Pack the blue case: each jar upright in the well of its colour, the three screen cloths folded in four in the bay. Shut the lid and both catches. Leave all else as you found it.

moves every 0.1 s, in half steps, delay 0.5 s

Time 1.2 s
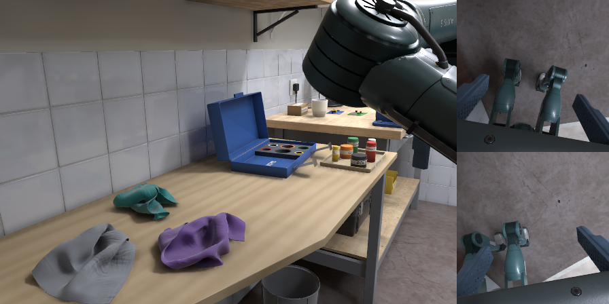C515 R659552444500600500585500553110e726496411 L584544392500600500584500554110e529501341

hold
B502499501
B508496505
B516491510
B525487515
B532483519
B539479523
B545476527
B550474530
B554473533
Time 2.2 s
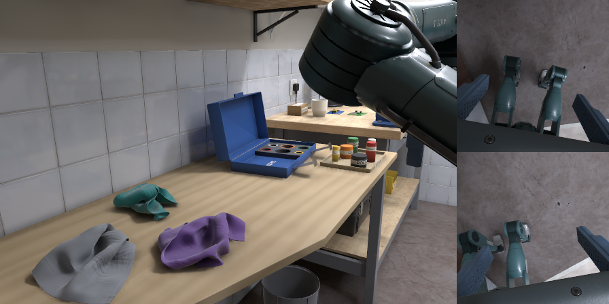C515 R656552450500600500584500555110e724496416 L582544396500600500583500555110e528501343

B557471535
B559470536
B560470536
B560470536
B559470535
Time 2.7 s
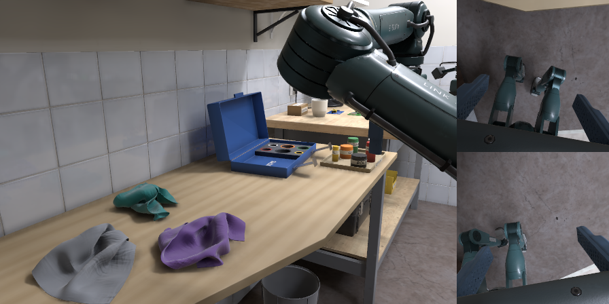C515 R640552478500600500578500563110e713496449 L572544417500600500577500564110e524501358

B556471534
B552473532
B548475529
B543478526
B537481522
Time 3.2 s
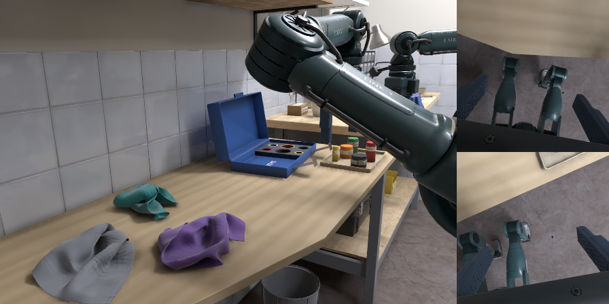C515 R614552514500600499568500573110e690496494 L555544444500600500568500574110e516501378

B530484518
B522488513
B514492509
hold
hold
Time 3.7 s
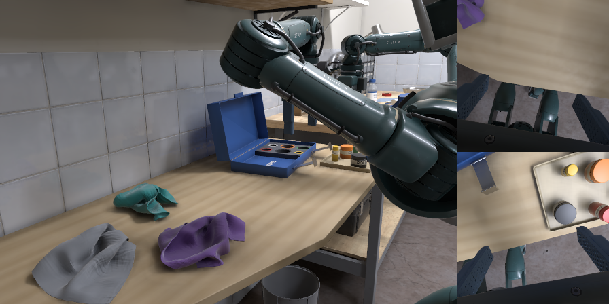C515 R591552538500600499560500580110e666496531 L540544462500600500559500580110e507501395

hold
hold
hold
hold
E499501
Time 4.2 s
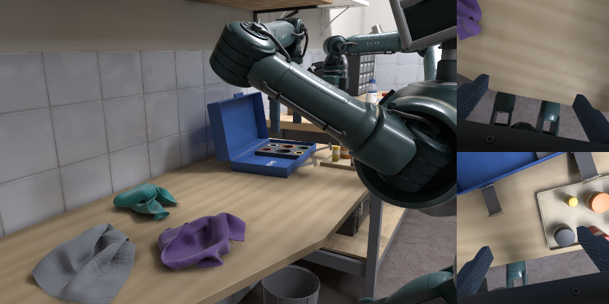C515 R581553548500600499556500583110e656496544 L533544470500600500556500583110e503501401

E486512
E460535
E432559
E417572
E425565
E452542
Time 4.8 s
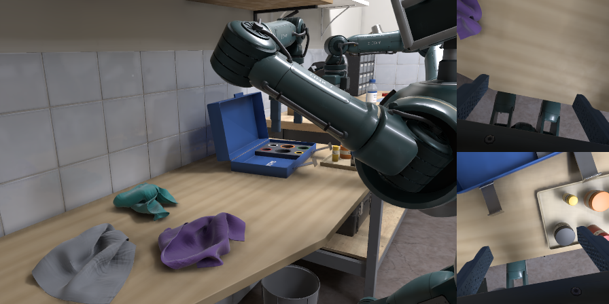C515 R581552547500600500556500583110e656496544 L533544469500600500556500583110e504501401

hold
hold
hold
hold
hold
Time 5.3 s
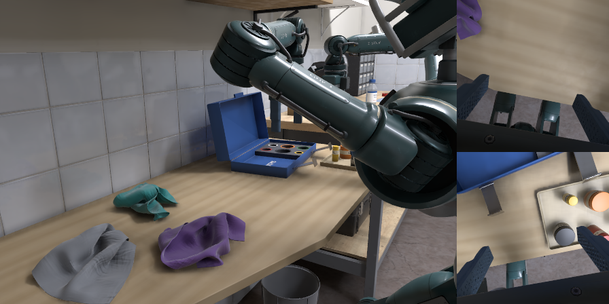C515 R581552548500600500556500583110e656496544 L533544469500600500556500583110e503501401

hold
R508502506502502501460
R521504513503506502460
R535508520505512506460
R546510529509514509460
R557514537510516507462
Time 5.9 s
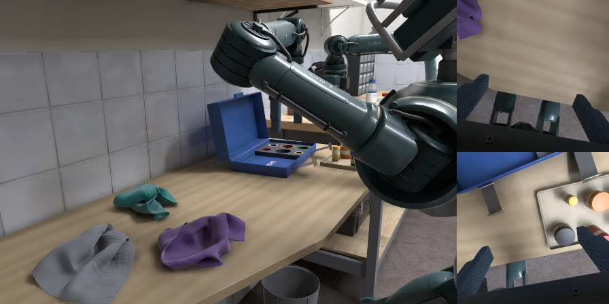C515 R581552548500600500556500583110e656496544 L533544469500600500556500583110e503501401

R559514538510518507500
R543510526508514506500
R524506515505508504500
R516504509503506502500
R516502509503504502500
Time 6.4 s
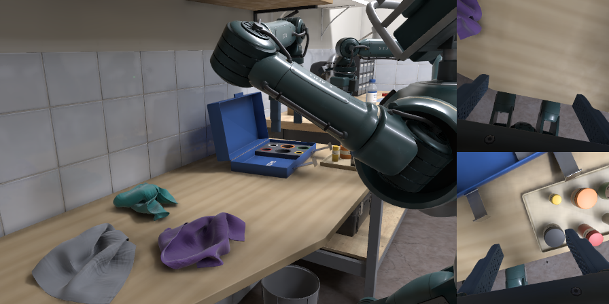C515 R588554552496600504562500578081e665503545 L533544469500600500556500583110e503501401

R517502510502504501500
R517504510502506501500
R517504510503506502500e506544505
R516504509503506502500e506534502
R519504511504506501500e519502487
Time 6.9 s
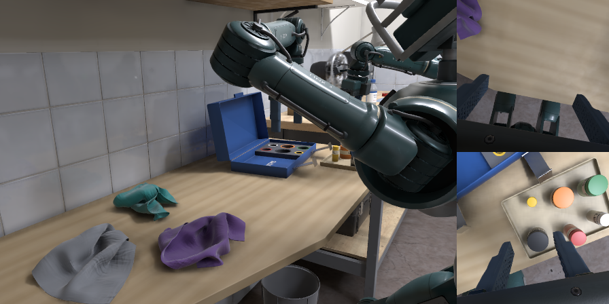C515 R599557558491599510571499571052e676521547 L533544469500600500556500583110e503501401

R534508522508508503500e554452450
R549512531510514507500
R559514535510518510500
R562520538509518511500
R556526538509516509500
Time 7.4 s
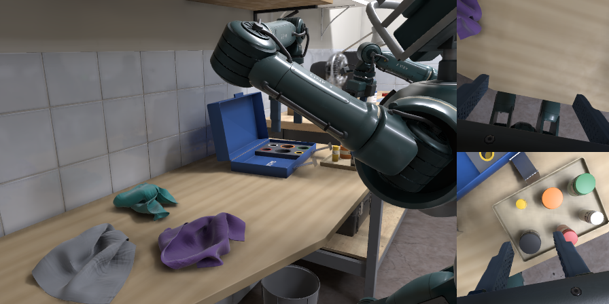C515 R603558561490599513574499567052e677533548 L533544469500600500556500583110e503501401

R547534537506512505500
R532544534503506502500
R519548529
R510538520
R506526512
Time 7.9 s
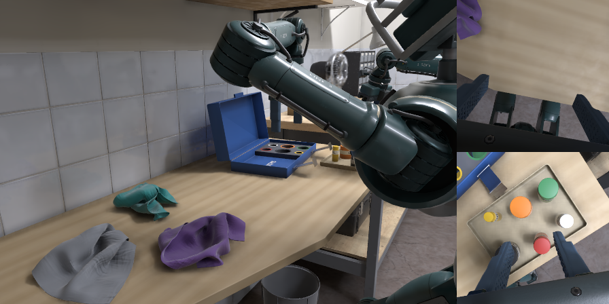C515 R618562570484596524584500555052e694520529 L533544469500600500556500583110e503501401

R504512505
R502504501
hold
hold
R500504503500500500494
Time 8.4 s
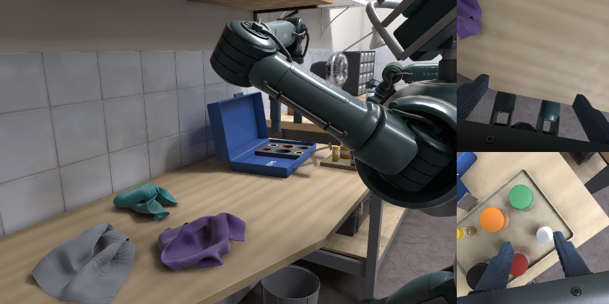C515 R625573577484595527586500552052e698519523 L533544469500600500556500583110e503501401

R502508507
R506516509
R506522512
R505528514
R505532511
R504534508
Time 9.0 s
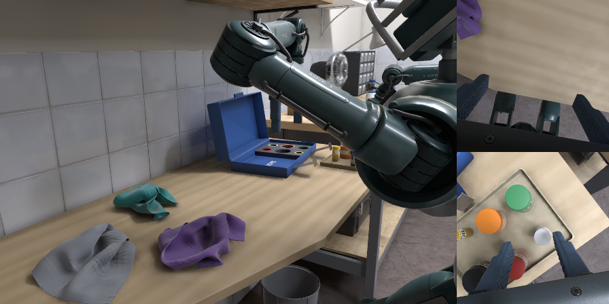C515 R626574578484595527586500552052e698519523 L533544469500600500556500583110e503501401

R502534504
R500534503
R500530500
R500520500
R500514500
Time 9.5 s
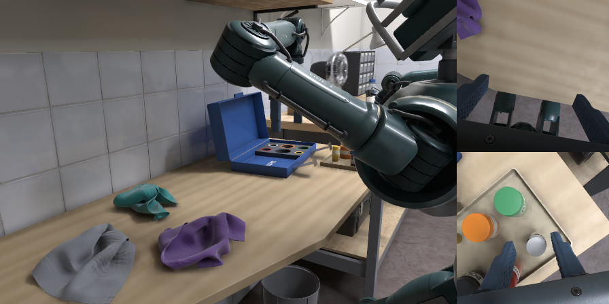C515 R627580581484595527586500552046e697520524 L533544469500600500556500583110e503501401

hold
hold
hold
R498500499499500502496
hold
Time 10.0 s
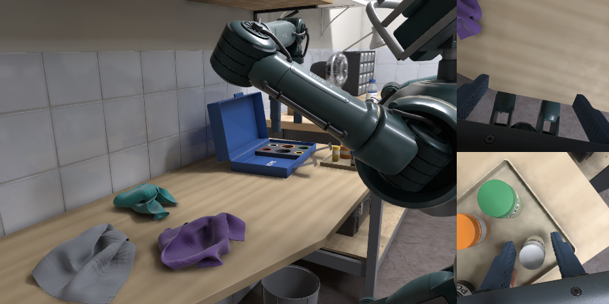C515 R628589581484595527586500552046e696520525 L533544469500600500556500583110e503501401

R500500500500500500496
hold
R500500500500500500496
hold
R500500500500500500496
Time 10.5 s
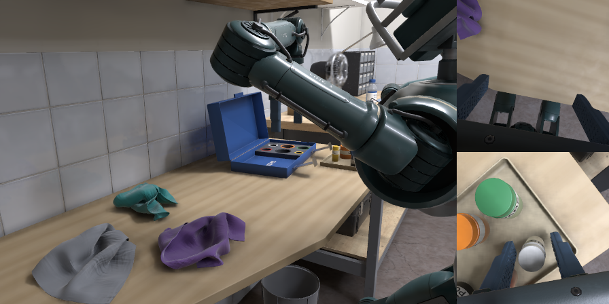C515 R627590581484595527586500552043e696520526 L533544469500600500556500583110e503501401

hold
R500500500500500500496
hold
R500500500500500500496
hold
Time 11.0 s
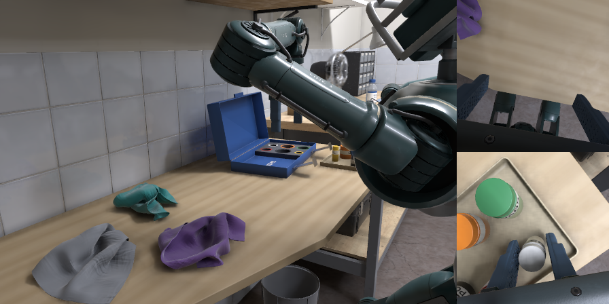C515 R627590581484595527586500552035e696520526 L533544469500600500556500583110e503501401

R500500500500500500496
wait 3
R500488500
R500472500
R502452501
R500438500e506504492
R494426501
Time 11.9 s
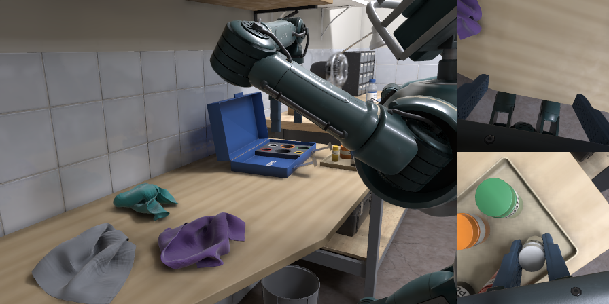C515 R627590581484595527586500552026e696520526 L533544469500600500556500583110e503501401

R485424507
R459446515
R434474523500496500500
R419492530500494500500
R418500532500496500500
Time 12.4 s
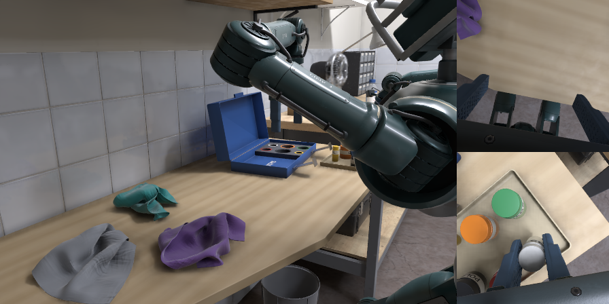C515 R627579581484595527586500552026e697520524 L533544469500600500556500583110e503501401

R420502531500496500500
R420502531502496501500
R419502530502496501500
R418502532502496501500e397580553
R418502532502496501500e400560539
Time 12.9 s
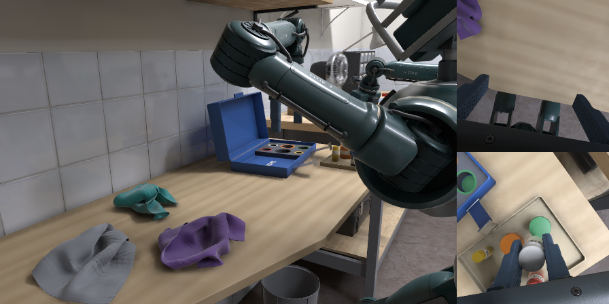C515 R612568587483595526584500554026e689525537 L533544469500600500556500583110e504501401

R417502529500496500500
R417504529500494500500
R416504530
R416502530502496501500e419492510
R417502529502494501500
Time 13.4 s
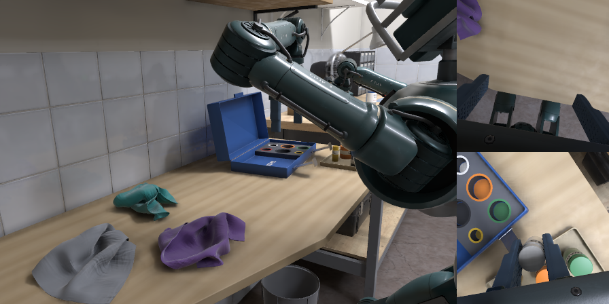C515 R589569596482595525582500558026e665547556 L533544470500600500556500583110e504501401

R419502530500494503500
R418506532500494503500
R418510532500494500500
R422518530
R439528522502498501500
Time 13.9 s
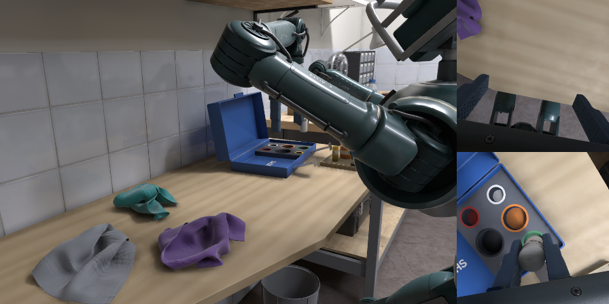C515 R566570605482595524579500561026e638552562 L533544469500600500556500583110e504501401

R460536518
R478538514
R490534507
R496526505
R499518502
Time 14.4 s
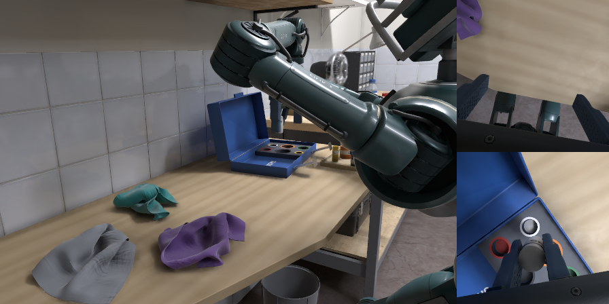C515 R546572612481596523576500565026e614548560 L533544469500600500556500583110e504501401

R499512502
R499508502
hold
hold
hold
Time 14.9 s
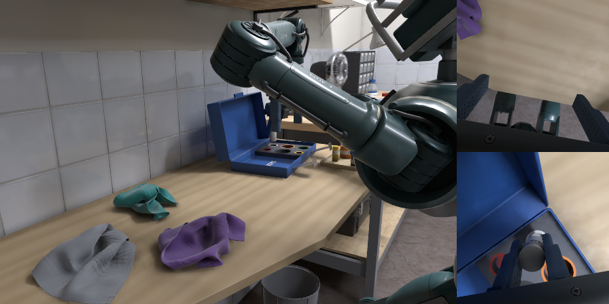C515 R540581615480595523576500565026e608549558 L533544469500600500556500583110e503501401

R502502501
R504502501
R504504501
R504506501
R503506500
R501506498
R500506500
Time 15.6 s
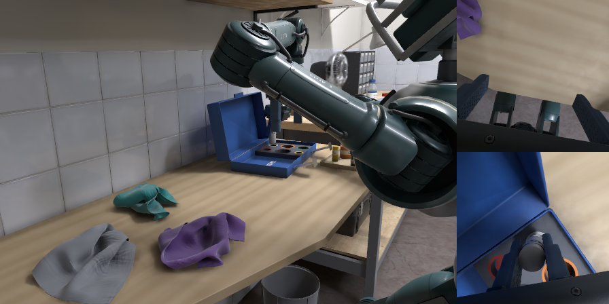C515 R540583615480595523576500565026e608550558 L533544469500600500556500583110e503501401

R500508500
R500508500
R500506500
hold
hold
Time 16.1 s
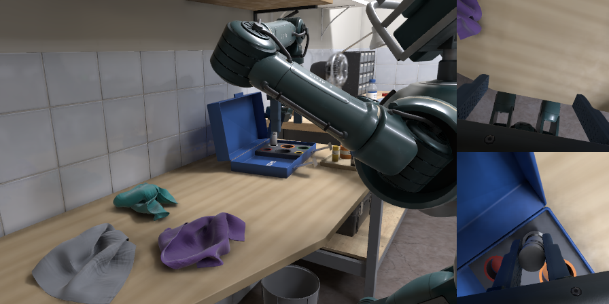C515 R541585615480595523576500565026e609551558 L533544469500600500556500583110e503501401

hold
R500502500
R500506500
R500508500
R500510500
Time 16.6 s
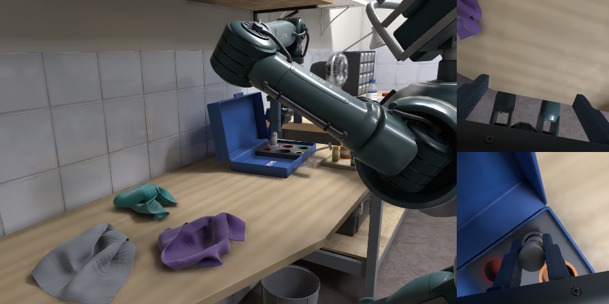C515 R541586615480595523576500565026e610552558 L533544469500600500556500583110e503501401

R500510500
R500510500
R500508500
R500506500
hold
hold
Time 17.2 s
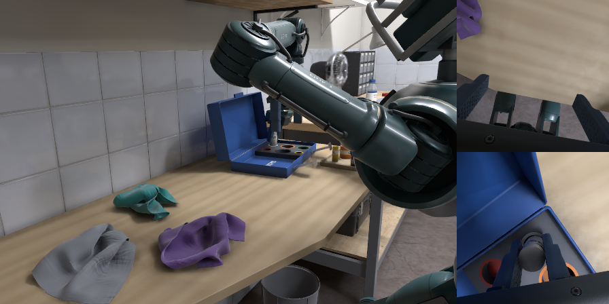C515 R541588615480595523576500565026e610553558 L533544469500600500556500583110e503501401

R500502500500500500516
hold
hold
hold
hold
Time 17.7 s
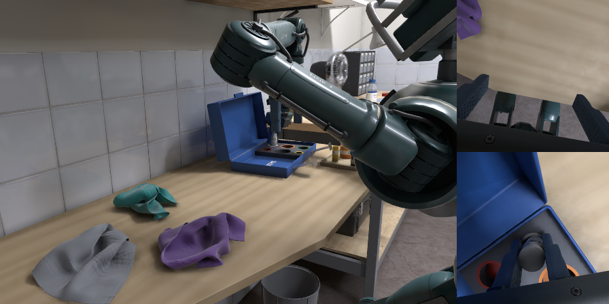C515 R541590615480595523576500565026e610553558 L533544469500600500556500583110e503501401

hold
R501486498
R502472497
R505454496
R509438494
R526434484e521486508
R546440471e548500513
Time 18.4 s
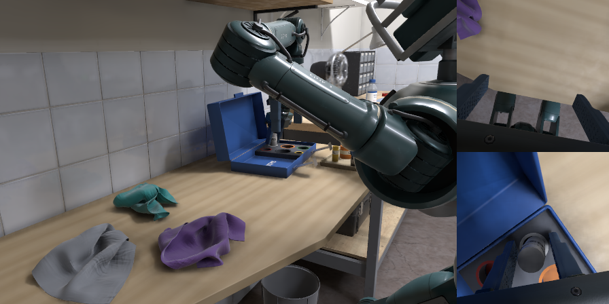C515 R541590615480595523576500565042e610554558 L533544469500600500556500583110e503501401

R561454463e568506515
R568464458
R572476456500500500500e589498510
R575486455
R579498453
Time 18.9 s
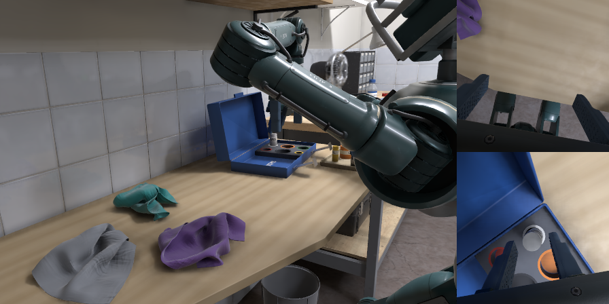C515 R543577613480595523576500565042e612549559 L533544469500600500556500583110e503501401

R577502455
R577504455498498499500
R577504455
R576504454498500499500
R576504454
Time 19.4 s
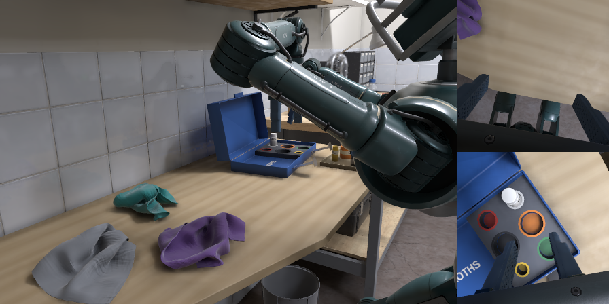C515 R562568602479595524576500565042e635550562 L533544469500600500556500583110e503501401

R575504455500500500500
R577504455
R577504455498498499500
R575504455e577446432
R575508455498500499500
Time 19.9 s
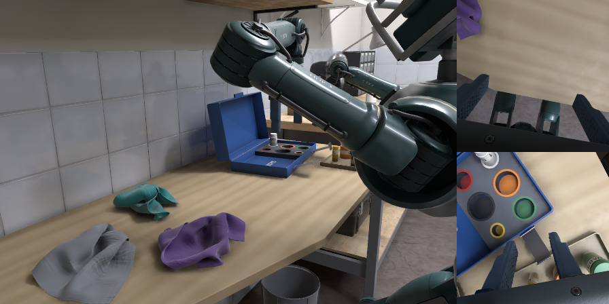C515 R583568589480595524576500565042e661546558 L533544469500600500556500583110e503501401

R575512455
R564520460
R554526467
R539524477
R526518484500500497500
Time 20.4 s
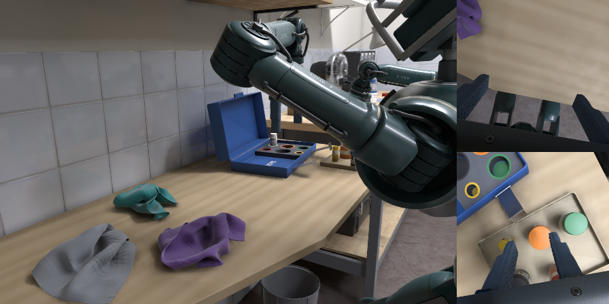C515 R602569578479595524575500566042e686531541 L533544469500600500556500583110e503501401

R510510493
hold
R500500500
hold
R500500500500500500506
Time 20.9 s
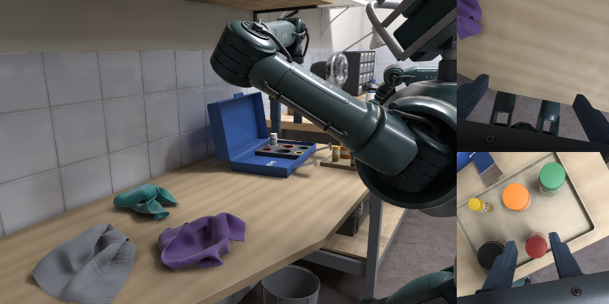C515 R620574566479595523576501565042e700523521 L533544469500600500556500583110e503501401

R500506500
R497512500
R494520501
R494526501
R498532499
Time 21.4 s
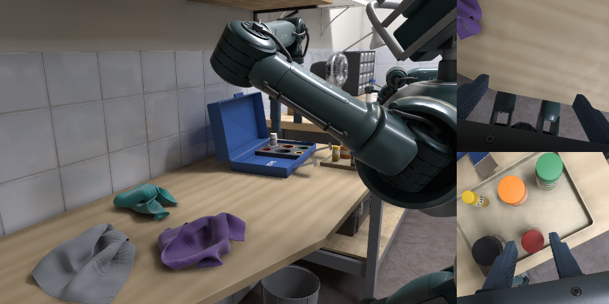C515 R622576565480595523576500565042e700523520 L533544469500600500556500583110e503501401

R500534500
R499534502
R500530500
R500522500
R500514500
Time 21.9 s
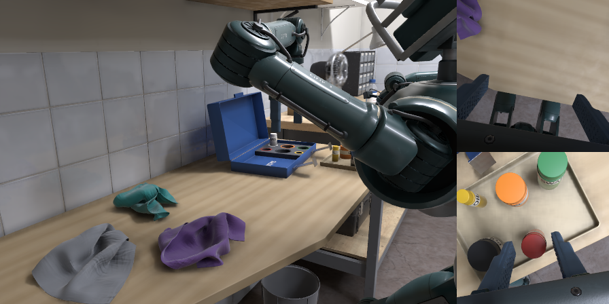C515 R621581565480595523576500565048e700523521 L533544469500600500556500583110e503501401

hold
hold
hold
R500500500500500500496
hold
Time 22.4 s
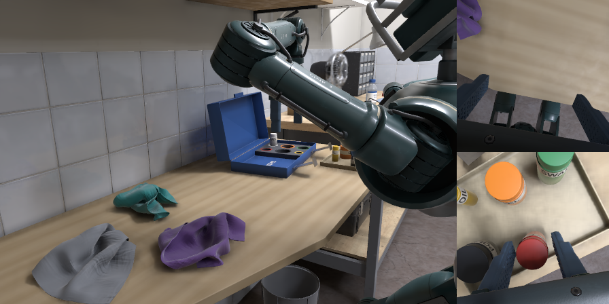C515 R621588565480595523576500565048e699522522 L533544469500600500556500583110e503501401

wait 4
R500500500502500501496
hold
R500500500500500500496
hold
R500500500500500500496
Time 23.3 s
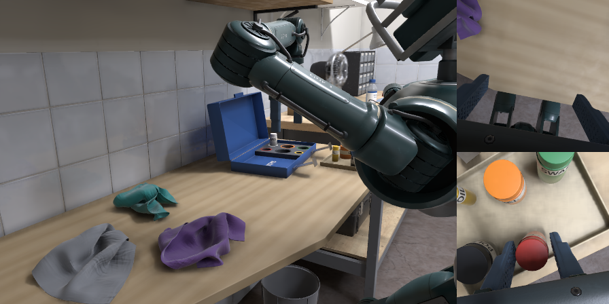C515 R621589565480595523576500565044e699522522 L533544469500600500556500583110e503501401

hold
R500500500500500500496
hold
hold
hold
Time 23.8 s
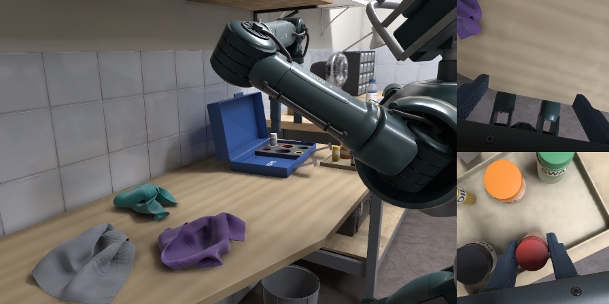C515 R621589565480595524576500565033e699522522 L533544469500600500556500583110e503501401

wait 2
R500486500e504508498
R500472500
R500454500
R500438500
R494426501
R485424507
R458448514500498500500
R431478524500496500500
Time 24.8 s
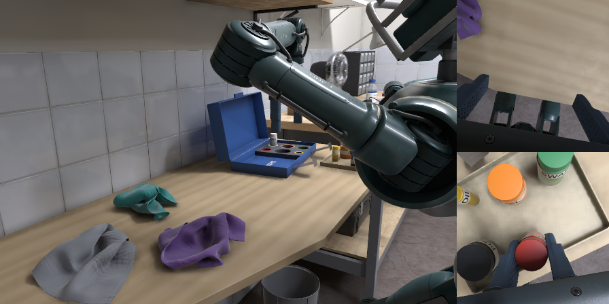C515 R621586565480595524576500565032e700523522 L533544469500600500556500583110e503501401

R419496530500494500500
R416502530
R416504530500496503500
R416504530500496503500
R418502532500496500500
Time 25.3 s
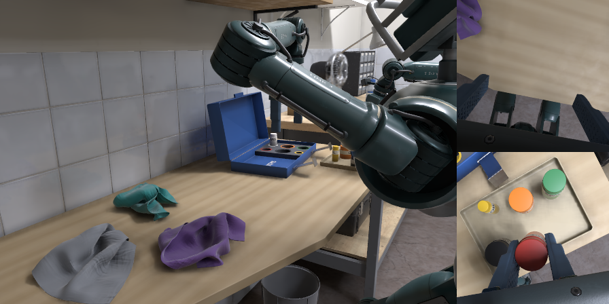C515 R616568567480595524575500566032e697524526 L533544469500600500556500583110e503501401

R419504530500496500500e401564551
R417504529502496501500e404548537
R417502529502494501500e406538528
R417504529e406530521
R416504530500496500500e408520515
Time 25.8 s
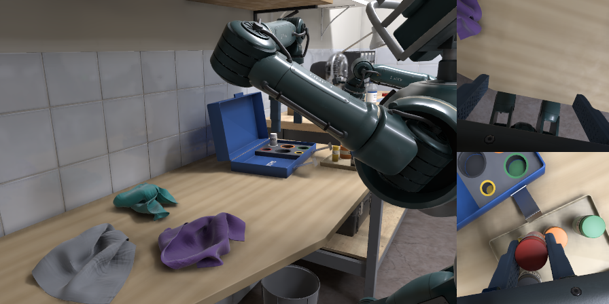C515 R593568575478595522572500569032e676538550 L533544469500600500556500583110e503501401

R414502529502494501500
R417502529500494503500
R417504529
R416504530500496500500
R417506529502494501500
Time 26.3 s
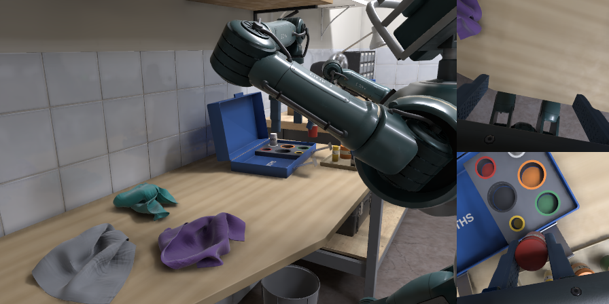C515 R571570584478595521569500572032e648551560 L533544469500600500556500583110e503501401

R420510528502494501500
R435520525
R454528519
R473532513500498503500
R489530509
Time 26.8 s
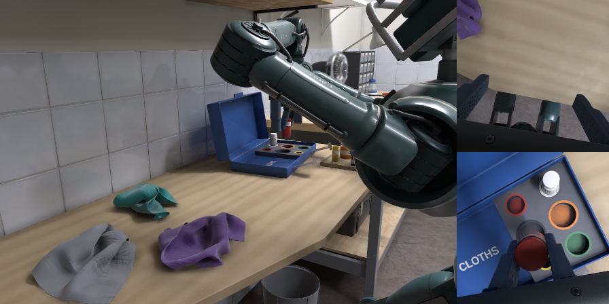C515 R550571591477595520566500575032e624552561 L533544469500600500556500583110e504501401

R495526504
R498518503
R499512502
R500508500
R500504500
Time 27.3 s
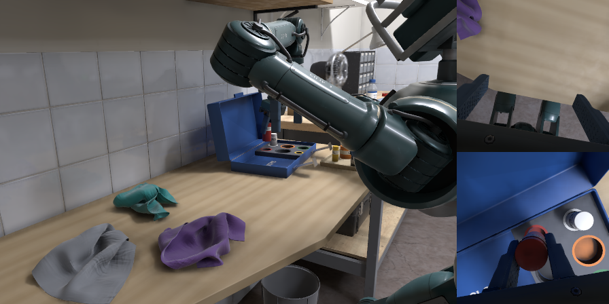C515 R532577598476595519563500578032e609551558 L533544469500600500556500583110e504501401

hold
hold
R501500498
R504502498
R505504496
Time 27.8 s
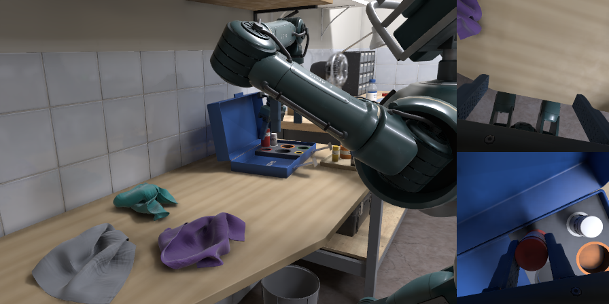C515 R531582599476595519563500578032e609553558 L533544469500600500556500583110e503501401

R505504496
R504506498
R503508500
R500510500
R500508500
R500506500
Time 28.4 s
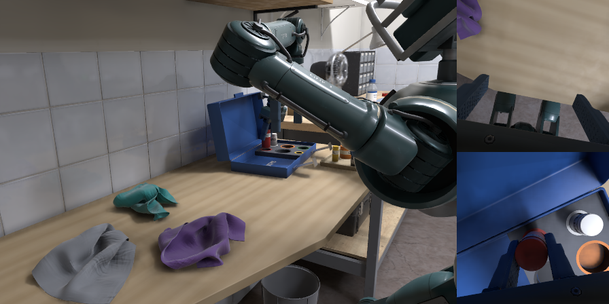C515 R532582598476595519563500578032e610553558 L533544469500600500556500583110e503501401

R500504500
hold
hold
R500500500
hold
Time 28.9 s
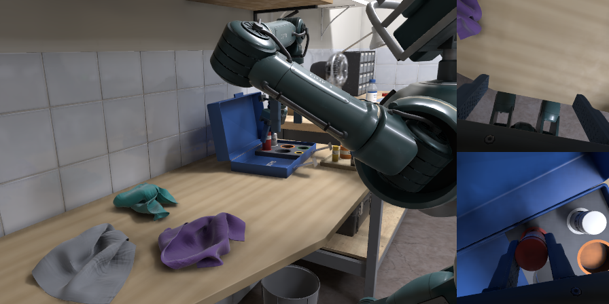C515 R532585598476595519563500578032e611554558 L533544469500600500556500583110e503501401

hold
R500504500
R500508500
R500512500
R500512500
R500512500
R500508500
R500504500
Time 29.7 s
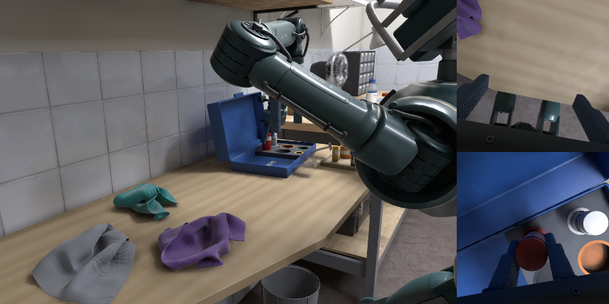C515 R532585598476595519563500578032e611555558 L533544469500600500556500583110e503501401

hold
hold
hold
R500500500500502500516
hold
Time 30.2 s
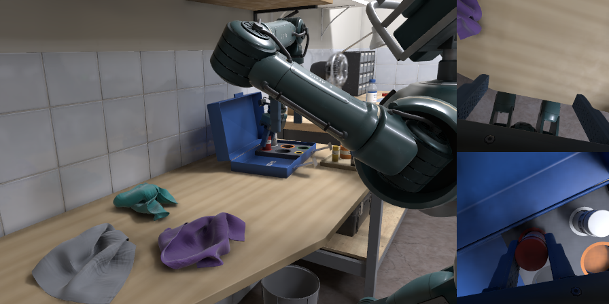C515 R532589598476595519563500578032e612556558 L533544469500600500556500583110e503501401

hold
hold
hold
hold
R501486498
R502470497
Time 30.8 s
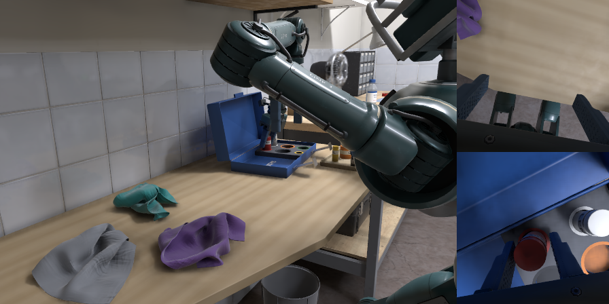C515 R532589598476595520563500577048e612556558 L533544469500600500556500583110e503501401

R505452496
R512442494e500482503
R531440481e521488508
R552448466e545496513
R567462459501498498500e567490517
R573478454500498497500e578488515
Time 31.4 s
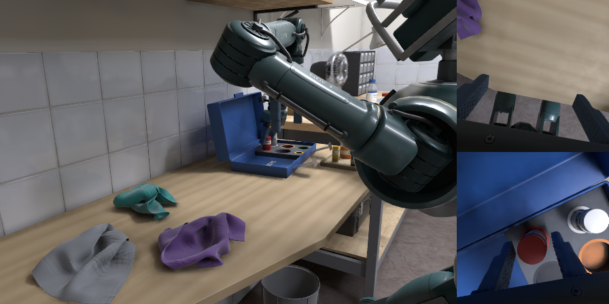C515 R533584598476595520563500577048e612555558 L533544469500600500556500583110e503501401

R578492450498498496500
R578502450496496495500
R578508450495496494500
R576510449495496494500
R576510449495496494500
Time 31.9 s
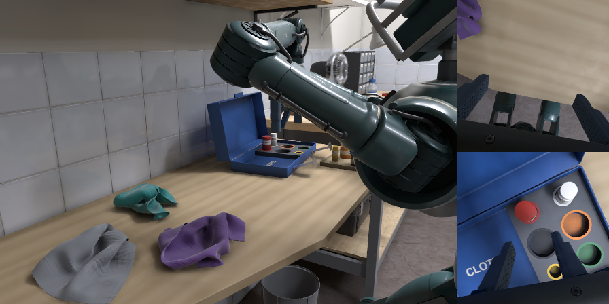C515 R545571590476595520563499578048e621551561 L533544469500600500556500583110e503501401

R578510450495496494500
R579510449496496495500
R578510448496496495500
R576510449495496494500
R578510450495496494500
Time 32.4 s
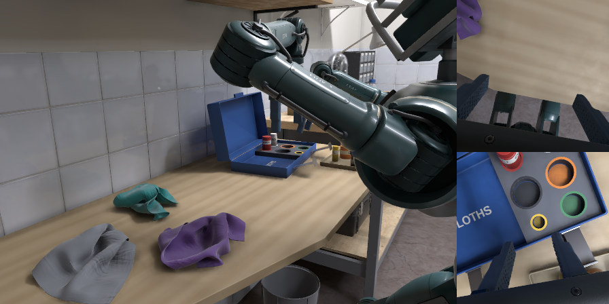C515 R566571576479596516560499580048e643551561 L533544469500600500556500583110e503501401

R575514451496496495500
R573520451496496495500
R562532459
R548538468
R534534478
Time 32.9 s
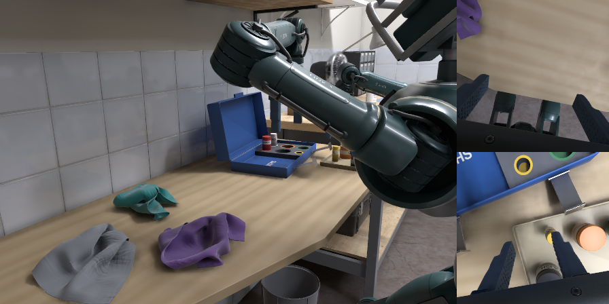C515 R587573562483598512558499582048e665545556 L533544469500600500556500583110e503501401

R521524485
R510512493498500499500
hold
hold
hold
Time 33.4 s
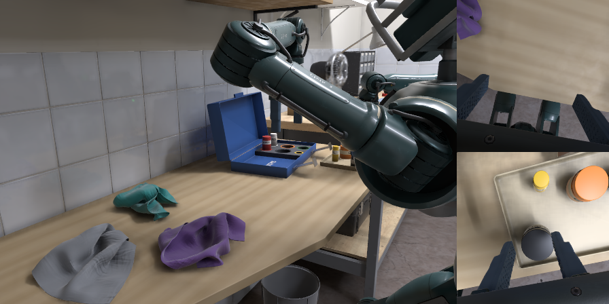C515 R604581550485598510556500583048e686531541 L533544469500600500556500583110e503501401

R499500502500500500520
R500502503
R499504504
R499504504
R498504503
hold
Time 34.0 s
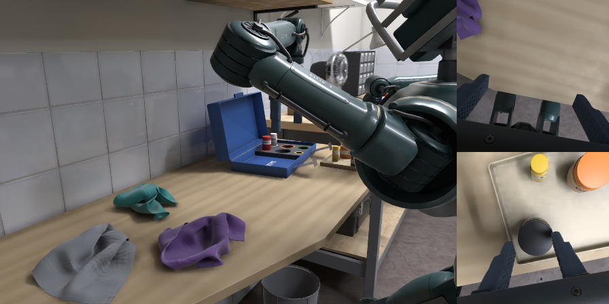C515 R606583549486598510556500583048e688528538 L533544469500600500556500583110e503501401

hold
R502500501
hold
hold
R499504502
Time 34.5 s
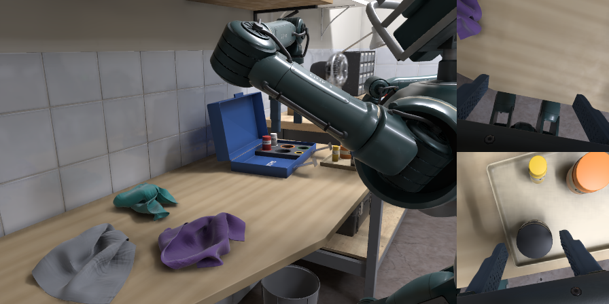C515 R606584550486599510556500583068e688528539 L533544469500600500556500583110e503501401

R499510502
R498518499
R500522497
R500524500
R500522500
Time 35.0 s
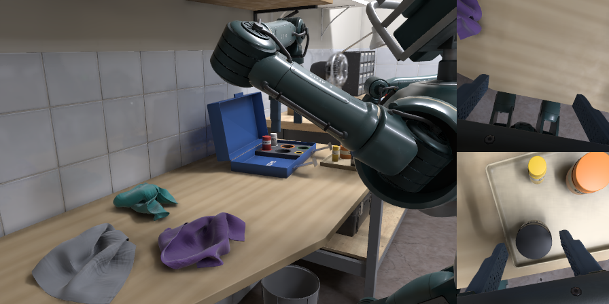C515 R606584550486598510556500583068e688528538 L533544469500600500556500583110e503501401

R500518500
R500512500
hold
R500502500
hold
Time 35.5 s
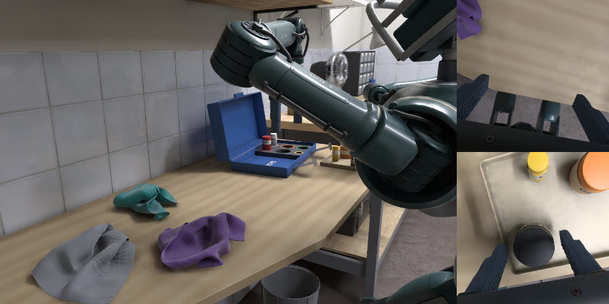C515 R606589550486599510556500583068e688528539 L533544469500600500556500583110e503501401

hold
R500498500500500500496
hold
R500500500500500500496
hold
R500500500500500500496
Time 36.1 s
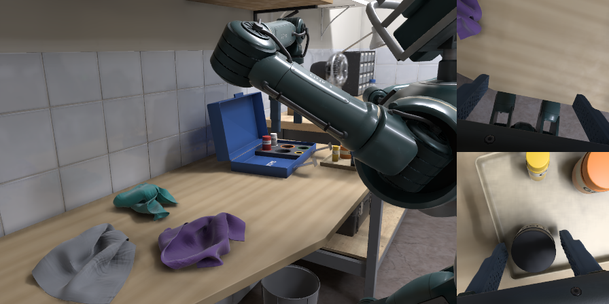C515 R606592550486598510556500583068e688528539 L533544469500600500556500583110e503501401

R500500500
R500500500500500500496
hold
R500500500500500500496
hold
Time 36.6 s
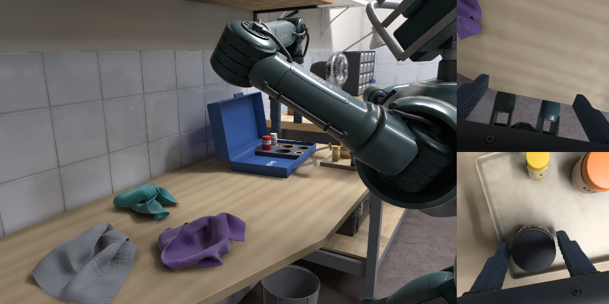C515 R606592550486599510556500583061e688528539 L533544469500600500556500583110e503501401

R500500500500500500496
hold
hold
hold
R500488500
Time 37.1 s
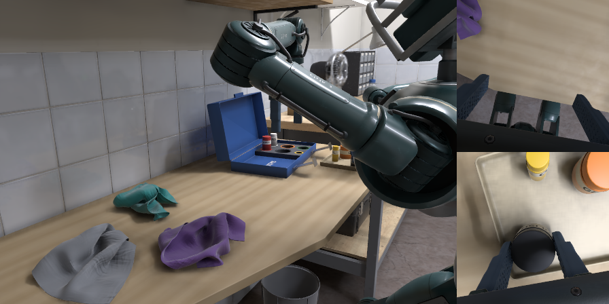C515 R606592550486599510556500583050e688528539 L533544469500600500556500583110e503501401

R500474500
R500456500
R500442500
R495432504
R487430511
R465454524
R443482538
R433498545
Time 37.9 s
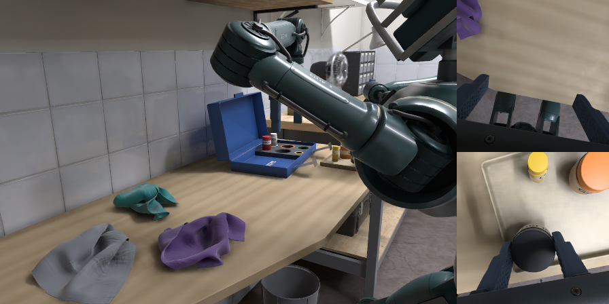C515 R605586550486598510556500583050e688528539 L533544469500600500556500583110e503501401

R434502546
R434504546
R431504547
R431504547500502503500e424532524
R433504545e425520517
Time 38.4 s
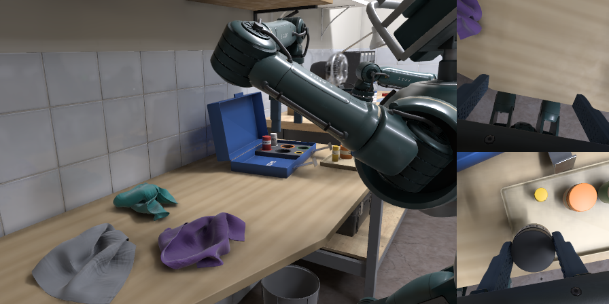C515 R600572554486599509556500583050e679536548 L533544469500600500556500583110e504501401

R433504545502500501500e432506515
R431504547e435498512
R433502545e437492509
R433504545e436488506
R435506545e434496502
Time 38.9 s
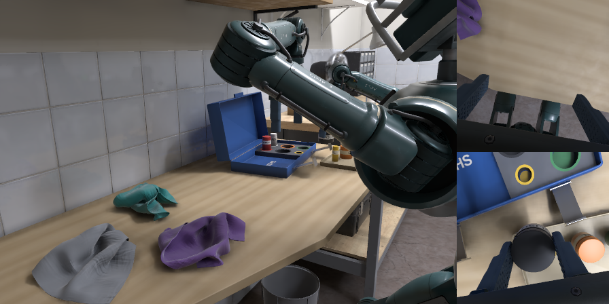C515 R579574568486599509556500583050e655550559 L533544469500600500556500583110e504501401

R438510544
R450516535
R464522526
R481524516500500503500
R491526509
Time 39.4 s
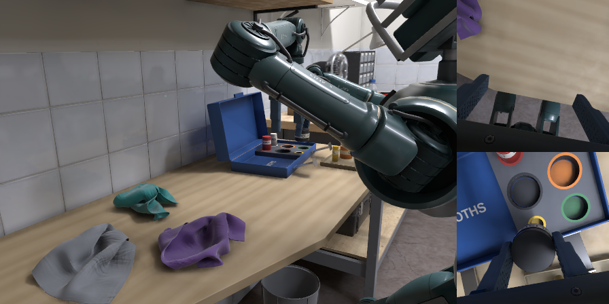C515 R561575581486599509556500583050e636550562 L533544469500600500556500583110e504501401

R496522505500500500500
R496516502
R497510500
R499506502
R499504502
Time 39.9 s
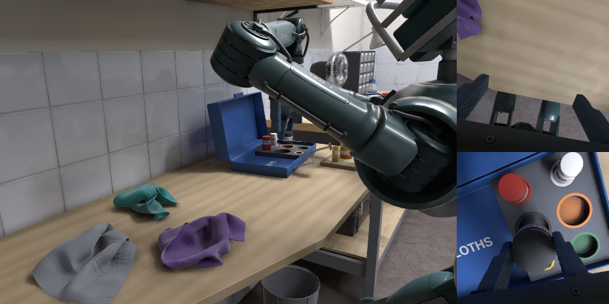C515 R549580589486598510556500583050e624551561 L533544469500600500556500583110e504501401

hold
hold
hold
R498500499
R498502499
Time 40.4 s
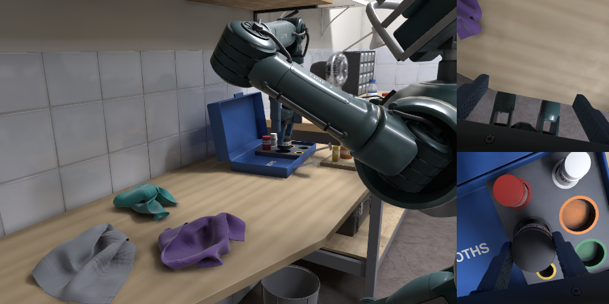C515 R548584590486599510556500583050e624552561 L533544469500600500556500583110e504501401

R497506500
R497510500
R498510499
R500510500
R502508501
R500506500
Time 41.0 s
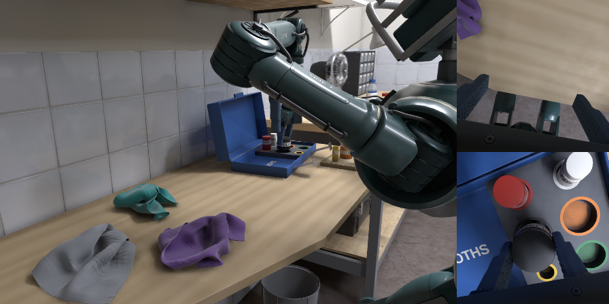C515 R548585590486598510556500583050e624553561 L533544469500600500556500583110e504501401

hold
hold
R500500500
hold
hold
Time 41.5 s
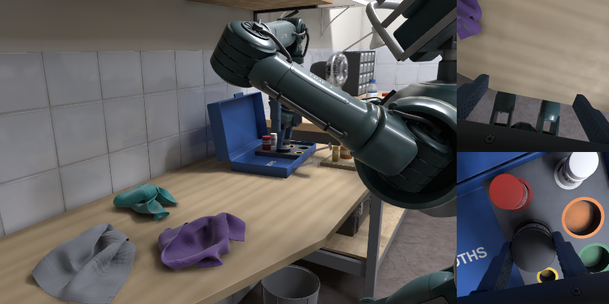C515 R548588590486598510556500583050e624554561 L533544469500600500556500583110e504501401

R500502500
R500506500
R500512500
R500514500
R500512500
R501508498
hold
R500500500
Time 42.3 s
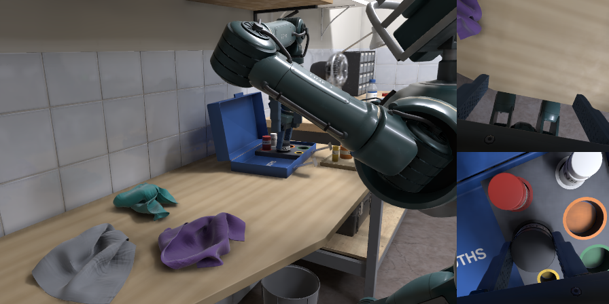C515 R547589590486598510556500583050e624554561 L533544469500600500556500583110e504501401

hold
hold
R500500500500500500512
hold
hold
hold
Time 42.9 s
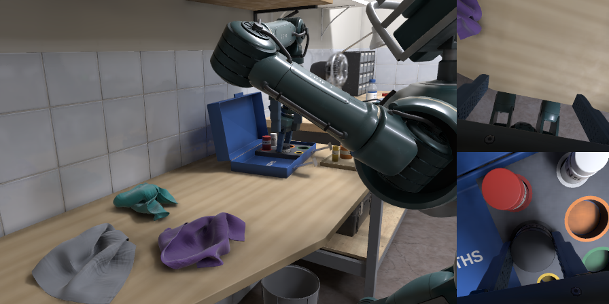C515 R548591590486598510556500583050e624555561 L533544469500600500556500583110e504501401

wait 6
R501488498
R503472500
R504454498
R509442494
R527440483
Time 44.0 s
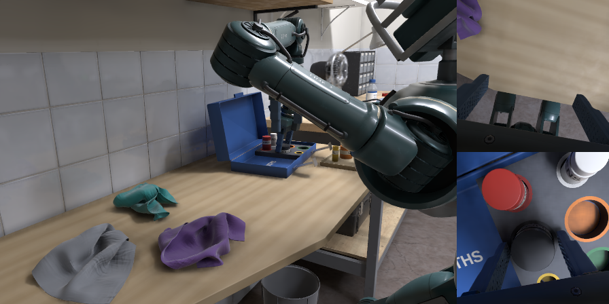C515 R548591590486598510556500583062e624555561 L533544469500600500556500583110e504501401

R547444473
R561458470500502500500e562476506
R566474474500506500500e569478503
R556488484500516500500
R545496493500524500500
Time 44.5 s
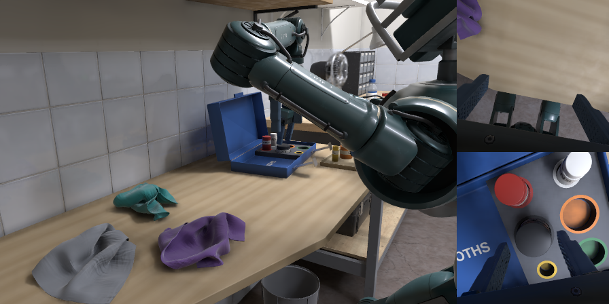C515 R549582589486598510556500583062e624552561 L533544469500600500556500583110e504501401

R543500499500528500500
R543502502500528500500
R545504503500528500500
R548504503502528501500
R548504503502528501500
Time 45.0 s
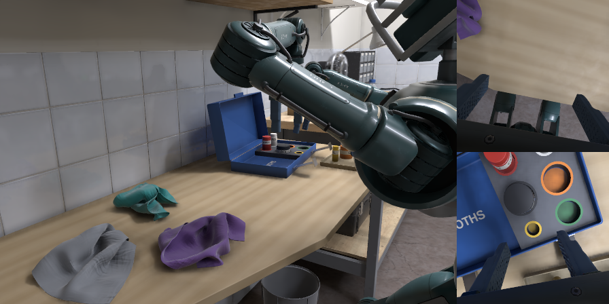C515 R563572582486598511561500579062e639547562 L533544469500600500556500583110e503501401

R548504503500528500500
R546504504500528500500
R546504504500528500500
R546506501500528500500
R544506500502528501500
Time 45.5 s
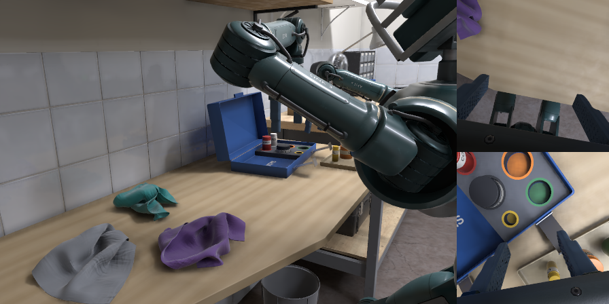C515 R575573582489598515578500562062e651546560 L533544469500600500556500583110e504501401

R543506499502528501500
R542510496500526500500
R544520490500514500500
R547530483
R539526481
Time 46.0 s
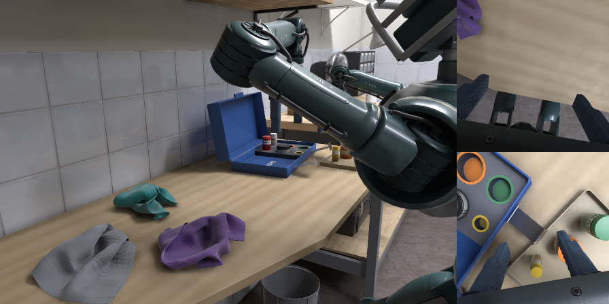C515 R589574583493598519593500536062e662544557 L533544469500600500556500583110e504501401

R523518485
R510510493
hold
hold
hold
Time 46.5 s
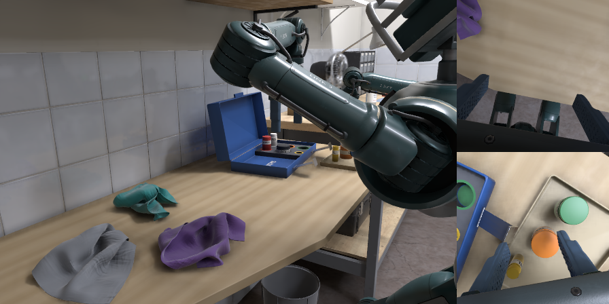C515 R602579581496598521598500519062e675540551 L533544469500600500556500583110e504501401

R500506500500500500497
R499514502500500500497
R499522502
R496528502
R497532500
R500532500
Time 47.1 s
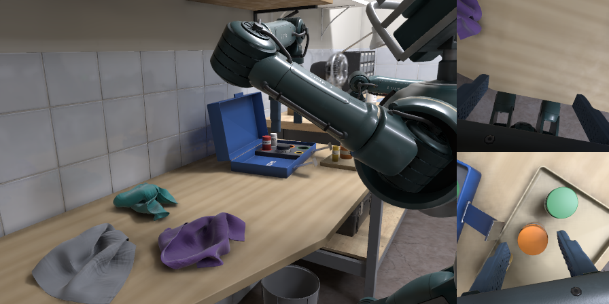C515 R605581579496598520598500519062e679538548 L533544469500600500556500583110e504501401

R500524500
R500516500
R500508500
R500502500
hold
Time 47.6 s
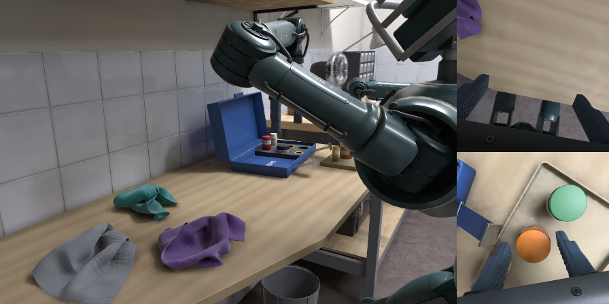C515 R604587579496598520598500519059e679538548 L533544469500600500556500583110e504501401

hold
R500500500500500500496
hold
R500500500500500500496
R500500500500500500496
R500500500500500500496
R500500500500500500496
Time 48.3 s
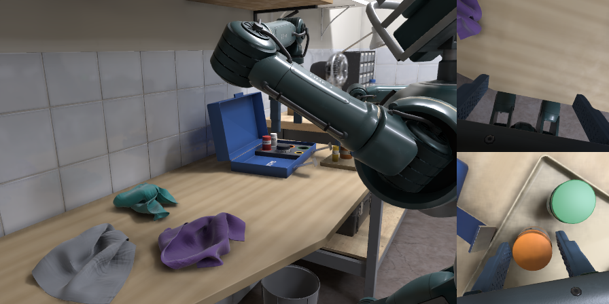C515 R605592579496598521598500519059e679538548 L533544469500600500556500583110e504501401

R500500500500500500496
R500500500500500500496
R500500500500500500496
hold
hold
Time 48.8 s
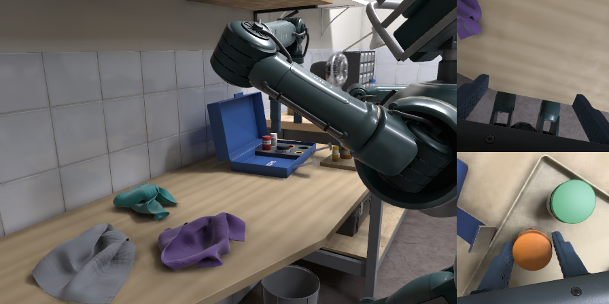C515 R605592579496598521598500519049e679538548 L533544469500600500556500583110e504501401

R500500500500500500496
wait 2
R500488500
R500472500
R500454500
R499440502
R491430506
R480430510500496500500
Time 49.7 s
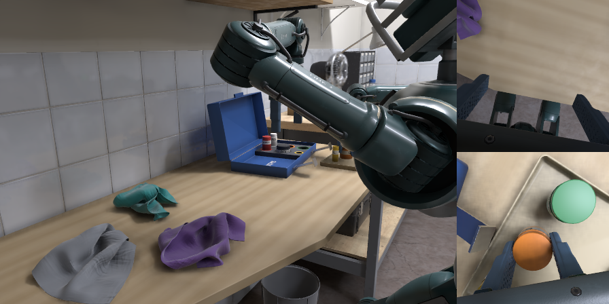C515 R605591579496598520598500519044e679538548 L533544469500600500556500583110e504501401

R457456525500488500500
R436486537500482500500
R425502542500480500500
R422504542500480500500
R422506542502482501500
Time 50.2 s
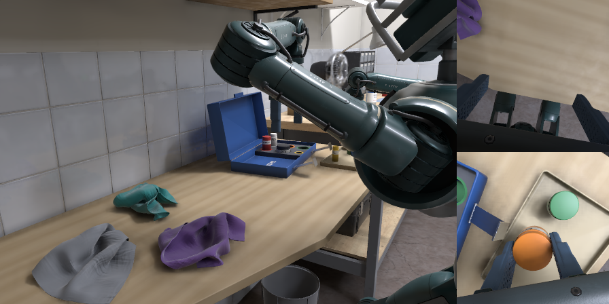C515 R604578579496598520598500519044e677539549 L533544469500600500556500583110e504501401

R425508542502482501500
R425506542502480501500
R425506542502480501500
R423508541502480501500
R426510540502480501500
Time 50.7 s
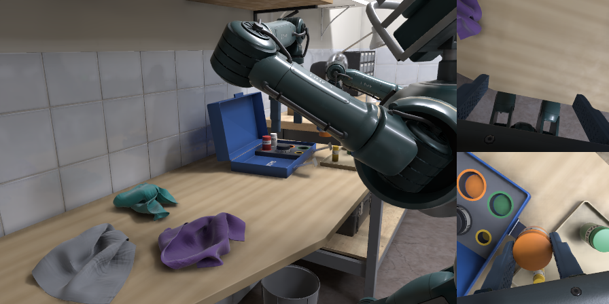C515 R587573589493598519594500535044e658546559 L533544469500600500556500583110e504501401

R440516535502484501500
R456524527503490500500
R473528517
R487526508500498500500
R494522505
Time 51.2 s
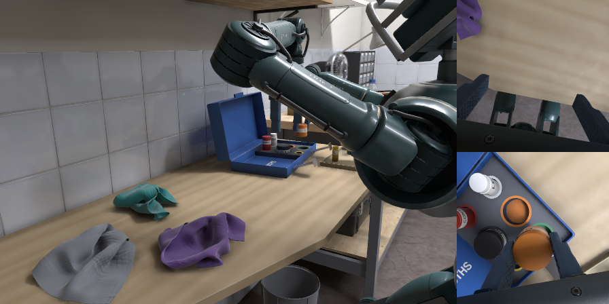C515 R564575602489598517585500553044e635549562 L533544469500600500556500583110e504501401

R498518503
R499512502
R499508502
hold
hold
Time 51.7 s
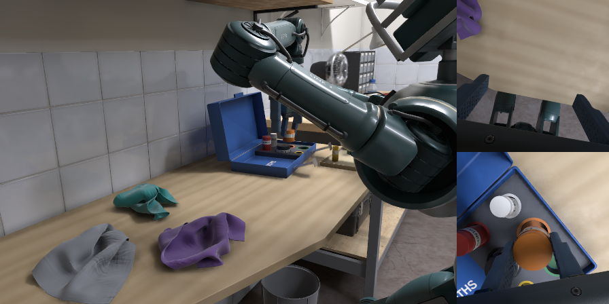C515 R555581607488598517581500559044e624549561 L533544469500600500556500583110e504501401

hold
hold
R500502500
R500504500
R500508500
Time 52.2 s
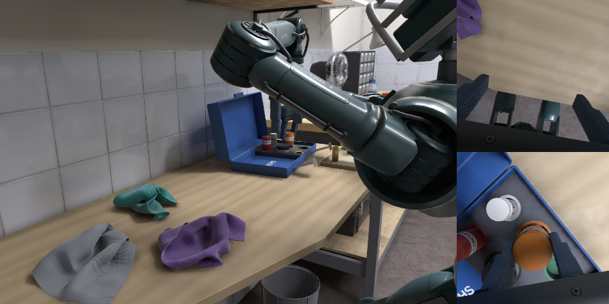C515 R555584608488598517581500559044e623551561 L533544469500600500556500583110e504501401

R500508500
R500510500
R500510500
R500508500
R501506498
hold
R500500500
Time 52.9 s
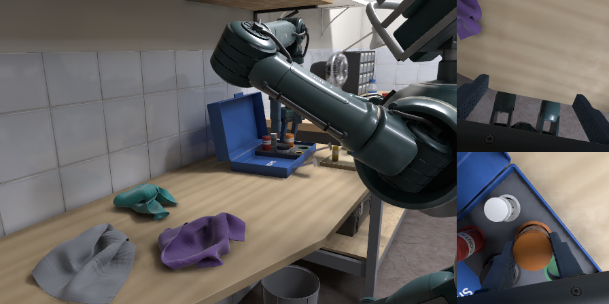C515 R555586608488598517581500559044e624551561 L533544469500600500556500583110e504501401

hold
hold
R500502500
R500508500
R500512500
R500512500
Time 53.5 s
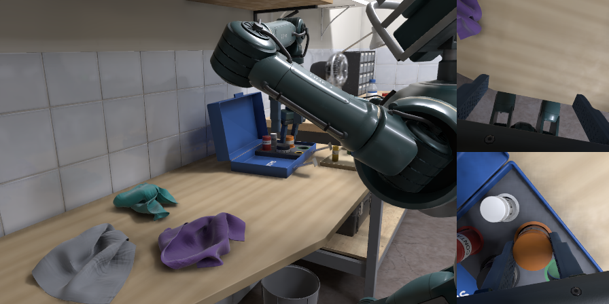C515 R555588607488598517581500559044e624552561 L533544469500600500556500583110e504501401

R500510500
R500508500
R500506500
hold
hold
R500500500500500500512
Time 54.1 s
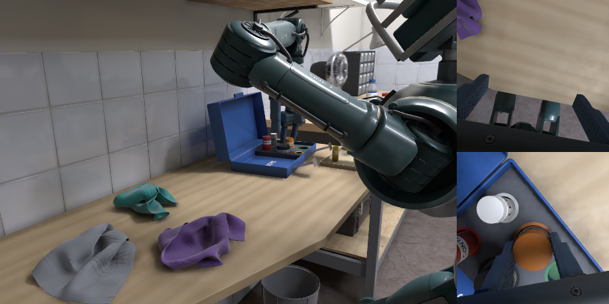C515 R555590607488598517581500559044e624553561 L533544469500600500556500583110e504501401

hold
hold
hold
hold
hold
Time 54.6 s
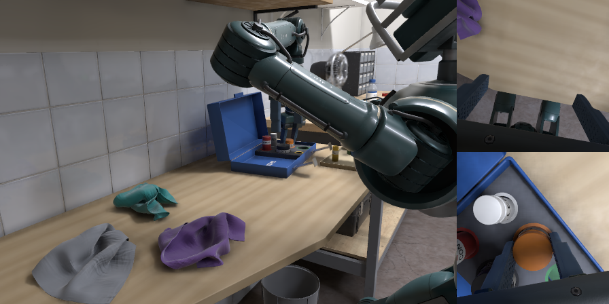C515 R555591607488598517581500559044e624553561 L533544469500600500556500583110e504501401

R503488500
R504472498
R505454496
R509442494
R525440483
R544446473
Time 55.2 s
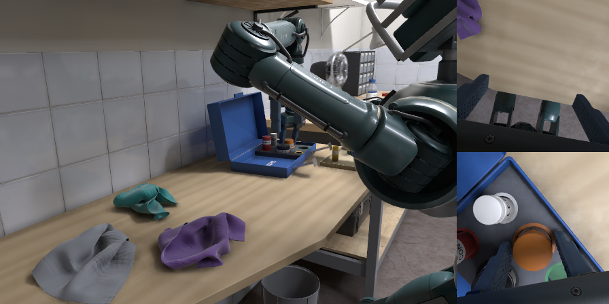C515 R555591607488598517581500559056e625553561 L533544469500600500556500583110e504501401

R562458469
R571470470500500500500
R578484478
R584494487500500500500
R585498492
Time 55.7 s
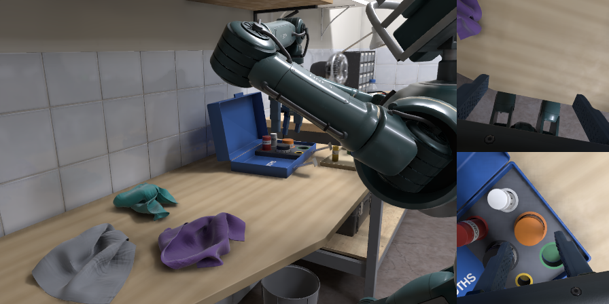C515 R559577604488598517581500559056e627549562 L533544469500600500556500583110e504501401

R584500494
R585502495
R585502495
R582504493
R579510490
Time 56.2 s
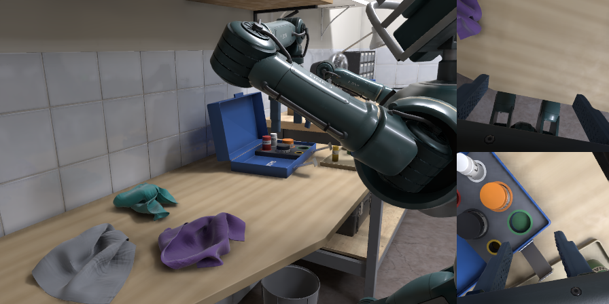C515 R580571598487598517581500559056e648547561 L533544469500600500556500583110e504501401

R567520482500500497500
R554526477
R536524481
R524518488
R512510494
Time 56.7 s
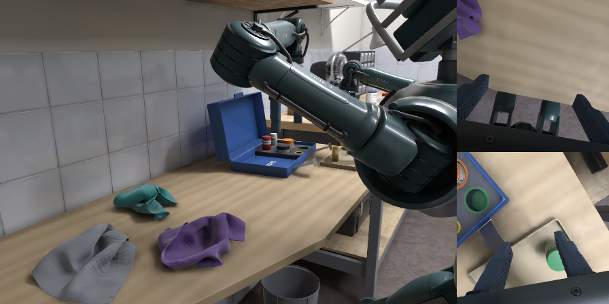C515 R603572596487598517581500559056e671541553 L533544469500600500556500583110e504501401

hold
hold
R498506499
R497510500
R497518500
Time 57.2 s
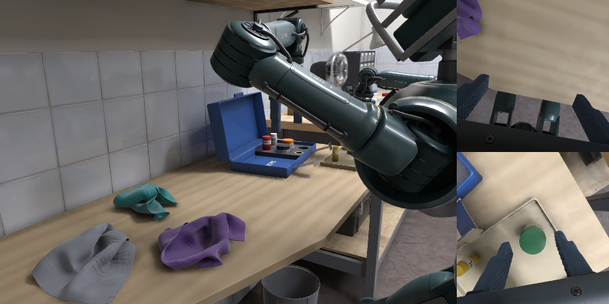C515 R615578592488598517581500558056e684534543 L533544469500600500556500583110e504501401

R496524499
R497528500
R500530500
R500530500
R500526500
R499520502
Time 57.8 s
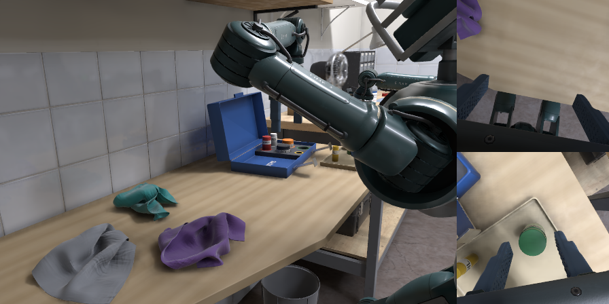C515 R614580591488598517581500558056e684534543 L533544469500600500556500583110e504501401

R500512500
R500506500
R500502500
hold
hold
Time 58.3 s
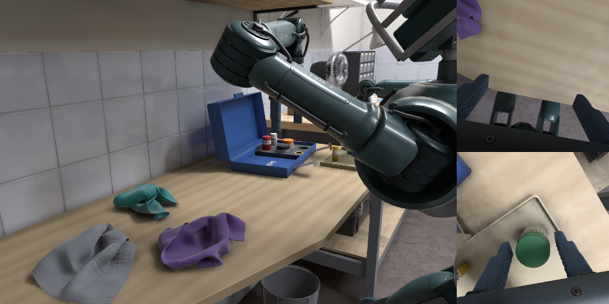C515 R614588591488598517581500558056e685533543 L533544469500600500556500583110e504501401

R500500500500500500496
hold
hold
R500500500500500500496
hold
R500500500500500500496
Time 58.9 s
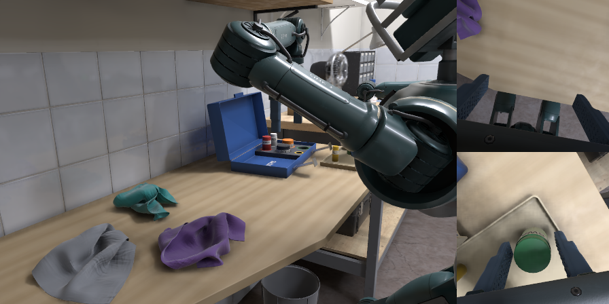C515 R614590591488598517581500558056e684533543 L533544469500600500556500583110e504501401

hold
R500500500500500500496
hold
R500500500500500500496
hold
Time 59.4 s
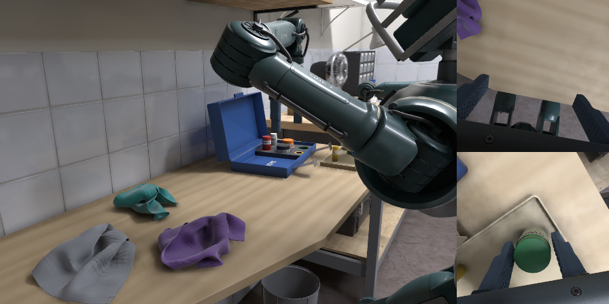C515 R614590591488598517581500558044e684533543 L533544469500600500556500583110e504501401

hold
hold
R500500500500500500496
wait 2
R500488500
R500472500
R500454500
R498440499
R492432501
R478434504500498500500
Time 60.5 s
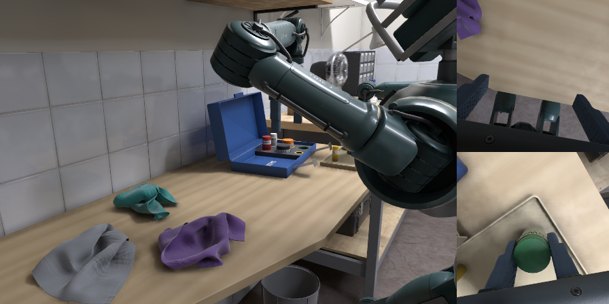C515 R614590591488598517581500558038e684533543 L533544469500600500556500583110e504501401

R450458508500494500500
R427488511500492500500
R418504514500492500500
R418506514502494501500e426530540
R416506513502494501500e421520534
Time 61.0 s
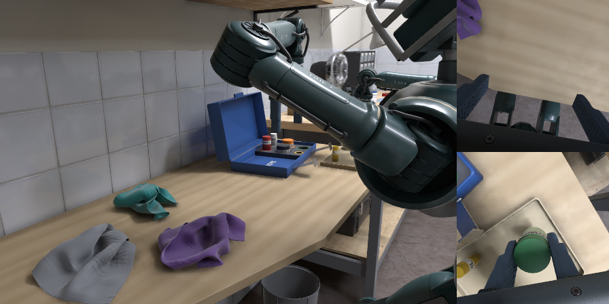C515 R613577592488598517581500558038e683534544 L533544469500600500556500583110e504501401

R416506513500492500500e421522527
R419510513500492500500
R423512514502492501500
R436518513502494501500
R453524510
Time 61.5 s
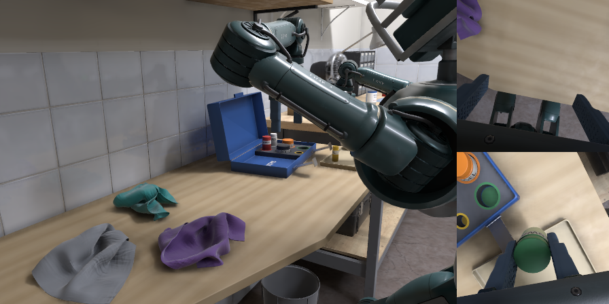C515 R594572595487598516577500564038e665544556 L533544469500600500556500583110e504501401

R472526507
R488526503
R496522502
R498518503
R499512502
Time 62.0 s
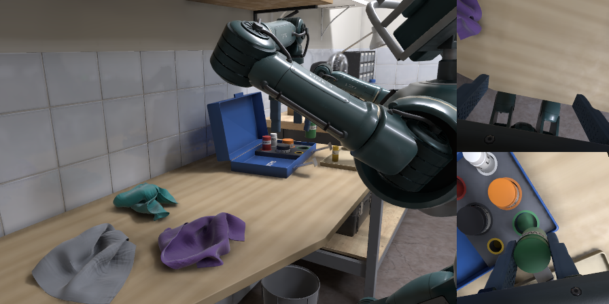C515 R573575599486598515573500569038e645548561 L533544469500600500556500583110e503501401

R499508502
hold
hold
hold
R498502499
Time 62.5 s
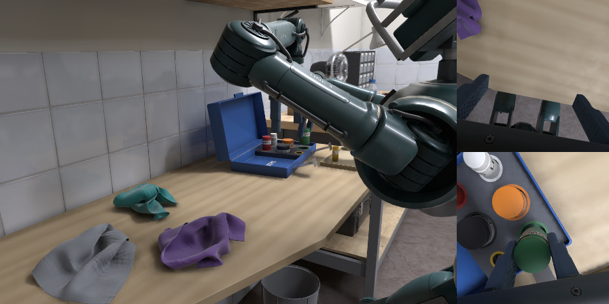C515 R569581600486598515572500569038e642551561 L533544469500600500556500583110e503501401

R498504499
R498508499
R498510499
R500510500
R500510500
R500508500
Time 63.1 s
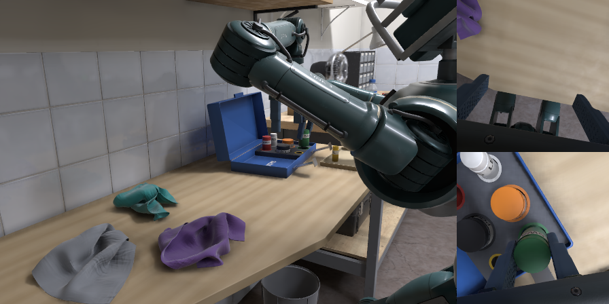C515 R569583600486598516572500569038e642551561 L533544469500600500556500583110e503501401

R500506500
hold
hold
hold
R500504500
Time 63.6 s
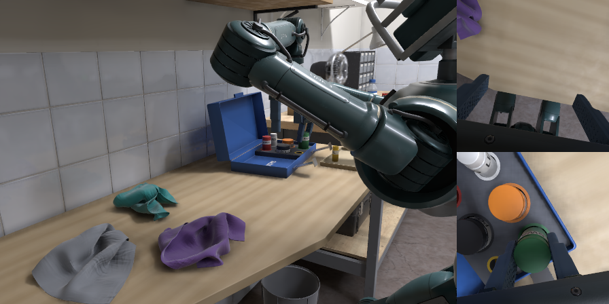C515 R569586600486598515572500569038e642552561 L533544469500600500556500583110e503501401

R500508500
R500510500
R500512500
R500512500
R500510500
hold
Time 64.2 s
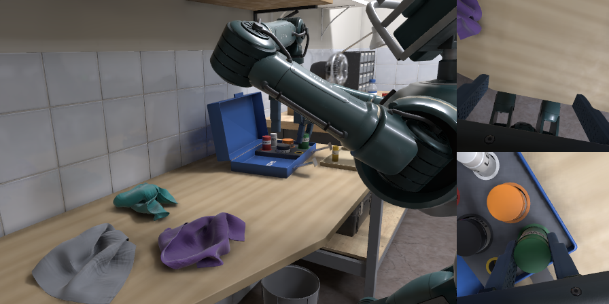C515 R569587600486598516572500569038e642552561 L533544469500600500556500583110e503501401

hold
hold
R500500500500498500512
hold
hold
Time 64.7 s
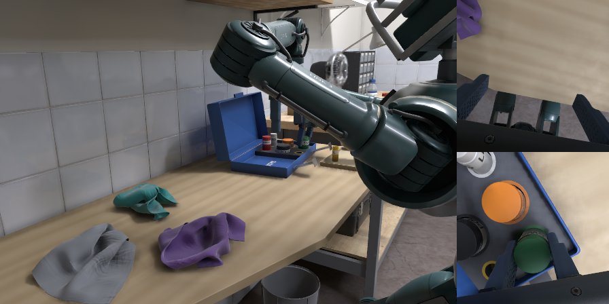C515 R569590600486598516572499569038e643553561 L533544469500600500556500583110e503501401

hold
hold
hold
R501488498
R502474497
R504456498
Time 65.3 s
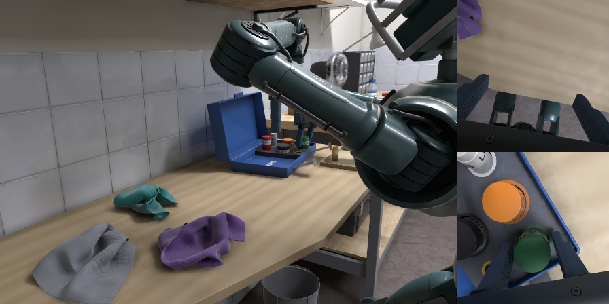C515 R569590600486598515572499570050e643553561 L533544469500600500556500583110e503501401

R508446496
R523444485
R541448471
R549460459
R548474448
R539488437498498499500
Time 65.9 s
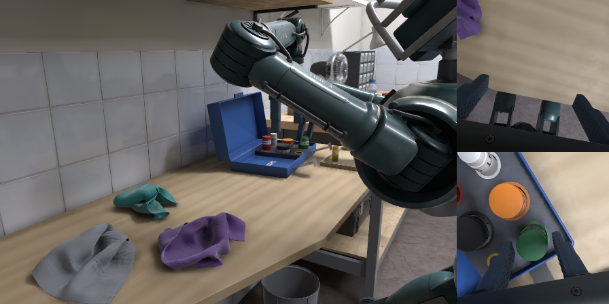C515 R569583599486598515572500570050e643551561 L533544469500600500556500583110e503501401

R528498434498496499500
R515504456
hold
hold
R500500500
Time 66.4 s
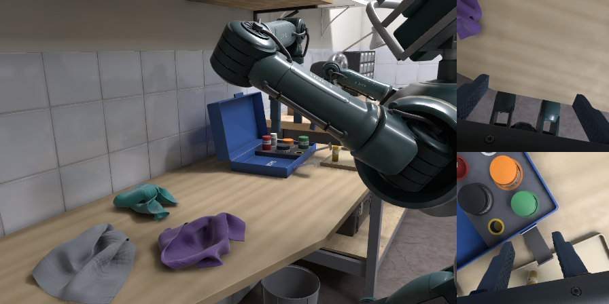C515 R579572590485598516572500570050e653547560 L533544469500600500556500583110e503501401

R502500494500500500496
R510508470500498500500
R521518444500496500500
R531526444500498500496
R535530459
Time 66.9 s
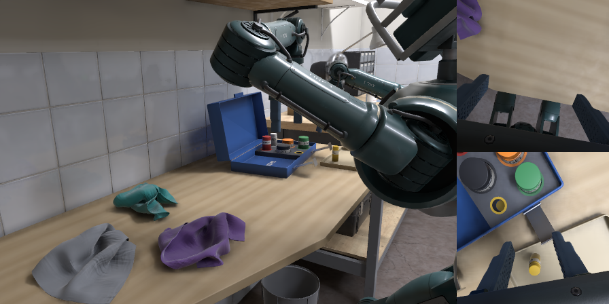C515 R583572581485598515571500571050e659545558 L533544469500600500556500583110e503501401

R529526474
R519518484
R510508493
hold
R500500500
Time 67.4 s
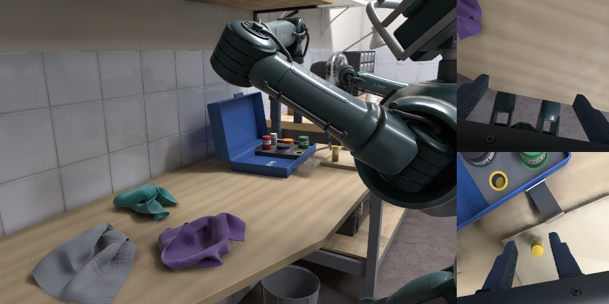C515 R587575571485598515570500572042e667543555 L533544469500600500556500583110e503501401

hold
R499502502500500500496
R499504502
R497510500
R496516502
R496522502
R497528500
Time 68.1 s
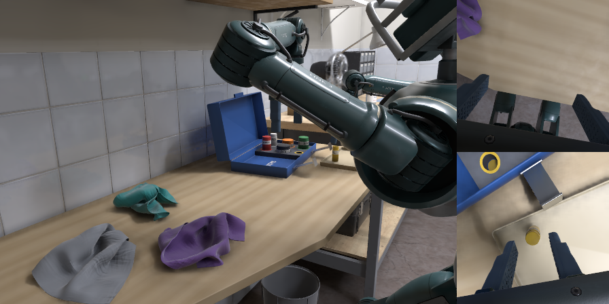C515 R592579567485598514570500572042e673540552 L533544469500600500556500583110e503501401

R500530500
R500528500
R500524500
R500520500
R500512500
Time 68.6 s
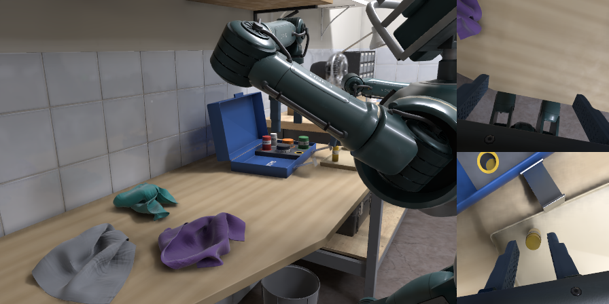C515 R591583568485598514570500572038e673541552 L533544469500600500556500583110e503501401

R500506500
hold
hold
hold
R500500500500500500496
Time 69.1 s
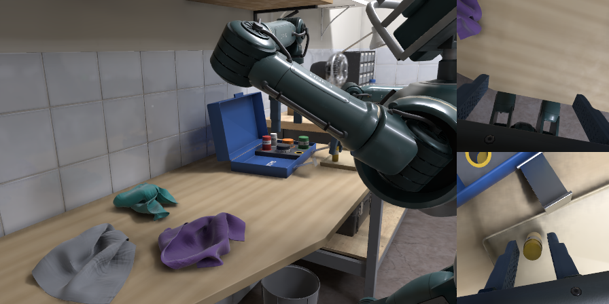C515 R591590568485598514570500572038e674541551 L533544469500600500556500583110e503501401

hold
R500500500500500500496
hold
R500500500500500500496
hold
R500500500500500500496
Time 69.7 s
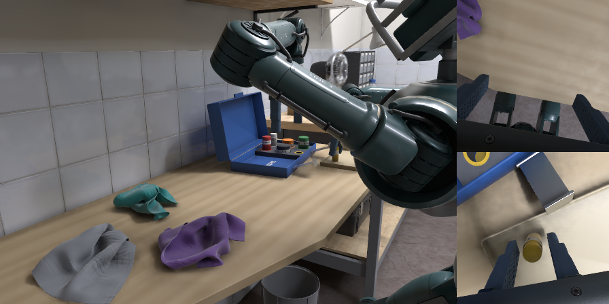C515 R591591568485598514570500572035e674541551 L533544469500600500556500583110e503501401

hold
R500500500500500500496
hold
R500498500500500500496
hold
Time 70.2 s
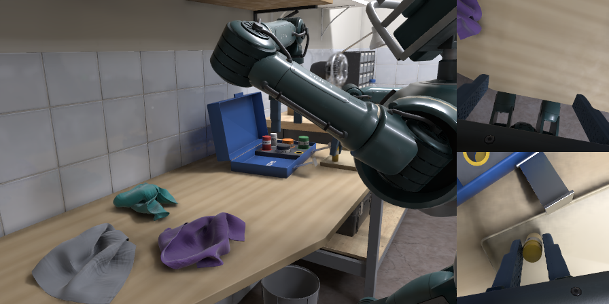C515 R591591568485598514570500572027e674541551 L533544469500600500556500583110e503501401

hold
hold
R500488500
R500474500
R500456500
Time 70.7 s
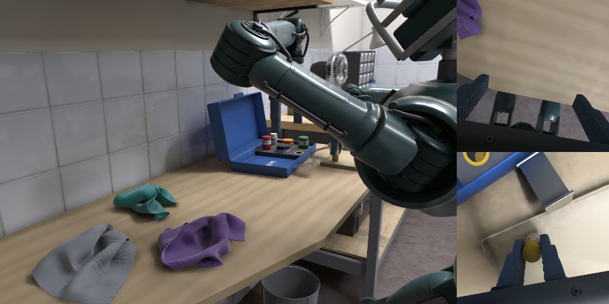C515 R591591568485598514570500572020e674541551 L533544469500600500556500583110e503501401

R496442502
R475444511500496500500
R451456524500490500500
R434474533500488500500
R426490537500488500500e417524529
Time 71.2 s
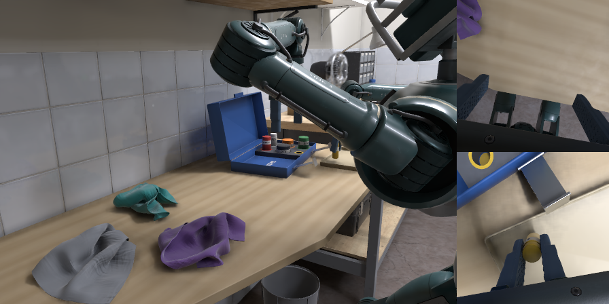C515 R591588568485598514570500572020e674541551 L533544469500600500556500583110e503501401

R423498538502486501500e417520522
R425500535502486501500e422518515
R439512530502490501500e439510510
R454520523502492501500e459508505
R472524514e477514501
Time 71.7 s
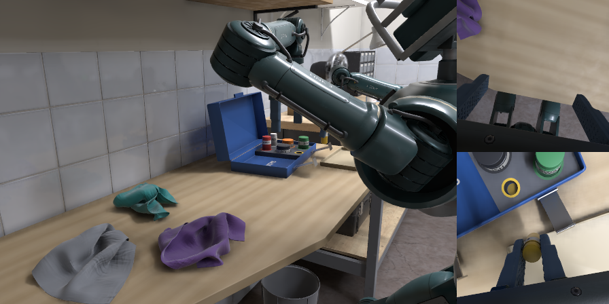C515 R579575574484598513564501577020e661546557 L533544469500600500556500583110e503501401

R487526508e493508500
R494524505e498508499
R496518502e498508499
R497514500e500502500
R500508500
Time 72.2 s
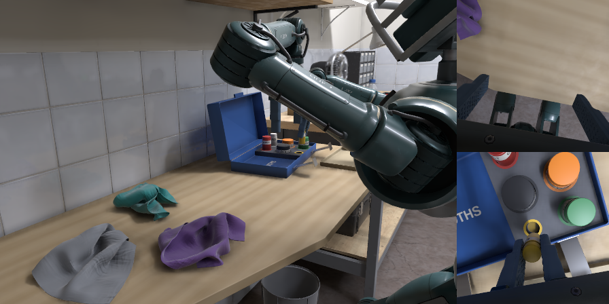C515 R563578582483598511556500583020e642550562 L533544469500600500556500583110e504501401

hold
R500500500
hold
hold
R500502500
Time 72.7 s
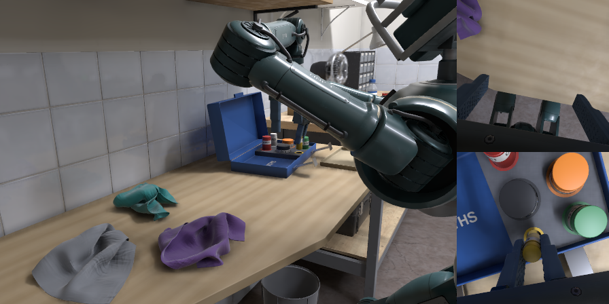C515 R561583583483598512556500583020e641552561 L533545469500600500556500583110e503501401

R500506500
R500508500
R501508498
R501510498
R500510500
R500508500
R500506500
hold
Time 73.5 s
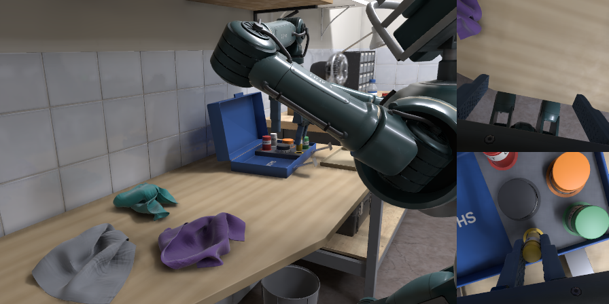C515 R561584583482598512556500583020e641553561 L533544469500600500556500583110e504501401

hold
hold
R500504500
R500508500
R500512500
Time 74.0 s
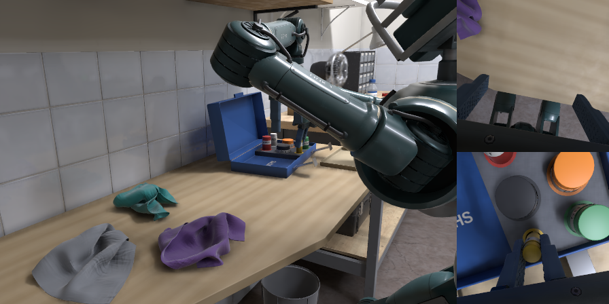C515 R561587583483598512556500583020e642553561 L533544469500600500556500583110e504501401

R500514500
R500512500
R500508500
R500504500
hold
hold
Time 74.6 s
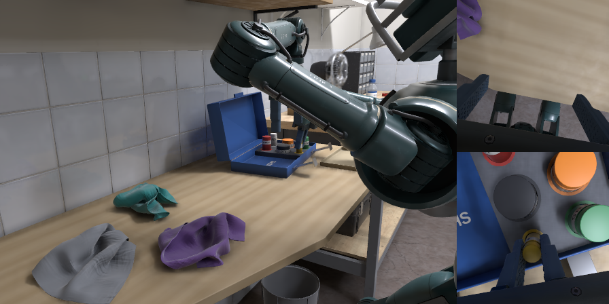C515 R561588583483598512556500583020e642554561 L533544469500600500556500583110e504501401

R500500500500500500516
hold
hold
hold
hold
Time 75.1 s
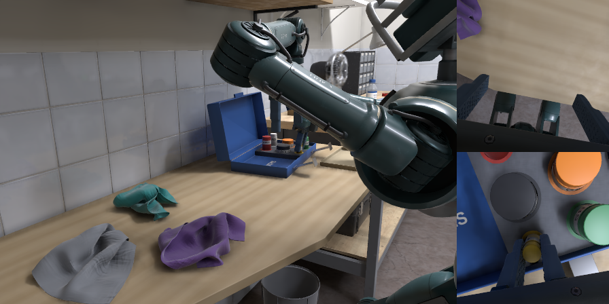C515 R561591583482598512556500583020e643554561 L533544469500600500556500583110e504501401

hold
R500488500
R501476498
R501458498
R504446495
R514442481500500497500
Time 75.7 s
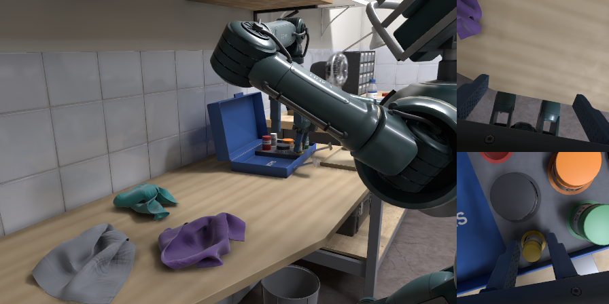C515 R561591583482598512556500583036e643554561 L533544469500600500556500583110e504501401

R523448462496500495500
R530458448496500495500
R536466440496500492500
R538472434496500492500e523478499
R535472434496500492500e523474499
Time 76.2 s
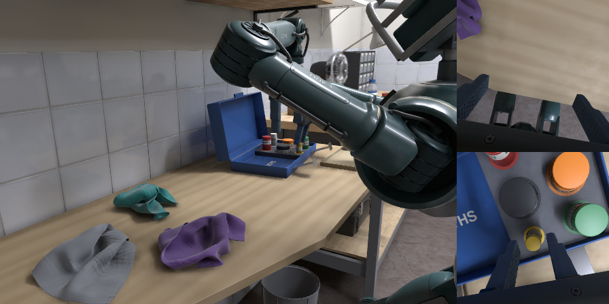C515 R562582582482598512556500583036e641552561 L533544469500600500556500583110e504501401

R534476440495500494500e516474499
R529480450495500494500e516478499
R523484462496500495500e506486499
R514490473498500496500e504490501
R508496486
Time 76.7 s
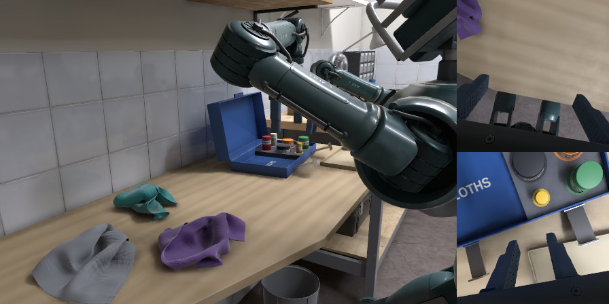C515 R569571569487599509556500583036e645547561 L533544469500600500556500583110e504501401

hold
hold
hold
B500502500
B500507500
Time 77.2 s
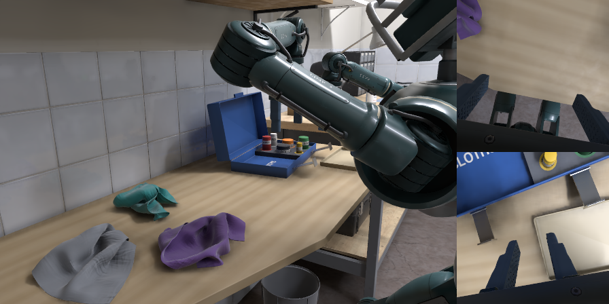C515 R577565555492600506556499583036e648542561 L533544469500600500556500583110e504501401

B499513500
B499519500
B500525501
B500530501
B500532501
B500533500
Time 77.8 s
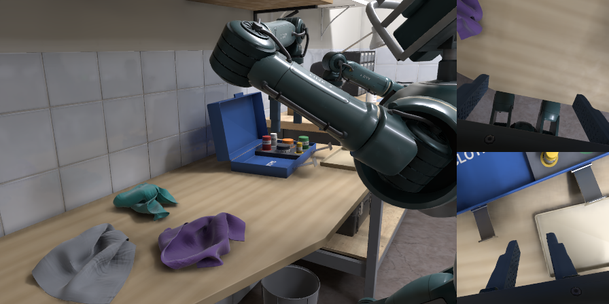C515 R577565554493600505556500583036e648542560 L533544469500600500556500583110e503501400

B500533500
B500531500
B500527501
B500523501
B500518500
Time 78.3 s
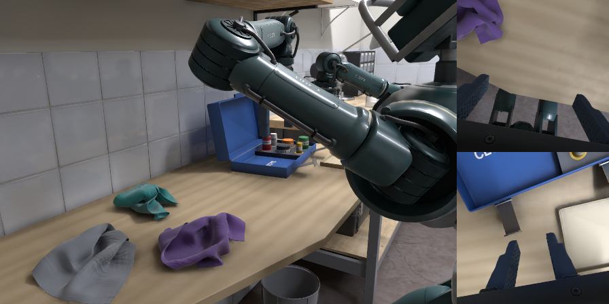C515 R568565541493600505556499583036e640542548 L525544456500600500556500583110e495501388

B500512500
hold
hold
hold
hold
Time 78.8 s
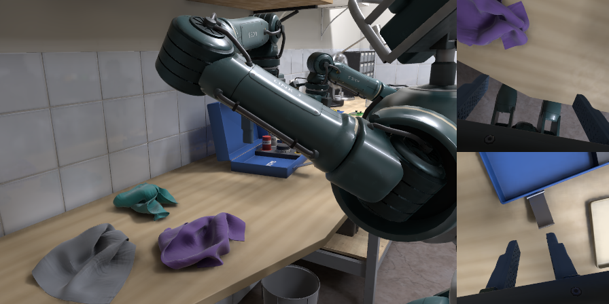C515 R559565528493600505556499583036e630542535 L515544443500600500555500583110e486501374

hold
hold
E501501
E516505
E542512
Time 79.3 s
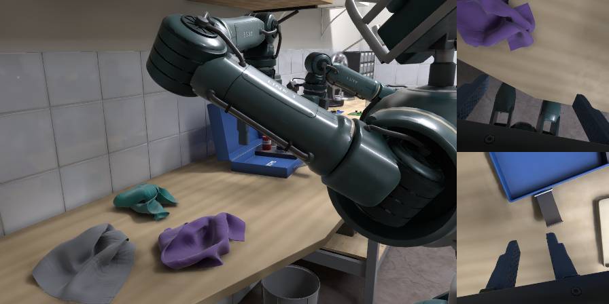C515 R557565526493600505556499583036e629542533 L514544440500600500556500583110e484501371

E567519
E575521
E559517
hold
hold
hold
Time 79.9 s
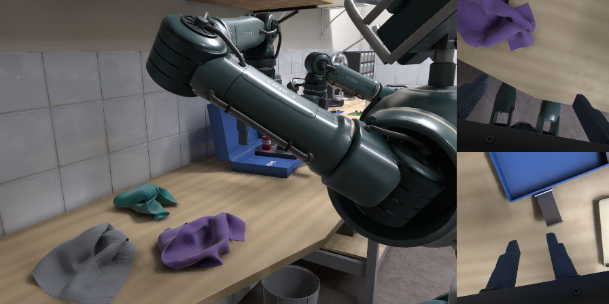C515 R557565526493600505556499583036e629542532 L514544440500600500555500583110e484501371

hold
hold
hold
hold
hold
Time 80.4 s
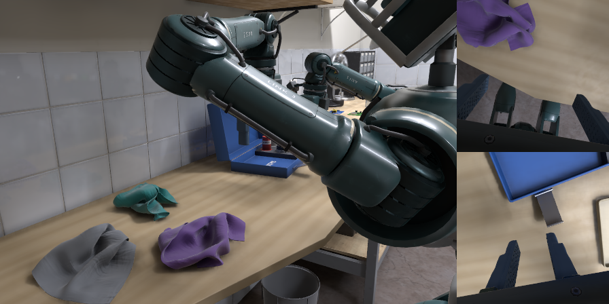C515 R557565526493600505556499583036e629542532 L514544440500600500556500583110e484501371

L506500501502500496500
L513502506503500491500
L522502507506500487500e497506495
L530500509508502480500e496506491
L538498511511500473500e492510488
L548494514515500468500e489514488
L554488517516498463500e489516488
L560480518517496457500e488518486
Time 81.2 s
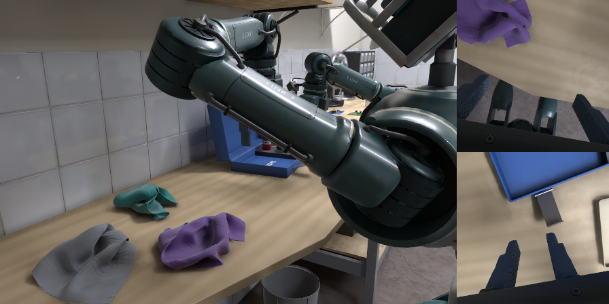C515 R557565526493600505556499583036e629542532 L516545441505600502555496583110e484502371

L561470519519494453500e489520483
L562456521521492448500e488524482
L559442523520488443500e487526480
L553430525521484441500e487526477
L542418527523480437500e488528474
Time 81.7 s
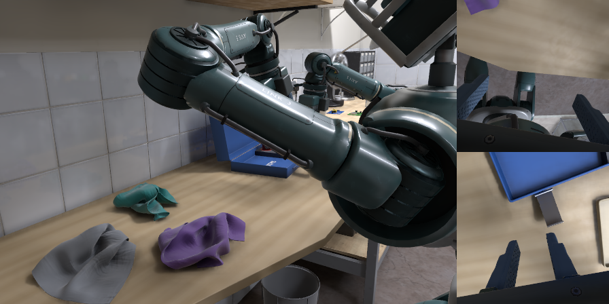C515 R557565526493600505556499583036e629542532 L527543444530595513551473582110e482505368

L526408528521476433500e488532472
L507400529518472430500e488534472
L482396531514466428500e490534471
L458398530511462426500e492534469
L431406529505458425500e493536468
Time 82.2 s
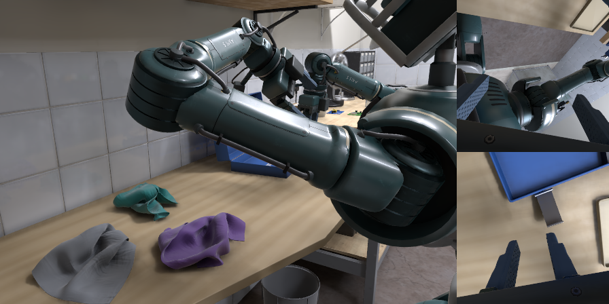C515 R557565526493600505556499583036e629542532 L545527451572560536515437576110e478511363

L406420529498454425500e496532464
L382440525491452422500e497534463
L365464520487450420500e499534462
L350492513482448418500
L345522502476450417500
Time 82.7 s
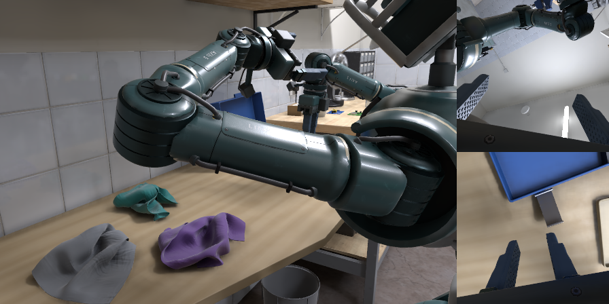C515 R557565526493600505556499583036e629542532 L541500459576500565448441561110e476519355

L345550490472452415500e506530458
L351576479470452415500e507528464
L365598463465452415500e510522465
L382616449465452415500e511522459
L406628435465454418500e513518462
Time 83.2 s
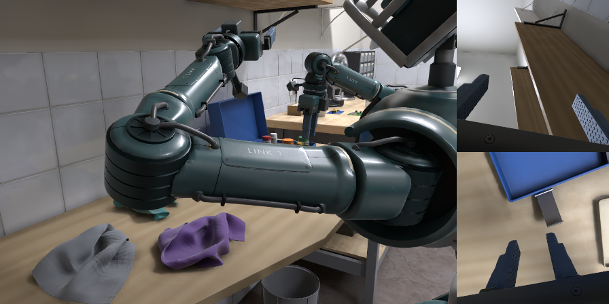C515 R557565526493600505556499583036e629542532 L509489465530472591405499531110e475528345

L427636423464456421500e514518464
L451634412463456423500e516512466
L473630405463458426500e516514466
L494620401463460431500
L512608398465462437500
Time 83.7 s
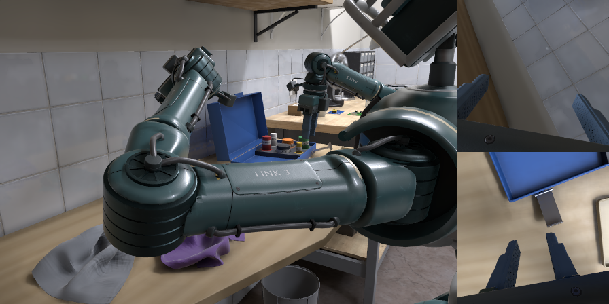C515 R557565526493600505556499583036e629542532 L468515456468508594441576473110e478535334

L524594400464464442500
L533578401465468447500e513508479
L539564407466470453500e513510479
L542552412468474459500e514506481
L541538420470478462500
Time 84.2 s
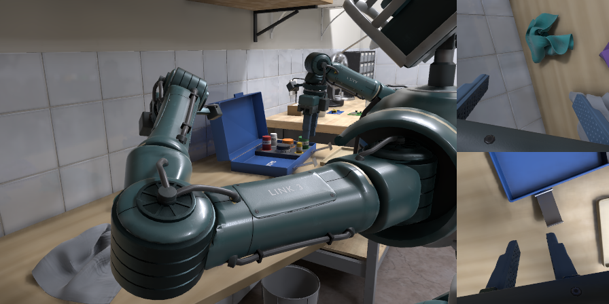C515 R557565526493600505556499583036e629542532 L459550430461565565517575436110e482539323

L539528428473480467500
L537520440475484473500
L532514447478488478500
L527508458483490482500
L519506468487492487500
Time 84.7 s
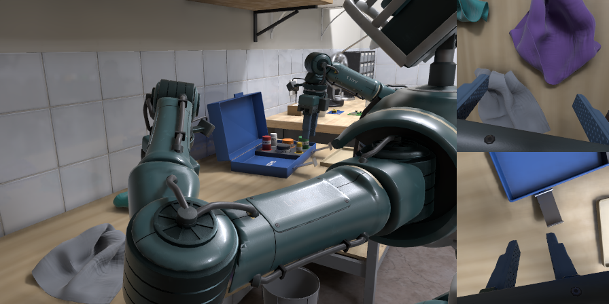C515 R557565526493600505556499583036e629542532 L469569404484594531563534430110e487541316

L513504477492494491500
L508502487494496494500
hold
hold
hold
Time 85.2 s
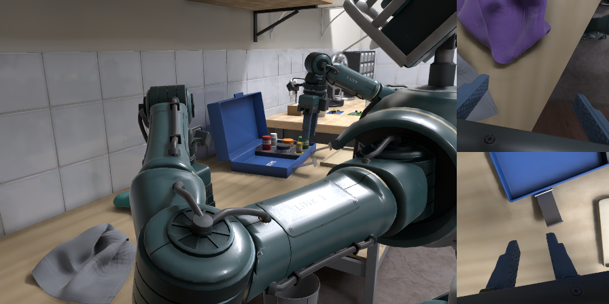C515 R557565526493600505556499583036e629542532 L478573388502599510576505435110e490541312

hold
R499500498
R495500496498500501500
R488502489495502503500
R479504480490506507500
R472504468487508509500
R463504459482508512500e492500503
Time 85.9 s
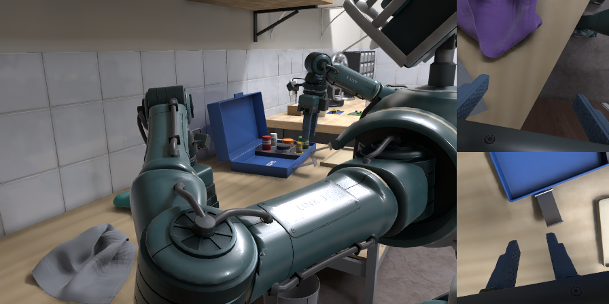C515 R557565526493600505556499583036e629542532 L479574386505600506578500437110e490541312

R457504449477510513500e485498503
R453502440471514514500e479500502
R448498429466518513500e475506502
R446494418459520511500e473506503
R443488411453522509500e472504502
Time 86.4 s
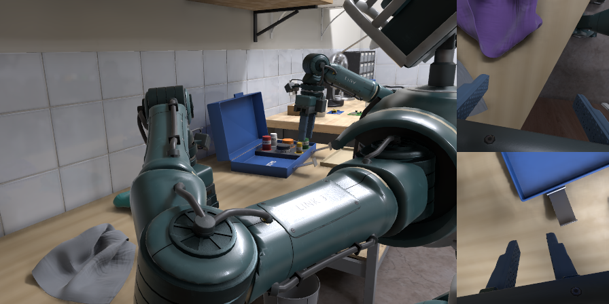C515 R553565521489599499559507581036e626543533 L479574386505600506578500437110e490541312

R442478402447526507500e469506501
R445470395439528502500e467510501 L500500500
R445460392432532495500e463510498
R447448391426534487500e463508498 Le500502500
R451438393422532480500e459508496
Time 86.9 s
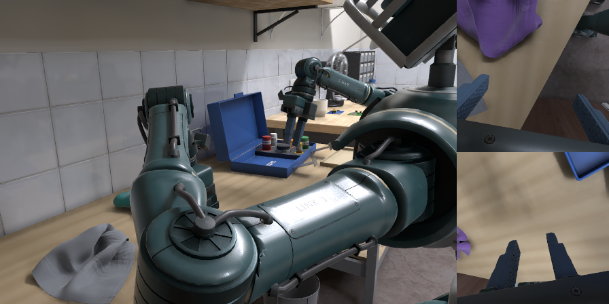C515 R539566503475593474567536564036e620543534 L479574386505600506578500437110e490541312

R450432399418532471500e456512496
R449422409411532461500e455510494
R450418421409532453500e460512493
R447418432406530445500e455516489
R445422446405526436500e453516488
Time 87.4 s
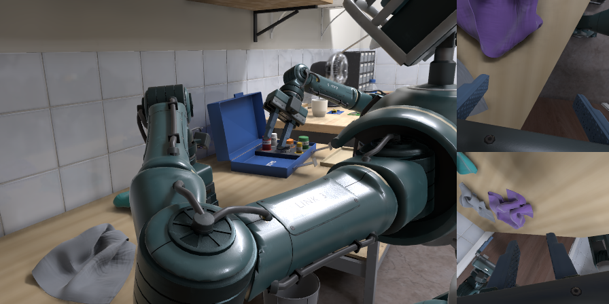C515 R523556475462566435581558513036e611545534 L479573386505600506578500437110e490541312

R436430461401522427500e452516486
R430442474400520422500e450514483
R426462487400518418500e456514484
R422480494400516415500
R421502500402516414500
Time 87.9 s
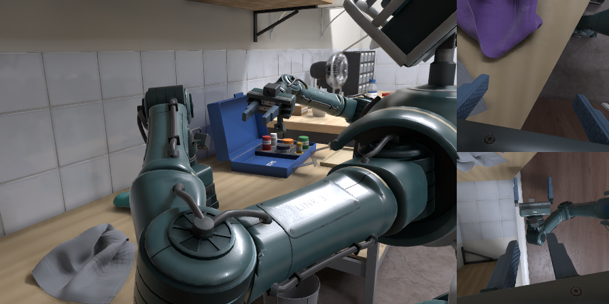C515 R509535451454517413589506454036e598548532 L479573386505600506578500437110e490541312

R421522504404518413500
R422540509406520413500e455508475
R425554509412522415500e450496471
R432564507419526417500e452494472
R446574502430528420500e454486471
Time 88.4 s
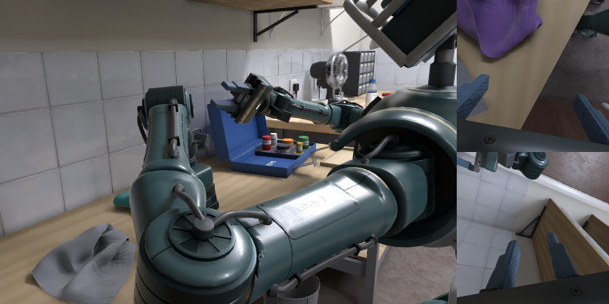C515 R491523445436481426553419474036e584551527 L479574386505600506578500437110e490542312

R463578498442530423500e456478469
R480582492453530426500e457476468
R499584484460528428500e459472467
R517584479465528430500e466478470
R532578476472528432500e465478466
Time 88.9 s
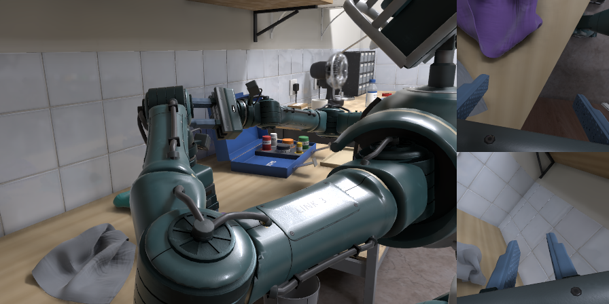C515 R470533446410492458482418554036e571552520 L479574386505600506578500437110e490542312

R545572475480528434500e470476469
R554568476486526435500e470476469
R561556476490524442500e473480470
R565544478495522446500e478482471 Le501500502
R566534480498518451500e479480473 Le498498501
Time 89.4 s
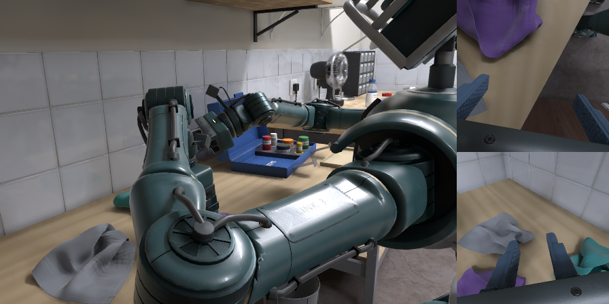C515 R464555444411541479467477592036e560547511 L479574386505600506578500437110e490542312

R564528484502516456500e483482475
R560520486502514460500
R555512489506512465500
R549508491506510469500
R542504494505508475500
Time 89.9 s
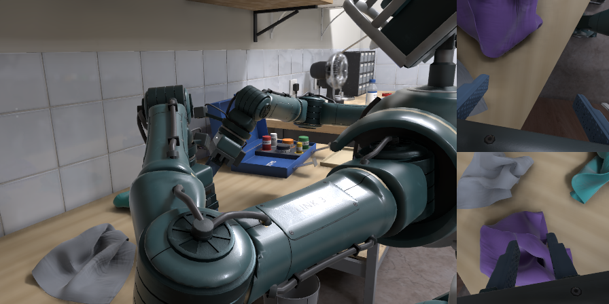C515 R481574437448585489492507599036e552541503 L479573386505600506578500437110e490542312

R536502496504506481500
R527500497504506485500e495486489
R516500499503504491500 Le499494496
R509500499
R503502501501500497500
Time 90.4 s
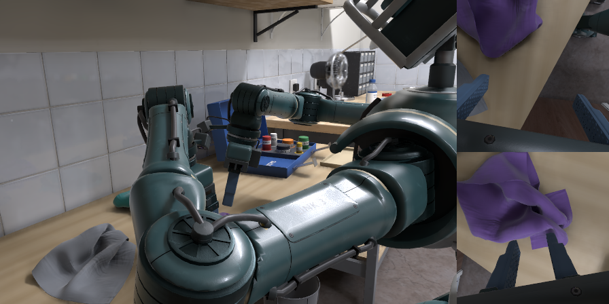C515 R497578434481598497508504600036e548538497 L479573386505600506578500437110e490542312

R500502500
hold
hold
R498506501500500500496
R497514502499500498500
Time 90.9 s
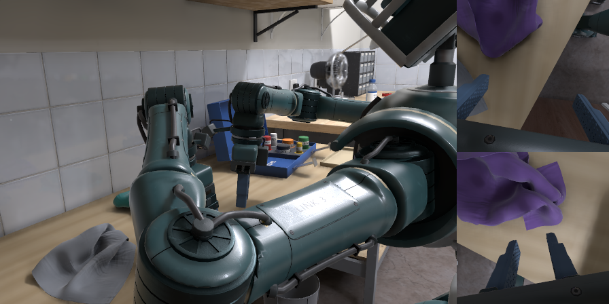C515 R503578433492600501513500599036e547535495 L479573386505600506578500437110e490541312

R495524503499500496500
R493532504499500496500
R493538504498500494500
R493542504500500493500
R495542503499500496500
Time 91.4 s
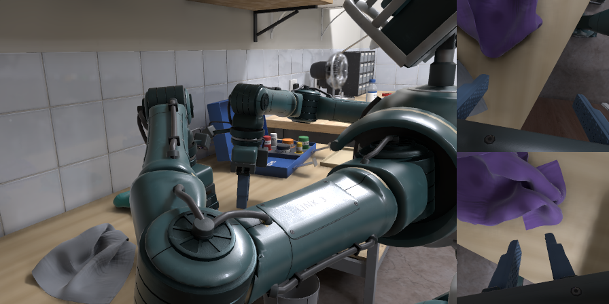C515 R503580433494600501513500599032e547535495 L479573386505600506578500437110e490542312

R498538501
R498530501500500500500
R500524500
R500518500
R500514500
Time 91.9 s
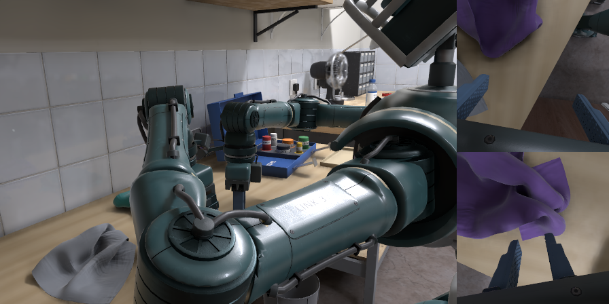C515 R502589434499600500512500599032e546541494 L479573386505600506578500437110e490542312

R500512500
R500508500
R500506500
hold
R500504500
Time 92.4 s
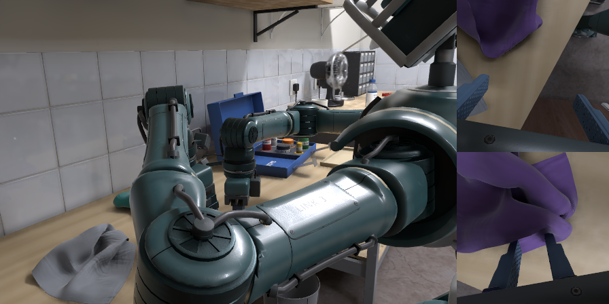C515 R502596434500600500512500599032e547545494 L479573386505600506578500437110e490542312

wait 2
R500504500499500498497
hold
R499504498500500500497
hold
R500504500500500500497
hold
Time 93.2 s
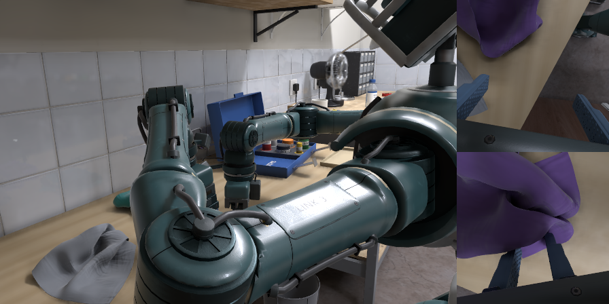C515 R501598434499600500512500599032e547546494 L479573386505600506578500437110e490542312

R502504499497500499497
hold
R501504497500500500497
hold
R500504500499500498497
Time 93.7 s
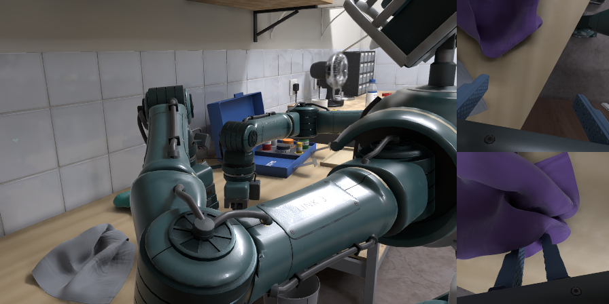C515 R501598434500600501513499599023e546546494 L479573386505600506578500437110e490542312

R500504500
R500504500500500500497
hold
R500504500500498500497
hold
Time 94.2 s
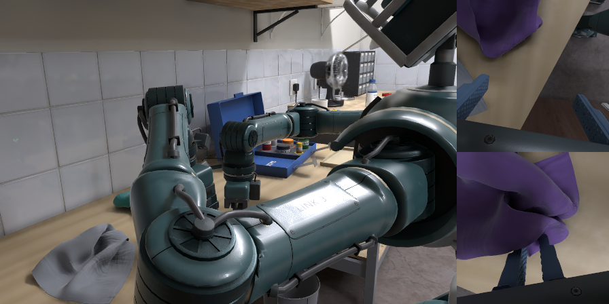C515 R501598434500600501513499599018e546546494 L479573386505600506578500437110e490542312

R502504499500500500497
hold
R500504500499500498497
hold
hold
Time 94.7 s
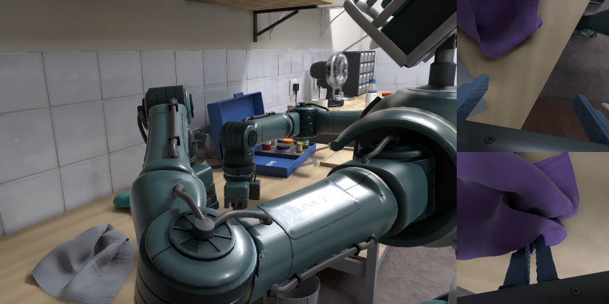C515 R501598434500600501513499599009e546546494 L479573386505600506578500437110e490542312

hold
hold
R500504500500500500508
hold
hold
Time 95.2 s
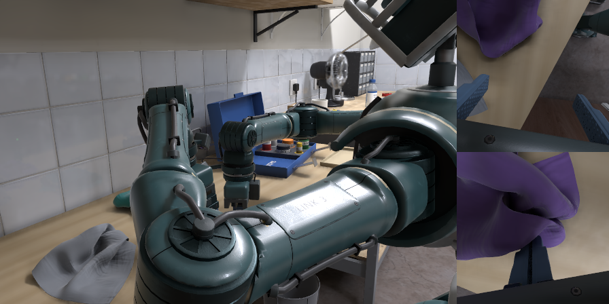C515 R501598434500600500512500599002e546546494 L479573386505600506578500437110e490542312

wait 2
R502494499499496503504
R503484501499492503500
R506468501499488503500
R509456503501484504500
R518460512501478504500
R523468521501474504500
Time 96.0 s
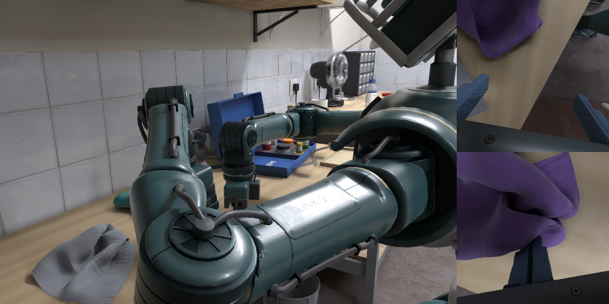C515 R501598434500600500512500599002e546546494 L479573386505600506578500437110e490542312

R529482526501474502500
R534494530501474502500
R537498533499472503500
R538500535498472501500
R538502535500474500500
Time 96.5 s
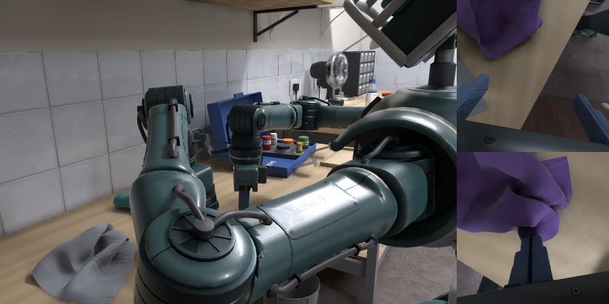C515 R504590435497600500498500600002e548542497 L479573386505600506578500437110e490542312

R538502535501474502500e534494537
R537500533501472502500e537494538
R537500533501472502500
R536500536501472502500
R538500535500472500500
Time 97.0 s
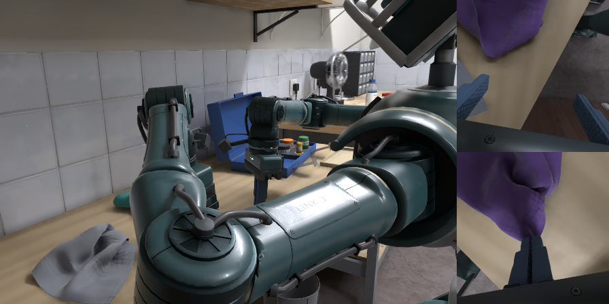C515 R514587445495600497470501595002e556543508 L479573386505600506578500437110e490542312

R538500535500474500500
R538500535501474502500
R537502533499472503500
R537502533498474501500
R533500531500476500500
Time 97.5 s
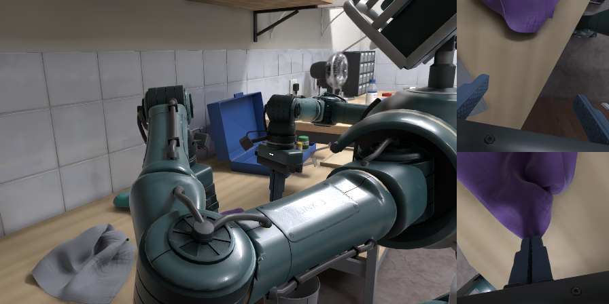C515 R525587454494600496446500584002e567543518 L479573386505600506578500437110e490542312

R529500526501478502500
R523500521501484502500
R514500514500490500500
R507500507
R501500502502498499500
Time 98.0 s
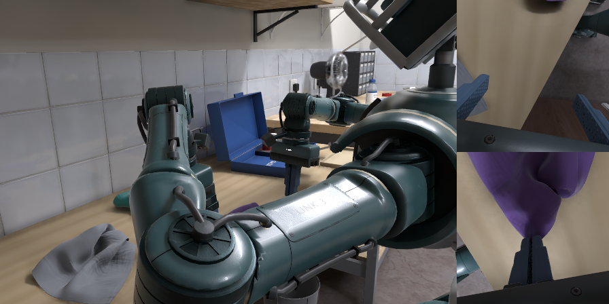C515 R535587463495600493427501568002e581545526 L479573386505600506578500437110e490542312

hold
R500500500500500500500
R500500500
L501500502500500500460
L506502506500500500460
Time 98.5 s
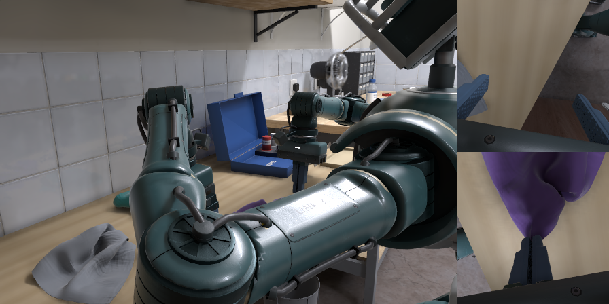C515 R540587467495600493419500559002e589545529 L479573386505600506578500437110e490542312

L513504513500500500460
L522506522500498500460
L530510531502496499460
L535512539502496499460
L539512541500496500467
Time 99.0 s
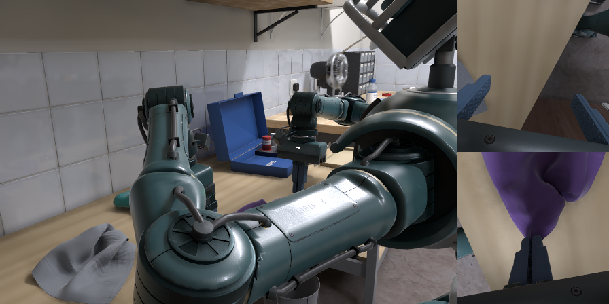C515 R540587467495600493419500559002e588545529 L479574386505600506578500437100e490542312

L540512543500496500500e475500538
L540514543500496500500e475498538
L542514544502496499500
L540512543502496499500
L537510538500496500500
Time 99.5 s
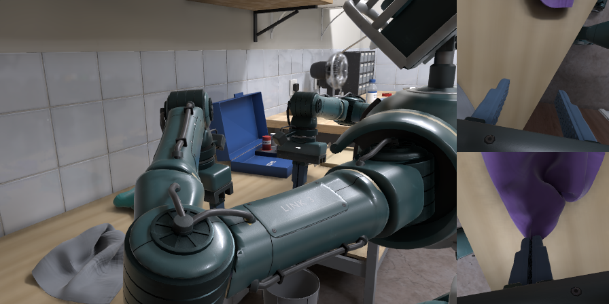C515 R540587467495600493419500559002e588545529 L487576394505600507579500439055e486543317

L532510534
L525508527500498500500
L516504516
L507502507
hold
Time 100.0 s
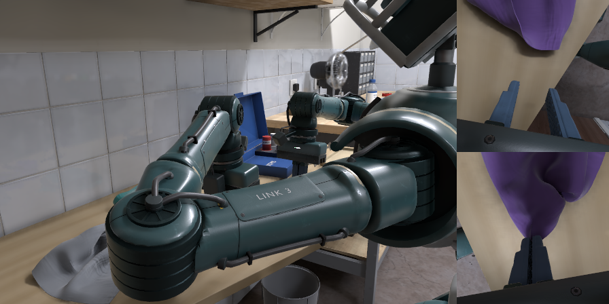C515 R540587467495600493419500559002e588545529 L498579406505600507582500443036e479544329

hold
hold
L504504502500500500512
L511510505498502501500
L516516509495504503500
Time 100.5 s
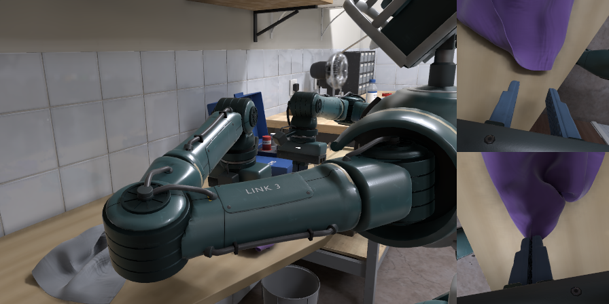C515 R540587467495600493419500559002e588545529 L503581411504600507583500444036e476545338

L519522511493504504500
L523528513493504504500
L523532513492506506500
L518536512
L510536508
L504532502
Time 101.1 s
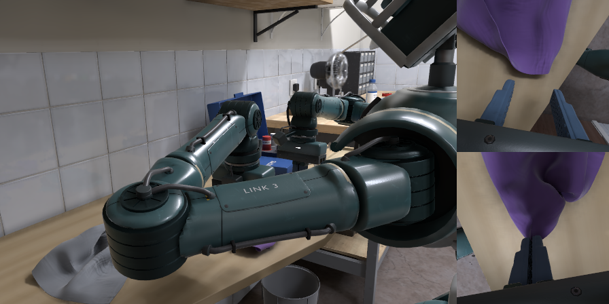C515 R540587467495600493419500559002e588545529 L505583412503600505582500442048e475545341

L503526501
L501520502
L500514500
L500510500
L500510500
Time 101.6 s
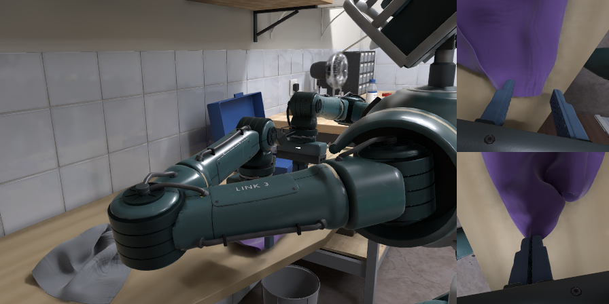C515 R540587467495600493419500559002e588545529 L510592415500600500580500440048e473550350

L500512500
hold
L500514500
hold
hold
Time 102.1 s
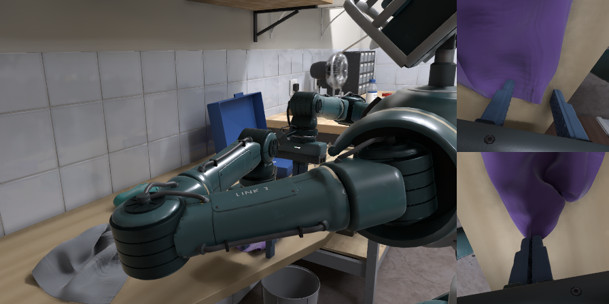C515 R540587467495600493419500559002e588545529 L510597415499600501580501440048e474552349

L500508500498500497497
L500504500
hold
L502504499498500497497
hold
L502504499499500498497
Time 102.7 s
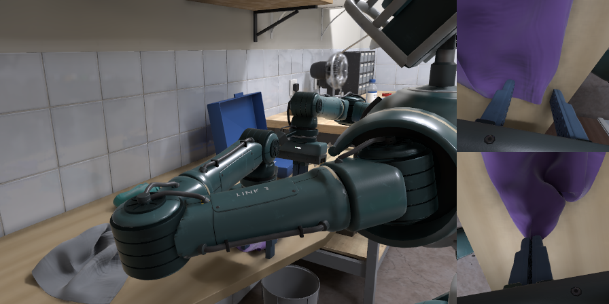C515 R540587467495600493419500559002e588545529 L510597415498600501580502440047e474552349

hold
L502504499499500498497
hold
L502504499499500498497
hold
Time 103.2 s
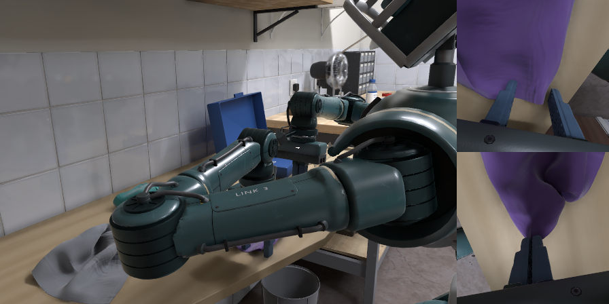C515 R540587467495600493419500559002e588545529 L510597415499600500580501440042e474552350

L502504499499500498497
hold
L502504499499500498497
hold
L502504499499502498497
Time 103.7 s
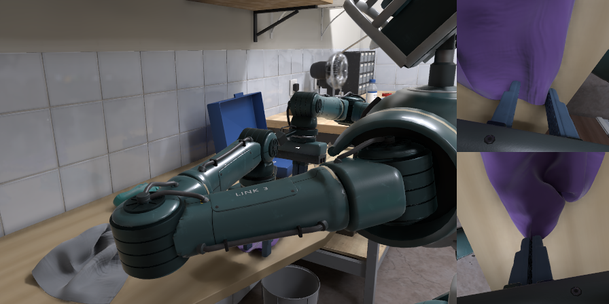C515 R540587467495600493419500559002e588545529 L510597415499600500580501440033e474552350

hold
L502504499499500498497
hold
L502504499499500498497
hold
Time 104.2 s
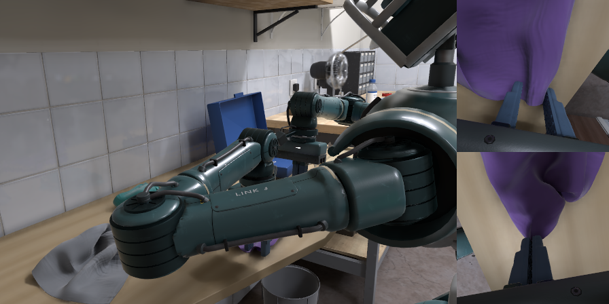C515 R540587467495600493419500559002e588545529 L510596415499600500580501440025e474552350

L502506499499500498497
hold
L502504496499500498497
hold
L502506499499500498497
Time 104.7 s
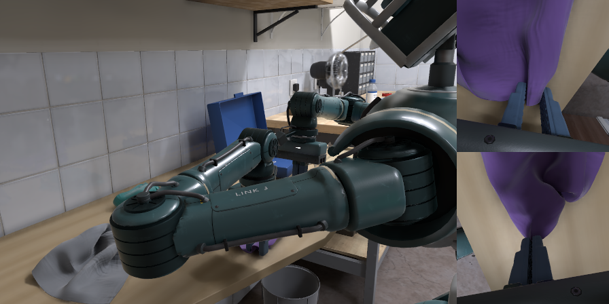C515 R540587467495600493419500559002e588545529 L510596415499600500580501440020e474552350

hold
L502504499499500498497
hold
L502506499499500498497
hold
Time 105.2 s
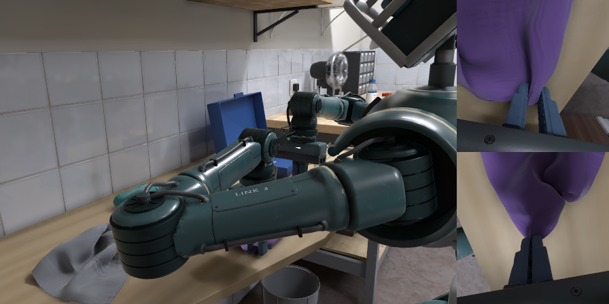C515 R540587467495600493419500559002e588545529 L510596415499600500580501440014e474552350

hold
hold
L502506499499500498497
hold
hold
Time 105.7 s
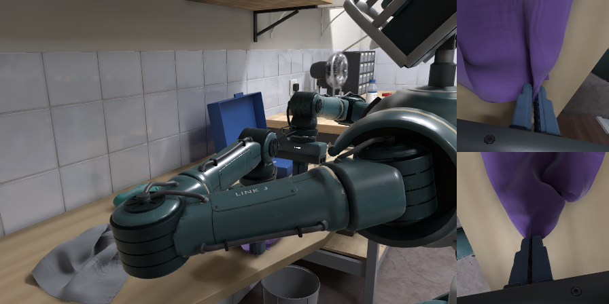C515 R540587467495600493419500559002e588545529 L510596415499600500580501440005e474552350

hold
R500498500 L499502498
R500488500e500484500 L499492498502500499504e501484494
R500472500e500470500 L500476500e501470497
R500458500e500462500 L502460499500500500500e500462500
R500452500e500458500 L500452500e499458503
R500458500e500460500 L500456500e499458503
R500470500e500468500 L500468500e500466500
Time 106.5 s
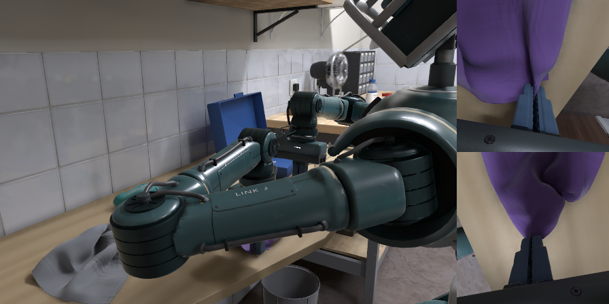C515 R540587467495600493419500559002e588545529 L510596415500600500580500440003e474552350

R500470500e500468500 L500470500e501470497
R500462500e500462500 L500462500e500462500
R500462500e500462500 L500462500e500462500
R500464500e500462500 L500464500e500462500
R500462500e500462500 L500462500e500462500
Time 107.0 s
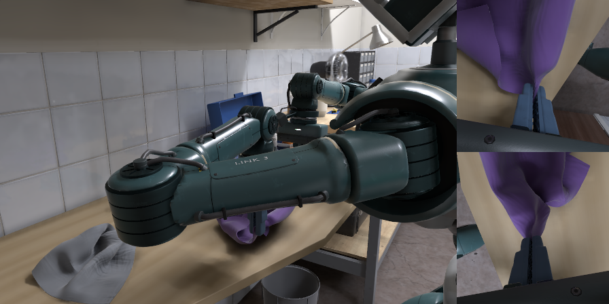C515 R540575467495600493419500559002e588535529 L510585415500600500580500440003e474542350

R500464500e500464500 L500464500e500464500
R500470500e500468500 L500470500e501468497
R500482500e503474501 L500482500e502474499
L500494500
hold
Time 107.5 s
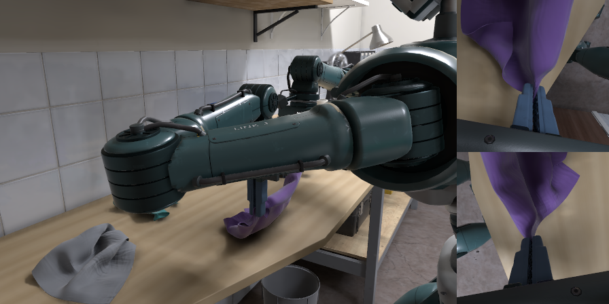C515 R540565467495600493419500559002e588524529 L510575415500600500580500440003e474532350

hold
hold
hold
hold
R501492502 L501490502
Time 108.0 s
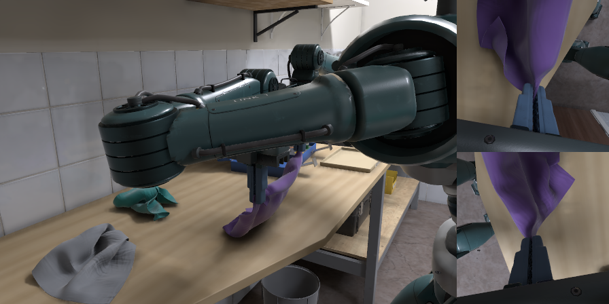C515 R540560467495600493419500559002e588517529 L510570415500600500580500440003e474524350

R503482505 L502478506
R507472510502500499500 L503466512
R508464512503498498500 L504454514500498500500
R510454515 L504444517
R513450516502498499500 L505438518500498500500e494452528
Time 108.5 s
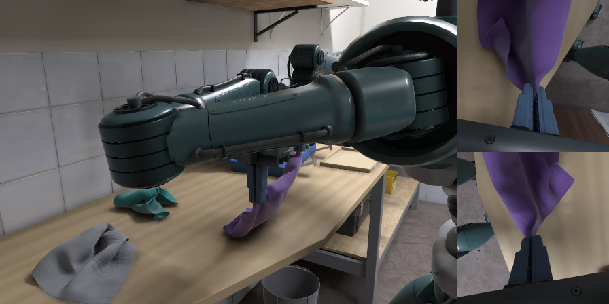C515 R540560467495600493419500559002e588517529 L510569415500600500580500440003e474524350

R513448516503498498500 L506434520
R511448517 L506434520500498500500e499442524
R509448518503500498500e514458500 L506436520e503430519
R511450517503498498500e519450499 L506436520501498497500e507438517
R512448514503498498500e516458499 L505436518501498497500
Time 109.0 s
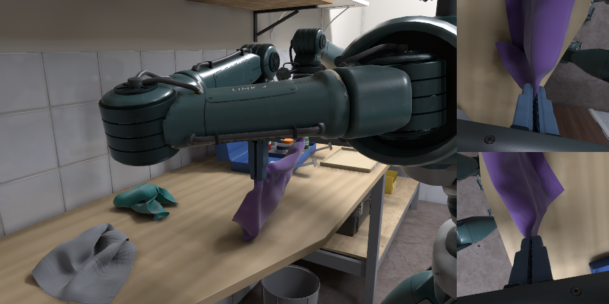C515 R542551470496600494419500558002e590513530 L511559418500600500580500440003e473519355

R510448515503498498500e515460497 L503436519500498500500e511450519
R511448517503498498500e521456496 L504434521e514438517
R511450517503500498500e523454494 L506436520500498500500e516446516
R510454515503500498500e522456493 L506442516e515452512
R508460512e522460493 L503450515e517454508
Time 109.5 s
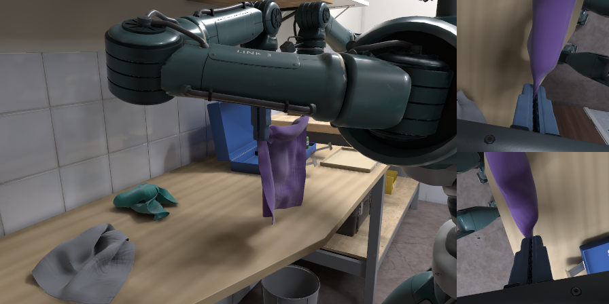C515 R545535475498600497418500557002e594502530 L513539424500600500581500442003e473502361

R506470508502498499500e517470493 L503462512501498502500e513466506
R504480507e511482495 L503476508e508482504
R502490503e506492498 L499488503
hold
hold
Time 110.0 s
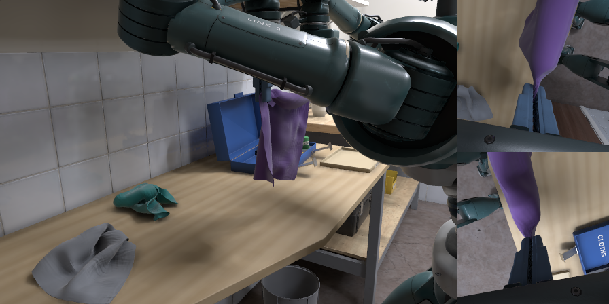C515 R548521479500600499417500557002e599491529 L515522429500600500582500443003e477488366

hold
hold
hold
hold
hold
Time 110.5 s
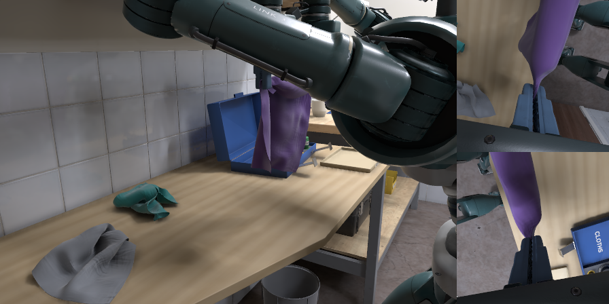C515 R549517480500600500417500556002e602486528 L515517430500600500583500444003e479483367

hold
hold
hold
hold
hold
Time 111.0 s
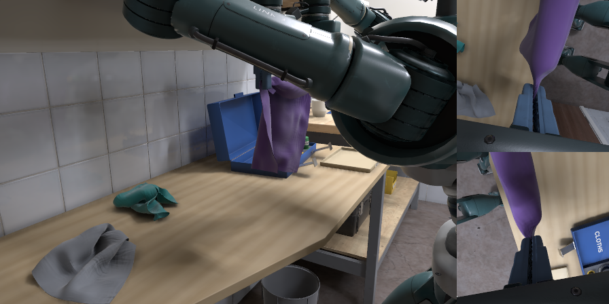C515 R549517480500600500417500556002e602486528 L515517430499600500583500444003e479483367

hold
hold
hold
hold
hold
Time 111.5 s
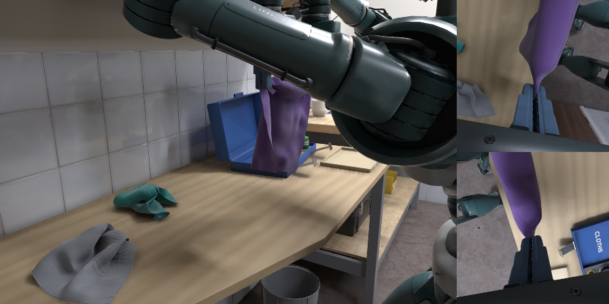C515 R549517480500600500417500556002e602486528 L515517430500600500583500444003e479483367

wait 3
R502506499 L503510501
R503512498 L504520499
R506520498500502500500 L509534499499502498500
R508528497 L511546498
R509534496 L512556497
R511538495500502500500 L515562497
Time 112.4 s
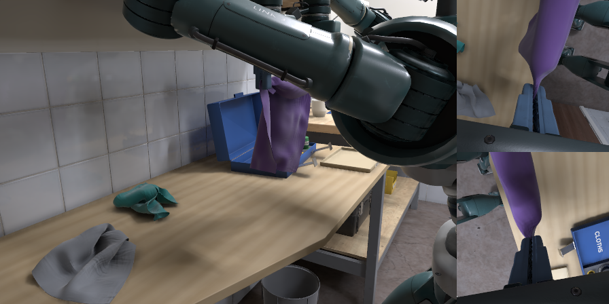C515 R549517480500600500417500556002e602486528 L515517430500600500583500444003e479483367

R511538495 L515564497500502500500
R511538495500502500500 L515564497e493522504
R507538496 L513564498502502499500
R502540499500502500500 L510564501502504499500
R496544505500504500500e503516505 L504564502500504500500
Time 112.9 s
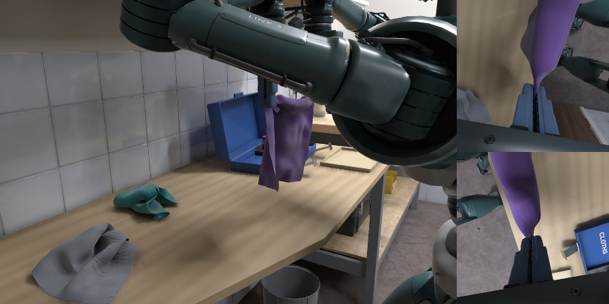C515 R550523479500600500418500557002e603489529 L517526430500600500582500443003e477488368

R489548509e503516505 L497564507500504500500
R475546517500504500500 L488558511500504500500
R463544524500506500500 L478550514500504500500
R457542526498506501500 L472544519501504502500
R456542527 L468542521501506502500
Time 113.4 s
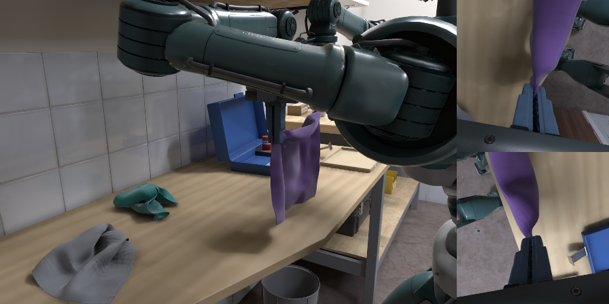C515 R553535478500600500419500558002e605494531 L521546429500600500581500441003e475496369

R458542528501504502500 L470538520500506500500
R458542528500508500500 L471536517500506500500
R457542526500508500500 L469532518501506502500
R457544526501506502500 L470532520500506500500e500512507
R458542528501506502500 L470532520500506500500e501510509
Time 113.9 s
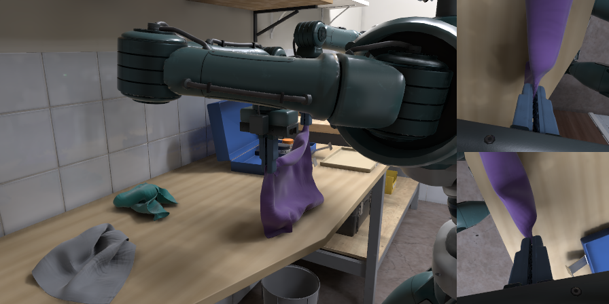C515 R546548483500600500422501562002e603499532 L517562433500600500579500438003e473505371

R460544527500506500500 L470534520501506502500
R459544525498506501500 L469532518500506500500
R457542526501506502500 L470530520500506500500
R460546527500506500500e477514494 L470530520501506502500
R460546527500506500500 L470530520501506502500
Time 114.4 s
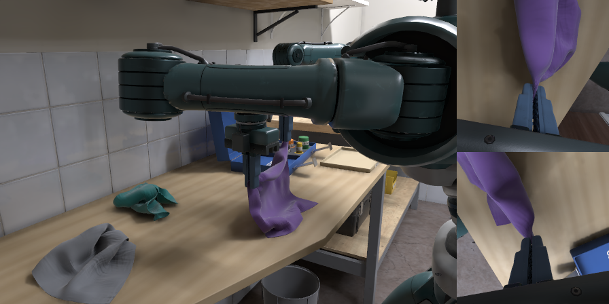C515 R534560491500600500425500567002e597505531 L508571438500600500575499434003e473510372

R461546524500506500500 L467532519500506500500
R461546524 L466534521
R462548525501502502500 L467532522500502500500
R463550524499504503500 L467530522501504502500
R462548523 L467528522
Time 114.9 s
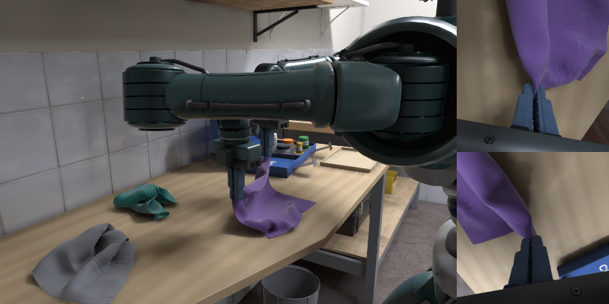C515 R523573499501600500429500571002e590511530 L500580444500600500571500429003e473514374

R462546523500504500500 L468526521500502500500
R465542523 L470522520500502500500
R467534522 L472520519
R473522518 L477514516
R482512512 L482508509
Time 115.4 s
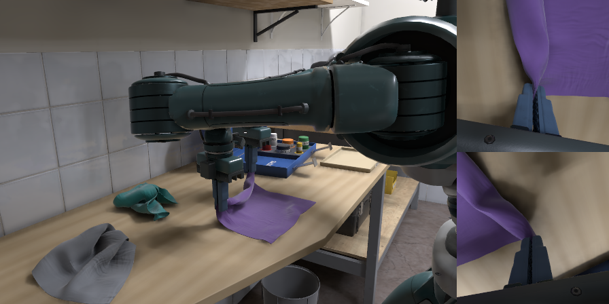C515 R512586506500600500432500573002e583517527 L491589450500600500568500427003e474519378

L492504506
R497500502
R498500501 L500500500
hold
hold
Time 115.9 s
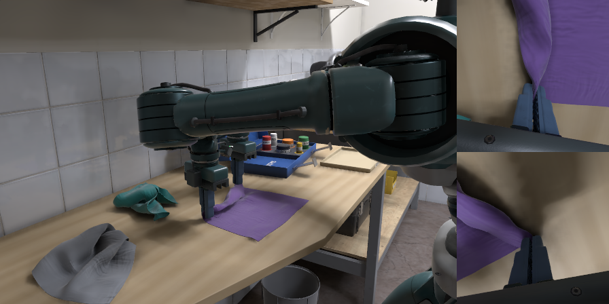C515 R503596512500600500433501574002e575523523 L483595456500600500567500426003e476523382

L498500501500500500526
L497500502
L495498503
L493498504
L492496506
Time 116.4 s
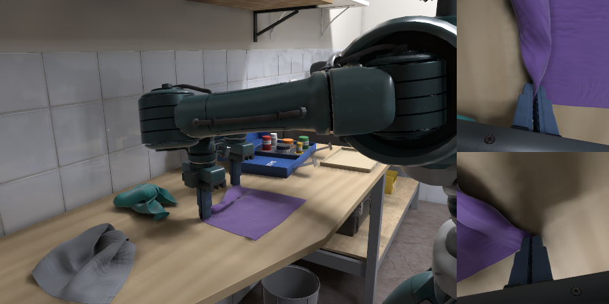C515 R502597513500600500433500574002e574524522 L482595456500600500567500426003e476524383

L491496504
L491496504
L491496504e501494504
L490496507e501492509
Re497494499 L490498507
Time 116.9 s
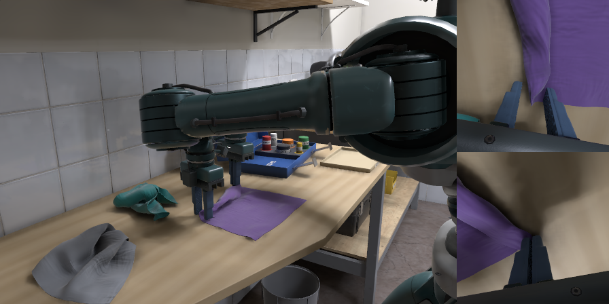C515 R502597513500600500433500574002e574524522 L481595457500600500567500426029e476524383

L492498506
L492498503
L494498502
L497498502
hold
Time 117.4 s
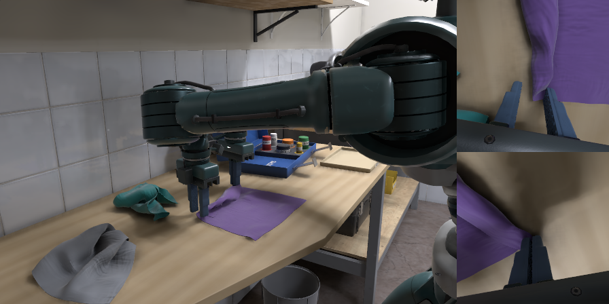C515 R502597513500600500433500574002e574524522 L478594459500600500567500426029e476522385

hold
hold
L498502501500496500500
L494502502500492500500
L492504503500486500500
L492506506500482500500
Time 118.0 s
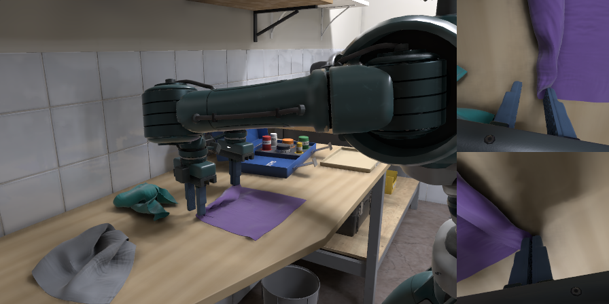C515 R502597513500600500433500574002e574523522 L477593460500600500567500426029e477522386

L488508508500478500500
L486508507500478500500
L484506508500486500500
L482502509
L481500511
L479500512
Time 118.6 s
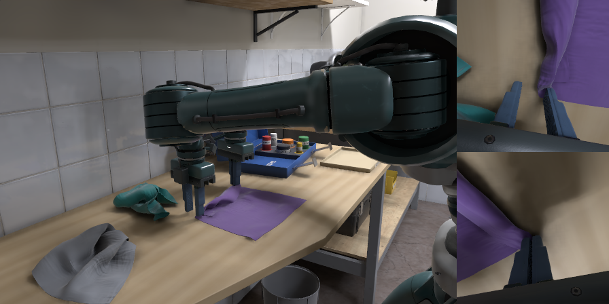C515 R502597513500600500433500574002e574523522 L475594460500600500574500433029e477523387

L479502512
L479502512
L481500511
L485500510
L488500508
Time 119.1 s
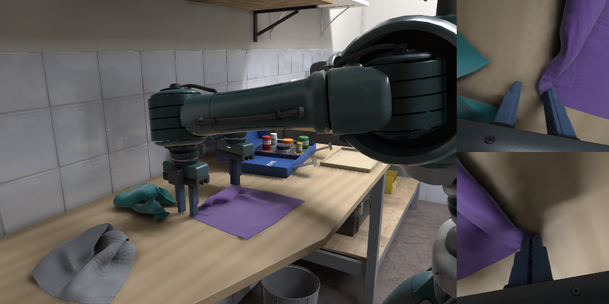C515 R502597513500600500433500574002e574523522 L471595463500600500581500441029e478524389

L492500506
hold
hold
hold
R500500500500500500530 L499500498500500500503
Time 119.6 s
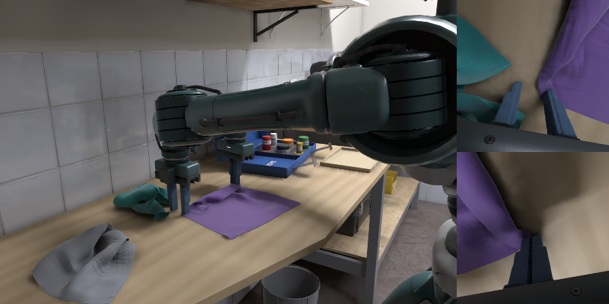C515 R502597513500600500433500574002e574523522 L466595466500600500581500441029e480525394

hold
hold
hold
hold
hold
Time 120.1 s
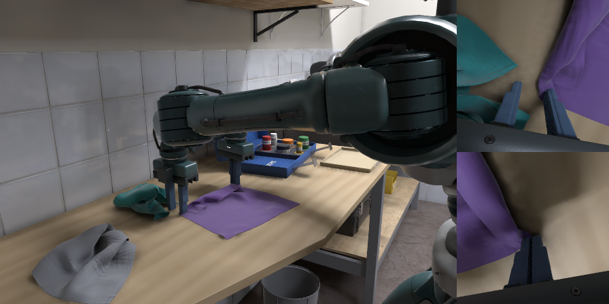C515 R502597513500600500433500574003e574523522 L464595467500600500581500441029e481525395

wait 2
R500490500 L500492500
R501476502 L502480499
R503458501 L503464498
R506446498 L506454494e491470489
R521452481 L517458479500502500500
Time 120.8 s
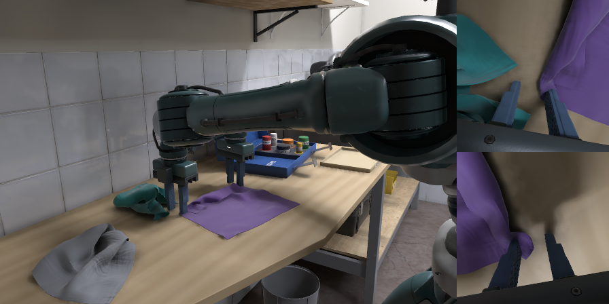C515 R502597513500600500433500574032e574523522 L464595467500600500581500441032e480525394

R537464461500498500500 L529466464500506500500
R547478447e527480516 L538476456500508500500
R552490444500498500500 L541488453500508500500
R552496444 L543494452500508500500
R551494442500498500500 L544494451499508498500
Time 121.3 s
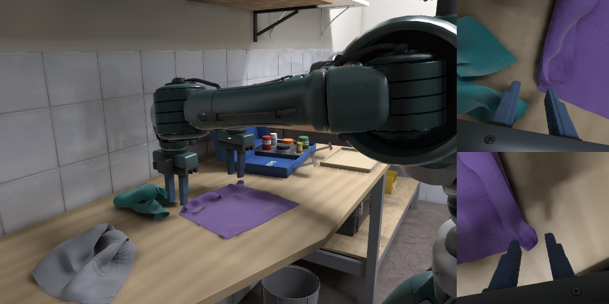C515 R503588513500600500433500575032e576519523 L465588466500600500581500441032e479521393

R552494441 L543494450499508498500e492490455
R551494442499498498500 L543496450499510498500e493486457
R551496442 L544496451500510500500
R552498444499498498500e507496503 L543498452500508500500
R548504449 L540502459499506498500
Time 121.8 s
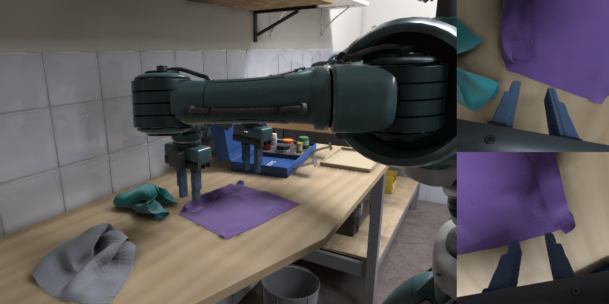C515 R515583499500600500432500574032e583516528 L475583454499600501576501436032e474517379

R543512460 L536514467
R531516475 L527518479
R521514484 L518514488
R510510493 L510506493
R503504498
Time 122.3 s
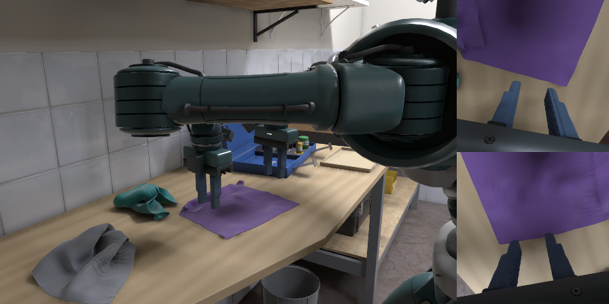C515 R527582485500600500431500573032e587515529 L485582441499600501571501430032e472514366

hold
hold
R500506500 L500506500
R501512502 L501514502
R502522503 L503522501
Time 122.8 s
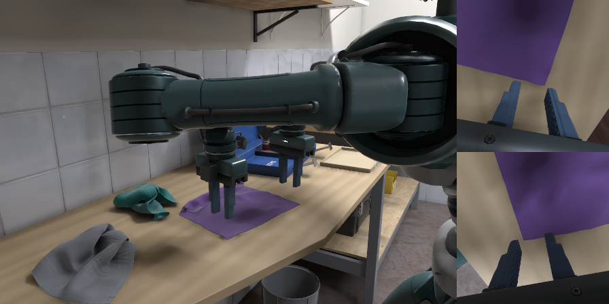C515 R536584476500600500431500572032e588516529 L493585434500600500570500428032e472516363

R505528504 L503528498
R504532502 L503530498
R503534501 L503532501
R500528500 L500528500
R500522500 L500522500
R500518500 L500516500
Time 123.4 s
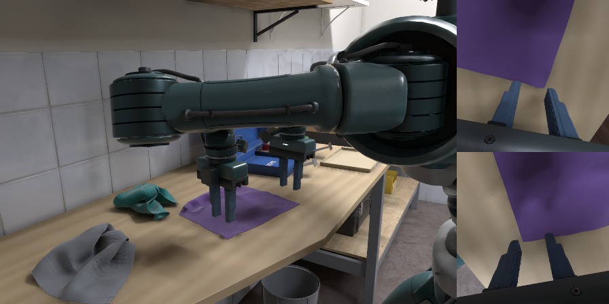C515 R537587476500600500431500572032e588518529 L493587434500600500570500428032e472517363

R500514500 L500512500
R500510500 L500510500
R500508500 L500510500500502500497
R498506501 L500512500500502500509
R498504501 L499512498500500500500
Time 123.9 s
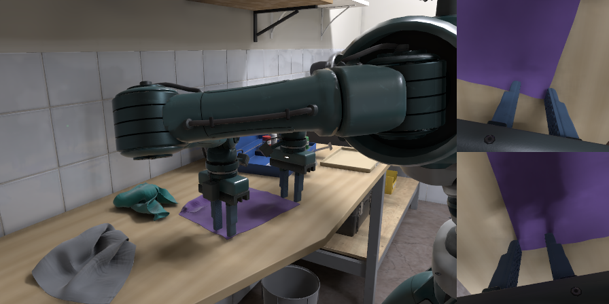C515 R537595477500600500431500572032e588522529 L494595434500600500570500428032e473521364

L501514497
hold
hold
hold
hold
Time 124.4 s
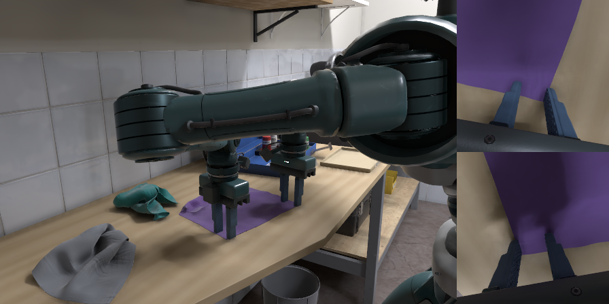C515 R538598477500600500431500572032e588524529 L494596434500600500569500428031e473522364

R498504501500500500497 L501510497499500498497
L501506497
R500504500500500500497 L499504498500500500497
hold
R500504500500500500497 L500504500500500500497
hold
R500504500500500500497 L500506500500500500497
hold
R500504500500500500497 L499504498500500500497
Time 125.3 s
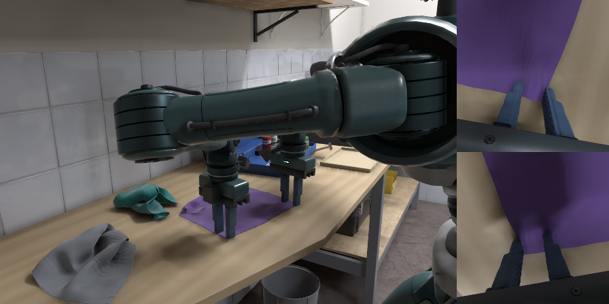C515 R537598477500600500431500572027e588524529 L494596434500600500569500428026e473522364

hold
R500504500500500500497 L499506498500500500497
hold
R501504502499500498497 L499504498500500500497
hold
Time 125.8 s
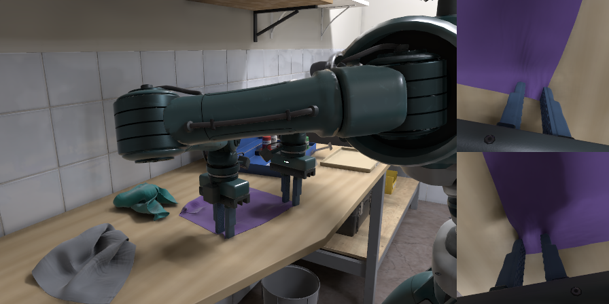C515 R538598477500600500431500572022e588524529 L494596434500600500569500428021e473522364

R500504500500500500497 L500504500499500498497
hold
R500506500500500500497 L499504498500500500497
hold
L501506497
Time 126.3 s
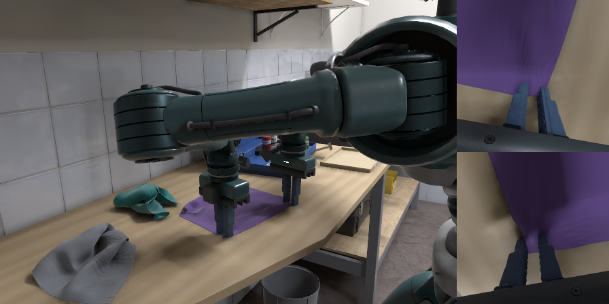C515 R537598477500600500431500572015e588524529 L494596434500600501569501428014e473522364

hold
hold
R502508499499500498496 L499506498497500499497
hold
R503508501500500500504 L499504498498500501497
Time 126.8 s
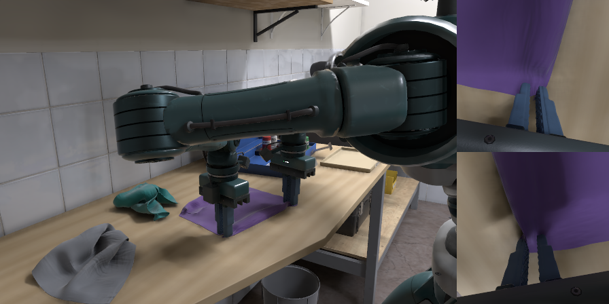C515 R537598477500600501430499572013e588524529 L494596434500600501569501428010e473522364

Re497494499
R502510499499500498500
hold
hold
hold
hold
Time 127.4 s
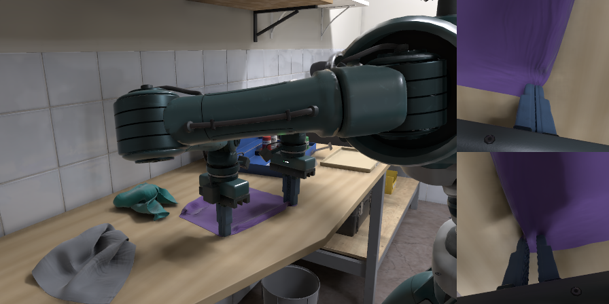C515 R537598477499600501430499572012e588524529 L494596434500600500569500428000e473522364

R503508501
R501504502
R501502502500500500500
R501498502
R501494502
R501492502503500501504
R501494502503500501504
R501496502500500500504
R501500502500500500504
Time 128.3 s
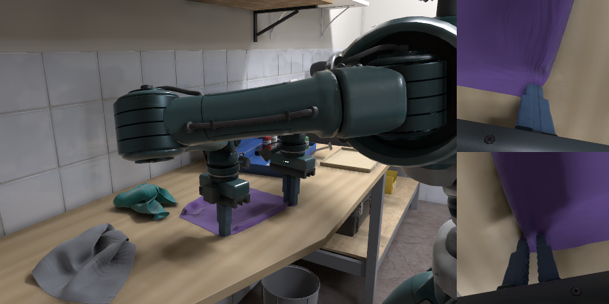C515 R537598477500600500430500572011e588522529 L494596434499600500569500428000e473522364

R500502500500500500504
hold
hold
hold
hold
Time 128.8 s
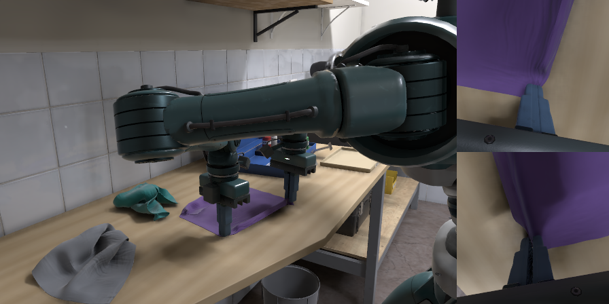C515 R537596477499600501430498572003e588521529 L494596434500600500569500428000e473522364

R501500502502500499540
R501500502502500499540
R500500500500500500540
R499502498498500501533
hold
R498500501
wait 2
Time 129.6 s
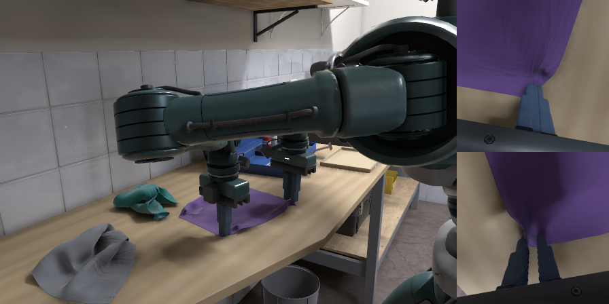C515 R538596477499600502430498572017e588521529 L494596434500600500569500428000e473522364

R500500500
hold
hold
hold
R503502498
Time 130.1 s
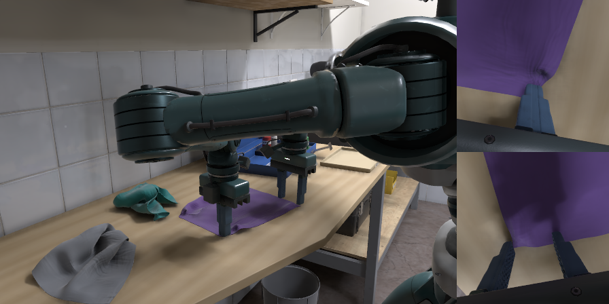C515 R537596477498600501430498572050e588522529 L494596434500600500569500428000e473522364

R504502495
R506502494
R506506494
R504508495
R501508497
R500508500
R500508500
R500506500
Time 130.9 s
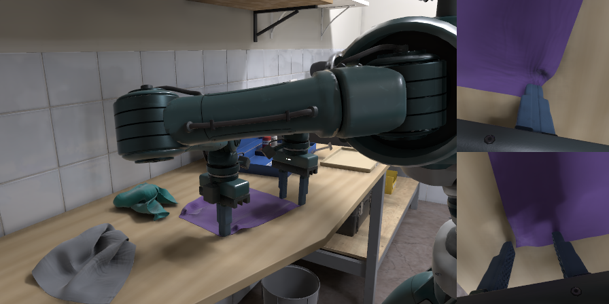C515 R538596476498600501430498572050e588522529 L494596434500600500569500428000e473522364

hold
hold
R500504500499500498497
hold
R500504500500500500500
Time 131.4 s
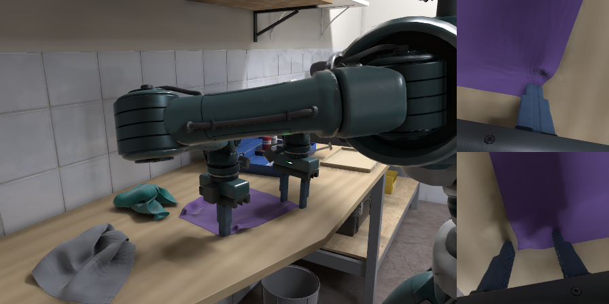C515 R539598475498600501430498572050e588523529 L494596434499600500569500428000e473522364

R502504499500500500497
hold
R500504500499500498497
hold
R502504499499500498497
hold
R502504499500500500497
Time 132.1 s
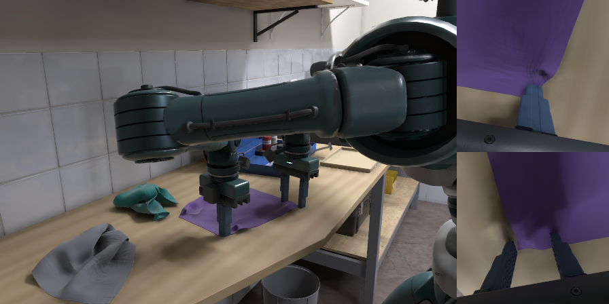C515 R539598475498600502431498572044e588523529 L494596434499600500569500428000e473522364

hold
R502504499499500498497
hold
R502504499499500498497
hold
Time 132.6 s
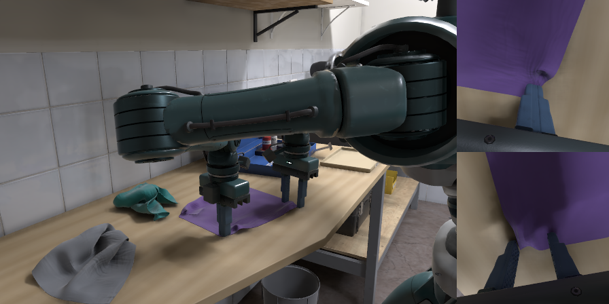C515 R539598476499600502431498572039e587523529 L494596434499600500569500428000e473522364

R502504499499500498497
hold
R502504499499500498497
hold
R500504500498500501497
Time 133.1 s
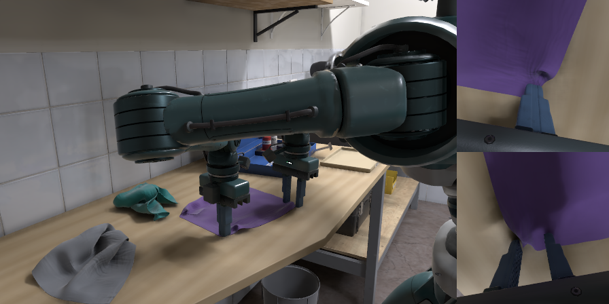C515 R539598476498600502431497572030e587523529 L494596434499600500569500428000e473522364

hold
R502504499499500498497
hold
R502504499499500498497
hold
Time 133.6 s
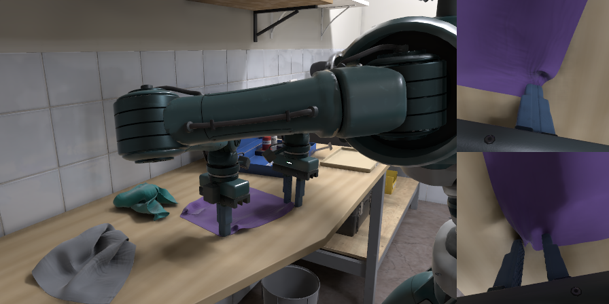C515 R539598475499600502431498572025e587523528 L494596434499600500569500428000e473522364

R503504501500500500497
hold
R502504499499500498497
hold
R500504500499500498497
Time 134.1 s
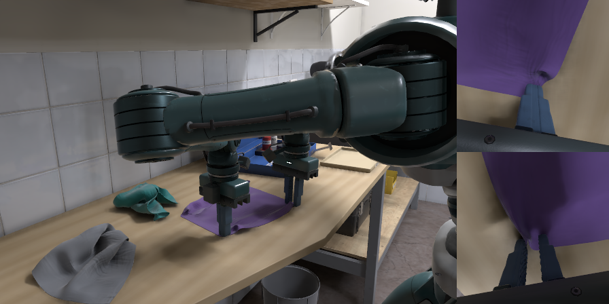C515 R539598475499600502431498572016e587523529 L494596434499600500569500428000e473522364

hold
R501506502500500500497
hold
hold
hold
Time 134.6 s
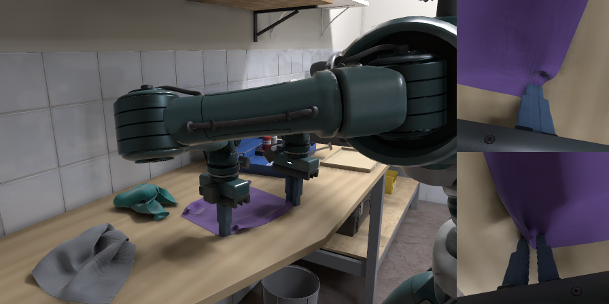C515 R539598475499600502430498572011e587523529 L494596434499600500569500428000e473522364

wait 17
R501496502499500498497 L499496498
R501486502 L499486498
R498470504 L499468503
R498456504499500498504 L501456502
R496448505 L501448502
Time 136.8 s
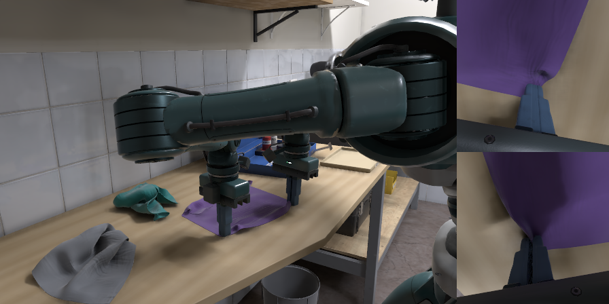C515 R539598475498600502430498572003e587523529 L494596434499600500569500428000e473522364

R496444505499500498500 L501442502e498464497
R500442507499498498500 L506440501499498498500
R503440505500496500500 L507440500500496500500
R503440505500496500500 L509440499500496500500
R503442505500496500500 L511442498500496500500
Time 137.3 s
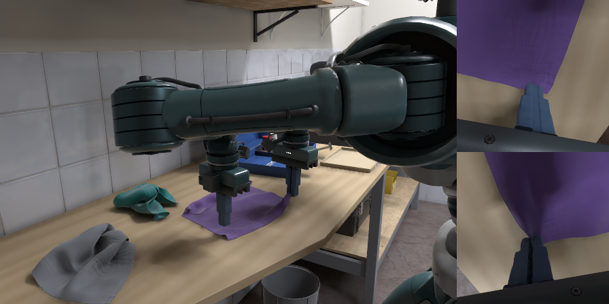C515 R538592476499600501431499572003e588520529 L494590434499600500569500428000e472520364

R506442506500494500500e509462499 L512442499500494500500
R506442506502494499500e511464502 L512440499
R505442504502496499500e507474500 L511440498499496498500
R503442505500496500500e509474499 L509442499499496498500
R504442507500496500500 L512442499500494500500
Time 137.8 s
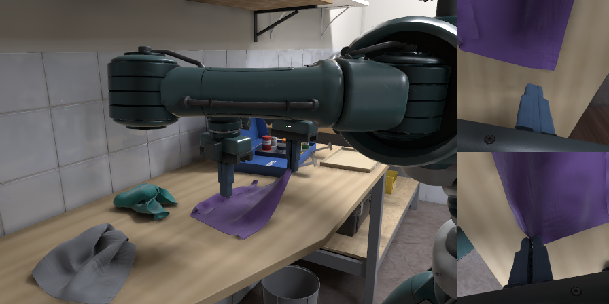C515 R538575477500600500429500571003e591512530 L495574434500600500571500429000e472511363

R508442504500494500500 L513442498
R509444503500494500500 L517444496500496500500
R514446503500496500500 L523446494502494499500e507466500
R517450501502494499500 L528448491500494500500
R521452498502492499500 L534450489500492500500
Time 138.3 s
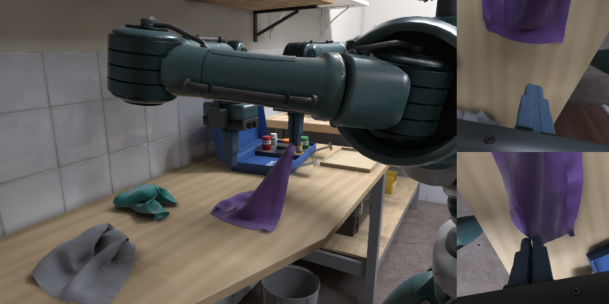C515 R539557479499600500426500567003e594504530 L499555434500600500574500433000e473503363

R524456496499490498500 L537454487499492498500
R526460495499492498500 L539458486499492498500
R524464496500492500500 L537464487500492500500
R522468497500492500500 L533468488500494500500
R517476496 L523476492500496500500
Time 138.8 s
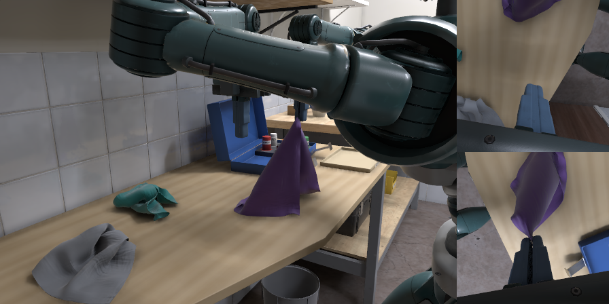C515 R542543479499600500423499563003e597497530 L504541432500600500577500437000e475495363

R511484498502498499500 L516484494500496500500
hold
L502498499
hold
R500500500
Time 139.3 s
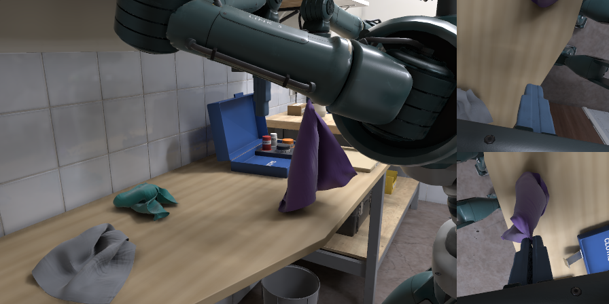C515 R549531478500600500418500557003e601493530 L515529428500600500582500443000e477488364

hold
hold
hold
hold
hold
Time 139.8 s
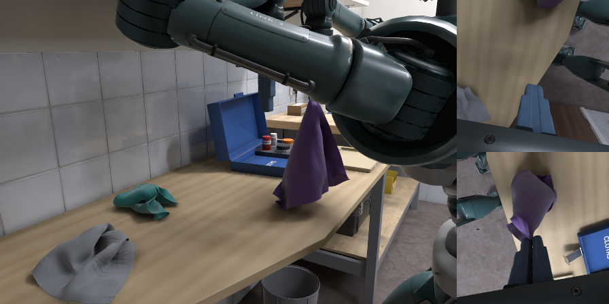C515 R550530478500600500417500556003e602492530 L516528428499600500583500444000e477486364

hold
hold
hold
hold
hold
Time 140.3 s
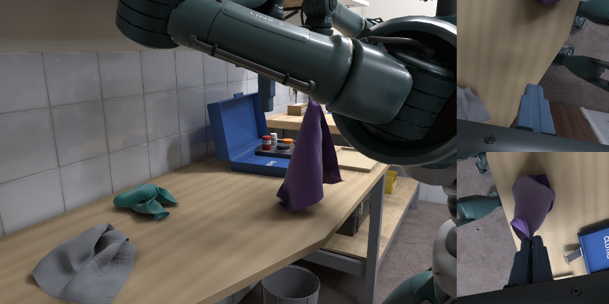C515 R550530478500600500417500556003e602492530 L516528428500600500583500444000e477486364

hold
hold
hold
hold
hold
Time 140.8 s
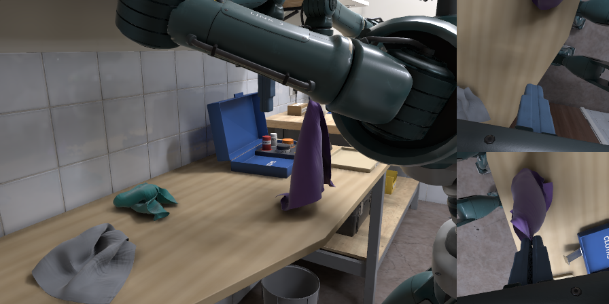C515 R550530478500600500417500556003e602492530 L516528428500600500583500444000e477486364

hold
hold
hold
hold
hold
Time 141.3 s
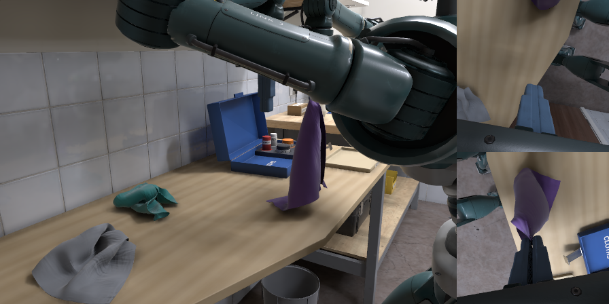C515 R550530478500600500417500556003e602492530 L516528428500600500583500444000e477486364

hold
hold
hold
hold
hold
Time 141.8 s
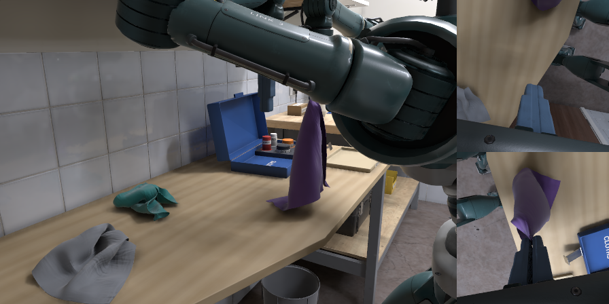C515 R550530478500600500417500556003e602492530 L516528428500600500583500444000e477486364

hold
hold
hold
hold
hold
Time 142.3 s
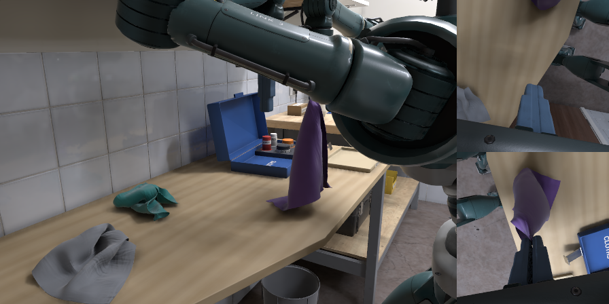C515 R550530478500600500417500556003e602492530 L516528428500600500583500444000e477486364

hold
hold
hold
hold
R500494500497502499500 L499504503503500498540
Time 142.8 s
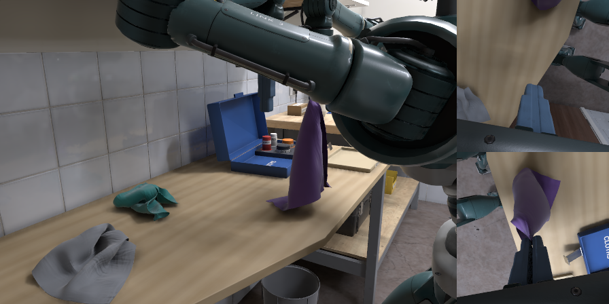C515 R550530478500600500417500556003e602492530 L516528428500600500583500444000e477486364

R498486501496506498500 L501508504505500497500
R497476499498512497500e499484496 L499514506508500494500
R497468499497518495500e497478492 L498518508512500492500
R496462498493522493500e497480492 L498522511513500491500
R494460499493524493500 L498524511515500490500
R494462502493524493500 L498526511515500490500e494526473
R493464500493524493500 L498524511515500490500e496522472
R492470498493524493500 L499524513517500489500
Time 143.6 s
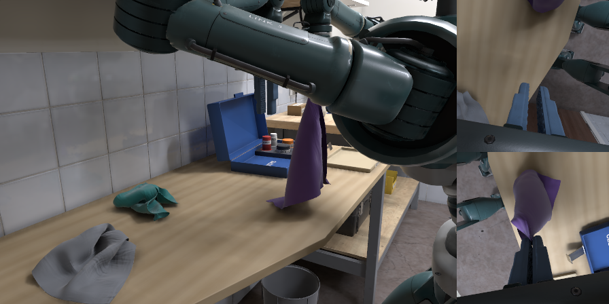C515 R550528478501600498419502559003e602490529 L516529428501600503583500444012e477488362

R492476498494524494500 L499524513517500489500
R493484500493526497500 L496524512515500490500
R494490499492526498500 L496524512515500490500
R494492499493526500500 L499524513515500490500
R493490500493526500500 L498524511515500490500
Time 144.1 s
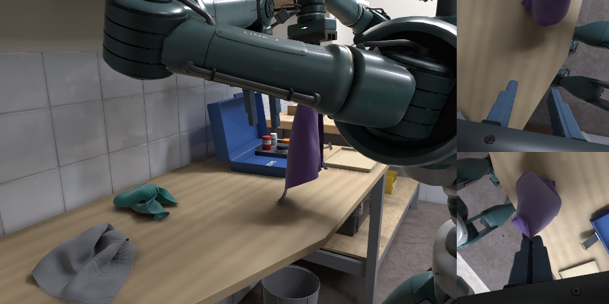C515 R548516478507599491436511576003e600486527 L516536432512598517583500444040e475495356

R493492500492526498500 L498524511518500491500
R492494498492526498500 L498524511518500491500
R492494498494526499500 L498522511515500490500
R493492500494526499500 L498522511515500490500
R493494500493526500500e512494499 L496524512515500490500
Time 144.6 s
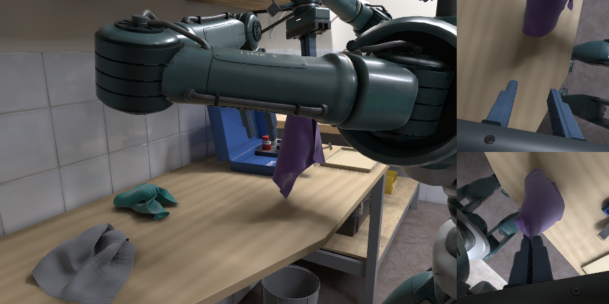C515 R547512478507598483455518587003e601484527 L515543435521593530583500444040e474504349

R492494498492524498500 L496524512515500490500
R490494499492524498500 L498522511515500490500
R490494499493526500500 L497522509517498489500
R490494499493526500500 L498522511517498489500
R493494500494526499500 L498522511516500492500
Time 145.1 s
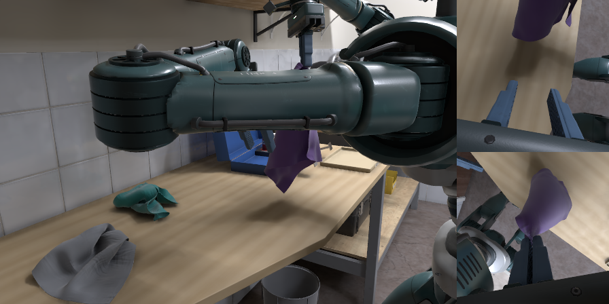C515 R544510477503597476478524595003e603484527 L515549438530585544583500444040e475513342

R491496501493526500500 L498524511516500492500
R490496499492524498500 L497522509515500490500
R490496499493522497500 L497520509513500491500
R493496500494520499500 L496518508512500492500
R496496501496516501500 L499514506508500494500
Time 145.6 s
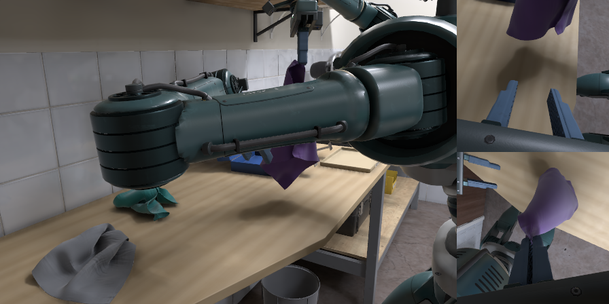C515 R542508477496595469504531595003e605484527 L514556442539572557583500444040e477521336

R497498499497510499500 L499508503507500496500
L499504503
R498500501500502500500
hold
hold
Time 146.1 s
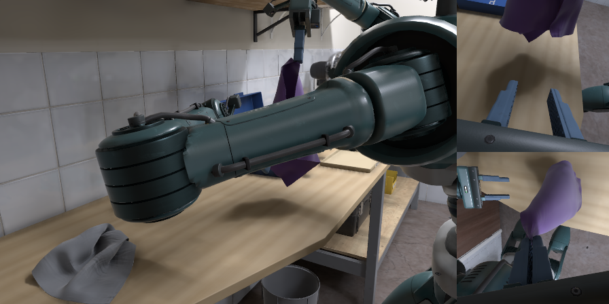C515 R539507477490593465526536589003e607484528 L513562445545560566583500444040e479527333

hold
hold
hold
hold
hold
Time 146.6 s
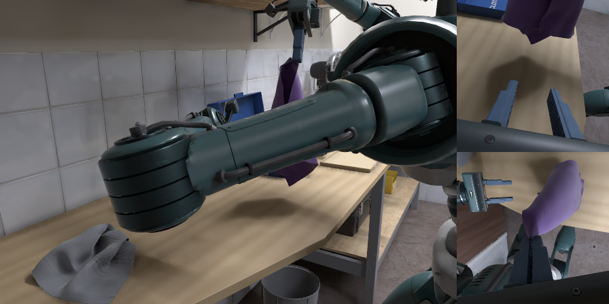C515 R539507478488593465530537588003e608484528 L513563445546557568583500444040e479529333

hold
hold
hold
hold
hold
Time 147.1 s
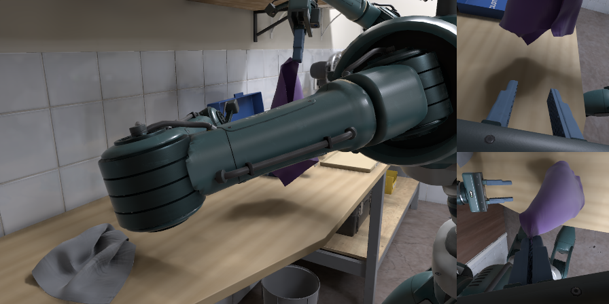C515 R539507478488593465530537588003e608484528 L513563445546557568583500444040e479529333

hold
hold
hold
hold
hold
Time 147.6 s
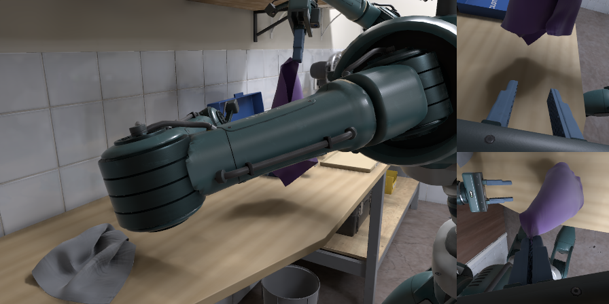C515 R539507478488593465530537588003e608484528 L513563445546557568583500444040e479529333

hold
hold
hold
hold
hold
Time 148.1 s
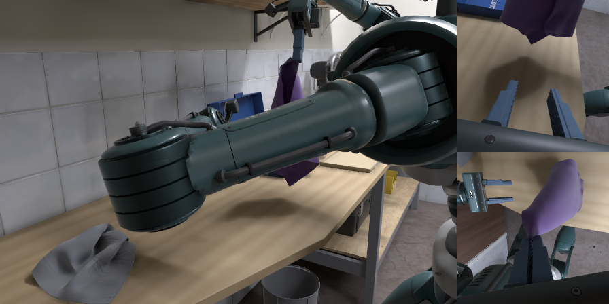C515 R539507478488593465530537588003e608484528 L513563445546557568583500444040e479529333

hold
hold
hold
hold
hold
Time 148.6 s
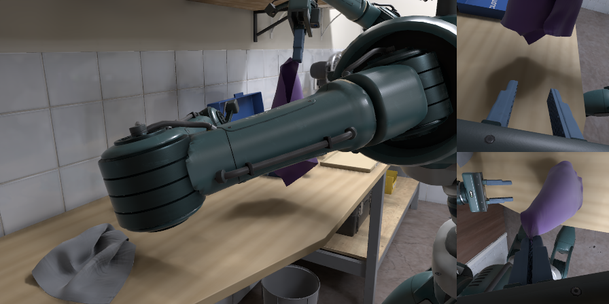C515 R539507478488593465530537588003e608484528 L513563445546557568583500444040e479529333

hold
hold
hold
hold
hold
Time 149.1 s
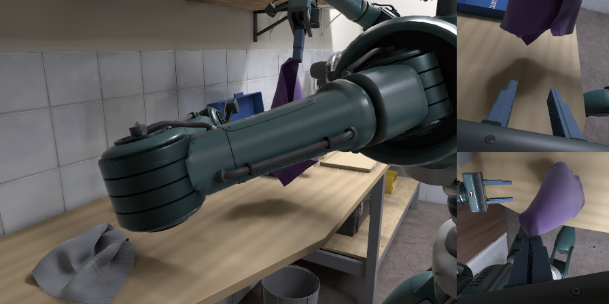C515 R539507478488593465530537588003e608484528 L513563445546557568583500444040e479529333

hold
hold
hold
hold
hold
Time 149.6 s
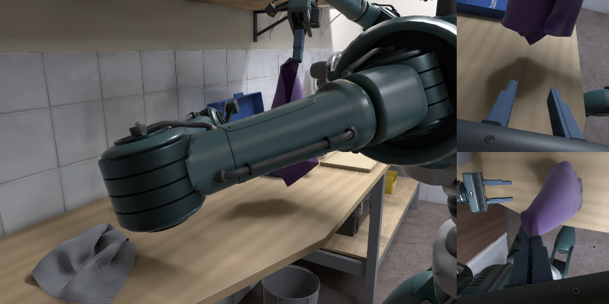C515 R539507478488593465530537588003e608484528 L513563445546557568583500444040e479529333

hold
hold
hold
hold
hold
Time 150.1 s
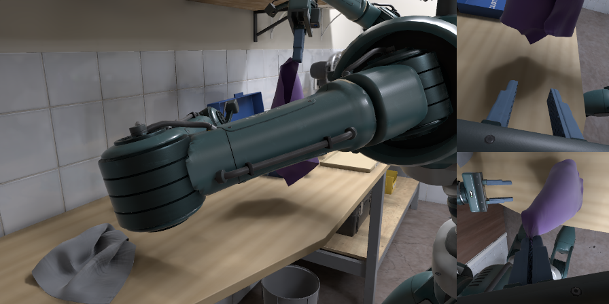C515 R539507478488593465530537588003e608484528 L513563445546557568583500444040e479529333

hold
hold
L501498502500504500494
L502496503502508499500
L503494508501514497494
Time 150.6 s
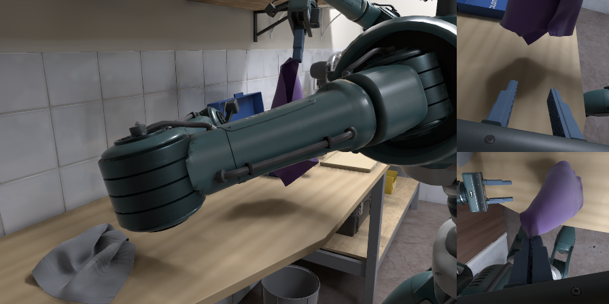C515 R539507478488593465530537588003e608484528 L513563445546557568583500444040e479529333

L505492511501520497500
L506490513502524496500
L507490514502524496500
L507488514503526498500e489504541
Re503494498 L507488514503528498500
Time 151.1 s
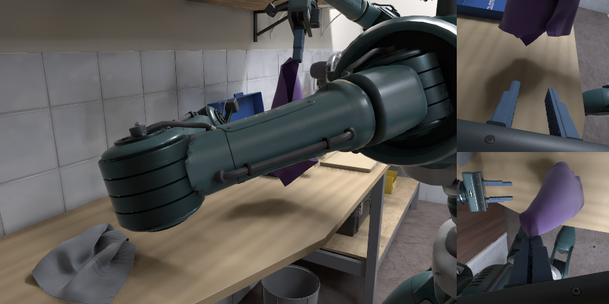C515 R539507478488593465530537588003e608484528 L513563446548557567581500441034e479529334

L507488514502526496500
L506488513502526496500
L506488513502526496500
L507488514502526496500
L506488513502526496500
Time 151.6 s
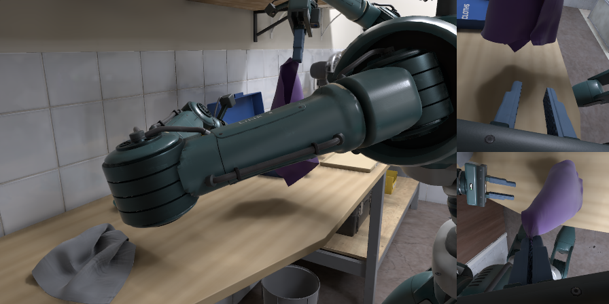C515 R539507478488593465530537588003e608484528 L515560449564554555566499425030e477532343

L506488513502526496500
L506490513503526498500
L509492513502526499500
L512494518501520497500
L516496523501514497500
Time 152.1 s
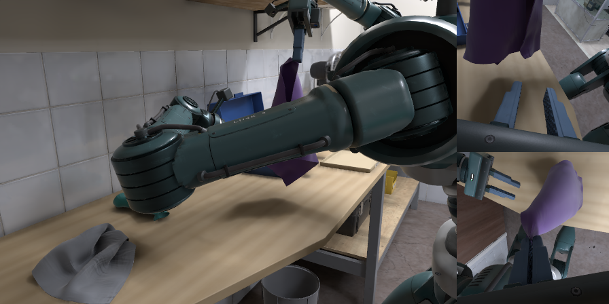C515 R539507478488593465530537588003e608483527 L517556453578550538544499410030e475534356

L519500526e503496534
L522502526e503496527
L519502521e503500519
L512504514
L504502507
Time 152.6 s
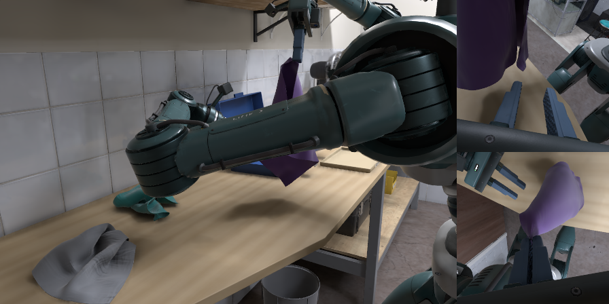C515 R539507478488593465530537588003e608483527 L519553457586547519522500402030e476535371

hold
L500500500
hold
hold
L501502502
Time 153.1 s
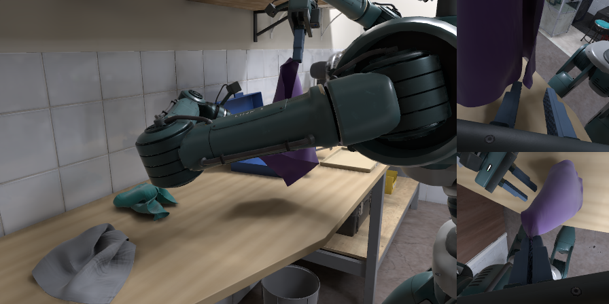C515 R539507478488593465530537588003e608484527 L524554463587547517519500402030e477535378

L504504502
L507506503
L509508503
L511508505
L512508507
L512510504
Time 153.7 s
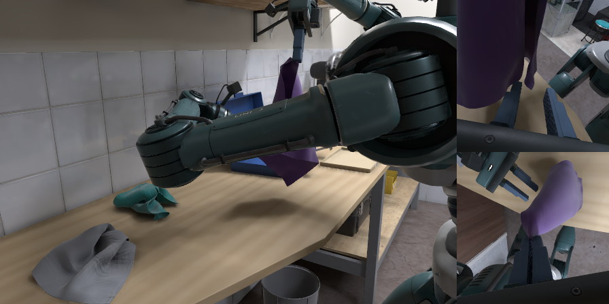C515 R539507478488593465530537588003e608484527 L524554463587547517519500402030e477535378

L514510503
L514508503
L514508503
L514508503
L514508503
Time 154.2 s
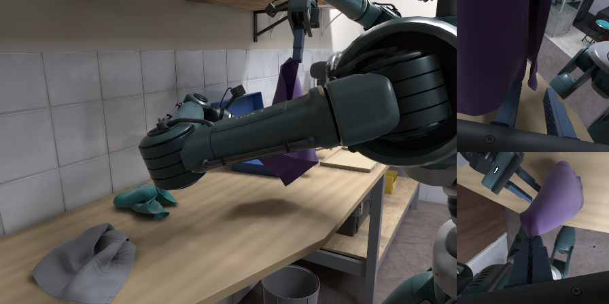C515 R539507478488593465530537588003e608484527 L527556464587547517519500402030e477536379

L511508502
L511508502
L508506502
hold
L503500501
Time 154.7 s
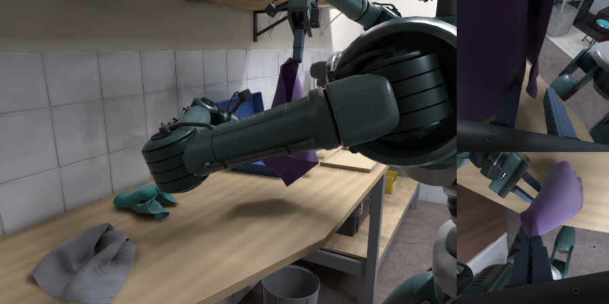C515 R539507478488593465530537588003e608484527 L531558465587547517519500402030e478538380

hold
L500500500
hold
hold
hold
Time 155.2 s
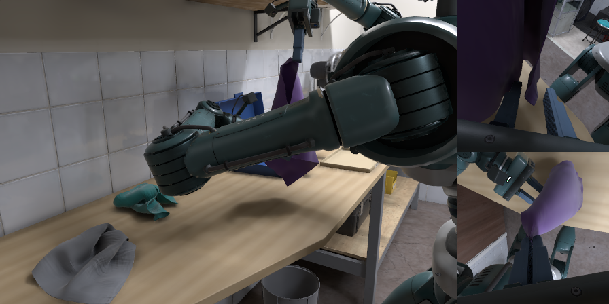C515 R539507478488593465530537588003e608484527 L533560465587547517519500402030e479539381

hold
hold
L504502499500500500497
L507504500
L508504502
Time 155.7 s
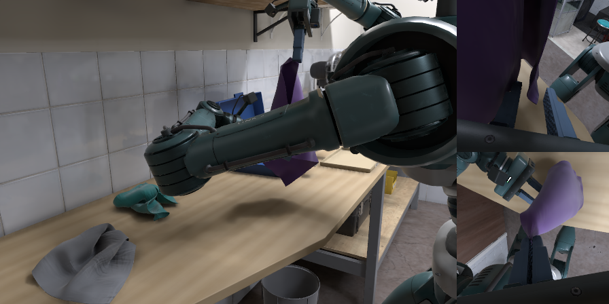C515 R539507478488593465530537588003e608484527 L533560465587547517519500402030e479539381

L508504502
hold
L502502499500500500497
hold
L500500500500500500497
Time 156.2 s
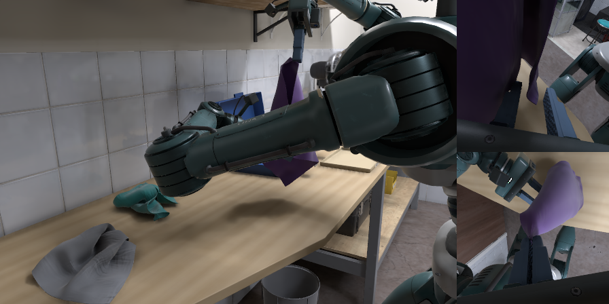C515 R539507478488593465530537588003e608484527 L534561465587547517519500402030e479539381

hold
L500500500500500500497
hold
L500500500500500500497
hold
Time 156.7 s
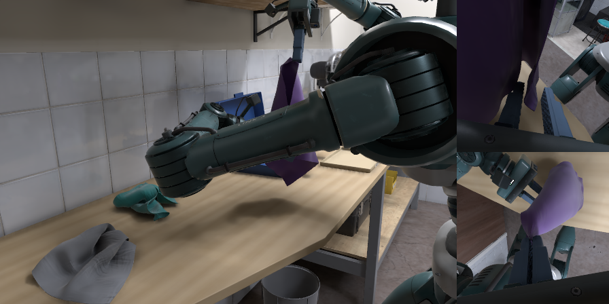C515 R539507478488593465530537588003e608484527 L535561465587547517519500402021e479540381

L500500500500500500497
hold
L500500500500500500497
hold
L500500500500500500497
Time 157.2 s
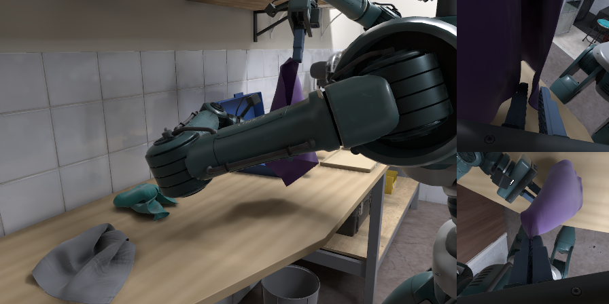C515 R539507478488593465530537588003e608484527 L535561465587547517519500402015e479540381

hold
hold
hold
hold
hold
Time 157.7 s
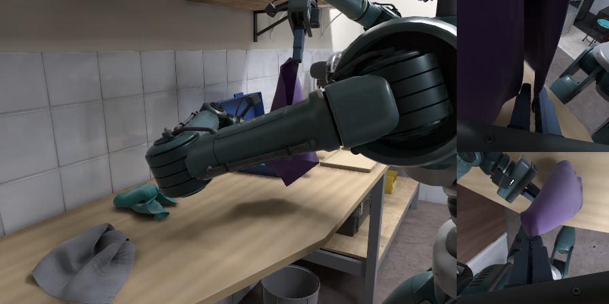C515 R539507478488593465530537588003e608484527 L535561465587547517519500402003e479540381

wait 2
R500500500500502500506 L496498498499498503497
R500504500498502501500 L491496494499494506500
R499506503498502501500 L487494492497490509500e488478479
R498508504497504502500 L483494489495486511506e485470474
R498512504496506501500 L478490486494482513500e485470467
R498514504496506501500 L474490483494480516500e486470464
R496512505497506502500 L474488483492480517500
R497512507497506502500 L476488485491480516500
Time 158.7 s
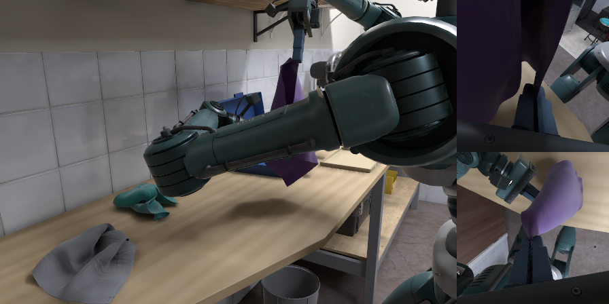C515 R539507478487593465531538587003e609484528 L535561465586548518520500402002e478539379

R496514505496506501500 L474486483494480516500
R496514505496506501500 L474484483494480516500
R497514507497506502500 L473480482491480516500
R496516508495508503500 L476476482491480516500
R494516506 L476476482489482517500
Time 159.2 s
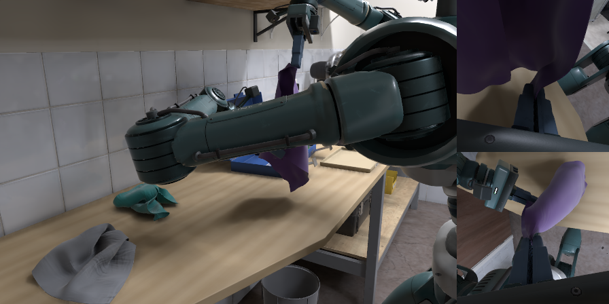C515 R538510479485591462534541585003e611486529 L529559461575560528536499407002e474530371

R494514506497506502500 L476476482487484516500
R496514508497506502500 L476474482484486516500e499450496
R496516508497506502500 L476472482483486514500
R494516509497506502500 L476470482483484514500
R494516509497506502500 L475468481484484516500
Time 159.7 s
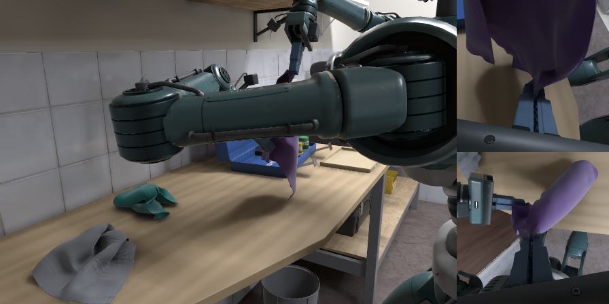C515 R537515480480589459539545580003e614490530 L521554456556574537555499417002e472520363

R494516509497506502500 L475464481484486516500
R496516508498506501500 L476464482484486516500
R494516509498506501500 L476464482484484516500
R494518509497506502500 L477464479484484516500
R496516508496506501500 L478468481486486514500
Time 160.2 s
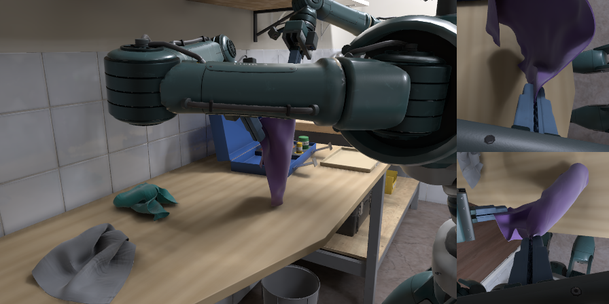C515 R536519482476588458542548577003e616493531 L515547452541585533566497425002e472508361

R494512506497504502500 L481472486488488511500e509464503
R494510506498504501500 L486480490491492508500
R498508504 L492486491494494506500
L495492496
L497498499498498501500
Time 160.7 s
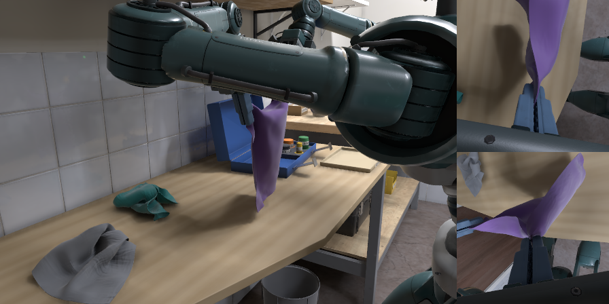C515 R534523485473586457546551573003e618496532 L508537446522594524577498436002e474496362

hold
hold
hold
hold
hold
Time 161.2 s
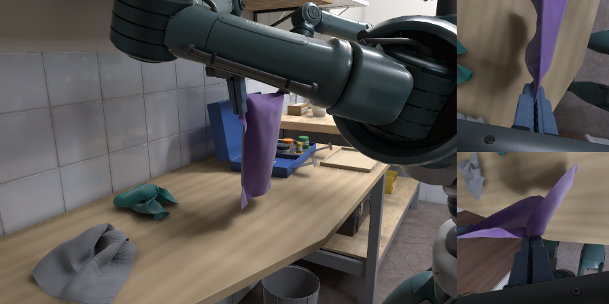C515 R533526486471585456548553570003e619497532 L504531443512598518583500444002e476490362

hold
hold
hold
hold
R500500500497504499500
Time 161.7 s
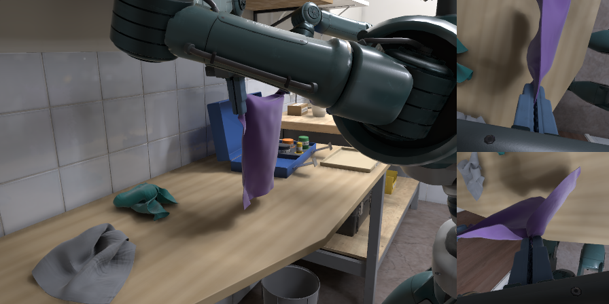C515 R533526486471585456548553570003e619497532 L504531443511598517583500444002e476490362

R500500500495508496500
R500500500494514492500
R500500500493518490500
R501500502491522489500
R501500502488524486500e506494498
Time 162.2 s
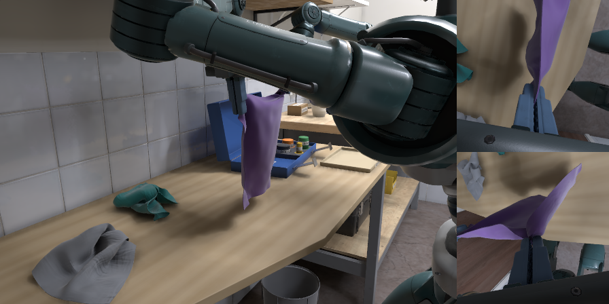C515 R533526486471585456548553570003e619497532 L504531443511598517583500444002e476490362

R501498502488524486500
R500498500488524486500
R501500502488526486500
R501500502488526486500
R503500501488524486500
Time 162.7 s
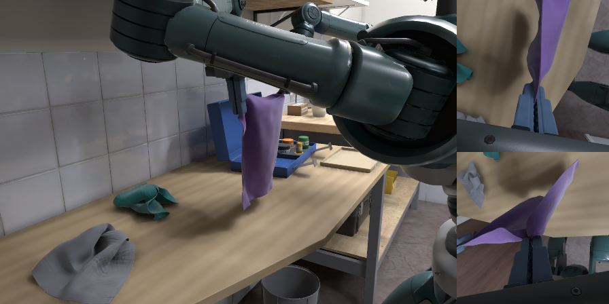C515 R533526486470584455561553559003e620497532 L504531443511598517583500444002e476490362

R500498500488524486500
R500498500488526486500
R501500502489526488500
R501500502489524488500
R501500502488524486500
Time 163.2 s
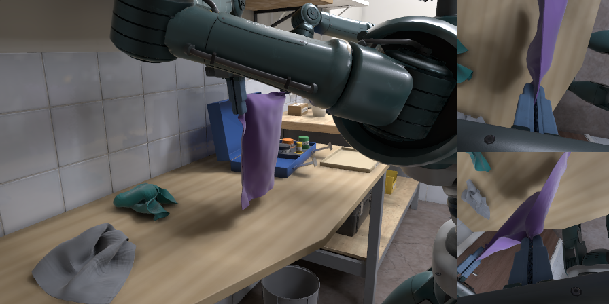C515 R533526487470583453578549539003e620496532 L504531443511598517583500444002e476490362

R501500502488524486500e505492497
R500500500488524486500
R500498500488526486500
R501500502490526485500
R501500502490524485500
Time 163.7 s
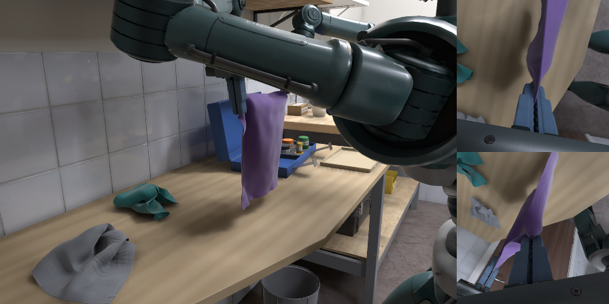C515 R534526487469582451591540511003e622496531 L504531443511598517583500444002e476490362

R500498500488524486500
R500498500488524486500
R501500502489524488500
R501500502489526488500
R501500502488526486500
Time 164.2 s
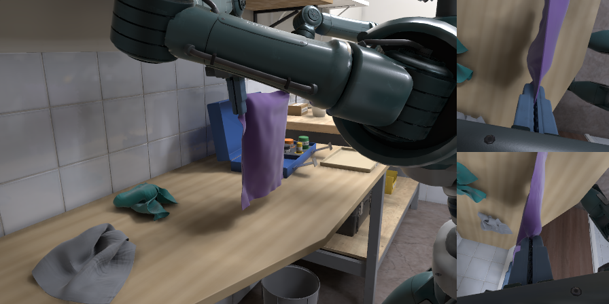C515 R534526487468581450595529486003e623495531 L504531443511598517583500444002e476490362

R501500502489522488500
R498500501491520489500
R500500500494514492500
R500500500497510495500
hold
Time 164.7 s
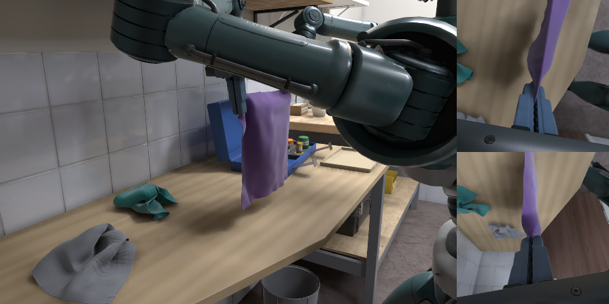C515 R534526487467580449591514462003e625495531 L504531443511598517583500444002e476490362

hold
R500500500499500498500
hold
hold
hold
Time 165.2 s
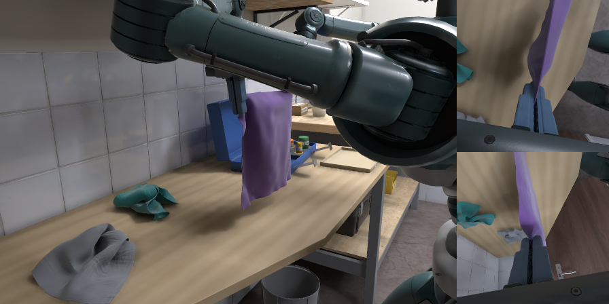C515 R534526487466579449584501445003e625495531 L504531443511598517583500444002e476490362

R506504498 L505506497
R509512496 L508512494
R507522496 L507522496
R500530500 L502530499
R485536510e494500502 L487536509
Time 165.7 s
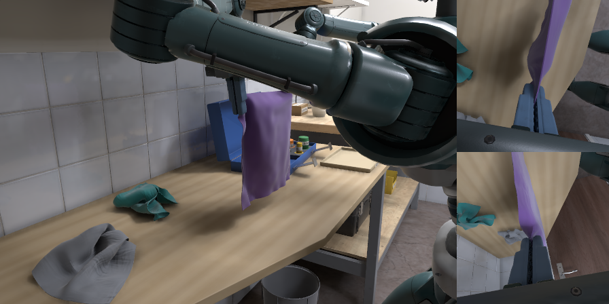C515 R534526487466579449583500444003e625495531 L504531443511598517583500444002e476490362

R473536518 L473536518
R467534519 L467536519
R466534521 L467534519
R467532522 L467534522
R467534522 L467534522
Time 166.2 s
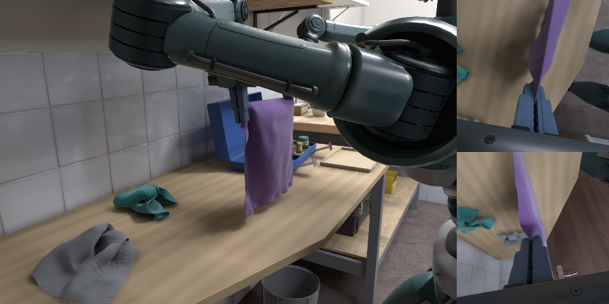C515 R535531487466579449583500444003e627497531 L505537443511598517583500444002e475492362

R467534522 L468534521e498514511
R467534522 L468534521e499510513
R468532521 L466534521
R468534521 L467534519
R466534521 L468536521
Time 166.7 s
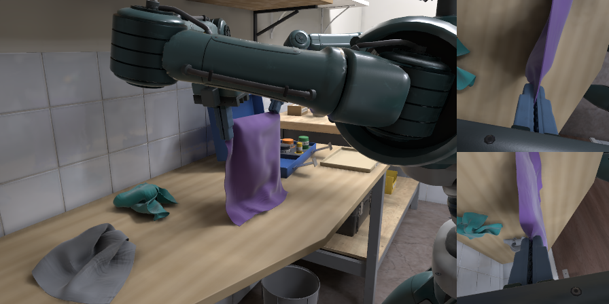C515 R526541493466579449583500444003e620498532 L496546449512598517583500444002e474498365

R467534522 L467534522
R467534522 L468534521
R467532522 L468534521
R466532521 L466534521
R467532519498500501500e468508495 L467532522
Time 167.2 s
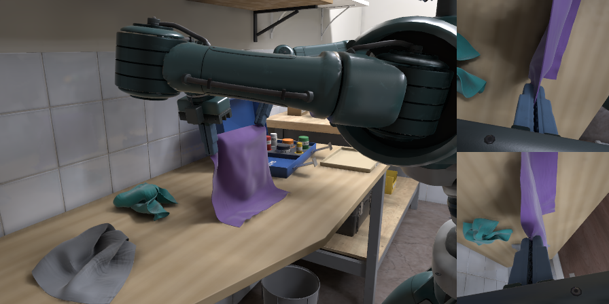C515 R517551499466579449583500444003e611500533 L487556454512598517583500444002e473503369

R470530520e468510495 L470530520
R473526518 L475526517
R480520513 L481520511
R487512509 L488514508
L493506504
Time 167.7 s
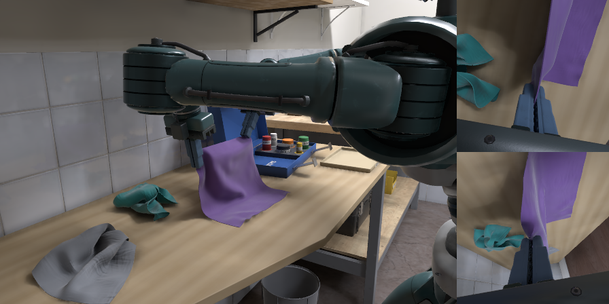C515 R508560505466579449583500444003e602505532 L478565461512598517583500444002e474508375

R498502501
hold
hold
hold
R507500496501500502500 L505500497501500502500
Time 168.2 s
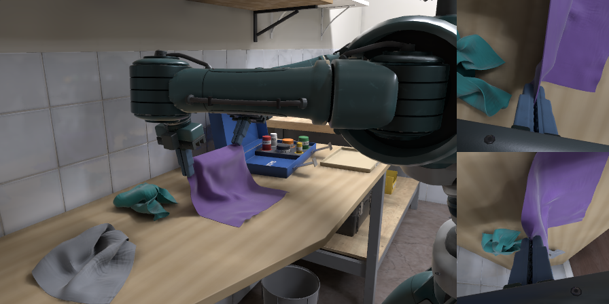C515 R502565509466579449583500444003e595508531 L473571464512598517583500444002e474512380

R512500492502500503500 L510500493502500503500
R518502488503502505500 L518502488503500505500
R525504483503502505500 L523504484503500505500e496488476
R531508482506500508500 L527508482507500510500e496486472
R533510481507500510500 L528510481509500513500e495496467
R533514478507500510500 L530512480510500515500
R533516478507500510500 L531516482510500515500
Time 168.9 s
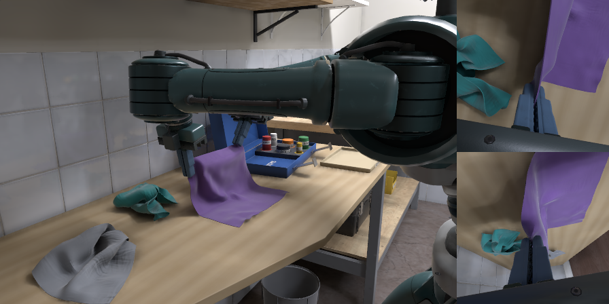C515 R503566508465579449583501444003e596508532 L473571464511598518583501444002e474512378

R532518479507500510500 L529518483511500517500
R530520480507500510500 L527518482511500517500
R528522481507500510500 L525520483510500515500
R529524483508500512500e531500499 L525524483510500515500
R528526484508500512500 L523526484510500515500
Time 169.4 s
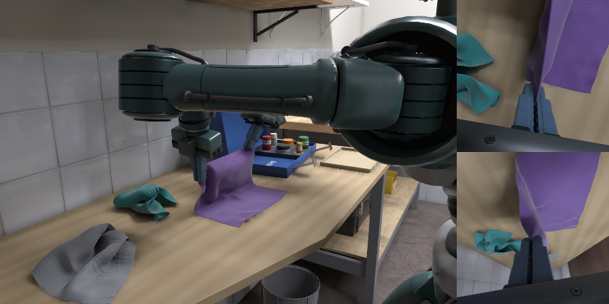C515 R512568503458578454582511444003e607507533 L481574459500597525582514445002e473510370

R525526483508500512500 L522524486510500515500e499512496
R525530483508500512500 L523526487510500515500
R525532483507500510500 L522530486511500517500
R522534486507500510500 L520530487509500518500
R520532487507500510500e519522499 L517528489508500516500
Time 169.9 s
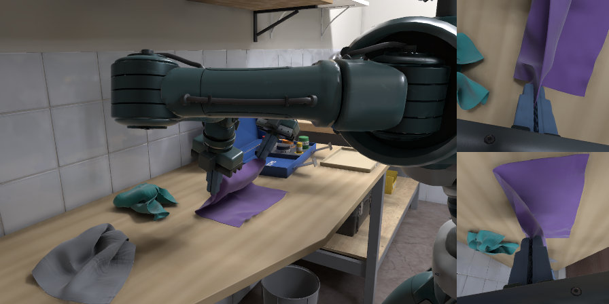C515 R520574497450577460580523445003e617509534 L488579454485592535578533447002e472512365

R519534489504500507500e519528499 L514524493508500512500
R517538493503500505500 L513522494506502508500
R514538496503500505500 L508518494503500505500
R512532497 L507512496502500503500
R508524497501500502500 L505510497
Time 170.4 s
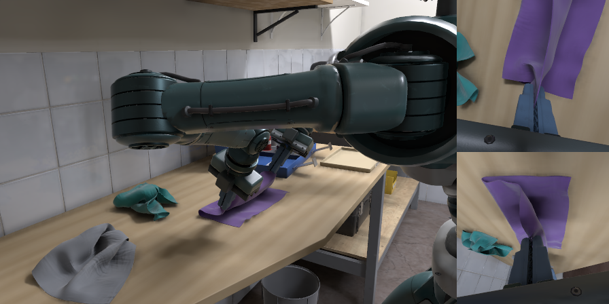C515 R526582493443574465578534447003e623511533 L493586450473586543573548451002e472518364

R504516499 L503508498501500502500
hold
hold
hold
hold
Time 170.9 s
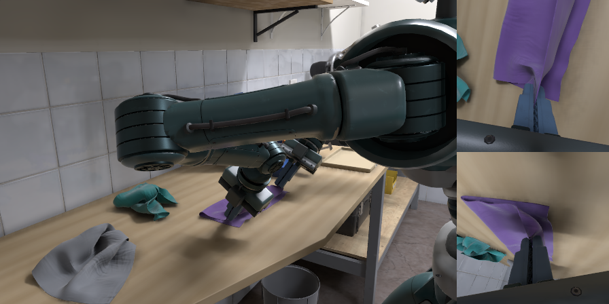C515 R531591490439572467575541449003e626517533 L496592448466581548568556454002e473525364

R501500502501500502500 L500500500501500502500
R503500501502500503500 L500500500502500503500
R503498501503500505500 L500500500503500505500
R506498501504500507500 L501500497504500507500e501500502
R508498502504500507500 L501500497506500508500
R508498504504500507500 L501500497506500508500
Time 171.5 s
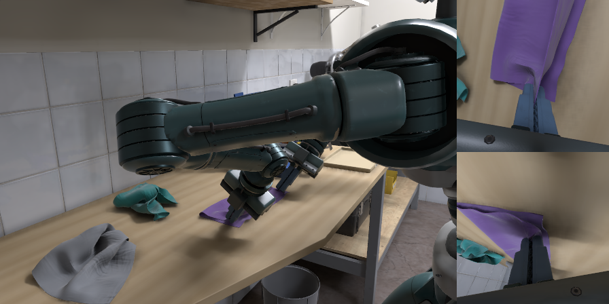C515 R532594490438572468575542449003e626518533 L497593448465580549568557454002e473526364

R508500504504500507500 L502498499506500508500
R508500504504500507500 L502498499504500507500
R505498504503502505500 L501500497503500505500
R504500502502502503500 L499500496502500503500
R502500503
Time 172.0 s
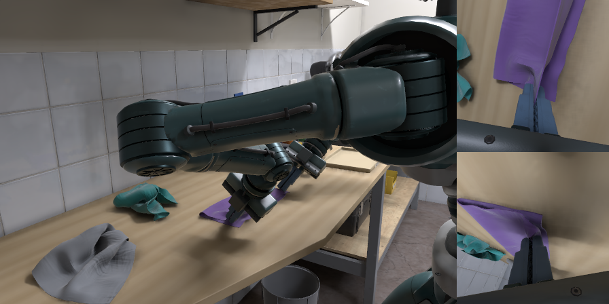C515 R533594490435570470573547451003e629519532 L497593448462577551565562456002e473527364

hold
R501500504502500499500
hold
L497500499
R502502503502502499512 L497500499498500501512
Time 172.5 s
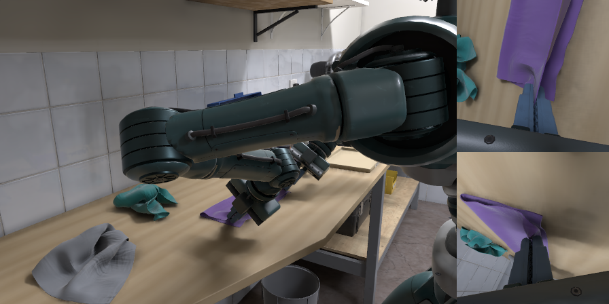C515 R534594491431567472570552452003e633521531 L498593448457572555561568459002e474529364

hold
hold
hold
hold
hold
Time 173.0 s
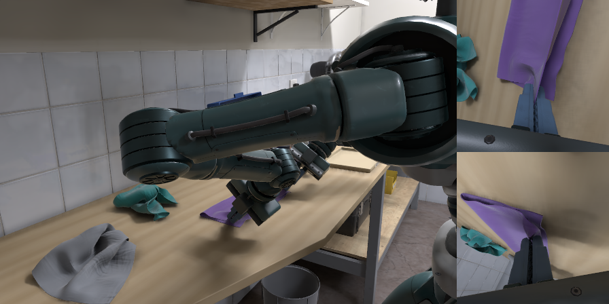C515 R534593491431566472570553453003e633521531 L498593448457572555561568459002e474529364

hold
hold
hold
hold
hold
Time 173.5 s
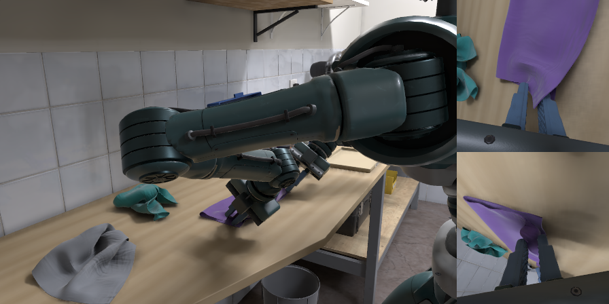C515 R535594491431567473570553452015e634521531 L497593447457572554560568458014e474529364

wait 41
R503500498 L503500498
R507500496 L507500496
R513498494 L512500492
R519496492 L515498490
R521490496 L516492487
R522486500 L514486486
R521484503 L513482484
R521484506 L513480484
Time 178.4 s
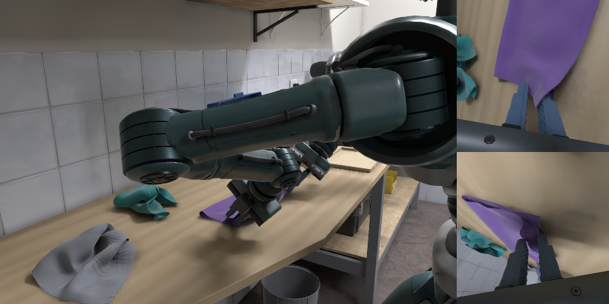C515 R536594490431567473570553452015e634521531 L498593447457572554560568458014e474529364

R520482508 L512480485
R518482509 L512480485
R517484508 L511482488
R515486504 L509484489
R512490504 L507488493
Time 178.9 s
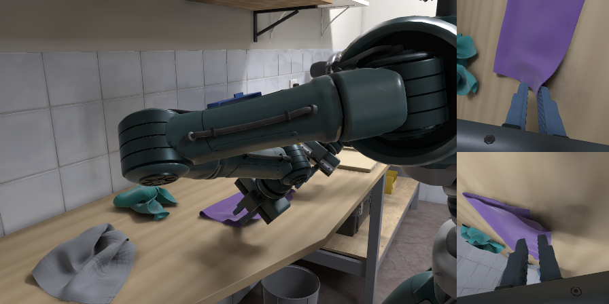C515 R542590490431567473570553452015e641519529 L502590443457572554560568458014e474529363

R508494504 L504494495e499494503
R503496501 Le501496504
R500498500 L502498499
hold
hold
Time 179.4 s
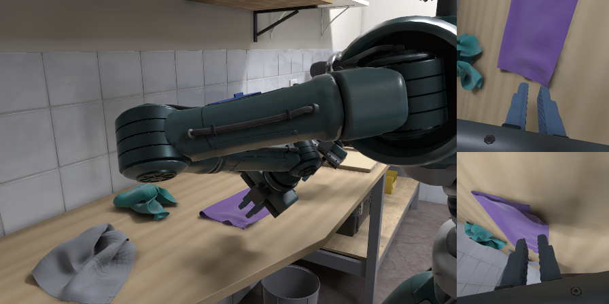C515 R546586492431567472570553452015e649517525 L505585439457572554560568458014e473527362

R497500499503496498540 L497500499501496497526
R495500496506492494540 L495496496497492492500
R491498494506488491540 L493492493494488487500
R488498493508484487540 L491490489492484481500
R486498493512482485535 L488490489492480477500
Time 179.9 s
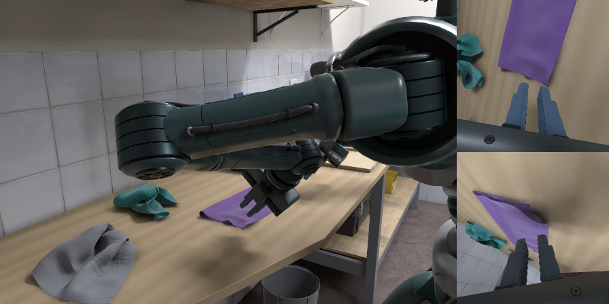C515 R547585492431567472570553452015e651517524 L506584438457572554560568458014e473526362

R483496492513480484500 L487488487489478476500
R483496492512478482500 L488488486489478476500
R483496492512478482500 L488488486489478473500
R482496491512478482500 L488486486489478473500
R483496492512478482500e431474512 L488486486488478474500e501476490
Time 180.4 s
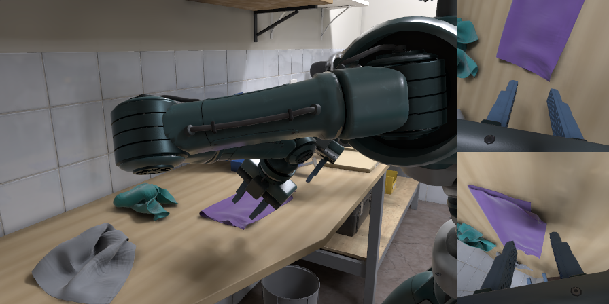C515 R545585491438573470578550461044e646516527 L505582437459578548570560462040e473524360

R483496492512478482500 L491488487488478474500
R484496494512478482500 L491486489489478476500
R484496494511478483500 L489486491489478476500
R484496494512478485500 L487486492488478474500
R483496492513478484500 L487488492489478473500
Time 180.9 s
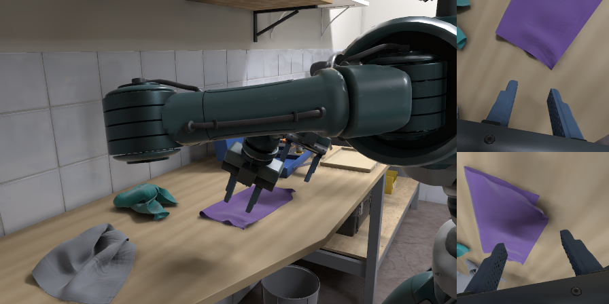C515 R540583489460586468592538487070e630514532 L501579433473592530590535475040e473520355

R483496492512478482500 L486488493491478475500
R484496494512478482500 L481486496492472484500
R484498494513478484500 L474482501496468493500
R484500494513478484500 L469482501496466498500
R481500493512478485500 L466484503496466498500
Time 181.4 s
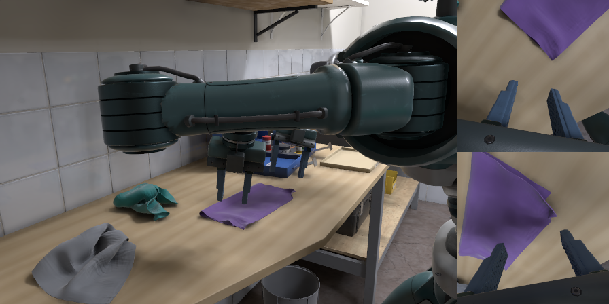C515 R535582487482594472597522511070e612508534 L498575430491599515599510493040e473516353

R474498491510476493500 L464484507496466498500
R466500489508472502500e453490481 L462486511497464499500
R462502487508472504500 L463486510496464498500
R463504484507472507500 L462486508496464498500
R463506484507470507500 L462486508497466499500
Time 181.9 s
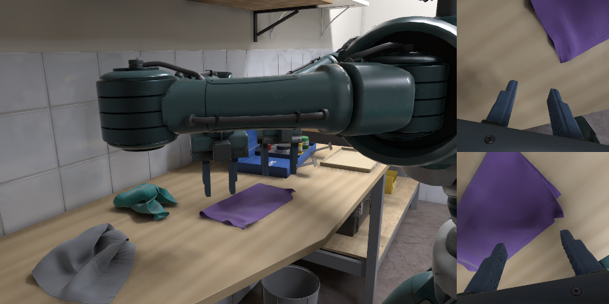C515 R531581486503598482594503533070e593504530 L491570430499600508598499522040e473515352

R463506484507470507500 L463486510497466499500e499486517
R463506484506472506500 L463486510496464498500
R463506484506472506500 L465488509496466498500
R467506486506474506500 L468488509497470499500
R471506488506478506500 L471488507497472499500
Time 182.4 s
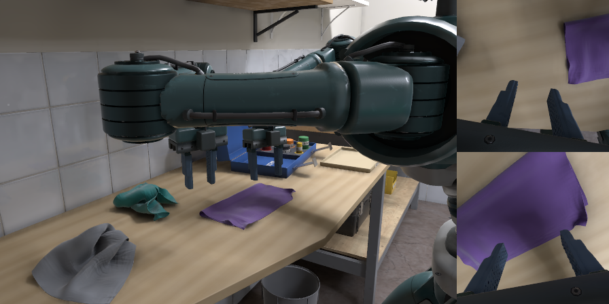C515 R521582482505599491582501557070e580502525 L481566432499600504584499554040e472513354

R477504491505484504500 L477492506497478499500
R486502493502488503500 L486494504499486498500
R493502497501494502500 L494496502500494500500
hold
R500500500
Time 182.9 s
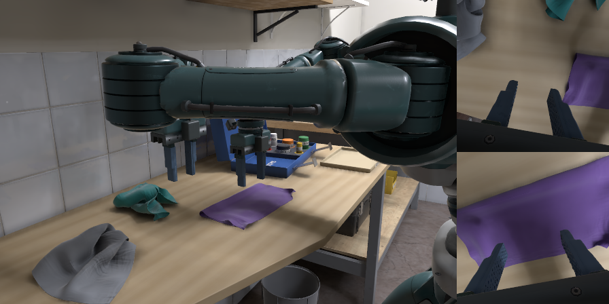C515 R512583479502600497566501575070e570503519 L472563435499600501565499576040e472510359

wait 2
R501506502
R503512505
R507520507
R508526509e506506506
R508532509e502512503
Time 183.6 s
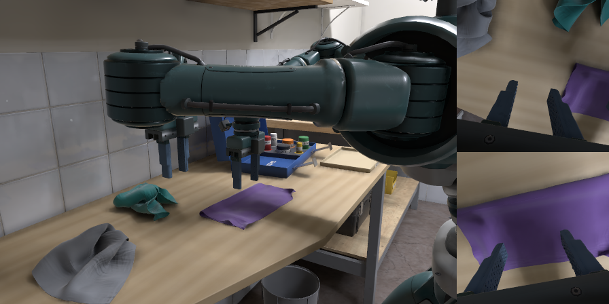C515 R508584477500600500558500581070e567504517 L469561436500600500556500583040e472510360

R506534506e502514503
R503532505e497514499 L498502501
R501526502
R500520500 L500500500
R499516498
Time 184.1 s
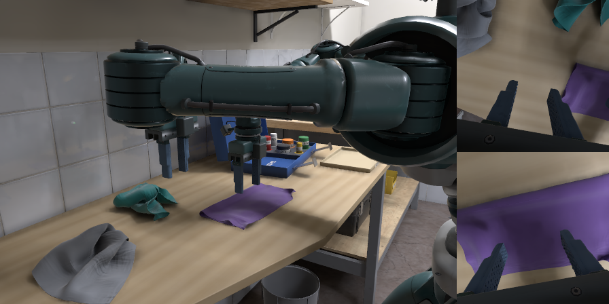C515 R509587478500600500558500581070e567506518 L469561436500600500556500583040e472510360

R499510498
R500508500
R500506500
R500504500
hold
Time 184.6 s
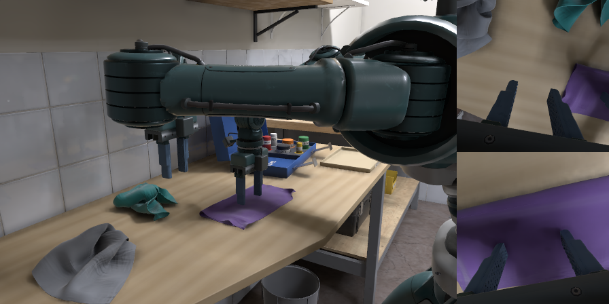C515 R511596480500600500558500581070e567509518 L469561436500600500556500583040e472510360

hold
R500504500500500500497
hold
R500502500498500501500
R500502500498500501497
hold
R500504500498500501497
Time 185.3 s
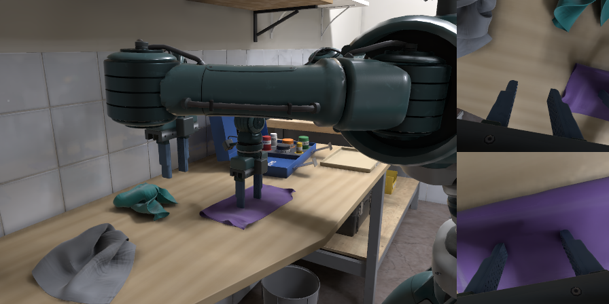C515 R510598480500600500558499581070e566511517 L469561436500600500556500583040e472510360

hold
R501502497498500501497
hold
R500504500500500500497
R500504500
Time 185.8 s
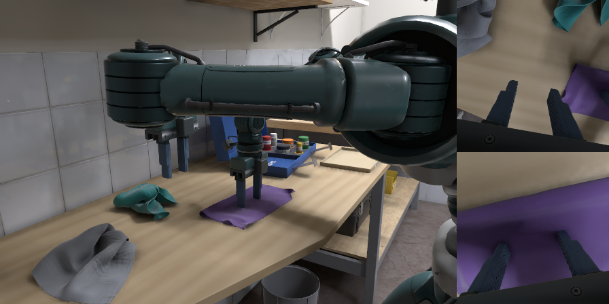C515 R510598480500600501558499581064e566511517 L469561436500600500556500583040e472510360

R500502500498500501497
hold
R501504497498500501497
hold
R501504497499500498497
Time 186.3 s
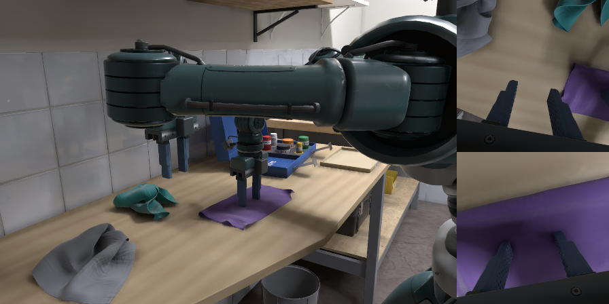C515 R510598480500600501558499581056e566511517 L469561436500600500556500583040e472510360

hold
R500502500498500501497
hold
R499502498500500500497
hold
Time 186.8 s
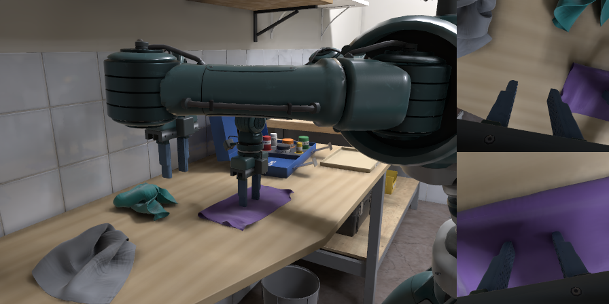C515 R510598480500600500558500581050e567511518 L469561436500600500556500583040e472510360

R502502499500500500497
hold
R500502500498500501497
hold
R500502500500500500497
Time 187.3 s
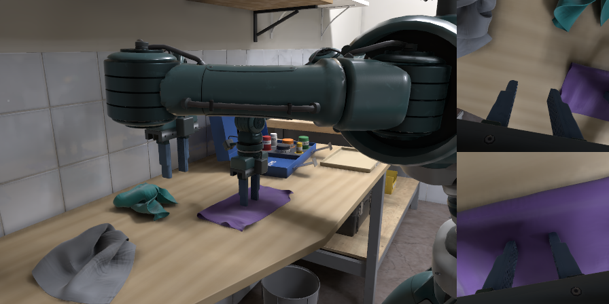C515 R510598480500600500558500581041e566511517 L469561436500600500556500583040e472510360

hold
R499502498500500500497
hold
R500502500498500501497
hold
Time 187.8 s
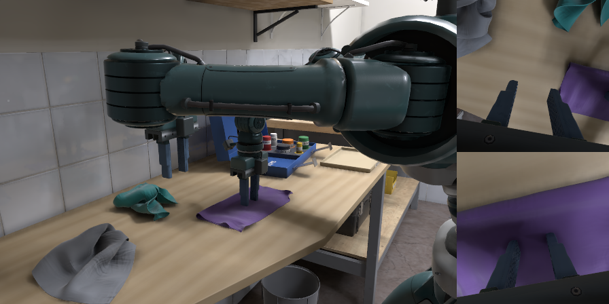C515 R510598480500600500558500581036e567511518 L469561436500600500556500583040e472510360

R500502500500500500497
hold
R499502498500500500497
hold
R500502500498500501497
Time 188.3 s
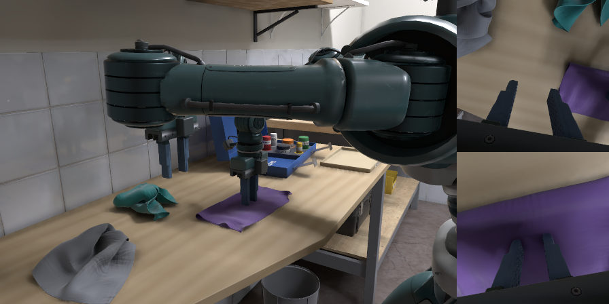C515 R510598480500600500559500581027e567511518 L469561436500600500556500583040e472510360

hold
R500502500499500498497
hold
R501502497500498500497
hold
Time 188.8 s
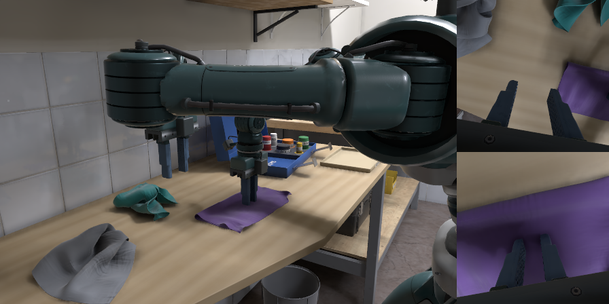C515 R510598480500600501559499581021e566511517 L469561436500600500556500583040e472510360

R500502500500500500497
hold
R500502500498500501497
hold
R499502498500500500497
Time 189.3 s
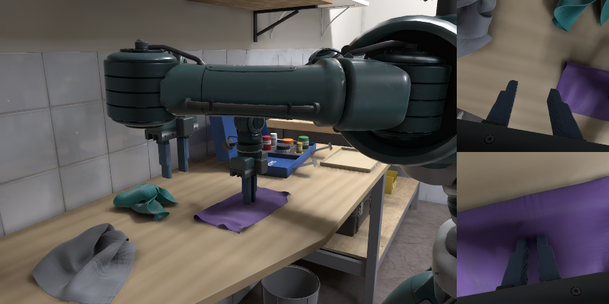C515 R510598480500600500558500581013e567511518 L469561436500600500556500583040e472510360

hold
hold
hold
hold
R500502500
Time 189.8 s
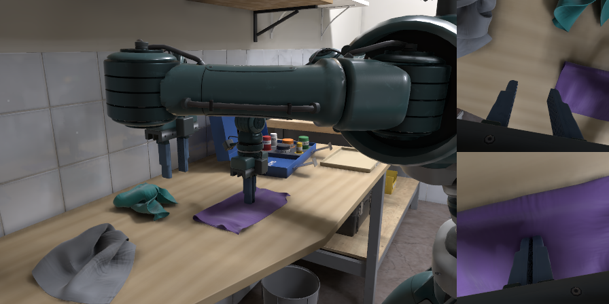C515 R510598480500600500558500581003e567511518 L469561436500600500556500583040e472510360

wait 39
R500500500
R500496500
R500492500
R500486500502500499500
R500484500
R499486498502498499500
R500490500
R500492500
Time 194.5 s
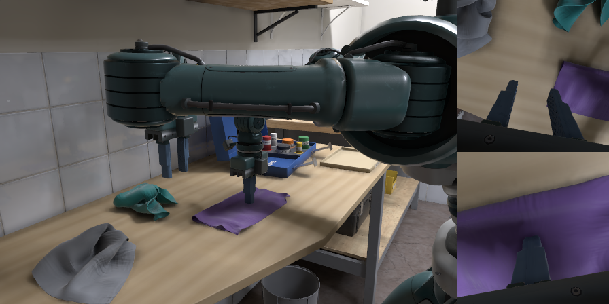C515 R510597480500600500558500581000e567511518 L469561436500600500556500583040e472510360

hold
hold
hold
R498500497500500500540
R496500493500500500540
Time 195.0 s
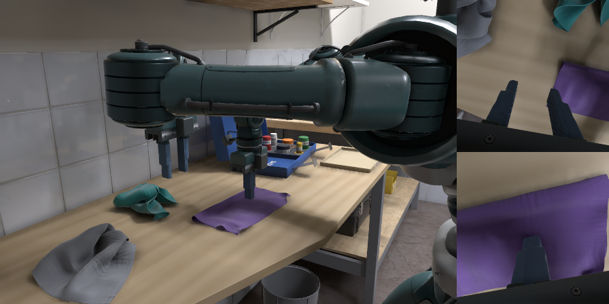C515 R510594480501600501557498582000e567509517 L469561436500600500556500583040e472510360

R493500490500500500540
R491500487500500500540
R489500483500500500540
R489502483500500500540e483498485
R489500483500500500535e487494487
R490500485
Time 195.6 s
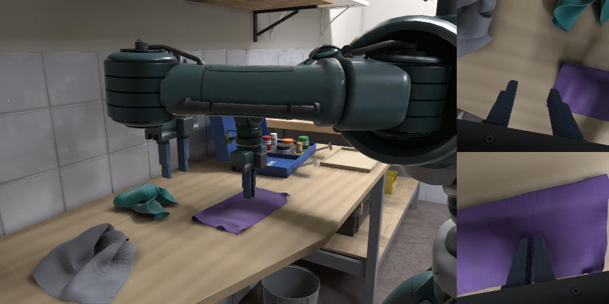C515 R510593479501600501557498582006e566509517 L469561436500600500556500583040e472510360

R492500488
R496500493
hold
hold
hold
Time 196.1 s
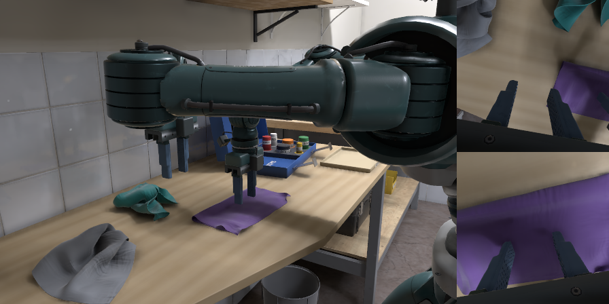C515 R507593475501600501557498582055e562509514 L469561436500600500556500583040e472510360

R500502500
R500504500
R500506500
R500508500
R501510502
R501510502
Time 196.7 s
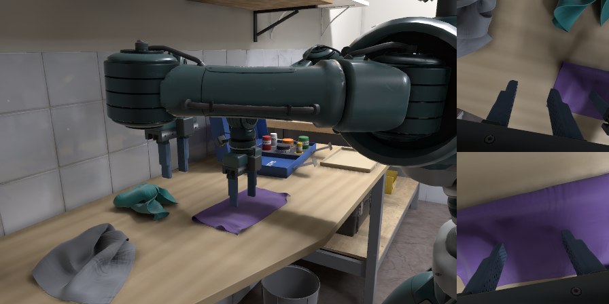C515 R506593473501600501557498582072e561509513 L469561436500600500556500583040e472510360

R501510502
R500510500
R500508500
R500508500
R501506502
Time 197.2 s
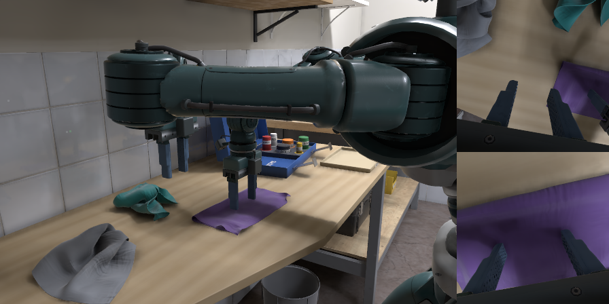C515 R506596473501600501557498582072e561510513 L469561436500600500556500583040e472510360

R501506502
hold
R501508502
hold
hold
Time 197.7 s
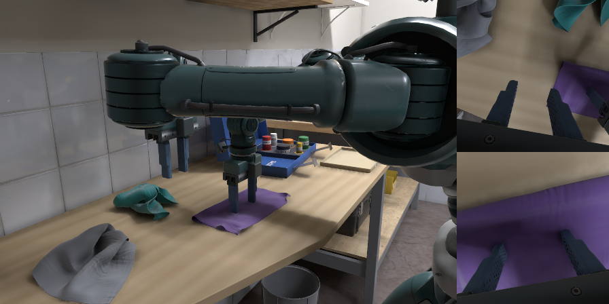C515 R506598473501600502557498582072e561511512 L469561436500600500556500583040e472510360

R501508502500500500497
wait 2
R503508501498500501497
hold
R502508499499500498497
hold
R500508500498500501497
hold
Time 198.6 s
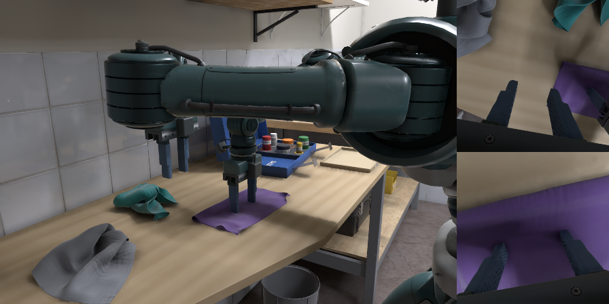C515 R506598473501600502557498582070e561511512 L469561436500600500556500583040e472510360

R502508499500500500497
hold
R502508499497500499497
hold
R500508500500500500500
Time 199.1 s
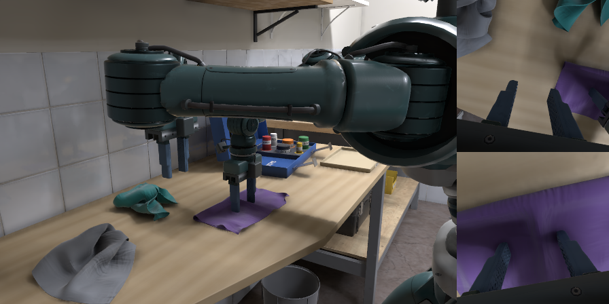C515 R506598474501600502557498582061e561512512 L469561436500600500556500583040e472510360

hold
hold
R502508499498500501497
R502508499498500501508
R502508499499500498497
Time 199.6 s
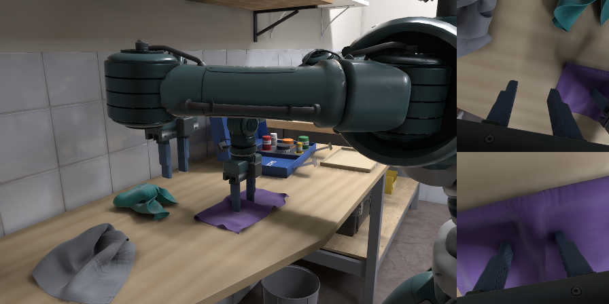C515 R506598474501600502558498582056e561512513 L469561436500600500556500583040e472510360

hold
R500508500498500501497
hold
R503508501500500500497
hold
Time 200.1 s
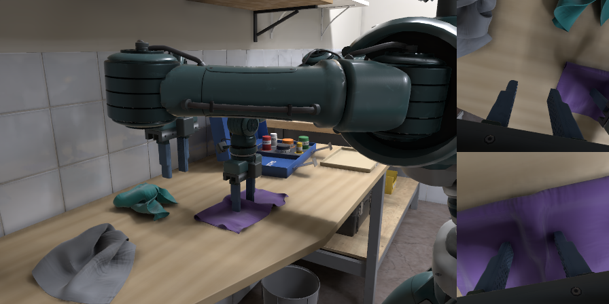C515 R506598473501600502557498582054e561512513 L469561436500600500556500583040e472510360

R502508499499500498497
hold
R500508500498500501497
hold
R502508499500500500497
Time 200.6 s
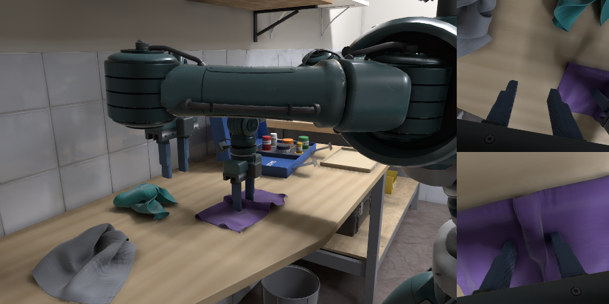C515 R506598474501600502558498582046e561512512 L469561436500600500556500583040e472510360

hold
R502508499499500498497
hold
R500508500500500500497
hold
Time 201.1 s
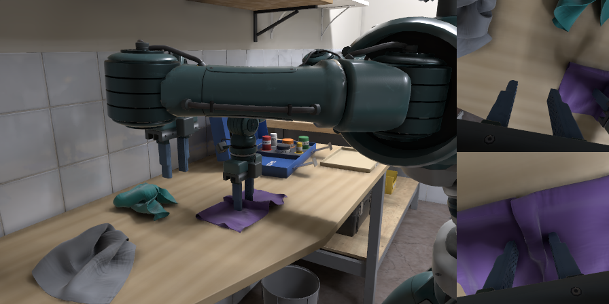C515 R506598474501600502558498582039e561512513 L469561436500600500556500583040e472510360

R503508501498500501497
hold
R501508502500500500497
hold
R502508499499500498497
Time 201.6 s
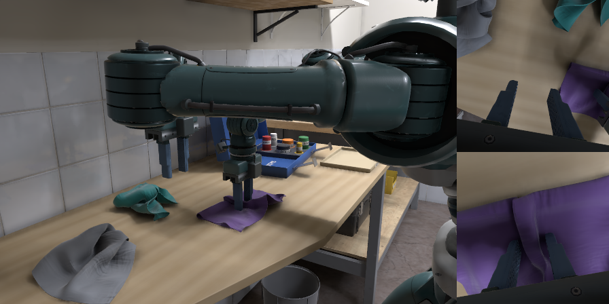C515 R506598473501600502558498582033e560512512 L469561436500600500556500583040e472510360

hold
R502508499500500500497
hold
R500508500500500500497
hold
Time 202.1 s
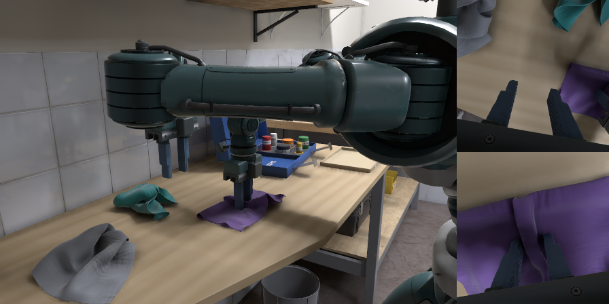C515 R506598474501600502558498582026e561512513 L469561436500600500556500583040e472510360

R503508501499500498497
hold
R503508501500500500497
hold
R501508502500500500497
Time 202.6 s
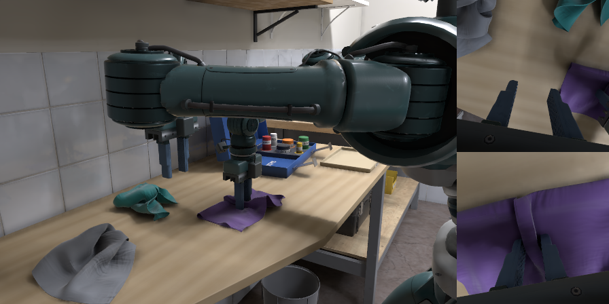C515 R506598473501600502558498582022e561512513 L469561436500600500556500583040e472510360

hold
R502508499499500498497
hold
hold
hold
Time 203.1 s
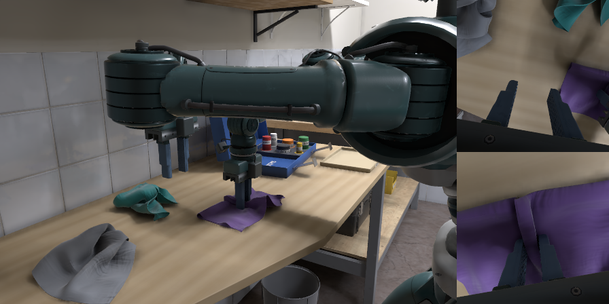C515 R506598473501600502558498582016e561512513 L469561436500600500556500583040e472510360

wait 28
R502506499500500500495
hold
R501506502500500500495
hold
hold
R502506499500500500496
hold
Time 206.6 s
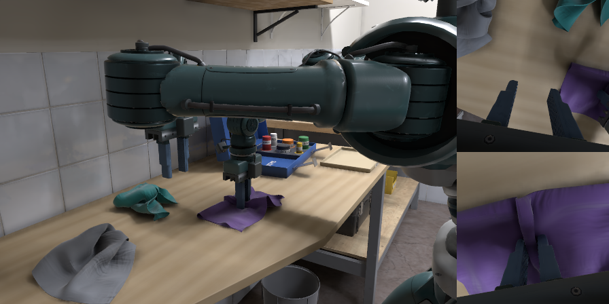C515 R506598473501600502558498582014e561512513 L469561436500600500556500583040e472510360

hold
R502500499
R501492502
R501482502
R500472500500500500497e503476501
R500466500500500500497
R500462500500500500497
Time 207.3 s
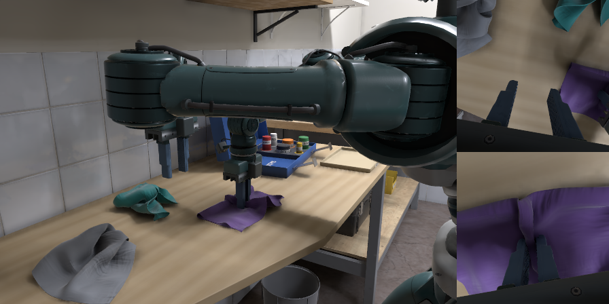C515 R506598473500600502558498582011e561512513 L469561436500600500556500583040e472510360

R500462500500500500497
R500462500501500497497
R500462500
R500460500500500500497
R501462502
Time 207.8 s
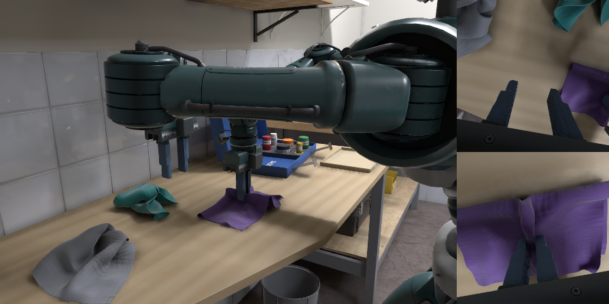C515 R506591473500600501558499582010e562508513 L469561436500600500556500583040e472510360

R501462502
R500462500500500500504
R501462502e507474500
R502462503
R503462505
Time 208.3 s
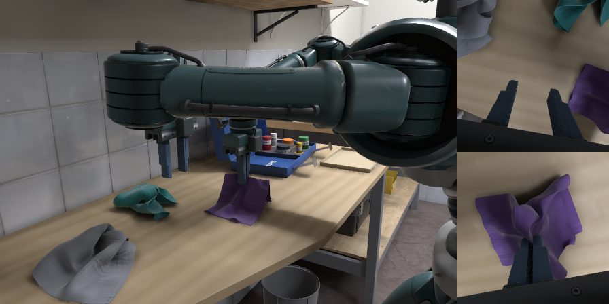C515 R506580473501600501558498582003e564503514 L469561436500600500556500583040e472510360

R504462507
R504464507
R504466507
R504472507
R504478507
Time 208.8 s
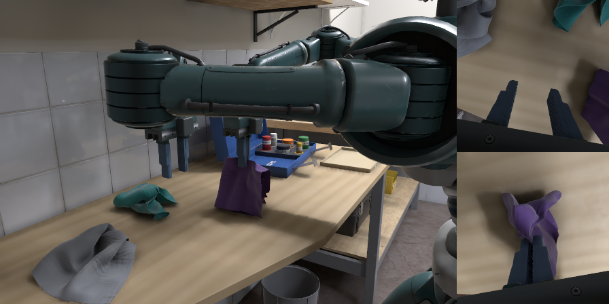C515 R506570474501600501558499582003e566496514 L469561436500600500556500583040e472510360

R502486503
R501492502
hold
hold
hold
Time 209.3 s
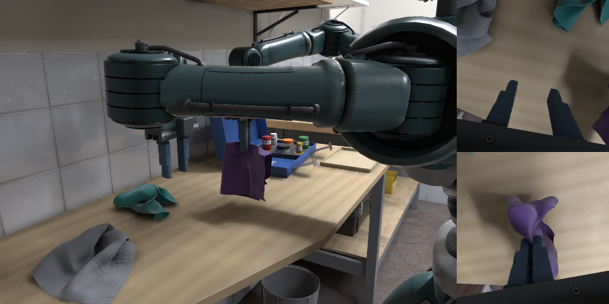C515 R508560476501600501558499581003e569493515 L469561436500600500556500583040e472510360

hold
hold
hold
hold
hold
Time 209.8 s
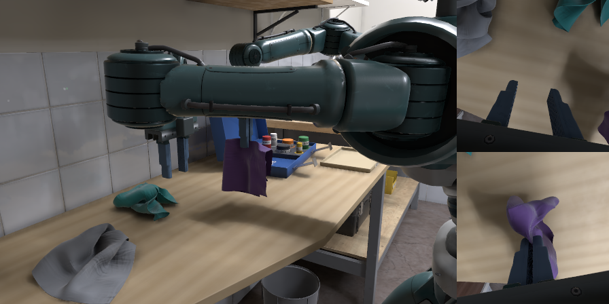C515 R508558476501600501558499581003e570492516 L469561436500600500556500583040e472510360

hold
hold
hold
R500502507500498500500
R500504514
R501506526500498500500
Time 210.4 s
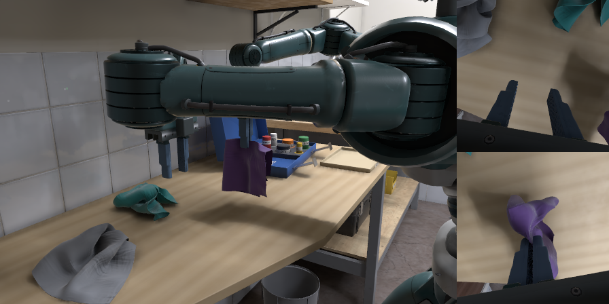C515 R508559476501600501558499581003e570492516 L469561436500600500556500583040e472510360

R502508535498498501500
R503508541498498501500
R501508545499498503500e523504516
R501510545499496503500e523504516
R502510547498496501500e523508516
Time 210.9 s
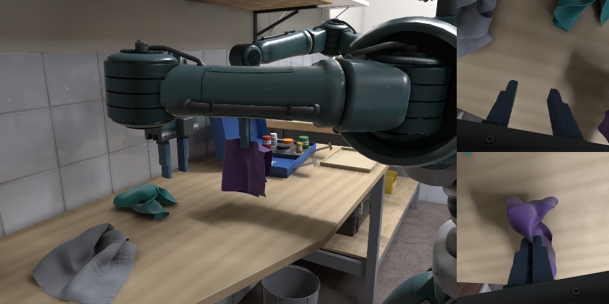C515 R508559478501600501557499582003e570492516 L469561436500600500556500583040e472510360

R502510547498496501500
R502510547497496502500
R502508547
R502510547498498501500
R502510547498496501500
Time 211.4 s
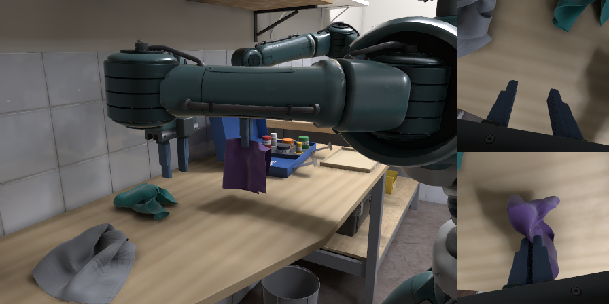C515 R509561487500600500555500583003e576494521 L469561436500600500556500583040e472510360

R502510547498496501500
R502510547499498503500
R504512545498498504500
R506512544496496505500e521506510
R508514545496496505500
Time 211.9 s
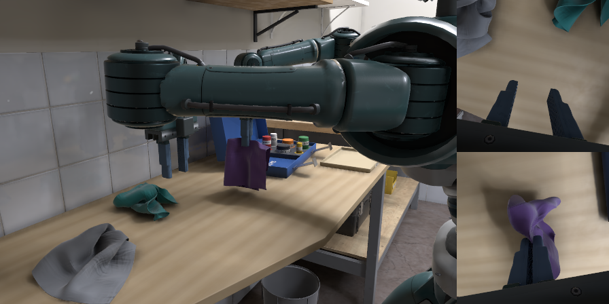C515 R510564502498600497552503585003e582498525 L469561436500600500556500583040e472510360

R508514545496498505500
R509514542496498505500
R507512543496498505500
R509514542496498505500
R512514543496496505500
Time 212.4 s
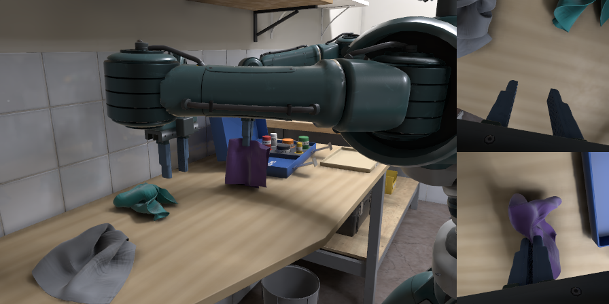C515 R511567513496600495550507587003e587501528 L469561436500600500556500583040e472510360

R513512544496498505500
R514512543496500505500
R516510542496500505500
R518510541496498505500
R521512542496498505500e518506505
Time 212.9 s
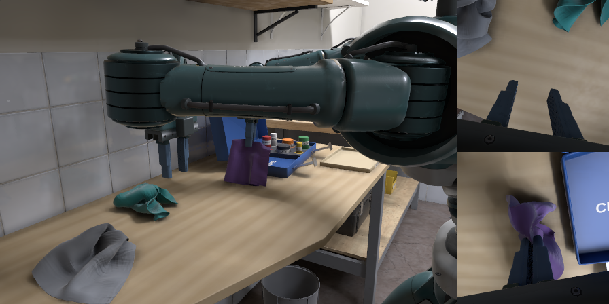C515 R514571526491599490547513587003e593505530 L469561436500600500556500583040e472510360

R521510542496500505500
R521510542496500505500
R519514540495500503500
R521516539495500503500
R520518537498500504500
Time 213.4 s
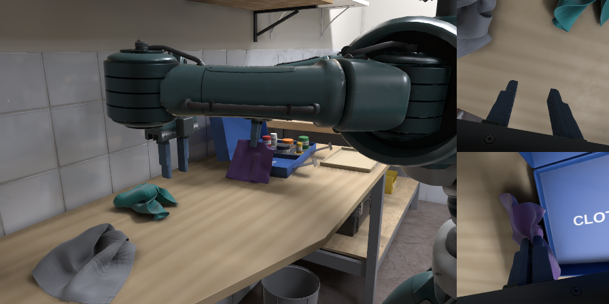C515 R518575538487598486544519588003e598509532 L469561436500600500556500583040e472510360

R518520538498500504500
R518520538498500504500
R518522538498500504500
R517522537496500505500
R519524536496500505500
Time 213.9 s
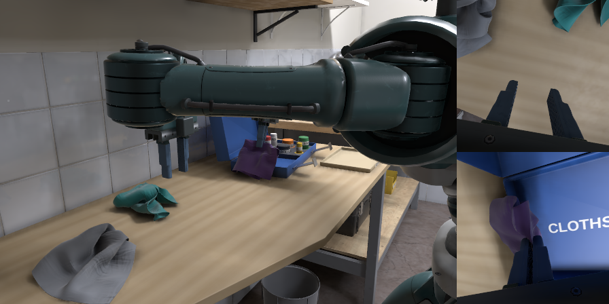C515 R524578549483597481543525587003e603512533 L469561436500600500556500583040e472510360

R519524536498500504500
R516522535499500503500
R514520529e487504499
R513518523501500502500e493506500
R508512519e494508499
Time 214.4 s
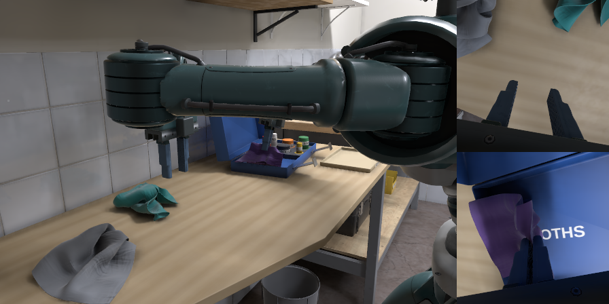C515 R530584560479595478542529586003e604517533 L469561436500600500556500583040e472510360

R508512516
R507510514
R506510513
R506510513
R507510514
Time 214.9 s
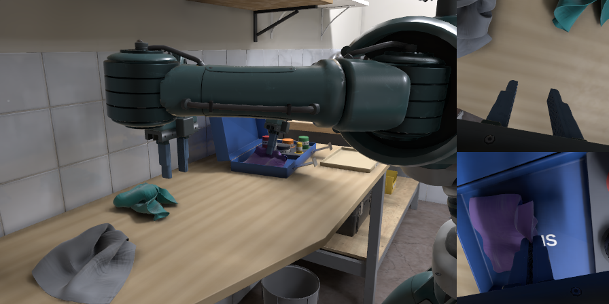C515 R534589568476594477541531586003e602520533 L469561436500600500556500583040e472510360

R506510513501500502500
R505508511
R507508510
R504508507
R503506505502500499504
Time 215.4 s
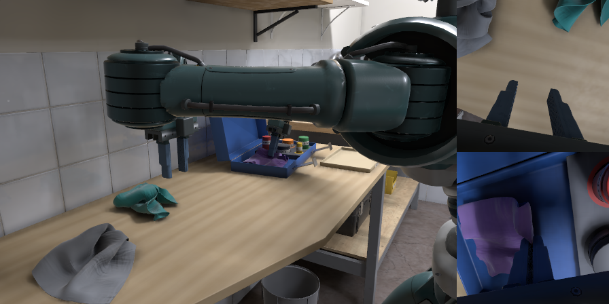C515 R536592571476594478541531586004e600522532 L469561436500600500556500583040e472510360

hold
hold
hold
hold
R502504503502500499512
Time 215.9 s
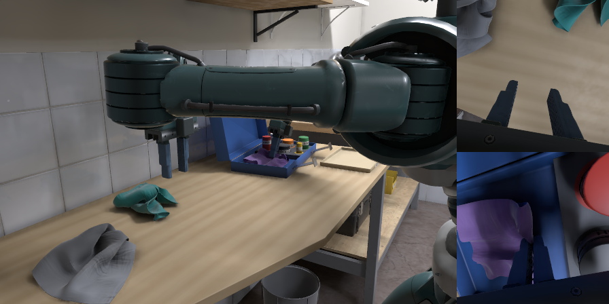C515 R537594574475594477540532586004e599524532 L469561436500600500556500583040e472510360

hold
hold
hold
hold
hold
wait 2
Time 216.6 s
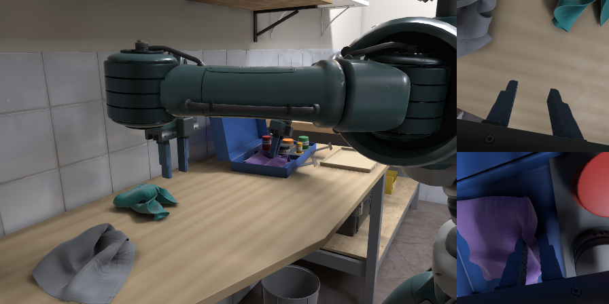C515 R538594575475594478541531586016e599524532 L469561436500600500556500583040e472510360

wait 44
R503498505
R507496510501500502500
R510488515502500503500
R512480518503500505500
R512470514
R511462505
R509460496502500499500
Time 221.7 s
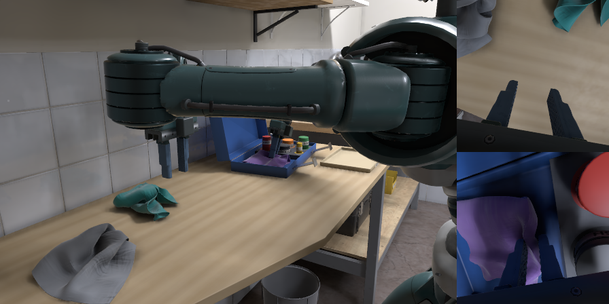C515 R538594575475594478540531586016e599524532 L469561436500600500556500583040e472510360

R508462487502502496500
R504464481504502495500
R502466474506500494500e529472504
R501468473506500494500e527472504
R502468474506502494500e524478501
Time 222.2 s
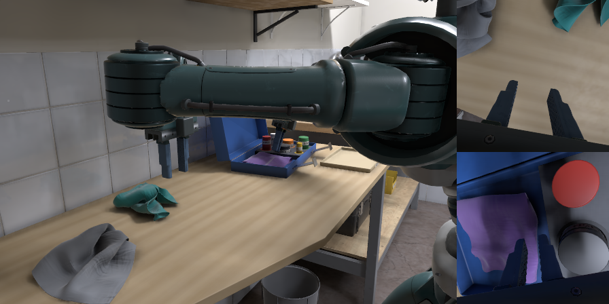C515 R540589578473594480540530587016e603521533 L469561436500600500556500583040e472510360

R502470474506502494500e522482500
R502470474506500494500e519482499
R501468473504500492500e513484498
R501468473503500493500e511480498
R503472476504500495500e513484498
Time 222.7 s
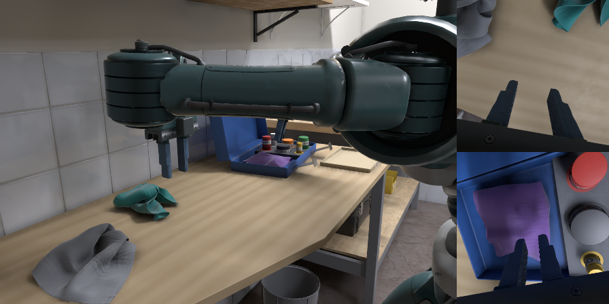C515 R542578573477596484542525587016e611514534 L469561436500600500556500583040e472510360

R503474479504500495500
R502482484502500496500
R499488491503502498500
hold
R502500499499500498500
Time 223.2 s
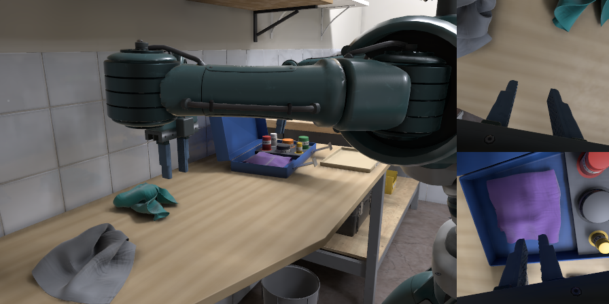C515 R542569565483598489544518588016e616509534 L469561436500600500556500583040e472510360

hold
hold
R493500490501500502534 L499500496501504502496
R487498477502500503500 L501498490504510502500
R477498462505502504500 L502498484507516503500
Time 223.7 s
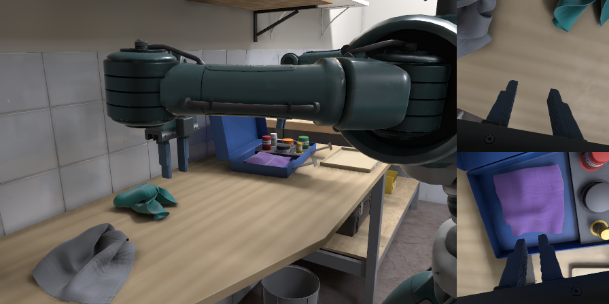C515 R542565562486599492545513588016e618507533 L469561436500600500556500583040e472510360

R470498451507502503500 L504498481508522504496
R465500440508502504500 L503496476509528506500
R461498435509504506500 L501496473512530507500
R459498431508504504500e484486498 L503496472512532507500
R458498430506504506500 L503496472510532508500
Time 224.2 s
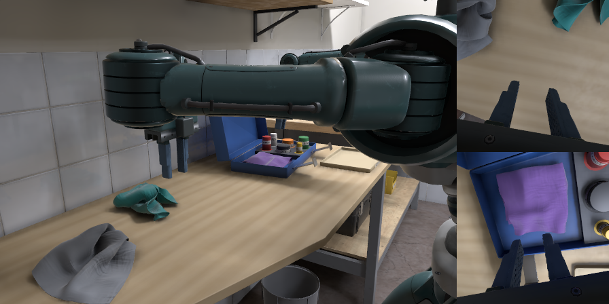C515 R541565559485599492545514588031e618507533 L469561435499600501559499581036e472510358

R459500431508504504500 L503496472510530508500
R459500431508502504500 L506496472512530507497
R459500431507502507500 L506498472512532507497
R459500431507504507500 L503498472512532507500e520500451
R459500431508504504500e448484491 L504496473510532508500
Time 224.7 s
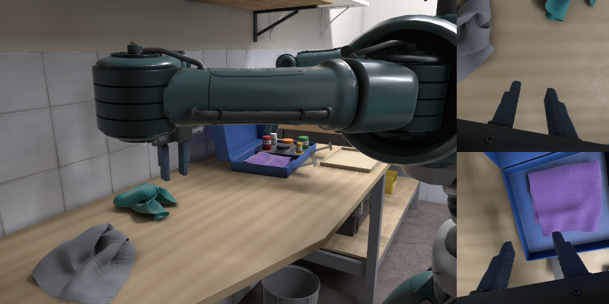C515 R532565545482598500547509588050e615505533 L469560429496599511576496565032e474511346

R457502432508502504500e445486489 L505496475510532508500
R454506435506502506500e440490485 L507498474511530505500
R453512437506504506500 L507498474512530504500
R448514443504504507500 L506498477514530503500
R445520446504502507500 L509500477516530499500
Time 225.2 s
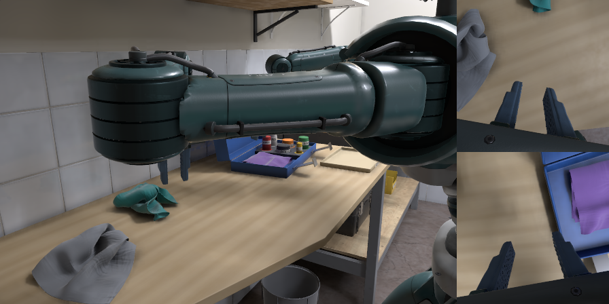C515 R519565524476597510550504587050e606503533 L471559420494597524594497535029e478512332

R441522448504502507500 L510502479518530495500
R441524448503502508500 L511500481518528495500
R441524448503502508500e435508464 L511500481517528496500
R442524449503502508500 L511502481517530496500
R443522451504502507500 L510500479518528495500
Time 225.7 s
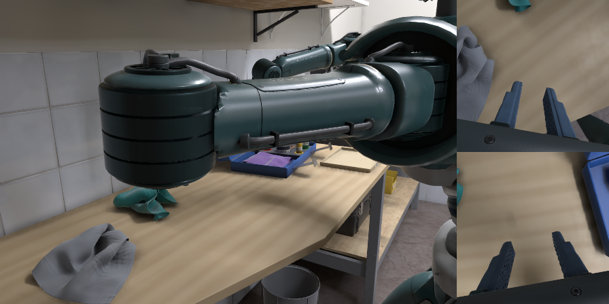C515 R507566509473595517552500585050e588501528 L472559414497593535600499509029e485514319

R442524449504502507500 L511500481518528495500
R441524448503502508500 L511500481518530498500
R442524449503502508500e446520447 L511502481518528498500
R448522455504500507500e455514451 L511502481517526496500
R455518461504500507500e463516455 L509502482514524496500
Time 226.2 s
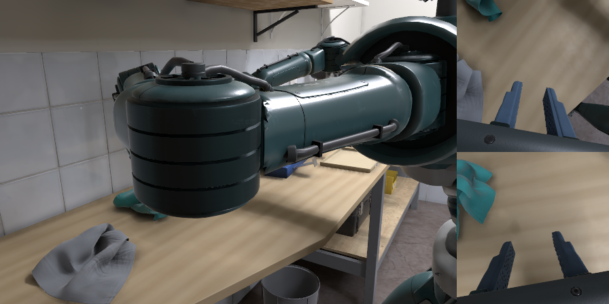C515 R489573493466591522554500584050e570504519 L475559408515585550597496477029e493515309

R466512470e475514466 L508502487509518496500
R479510480499502503500e482512476 L506502491506512498500
R489504491e493504490
R496500498501500502500
L500500500
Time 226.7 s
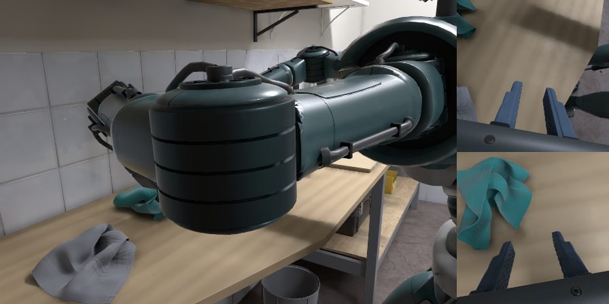C515 R473580480461588526555500583050e554510505 L478559402533574558588499452029e497515304

hold
R501500502500500500506
R498504504498500497500
R492508506494500492500
R487516509491500487500
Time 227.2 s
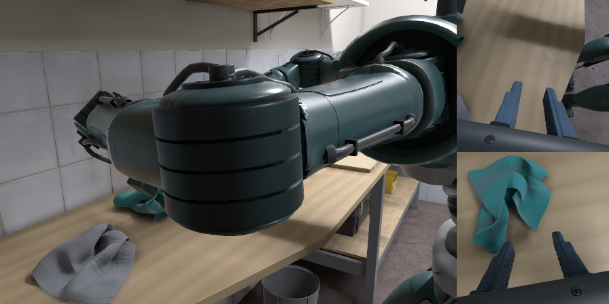C515 R468582475459587528556500583050e550512500 L480559400540571559583500444029e498515304

R483520514491500482500
R481524518488500479500
R479526519487500477500
R481530518487500477500
R483534514488500479500
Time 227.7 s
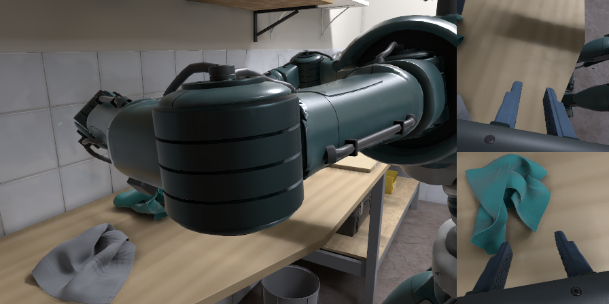C515 R467583476461588526556500583056e549513499 L480559400540571559583500444029e498515304

R488534511491500487500
R493530507496500493500
R496524508498500494500
R496518505
R497514502499502498500
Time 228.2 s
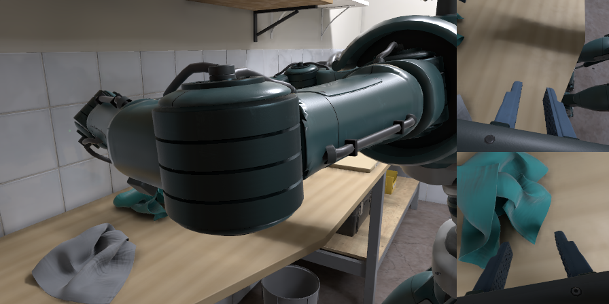C515 R462589480480597515556498583056e544521489 L479559400539571559583500444029e498515304

R499512503499502498500e492512445
R502512499499500498500e496508464
R504514499e498506497
Re500506507
hold
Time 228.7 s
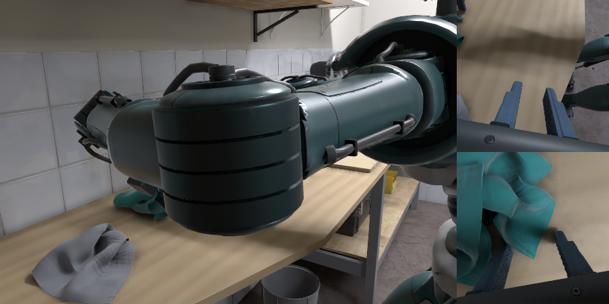C515 R460596482488599510556498583056e540528474 L479559400540571559583500444029e498515304

R504514499
hold
hold
R504510499497502499497e498506489
R502504499e499504498
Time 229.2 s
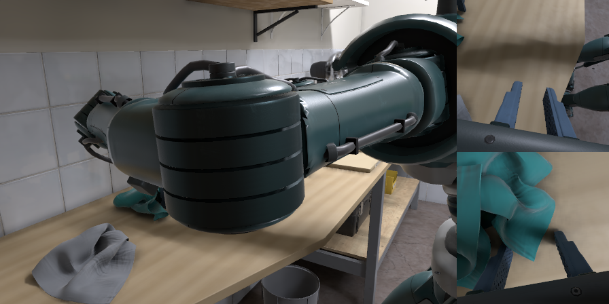C515 R460597482489599510556498583056e539528467 L480559400539571559583500444029e498515304

Re499504510
R501504497499500498497
Re501498502
R501502497498500501497 L500500500
Re503500508
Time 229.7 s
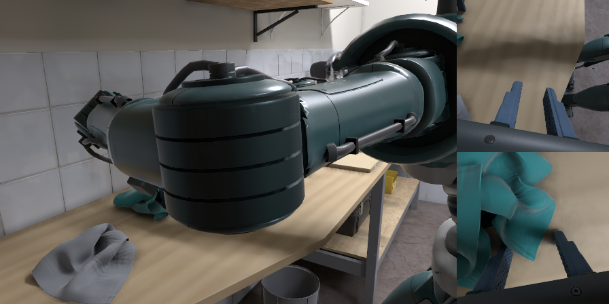C515 R460597482489599510556498583055e539528467 L480559400539571559583500444029e498515304

R501504502499500498497e501500480
Re499504469
R499504498500500500497e503502491
Re504502499
R500502500500502500497
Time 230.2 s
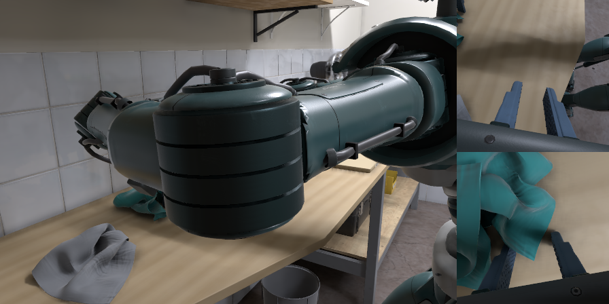C515 R460597482489599510556498583047e539528470 L480559400540571559583500444029e498516304

hold
R499502498498500501497
hold
R499502498500500500497
hold
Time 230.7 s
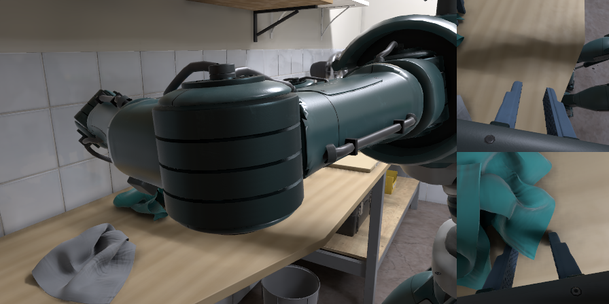C515 R460597482490599509556498583041e539528468 L480559400540571559583500444029e498515304

R499502498500500500497
hold
R499502498498500501497
hold
R499502498500500500497
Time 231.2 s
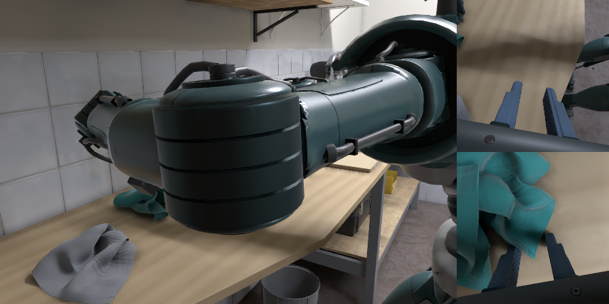C515 R460597482490599509556498583033e539528468 L480559400540571559583500444029e498515304

hold
R497502499500500500497
Re502500503
R498502501498500501497e504500509
Re503500505
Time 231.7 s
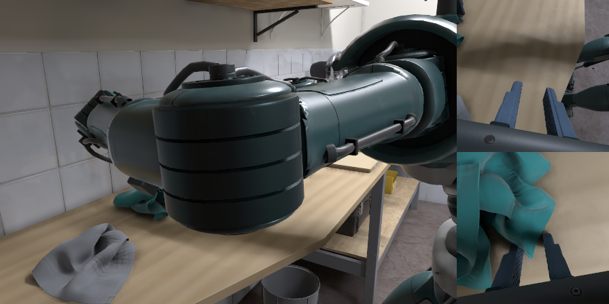C515 R460597482490599509556498583028e539528468 L480559400539571559583500444029e498515304

R501502502500500500497
hold
R499502498500500500497
hold
R499502498500500500497
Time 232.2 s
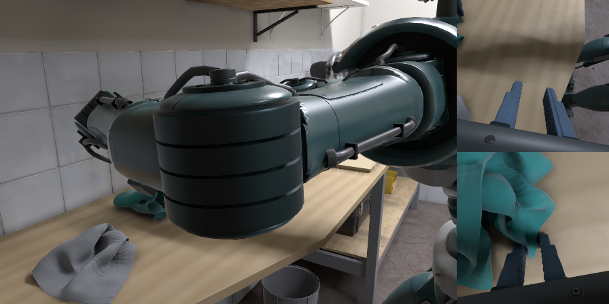C515 R460597481490599509556498583020e539528468 L480559400539571559583500444029e498515304

hold
R499502498500500500497
hold
R499502498498500501497
hold
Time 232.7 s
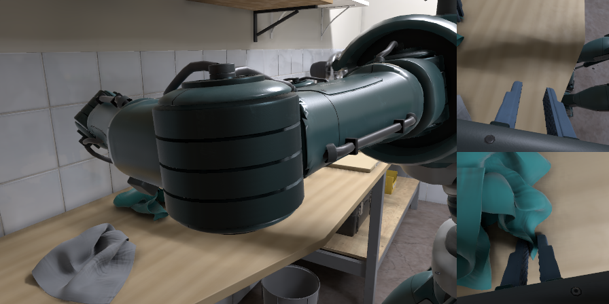C515 R460597482490599509556498583014e539528468 L480559400540571559583500444029e498515304

hold
hold
hold
hold
hold
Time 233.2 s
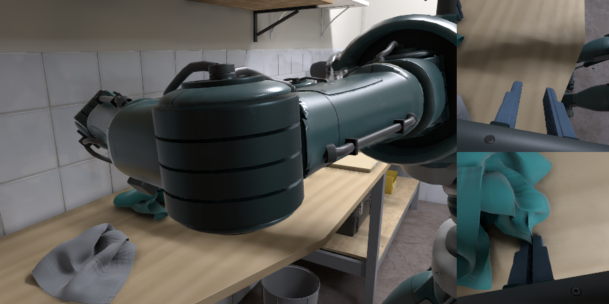C515 R460597482490599509556498583003e539528468 L480559400540571559583500444029e498515304

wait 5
R500494500501498502500
R507482496501496502500
R518466498499492503500e524488594
R526456492499490503500
R529446490501488504500
R533444485501484504500
R538444484499482503500
R539448483499480498500
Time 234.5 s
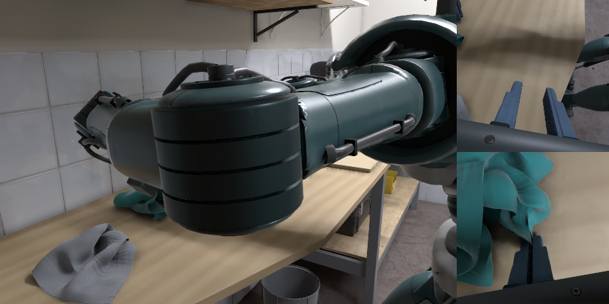C515 R460595481489599510555498584003e540527476 L479559400540571559583500444029e498515304

R539448483499478498500e519468536
R541450482499474498500
R544450483499474496500
R544452483499474496500
R544454483499474496500
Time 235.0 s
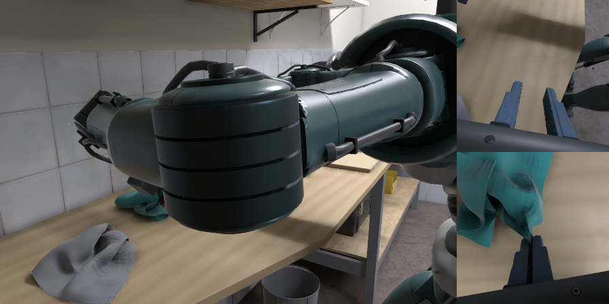C515 R469582478485598508544499590003e549521497 L480559400540571559583500444029e498515304

R544452483501476497500
R543452481501476497500
R542450484499474496500
R542452484499474496500e516470513
R542452484501474497500
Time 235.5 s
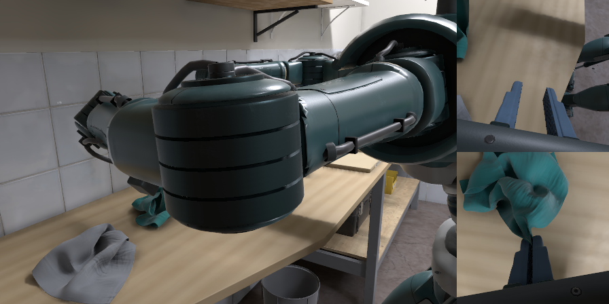C515 R481568473486599504522500598003e555514506 L480559400540571559583500444029e498515304

R542454484501474494500
R538454484501474494500
R534454487501472494500
R534454487501472494500
R534454487502472496500
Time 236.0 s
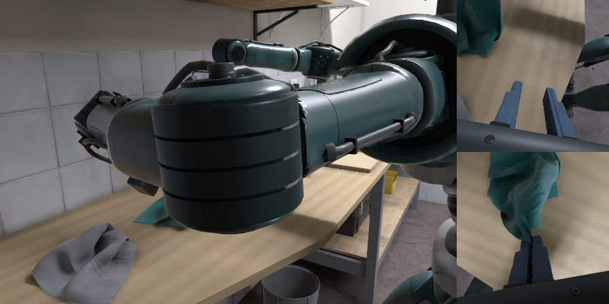C515 R492554468488599500498500600003e560507511 L480559400540571559583500444029e498515304

R536454488504472495500
R536454488503472493500
R534454487503472493500e508458494
R533454488504472495500e513448494
R531452489502472496500e514450493
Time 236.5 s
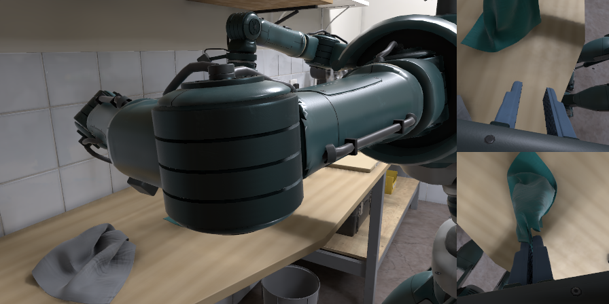C515 R503541464493600498472500596003e562501513 L480559400540571559583500444029e498515304

R528454491501470497500e517452493
R524454493501470497500e520454494
R523452494502472499500e518456491
R518450495500472500500e516464492
R517454496500474500500e517466493
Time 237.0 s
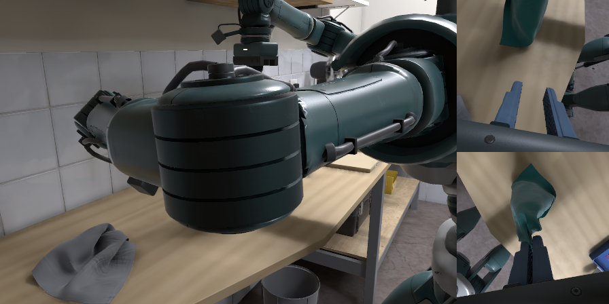C515 R512528460499600500447499585003e565491512 L480559400540571559583500444029e498515304

R515462497500478500500e519468492
R511472498500484500500e513478494
R506480498500488500500
hold
hold
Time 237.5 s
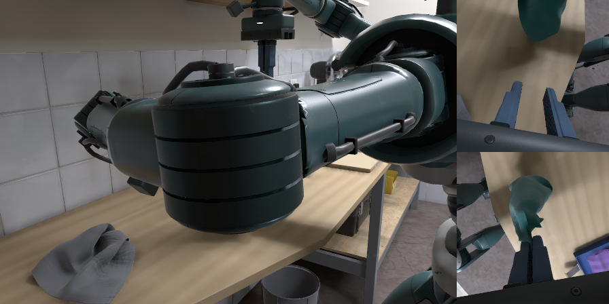C515 R519515458500600500426500567003e570479510 L480559400540571559583500444029e498515304

R500500500
hold
hold
hold
hold
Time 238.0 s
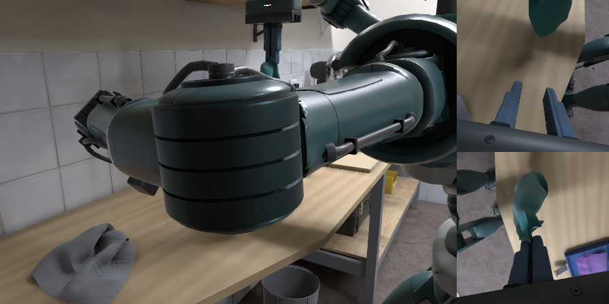C515 R521507458500600500417500556003e572474508 L480559400540571559583500444029e498515304

hold
hold
hold
hold
hold
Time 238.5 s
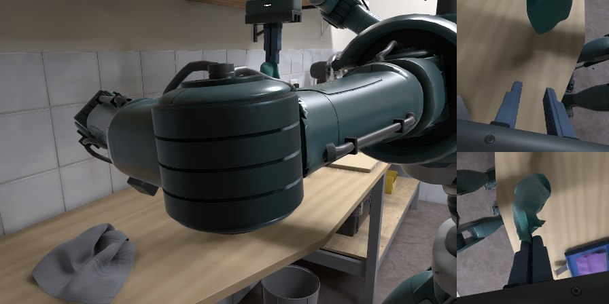C515 R521507458500600500417500556003e572474508 L480559400540571559583500444029e498515304

hold
hold
hold
hold
hold
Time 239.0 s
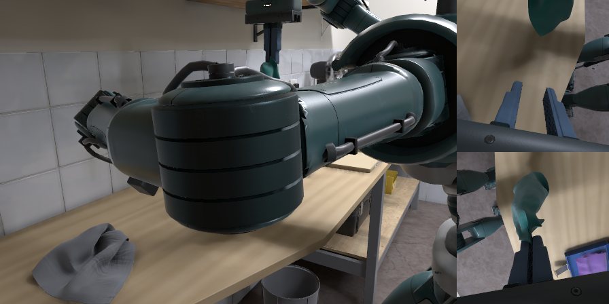C515 R521507458500600500417500556003e572474508 L480559400540571559583500444029e498515304

hold
hold
hold
hold
hold
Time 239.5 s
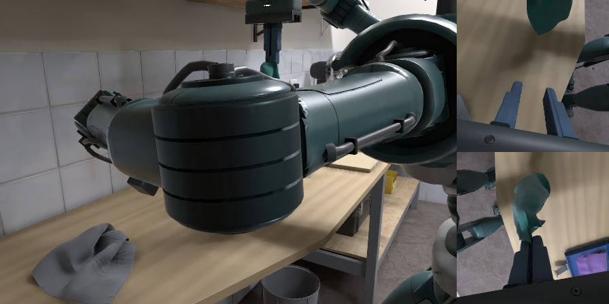C515 R521507458500600500417500556003e572474508 L480559400540571559583500444029e498515304

hold
hold
hold
hold
R500500500500494500500 L502500503502500499500
R500500500500490500500e506490498 L504498509
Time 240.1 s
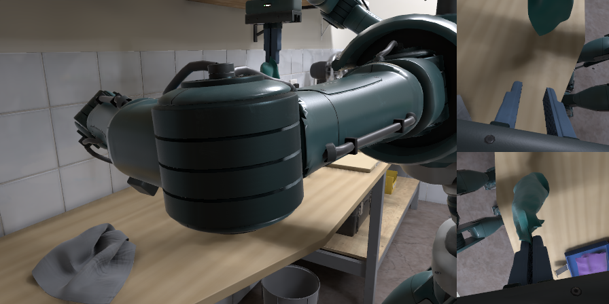C515 R521507458500600500417500556003e572474508 L480559400540571559583500444029e498515304

R500500500500484500500e511482495 L506496516503500498500
R502500499500478500500 L509494521505500497500
R500500500501474502500 L511494524507500496500
R498500501501472502500 L511492527507500496500
R500500500500470500500 L510492529508500494500
R500500500500470500500e498504501 L512492528508500494500
R500500500500470500500e504494499 L511494527507500496500
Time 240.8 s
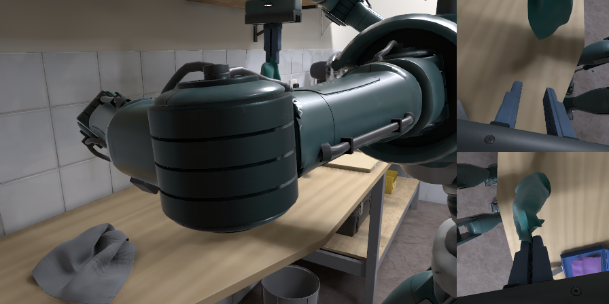C515 R521507458501600500413501550003e573472508 L480558402540569560583500444029e497515305

R500500500500470500500e508488497 L511492527507500496500
R500500500500470500500 L512492528507500496500
R500498500500470500500 L512492528507500496500
R500500500500470500500 L512492528508500494500
R500500500501470502500e498502501 L512492528509500496500
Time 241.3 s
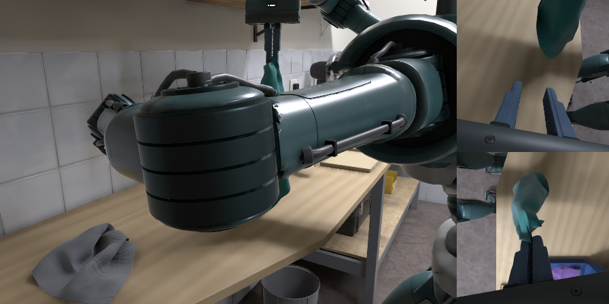C515 R521508458500600500403500525003e572474508 L483556410543563564583500444029e494516307

R500500500501470502500e506492498 L511492527508500497500
R500500500500470500500e509486496 L511492527507500496500
R500500500500470500500 L512492528507500496500
R500500500500472500500 L509492528507500496500
R500500500500470500500 L511492527508500494500
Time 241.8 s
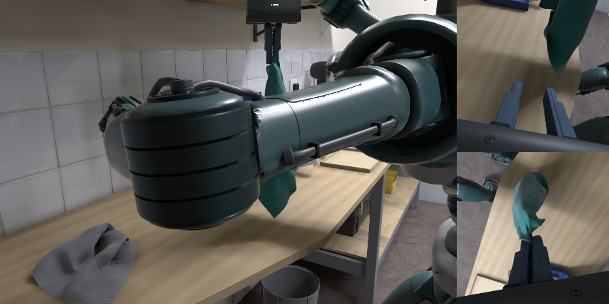C515 R521508458500600500400500493003e572474508 L487554418547556568583500444029e491518311

R500500500500470500500 L511492527508500494500
R500500500500470500500e498502501 L512492528507500496500
R500500500500470500500e504494499 L509494528507500496500
R500500500501470502500e508488497 L511494527507500496500
R500500500501470502500 L511492527507498496500
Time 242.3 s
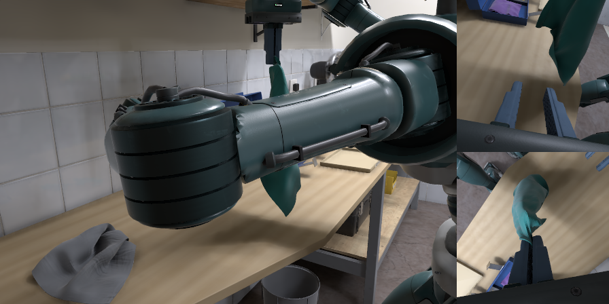C515 R521508458500600500406500465003e573473508 L490552426549549572583500444029e488519314

R500498500500470500500 L512490528508500494500
R500500500500472500500 L512492528508500494500
R500500500500474500500 L509494525507500496500
R502500499500476500500e500500500 L509494521505500497500
R500500500500482500500 L506494516503500498500
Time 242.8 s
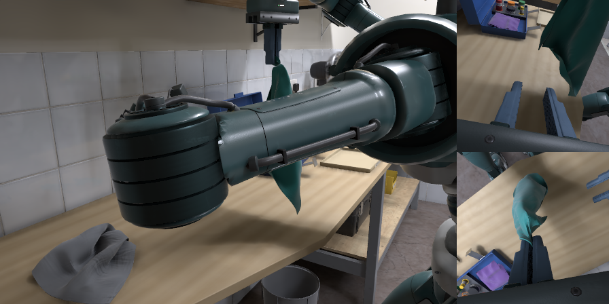C515 R521508458500600500420500439003e573473508 L493550433551542575583500444029e485521319

R500500500500488500500e506492498 L504496509503500498500
hold
L501500502
hold
hold
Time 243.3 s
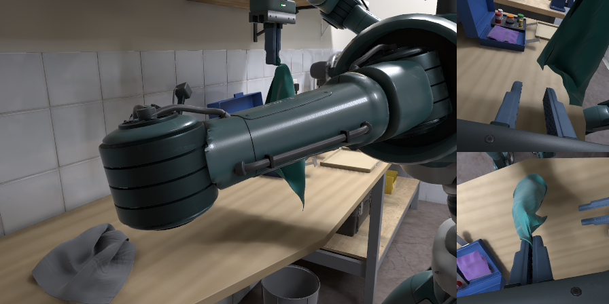C515 R522507458500600500438500421003e572474509 L496548440553535577583500444029e483524323

hold
hold
hold
hold
hold
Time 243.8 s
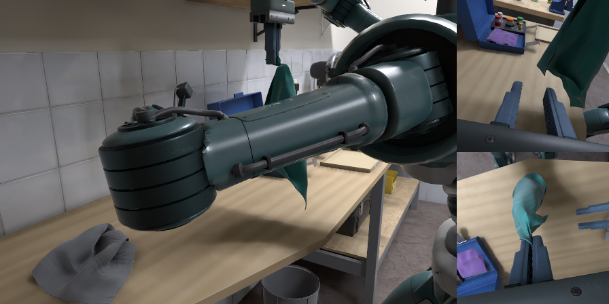C515 R522507458500600500441500419003e573473508 L496547441553534578583500444029e483524324

hold
L504502499500496500496
L508502502500494500500e503492493
L513504506500490500500e503490491
L519506507501486502500
L524508508500482500500
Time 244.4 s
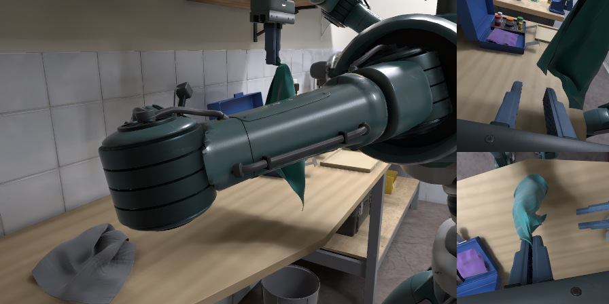C515 R522507458500600500441500419003e573473508 L496547441553534578583500444029e483524324

L527506508500480500500
L527506508500480500500
L526506509500480500500
L523506509500484500500
L517504508500486500500
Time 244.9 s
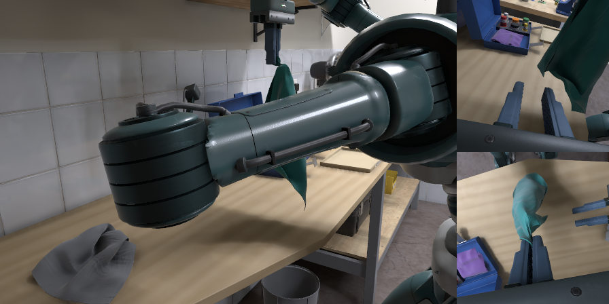C515 R522507458500600500441500419003e573473508 L499548442548534581586500449025e484523322

L514504507500488500500
Re499500498 L520504508502494499500e489480517
Re500502500 L518506512502496499500e497526509
L512508514500494500500e499548506
L506508516
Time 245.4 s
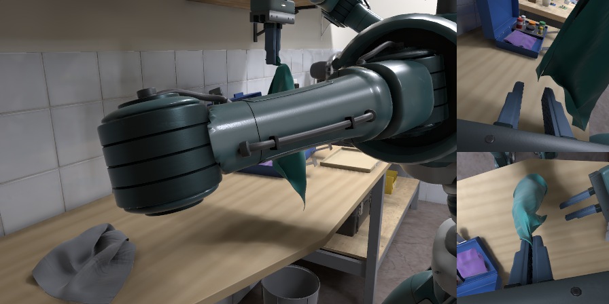C515 R522507458500600500441500419003e573473508 L506551444532535588594500466025e484519321

L506508520
L504508521500498500500
L503506515
L500504507
L499502503
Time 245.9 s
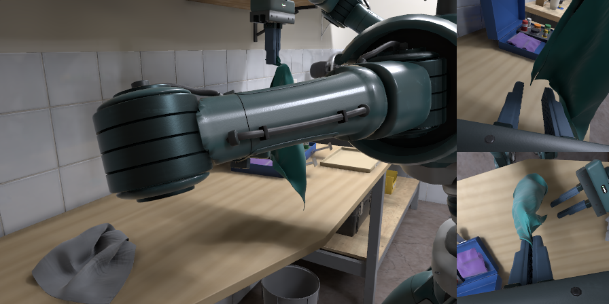C515 R521507458500600500441500419003e573473508 L511552447524534591597500474025e482520324

hold
hold
L500500500500500500496
L499502503
L499504506500500500496
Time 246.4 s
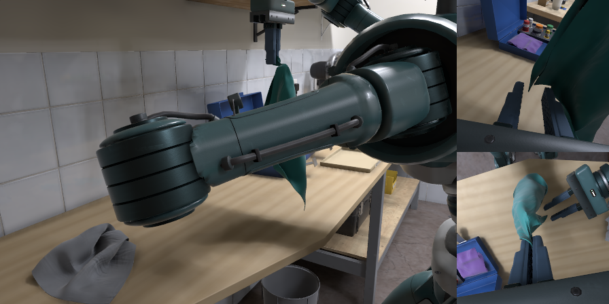C515 R522507458500600500441500419003e573473508 L512554451523534591597500476025e481526328

L500504507
L501504509
L499504510
L497504509
L496504508
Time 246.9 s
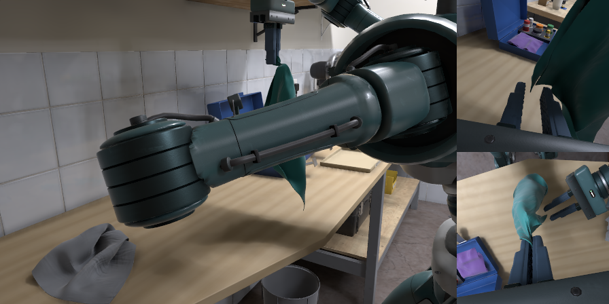C515 R522507458500600500441500419003e573473508 L512554452523534591597500476017e481526329

L497504509500500500497
L497504509
L499504510
L499504510
L499504510
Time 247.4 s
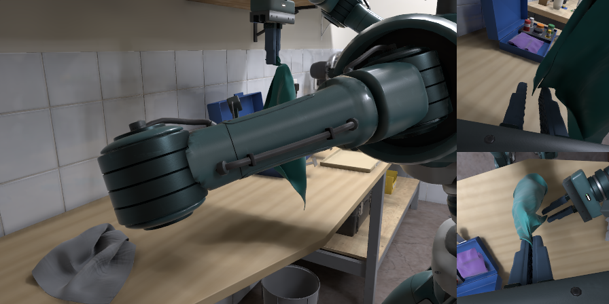C515 R522507458500600500441500419003e573473508 L511555454523534591597500476017e480528331

L501502509
L503502508
L503502508
L502502506
L501502504
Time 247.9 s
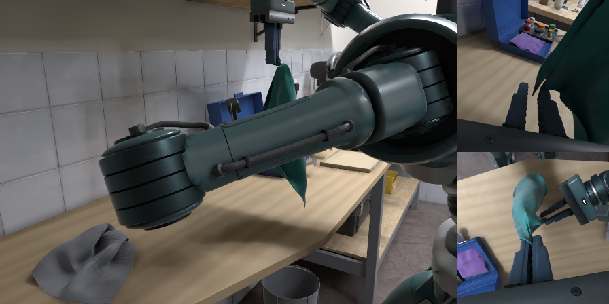C515 R522507458500600500441500419003e573473508 L511556457523534591597500476014e479529334

hold
hold
hold
L503504505
L506506508
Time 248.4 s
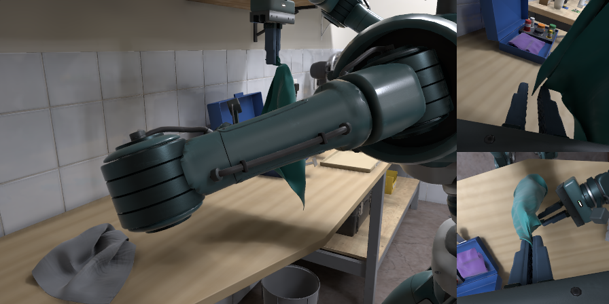C515 R522507458500600500441500419003e573473508 L511557459523534591597500476014e479531336

hold
L501500502
hold
hold
L500500500500500500497
hold
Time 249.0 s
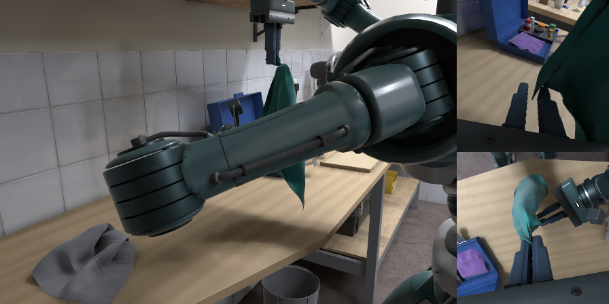C515 R522507458500600500441500419003e573473508 L512558460523534591597500476014e479533338

hold
L500500500500500500497
hold
L500500500500500500497
hold
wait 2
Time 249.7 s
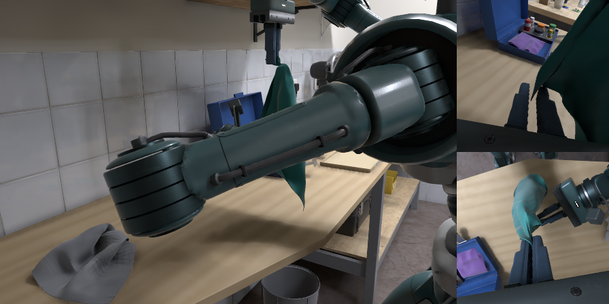C515 R522507458500600500441500419003e573473508 L512558460523534591597500476011e479533338

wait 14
R502502503500504500500 L498498497497502499500
R502506506500508500500 L496496493494504502500
R504508509500516500500 L496494491491506504500
R506512513500522500500 L496490486489508505500
R507514514500526500500 L492488481488510503500
R508514516500528500500 L491486479486510504500
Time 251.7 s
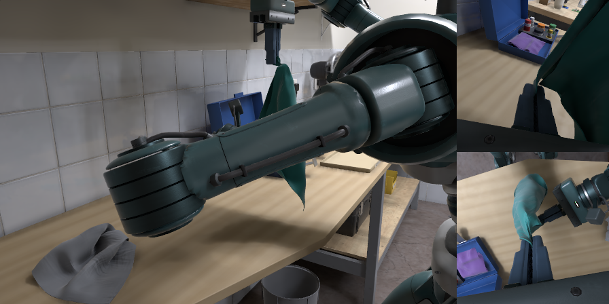C515 R522507458500600500441500419003e573473508 L512558460523534591597500476002e479533338

R509516518500530500500e519498511 L489486481484508506500e501438497
R508516519500530500500e519498511 L491486479483510504500
R508514519500530500500e518500512 L492484481483512504500
R508516519500530500500e518502512 L495482482484512506500
R511516519502530499500e518500509 L497480485483510507500
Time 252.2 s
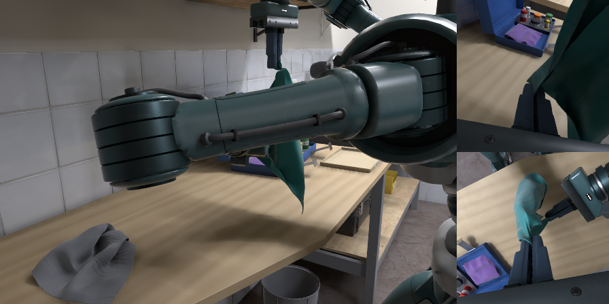C515 R523510460500600500428500430003e575474511 L511556457528542586595501469002e476518338

R511514519503530501500 L498482487481508508500
R509512518503530501500 L499482488481506511500
R508512519504530499500 L499482488481506511500
R509512521504530499500 L498480489482508509500
R511512519504530499500 L499480491482508509500
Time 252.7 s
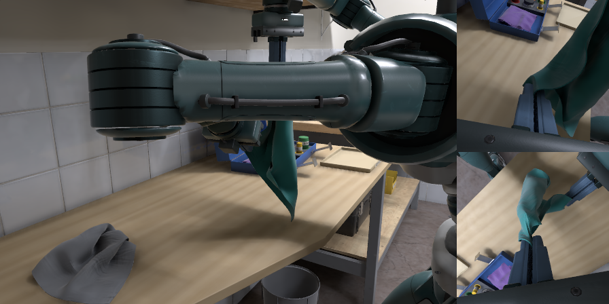C515 R525514465500600500413500451003e581474514 L508552452533555577592500461002e477508336

R511512519506530501500 L502480492481506511500
R511512519504530502500 L501478490481506511500
R511512519503530501500e517494503 L499478491479506509500
R509510518504530499500 L500480493479506509500
R511510519504530499500 L500478493481506511500
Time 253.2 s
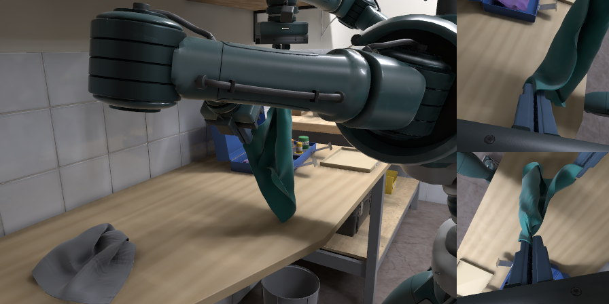C515 R528518471501600504402501481003e585474516 L508546448532572562589501454002e476501339

R511512519504530499500 L502476492482506512500e507460524
R511512519506530498500 L500476493482504512500
R512512518506528498500 L500476493479502512500
R511512517505528497500 L500476493479502512500
R511510517505530497500 L501474494482502512500
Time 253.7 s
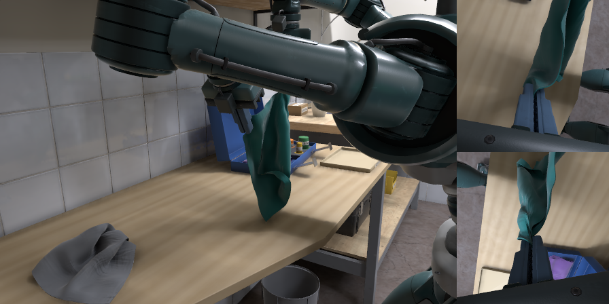C515 R531521476501600507400501508003e589473518 L508541445528584547586500449002e476493346

R510508515506528498500 L498478494482502512500
R508508512504524499500e508492497 L498480494483502511500
R507506510503516498500 L499486496488502508500
R506504506502510499500 L501490497493502504500
R501502502500506500500
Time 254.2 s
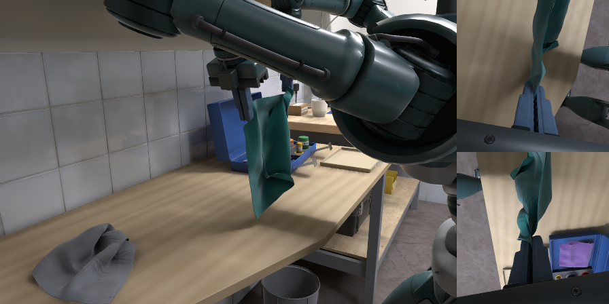C515 R534525481505599512406501535003e592473519 L508534443519594529584500446002e479483354

L500498500498500501500
R500500500
hold
hold
hold
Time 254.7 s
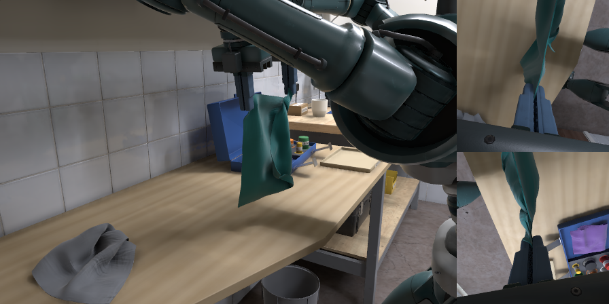C515 R537527484510598514416500554003e593472519 L508529442510598515583500444002e481477360

hold
hold
hold
hold
hold
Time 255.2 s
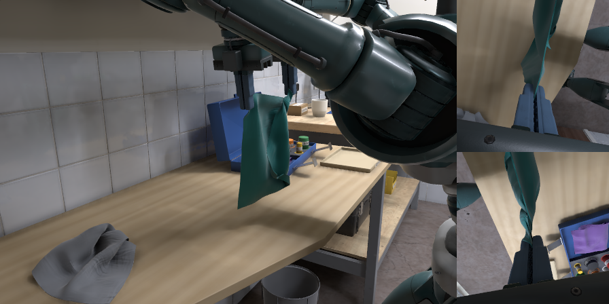C515 R537527484510599514417500556003e593472519 L508528442509599514583500444002e482476361

hold
hold
hold
hold
hold
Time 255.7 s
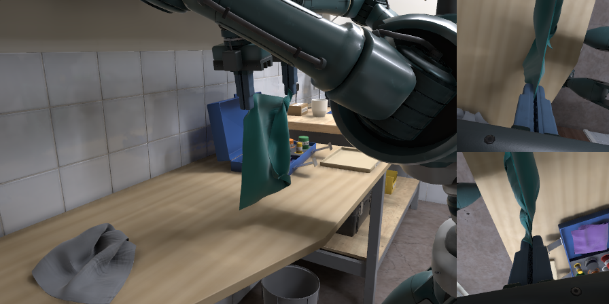C515 R537527484510599514417500556003e593472519 L508528442509599514583500444002e482476361

hold
R502498503497500502527 L500498500498500501500
R506496508493500504500 L500496500497500502500
R510500515490500507500 L501492502495500503500
R511506517485500510500 L502490503493500504500
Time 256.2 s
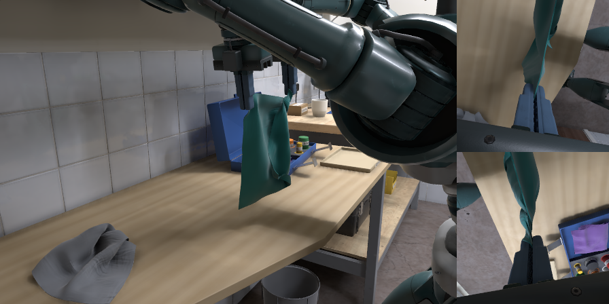C515 R537527484510599514417500556003e593472519 L508528442509599514583500444002e482476361

R510512515480500513500 L502486503490500507500
R508514512478500514500 L502484503488500508500e516476523
R505516511477500516500 L502484503490500507500e516478523
R507520510477500516500 L501484502490500507500e514482522
R507524510477500516500 L501484502490500507500e514482522
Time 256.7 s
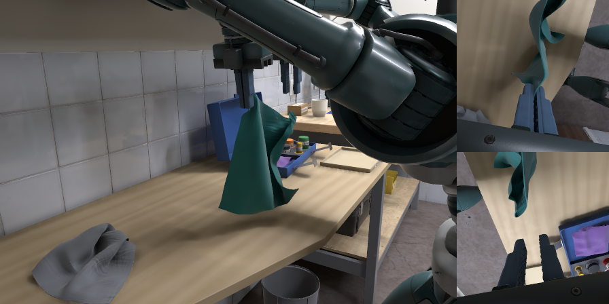C515 R537526486507599511417500556018e597474521 L507528442508599513583500444002e482475362

R506524508477500516500 L501486502488502508500
R504526507477500516500 L501486502488502508500
R502528503477500516500 L501486502490500507500
R497530499477500516500 L501484502490500507500
R495530496477500516500 L500486500488500508500
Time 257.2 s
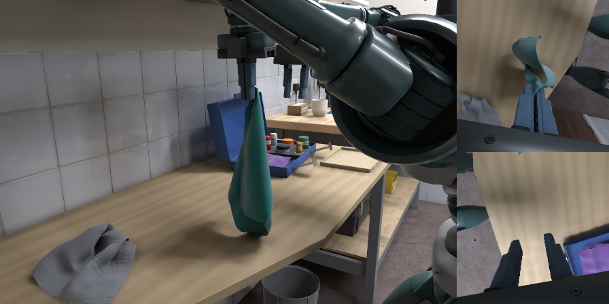C515 R540530489494599491417500556030e611485528 L508524442502600504583500444002e486470368

R496532493477500516500 L501486502488500508500
R494534492477500516500 L501486502490500507500
R493534490476500514500 L500486500490500507500
R492534488476500514500 L500488500490500507500
R492534488475500517500 L501488502488500508500
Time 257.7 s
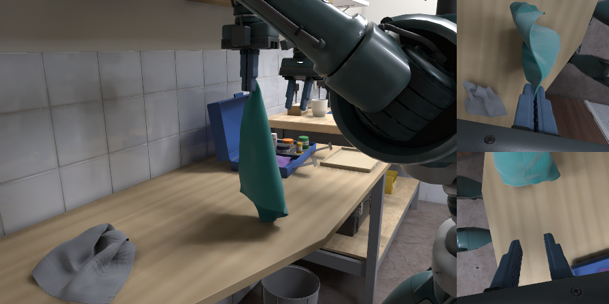C515 R541538491479593469417500556030e624497531 L508520443495600493583500444002e490466375

R492536488475500517500 L501488502488500508500
R492536488477500516500e515518497 L500488500490500507500
R492534488478500514500 L498488501490500507500
R493530493480500513500 L500488500490500507500e523484516
R494526494482500512500 L501490502492500506500e525482512
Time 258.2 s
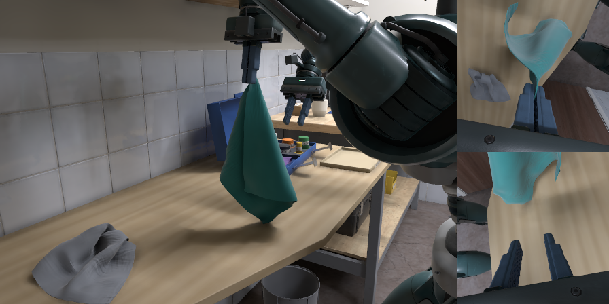C515 R539547488466579449417501556030e632506532 L509516443488598483583500444002e494463380

R497520495485500510500 L500492500493500504500e521484510
R498514497490502507500 L500494500e518488505
R499506498 L500498500498500501500e510492501
hold
hold
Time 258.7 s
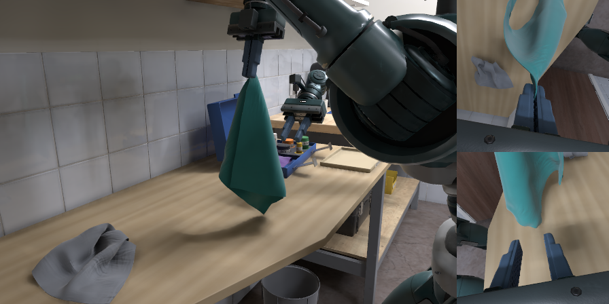C515 R537558485455558432417500556030e635513531 L509512443481594472583500444002e499460386

hold
hold
hold
hold
hold
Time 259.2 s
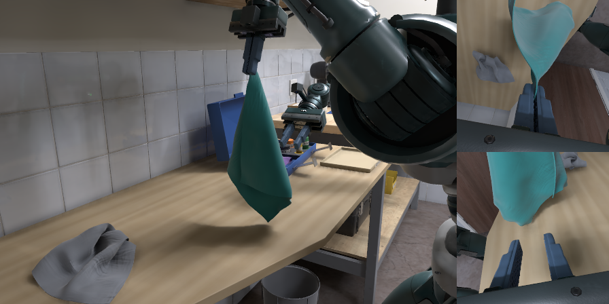C515 R536561484451550429418500557030e635515531 L509511443479593469583500444002e502457387

hold
hold
hold
hold
hold
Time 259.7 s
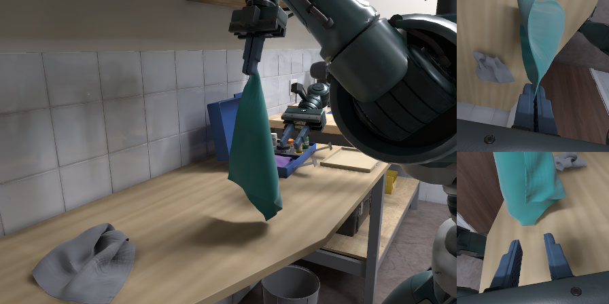C515 R536561484451550429418500557030e635515531 L509511443479593469583500444002e502457387

hold
hold
hold
hold
hold
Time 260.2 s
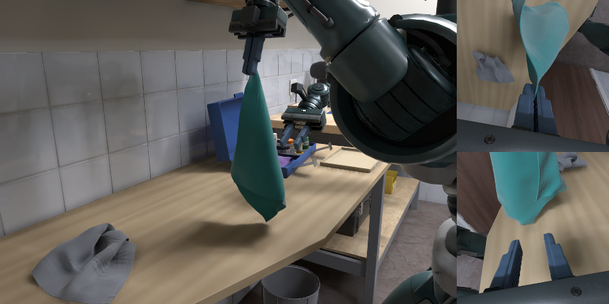C515 R536561484451550429418500557030e635515531 L509511443479593469583500444002e502457387

hold
hold
hold
hold
hold
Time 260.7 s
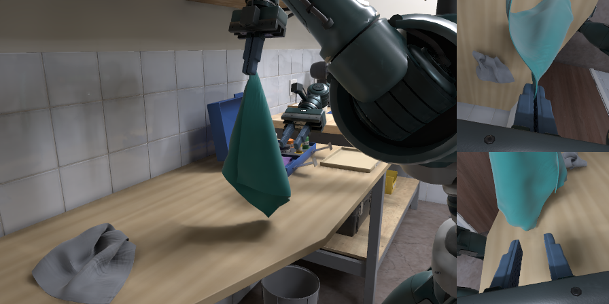C515 R536561484451550429418500557030e635515531 L509511443479593469583500444002e502457387

hold
hold
hold
hold
hold
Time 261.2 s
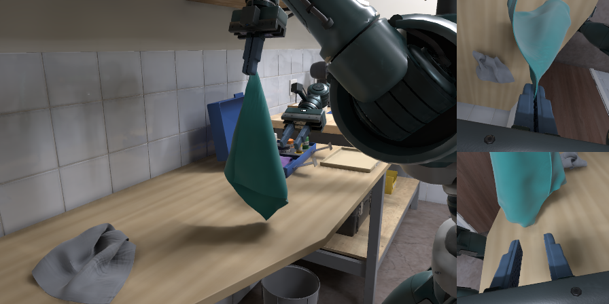C515 R536561484451550429418500557030e635515531 L509511443479593469583500444002e502457387

hold
hold
hold
hold
hold
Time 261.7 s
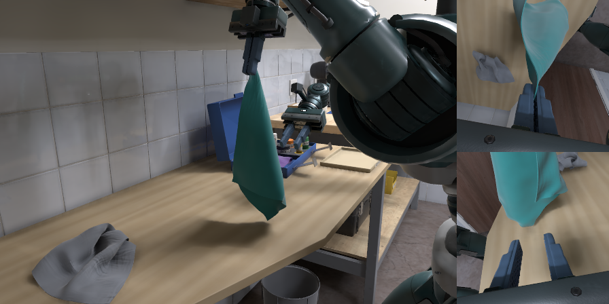C515 R536561484451550429418500557030e635515531 L509511443479593469583500444002e502457387

hold
hold
hold
hold
hold
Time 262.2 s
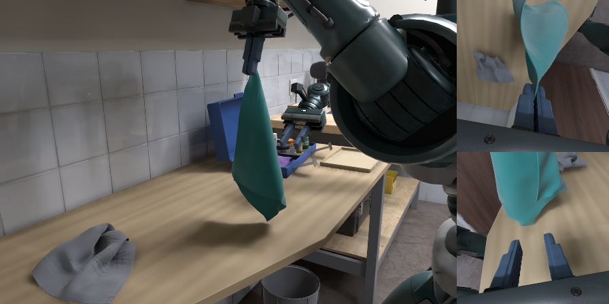C515 R536561484451550429418500557030e635515531 L509511443479593469583500444002e502457387

hold
hold
hold
hold
hold
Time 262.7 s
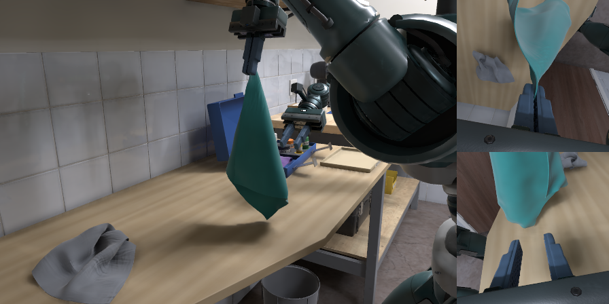C515 R536561484451550429418500557030e635515531 L509511443479593469583500444002e502457387

hold
hold
hold
hold
hold
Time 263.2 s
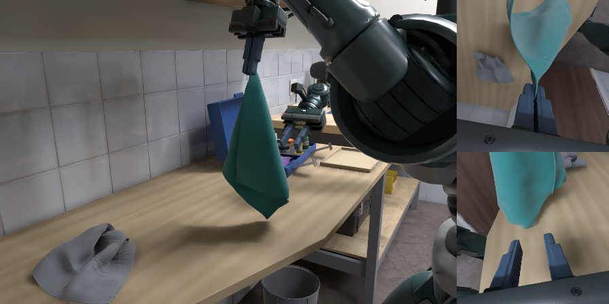C515 R536561484451550429418500557030e635515531 L509511443479593469583500444002e502457387

hold
hold
hold
hold
hold
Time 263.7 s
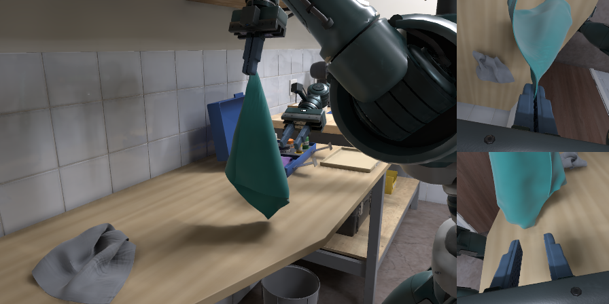C515 R536561484451550429418500557030e635515531 L509511443479593469583500444002e502457387

hold
hold
hold
hold
hold
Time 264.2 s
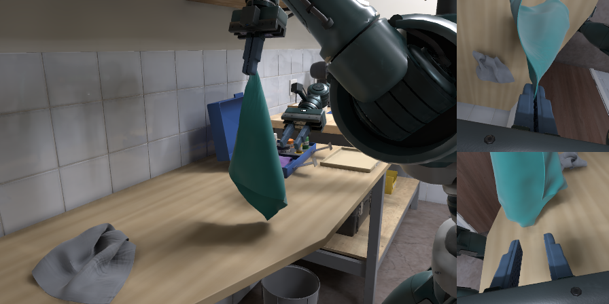C515 R536561484451550429418500557030e635515531 L509511443479593469583500444002e502457387

hold
hold
hold
hold
hold
hold
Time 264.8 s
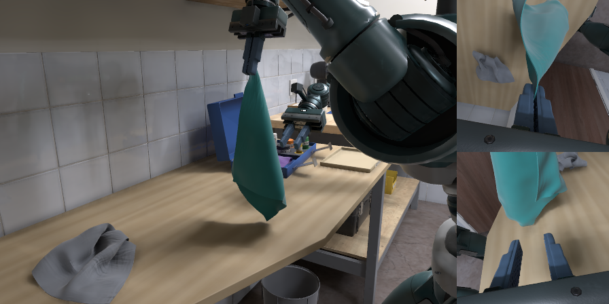C515 R536561484451550429418500557030e635515531 L509511443479593469583500444002e502457387

hold
hold
hold
hold
hold
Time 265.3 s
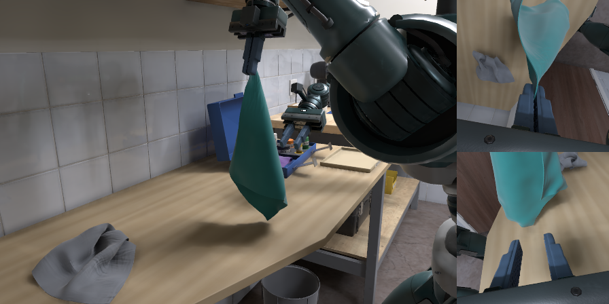C515 R536561484451550429418500557030e635515531 L509511443479593469583500444002e502457387

hold
hold
hold
hold
hold
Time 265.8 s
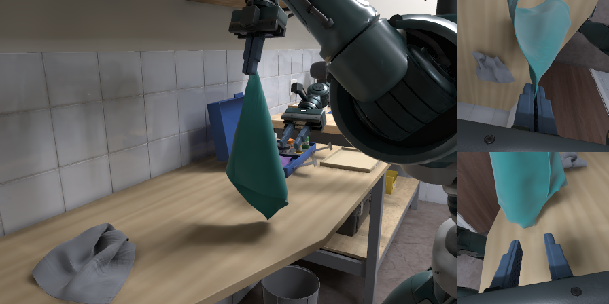C515 R536561484451550429418500557030e635515531 L509511443479593469583500444002e502457387

hold
hold
hold
hold
hold
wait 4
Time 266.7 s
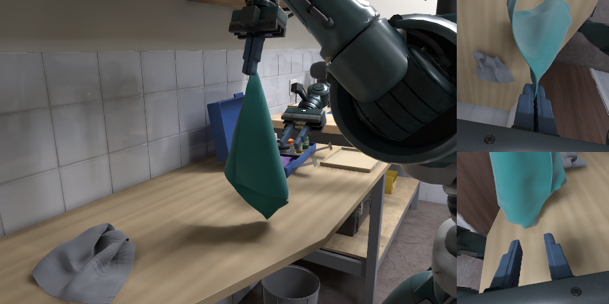C515 R536561484451550429418500557030e635515531 L509511443479593469583500444002e502457387

hold
hold
hold
hold
hold
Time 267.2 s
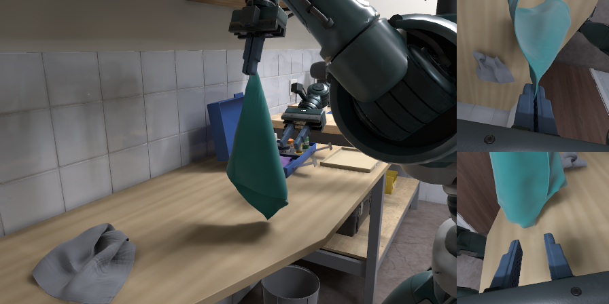C515 R536561484451550429418500557030e635515531 L509511443479593469583500444002e502457387

hold
hold
hold
hold
hold
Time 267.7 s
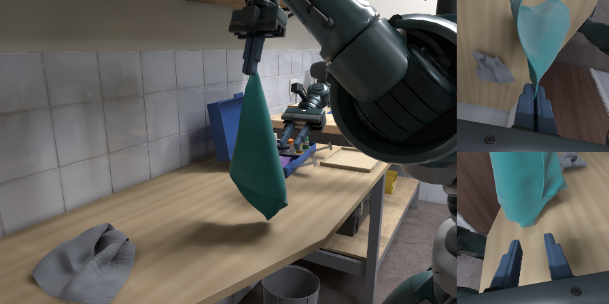C515 R536561484451550429418500557030e635515531 L509511443479593469583500444002e502457387

hold
hold
hold
hold
hold
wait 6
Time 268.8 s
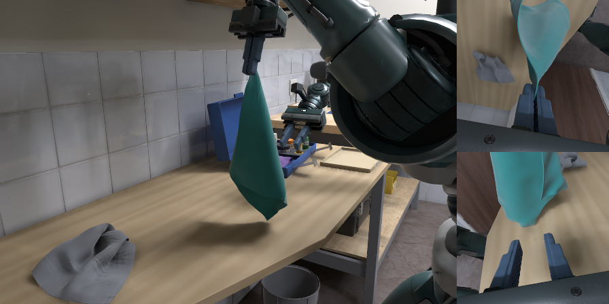C515 R536561484451550429418500557030e635515531 L509511443479593469583500444002e502457387

hold
hold
hold
hold
hold
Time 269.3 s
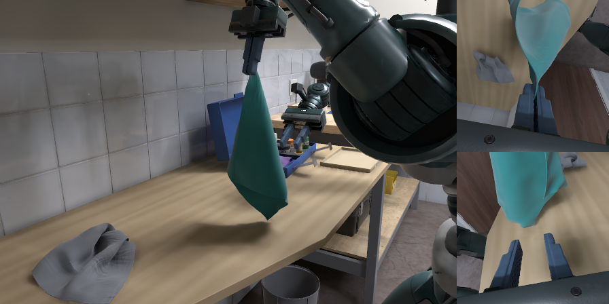C515 R536561484451550429418500557030e635515531 L509511443479593469583500444002e502457387

hold
R499500498
R498500497498502501500
R496498493498506504500
R493498490496514505500
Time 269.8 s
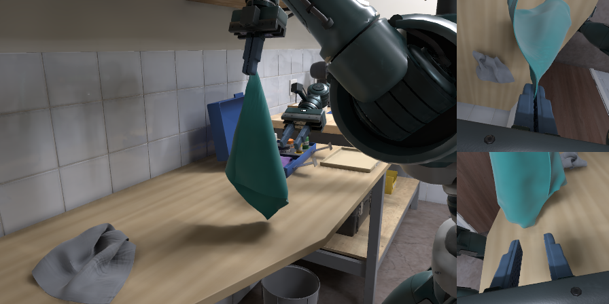C515 R536561484451550429418500557030e635515531 L509511443479593469583500444002e502457387

R492498488494520506500
R492498484494522506500
R489498483494524509500
R489498483494526509500
R489498483493526507500
R489496483494526509500
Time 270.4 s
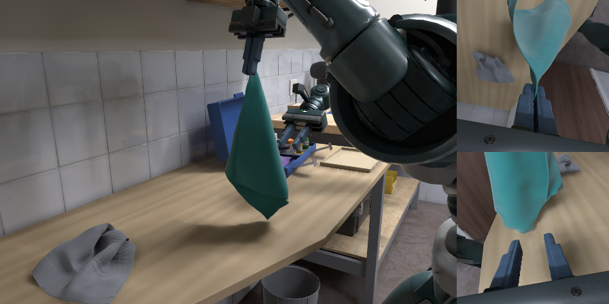C515 R535561482445547432422499563030e637515530 L509511443479593469583500444002e502457387

R489498483494526509500
R489496483492526510500
R489494483491524508500
R488494486491524508500
R488498489494526509500e462496511
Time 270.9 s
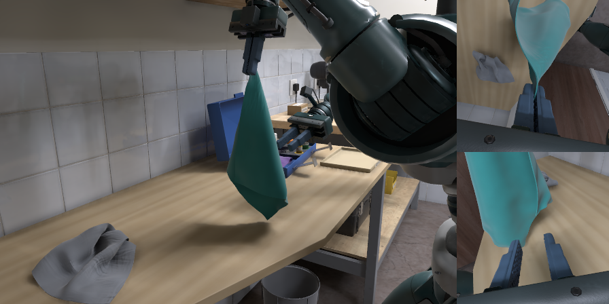C515 R532561478426539445439498580030e641516529 L509511443479593469583500444002e502457387

R484504487496522505500e455506511
R479506483497514502500e443506512
R473506484497506502500e438502508
R471506488e447502507
R477506491
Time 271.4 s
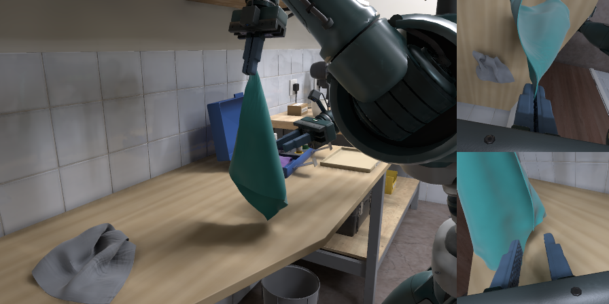C515 R529559473412529462461499592030e635513531 L509511443479593469583500444002e502457387

R484504494
hold
hold
hold
R500500500
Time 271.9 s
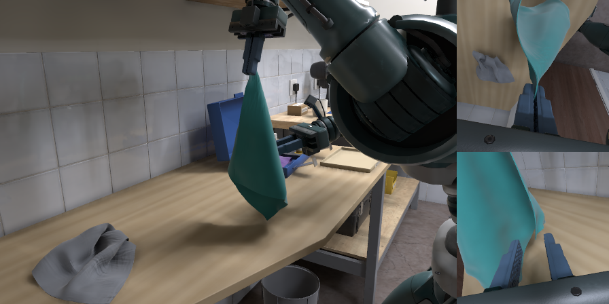C515 R523561470408526470469500595030e621513534 L509511443479593469583500444002e502458387

hold
hold
hold
R498502501
R494504502
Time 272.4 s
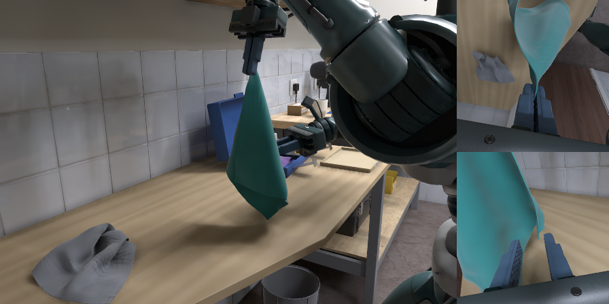C515 R521561469408526470469500595030e618514534 L509511443479593469583500444002e502458387

R491506504
R488506503
R487506502
R484506501
R482506498
R482506495
R482506495
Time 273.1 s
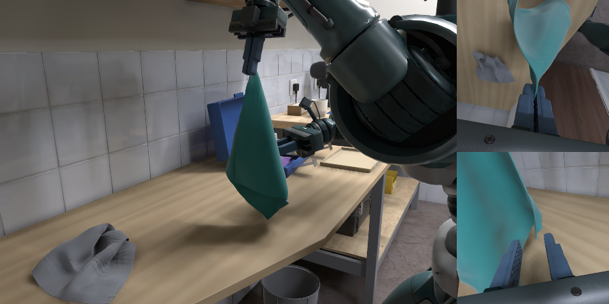C515 R519562470408526470469500595030e617514534 L509511443479593469583500444002e502458387

R484504494
R484504494
R485504496
R491504497
R494502499
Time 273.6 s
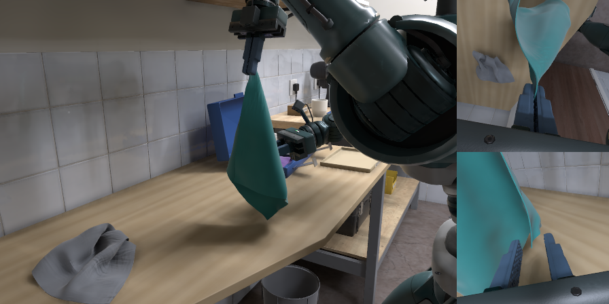C515 R514564469408526470469500595030e611515534 L509511443479593469583500444002e502458387

hold
hold
hold
R500500500500500500497
hold
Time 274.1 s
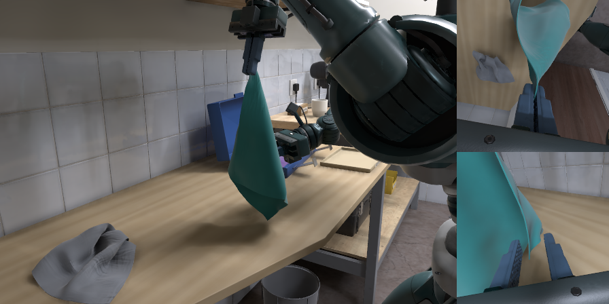C515 R511565468408526470469500595030e606515533 L509511443479593469583500444002e502458387

hold
R500500500500500500497
hold
R500500500500500500497
hold
R500500500500500500497
hold
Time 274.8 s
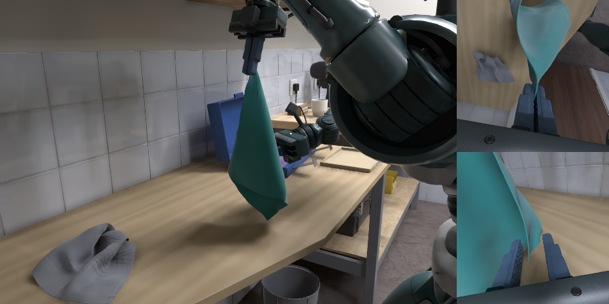C515 R510565468408526470469500595027e605515533 L509511443479593469583500444002e502458387

R500500500500500500497
hold
R500500500500500500497
hold
R500500500500500500497
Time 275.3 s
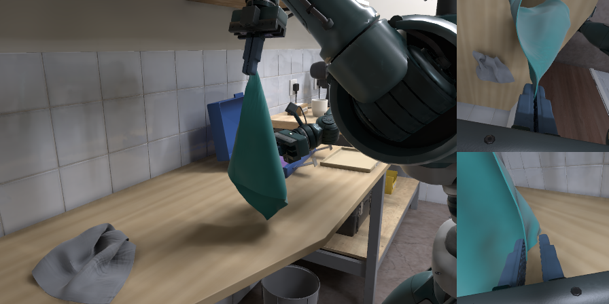C515 R510565468408526470469500595018e605515533 L509511443479593469583500444002e502458387

hold
R500500500500500500497
hold
hold
hold
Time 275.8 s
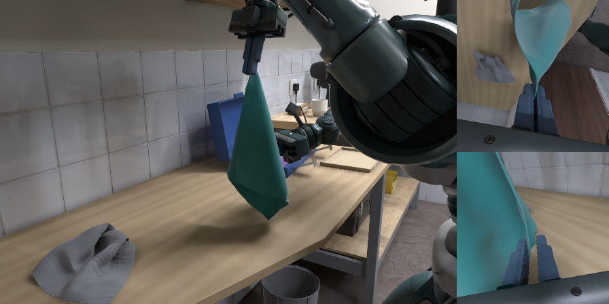C515 R510565468408526470469500595012e605515533 L509511443479593469583500444002e502458387

hold
hold
hold
hold
hold
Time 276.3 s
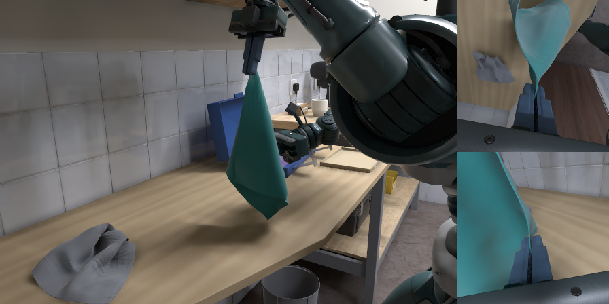C515 R510565468408526470469500595002e605515533 L509511443479593469583500444002e502458387

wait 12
R500500500500500500497
hold
hold
R500500500500500500505
hold
hold
hold
hold
R502500499500496500500
R504498499500492500500
R507494500499484503500 L500500500502500499500
R511492498499478503500 L499502498
R514492496498474501500 L499502498502500499500
R512490497498474501500 L499502498502500499500
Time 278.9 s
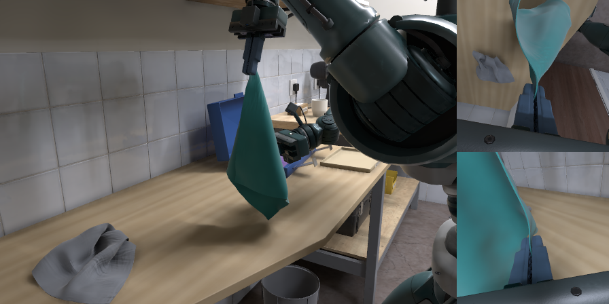C515 R511565468408526470469500595002e605515533 L509511443479593469583500444002e502458387

R509496499502480499500e551568490
R508498504503486501500e548580482 L500502500502500499500
R511494505501486502500e543568481
R509496506501488502500
R508492502501488502500 L500502500502502499500
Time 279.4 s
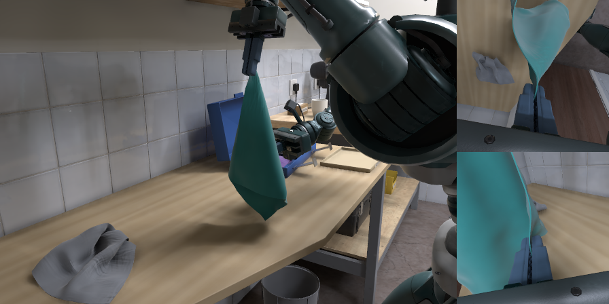C515 R513563467415525453451501587002e614519534 L508511443480593470583500444002e502458386

R514490503503482498500 L499504498503502498500
R521488506507476493500 L498504497505500497500
R524486508512476489500 L499506498507500496500
R526482509514476488500 L499506498508500494500
R527480511514476488500 L498508497508500494500
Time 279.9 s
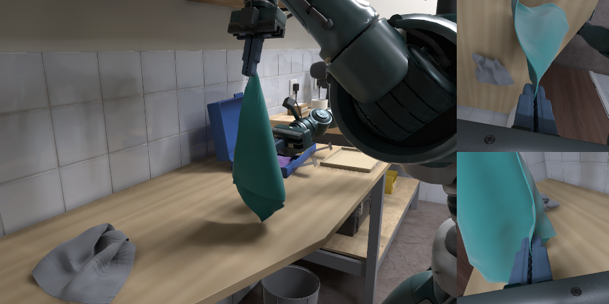C515 R516563468423525441439500579002e625536530 L508511443480594471583500444002e501458386

R526478514514478488500 L498510497508500494500
R523478516517484486500 L499512498508500494500
R521480517521490484500 L499510498508500494500
R519482518522496483500 L499512498510500493500
R518482519525498483500 L498512497510500493500
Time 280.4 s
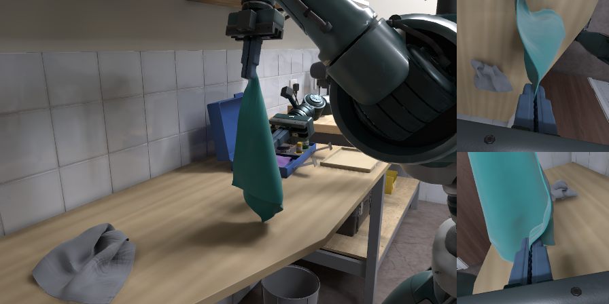C515 R522558470440537429424499565002e627533530 L508513442484596477583500444002e499459382

R518480519525500483500 L498512497510500493500
R518478519525500483500 L499514498510500493500
R516478521525500483500 L499514498510500493500
R516476521525500483500 L499514498510500493500e490508478
R516476521525500483500 L499514498510500493500e490508478
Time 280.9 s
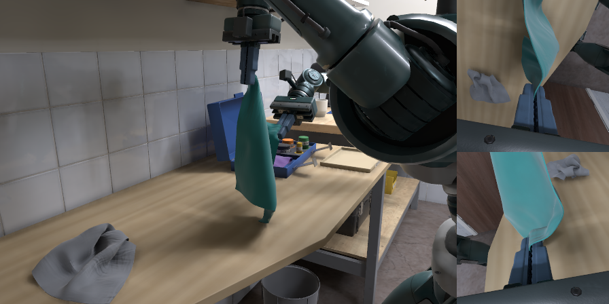C515 R528552475454557432417501556002e626526532 L508516442490598485583500444002e495461377

R515474519525500483500 L501512497510500493500e488510479
R514474517525500483500 L499512498507500493500e488512482
R514474517525500483500 L498514497508500494500
R514474517525500483500 L499514498508500494500
R512472514525500483500 L499514498508500494500
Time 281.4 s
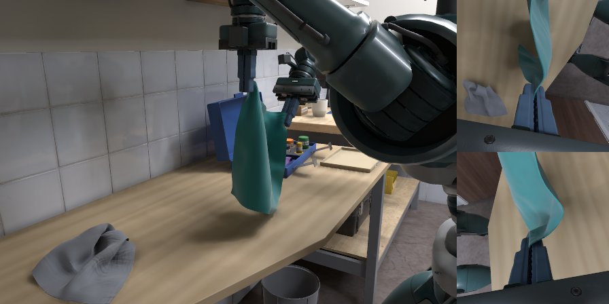C515 R533546481465578449417500556002e622519533 L507520441496600495583500444002e491464371

R512472514525500483500e463458496 L499514498508500494500
R512472514525500483500e468458495 L499514498508500494500
R512474514522498486500e468464492 L500512500508500494500
R509478511520498487500e471472493 L500510500507500496500
R506484508515500490500 L499508498505500497500
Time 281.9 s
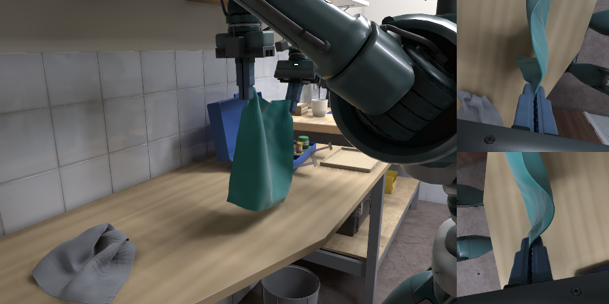C515 R537538486479593469417500556002e613511534 L507524441502600503583500444002e487467366

R504488507510500493500 L499504498503500498500
L500502500
hold
R500500500500500500500
hold
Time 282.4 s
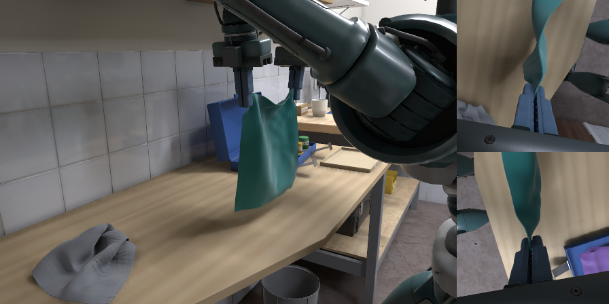C515 R540531489492599488417500556002e605502532 L507527440507599510583500444002e485471362

hold
hold
hold
hold
R499506503502500499500 L497504499
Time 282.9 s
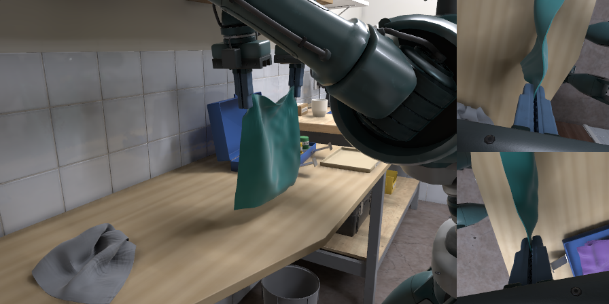C515 R540530490495600493417500556002e603500532 L507528440508599511583500444002e484472361

R498512504 L494512502497500502500
R496520508503500498500 L489520502493500504500
R493524514505500497500 L488524503493500504500
R487526516505500497500 L481526508493500504500
R481526518 L476526511493500504500
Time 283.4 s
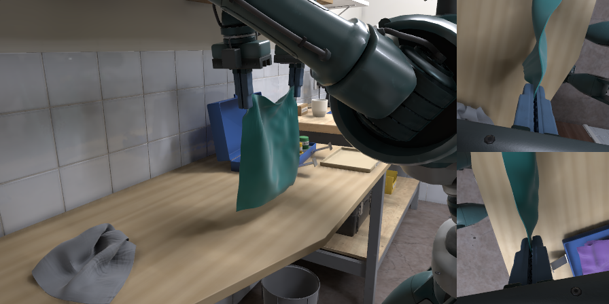C515 R540530490495600493417500556002e603500532 L507528440508599511583500444002e484472361

R476524521502500499500 L473526513e499504520
R473518521 L471522517
R471518517 L471518517
R471518517 L472518519
R472520519 L472520519
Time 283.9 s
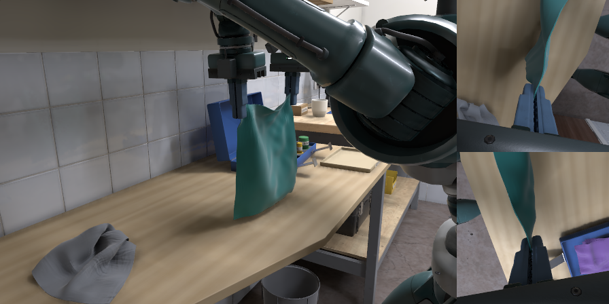C515 R538536493498600496417501556002e601502532 L503534442504600505583500444002e484473365

R472520519 L473520518
R473522518 L473522518
R475524517 L473524518
R475524517 L475526517
R475524517 L477526516e498510518
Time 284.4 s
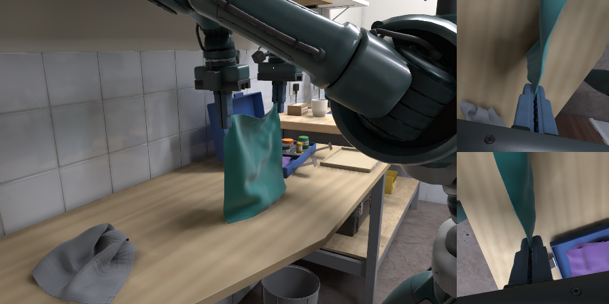C515 R530542499499600497417501556002e597505531 L495540447503600505583500444002e482476369

R474526515 L477526516
R476526514 L476526514
R477528516 L474528515
R477528516 L477528516
R477528516 L479528516
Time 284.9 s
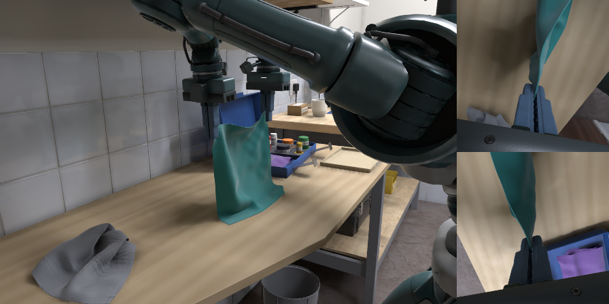C515 R523548504499600497417501556002e593508531 L488546451503600505583500444002e480481374

R478526514 L478528514
R477526516 L476528514499500503500
R476528514e487506494 L478528514
R478530514e487506494 L478528514
R477528516e487506494 L476528514
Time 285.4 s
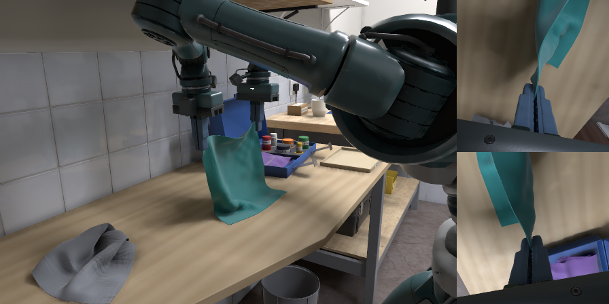C515 R517555508499600497417501556002e589511530 L482553455504600505583500444002e479485378

R477528516e486512493 L477528516
R478526514e483514492 L478528514
R479524512e486508493 L480526513
R481522511e486506493 L483522511
R487516509 L487516509
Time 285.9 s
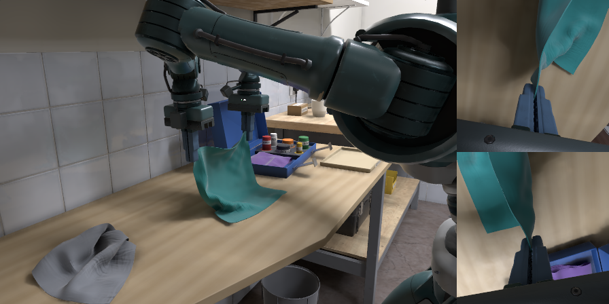C515 R511564512499600497417501556002e585513528 L475562460503600504583500444002e479491383

R492510506 L492510506
R495506503 L497504502
R498502501 L498500501
hold
hold
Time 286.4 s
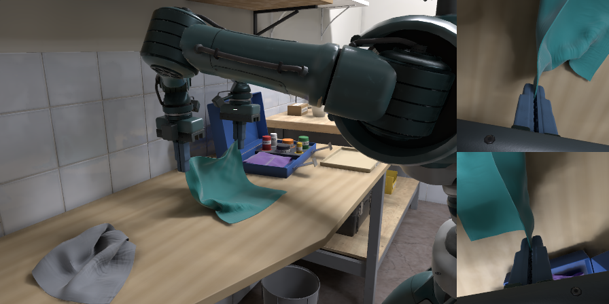C515 R505570516499600497417500556002e581516526 L469569464503600505583500444002e479497388

hold
R498500501 L498500501
R495498503 L494500502
R492498506 L491500504
R490498507 L487498506
R487498509 L484498506
R485498510 L484498506
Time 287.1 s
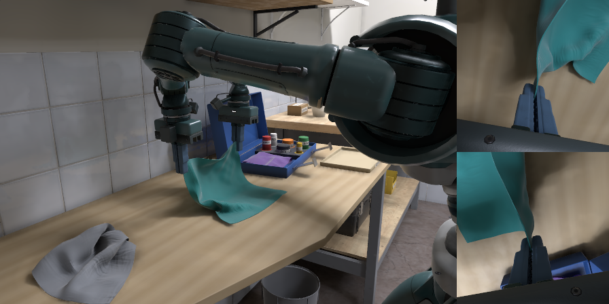C515 R504572517499600497417500556002e580517526 L469569465502600505583501444002e479498389

R485498510 L483498507e504500514
R485498510 L484498508
R486498512 L484498508500500500500
R488500511 L484500506
R492500506 L489498505
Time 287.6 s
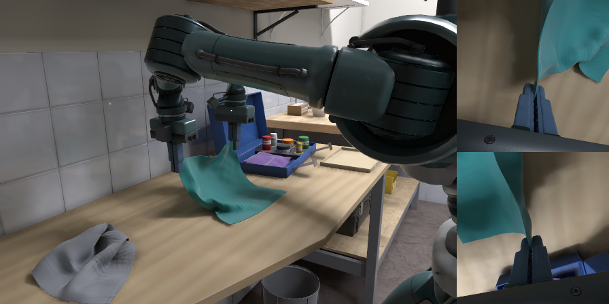C515 R501571519499600497417500556002e577517525 L465569466503600505583500444002e479499391

R494498502 L495500503
R497498502 L498500501
hold
hold
hold
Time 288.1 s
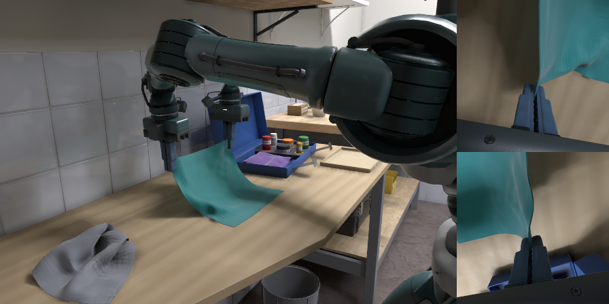C515 R498571521499600497417500556002e574516522 L461569468503600505583500444002e481500394

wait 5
R503500498 L503500498
R509502496 L510500493
R516502494498498501500 L518502491500498500500
R521502491 L523502487
R523502487500498500500 L528502484500498500500
R527504487 L529502483
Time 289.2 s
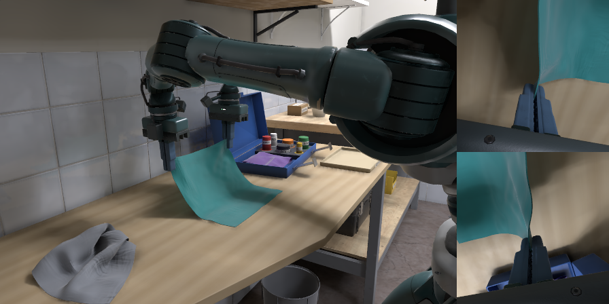C515 R497570522498600498417500556002e573516522 L461569468503600505583500444002e481501395

R527504487499496498500 L532504483499498498500e498484482
R527504487 L532504483499498498500
R527504487501498502500 L532504483501498502500
R526504485503498505500 L531504482503498505500
R526504485507498510500 L529504483507498510500
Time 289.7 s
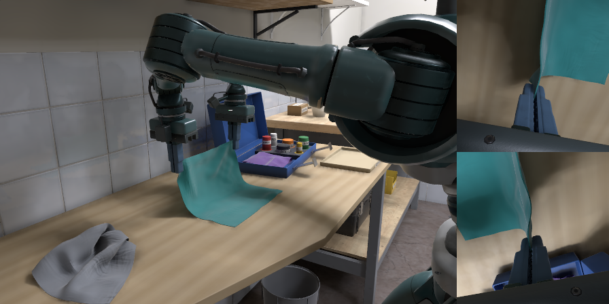C515 R502571520498600497416500555002e578517525 L466569465503600505584500445002e479499390

R527506487509500513500 L528506484509500513500
R529508486508500516500e543498514 L528508484510500515500
R528508484508500516500 L526508485510500515500
R525508483510500515500 L527508487508500516500
R526512485510500515500 L527510487508500516500e508476494
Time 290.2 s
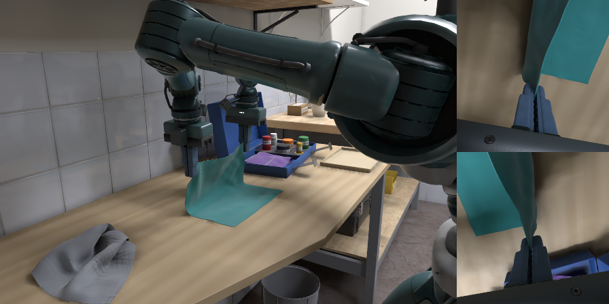C515 R509572515497600498415498553002e585518528 L474570460501600506585502447002e478495384

R524514486509500518500 L526514485510500515500e508478497
R524516486509500518500 L526518485510500515500
R522518486510500515500 L523520487508500516500
R520522487510500515500 L521522488508500516500
R519522489508500516500 L520522487510500515500e496516505
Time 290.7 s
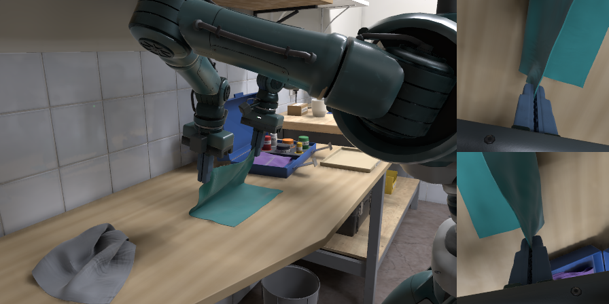C515 R517575511481598508417480551002e597518532 L482573455485598515583521449002e478489379

R519524489508500516500 L520524487510500515500e488532501
R517526489511500517500 L517526489510500515500e491534508
R513526491511500517500 L514526493509500518500
R511528495507500514500 L511528495508500516500
R508526494506500513500 L508528494509500513500
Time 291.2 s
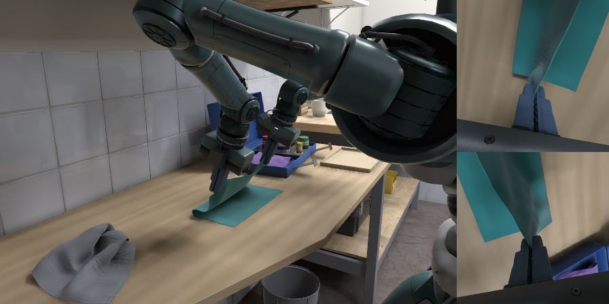C515 R523580507466592517421462549002e607522533 L489578451470592524578539451002e480486380

R507522496507500510500 L507524496507500510500
R505520497506502508500 L505518497506500508500e494532506
R504516499506502508500 L503516498506500508500e493538500
R503514498506500508500 L502514496504500507500e493534497
R503514498504500507500 L503514498503500505500e498524504
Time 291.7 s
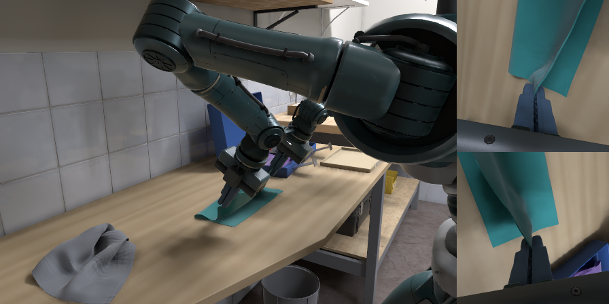C515 R527587504453584525428447544002e614527533 L493586449457584533571554456002e478494383

R503512498503500505500 L503512498503500505500e500516507
R502510499502500503500 L503510498502500506500e500514507
R500504500 L502506499
R501502502501500502500 L502502499501500502500
L500500500
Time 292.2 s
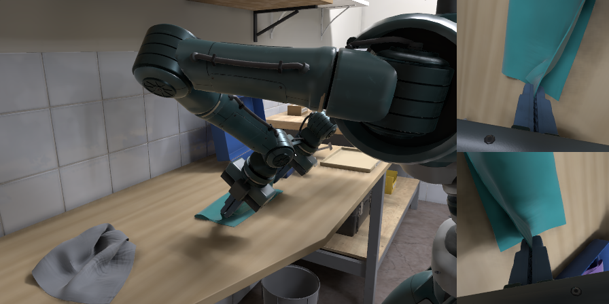C515 R529592503446579530433438541002e616531532 L494590448451579537567561459002e477503385

hold
hold
R500500500500500500512 L500500500500500500512
hold
hold
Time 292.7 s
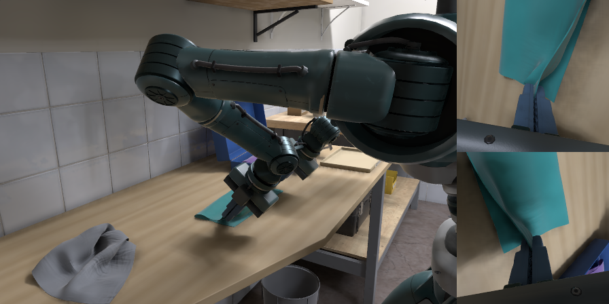C515 R529594503444577531435436540002e617532531 L494592448448576539565564460002e477506386

hold
hold
hold
hold
R503500498 L503500498
R508498494 L508498494
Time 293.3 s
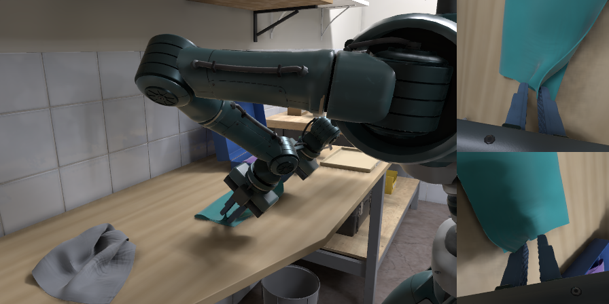C515 R529594503444577531435436540014e617532531 L494592448448576539565564460014e477506386

R512492492 L512492492
R513488491 L513488491
R514482493 L513482491
R516478492 L515480490
R516478492 L515478490
R515480490 L515478490
R516480492 L513480491
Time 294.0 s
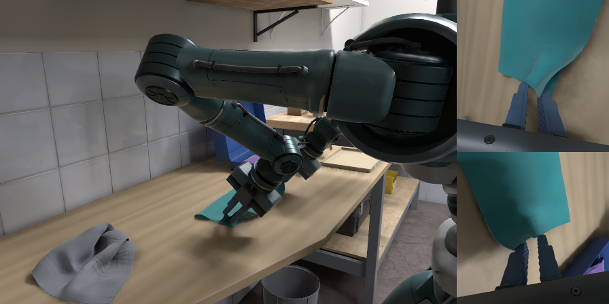C515 R531593502444577531435436540014e618532531 L496591446448576539565565460014e477506386

R513482494 L511482491
R508488494 L507486493
R507492496 L505492497
L503496498
Le502492503
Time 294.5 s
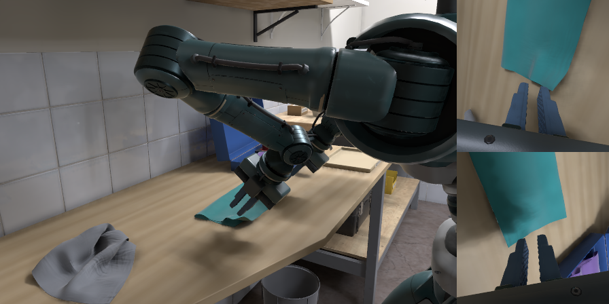C515 R535587500444577531435436540014e621530532 L500585443448576539565564460014e477503386

Re497494502
hold
hold
R499500498496502498540 L498498497498500497536
R496498498492506496540 L492498491497500492500
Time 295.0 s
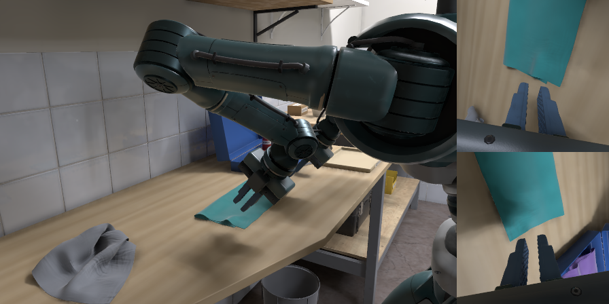C515 R537584498444577531435436540014e622529532 L502583442448576538565564460014e477502385

R492496496490512492540 L486496483495498489500
R490496492485516488540 L482494476493498486500
R488496493481518486534 L478492471489498481500
R487494492480520484500 L476490468488498479500
R486494490480522484500 L473490467490496478500
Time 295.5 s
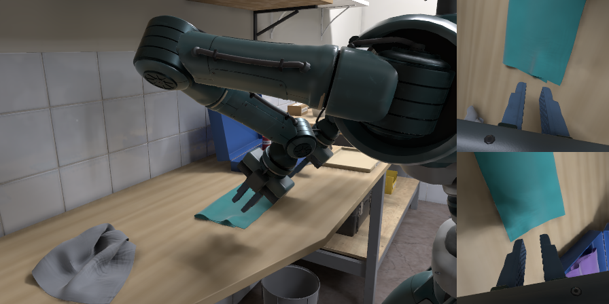C515 R537585498445577530435437542020e622528532 L502582442449577538565564459019e477500385

R488494489478522486500 L473490467490496478500
R488494489478522486500 L476490468491498479500e502492431
R486492490480522484500 L476490468489498481500e502506434
R485494488479520483500 L473490467488496479500e503506440
R487496487478520486500 L475490466488496479500
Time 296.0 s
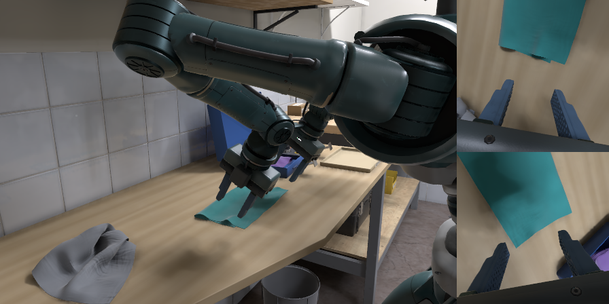C515 R534583496460588525437453562070e613528533 L496580434462588529576547456050e475495370

R487496487478522486500 L476488468490498478500
R484496487478522486500 L476490468490498478500
R484496487480522484500 L475492466489498481500
R484498487481522486500 L474494464489498481500
R481498489486526490500 L470494462492494484500
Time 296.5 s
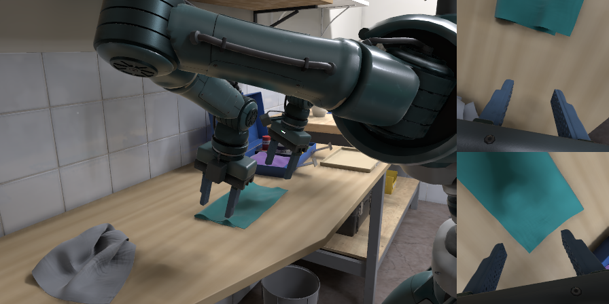C515 R530581493478597513448477582072e603527532 L489577425481596519586526455050e475494351

R476500489496530493500 L463496459493492490500e508522461
R476502489499532496500 L457500454493492497500
R476504489501534497500 L453506452496492501500
R476504489501534497500 L452506450496492501500
R475506488501534497500 L451506448496490501500
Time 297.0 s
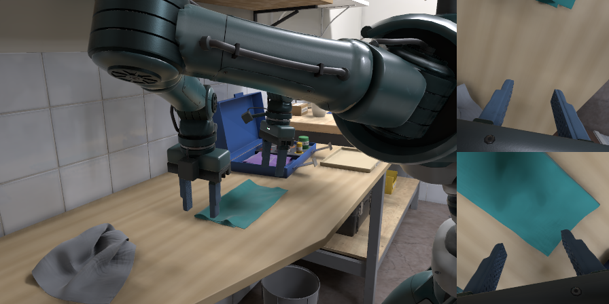C515 R526580490492600498466499594072e595528530 L482575416501600510590504456050e477495340

R472508487501534497500e467500486 L451508451497490502500
R472508487499534496500 L451508451497490502500e513522469
R473506489498532497500 L452506450497490502500
R475508488498532497500 L452508450497490502500
R475510488501534497500 L452506453495492503500
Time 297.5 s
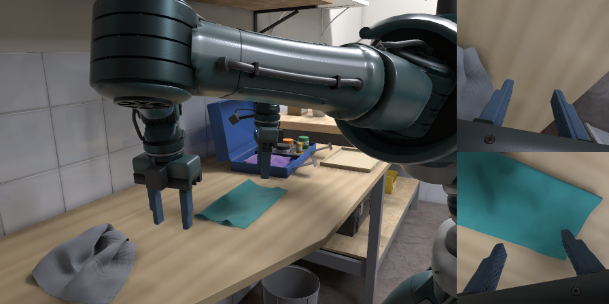C515 R520581487495600499494500600072e586529527 L471575404503600506593499462050e480500329

R475508488501534497500 L452506453496492501500
R478508488501530497500 L458506456496492501500
R479506490501526497500 L463506459497492502500
R486504493499520498500 L471504471498494501500
R491502494499512498500 L481504482498496501500
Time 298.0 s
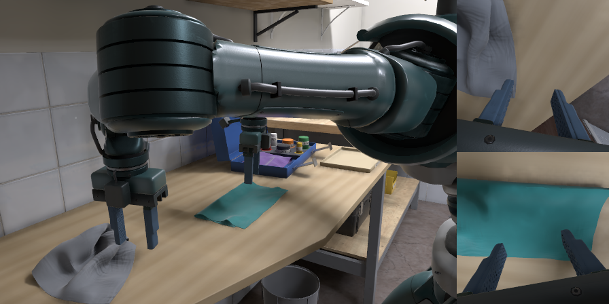C515 R512583483498600501529500596072e578530522 L456577389501600503596500472050e484505321

R496502498 L492502491
R497502499500502500500
hold
R500500500
hold
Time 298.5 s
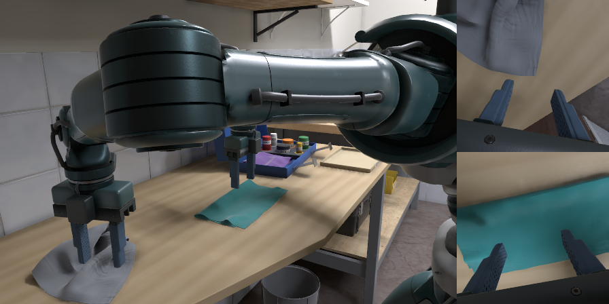C515 R506585481501600501552498585072e571532518 L446579379500600500598500478050e486507318

R500504500
R500508500500498500500
R502516499
R502522499
R502526499500498500500
R502526499
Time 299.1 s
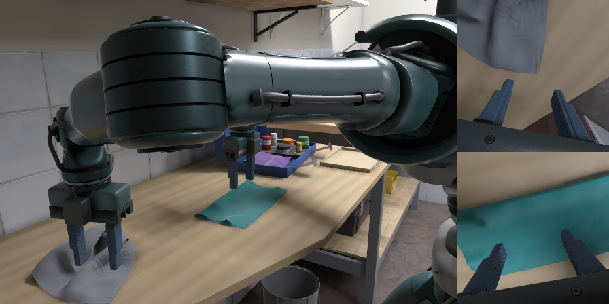C515 R506585481501600501553498584072e570532517 L445579379500600500598500479050e486507317

R502526499
R500526500
R500520500
R500516500
R500512500
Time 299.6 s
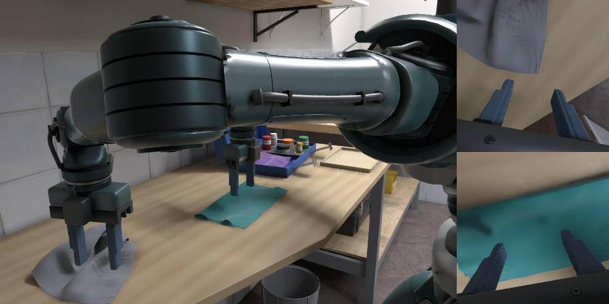C515 R506591480501600501552498585072e571535517 L445579379500600500598500479050e486507317

R500510500
R500508500
R500508500
hold
R500504500
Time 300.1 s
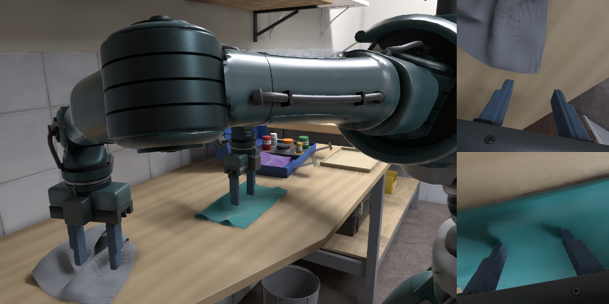C515 R506596480501600501552498585072e571538516 L445579379500600500598500479050e486507317

hold
hold
R500506500
R500508500
hold
L498500501
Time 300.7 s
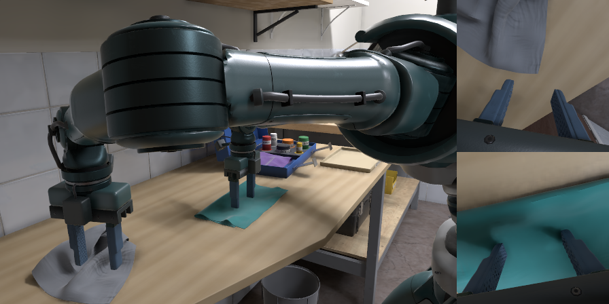C515 R506598480501600502552498586072e571539516 L445579379500600500598500479050e486507317

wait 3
R500508500500500500497
hold
hold
R501508502498500501497
hold
R501508502500500500497
hold
R500508500500500500497
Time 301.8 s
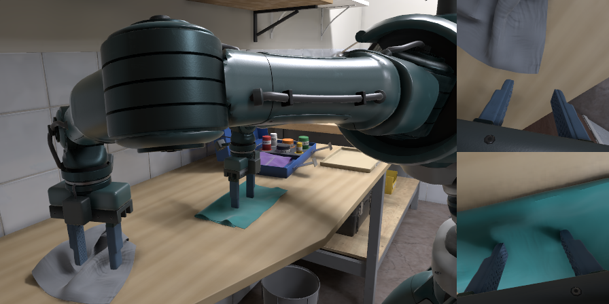C515 R506598480501600502552498586070e571539516 L445579379500600500598500479050e486507317

hold
R500508500499500498497
hold
R500508500498500501497
hold
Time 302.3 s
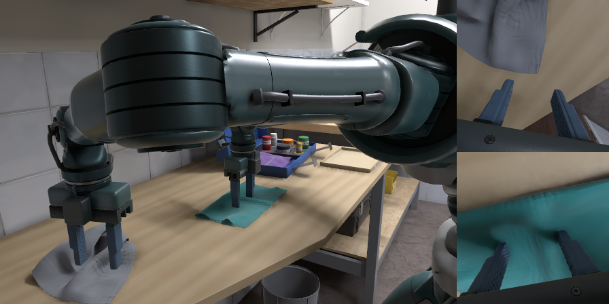C515 R506598481501600502552498586062e571539516 L445579379500600500598500479050e486507317

R503508501500500500500
hold
hold
hold
R500508500500500500497
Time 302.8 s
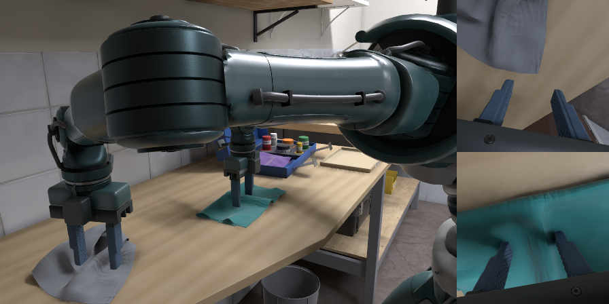C515 R506598480501600501552498586056e571539516 L445579379500600500598500479050e486507317

hold
R503508501499500498497
hold
R502508499500500500497
hold
R501508502500500500497
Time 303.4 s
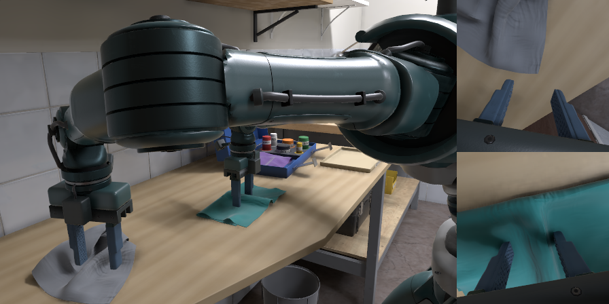C515 R506598480501600502552498586053e571539516 L445579379500600500598500479050e486507317

hold
R503508501499500498497
hold
R502508499500500500497
hold
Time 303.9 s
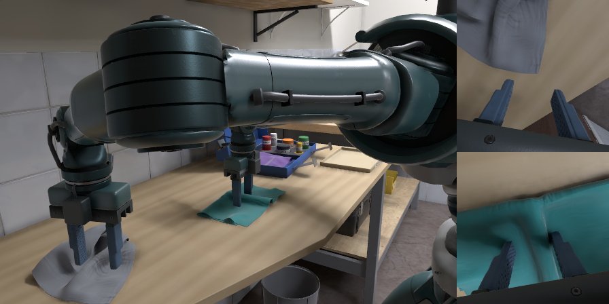C515 R506598480501600502551498586045e571539516 L445579379500600500598500479050e486507317

R501508502499500498497
hold
R500508500500502500497
hold
R502508499500500500497
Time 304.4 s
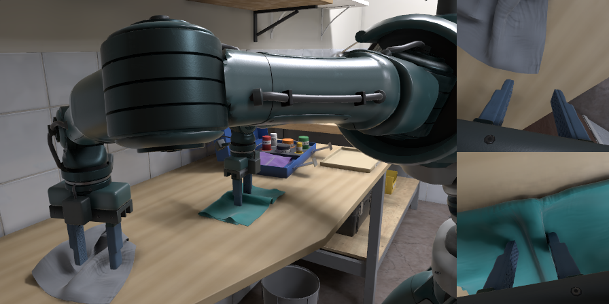C515 R506598480501600502551498586040e571539516 L445579379500600500598500479050e486507317

hold
R503508501500500500497
hold
R503508501499500498497
hold
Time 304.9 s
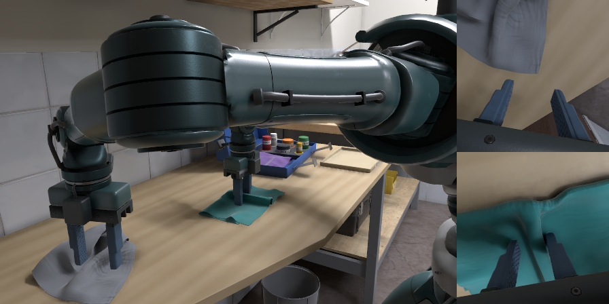C515 R506598480501600502552498585032e571539516 L445579379500600500598500479050e486507317

R502508499500500500497
hold
R500508500499500498497
hold
R502508499500500500497
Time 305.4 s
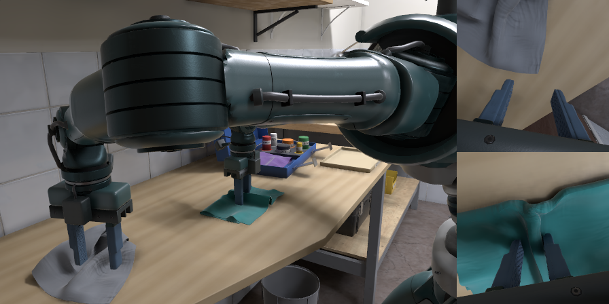C515 R506598481501600502552498586027e571539516 L445579379500600500598500479050e486507317

hold
R502508499498500501497
hold
R502508499499500498497
Re497496499
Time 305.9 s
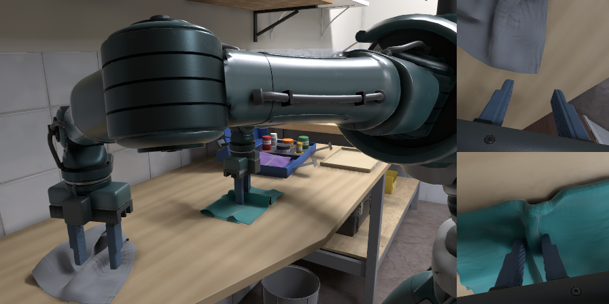C515 R506598480502600502552498586022e571539516 L445579379500600500598500479050e486507317

R501508497500500500497
hold
R500508500500500500497
hold
R502508499499500498497
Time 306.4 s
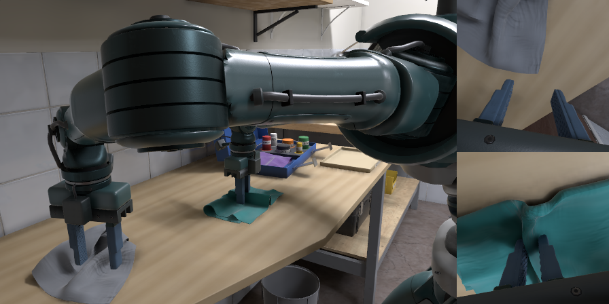C515 R506598481501600502552498586016e571539516 L445579379500600500598500479050e486507317

hold
R501508497498500501497
hold
hold
hold
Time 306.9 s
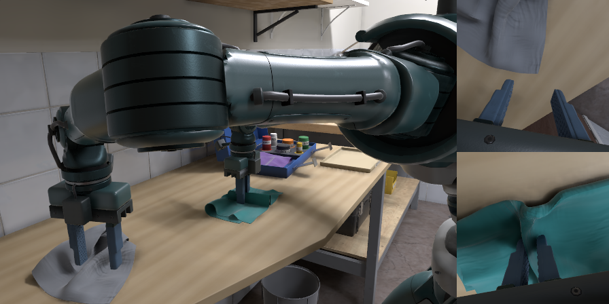C515 R506598481501600502552498585009e571538516 L445579379500600500598500479050e486507317

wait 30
R501506497500500500497
hold
hold
R500506500499500498504
hold
hold
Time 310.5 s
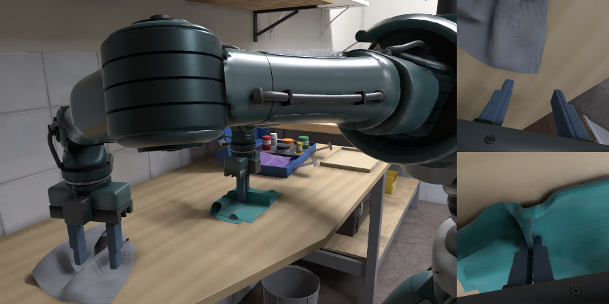C515 R506598481501600502552498585003e571538516 L445579379500600500598500479050e486507317

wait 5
R500500500
R500494500
R500482500
R502472499
R502466499
R500462500
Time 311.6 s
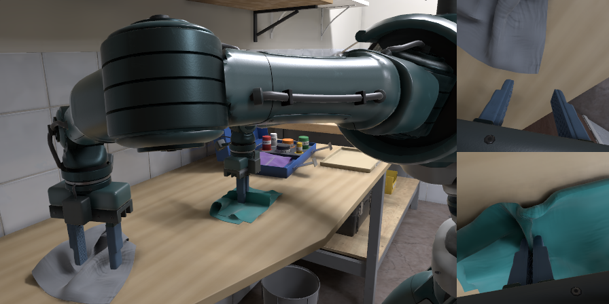C515 R506598481501600502552498585003e571538516 L445579379500600500598500479050e486507317

R498460501
R501460502
R501462502
R500462500
R502462499500498500500
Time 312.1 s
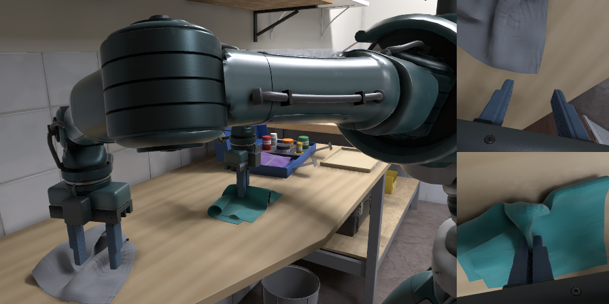C515 R507593480501600501552498585003e571536517 L445579379500600500598500479050e486507317

R500460500
R500460500
R501462502e498476504
R501462502
R502462503
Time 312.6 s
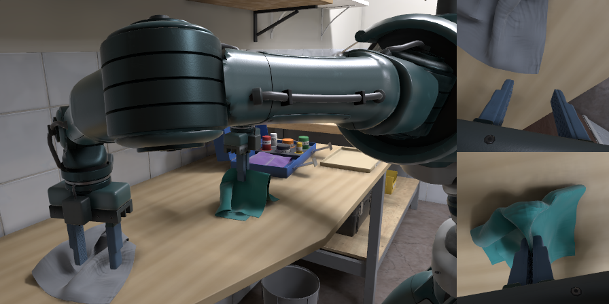C515 R506582481501600501552498585003e570531518 L445579379500600500598500479050e486507317

R503462505
R503462505
R503466505
R503472505
R503478505e503478505
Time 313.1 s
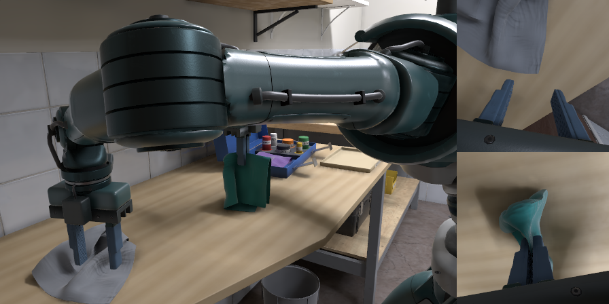C515 R507571481501600501552498586003e570525519 L445579379500600500598500479050e486507317

R502486503e503476505
R501492502e501488502
hold
hold
hold
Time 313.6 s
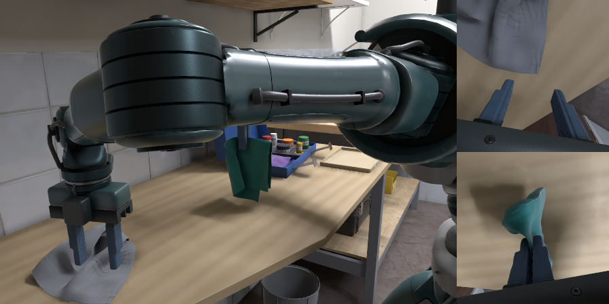C515 R507561482501600501552498586003e570521519 L445579379500600500598500479050e486507317

hold
hold
hold
hold
hold
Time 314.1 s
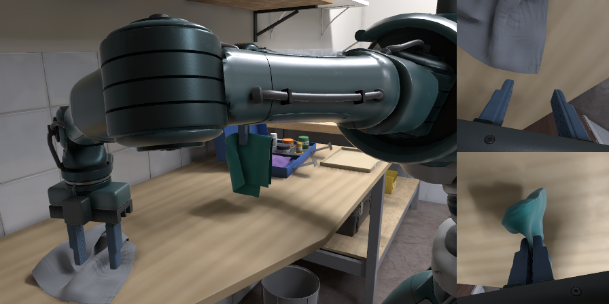C515 R508559483501600501552498586003e570518520 L445579379500600500598500479050e486506317

hold
hold
R502502506
R502504513
R504506524
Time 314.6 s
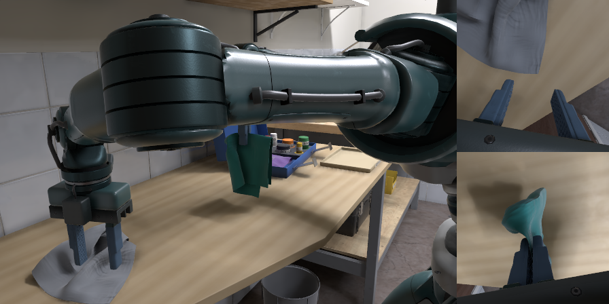C515 R508559483501600501552498586003e570518520 L445579379500600500598500479050e486506318

R505508533498500501500
R505510540
R506510542497500502500
R506510544
R507510546499498503500
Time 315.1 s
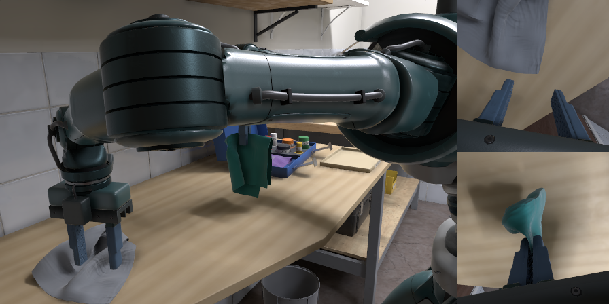C515 R508559484501600501552498586003e571518520 L445579379500600500598500479050e486506318

R508510545499498503500
R507510543498500501500
R506512544498500501500
R506512544498498501500
R508510545497498502500
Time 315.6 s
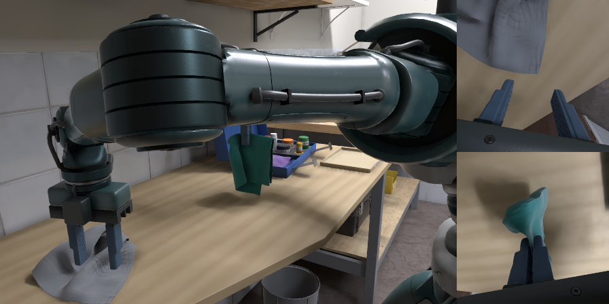C515 R510562494500600499552501586003e578520524 L445579379500600500598500479050e486506318

R507512543
R507512543497500502500
R507512543495498503500
R509512542496496505500
R509514542496496505500
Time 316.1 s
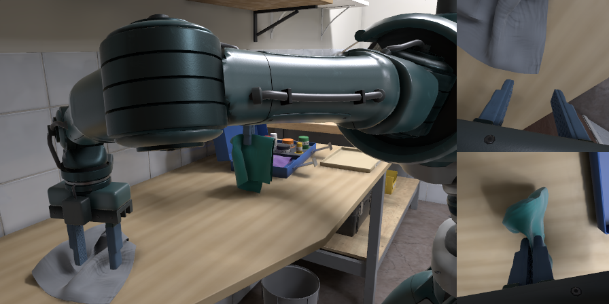C515 R512565507499600497550503586003e584522527 L445579379500600500598500479050e486506317

R509514542495498503500
R507514543495498503500e521500506
R509512542496498505500e521500506
R512510543496498505500e518502505
R516510542496498505500e521502506
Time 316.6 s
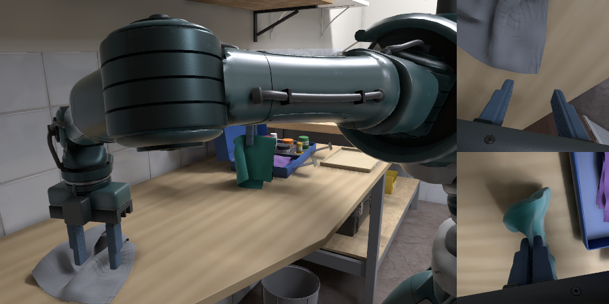C515 R514568519496600493549509587003e591523530 L445579379500600500598500479050e486506317

R517510539494498506500
R518508541494500506500
R518506541495500503500
R519506540496500505500
R519506540494500506500
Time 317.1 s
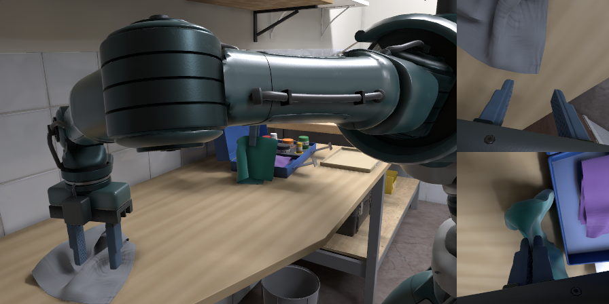C515 R517572529492599488546514587003e596524531 L445579379500600500598500479050e486507317

R519508540494500506500
R519512540496498505500
R520514537496498505500
R520516537494500506500
R520518537494500506500
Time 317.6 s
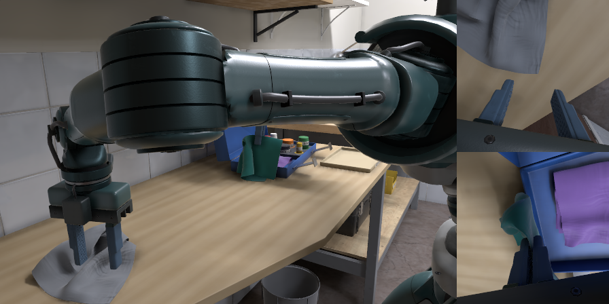C515 R522574542487598483545521587003e602525532 L445579379500600500598500479050e486507317

R517518537495500503500
R517520537495500503500
R518520534494500506500
R517522532496500505500
R517522532498500504500
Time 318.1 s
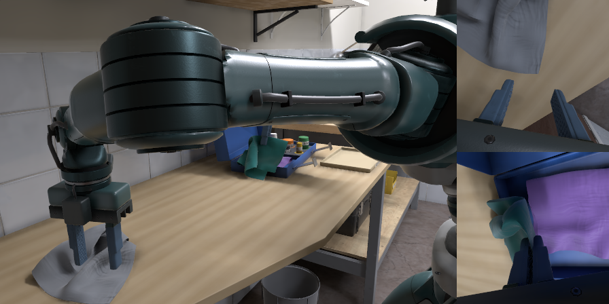C515 R527577551482596478543528586003e606527532 L445579379500600500598500479050e486507317

R512520526
R509516521
R507514514501500502500
R506512513
R506510513498500501500
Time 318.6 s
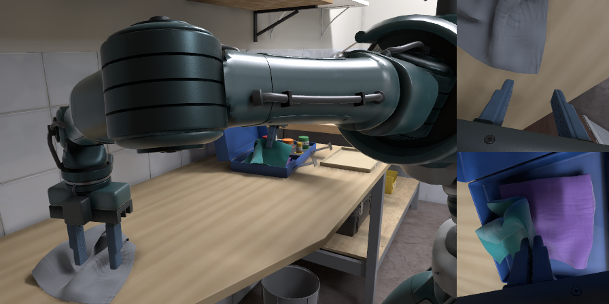C515 R533582561477593473541535584003e605529532 L445579379500600500598500479050e486507317

R505510511
R507512510
R507512510
R504510509
R504508509
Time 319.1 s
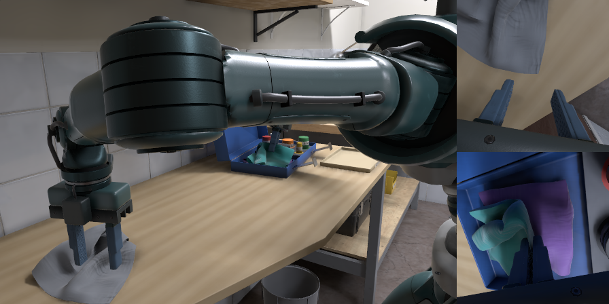C515 R536587567475593472540536584003e604531531 L445579379500600500598500479050e486507317

R504506507501500502500
R503504505
R502504503
hold
hold
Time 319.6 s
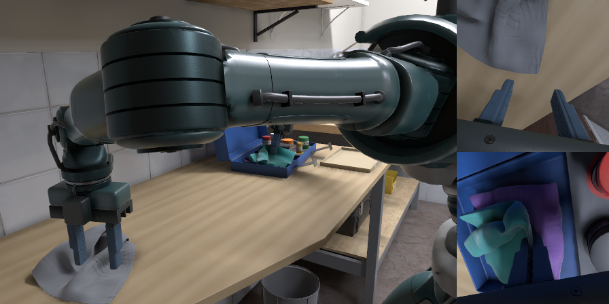C515 R537590570475592471540537584003e601531531 L445579379500600500598500479050e486507317

hold
hold
hold
R500500500498500501513
hold
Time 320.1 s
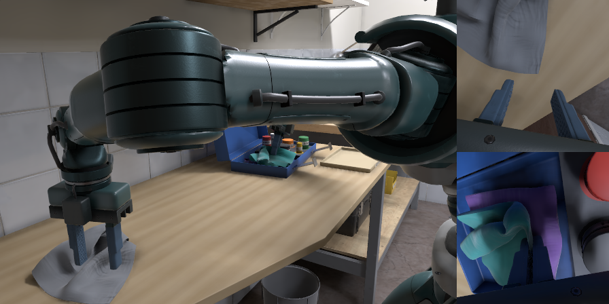C515 R538591571474592472540537584003e601532531 L445579379500600500598500479050e486507317

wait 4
R502498506503500501500
R505496511506500501500
R508488516508500504500
R511480517508500504500e524484508
R511470512
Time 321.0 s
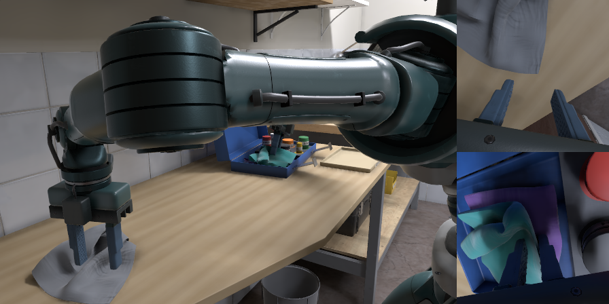C515 R538591571474592471540538584016e601532530 L445579379500600500598500479050e486507317

R507462507503500501500
R504462499
R504464492504502499500
R498472482509502499500
R495478474512502497500
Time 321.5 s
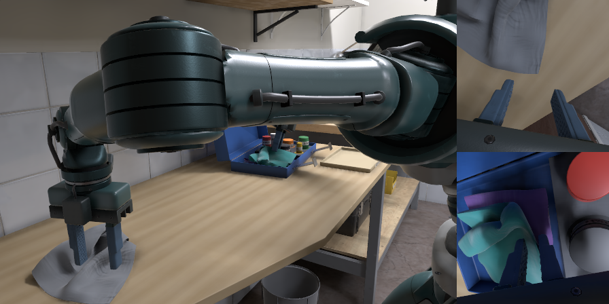C515 R540588575472593476539534586016e604530531 L445579379500600500598500479050e486507317

R493482468514502496500
R495484467514502496500
R494484466512502497500
R493484468512504497500
R493484471512504497500
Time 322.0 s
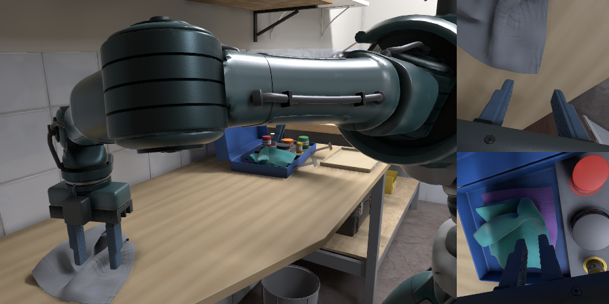C515 R541579573472594480540530587016e611526533 L445579379500600500598500479050e486507317

R495486474511502498500
R497490481506500498500
R497494488504500499500
R498498494
hold
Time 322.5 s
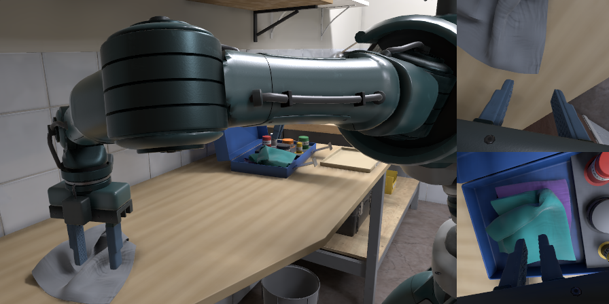C515 R539574564476597495544515589016e619524533 L445579379500600500598500479050e486507317

hold
R499504498503496501508
R499506496505492504500
R502512492507488507500
R502516492509484511500
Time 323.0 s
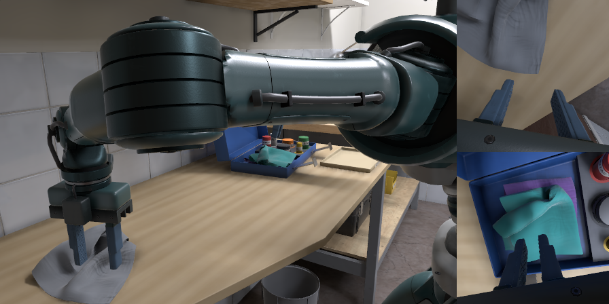C515 R538572560477597500544510589016e620523533 L445579379500600500598500479050e486507317

R501518487511480512500
R501520487513478513500
R500522486514478514500
R502522484514478514500
R503522486513478513500
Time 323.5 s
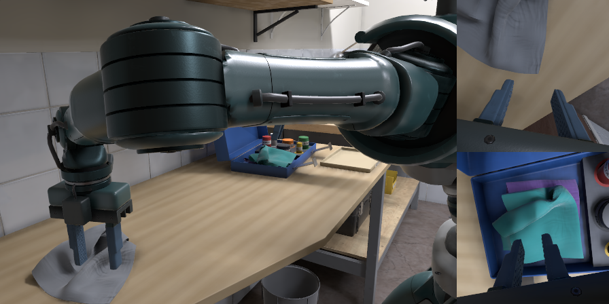C515 R538575559473596503537508593024e623524533 L445579379500600500598500479050e486507317

R501522487513478513500
R498522487512478514500
R497524488511480512500
R494530492507488507500
R491532497
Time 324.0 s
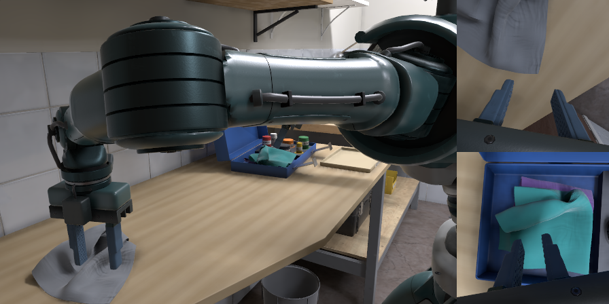C515 R538581555460591508516499599024e632525531 L445579379500600500598500479050e486507317

R490526499
R494518499
R498510501
hold
R500500500
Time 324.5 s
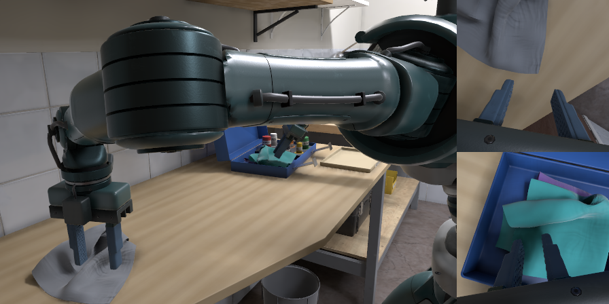C515 R537588552450586508501491600024e636526530 L445579379500600500598500479050e486507317

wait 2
R497500499
R493498500
R488496501
R486496500
R483494499
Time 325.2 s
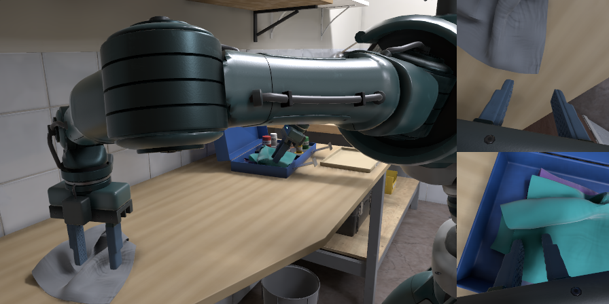C515 R536591552450586508501491600024e635527530 L445579379500600500598500479050e486507317

R482494498e483498504
R479496497
R480496499
R481496501
R480494499
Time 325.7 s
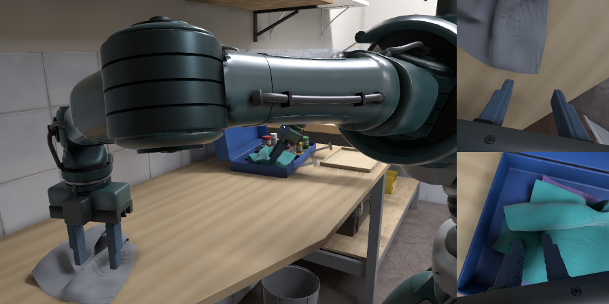C515 R534591552450586508501491600024e633528530 L445579379500600500598500479050e486507317

R480494499
R480492499
R481492501
R482492502
R481492501
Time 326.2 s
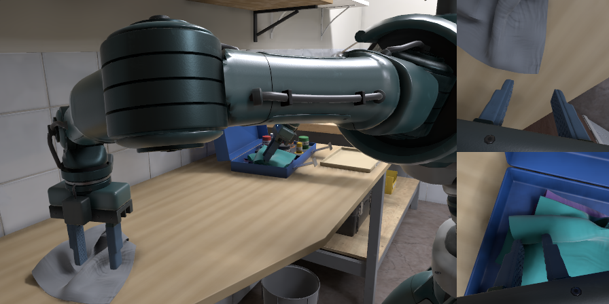C515 R529589552450586508501491600024e628529531 L445579379500600500598500479050e486507317

R481492501
R482492502498500497500
R484492501497500492500
R484492501499498491500
R484492501499498491500
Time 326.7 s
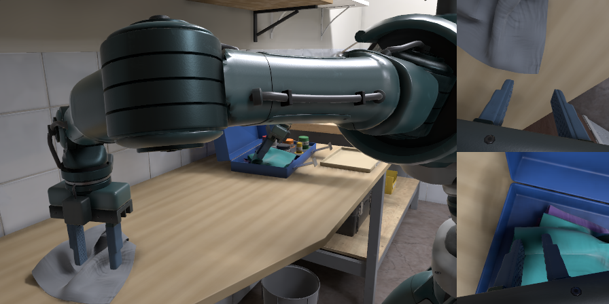C515 R523587552450586508501491600024e623530532 L445579379500600500598500479050e486507317

R485494503497500492500
R487494502498500494500
R491496501499498496500
R494496502499498496500
hold
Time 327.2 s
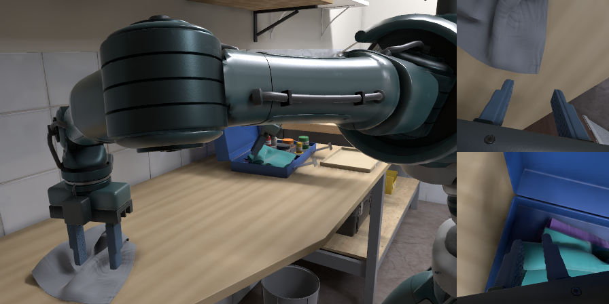C515 R518585552455589507499492600024e616530532 L445579379500600500598500479050e486507317

hold
hold
hold
R502500499499506498516
R503498498498512497500
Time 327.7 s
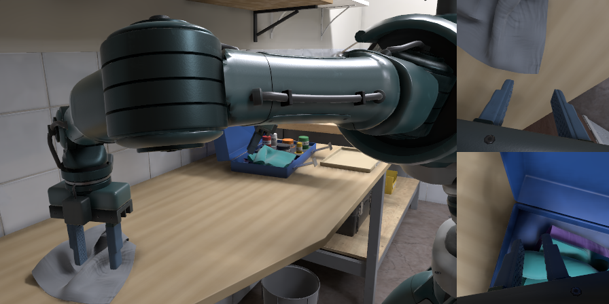C515 R515583553460591505498494600024e610530532 L445579379500600500598500479050e486507317

R504494495498516497500
R506492494497522495500
R507492496493528493500
R508492494492530491500
R508490494493532490500
R509492492494532492500
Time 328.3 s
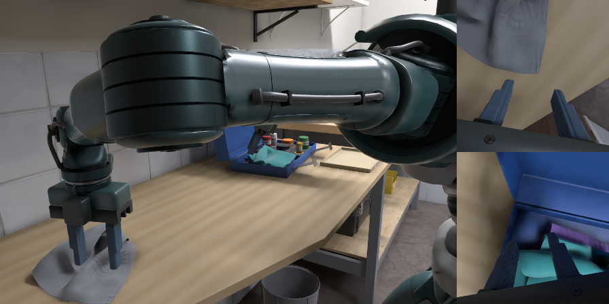C515 R516583552462592507504495600040e610529532 L445579379500600500598500479050e486507317

R509494492494532492500e491488501
R510494493493532490500
R512494492492530491500
R512496492493530493500
R509498492493532493500
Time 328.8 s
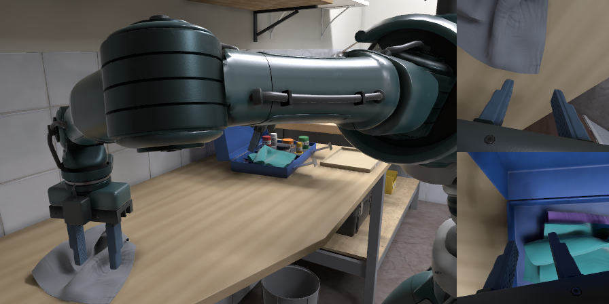C515 R518580551471595511532498595040e608528532 L445579379500600500598500479050e486507317

R509498492494532494500
R508500494493534497500
R508500494494534499500
R508502494494532499500
R508502494494532499500
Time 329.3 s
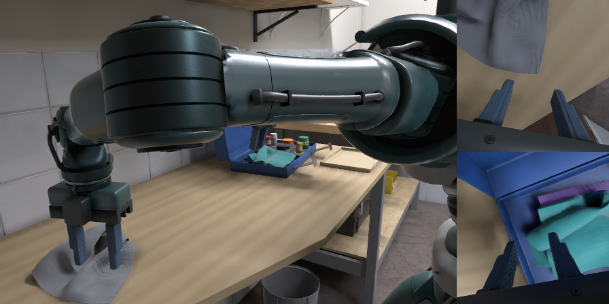C515 R521579549482598513559500581040e605526532 L445579379500600500598500479050e486507317

R508502494493532497500
R507502493493532497500
R509504492494534499500
R510504493494534499500
R510504493494532499500
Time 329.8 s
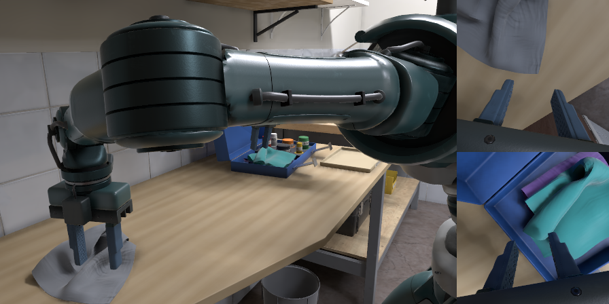C515 R523579547488599513581502558040e604527532 L445579379500600500598500479050e486507317

R507504493493532500500e503498501
R508504494493532500500e501494502
R508502494494534499500
R510504493494534499500
R509504492494532499500
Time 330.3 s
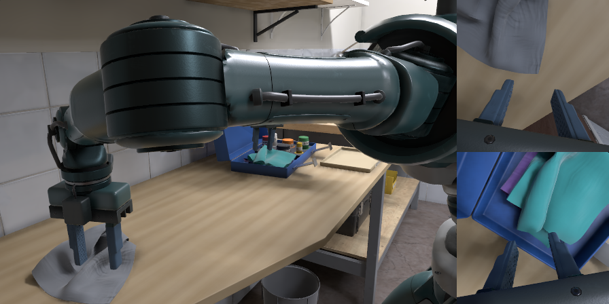C515 R525579545493599511595503532040e604528532 L445579379500600500598500479050e486507317

R510504493493532497500
R509504492493534497500
R507504493494534499500
R507504493494532499500
R508504494494528499500
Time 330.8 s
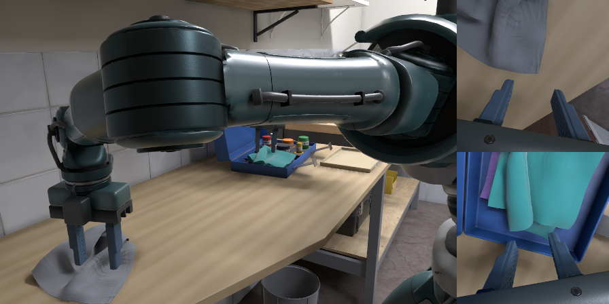C515 R528581543497600507600503497040e604528532 L445579379500600500598500479050e486507317

R507504496494526499500
R505502497497520499500
R503500498497512499500
R503500498
R502500499500502500500
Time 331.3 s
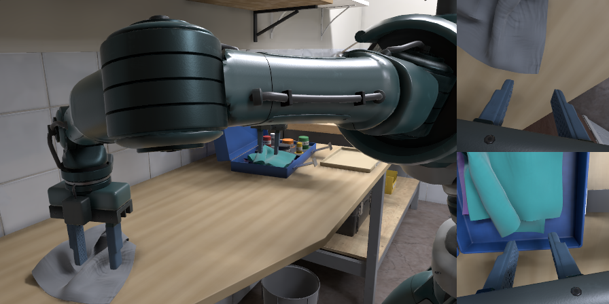C515 R530581541500600503595501469040e605529532 L445579379500600500598500479050e486507317

hold
hold
R500502500500500500510
R500506500498500501500
R499512498
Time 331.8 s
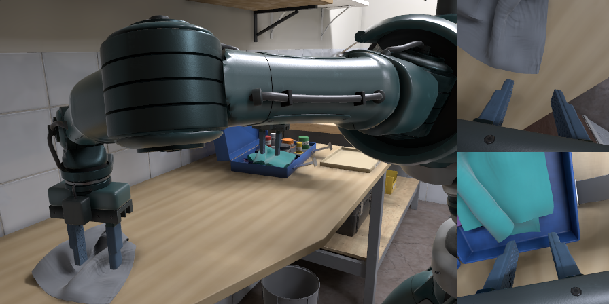C515 R531582540501600500589499454040e605530532 L445579379500600500598500479050e486507317

R499514498497500502500
R499516498
R501518497497500502500
R499520496497500502500
R501518497498500504500
R501518497498500504500
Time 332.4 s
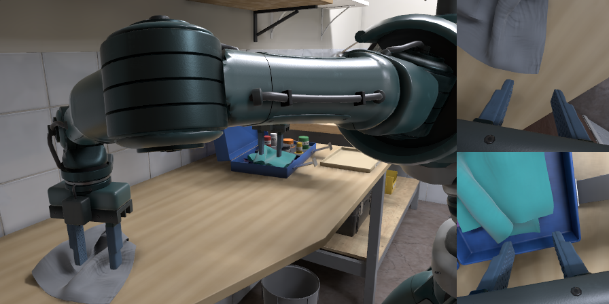C515 R531583540500600499588500453050e606530531 L445579379500600500598500479050e486507317

R499516498497500502500
R499510498
R499506498498500501500
hold
R500502500
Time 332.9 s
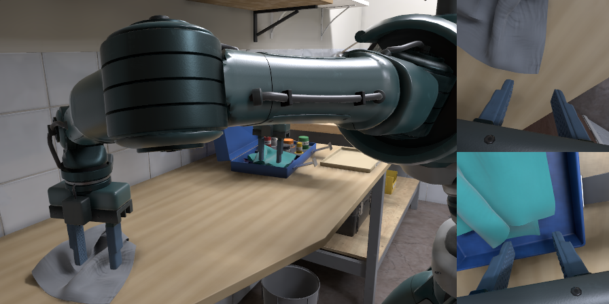C515 R531588539497600496589501453050e607532531 L445579379500600500598500479050e486507317

hold
hold
R500502500
R500504500
R500506500
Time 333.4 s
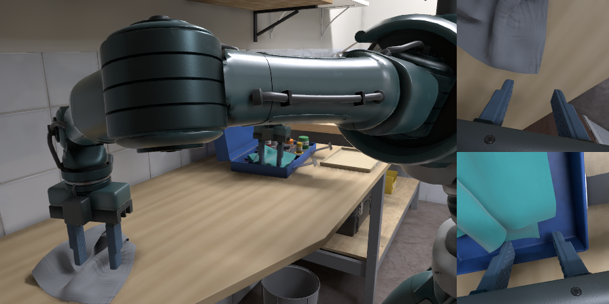C515 R531591539496600494588501453050e607534531 L445579379500600500598500479050e486507317

R500510500
R500512500
R500512500
R500512500
R500512500
R500510500
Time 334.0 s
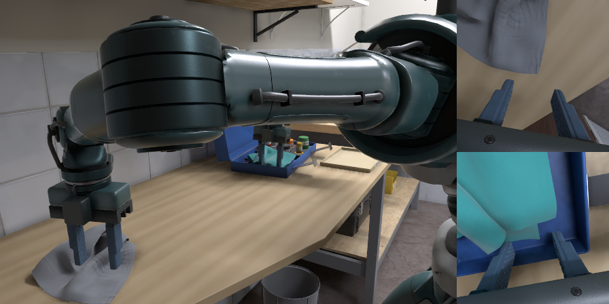C515 R531592539496600494588501453050e607534531 L445579379500600500598500479050e486507317

R500508500
R500508500
R500506500
R500506500
R500508500
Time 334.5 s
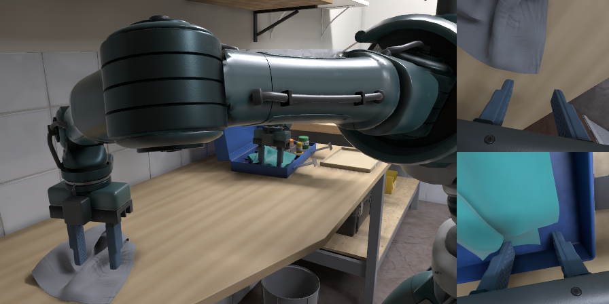C515 R531595539496600495588501453050e607535530 L445579379500600500598500479050e486507317

R500508500
R500510500
hold
R502512499
hold
hold
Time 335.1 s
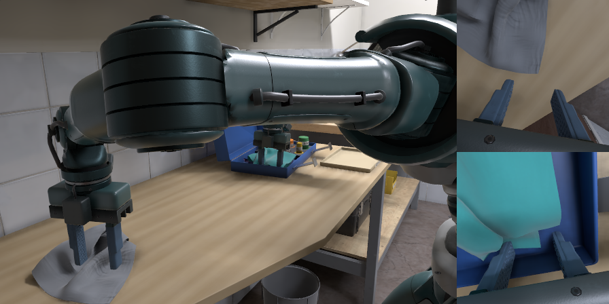C515 R531597539496600495588502453050e607536530 L445579379500600500598500479050e486507317

R500510500505500497500e496496501
R500506500508500494500e494492502
hold
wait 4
R500504500499500498497
hold
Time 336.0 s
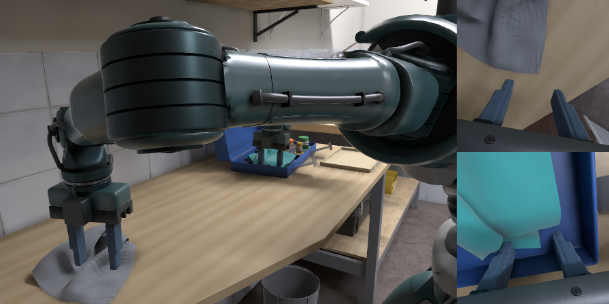C515 R531597539498600499588502453050e606535530 L445579379500600500598500479050e486507317

R502506499500500500497
hold
R503504501499500498497
hold
R503506501499500498497
hold
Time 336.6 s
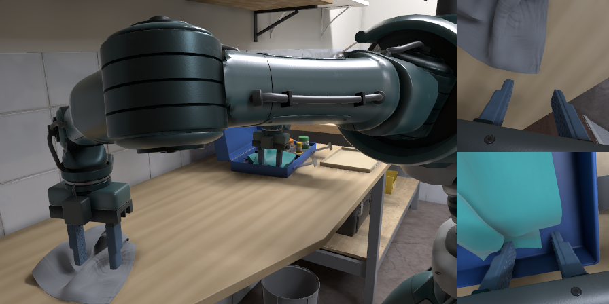C515 R531597539498600499588501453047e606535530 L445579379500600500598500479050e486507317

R503504501499500498497
hold
R504506499499500498497
hold
R503506501501500497497
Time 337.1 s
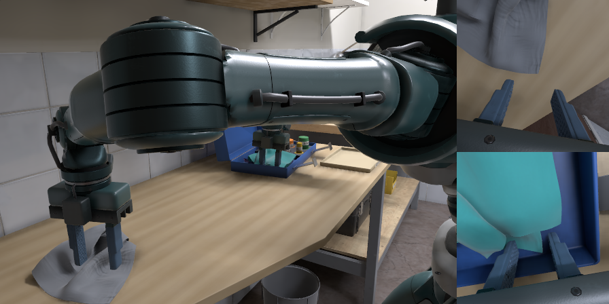C515 R531597539497600499589502454040e606535530 L445579379500600500598500479050e486507317

L500500500
R503506498499500498497
hold
R503506501499502498497
hold
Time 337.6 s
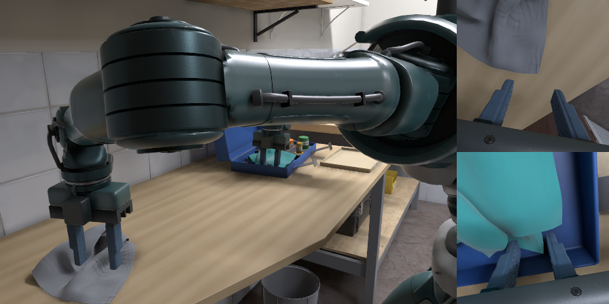C515 R531597539497600499589502454032e606535530 L445579379500600500598500479050e486507317

R504506499499500498497
hold
R504506499499500498497
hold
R503506501499500498497
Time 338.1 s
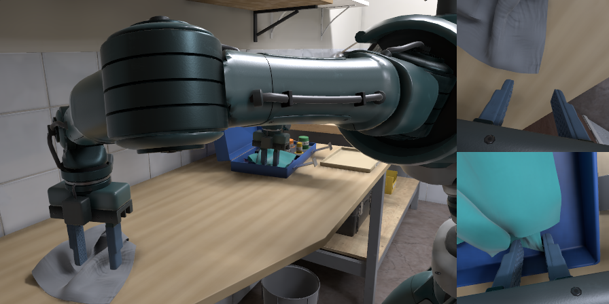C515 R531597539497600500589502454027e606535530 L445579379500600500598500479050e486507317

hold
R503506501499500498497
hold
R504506499499500498497
hold
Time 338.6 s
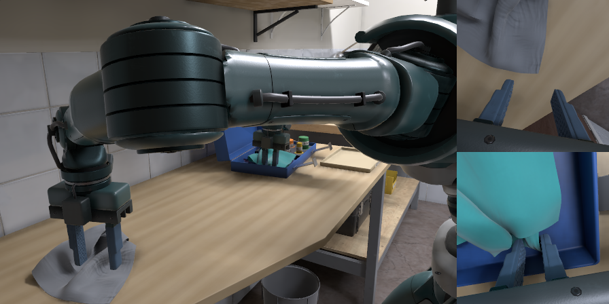C515 R531597539497600500589502454019e606535530 L445579379500600500598500479050e486507317

R504506499498502497497
hold
R503506501501500497500
hold
R504506499499500498500
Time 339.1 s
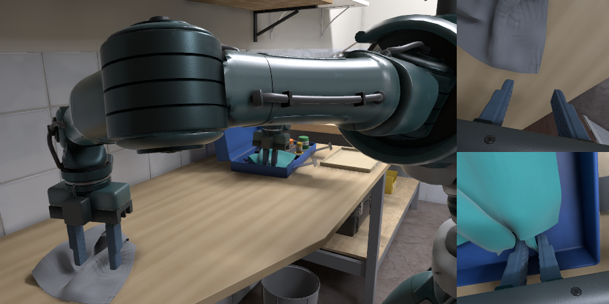C515 R531597539497600500589502454014e606535530 L445579379500600500598500479050e486507317

hold
hold
hold
hold
hold
hold
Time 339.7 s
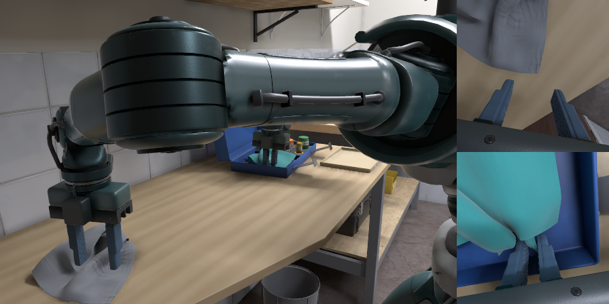C515 R531597539497600499589502454014e606535530 L445579379500600500598500479050e486507317

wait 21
R503504501499500498496
R502504499499500498504
hold
R504504499499500498504
hold
hold
R502504499
hold
hold
R503500501499500498490
R503496501
R501492502
R500486500
R501480502
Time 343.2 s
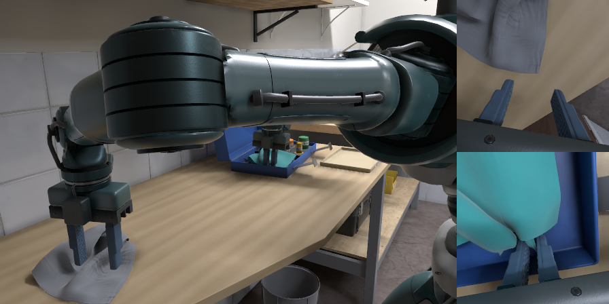C515 R531597539498600499589502454012e606535530 L445579379500600500598500479050e486507317

R499480503
R501480504
R501480504
R502480506
R500480507
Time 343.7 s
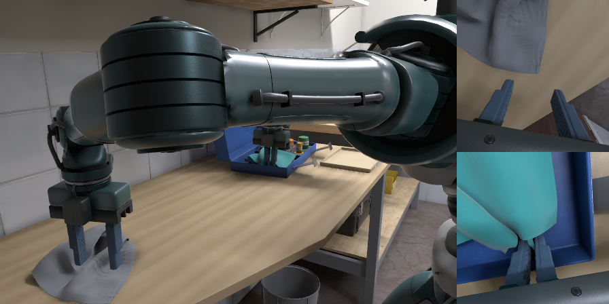C515 R531595539499600499589501454008e606534531 L445579379500600500598500479050e486507317

R499482506
R499482506
R500480507
R502480506
R501482504
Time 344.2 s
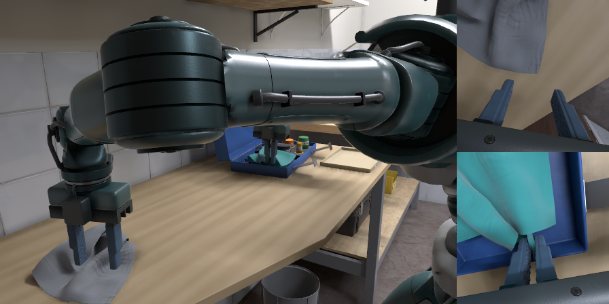C515 R531589540498600499589501454008e607532531 L445579379500600500598500479050e486507317

R501486504
R501490504
R499492503
hold
hold
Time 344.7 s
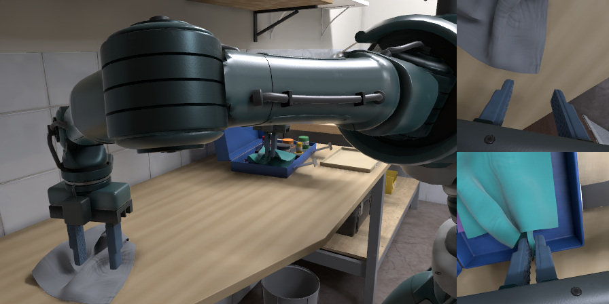C515 R531583542498600499589501454008e607530532 L445579379500600500598500479050e486507317

hold
R501494504 L500500500500500500480
R503484508
R506472513
R507464517
R509456521
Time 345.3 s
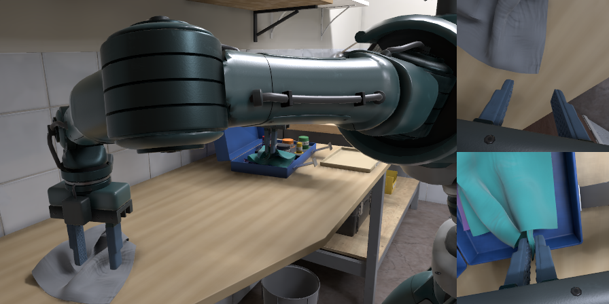C515 R531581543498600499589501454008e606529532 L445579379500600500598500479050e486507317

R511452519
R513450516502498499500
R514446510502496499500e505474504
R516446502502490499500e509476503
R517450493502482499500e514478503
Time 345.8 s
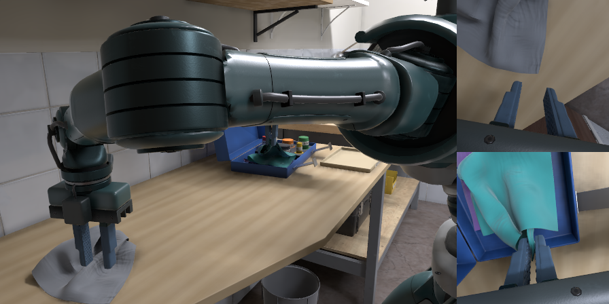C515 R533574546498600498589501454008e607527532 L445579379500600500598500479030e486507317

R518450488502480499500
R522450486502482499500
R521450484500482500500
R519452482499480498500e511474502
R519452478501480497500e512468504
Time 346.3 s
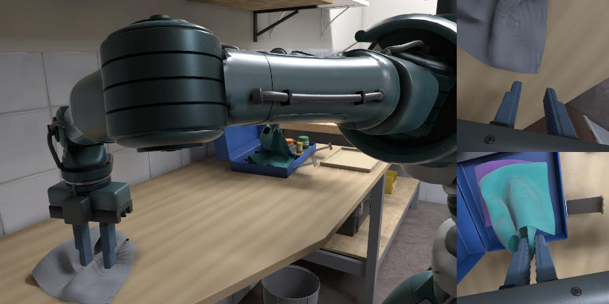C515 R536561549499600499590501457008e608521533 L445579379500600500598500479030e486507317

R518454476502480499500e512470499
R517456474502478499500e512470499
R517460472500474500500e513466498
R514462467500470500500e513470498 Le498496504
R513464465500470500500e511474498
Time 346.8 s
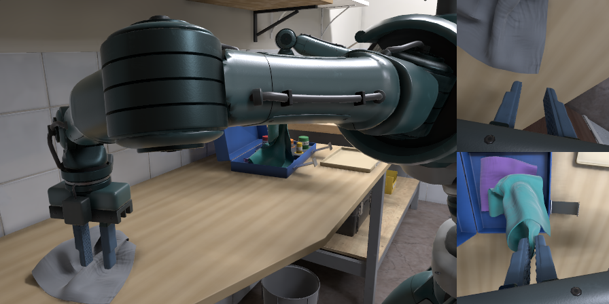C515 R542546544500600499597500477009e612516534 L445579379500600500598500479030e486507317

R512466463500470500500e508472497
R512466463500468500500e505474497
R512466463500468500500e507472496
R513468462500470500500e508470494
R511466462500470500500e506470494
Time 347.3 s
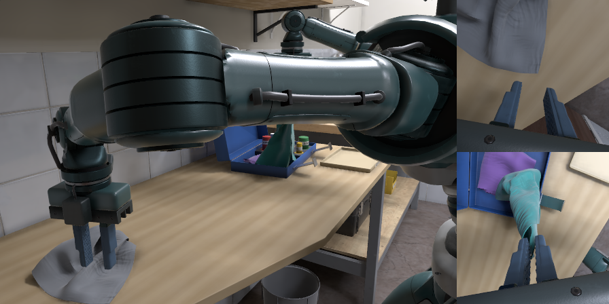C515 R546534536500600500600500501009e616507534 L445579379500600500598500479030e486507318

R509466460500470500500e501472494
R507470460501470497500e498472494
R503474462501470497500e497470492
R499478467499470498500e497472492
R497484471497468499500e496476493
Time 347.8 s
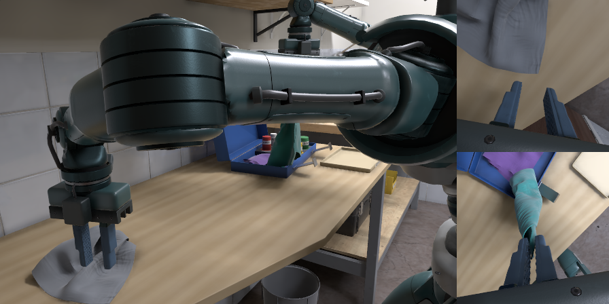C515 R549525526500600500595500531009e618499532 L445579379500600500598500479030e486506318

R497488473499468498500e496476493
R497488473499470498500e493478493
R494488473499470498500e488480493
R494490473498470497500e487478492
R493492471498470497500e483480492
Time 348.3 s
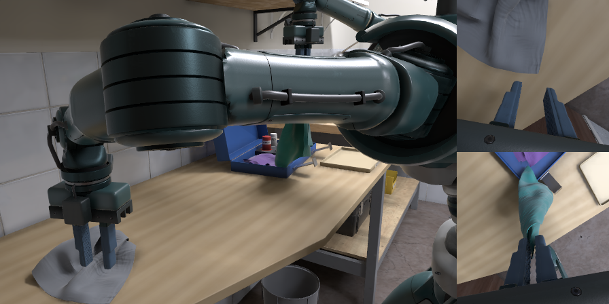C515 R550517515501600500582499557008e617491530 L445579379500600500598500479030e486506318

R491492472499470498500e481486493
R491492472499468498500e483482492 L505496504503502498500
R492492474499468498500e485476488 L508494509508502497500
R493490471499470498500 L514488514512504497500
R491490472499470498500 L522484519514508496500
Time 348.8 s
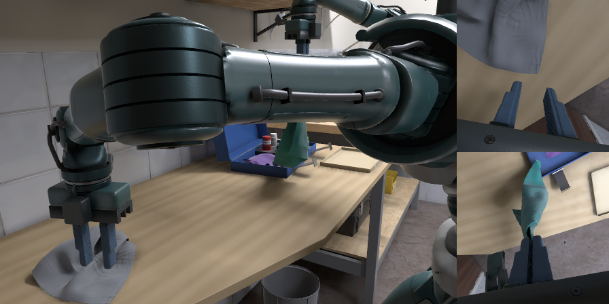C515 R549514508503600499562499579003e615485528 L445579379500600500598500479030e486506318

R491492472499470496500 L526482524518510495500
R491494472499470496500e481482489 L527480526522510493500
R489494473499468498500e486476486 L529478526522510493500
R489492473499468498500e484480487 L529478526522510493500
R491494475499470498500 L529478526522510493500
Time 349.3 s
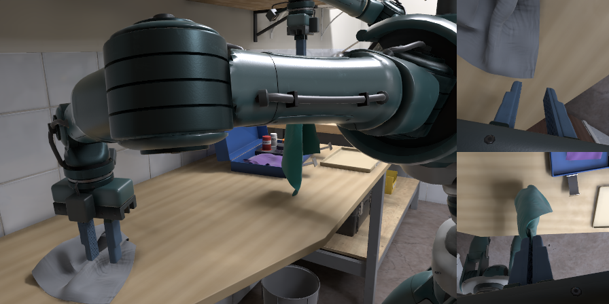C515 R546512500505600499536499593003e611480526 L448577381502600507597499476030e487507316

R489496476501470497500 L529480526522510493500
R490498478501470494500e477484487 L529480526521510491500
R488498479503470493500e479474480 L529480526521510491500
R489498481504470495500e478478481 L530482528522510493500
R489500481504470495500e478480481 L533484528522510493500
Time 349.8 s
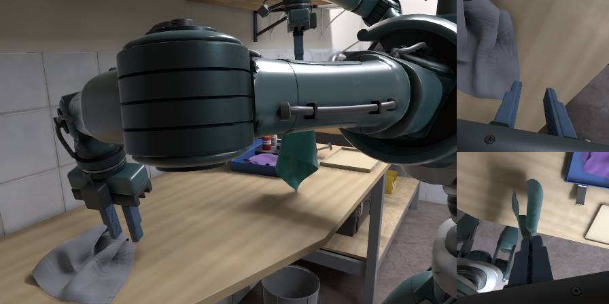C515 R544510494508600500510499600003e605475523 L455572387509597524595499467030e491508311

R488500482503470493500e480478477 L538486535521508491500
R488500482503472493500e478480478 L540488538519506489500
R486500483504472495500e478482478 L541490540519506489500
R486502483506470494500e479478476 L545492542519506489500
R486502483506470494500e477484477 L544492541519506489500
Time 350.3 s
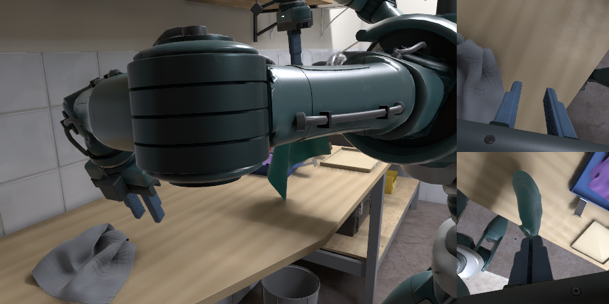C515 R540509487513599505478498598002e598471519 L464566395521588543590500457030e493509309

R486500483503470493500e475492481 L544494541519506489500
R486500483503470493500e478488478 L542494542519504489500
R486502483504470495500e481482474 L542494542519504489500
R486502483504470495500e480486477 L543494539519506489500
R486500483503470493500e477492479 L543494539518506488500
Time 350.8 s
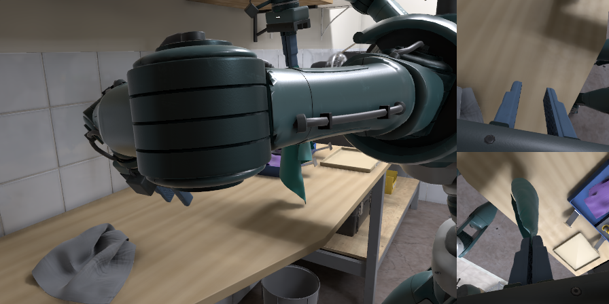C515 R536509482517598513452497587002e592465513 L476563406532576556587499451030e493510308

R487500484503472493500e483490478 L537494538517506489500
R488502486504476495500e491484475 L534494533516504492500
R492502488503482498500e492488481 L526496524513502494500
R494500492502488499500e493496490 L517498515508502497500
L507498507503502498500
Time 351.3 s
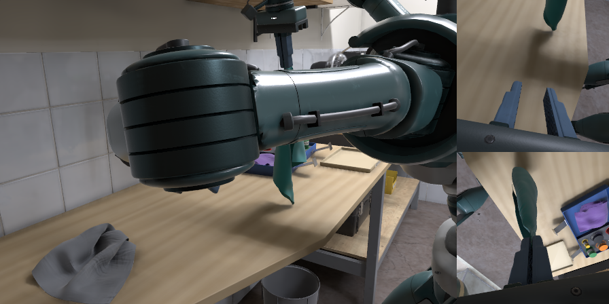C515 R532509477518596520429499570002e586461507 L488561417542561567585499447030e491511311

L501498502
hold
hold
hold
hold
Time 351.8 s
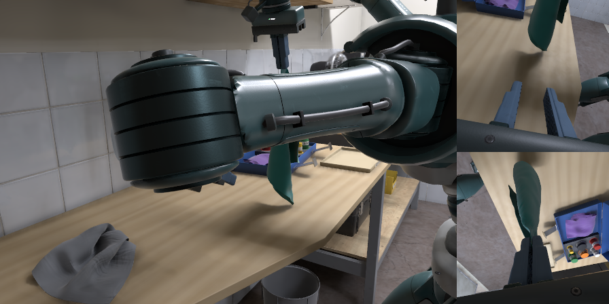C515 R530510474517595526417500556002e583459502 L496560424548550572583500444030e488513314

hold
hold
hold
hold
hold
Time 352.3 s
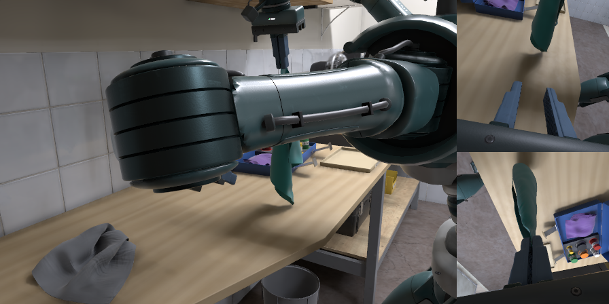C515 R530510474517595526417500556002e583459502 L496560424549550572583500444030e488513314

hold
hold
hold
hold
hold
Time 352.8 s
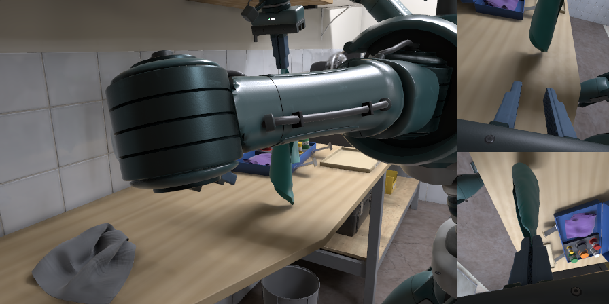C515 R530510474517595526417500556002e583459502 L496560424549550572583500444030e488513314

hold
hold
hold
hold
hold
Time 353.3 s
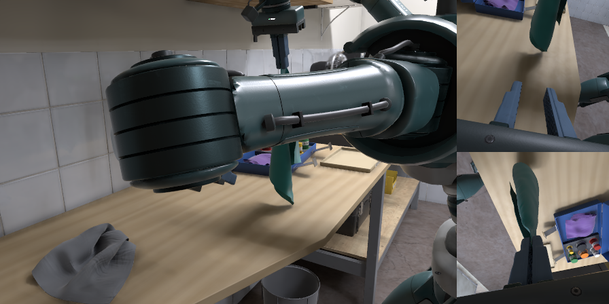C515 R530510474517595526417500556002e583459502 L496560424549550572583500444030e488513314

hold
hold
hold
hold
hold
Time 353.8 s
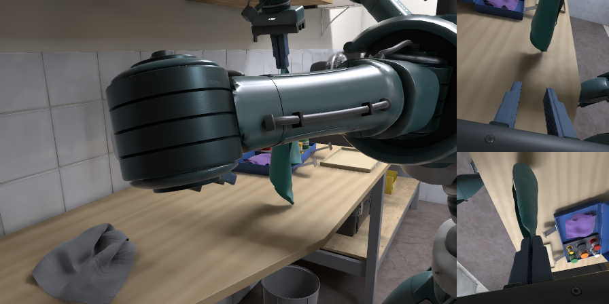C515 R530510474517595526417500556002e583459502 L496560424549550572583500444030e488513314

hold
hold
L507500503500498500488
L513500506
L522500512502496499500
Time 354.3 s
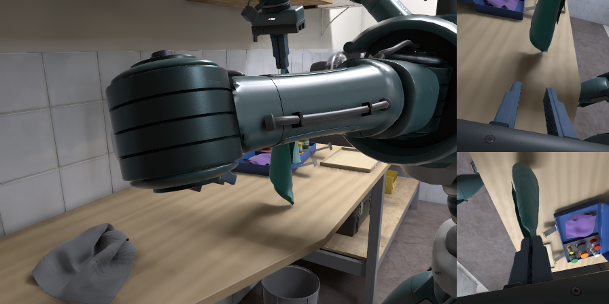C515 R530510474517595526417500556002e583459502 L496560424549550572583500444030e488513314

L528498517503496498500
L534498518503494498500
L538498521504494499500
L540498521504494499500
Re501500502 L539498519503492498500e491490511
L539498519503492498500e490486514
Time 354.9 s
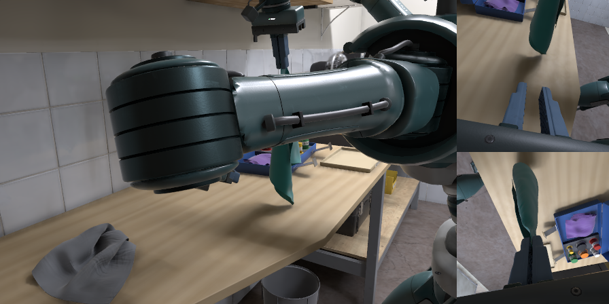C515 R530510474517595526417500556002e583459502 L498560426547549573584500446018e488513314

L539498522502494499500e486492519
L539498522503494498500e485492524
L539498522503492498500e483484528
L540496521503492498500e479470538
L542496523503494498500
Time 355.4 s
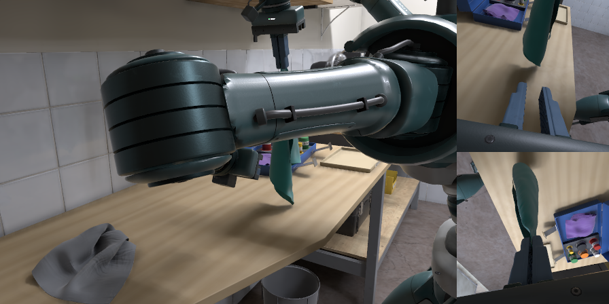C515 R530510474517595526417500556002e583459502 L510559432543546578587500452018e487512316

L542496523504494499500
L539498522503494498500
L534500526505492497500
L528504532506490498500
L520508537508488497500
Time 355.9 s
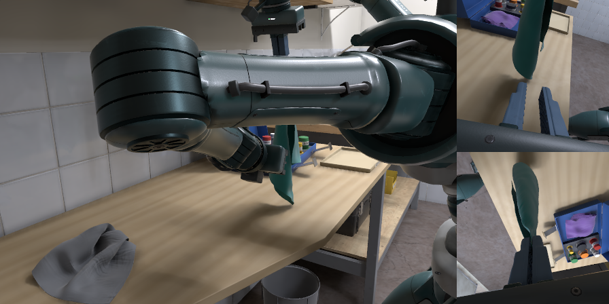C515 R530510474517595526417500556002e583459502 L521559437538543582591500458018e482508324

L512512540508488497500
L509512539508488497500
L510510537508488497500
L507508529508490497500
L506506523506494498500
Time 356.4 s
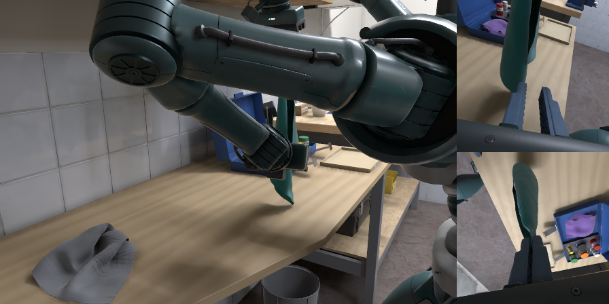C515 R530510474517595526417500556002e583459502 L530560445532539586594500465018e476496346

L505504518
L504504517
L503506515
L503506515
L504504514
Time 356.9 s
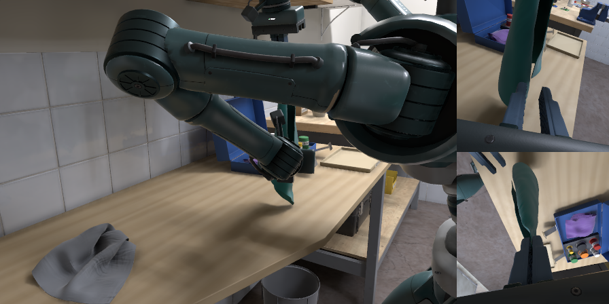C515 R530510474517595526417500556002e583459502 L533562455524531592597500475018e473501364

L504504514
L503504515
L503504512
L501504509
L501502504
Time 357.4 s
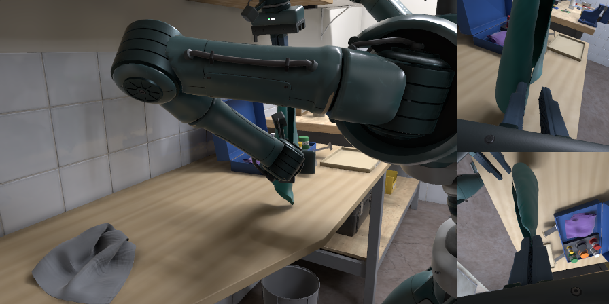C515 R530510474517595526417500556002e583459502 L534564459524531592597500475018e473503370

L501500502
hold
L500500500
hold
hold
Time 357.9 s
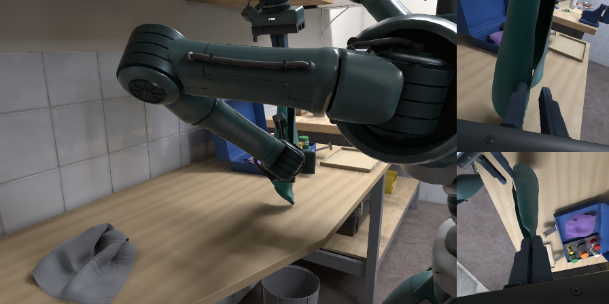C515 R530510474517595526417500556002e583459502 L535565462524531592597500475018e474504374

hold
L501502502
L501502504
L502502506
L503504508
L504506509
L505506511
L507504510
L507504510
L507504510
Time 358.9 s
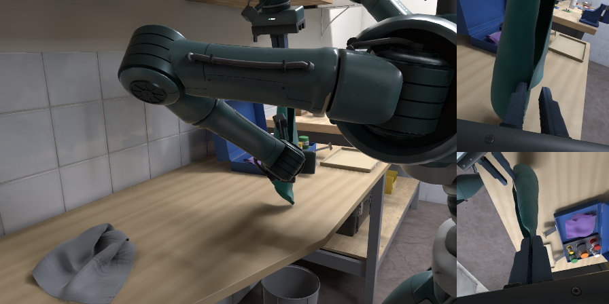C515 R530510474517595526417500556002e583459502 L535565463524531592597500475018e474504376

L505504511
L505504511
L507504510
L507502510
L506502508
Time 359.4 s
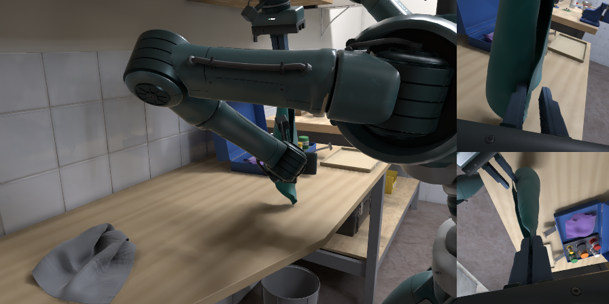C515 R530510474517595526417500556002e583459502 L537567466524531592597500475018e475505379

L503502505
L502502503
hold
hold
hold
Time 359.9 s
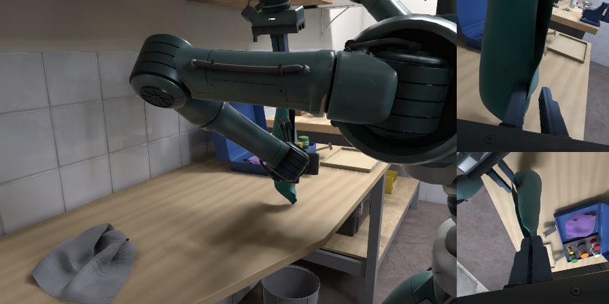C515 R530510474517595526417500556002e583459502 L539568469524531592597500475018e476506383

hold
L499500503
L497500507
L499500506
hold
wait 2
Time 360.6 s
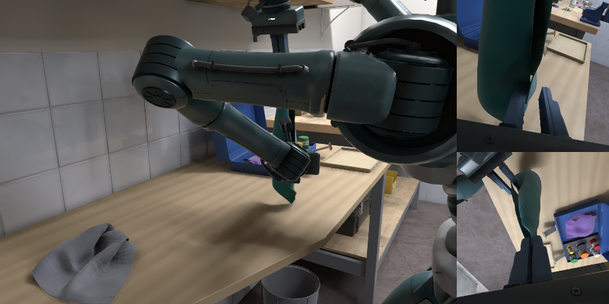C515 R530510474517595526417500556002e583459502 L539568470524531592597500475018e476507385

L500500500500498500497
hold
L500500500500500500497
hold
L500500500500500500497
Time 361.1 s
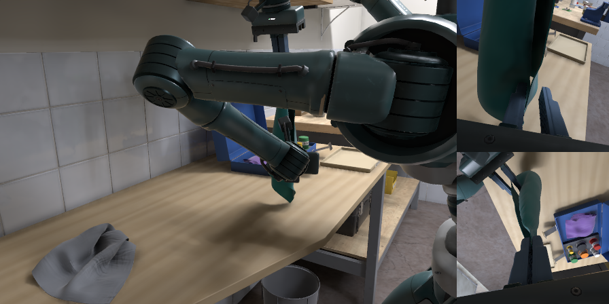C515 R530510474517595526417500556002e583459502 L539568471524531592597500475018e476507385

hold
L500500500500500500497
hold
hold
hold
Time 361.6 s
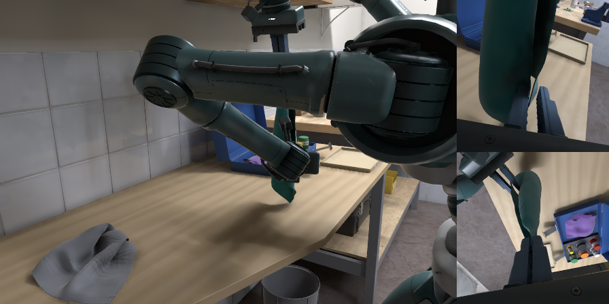C515 R530510474517595526417500556002e583459502 L539568471523531592597500476012e476507385

hold
hold
hold
hold
hold
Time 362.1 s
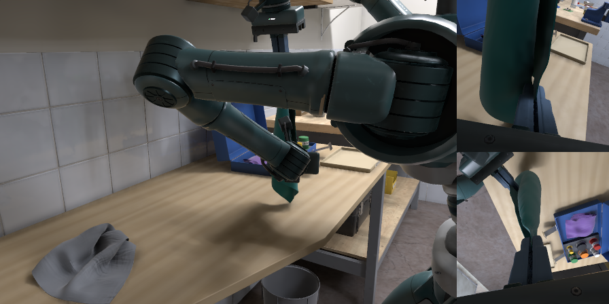C515 R530510474517595526417500556002e583459502 L539568471523531592597500476002e476507385

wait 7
L500500500500500500497
hold
hold
L500500500500500500505
hold
hold
hold
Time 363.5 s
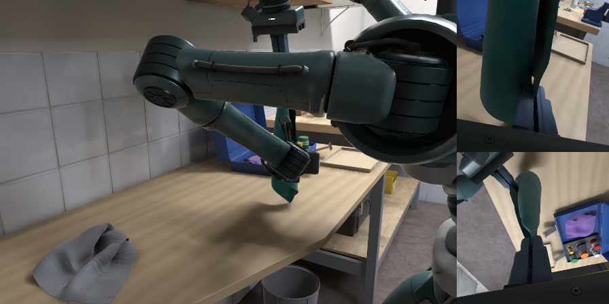C515 R530510474517595526417500556002e583459502 L539568471523531592597500476002e476507385

hold
R500500500500502500505 L499498498500502500500
R500500500498508501500 L498496497500504500500
R501502502498516501500 L495496496500508500500
R503504501497522502500 L494494494502510499500
R503504501496526505500 L493492493502512499500
R503502501496528505500 L490492492502512499500
R503502501496528505500 L490490492503514501500
R502502499496528505500e510494501 L492492491503514501500
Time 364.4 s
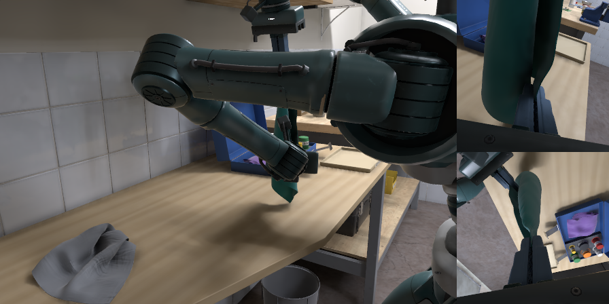C515 R530510474518595524420500560003e583459502 L539567470525531592596500474002e476506384

R503504501496530505500 L492492491502514499500
R501504502496530505500 L492490491502514499500
R501504502495530503500 L492490491502514499500
R501504502497530502500 L492490491502514499500
R503502501498528504500e513496501 L499488491502514499500
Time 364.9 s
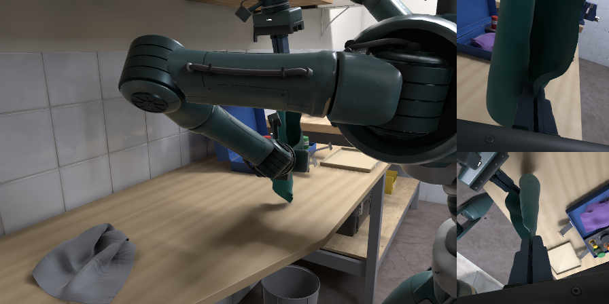C515 R531511475519597516438499578003e585459503 L536565468536529589593500462002e474507375

R503502501496526505500 L491492489500512500500e521624423
R502504503498528504500 L477498487498508504500e523600434
R501506502499530503500 L476498485496504505500e512532463
R502506503499530503500 L486492490493504504500e502498484
R503504505499528503500 L489490491493504504500
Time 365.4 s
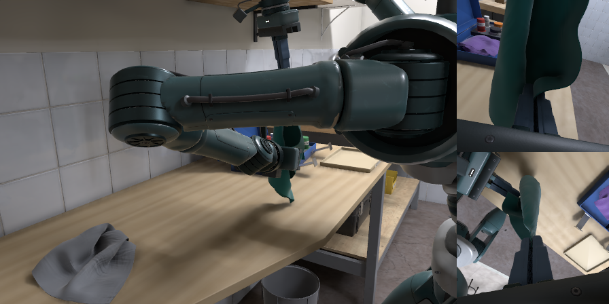C515 R531512475519598508463500593003e587459505 L534562466548527583587500450002e472516362

R502504503499528503500 L486490490493504504500
R502504503501530502500 L485490488493504504500
R502504503501530502500 L485490488493504504500
R502506503499530503500e515492497 L488490489493504504500
R503506505499530503500 L485490488493504504500
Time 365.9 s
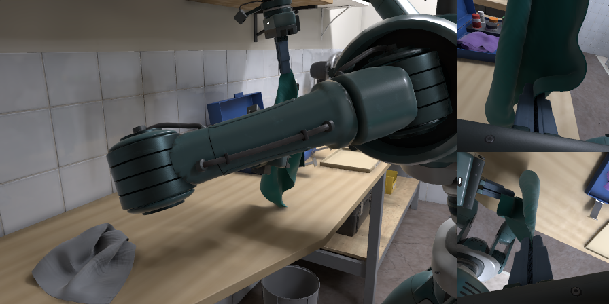C515 R532513476516599502489500599003e591458505 L530560463552532579583500445002e476532349

R502506503501530504500e512502507 L485488488493504504500
R502506503501530504500e508512516 L485488488493504504500
R503506505499530503500 L486488490493504504500
R503506505500530500500 L488488489493504504500
R503506505500530500500e508506509 L487488487493504504500
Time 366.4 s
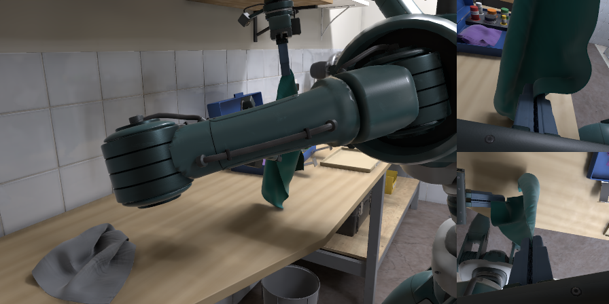C515 R532514477514599498515499599003e594457506 L526558460553539575582500442002e475529346

R503506505498530501500e505516518 L485486488490502507500
R503506505497528499500 L487488492487500509500
R504506507495528496500 L489488491485498510500
R505508504495530496500 L488488489485498510500
R505508504496530498500e508510512 L488486489485498510500
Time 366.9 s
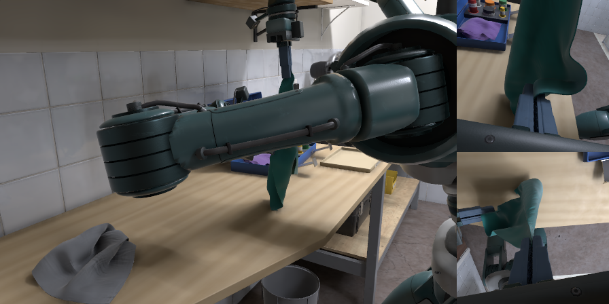C515 R533516478511599495546500589003e597458508 L522554456554546570579500439002e475525344

R505506504496530498500e507518517 L489486491485498510500
R504506507495530496500 L489486491485498510500
R504506507495528496500 L488486489487498509500
R503508505495528496500 L489484488488498511500e501466504
R503508505496530498500e509510511 L491484489486498512500
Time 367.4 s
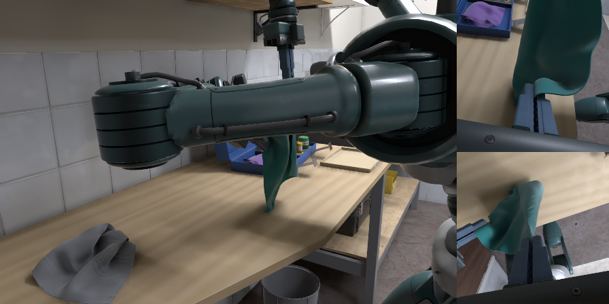C515 R534518479510599489569501573003e599460511 L518551453549560564580499440002e474517344

R504506507496530498500e509518518 L489484491485498510500
R504508507496528498500e510516515 L489484491485496510500
R503508505495530496500 L491482489485496510500
R504506507495530496500 L491482489485498510500
R504506507494528499500e516514513 L492484491485500510500
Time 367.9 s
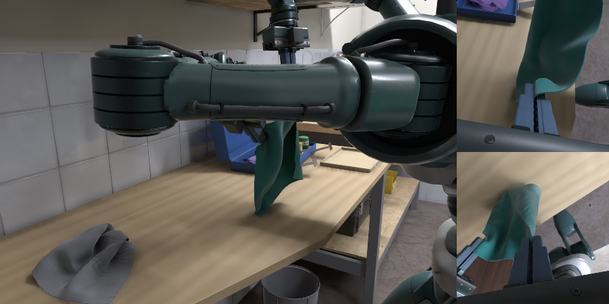C515 R536520481509598482586501550003e601463514 L515547450540572556581500442002e474509346

R503508505491528501500e519526521 L493484493485500510500
R503508505488528501500e521526520 L492484491485500510500
R503506505488528501500 L493482490485500510500
R503506505488528501500 L493482490485500510500
R503506505488526503500 L493482490483500511500
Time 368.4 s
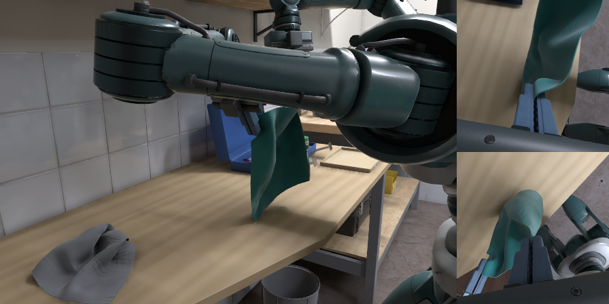C515 R537522482506597476597500524003e605467518 L512542447531583546583500444002e474501349

R502508506488526503500 L494482492483500511500
R503508508488528501500e526530517 L494482492485500510500
R503506508488528501500e526532517 L492482491485500510500
R503506508489528502500 L494482492482502509500
R503508508489528502500 L496480491482502509500
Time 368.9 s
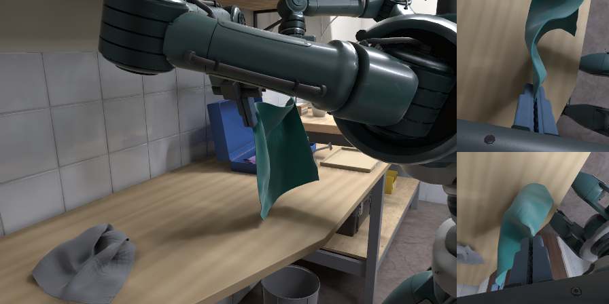C515 R538524484497594465600502497003e611473522 L510537445522592533583500444002e475493354

R502508506487528502500 L494480492485500510500
R502506506488524501500 L494482492487500509500
R500506507491522501500 L494484492487500509500e513474516
R502504506494518502500 L496488493490500507500
R502502503496512501500 L498492497493500504500
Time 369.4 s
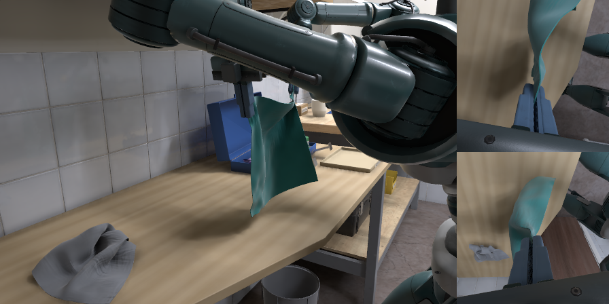C515 R538526485486590459596502473003e619480526 L508533442514597520583500444002e477486360

R501500502497506499500
L499500498498500501500
L500500500
hold
hold
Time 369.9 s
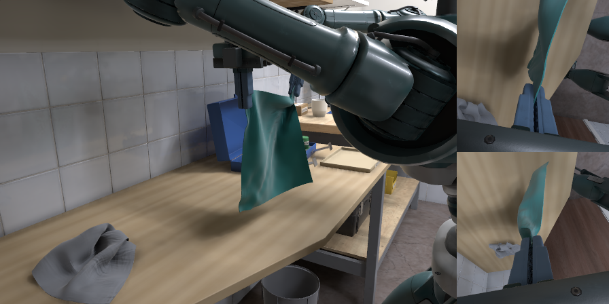C515 R539528487474585454587500451003e626485527 L507528440505600507583500444002e480480364

hold
hold
hold
hold
hold
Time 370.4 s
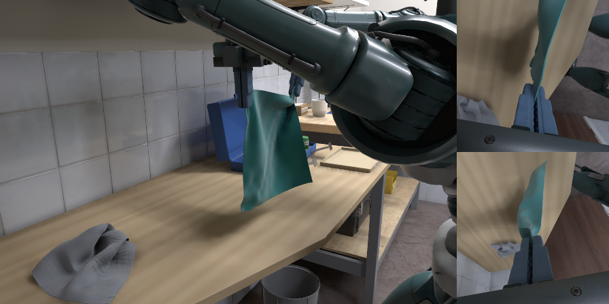C515 R539528487474585454587499450003e627485527 L506527440504600505583500444002e480479365

hold
hold
hold
R498502501498502501500 L497502499
R497504502495502503500 L497504499
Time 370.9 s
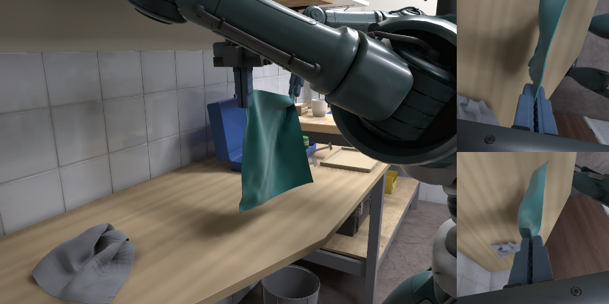C515 R539528487474585454587499450003e627485527 L506527440504600506583500444002e480479365

R496504505493502504500 L496510501
R494504506492502506500 L493512500
R494506506490502507500 L490514499498500501500
R494508506490502507500e510528508 L490516499
R494506506489504505500 L490516499
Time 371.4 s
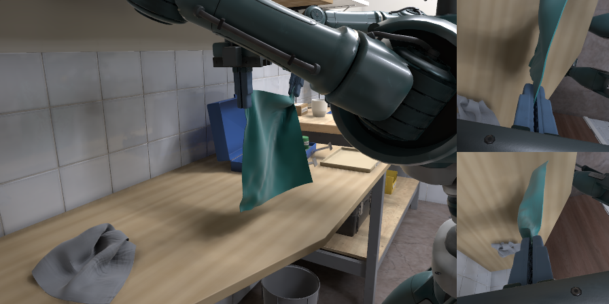C515 R539528487474585454586500450003e627485527 L506528440504600506583500444002e480479365

R494506506489504505500 L492514498
R495504503492502506500 L494510499498500501500
R497502502 L496506501
R498500501498500501500 L498504501
hold
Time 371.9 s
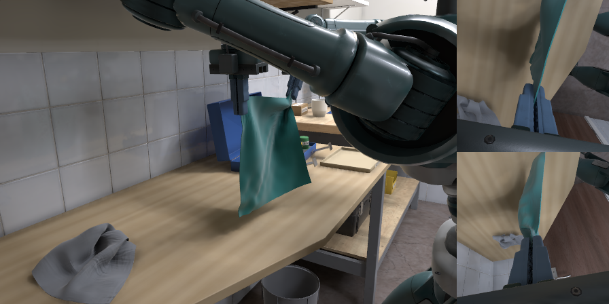C515 R537530489468578447585500448003e629490529 L504531440504600505583500444002e479481365

hold
hold
hold
hold
hold
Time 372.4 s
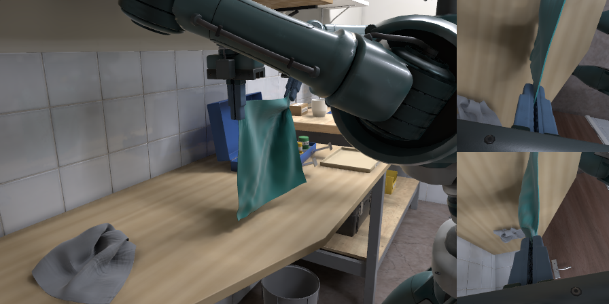C515 R536531490465574443585500447003e630493529 L503534440503600504583500444002e479482365

hold
hold
hold
hold
hold
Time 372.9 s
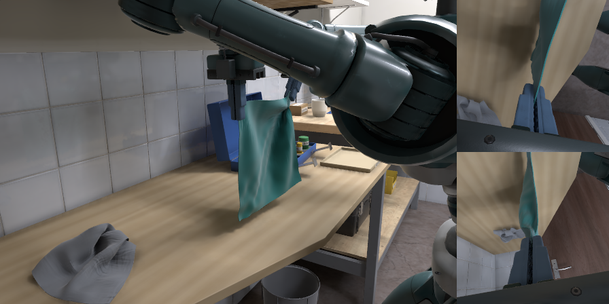C515 R537531490465574443585500447003e630494529 L503534440503600504583500444002e479482365

hold
hold
hold
hold
hold
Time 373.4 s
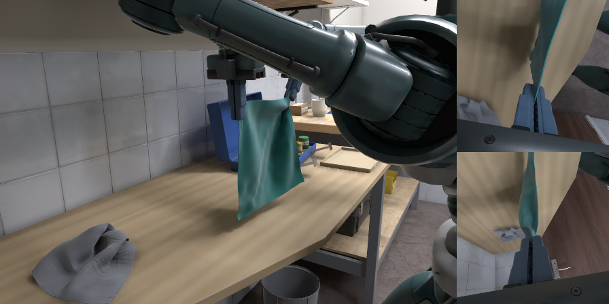C515 R537531490465574443585500447003e630494529 L503534440503600504583500444002e479482365

hold
hold
hold
hold
R496504505 L493504504
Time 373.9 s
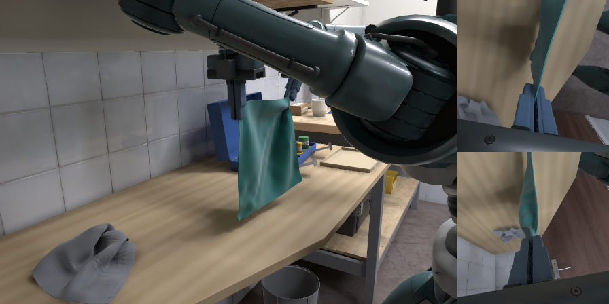C515 R537531490465574443585500447003e630494529 L503534440503600504583500444002e479482365

R488510511 L486508507
R478516517 L477516513
R471520522 L472520519
R466524525 L465524523e496510515
R463528527 L462530525e497512517
R463530527 L462532525501500502500
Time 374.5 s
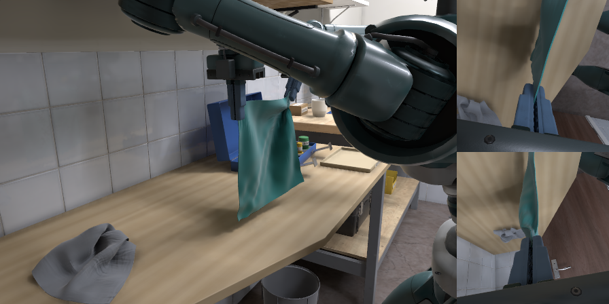C515 R536531490465574443585500447003e630494529 L503534440503600504583500444002e479482366

R463532524 L462534523
R463534524 L463534524
R465536523 L465536523
R465536523 L467538522
R467538522 L467538522
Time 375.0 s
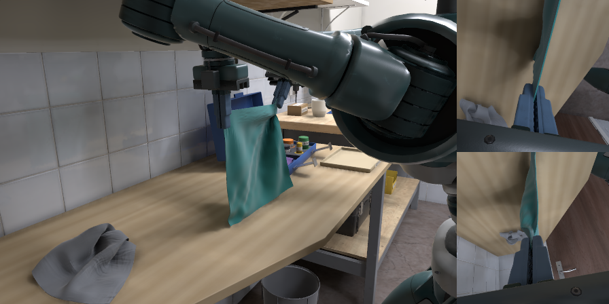C515 R528537496465574443585500447003e622493531 L494540446503600504583499444002e478486369

R467540522 L466538521
R467540522 L466540521e499518524
R467540519 L468540521
R468540521 L468540521
R467538522498502501500 L468540521
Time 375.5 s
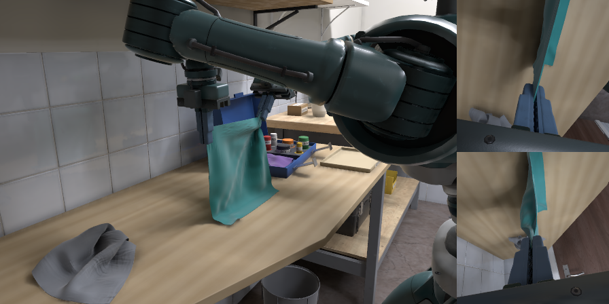C515 R519547503465575443585500447003e612496532 L484550452503600504583500444002e476492375

R465538523e467536498 L466538521
R463534524e459542496 L463534524
R462530525 L462528525
R462516525 L462518523
R465504523 L464504522
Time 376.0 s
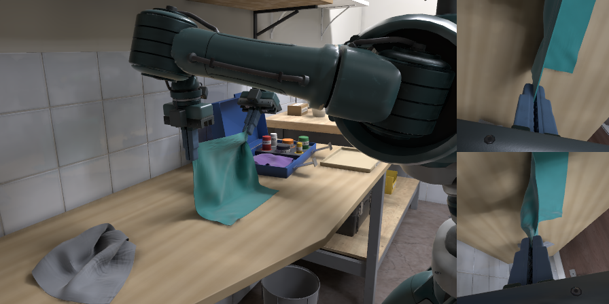C515 R510558509465575444585500447003e602501532 L475561459503600504583500444002e476498381

R473500518e467516491 L473498518
R482498512e481514493 L482498512
Re492510498 L492498506
R498498501
L500500500
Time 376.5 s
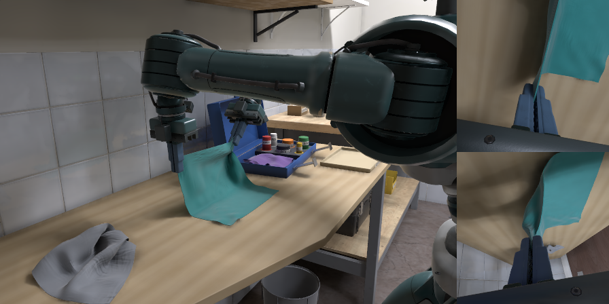C515 R499566516464574443585500447003e590510530 L465569465503600505583500444002e478505389

hold
hold
hold
R503502498 L505500497
R507504496500498500500 L512502492500498500500
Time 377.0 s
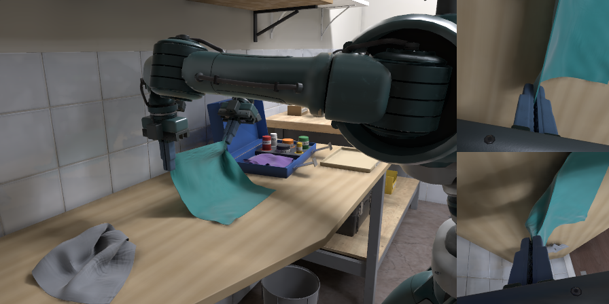C515 R495566519464574443585500447003e586512528 L461568468503600505583500444002e479506393

R514504493500496500500 L520504487
R520506487500496500500 L527506482500496500500e492488477
R525508483500496500500 L533506481
R529510483500496500500 L536508478500496500500
R529510483503498505500 L532510479504496507500
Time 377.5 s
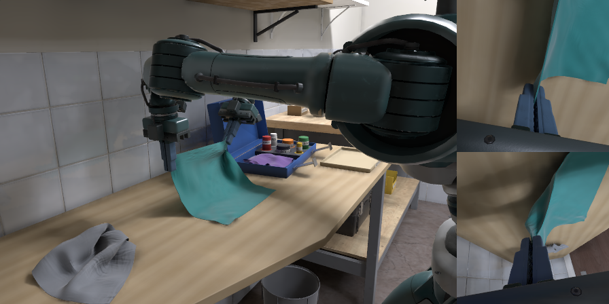C515 R496567518464574443585500447003e586512529 L461569468503600505583500444002e479506393

R527508482507498510500 L528508481507498514500
R527508482508500512500 L527506482509500518500
R528510481509500513500e547496509 L527508482511502517500
R528512481507500514500e546494508 L527512482511500517500
R529514483506500513500e545500506 L528512484511500517500
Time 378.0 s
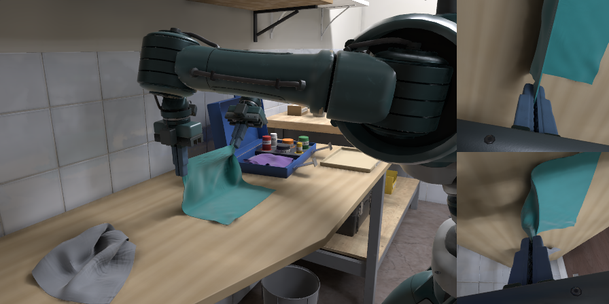C515 R502569514466574442587501450003e592513530 L469571462502600505585502447002e477504386

R526516485508500512500 L526516485511500517500e499488484
R523520484509500513500 L523520484509500518500
R523522484507500514500 L522520486511500519500
R522526486506500513500 L520524487512500518500
R518528488508500512500 L517526489511500517500
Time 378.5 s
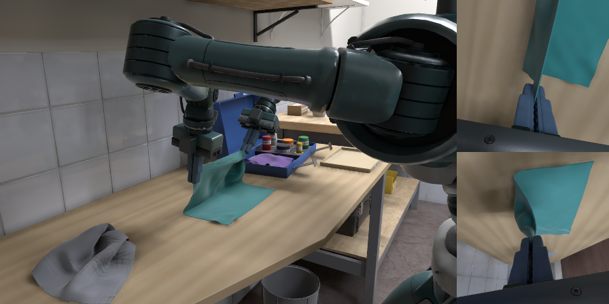C515 R510572509457574448586515451003e604512533 L477574457485598515583521449002e475501377

R517530489509500513500 L515526490509500518500
R516534492508500512500 L514528493509500518500
R513534491508500512500 L513532491509500518500
R510530493507500510500 L508528494510500515500
R505526497506500508500 L505522497508500512500
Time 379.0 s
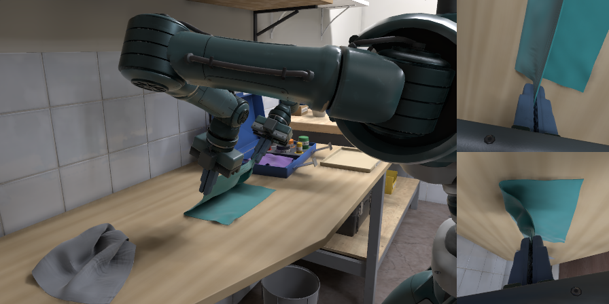C515 R516578505449572453583529453003e615514534 L483580453468591526578541452002e474500374

R503522498504500507500 L503520498506500508500e501516509
R503520498502502506500 L503518498506500508500e501514509
R504518499502502506500 L503514498506500508500e501514509
R504514499503500505500 L503512498504500507500
R502512499 L502510499502500506500
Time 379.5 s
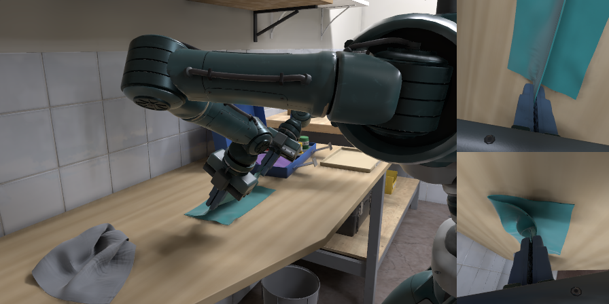C515 R520586502442569458580540455003e620518533 L486587451456583533571555456002e474506376

R502508499501500502500 L502508499
L499504498501500502500
hold
hold
hold
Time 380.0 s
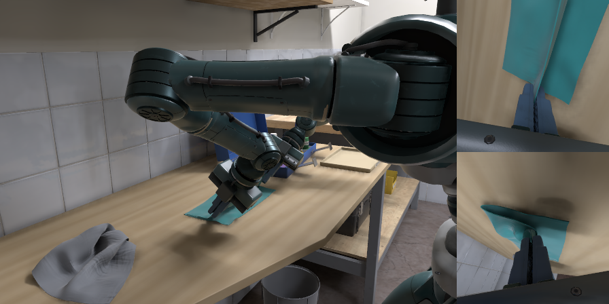C515 R521592502437567460577546456003e621521533 L486591451449578538566563460002e474511378

R498500501
R497500502
R497500502
R495500503
R494498506
R494498506
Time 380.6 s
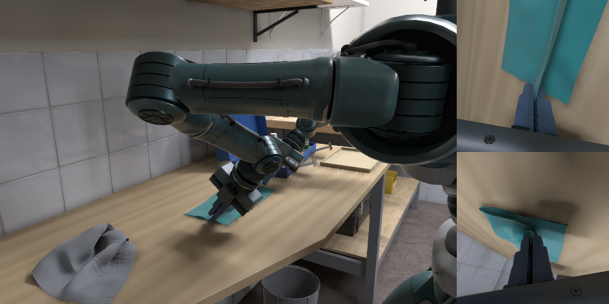C515 R521593501437567460577547456003e621521533 L487592450448576538565564460002e474512379

hold
R497500502
hold
hold
hold
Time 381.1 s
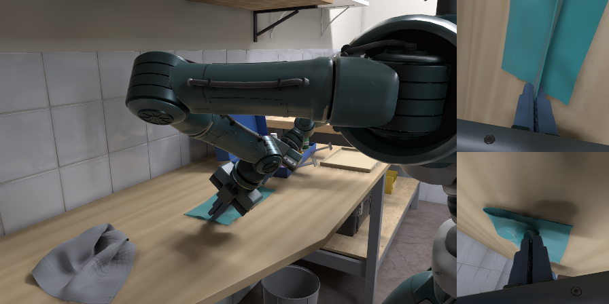C515 R520592503437567460577547456003e621522533 L486592450448576538565564460002e474512379

R500500500500500500513 L500500500500500500512
hold
hold
hold
hold
hold
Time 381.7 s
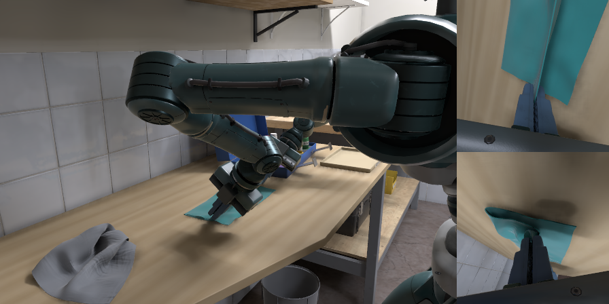C515 R519592503437567460577547456003e620522533 L486592451448576538565564460002e474512379

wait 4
R504498502 L502500499
R507496503 L503500498
R511492505 L507498496
R513488506 L508496494
R514484507 L510490493
R516484509 L513484491
R517484511 L513482491
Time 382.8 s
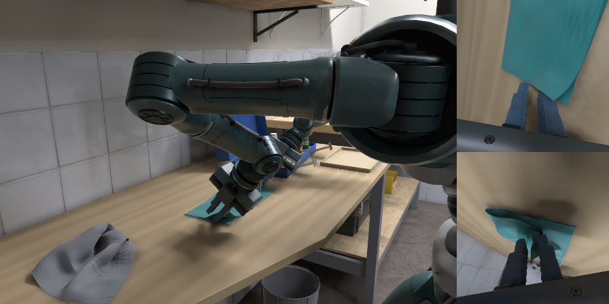C515 R519592503437567460577547456016e620522533 L487592450448576538565564460014e474512379

R517484511 L513482491
R517484511 L513480491
R516484509 L513480491
R513484508 L513482491
R513486508502500499500 L512484492
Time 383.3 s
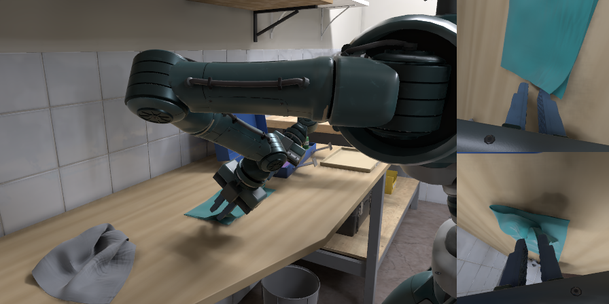C515 R522589505437567460577547456016e625520533 L489590449448576538565564460014e474511378

R509490506 L508488494
R505496504 L503492498
R502498503 L502496499
hold
hold
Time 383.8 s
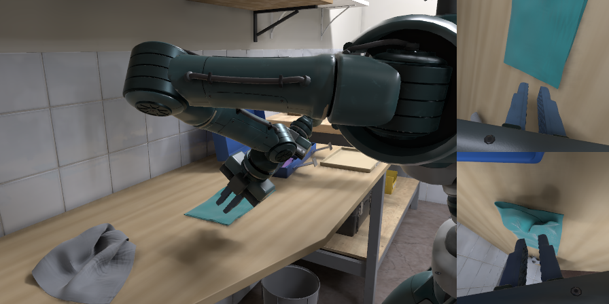C515 R527584507437567460577547456016e631519532 L493585446448576538565564460014e474508377

hold
R498500497501496497540 L499500496498500497536
R496500493503494493540e482490505 L497498488496498493500
R492498488506490487540 L492494481494498487500
R490498485507486481540 L492492474491498482500
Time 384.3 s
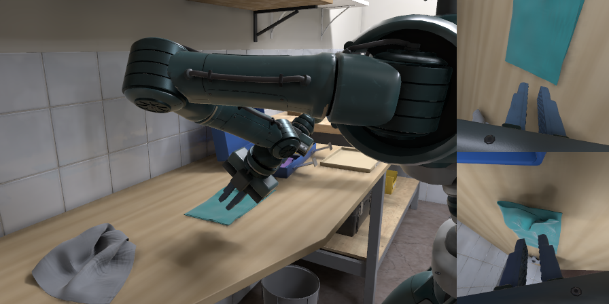C515 R529583508437567461577547457016e633518531 L494583445448576538565564460014e474507377

R488498482507484478533 L491492468489496481500e499474455
R487496480509482477500 L488490464488494479500
R487496480509480474500 L488488464487494477500
R487496480509480474500 L488488464487496477500
R487498480508480476500 L490490463487496477500
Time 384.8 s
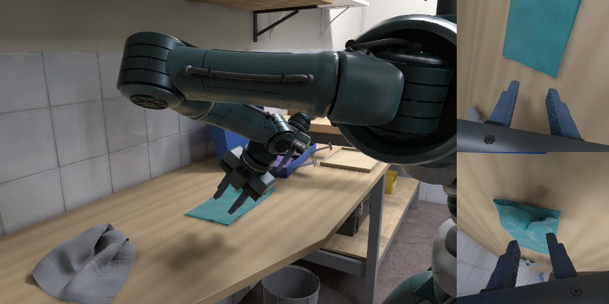C515 R528582507445573459583542463040e629516532 L493582442453581535570558458041e473506373

R485498481508482476500 L490490463487494477500
R482498481511480476500 L488490464487494477500
R484500479511480476500 L488490464487496477500
R484502479510480479500 L486492464487496477500
R482504483510478486500e436486480 L484492465487494477500
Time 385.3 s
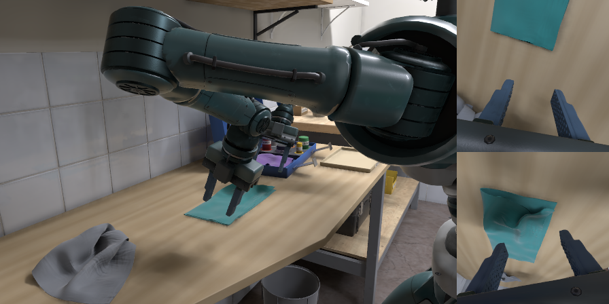C515 R524581502468585457595525480068e613512534 L490579433468592524581539456050e473500360

R481504486511474495500 L483494463488494479500
R481504486511472502500 L479494461489494483500
R481506486511470505500 L467496454493492490500
R479506487512470507500 L455498451496490498500e514504452
R479506487510470508500 L451502448498490501500e517502453
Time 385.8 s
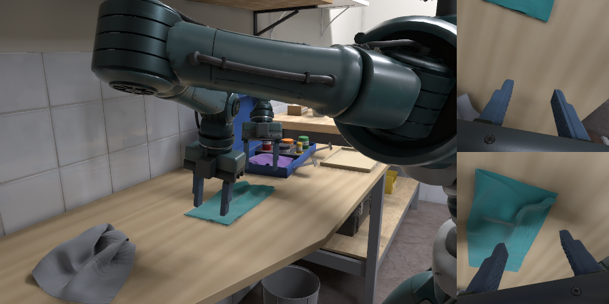C515 R519581497498593463600502502068e592509531 L487576422491599509590512457050e475498348

R479506487510470508500 L448504451498490501500
R478508486512470507500 L446508452498490501500
R477508487511470505500 L446510452498490501500
R477510487511470505500 L446508452498490501500
R477510487512470507500e470494479 L447508453498490501500
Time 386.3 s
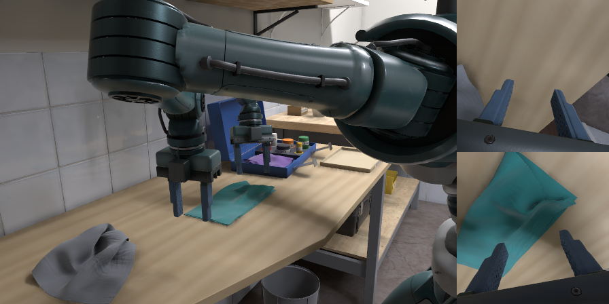C515 R514582493505596472596503527068e581507526 L479575412502600503593500463050e477500337

R477510487512470507500 L447508453498490501500
R474508486512472507500 L446508452498490501500
R476510485511472505500 L446508452498490501500
R477508487511470505500 L447508453498492501500
R478508488509472506500 L452506457498492501500e506498491
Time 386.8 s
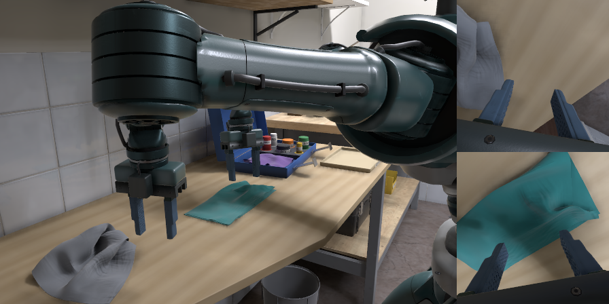C515 R507585490506599485582503556068e572508521 L463577397501600502596500473050e482503326

R481508489509478506500 L460506464498492501500
R486506493508484504500 L468504473498494501500
R491504494504488502500 L479504480498496501500
R496502498501494502500
R499500498 L497500499
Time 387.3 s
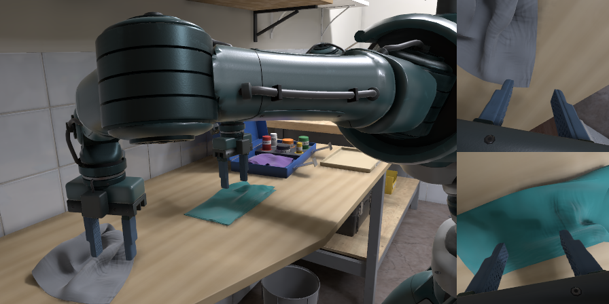C515 R500587486504600497563500578068e564507515 L448579384500600501598500482050e484506320

hold
L500500500
hold
R499504503
R498508504
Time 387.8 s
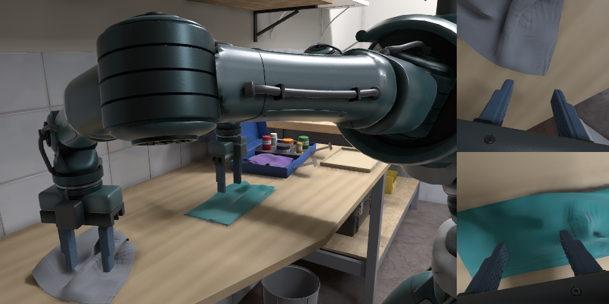C515 R498588485501600501553498585068e561508513 L442580379500600500599500486050e485506320

R498516504
R499520506
R499522506e495506496
R497522507
R498520504
R499518503 L500500500
R498512501
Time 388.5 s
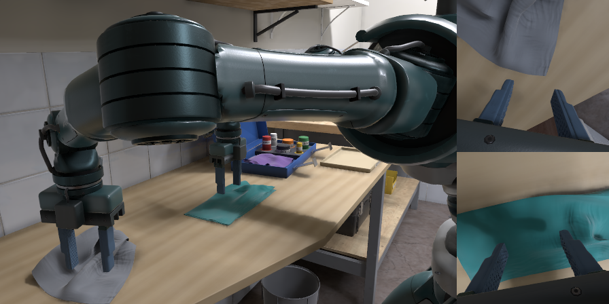C515 R497590485501600501553498585068e561509513 L442580379500600500599500486050e485506320

R500508500
R500508500
R500508500
R500508500
R500508500
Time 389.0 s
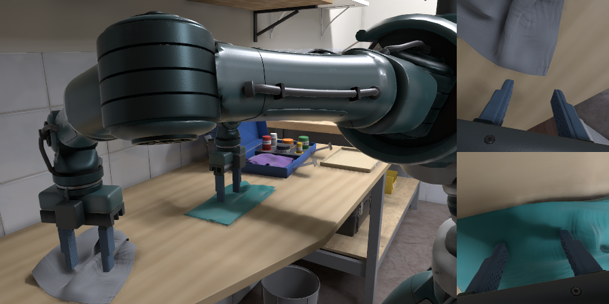C515 R497596486501600501553498585068e560512512 L442580379500600500599500486050e485506320

hold
R500510500
hold
hold
hold
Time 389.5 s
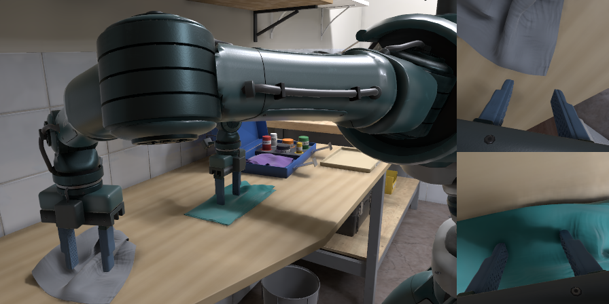C515 R497598487501600502553498585068e560513512 L442580379499600500599501486050e485506320

R502510499500500500497
hold
R500510500500500500497
hold
R502510499499500498497
hold
R503510501500500500497
hold
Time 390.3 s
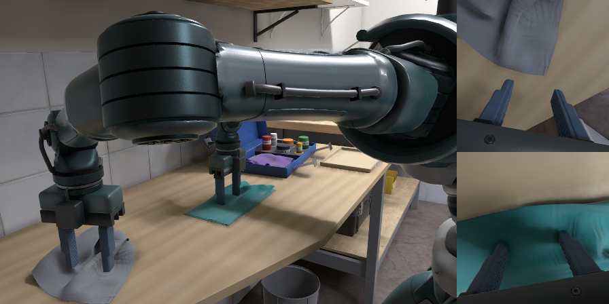C515 R497598486501600502553498585066e560513512 L442580379499600500599501486050e485506320

R502510499500500500497
hold
R502510499499500498497
hold
R503510501500500500497
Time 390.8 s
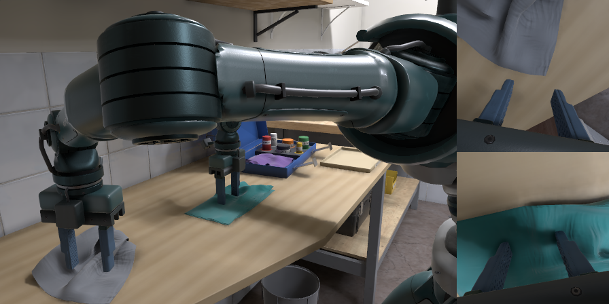C515 R497598487501600502553498585058e560513512 L442580379499600500599501486050e485506320

hold
hold
R502510499499500498500
hold
hold
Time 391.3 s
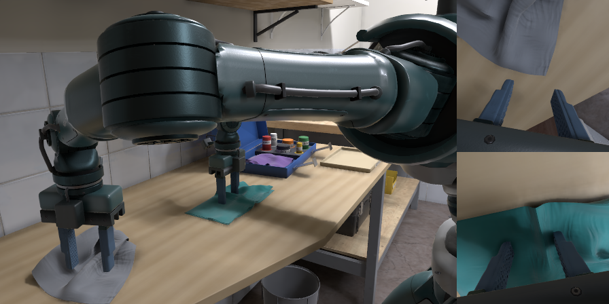C515 R497598486501600502553498584053e560513511 L442580379499600500599501486050e485506320

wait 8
R503510501500500500497
hold
hold
R502510499499500498497
hold
R502510499500498500497
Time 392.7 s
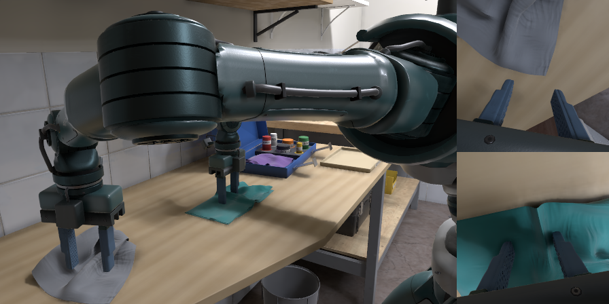C515 R497598486501600502553498584050e560513511 L442580379499600500599501486050e485506320

hold
R503510501499500498497
hold
R502510499500500500497
hold
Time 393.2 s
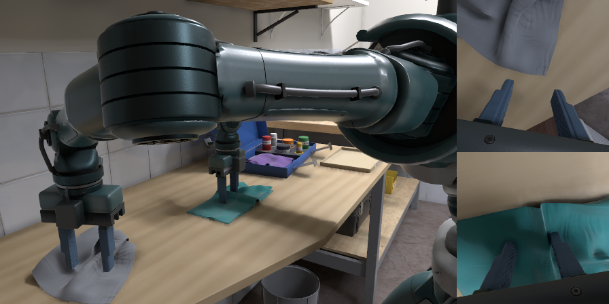C515 R497598487501600502554498584045e560513512 L442580379499600500599501486050e485506320

R502510499499500498497
hold
R503510501500500500497
hold
R503510501500500500497
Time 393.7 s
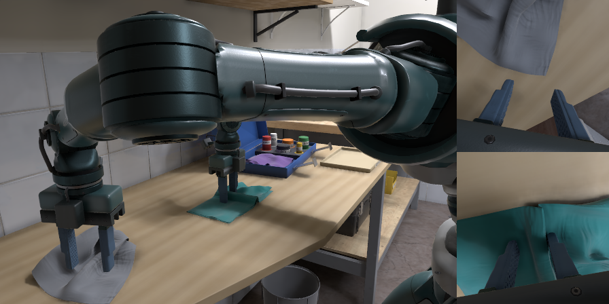C515 R497598487501600502553498585037e560513512 L442580379499600500599501486050e485506320

hold
R502510499499500498497
hold
R502510499500500500497
hold
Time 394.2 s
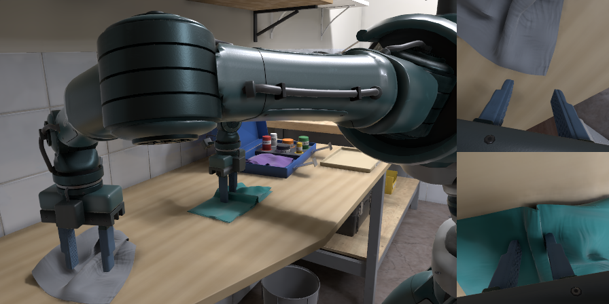C515 R497598487501600502553498585032e560513512 L442580379499600500599501486050e485506320

hold
hold
hold
hold
hold
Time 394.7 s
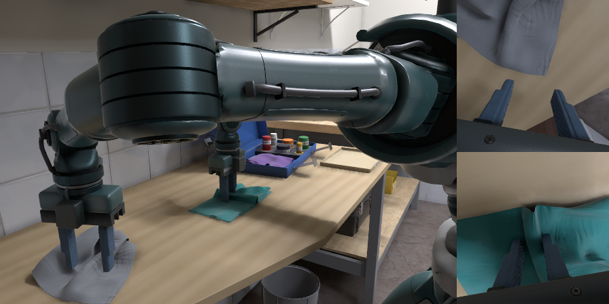C515 R497598487501600502553498585025e560513512 L442580379499600500599501486050e485506320

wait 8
R502510499499500498497
hold
R502510499500500500497
hold
R502510499499500498497
hold
R502510499500498500497
hold
R501510497500500500497
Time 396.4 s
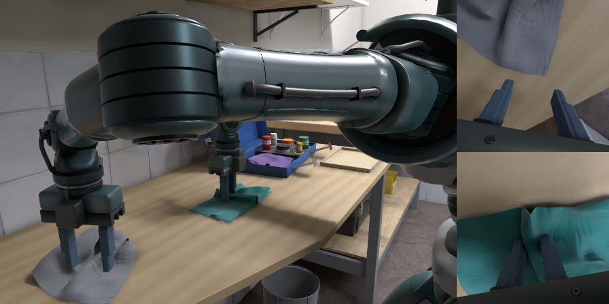C515 R497598487501600502553498584021e560513512 L442580379499600500599501486050e485506320

hold
hold
hold
hold
hold
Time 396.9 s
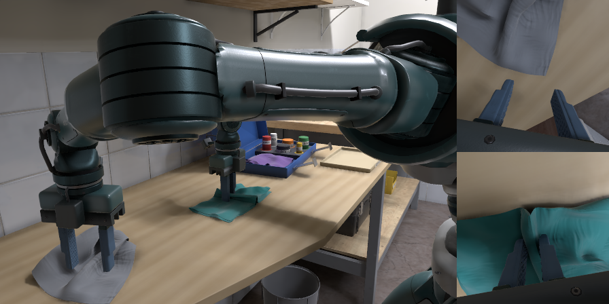C515 R497598487501600502553498585018e560513512 L442580379499600500599501486050e485506320

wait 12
R502510499497500499494
hold
R501510497500500500495
hold
R501510497499500498496
hold
hold
R501504497
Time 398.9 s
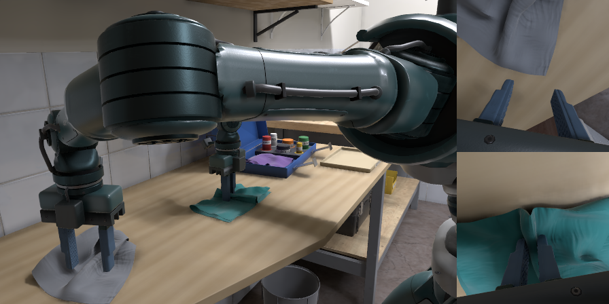C515 R497598487501600501553498585013e560513512 L442580379499600500599501486050e485506320

R502498496
R502488499
R500478500500498500504
R500470500500500500504e504476502
R503466501500500500504
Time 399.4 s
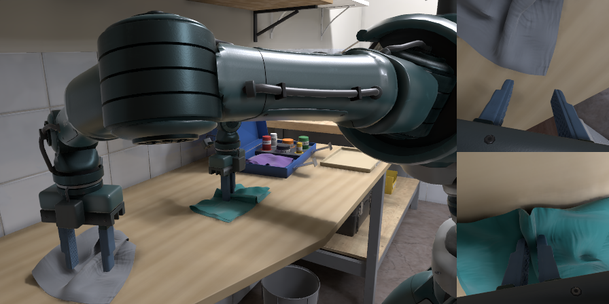C515 R497598487501600502554498584012e560513512 L442580379499600500599501486050e485506320

R503464501500500500504
R503466501500500500500
R501464502
R503466501
R503466501
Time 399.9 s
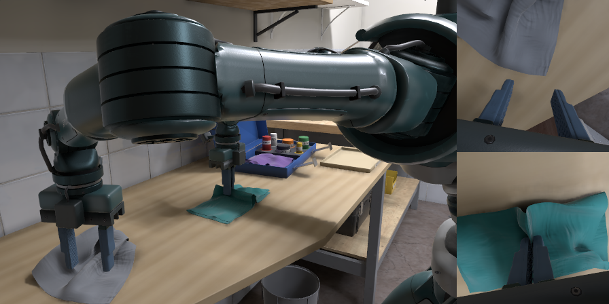C515 R497592487501600501553498585003e560510512 L442580379500600500599500486050e485505320

R504466502
R503464501
R503464501
R503466501e507476500
R503466501
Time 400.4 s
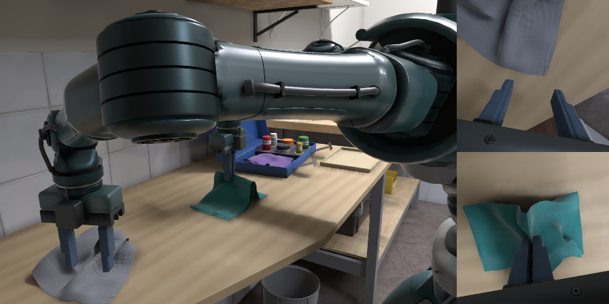C515 R498582487501600501553498585003e562505514 L442580379500600500599500486050e485505320

R503466501
R504466502
R504466502
R503466501
R502470499
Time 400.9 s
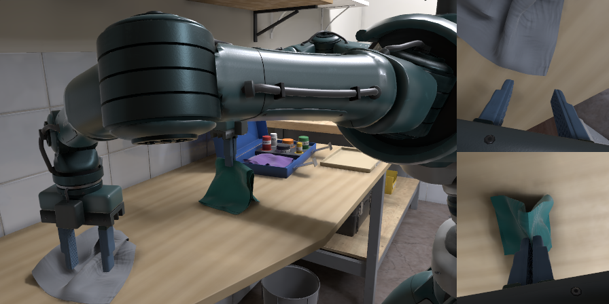C515 R498573487501600501553498585003e564500514 L442580379500600500599500486050e485506320

R503474501
R501478502
R500486500
R500494500
hold
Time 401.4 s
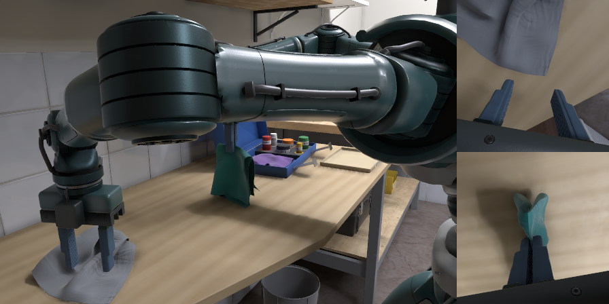C515 R499564487501600501553498584003e566495515 L442580379500600500599501486050e485506320

hold
hold
hold
hold
hold
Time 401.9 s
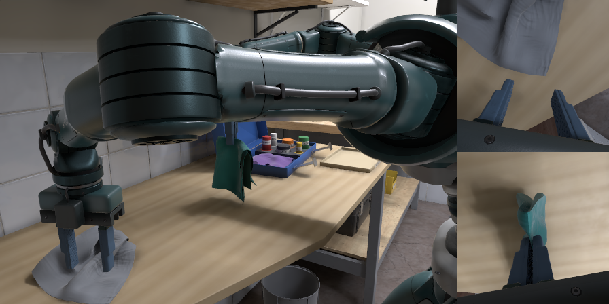C515 R499559487501600501553498585003e567493515 L442580379500600500599500486050e485506320

hold
hold
hold
hold
hold
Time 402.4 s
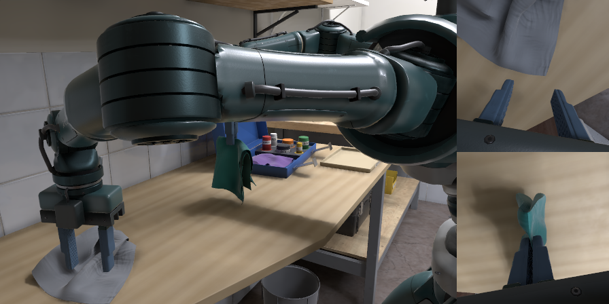C515 R499559487501600501553498585003e567493515 L442580379500600500599500486050e485506320

hold
hold
hold
hold
hold
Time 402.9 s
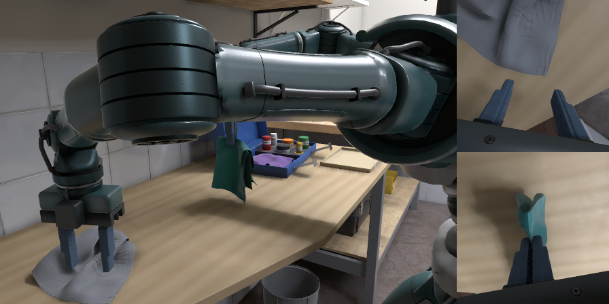C515 R499559487501600501553498584003e567493515 L442580379500600500599500486050e485506320

hold
R502502506
R507502514500498500500
R512504526498498501500e519498514
R515506533
R517506539497498502500
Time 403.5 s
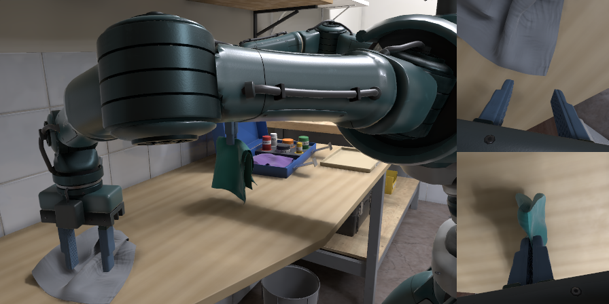C515 R499559487501600501553498584003e567493515 L442580379500600500599500486050e485506320

R518508545
R519508547497498502500
R520510544
R520508544498498501500
R519508547498498501500e531506518
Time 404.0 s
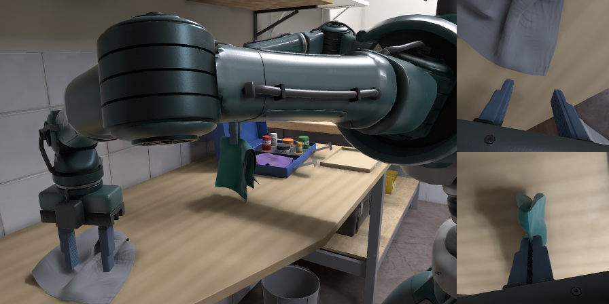C515 R502560492501600500553499585003e571493517 L442580379500600500599500486050e485506320

R518508548497500502500e530504516
R515510548498500504500e529506514
R515512548498498504500
R512512547497496502500
R508512548497496502500
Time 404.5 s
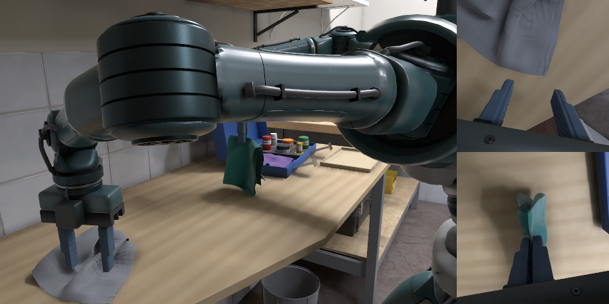C515 R508562504499600497551503586003e580497524 L442580379500600500599500486050e485506320

R508514548498498504500
R509514549496498505500
R509514549496496505500
R511512548498496504500
R514510546498498504500
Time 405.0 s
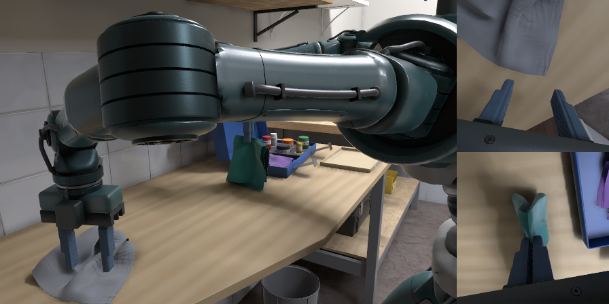C515 R512565518497600494549507587003e588499528 L442580379500600500599500486050e485506320

R516510545495500503500e518504505
R517510544496500505500
R520508544496500505500
R523508545494500506500
R523508545494500506500
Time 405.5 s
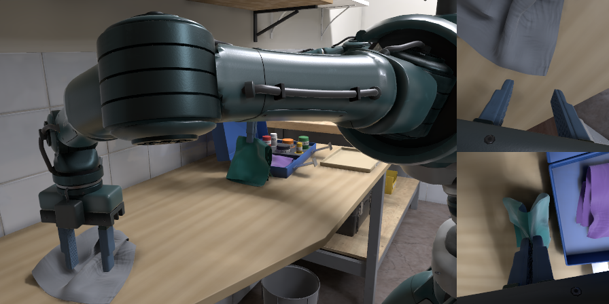C515 R515569532493599490546512588003e593504530 L442580379500600500599500486050e485506320

R522510543496500505500
R522512543496500505500
R521514542496500508500
R518514538496500508500
R517514532494498506500
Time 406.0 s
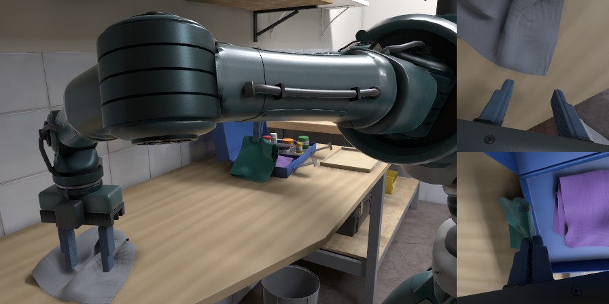C515 R521572544488598485545519587003e598506532 L442580379500600500599500486050e485506320

R512510526
R508506516499500503500
R503502508
hold
hold
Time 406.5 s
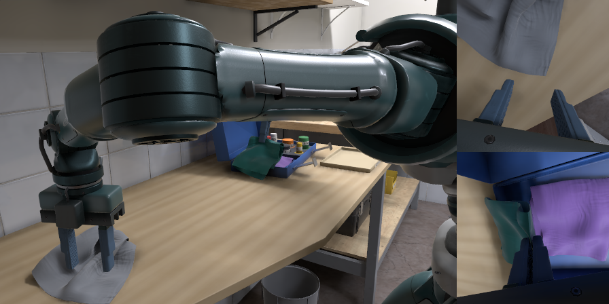C515 R526575555482597482544524587003e603511533 L442580379500600500599501486050e485506320

hold
R500500500498500501500
hold
hold
R501502502
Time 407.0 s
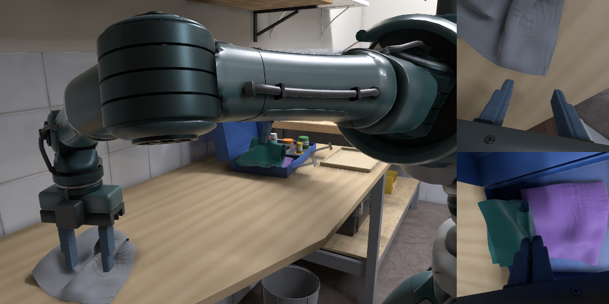C515 R528577559480596480543527586003e604512533 L442580379500600500599500486050e485506320

R503504505498498501500
R507508510498494501500
R507510514498494501500
R507510517497494502500
R509510518498494504500
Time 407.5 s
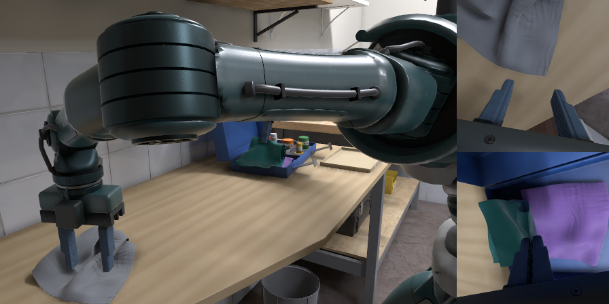C515 R528577559480596479542527586003e604512533 L442580379500600500599500486050e485506320

R508512516498494504500
R509512518497494502500
R508514516497494502500
R508516516497494502500
R508516516497496502500
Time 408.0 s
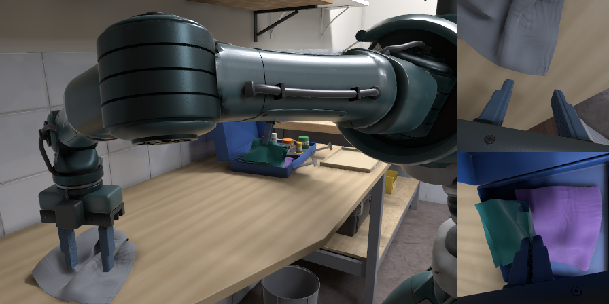C515 R530579562479595476538530588003e602514533 L442580379500600500599500486050e485506320

R507516514498496501500
R507516514498496501500
R509516513497496502500
R508516512
R507514510499498503500
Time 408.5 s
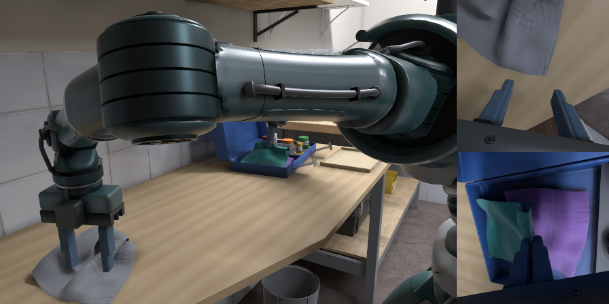C515 R533583567478594472532534589003e600518532 L442580379500600500599501486050e485506320

R504510507498498501500
R502506506498498501500
hold
hold
hold
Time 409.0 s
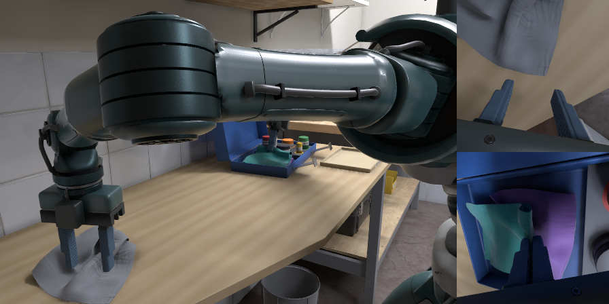C515 R535587570477592469528536589003e596521531 L442580379500600500599500486050e485506320

hold
R501502502
R502502503
R503504505498500501500
R506504506497502502500
R506506506
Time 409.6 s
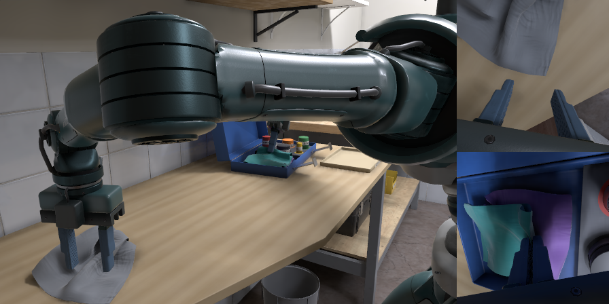C515 R535588571477592468527537589003e593523530 L442580379500600500599500486050e485506320

R507506507497500502500
R506508508
R506508508498502501500
R506508506498504501500
R506508506498502501500
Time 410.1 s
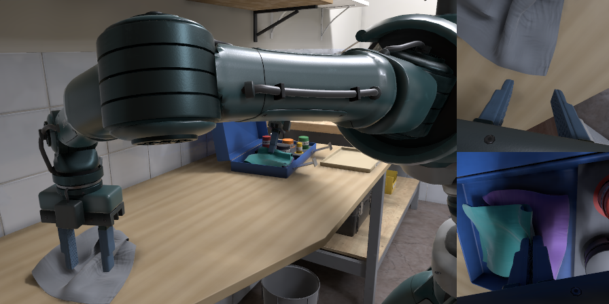C515 R536589572476591467527539588003e592524530 L442580379500600500599500486050e485506320

R505508504
R503506501e480508492
hold
hold
R500500500500500500500
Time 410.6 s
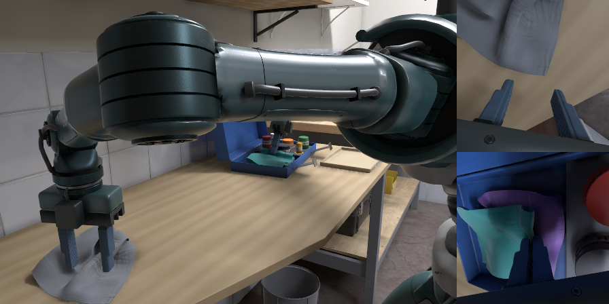C515 R537590574473590466528541587003e588526528 L442580379500600500599500486050e485506320

hold
R500500500500500500512e489500495
hold
hold
hold
hold
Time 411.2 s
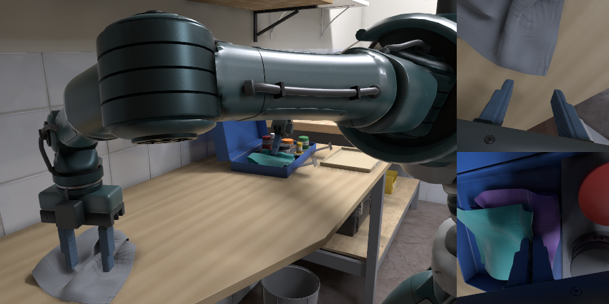C515 R538591574473590465528542587003e584528526 L442580379500600500599500486050e485505320

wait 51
R502492503e511496505
R504482507e514490507
R508472509e502486503
R509464511e514480507
R504460507503502498500e557478524
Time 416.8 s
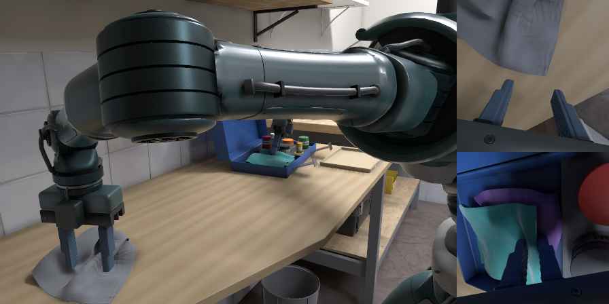C515 R538591574473590465528542587015e583528526 L442580379500600500599500486050e485505320

R502462499507504496500
R499470498508502497500
R501490497
hold
hold
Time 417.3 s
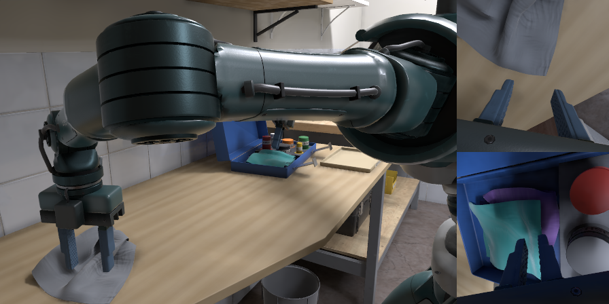C515 R540584576474590466528541587015e585524527 L442580379500600500599500486050e485506320

hold
hold
R493494486509504496523
R486486471518506491500
R484482462521508488500
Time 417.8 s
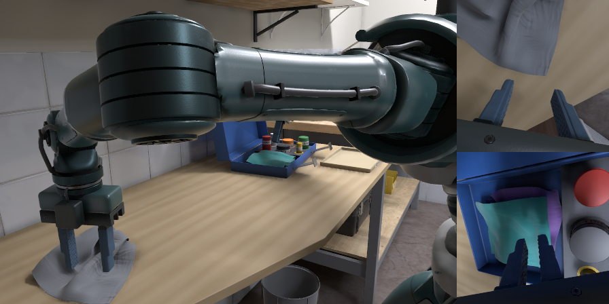C515 R540580576475592469530537588015e596521531 L442580379500600500599500486050e485506320

R482484462521508488500
R482486459522508490500
R482486459522508490500
R484490462521506488500
R483496463520504487500
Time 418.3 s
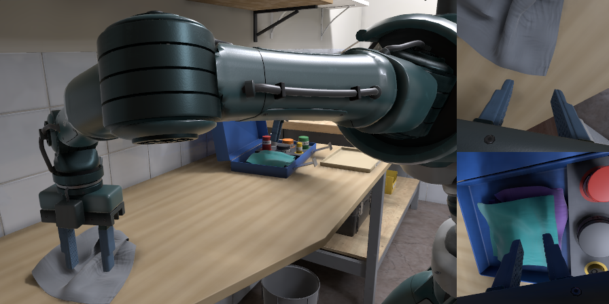C515 R539579573478595476534530589027e603519533 L442580379500600500599500486050e485506320

R486500464520504487500
R486502464520504487500
R487504466522504486500
R486504464522504486500
R486504464520504487500e460488493
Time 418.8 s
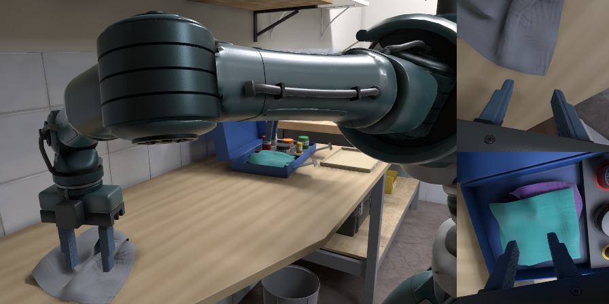C515 R533575561489599501543504590038e609515534 L442580379500600500599500486050e485506320

R487504466520504487500
R487506466522504486500
R487510466522504486500
R486512468520504487500
R486516468520502487500
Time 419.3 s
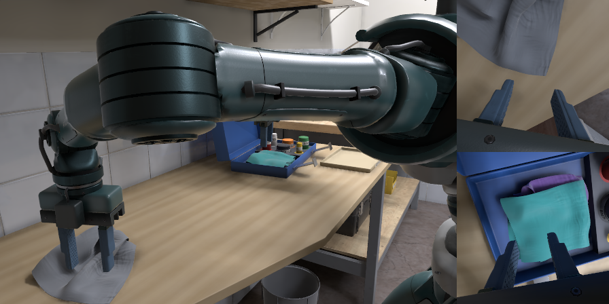C515 R529576552503598521545480587038e603513533 L442580379500600500599500486050e485506320

R488518472520500487500
R491516475517500489500
R493512483512502492500
R497508488508500494500
R497504492506500498500
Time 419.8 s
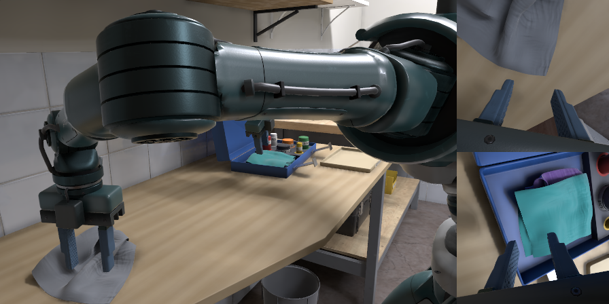C515 R526578543516591539544458580038e590512530 L442580379500600500599500486050e485505320

hold
hold
hold
R501502504496500501506
R499502510492500503500
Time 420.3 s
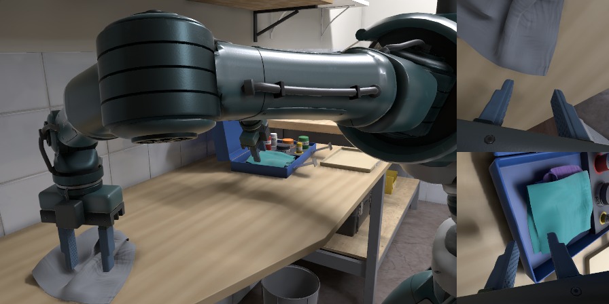C515 R523581537524582552539443572038e580514526 L442580379500600500599500486050e485505320

R499504517486500504500
R500506522481498508500
R501506526478498510500
R500504529478500510500
R500504529475500509500
R499506527475500509500
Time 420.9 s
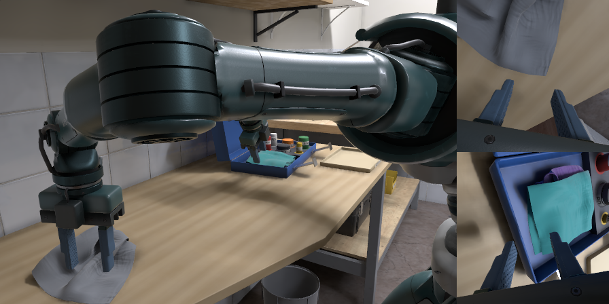C515 R523581538524583551540444573044e580514526 L442580379500600500599500486050e485505320

R499512527478500510500e516504506
R499518524478498510500
R499522520482498509500
R498524516486500507500
R498518511489500505500
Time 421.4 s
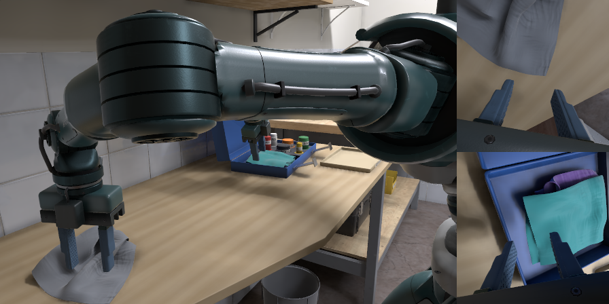C515 R523583544517593534543462582044e588515529 L442580379500600500599500486050e485505320

R499512506493500504500
R499506503497500502500
R501502502
hold
hold
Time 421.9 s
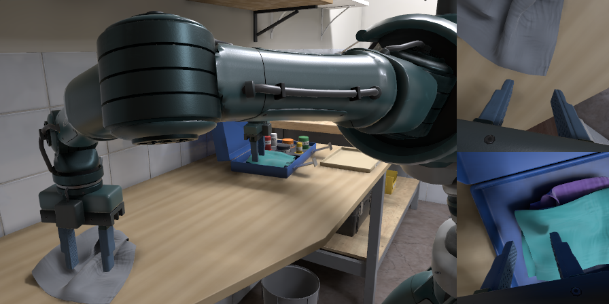C515 R523588551507599513546485588044e591518530 L442580379500600500599500486050e485506320

R500502500
R500504500
R500508500
R500512500
R498514501
R498514501
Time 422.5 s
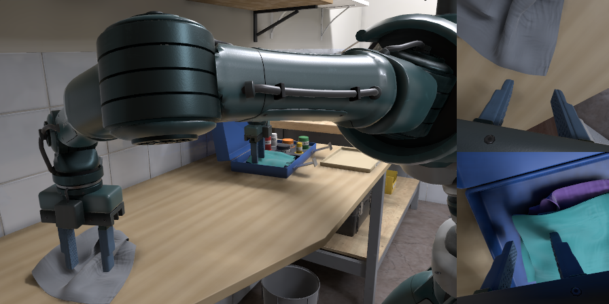C515 R523590552505599509546489588044e591519530 L442580379500600500599500486050e485506320

R500512500
R500510500
R500510500
R500510500
R499508498
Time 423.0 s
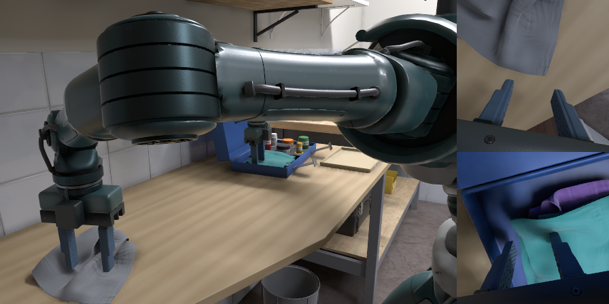C515 R523592552505599509546489588044e591521530 L442580379500600500599500486050e485506320

R499508498
R500510500
R500510500
hold
R500512500
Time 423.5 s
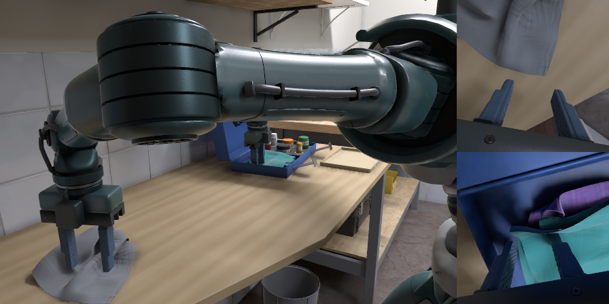C515 R523595552505599509546489588044e590522530 L442580379500600500599500486050e485506320

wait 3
R501508502497500499497
R501506502
R502506503
R502506503498500501497
R501506504
R501506504498500501497
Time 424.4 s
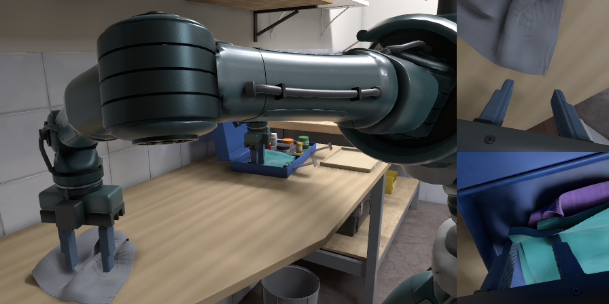C515 R523595552505599510546488588045e590522530 L442580379499600500599501486050e485506320

R503506505
R502506503500500500497
R503506505
R502506503497500499497
R502506506
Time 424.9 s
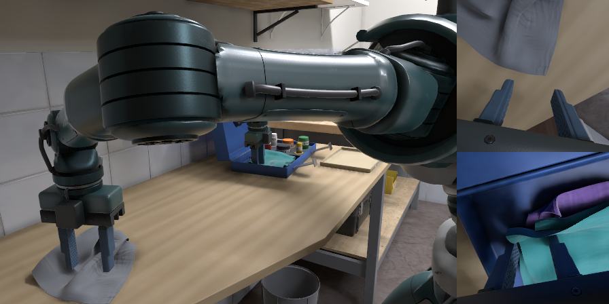C515 R523595553505599510546489588039e591522530 L442580379499600500599501486050e485506320

R501506504500500500497
R502506503
R501506502500500500497
hold
R500506500498498501497
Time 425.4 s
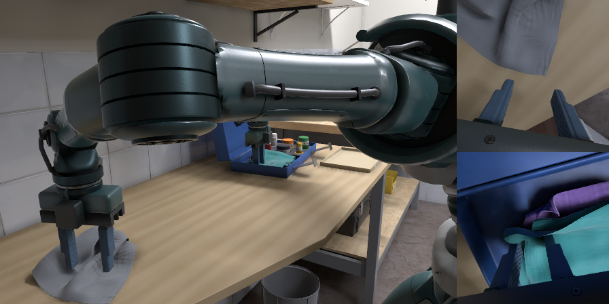C515 R524595554505599509546489588030e591522530 L442580379499600500599501486050e485506320

hold
hold
hold
R500504500
R500502500
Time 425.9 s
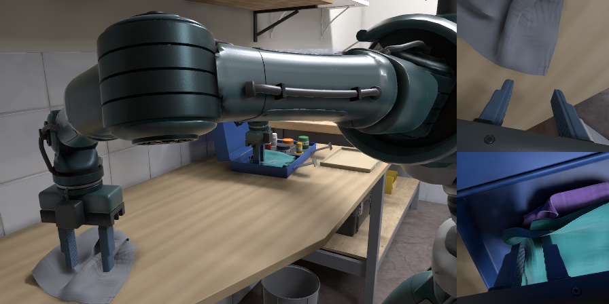C515 R524595555505599510546489588024e591522530 L442580379499600500599501486050e485506320

R499496498
R499492498
R500486500
R500484500
R500484500
R500486500
R500490500
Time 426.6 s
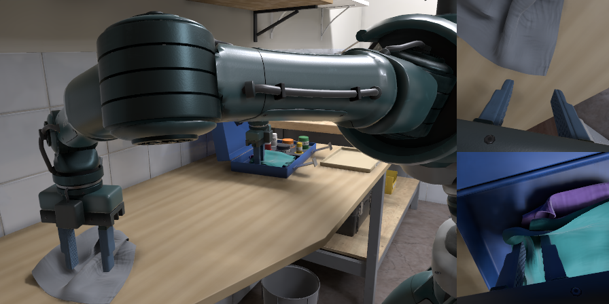C515 R524594555505599509546489588021e591522530 L442580379500600500599500486050e485506320

R500494500e496490501
hold
hold
hold
hold
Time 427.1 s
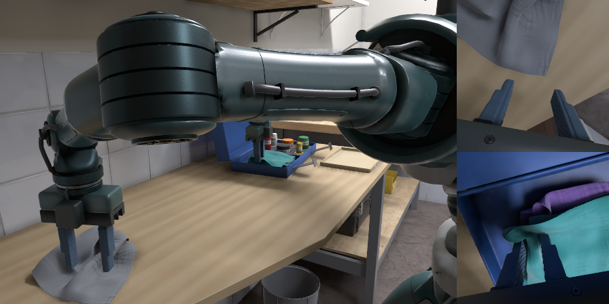C515 R524591555505599509546490588021e592521530 L442580379500600500599500486050e485506320

hold
R502500499502500499523
R504500499505500497500
R508500497508500494500
R508500494511500495500
R510500493513500494500
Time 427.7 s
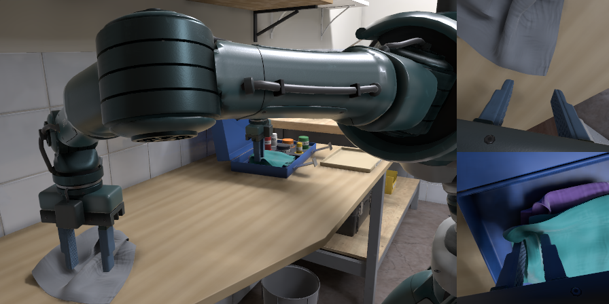C515 R524590555505599509546490588021e592519530 L442580379500600500599500486050e485505320

R512502492514500493500
R512502492514500493500
R512500492514500493500
R512500492514500493500
R510500493513500494500
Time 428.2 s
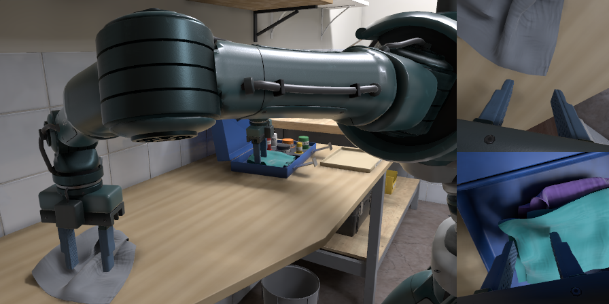C515 R526590554509598516545482587044e592519530 L442580379500600500599500486050e485505320

R507500496508500494500
R505502497505500497500
hold
hold
hold
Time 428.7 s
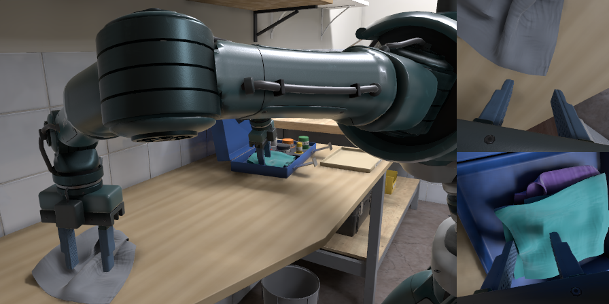C515 R529590552515595529543468584044e592518531 L442580379500600500599500486050e485505320

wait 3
R499502498
R499504498
R500506500
R500508500
R500508500
R500508500
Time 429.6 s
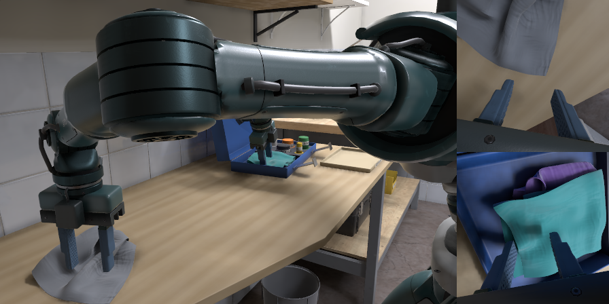C515 R530590551517593533543463583044e592518530 L442580379500600500599500486050e485505320

R499508498
R499508498
R500506500
R500504500
R500504500
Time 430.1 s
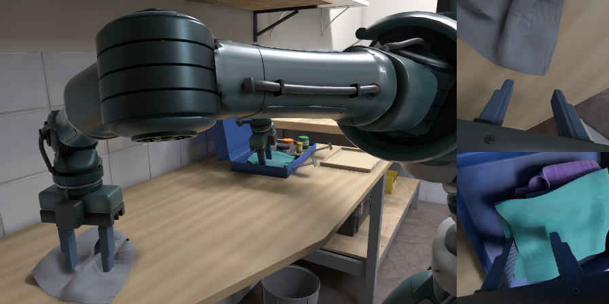C515 R530592551517593533543463583044e592518530 L442580379500600500599500486050e485505320

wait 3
R501506502502500499497
R502508503
R503506505500502500497
R504508507
R504508509502500499497
hold
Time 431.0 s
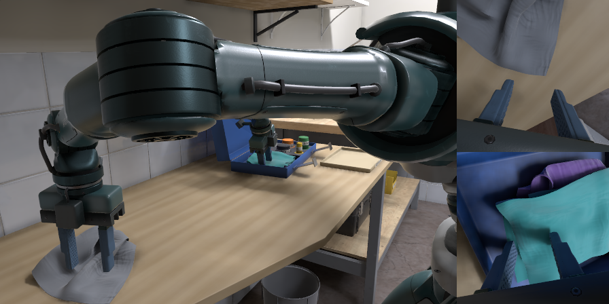C515 R530593551517593533543463583044e591519530 L442580379500600500599501486050e485505320

R506508508502500499497
R506508508
R507508510502500499497
R507508510
R507508510502502499497
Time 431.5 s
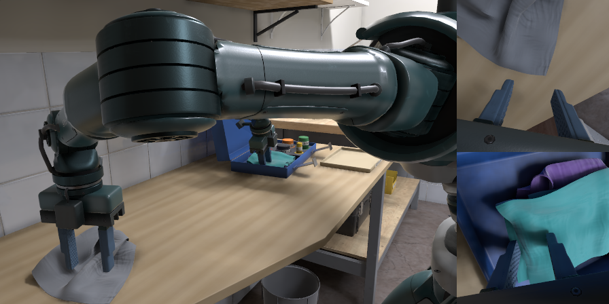C515 R530594551517593532543463582035e591519530 L442580379500600500599501486050e485505320

hold
R504508507502500499497
hold
hold
R503506505505500497497
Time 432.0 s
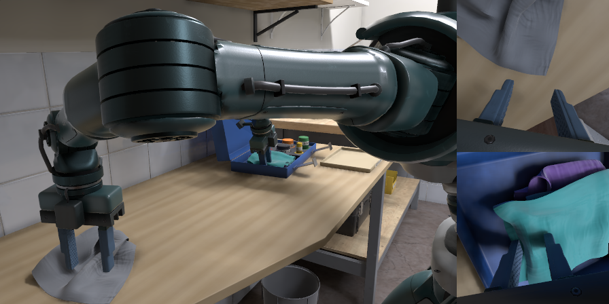C515 R530594552517593533543463583030e592520530 L442580379500600500599501486050e485505320

R504506502507500496500
R503506501507500496497
R502508499507500496500
R501508497508500497497
R501508497507500496500
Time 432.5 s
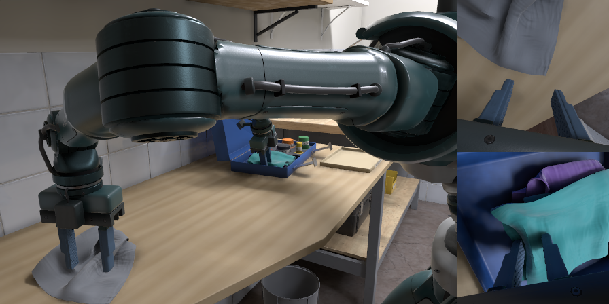C515 R530594552517593532543463583024e592520530 L442580379500600500599501486050e485505320

R501508497507500496497e488496496
R501510497507500496500
R501510497505500497497
R499510496505500497500
R501510497505500497497
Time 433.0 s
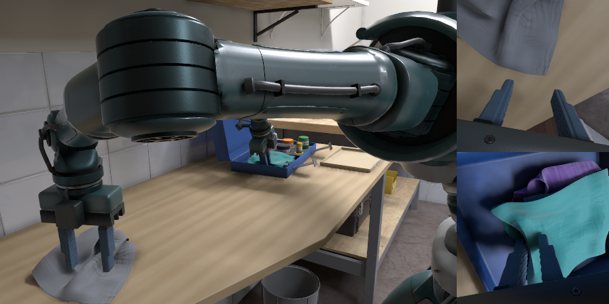C515 R530594552519591537542458581017e590520530 L442580379499600500599501486050e485505320

R499510496504500495500
hold
hold
R502510499500500500500
hold
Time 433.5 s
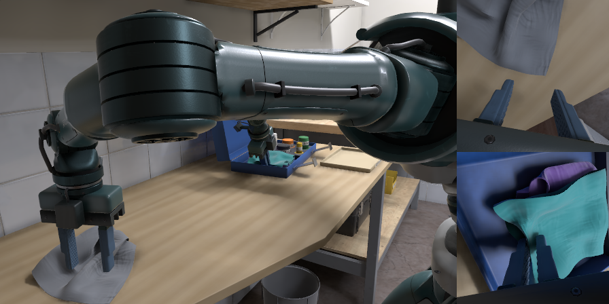C515 R530594551522587544540451577011e587519529 L442580379499600500599501486050e485505320

hold
R502510499497500499497
hold
hold
R502510499498500501505
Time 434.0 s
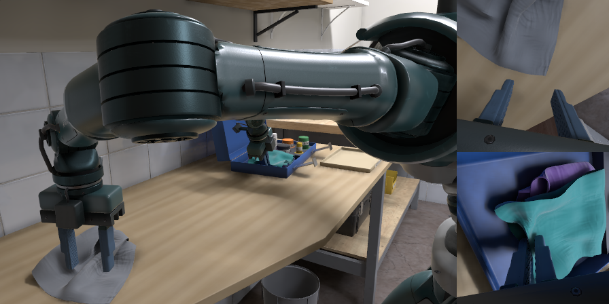C515 R529594551524586546540448576007e586519528 L442580379499600500599501486050e485505320

hold
R502510499499500498505
hold
hold
hold
hold
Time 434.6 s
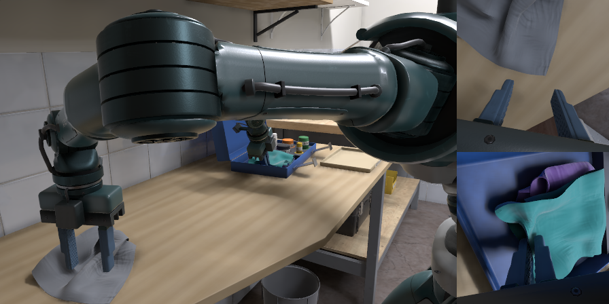C515 R529594551524586546540448576007e586519528 L442580379499600500599501486050e485505320

R502508499
R502504499
R501498497
R501492497500500500500
R501484497502500499505
R500480500
R500480500502500499505
R501480502
R501480504503500498505
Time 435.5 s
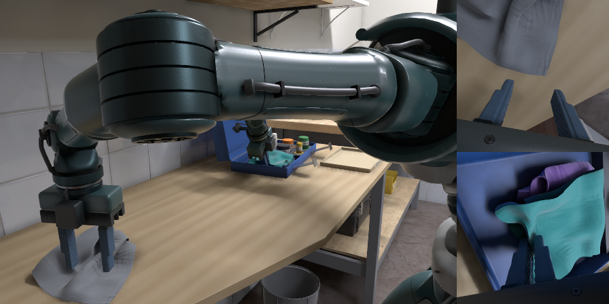C515 R529594551525585546540448576006e586519528 L442580379500600500599500486050e485505320

R502480506503500498500
R502480506504500499500
R503480505504500499500
R502482503503500498500
R502484503
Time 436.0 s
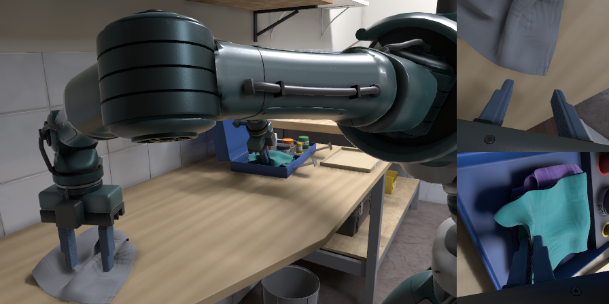C515 R530589551525584547539446575004e586517529 L442580379500600500599500486050e485505320

R501488502502500499500
R501492502
hold
hold
hold
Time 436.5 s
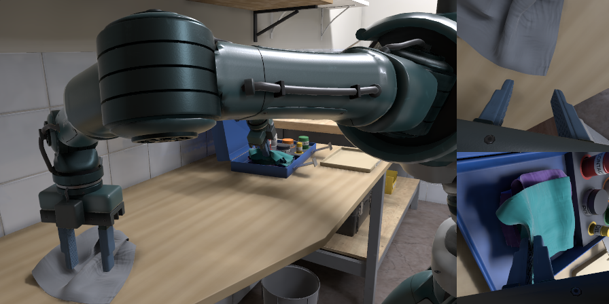C515 R530583552526582550538443573004e587515529 L442580379500600500599501486050e485505320

R502496503
R503488508
R505480511502500499500
R506474513e508480502
R508468516
R509464518502500499500
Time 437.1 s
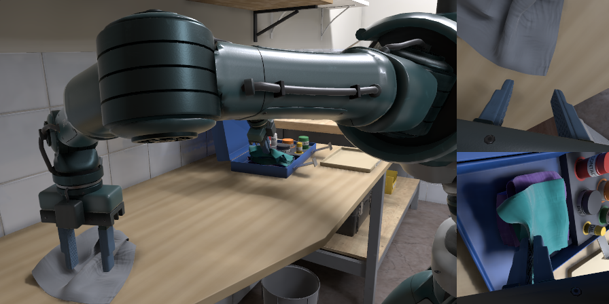C515 R530581552527582551538443573004e587514529 L442580379500600500599500486050e485505320

R509464518
R508462516502500499500
R507460514
R506460513502500499500
R504458509503500498500
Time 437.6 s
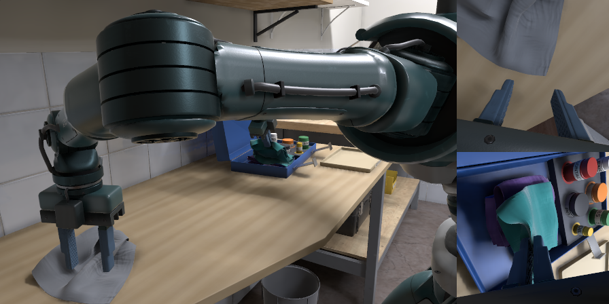C515 R532576555527582551538442572004e589510530 L442580379500600500599500486050e485505320

R502458506
R501458502504500499500
R501458502
R500458500502500499500e502474496
R498458497502500499500
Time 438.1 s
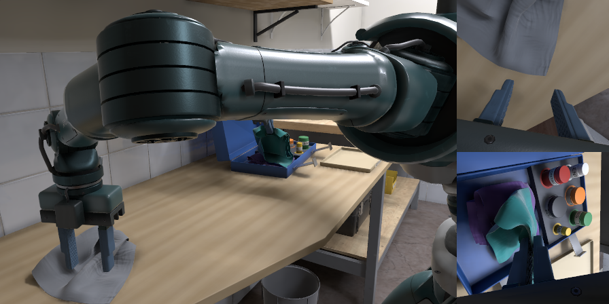C515 R534566559528581552537441572004e593506530 L442580379500600500599500486050e485505320

R497458492
R496460491502500499500
R494462487
R493462486
R492462481e492474491
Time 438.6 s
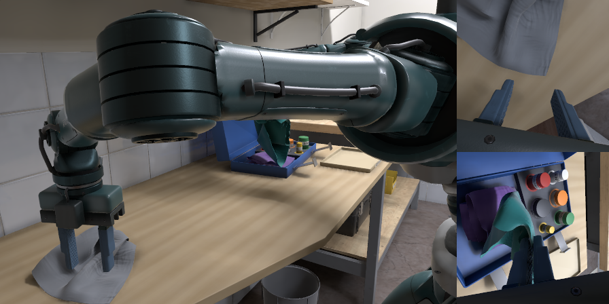C515 R534554561528580554537439570004e593501530 L442580379500600500599500486050e485505320

R491464479e489466488
R489468476e487462484
R487474473e486462483
R484480469e483466482
R484484469499500498500e483472482
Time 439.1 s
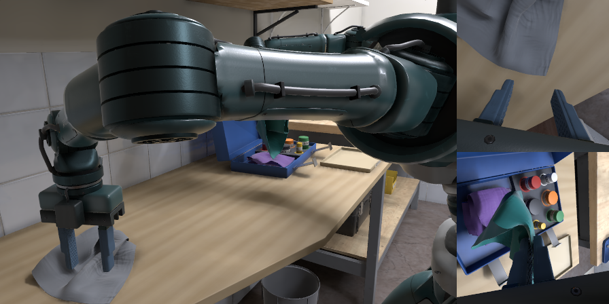C515 R533542557529579555536438570004e592496529 L442580379500600500599500486050e485505320

R488490474e486482486
R490492478e489490491
R492494481e492490491
R491496482e493486490
R491496482e491486489
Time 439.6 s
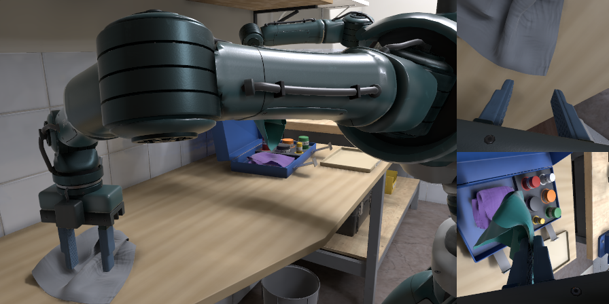C515 R530534551529579555537438570004e588486525 L442580379500600500599500486050e485505320

R491496482e489486488
R492496484
R492494484
R494496484
R494496487
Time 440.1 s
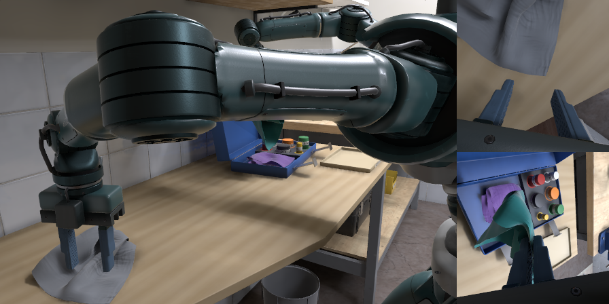C515 R527532545529579554536438570004e585482521 L442580379500600500599500486050e485505320

R495498489
R496498493
R498498497
hold
hold
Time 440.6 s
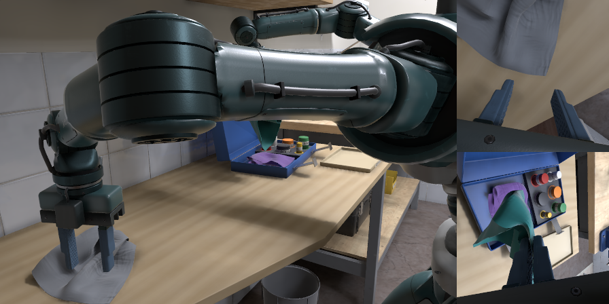C515 R524530540529579554537438570004e582480519 L442580379500600500599500486050e485505320

hold
hold
hold
hold
hold
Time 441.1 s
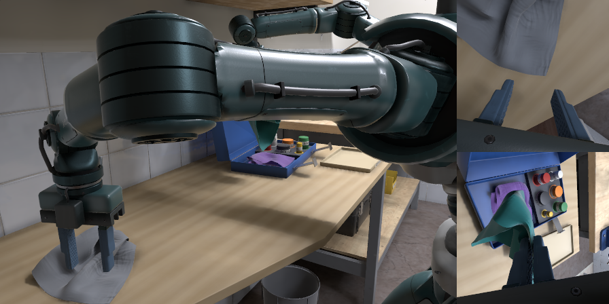C515 R523530538529579554536438570004e581480518 L442580379500600500599500486050e485505320

hold
hold
hold
hold
hold
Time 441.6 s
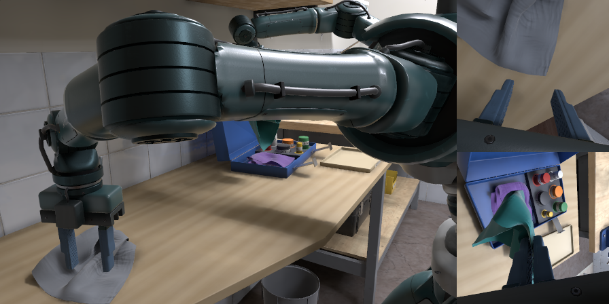C515 R523530538529579554536438570004e581480518 L442580379500600500599500486050e485505320

hold
hold
hold
hold
hold
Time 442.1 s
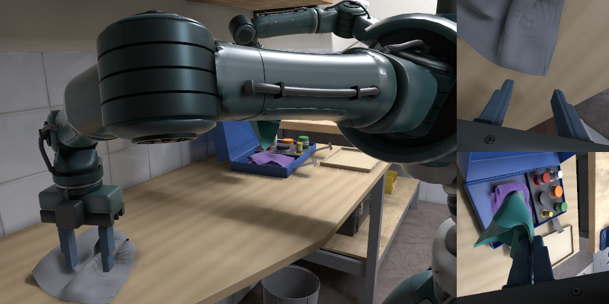C515 R523530538529579554537438570004e581480518 L442580379500600500599500486050e485505320

hold
R497500492498500501500 L503498505502502499495
R494502484497500502500 L509498511503502498500
R491502472494500502500e493488490 L516496516506504498500
R487502463491500504500e492480484 L522494522508508497495
R484502455490500507500e490484485 L526492524508510497500
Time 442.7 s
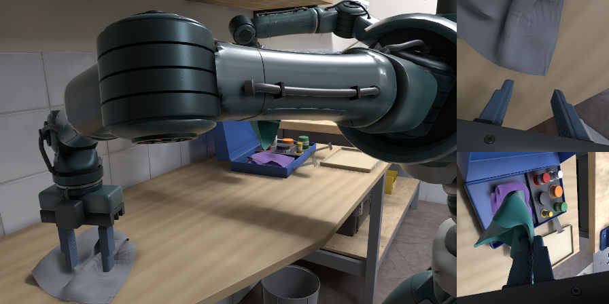C515 R523530538529579554537438570004e581480518 L442580379500600500599500486050e485505320

R483504449489500505500 L529490529511510498495
R483502449487502506500 L528490532511510498500
R483502449487502506500 L529492529509510496495
R483502449487502506500 L530492531509512496500
R483502449487500506500 L529492529511512498495
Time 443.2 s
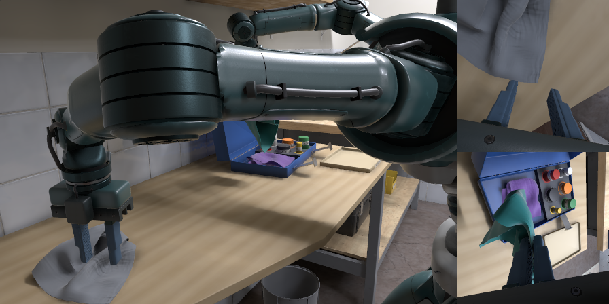C515 R521530531527582550538443573004e580478516 L446579383502600505598499481040e485505319

R482504447487500506500 L530492531512510497500
R482504447489502505500 L530492531512510497495
R481504450489502505500e484498487 L529494529511510498500
R481506450487500506500e488498489 L528494532509510496495
R483506449486502507500e488502493 L528494534511510495500
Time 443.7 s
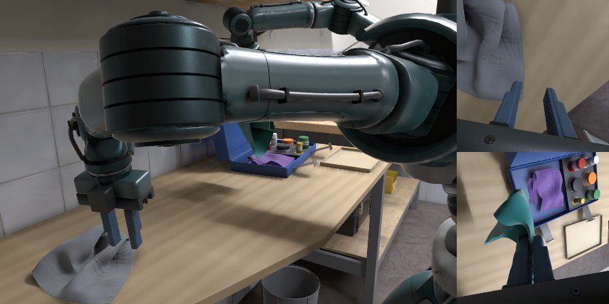C515 R516531519523588541542453578004e576478514 L453577390505599513596499472030e486506318

R482508447484502508500 L528496534509510496500
R480512448484502508500 L525500534509508496500
R481512450484502508500 L525502534509506496500
R481512450485502510500 L525502534509506496500e491494518
R483514449485500510500 L524502537508506494500
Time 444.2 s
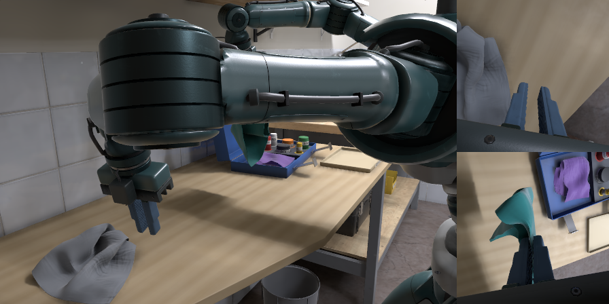C515 R510532503517594530545466582004e572478511 L462574400510597523592500461015e486506318

R483512449484500508500 L522502536507504496500
R480512448484502508500 L521504534508504497500
R481514450484502508500 L521504534509506496500
R482518452482502509500 L522504533508506494500
R484526458481502511500 L520504530507504496500
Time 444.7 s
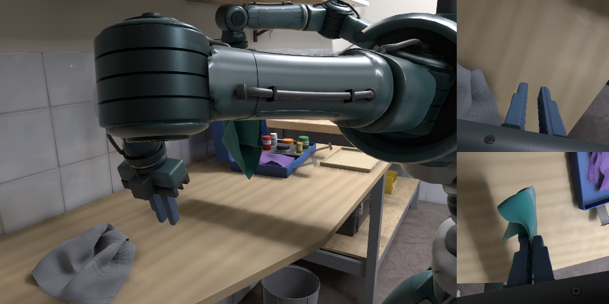C515 R505535489509598516549482585004e569481510 L470575409516594530589500455015e484506322

R487532466481502511500 L515502526506504498500
R495538482484500508500 L512502521
R502540499487500509500 L511502517503502498500
R504536507490500507500 L510502515505502497500
R506526508492500506500 L510502515503502498500
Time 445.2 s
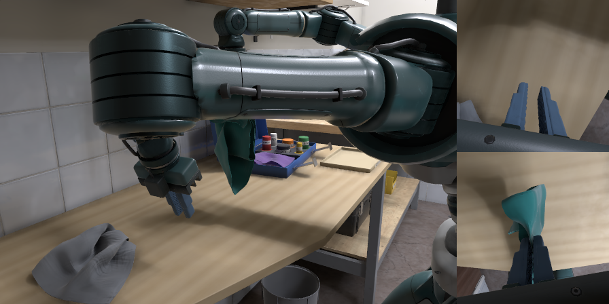C515 R500539476502600502551497586004e566485510 L475576418521591536587499451015e481506327

R506520508493500504500 L509502513503502498500
R506518508495500503500 L509502513503502498500
R505516511497500502500 L508502516503504498500
R507516510497500502500 L508502516
R508516512495500503500 L510502515504502499500e497496509
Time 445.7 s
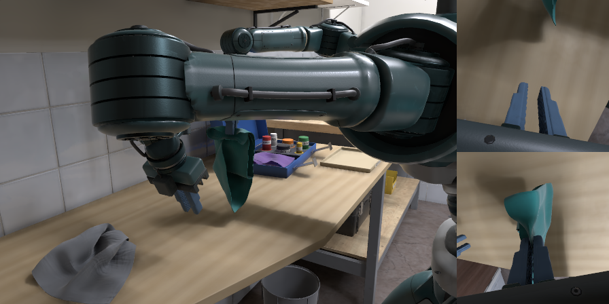C515 R499550473493599487551514585004e568493515 L479576424524589539586500448015e479507330

R508514512495500503500 L512502514504502499500
R508514512497500502500 L510500515503502498500
R508514512496500501500 L509502513503502498500
R505512511494500502500 L508502512503502498500
R504510509 L508500512
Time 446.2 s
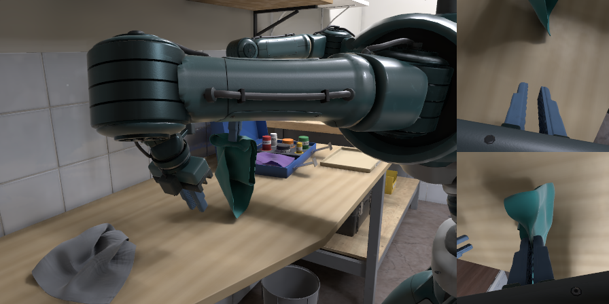C515 R501555475490598483551520584004e572497519 L482577428527587541584500446015e478508333

R504508507498500501500 L504500509502502499500
R503506505498500501500 L502502506
L502500503
hold
R500500500 L500500500
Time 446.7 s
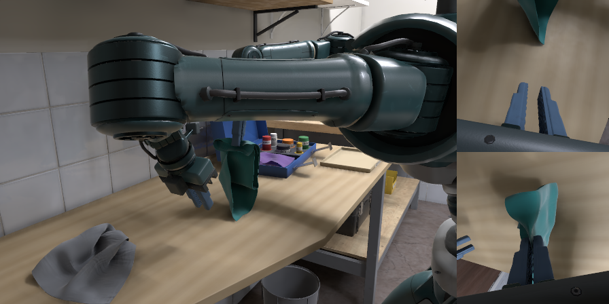C515 R503559478488597478550525583004e576501523 L484577432529585543583500445015e477508336

hold
L500502500500500500495
L503502505
L507504510
L511508517500500500497
L514510522
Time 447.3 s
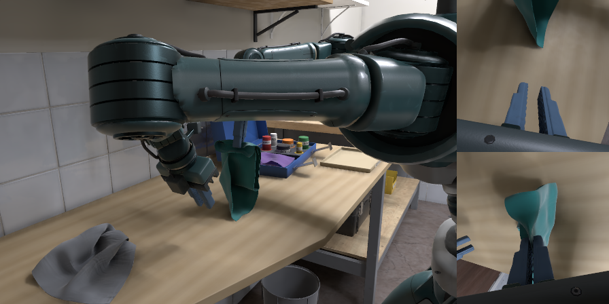C515 R503560479487597478550526583004e578502524 L485577433530585544583500444015e476509337

L519512528
L518512531
L519514533e492498534
Re502492499 L521514532e491496537
L521514532e493500533
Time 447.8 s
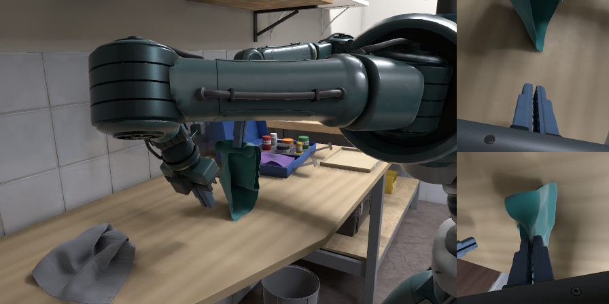C515 R503560479487597478550526583004e578502524 L487579436530585544583500444004e476509339

L519514533e494504535
L519514533e496504537
L521514532e496502534
L520516530e497506535
L518522527e498508537
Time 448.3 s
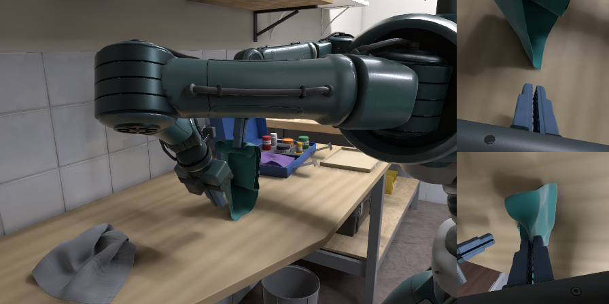C515 R503560479487597478550526583004e578501524 L492582444530585544583500444004e473509349

L516524523
L512522518
L508520512
L504516507
L502512503
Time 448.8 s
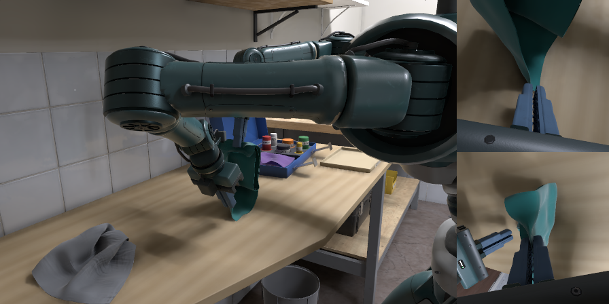C515 R503560479487597478550526583004e578501524 L498587453530585543583500444004e472510359

L501510502
L501510502
L501510502
L500510500
L500508500
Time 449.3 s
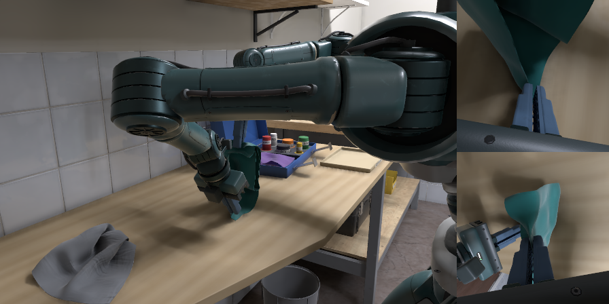C515 R503560479487597478550526583004e578500524 L500593457530585544583500444004e472513365

L500506500
L499506498500500500497
hold
L500506500500500500506
hold
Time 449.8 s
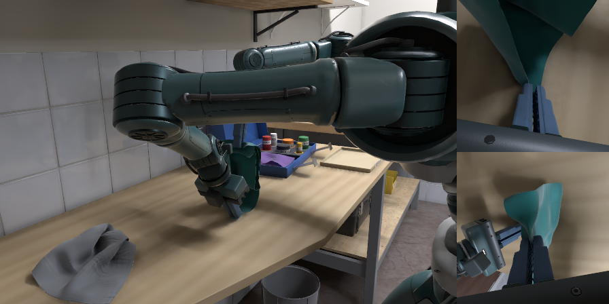C515 R503560479487597478550526583004e578500524 L501595457530585544583500444004e472515366

R500500500
hold
R500500500
hold
hold
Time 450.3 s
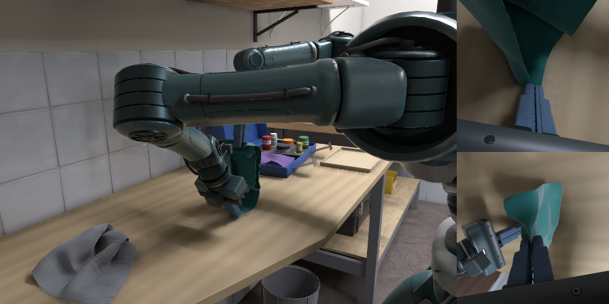C515 R503560479487597478550526583004e578500524 L501595457530585544583501444003e472515366

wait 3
R498498501500500500509
R499496503
R501494504
R502492506
R500488507
R498488508
R500488507
R500488507
R500486507
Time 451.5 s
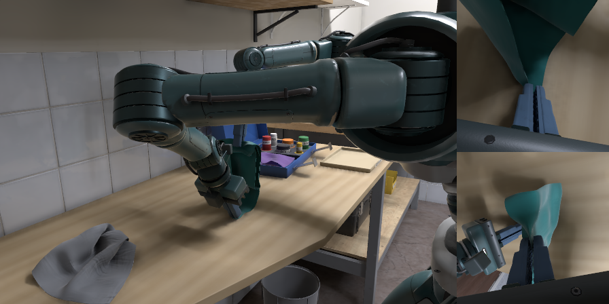C515 R503559480487597478550526583005e578500524 L501595457529585544583501444003e472515366

R500486507
R499488510
R499488510
R500490507
R501492504
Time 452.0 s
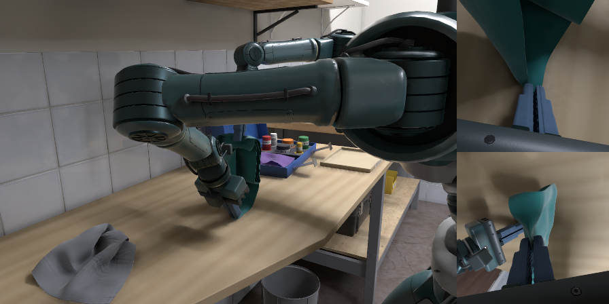C515 R504556481487597478550526583005e579499524 L501595457529585544583501444003e472515366

R501494504
R499494503
hold
hold
hold
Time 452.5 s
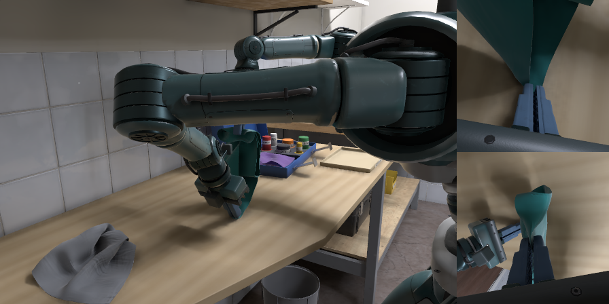C515 R504553484487597478550526583005e580498524 L501595457529585544583501444003e472515366

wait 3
R501500502
R499498503
R499496503
R499496503
R499496503
R499496503
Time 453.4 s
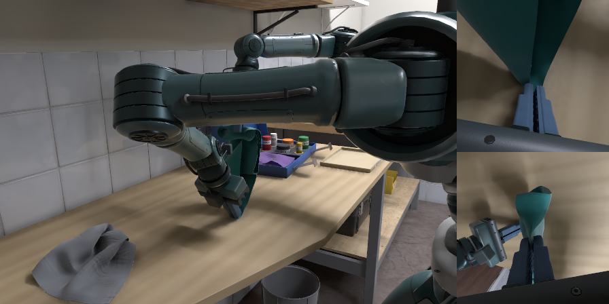C515 R504551484487597478550526583005e580498524 L501595457529585544583501444003e472515366

R499496503
R501496504
R501494504
hold
R499496503
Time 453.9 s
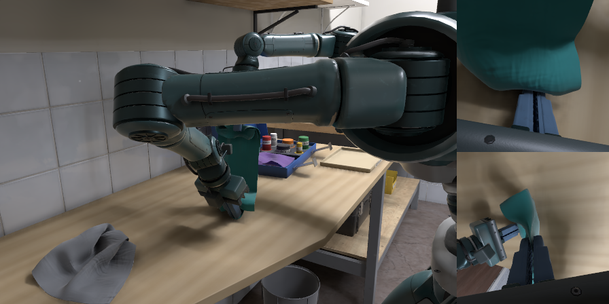C515 R504550485487597478550526583004e581497524 L501595457529585544583501444003e472515366

R499496503
R499496503
hold
R498498501
hold
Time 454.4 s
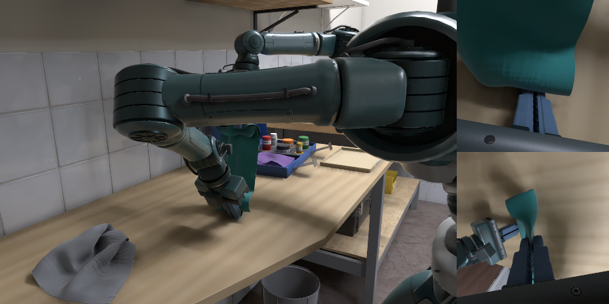C515 R504549485487597477550526583004e581497525 L501595457529585544583501444003e472515366

R500500500
hold
hold
hold
R498500501500500500505
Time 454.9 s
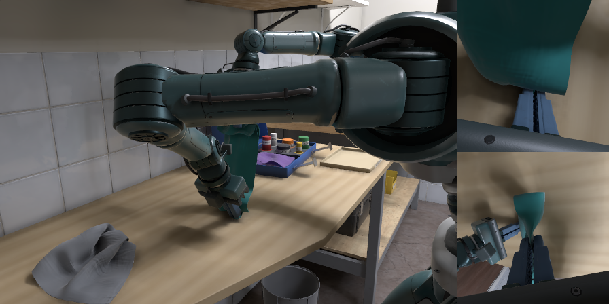C515 R504548486487597478550526583004e581497525 L501595457529585544583501444003e472515366

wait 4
L499502496
L496498491
L489494483
L484490477
L480490470e499490467
L478490467
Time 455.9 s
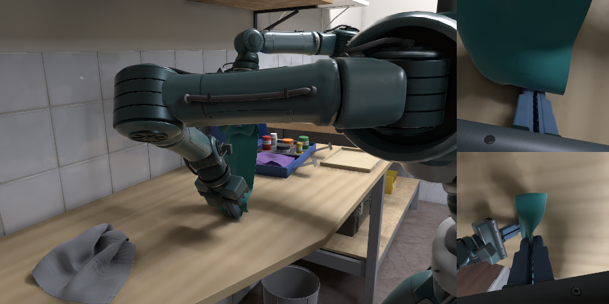C515 R504548486487597478550526583004e581497525 L501595457530585544583501444003e472515366

L478488467
L480484470
L481480472
L482474473
L482472473
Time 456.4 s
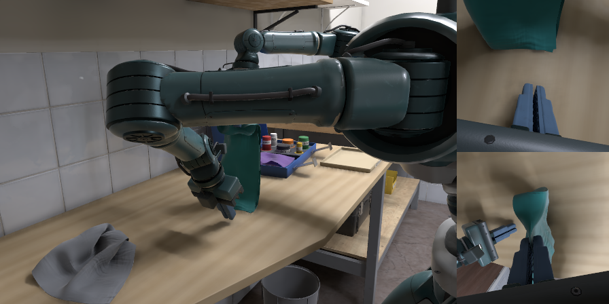C515 R504548486487597478550526583004e581497525 L497593451529585544583500444003e472514360

L482474473
L482474473
L483474475e507486471
L484476477e507486478
Re502496499 L487480480
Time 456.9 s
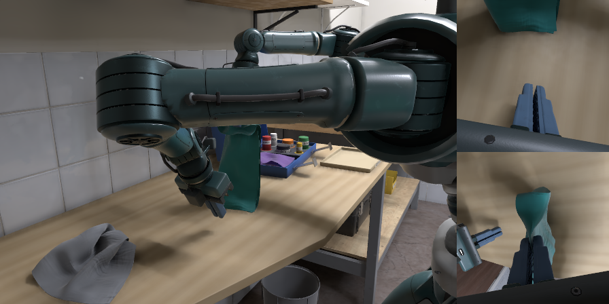C515 R504548486487597478550526583004e581497525 L492588444530585544583500444003e473512350

R500500500 L490484485
L492488491
L497496495
hold
hold
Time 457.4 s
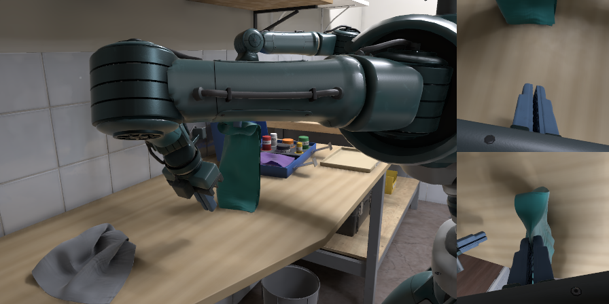C515 R504548486487597478550526583004e581497525 L487581436530585544583500444003e475509341

hold
R501496502502500499500
R502492503506500498500
R501486504511498495500
R502480506514498493500
R501478509516498492500
R501476509516496492500
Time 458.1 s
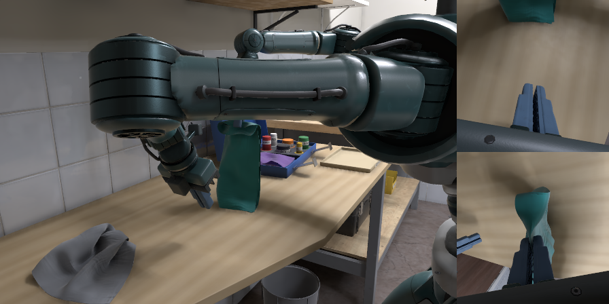C515 R504548486487597478550526583004e581496524 L485578434530585544583500444003e476508338

R501474509517496489500
R501472509518498491500
R501474509518498491500
R502472511518496491500
R503476508516496492500
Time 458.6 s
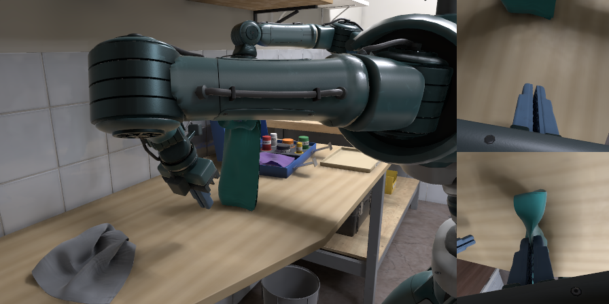C515 R504544488492599488550515585004e578492522 L485578434530585544583500444003e476508338

R503478508514498493500
R502484506510498493500
R501490504507498496500
R499496503
hold
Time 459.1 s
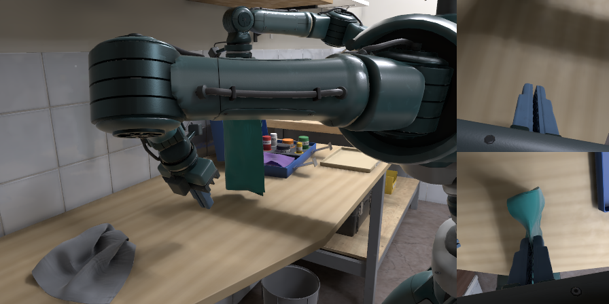C515 R505536490502600503548496588004e573485516 L485578434530585544583500444003e476508338

hold
hold
hold
hold
hold
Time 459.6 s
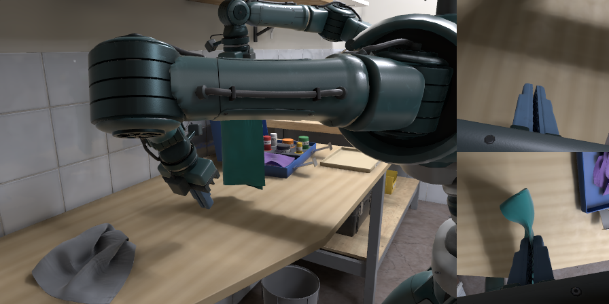C515 R505532492507599512546486588004e571482513 L485578434530585544583500444003e476508338

hold
hold
hold
hold
hold
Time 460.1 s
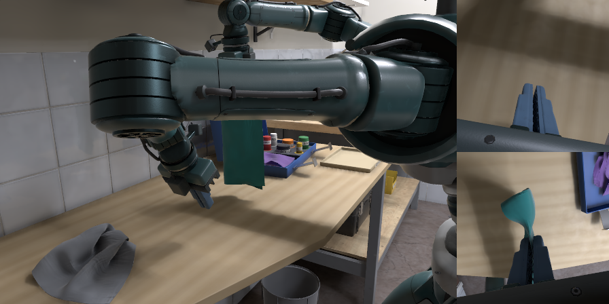C515 R505532492507599512546486588004e571482513 L485578434530585544583500444003e476508338

hold
hold
hold
hold
hold
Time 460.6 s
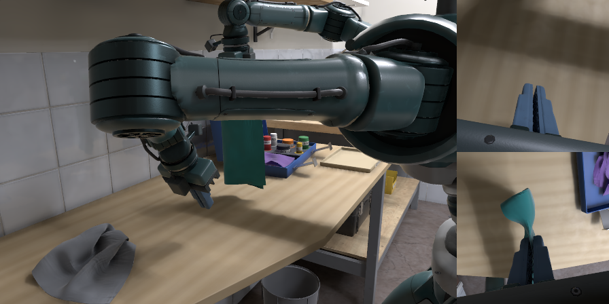C515 R505532492507599512546486588004e571482513 L485578434530585544583500444003e476508338

hold
hold
hold
hold
hold
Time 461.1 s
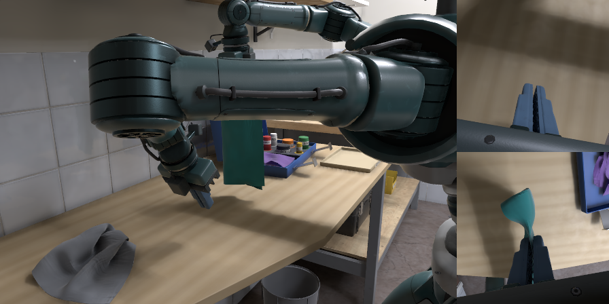C515 R505532492507599512546486588004e571482513 L485578434530585544583500444003e476508338

hold
hold
hold
hold
hold
R504498502 L499498503497496499531
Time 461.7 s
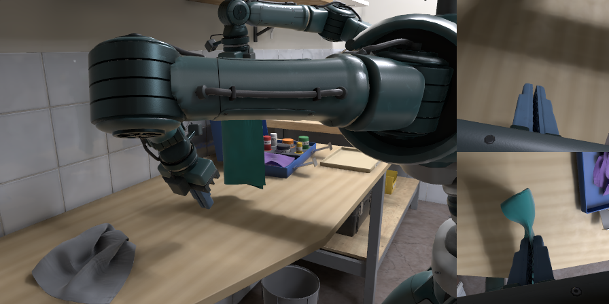C515 R505532492507599512546486588004e571482513 L485578434530585544583500444003e476508338

R511496505 L502496506496492498500
R517494511 L505492511493488497500
R522494514 L508490516492484496500
R526492517e526490514 L508488519489480495500
R528490517502500499500 L509488521488478493500
R531490518 L509486521488478493500
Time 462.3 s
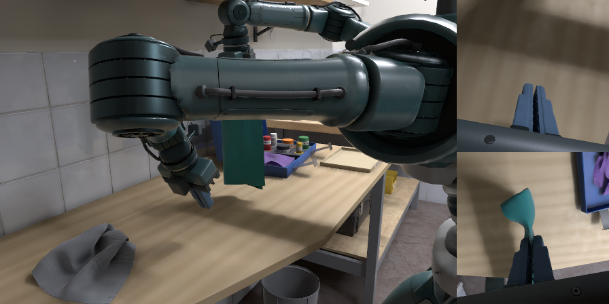C515 R505532492507599512546486588004e571482513 L485578434529585544583500445007e476508339

R531492518 L509486521489478495500
R529490519 L509486521488478496500
R529490519 L509486521487478494500
R529492519 L509488521488476493500
R531492518 L510488522488476493500
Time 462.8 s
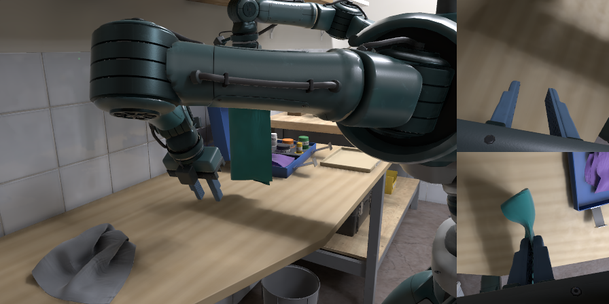C515 R511530496507599512546486588004e577481516 L487575439526587541591492460034e475504344

R531492518 L510488522488478493500
R530494521 L510490522488478493500
R529494519 L507492522489478495500
R531494518e534496508 L507492522489478495500e506478537
R533496517 L511492524490478492500
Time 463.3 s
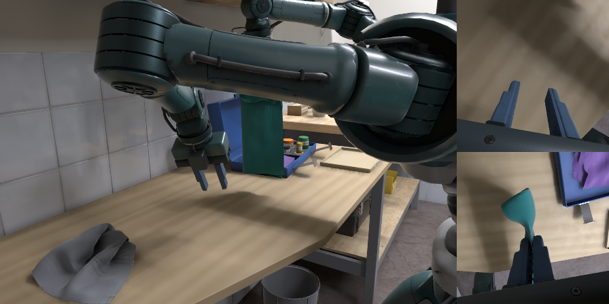C515 R520528501507599512546486588004e586481521 L490572444522591536597484482034e474498353

R532498519 L511492527493478490500
R531498518 L510494529497478488500
R531496518 L511496531501478487500
R531498518503500501500 L512496533503478486500
R531498518 L511496534503478486500
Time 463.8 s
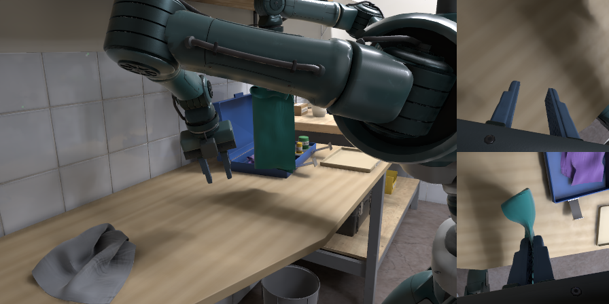C515 R529526505507599512545486588004e595481524 L492569450520593530597478506034e475493363

R533498517 L511500534503478486500
R533498517 L511500534503478486500
R531500518 L512500536503478486500e503502522
R531500518 L510500537503478486500e503502522
R531498518 L509502535503478486500e502506521
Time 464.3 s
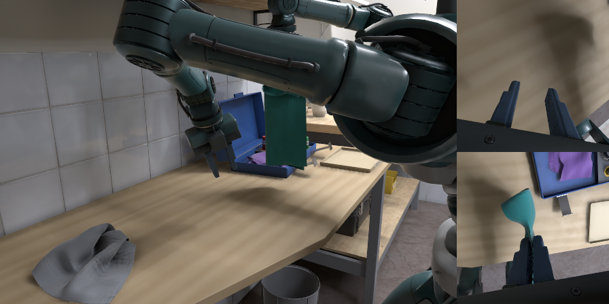C515 R538525510507599512545486588004e604483527 L495567459524592532591467527034e475493370

R533498517 L511502534503478486500e502506518
R533500517 L511502534503478486500e503506519
R531500518500502500500 L509502535503478486500
R531498518 L509502535503478486500
R533498517 L510500537503478486500
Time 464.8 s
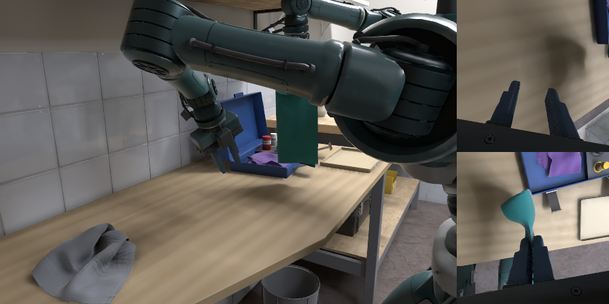C515 R546525515507599512545486588004e613486529 L498567468528588539578455544034e476495376

R533498517 L510500537503478486500
R531500518 L509500535503478486500
R528500517502500499500 L508502531503480486500
R526498514 L506502527502482489500
R518498509 L506500520502488492500
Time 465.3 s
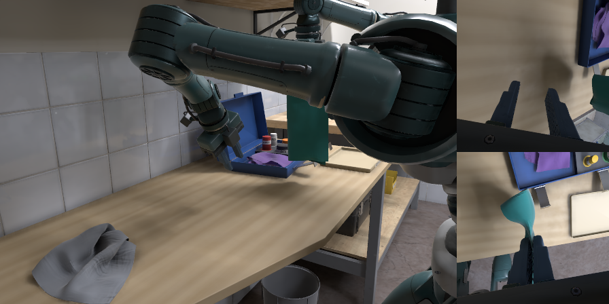C515 R555525519507599512546486588004e622489530 L501568477530583547562446557034e477497381

R512500507 L503500512502492496500
R507500503 L500500507
hold
L500500500500500500500
hold
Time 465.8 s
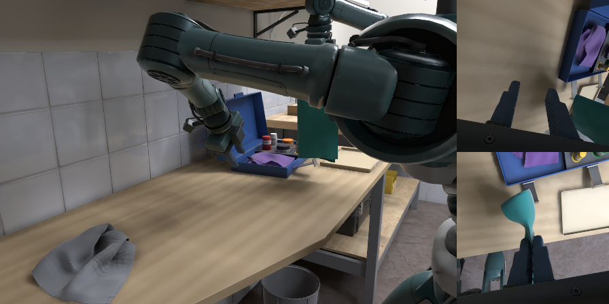C515 R564525524507599512546486588004e630493529 L504568487530578555540437567034e478499387

hold
B500499500
B500495500
B500489500
B500484500
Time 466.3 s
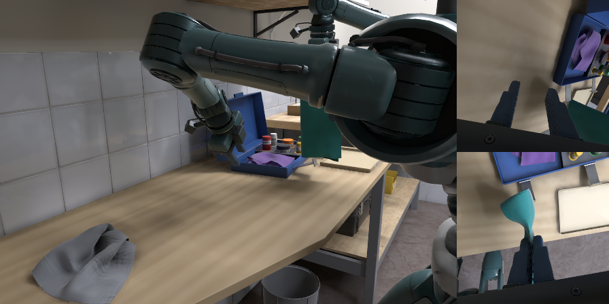C515 R566524524507599512546486588004e632494529 L504568489530577557536436568034e478498388

B500479500
B500474500
B500470500
B500468500
B500467501
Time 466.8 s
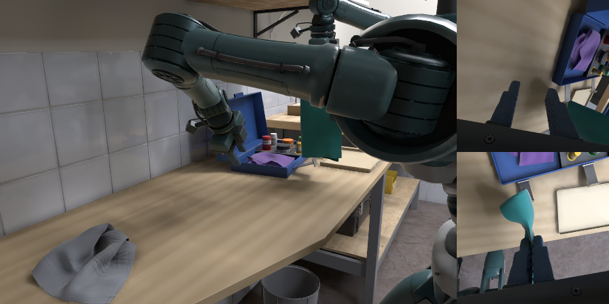C515 R567524526507599513546486588004e633494531 L505568491530577557536436568034e480498390

B500465501
B500465500
B500466500
B500469500
B500471500
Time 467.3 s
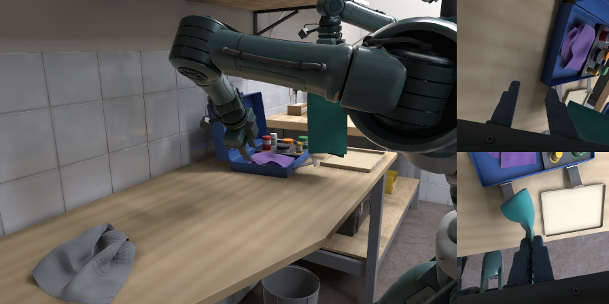C515 R575525539507599512546486588004e641494543 L514568503530577557536436568034e488499402

B500475500
B500479500
B500484500
B500490500
hold
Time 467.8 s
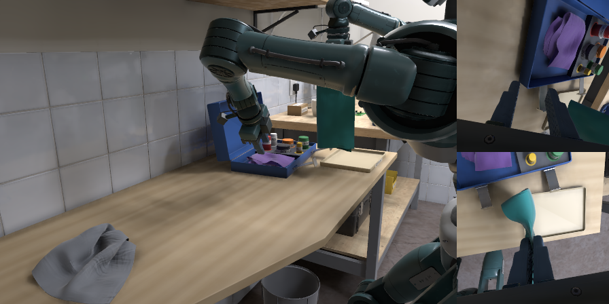C515 R586525554507599512546486588004e652494559 L524568519529577557536436568034e499498418

hold
hold
hold
hold
hold
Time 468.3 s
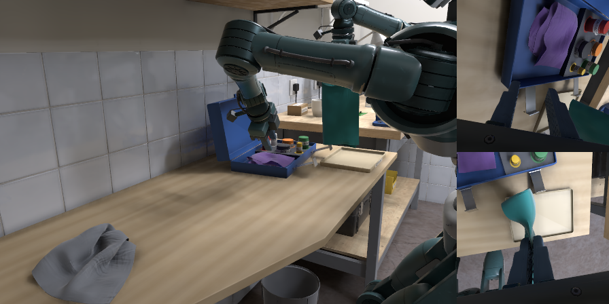C515 R592525563507599512546486588004e658494568 L530568527529577557536436568034e504498426

hold
hold
hold
hold
hold
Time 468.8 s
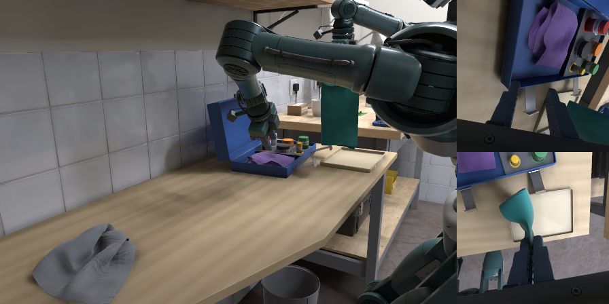C515 R591525563507599512546486588004e658494568 L530568527529577557536436568034e504498426

hold
hold
hold
hold
hold
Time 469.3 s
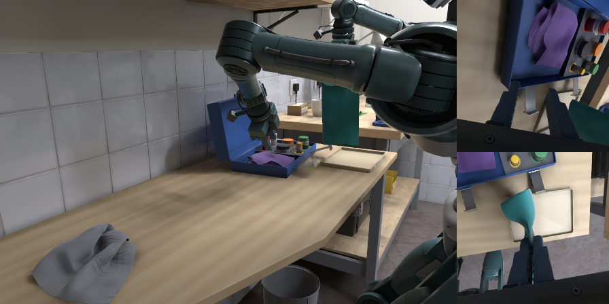C515 R591524563507599512546486588004e658494568 L530568527529577557536436568034e504498426

hold
hold
hold
hold
hold
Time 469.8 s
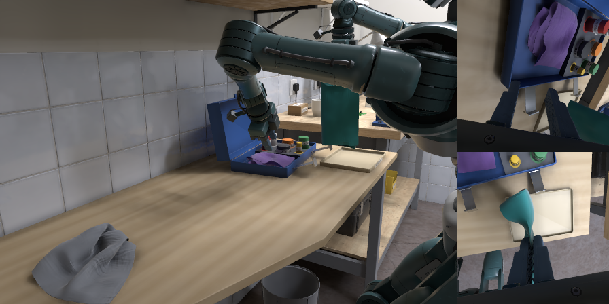C515 R591524563507599512546486588004e658494568 L530568527529577557536436568034e504498426

hold
hold
hold
hold
hold
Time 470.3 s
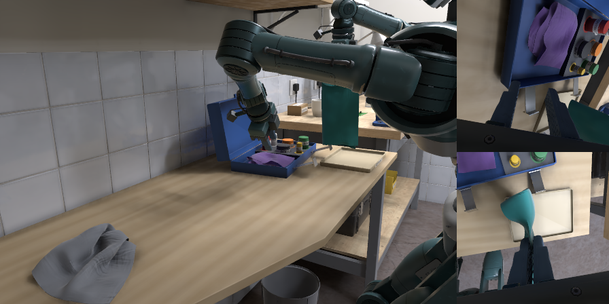C515 R591524563507599512546486588004e658494568 L530568527529577557536436568034e504498426

hold
hold
hold
hold
hold
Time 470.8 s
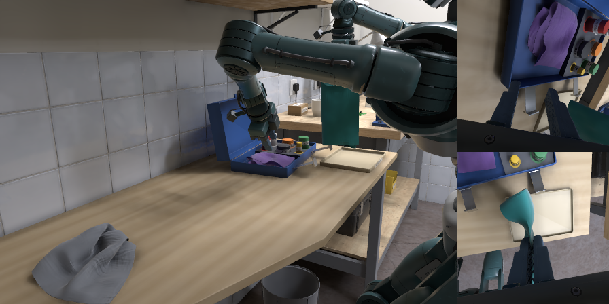C515 R591524563507599512546486588004e658494568 L530568527529577557536436568034e504498426

hold
L502504503500502500496
L504508509502504499500
L507512514503506498500
L509516518505510497500
L512518521505512497500
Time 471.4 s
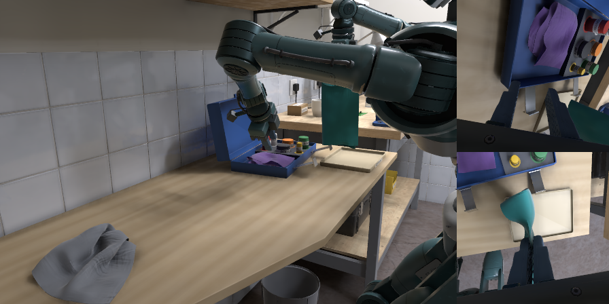C515 R591524563507599512546486588004e658494568 L530568527529577557536436568034e504498426

L512520526505512497500
L513522527507512496500
L515524526507514496500
L514524524507514496500
L514524524505512497500
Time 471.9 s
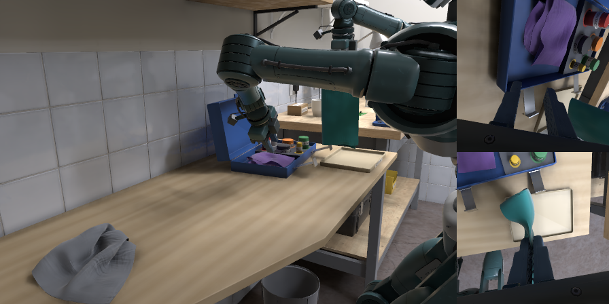C515 R591524563507599512546486588004e658494568 L532571531535574557539433564030e504504428

L511526524505508497500
L512526521505504497500
L508526516503502498500
L507522514503500498500
L507518510
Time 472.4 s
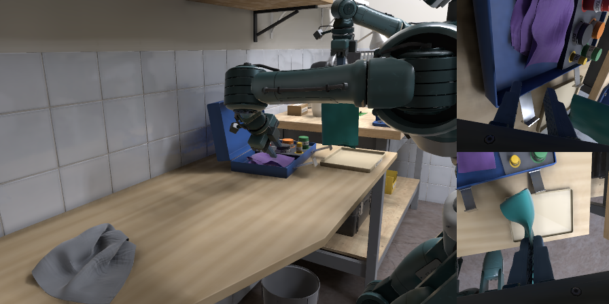C515 R591524563507599512546486588004e658494568 L536578538545570556543428554030e506518434

L506514508502500499500
L503512508502500499500
L502512506502500499500
L502510503502500499500
L504508502
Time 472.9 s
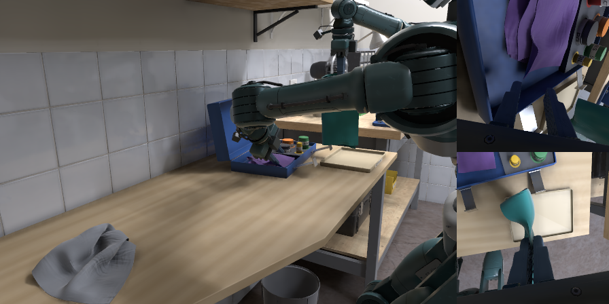C515 R591524563507599512546486588004e658494568 L539584543549566557543425550030e510527439

L502506503
L501504504e503496501
Le501496502
hold
hold
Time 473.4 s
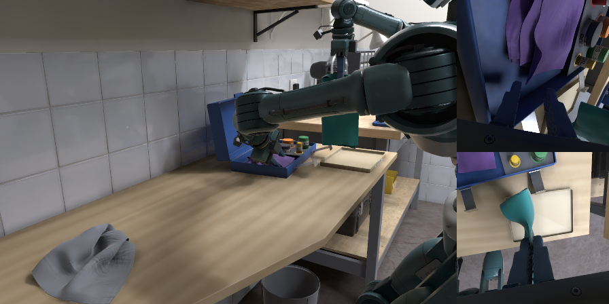C515 R591524563507599512546486588004e658494568 L540587544550565558542424549030e512531440

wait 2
L500502500
L501506502
L504508502
L503506505
L503506505
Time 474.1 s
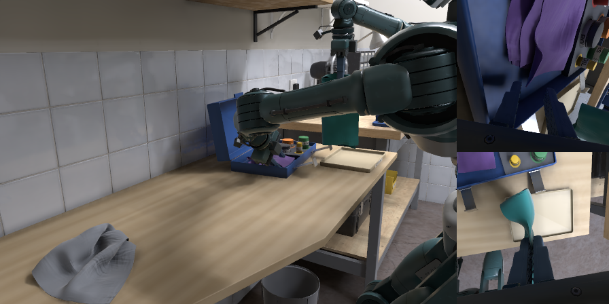C515 R591524563507599512546486588004e658494568 L540588545550565558542424549030e512531441

L504504507
L506502508
L507500507
L507500507
L506500508
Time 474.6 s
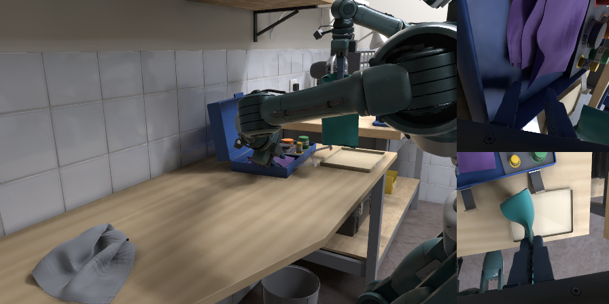C515 R591524563507599512546486588004e658494568 L540589546550565558542424549030e513532442

L506500508
L506500508
L506500508
L506500508
L506500508
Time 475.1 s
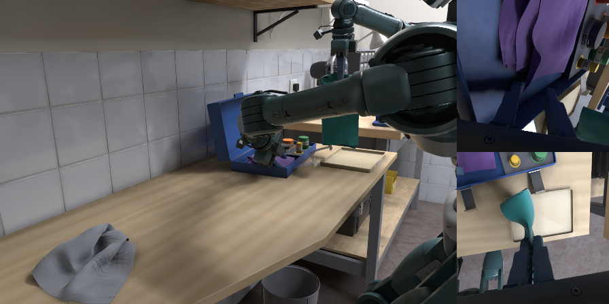C515 R591524563507599512546486588004e658494568 L542590548550565558542424549030e515533443

L506500508
L506500506
L502500503
L502500503
hold
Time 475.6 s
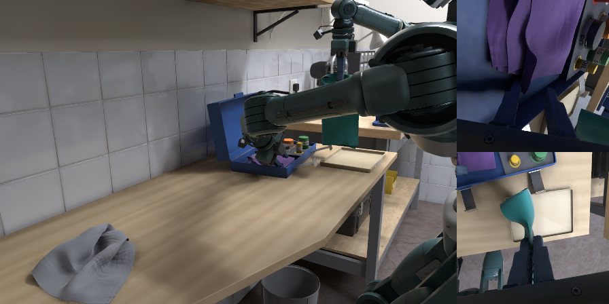C515 R591524563507599512546486588004e658494568 L544590550550565558542424549030e517533446

hold
hold
L499500498498500501500
L499500498497500502500
L500502500494500506500
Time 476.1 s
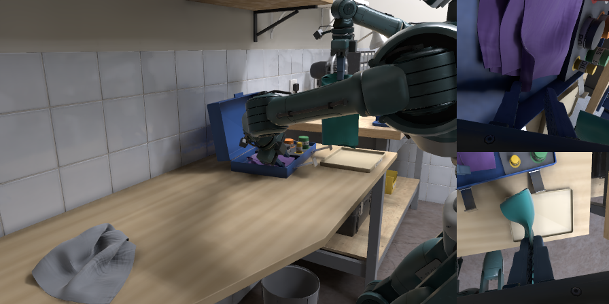C515 R591524563507599512546486588004e658494568 L545590552550565558542424549030e518533447

L500504500489500509500
L499502498488500511500e507468522
L499504498486500512500
L499504498486500512500
L499504498484500513500
L499504498484500513500
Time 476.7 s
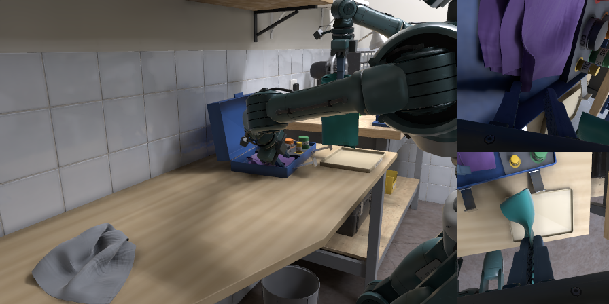C515 R591524563507599512546486588004e658494568 L545590551548567556544426551030e518532448

L500502500486500512500
L500504500486500512500
L501504502486500512500
L501504502486500512500
L500504500486500512500
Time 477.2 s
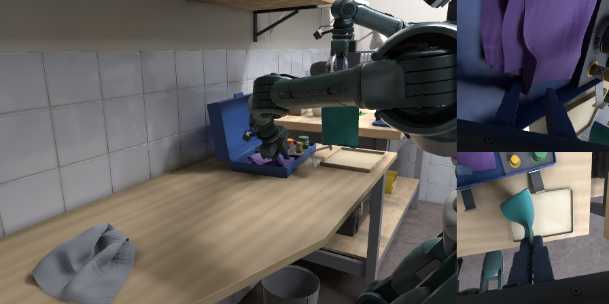C515 R591525563507599512546486588004e658494568 L544591551540579546551439560030e521524454

L500504500486500512500
L500504500488500511500
L500504500491500508500
hold
L500500500498500501500
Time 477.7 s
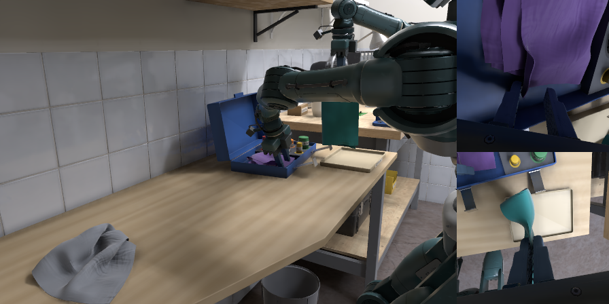C515 R591525563507599512546486588004e658494568 L544592551530589535558454567030e527520460

hold
hold
L500504500500500500497
L497506499
L496506498500500500497
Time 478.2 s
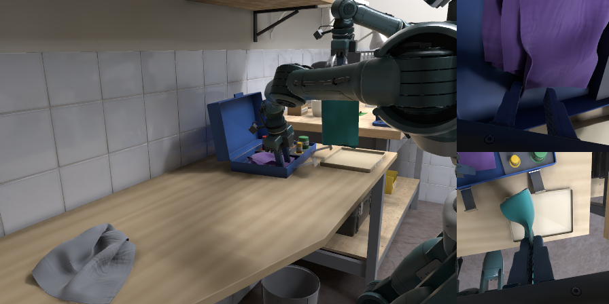C515 R591524563507599512546486588004e658494568 L544593551522594527561465571030e533519464

L496506498
L496506498500500500497
L495506496
L495506496500500500497
hold
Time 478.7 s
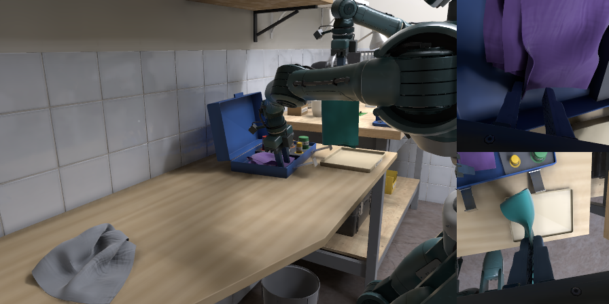C515 R591524563507599512546486588004e658494568 L544593551522594526561466571025e534520465

L495506496500500500497
L494508494
L495506496498500501497
L494508494
L494506494501500502497
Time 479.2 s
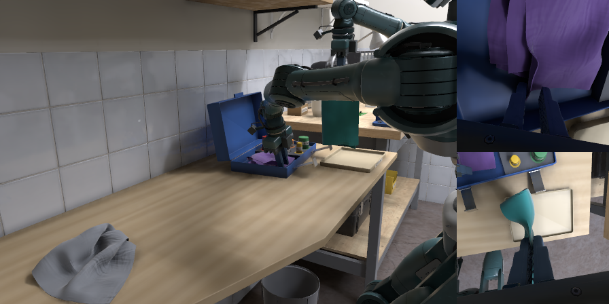C515 R591524563507599512546486588004e658494568 L544594550523594526561465571017e533520464

hold
L498506497500500500497
hold
hold
hold
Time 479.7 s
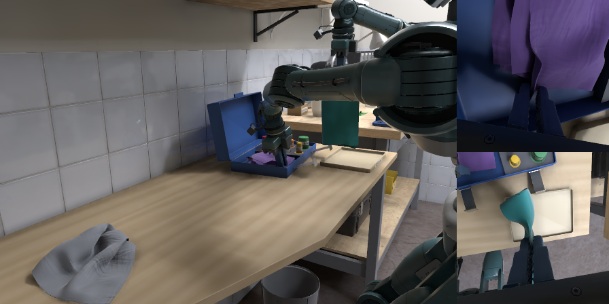C515 R592524563507599512546486588004e658494568 L543594550523594526561466572010e532520464

hold
L499504498498500501504
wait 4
L499496498500500500500
L499486498502500499500
L497470499505500497500e486474493
L498458501507500496500
L499448498508500497500
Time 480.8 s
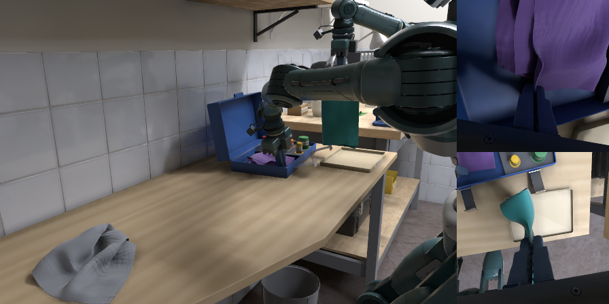C515 R591524563507599512546486588004e658494568 L542594549522594527561465571002e531520463

L499442498509502496500
L499440498510502493500
L499442496508500494500
L501442494509500499500e482458476
L500440493508502502500e487454480
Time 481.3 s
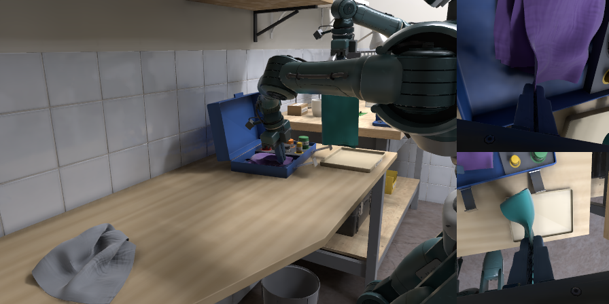C515 R591524563507599512546486588004e658494568 L542587549524592530560461570002e528515461

L498442489506504506500
L497442488506504508500
L497444488507504510500
L498446487507504510500
L498446482506504508500
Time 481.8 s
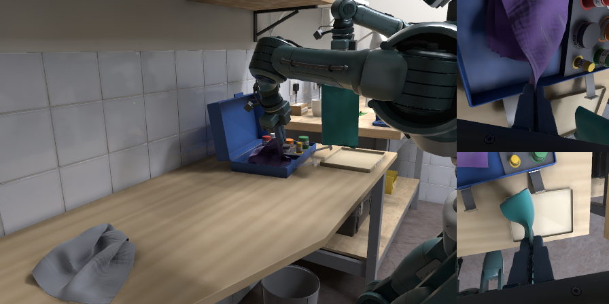C515 R591525563507599512546486588004e658494568 L542572548527589537559454566002e521505454

L496446479504504509500e497452471
L495448474502506511500e499454474
L495452470499508510500e498462472
L496456464497512509500e497466471
L493458461494514509500
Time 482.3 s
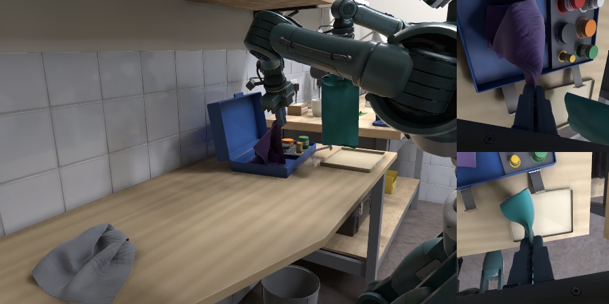C515 R591524563507599512546486588004e658494568 L541555544521588542566455561002e519493448

L494460458492514510500
L495464456492514510500
L493464454493514512500
L491466453493514512500
L491466453492514510500
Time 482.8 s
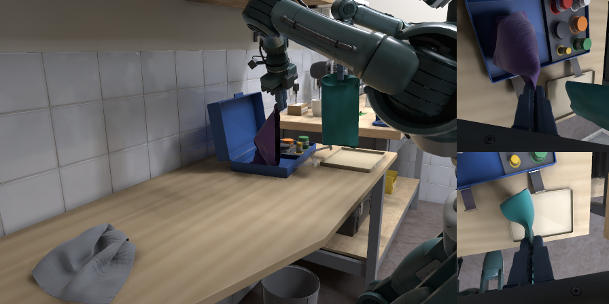C515 R591525563507599512546486588004e658494568 L540543536516589542573461556002e518481440

L492468452492514510500e501476468
L492472452491514508500e503476469
L491474451488516508500
L492478452488518508500
L493478454487520509500
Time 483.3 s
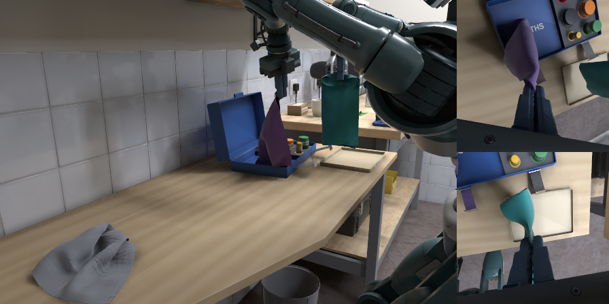C515 R591524563507599512546486588004e658494568 L537531523511594533585474546002e517474431

L491480453486522507500
L491482453486522507500
L491482451486520507500
L492480452486520507500e503486479
L492482452487520506500e503486479
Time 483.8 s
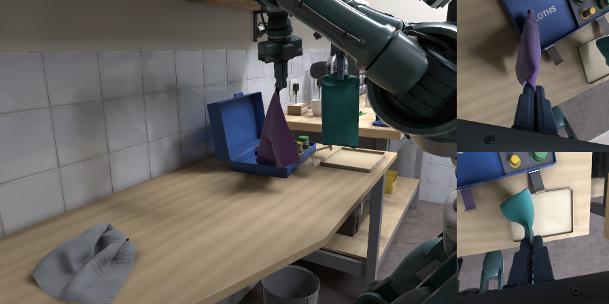C515 R591524563507599512546486588004e658494568 L535524509508597523593485534002e516469423

L490484452487520506500e502490477
L490482452486522507500
L488482453486522507500
L485484452487520509500
L484486451486520507500
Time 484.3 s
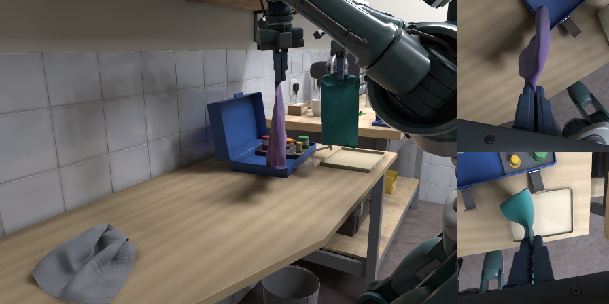C515 R591524563507599512546486588004e658494568 L532518496504600509599495516002e516467418

L483486449489520505500
L480488448491520504500e497498463
L478488445489520502500e497500463
L476488446491518501500e495504463
L473492448491518501500e493508461
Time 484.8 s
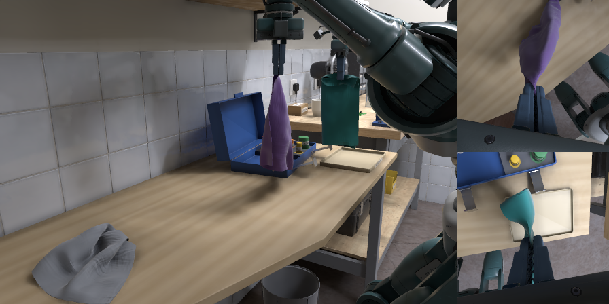C515 R591525563507599512546486588004e658494568 L529514484498600497600502498002e516465411

L473492448491518501500e495508463
L473492448491520501500e501502461
L475492447492520503500e510492460
L477492455492516503500e510492465
L480494463492514503500e510494472
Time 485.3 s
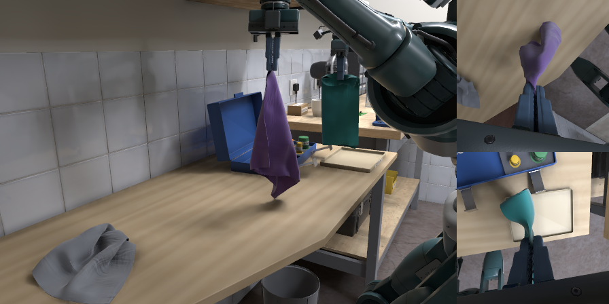C515 R591524563507599512546486588004e658494568 L523510468494599488597503477002e515465402

L483496471494512502500e511494476
L488496474496508501500e510494479
L488496474496508501500e508494480
L486496476496510501500e508494480
L487496477497510502500e508496480
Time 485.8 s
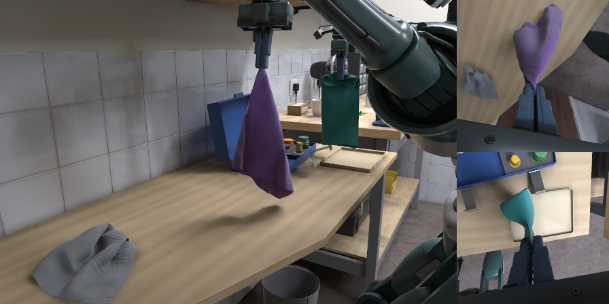C515 R591524563507599512546486588004e658494568 L516508455490598482592503461002e515465391

L489496476497508502500e507498481
L488496474496508501500e505502482
L486496476496508501500e501504483
L488496479496508501500e499506484
L491496482497508502500e501506487
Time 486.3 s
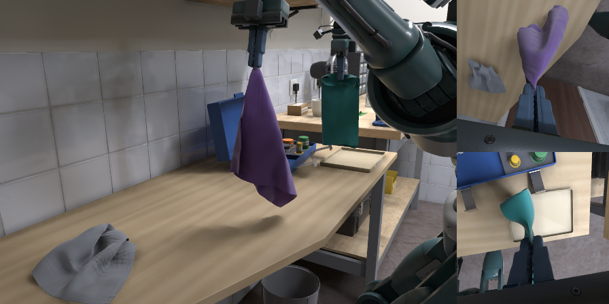C515 R591524563507599512546486588004e658494568 L512507447487597479588501452002e518464385

L493498486498506501500e501504490
L494498492
L497498495
L499500498
hold
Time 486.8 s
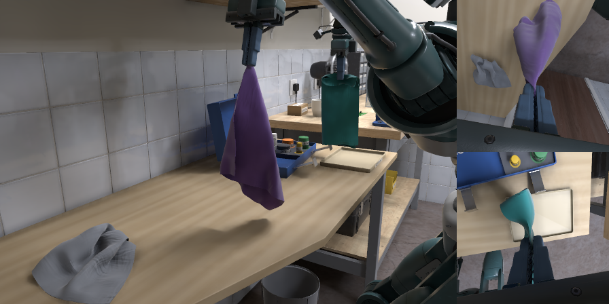C515 R591524563507599512546486588004e658494568 L508506441484596476584500446002e519464380

hold
hold
hold
hold
hold
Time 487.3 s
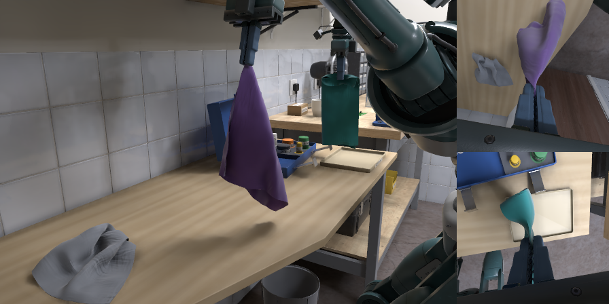C515 R591525563507599512546486588004e658494568 L507506439484596476583500444002e519465378

hold
hold
hold
hold
hold
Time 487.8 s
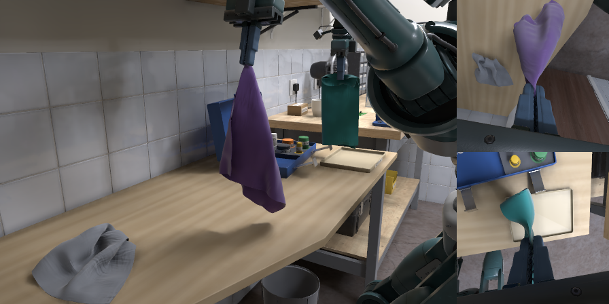C515 R591524563507599512546486588004e658494568 L507506439484596476583500444002e519465378

hold
hold
hold
hold
hold
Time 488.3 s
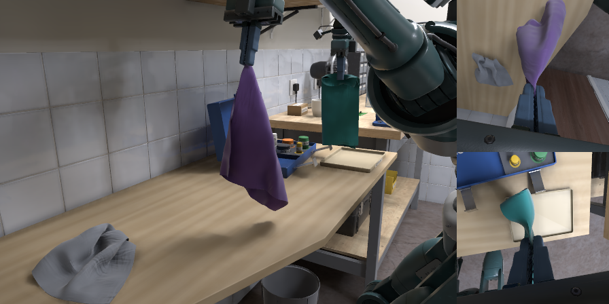C515 R591524563507599512546486588004e658494568 L507506439484596476583500444002e519465378

hold
hold
hold
hold
hold
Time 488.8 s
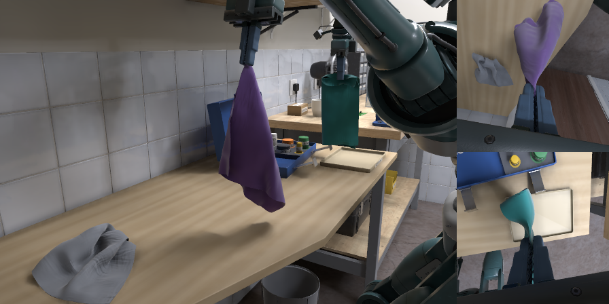C515 R591524563507599512546486588004e658494568 L507506439484596476583500444002e519465378

hold
hold
hold
hold
hold
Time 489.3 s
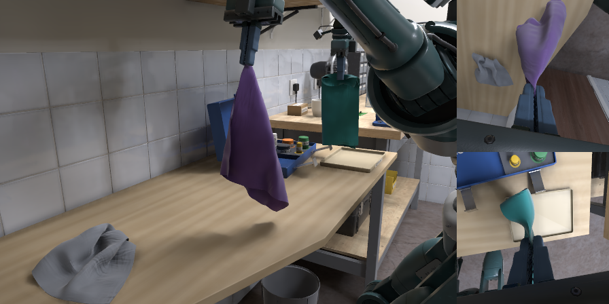C515 R591524563507599512546486588004e658494568 L507506439484596476583500444002e519465378

hold
hold
hold
hold
hold
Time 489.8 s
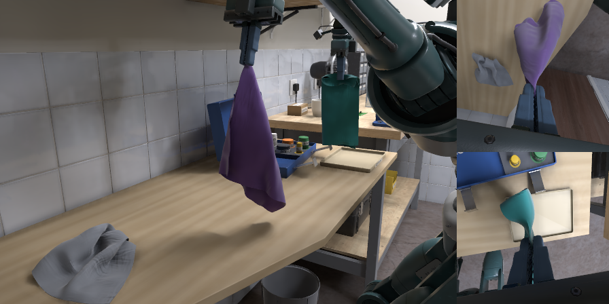C515 R591524563507599512546486588004e658494568 L507506439484596476583500444002e519465378

hold
hold
hold
hold
hold
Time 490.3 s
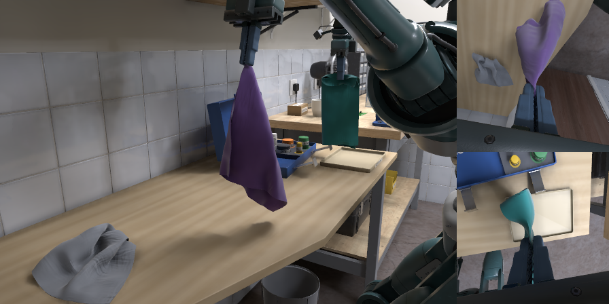C515 R591524563507599512546486588004e658494568 L507506439484596476583500444002e519465378

hold
hold
hold
hold
R496500493
R491500482
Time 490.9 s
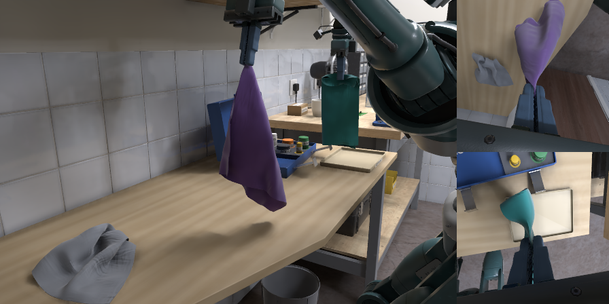C515 R591524563507599512546486588004e658494568 L507506439484596476583500444002e519465378

R485500469
R479500461
R473500453
R472500447
R471502445498500501500
R471502445
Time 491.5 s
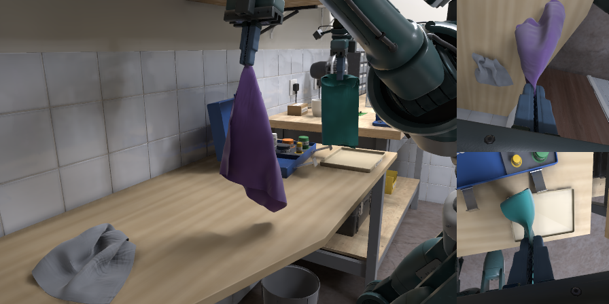C515 R590525561507599512546486588004e657493568 L507506439484596476583500444002e519465378

R471500445e458472492
R469500446
R469500446
R468502449
R467502450
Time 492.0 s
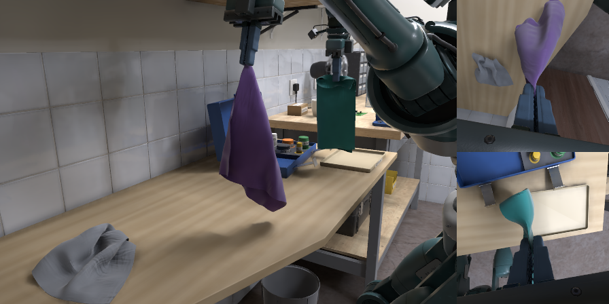C515 R583525548507599513546486588004e647488568 L507506439484596476583500444002e519465378

R464502449
R461504452
R458504456e446480476
R455506458500500500500e443482473
R455506461502498499500e442486471
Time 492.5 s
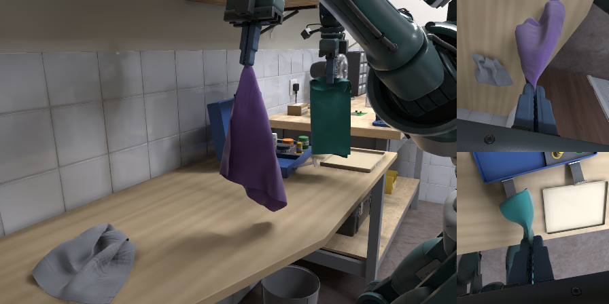C515 R574525533507599513546485588004e634482565 L507506439484596476583500444002e519465378

R452508464e444490470
R450510468502500499500
R447512475
R445514482502500499500
R444518492502500499500
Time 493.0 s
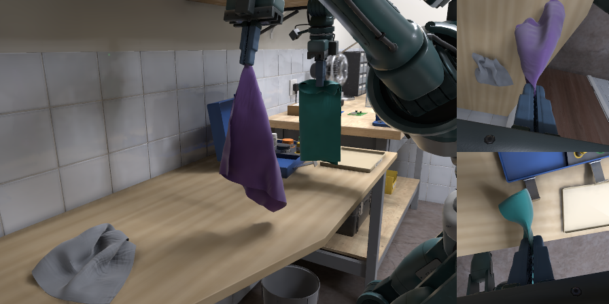C515 R563526521507599513546485587004e618476559 L507506439484596476583500444002e519465378

R443520502503500501500
R445522510503500501500
R444522518503500498500
R445520522
R446518524503500501500e473512482
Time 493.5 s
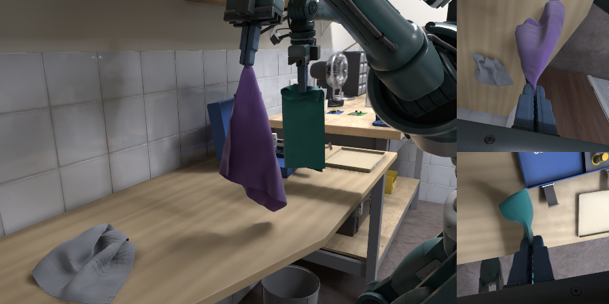C515 R548529513508598515546483587004e603476551 L507506439484596476583500444002e519465378

R448514527e476510482
R449510532e477514484
R454510540e481516489
R467510548e489516498
R485512553e502512511
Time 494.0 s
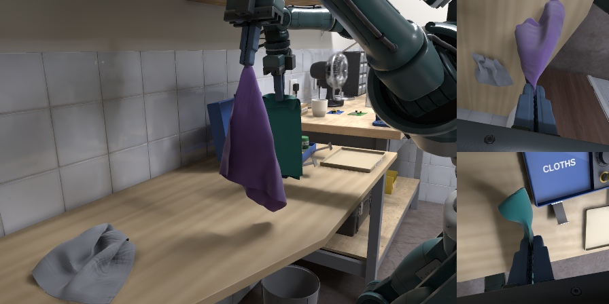C515 R534534516510598517545480587004e591480546 L507506439484596476583500444002e519465378

R500512558
R514512558
R523514557
R527514554
R525516553
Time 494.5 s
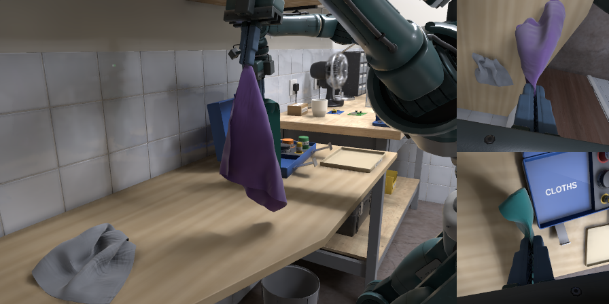C515 R521538527510598518545479587004e586484542 L507506439484596476583500444002e519465378

R525518553e532504527
R524520551
R525520548498500501500
R524526547497500502500
R522526543
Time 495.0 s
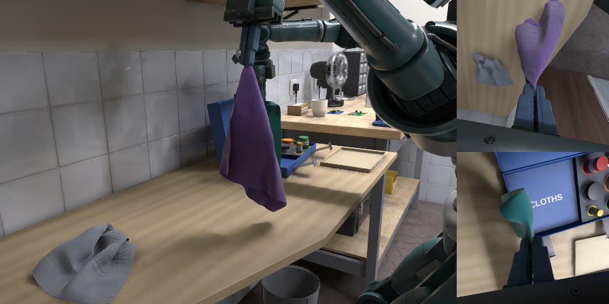C515 R524541541509598518545479587004e592487550 L507506439484596476583500444002e519465378

R518524538498500501500
R513516527
R509510518
R504506509500500500500
hold
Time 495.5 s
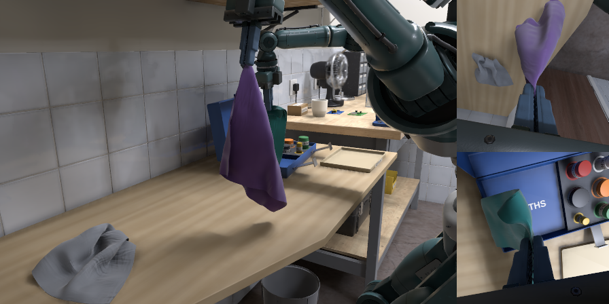C515 R532548556509598517545481587004e601490558 L507506439484596476583500444002e519465378

R500500500
hold
hold
hold
R502502503
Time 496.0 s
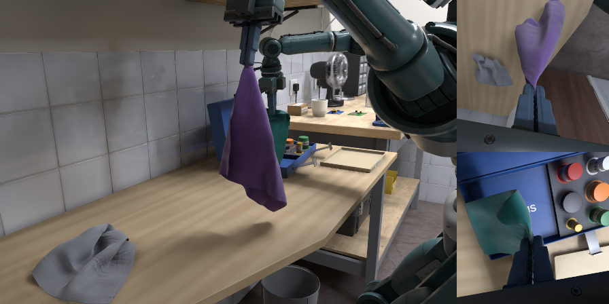C515 R535552563508598516546482587004e605493561 L507506439484596476583500444002e519465378

R503504508
R505508511
R506510516
R508512519
R510512522e511500505
R508512523
R508512523
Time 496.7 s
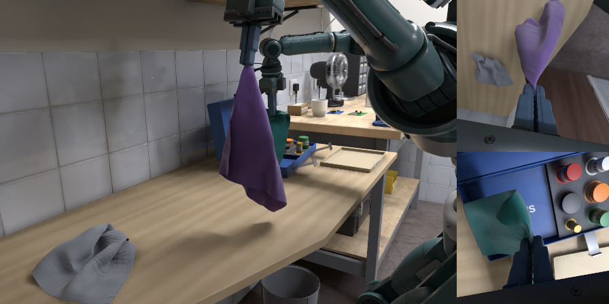C515 R536553564508598516545482587004e606493561 L507506439484596476583500444002e519465378

R510514522
R510512522
R510512522
R510512522
R508512523
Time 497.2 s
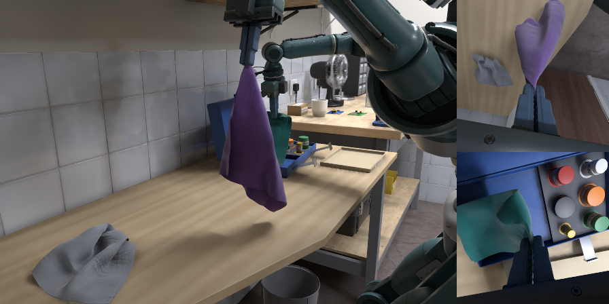C515 R538556569508598516545482587004e608494563 L507506439484596476583500444002e519465378

R508512523
R509512521
R508510519
R507506514
R504504509
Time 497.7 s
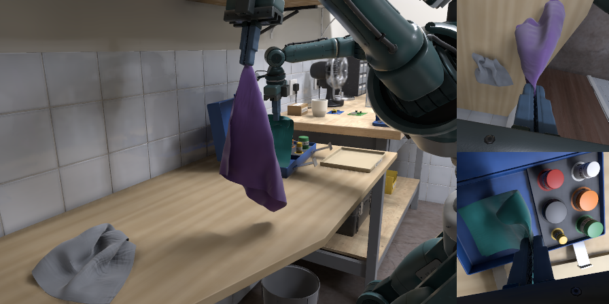C515 R541559575508598515545483587004e611497565 L507506439484596476583500444002e519465378

hold
hold
hold
hold
R501504497
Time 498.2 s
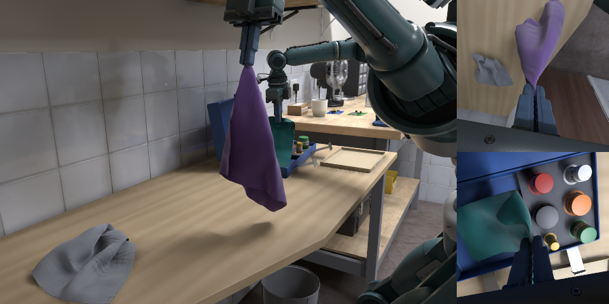C515 R543562581508598515545483587004e613499566 L507506439484596476583500444002e519465378

R498508494
R497514492502498499500
R495520489502494499500
R494524484504494499500e491500497
R493524483504496499500
R491520479506496498500
R492520477508494497500
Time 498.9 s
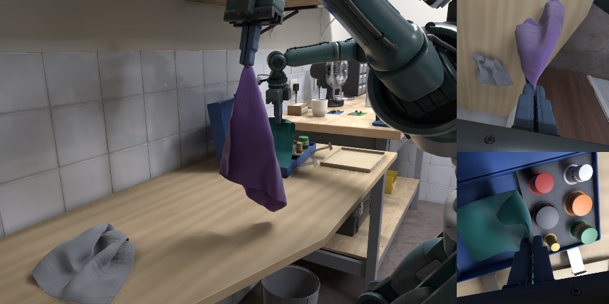C515 R543563580508598516545482587004e613499566 L507506439484596476583500444002e519465378

R492518477509494496500
R492516477511496495500
R492514474513498494500
R492512474511496495500
R491512475511496495500
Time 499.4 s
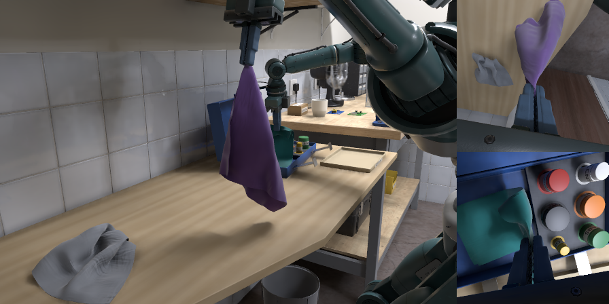C515 R541569576509598520541478588004e610500565 L507506439484596476583500444002e519465378

R491514475511498495500
R491514475511498495500
R492512474511500495500
R492512474511500495500
R491512475511500495505
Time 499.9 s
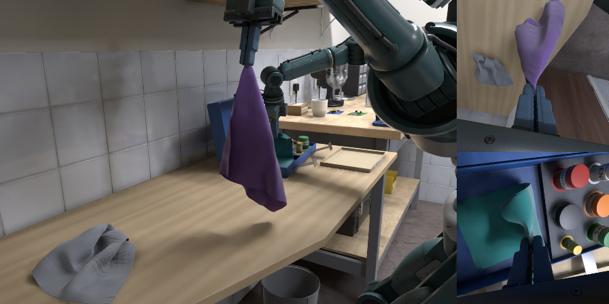C515 R539573569512595530536467587004e604501562 L507506439484596476583500444002e519465378

R491514475511500495500e466500474
R492514477512500497500
R492512477514500496500
R493516476513500494500
R492518477511500495500
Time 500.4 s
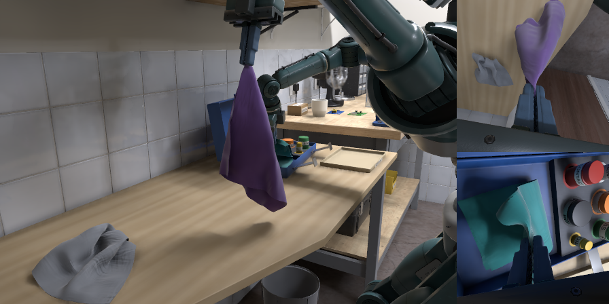C515 R536577562516590541533456584004e596502557 L507506439484596476583500444002e519465378

R493518478511500495500
R493518483511500495500
R496518486511500498500
R498514489508500497500
R498510494
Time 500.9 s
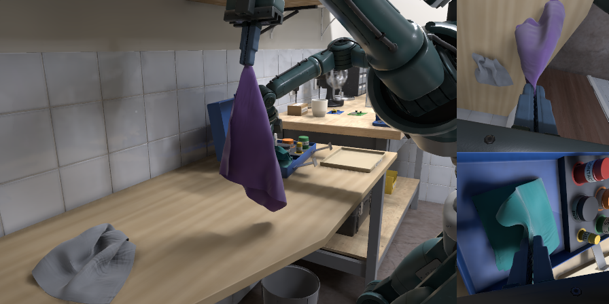C515 R534580556520583551531445578004e587503550 L507506439484596476583500444002e519465378

R498506497502500499500
hold
hold
hold
R501502502
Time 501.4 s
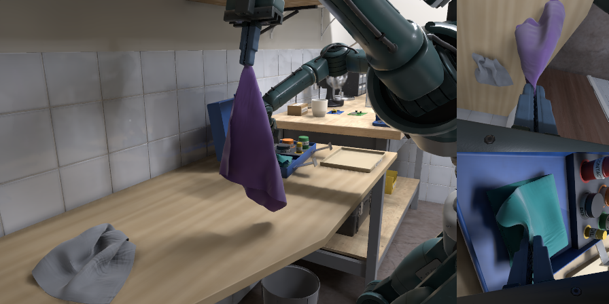C515 R532585551523577559529436572004e581508544 L507506439484596476583500444002e519465378

hold
R500506500502500499500
R502510499
R502512499504500499500
R500512500
R501512502502500499500
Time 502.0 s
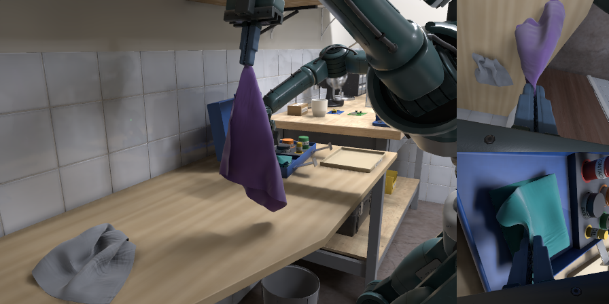C515 R532586551524577560528436571004e580508543 L507506439484596476583500444002e519465378

R502512503502500499500
R503512505
R504510507
R504508509
R504508509
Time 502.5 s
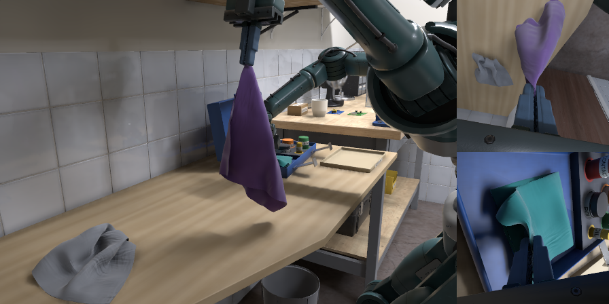C515 R532589551524575561528434570004e579510542 L507506439484596476583500444002e519465378

R504508509
R506508508
R506510508
R504510507
hold
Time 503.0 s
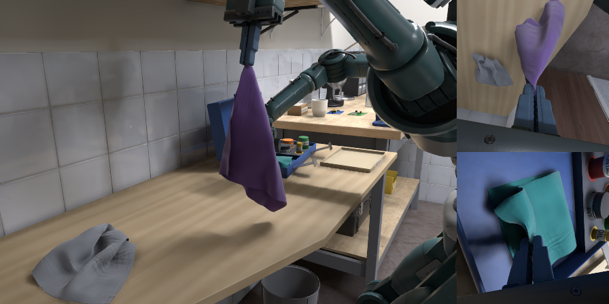C515 R533591553524574562528433569004e579512543 L507506439484596476583500444002e519465378

hold
hold
hold
R499506496497500499510
R499504496
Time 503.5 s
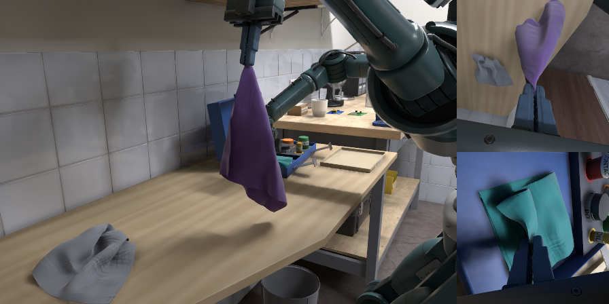C515 R534592555525574563528433568004e580512544 L507506439484596476583500444002e519465378

R499498498
R499498496
R498496497
R498494497
R499494498
R501496497
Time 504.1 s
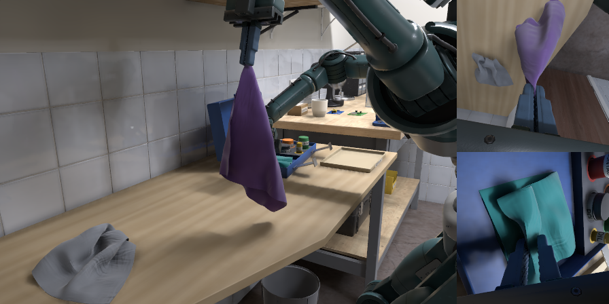C515 R534592555525574562527433569014e580513544 L507506439484596476583500444002e519465378

R499496498
hold
hold
hold
hold
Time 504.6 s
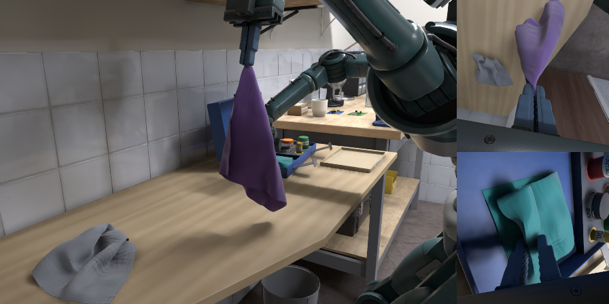C515 R534591554525574562527433569014e580512544 L507506439484596476583500444002e519465378

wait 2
R498496494
R497490488e496490493
R494484480e492484488
R492480477
R491472475498500501500
R492464474495500503500
R496462479489500505500
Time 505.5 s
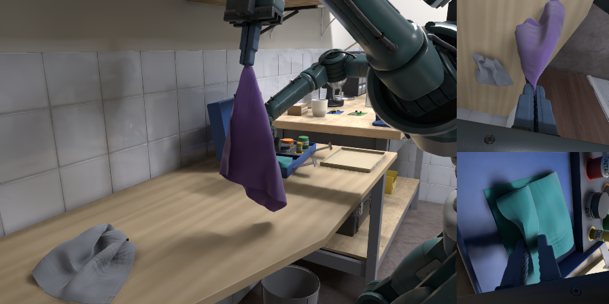C515 R533590553525575562527433569014e580512543 L507506439484596476583500444002e519465378

R497458485481500508500
R499458488478500507500
R502456492478500507500
R503456493478500507500
R504456495479500509500
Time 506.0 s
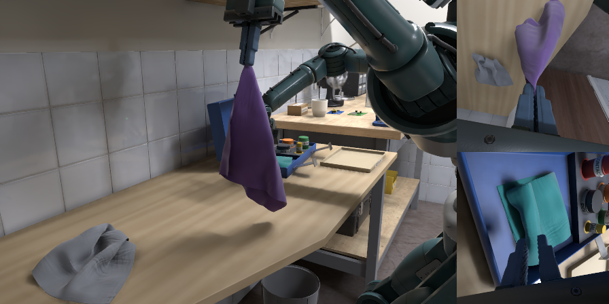C515 R531583546523577560528436571014e578507541 L507506439484596476583500444002e519465378

R507460496479504509500e535478527
R511464498478506510500e538480528
R512466499478508510500e540484528
R513466501477510508500
R511470502478508507500
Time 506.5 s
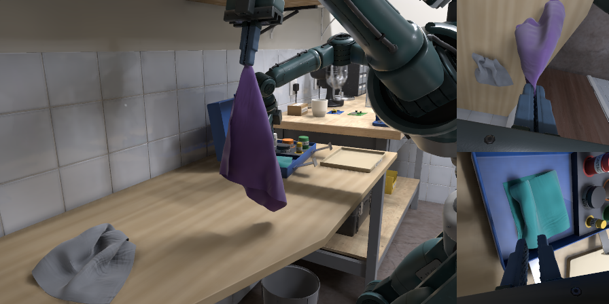C515 R531572544518588545532452582014e586500549 L507506439484596476583500444002e519465378

R509474503481506508500
R508480502487506506500
R507486500491504504500
hold
hold
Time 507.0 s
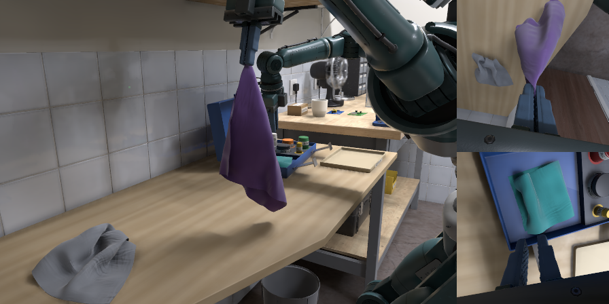C515 R534562543511596524541474587014e597495556 L507506439484596476583500444002e519465378

hold
hold
R497504507
R496510515500498500500
R494518523498496501500
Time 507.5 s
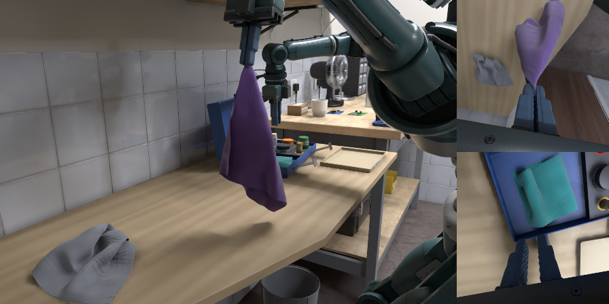C515 R536557543506599512546486588014e603495560 L507506439484596476583500444002e519465378

R491524533498496501500
R488530539498494501500
R487534542498492501500
R488534544498494501500
R488534544498494501500
R488538539499494503500
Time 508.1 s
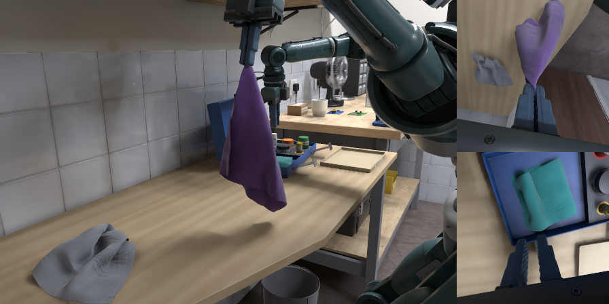C515 R535559545506599512545486588014e603497561 L507506439484596476583500444002e519465378

R487540535499494503500
R490546528e491516497
R490550521e487520494
R493552514e488530496
R494554509e489526495
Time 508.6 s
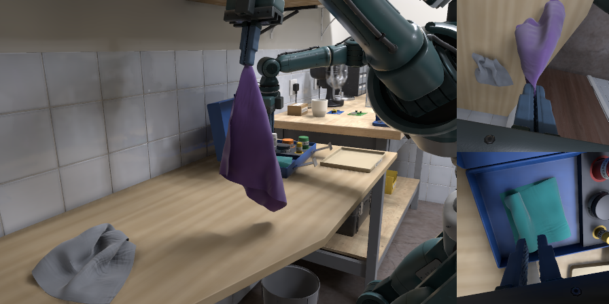C515 R532568556505599510540489591014e603503562 L507506439484596476583500444002e519465378

R496546505e492520496
R499538503
R499528503
R500522500
R500516500
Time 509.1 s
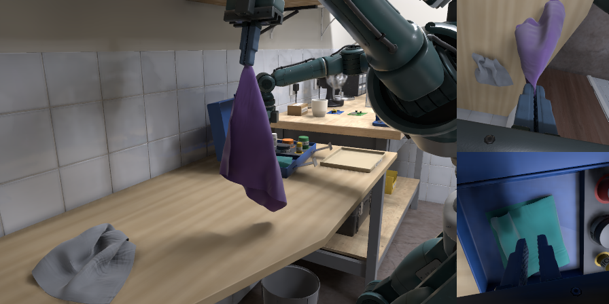C515 R529582565504599510537490592014e600510561 L507506439484596476583500444002e519465378

R500514500
R500510500
R499508498
R499506498
R500504500
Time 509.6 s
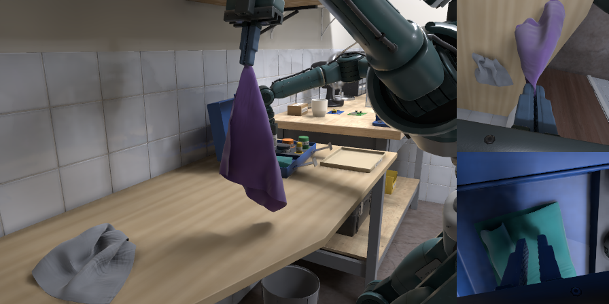C515 R529591566504599510537490592014e599515560 L507506439484596476583500444002e519465378

hold
hold
hold
hold
R501502502
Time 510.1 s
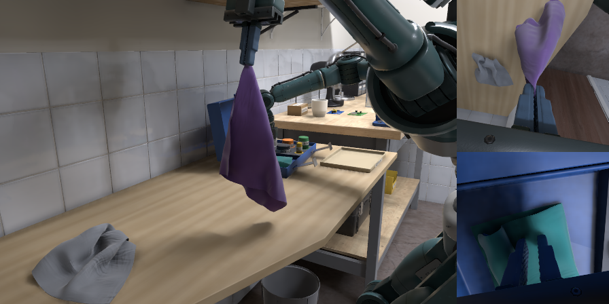C515 R529594566504599510537489592014e598516560 L507506439484596476583500444002e519465378

R501502504
R502502506
R502502506
R503500508
R503500508
R503500508
R503500508
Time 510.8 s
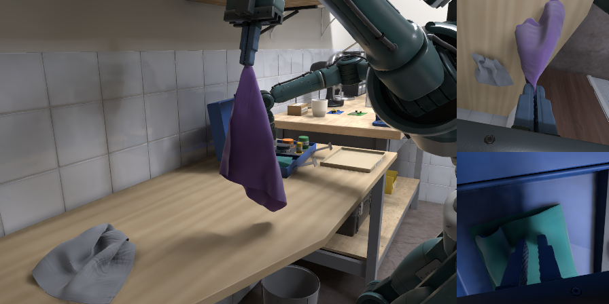C515 R529595566504599510537489592014e598516560 L507506439484596476583500444002e519465378

R503500508
R504500507
R506500508
R504500509
R503500508
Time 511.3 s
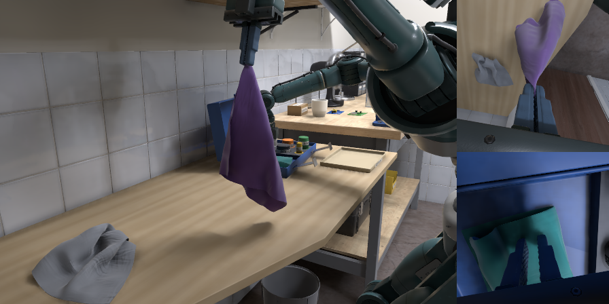C515 R530595568504599510537489592014e599517560 L507506439484596476583500444002e519465378

R503502508
R503502508
hold
R499500503
hold
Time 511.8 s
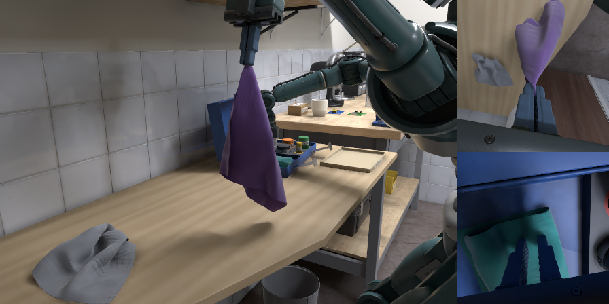C515 R531595570503599510537490592014e600517561 L507506439484596476583500444002e519465378

R500500500
hold
hold
R500492500
R501482497
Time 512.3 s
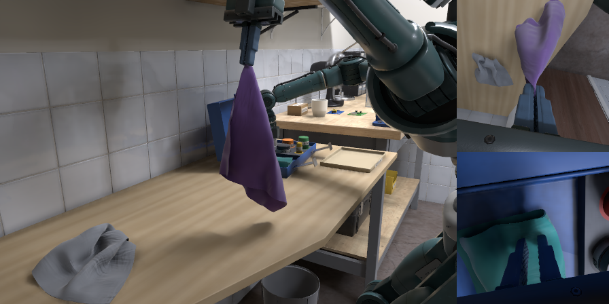C515 R531595572504599510537489592014e600517561 L507506439484596476583500444002e519465378

R499470496
R499464491502500499500
R498464479509500496500
R497468466519500492500e478464486
R496474457523500492500e467466479
R496478455525500491500
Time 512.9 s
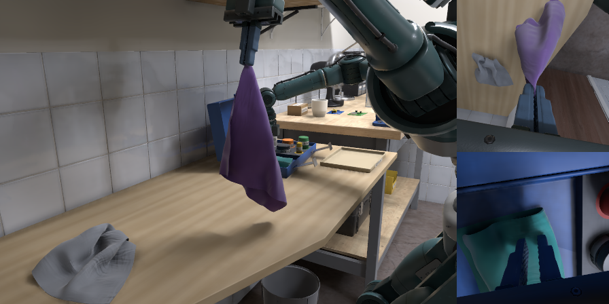C515 R531592571504599510537489592014e601516562 L507506439484596476583500444002e519465378

R496480455524500489500
R496482455524500489500
R496488455525500491500
R498496451525500491500
R498504451524500489500
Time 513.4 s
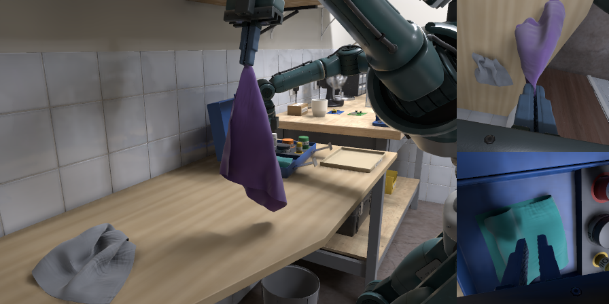C515 R530583563509597524536474590014e597509559 L507506439484596476583500444002e519465378

R500508452524500489500
R499508455522500490500
R499508462519500492500
R498506472514500496500
R499504481509500496500
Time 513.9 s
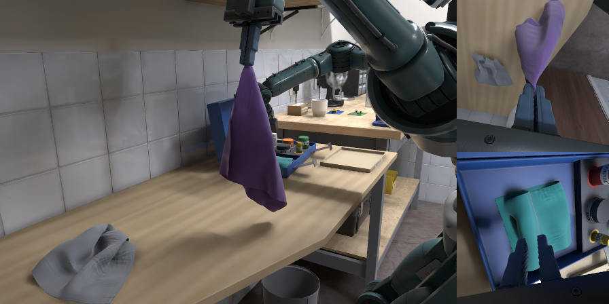C515 R529580552517588544533452582014e586505550 L507506439484596476583500444002e519465378

R501502490
hold
R500500500500500500500
hold
hold
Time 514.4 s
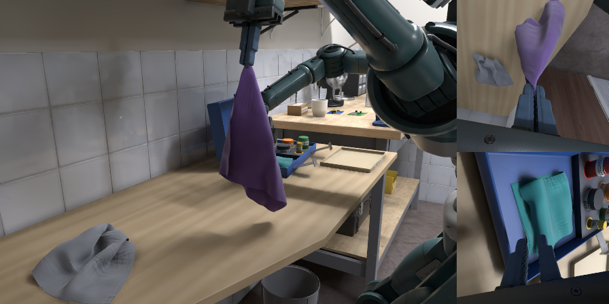C515 R528581541524575561528434570014e576508538 L507506439484596476583500444002e519465378

R499500506
R501500512498500501500
R501502519495500503500
R498502523492500503500e510492515
R497502528492500503500
R498502533492500503500
R499502534491500504500
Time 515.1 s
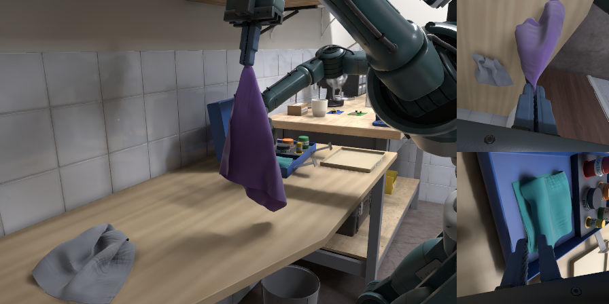C515 R528582540524574562527433569014e575509537 L507506439484596476583500444002e519465378

R498502533491500504500
R498502533491500504500
R498502533492500503500
R499508532492500503500
R499514527493500504500
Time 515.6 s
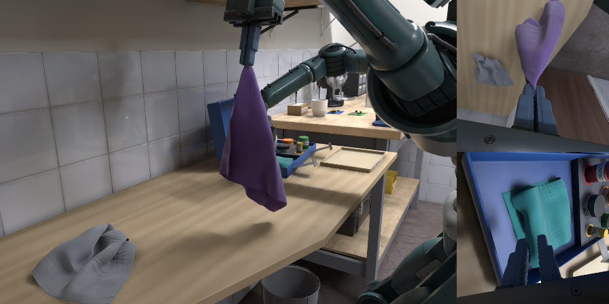C515 R528582547523579557529438573014e578507542 L507506439484596476583500444002e519465378

R500516522495500503500
R502518513494500502500
R502516511
R501512509498500501500
R502510506
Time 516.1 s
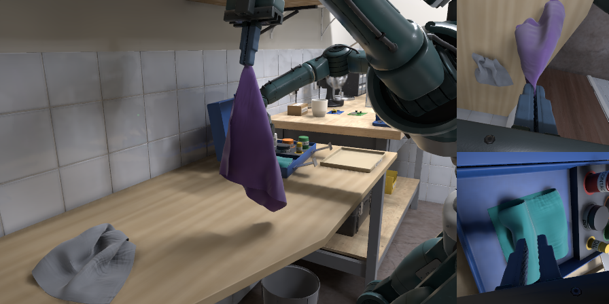C515 R528584557520585550531447579014e583508547 L507506439484596476583500444002e519465378

R502508503
R501508504
R501508504
R501508504
R501508504
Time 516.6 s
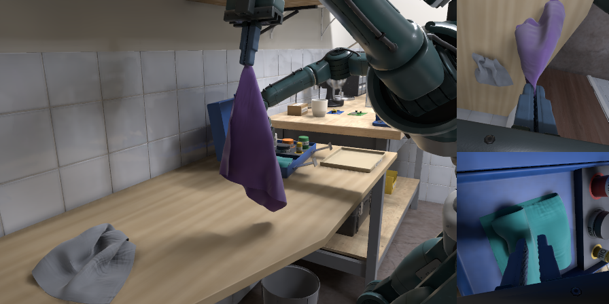C515 R528588560518587547532450580014e585511550 L507506439484596476583500444002e519465378

R501510504
R502510503
R502510503
R501512502
R501512502
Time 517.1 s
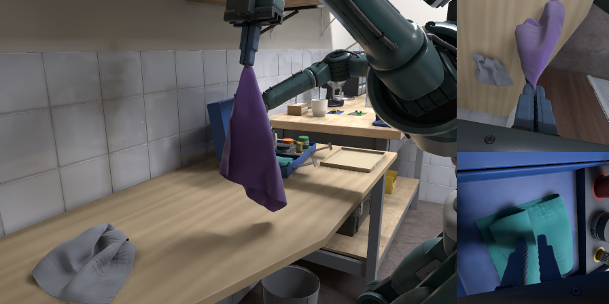C515 R529590562518587547532450580014e586512550 L507506439484596476583500444002e519465378

R501508502
hold
hold
hold
hold
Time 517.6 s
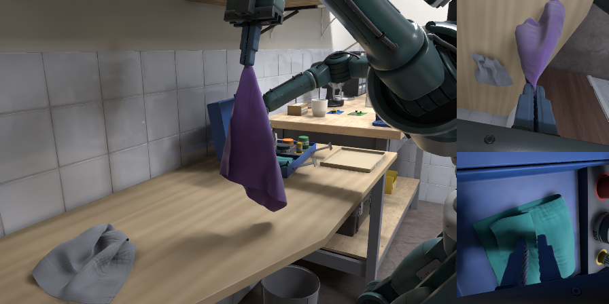C515 R529592562519586547532450580014e586513550 L507506439484596476583500444002e519465378

hold
R500504500
hold
R501504497
R499504496
R498504494e495496496
R497500492e494496494
R497500492e495498496
R497500492
R498500494
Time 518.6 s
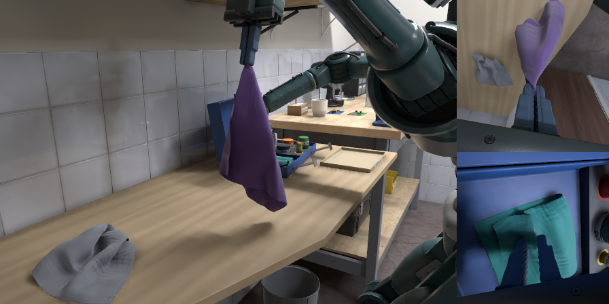C515 R529593562518587547532450580014e586514550 L507506439484596476583500444002e519465378

R498500494
R496500493
R496500493
R498500494
R498500494
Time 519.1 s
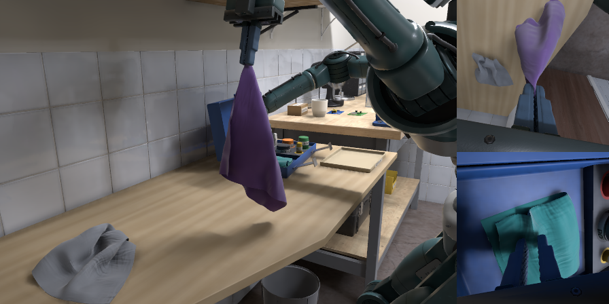C515 R528593560518586547532450580014e584513549 L507506439484596476583500444002e519465378

hold
R499500498
hold
hold
hold
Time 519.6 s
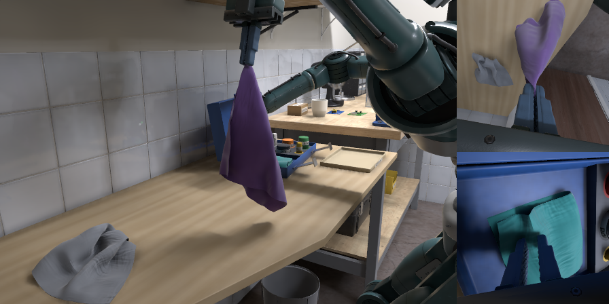C515 R528593559518586547532450580014e584513548 L507506439484596476583500444002e519465378

R499492498
R501482497
R503470493
R504462488498500501500
R508456480492504503500
R514456471486508504500
R517456467484508508500e522468519
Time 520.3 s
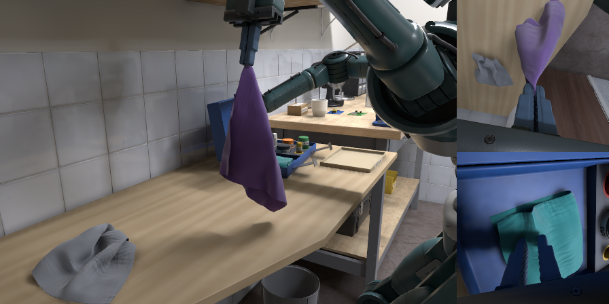C515 R527592558518586547532450580014e583513548 L507506439484596476583500444002e519465378

R518458466484508508500
R518458466484510506500
R521458467484508506500
R525460469484504506500
R531462470487502506500
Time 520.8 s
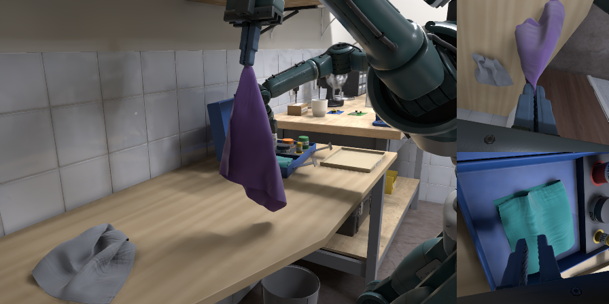C515 R530581552517590540536457582014e587507551 L507506439484596476583500444002e519465378

R534464472487502506500
R536466474487500506500
R533470478487500506500e539484519
R528474481489500505500e533484514
R522480483492500503500
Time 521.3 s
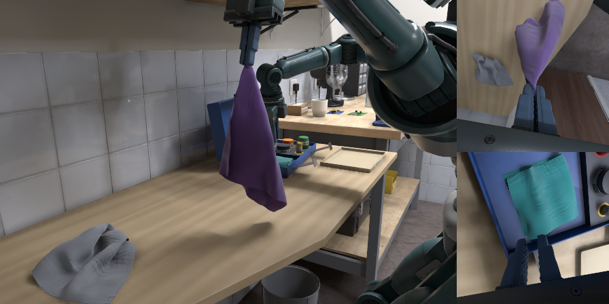C515 R535570544513596526544470585014e595500556 L507506439484596476583500444002e519465378

R515486490494500502500
R507494496
hold
hold
hold
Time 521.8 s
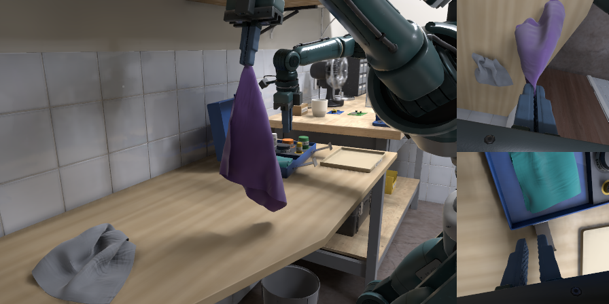C515 R544562537507599515546483587014e606496562 L507506439484596476583500444002e519465378

L501500502
L502500503 B500502500
L503500505 B500503500
L503500505 B500504500
L506500508 B500505500
L508500512 B500506500
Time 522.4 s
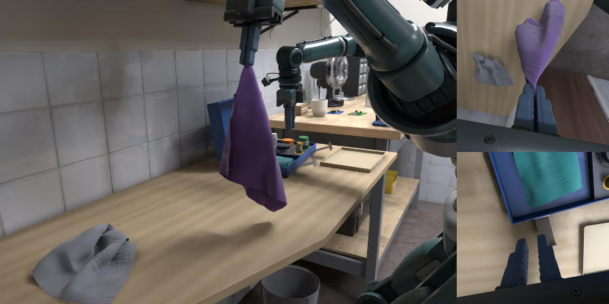C515 R546560535506599512546486588014e608495563 L507506439484596476583500444002e519465378

L508500512 B500508500
L510500515 B500509500
L511500517 B500510500
L512500518 B500511500
L513500520 B500512500
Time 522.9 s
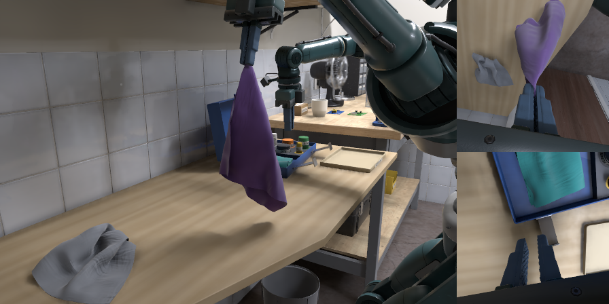C515 R545560534506599512546486588014e607495561 L507506439483596476583500444002e518465378

L513500520 B500513500
L514500522e506486523 B500513500
L515500523 B500514500
L517500525 B500515500
L518500527 B500516500
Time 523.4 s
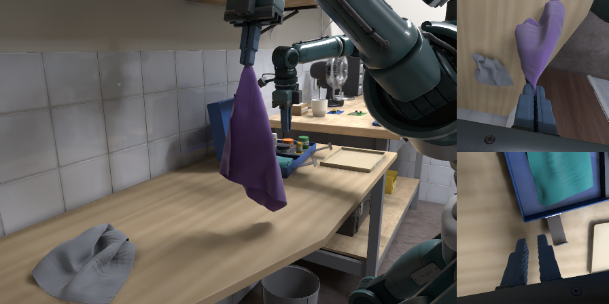C515 R541560529506599512546486588014e604495557 L507506439483596476583500444002e515463378

L518500527 B500516500
L518500527 B499516500
L518500527 B499516500
L518498527e509488528 B500516500
L517500529e512488528 B500517500
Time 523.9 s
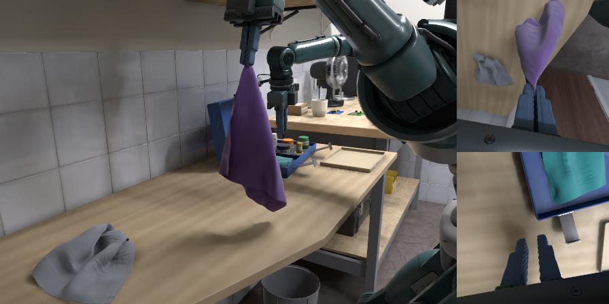C515 R537560522506599512546486588014e600495551 L507506439483596476583500444002e512460377

L517500529 B500517500
L518500527 B500516500
L518500524 B500515500
L517500525 B500515499
L517500525 B500515499
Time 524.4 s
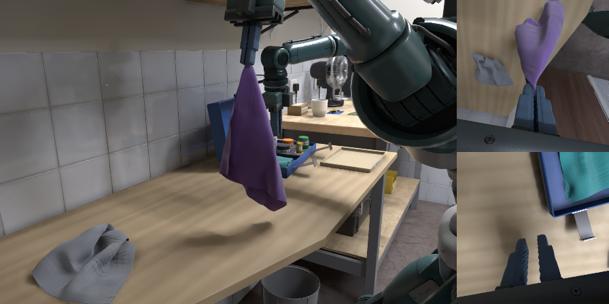C515 R533560515506599513546486588014e595495543 L508506439483596476583500444002e508458378

L516500523 B500514500
L514500522 B500513500
L514500522 B500513500
L513500520e512494521 B500512500
L511500517e512494518 B500511500
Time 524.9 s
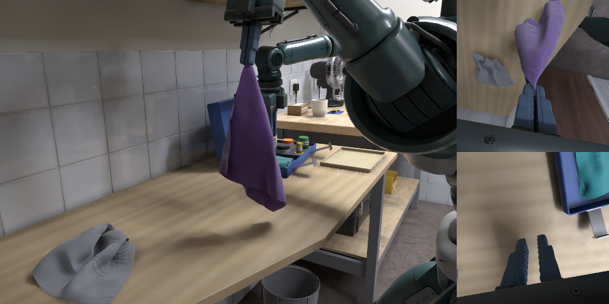C515 R527560508506599512546486588014e590495536 L507506439483596476583500444002e505456378

L510500515e508496516 B500509500
L507498514 B500508500
L509500513 B500507500
L507500510 B500506500
L506500508 B500505500
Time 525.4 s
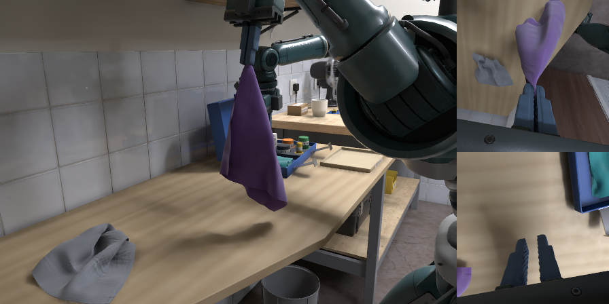C515 R523560501506599512546486588014e586495530 L507506439483596476583500444002e503455378

L503500505 B500504500
L502500503
hold
hold
hold
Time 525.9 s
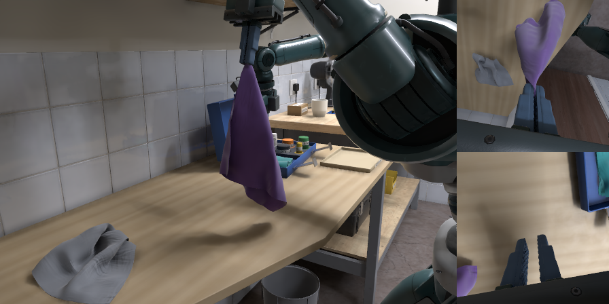C515 R521560498506599512546486588014e583495526 L507506439483596476583501444002e503455378

hold
hold
hold
hold
hold
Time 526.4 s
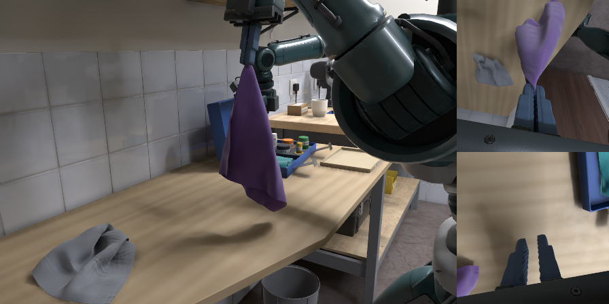C515 R521560498506599512546486588014e583495525 L507506439483596476583500444002e502455378

hold
hold
hold
hold
hold
hold
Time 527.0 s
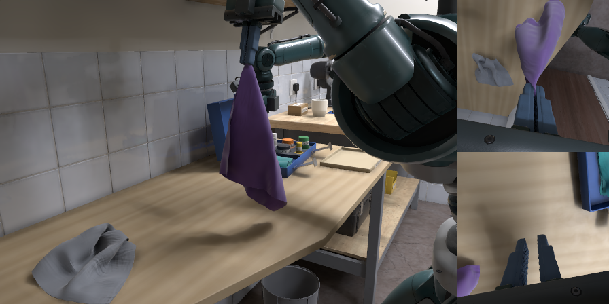C515 R521560498506599512546486588014e583495525 L507506439483596476583500444002e502455378

R502500499499496503512
R502500496499492506500
R504502495497488509500
R503502493494484513500
R504502492494482516500
R506502491495480518500
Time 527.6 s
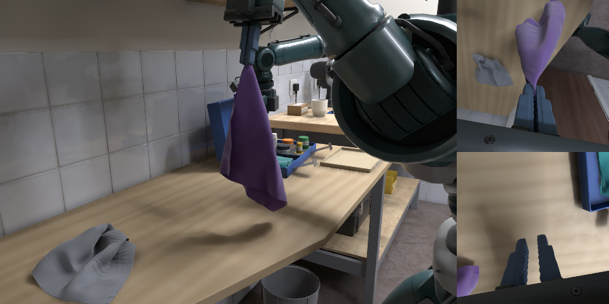C515 R521560498506599512546486588014e583495525 L507506439483596476583500444002e502455378

R508502490495478518500
R508500490494478516500
R506500491494478516500
R507500488493478519500
R508502490493478519500
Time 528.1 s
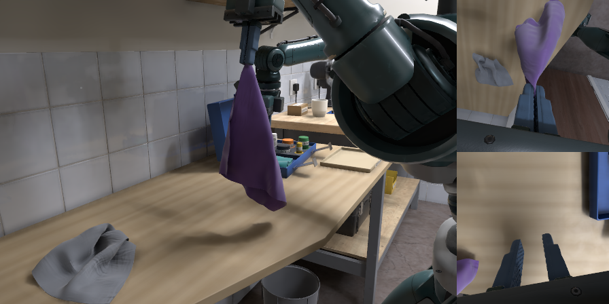C515 R521560496495599509536493593026e589497528 L507506439483596476583500444002e502455378

R508502490495478518500
R508500490495478518500
R508500490495478518500
R508500490495478518500
R508500487492478517500
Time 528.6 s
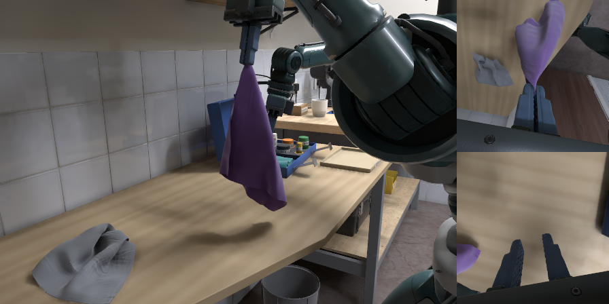C515 R523561493477597500515503599026e600501532 L507506439483596476583500444002e502455378

R508500487492478517500e543510503
R508500490495478518500
R508500490495478518500
R509500489495478518500
R509500489494478516500
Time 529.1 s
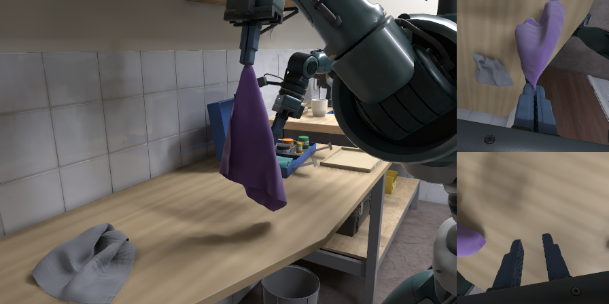C515 R525561490462592489493509599026e611505534 L507506439483596476583500444002e502455378

R509500489494478516500
R509500489493478519500
R511500488493478519500
R511500488495478518500
R509498489495478518500
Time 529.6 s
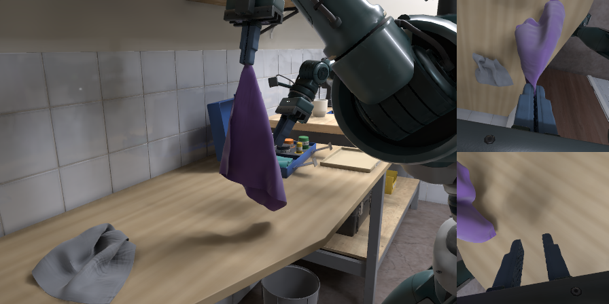C515 R527561487452584475472512595026e622509534 L507506439483596476583500444002e502455378

R511498491495478518500
R512500489494478516500
R512500489494476516500
R511500488495476518500
R511500491495480518500
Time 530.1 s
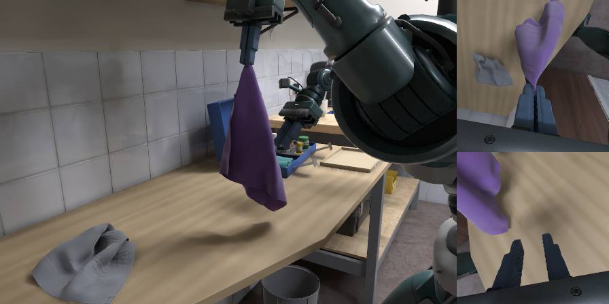C515 R531561483445572458449510585026e631513533 L507506439483596476583500444002e502455378

R511500491496482515500
R507500493497486509500
R504500495497492507500
hold
hold
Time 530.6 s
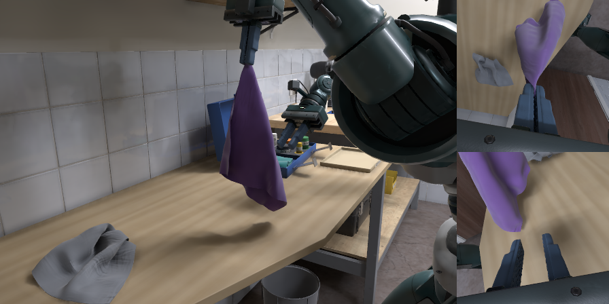C515 R534561480445560442430505571026e635517532 L507506439483596476583500444002e502455378

hold
R500500500500498500500 L500500500500504500500
R497500499500496500500 L500500500500510500500
R494498499500494500500 L500500500500516500500
R492498498500492500500 L500500500500522500500
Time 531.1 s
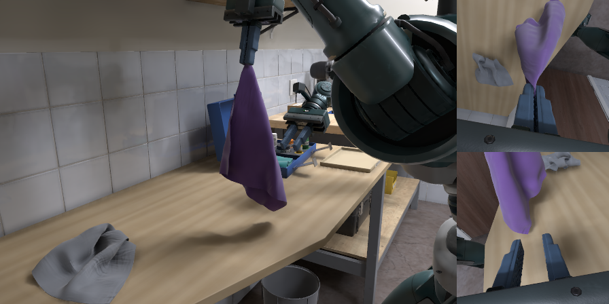C515 R535561478446553434423500564026e637518531 L507506439483596476583500444002e502455378

R490498499500492500500 L500500500500528500500
R489498498498492501500 L500500500500530500500
R491498497498490501500 L500500500500530500500e496500491
R491498497500490500500 L500500500500530500500
R490498499500490500500 L500498500500530500500
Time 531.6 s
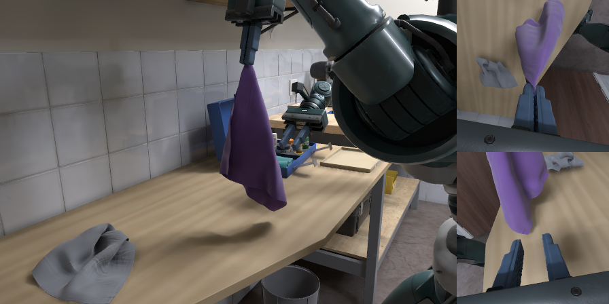C515 R535561478448553432421500561026e635519532 L507506439481596478578500437002e502455378

R490498499498490501500 L500500500500530500500
R490498499497492499500 L500500500500530500500
R489496498499492498500e476494504 L500500500500530500500
R489496498500490500500 L500500500500530500500
R489498498498490501500 L500500500500530500500
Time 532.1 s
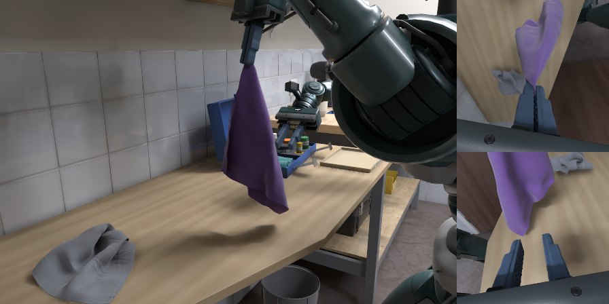C515 R532560478455552428415500553026e630520533 L507506439476596484557500418002e500456376

R490500499498490501500 L500500500500530500500e494504487
R492498498498492501500 L500500500500532500500
R490496499500492500500 L500500500501532502500
R489498498500490500500 L500500500501530502500
R489498498498490501500 L500500500500530500500
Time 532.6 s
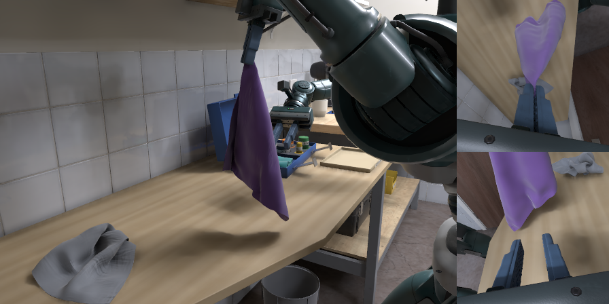C515 R529559477461551423411501545026e623520534 L507506439472596491530500405002e497458374

R490498499498490501500 L500500500500530500500
R490498499500490500500 L500498500500530500500e493506486
R491498497500492500500 L500500500500530500500
R490496499498492501500 L500500500500530500500
R490498499497490499500 L500500500500530500500
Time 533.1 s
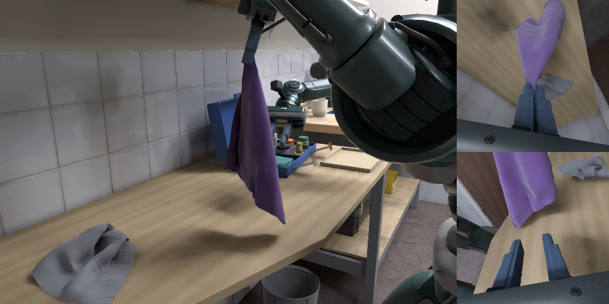C515 R526559477468550419407501537026e617521534 L507506439470596500501500400002e495460370

R490498499499490498500 L500500500500530500500
R489498498500490500500 L500500500500530500500
R489496498498490501500 L500500500500530500500
R490498499498492501500 L500500500500530500500e493510486
R490498499498492501500 L500500500500530500500
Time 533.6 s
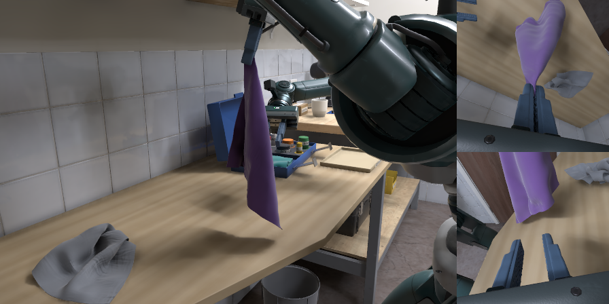C515 R523558477475549416404501528026e611522534 L507506439472596508472500404002e492463367

R490498499498490501500 L500500500500530500500
R492498498500490500500 L500500500500530500500
R490498499500490500500 L500500500501530502500
R490498499498490501500 L500500500501530502500
R490498499498492501500 L500500500500530500500
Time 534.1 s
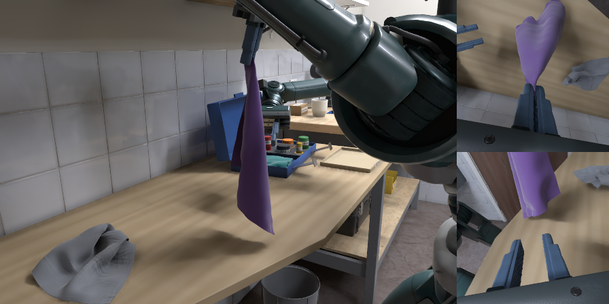C515 R520557477483547414402501520026e604523533 L507506439476596516445500416002e489467364

R490498499500492500500 L500500500500530500500e492512488
R490496499500490500500 L500500500500530500500
R489498498498490501500 L500500500500530500500
R489498498497490499500 L498500501500530500500
R490498499499492498500 L498498501500530500500
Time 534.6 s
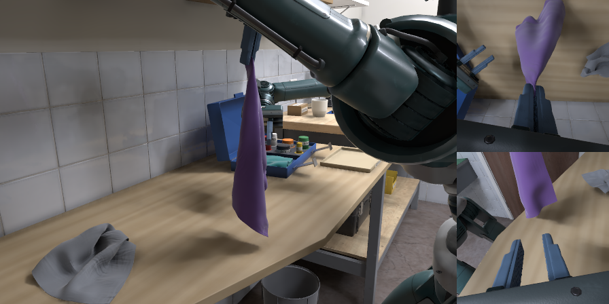C515 R518557476492546412400501510026e597524532 L507506439481596522423500436002e486471361

R490498499500492500500 L500500500500530500500
R490498499498490501500 L502500499500530500500e493512493
R491498501498490501500e475510488 L500500500500530500500
R492498498500490500500e477514487 L500500500500530500500
R490498499500492500500e475506488 L500500500500530500500
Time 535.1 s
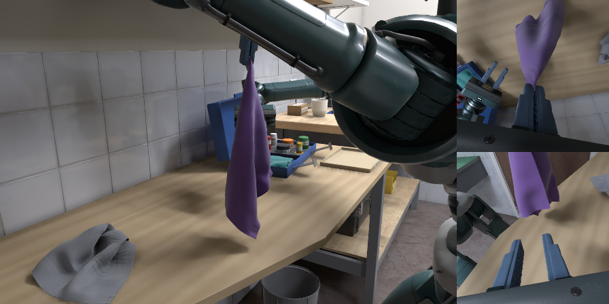C515 R515556476500545411400501501026e590525530 L507506439488596527408500461002e483475359

R490498499498492501500e479498490 L500500500500528500500
R493498500498492501500 L500500500500524500500
R496500501500494500500 L500500500500518500500
R496500501500496500500 L500500500500512500500
R497500499
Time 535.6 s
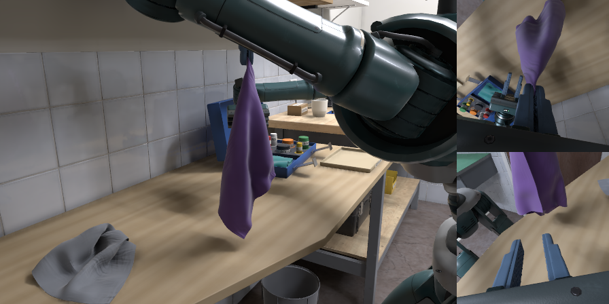C515 R512555476507545411400500493026e583526527 L507506439496596529401500486002e481479358

hold
hold
hold
hold
hold
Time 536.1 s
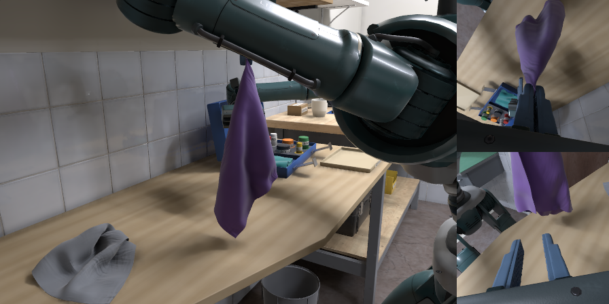C515 R510555476512544411401500486026e578526524 L507506439502596529400500507002e480482359

hold
hold
hold
hold
hold
hold
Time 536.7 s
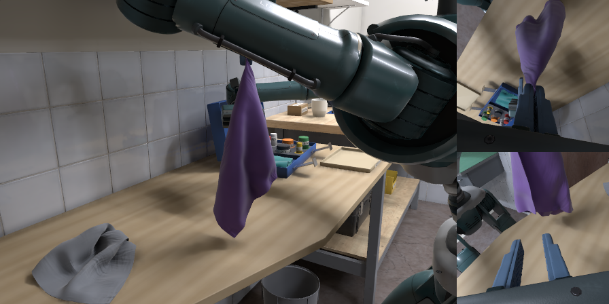C515 R510555476512544411401500486026e578526524 L507506439502596529400500507002e480482358

R499502496500498500504
R501504490499494498500
R499504481497490499500
R501506476497488499500
R502508470496486498500
R502510467494484499500
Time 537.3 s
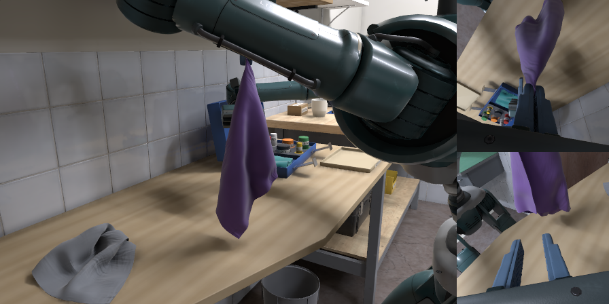C515 R510555476512544411401500486026e578526524 L507506439502596529400500507002e480482358

R498510465494482499500
R498508465496482498500
R501508466496484498500
R502510467494484499500
R500508471494484499500
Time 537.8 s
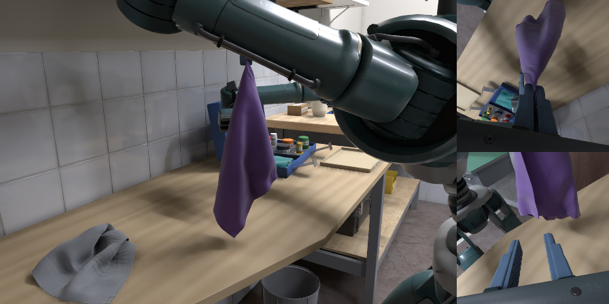C515 R510556471521541412403501477030e573528521 L507506439502596529400500507002e480482359

R499508474496486498500
R500506478497490499500e481498482
R501504487497494499500
R499500496
hold
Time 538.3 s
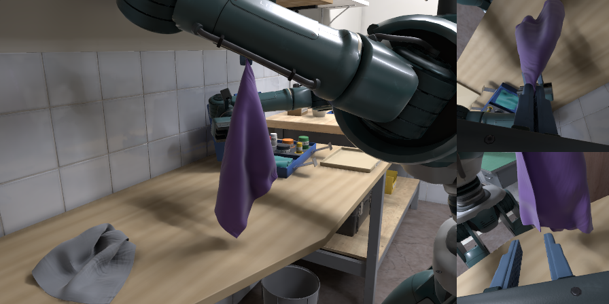C515 R510559461536537414408500461030e565531514 L507506439502596529400500507002e480482359

hold
hold
hold
hold
R501502497
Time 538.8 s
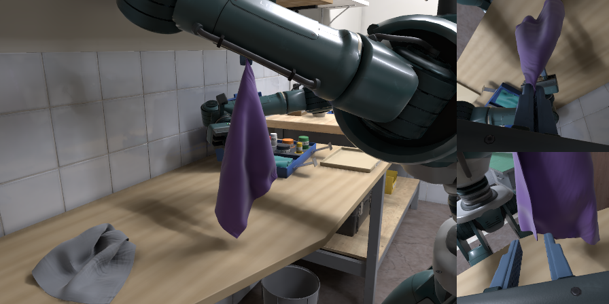C515 R510560457544534417411500454030e560532509 L507506439502596529400500507002e480482359

R501502494
R504504492
R508504490
R508506487
R507506486
R507506486
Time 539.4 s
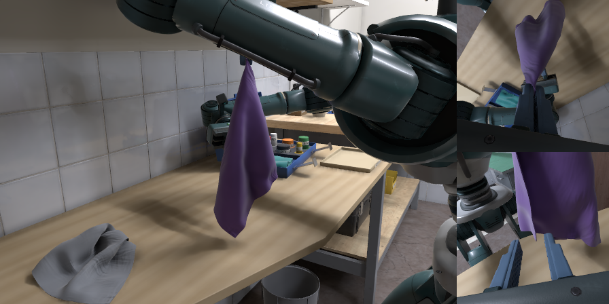C515 R510560456544534417411500454030e560532509 L507506439502596529400500507002e480482358

R507506486
R509508484
R509508484
R507506486
R505504489
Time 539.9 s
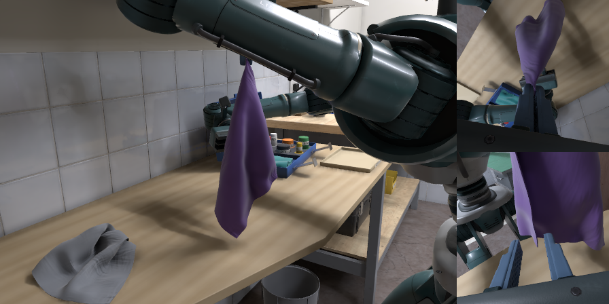C515 R512562453544534417411500454030e562533510 L507506439502596529400500507002e480482358

R504502492
R504502495
hold
hold
hold
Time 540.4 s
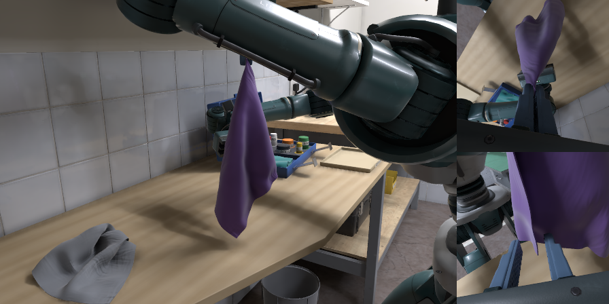C515 R514564449544534417411500454030e563535510 L507506439502596529400500507002e480482358

R499500498500500500494
hold
R500500500500500500494
R500500500500500500494
R500500500500500500494
R500500500500500500494
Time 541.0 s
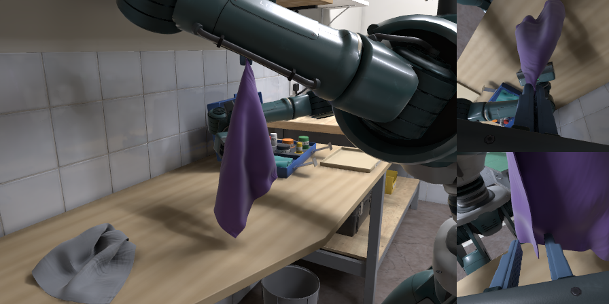C515 R515564448544534417411500454030e563535511 L507506439502596529400500507002e480482359

R500500500500500500495
R500500500500500500496
R500500500500500500497
hold
R500500500500500500497
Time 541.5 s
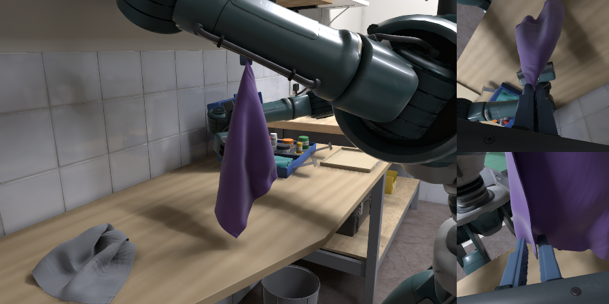C515 R515564448544534417411500454012e563535510 L507506439502596529400500507002e480482359

hold
hold
R500500500500498500504
hold
hold
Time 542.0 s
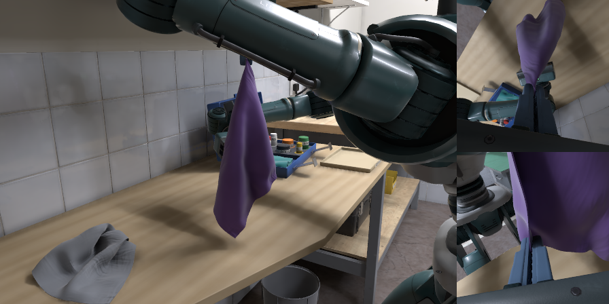C515 R515564448544534417411500454002e563535510 L507506439502596529400500507002e480482359

hold
hold
hold
R501498502501502502500 L499500498500496500500
R502496503501506502500 L499500498500492500500
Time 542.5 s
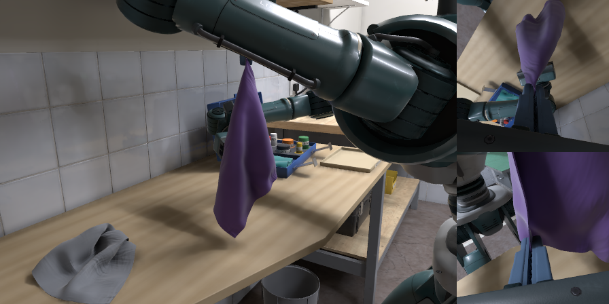C515 R515564448544534417412500453002e563535510 L507506439502596529400500507002e480482359

R502494506503508501500 L500500500500484500500
R503492508503510501500e515488519 L501500502499478498500
R503490508504512502500 L498500501499474498500
R502490511506512501500 L498500501497472499500
R502492511504512499500 L500500500497470499500e510480501
R502490511504514502500 L500500500497470499500
R502490511504514502500 L500500500499470498500
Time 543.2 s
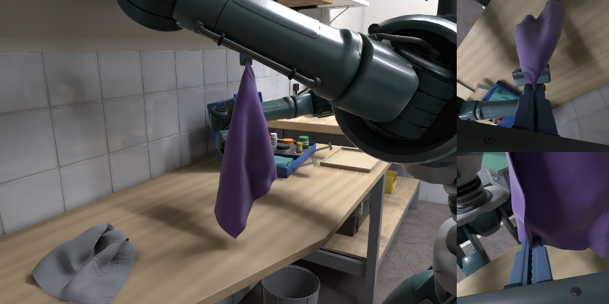C515 R515563448541535416410500456002e565535512 L507506439500596529400500500002e480481358

R502490511504514502500 L498500501499470498500
R502490511506514501500 L499500498497470499500
R505488511506514501500 L499500498497470499500
R505488511504512502500 L500502500497470499500
R503490512503512501500 L500502500497470499500e511482505
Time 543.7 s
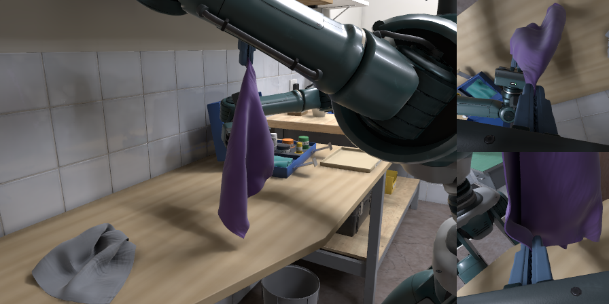C515 R516560451529540413405500469002e571532518 L507506439493596526405501470002e482477359

R503490512504514499500 L497500499499470498500
R505490511506514501500 L497500499499468498500
R505490511506514501500e528480517 L499502498499468498500
R504490514507514500500 L500502500499470498500
R504490514510512501500 L500502500499470498500
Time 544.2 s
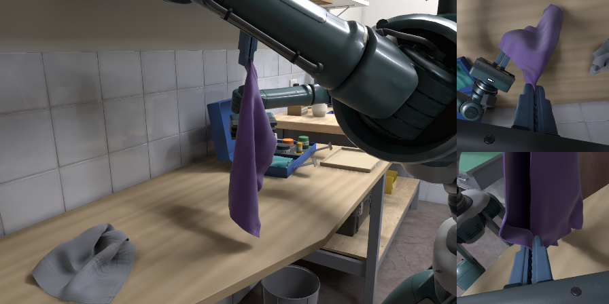C515 R517558454517544412402500481002e579530524 L507506439486597521417500444002e484474361

R506490513510512501500 L498502501499470498500
R506490513511514498500 L498502501499470498500e509486506
R507490514511514498500 L499502498498470497500
R509490513509512499500 L499502498498470497500
R507492514509512499500 L498502501499470498500
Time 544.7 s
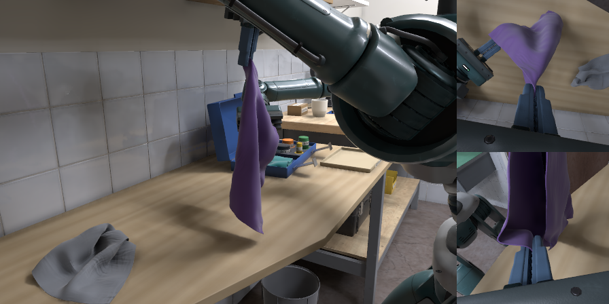C515 R518555458505550413400501494002e586525528 L506506439482597515438501422002e486470363

R506490516512514499500 L498504501499470498500
R507488514512514499500 L498504501501470497500e508490504
R507488514509514499500 L498504501501470497500
R510490515509512499500 L500504500498470497500
R508490516512512499500 L499504498498470497500
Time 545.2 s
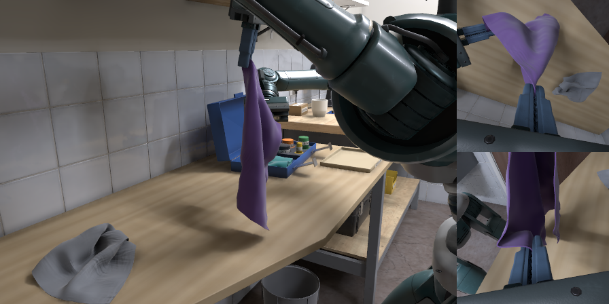C515 R520552461495558418400501507002e593520531 L506507439481598508463501407002e488467365

R508488516512514499500 L497504499501470497500
R508488516511514498500 L497504499501470497500e508492504
R509488518512512497500 L500506500499470496500
R511486519514512496500 L498506501499470496500
R512484521517512493500 L498508501502470496500
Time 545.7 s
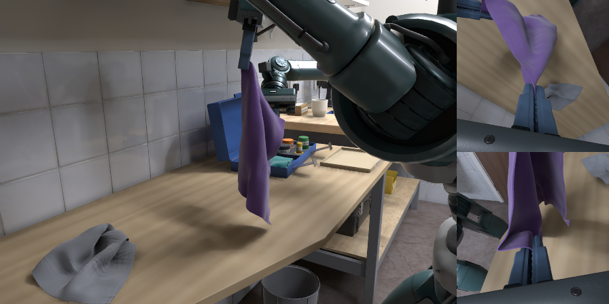C515 R522549466486566426402501520002e599515533 L506508439481598502492500400002e490465368

R512484521519510492500e509466499 L498510501502470496500
R513484520517510493500 L497510499501470494500
R514484522516512492500 L498508501501470494500e503496498
R513482523516512492500 L498510501502470496500e503494498
R513482523517510493500 L498510501502470496500e501498497
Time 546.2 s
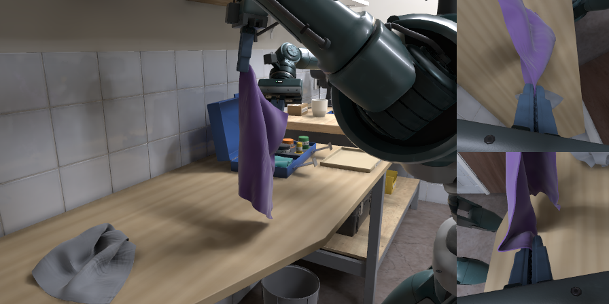C515 R525546470480574436405500531002e605510534 L505509439484599497518500402002e491464369

R512484521519510492500 L497510499502470496500e499500498
R511484519519512492500 L497510499501472494500e499500496
R511482519517512493500 L498510501503472493500
R513480523519510489500 L497514502504472495500
R516476523523508487500 L497518502504476495500
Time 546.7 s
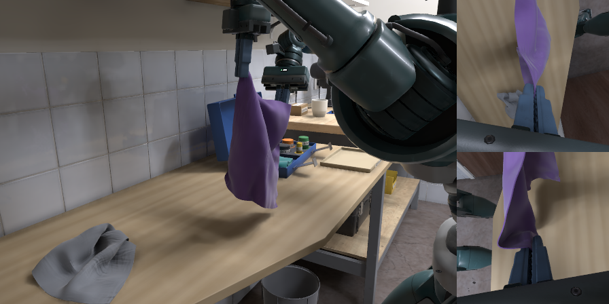C515 R529540477479586453409501542002e608502533 L505512440490599495548501412002e492463369

R514472524524506486500 L496522501504478495500
R513472523525506483500 L497522499505480497500
R512476521523506484500 L498520501505482497500
R509478518521506488500 L498518501503484498500
R508484512516504492500 L498514501503488498500
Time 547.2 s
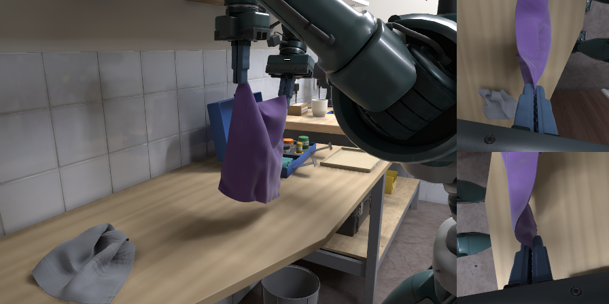C515 R532536482482593469414500550002e608495532 L504515440495600496568500427002e491464368

R506490508510502493500 L498510501502492499500
hold
hold
hold
hold
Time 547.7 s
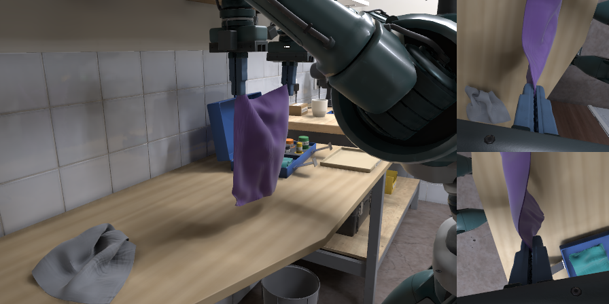C515 R535528488494599491417500555002e603487529 L503521440499600499581500441002e489466366

hold
hold
hold
hold
hold
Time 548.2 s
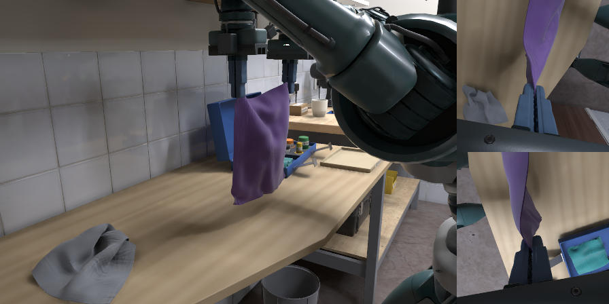C515 R536527489497600496417500556002e602485528 L503522440500600500583500444002e489466366

hold
hold
hold
hold
hold
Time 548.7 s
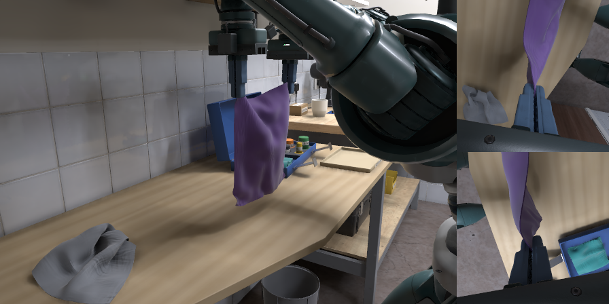C515 R536527489497600496417500556002e602485528 L503522440500600500583500444002e489466366

R501504502 L499506498
R502510503 L499512498e501500497
R503520505502500499500e506502501 L499520498e499502498
R503526508 L497526499e496506501
R493528512 L491530504e492510503
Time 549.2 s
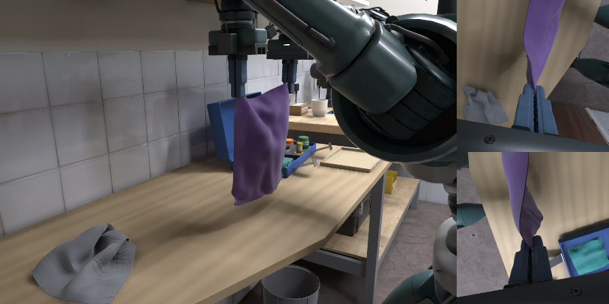C515 R536527489497600496417500556002e602485528 L503522440500600500583500444002e489466366

R486530514502502499500 L484530508
R479526519 L476526514
R474522519500500500500 L472522516
R473520518 L473522518
R472520516 L473520518
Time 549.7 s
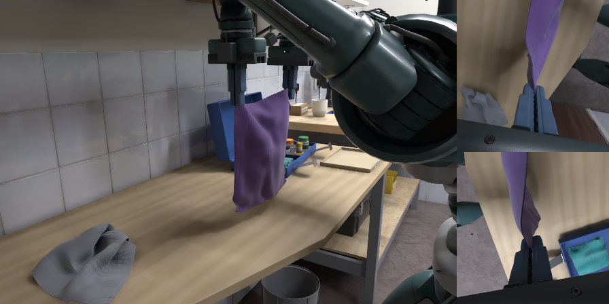C515 R537531490498600496417500556002e603486529 L502526440500600500583500444002e488467366

R472520516 L473520518
R473520518 L473522518
R473522518 L475524517e497510517
R475522517 L475524517e497508517
R477524516 L475524517e496512515
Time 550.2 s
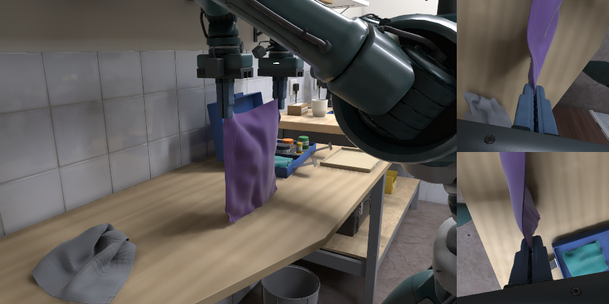C515 R530539496498600497417500556002e599489529 L496534444500600500583500444002e486471369

R475524517 L476524514
R474526515 L477526516
R476526514 L477526516
R478526514e486506497 L477526516
R478526514e485504496 L478526514
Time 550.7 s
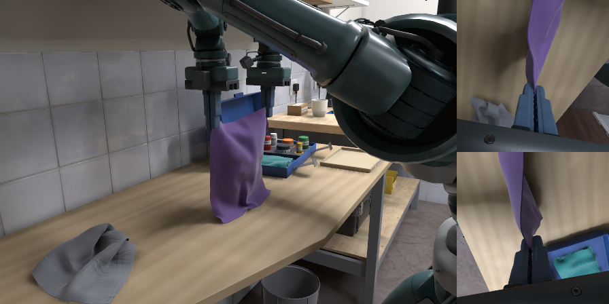C515 R523545500498600497417500556002e594492529 L488540449500600500583500444002e484475374

R477526516 L478528514
R478528514 L478528514
R477528513 L477528513
R477526516 L477526513
R477526516 L478528514
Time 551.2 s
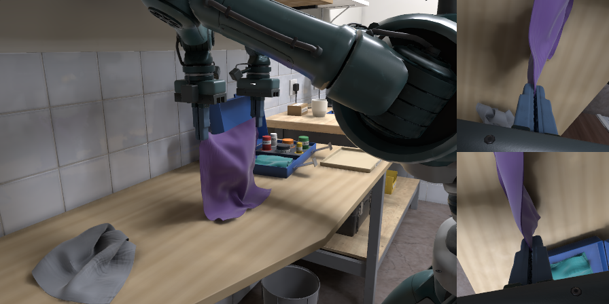C515 R517551504499600497417500556002e590495528 L482547453500600500583500444002e483480379

R478528514 L478528514
R478528514 L477526516
R477526513 L477526516e503512522
R477526516 L477526516e503514522
R475524517 L477524516
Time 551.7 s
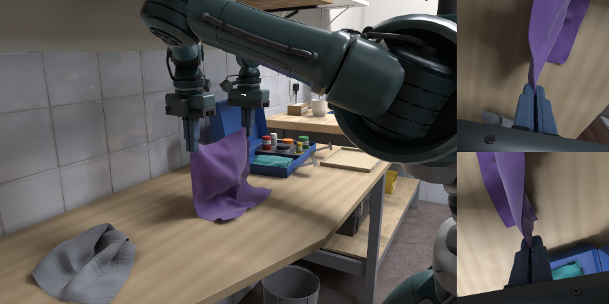C515 R510560509499600497417500556002e585499527 L476555458500600500583500444002e481485383

R472518516 L473520518
R472512519 L471514517
R472506519 L472506516
R475502517498500501500 L475500517
R482500512 L482498512
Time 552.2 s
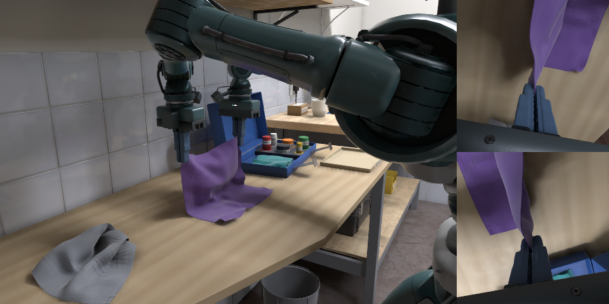C515 R504567513499600498417500556002e579503525 L469563462500600500583500444002e481490389

R488498508 L488500508
R495498503
R498500501
hold
hold
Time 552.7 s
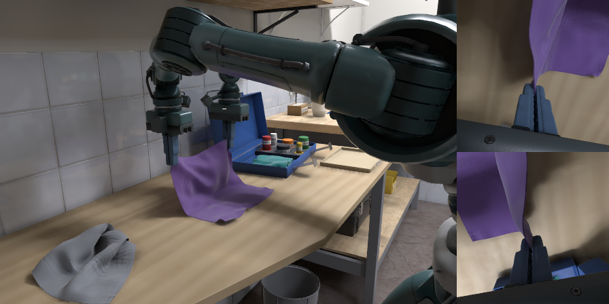C515 R497569518498600497417500556002e573506522 L462565467500600501583500444002e482496395

hold
hold
hold
L498500501
hold
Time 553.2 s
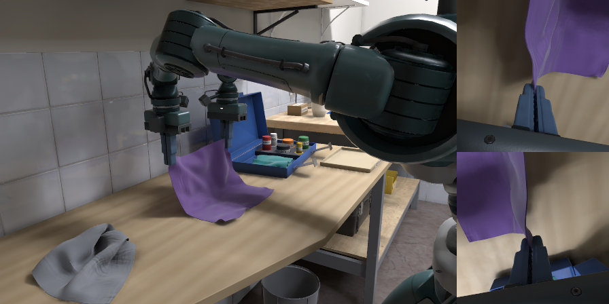C515 R496569519498600497417500556002e572507521 L461565468500600501583500444002e483497396

hold
hold
R503500498 L505500497
R508502494 L510502493
R515502490e512488507 L517502489
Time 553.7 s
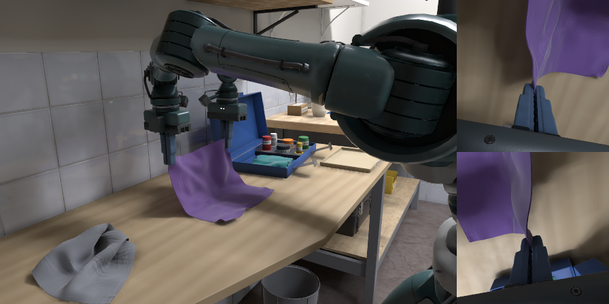C515 R496569519498600497417500556002e572507521 L461565468500600501583500444002e483497396

R523504487e519488511 L523504484
R528506484 L527506482
R528508481502500503500 L529508483501498502500e497480481
R526508485506500508500 L528508481506498508500
R524506486509500513500 L528506481509500513500
R525506483510502515500 L527508482510500515500
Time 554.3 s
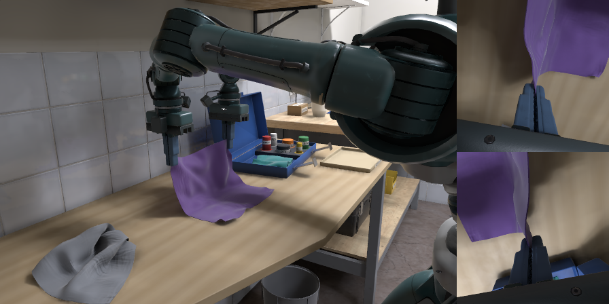C515 R498570518498600497417500556002e573506522 L463565466500600501583500444002e482496394

R525508483510502515500 L528508484510500515500
R524510486510500515500 L528510484510500515500
R524510486510500515500 L525510483510500515500
R522512486510500515500 L525514483510500515500
R520516487510500515500 L524518486510500515500
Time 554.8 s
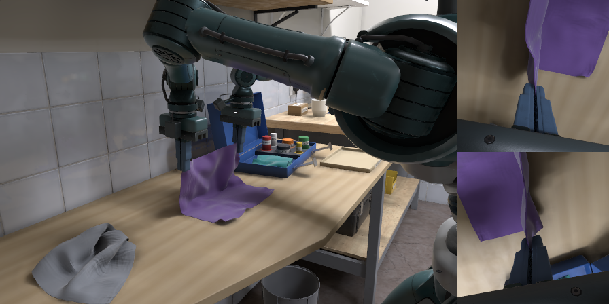C515 R505572513492600501417492556002e582504527 L471567461494600504583508444002e481491387

R520518487510500515500 L522520486510500515500e495506489
R518520488508500516500 L523522487510500515500e493512493
R517522489510500515500 L520524487510500515500e497508499
R517524489510500515500 L520524487510500515500e496514501
R515524490510500515500 L518526488509500513500e489532498
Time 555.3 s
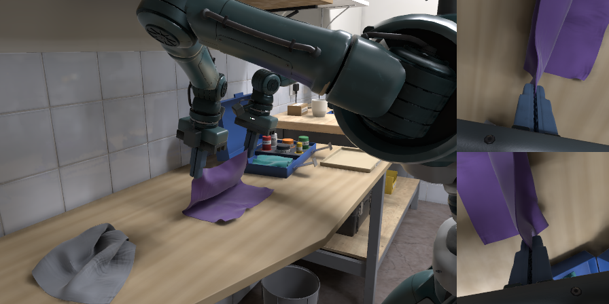C515 R512575509477597511420475554002e591504530 L478570456479597514580525446002e481485381

R513524491510500515500 L515528490509500513500e489532502
R512526492509500513500 L512532492509500513500
R508526494509500513500 L513532494509500513500
R507526496508500512500 L511530495509500513500
R507526496506500513500e502520499 L508530494508500512500e492542506
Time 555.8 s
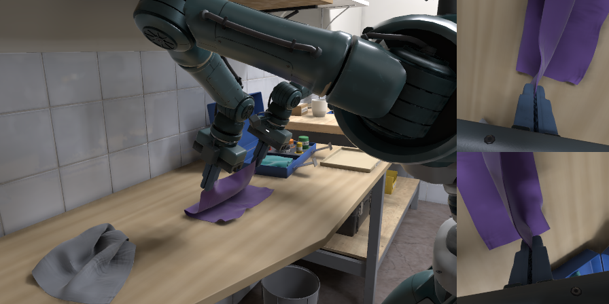C515 R517581506464591521425458551002e597507532 L484577452465591524575542449002e480487379

R505522497505500511500 L506526494507500510500e491544501
R503518498504500507500 L504520495506500508500e495536503
R503514498503502505500 L503516498503500505500e498526504
R502512499503500505500 L503514498502500503500
R502508499503500505500 L503510498503500505500
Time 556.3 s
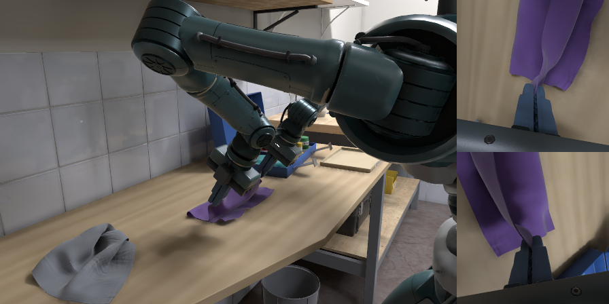C515 R519587504453584528430446547002e599514533 L487584450455584531570554453002e478496382

R502506499 L503508498
R502506499501500502500 L502506499501500502500
R500504500501500502500 L500504500501500502500
hold
R500500500
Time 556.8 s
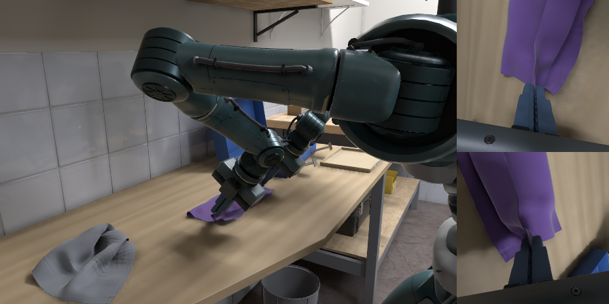C515 R521592503446578532435438544002e599518533 L488590449449578535565562456002e476505383

hold
hold
R500500500500500500512 L500500500500500500512
hold
hold
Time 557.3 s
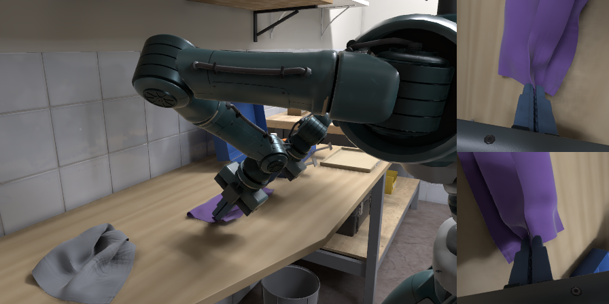C515 R521594503445577533437436543002e599519533 L489592449447577536564564457002e476506383

R502500499
hold
R502498499 L502500499
R502498499 L502498499
R503498498 L502498499
L502498499
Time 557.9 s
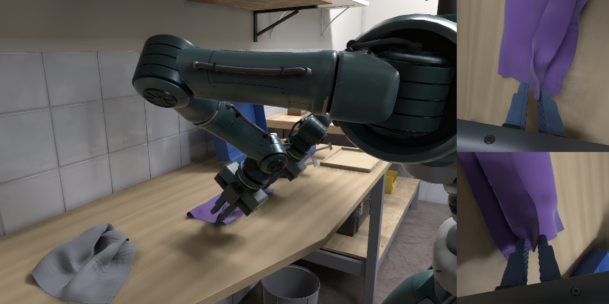C515 R521594503445577533437436543014e599519533 L489592449447577536564564457014e476506383

R503500498
R503500498
hold
L502500499
hold
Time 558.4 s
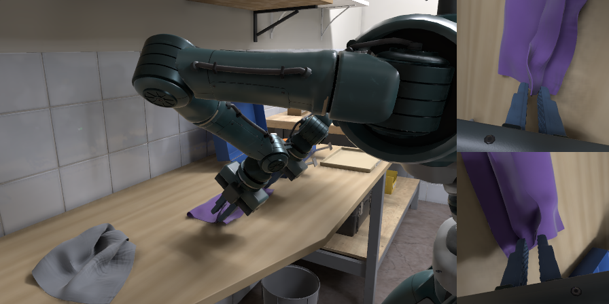C515 R522593502445577533437436543014e599519533 L489592449447577536564564457014e476506383

hold
L500500500
hold
hold
R503496498 L502496499
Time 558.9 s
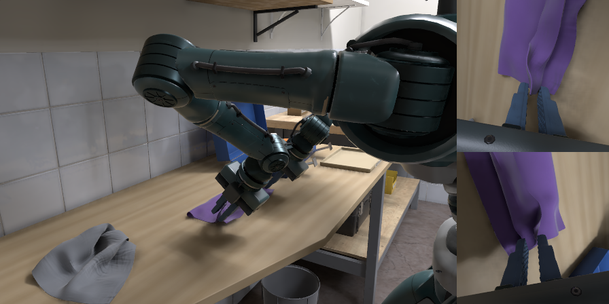C515 R522593502445577533437436543014e599519533 L489591449447577536564564457014e476506383

R506492498 L503494498
R508488497 L508490494
R510486493 L510486493
R512484492 L512482492
R514482493 L513480491
R516482492 L513480491
R514482493 L513482491
R513482494 L512482492
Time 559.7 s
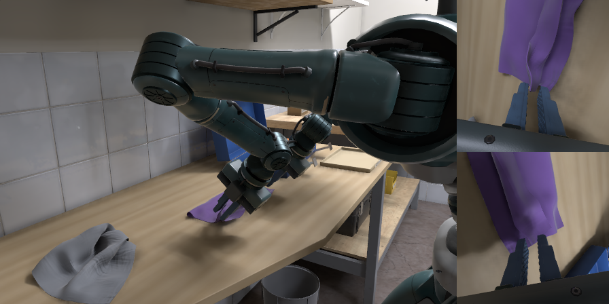C515 R523591501445577533437436543014e600519533 L491590448447577536564564457014e476506383

R510484493 L513484494
R508490494 L508490494
R505494497 L505494497
R502496499 L502496499
hold
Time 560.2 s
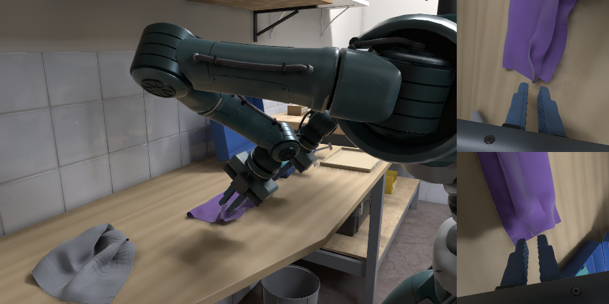C515 R527586499445577533437436543014e603517534 L494584445447577536564564457014e476503382

L500500500
hold
hold
R496498501499500498500 L498498504499500498500
R491496501497498495500 L496496508498502494500
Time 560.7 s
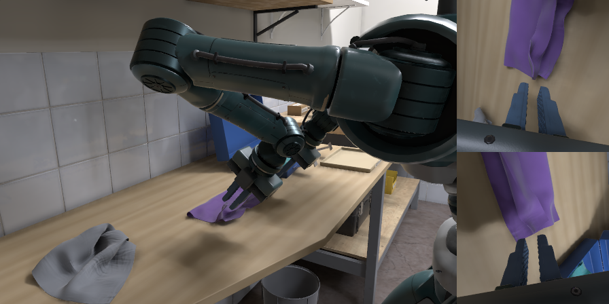C515 R529584498445577533437436543014e604516534 L496582444447577536564564457014e476501382

R486494504492498491500 L493494512497502488500
R482492505489498488500 L491492516496504483500
R477488506487496487500 L489488519494504480500
R474486505486496486500 L486486522493504478500e501476480
R476488507484496484500 L487488523494506477500e503482486
R473492506483496485500 L487492523496506479500e501488487
R470498506486498486500e474482493 L488498525495502482500
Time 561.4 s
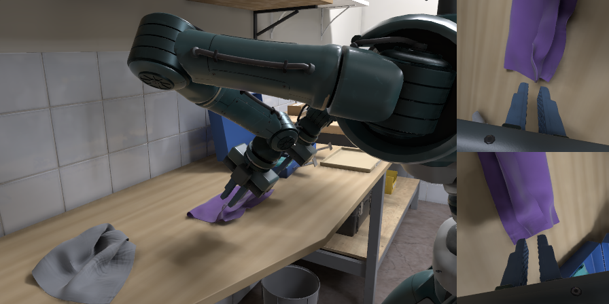C515 R526583499449581529433441546014e604514534 L495581446453581535567559455014e476500380

R470504506490500485500 L488504525492500484500
R471508507491500487500 L488510525491500487500
R470512506491500487500 L488512525491500487500
R472512504491500487500 L488512525491500487500
R472512504491500487500 L487510523491500487500
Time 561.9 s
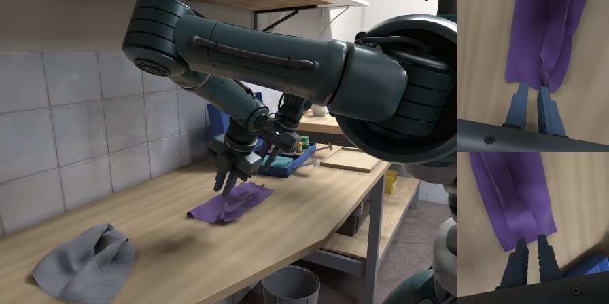C515 R520580500459590516425457551014e601508533 L492579452470590532575543449014e476495375

R471510507491500487500 L487512523491500487500
R471512507491500487500 L487512523492500488500
R474516505492500488500 L490516521492500488500
R479522504493500490500 L491522516492500488500
R488528503494500492500 L492528510494500492500
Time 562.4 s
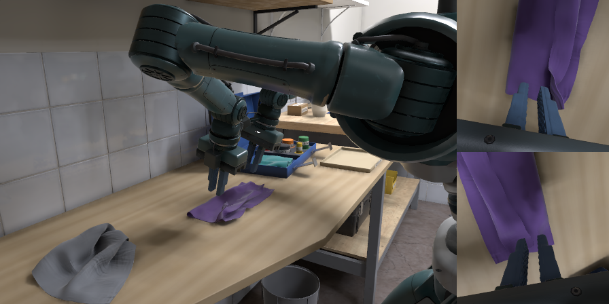C515 R511583502472596506420474554014e591507531 L488581459484596523580526446014e477497380

R494534502496500493500 L496534505497500495500
R498534501497500495500 L500534500497500495500
R502534499497500495500 L502534499497500495500
R510526493 L508526494498500497500
R520518487499500498500 L515518490499500498500
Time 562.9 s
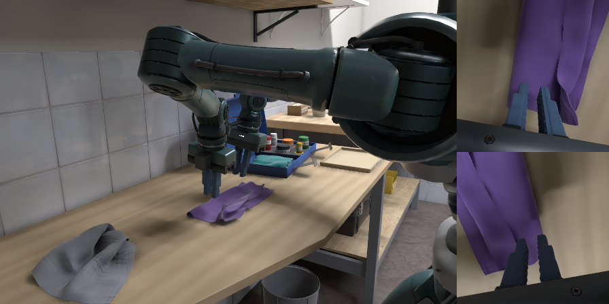C515 R504587504484599498418487556014e582510527 L485586465496599516582512444014e477503386

R528508484e512494507 L519508485
R528502481e514490507 L523502484e499486496
R528498481e514492507 L523498484e499484496
R531500482 L524498486
R530500480 L523500484
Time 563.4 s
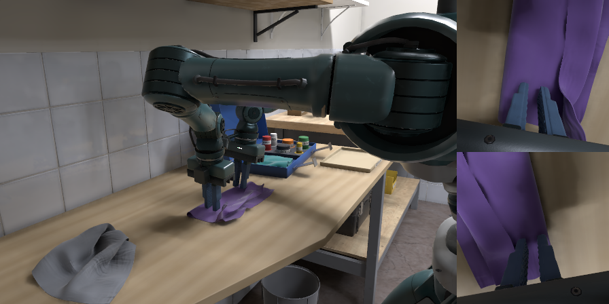C515 R505596503488599495417493556014e579516526 L486594465500599513583507444014e478510389

R528500481 L523500484
R528500481 L523500484
R528498481 L522498486
R528498481501500502500 L523498484
R528498481 L524498486501500502500
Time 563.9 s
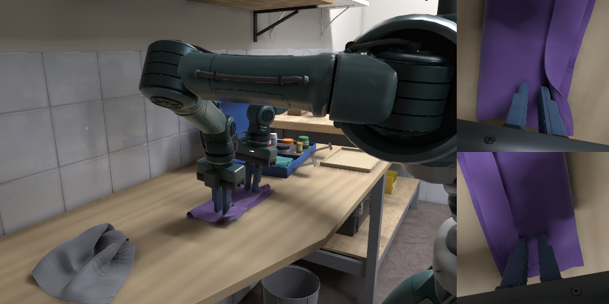C515 R513597497488599495418493556014e583514528 L493595460500599513583507444014e477508387

R531498482501500502500 L524498486
R529498483501500502500 L523498484501500502500
R528498481501500502500e509492503 L525498483501500502500e501484497
R528496481501500502500 L523496484502500503500e502482499
R527490482502500503500 L523490484503500505500e502488499
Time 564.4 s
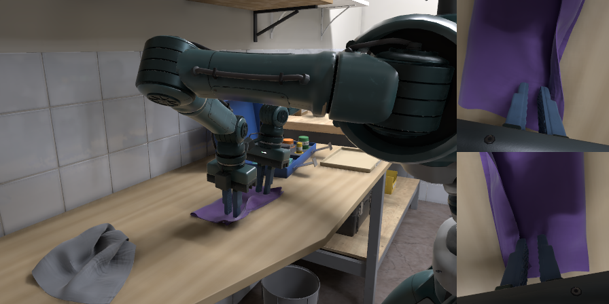C515 R521596492487599496418492556014e587514530 L499594456500599513583508444014e477506385

R523486484504500507500 L523486484503500505500
R522484486504500507500 L521482488503500505500
R518484488503500505500 L517484489503500505500
R512488492502500503500 L512488492503500505500
R508492494501500502500 L508492494
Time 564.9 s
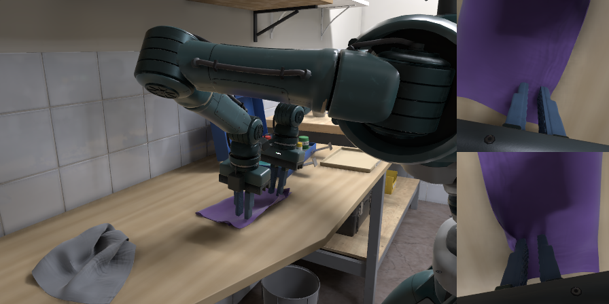C515 R529595487485599497418489556014e591512531 L505594451497599515583511445014e477503384

R503496498501500502500
hold
L500500500
hold
hold
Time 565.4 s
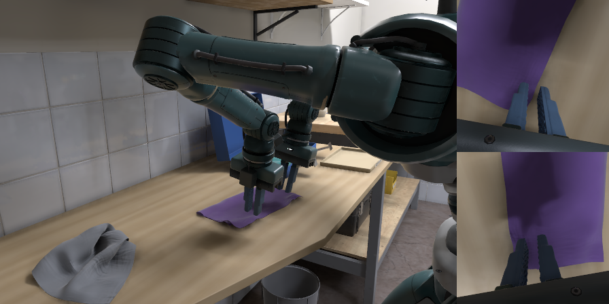C515 R534591483480598501419483556014e595511532 L510590448492598519582517445014e477500383

R497500502 L495500503498502501500
R494500506501504497500 L491500508498504501500
R492500510501506497500 L484498513498506501500
R487498513501508497500 L479498516497506502500
R484498516501508497500 L476498518494508502500
R482498517501510497500 L474500522494510502500
R482498517501510497500 L472500523494510502500
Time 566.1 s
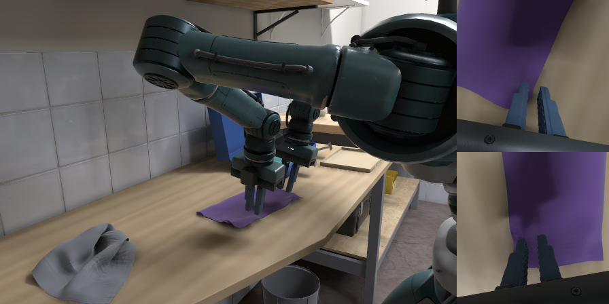C515 R534591483480598501419483555014e595511532 L510589448492598518582517445014e477500384

R482498517502510496500 L471498522494508502500
R482500517502510496500 L471500522495508503500
R482502517501510497500 L472502523495508503500e507498517
R482506519 L472506523
R480510521499502498500 L474510522
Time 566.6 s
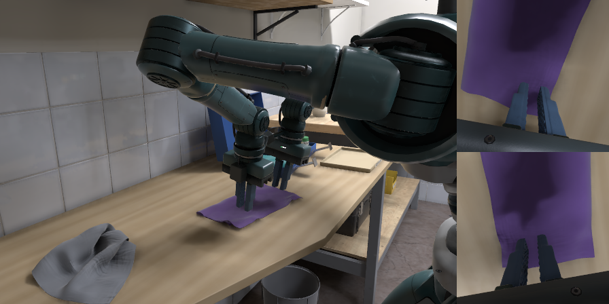C515 R530591487483598503423485562014e593510531 L504589453492599515577516438014e478500386

R481512515e487502494 L479512519
R484512513e491498497 L481512515
R489510509 L488512511
R494512506 L493512507
R497512502 L496512505
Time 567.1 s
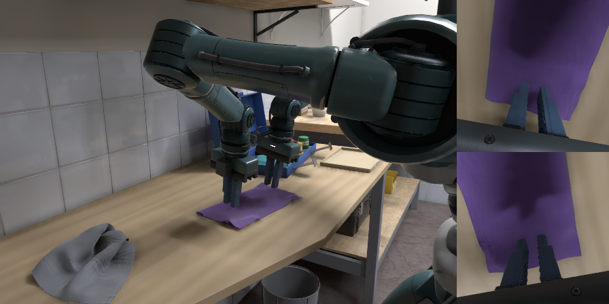C515 R526591492486599505428486568014e590510531 L497589460491599510572514432014e479501390

R498510501 L497508502
R500508500 L500508500
R500506500 L500508500
R500506500 L500506500
R500506500 L500504500
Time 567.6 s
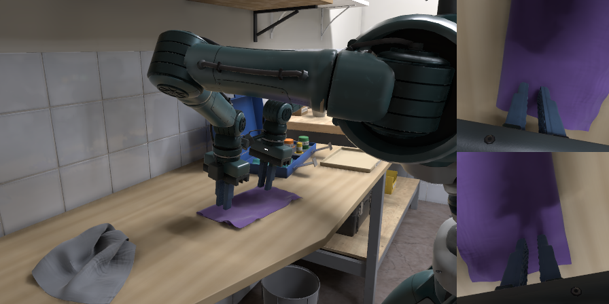C515 R522594495486599505428487568014e588511530 L493593463491599510572514432014e480505393

R500504500 L502504499
R500502500
R500502500 L500502500
hold
hold
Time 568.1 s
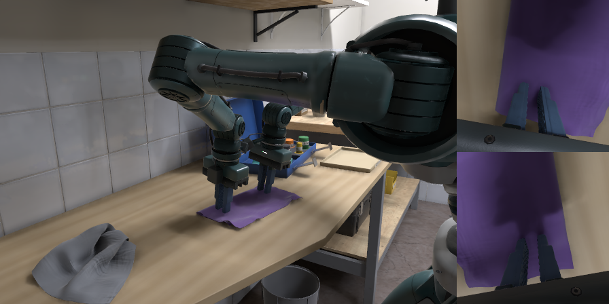C515 R522596496486599505428487568014e587513530 L492595464491599511573514433014e480506393

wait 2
R500502500 L498502501
R498502501
R498504504 L498504501
R496504505 L497504502
R496504505 L495504503
R495504503 L494504506
R494504506
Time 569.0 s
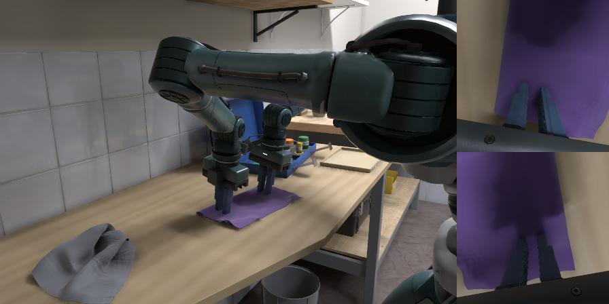C515 R522597496486599505428487568014e587513530 L492596464491599511573514433014e480507393

R494504506 L495504503
R494504506 L495504503500502500500
R495504503 L495504503
R495504503 L493504504
R496504505
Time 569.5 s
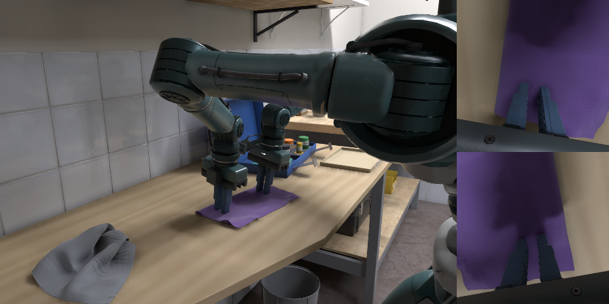C515 R521597496486599505428487568014e587513529 L491596465491599510573514433014e480507394

R496504505 L495504503
R496504505
hold
R498504501 L498504501
hold
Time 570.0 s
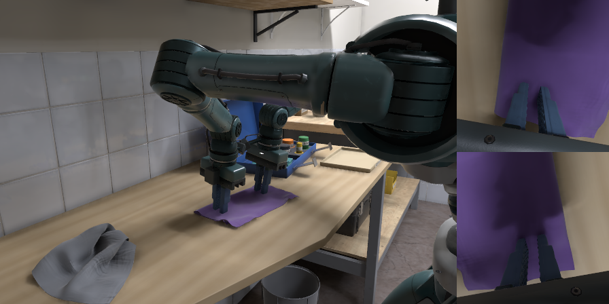C515 R519597498486599505428487568014e587513529 L490596465491599510572514432014e480507394

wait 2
R500498500 L500498500
R500492500 L500492500
R504484499 L502484499
R509480496 L504478492
R519484492501500497500 L511482483497500499500e498480489
R528490488499500496500 L516492477496500498500e498484489
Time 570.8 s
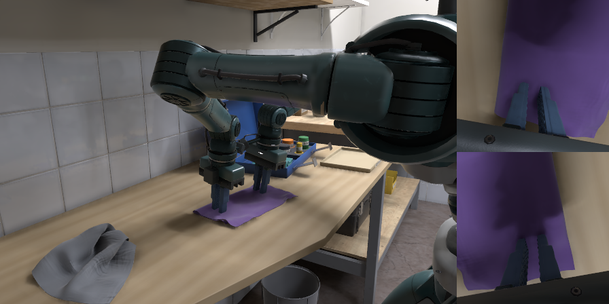C515 R519597498486599505428487568014e586513529 L490596466491599511572514432014e480508394

R534494487499500496500 L518496473496500498500e497488488
R536496488499502496500 L519496471496500498500
R534498487499502496500 L519496471496500498500
R534498487498500494500 L517498472496500498500
R534498487498500494500 L518498473495500496500
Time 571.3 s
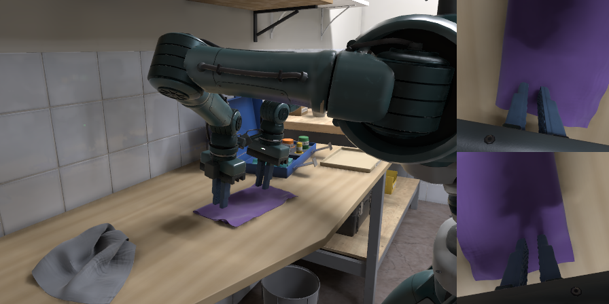C515 R521594498487599505428487568014e588511530 L491592465491599510572514432014e480505392

R534498487 L518496473
R531498489499500496500e512492504 L517496474498500497500
R527496489499500496500e509488503 L516498477
R519498492 L511500483497500499500
R516500494499500498500 L507500488497500499500
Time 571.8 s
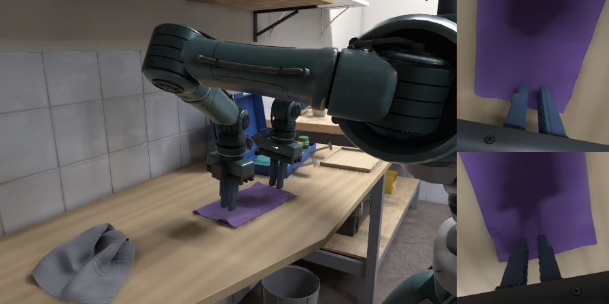C515 R531592493492600504428491568014e593510531 L496591456493600506572509432014e479502389

L504498495
R502500499499500498500
hold
hold
R500502500500500500530 L500502500500500500530
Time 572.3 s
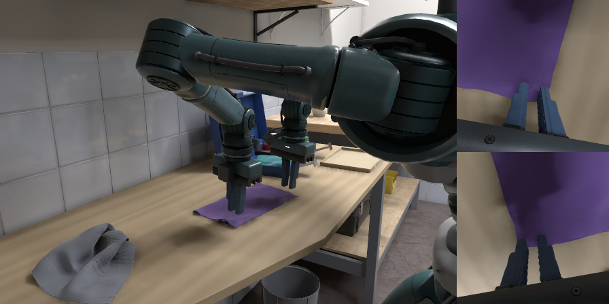C515 R538591490495600503428494569014e596509532 L500590450495600504573506431014e478501385

R500504500 L500504500
R500506500 L500508500
R500508500 L500510500
R500510500 L500510500499500498500
R498512501 L500512500
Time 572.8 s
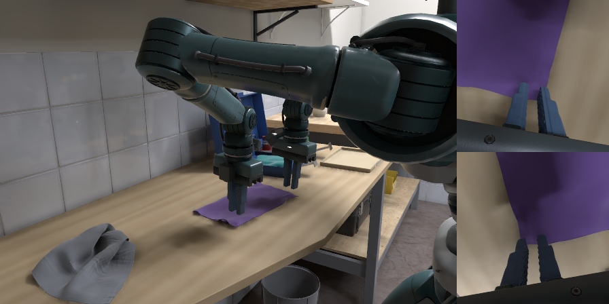C515 R539591490496600503428495569014e596509532 L501590449495600503573505431014e477501385

R498512501499500498500 L500512500
R500512500 L500512500
R500510500 L500510500
R500510500 L500510500
R500508500 L499508498
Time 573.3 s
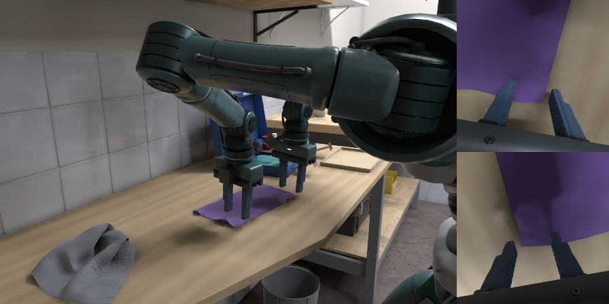C515 R540593490496600503428495569044e596510532 L501591449496600503573505431044e477502385

R500506500 L499506498
R500506500 L500506500e501496502
R500506500 L498506501
R498504501 L499504503
R498504501 L500504500
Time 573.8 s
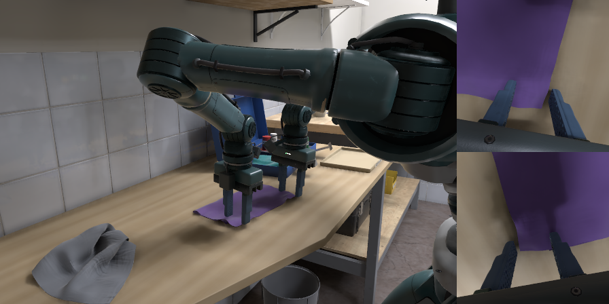C515 R539596490496600502428496569044e595512532 L501594449496600503573505431044e477504386

R500504500
L500504500
hold
hold
R500504500501500502497 L500504500501500502497
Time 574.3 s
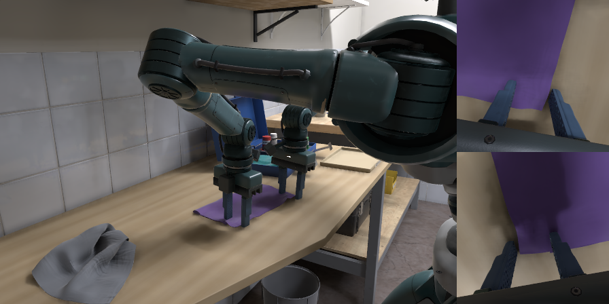C515 R539598490496600502428496569044e595513532 L500596449496600503573505431044e478504387

R500504500502500503500
L498504501501500502497
R498506501501500502497
L498504501500500500497
R498506504501500502497
L498504501500500500497
R496504505501502502497
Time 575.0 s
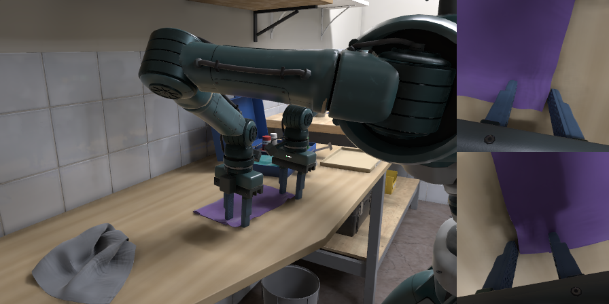C515 R540598490495600503428494569041e595513532 L501596449495600503572506431041e478504387

L500504500500500500497
R495504503501500502497
L500504500500500500497
R497504502501500502497
L500504500500500500497
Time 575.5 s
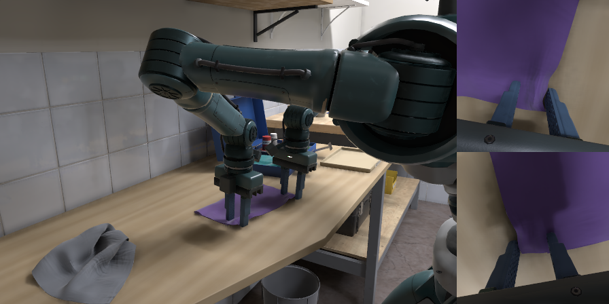C515 R540598489495600503427495569037e595513532 L501596449495600503572506431033e478504387

R498504501500500500497
L502504499499500498497
R500504500498500501497
hold
R502504499500500500497
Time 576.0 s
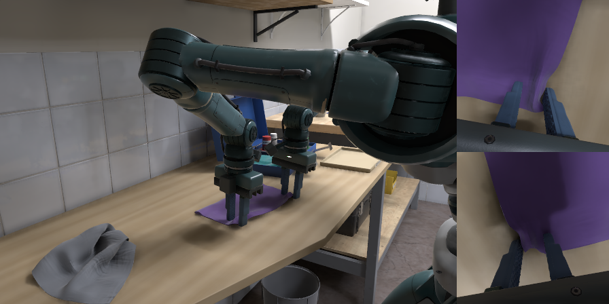C515 R539598490495600504428494569029e595513532 L500596449495600504572506431028e478504387

hold
R502504499499500498497
hold
hold
hold
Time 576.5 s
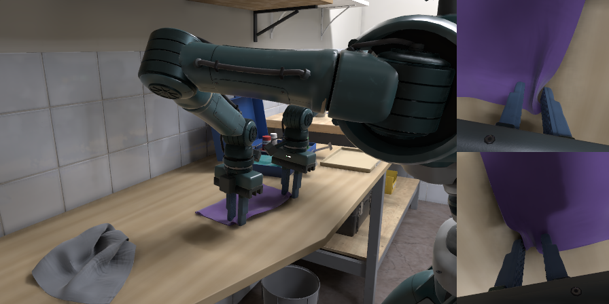C515 R539598490495600503428494569023e595513532 L500596449495600504572506431022e478504387

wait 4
R502504499500500500500 L502504499500500500500
hold
R503504498500500500500 L501504497500500500500
hold
hold
R500500500500500500500 L500500500500500500500
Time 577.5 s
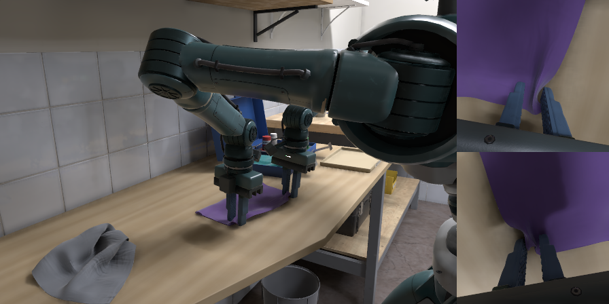C515 R539598490495600504428494569018e595513532 L500596449495600504572506431022e478504387

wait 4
R500500500501500502500 L500500500501500502500
R500500500502500503500 L500500500502500503500
R500500500503500505500 L500500500503500505500
R500500500506500508500 L500498500506500508500
R500500500504500509500 L502498499506500508500
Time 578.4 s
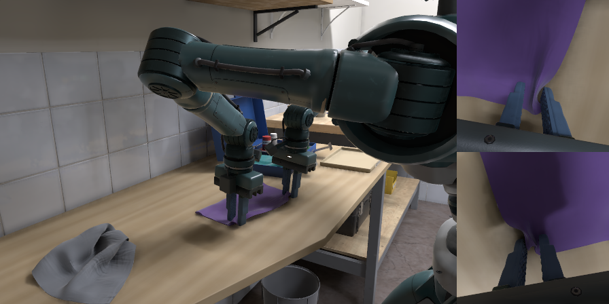C515 R539598490494600505428492569018e595513532 L500596449494600505572508431022e478504387

R501498502504500509500 L503498501506500508500
R501500502504500507500 L501498502504500507500
R502500499503500505500 L500498500503500505500
hold
R500502500
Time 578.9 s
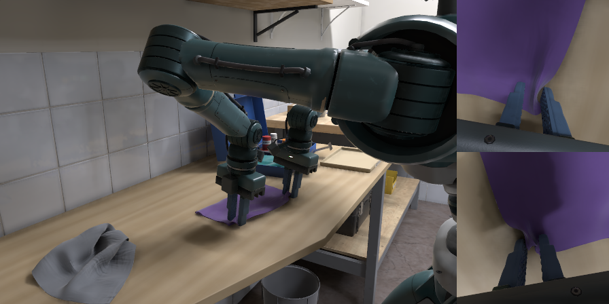C515 R539598490490599507428487569017e596513532 L500596449490599507572513432022e478503387

hold
hold
R500502500500500500494 L500502500500500500494
hold
L500500500500500500494
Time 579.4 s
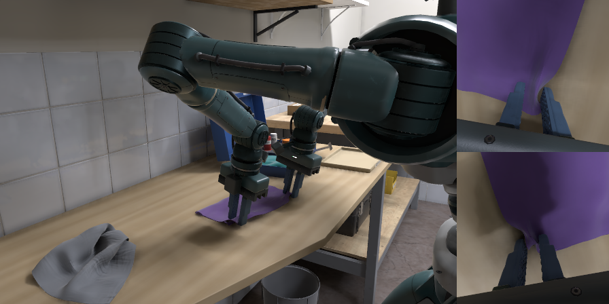C515 R539597490484598510429481568017e597514533 L501596449484598511571519432022e478502387

R500500500500500500496
L500500500500500500497
R500500500500500500496
L500500500500500500497
R500500500500500500504
hold
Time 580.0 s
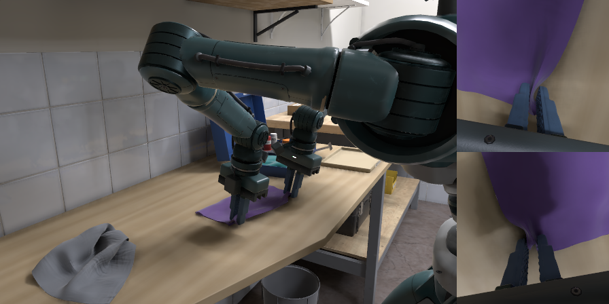C515 R539597490484598510429481568013e597514533 L501596449484598511571519432011e478502387

hold
hold
L500500500500500500504
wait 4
R500500500500500500490
hold
hold
R500500500500500500495
R500502500500500500495
R500502500500500500495
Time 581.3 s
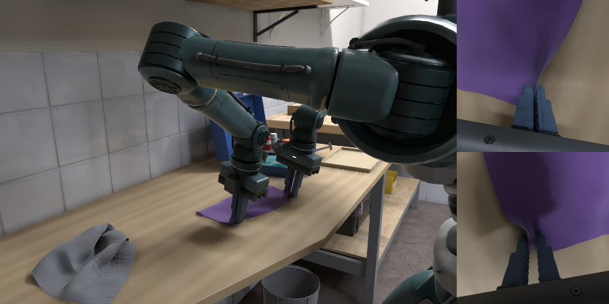C515 R539597490484598510429481568012e597514533 L500596449484598511571519432003e478502387

hold
R500500500
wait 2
R499496503 L498496501
R498490504 L497492502
R496484505 L493484504
R493480507 L493480507
R486478512499500498500 L489478512499500498500
R483478514 L484478513
R481480515498500497500 L481480515498500497500
R482482517 L482482517
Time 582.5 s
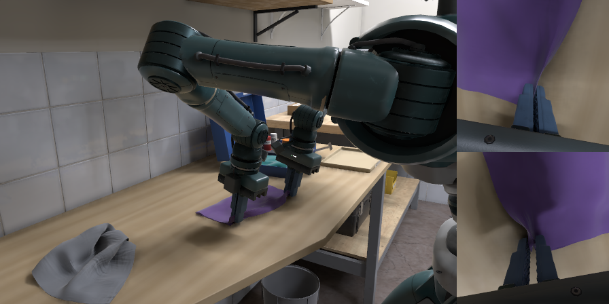C515 R539596491484598510429481568010e598513533 L500595449484598511571519432003e478502387

R481482518499500496500 L482482517499500498500
R481482518 L482482517497500499500
R481482518499500498500 L482484517498500497500
R482484519499500498500 L482484517498500497500e503492505
R482484519498500497500 L481484515498500497500
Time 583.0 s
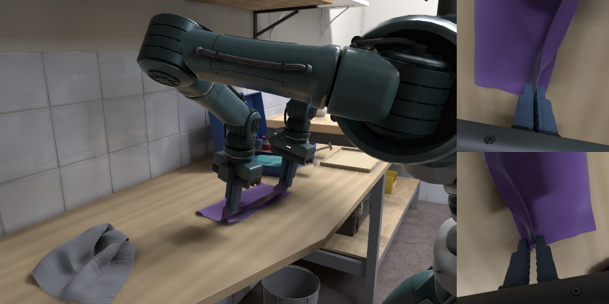C515 R536591493485598510429482568010e598510533 L497590452485598510571518432003e478499386

R481484518498500497500e493484497 L481484518
R481484518498500497500 L481484518498500497500
R481484518497500495500 L481484518498500497500
R481484518 L481484518498500497500
R481484518498500497500 L479486516497500495500
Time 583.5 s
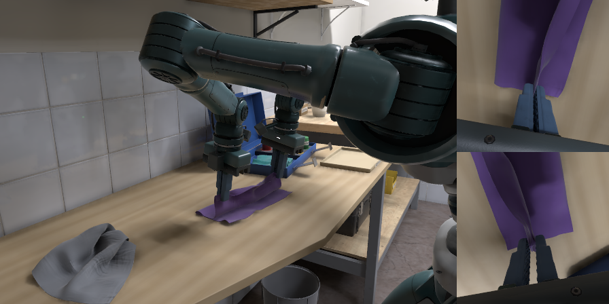C515 R530586499488599508429486569010e597508532 L492584457488599508572514432003e479498387

R481486518497500495500 L482486517497500495500
R479486519497500495500 L481486518498500497500
R480488521498500497500 L479488519498500497500
R480492521498500497500 L479492519498500497500
R479496519498500497500 L479496519496500498500
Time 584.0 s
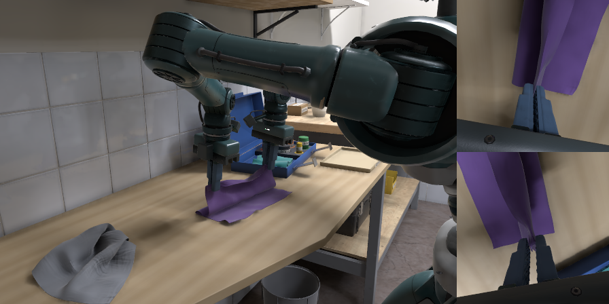C515 R525581504491599506428490569010e595505531 L487580462492599506572510431003e479498389

R477500520498500497500 L477500520498500497500
R476504521498500497500 L477504520498500497500e509510525
R477506520498500497500 L477504520498500497500e511510527
R482504519498500497500 L479504519e509512525
R482504517 L482506517499500498500
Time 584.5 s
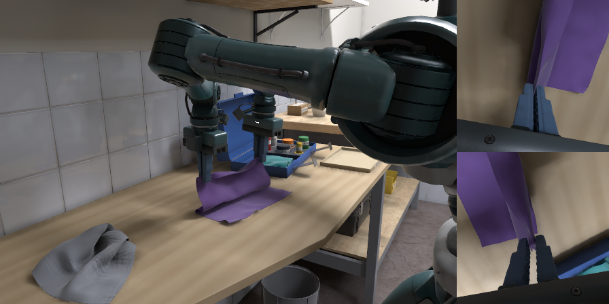C515 R519578509496600503428495569010e591505530 L481576467496600503572505431003e481500393

R486504512501500497500 L486504512499500498500
R491502508 L491502508499500498500
hold
L498500501
hold
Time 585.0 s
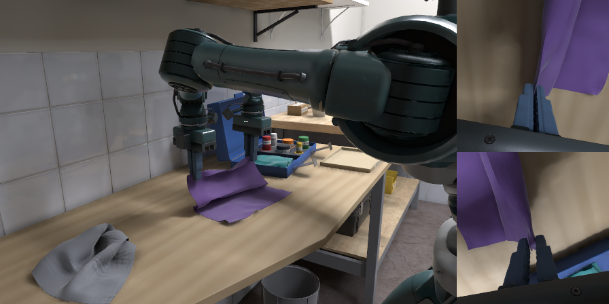C515 R513578515499600500428499569010e586506529 L475577473499600501573501431002e483504399

hold
hold
hold
hold
hold
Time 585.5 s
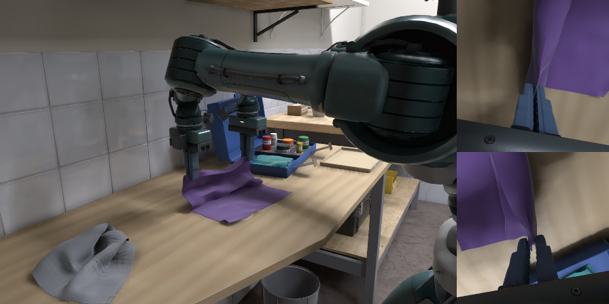C515 R511579517500600500428500569010e583507528 L474577475500600500572500431002e484506402

hold
hold
hold
R502500499 L503498498
R505496497 L506496494
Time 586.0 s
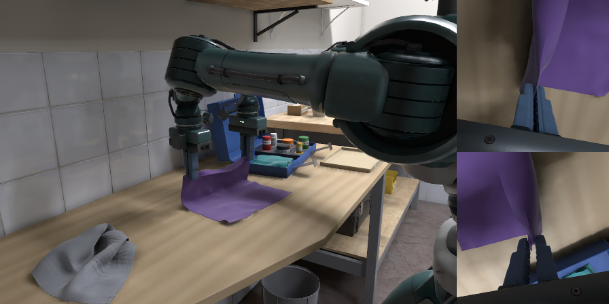C515 R511579517500600500428500569010e583507528 L473577475500600500572500431002e484506402

R510492493 L509492492
R515490490 L514490488
R518492488 L516492484
R519494485 L517494482
R517502486501500502500 L516502484501500502500
R517510486502500503500 L516510484502500503500
R517516486502500503500e512496504 L517514486502500503500
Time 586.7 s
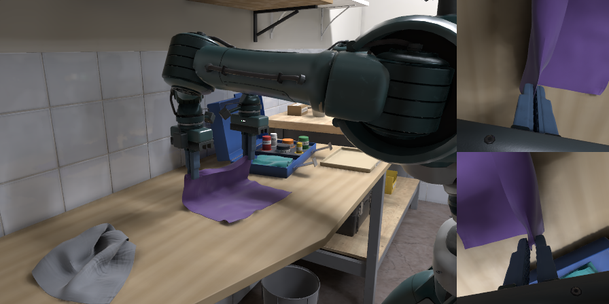C515 R513578516500600501428500569010e585506528 L475576473500600500572500431002e484505401

R514516486501500504500 L516516487502500503500
R513516487502500506500 L514516486503500505500e497488488
R516518487503500505500 L514516486503500505500
R517516486 L516516487502500503500
R514516486502500503500 L516518487502500503500
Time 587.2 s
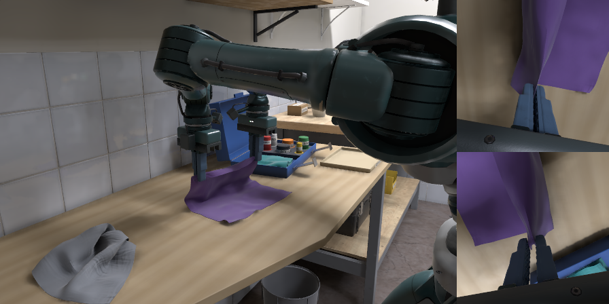C515 R518578512498600502428498569010e589506530 L479577469498600501572502431002e481502396

R513518487503500505500 L516518487502500503500
R514518486 L514516486502500503500
R514516486502500503500 L514516486502500503500
R514516486503500505500 L514516486503500505500
R516518487 L516516487503500505500
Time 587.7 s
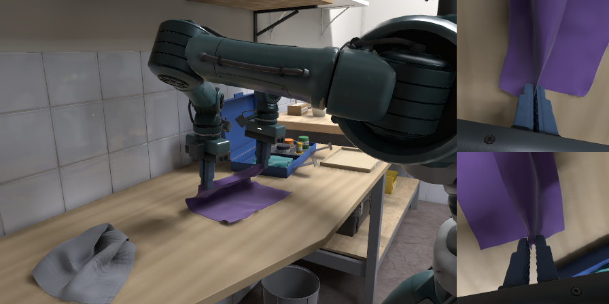C515 R522583508494600504428493569010e592506531 L483581465494600504572507431003e480501392

R516516487502500503500 L516516487502500503500
R514516486503500505500 L516518487502500503500
R513516487503500505500 L516516487503500505500
R514514488502500503500 L514514488503500505500
R512512489501500504500 L512512489502500503500
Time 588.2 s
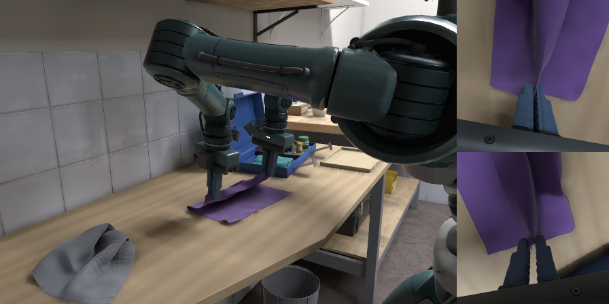C515 R526588504490599507428488569010e594508532 L487586461490599507572512432003e479501390

R508510490501500504500 L509510492502500503500e501496502
R507508493502500503500 L507508493e502494503
R507508493 L506506494501500502500
R507506496501500502500 L506506494
R503504498 L505504497501500502500
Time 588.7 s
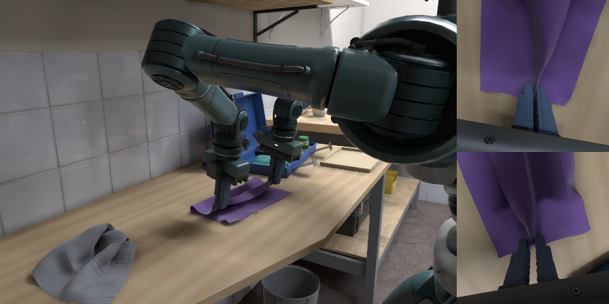C515 R530592501486598510429483568010e596510532 L491590458485598510571517432003e479501389

R502504499 L503502498501500502500
R502502499
hold
hold
hold
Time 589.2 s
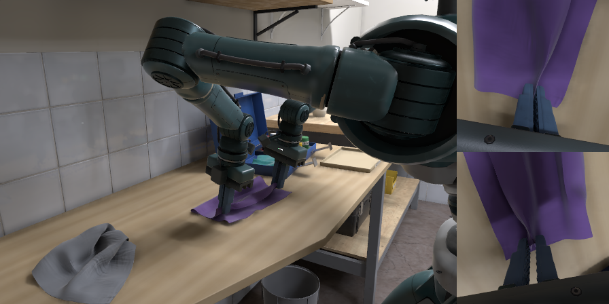C515 R531594499483598511429480568010e597511533 L493592456484598511571519432003e479500389

R500500500502500503500 L500500500502500503500
R500500500503500505500 L500500500503500505500
R500500500506500508500 L500500500506500508500
R500500500508500512500e502500499 L500500500508500512500
R500500500510500515500 L503500501510500515500
R500498500511500517500 L501500502511500517500
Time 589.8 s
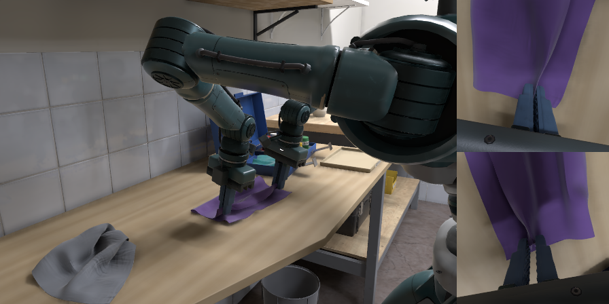C515 R532594499483598511429480568010e597512533 L493593456483598512571521432003e479500389

R500498500511500517500 L500500500511500517500
R500500500511502517500 L500500500511500517500
R500500500510502515500 L500500500511500517500
R500498500510500515500 L500498500510500515500e504498509
R502500499510500515500 L502500499510500515500
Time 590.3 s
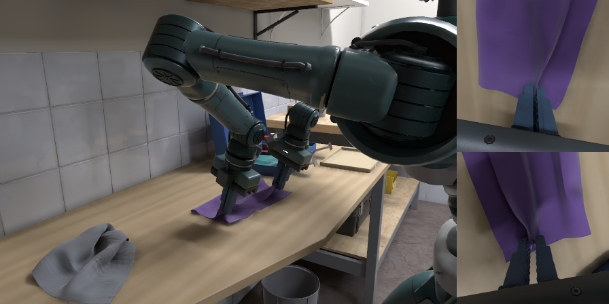C515 R532594499472594519432467566009e599512533 L493593456472594519568533434003e479499389

R502500499509500513500 L502500499509500513500
R500498500507500510500 L500500500507500510500
R500498500503500508500 L500498500504500507500
R500500500
R500500500500500500500
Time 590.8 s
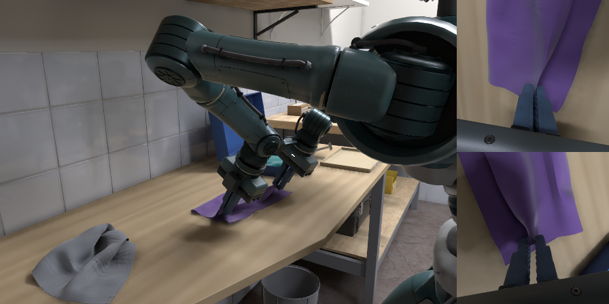C515 R532594499459586528439450562009e601515533 L493592456458586528561550439003e480500391

hold
hold
R500500500500500500515 L500500500500500500521
hold
hold
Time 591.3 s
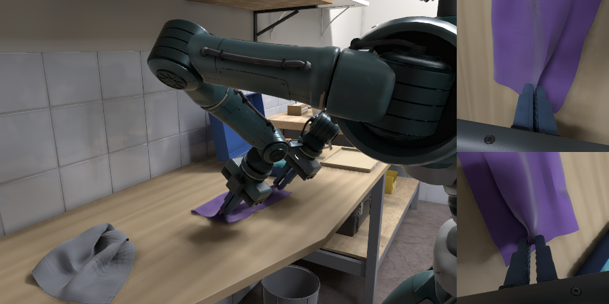C515 R532594499452582532443443559009e602518533 L493592456453582532558557441003e480501393

hold
hold
hold
hold
hold
R502500499 L502500499
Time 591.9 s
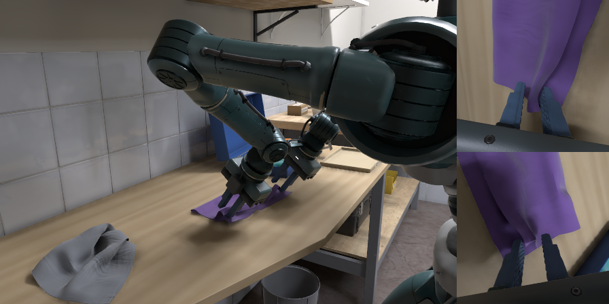C515 R532594499452582532442444559024e602518533 L493592456453582532558556441024e480501393

R503498498 L502498496
R507496496 L506494494
R509494492 L509492492
R511490491 L512492492
R512488492 L512490492
R512488492e501486502 L512486492
R510486493e500486500 L510484493
R508486494e503492501 L508486494
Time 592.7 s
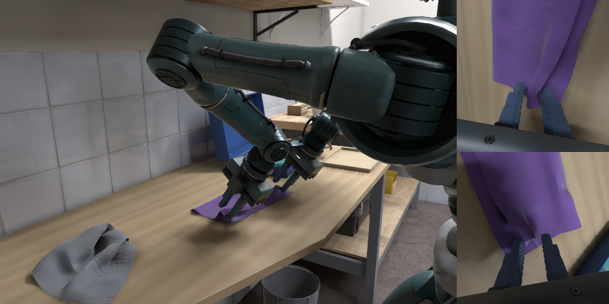C515 R533593498453582532442444559024e602518533 L494592455453582532558556441024e480501392

R510486493 L508486494
R510484493 L510484493
R510484493 L510486493
R508488494 L508488494
R507488496 L507488496
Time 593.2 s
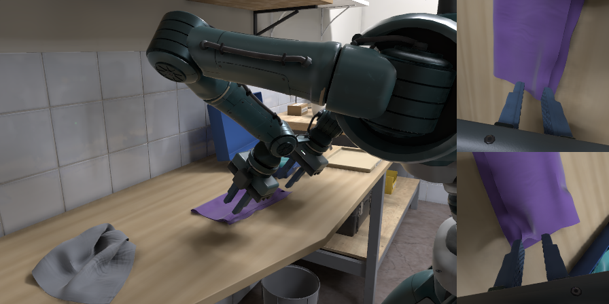C515 R536590496452582532443444559024e603516534 L497588452453582532558557441024e480498392

R505490497 L505490497
R503494498 L503494498
hold
hold
R496500498499504498520 L496498493499498498526
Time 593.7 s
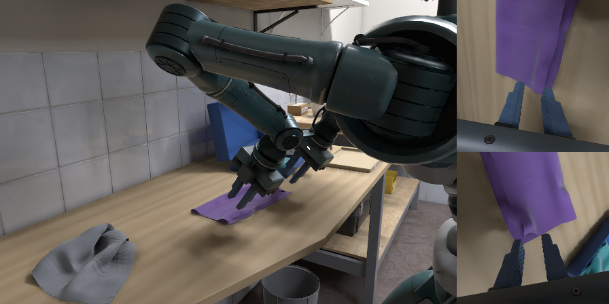C515 R538586494453582532442444559024e604515534 L500584451453582532558557441024e481496391

R492498496496508498500 L490496485498496494500
R487496492491512497500 L483494475499494491500
R482494491487516494500 L477492465498492489500e488484450
R478492488484520494500 L471488459496490486500e491478439
R477490487482522495500 L468488456496488483500e489484430
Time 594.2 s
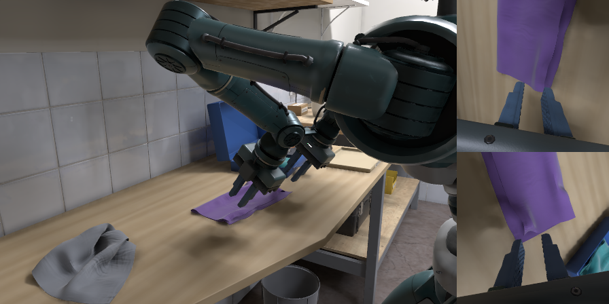C515 R539585493453582532443444559024e605514534 L500583450453582532558557441024e481495391

R474490486482524495500 L469486453496488483500e492490426
R473492484482524495500 L468486452496488483500e493504421
R474492483481524493500 L466490453496488483500e493516413
R474492483483524492500 L465492454497488485500
R474492483484524494500 L465494454496488486500
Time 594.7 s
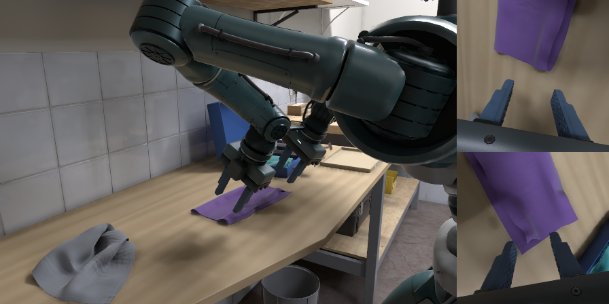C515 R534583491461587529451453573044e598513533 L494580441459587526568548445050e478491379

R474496483482522495500 L465496454496488486500e503524428
R474498483482522495500 L465498454497488488500e505530432
R472498480484524494500 L462502453496488491500
R469500479487526494500 L461504456496490493500
R467502479491528494500 L460508454496490493500e511528455
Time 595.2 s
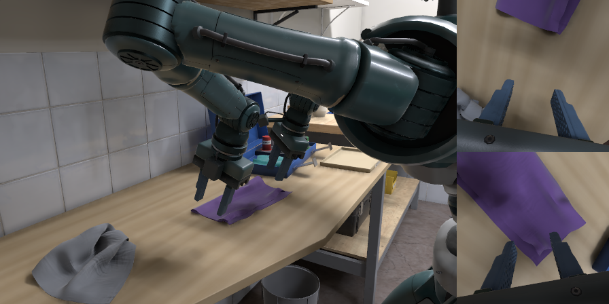C515 R527581486472593522468469590044e590512530 L485578428471594519581535452050e476492357

R465504476494530494500 L460510455496490493500e511530455
R463506474494530494500 L460510455496490493500
R465510476492528496500 L464508457497490492500
R465510476492528496500 L464508457497490492500
R463510474495528496500 L461510456496490493500
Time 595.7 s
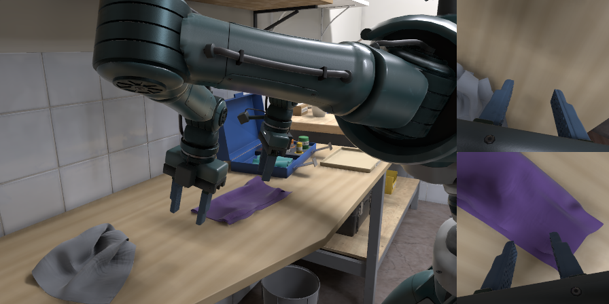C515 R519580481481597514490484598044e582514527 L475578416479597513588524460050e478497340

R465512473495528496500 L461510456496490493500
R465512473492530496500 L461508456497490492500
R465510473492530496500 L461508456497490492500
R462512472494528494500 L461510456494490492500
R462512472494528494500 L462510458494490492500
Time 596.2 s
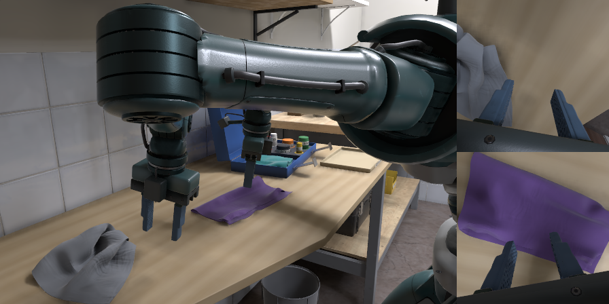C515 R510582475489599513515489598044e569517520 L465580405485598509593517467050e482503329

R465512473492528496500e467506462 L462508458496490493500
R465510473493528497500 L463508455496490493500
R466508474495526496500 L468508459497490492500
R471510478495522496500 L471508467498492494500
R477506484496516498500 L476506475498494497500
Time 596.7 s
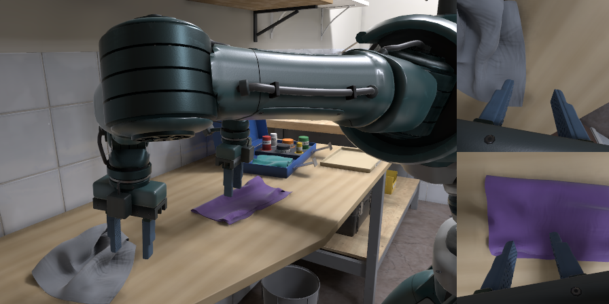C515 R499585468496599510541493591044e559521510 L454582393492600504597509476050e484506323

R486504490497512499500 L484502484
R494502494 L494500492499498498500
R499502498500502500500
R498500501
hold
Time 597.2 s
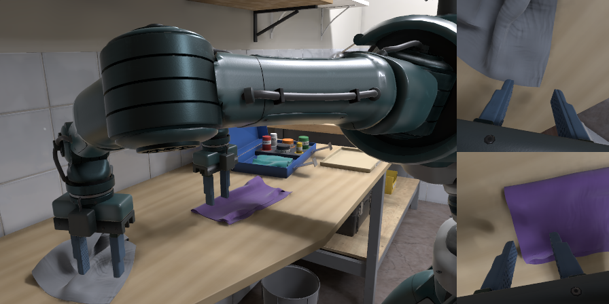C515 R489588460502600504564495577044e551523499 L444585381500600501599501485050e485508321

R500500500 L500500500500500500494
R500502500 L500502500
R501506502 L500506500
R501510502 L501512502499502503500
R501512502 L501514502
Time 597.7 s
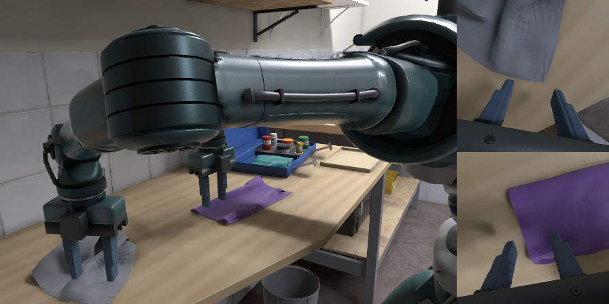C515 R488589459503600503567496574044e549524497 L443585380501600500599499486050e485508321

R501514502 L502516503
R501518502 L501518502501500502500
R501518502 L501520502501502502500
R502516499 L503520501
R500514500 L501520502
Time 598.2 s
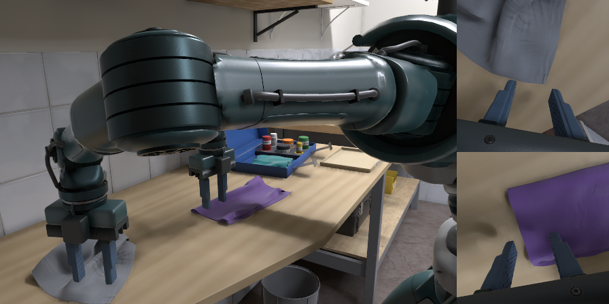C515 R488590460503600503567496574044e549525497 L443586380500600500599500486044e485508322

R500512500 L501518502499500503500
R500510500 L501514502
R500508500 L502512499
R500508500 L500510500
R500506500 L500508500
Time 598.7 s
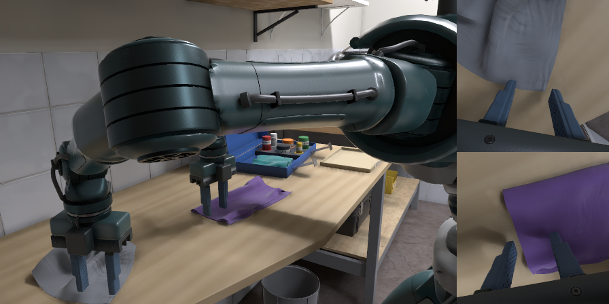C515 R488595460503600503567495574044e550527497 L443592381499600500599501485044e484510322

R501504502 L500506500
R500504500 L500504500
R500506500 L500504500
L500504500
R500504500 L500506500
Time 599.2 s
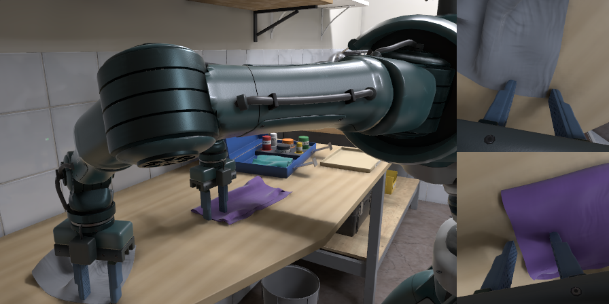C515 R488597460503600503567496574044e550529496 L443596381497600500599503485044e484511323

R500506500
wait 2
R500506500499500498497 L500506500500500500497
hold
R499506498498500501497 L500506500500500500497
hold
R499506498500500500497 L500506500499500498497
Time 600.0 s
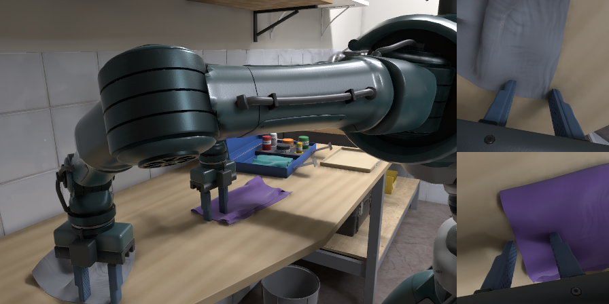C515 R488598460503600504567495574044e550529496 L443596381497600500599503485043e483511323

hold
R499506498498500501497 L500506500502500499497
hold
R499506498498500501497 L502506499499500498497
hold
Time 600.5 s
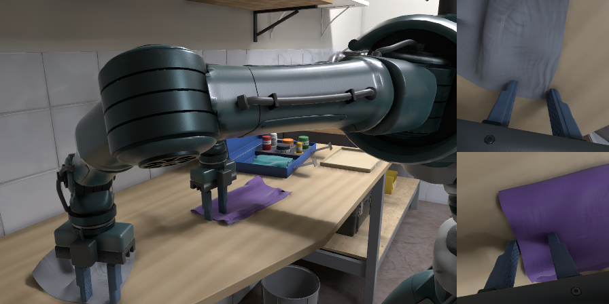C515 R489598460503600504567495574036e550529496 L443596381497600500599503484036e483511323

R500506500499500498497 L502506499499500498497
hold
R499506498500498500497 L502506499499500498497
hold
R499506498498500501497 L503506498501500497497
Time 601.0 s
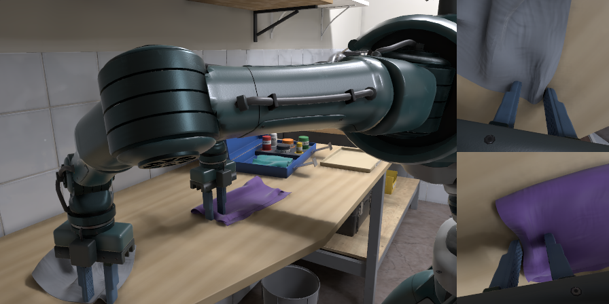C515 R488598460503600504567495574031e550529496 L443596381497600501599503485030e483511323

hold
R501506497498500501497 L502506499499500498497
hold
R500506500500500500497 L502506499499500498497
hold
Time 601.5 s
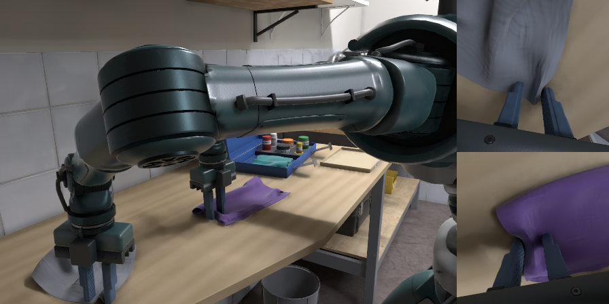C515 R488598460503600504567495574023e550529496 L443596381497600500599503485022e483511324

R499506498499500498497 L503506498499502498497
hold
R501506497500500500497 L502506499501500497497
hold
R500506500498500501497 L502506499500500500497
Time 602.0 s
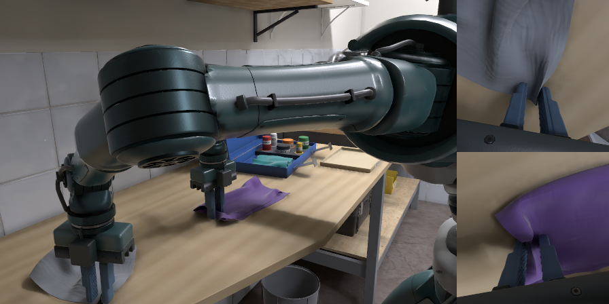C515 R488598460503600504567496574018e550529496 L443596381497600500599503485016e483511324

hold
R500506500499500498497 L501508497499500498497
hold
hold
hold
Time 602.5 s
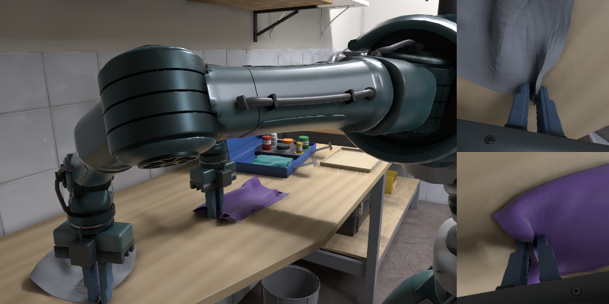C515 R488598460503600504567495574013e550529496 L443596381498600501599502484011e483511323

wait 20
R500506500500500500497 L499508498500500500497
hold
hold
L499508498499498498504
hold
hold
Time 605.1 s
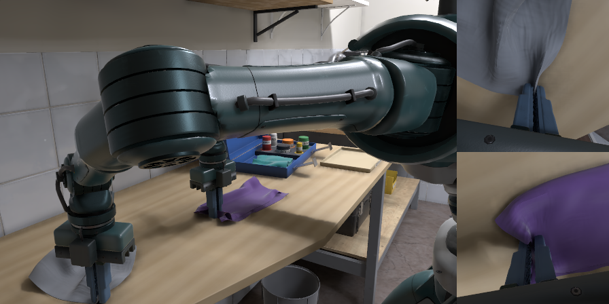C515 R488598460503600503567496574007e550529496 L443596381498600501599502484003e483511323

hold
hold
R502500503 L500498500
R506494506 L501488502
R508482509 L500472507
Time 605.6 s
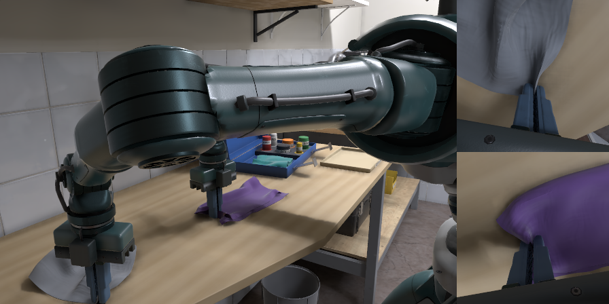C515 R488598460503600503567496574004e550529496 L443596381498600501599502485003e483511324

R511472509 L502458511501500497500
R513466513502498499500e508474519 L506450513499500496500
R516466516 L507446514498502497500
R518466519 L510444515497504499500
R520468523502500499500 L513444516496506501500e499480506
R520468523503498498500 L514444517496506501500e501474504
R520468523 L517446518496506501500
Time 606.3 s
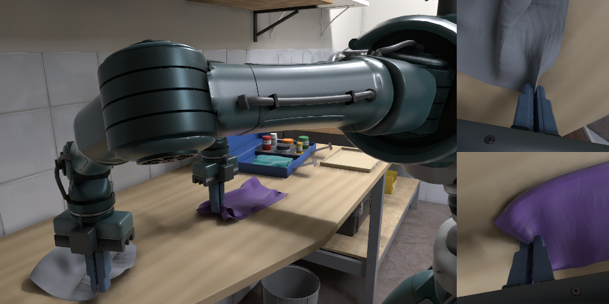C515 R490594461503600503567496574004e551528499 L444591382499600501599501485003e484510323

R520468523 L516446516496506501500
R520470523501498497500 L516446516496506501500
R520470523503498498500 L516446516497506499500
R521470524503498498500 L517446518497506499500
R521470524 L519448518496506501500
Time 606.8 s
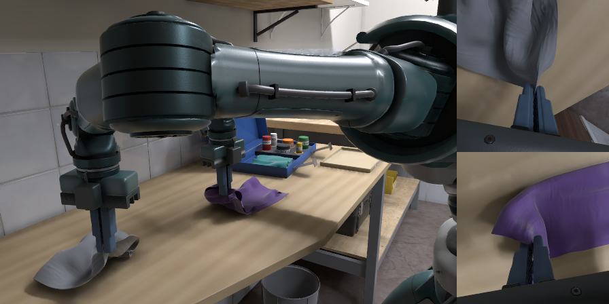C515 R495585467504600505566493575004e555522505 L447575386499600498598500481003e484505323

R519468526502498499500 L521448517496506501500
R518468524503496498500e516474516 L523450516496506501500e498474516
R519470521503496498500 L526450517494508502500e500470514
R520470523503496498500 L528452517494508502500
R520468523 L529454519496508501500
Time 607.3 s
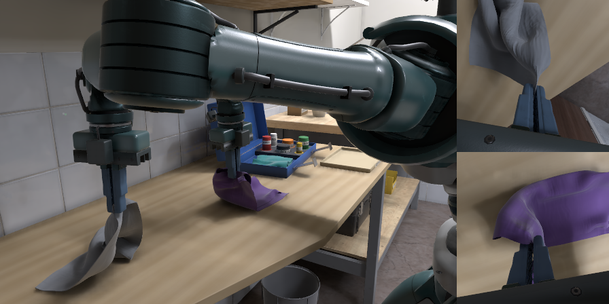C515 R501576473506600507565491575004e560517512 L451560391498600494597500475003e484500325

R520468523501498497500 L529454519496508501500
R520470523502496499500 L531454518494506502500
R518468524503496498500 L531454518494506502500
R518468524 L532454519496508501500
R518468524502496499500 L532456519496508501500
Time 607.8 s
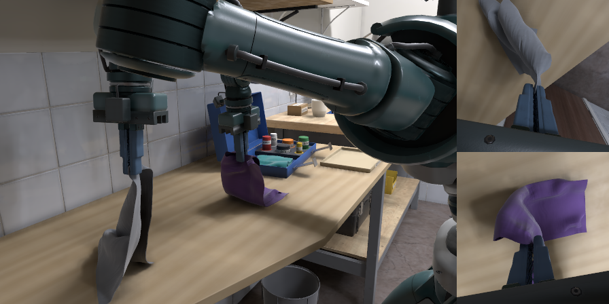C515 R506567480507599509563489577004e565511516 L458546395496599489595500469003e483493329

R518468524502496499500 L531454518495508503500e506466523
R518468524502496499500 L531454518495508503500
R517468525502496499500 L532454519496508501500e511460524
R516468523503494498500e522468507 L533456521496508501500e516452528
R516468523e523458506 L534460526494508502500e520448530
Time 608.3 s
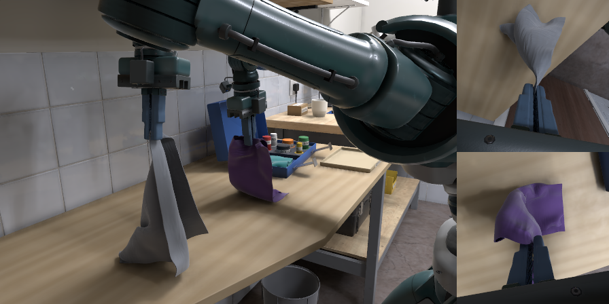C515 R512558486508599510561487578004e570507520 L467533400494599485593500462003e483487335

R516468523502496499500e523468506 L536464529496506501500e522450533
R516470528502494499500e522480507 L537468533498506501500e519460536
R514472529502494499500e523478506 L536474536498506501500e511470538
R514472529502496499500e525470505 L537480541498504501500e509476542
R513476534503496498500e524478503 L536484543498504501500e509478547
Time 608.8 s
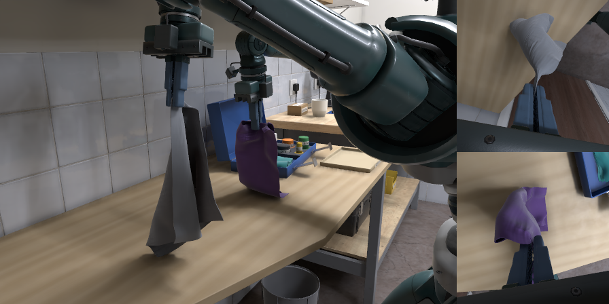C515 R517549493509599512557485581004e576501523 L476520405490598480589500455003e486476341

R511482538503494498500e522490507 L536484543498506501500e511480545
R509486539502494499500 L538484542498506501500e514480546
R509490542502494499500 L538484542498504501500e515482548
R506494544504494499500 L536484543498504501500e515482548
R503498544504494499500 L536486543498504501500e517484547
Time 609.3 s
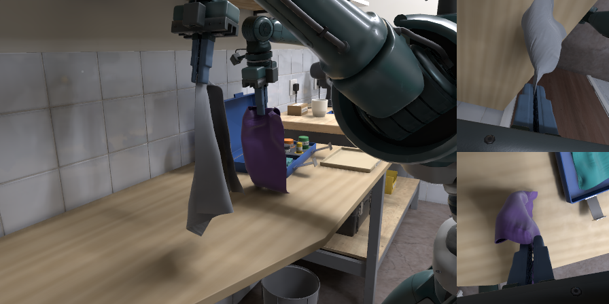C515 R521542499509599514554484583004e583493525 L485512413488597478587500451003e490465352

R504500538 L534488540500504500500e516486542
R503500534502496499500 L529488533500504500500e517490537
R503498527 L521490524e513492527
R502498518502498499500 L513494516500502500500
L507496507
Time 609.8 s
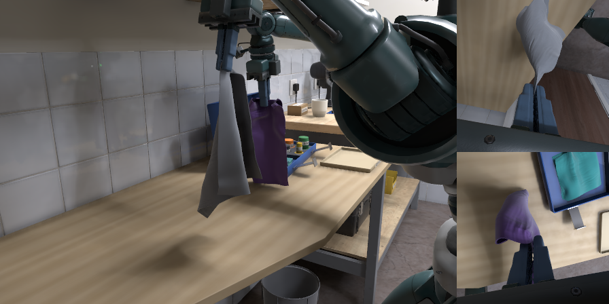C515 R524537511510598517548481585004e589492527 L497507427485596476585500447003e494460365

hold
hold
hold
R500500500
hold
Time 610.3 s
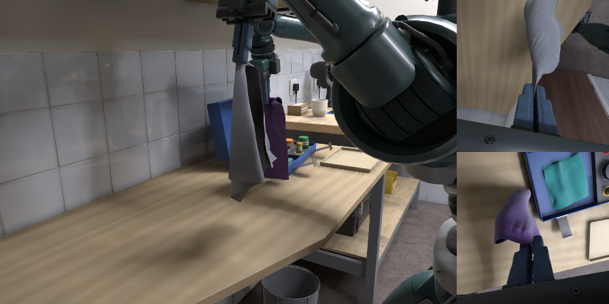C515 R525537520510598518546479587004e591493528 L504505435484596476583500444003e498457374

hold
hold
hold
hold
hold
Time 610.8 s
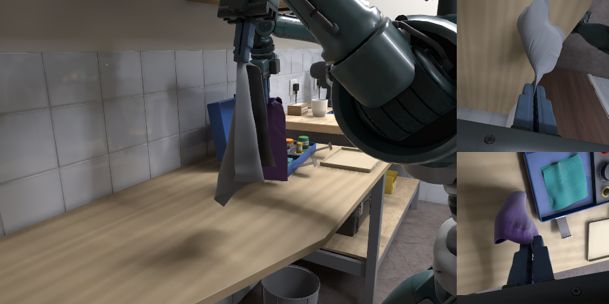C515 R525537520510598518545479587004e591493528 L504505435484596476583500444003e499457374

hold
R496500505
R491502511
R482504517
R477504523
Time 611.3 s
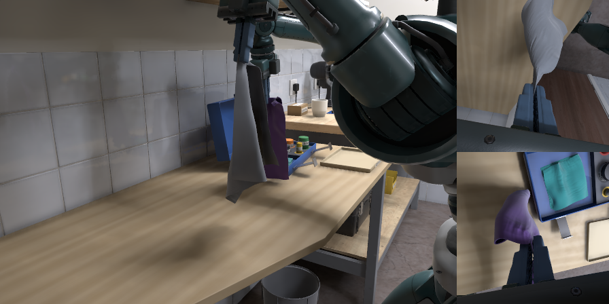C515 R525537520510598518545479587004e591493528 L504505435484596476583500444003e499457374

R478506529
R481508537
R489508541
R499508542
R509508542
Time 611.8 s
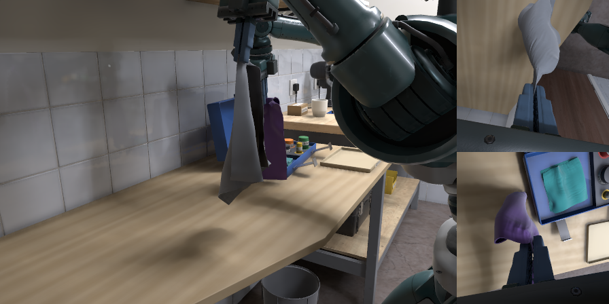C515 R523537522510598518545479587004e590493528 L504505435484596476583500444003e499457374

R516508542
R518510538
R518510538
R518510538e523498506
R519510540e523500506
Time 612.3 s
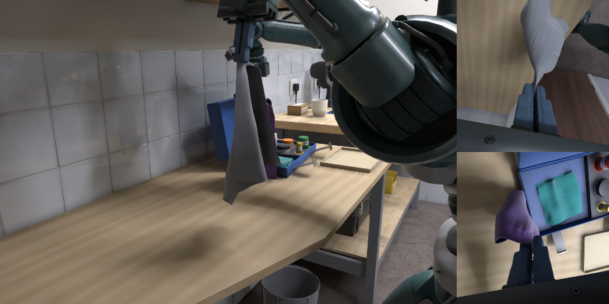C515 R519539532510598518545479587004e588495527 L504505435484596476583500444003e499457374

R518510538
R520514537
R519516536
R517516537498500501500
R516518535
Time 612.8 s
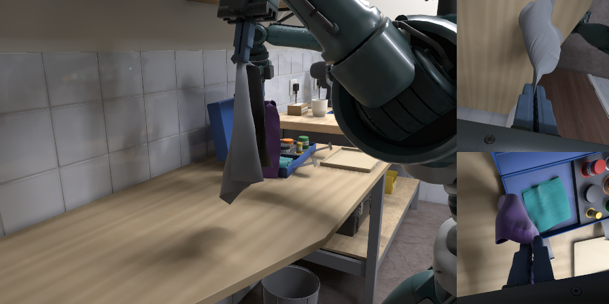C515 R524542543510598518545479587004e593497530 L504505435484596476583500444003e499457374

R518520534498500501500
R518522534498500501500
R515522533
R516522535498500501500
R518524534
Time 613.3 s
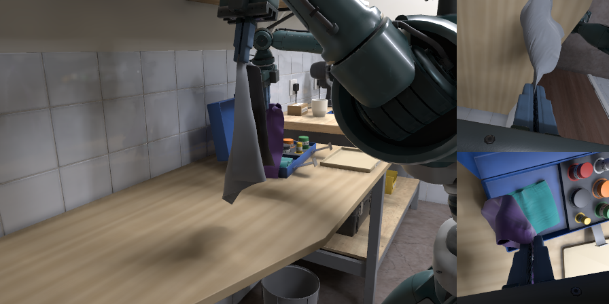C515 R530546553510598517545480587004e598499531 L504505435484596476583500444003e499457374

R516522531
R514522529
R512520526e506504501
R510516522e503500501
R509512518
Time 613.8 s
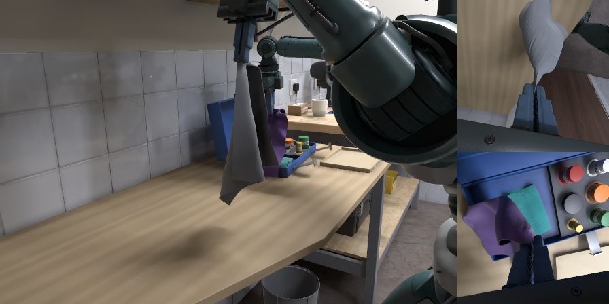C515 R534551562509598516546482587004e601503533 L504505435484596476583500444003e499457374

R509512518
R509512518
R509512518
R508512516
R506512513
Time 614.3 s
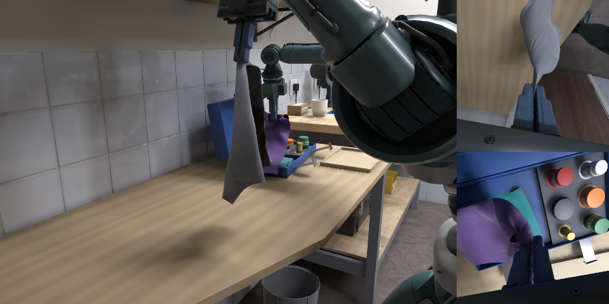C515 R538558570509598515546483587004e603505533 L504505435484596476583500444003e499457374

R504508509
R503506508
hold
hold
hold
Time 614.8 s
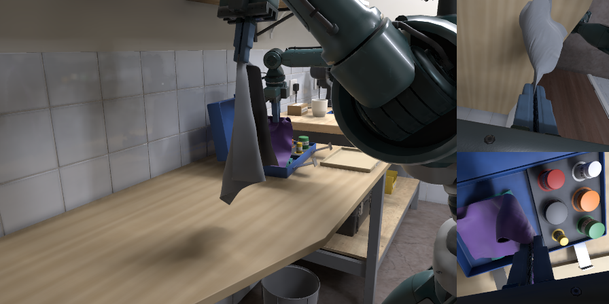C515 R541561575509598515546482587004e604506533 L504505435484596476583500444003e499457374

hold
hold
R499502498
R498508497
R497514492500498500500
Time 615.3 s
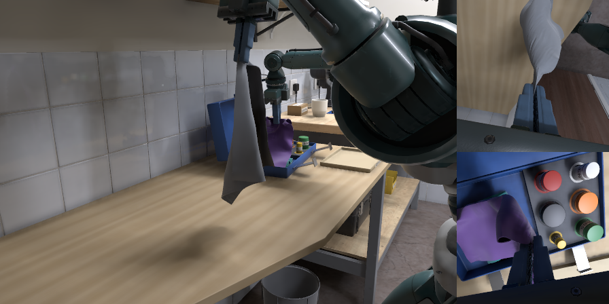C515 R542563576509598515546482587004e604507534 L504505435484596476583500444003e499457374

R496518491
R495522489500498500500
R495526489500496500500
R494524487
R494524484500498500500
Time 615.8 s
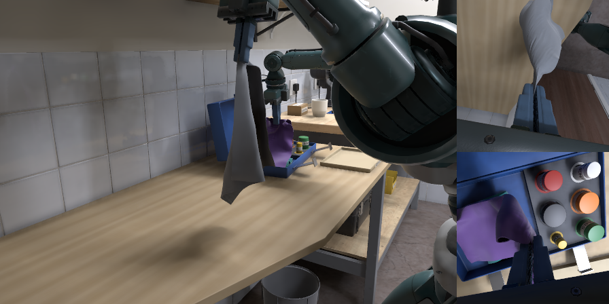C515 R542563576509598515546482587004e604507534 L504505435484596476583500444003e499457374

R493522483503496501500
R493518483506496498500
R492516481509498496500
R491516479509498496500
R491516479509496496500e490498499
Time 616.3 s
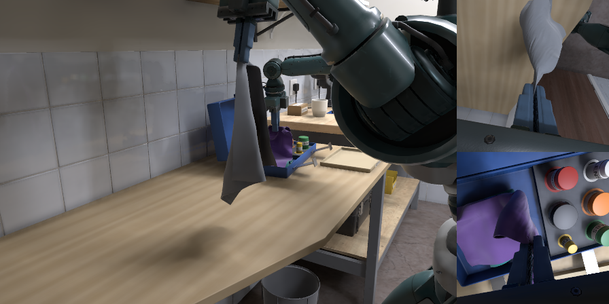C515 R540569573508598516543482588004e604510534 L504505435484596476583500444003e499457374

R491514479509498496500e487496499
R491514479509498496500
R493516478508498494500
R491516479511498495500
R492516481511500495500
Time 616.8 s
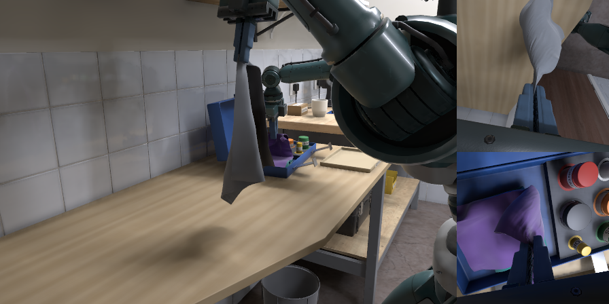C515 R538575568510597522541476588004e604511534 L504505435484596476583500444003e499457374

R492518481511500495500
R492518481511500495500
R492516481511500495500
R492516481511500495500
R492518481511500495500
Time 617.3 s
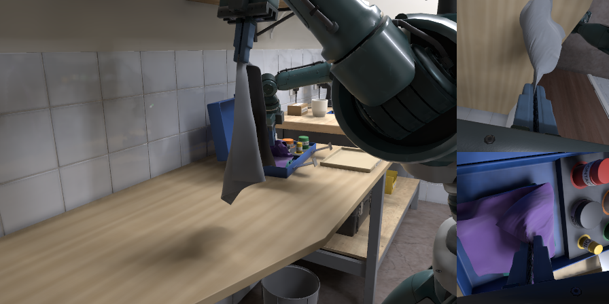C515 R536578563513594530538467587004e600511533 L504505435484596476583500444003e498457374

R492518481511500495500
R492516481509500496500
R493514483508500497500
R496512486508500497500
R495510489508500497500
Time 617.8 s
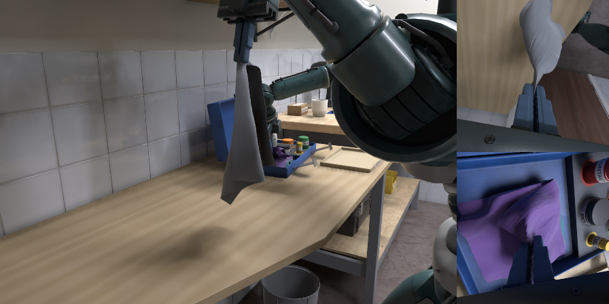C515 R533584557518589542536455582004e595513532 L504505435484596476583500444003e498457374

R496508491505500497500
R497506492503500498500
R498504494e491494497
R499502496502500499500
R499500498
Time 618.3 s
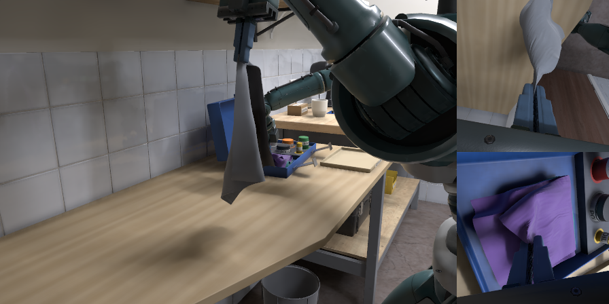C515 R531588553521584549534446577004e590515530 L504505435484596476583500444003e498457374

hold
hold
L500500500
hold
R500500500500500500520
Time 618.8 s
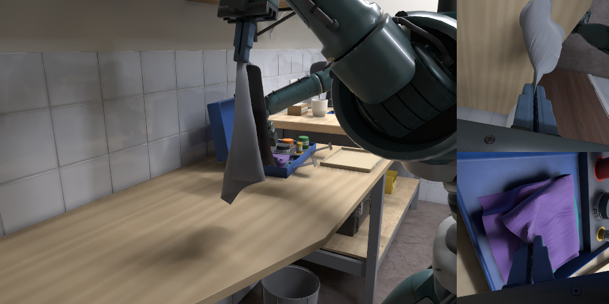C515 R531589551523582552533443575004e587515529 L504504435484596476583500444003e498456374

hold
hold
hold
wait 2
R498498497
R497496492
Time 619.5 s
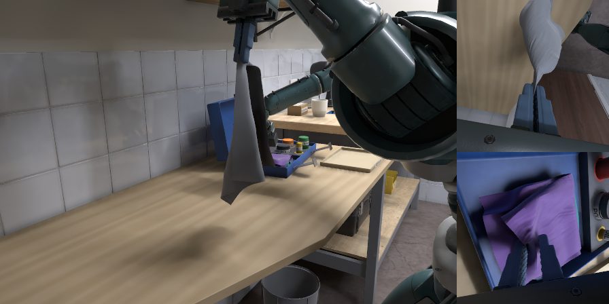C515 R531589551523582552533443575017e587515529 L504505435484596476583500444003e498456374

R494494487
R491492482
R491486479
R492480481
R493478483
R494478484
R494478484
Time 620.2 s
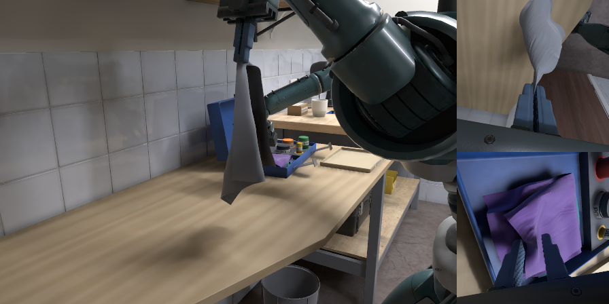C515 R530588549523582552533443575024e586515529 L504505435484596476583500444003e498456374

R494478484
R499476484497502502500
R507476486492502503500
R514480488489504505500
R516480492487506506500
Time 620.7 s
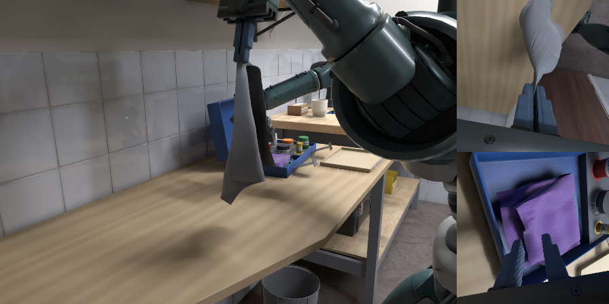C515 R528583544523582552533443575024e584513528 L504505435484596476583500444003e498456374

R518480491486504507500
R518480491486504507500
R516482492487504506500
R514484493489504505500
R511490495492504503500
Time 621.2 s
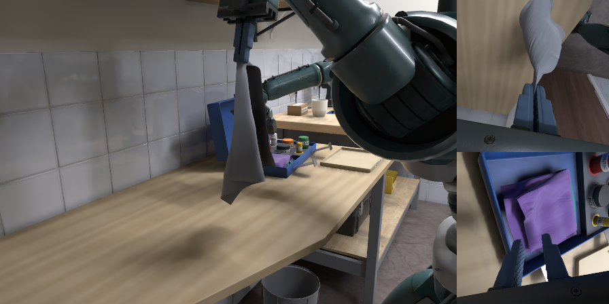C515 R528578540522584549534446577024e587511529 L504505435484596476583500444003e498456374

R505492497494502502500
R503496498e503492501
hold
hold
hold
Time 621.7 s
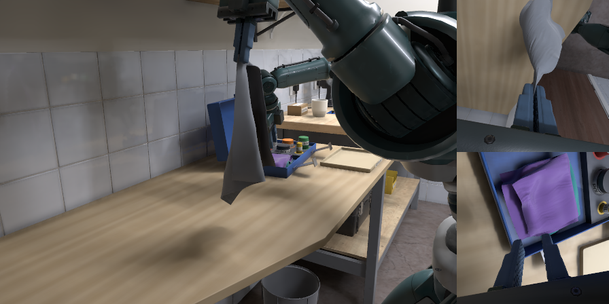C515 R533572537518592536542460582024e596509532 L504505435484596476583500444003e498456374

hold
R499498496499498503506 L500500500500496500500
R499494488499494506500 L500500500500490500500
R499490481497488509500 L502500499500484500500
R499488474496482512500 L502500499500478500500
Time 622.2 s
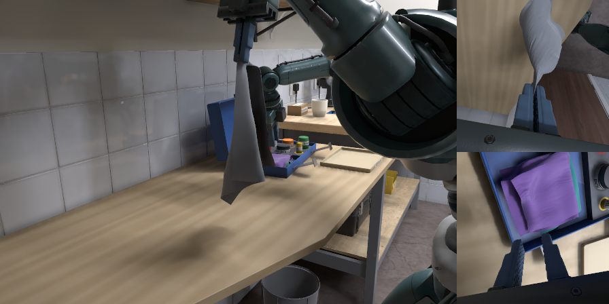C515 R534571537517593533543463582024e597508532 L504505435484596476583500444003e498456374

R501486468494480513500 L501500497500474500500
R500486464493478514500 L499502498502470499500
R499486462494478516500 L499502498502470499500
R499484462492478517500 L502502499502468499500e508496497
R500484464492478517500 L502500499502468499500
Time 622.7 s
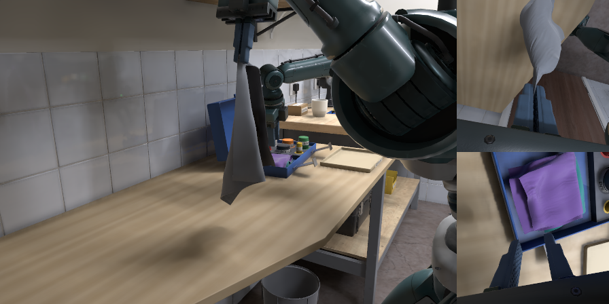C515 R534570534510594532539466586030e599507533 L504505435486596475588500452003e498456374

R500482464494478516500 L502500499502468499500
R499484462494478516500 L501502497502470499500
R498486461492478517500 L499502498500470500500
R499488460492478517500e532498501 L502500499500468500500e507494496
R498488461494478516500 L502502499502468499500
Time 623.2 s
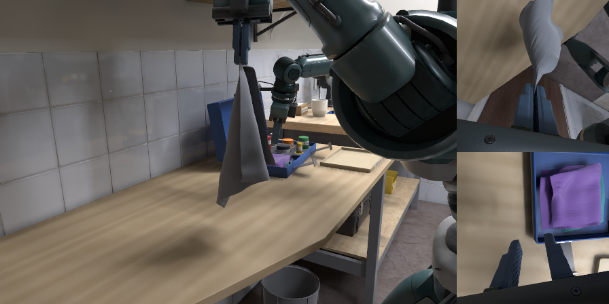C515 R533566524489596526524477594030e609507534 L505505434494596473598500479003e499456374

R497486459492478517500 L502502499503470501500
R496488455491478518500 L499502498501470502500
R495490453491480518500 L502500499500470500500
R493490454489480517500 L502500499502468499500e506494491
R492492452489480517500 L499502498503468501500
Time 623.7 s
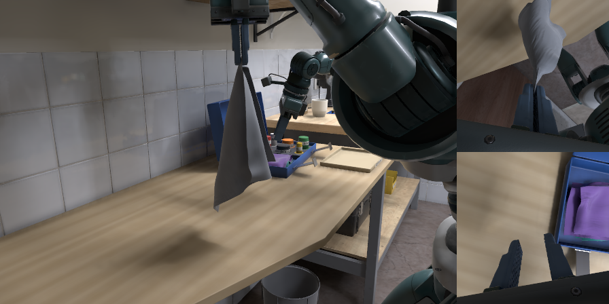C515 R533562513469594516507486599030e618508534 L505505434503596474600500510003e500455373

R492492452491480518500 L501500497501470502500
R492490452491480518500 L501500497500470500500
R493490454491480518500 L502502499502470499500
R492492452491480518500 L502502499503468501500e489508488
R492492452489480517500 L502502499501468502500
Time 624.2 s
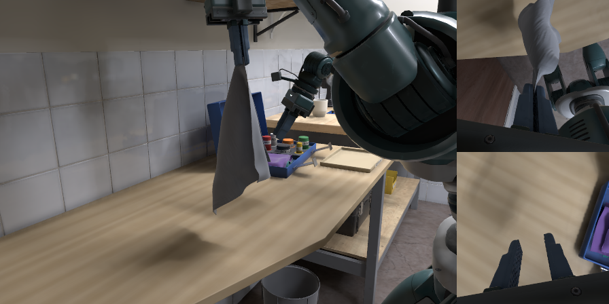C515 R531559500452588500489494599030e624509534 L505506434510597477592500539003e500454371

R492490452489478517500 L499502498500470500500e488508489
R494490451489478519500 L500500500500470500500e487510487
R494490451489480519500 L502502499501468502500
R495490453491480518500 L501502497501468502500
R495490453491480518500 L501500497500470500500e496504486
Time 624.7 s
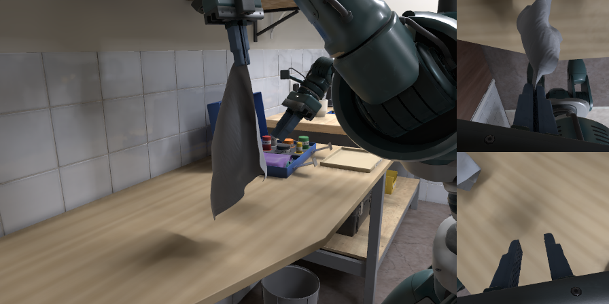C515 R528557487439577482470499596030e627512534 L505506433515597482577500564003e500454368

R495490453489480517500 L500500500500470500500e488512486
R496490457491482516500 L500502500501472502500
R496492462493484514500e489502502 L501502497501476502500e491508487
R500494471493488512500 L501500497500482500500
R499496481496492508500 L500500500500488500500e491510494
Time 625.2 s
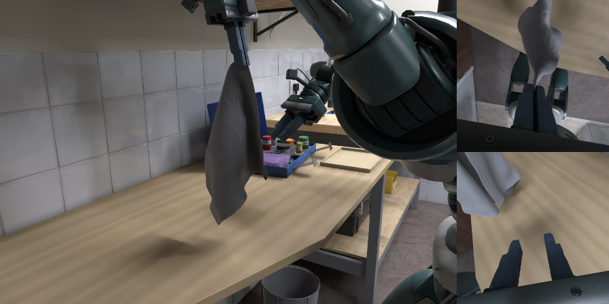C515 R526554473432563462452501588030e628515534 L505507433518598488554500584003e498455364

L500500500500494500500
L500500500
hold
R500500500
hold
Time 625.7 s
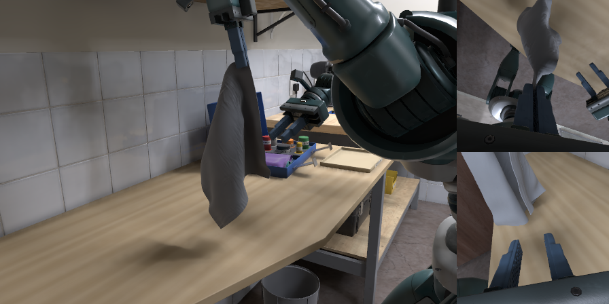C515 R525552463431551448440500580030e625516534 L505507432520598493534500594003e496457361

hold
hold
hold
hold
hold
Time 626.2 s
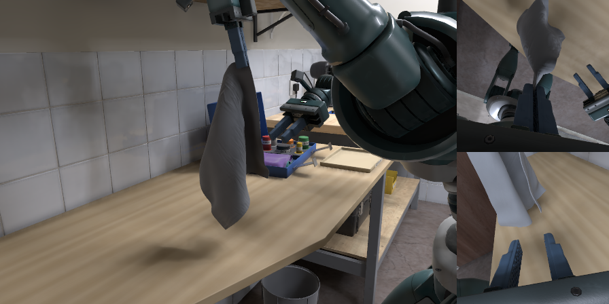C515 R525552463431550447439500579030e625517534 L506507432520598493533500594003e495458361

hold
hold
hold
hold
hold
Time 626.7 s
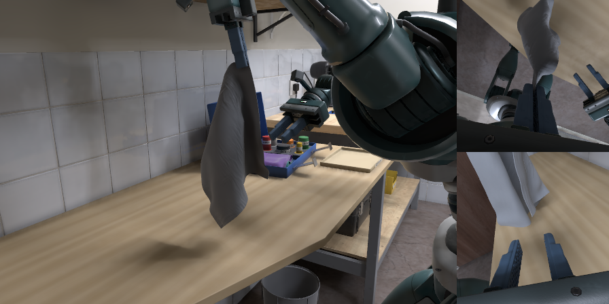C515 R525552463431550447439500579030e625517534 L506507432520598493533500594003e495458361

hold
hold
hold
hold
hold
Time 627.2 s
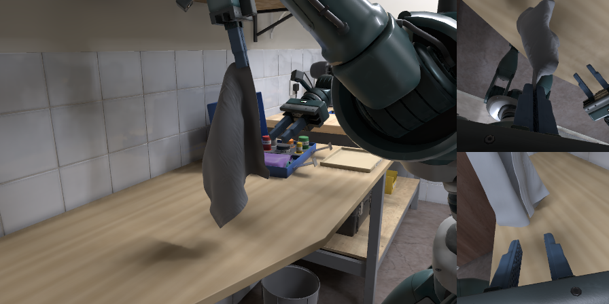C515 R525552463431550447439500579030e625517534 L506507432520598493533500594003e495458361

hold
hold
hold
hold
hold
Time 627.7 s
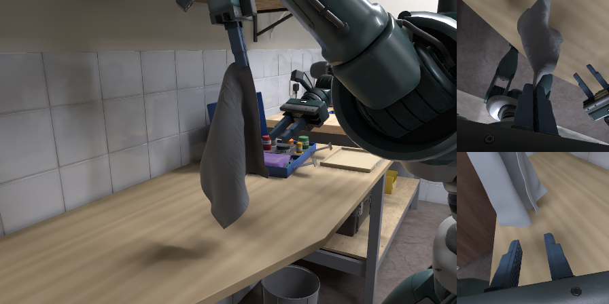C515 R525552463431550447439500579030e625517534 L506507432520598493533500594003e495458361

R493502497498498501497
R485504496497494502497
R476506492497492502500
R467506491496490505500
R461508488494486506500
R458510487493484507500
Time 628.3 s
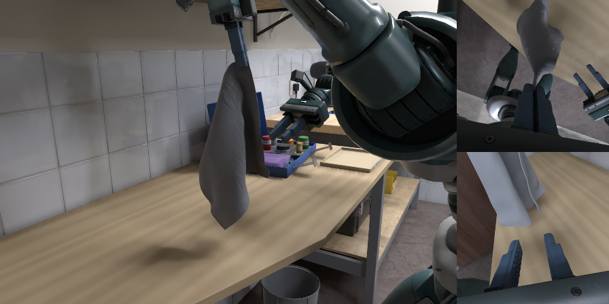C515 R525552463431550447439500579030e625517534 L506507432520598493533500594003e495458361

R457512486493486507500
R460512483494488506500
R465512480496490505500
R471512481496494505500
R478510486
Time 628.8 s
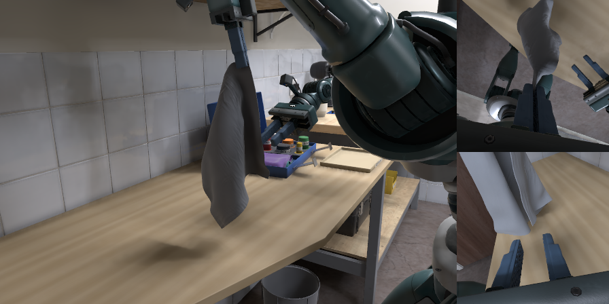C515 R519553461434546440433500574027e616519534 L506507432520598493533500594003e495458361

R486508490498498501500
R494504494
hold
hold
hold
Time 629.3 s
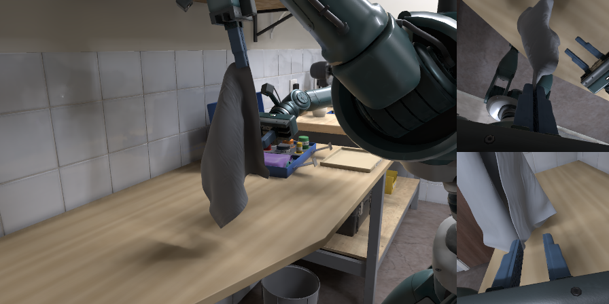C515 R508557455440539430424500565027e605529532 L506507432520598493533500594003e495458361

hold
R499500498e496492501
R498502494
R494506487
R492506484
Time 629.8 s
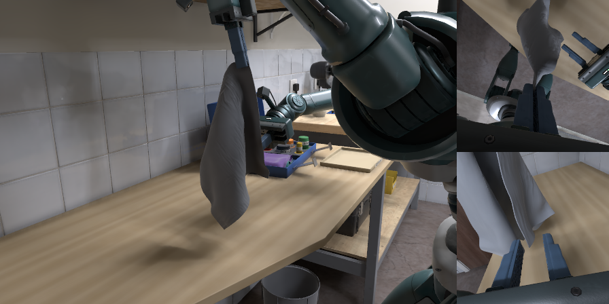C515 R506558454441538429423500564027e602530532 L506507432520598493533500594003e495458361

R489508483
R488508482
R487508484
R488508486
R491506489
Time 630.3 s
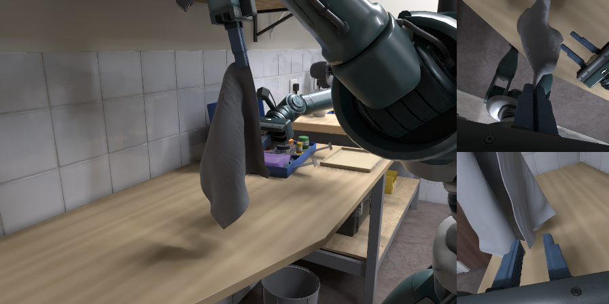C515 R505558453441538429423500564027e601529531 L506507432520598493533500594003e495458361

R494502492
R498502497
hold
hold
hold
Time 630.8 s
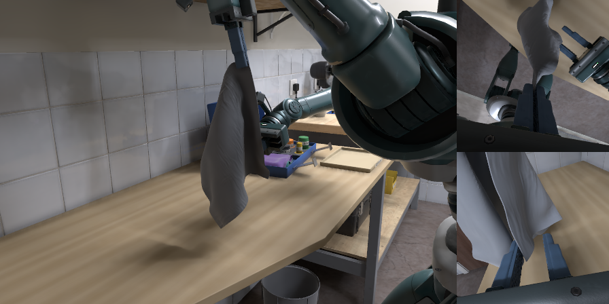C515 R502561448441538429423500564027e595529530 L506507432520598493533500594003e495458361

R500500500498500501494
hold
hold
R500498500500500500494
R500500500
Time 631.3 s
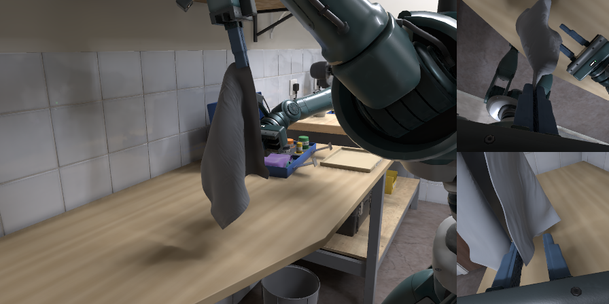C515 R501561447441538429423500564027e594529530 L506507432520598493533500594003e495458361

R500500500500500500495
hold
R500500500500500500497
hold
R500500500500500500497
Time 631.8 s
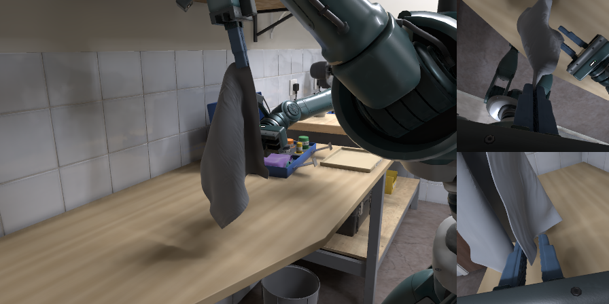C515 R501561447440537429423500564015e594530530 L506507432520598493533500594003e495458361

hold
hold
hold
hold
R500500500500500500504
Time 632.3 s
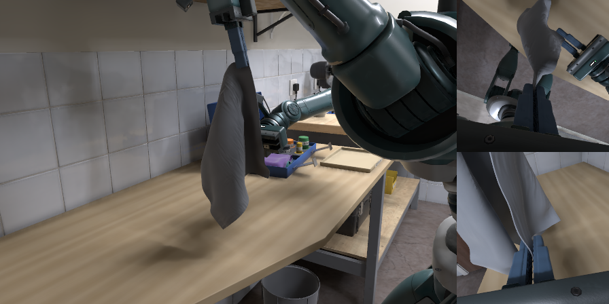C515 R501561447440537429423500564004e594530530 L506507432520598493533500594003e495458361

hold
hold
hold
hold
hold
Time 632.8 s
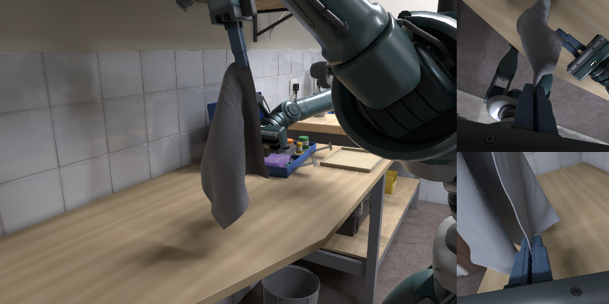C515 R501561447440537429423500564002e594530530 L506507432520598493533500594003e495458361

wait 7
R503498505503500498500 L500500500500504500500
R507496510505500497500 L498500501501508502500
R514492517507498496500 L498502501501514502500
R517490522508498494500 L499504503501520502500
R521488527512498492500e517462511 L498504504502526503500
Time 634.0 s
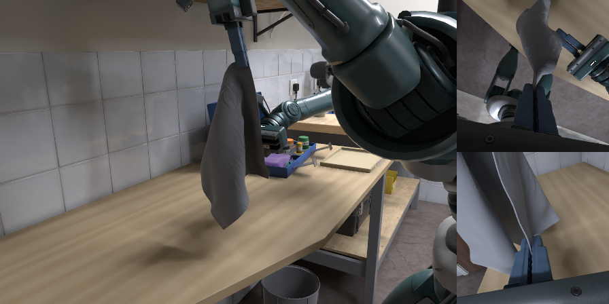C515 R501561447440537429423500564002e594530530 L506507432520598493533500594003e495458361

R523486531512498489500e518462509 L498504504502528503500
R523484531512496489500 L498504504502528503500
R521486532513496491500 L498504504502530503500
R522486533513498491500 L498504504501530502500
R524486532512498489500 L498506504501530502500
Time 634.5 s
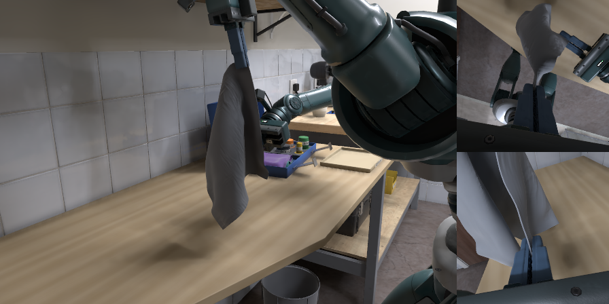C515 R504560451442543430423500564002e597526531 L505507433518598492543500590003e494459362

R523484531512498489500 L498506504502528503500
R522484529513498491500 L498508504502528503500e501502504
R523484528515498490500 L498508504502530503500
R523484528514498488500e513470501 L498508504504530502500
R521484527516498487500 L498508504504528502500
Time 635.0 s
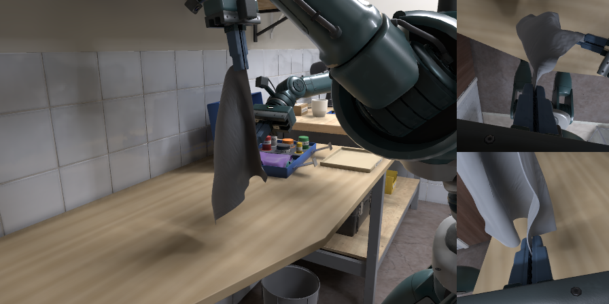C515 R509556459448555434422500562002e603518533 L505508434513599490564499577003e493461364

R519484526517498489500 L498510504504528502500
R519484526517498489500 L498512504503530501500
R519484526517498489500 L498512504504530499500
R518484524517498489500 L499512503506528501500
R520484523516498487500 L498514504504528502500
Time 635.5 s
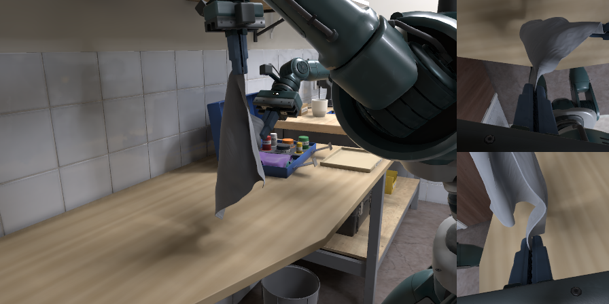C515 R517551468456568442421500561002e607511534 L504511435508599489585500553003e492462366

R520484523516498487500 L498514504504528502500
R519484521517498489500 L499516506504530502500e497508499
R518484519517498489500e494474494 L498516504504530502500
R518484519517498489500e493468493 L499516503503528501500
R515484519517498489500e491474494 L499518503504528499500
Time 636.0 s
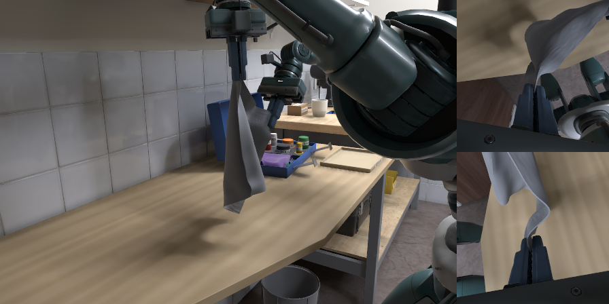C515 R522547474464580452420500559002e609505534 L503513436504599491595499531003e489465366

R517484518517500489500 L499520506504530499500
R517484518517500489500 L499522506503528501500
R517484518517498489500 L498526504503528501500
R516486516517498489500 L498528504504530499500
R513486513517500489500 L499528506503530498500
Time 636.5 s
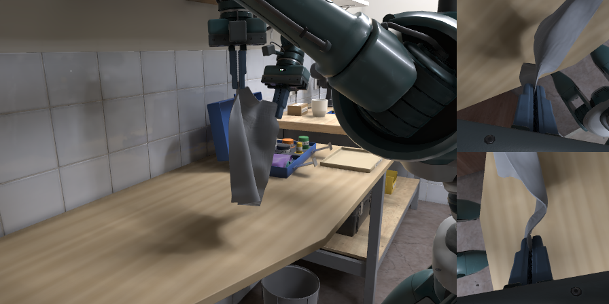C515 R527541481475591465418500558002e608498533 L503518437500600494600500500003e487468367

R513488513517500489500 L501528504502528499500
R512488514517498489500 L499528503503528501500
R512488511515498490500 L498524504503526501500e493512497
R510488508513500491500 L499522503502522499500e494510499
R507492507510500493500 L499516503502518499500e494510499
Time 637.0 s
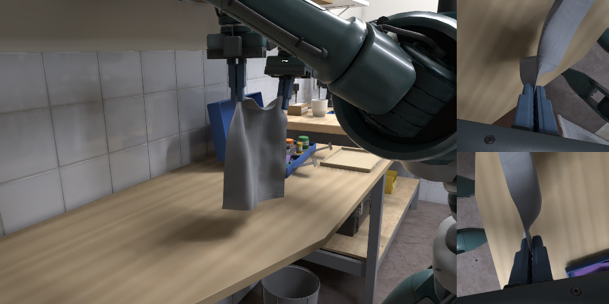C515 R532537486486597480418500557002e606493531 L503525438500600497596500472003e484473367

R503496505507500496500 L499512503503512501500
R502498503
L500500500500502500500
hold
hold
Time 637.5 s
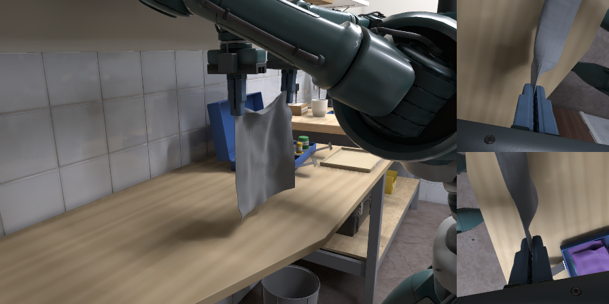C515 R535533489496600494417500556002e602488529 L502532439500600499586499449003e482478367

hold
hold
hold
hold
hold
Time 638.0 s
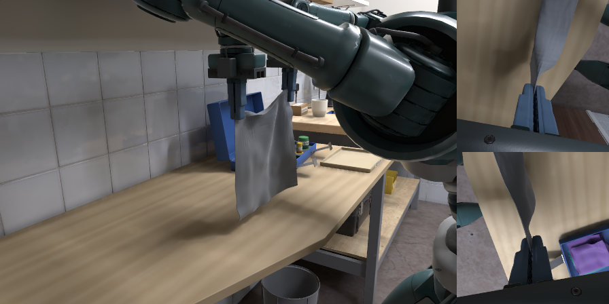C515 R536532490498600497417500556002e601487529 L502533440500600500583500444003e481479367

hold
hold
hold
hold
hold
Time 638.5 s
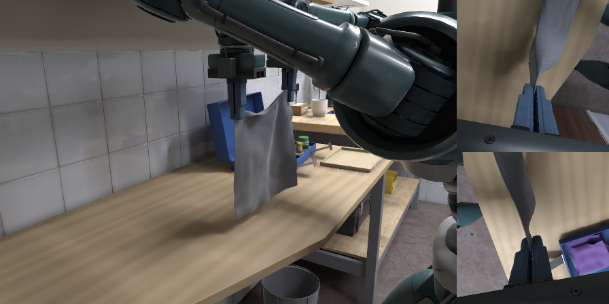C515 R536532489498600497417500556002e601487529 L502533440500600500583500444003e481479367

hold
hold
hold
hold
hold
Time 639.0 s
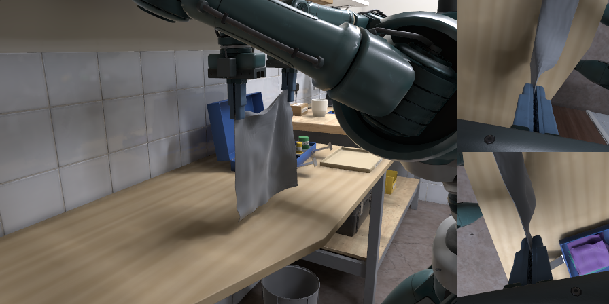C515 R536532489498600497417500556002e601487529 L502533440500600500583500444003e481479367

hold
hold
R497504502 L497504502
R494508506 L493506504
R491514511 L488510508
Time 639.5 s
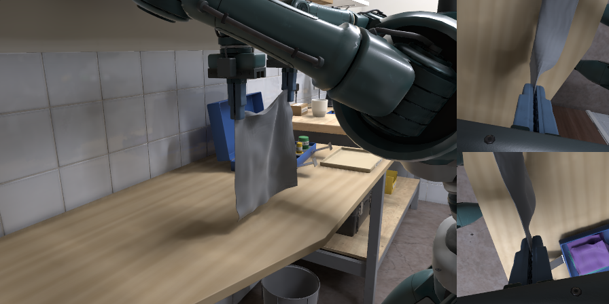C515 R536532489498600497417500556002e601487529 L502533440500600500583500444003e481479367

R487518516 L483514511
R482520519 L478518514
R477522520 L477522516
R473522518 L474522515
R472524516e487504499 L474524515
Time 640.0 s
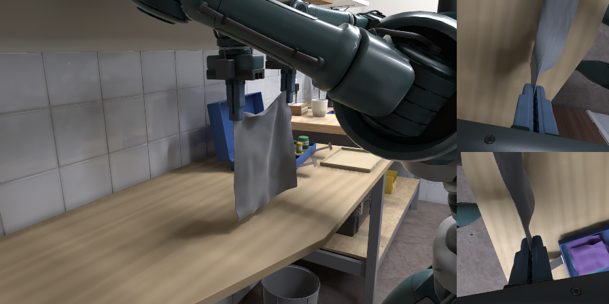C515 R535534490498600497417500556002e601487529 L501534440500600500583500444003e481479367

R475524517 L475524517
R475522517 L475524517
R475524517 L475524517
R477524516 L475524517
R477524516 L477524516e500508514
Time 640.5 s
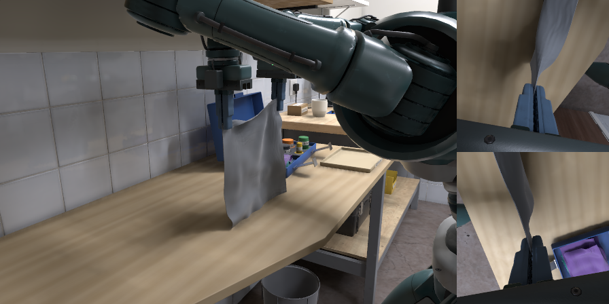C515 R530539495498600497417500556002e598490529 L496539444500600500583500444003e479483370

R476524514 L477526516
R476526514 L477526516
R477526516 L476526514
R477526516 L477526516
R477526516 L478528514
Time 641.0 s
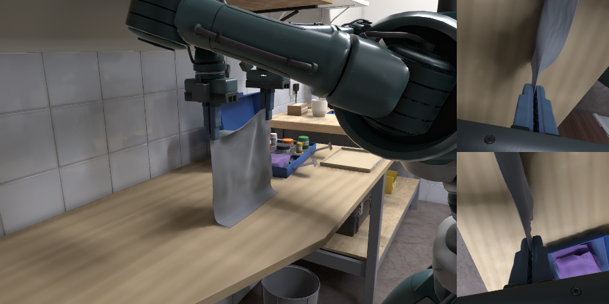C515 R524546500498600497417500556002e594493529 L489546449501600500583500444003e478487374

R478528514 L478528514
R477528513e485506496 L478528514
R476526514498500501500 L478526514
R477526516 L477526513
R478528514 L477528513
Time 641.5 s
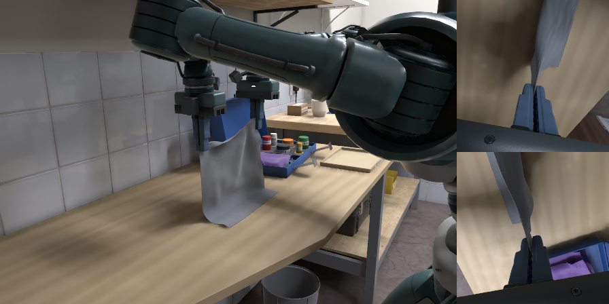C515 R516554504498600498417500556002e589496528 L482554454501600500583500444003e478491378

R478528514 L478528514
R478526514 L478528514
R477526516 L477526516
R475524517 L475524517499500503500e506510523
R474524515 L475524517
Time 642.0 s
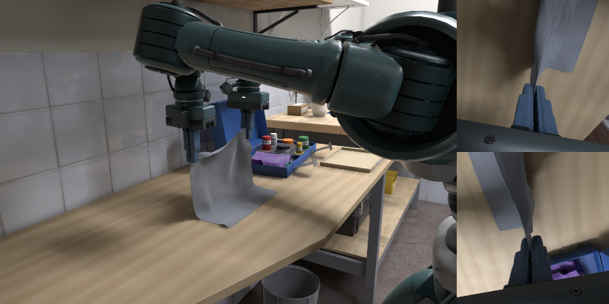C515 R510561509498600497417500556002e585500527 L476561458501600500583500444003e477496382

R473520518 L473520518
R472514519 L471516517
R473506518 L472506516
R477502516 L477500516500500500500
R482500512 L482500512
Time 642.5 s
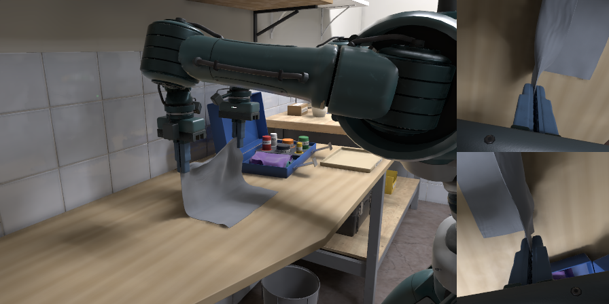C515 R504569513498600497417500556002e579504525 L469569462500600500583500444003e478501387

R486498507 L487500509
hold
R498500501
hold
hold
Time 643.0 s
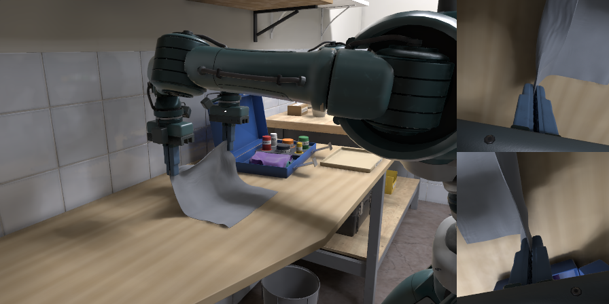C515 R497571518498600497417500556002e573507522 L462571467500600500583500444003e480505394

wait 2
R503500498 L503500498
R508502497 L509502496
R514504496 L514504493
R517506493 L519506489
R521508491e517496511 L526508488
R522510490e516494509 L529510486e493490483
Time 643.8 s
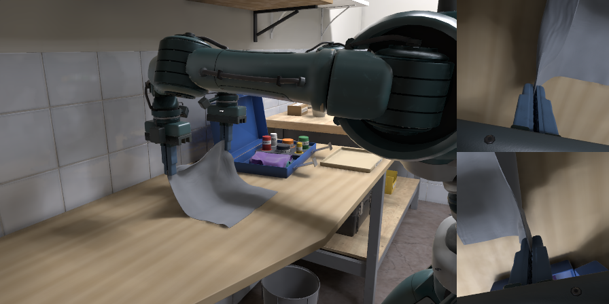C515 R495571519498600497417500556002e571507521 L461571468500600500583500444003e481505395

R522510490 L531512484
R522512490 L529512486
R524514489 L527514487
R524518486 L526518485
R523520487 L524520486
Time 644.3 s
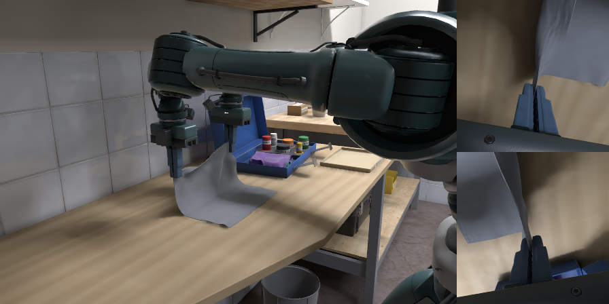C515 R499572517498600497417500556002e575507523 L465572466500600500583500444003e479505392

R523520487 L524520486
R523520487 L523522487
R522520486501500502500 L523522487501500502500
R522522486502500503500 L523520487502500503500e498496489
R521522488503500505500e520500508 L521520488505500504500
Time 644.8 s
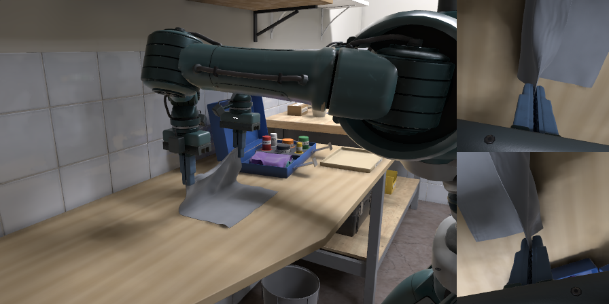C515 R505576514498600497417500556002e580508526 L473576461500600500583500444003e478504387

R520520487504500507500 L520520487504500507500
R520518487504500507500 L520520487504500507500
R520518487506500508500 L520518487506500508500
R518518488508500512500 L518518488507500510500
R517518489510500515500 L515516490510500515500
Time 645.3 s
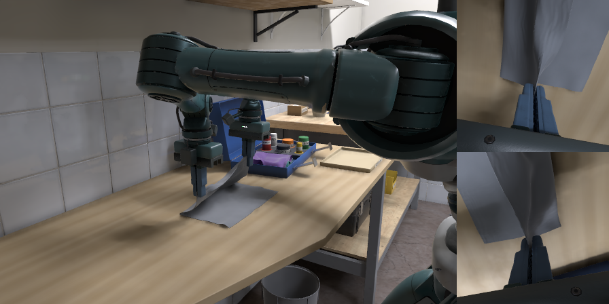C515 R512582510497600498417498556002e585510528 L480583457498600501583502444003e477505385

R515514490512500518500 L513514491513500520500
R513512491513500520500 L514510493513500520500
R513512491513500523500 L514510493513500520500
R512510492512500521500 L510510493513500520500e501494502
R512508492513500520500e516506506 L510508493513500520500
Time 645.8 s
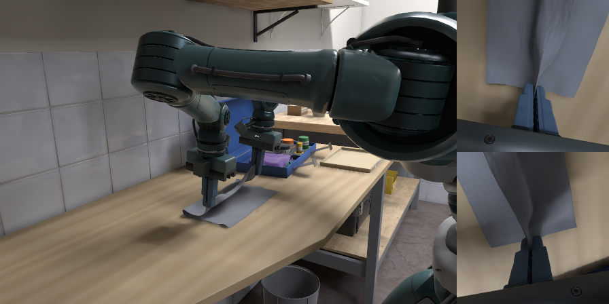C515 R517588506489599504418488556002e590510530 L485588454491599506582511445003e476505382

R510506493513500520500 L508506494513500520500
R507504496513500520500 L507506496513500520500
R505504497512500518500 L506504498512500518500
R503502498511500517500 L504500499511500517500
R502500499509502513500 L502500499508500512500
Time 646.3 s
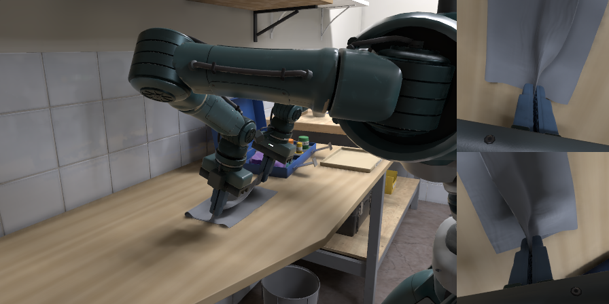C515 R521591504470594516422466553002e597513533 L488591451472594519578534448003e476504380

R502500499506500508500 L502500499506500508500
hold
R500500500501500502500
R500500500
hold
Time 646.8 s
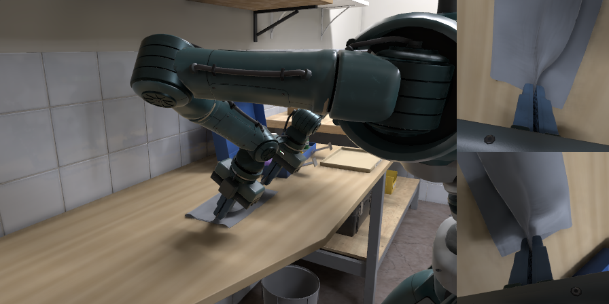C515 R523593502455586526429448548002e600516533 L490592450457585529571552453003e476507382

R500500500500500500522 L500500500500500500521
hold
hold
hold
hold
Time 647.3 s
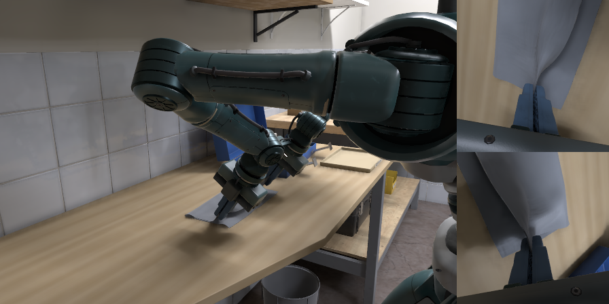C515 R523593502450582529432443546002e601518533 L490592450453582532568557454003e476508382

hold
hold
hold
hold
hold
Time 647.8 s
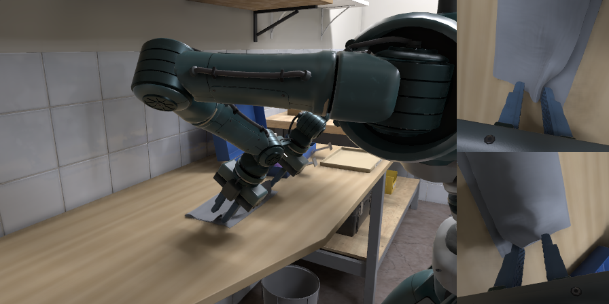C515 R523592502450582529432443546024e601518533 L490592450453582532568557454024e476508382

hold
R502498499 L502500499
R505496497 L505498497
R509494496 L508494494
R513492494 L510490493
R514488493 L513486491
R513484491 L513484491
R513482491 L511482491
R512482492 L511482491498500501500
R511482495 L512482492
R513482494 L513482494
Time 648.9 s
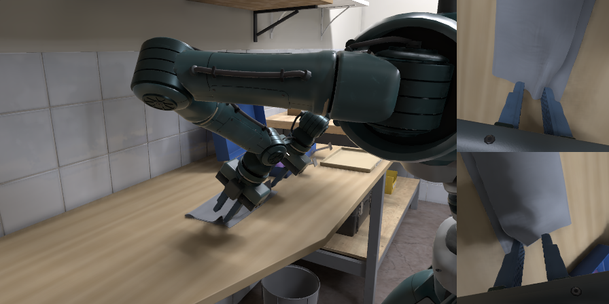C515 R525591501450582529432443546024e602518533 L492591449453582532568557454024e476507382

R511484495 L510482493
R508486494 L508486494
R507488496 L505490497
R503492498 L503494498e501490502
L502496499
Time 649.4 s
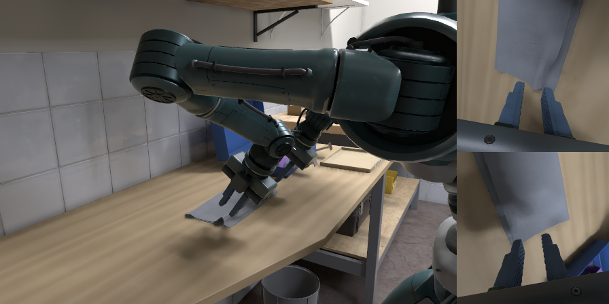C515 R529586499450582529432443546024e605516534 L495586446453582532568557454024e476504381

R500500500
hold
hold
R498500497499504498520 L499496496501500497500
R494498494495508496500 L501494490499498496500
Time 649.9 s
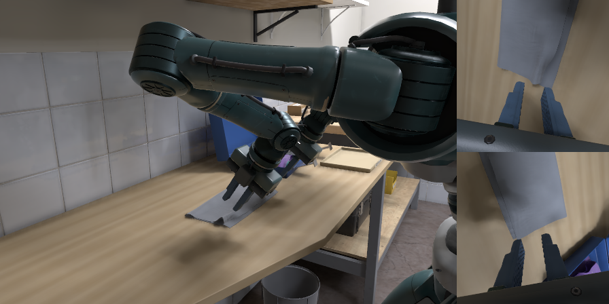C515 R531583498450582529432443546024e606514534 L497583445452582532568557454024e476502381

R488496489489512495500 L498490482498498494500
R484496487487518494500e466490496 L496484476496498491500
R482496483487522494500 L496480472495496489500
R478494481484524494500 L496478469495496489500
R477494479483524492500 L498478468495496489500
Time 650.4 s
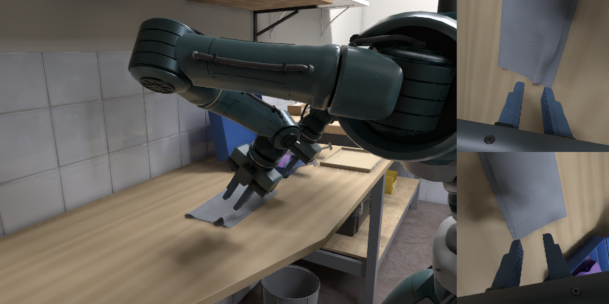C515 R531583497451582529433443547028e605514534 L497582445453582532568557454024e476501380

R478492478483524492500 L497480466494496487500
R478494478483524492500 L495480467494496487500
R478494478483524492500 L495480467495494489500
R478494478483524492500 L492482467495494489500
R478496478483524492500 L492482467495494489500
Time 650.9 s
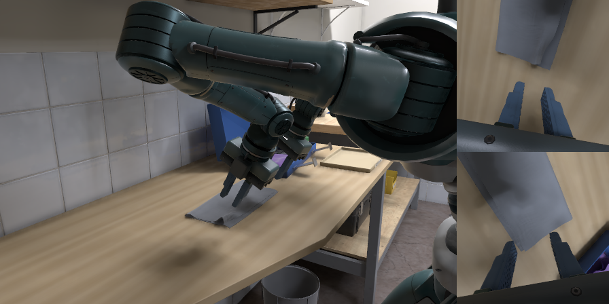C515 R525581493462588526441455567044e596513532 L496577437460588527575548454024e475497371

R478498478484524494500 L493482464496494491500e510488457
R476500478486526493500 L493484464494494492500
R472500476488528493500 L493484464494494492500
R470500472491528494500 L491484465496492491500
R468502471492528496500 L491486465496492491500
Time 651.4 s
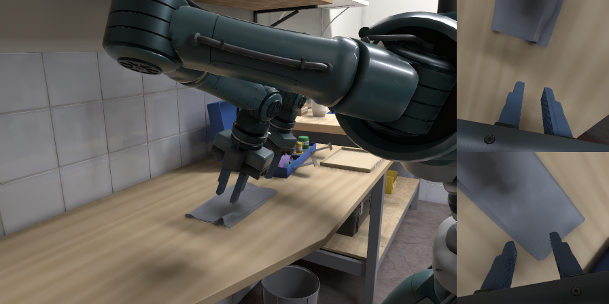C515 R519580487474595519457471585044e586513529 L495572428470593521582536456024e476493357

R467506469492530496500 L490486463494494492500
R467506469492528496500 L490484463494494492500
R470506469493528493500e460506469 L491484465494492492500
R470506469493530493500e462506468 L491486465496492491500
R467508469492530496500e463508467 L490486463496494491500
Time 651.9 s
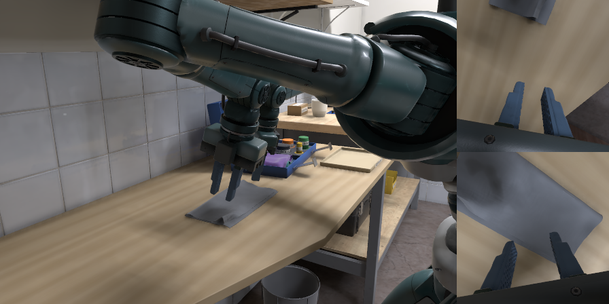C515 R511579480484598514480483596044e576515524 L493567418477596515588527460024e478492344

R469508468492528496500e466506467 L490484463493494490500
R470506469494528494500e468506466 L491484465494494492500
R468506471494530494500e468512463 L493484464494492492500
R470506469492530496500 L493484464494492492500
R475508473491528494500 L491486465496494491500
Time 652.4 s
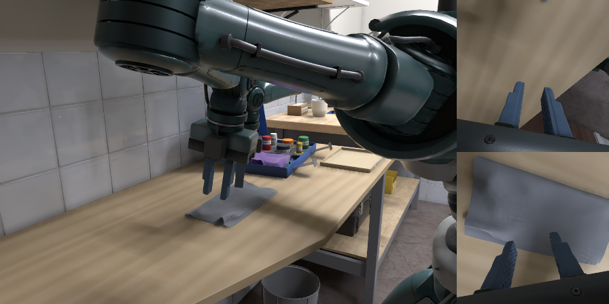C515 R502581472492599511508490599044e564517515 L490563408485598510592518465024e482493332

R476510475494528494500 L491486465496494491500
R472518473496524498500 L492486467494494492500
R471526471499520498500 L494488473496494493500
R476526478500516500500 L494492480497496495500
R484520484500510500500 L496494486498498497500
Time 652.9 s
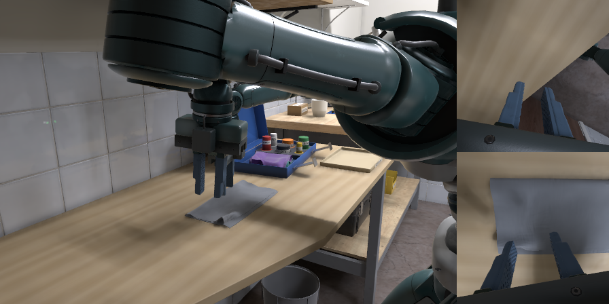C515 R494583463500600506535495594044e555520506 L488558398493600504595508471024e487496322

R494510494500506500500 L500496493499498498500
hold
R500500500
hold
hold
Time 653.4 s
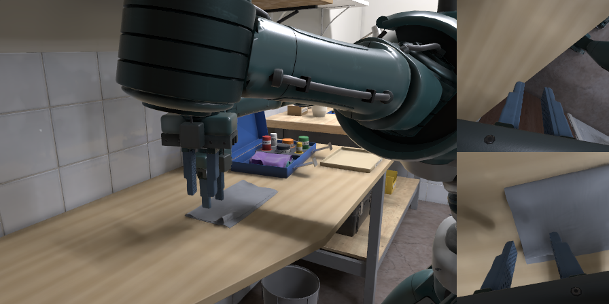C515 R487588457502600503552496585044e549524496 L486555391499600501597501475024e491499315

R500504500
R498510501
R498518501
R500522500500498500500
R500524500
R500522500
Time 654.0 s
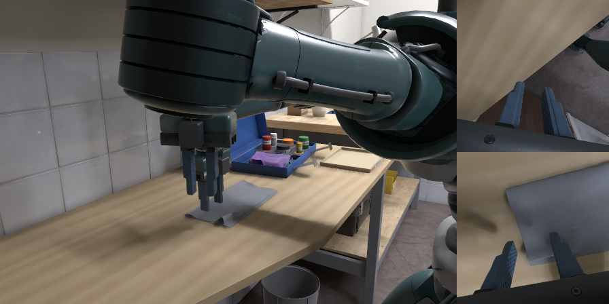C515 R487590456502600503554496584044e548525494 L486555390500600500597500476024e491499314

R500518500
R500514500
R500510500
R500508500
R501506502
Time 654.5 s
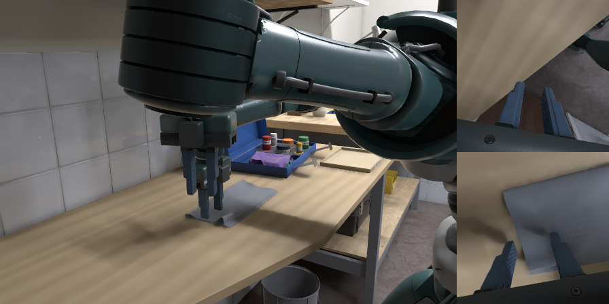C515 R486594456503600503553496585044e548528493 L486555390500600500597500476024e491499314

R501506502
hold
hold
hold
R500506500500500500497
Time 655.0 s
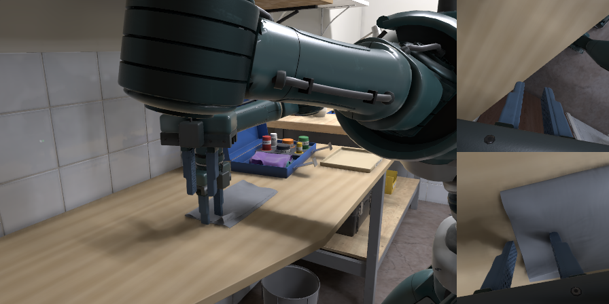C515 R486598456502600503553496585044e548530493 L486555390500600500597500476024e491499314

hold
L498500501
R500506500500500500497
hold
R500506500498500501497
hold
R500506500497500499497
hold
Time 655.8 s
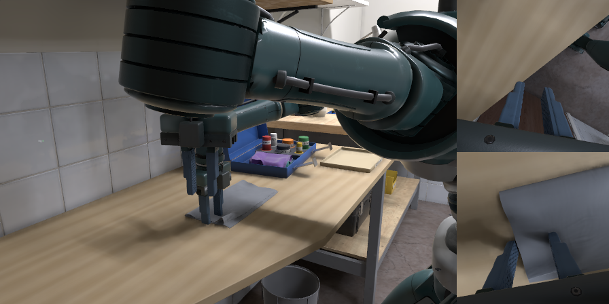C515 R487598457502600504553495585039e548530493 L486555390500600500597500476024e491499314

R499506498500500500497
hold
R499506498498500501497
hold
R500506500498500501497
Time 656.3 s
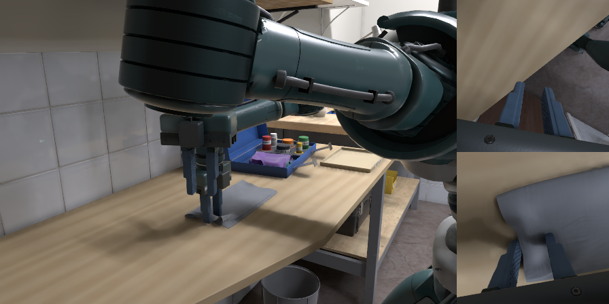C515 R487598457503600504553495585033e548530493 L486555390500600500597500476024e491499314

hold
R500506500499500498497
hold
R501506497498500501497
hold
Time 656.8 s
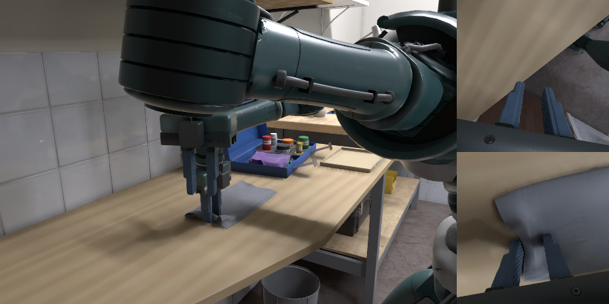C515 R486598457502600504553495585028e548530493 L486555390500600500597500476024e491499314

R500506500500500500497
hold
R501506497497500499497
hold
R500506500500502500497
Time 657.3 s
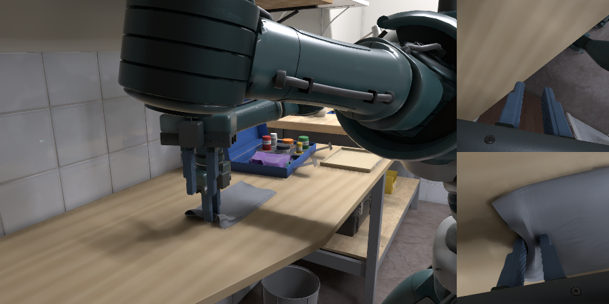C515 R486598457502600504553495585020e548530493 L486555390500600500597500476024e491499314

hold
R500506500500500500497
Re497496499
hold
hold
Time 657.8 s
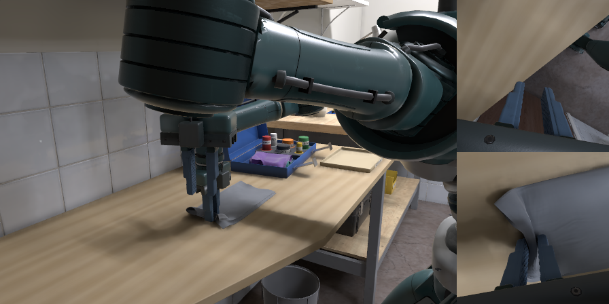C515 R486598457502600504553496585014e548530493 L486555390500600500597500476024e491499314

hold
hold
hold
hold
hold
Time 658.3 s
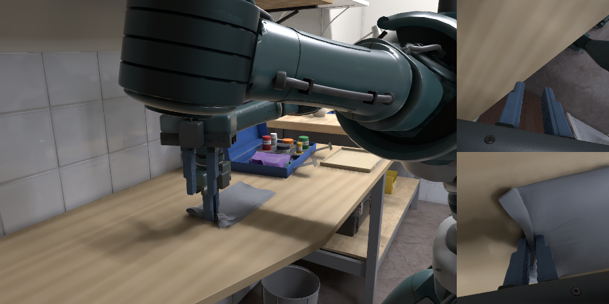C515 R486598457502600504553495585010e548529493 L486555390500600500597500476024e491499314

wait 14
R502506499500500500497
hold
hold
R501506502
R501506502499500498497
hold
hold
hold
hold
hold
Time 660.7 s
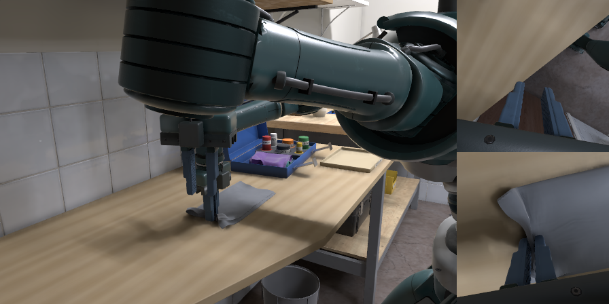C515 R486598456502600504553495585007e548529493 L486555390500600500597500476024e491499314

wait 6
R502502503
R504496507
R509486511500500500504
R512478514
R512474518502500499500
R513474520503500498500
R517474522
R517472522502498499500
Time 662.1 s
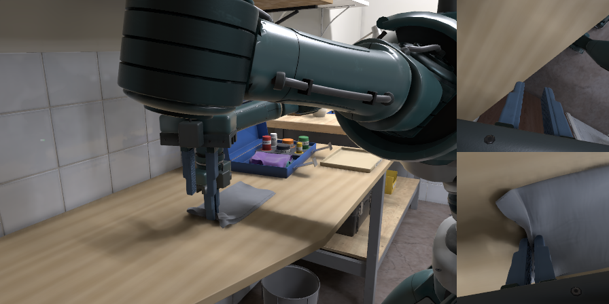C515 R487597457503600504553495585006e548529493 L486555390500600500597500476024e491499314

R517472522502498499500
R517474522503500498500
R517474522
R516474521502498499500
R515476519502498499500e512480518
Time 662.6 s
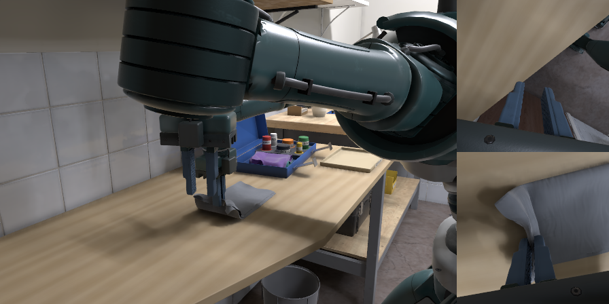C515 R491591462504600506553493585006e551525499 L486555390500600500597500476024e491499314

R514478517
R511484512502500499500
R506490508
R502496503
hold
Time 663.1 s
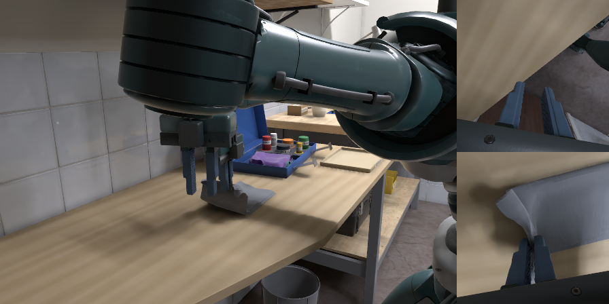C515 R495583468505600508552491585006e555521505 L486555390500600500597500476024e491499314

hold
hold
R503494505
R508486509502500499500
R513478516
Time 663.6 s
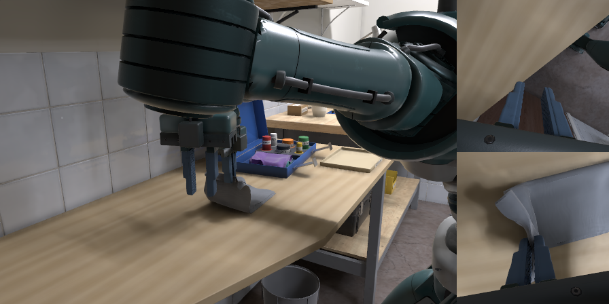C515 R498579471505599509551490585006e557518508 L486555390500600500597500476024e491499314

R517472522502500499500
R521466527503498498500
R522462529
R523460531502500499500
R523460531503500498500
R524460529503498498500
R524460529503498498500e525474519
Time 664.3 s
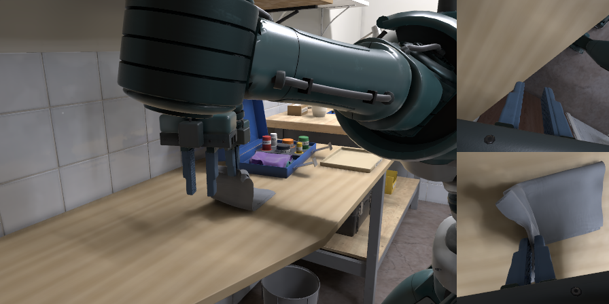C515 R501575474506599510551489585006e559516511 L486555390500600500597500476024e491499314

R523458531e523468516
R522458529503500498500e522476514
R523460528e526482517
R523460528502498499500e523476513
R522458529502498499500e528464513
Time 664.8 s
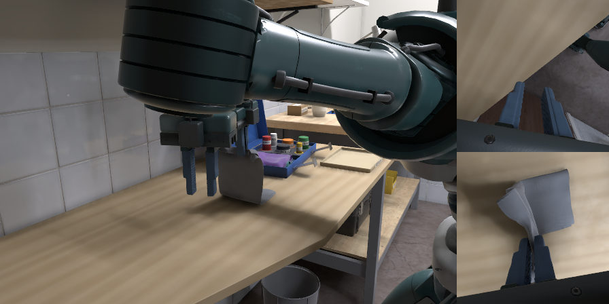C515 R507564482507599512550486585006e566510517 L486555390500600500597500476024e491499314

R521458527503498498500e524458508
R522458529e528466510
R523460531502500499500e530466509
R521466534502500499500e532466508
R517470539503498498500e529474507
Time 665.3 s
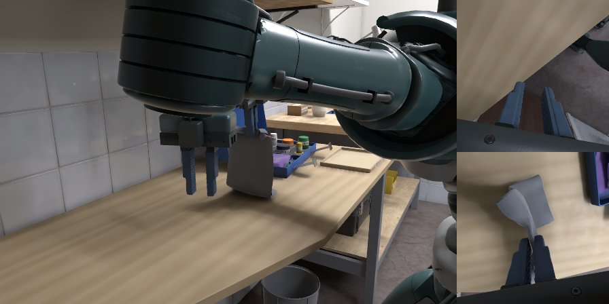C515 R514552490508599514549484586006e573503521 L486555390500600500597500476024e491499314

R516476545
R514482550502498499500
R512490554503498501500
R509494554503498501500
R508496548502498499500
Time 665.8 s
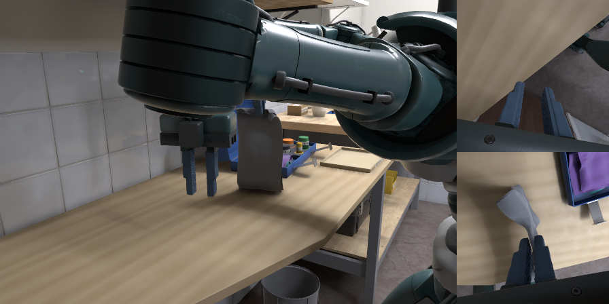C515 R519542497509598516548482586006e581493524 L486555390500600500597500476024e491499314

R507498543
R505500533502498499500
R503500522
hold
R499500503
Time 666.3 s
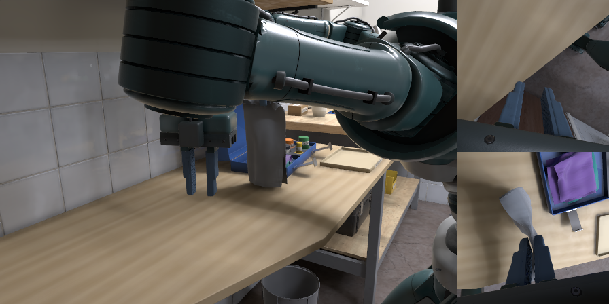C515 R524537512509598517546480586006e589492527 L486555390500600500597500476024e491499314

hold
hold
hold
hold
hold
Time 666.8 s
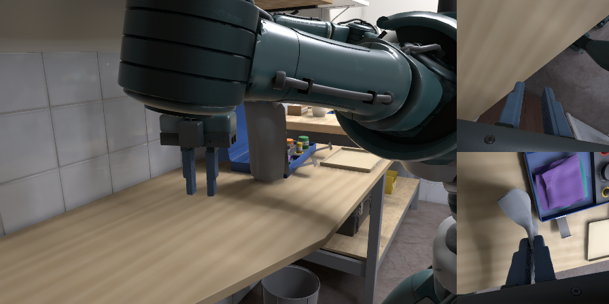C515 R525536520510598518545479587006e591493528 L486555390500600500597500476024e491499314

hold
hold
hold
hold
hold
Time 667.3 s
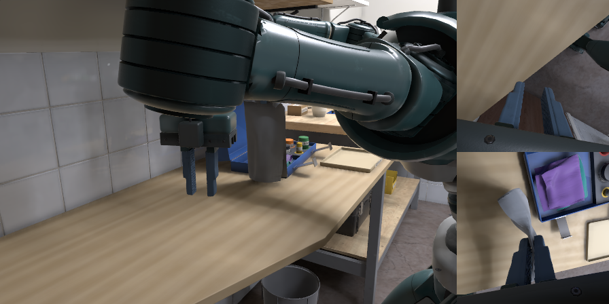C515 R525536520510598518545479587006e591493528 L486555390500600500597500476024e491499314

hold
hold
hold
hold
hold
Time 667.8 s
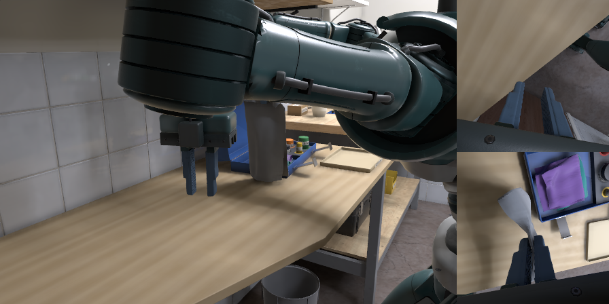C515 R525536520510598518545479587006e591493528 L486555390500600500597500476024e491499314

hold
hold
hold
hold
hold
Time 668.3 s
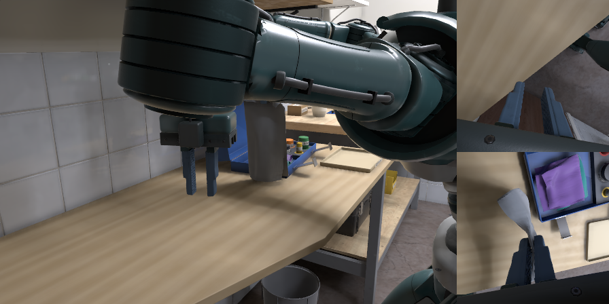C515 R525536520510598518545479587006e591493528 L486555390500600500597500476024e491499314

hold
hold
hold
hold
hold
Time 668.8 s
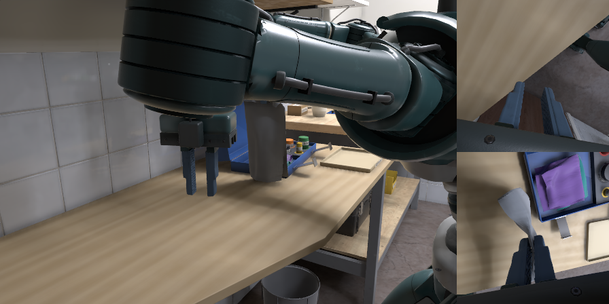C515 R525536520510598518545479587006e591493528 L486555390500600500597500476024e491499314

hold
hold
hold
hold
hold
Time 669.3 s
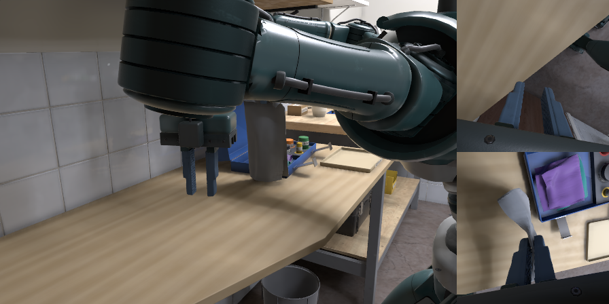C515 R525536520510598518545479587006e591493528 L486555390500600500597500476024e491499314

hold
hold
hold
hold
R497500502
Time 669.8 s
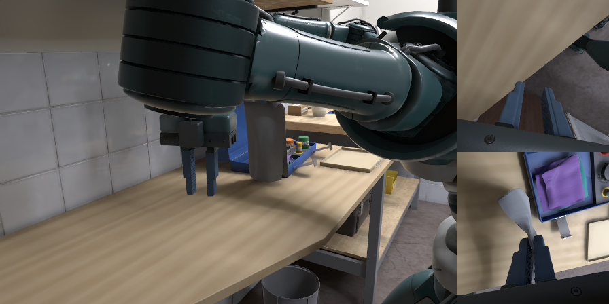C515 R525536520510598518545479587006e591493528 L486555390500600500597500476024e491499314

R493502507
R487504513
R483504518
R478504522
R479506526
R484506530
R491506533e499498498
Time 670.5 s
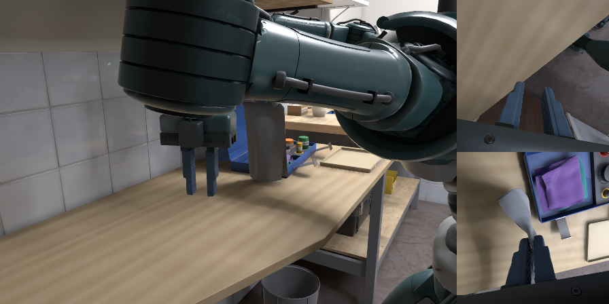C515 R524536520510598518545479587006e591493528 L486555390500600500597500476024e491499314

R498506533
R507506532
R512506533
R515506533
R514506532
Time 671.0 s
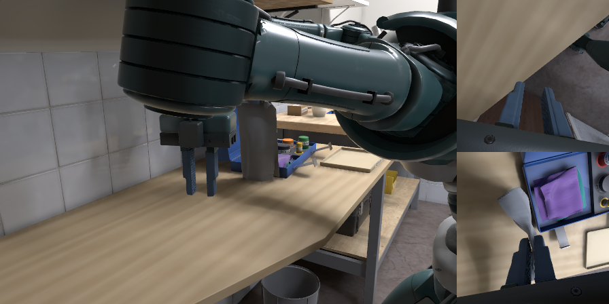C515 R519538527510598518545479587006e587494527 L486555390500600500597500476024e491499314

R516506531
R516506531
R517506532
R516506531
R516506531
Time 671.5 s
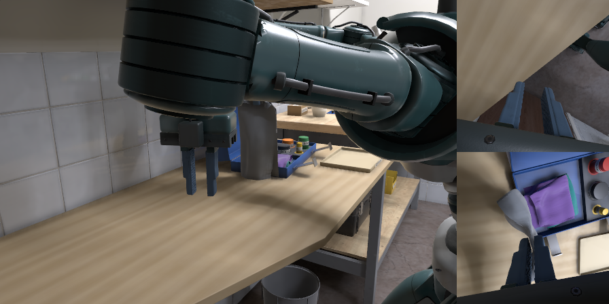C515 R521540535510598518545479587006e590495528 L486555390500600500597500476024e491499314

R514508532
R513510530e517500503
R514512529
R514510529499500503500
R514514529
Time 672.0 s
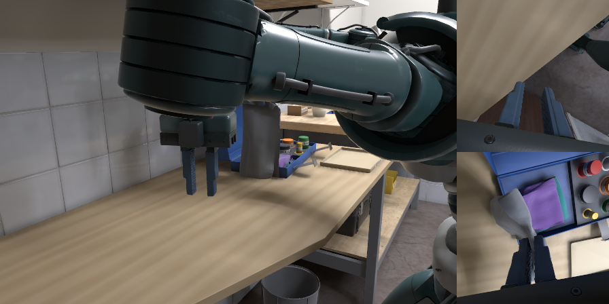C515 R526542545510598518545479587006e594497530 L486555390500600500597500476024e491499314

R514514529498500501500
R513516527
R513516527
R512514526498500501500
R510512522
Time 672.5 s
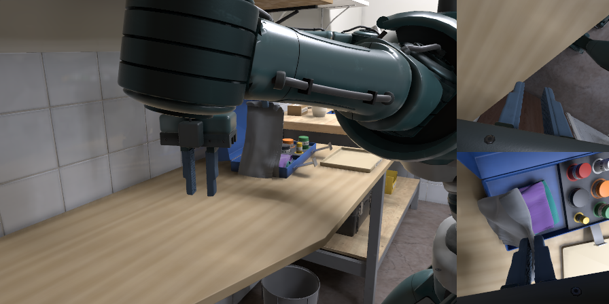C515 R529544552510598518545480587006e598498531 L486555390500600500597500476024e491499314

R508508516
R507506510500500500500
R503502505
hold
hold
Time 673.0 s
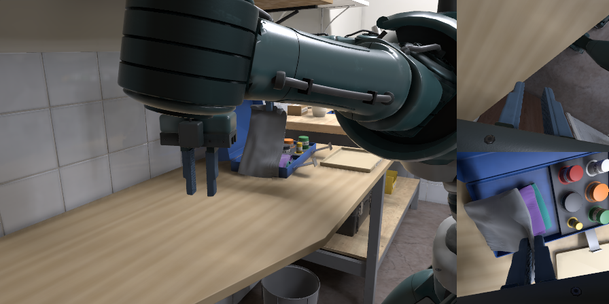C515 R533548560509598516545481587006e601501532 L486555390500600500597500476024e491499314

hold
hold
R501502504
R502504506
R506508508
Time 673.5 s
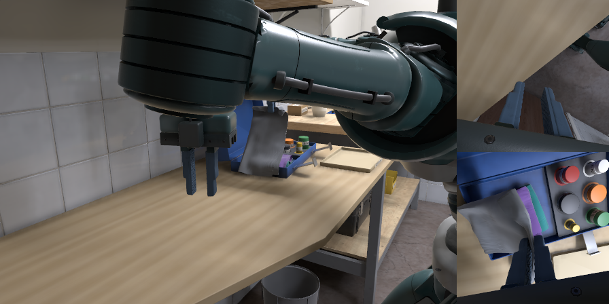C515 R535550563508598516546482587006e602501533 L486555390500600500597500476024e491499314

R507508514
R509510518
R509512518
R509512518
R509512518
R509514518
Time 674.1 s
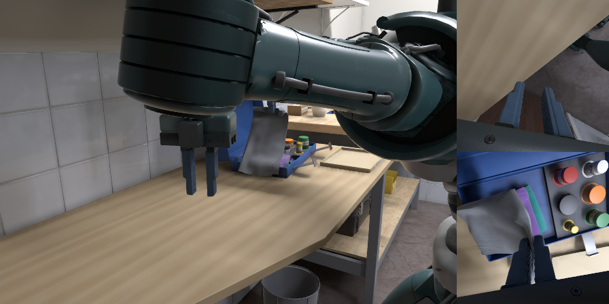C515 R536551564508598516545482587006e602502533 L486555390500600500597500476024e491499314

R508514519
R508514519
R509514518
R509514518e504496499
R509514518e498496501
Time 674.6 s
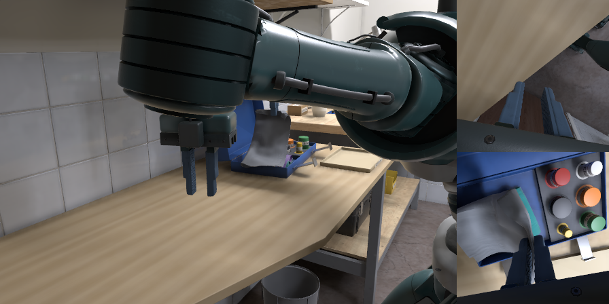C515 R538554569508598515546483587006e604503533 L486555390500600500597500476024e491499314

R507512514e498502501
R506512513e503508501
R505508511
R503506508
hold
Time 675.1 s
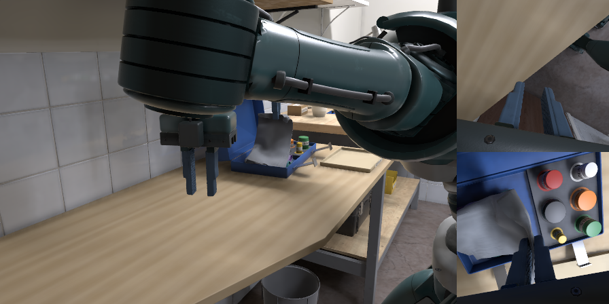C515 R541558575508598515546482587006e604505533 L486555390500600500597500476024e491499314

R500500500
hold
hold
R501498502
R502498503
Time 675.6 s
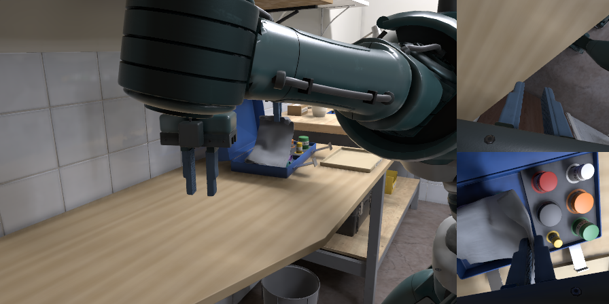C515 R542561577508598515545483587006e604506534 L486555390500600500597500476024e491499314

R503498505
R507498507
R508498509
R507496510
R507496510
R507496510
R507498510
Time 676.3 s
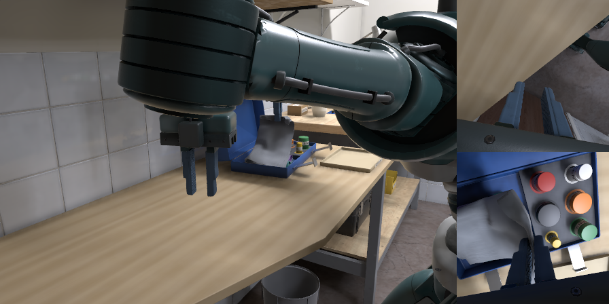C515 R543560578508598516546482587006e604506534 L486555390500600500597500476024e491499314

R506498508
R503498505
R502498503
hold
hold
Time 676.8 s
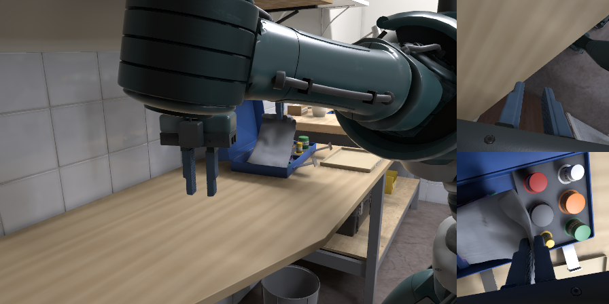C515 R545559581508598515545483587006e605506534 L486555390500600500597500476024e491499314

hold
R499504496
R497506492500498500500
R493510490
R490512485500496500500
R489516481500494500500
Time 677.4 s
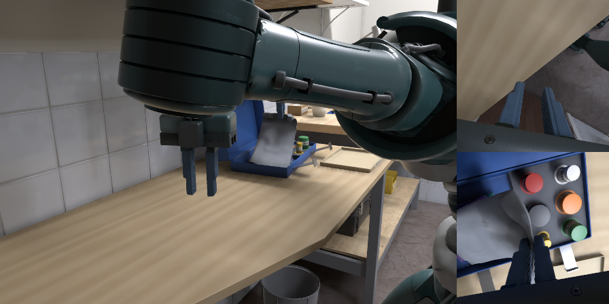C515 R546559582508598515546483587006e605506534 L486555390500600500597500476024e491499314

R488518479500494500500
R488518479500494500500
R487516477500494500500
R488516479500496500500
R490516478502494499500
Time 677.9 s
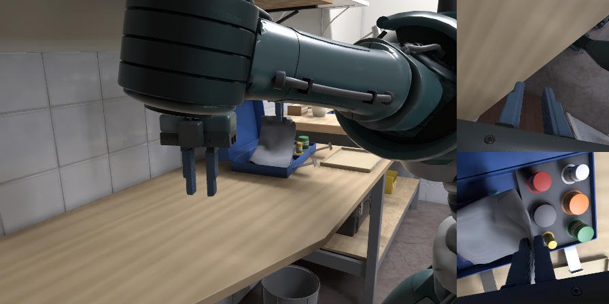C515 R544562579508598516543482588006e605506534 L486555390500600500597500476024e491499314

R489518476503494498500
R492518477504496499500
R492516477506496498500
R493516478508498497500e493496500
R491518479509498496500
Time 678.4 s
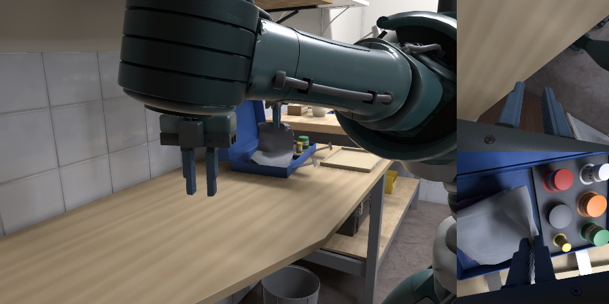C515 R541566574507598516539482590006e606508534 L486555390500600500597500476024e491499314

R491516479509498496500
R493518478509498496500
R494518480509500496500
R494516480511500495500
R493516478512500497500
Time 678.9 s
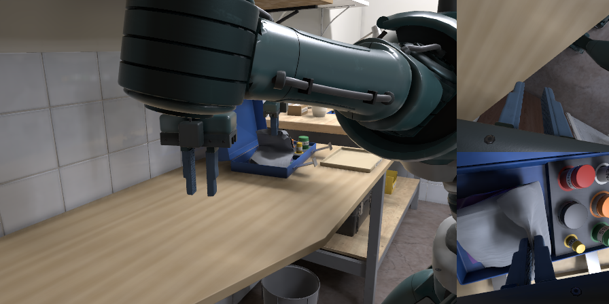C515 R539571567509597523535476590006e605509534 L486555390500600500597500476024e491499314

R493516478512500497500
R494516480514500496500
R494516480513500494500
R493518478511500495500
R493516478511500495500
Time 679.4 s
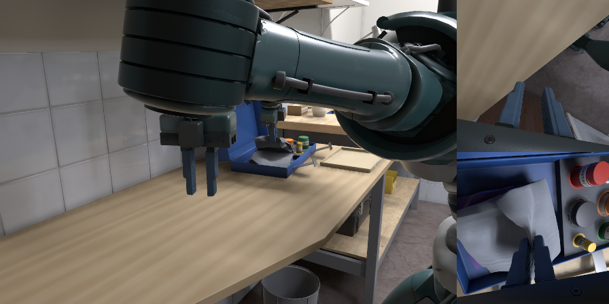C515 R537576561513594533533465588006e603510534 L486555390500600500597500476024e491499314

R493516478509500496500
R492516477509500496500
R493516478509500496500
R494514480509500496500
R495510482508500497500
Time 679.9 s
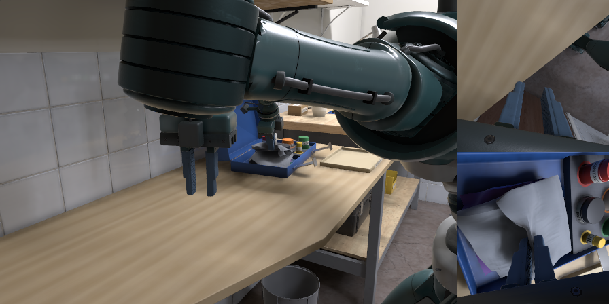C515 R535581556517588544531453583006e598511533 L486555390500600500597500476024e491499314

R496508486506500498500
R496506491
R499504496502500499500
Re497492499
R500500500
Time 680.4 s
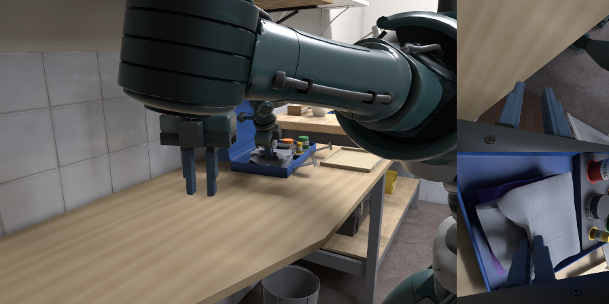C515 R533584550520584551529445579006e592513531 L486555390500600500597500476024e491499314

hold
hold
hold
R499500498
R499500496
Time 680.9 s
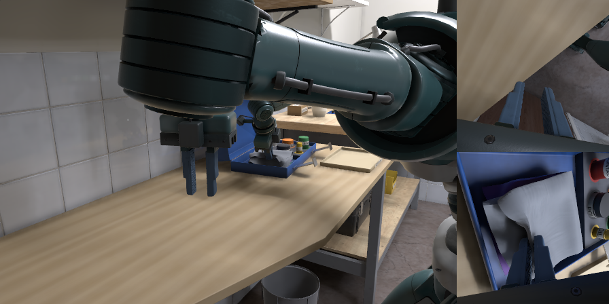C515 R532586548520582554529442577006e590514530 L486555390500600500597500476024e491499314

R500500493
R500500493
R499500496
R499500496
hold
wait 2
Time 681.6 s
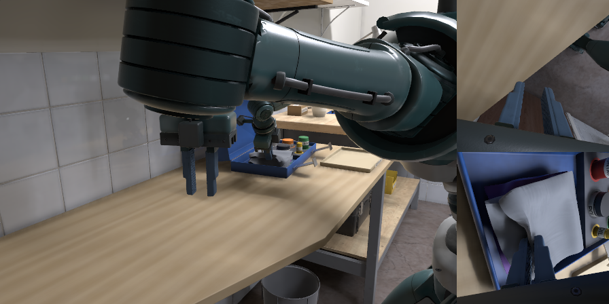C515 R532585548521582554529443577006e589513530 L486555390500600500597500476024e491499314

R500500500500500500520
hold
hold
hold
hold
hold
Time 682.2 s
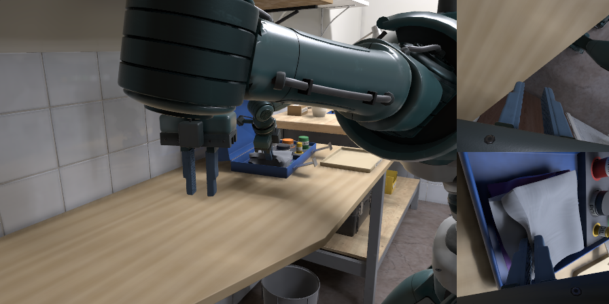C515 R532585546520582554529443577006e589513530 L486555390500600500597500476024e491499314

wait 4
R499498498
R498498494
R496496491
R495492489
R496488486
R494486484
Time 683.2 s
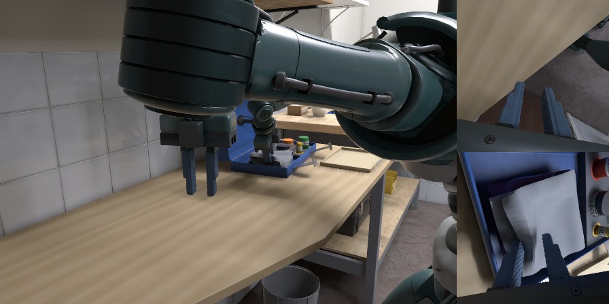C515 R532585546521582554529443577026e589513530 L486555390500600500597500476024e491499314

R494484484
R496484486
R497482488
R497480488
R497482488
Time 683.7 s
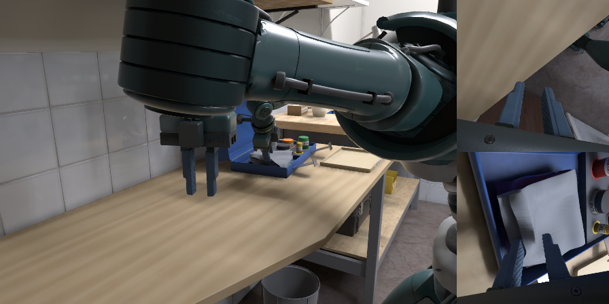C515 R531584544520582554529443577026e588513530 L486555390500600500597500476024e491499314

R495484489
R496486491
R498490494
R498496497
R499498498
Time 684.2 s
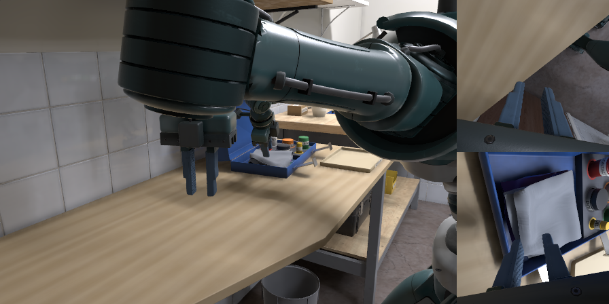C515 R529578540520582554529443577026e587511529 L486555390500600500597500476024e491499314

hold
hold
hold
R504494502497500502500
R511484505494500502500
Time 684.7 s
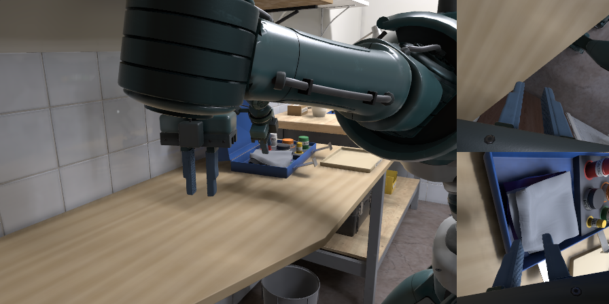C515 R528576538520582554529443577026e586510529 L486555390500600500597500476024e491499314

R517474508491502504500
R522464512487504506500
R530460516483504507500
R536458522483504507500
R539464527481504508500e565484512
R543472529479504509500e566488509
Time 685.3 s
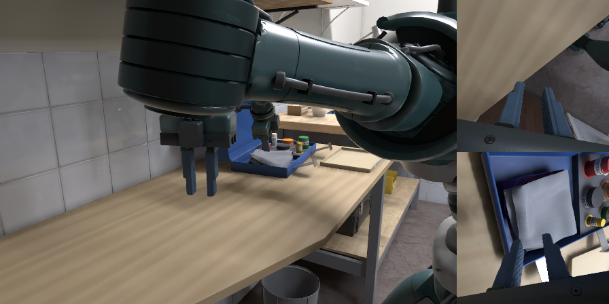C515 R530573538520584551530446578026e588509530 L486555390500600500597500476024e491499314

R545478532479504509500
R547480534479504509500
R547480534479504509500
R547482534481504508500
R545482535481504508500
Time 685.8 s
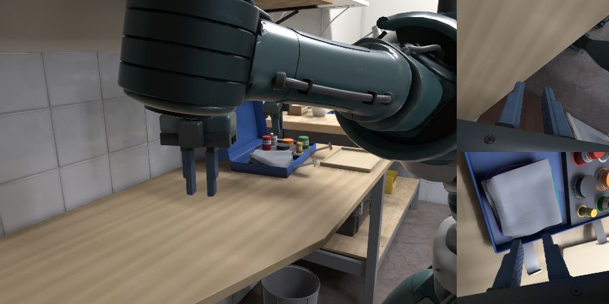C515 R538564543515592537536460584026e604505533 L486555390500600500597500476024e491499314

R544482533481504508500
R542484530483504507500
R537486526484504506500
R528488520489504505500
R518492512493502504500
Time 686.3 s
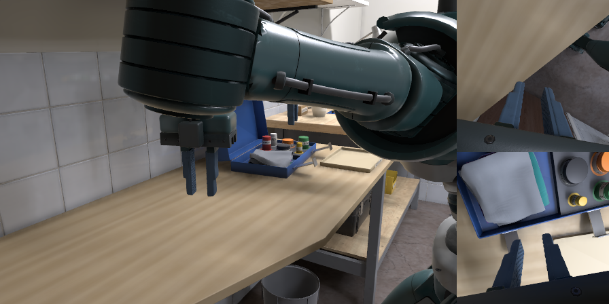C515 R552558552507599516542483589026e622505534 L486555390500600500597500476024e491499314

R509496506497500502500
hold
hold
hold
hold
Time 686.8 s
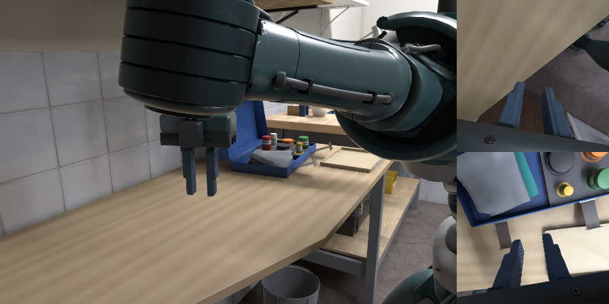C515 R562554559500600501546499589026e631507533 L486555390500600500597500476024e491499314

R499502498
R498502497 B500498500
R498500497
R498500497 B500497500
R496500493 B500496500
R494500492 B500495500
R494500492 B500495500
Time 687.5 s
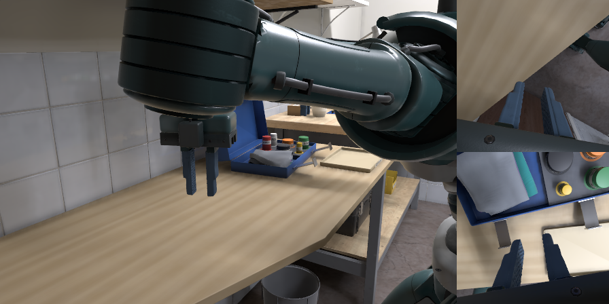C515 R563554560500600500546500589026e632507532 L486555390500600500597500476024e491499314

R493500490 B501494500
R492500488 B501494500
R492500488 B500493500
R493500486 B500492500
R492500484 B500491500
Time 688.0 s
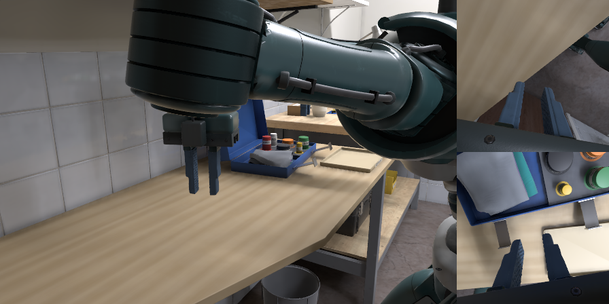C515 R563554560500600500546500589026e633507534 L487555391500600500597500476024e492499316

R490500485 B500491500
R491500482 B500490500
R489500481e497490499 B501490500
R488500482e491492501 B501489500
R488500482e491494501 B501488500
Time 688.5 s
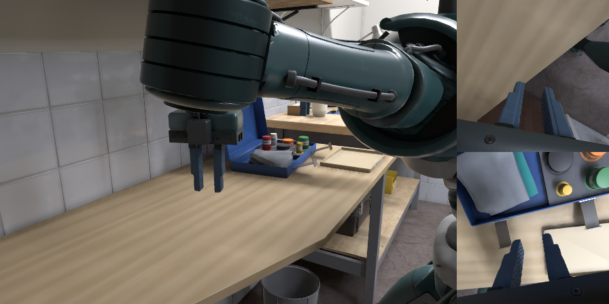C515 R563554560500600500546500589026e634507538 L489555395500600500597500476024e494499319

R488502479e491496501 B500488500
R488500479e491498501 B500488500
R487500477e491498501 B500487500
R486500476e489502502 B501486500
R486500476e487498502 B501486500
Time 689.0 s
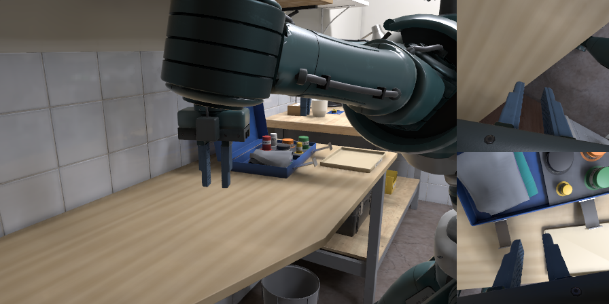C515 R562553560500600500546500589026e635506543 L492555399500600500597500476024e497499324

R486500476e487498502 B501486500
R485500474e487500502 B500485500
R485500474498500501500e484496501 B500484500
R485500474 B501484500
R482500473 B501484500
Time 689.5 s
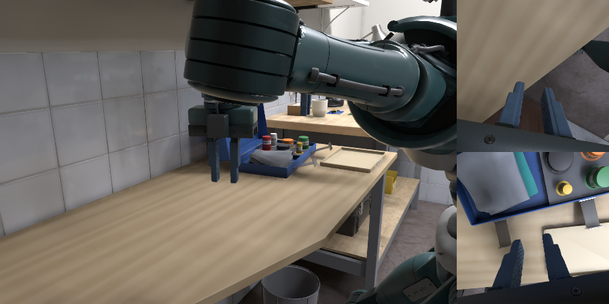C515 R563554559500600501546499589026e637505549 L496555405500600500597500476024e501499330

R481500472 B501484500
R484500472 B501484500
R486500471 B500484500
R483500471 B500484500
R482500469 B501483500
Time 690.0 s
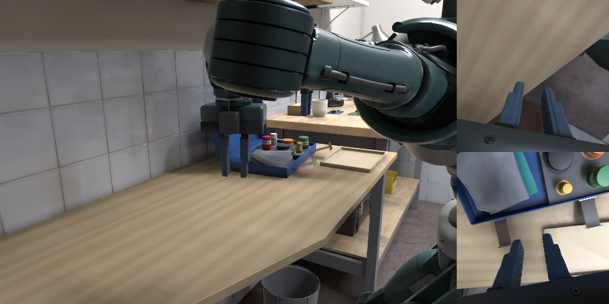C515 R563554560500600500546500589026e638504557 L500555412500600500597500476024e505499337

R483500471 B501483500
R483500471 B501483501
R484500469 B501483501
R483500471 B500483500
R481500472 B500483499
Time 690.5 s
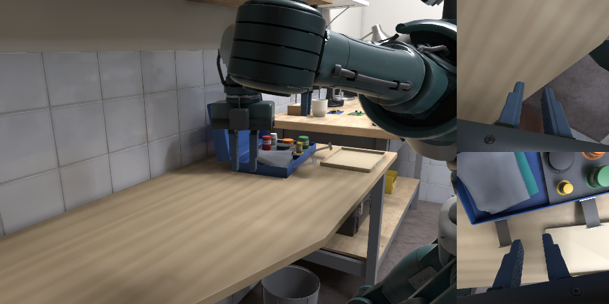C515 R563554559500600500546500589026e637504564 L505555420500600500597500476024e510499345

R483500471 B501483500
R483500471499500498500 B501483500
R483500471e476490497 B501483500
R484500472 B501483500
R483500471 B500483500
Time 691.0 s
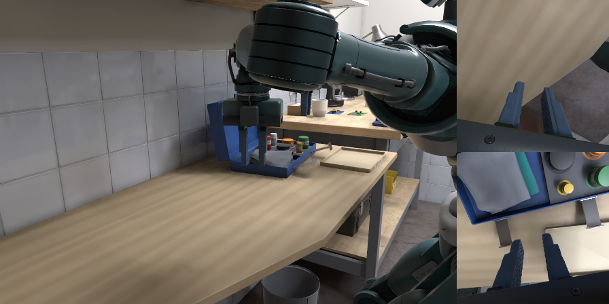C515 R563554559500600500546500589026e636503573 L510555428500600500597500476024e515499353

R483502471498500501500 B500484500
R484500472 B501484500
R484500472 B501484500
R483500475 B501484500
R485500474 B500485500
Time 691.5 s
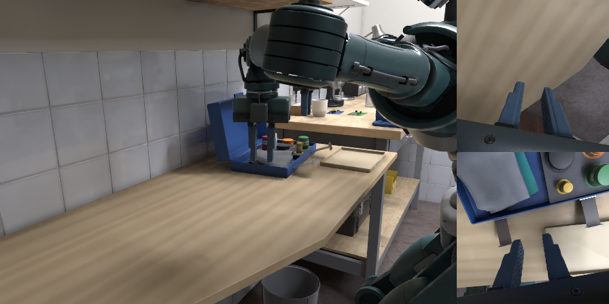C515 R563553560501600500546499589026e634501580 L515555436500600500597500476024e520499361

R485500474 B500485500
R485500474 B501486500
R486500476 B501486500
R487500477 B501487500
R487498477 B500487500
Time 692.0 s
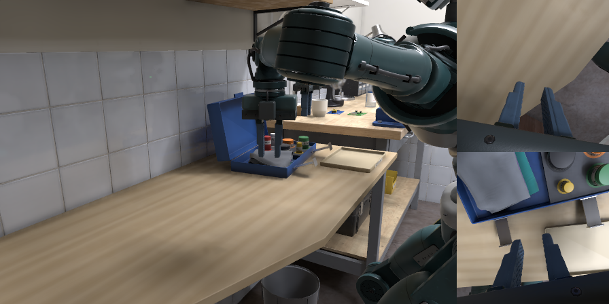C515 R563554560500600500546500589026e633501586 L519555443500600500597500476024e525499369

R486500478 B500487500
R487500480e480492492 B500488501
R488500482e483490492 B501489501
R490500481 B501489500
R491500482 B500489499
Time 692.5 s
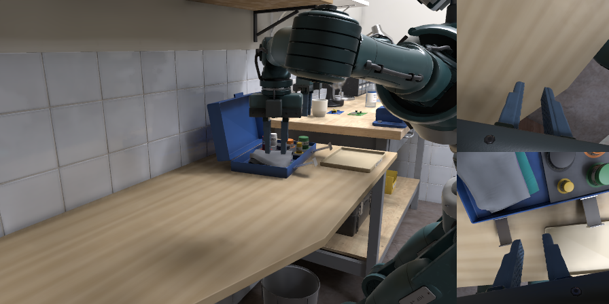C515 R563554560500600500546500589026e631501591 L524555451500600500597500476024e529499375

R492500484 B500490500
R492500484 B501491500
R490500485 B501492500
R491500487 B500493500
R494500487 B500493500
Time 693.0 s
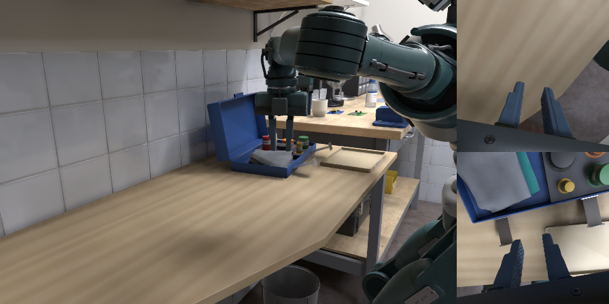C515 R563554559500600500546500589026e629499595 L527555456500600500597500476024e533499381

R495500489 B500493500
R493500493 B500494500
R494500492 B500495500
R496500491 B500496500
R497500495 B500497500
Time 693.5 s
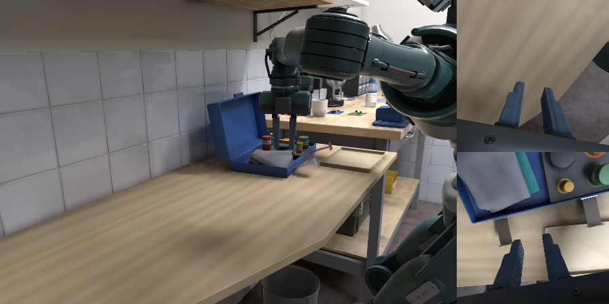C515 R563554560500600500546500589026e627499597 L530555460500600500597500476024e535499385

R496500498 B500497500
R498500497
B500499500
R499500498
R499500498
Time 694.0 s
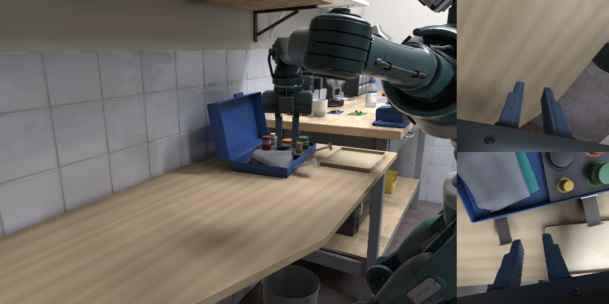C515 R563554559500600500546500589026e627499599 L532555463500600500597500476024e537499388

hold
hold
R493494504502500503540
R483488511503500508540
R473482518506500513540
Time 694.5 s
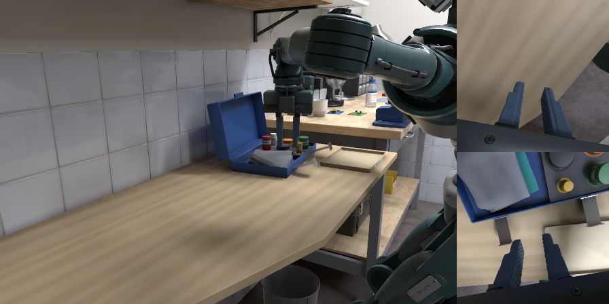C515 R563554560500600500546500589026e627499599 L532555464500600500597500476024e537499388

R463474524509500518540
R455468530510500522540
R452466532511500524535
R450464533513500523500
R448462534514500524500
R448466534512500526500e501488497
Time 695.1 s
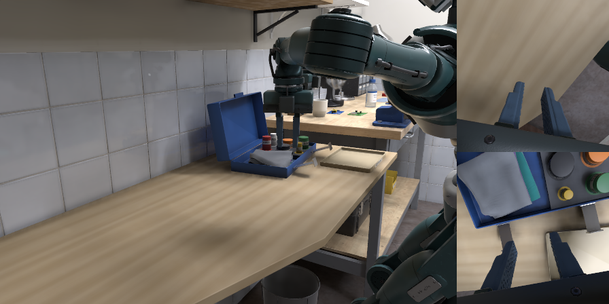C515 R560552561496600502546500589044e627498599 L532555464500600500597500476024e537499388

R448470534511500524500e501488497
R446472534511500524500e495494496
R444476535511500524500e492500496
R442484536510500522500e489504495
R439488535509502521500e487508494
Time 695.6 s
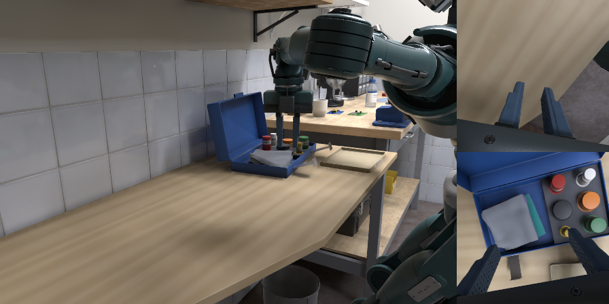C515 R546542571473595515546499589092e627495599 L532555464500600500597500476024e537499388

R439492535511502519500e480510492
R441494534511500519500e483508492
R446498531509500518500
R454498528507500514500
R466496520505500511500
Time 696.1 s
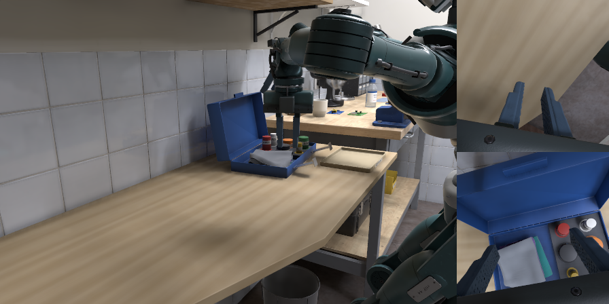C515 R533535580455586523546500589092e625494597 L532555464500600500597500476024e537499388

R476496514504500509500
R487500506
hold
hold
hold
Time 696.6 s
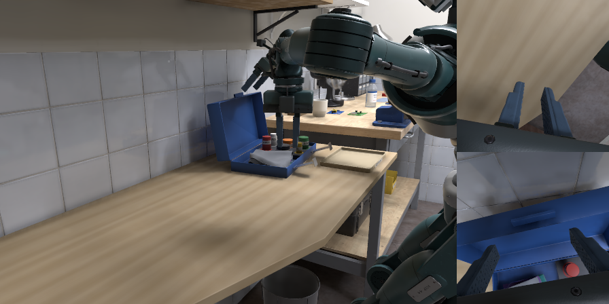C515 R516534590440574532546500589092e620497595 L532555464500600500597500476024e537499388

R498500501499500498500
R495502503497500495500
R492506506495500489500
R489508509494500487500
R486510512493500486500
R483510511491500482500
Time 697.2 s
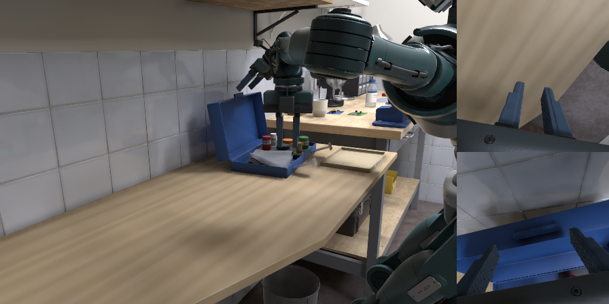C515 R512533592437571533546500589092e619498595 L532555464500600500597500476024e537499388

R483510511491500482500
R487512509493500483500
R490512507493500486500
R493512504493500490500
R497510502497500492500
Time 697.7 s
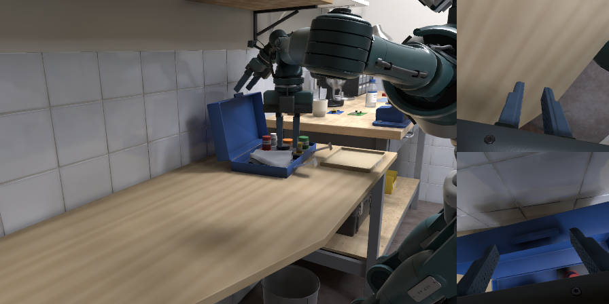C515 R510535594445578529546500589092e614498591 L532555464500600500597500476024e537499388

R500510500499500496500
R500508500499500498500
R501506502499500498500
R500508500498500497500
hold
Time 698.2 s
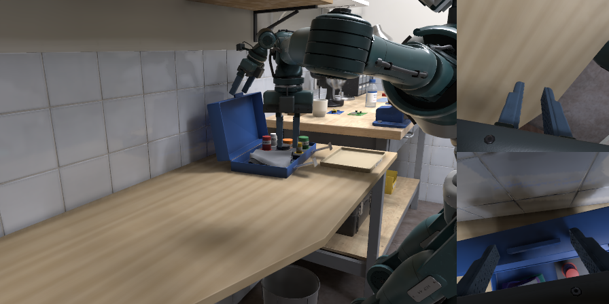C515 R507538596457587522546501589092e605499583 L532555464500600500597500476024e537499388

R500508500
hold
hold
hold
R500506500
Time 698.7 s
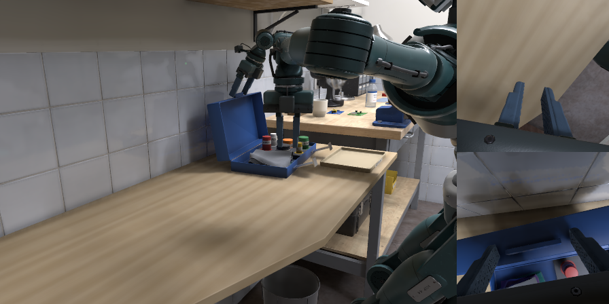C515 R507539596459589521546500589092e603500581 L532555464500600500597500476024e537499388

R500504500
R502502499
hold
R502500499
R502498499
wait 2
R500498500500500500493
hold
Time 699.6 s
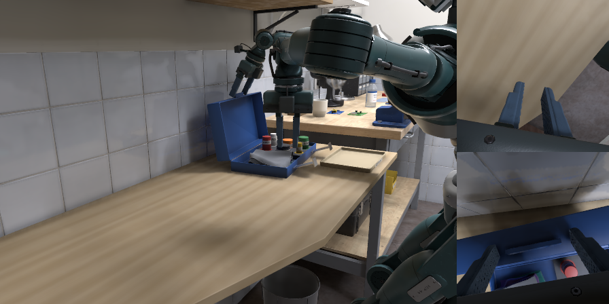C515 R507539596460589521546500589092e603500581 L532555464500600500597500476024e537499388

R500500500
R500500500500500500493
hold
R500500500500500500493
hold
R500500500500500500493
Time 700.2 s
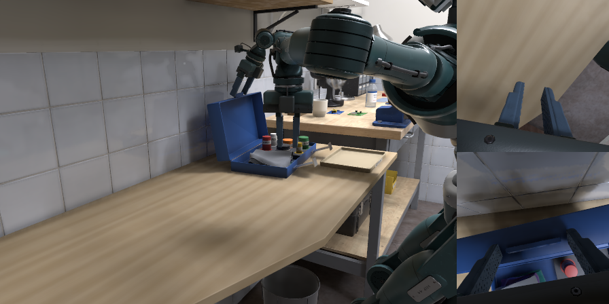C515 R507538596460589521546500589085e603500581 L532555464500600500597500476024e537499388

hold
hold
hold
R500500500500500500493
R500500500500500500504
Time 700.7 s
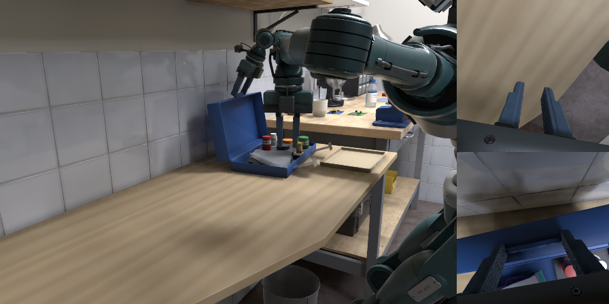C515 R507538596460589521546500589071e603500581 L532555464500600500597500476024e537499388

hold
R500502500498502501500
hold
hold
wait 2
R504500499
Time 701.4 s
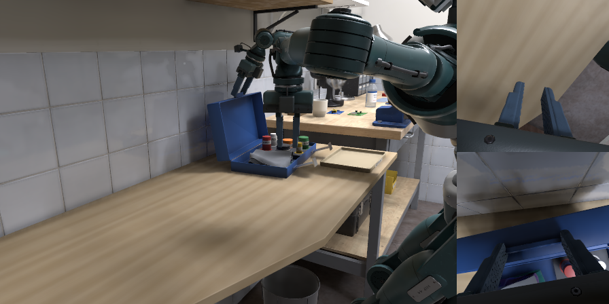C515 R507538596460589521546499589070e603499581 L532555464500600500597500476024e537499388

R508500497
R511498495501500502500
R516496492
R519496490499500503500e524492522
R522496490499500503500e527488523
R522496490499500503500
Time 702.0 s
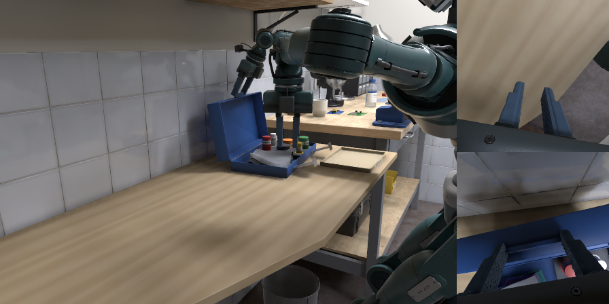C515 R507538596460589521546500589070e604499582 L532555464500600500597500476024e537499388

R522498490499500503500
R522498490502500503500
R522498490
R519500490499500503500
R518500491
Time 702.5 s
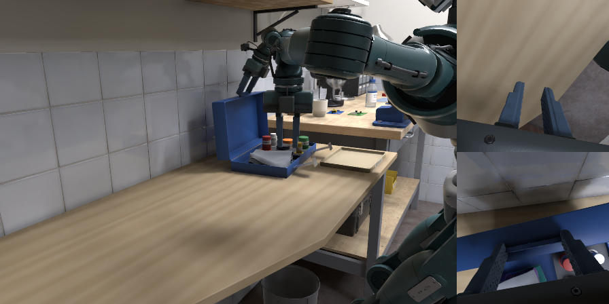C515 R511538594458588522546500589070e609498587 L532555464500600500597500476024e537499388

R513500494
R509500496500500500500
hold
hold
hold
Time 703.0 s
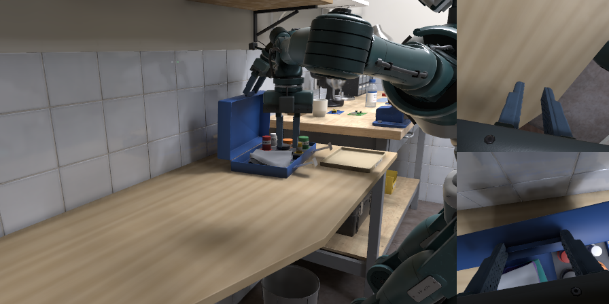C515 R517537591455586524546500589070e615497592 L532555464500600500597500476024e537499388

R506500498
R513500494499500503500
R522502490501500504500
R529504486501500504500
R537506483501500504500
R540508481503500505500e534494518
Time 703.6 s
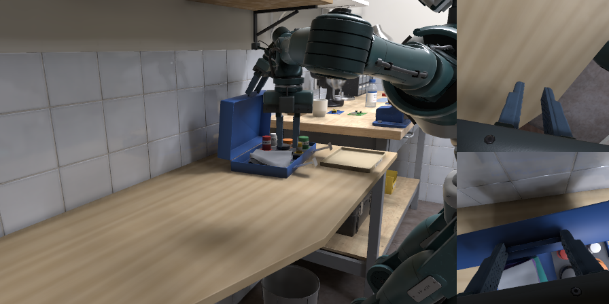C515 R519537590455586524546499589070e617497593 L532555464500600500597500476024e537499388

R540510481503500505500
R540514481501500504500
R540516481501500504500
R538518482501502504500
R537520483502502503500
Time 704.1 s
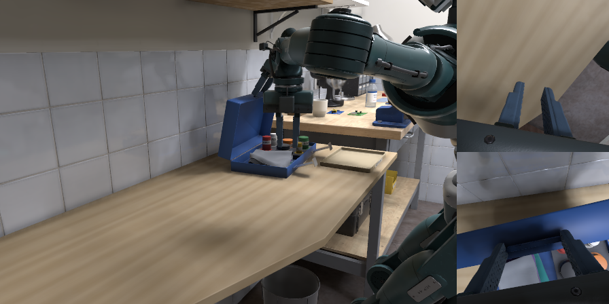C515 R526538586452584525546500589070e623497597 L532555464500600500597500476024e537499388

R537522483502500503500
R537524483502500506500
R535526484502500506500e519506507
R533528485502500503500
R531528485502500503500
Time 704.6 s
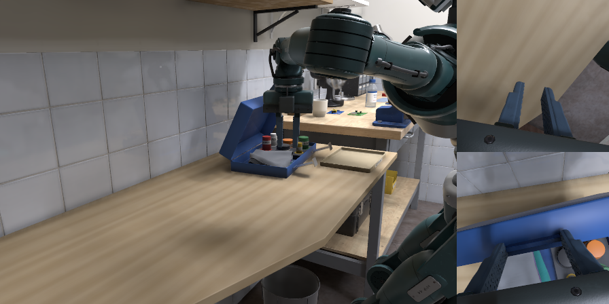C515 R537542580447580527546500589070e631498601 L532555464500600500597500476024e537499388

R529532486503502505500
R527532487502502506500
R527536487501502504500
R526536488501502504500
R522534490501502504500
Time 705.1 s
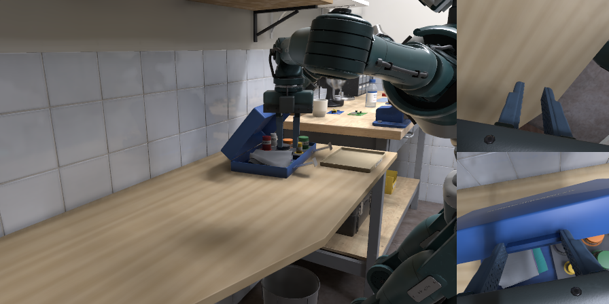C515 R546547576444577529546500589070e638500604 L532555464500600500597500476024e537499388

R517530493501502504500
R513522494501502504500
R508516497
hold
hold
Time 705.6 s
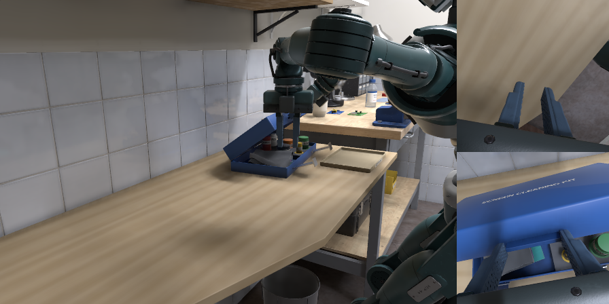C515 R554556571440574531546500589070e641505606 L532555464500600500597500476024e537499388

hold
R501504502e500496500
R504510499499502503500e500500500
R506516498
R508522497499502503500
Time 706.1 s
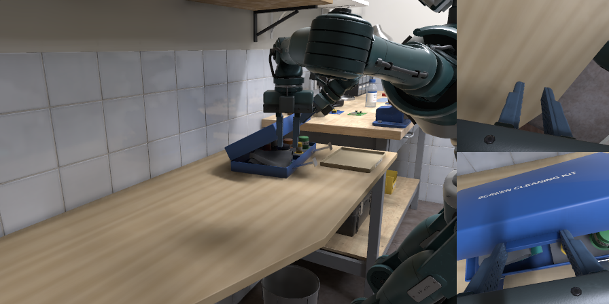C515 R558562569438571532546500589070e642509606 L532555464500600500597500476024e537499388

R509526496501502504500
R511530495501502504500
R511530495501502504500
R509530496501502504500
R509532496501502504500
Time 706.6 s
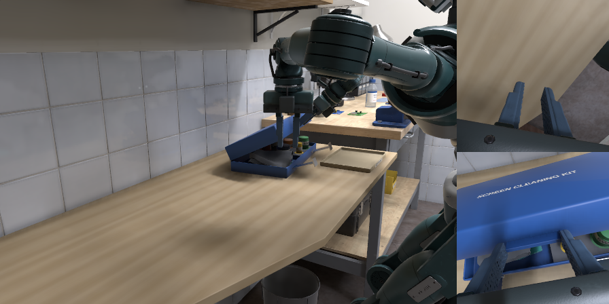C515 R559564569437570533546500589070e642510606 L532555464500600500597500476024e537499388

R508532497
R508532497501502504500e495518496
R506530498
R506530498499504503500
R506530498501504504500
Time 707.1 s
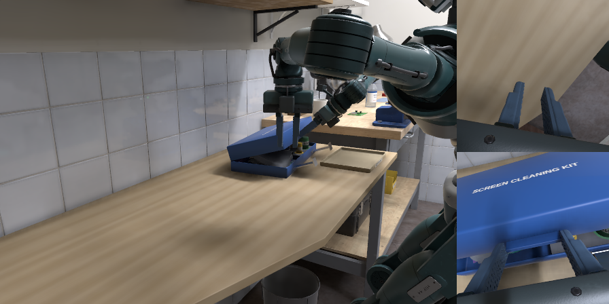C515 R562572567434567534545500589070e642516606 L532555464500600500597500476024e537499388

R504526499
R502520499499502503500
R502516499
R502512499
R502508499500502500500
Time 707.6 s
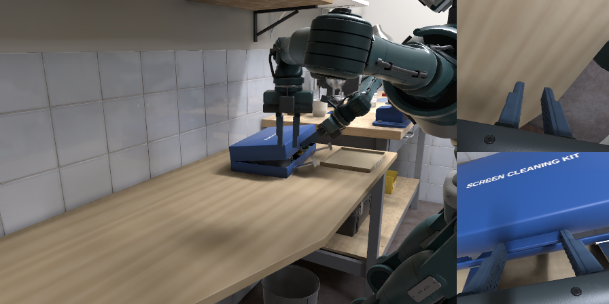C515 R564581566432564535545500589070e642522606 L532555464500600500597500476024e537499388

R502508499
R502510499500502500500
R503512501
R503514501
hold
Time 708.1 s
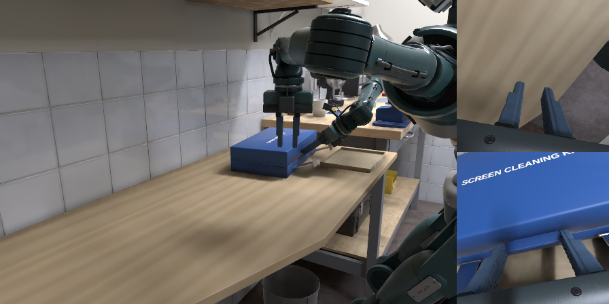C515 R565586566430562536545500589070e642526605 L532555464500600500597500476024e537499388

hold
R502508499498502497510 L499500513
R502502499 L500500529502500499500
L499500546504500499500
L501500559506500498500
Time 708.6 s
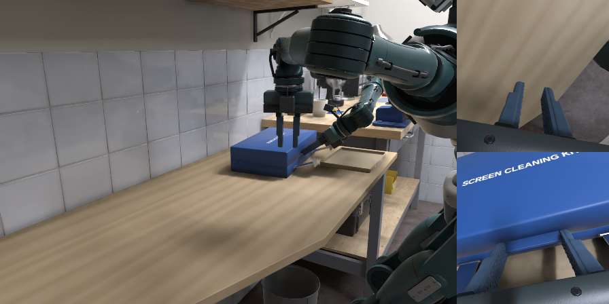C515 R565586566429560537546500589070e642527605 L532555464500600500597500476024e537499388

L503502573508500497500
L502502583509500499500
R504496499e501492502 L501502585509500499500e473474571
R508494497e501490502 L501502585509500499500e477478570
R513490494 L500500584509500499500e480486568
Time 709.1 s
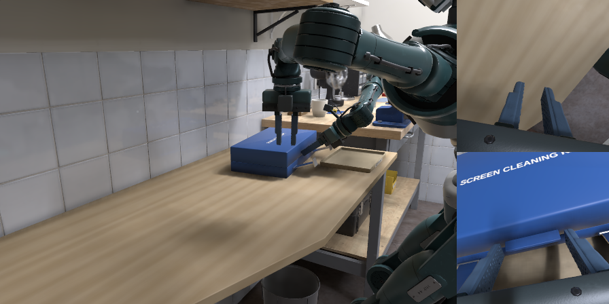C515 R565587566430561537547500588080e641527605 L532555471501600502597500476024e534497393

R517486493 L500500584509500496500e484490570
R519482497 L500500584511500498500
R520482501 L502502583509500499500
R515488504497498495500 L503502584509500499500
R511492505496498491500 L500502584509500499500
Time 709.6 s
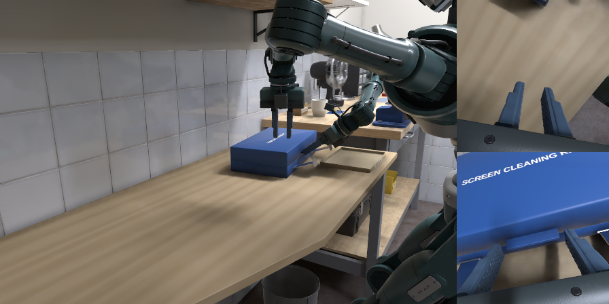C515 R566586565430562537547500588080e641526605 L533556494502600509597500476024e526490412

R509494506496500491500 L500500584509500499500
R510494508496500491500 L502502583509500499500e502502568
R511492509495500489500 L505504583511500498500e505502566
R511492509493500490500 L508508584511500498500
R511494512493500490500 L511514582509500499500
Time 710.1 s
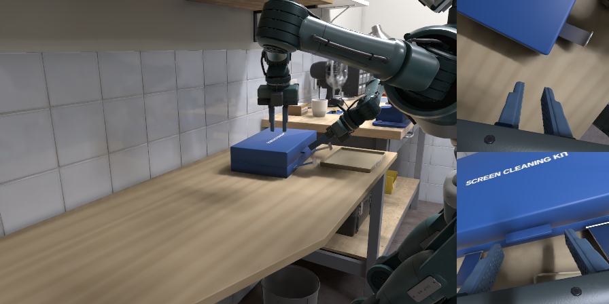C515 R571582565432564535546500589080e645524606 L534556517504598517597500476024e523489432

R511494512495500489500 L513516580509500499500
R511494512496500491500 L514516582511500498500
R512494511496500491500 L513516580511500498500e517520561
R512494511495500489500 L514518579511500498500e520520559
R512496511495500489500 L514518579511500498500e523526564
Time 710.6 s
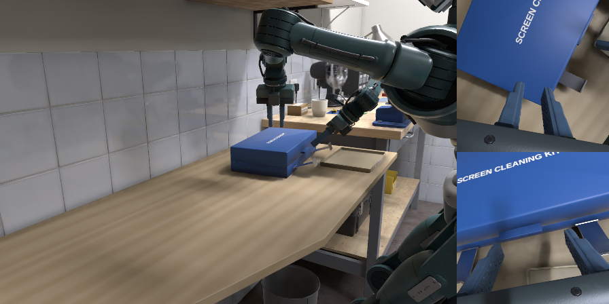C515 R574580567438572532546500589080e649519608 L536557541507597525597500476024e524491451

R512498511496500491500 L515518581509500499500
R514500510496500491500 L515516581509500499500
R519500514494500492500 L513516580512500499500
R521502517496500493500 L511516579512498499500
R524506518497500492500 L513516573509498499500
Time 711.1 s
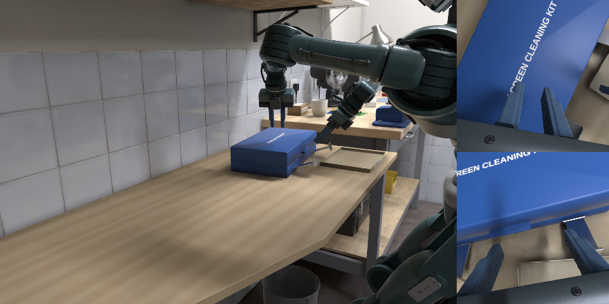C515 R577578570446579528547500589080e655515609 L540562563509594534597500475024e528497469

R525508517497500492500e533492500 L510514563506500498500
R525510517497500495500e535492498 L507510546506500498500
R525512517498500494500 L505506530
R525512517497500492500 L501502516503500501500
R524512515496500493500
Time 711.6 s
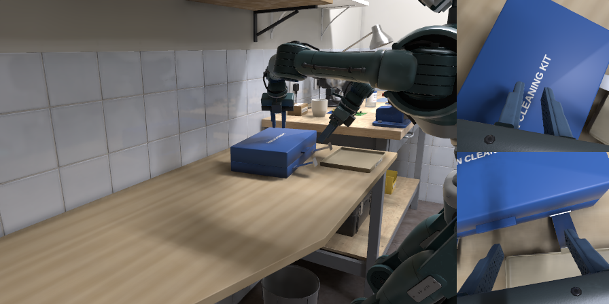C515 R582578574453584525547500588080e662513609 L544567586511590542597500476024e538507486

R522510514497500495500 L500500500
R521510513499500496500
R516508509499500496500
R511504505
R505502504
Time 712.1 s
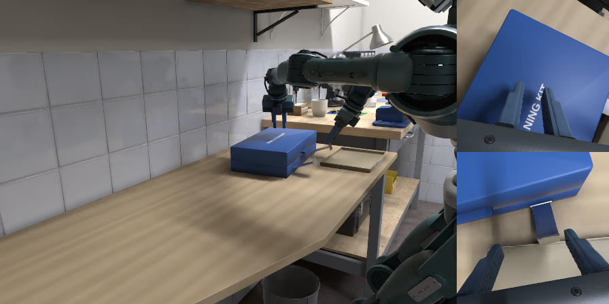C515 R590581579458588522547500588080e671512608 L546568595512588545597500476024e547513496

hold
hold
hold
R498502501500500500493 L500504500
R497506502 L500506500
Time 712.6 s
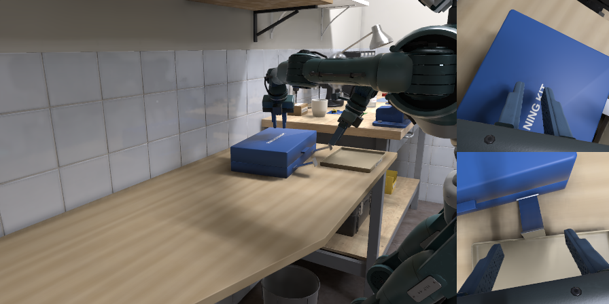C515 R594583581461590520546500589080e677512607 L546568595512588545597500476024e547513495

R497510502 L500512500
R494514502500500500493 L500516500
R494516502 L500518500
R495516503500500500493 L500516500
R495512503 L500514500
R495510503500500500493 L500512500
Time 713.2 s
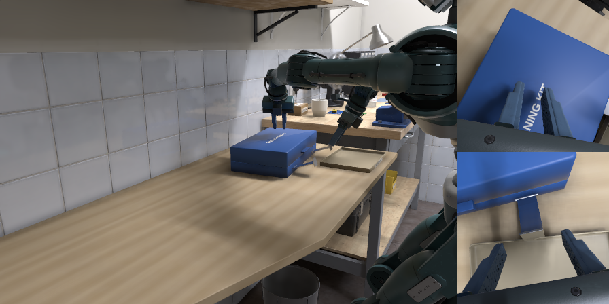C515 R594584581461590521546500589073e677512607 L546569595511588545597500476024e547513495

R497510502 L500510500
R497508502500500500496 L500512500
R496506501 L500516500e503502501
R496506501 L500518500e504500502
R497506502 L500520500
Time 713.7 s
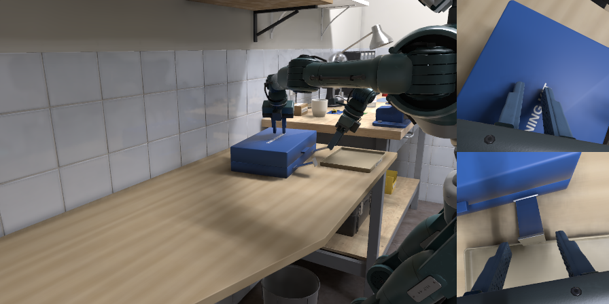C515 R592588582461590521546500589055e674514608 L546574595512588546597500476024e547516496

hold
R499504503
hold
hold
hold
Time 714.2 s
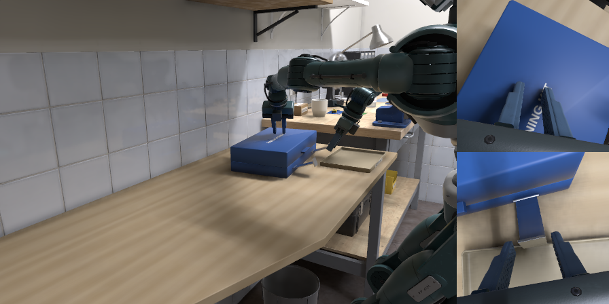C515 R592589582461590521546500589048e673514608 L546574595512588546597500476024e547515496

hold
hold
R498500504
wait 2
R498502501
hold
R498502501499500498460
R498502501499500498460
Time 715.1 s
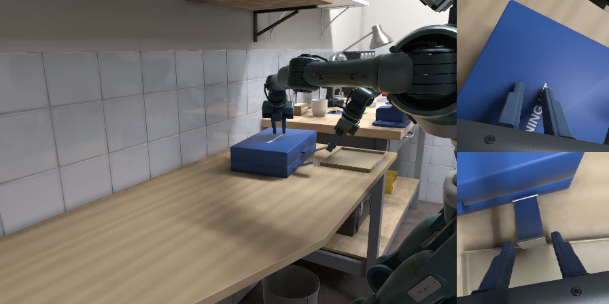C515 R592590582461590521546500589048e673514608 L546574595512588546597500476024e547515496

R499502503500500500460
R499502503500500500465
hold
hold
hold
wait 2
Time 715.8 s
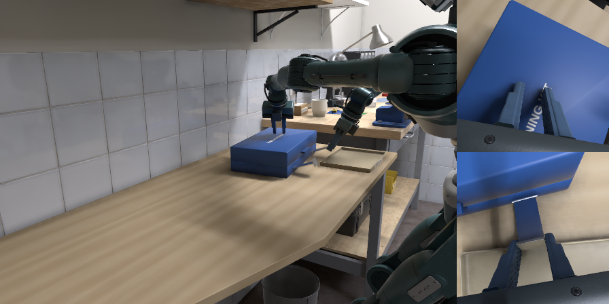C515 R591590583461590521547499589032e673514608 L546574595512588546597500476024e547515496

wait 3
R498498501498500501500
R497496502499500503500
R495490503501500504500
R492484503502500506500
R491480504500500507500
R489482505500500507500
R489482505501500509500
R487480506501500509500
R487482506503500508500
R486484507503500508500
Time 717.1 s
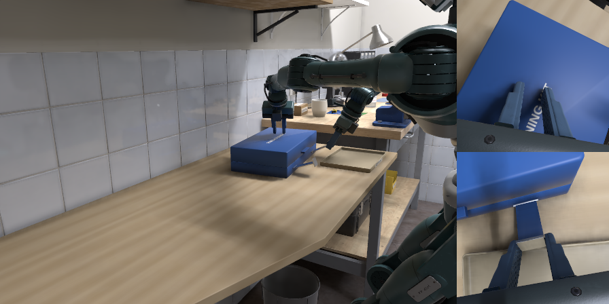C515 R591588583460589522547499588032e673514608 L546574595512588546597500476024e547515496

R486486507500500507500
R484486508500500507500
R484486508501500509500
R484486508501500509500
R484488508500500507500
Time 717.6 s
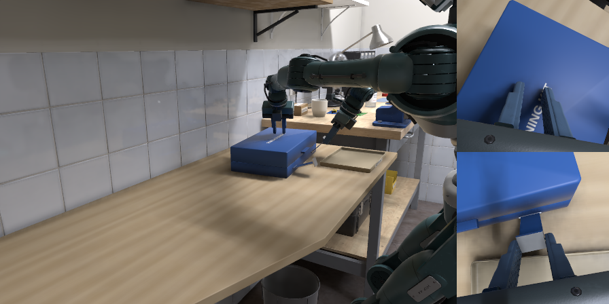C515 R588583585455586525546499589032e673513608 L546574595512588546597500476024e547515496

R486490507500502507500
R489494505502502506500
R493494504
hold
R497496502
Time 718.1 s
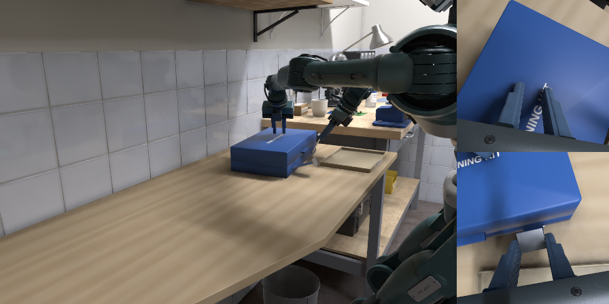C515 R584580587451583526546499589032e673513608 L546574595512588546597500476024e547515496

hold
hold
R498496501499500506500
R497496502
R493496504501500504500
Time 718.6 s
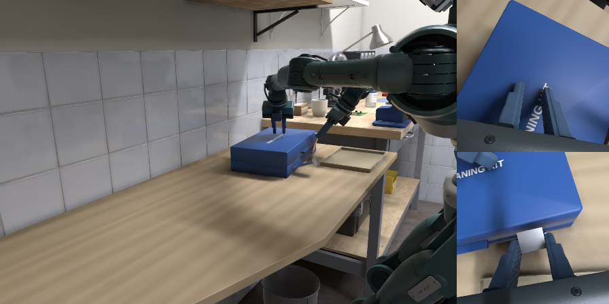C515 R582579588449582527547500589032e672513608 L546574595512588546597500476024e547515496

R492494506e494494502
R492496506501500504500
R489496505
R489496505502500506500
R487496506
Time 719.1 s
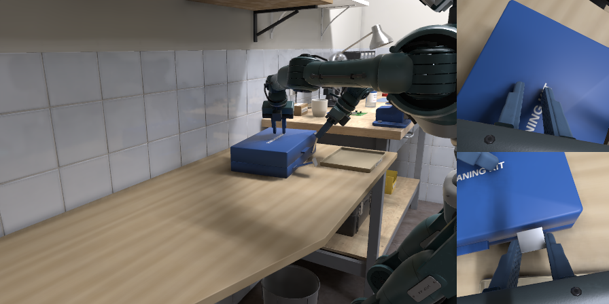C515 R581579588448581527546500589032e673513608 L546574595512588546597500476024e547515496

R489496505501500504500
R491498504501500504500
R489498505
R489498505501500504500
hold
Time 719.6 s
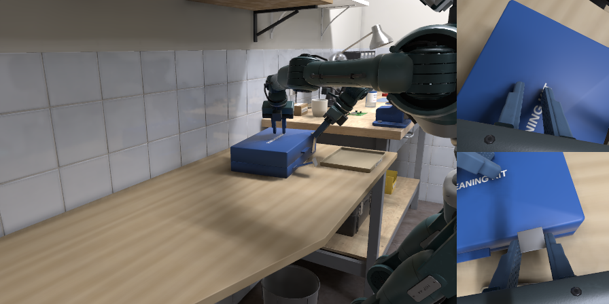C515 R579578589446579528546500589032e671512608 L546574595512588546597500476024e547515496

hold
hold
R487498506
hold
R486498507
R484498508
hold
R484498508
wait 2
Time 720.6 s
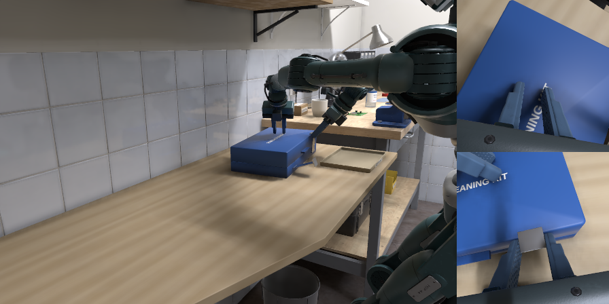C515 R578578590446579529546500589031e671513608 L546574595512588546597500476023e547515496

R487498506
hold
R491498504
R493498504
R497498502
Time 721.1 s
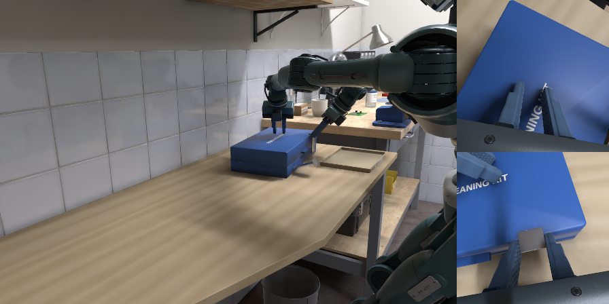C515 R578578590446579529546500589031e670512608 L546574595512588546597500476023e547515496

R500498500
R502498499
R505498497
R508498494
R511498495
hold
R513498494
hold
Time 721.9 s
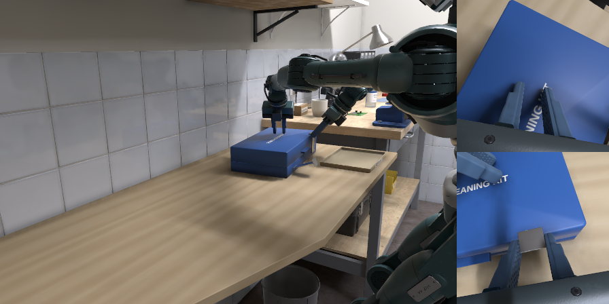C515 R578578590445578529546500589032e671513608 L546574595512588546597500476023e547515496

hold
R511498495
R509498496
R507498496
R503498498
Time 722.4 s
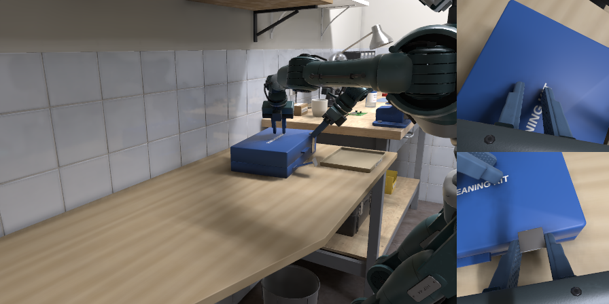C515 R578578590443577529546500589032e672513608 L546574595512588546597499476023e547515496

R500498500
R497498502
R493498504
R490498507
R486498507
R482498509
R482498509
R482498509
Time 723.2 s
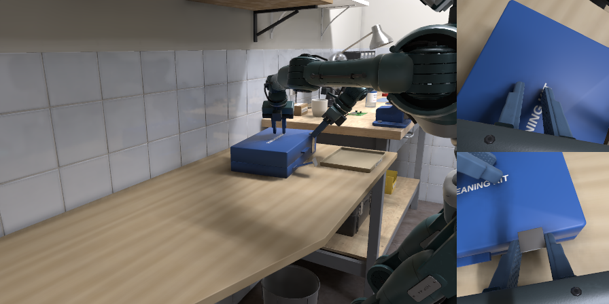C515 R578578590444578529546500589032e671513608 L546574595512588546597500476023e547515496

hold
hold
R491500504501500502519
R497500502
R504508499
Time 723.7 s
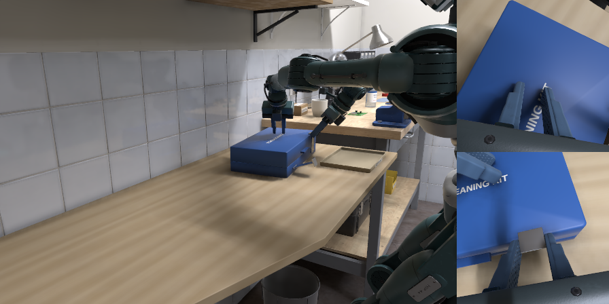C515 R577578590446579528546500589032e670513608 L546574595511588547597500476023e547515496

hold
hold
hold
L502512499
R500502500 L502504496
R506496498 L499488491
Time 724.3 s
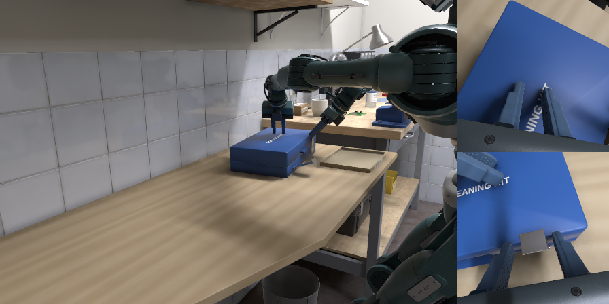C515 R576578590445578529546500589051e670513608 L546574595512588547597500476023e547515496

R511488495 L494472484
R516476484 L484472472
R518472476 L478488457
R510482460498500497500 L474496450
R500494445497500492500e453484505 L474498450
R492502438497500492500 L474500450e465484451
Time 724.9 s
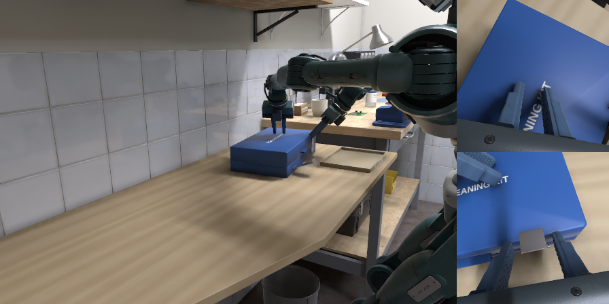C515 R577578590445578529546500589051e671513608 L546574595512588546597500476024e546514495

R491504436496500493500 L474502450
R491506436496500493500 L477500451
R491508439496500493500 L476502449
R489508440496500493500 L474500450
R488510438496500493500 L475500452
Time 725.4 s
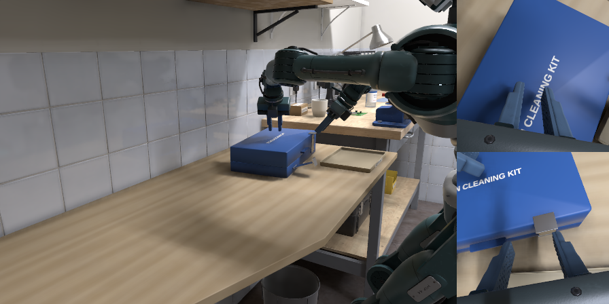C515 R580573581447580528546500589051e668511608 L540569583511588546597500476024e535510483

R488514438496500493500e423504482 L480506458e485492462
R487516441497500495500e425506478 L483512468e489498469
R487518441497500495500e427512474 L488514479e492508481
R487518441497500495500 L495518489e496510491
R486518442496498493500 L497516495e499506498
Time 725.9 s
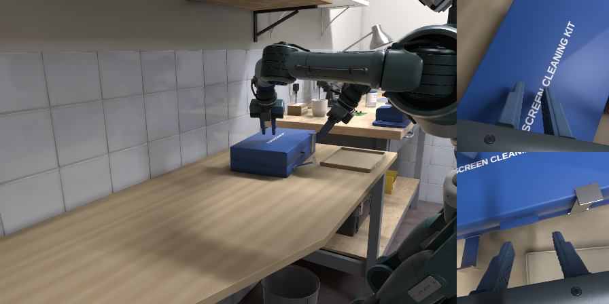C515 R577574564452584525547500589051e648510608 L532569569511588546597500476024e527508470

R487518444496498493500 L499514496
R489518447498500494500 L499512498
R489514454498500497500 L499512498
R492512467498500497500 L499514498
R494508477 L499518498
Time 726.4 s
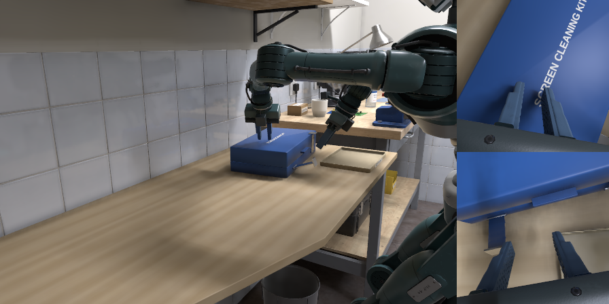C515 R573578548457587523547500588051e628513601 L528572562511588545597500476024e524508463

R495504489499500498500 L499520498
hold
L499522498
hold
hold
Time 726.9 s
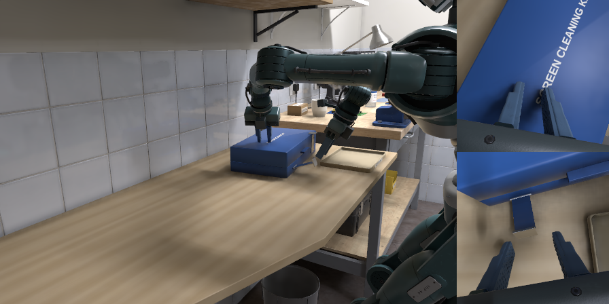C515 R570582534461590521546500589051e614518593 L528574561512588546597500476024e524509462

R498504501
R497506502
R493508504
R492512506
R491514504
R489514505
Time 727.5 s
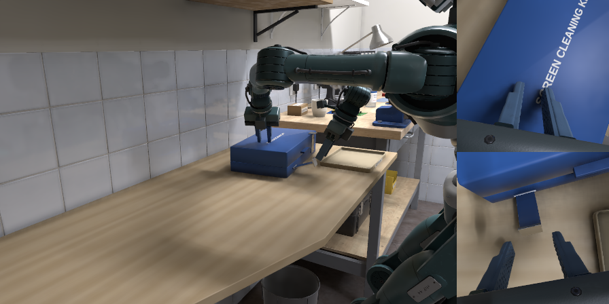C515 R569583533461590520546500589051e613518592 L528574561512588547597500476024e524509462

R489514505
R491514504
R492512503
R495510503
R495508503e498498497
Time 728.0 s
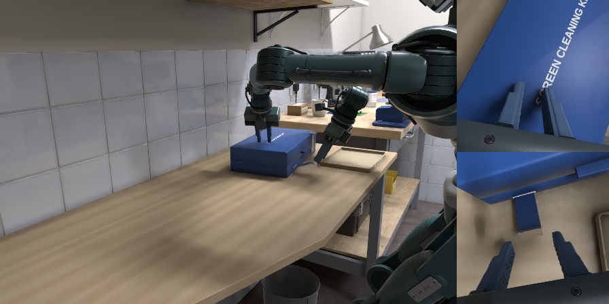C515 R568585534461590521546500589051e613520592 L528574561512588546597500476024e524510462

R495506503e498498497
R495504503e500498500
R497504502
R497502502
hold
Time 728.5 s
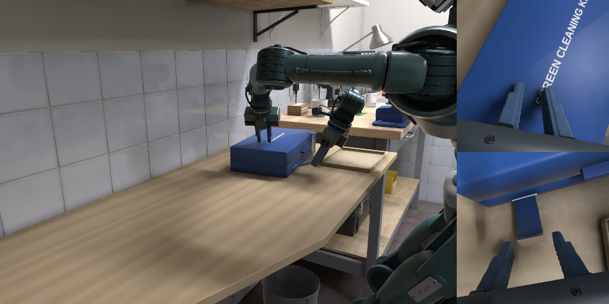C515 R566589534461590520546500589051e613522592 L528574561512588547597500476024e524510462

hold
R498502501500500500460
R498502501500500500460
R498502501500500500460
R498500501500500500460
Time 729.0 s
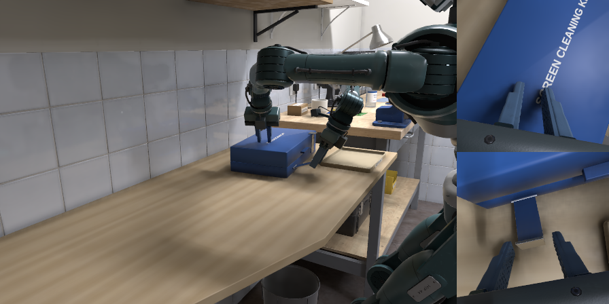C515 R565590535461590521546500589051e613521591 L528574561512588547597500476024e524509462

hold
hold
hold
hold
hold
hold
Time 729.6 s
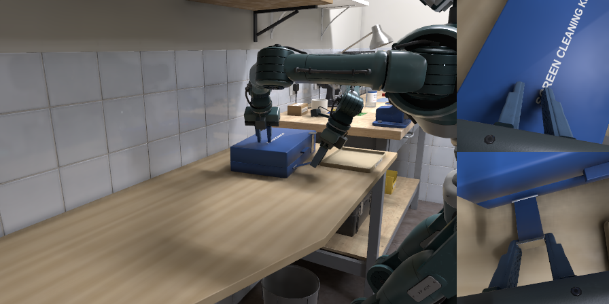C515 R565590535461590521546499589032e613521591 L528574561512588547597500476024e524509462

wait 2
R498498501
R497494502499502503500
R493488504499502506500
R492482506500502507500
R488478508501500509500
R487476509501500509500
R484476508502502511500
R483480511502502511500
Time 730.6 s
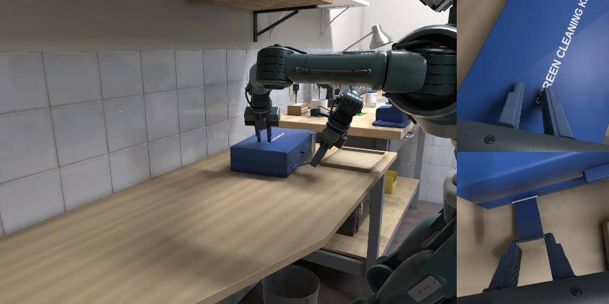C515 R565589535461590522546498589032e612521591 L528574561512588547597500476024e524509462

R482480512501500509500
R482482512501500509500
R479484512501502509500
R477486513501502509500
R479488512501502509500e502490503
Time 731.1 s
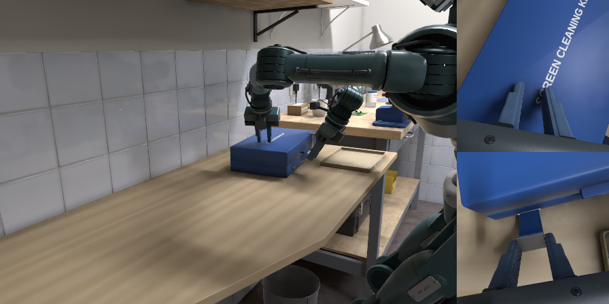C515 R563584536457587524546498589032e612519591 L528574561512588547597500476024e524509462

R482492512503500508500e501490502
R485494510502500506500
R487496509501502504500
R488496508501502504500
R488498508501502504500
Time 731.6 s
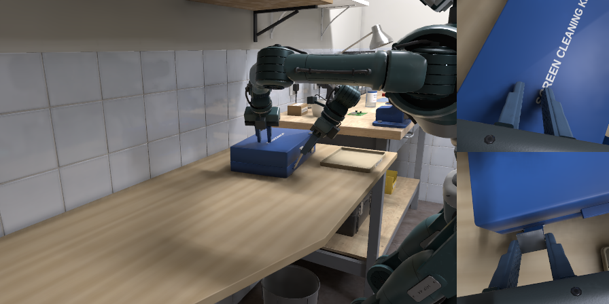C515 R557580539451583526546499589032e613517592 L528574561512588547597500476024e524509462

R488498508502502506500
R488498508
R490500507501500504500
R490500507
R490500507
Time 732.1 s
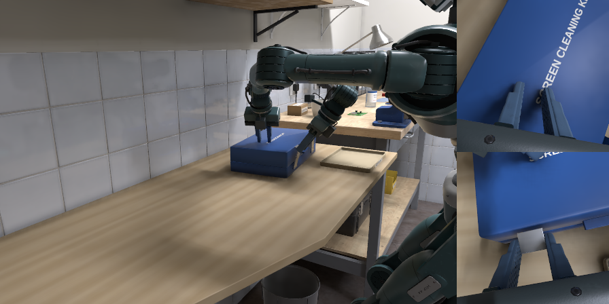C515 R554578541448581527546499589032e613515592 L528574561512588547597500476024e524509462

R490500507499502503500
R488500508
R487500509
R487500509
R487500509
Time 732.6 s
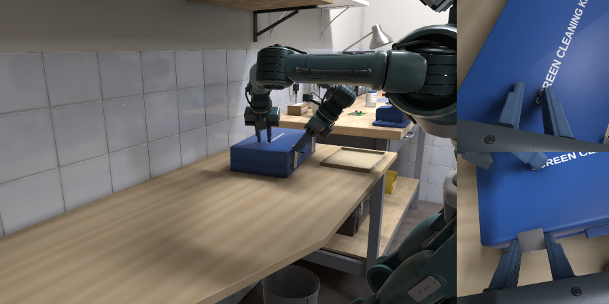C515 R552578542446579528546499589032e612515592 L528574561512588547597500476024e524509462

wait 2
R485500510
hold
R485500510
R485500510 L499524498
R485500510
R483500511 L499526498
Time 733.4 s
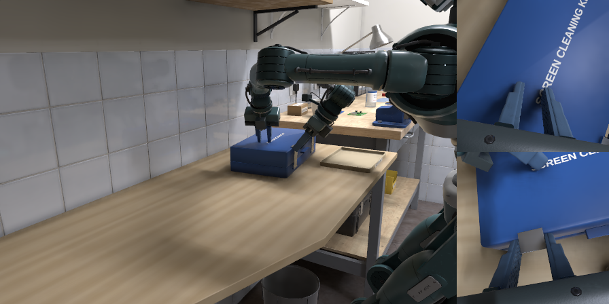C515 R552578542447580528546499589031e613515592 L528574561512588547597500476024e524509462

L499528498
R482500512
hold
hold
L501530497
hold
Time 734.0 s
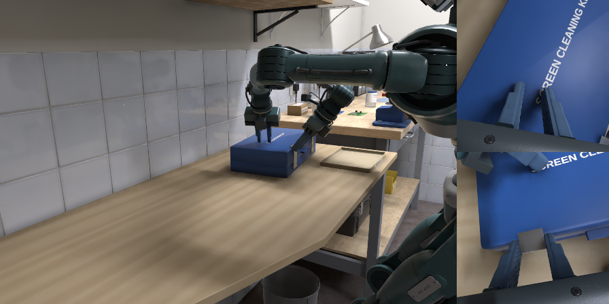C515 R551578542447580528546499589031e613515592 L528574561512588547597500476023e524509462

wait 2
R485500510
R488500511
R491500508
R493500507
R496500505
R499500503
R501502502
R506502501
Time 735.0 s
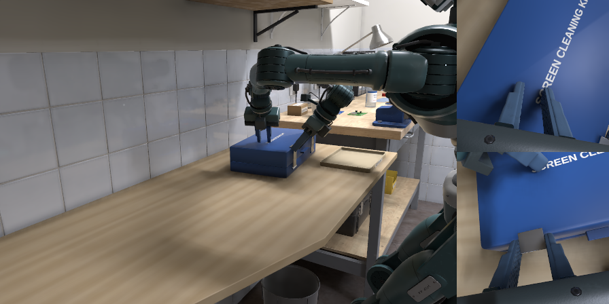C515 R551578542447580528546499589031e612515592 L528574561512587547597500476023e524510462

R507502500
R509502499
Re500494500
hold
hold
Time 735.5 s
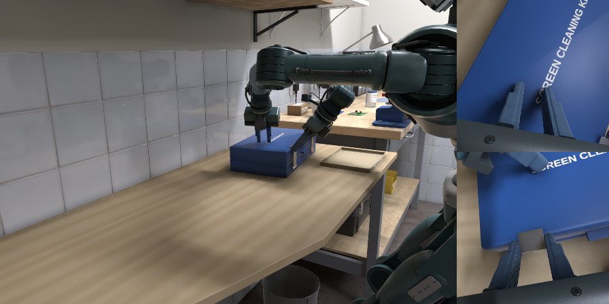C515 R551578542446579529546499589031e612516592 L528574561512587547597500476023e524509462

hold
R506502501499500498539 L501530497497500502540
R499502503 L501530497497500502540
R498500504 L503530498496502501540
L511528495494502499535
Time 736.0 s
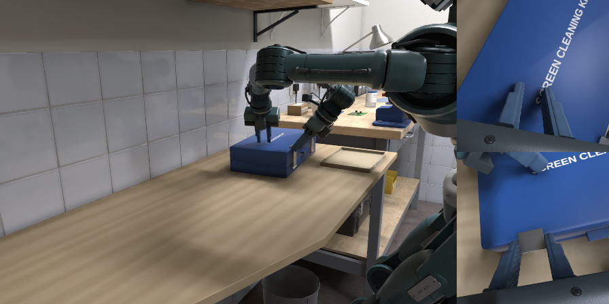C515 R551578542445578529546500589031e612515592 L528574561512587547597500476023e524509462

L514520493
L518506491
L516484487
L505458482
R504498499 L500448464497500502500
R509490496 L504458445491500501500
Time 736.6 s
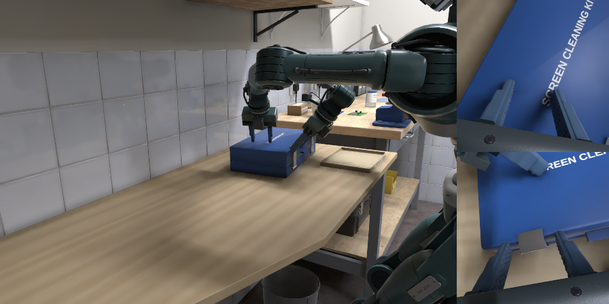C515 R551578542445578529546500589057e613515592 L526574562511587548597501477048e524509462

R516478492 L507470431489502502500e495462448
R522468490 L508476425489502502500
R531462492498500497500e509474506 L508480425489500502500e497484471
R536462496496500493500e514468510 L508480425489500502500e499476441
R539462501495500489500 L508480422491500501500e502472438
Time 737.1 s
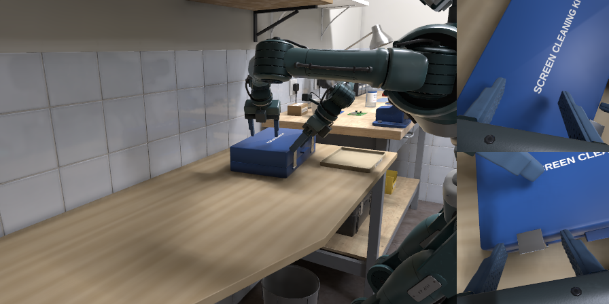C515 R551577543445579529547500589070e613515592 L528567556511589545597500476070e522504457

R541464504494500484500 L508478422489500502500
R542466508492498484500 L507480423489500502500
R542464508492498484500 L505480425489500502500
R542464508493500483500 L508480425488500501500
R542466508494500484500 L508480425488500501500
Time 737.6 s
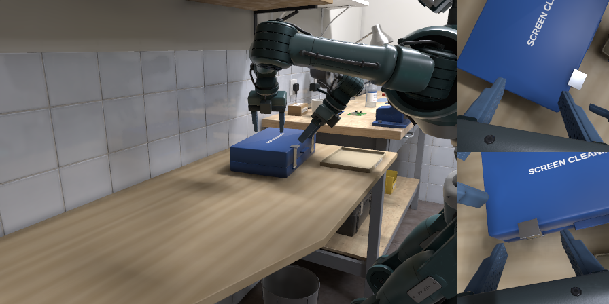C515 R557570540447580528546500589070e615509593 L529560538509593537597500476070e521496441

R537470509493500486500 L506482433491500501500
R533474507494500487500 L506484443492500503500e513492455
R524478503496500491500 L505490456494500502500e512492468
R516486502498500494500 L503494469496500501500
R507494503 L502496484
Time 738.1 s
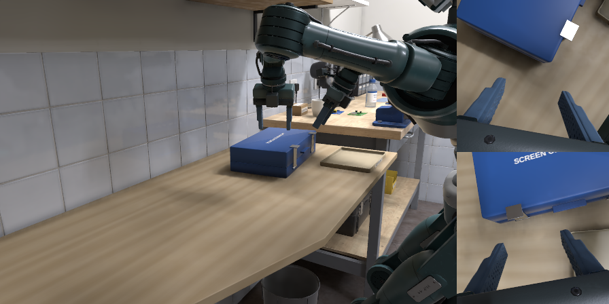C515 R569559542458588521546500589070e623503598 L531554516506596528597501476070e523492424

L499498496497502499500
hold
L499502503500500500500
hold
L500500500
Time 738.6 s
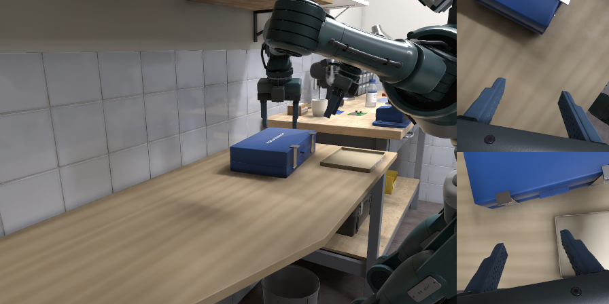C515 R577551543469594516546500589070e629499601 L533550500505598522597501476070e526491413

hold
hold
R502500499
hold
hold
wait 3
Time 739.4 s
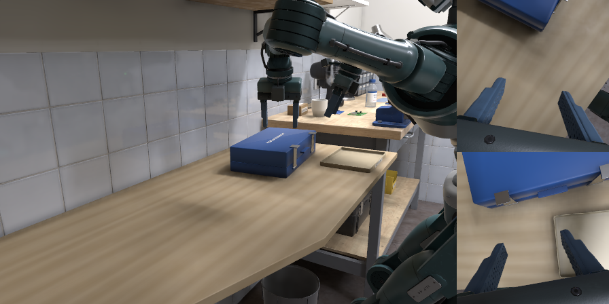C515 R578551543469594516546500589070e630499601 L533550499505598520597500475070e526490413

hold
hold
hold
hold
hold
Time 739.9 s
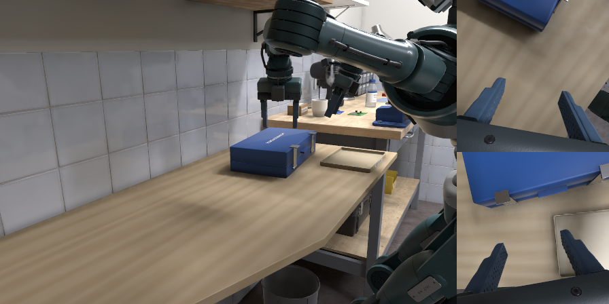C515 R578551543469594516546500589070e630499601 L533550499505598520597500475070e526490413

hold
hold
hold
hold
hold
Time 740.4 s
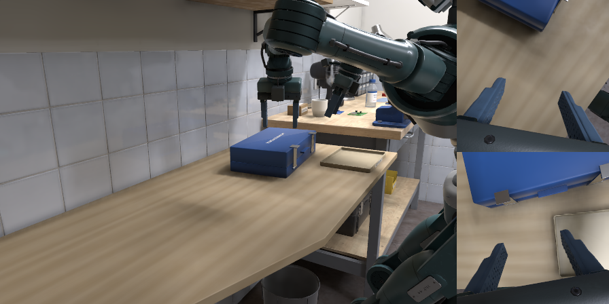C515 R578551543469594516546500589070e630499601 L533550499505598520597500475070e526490413

done
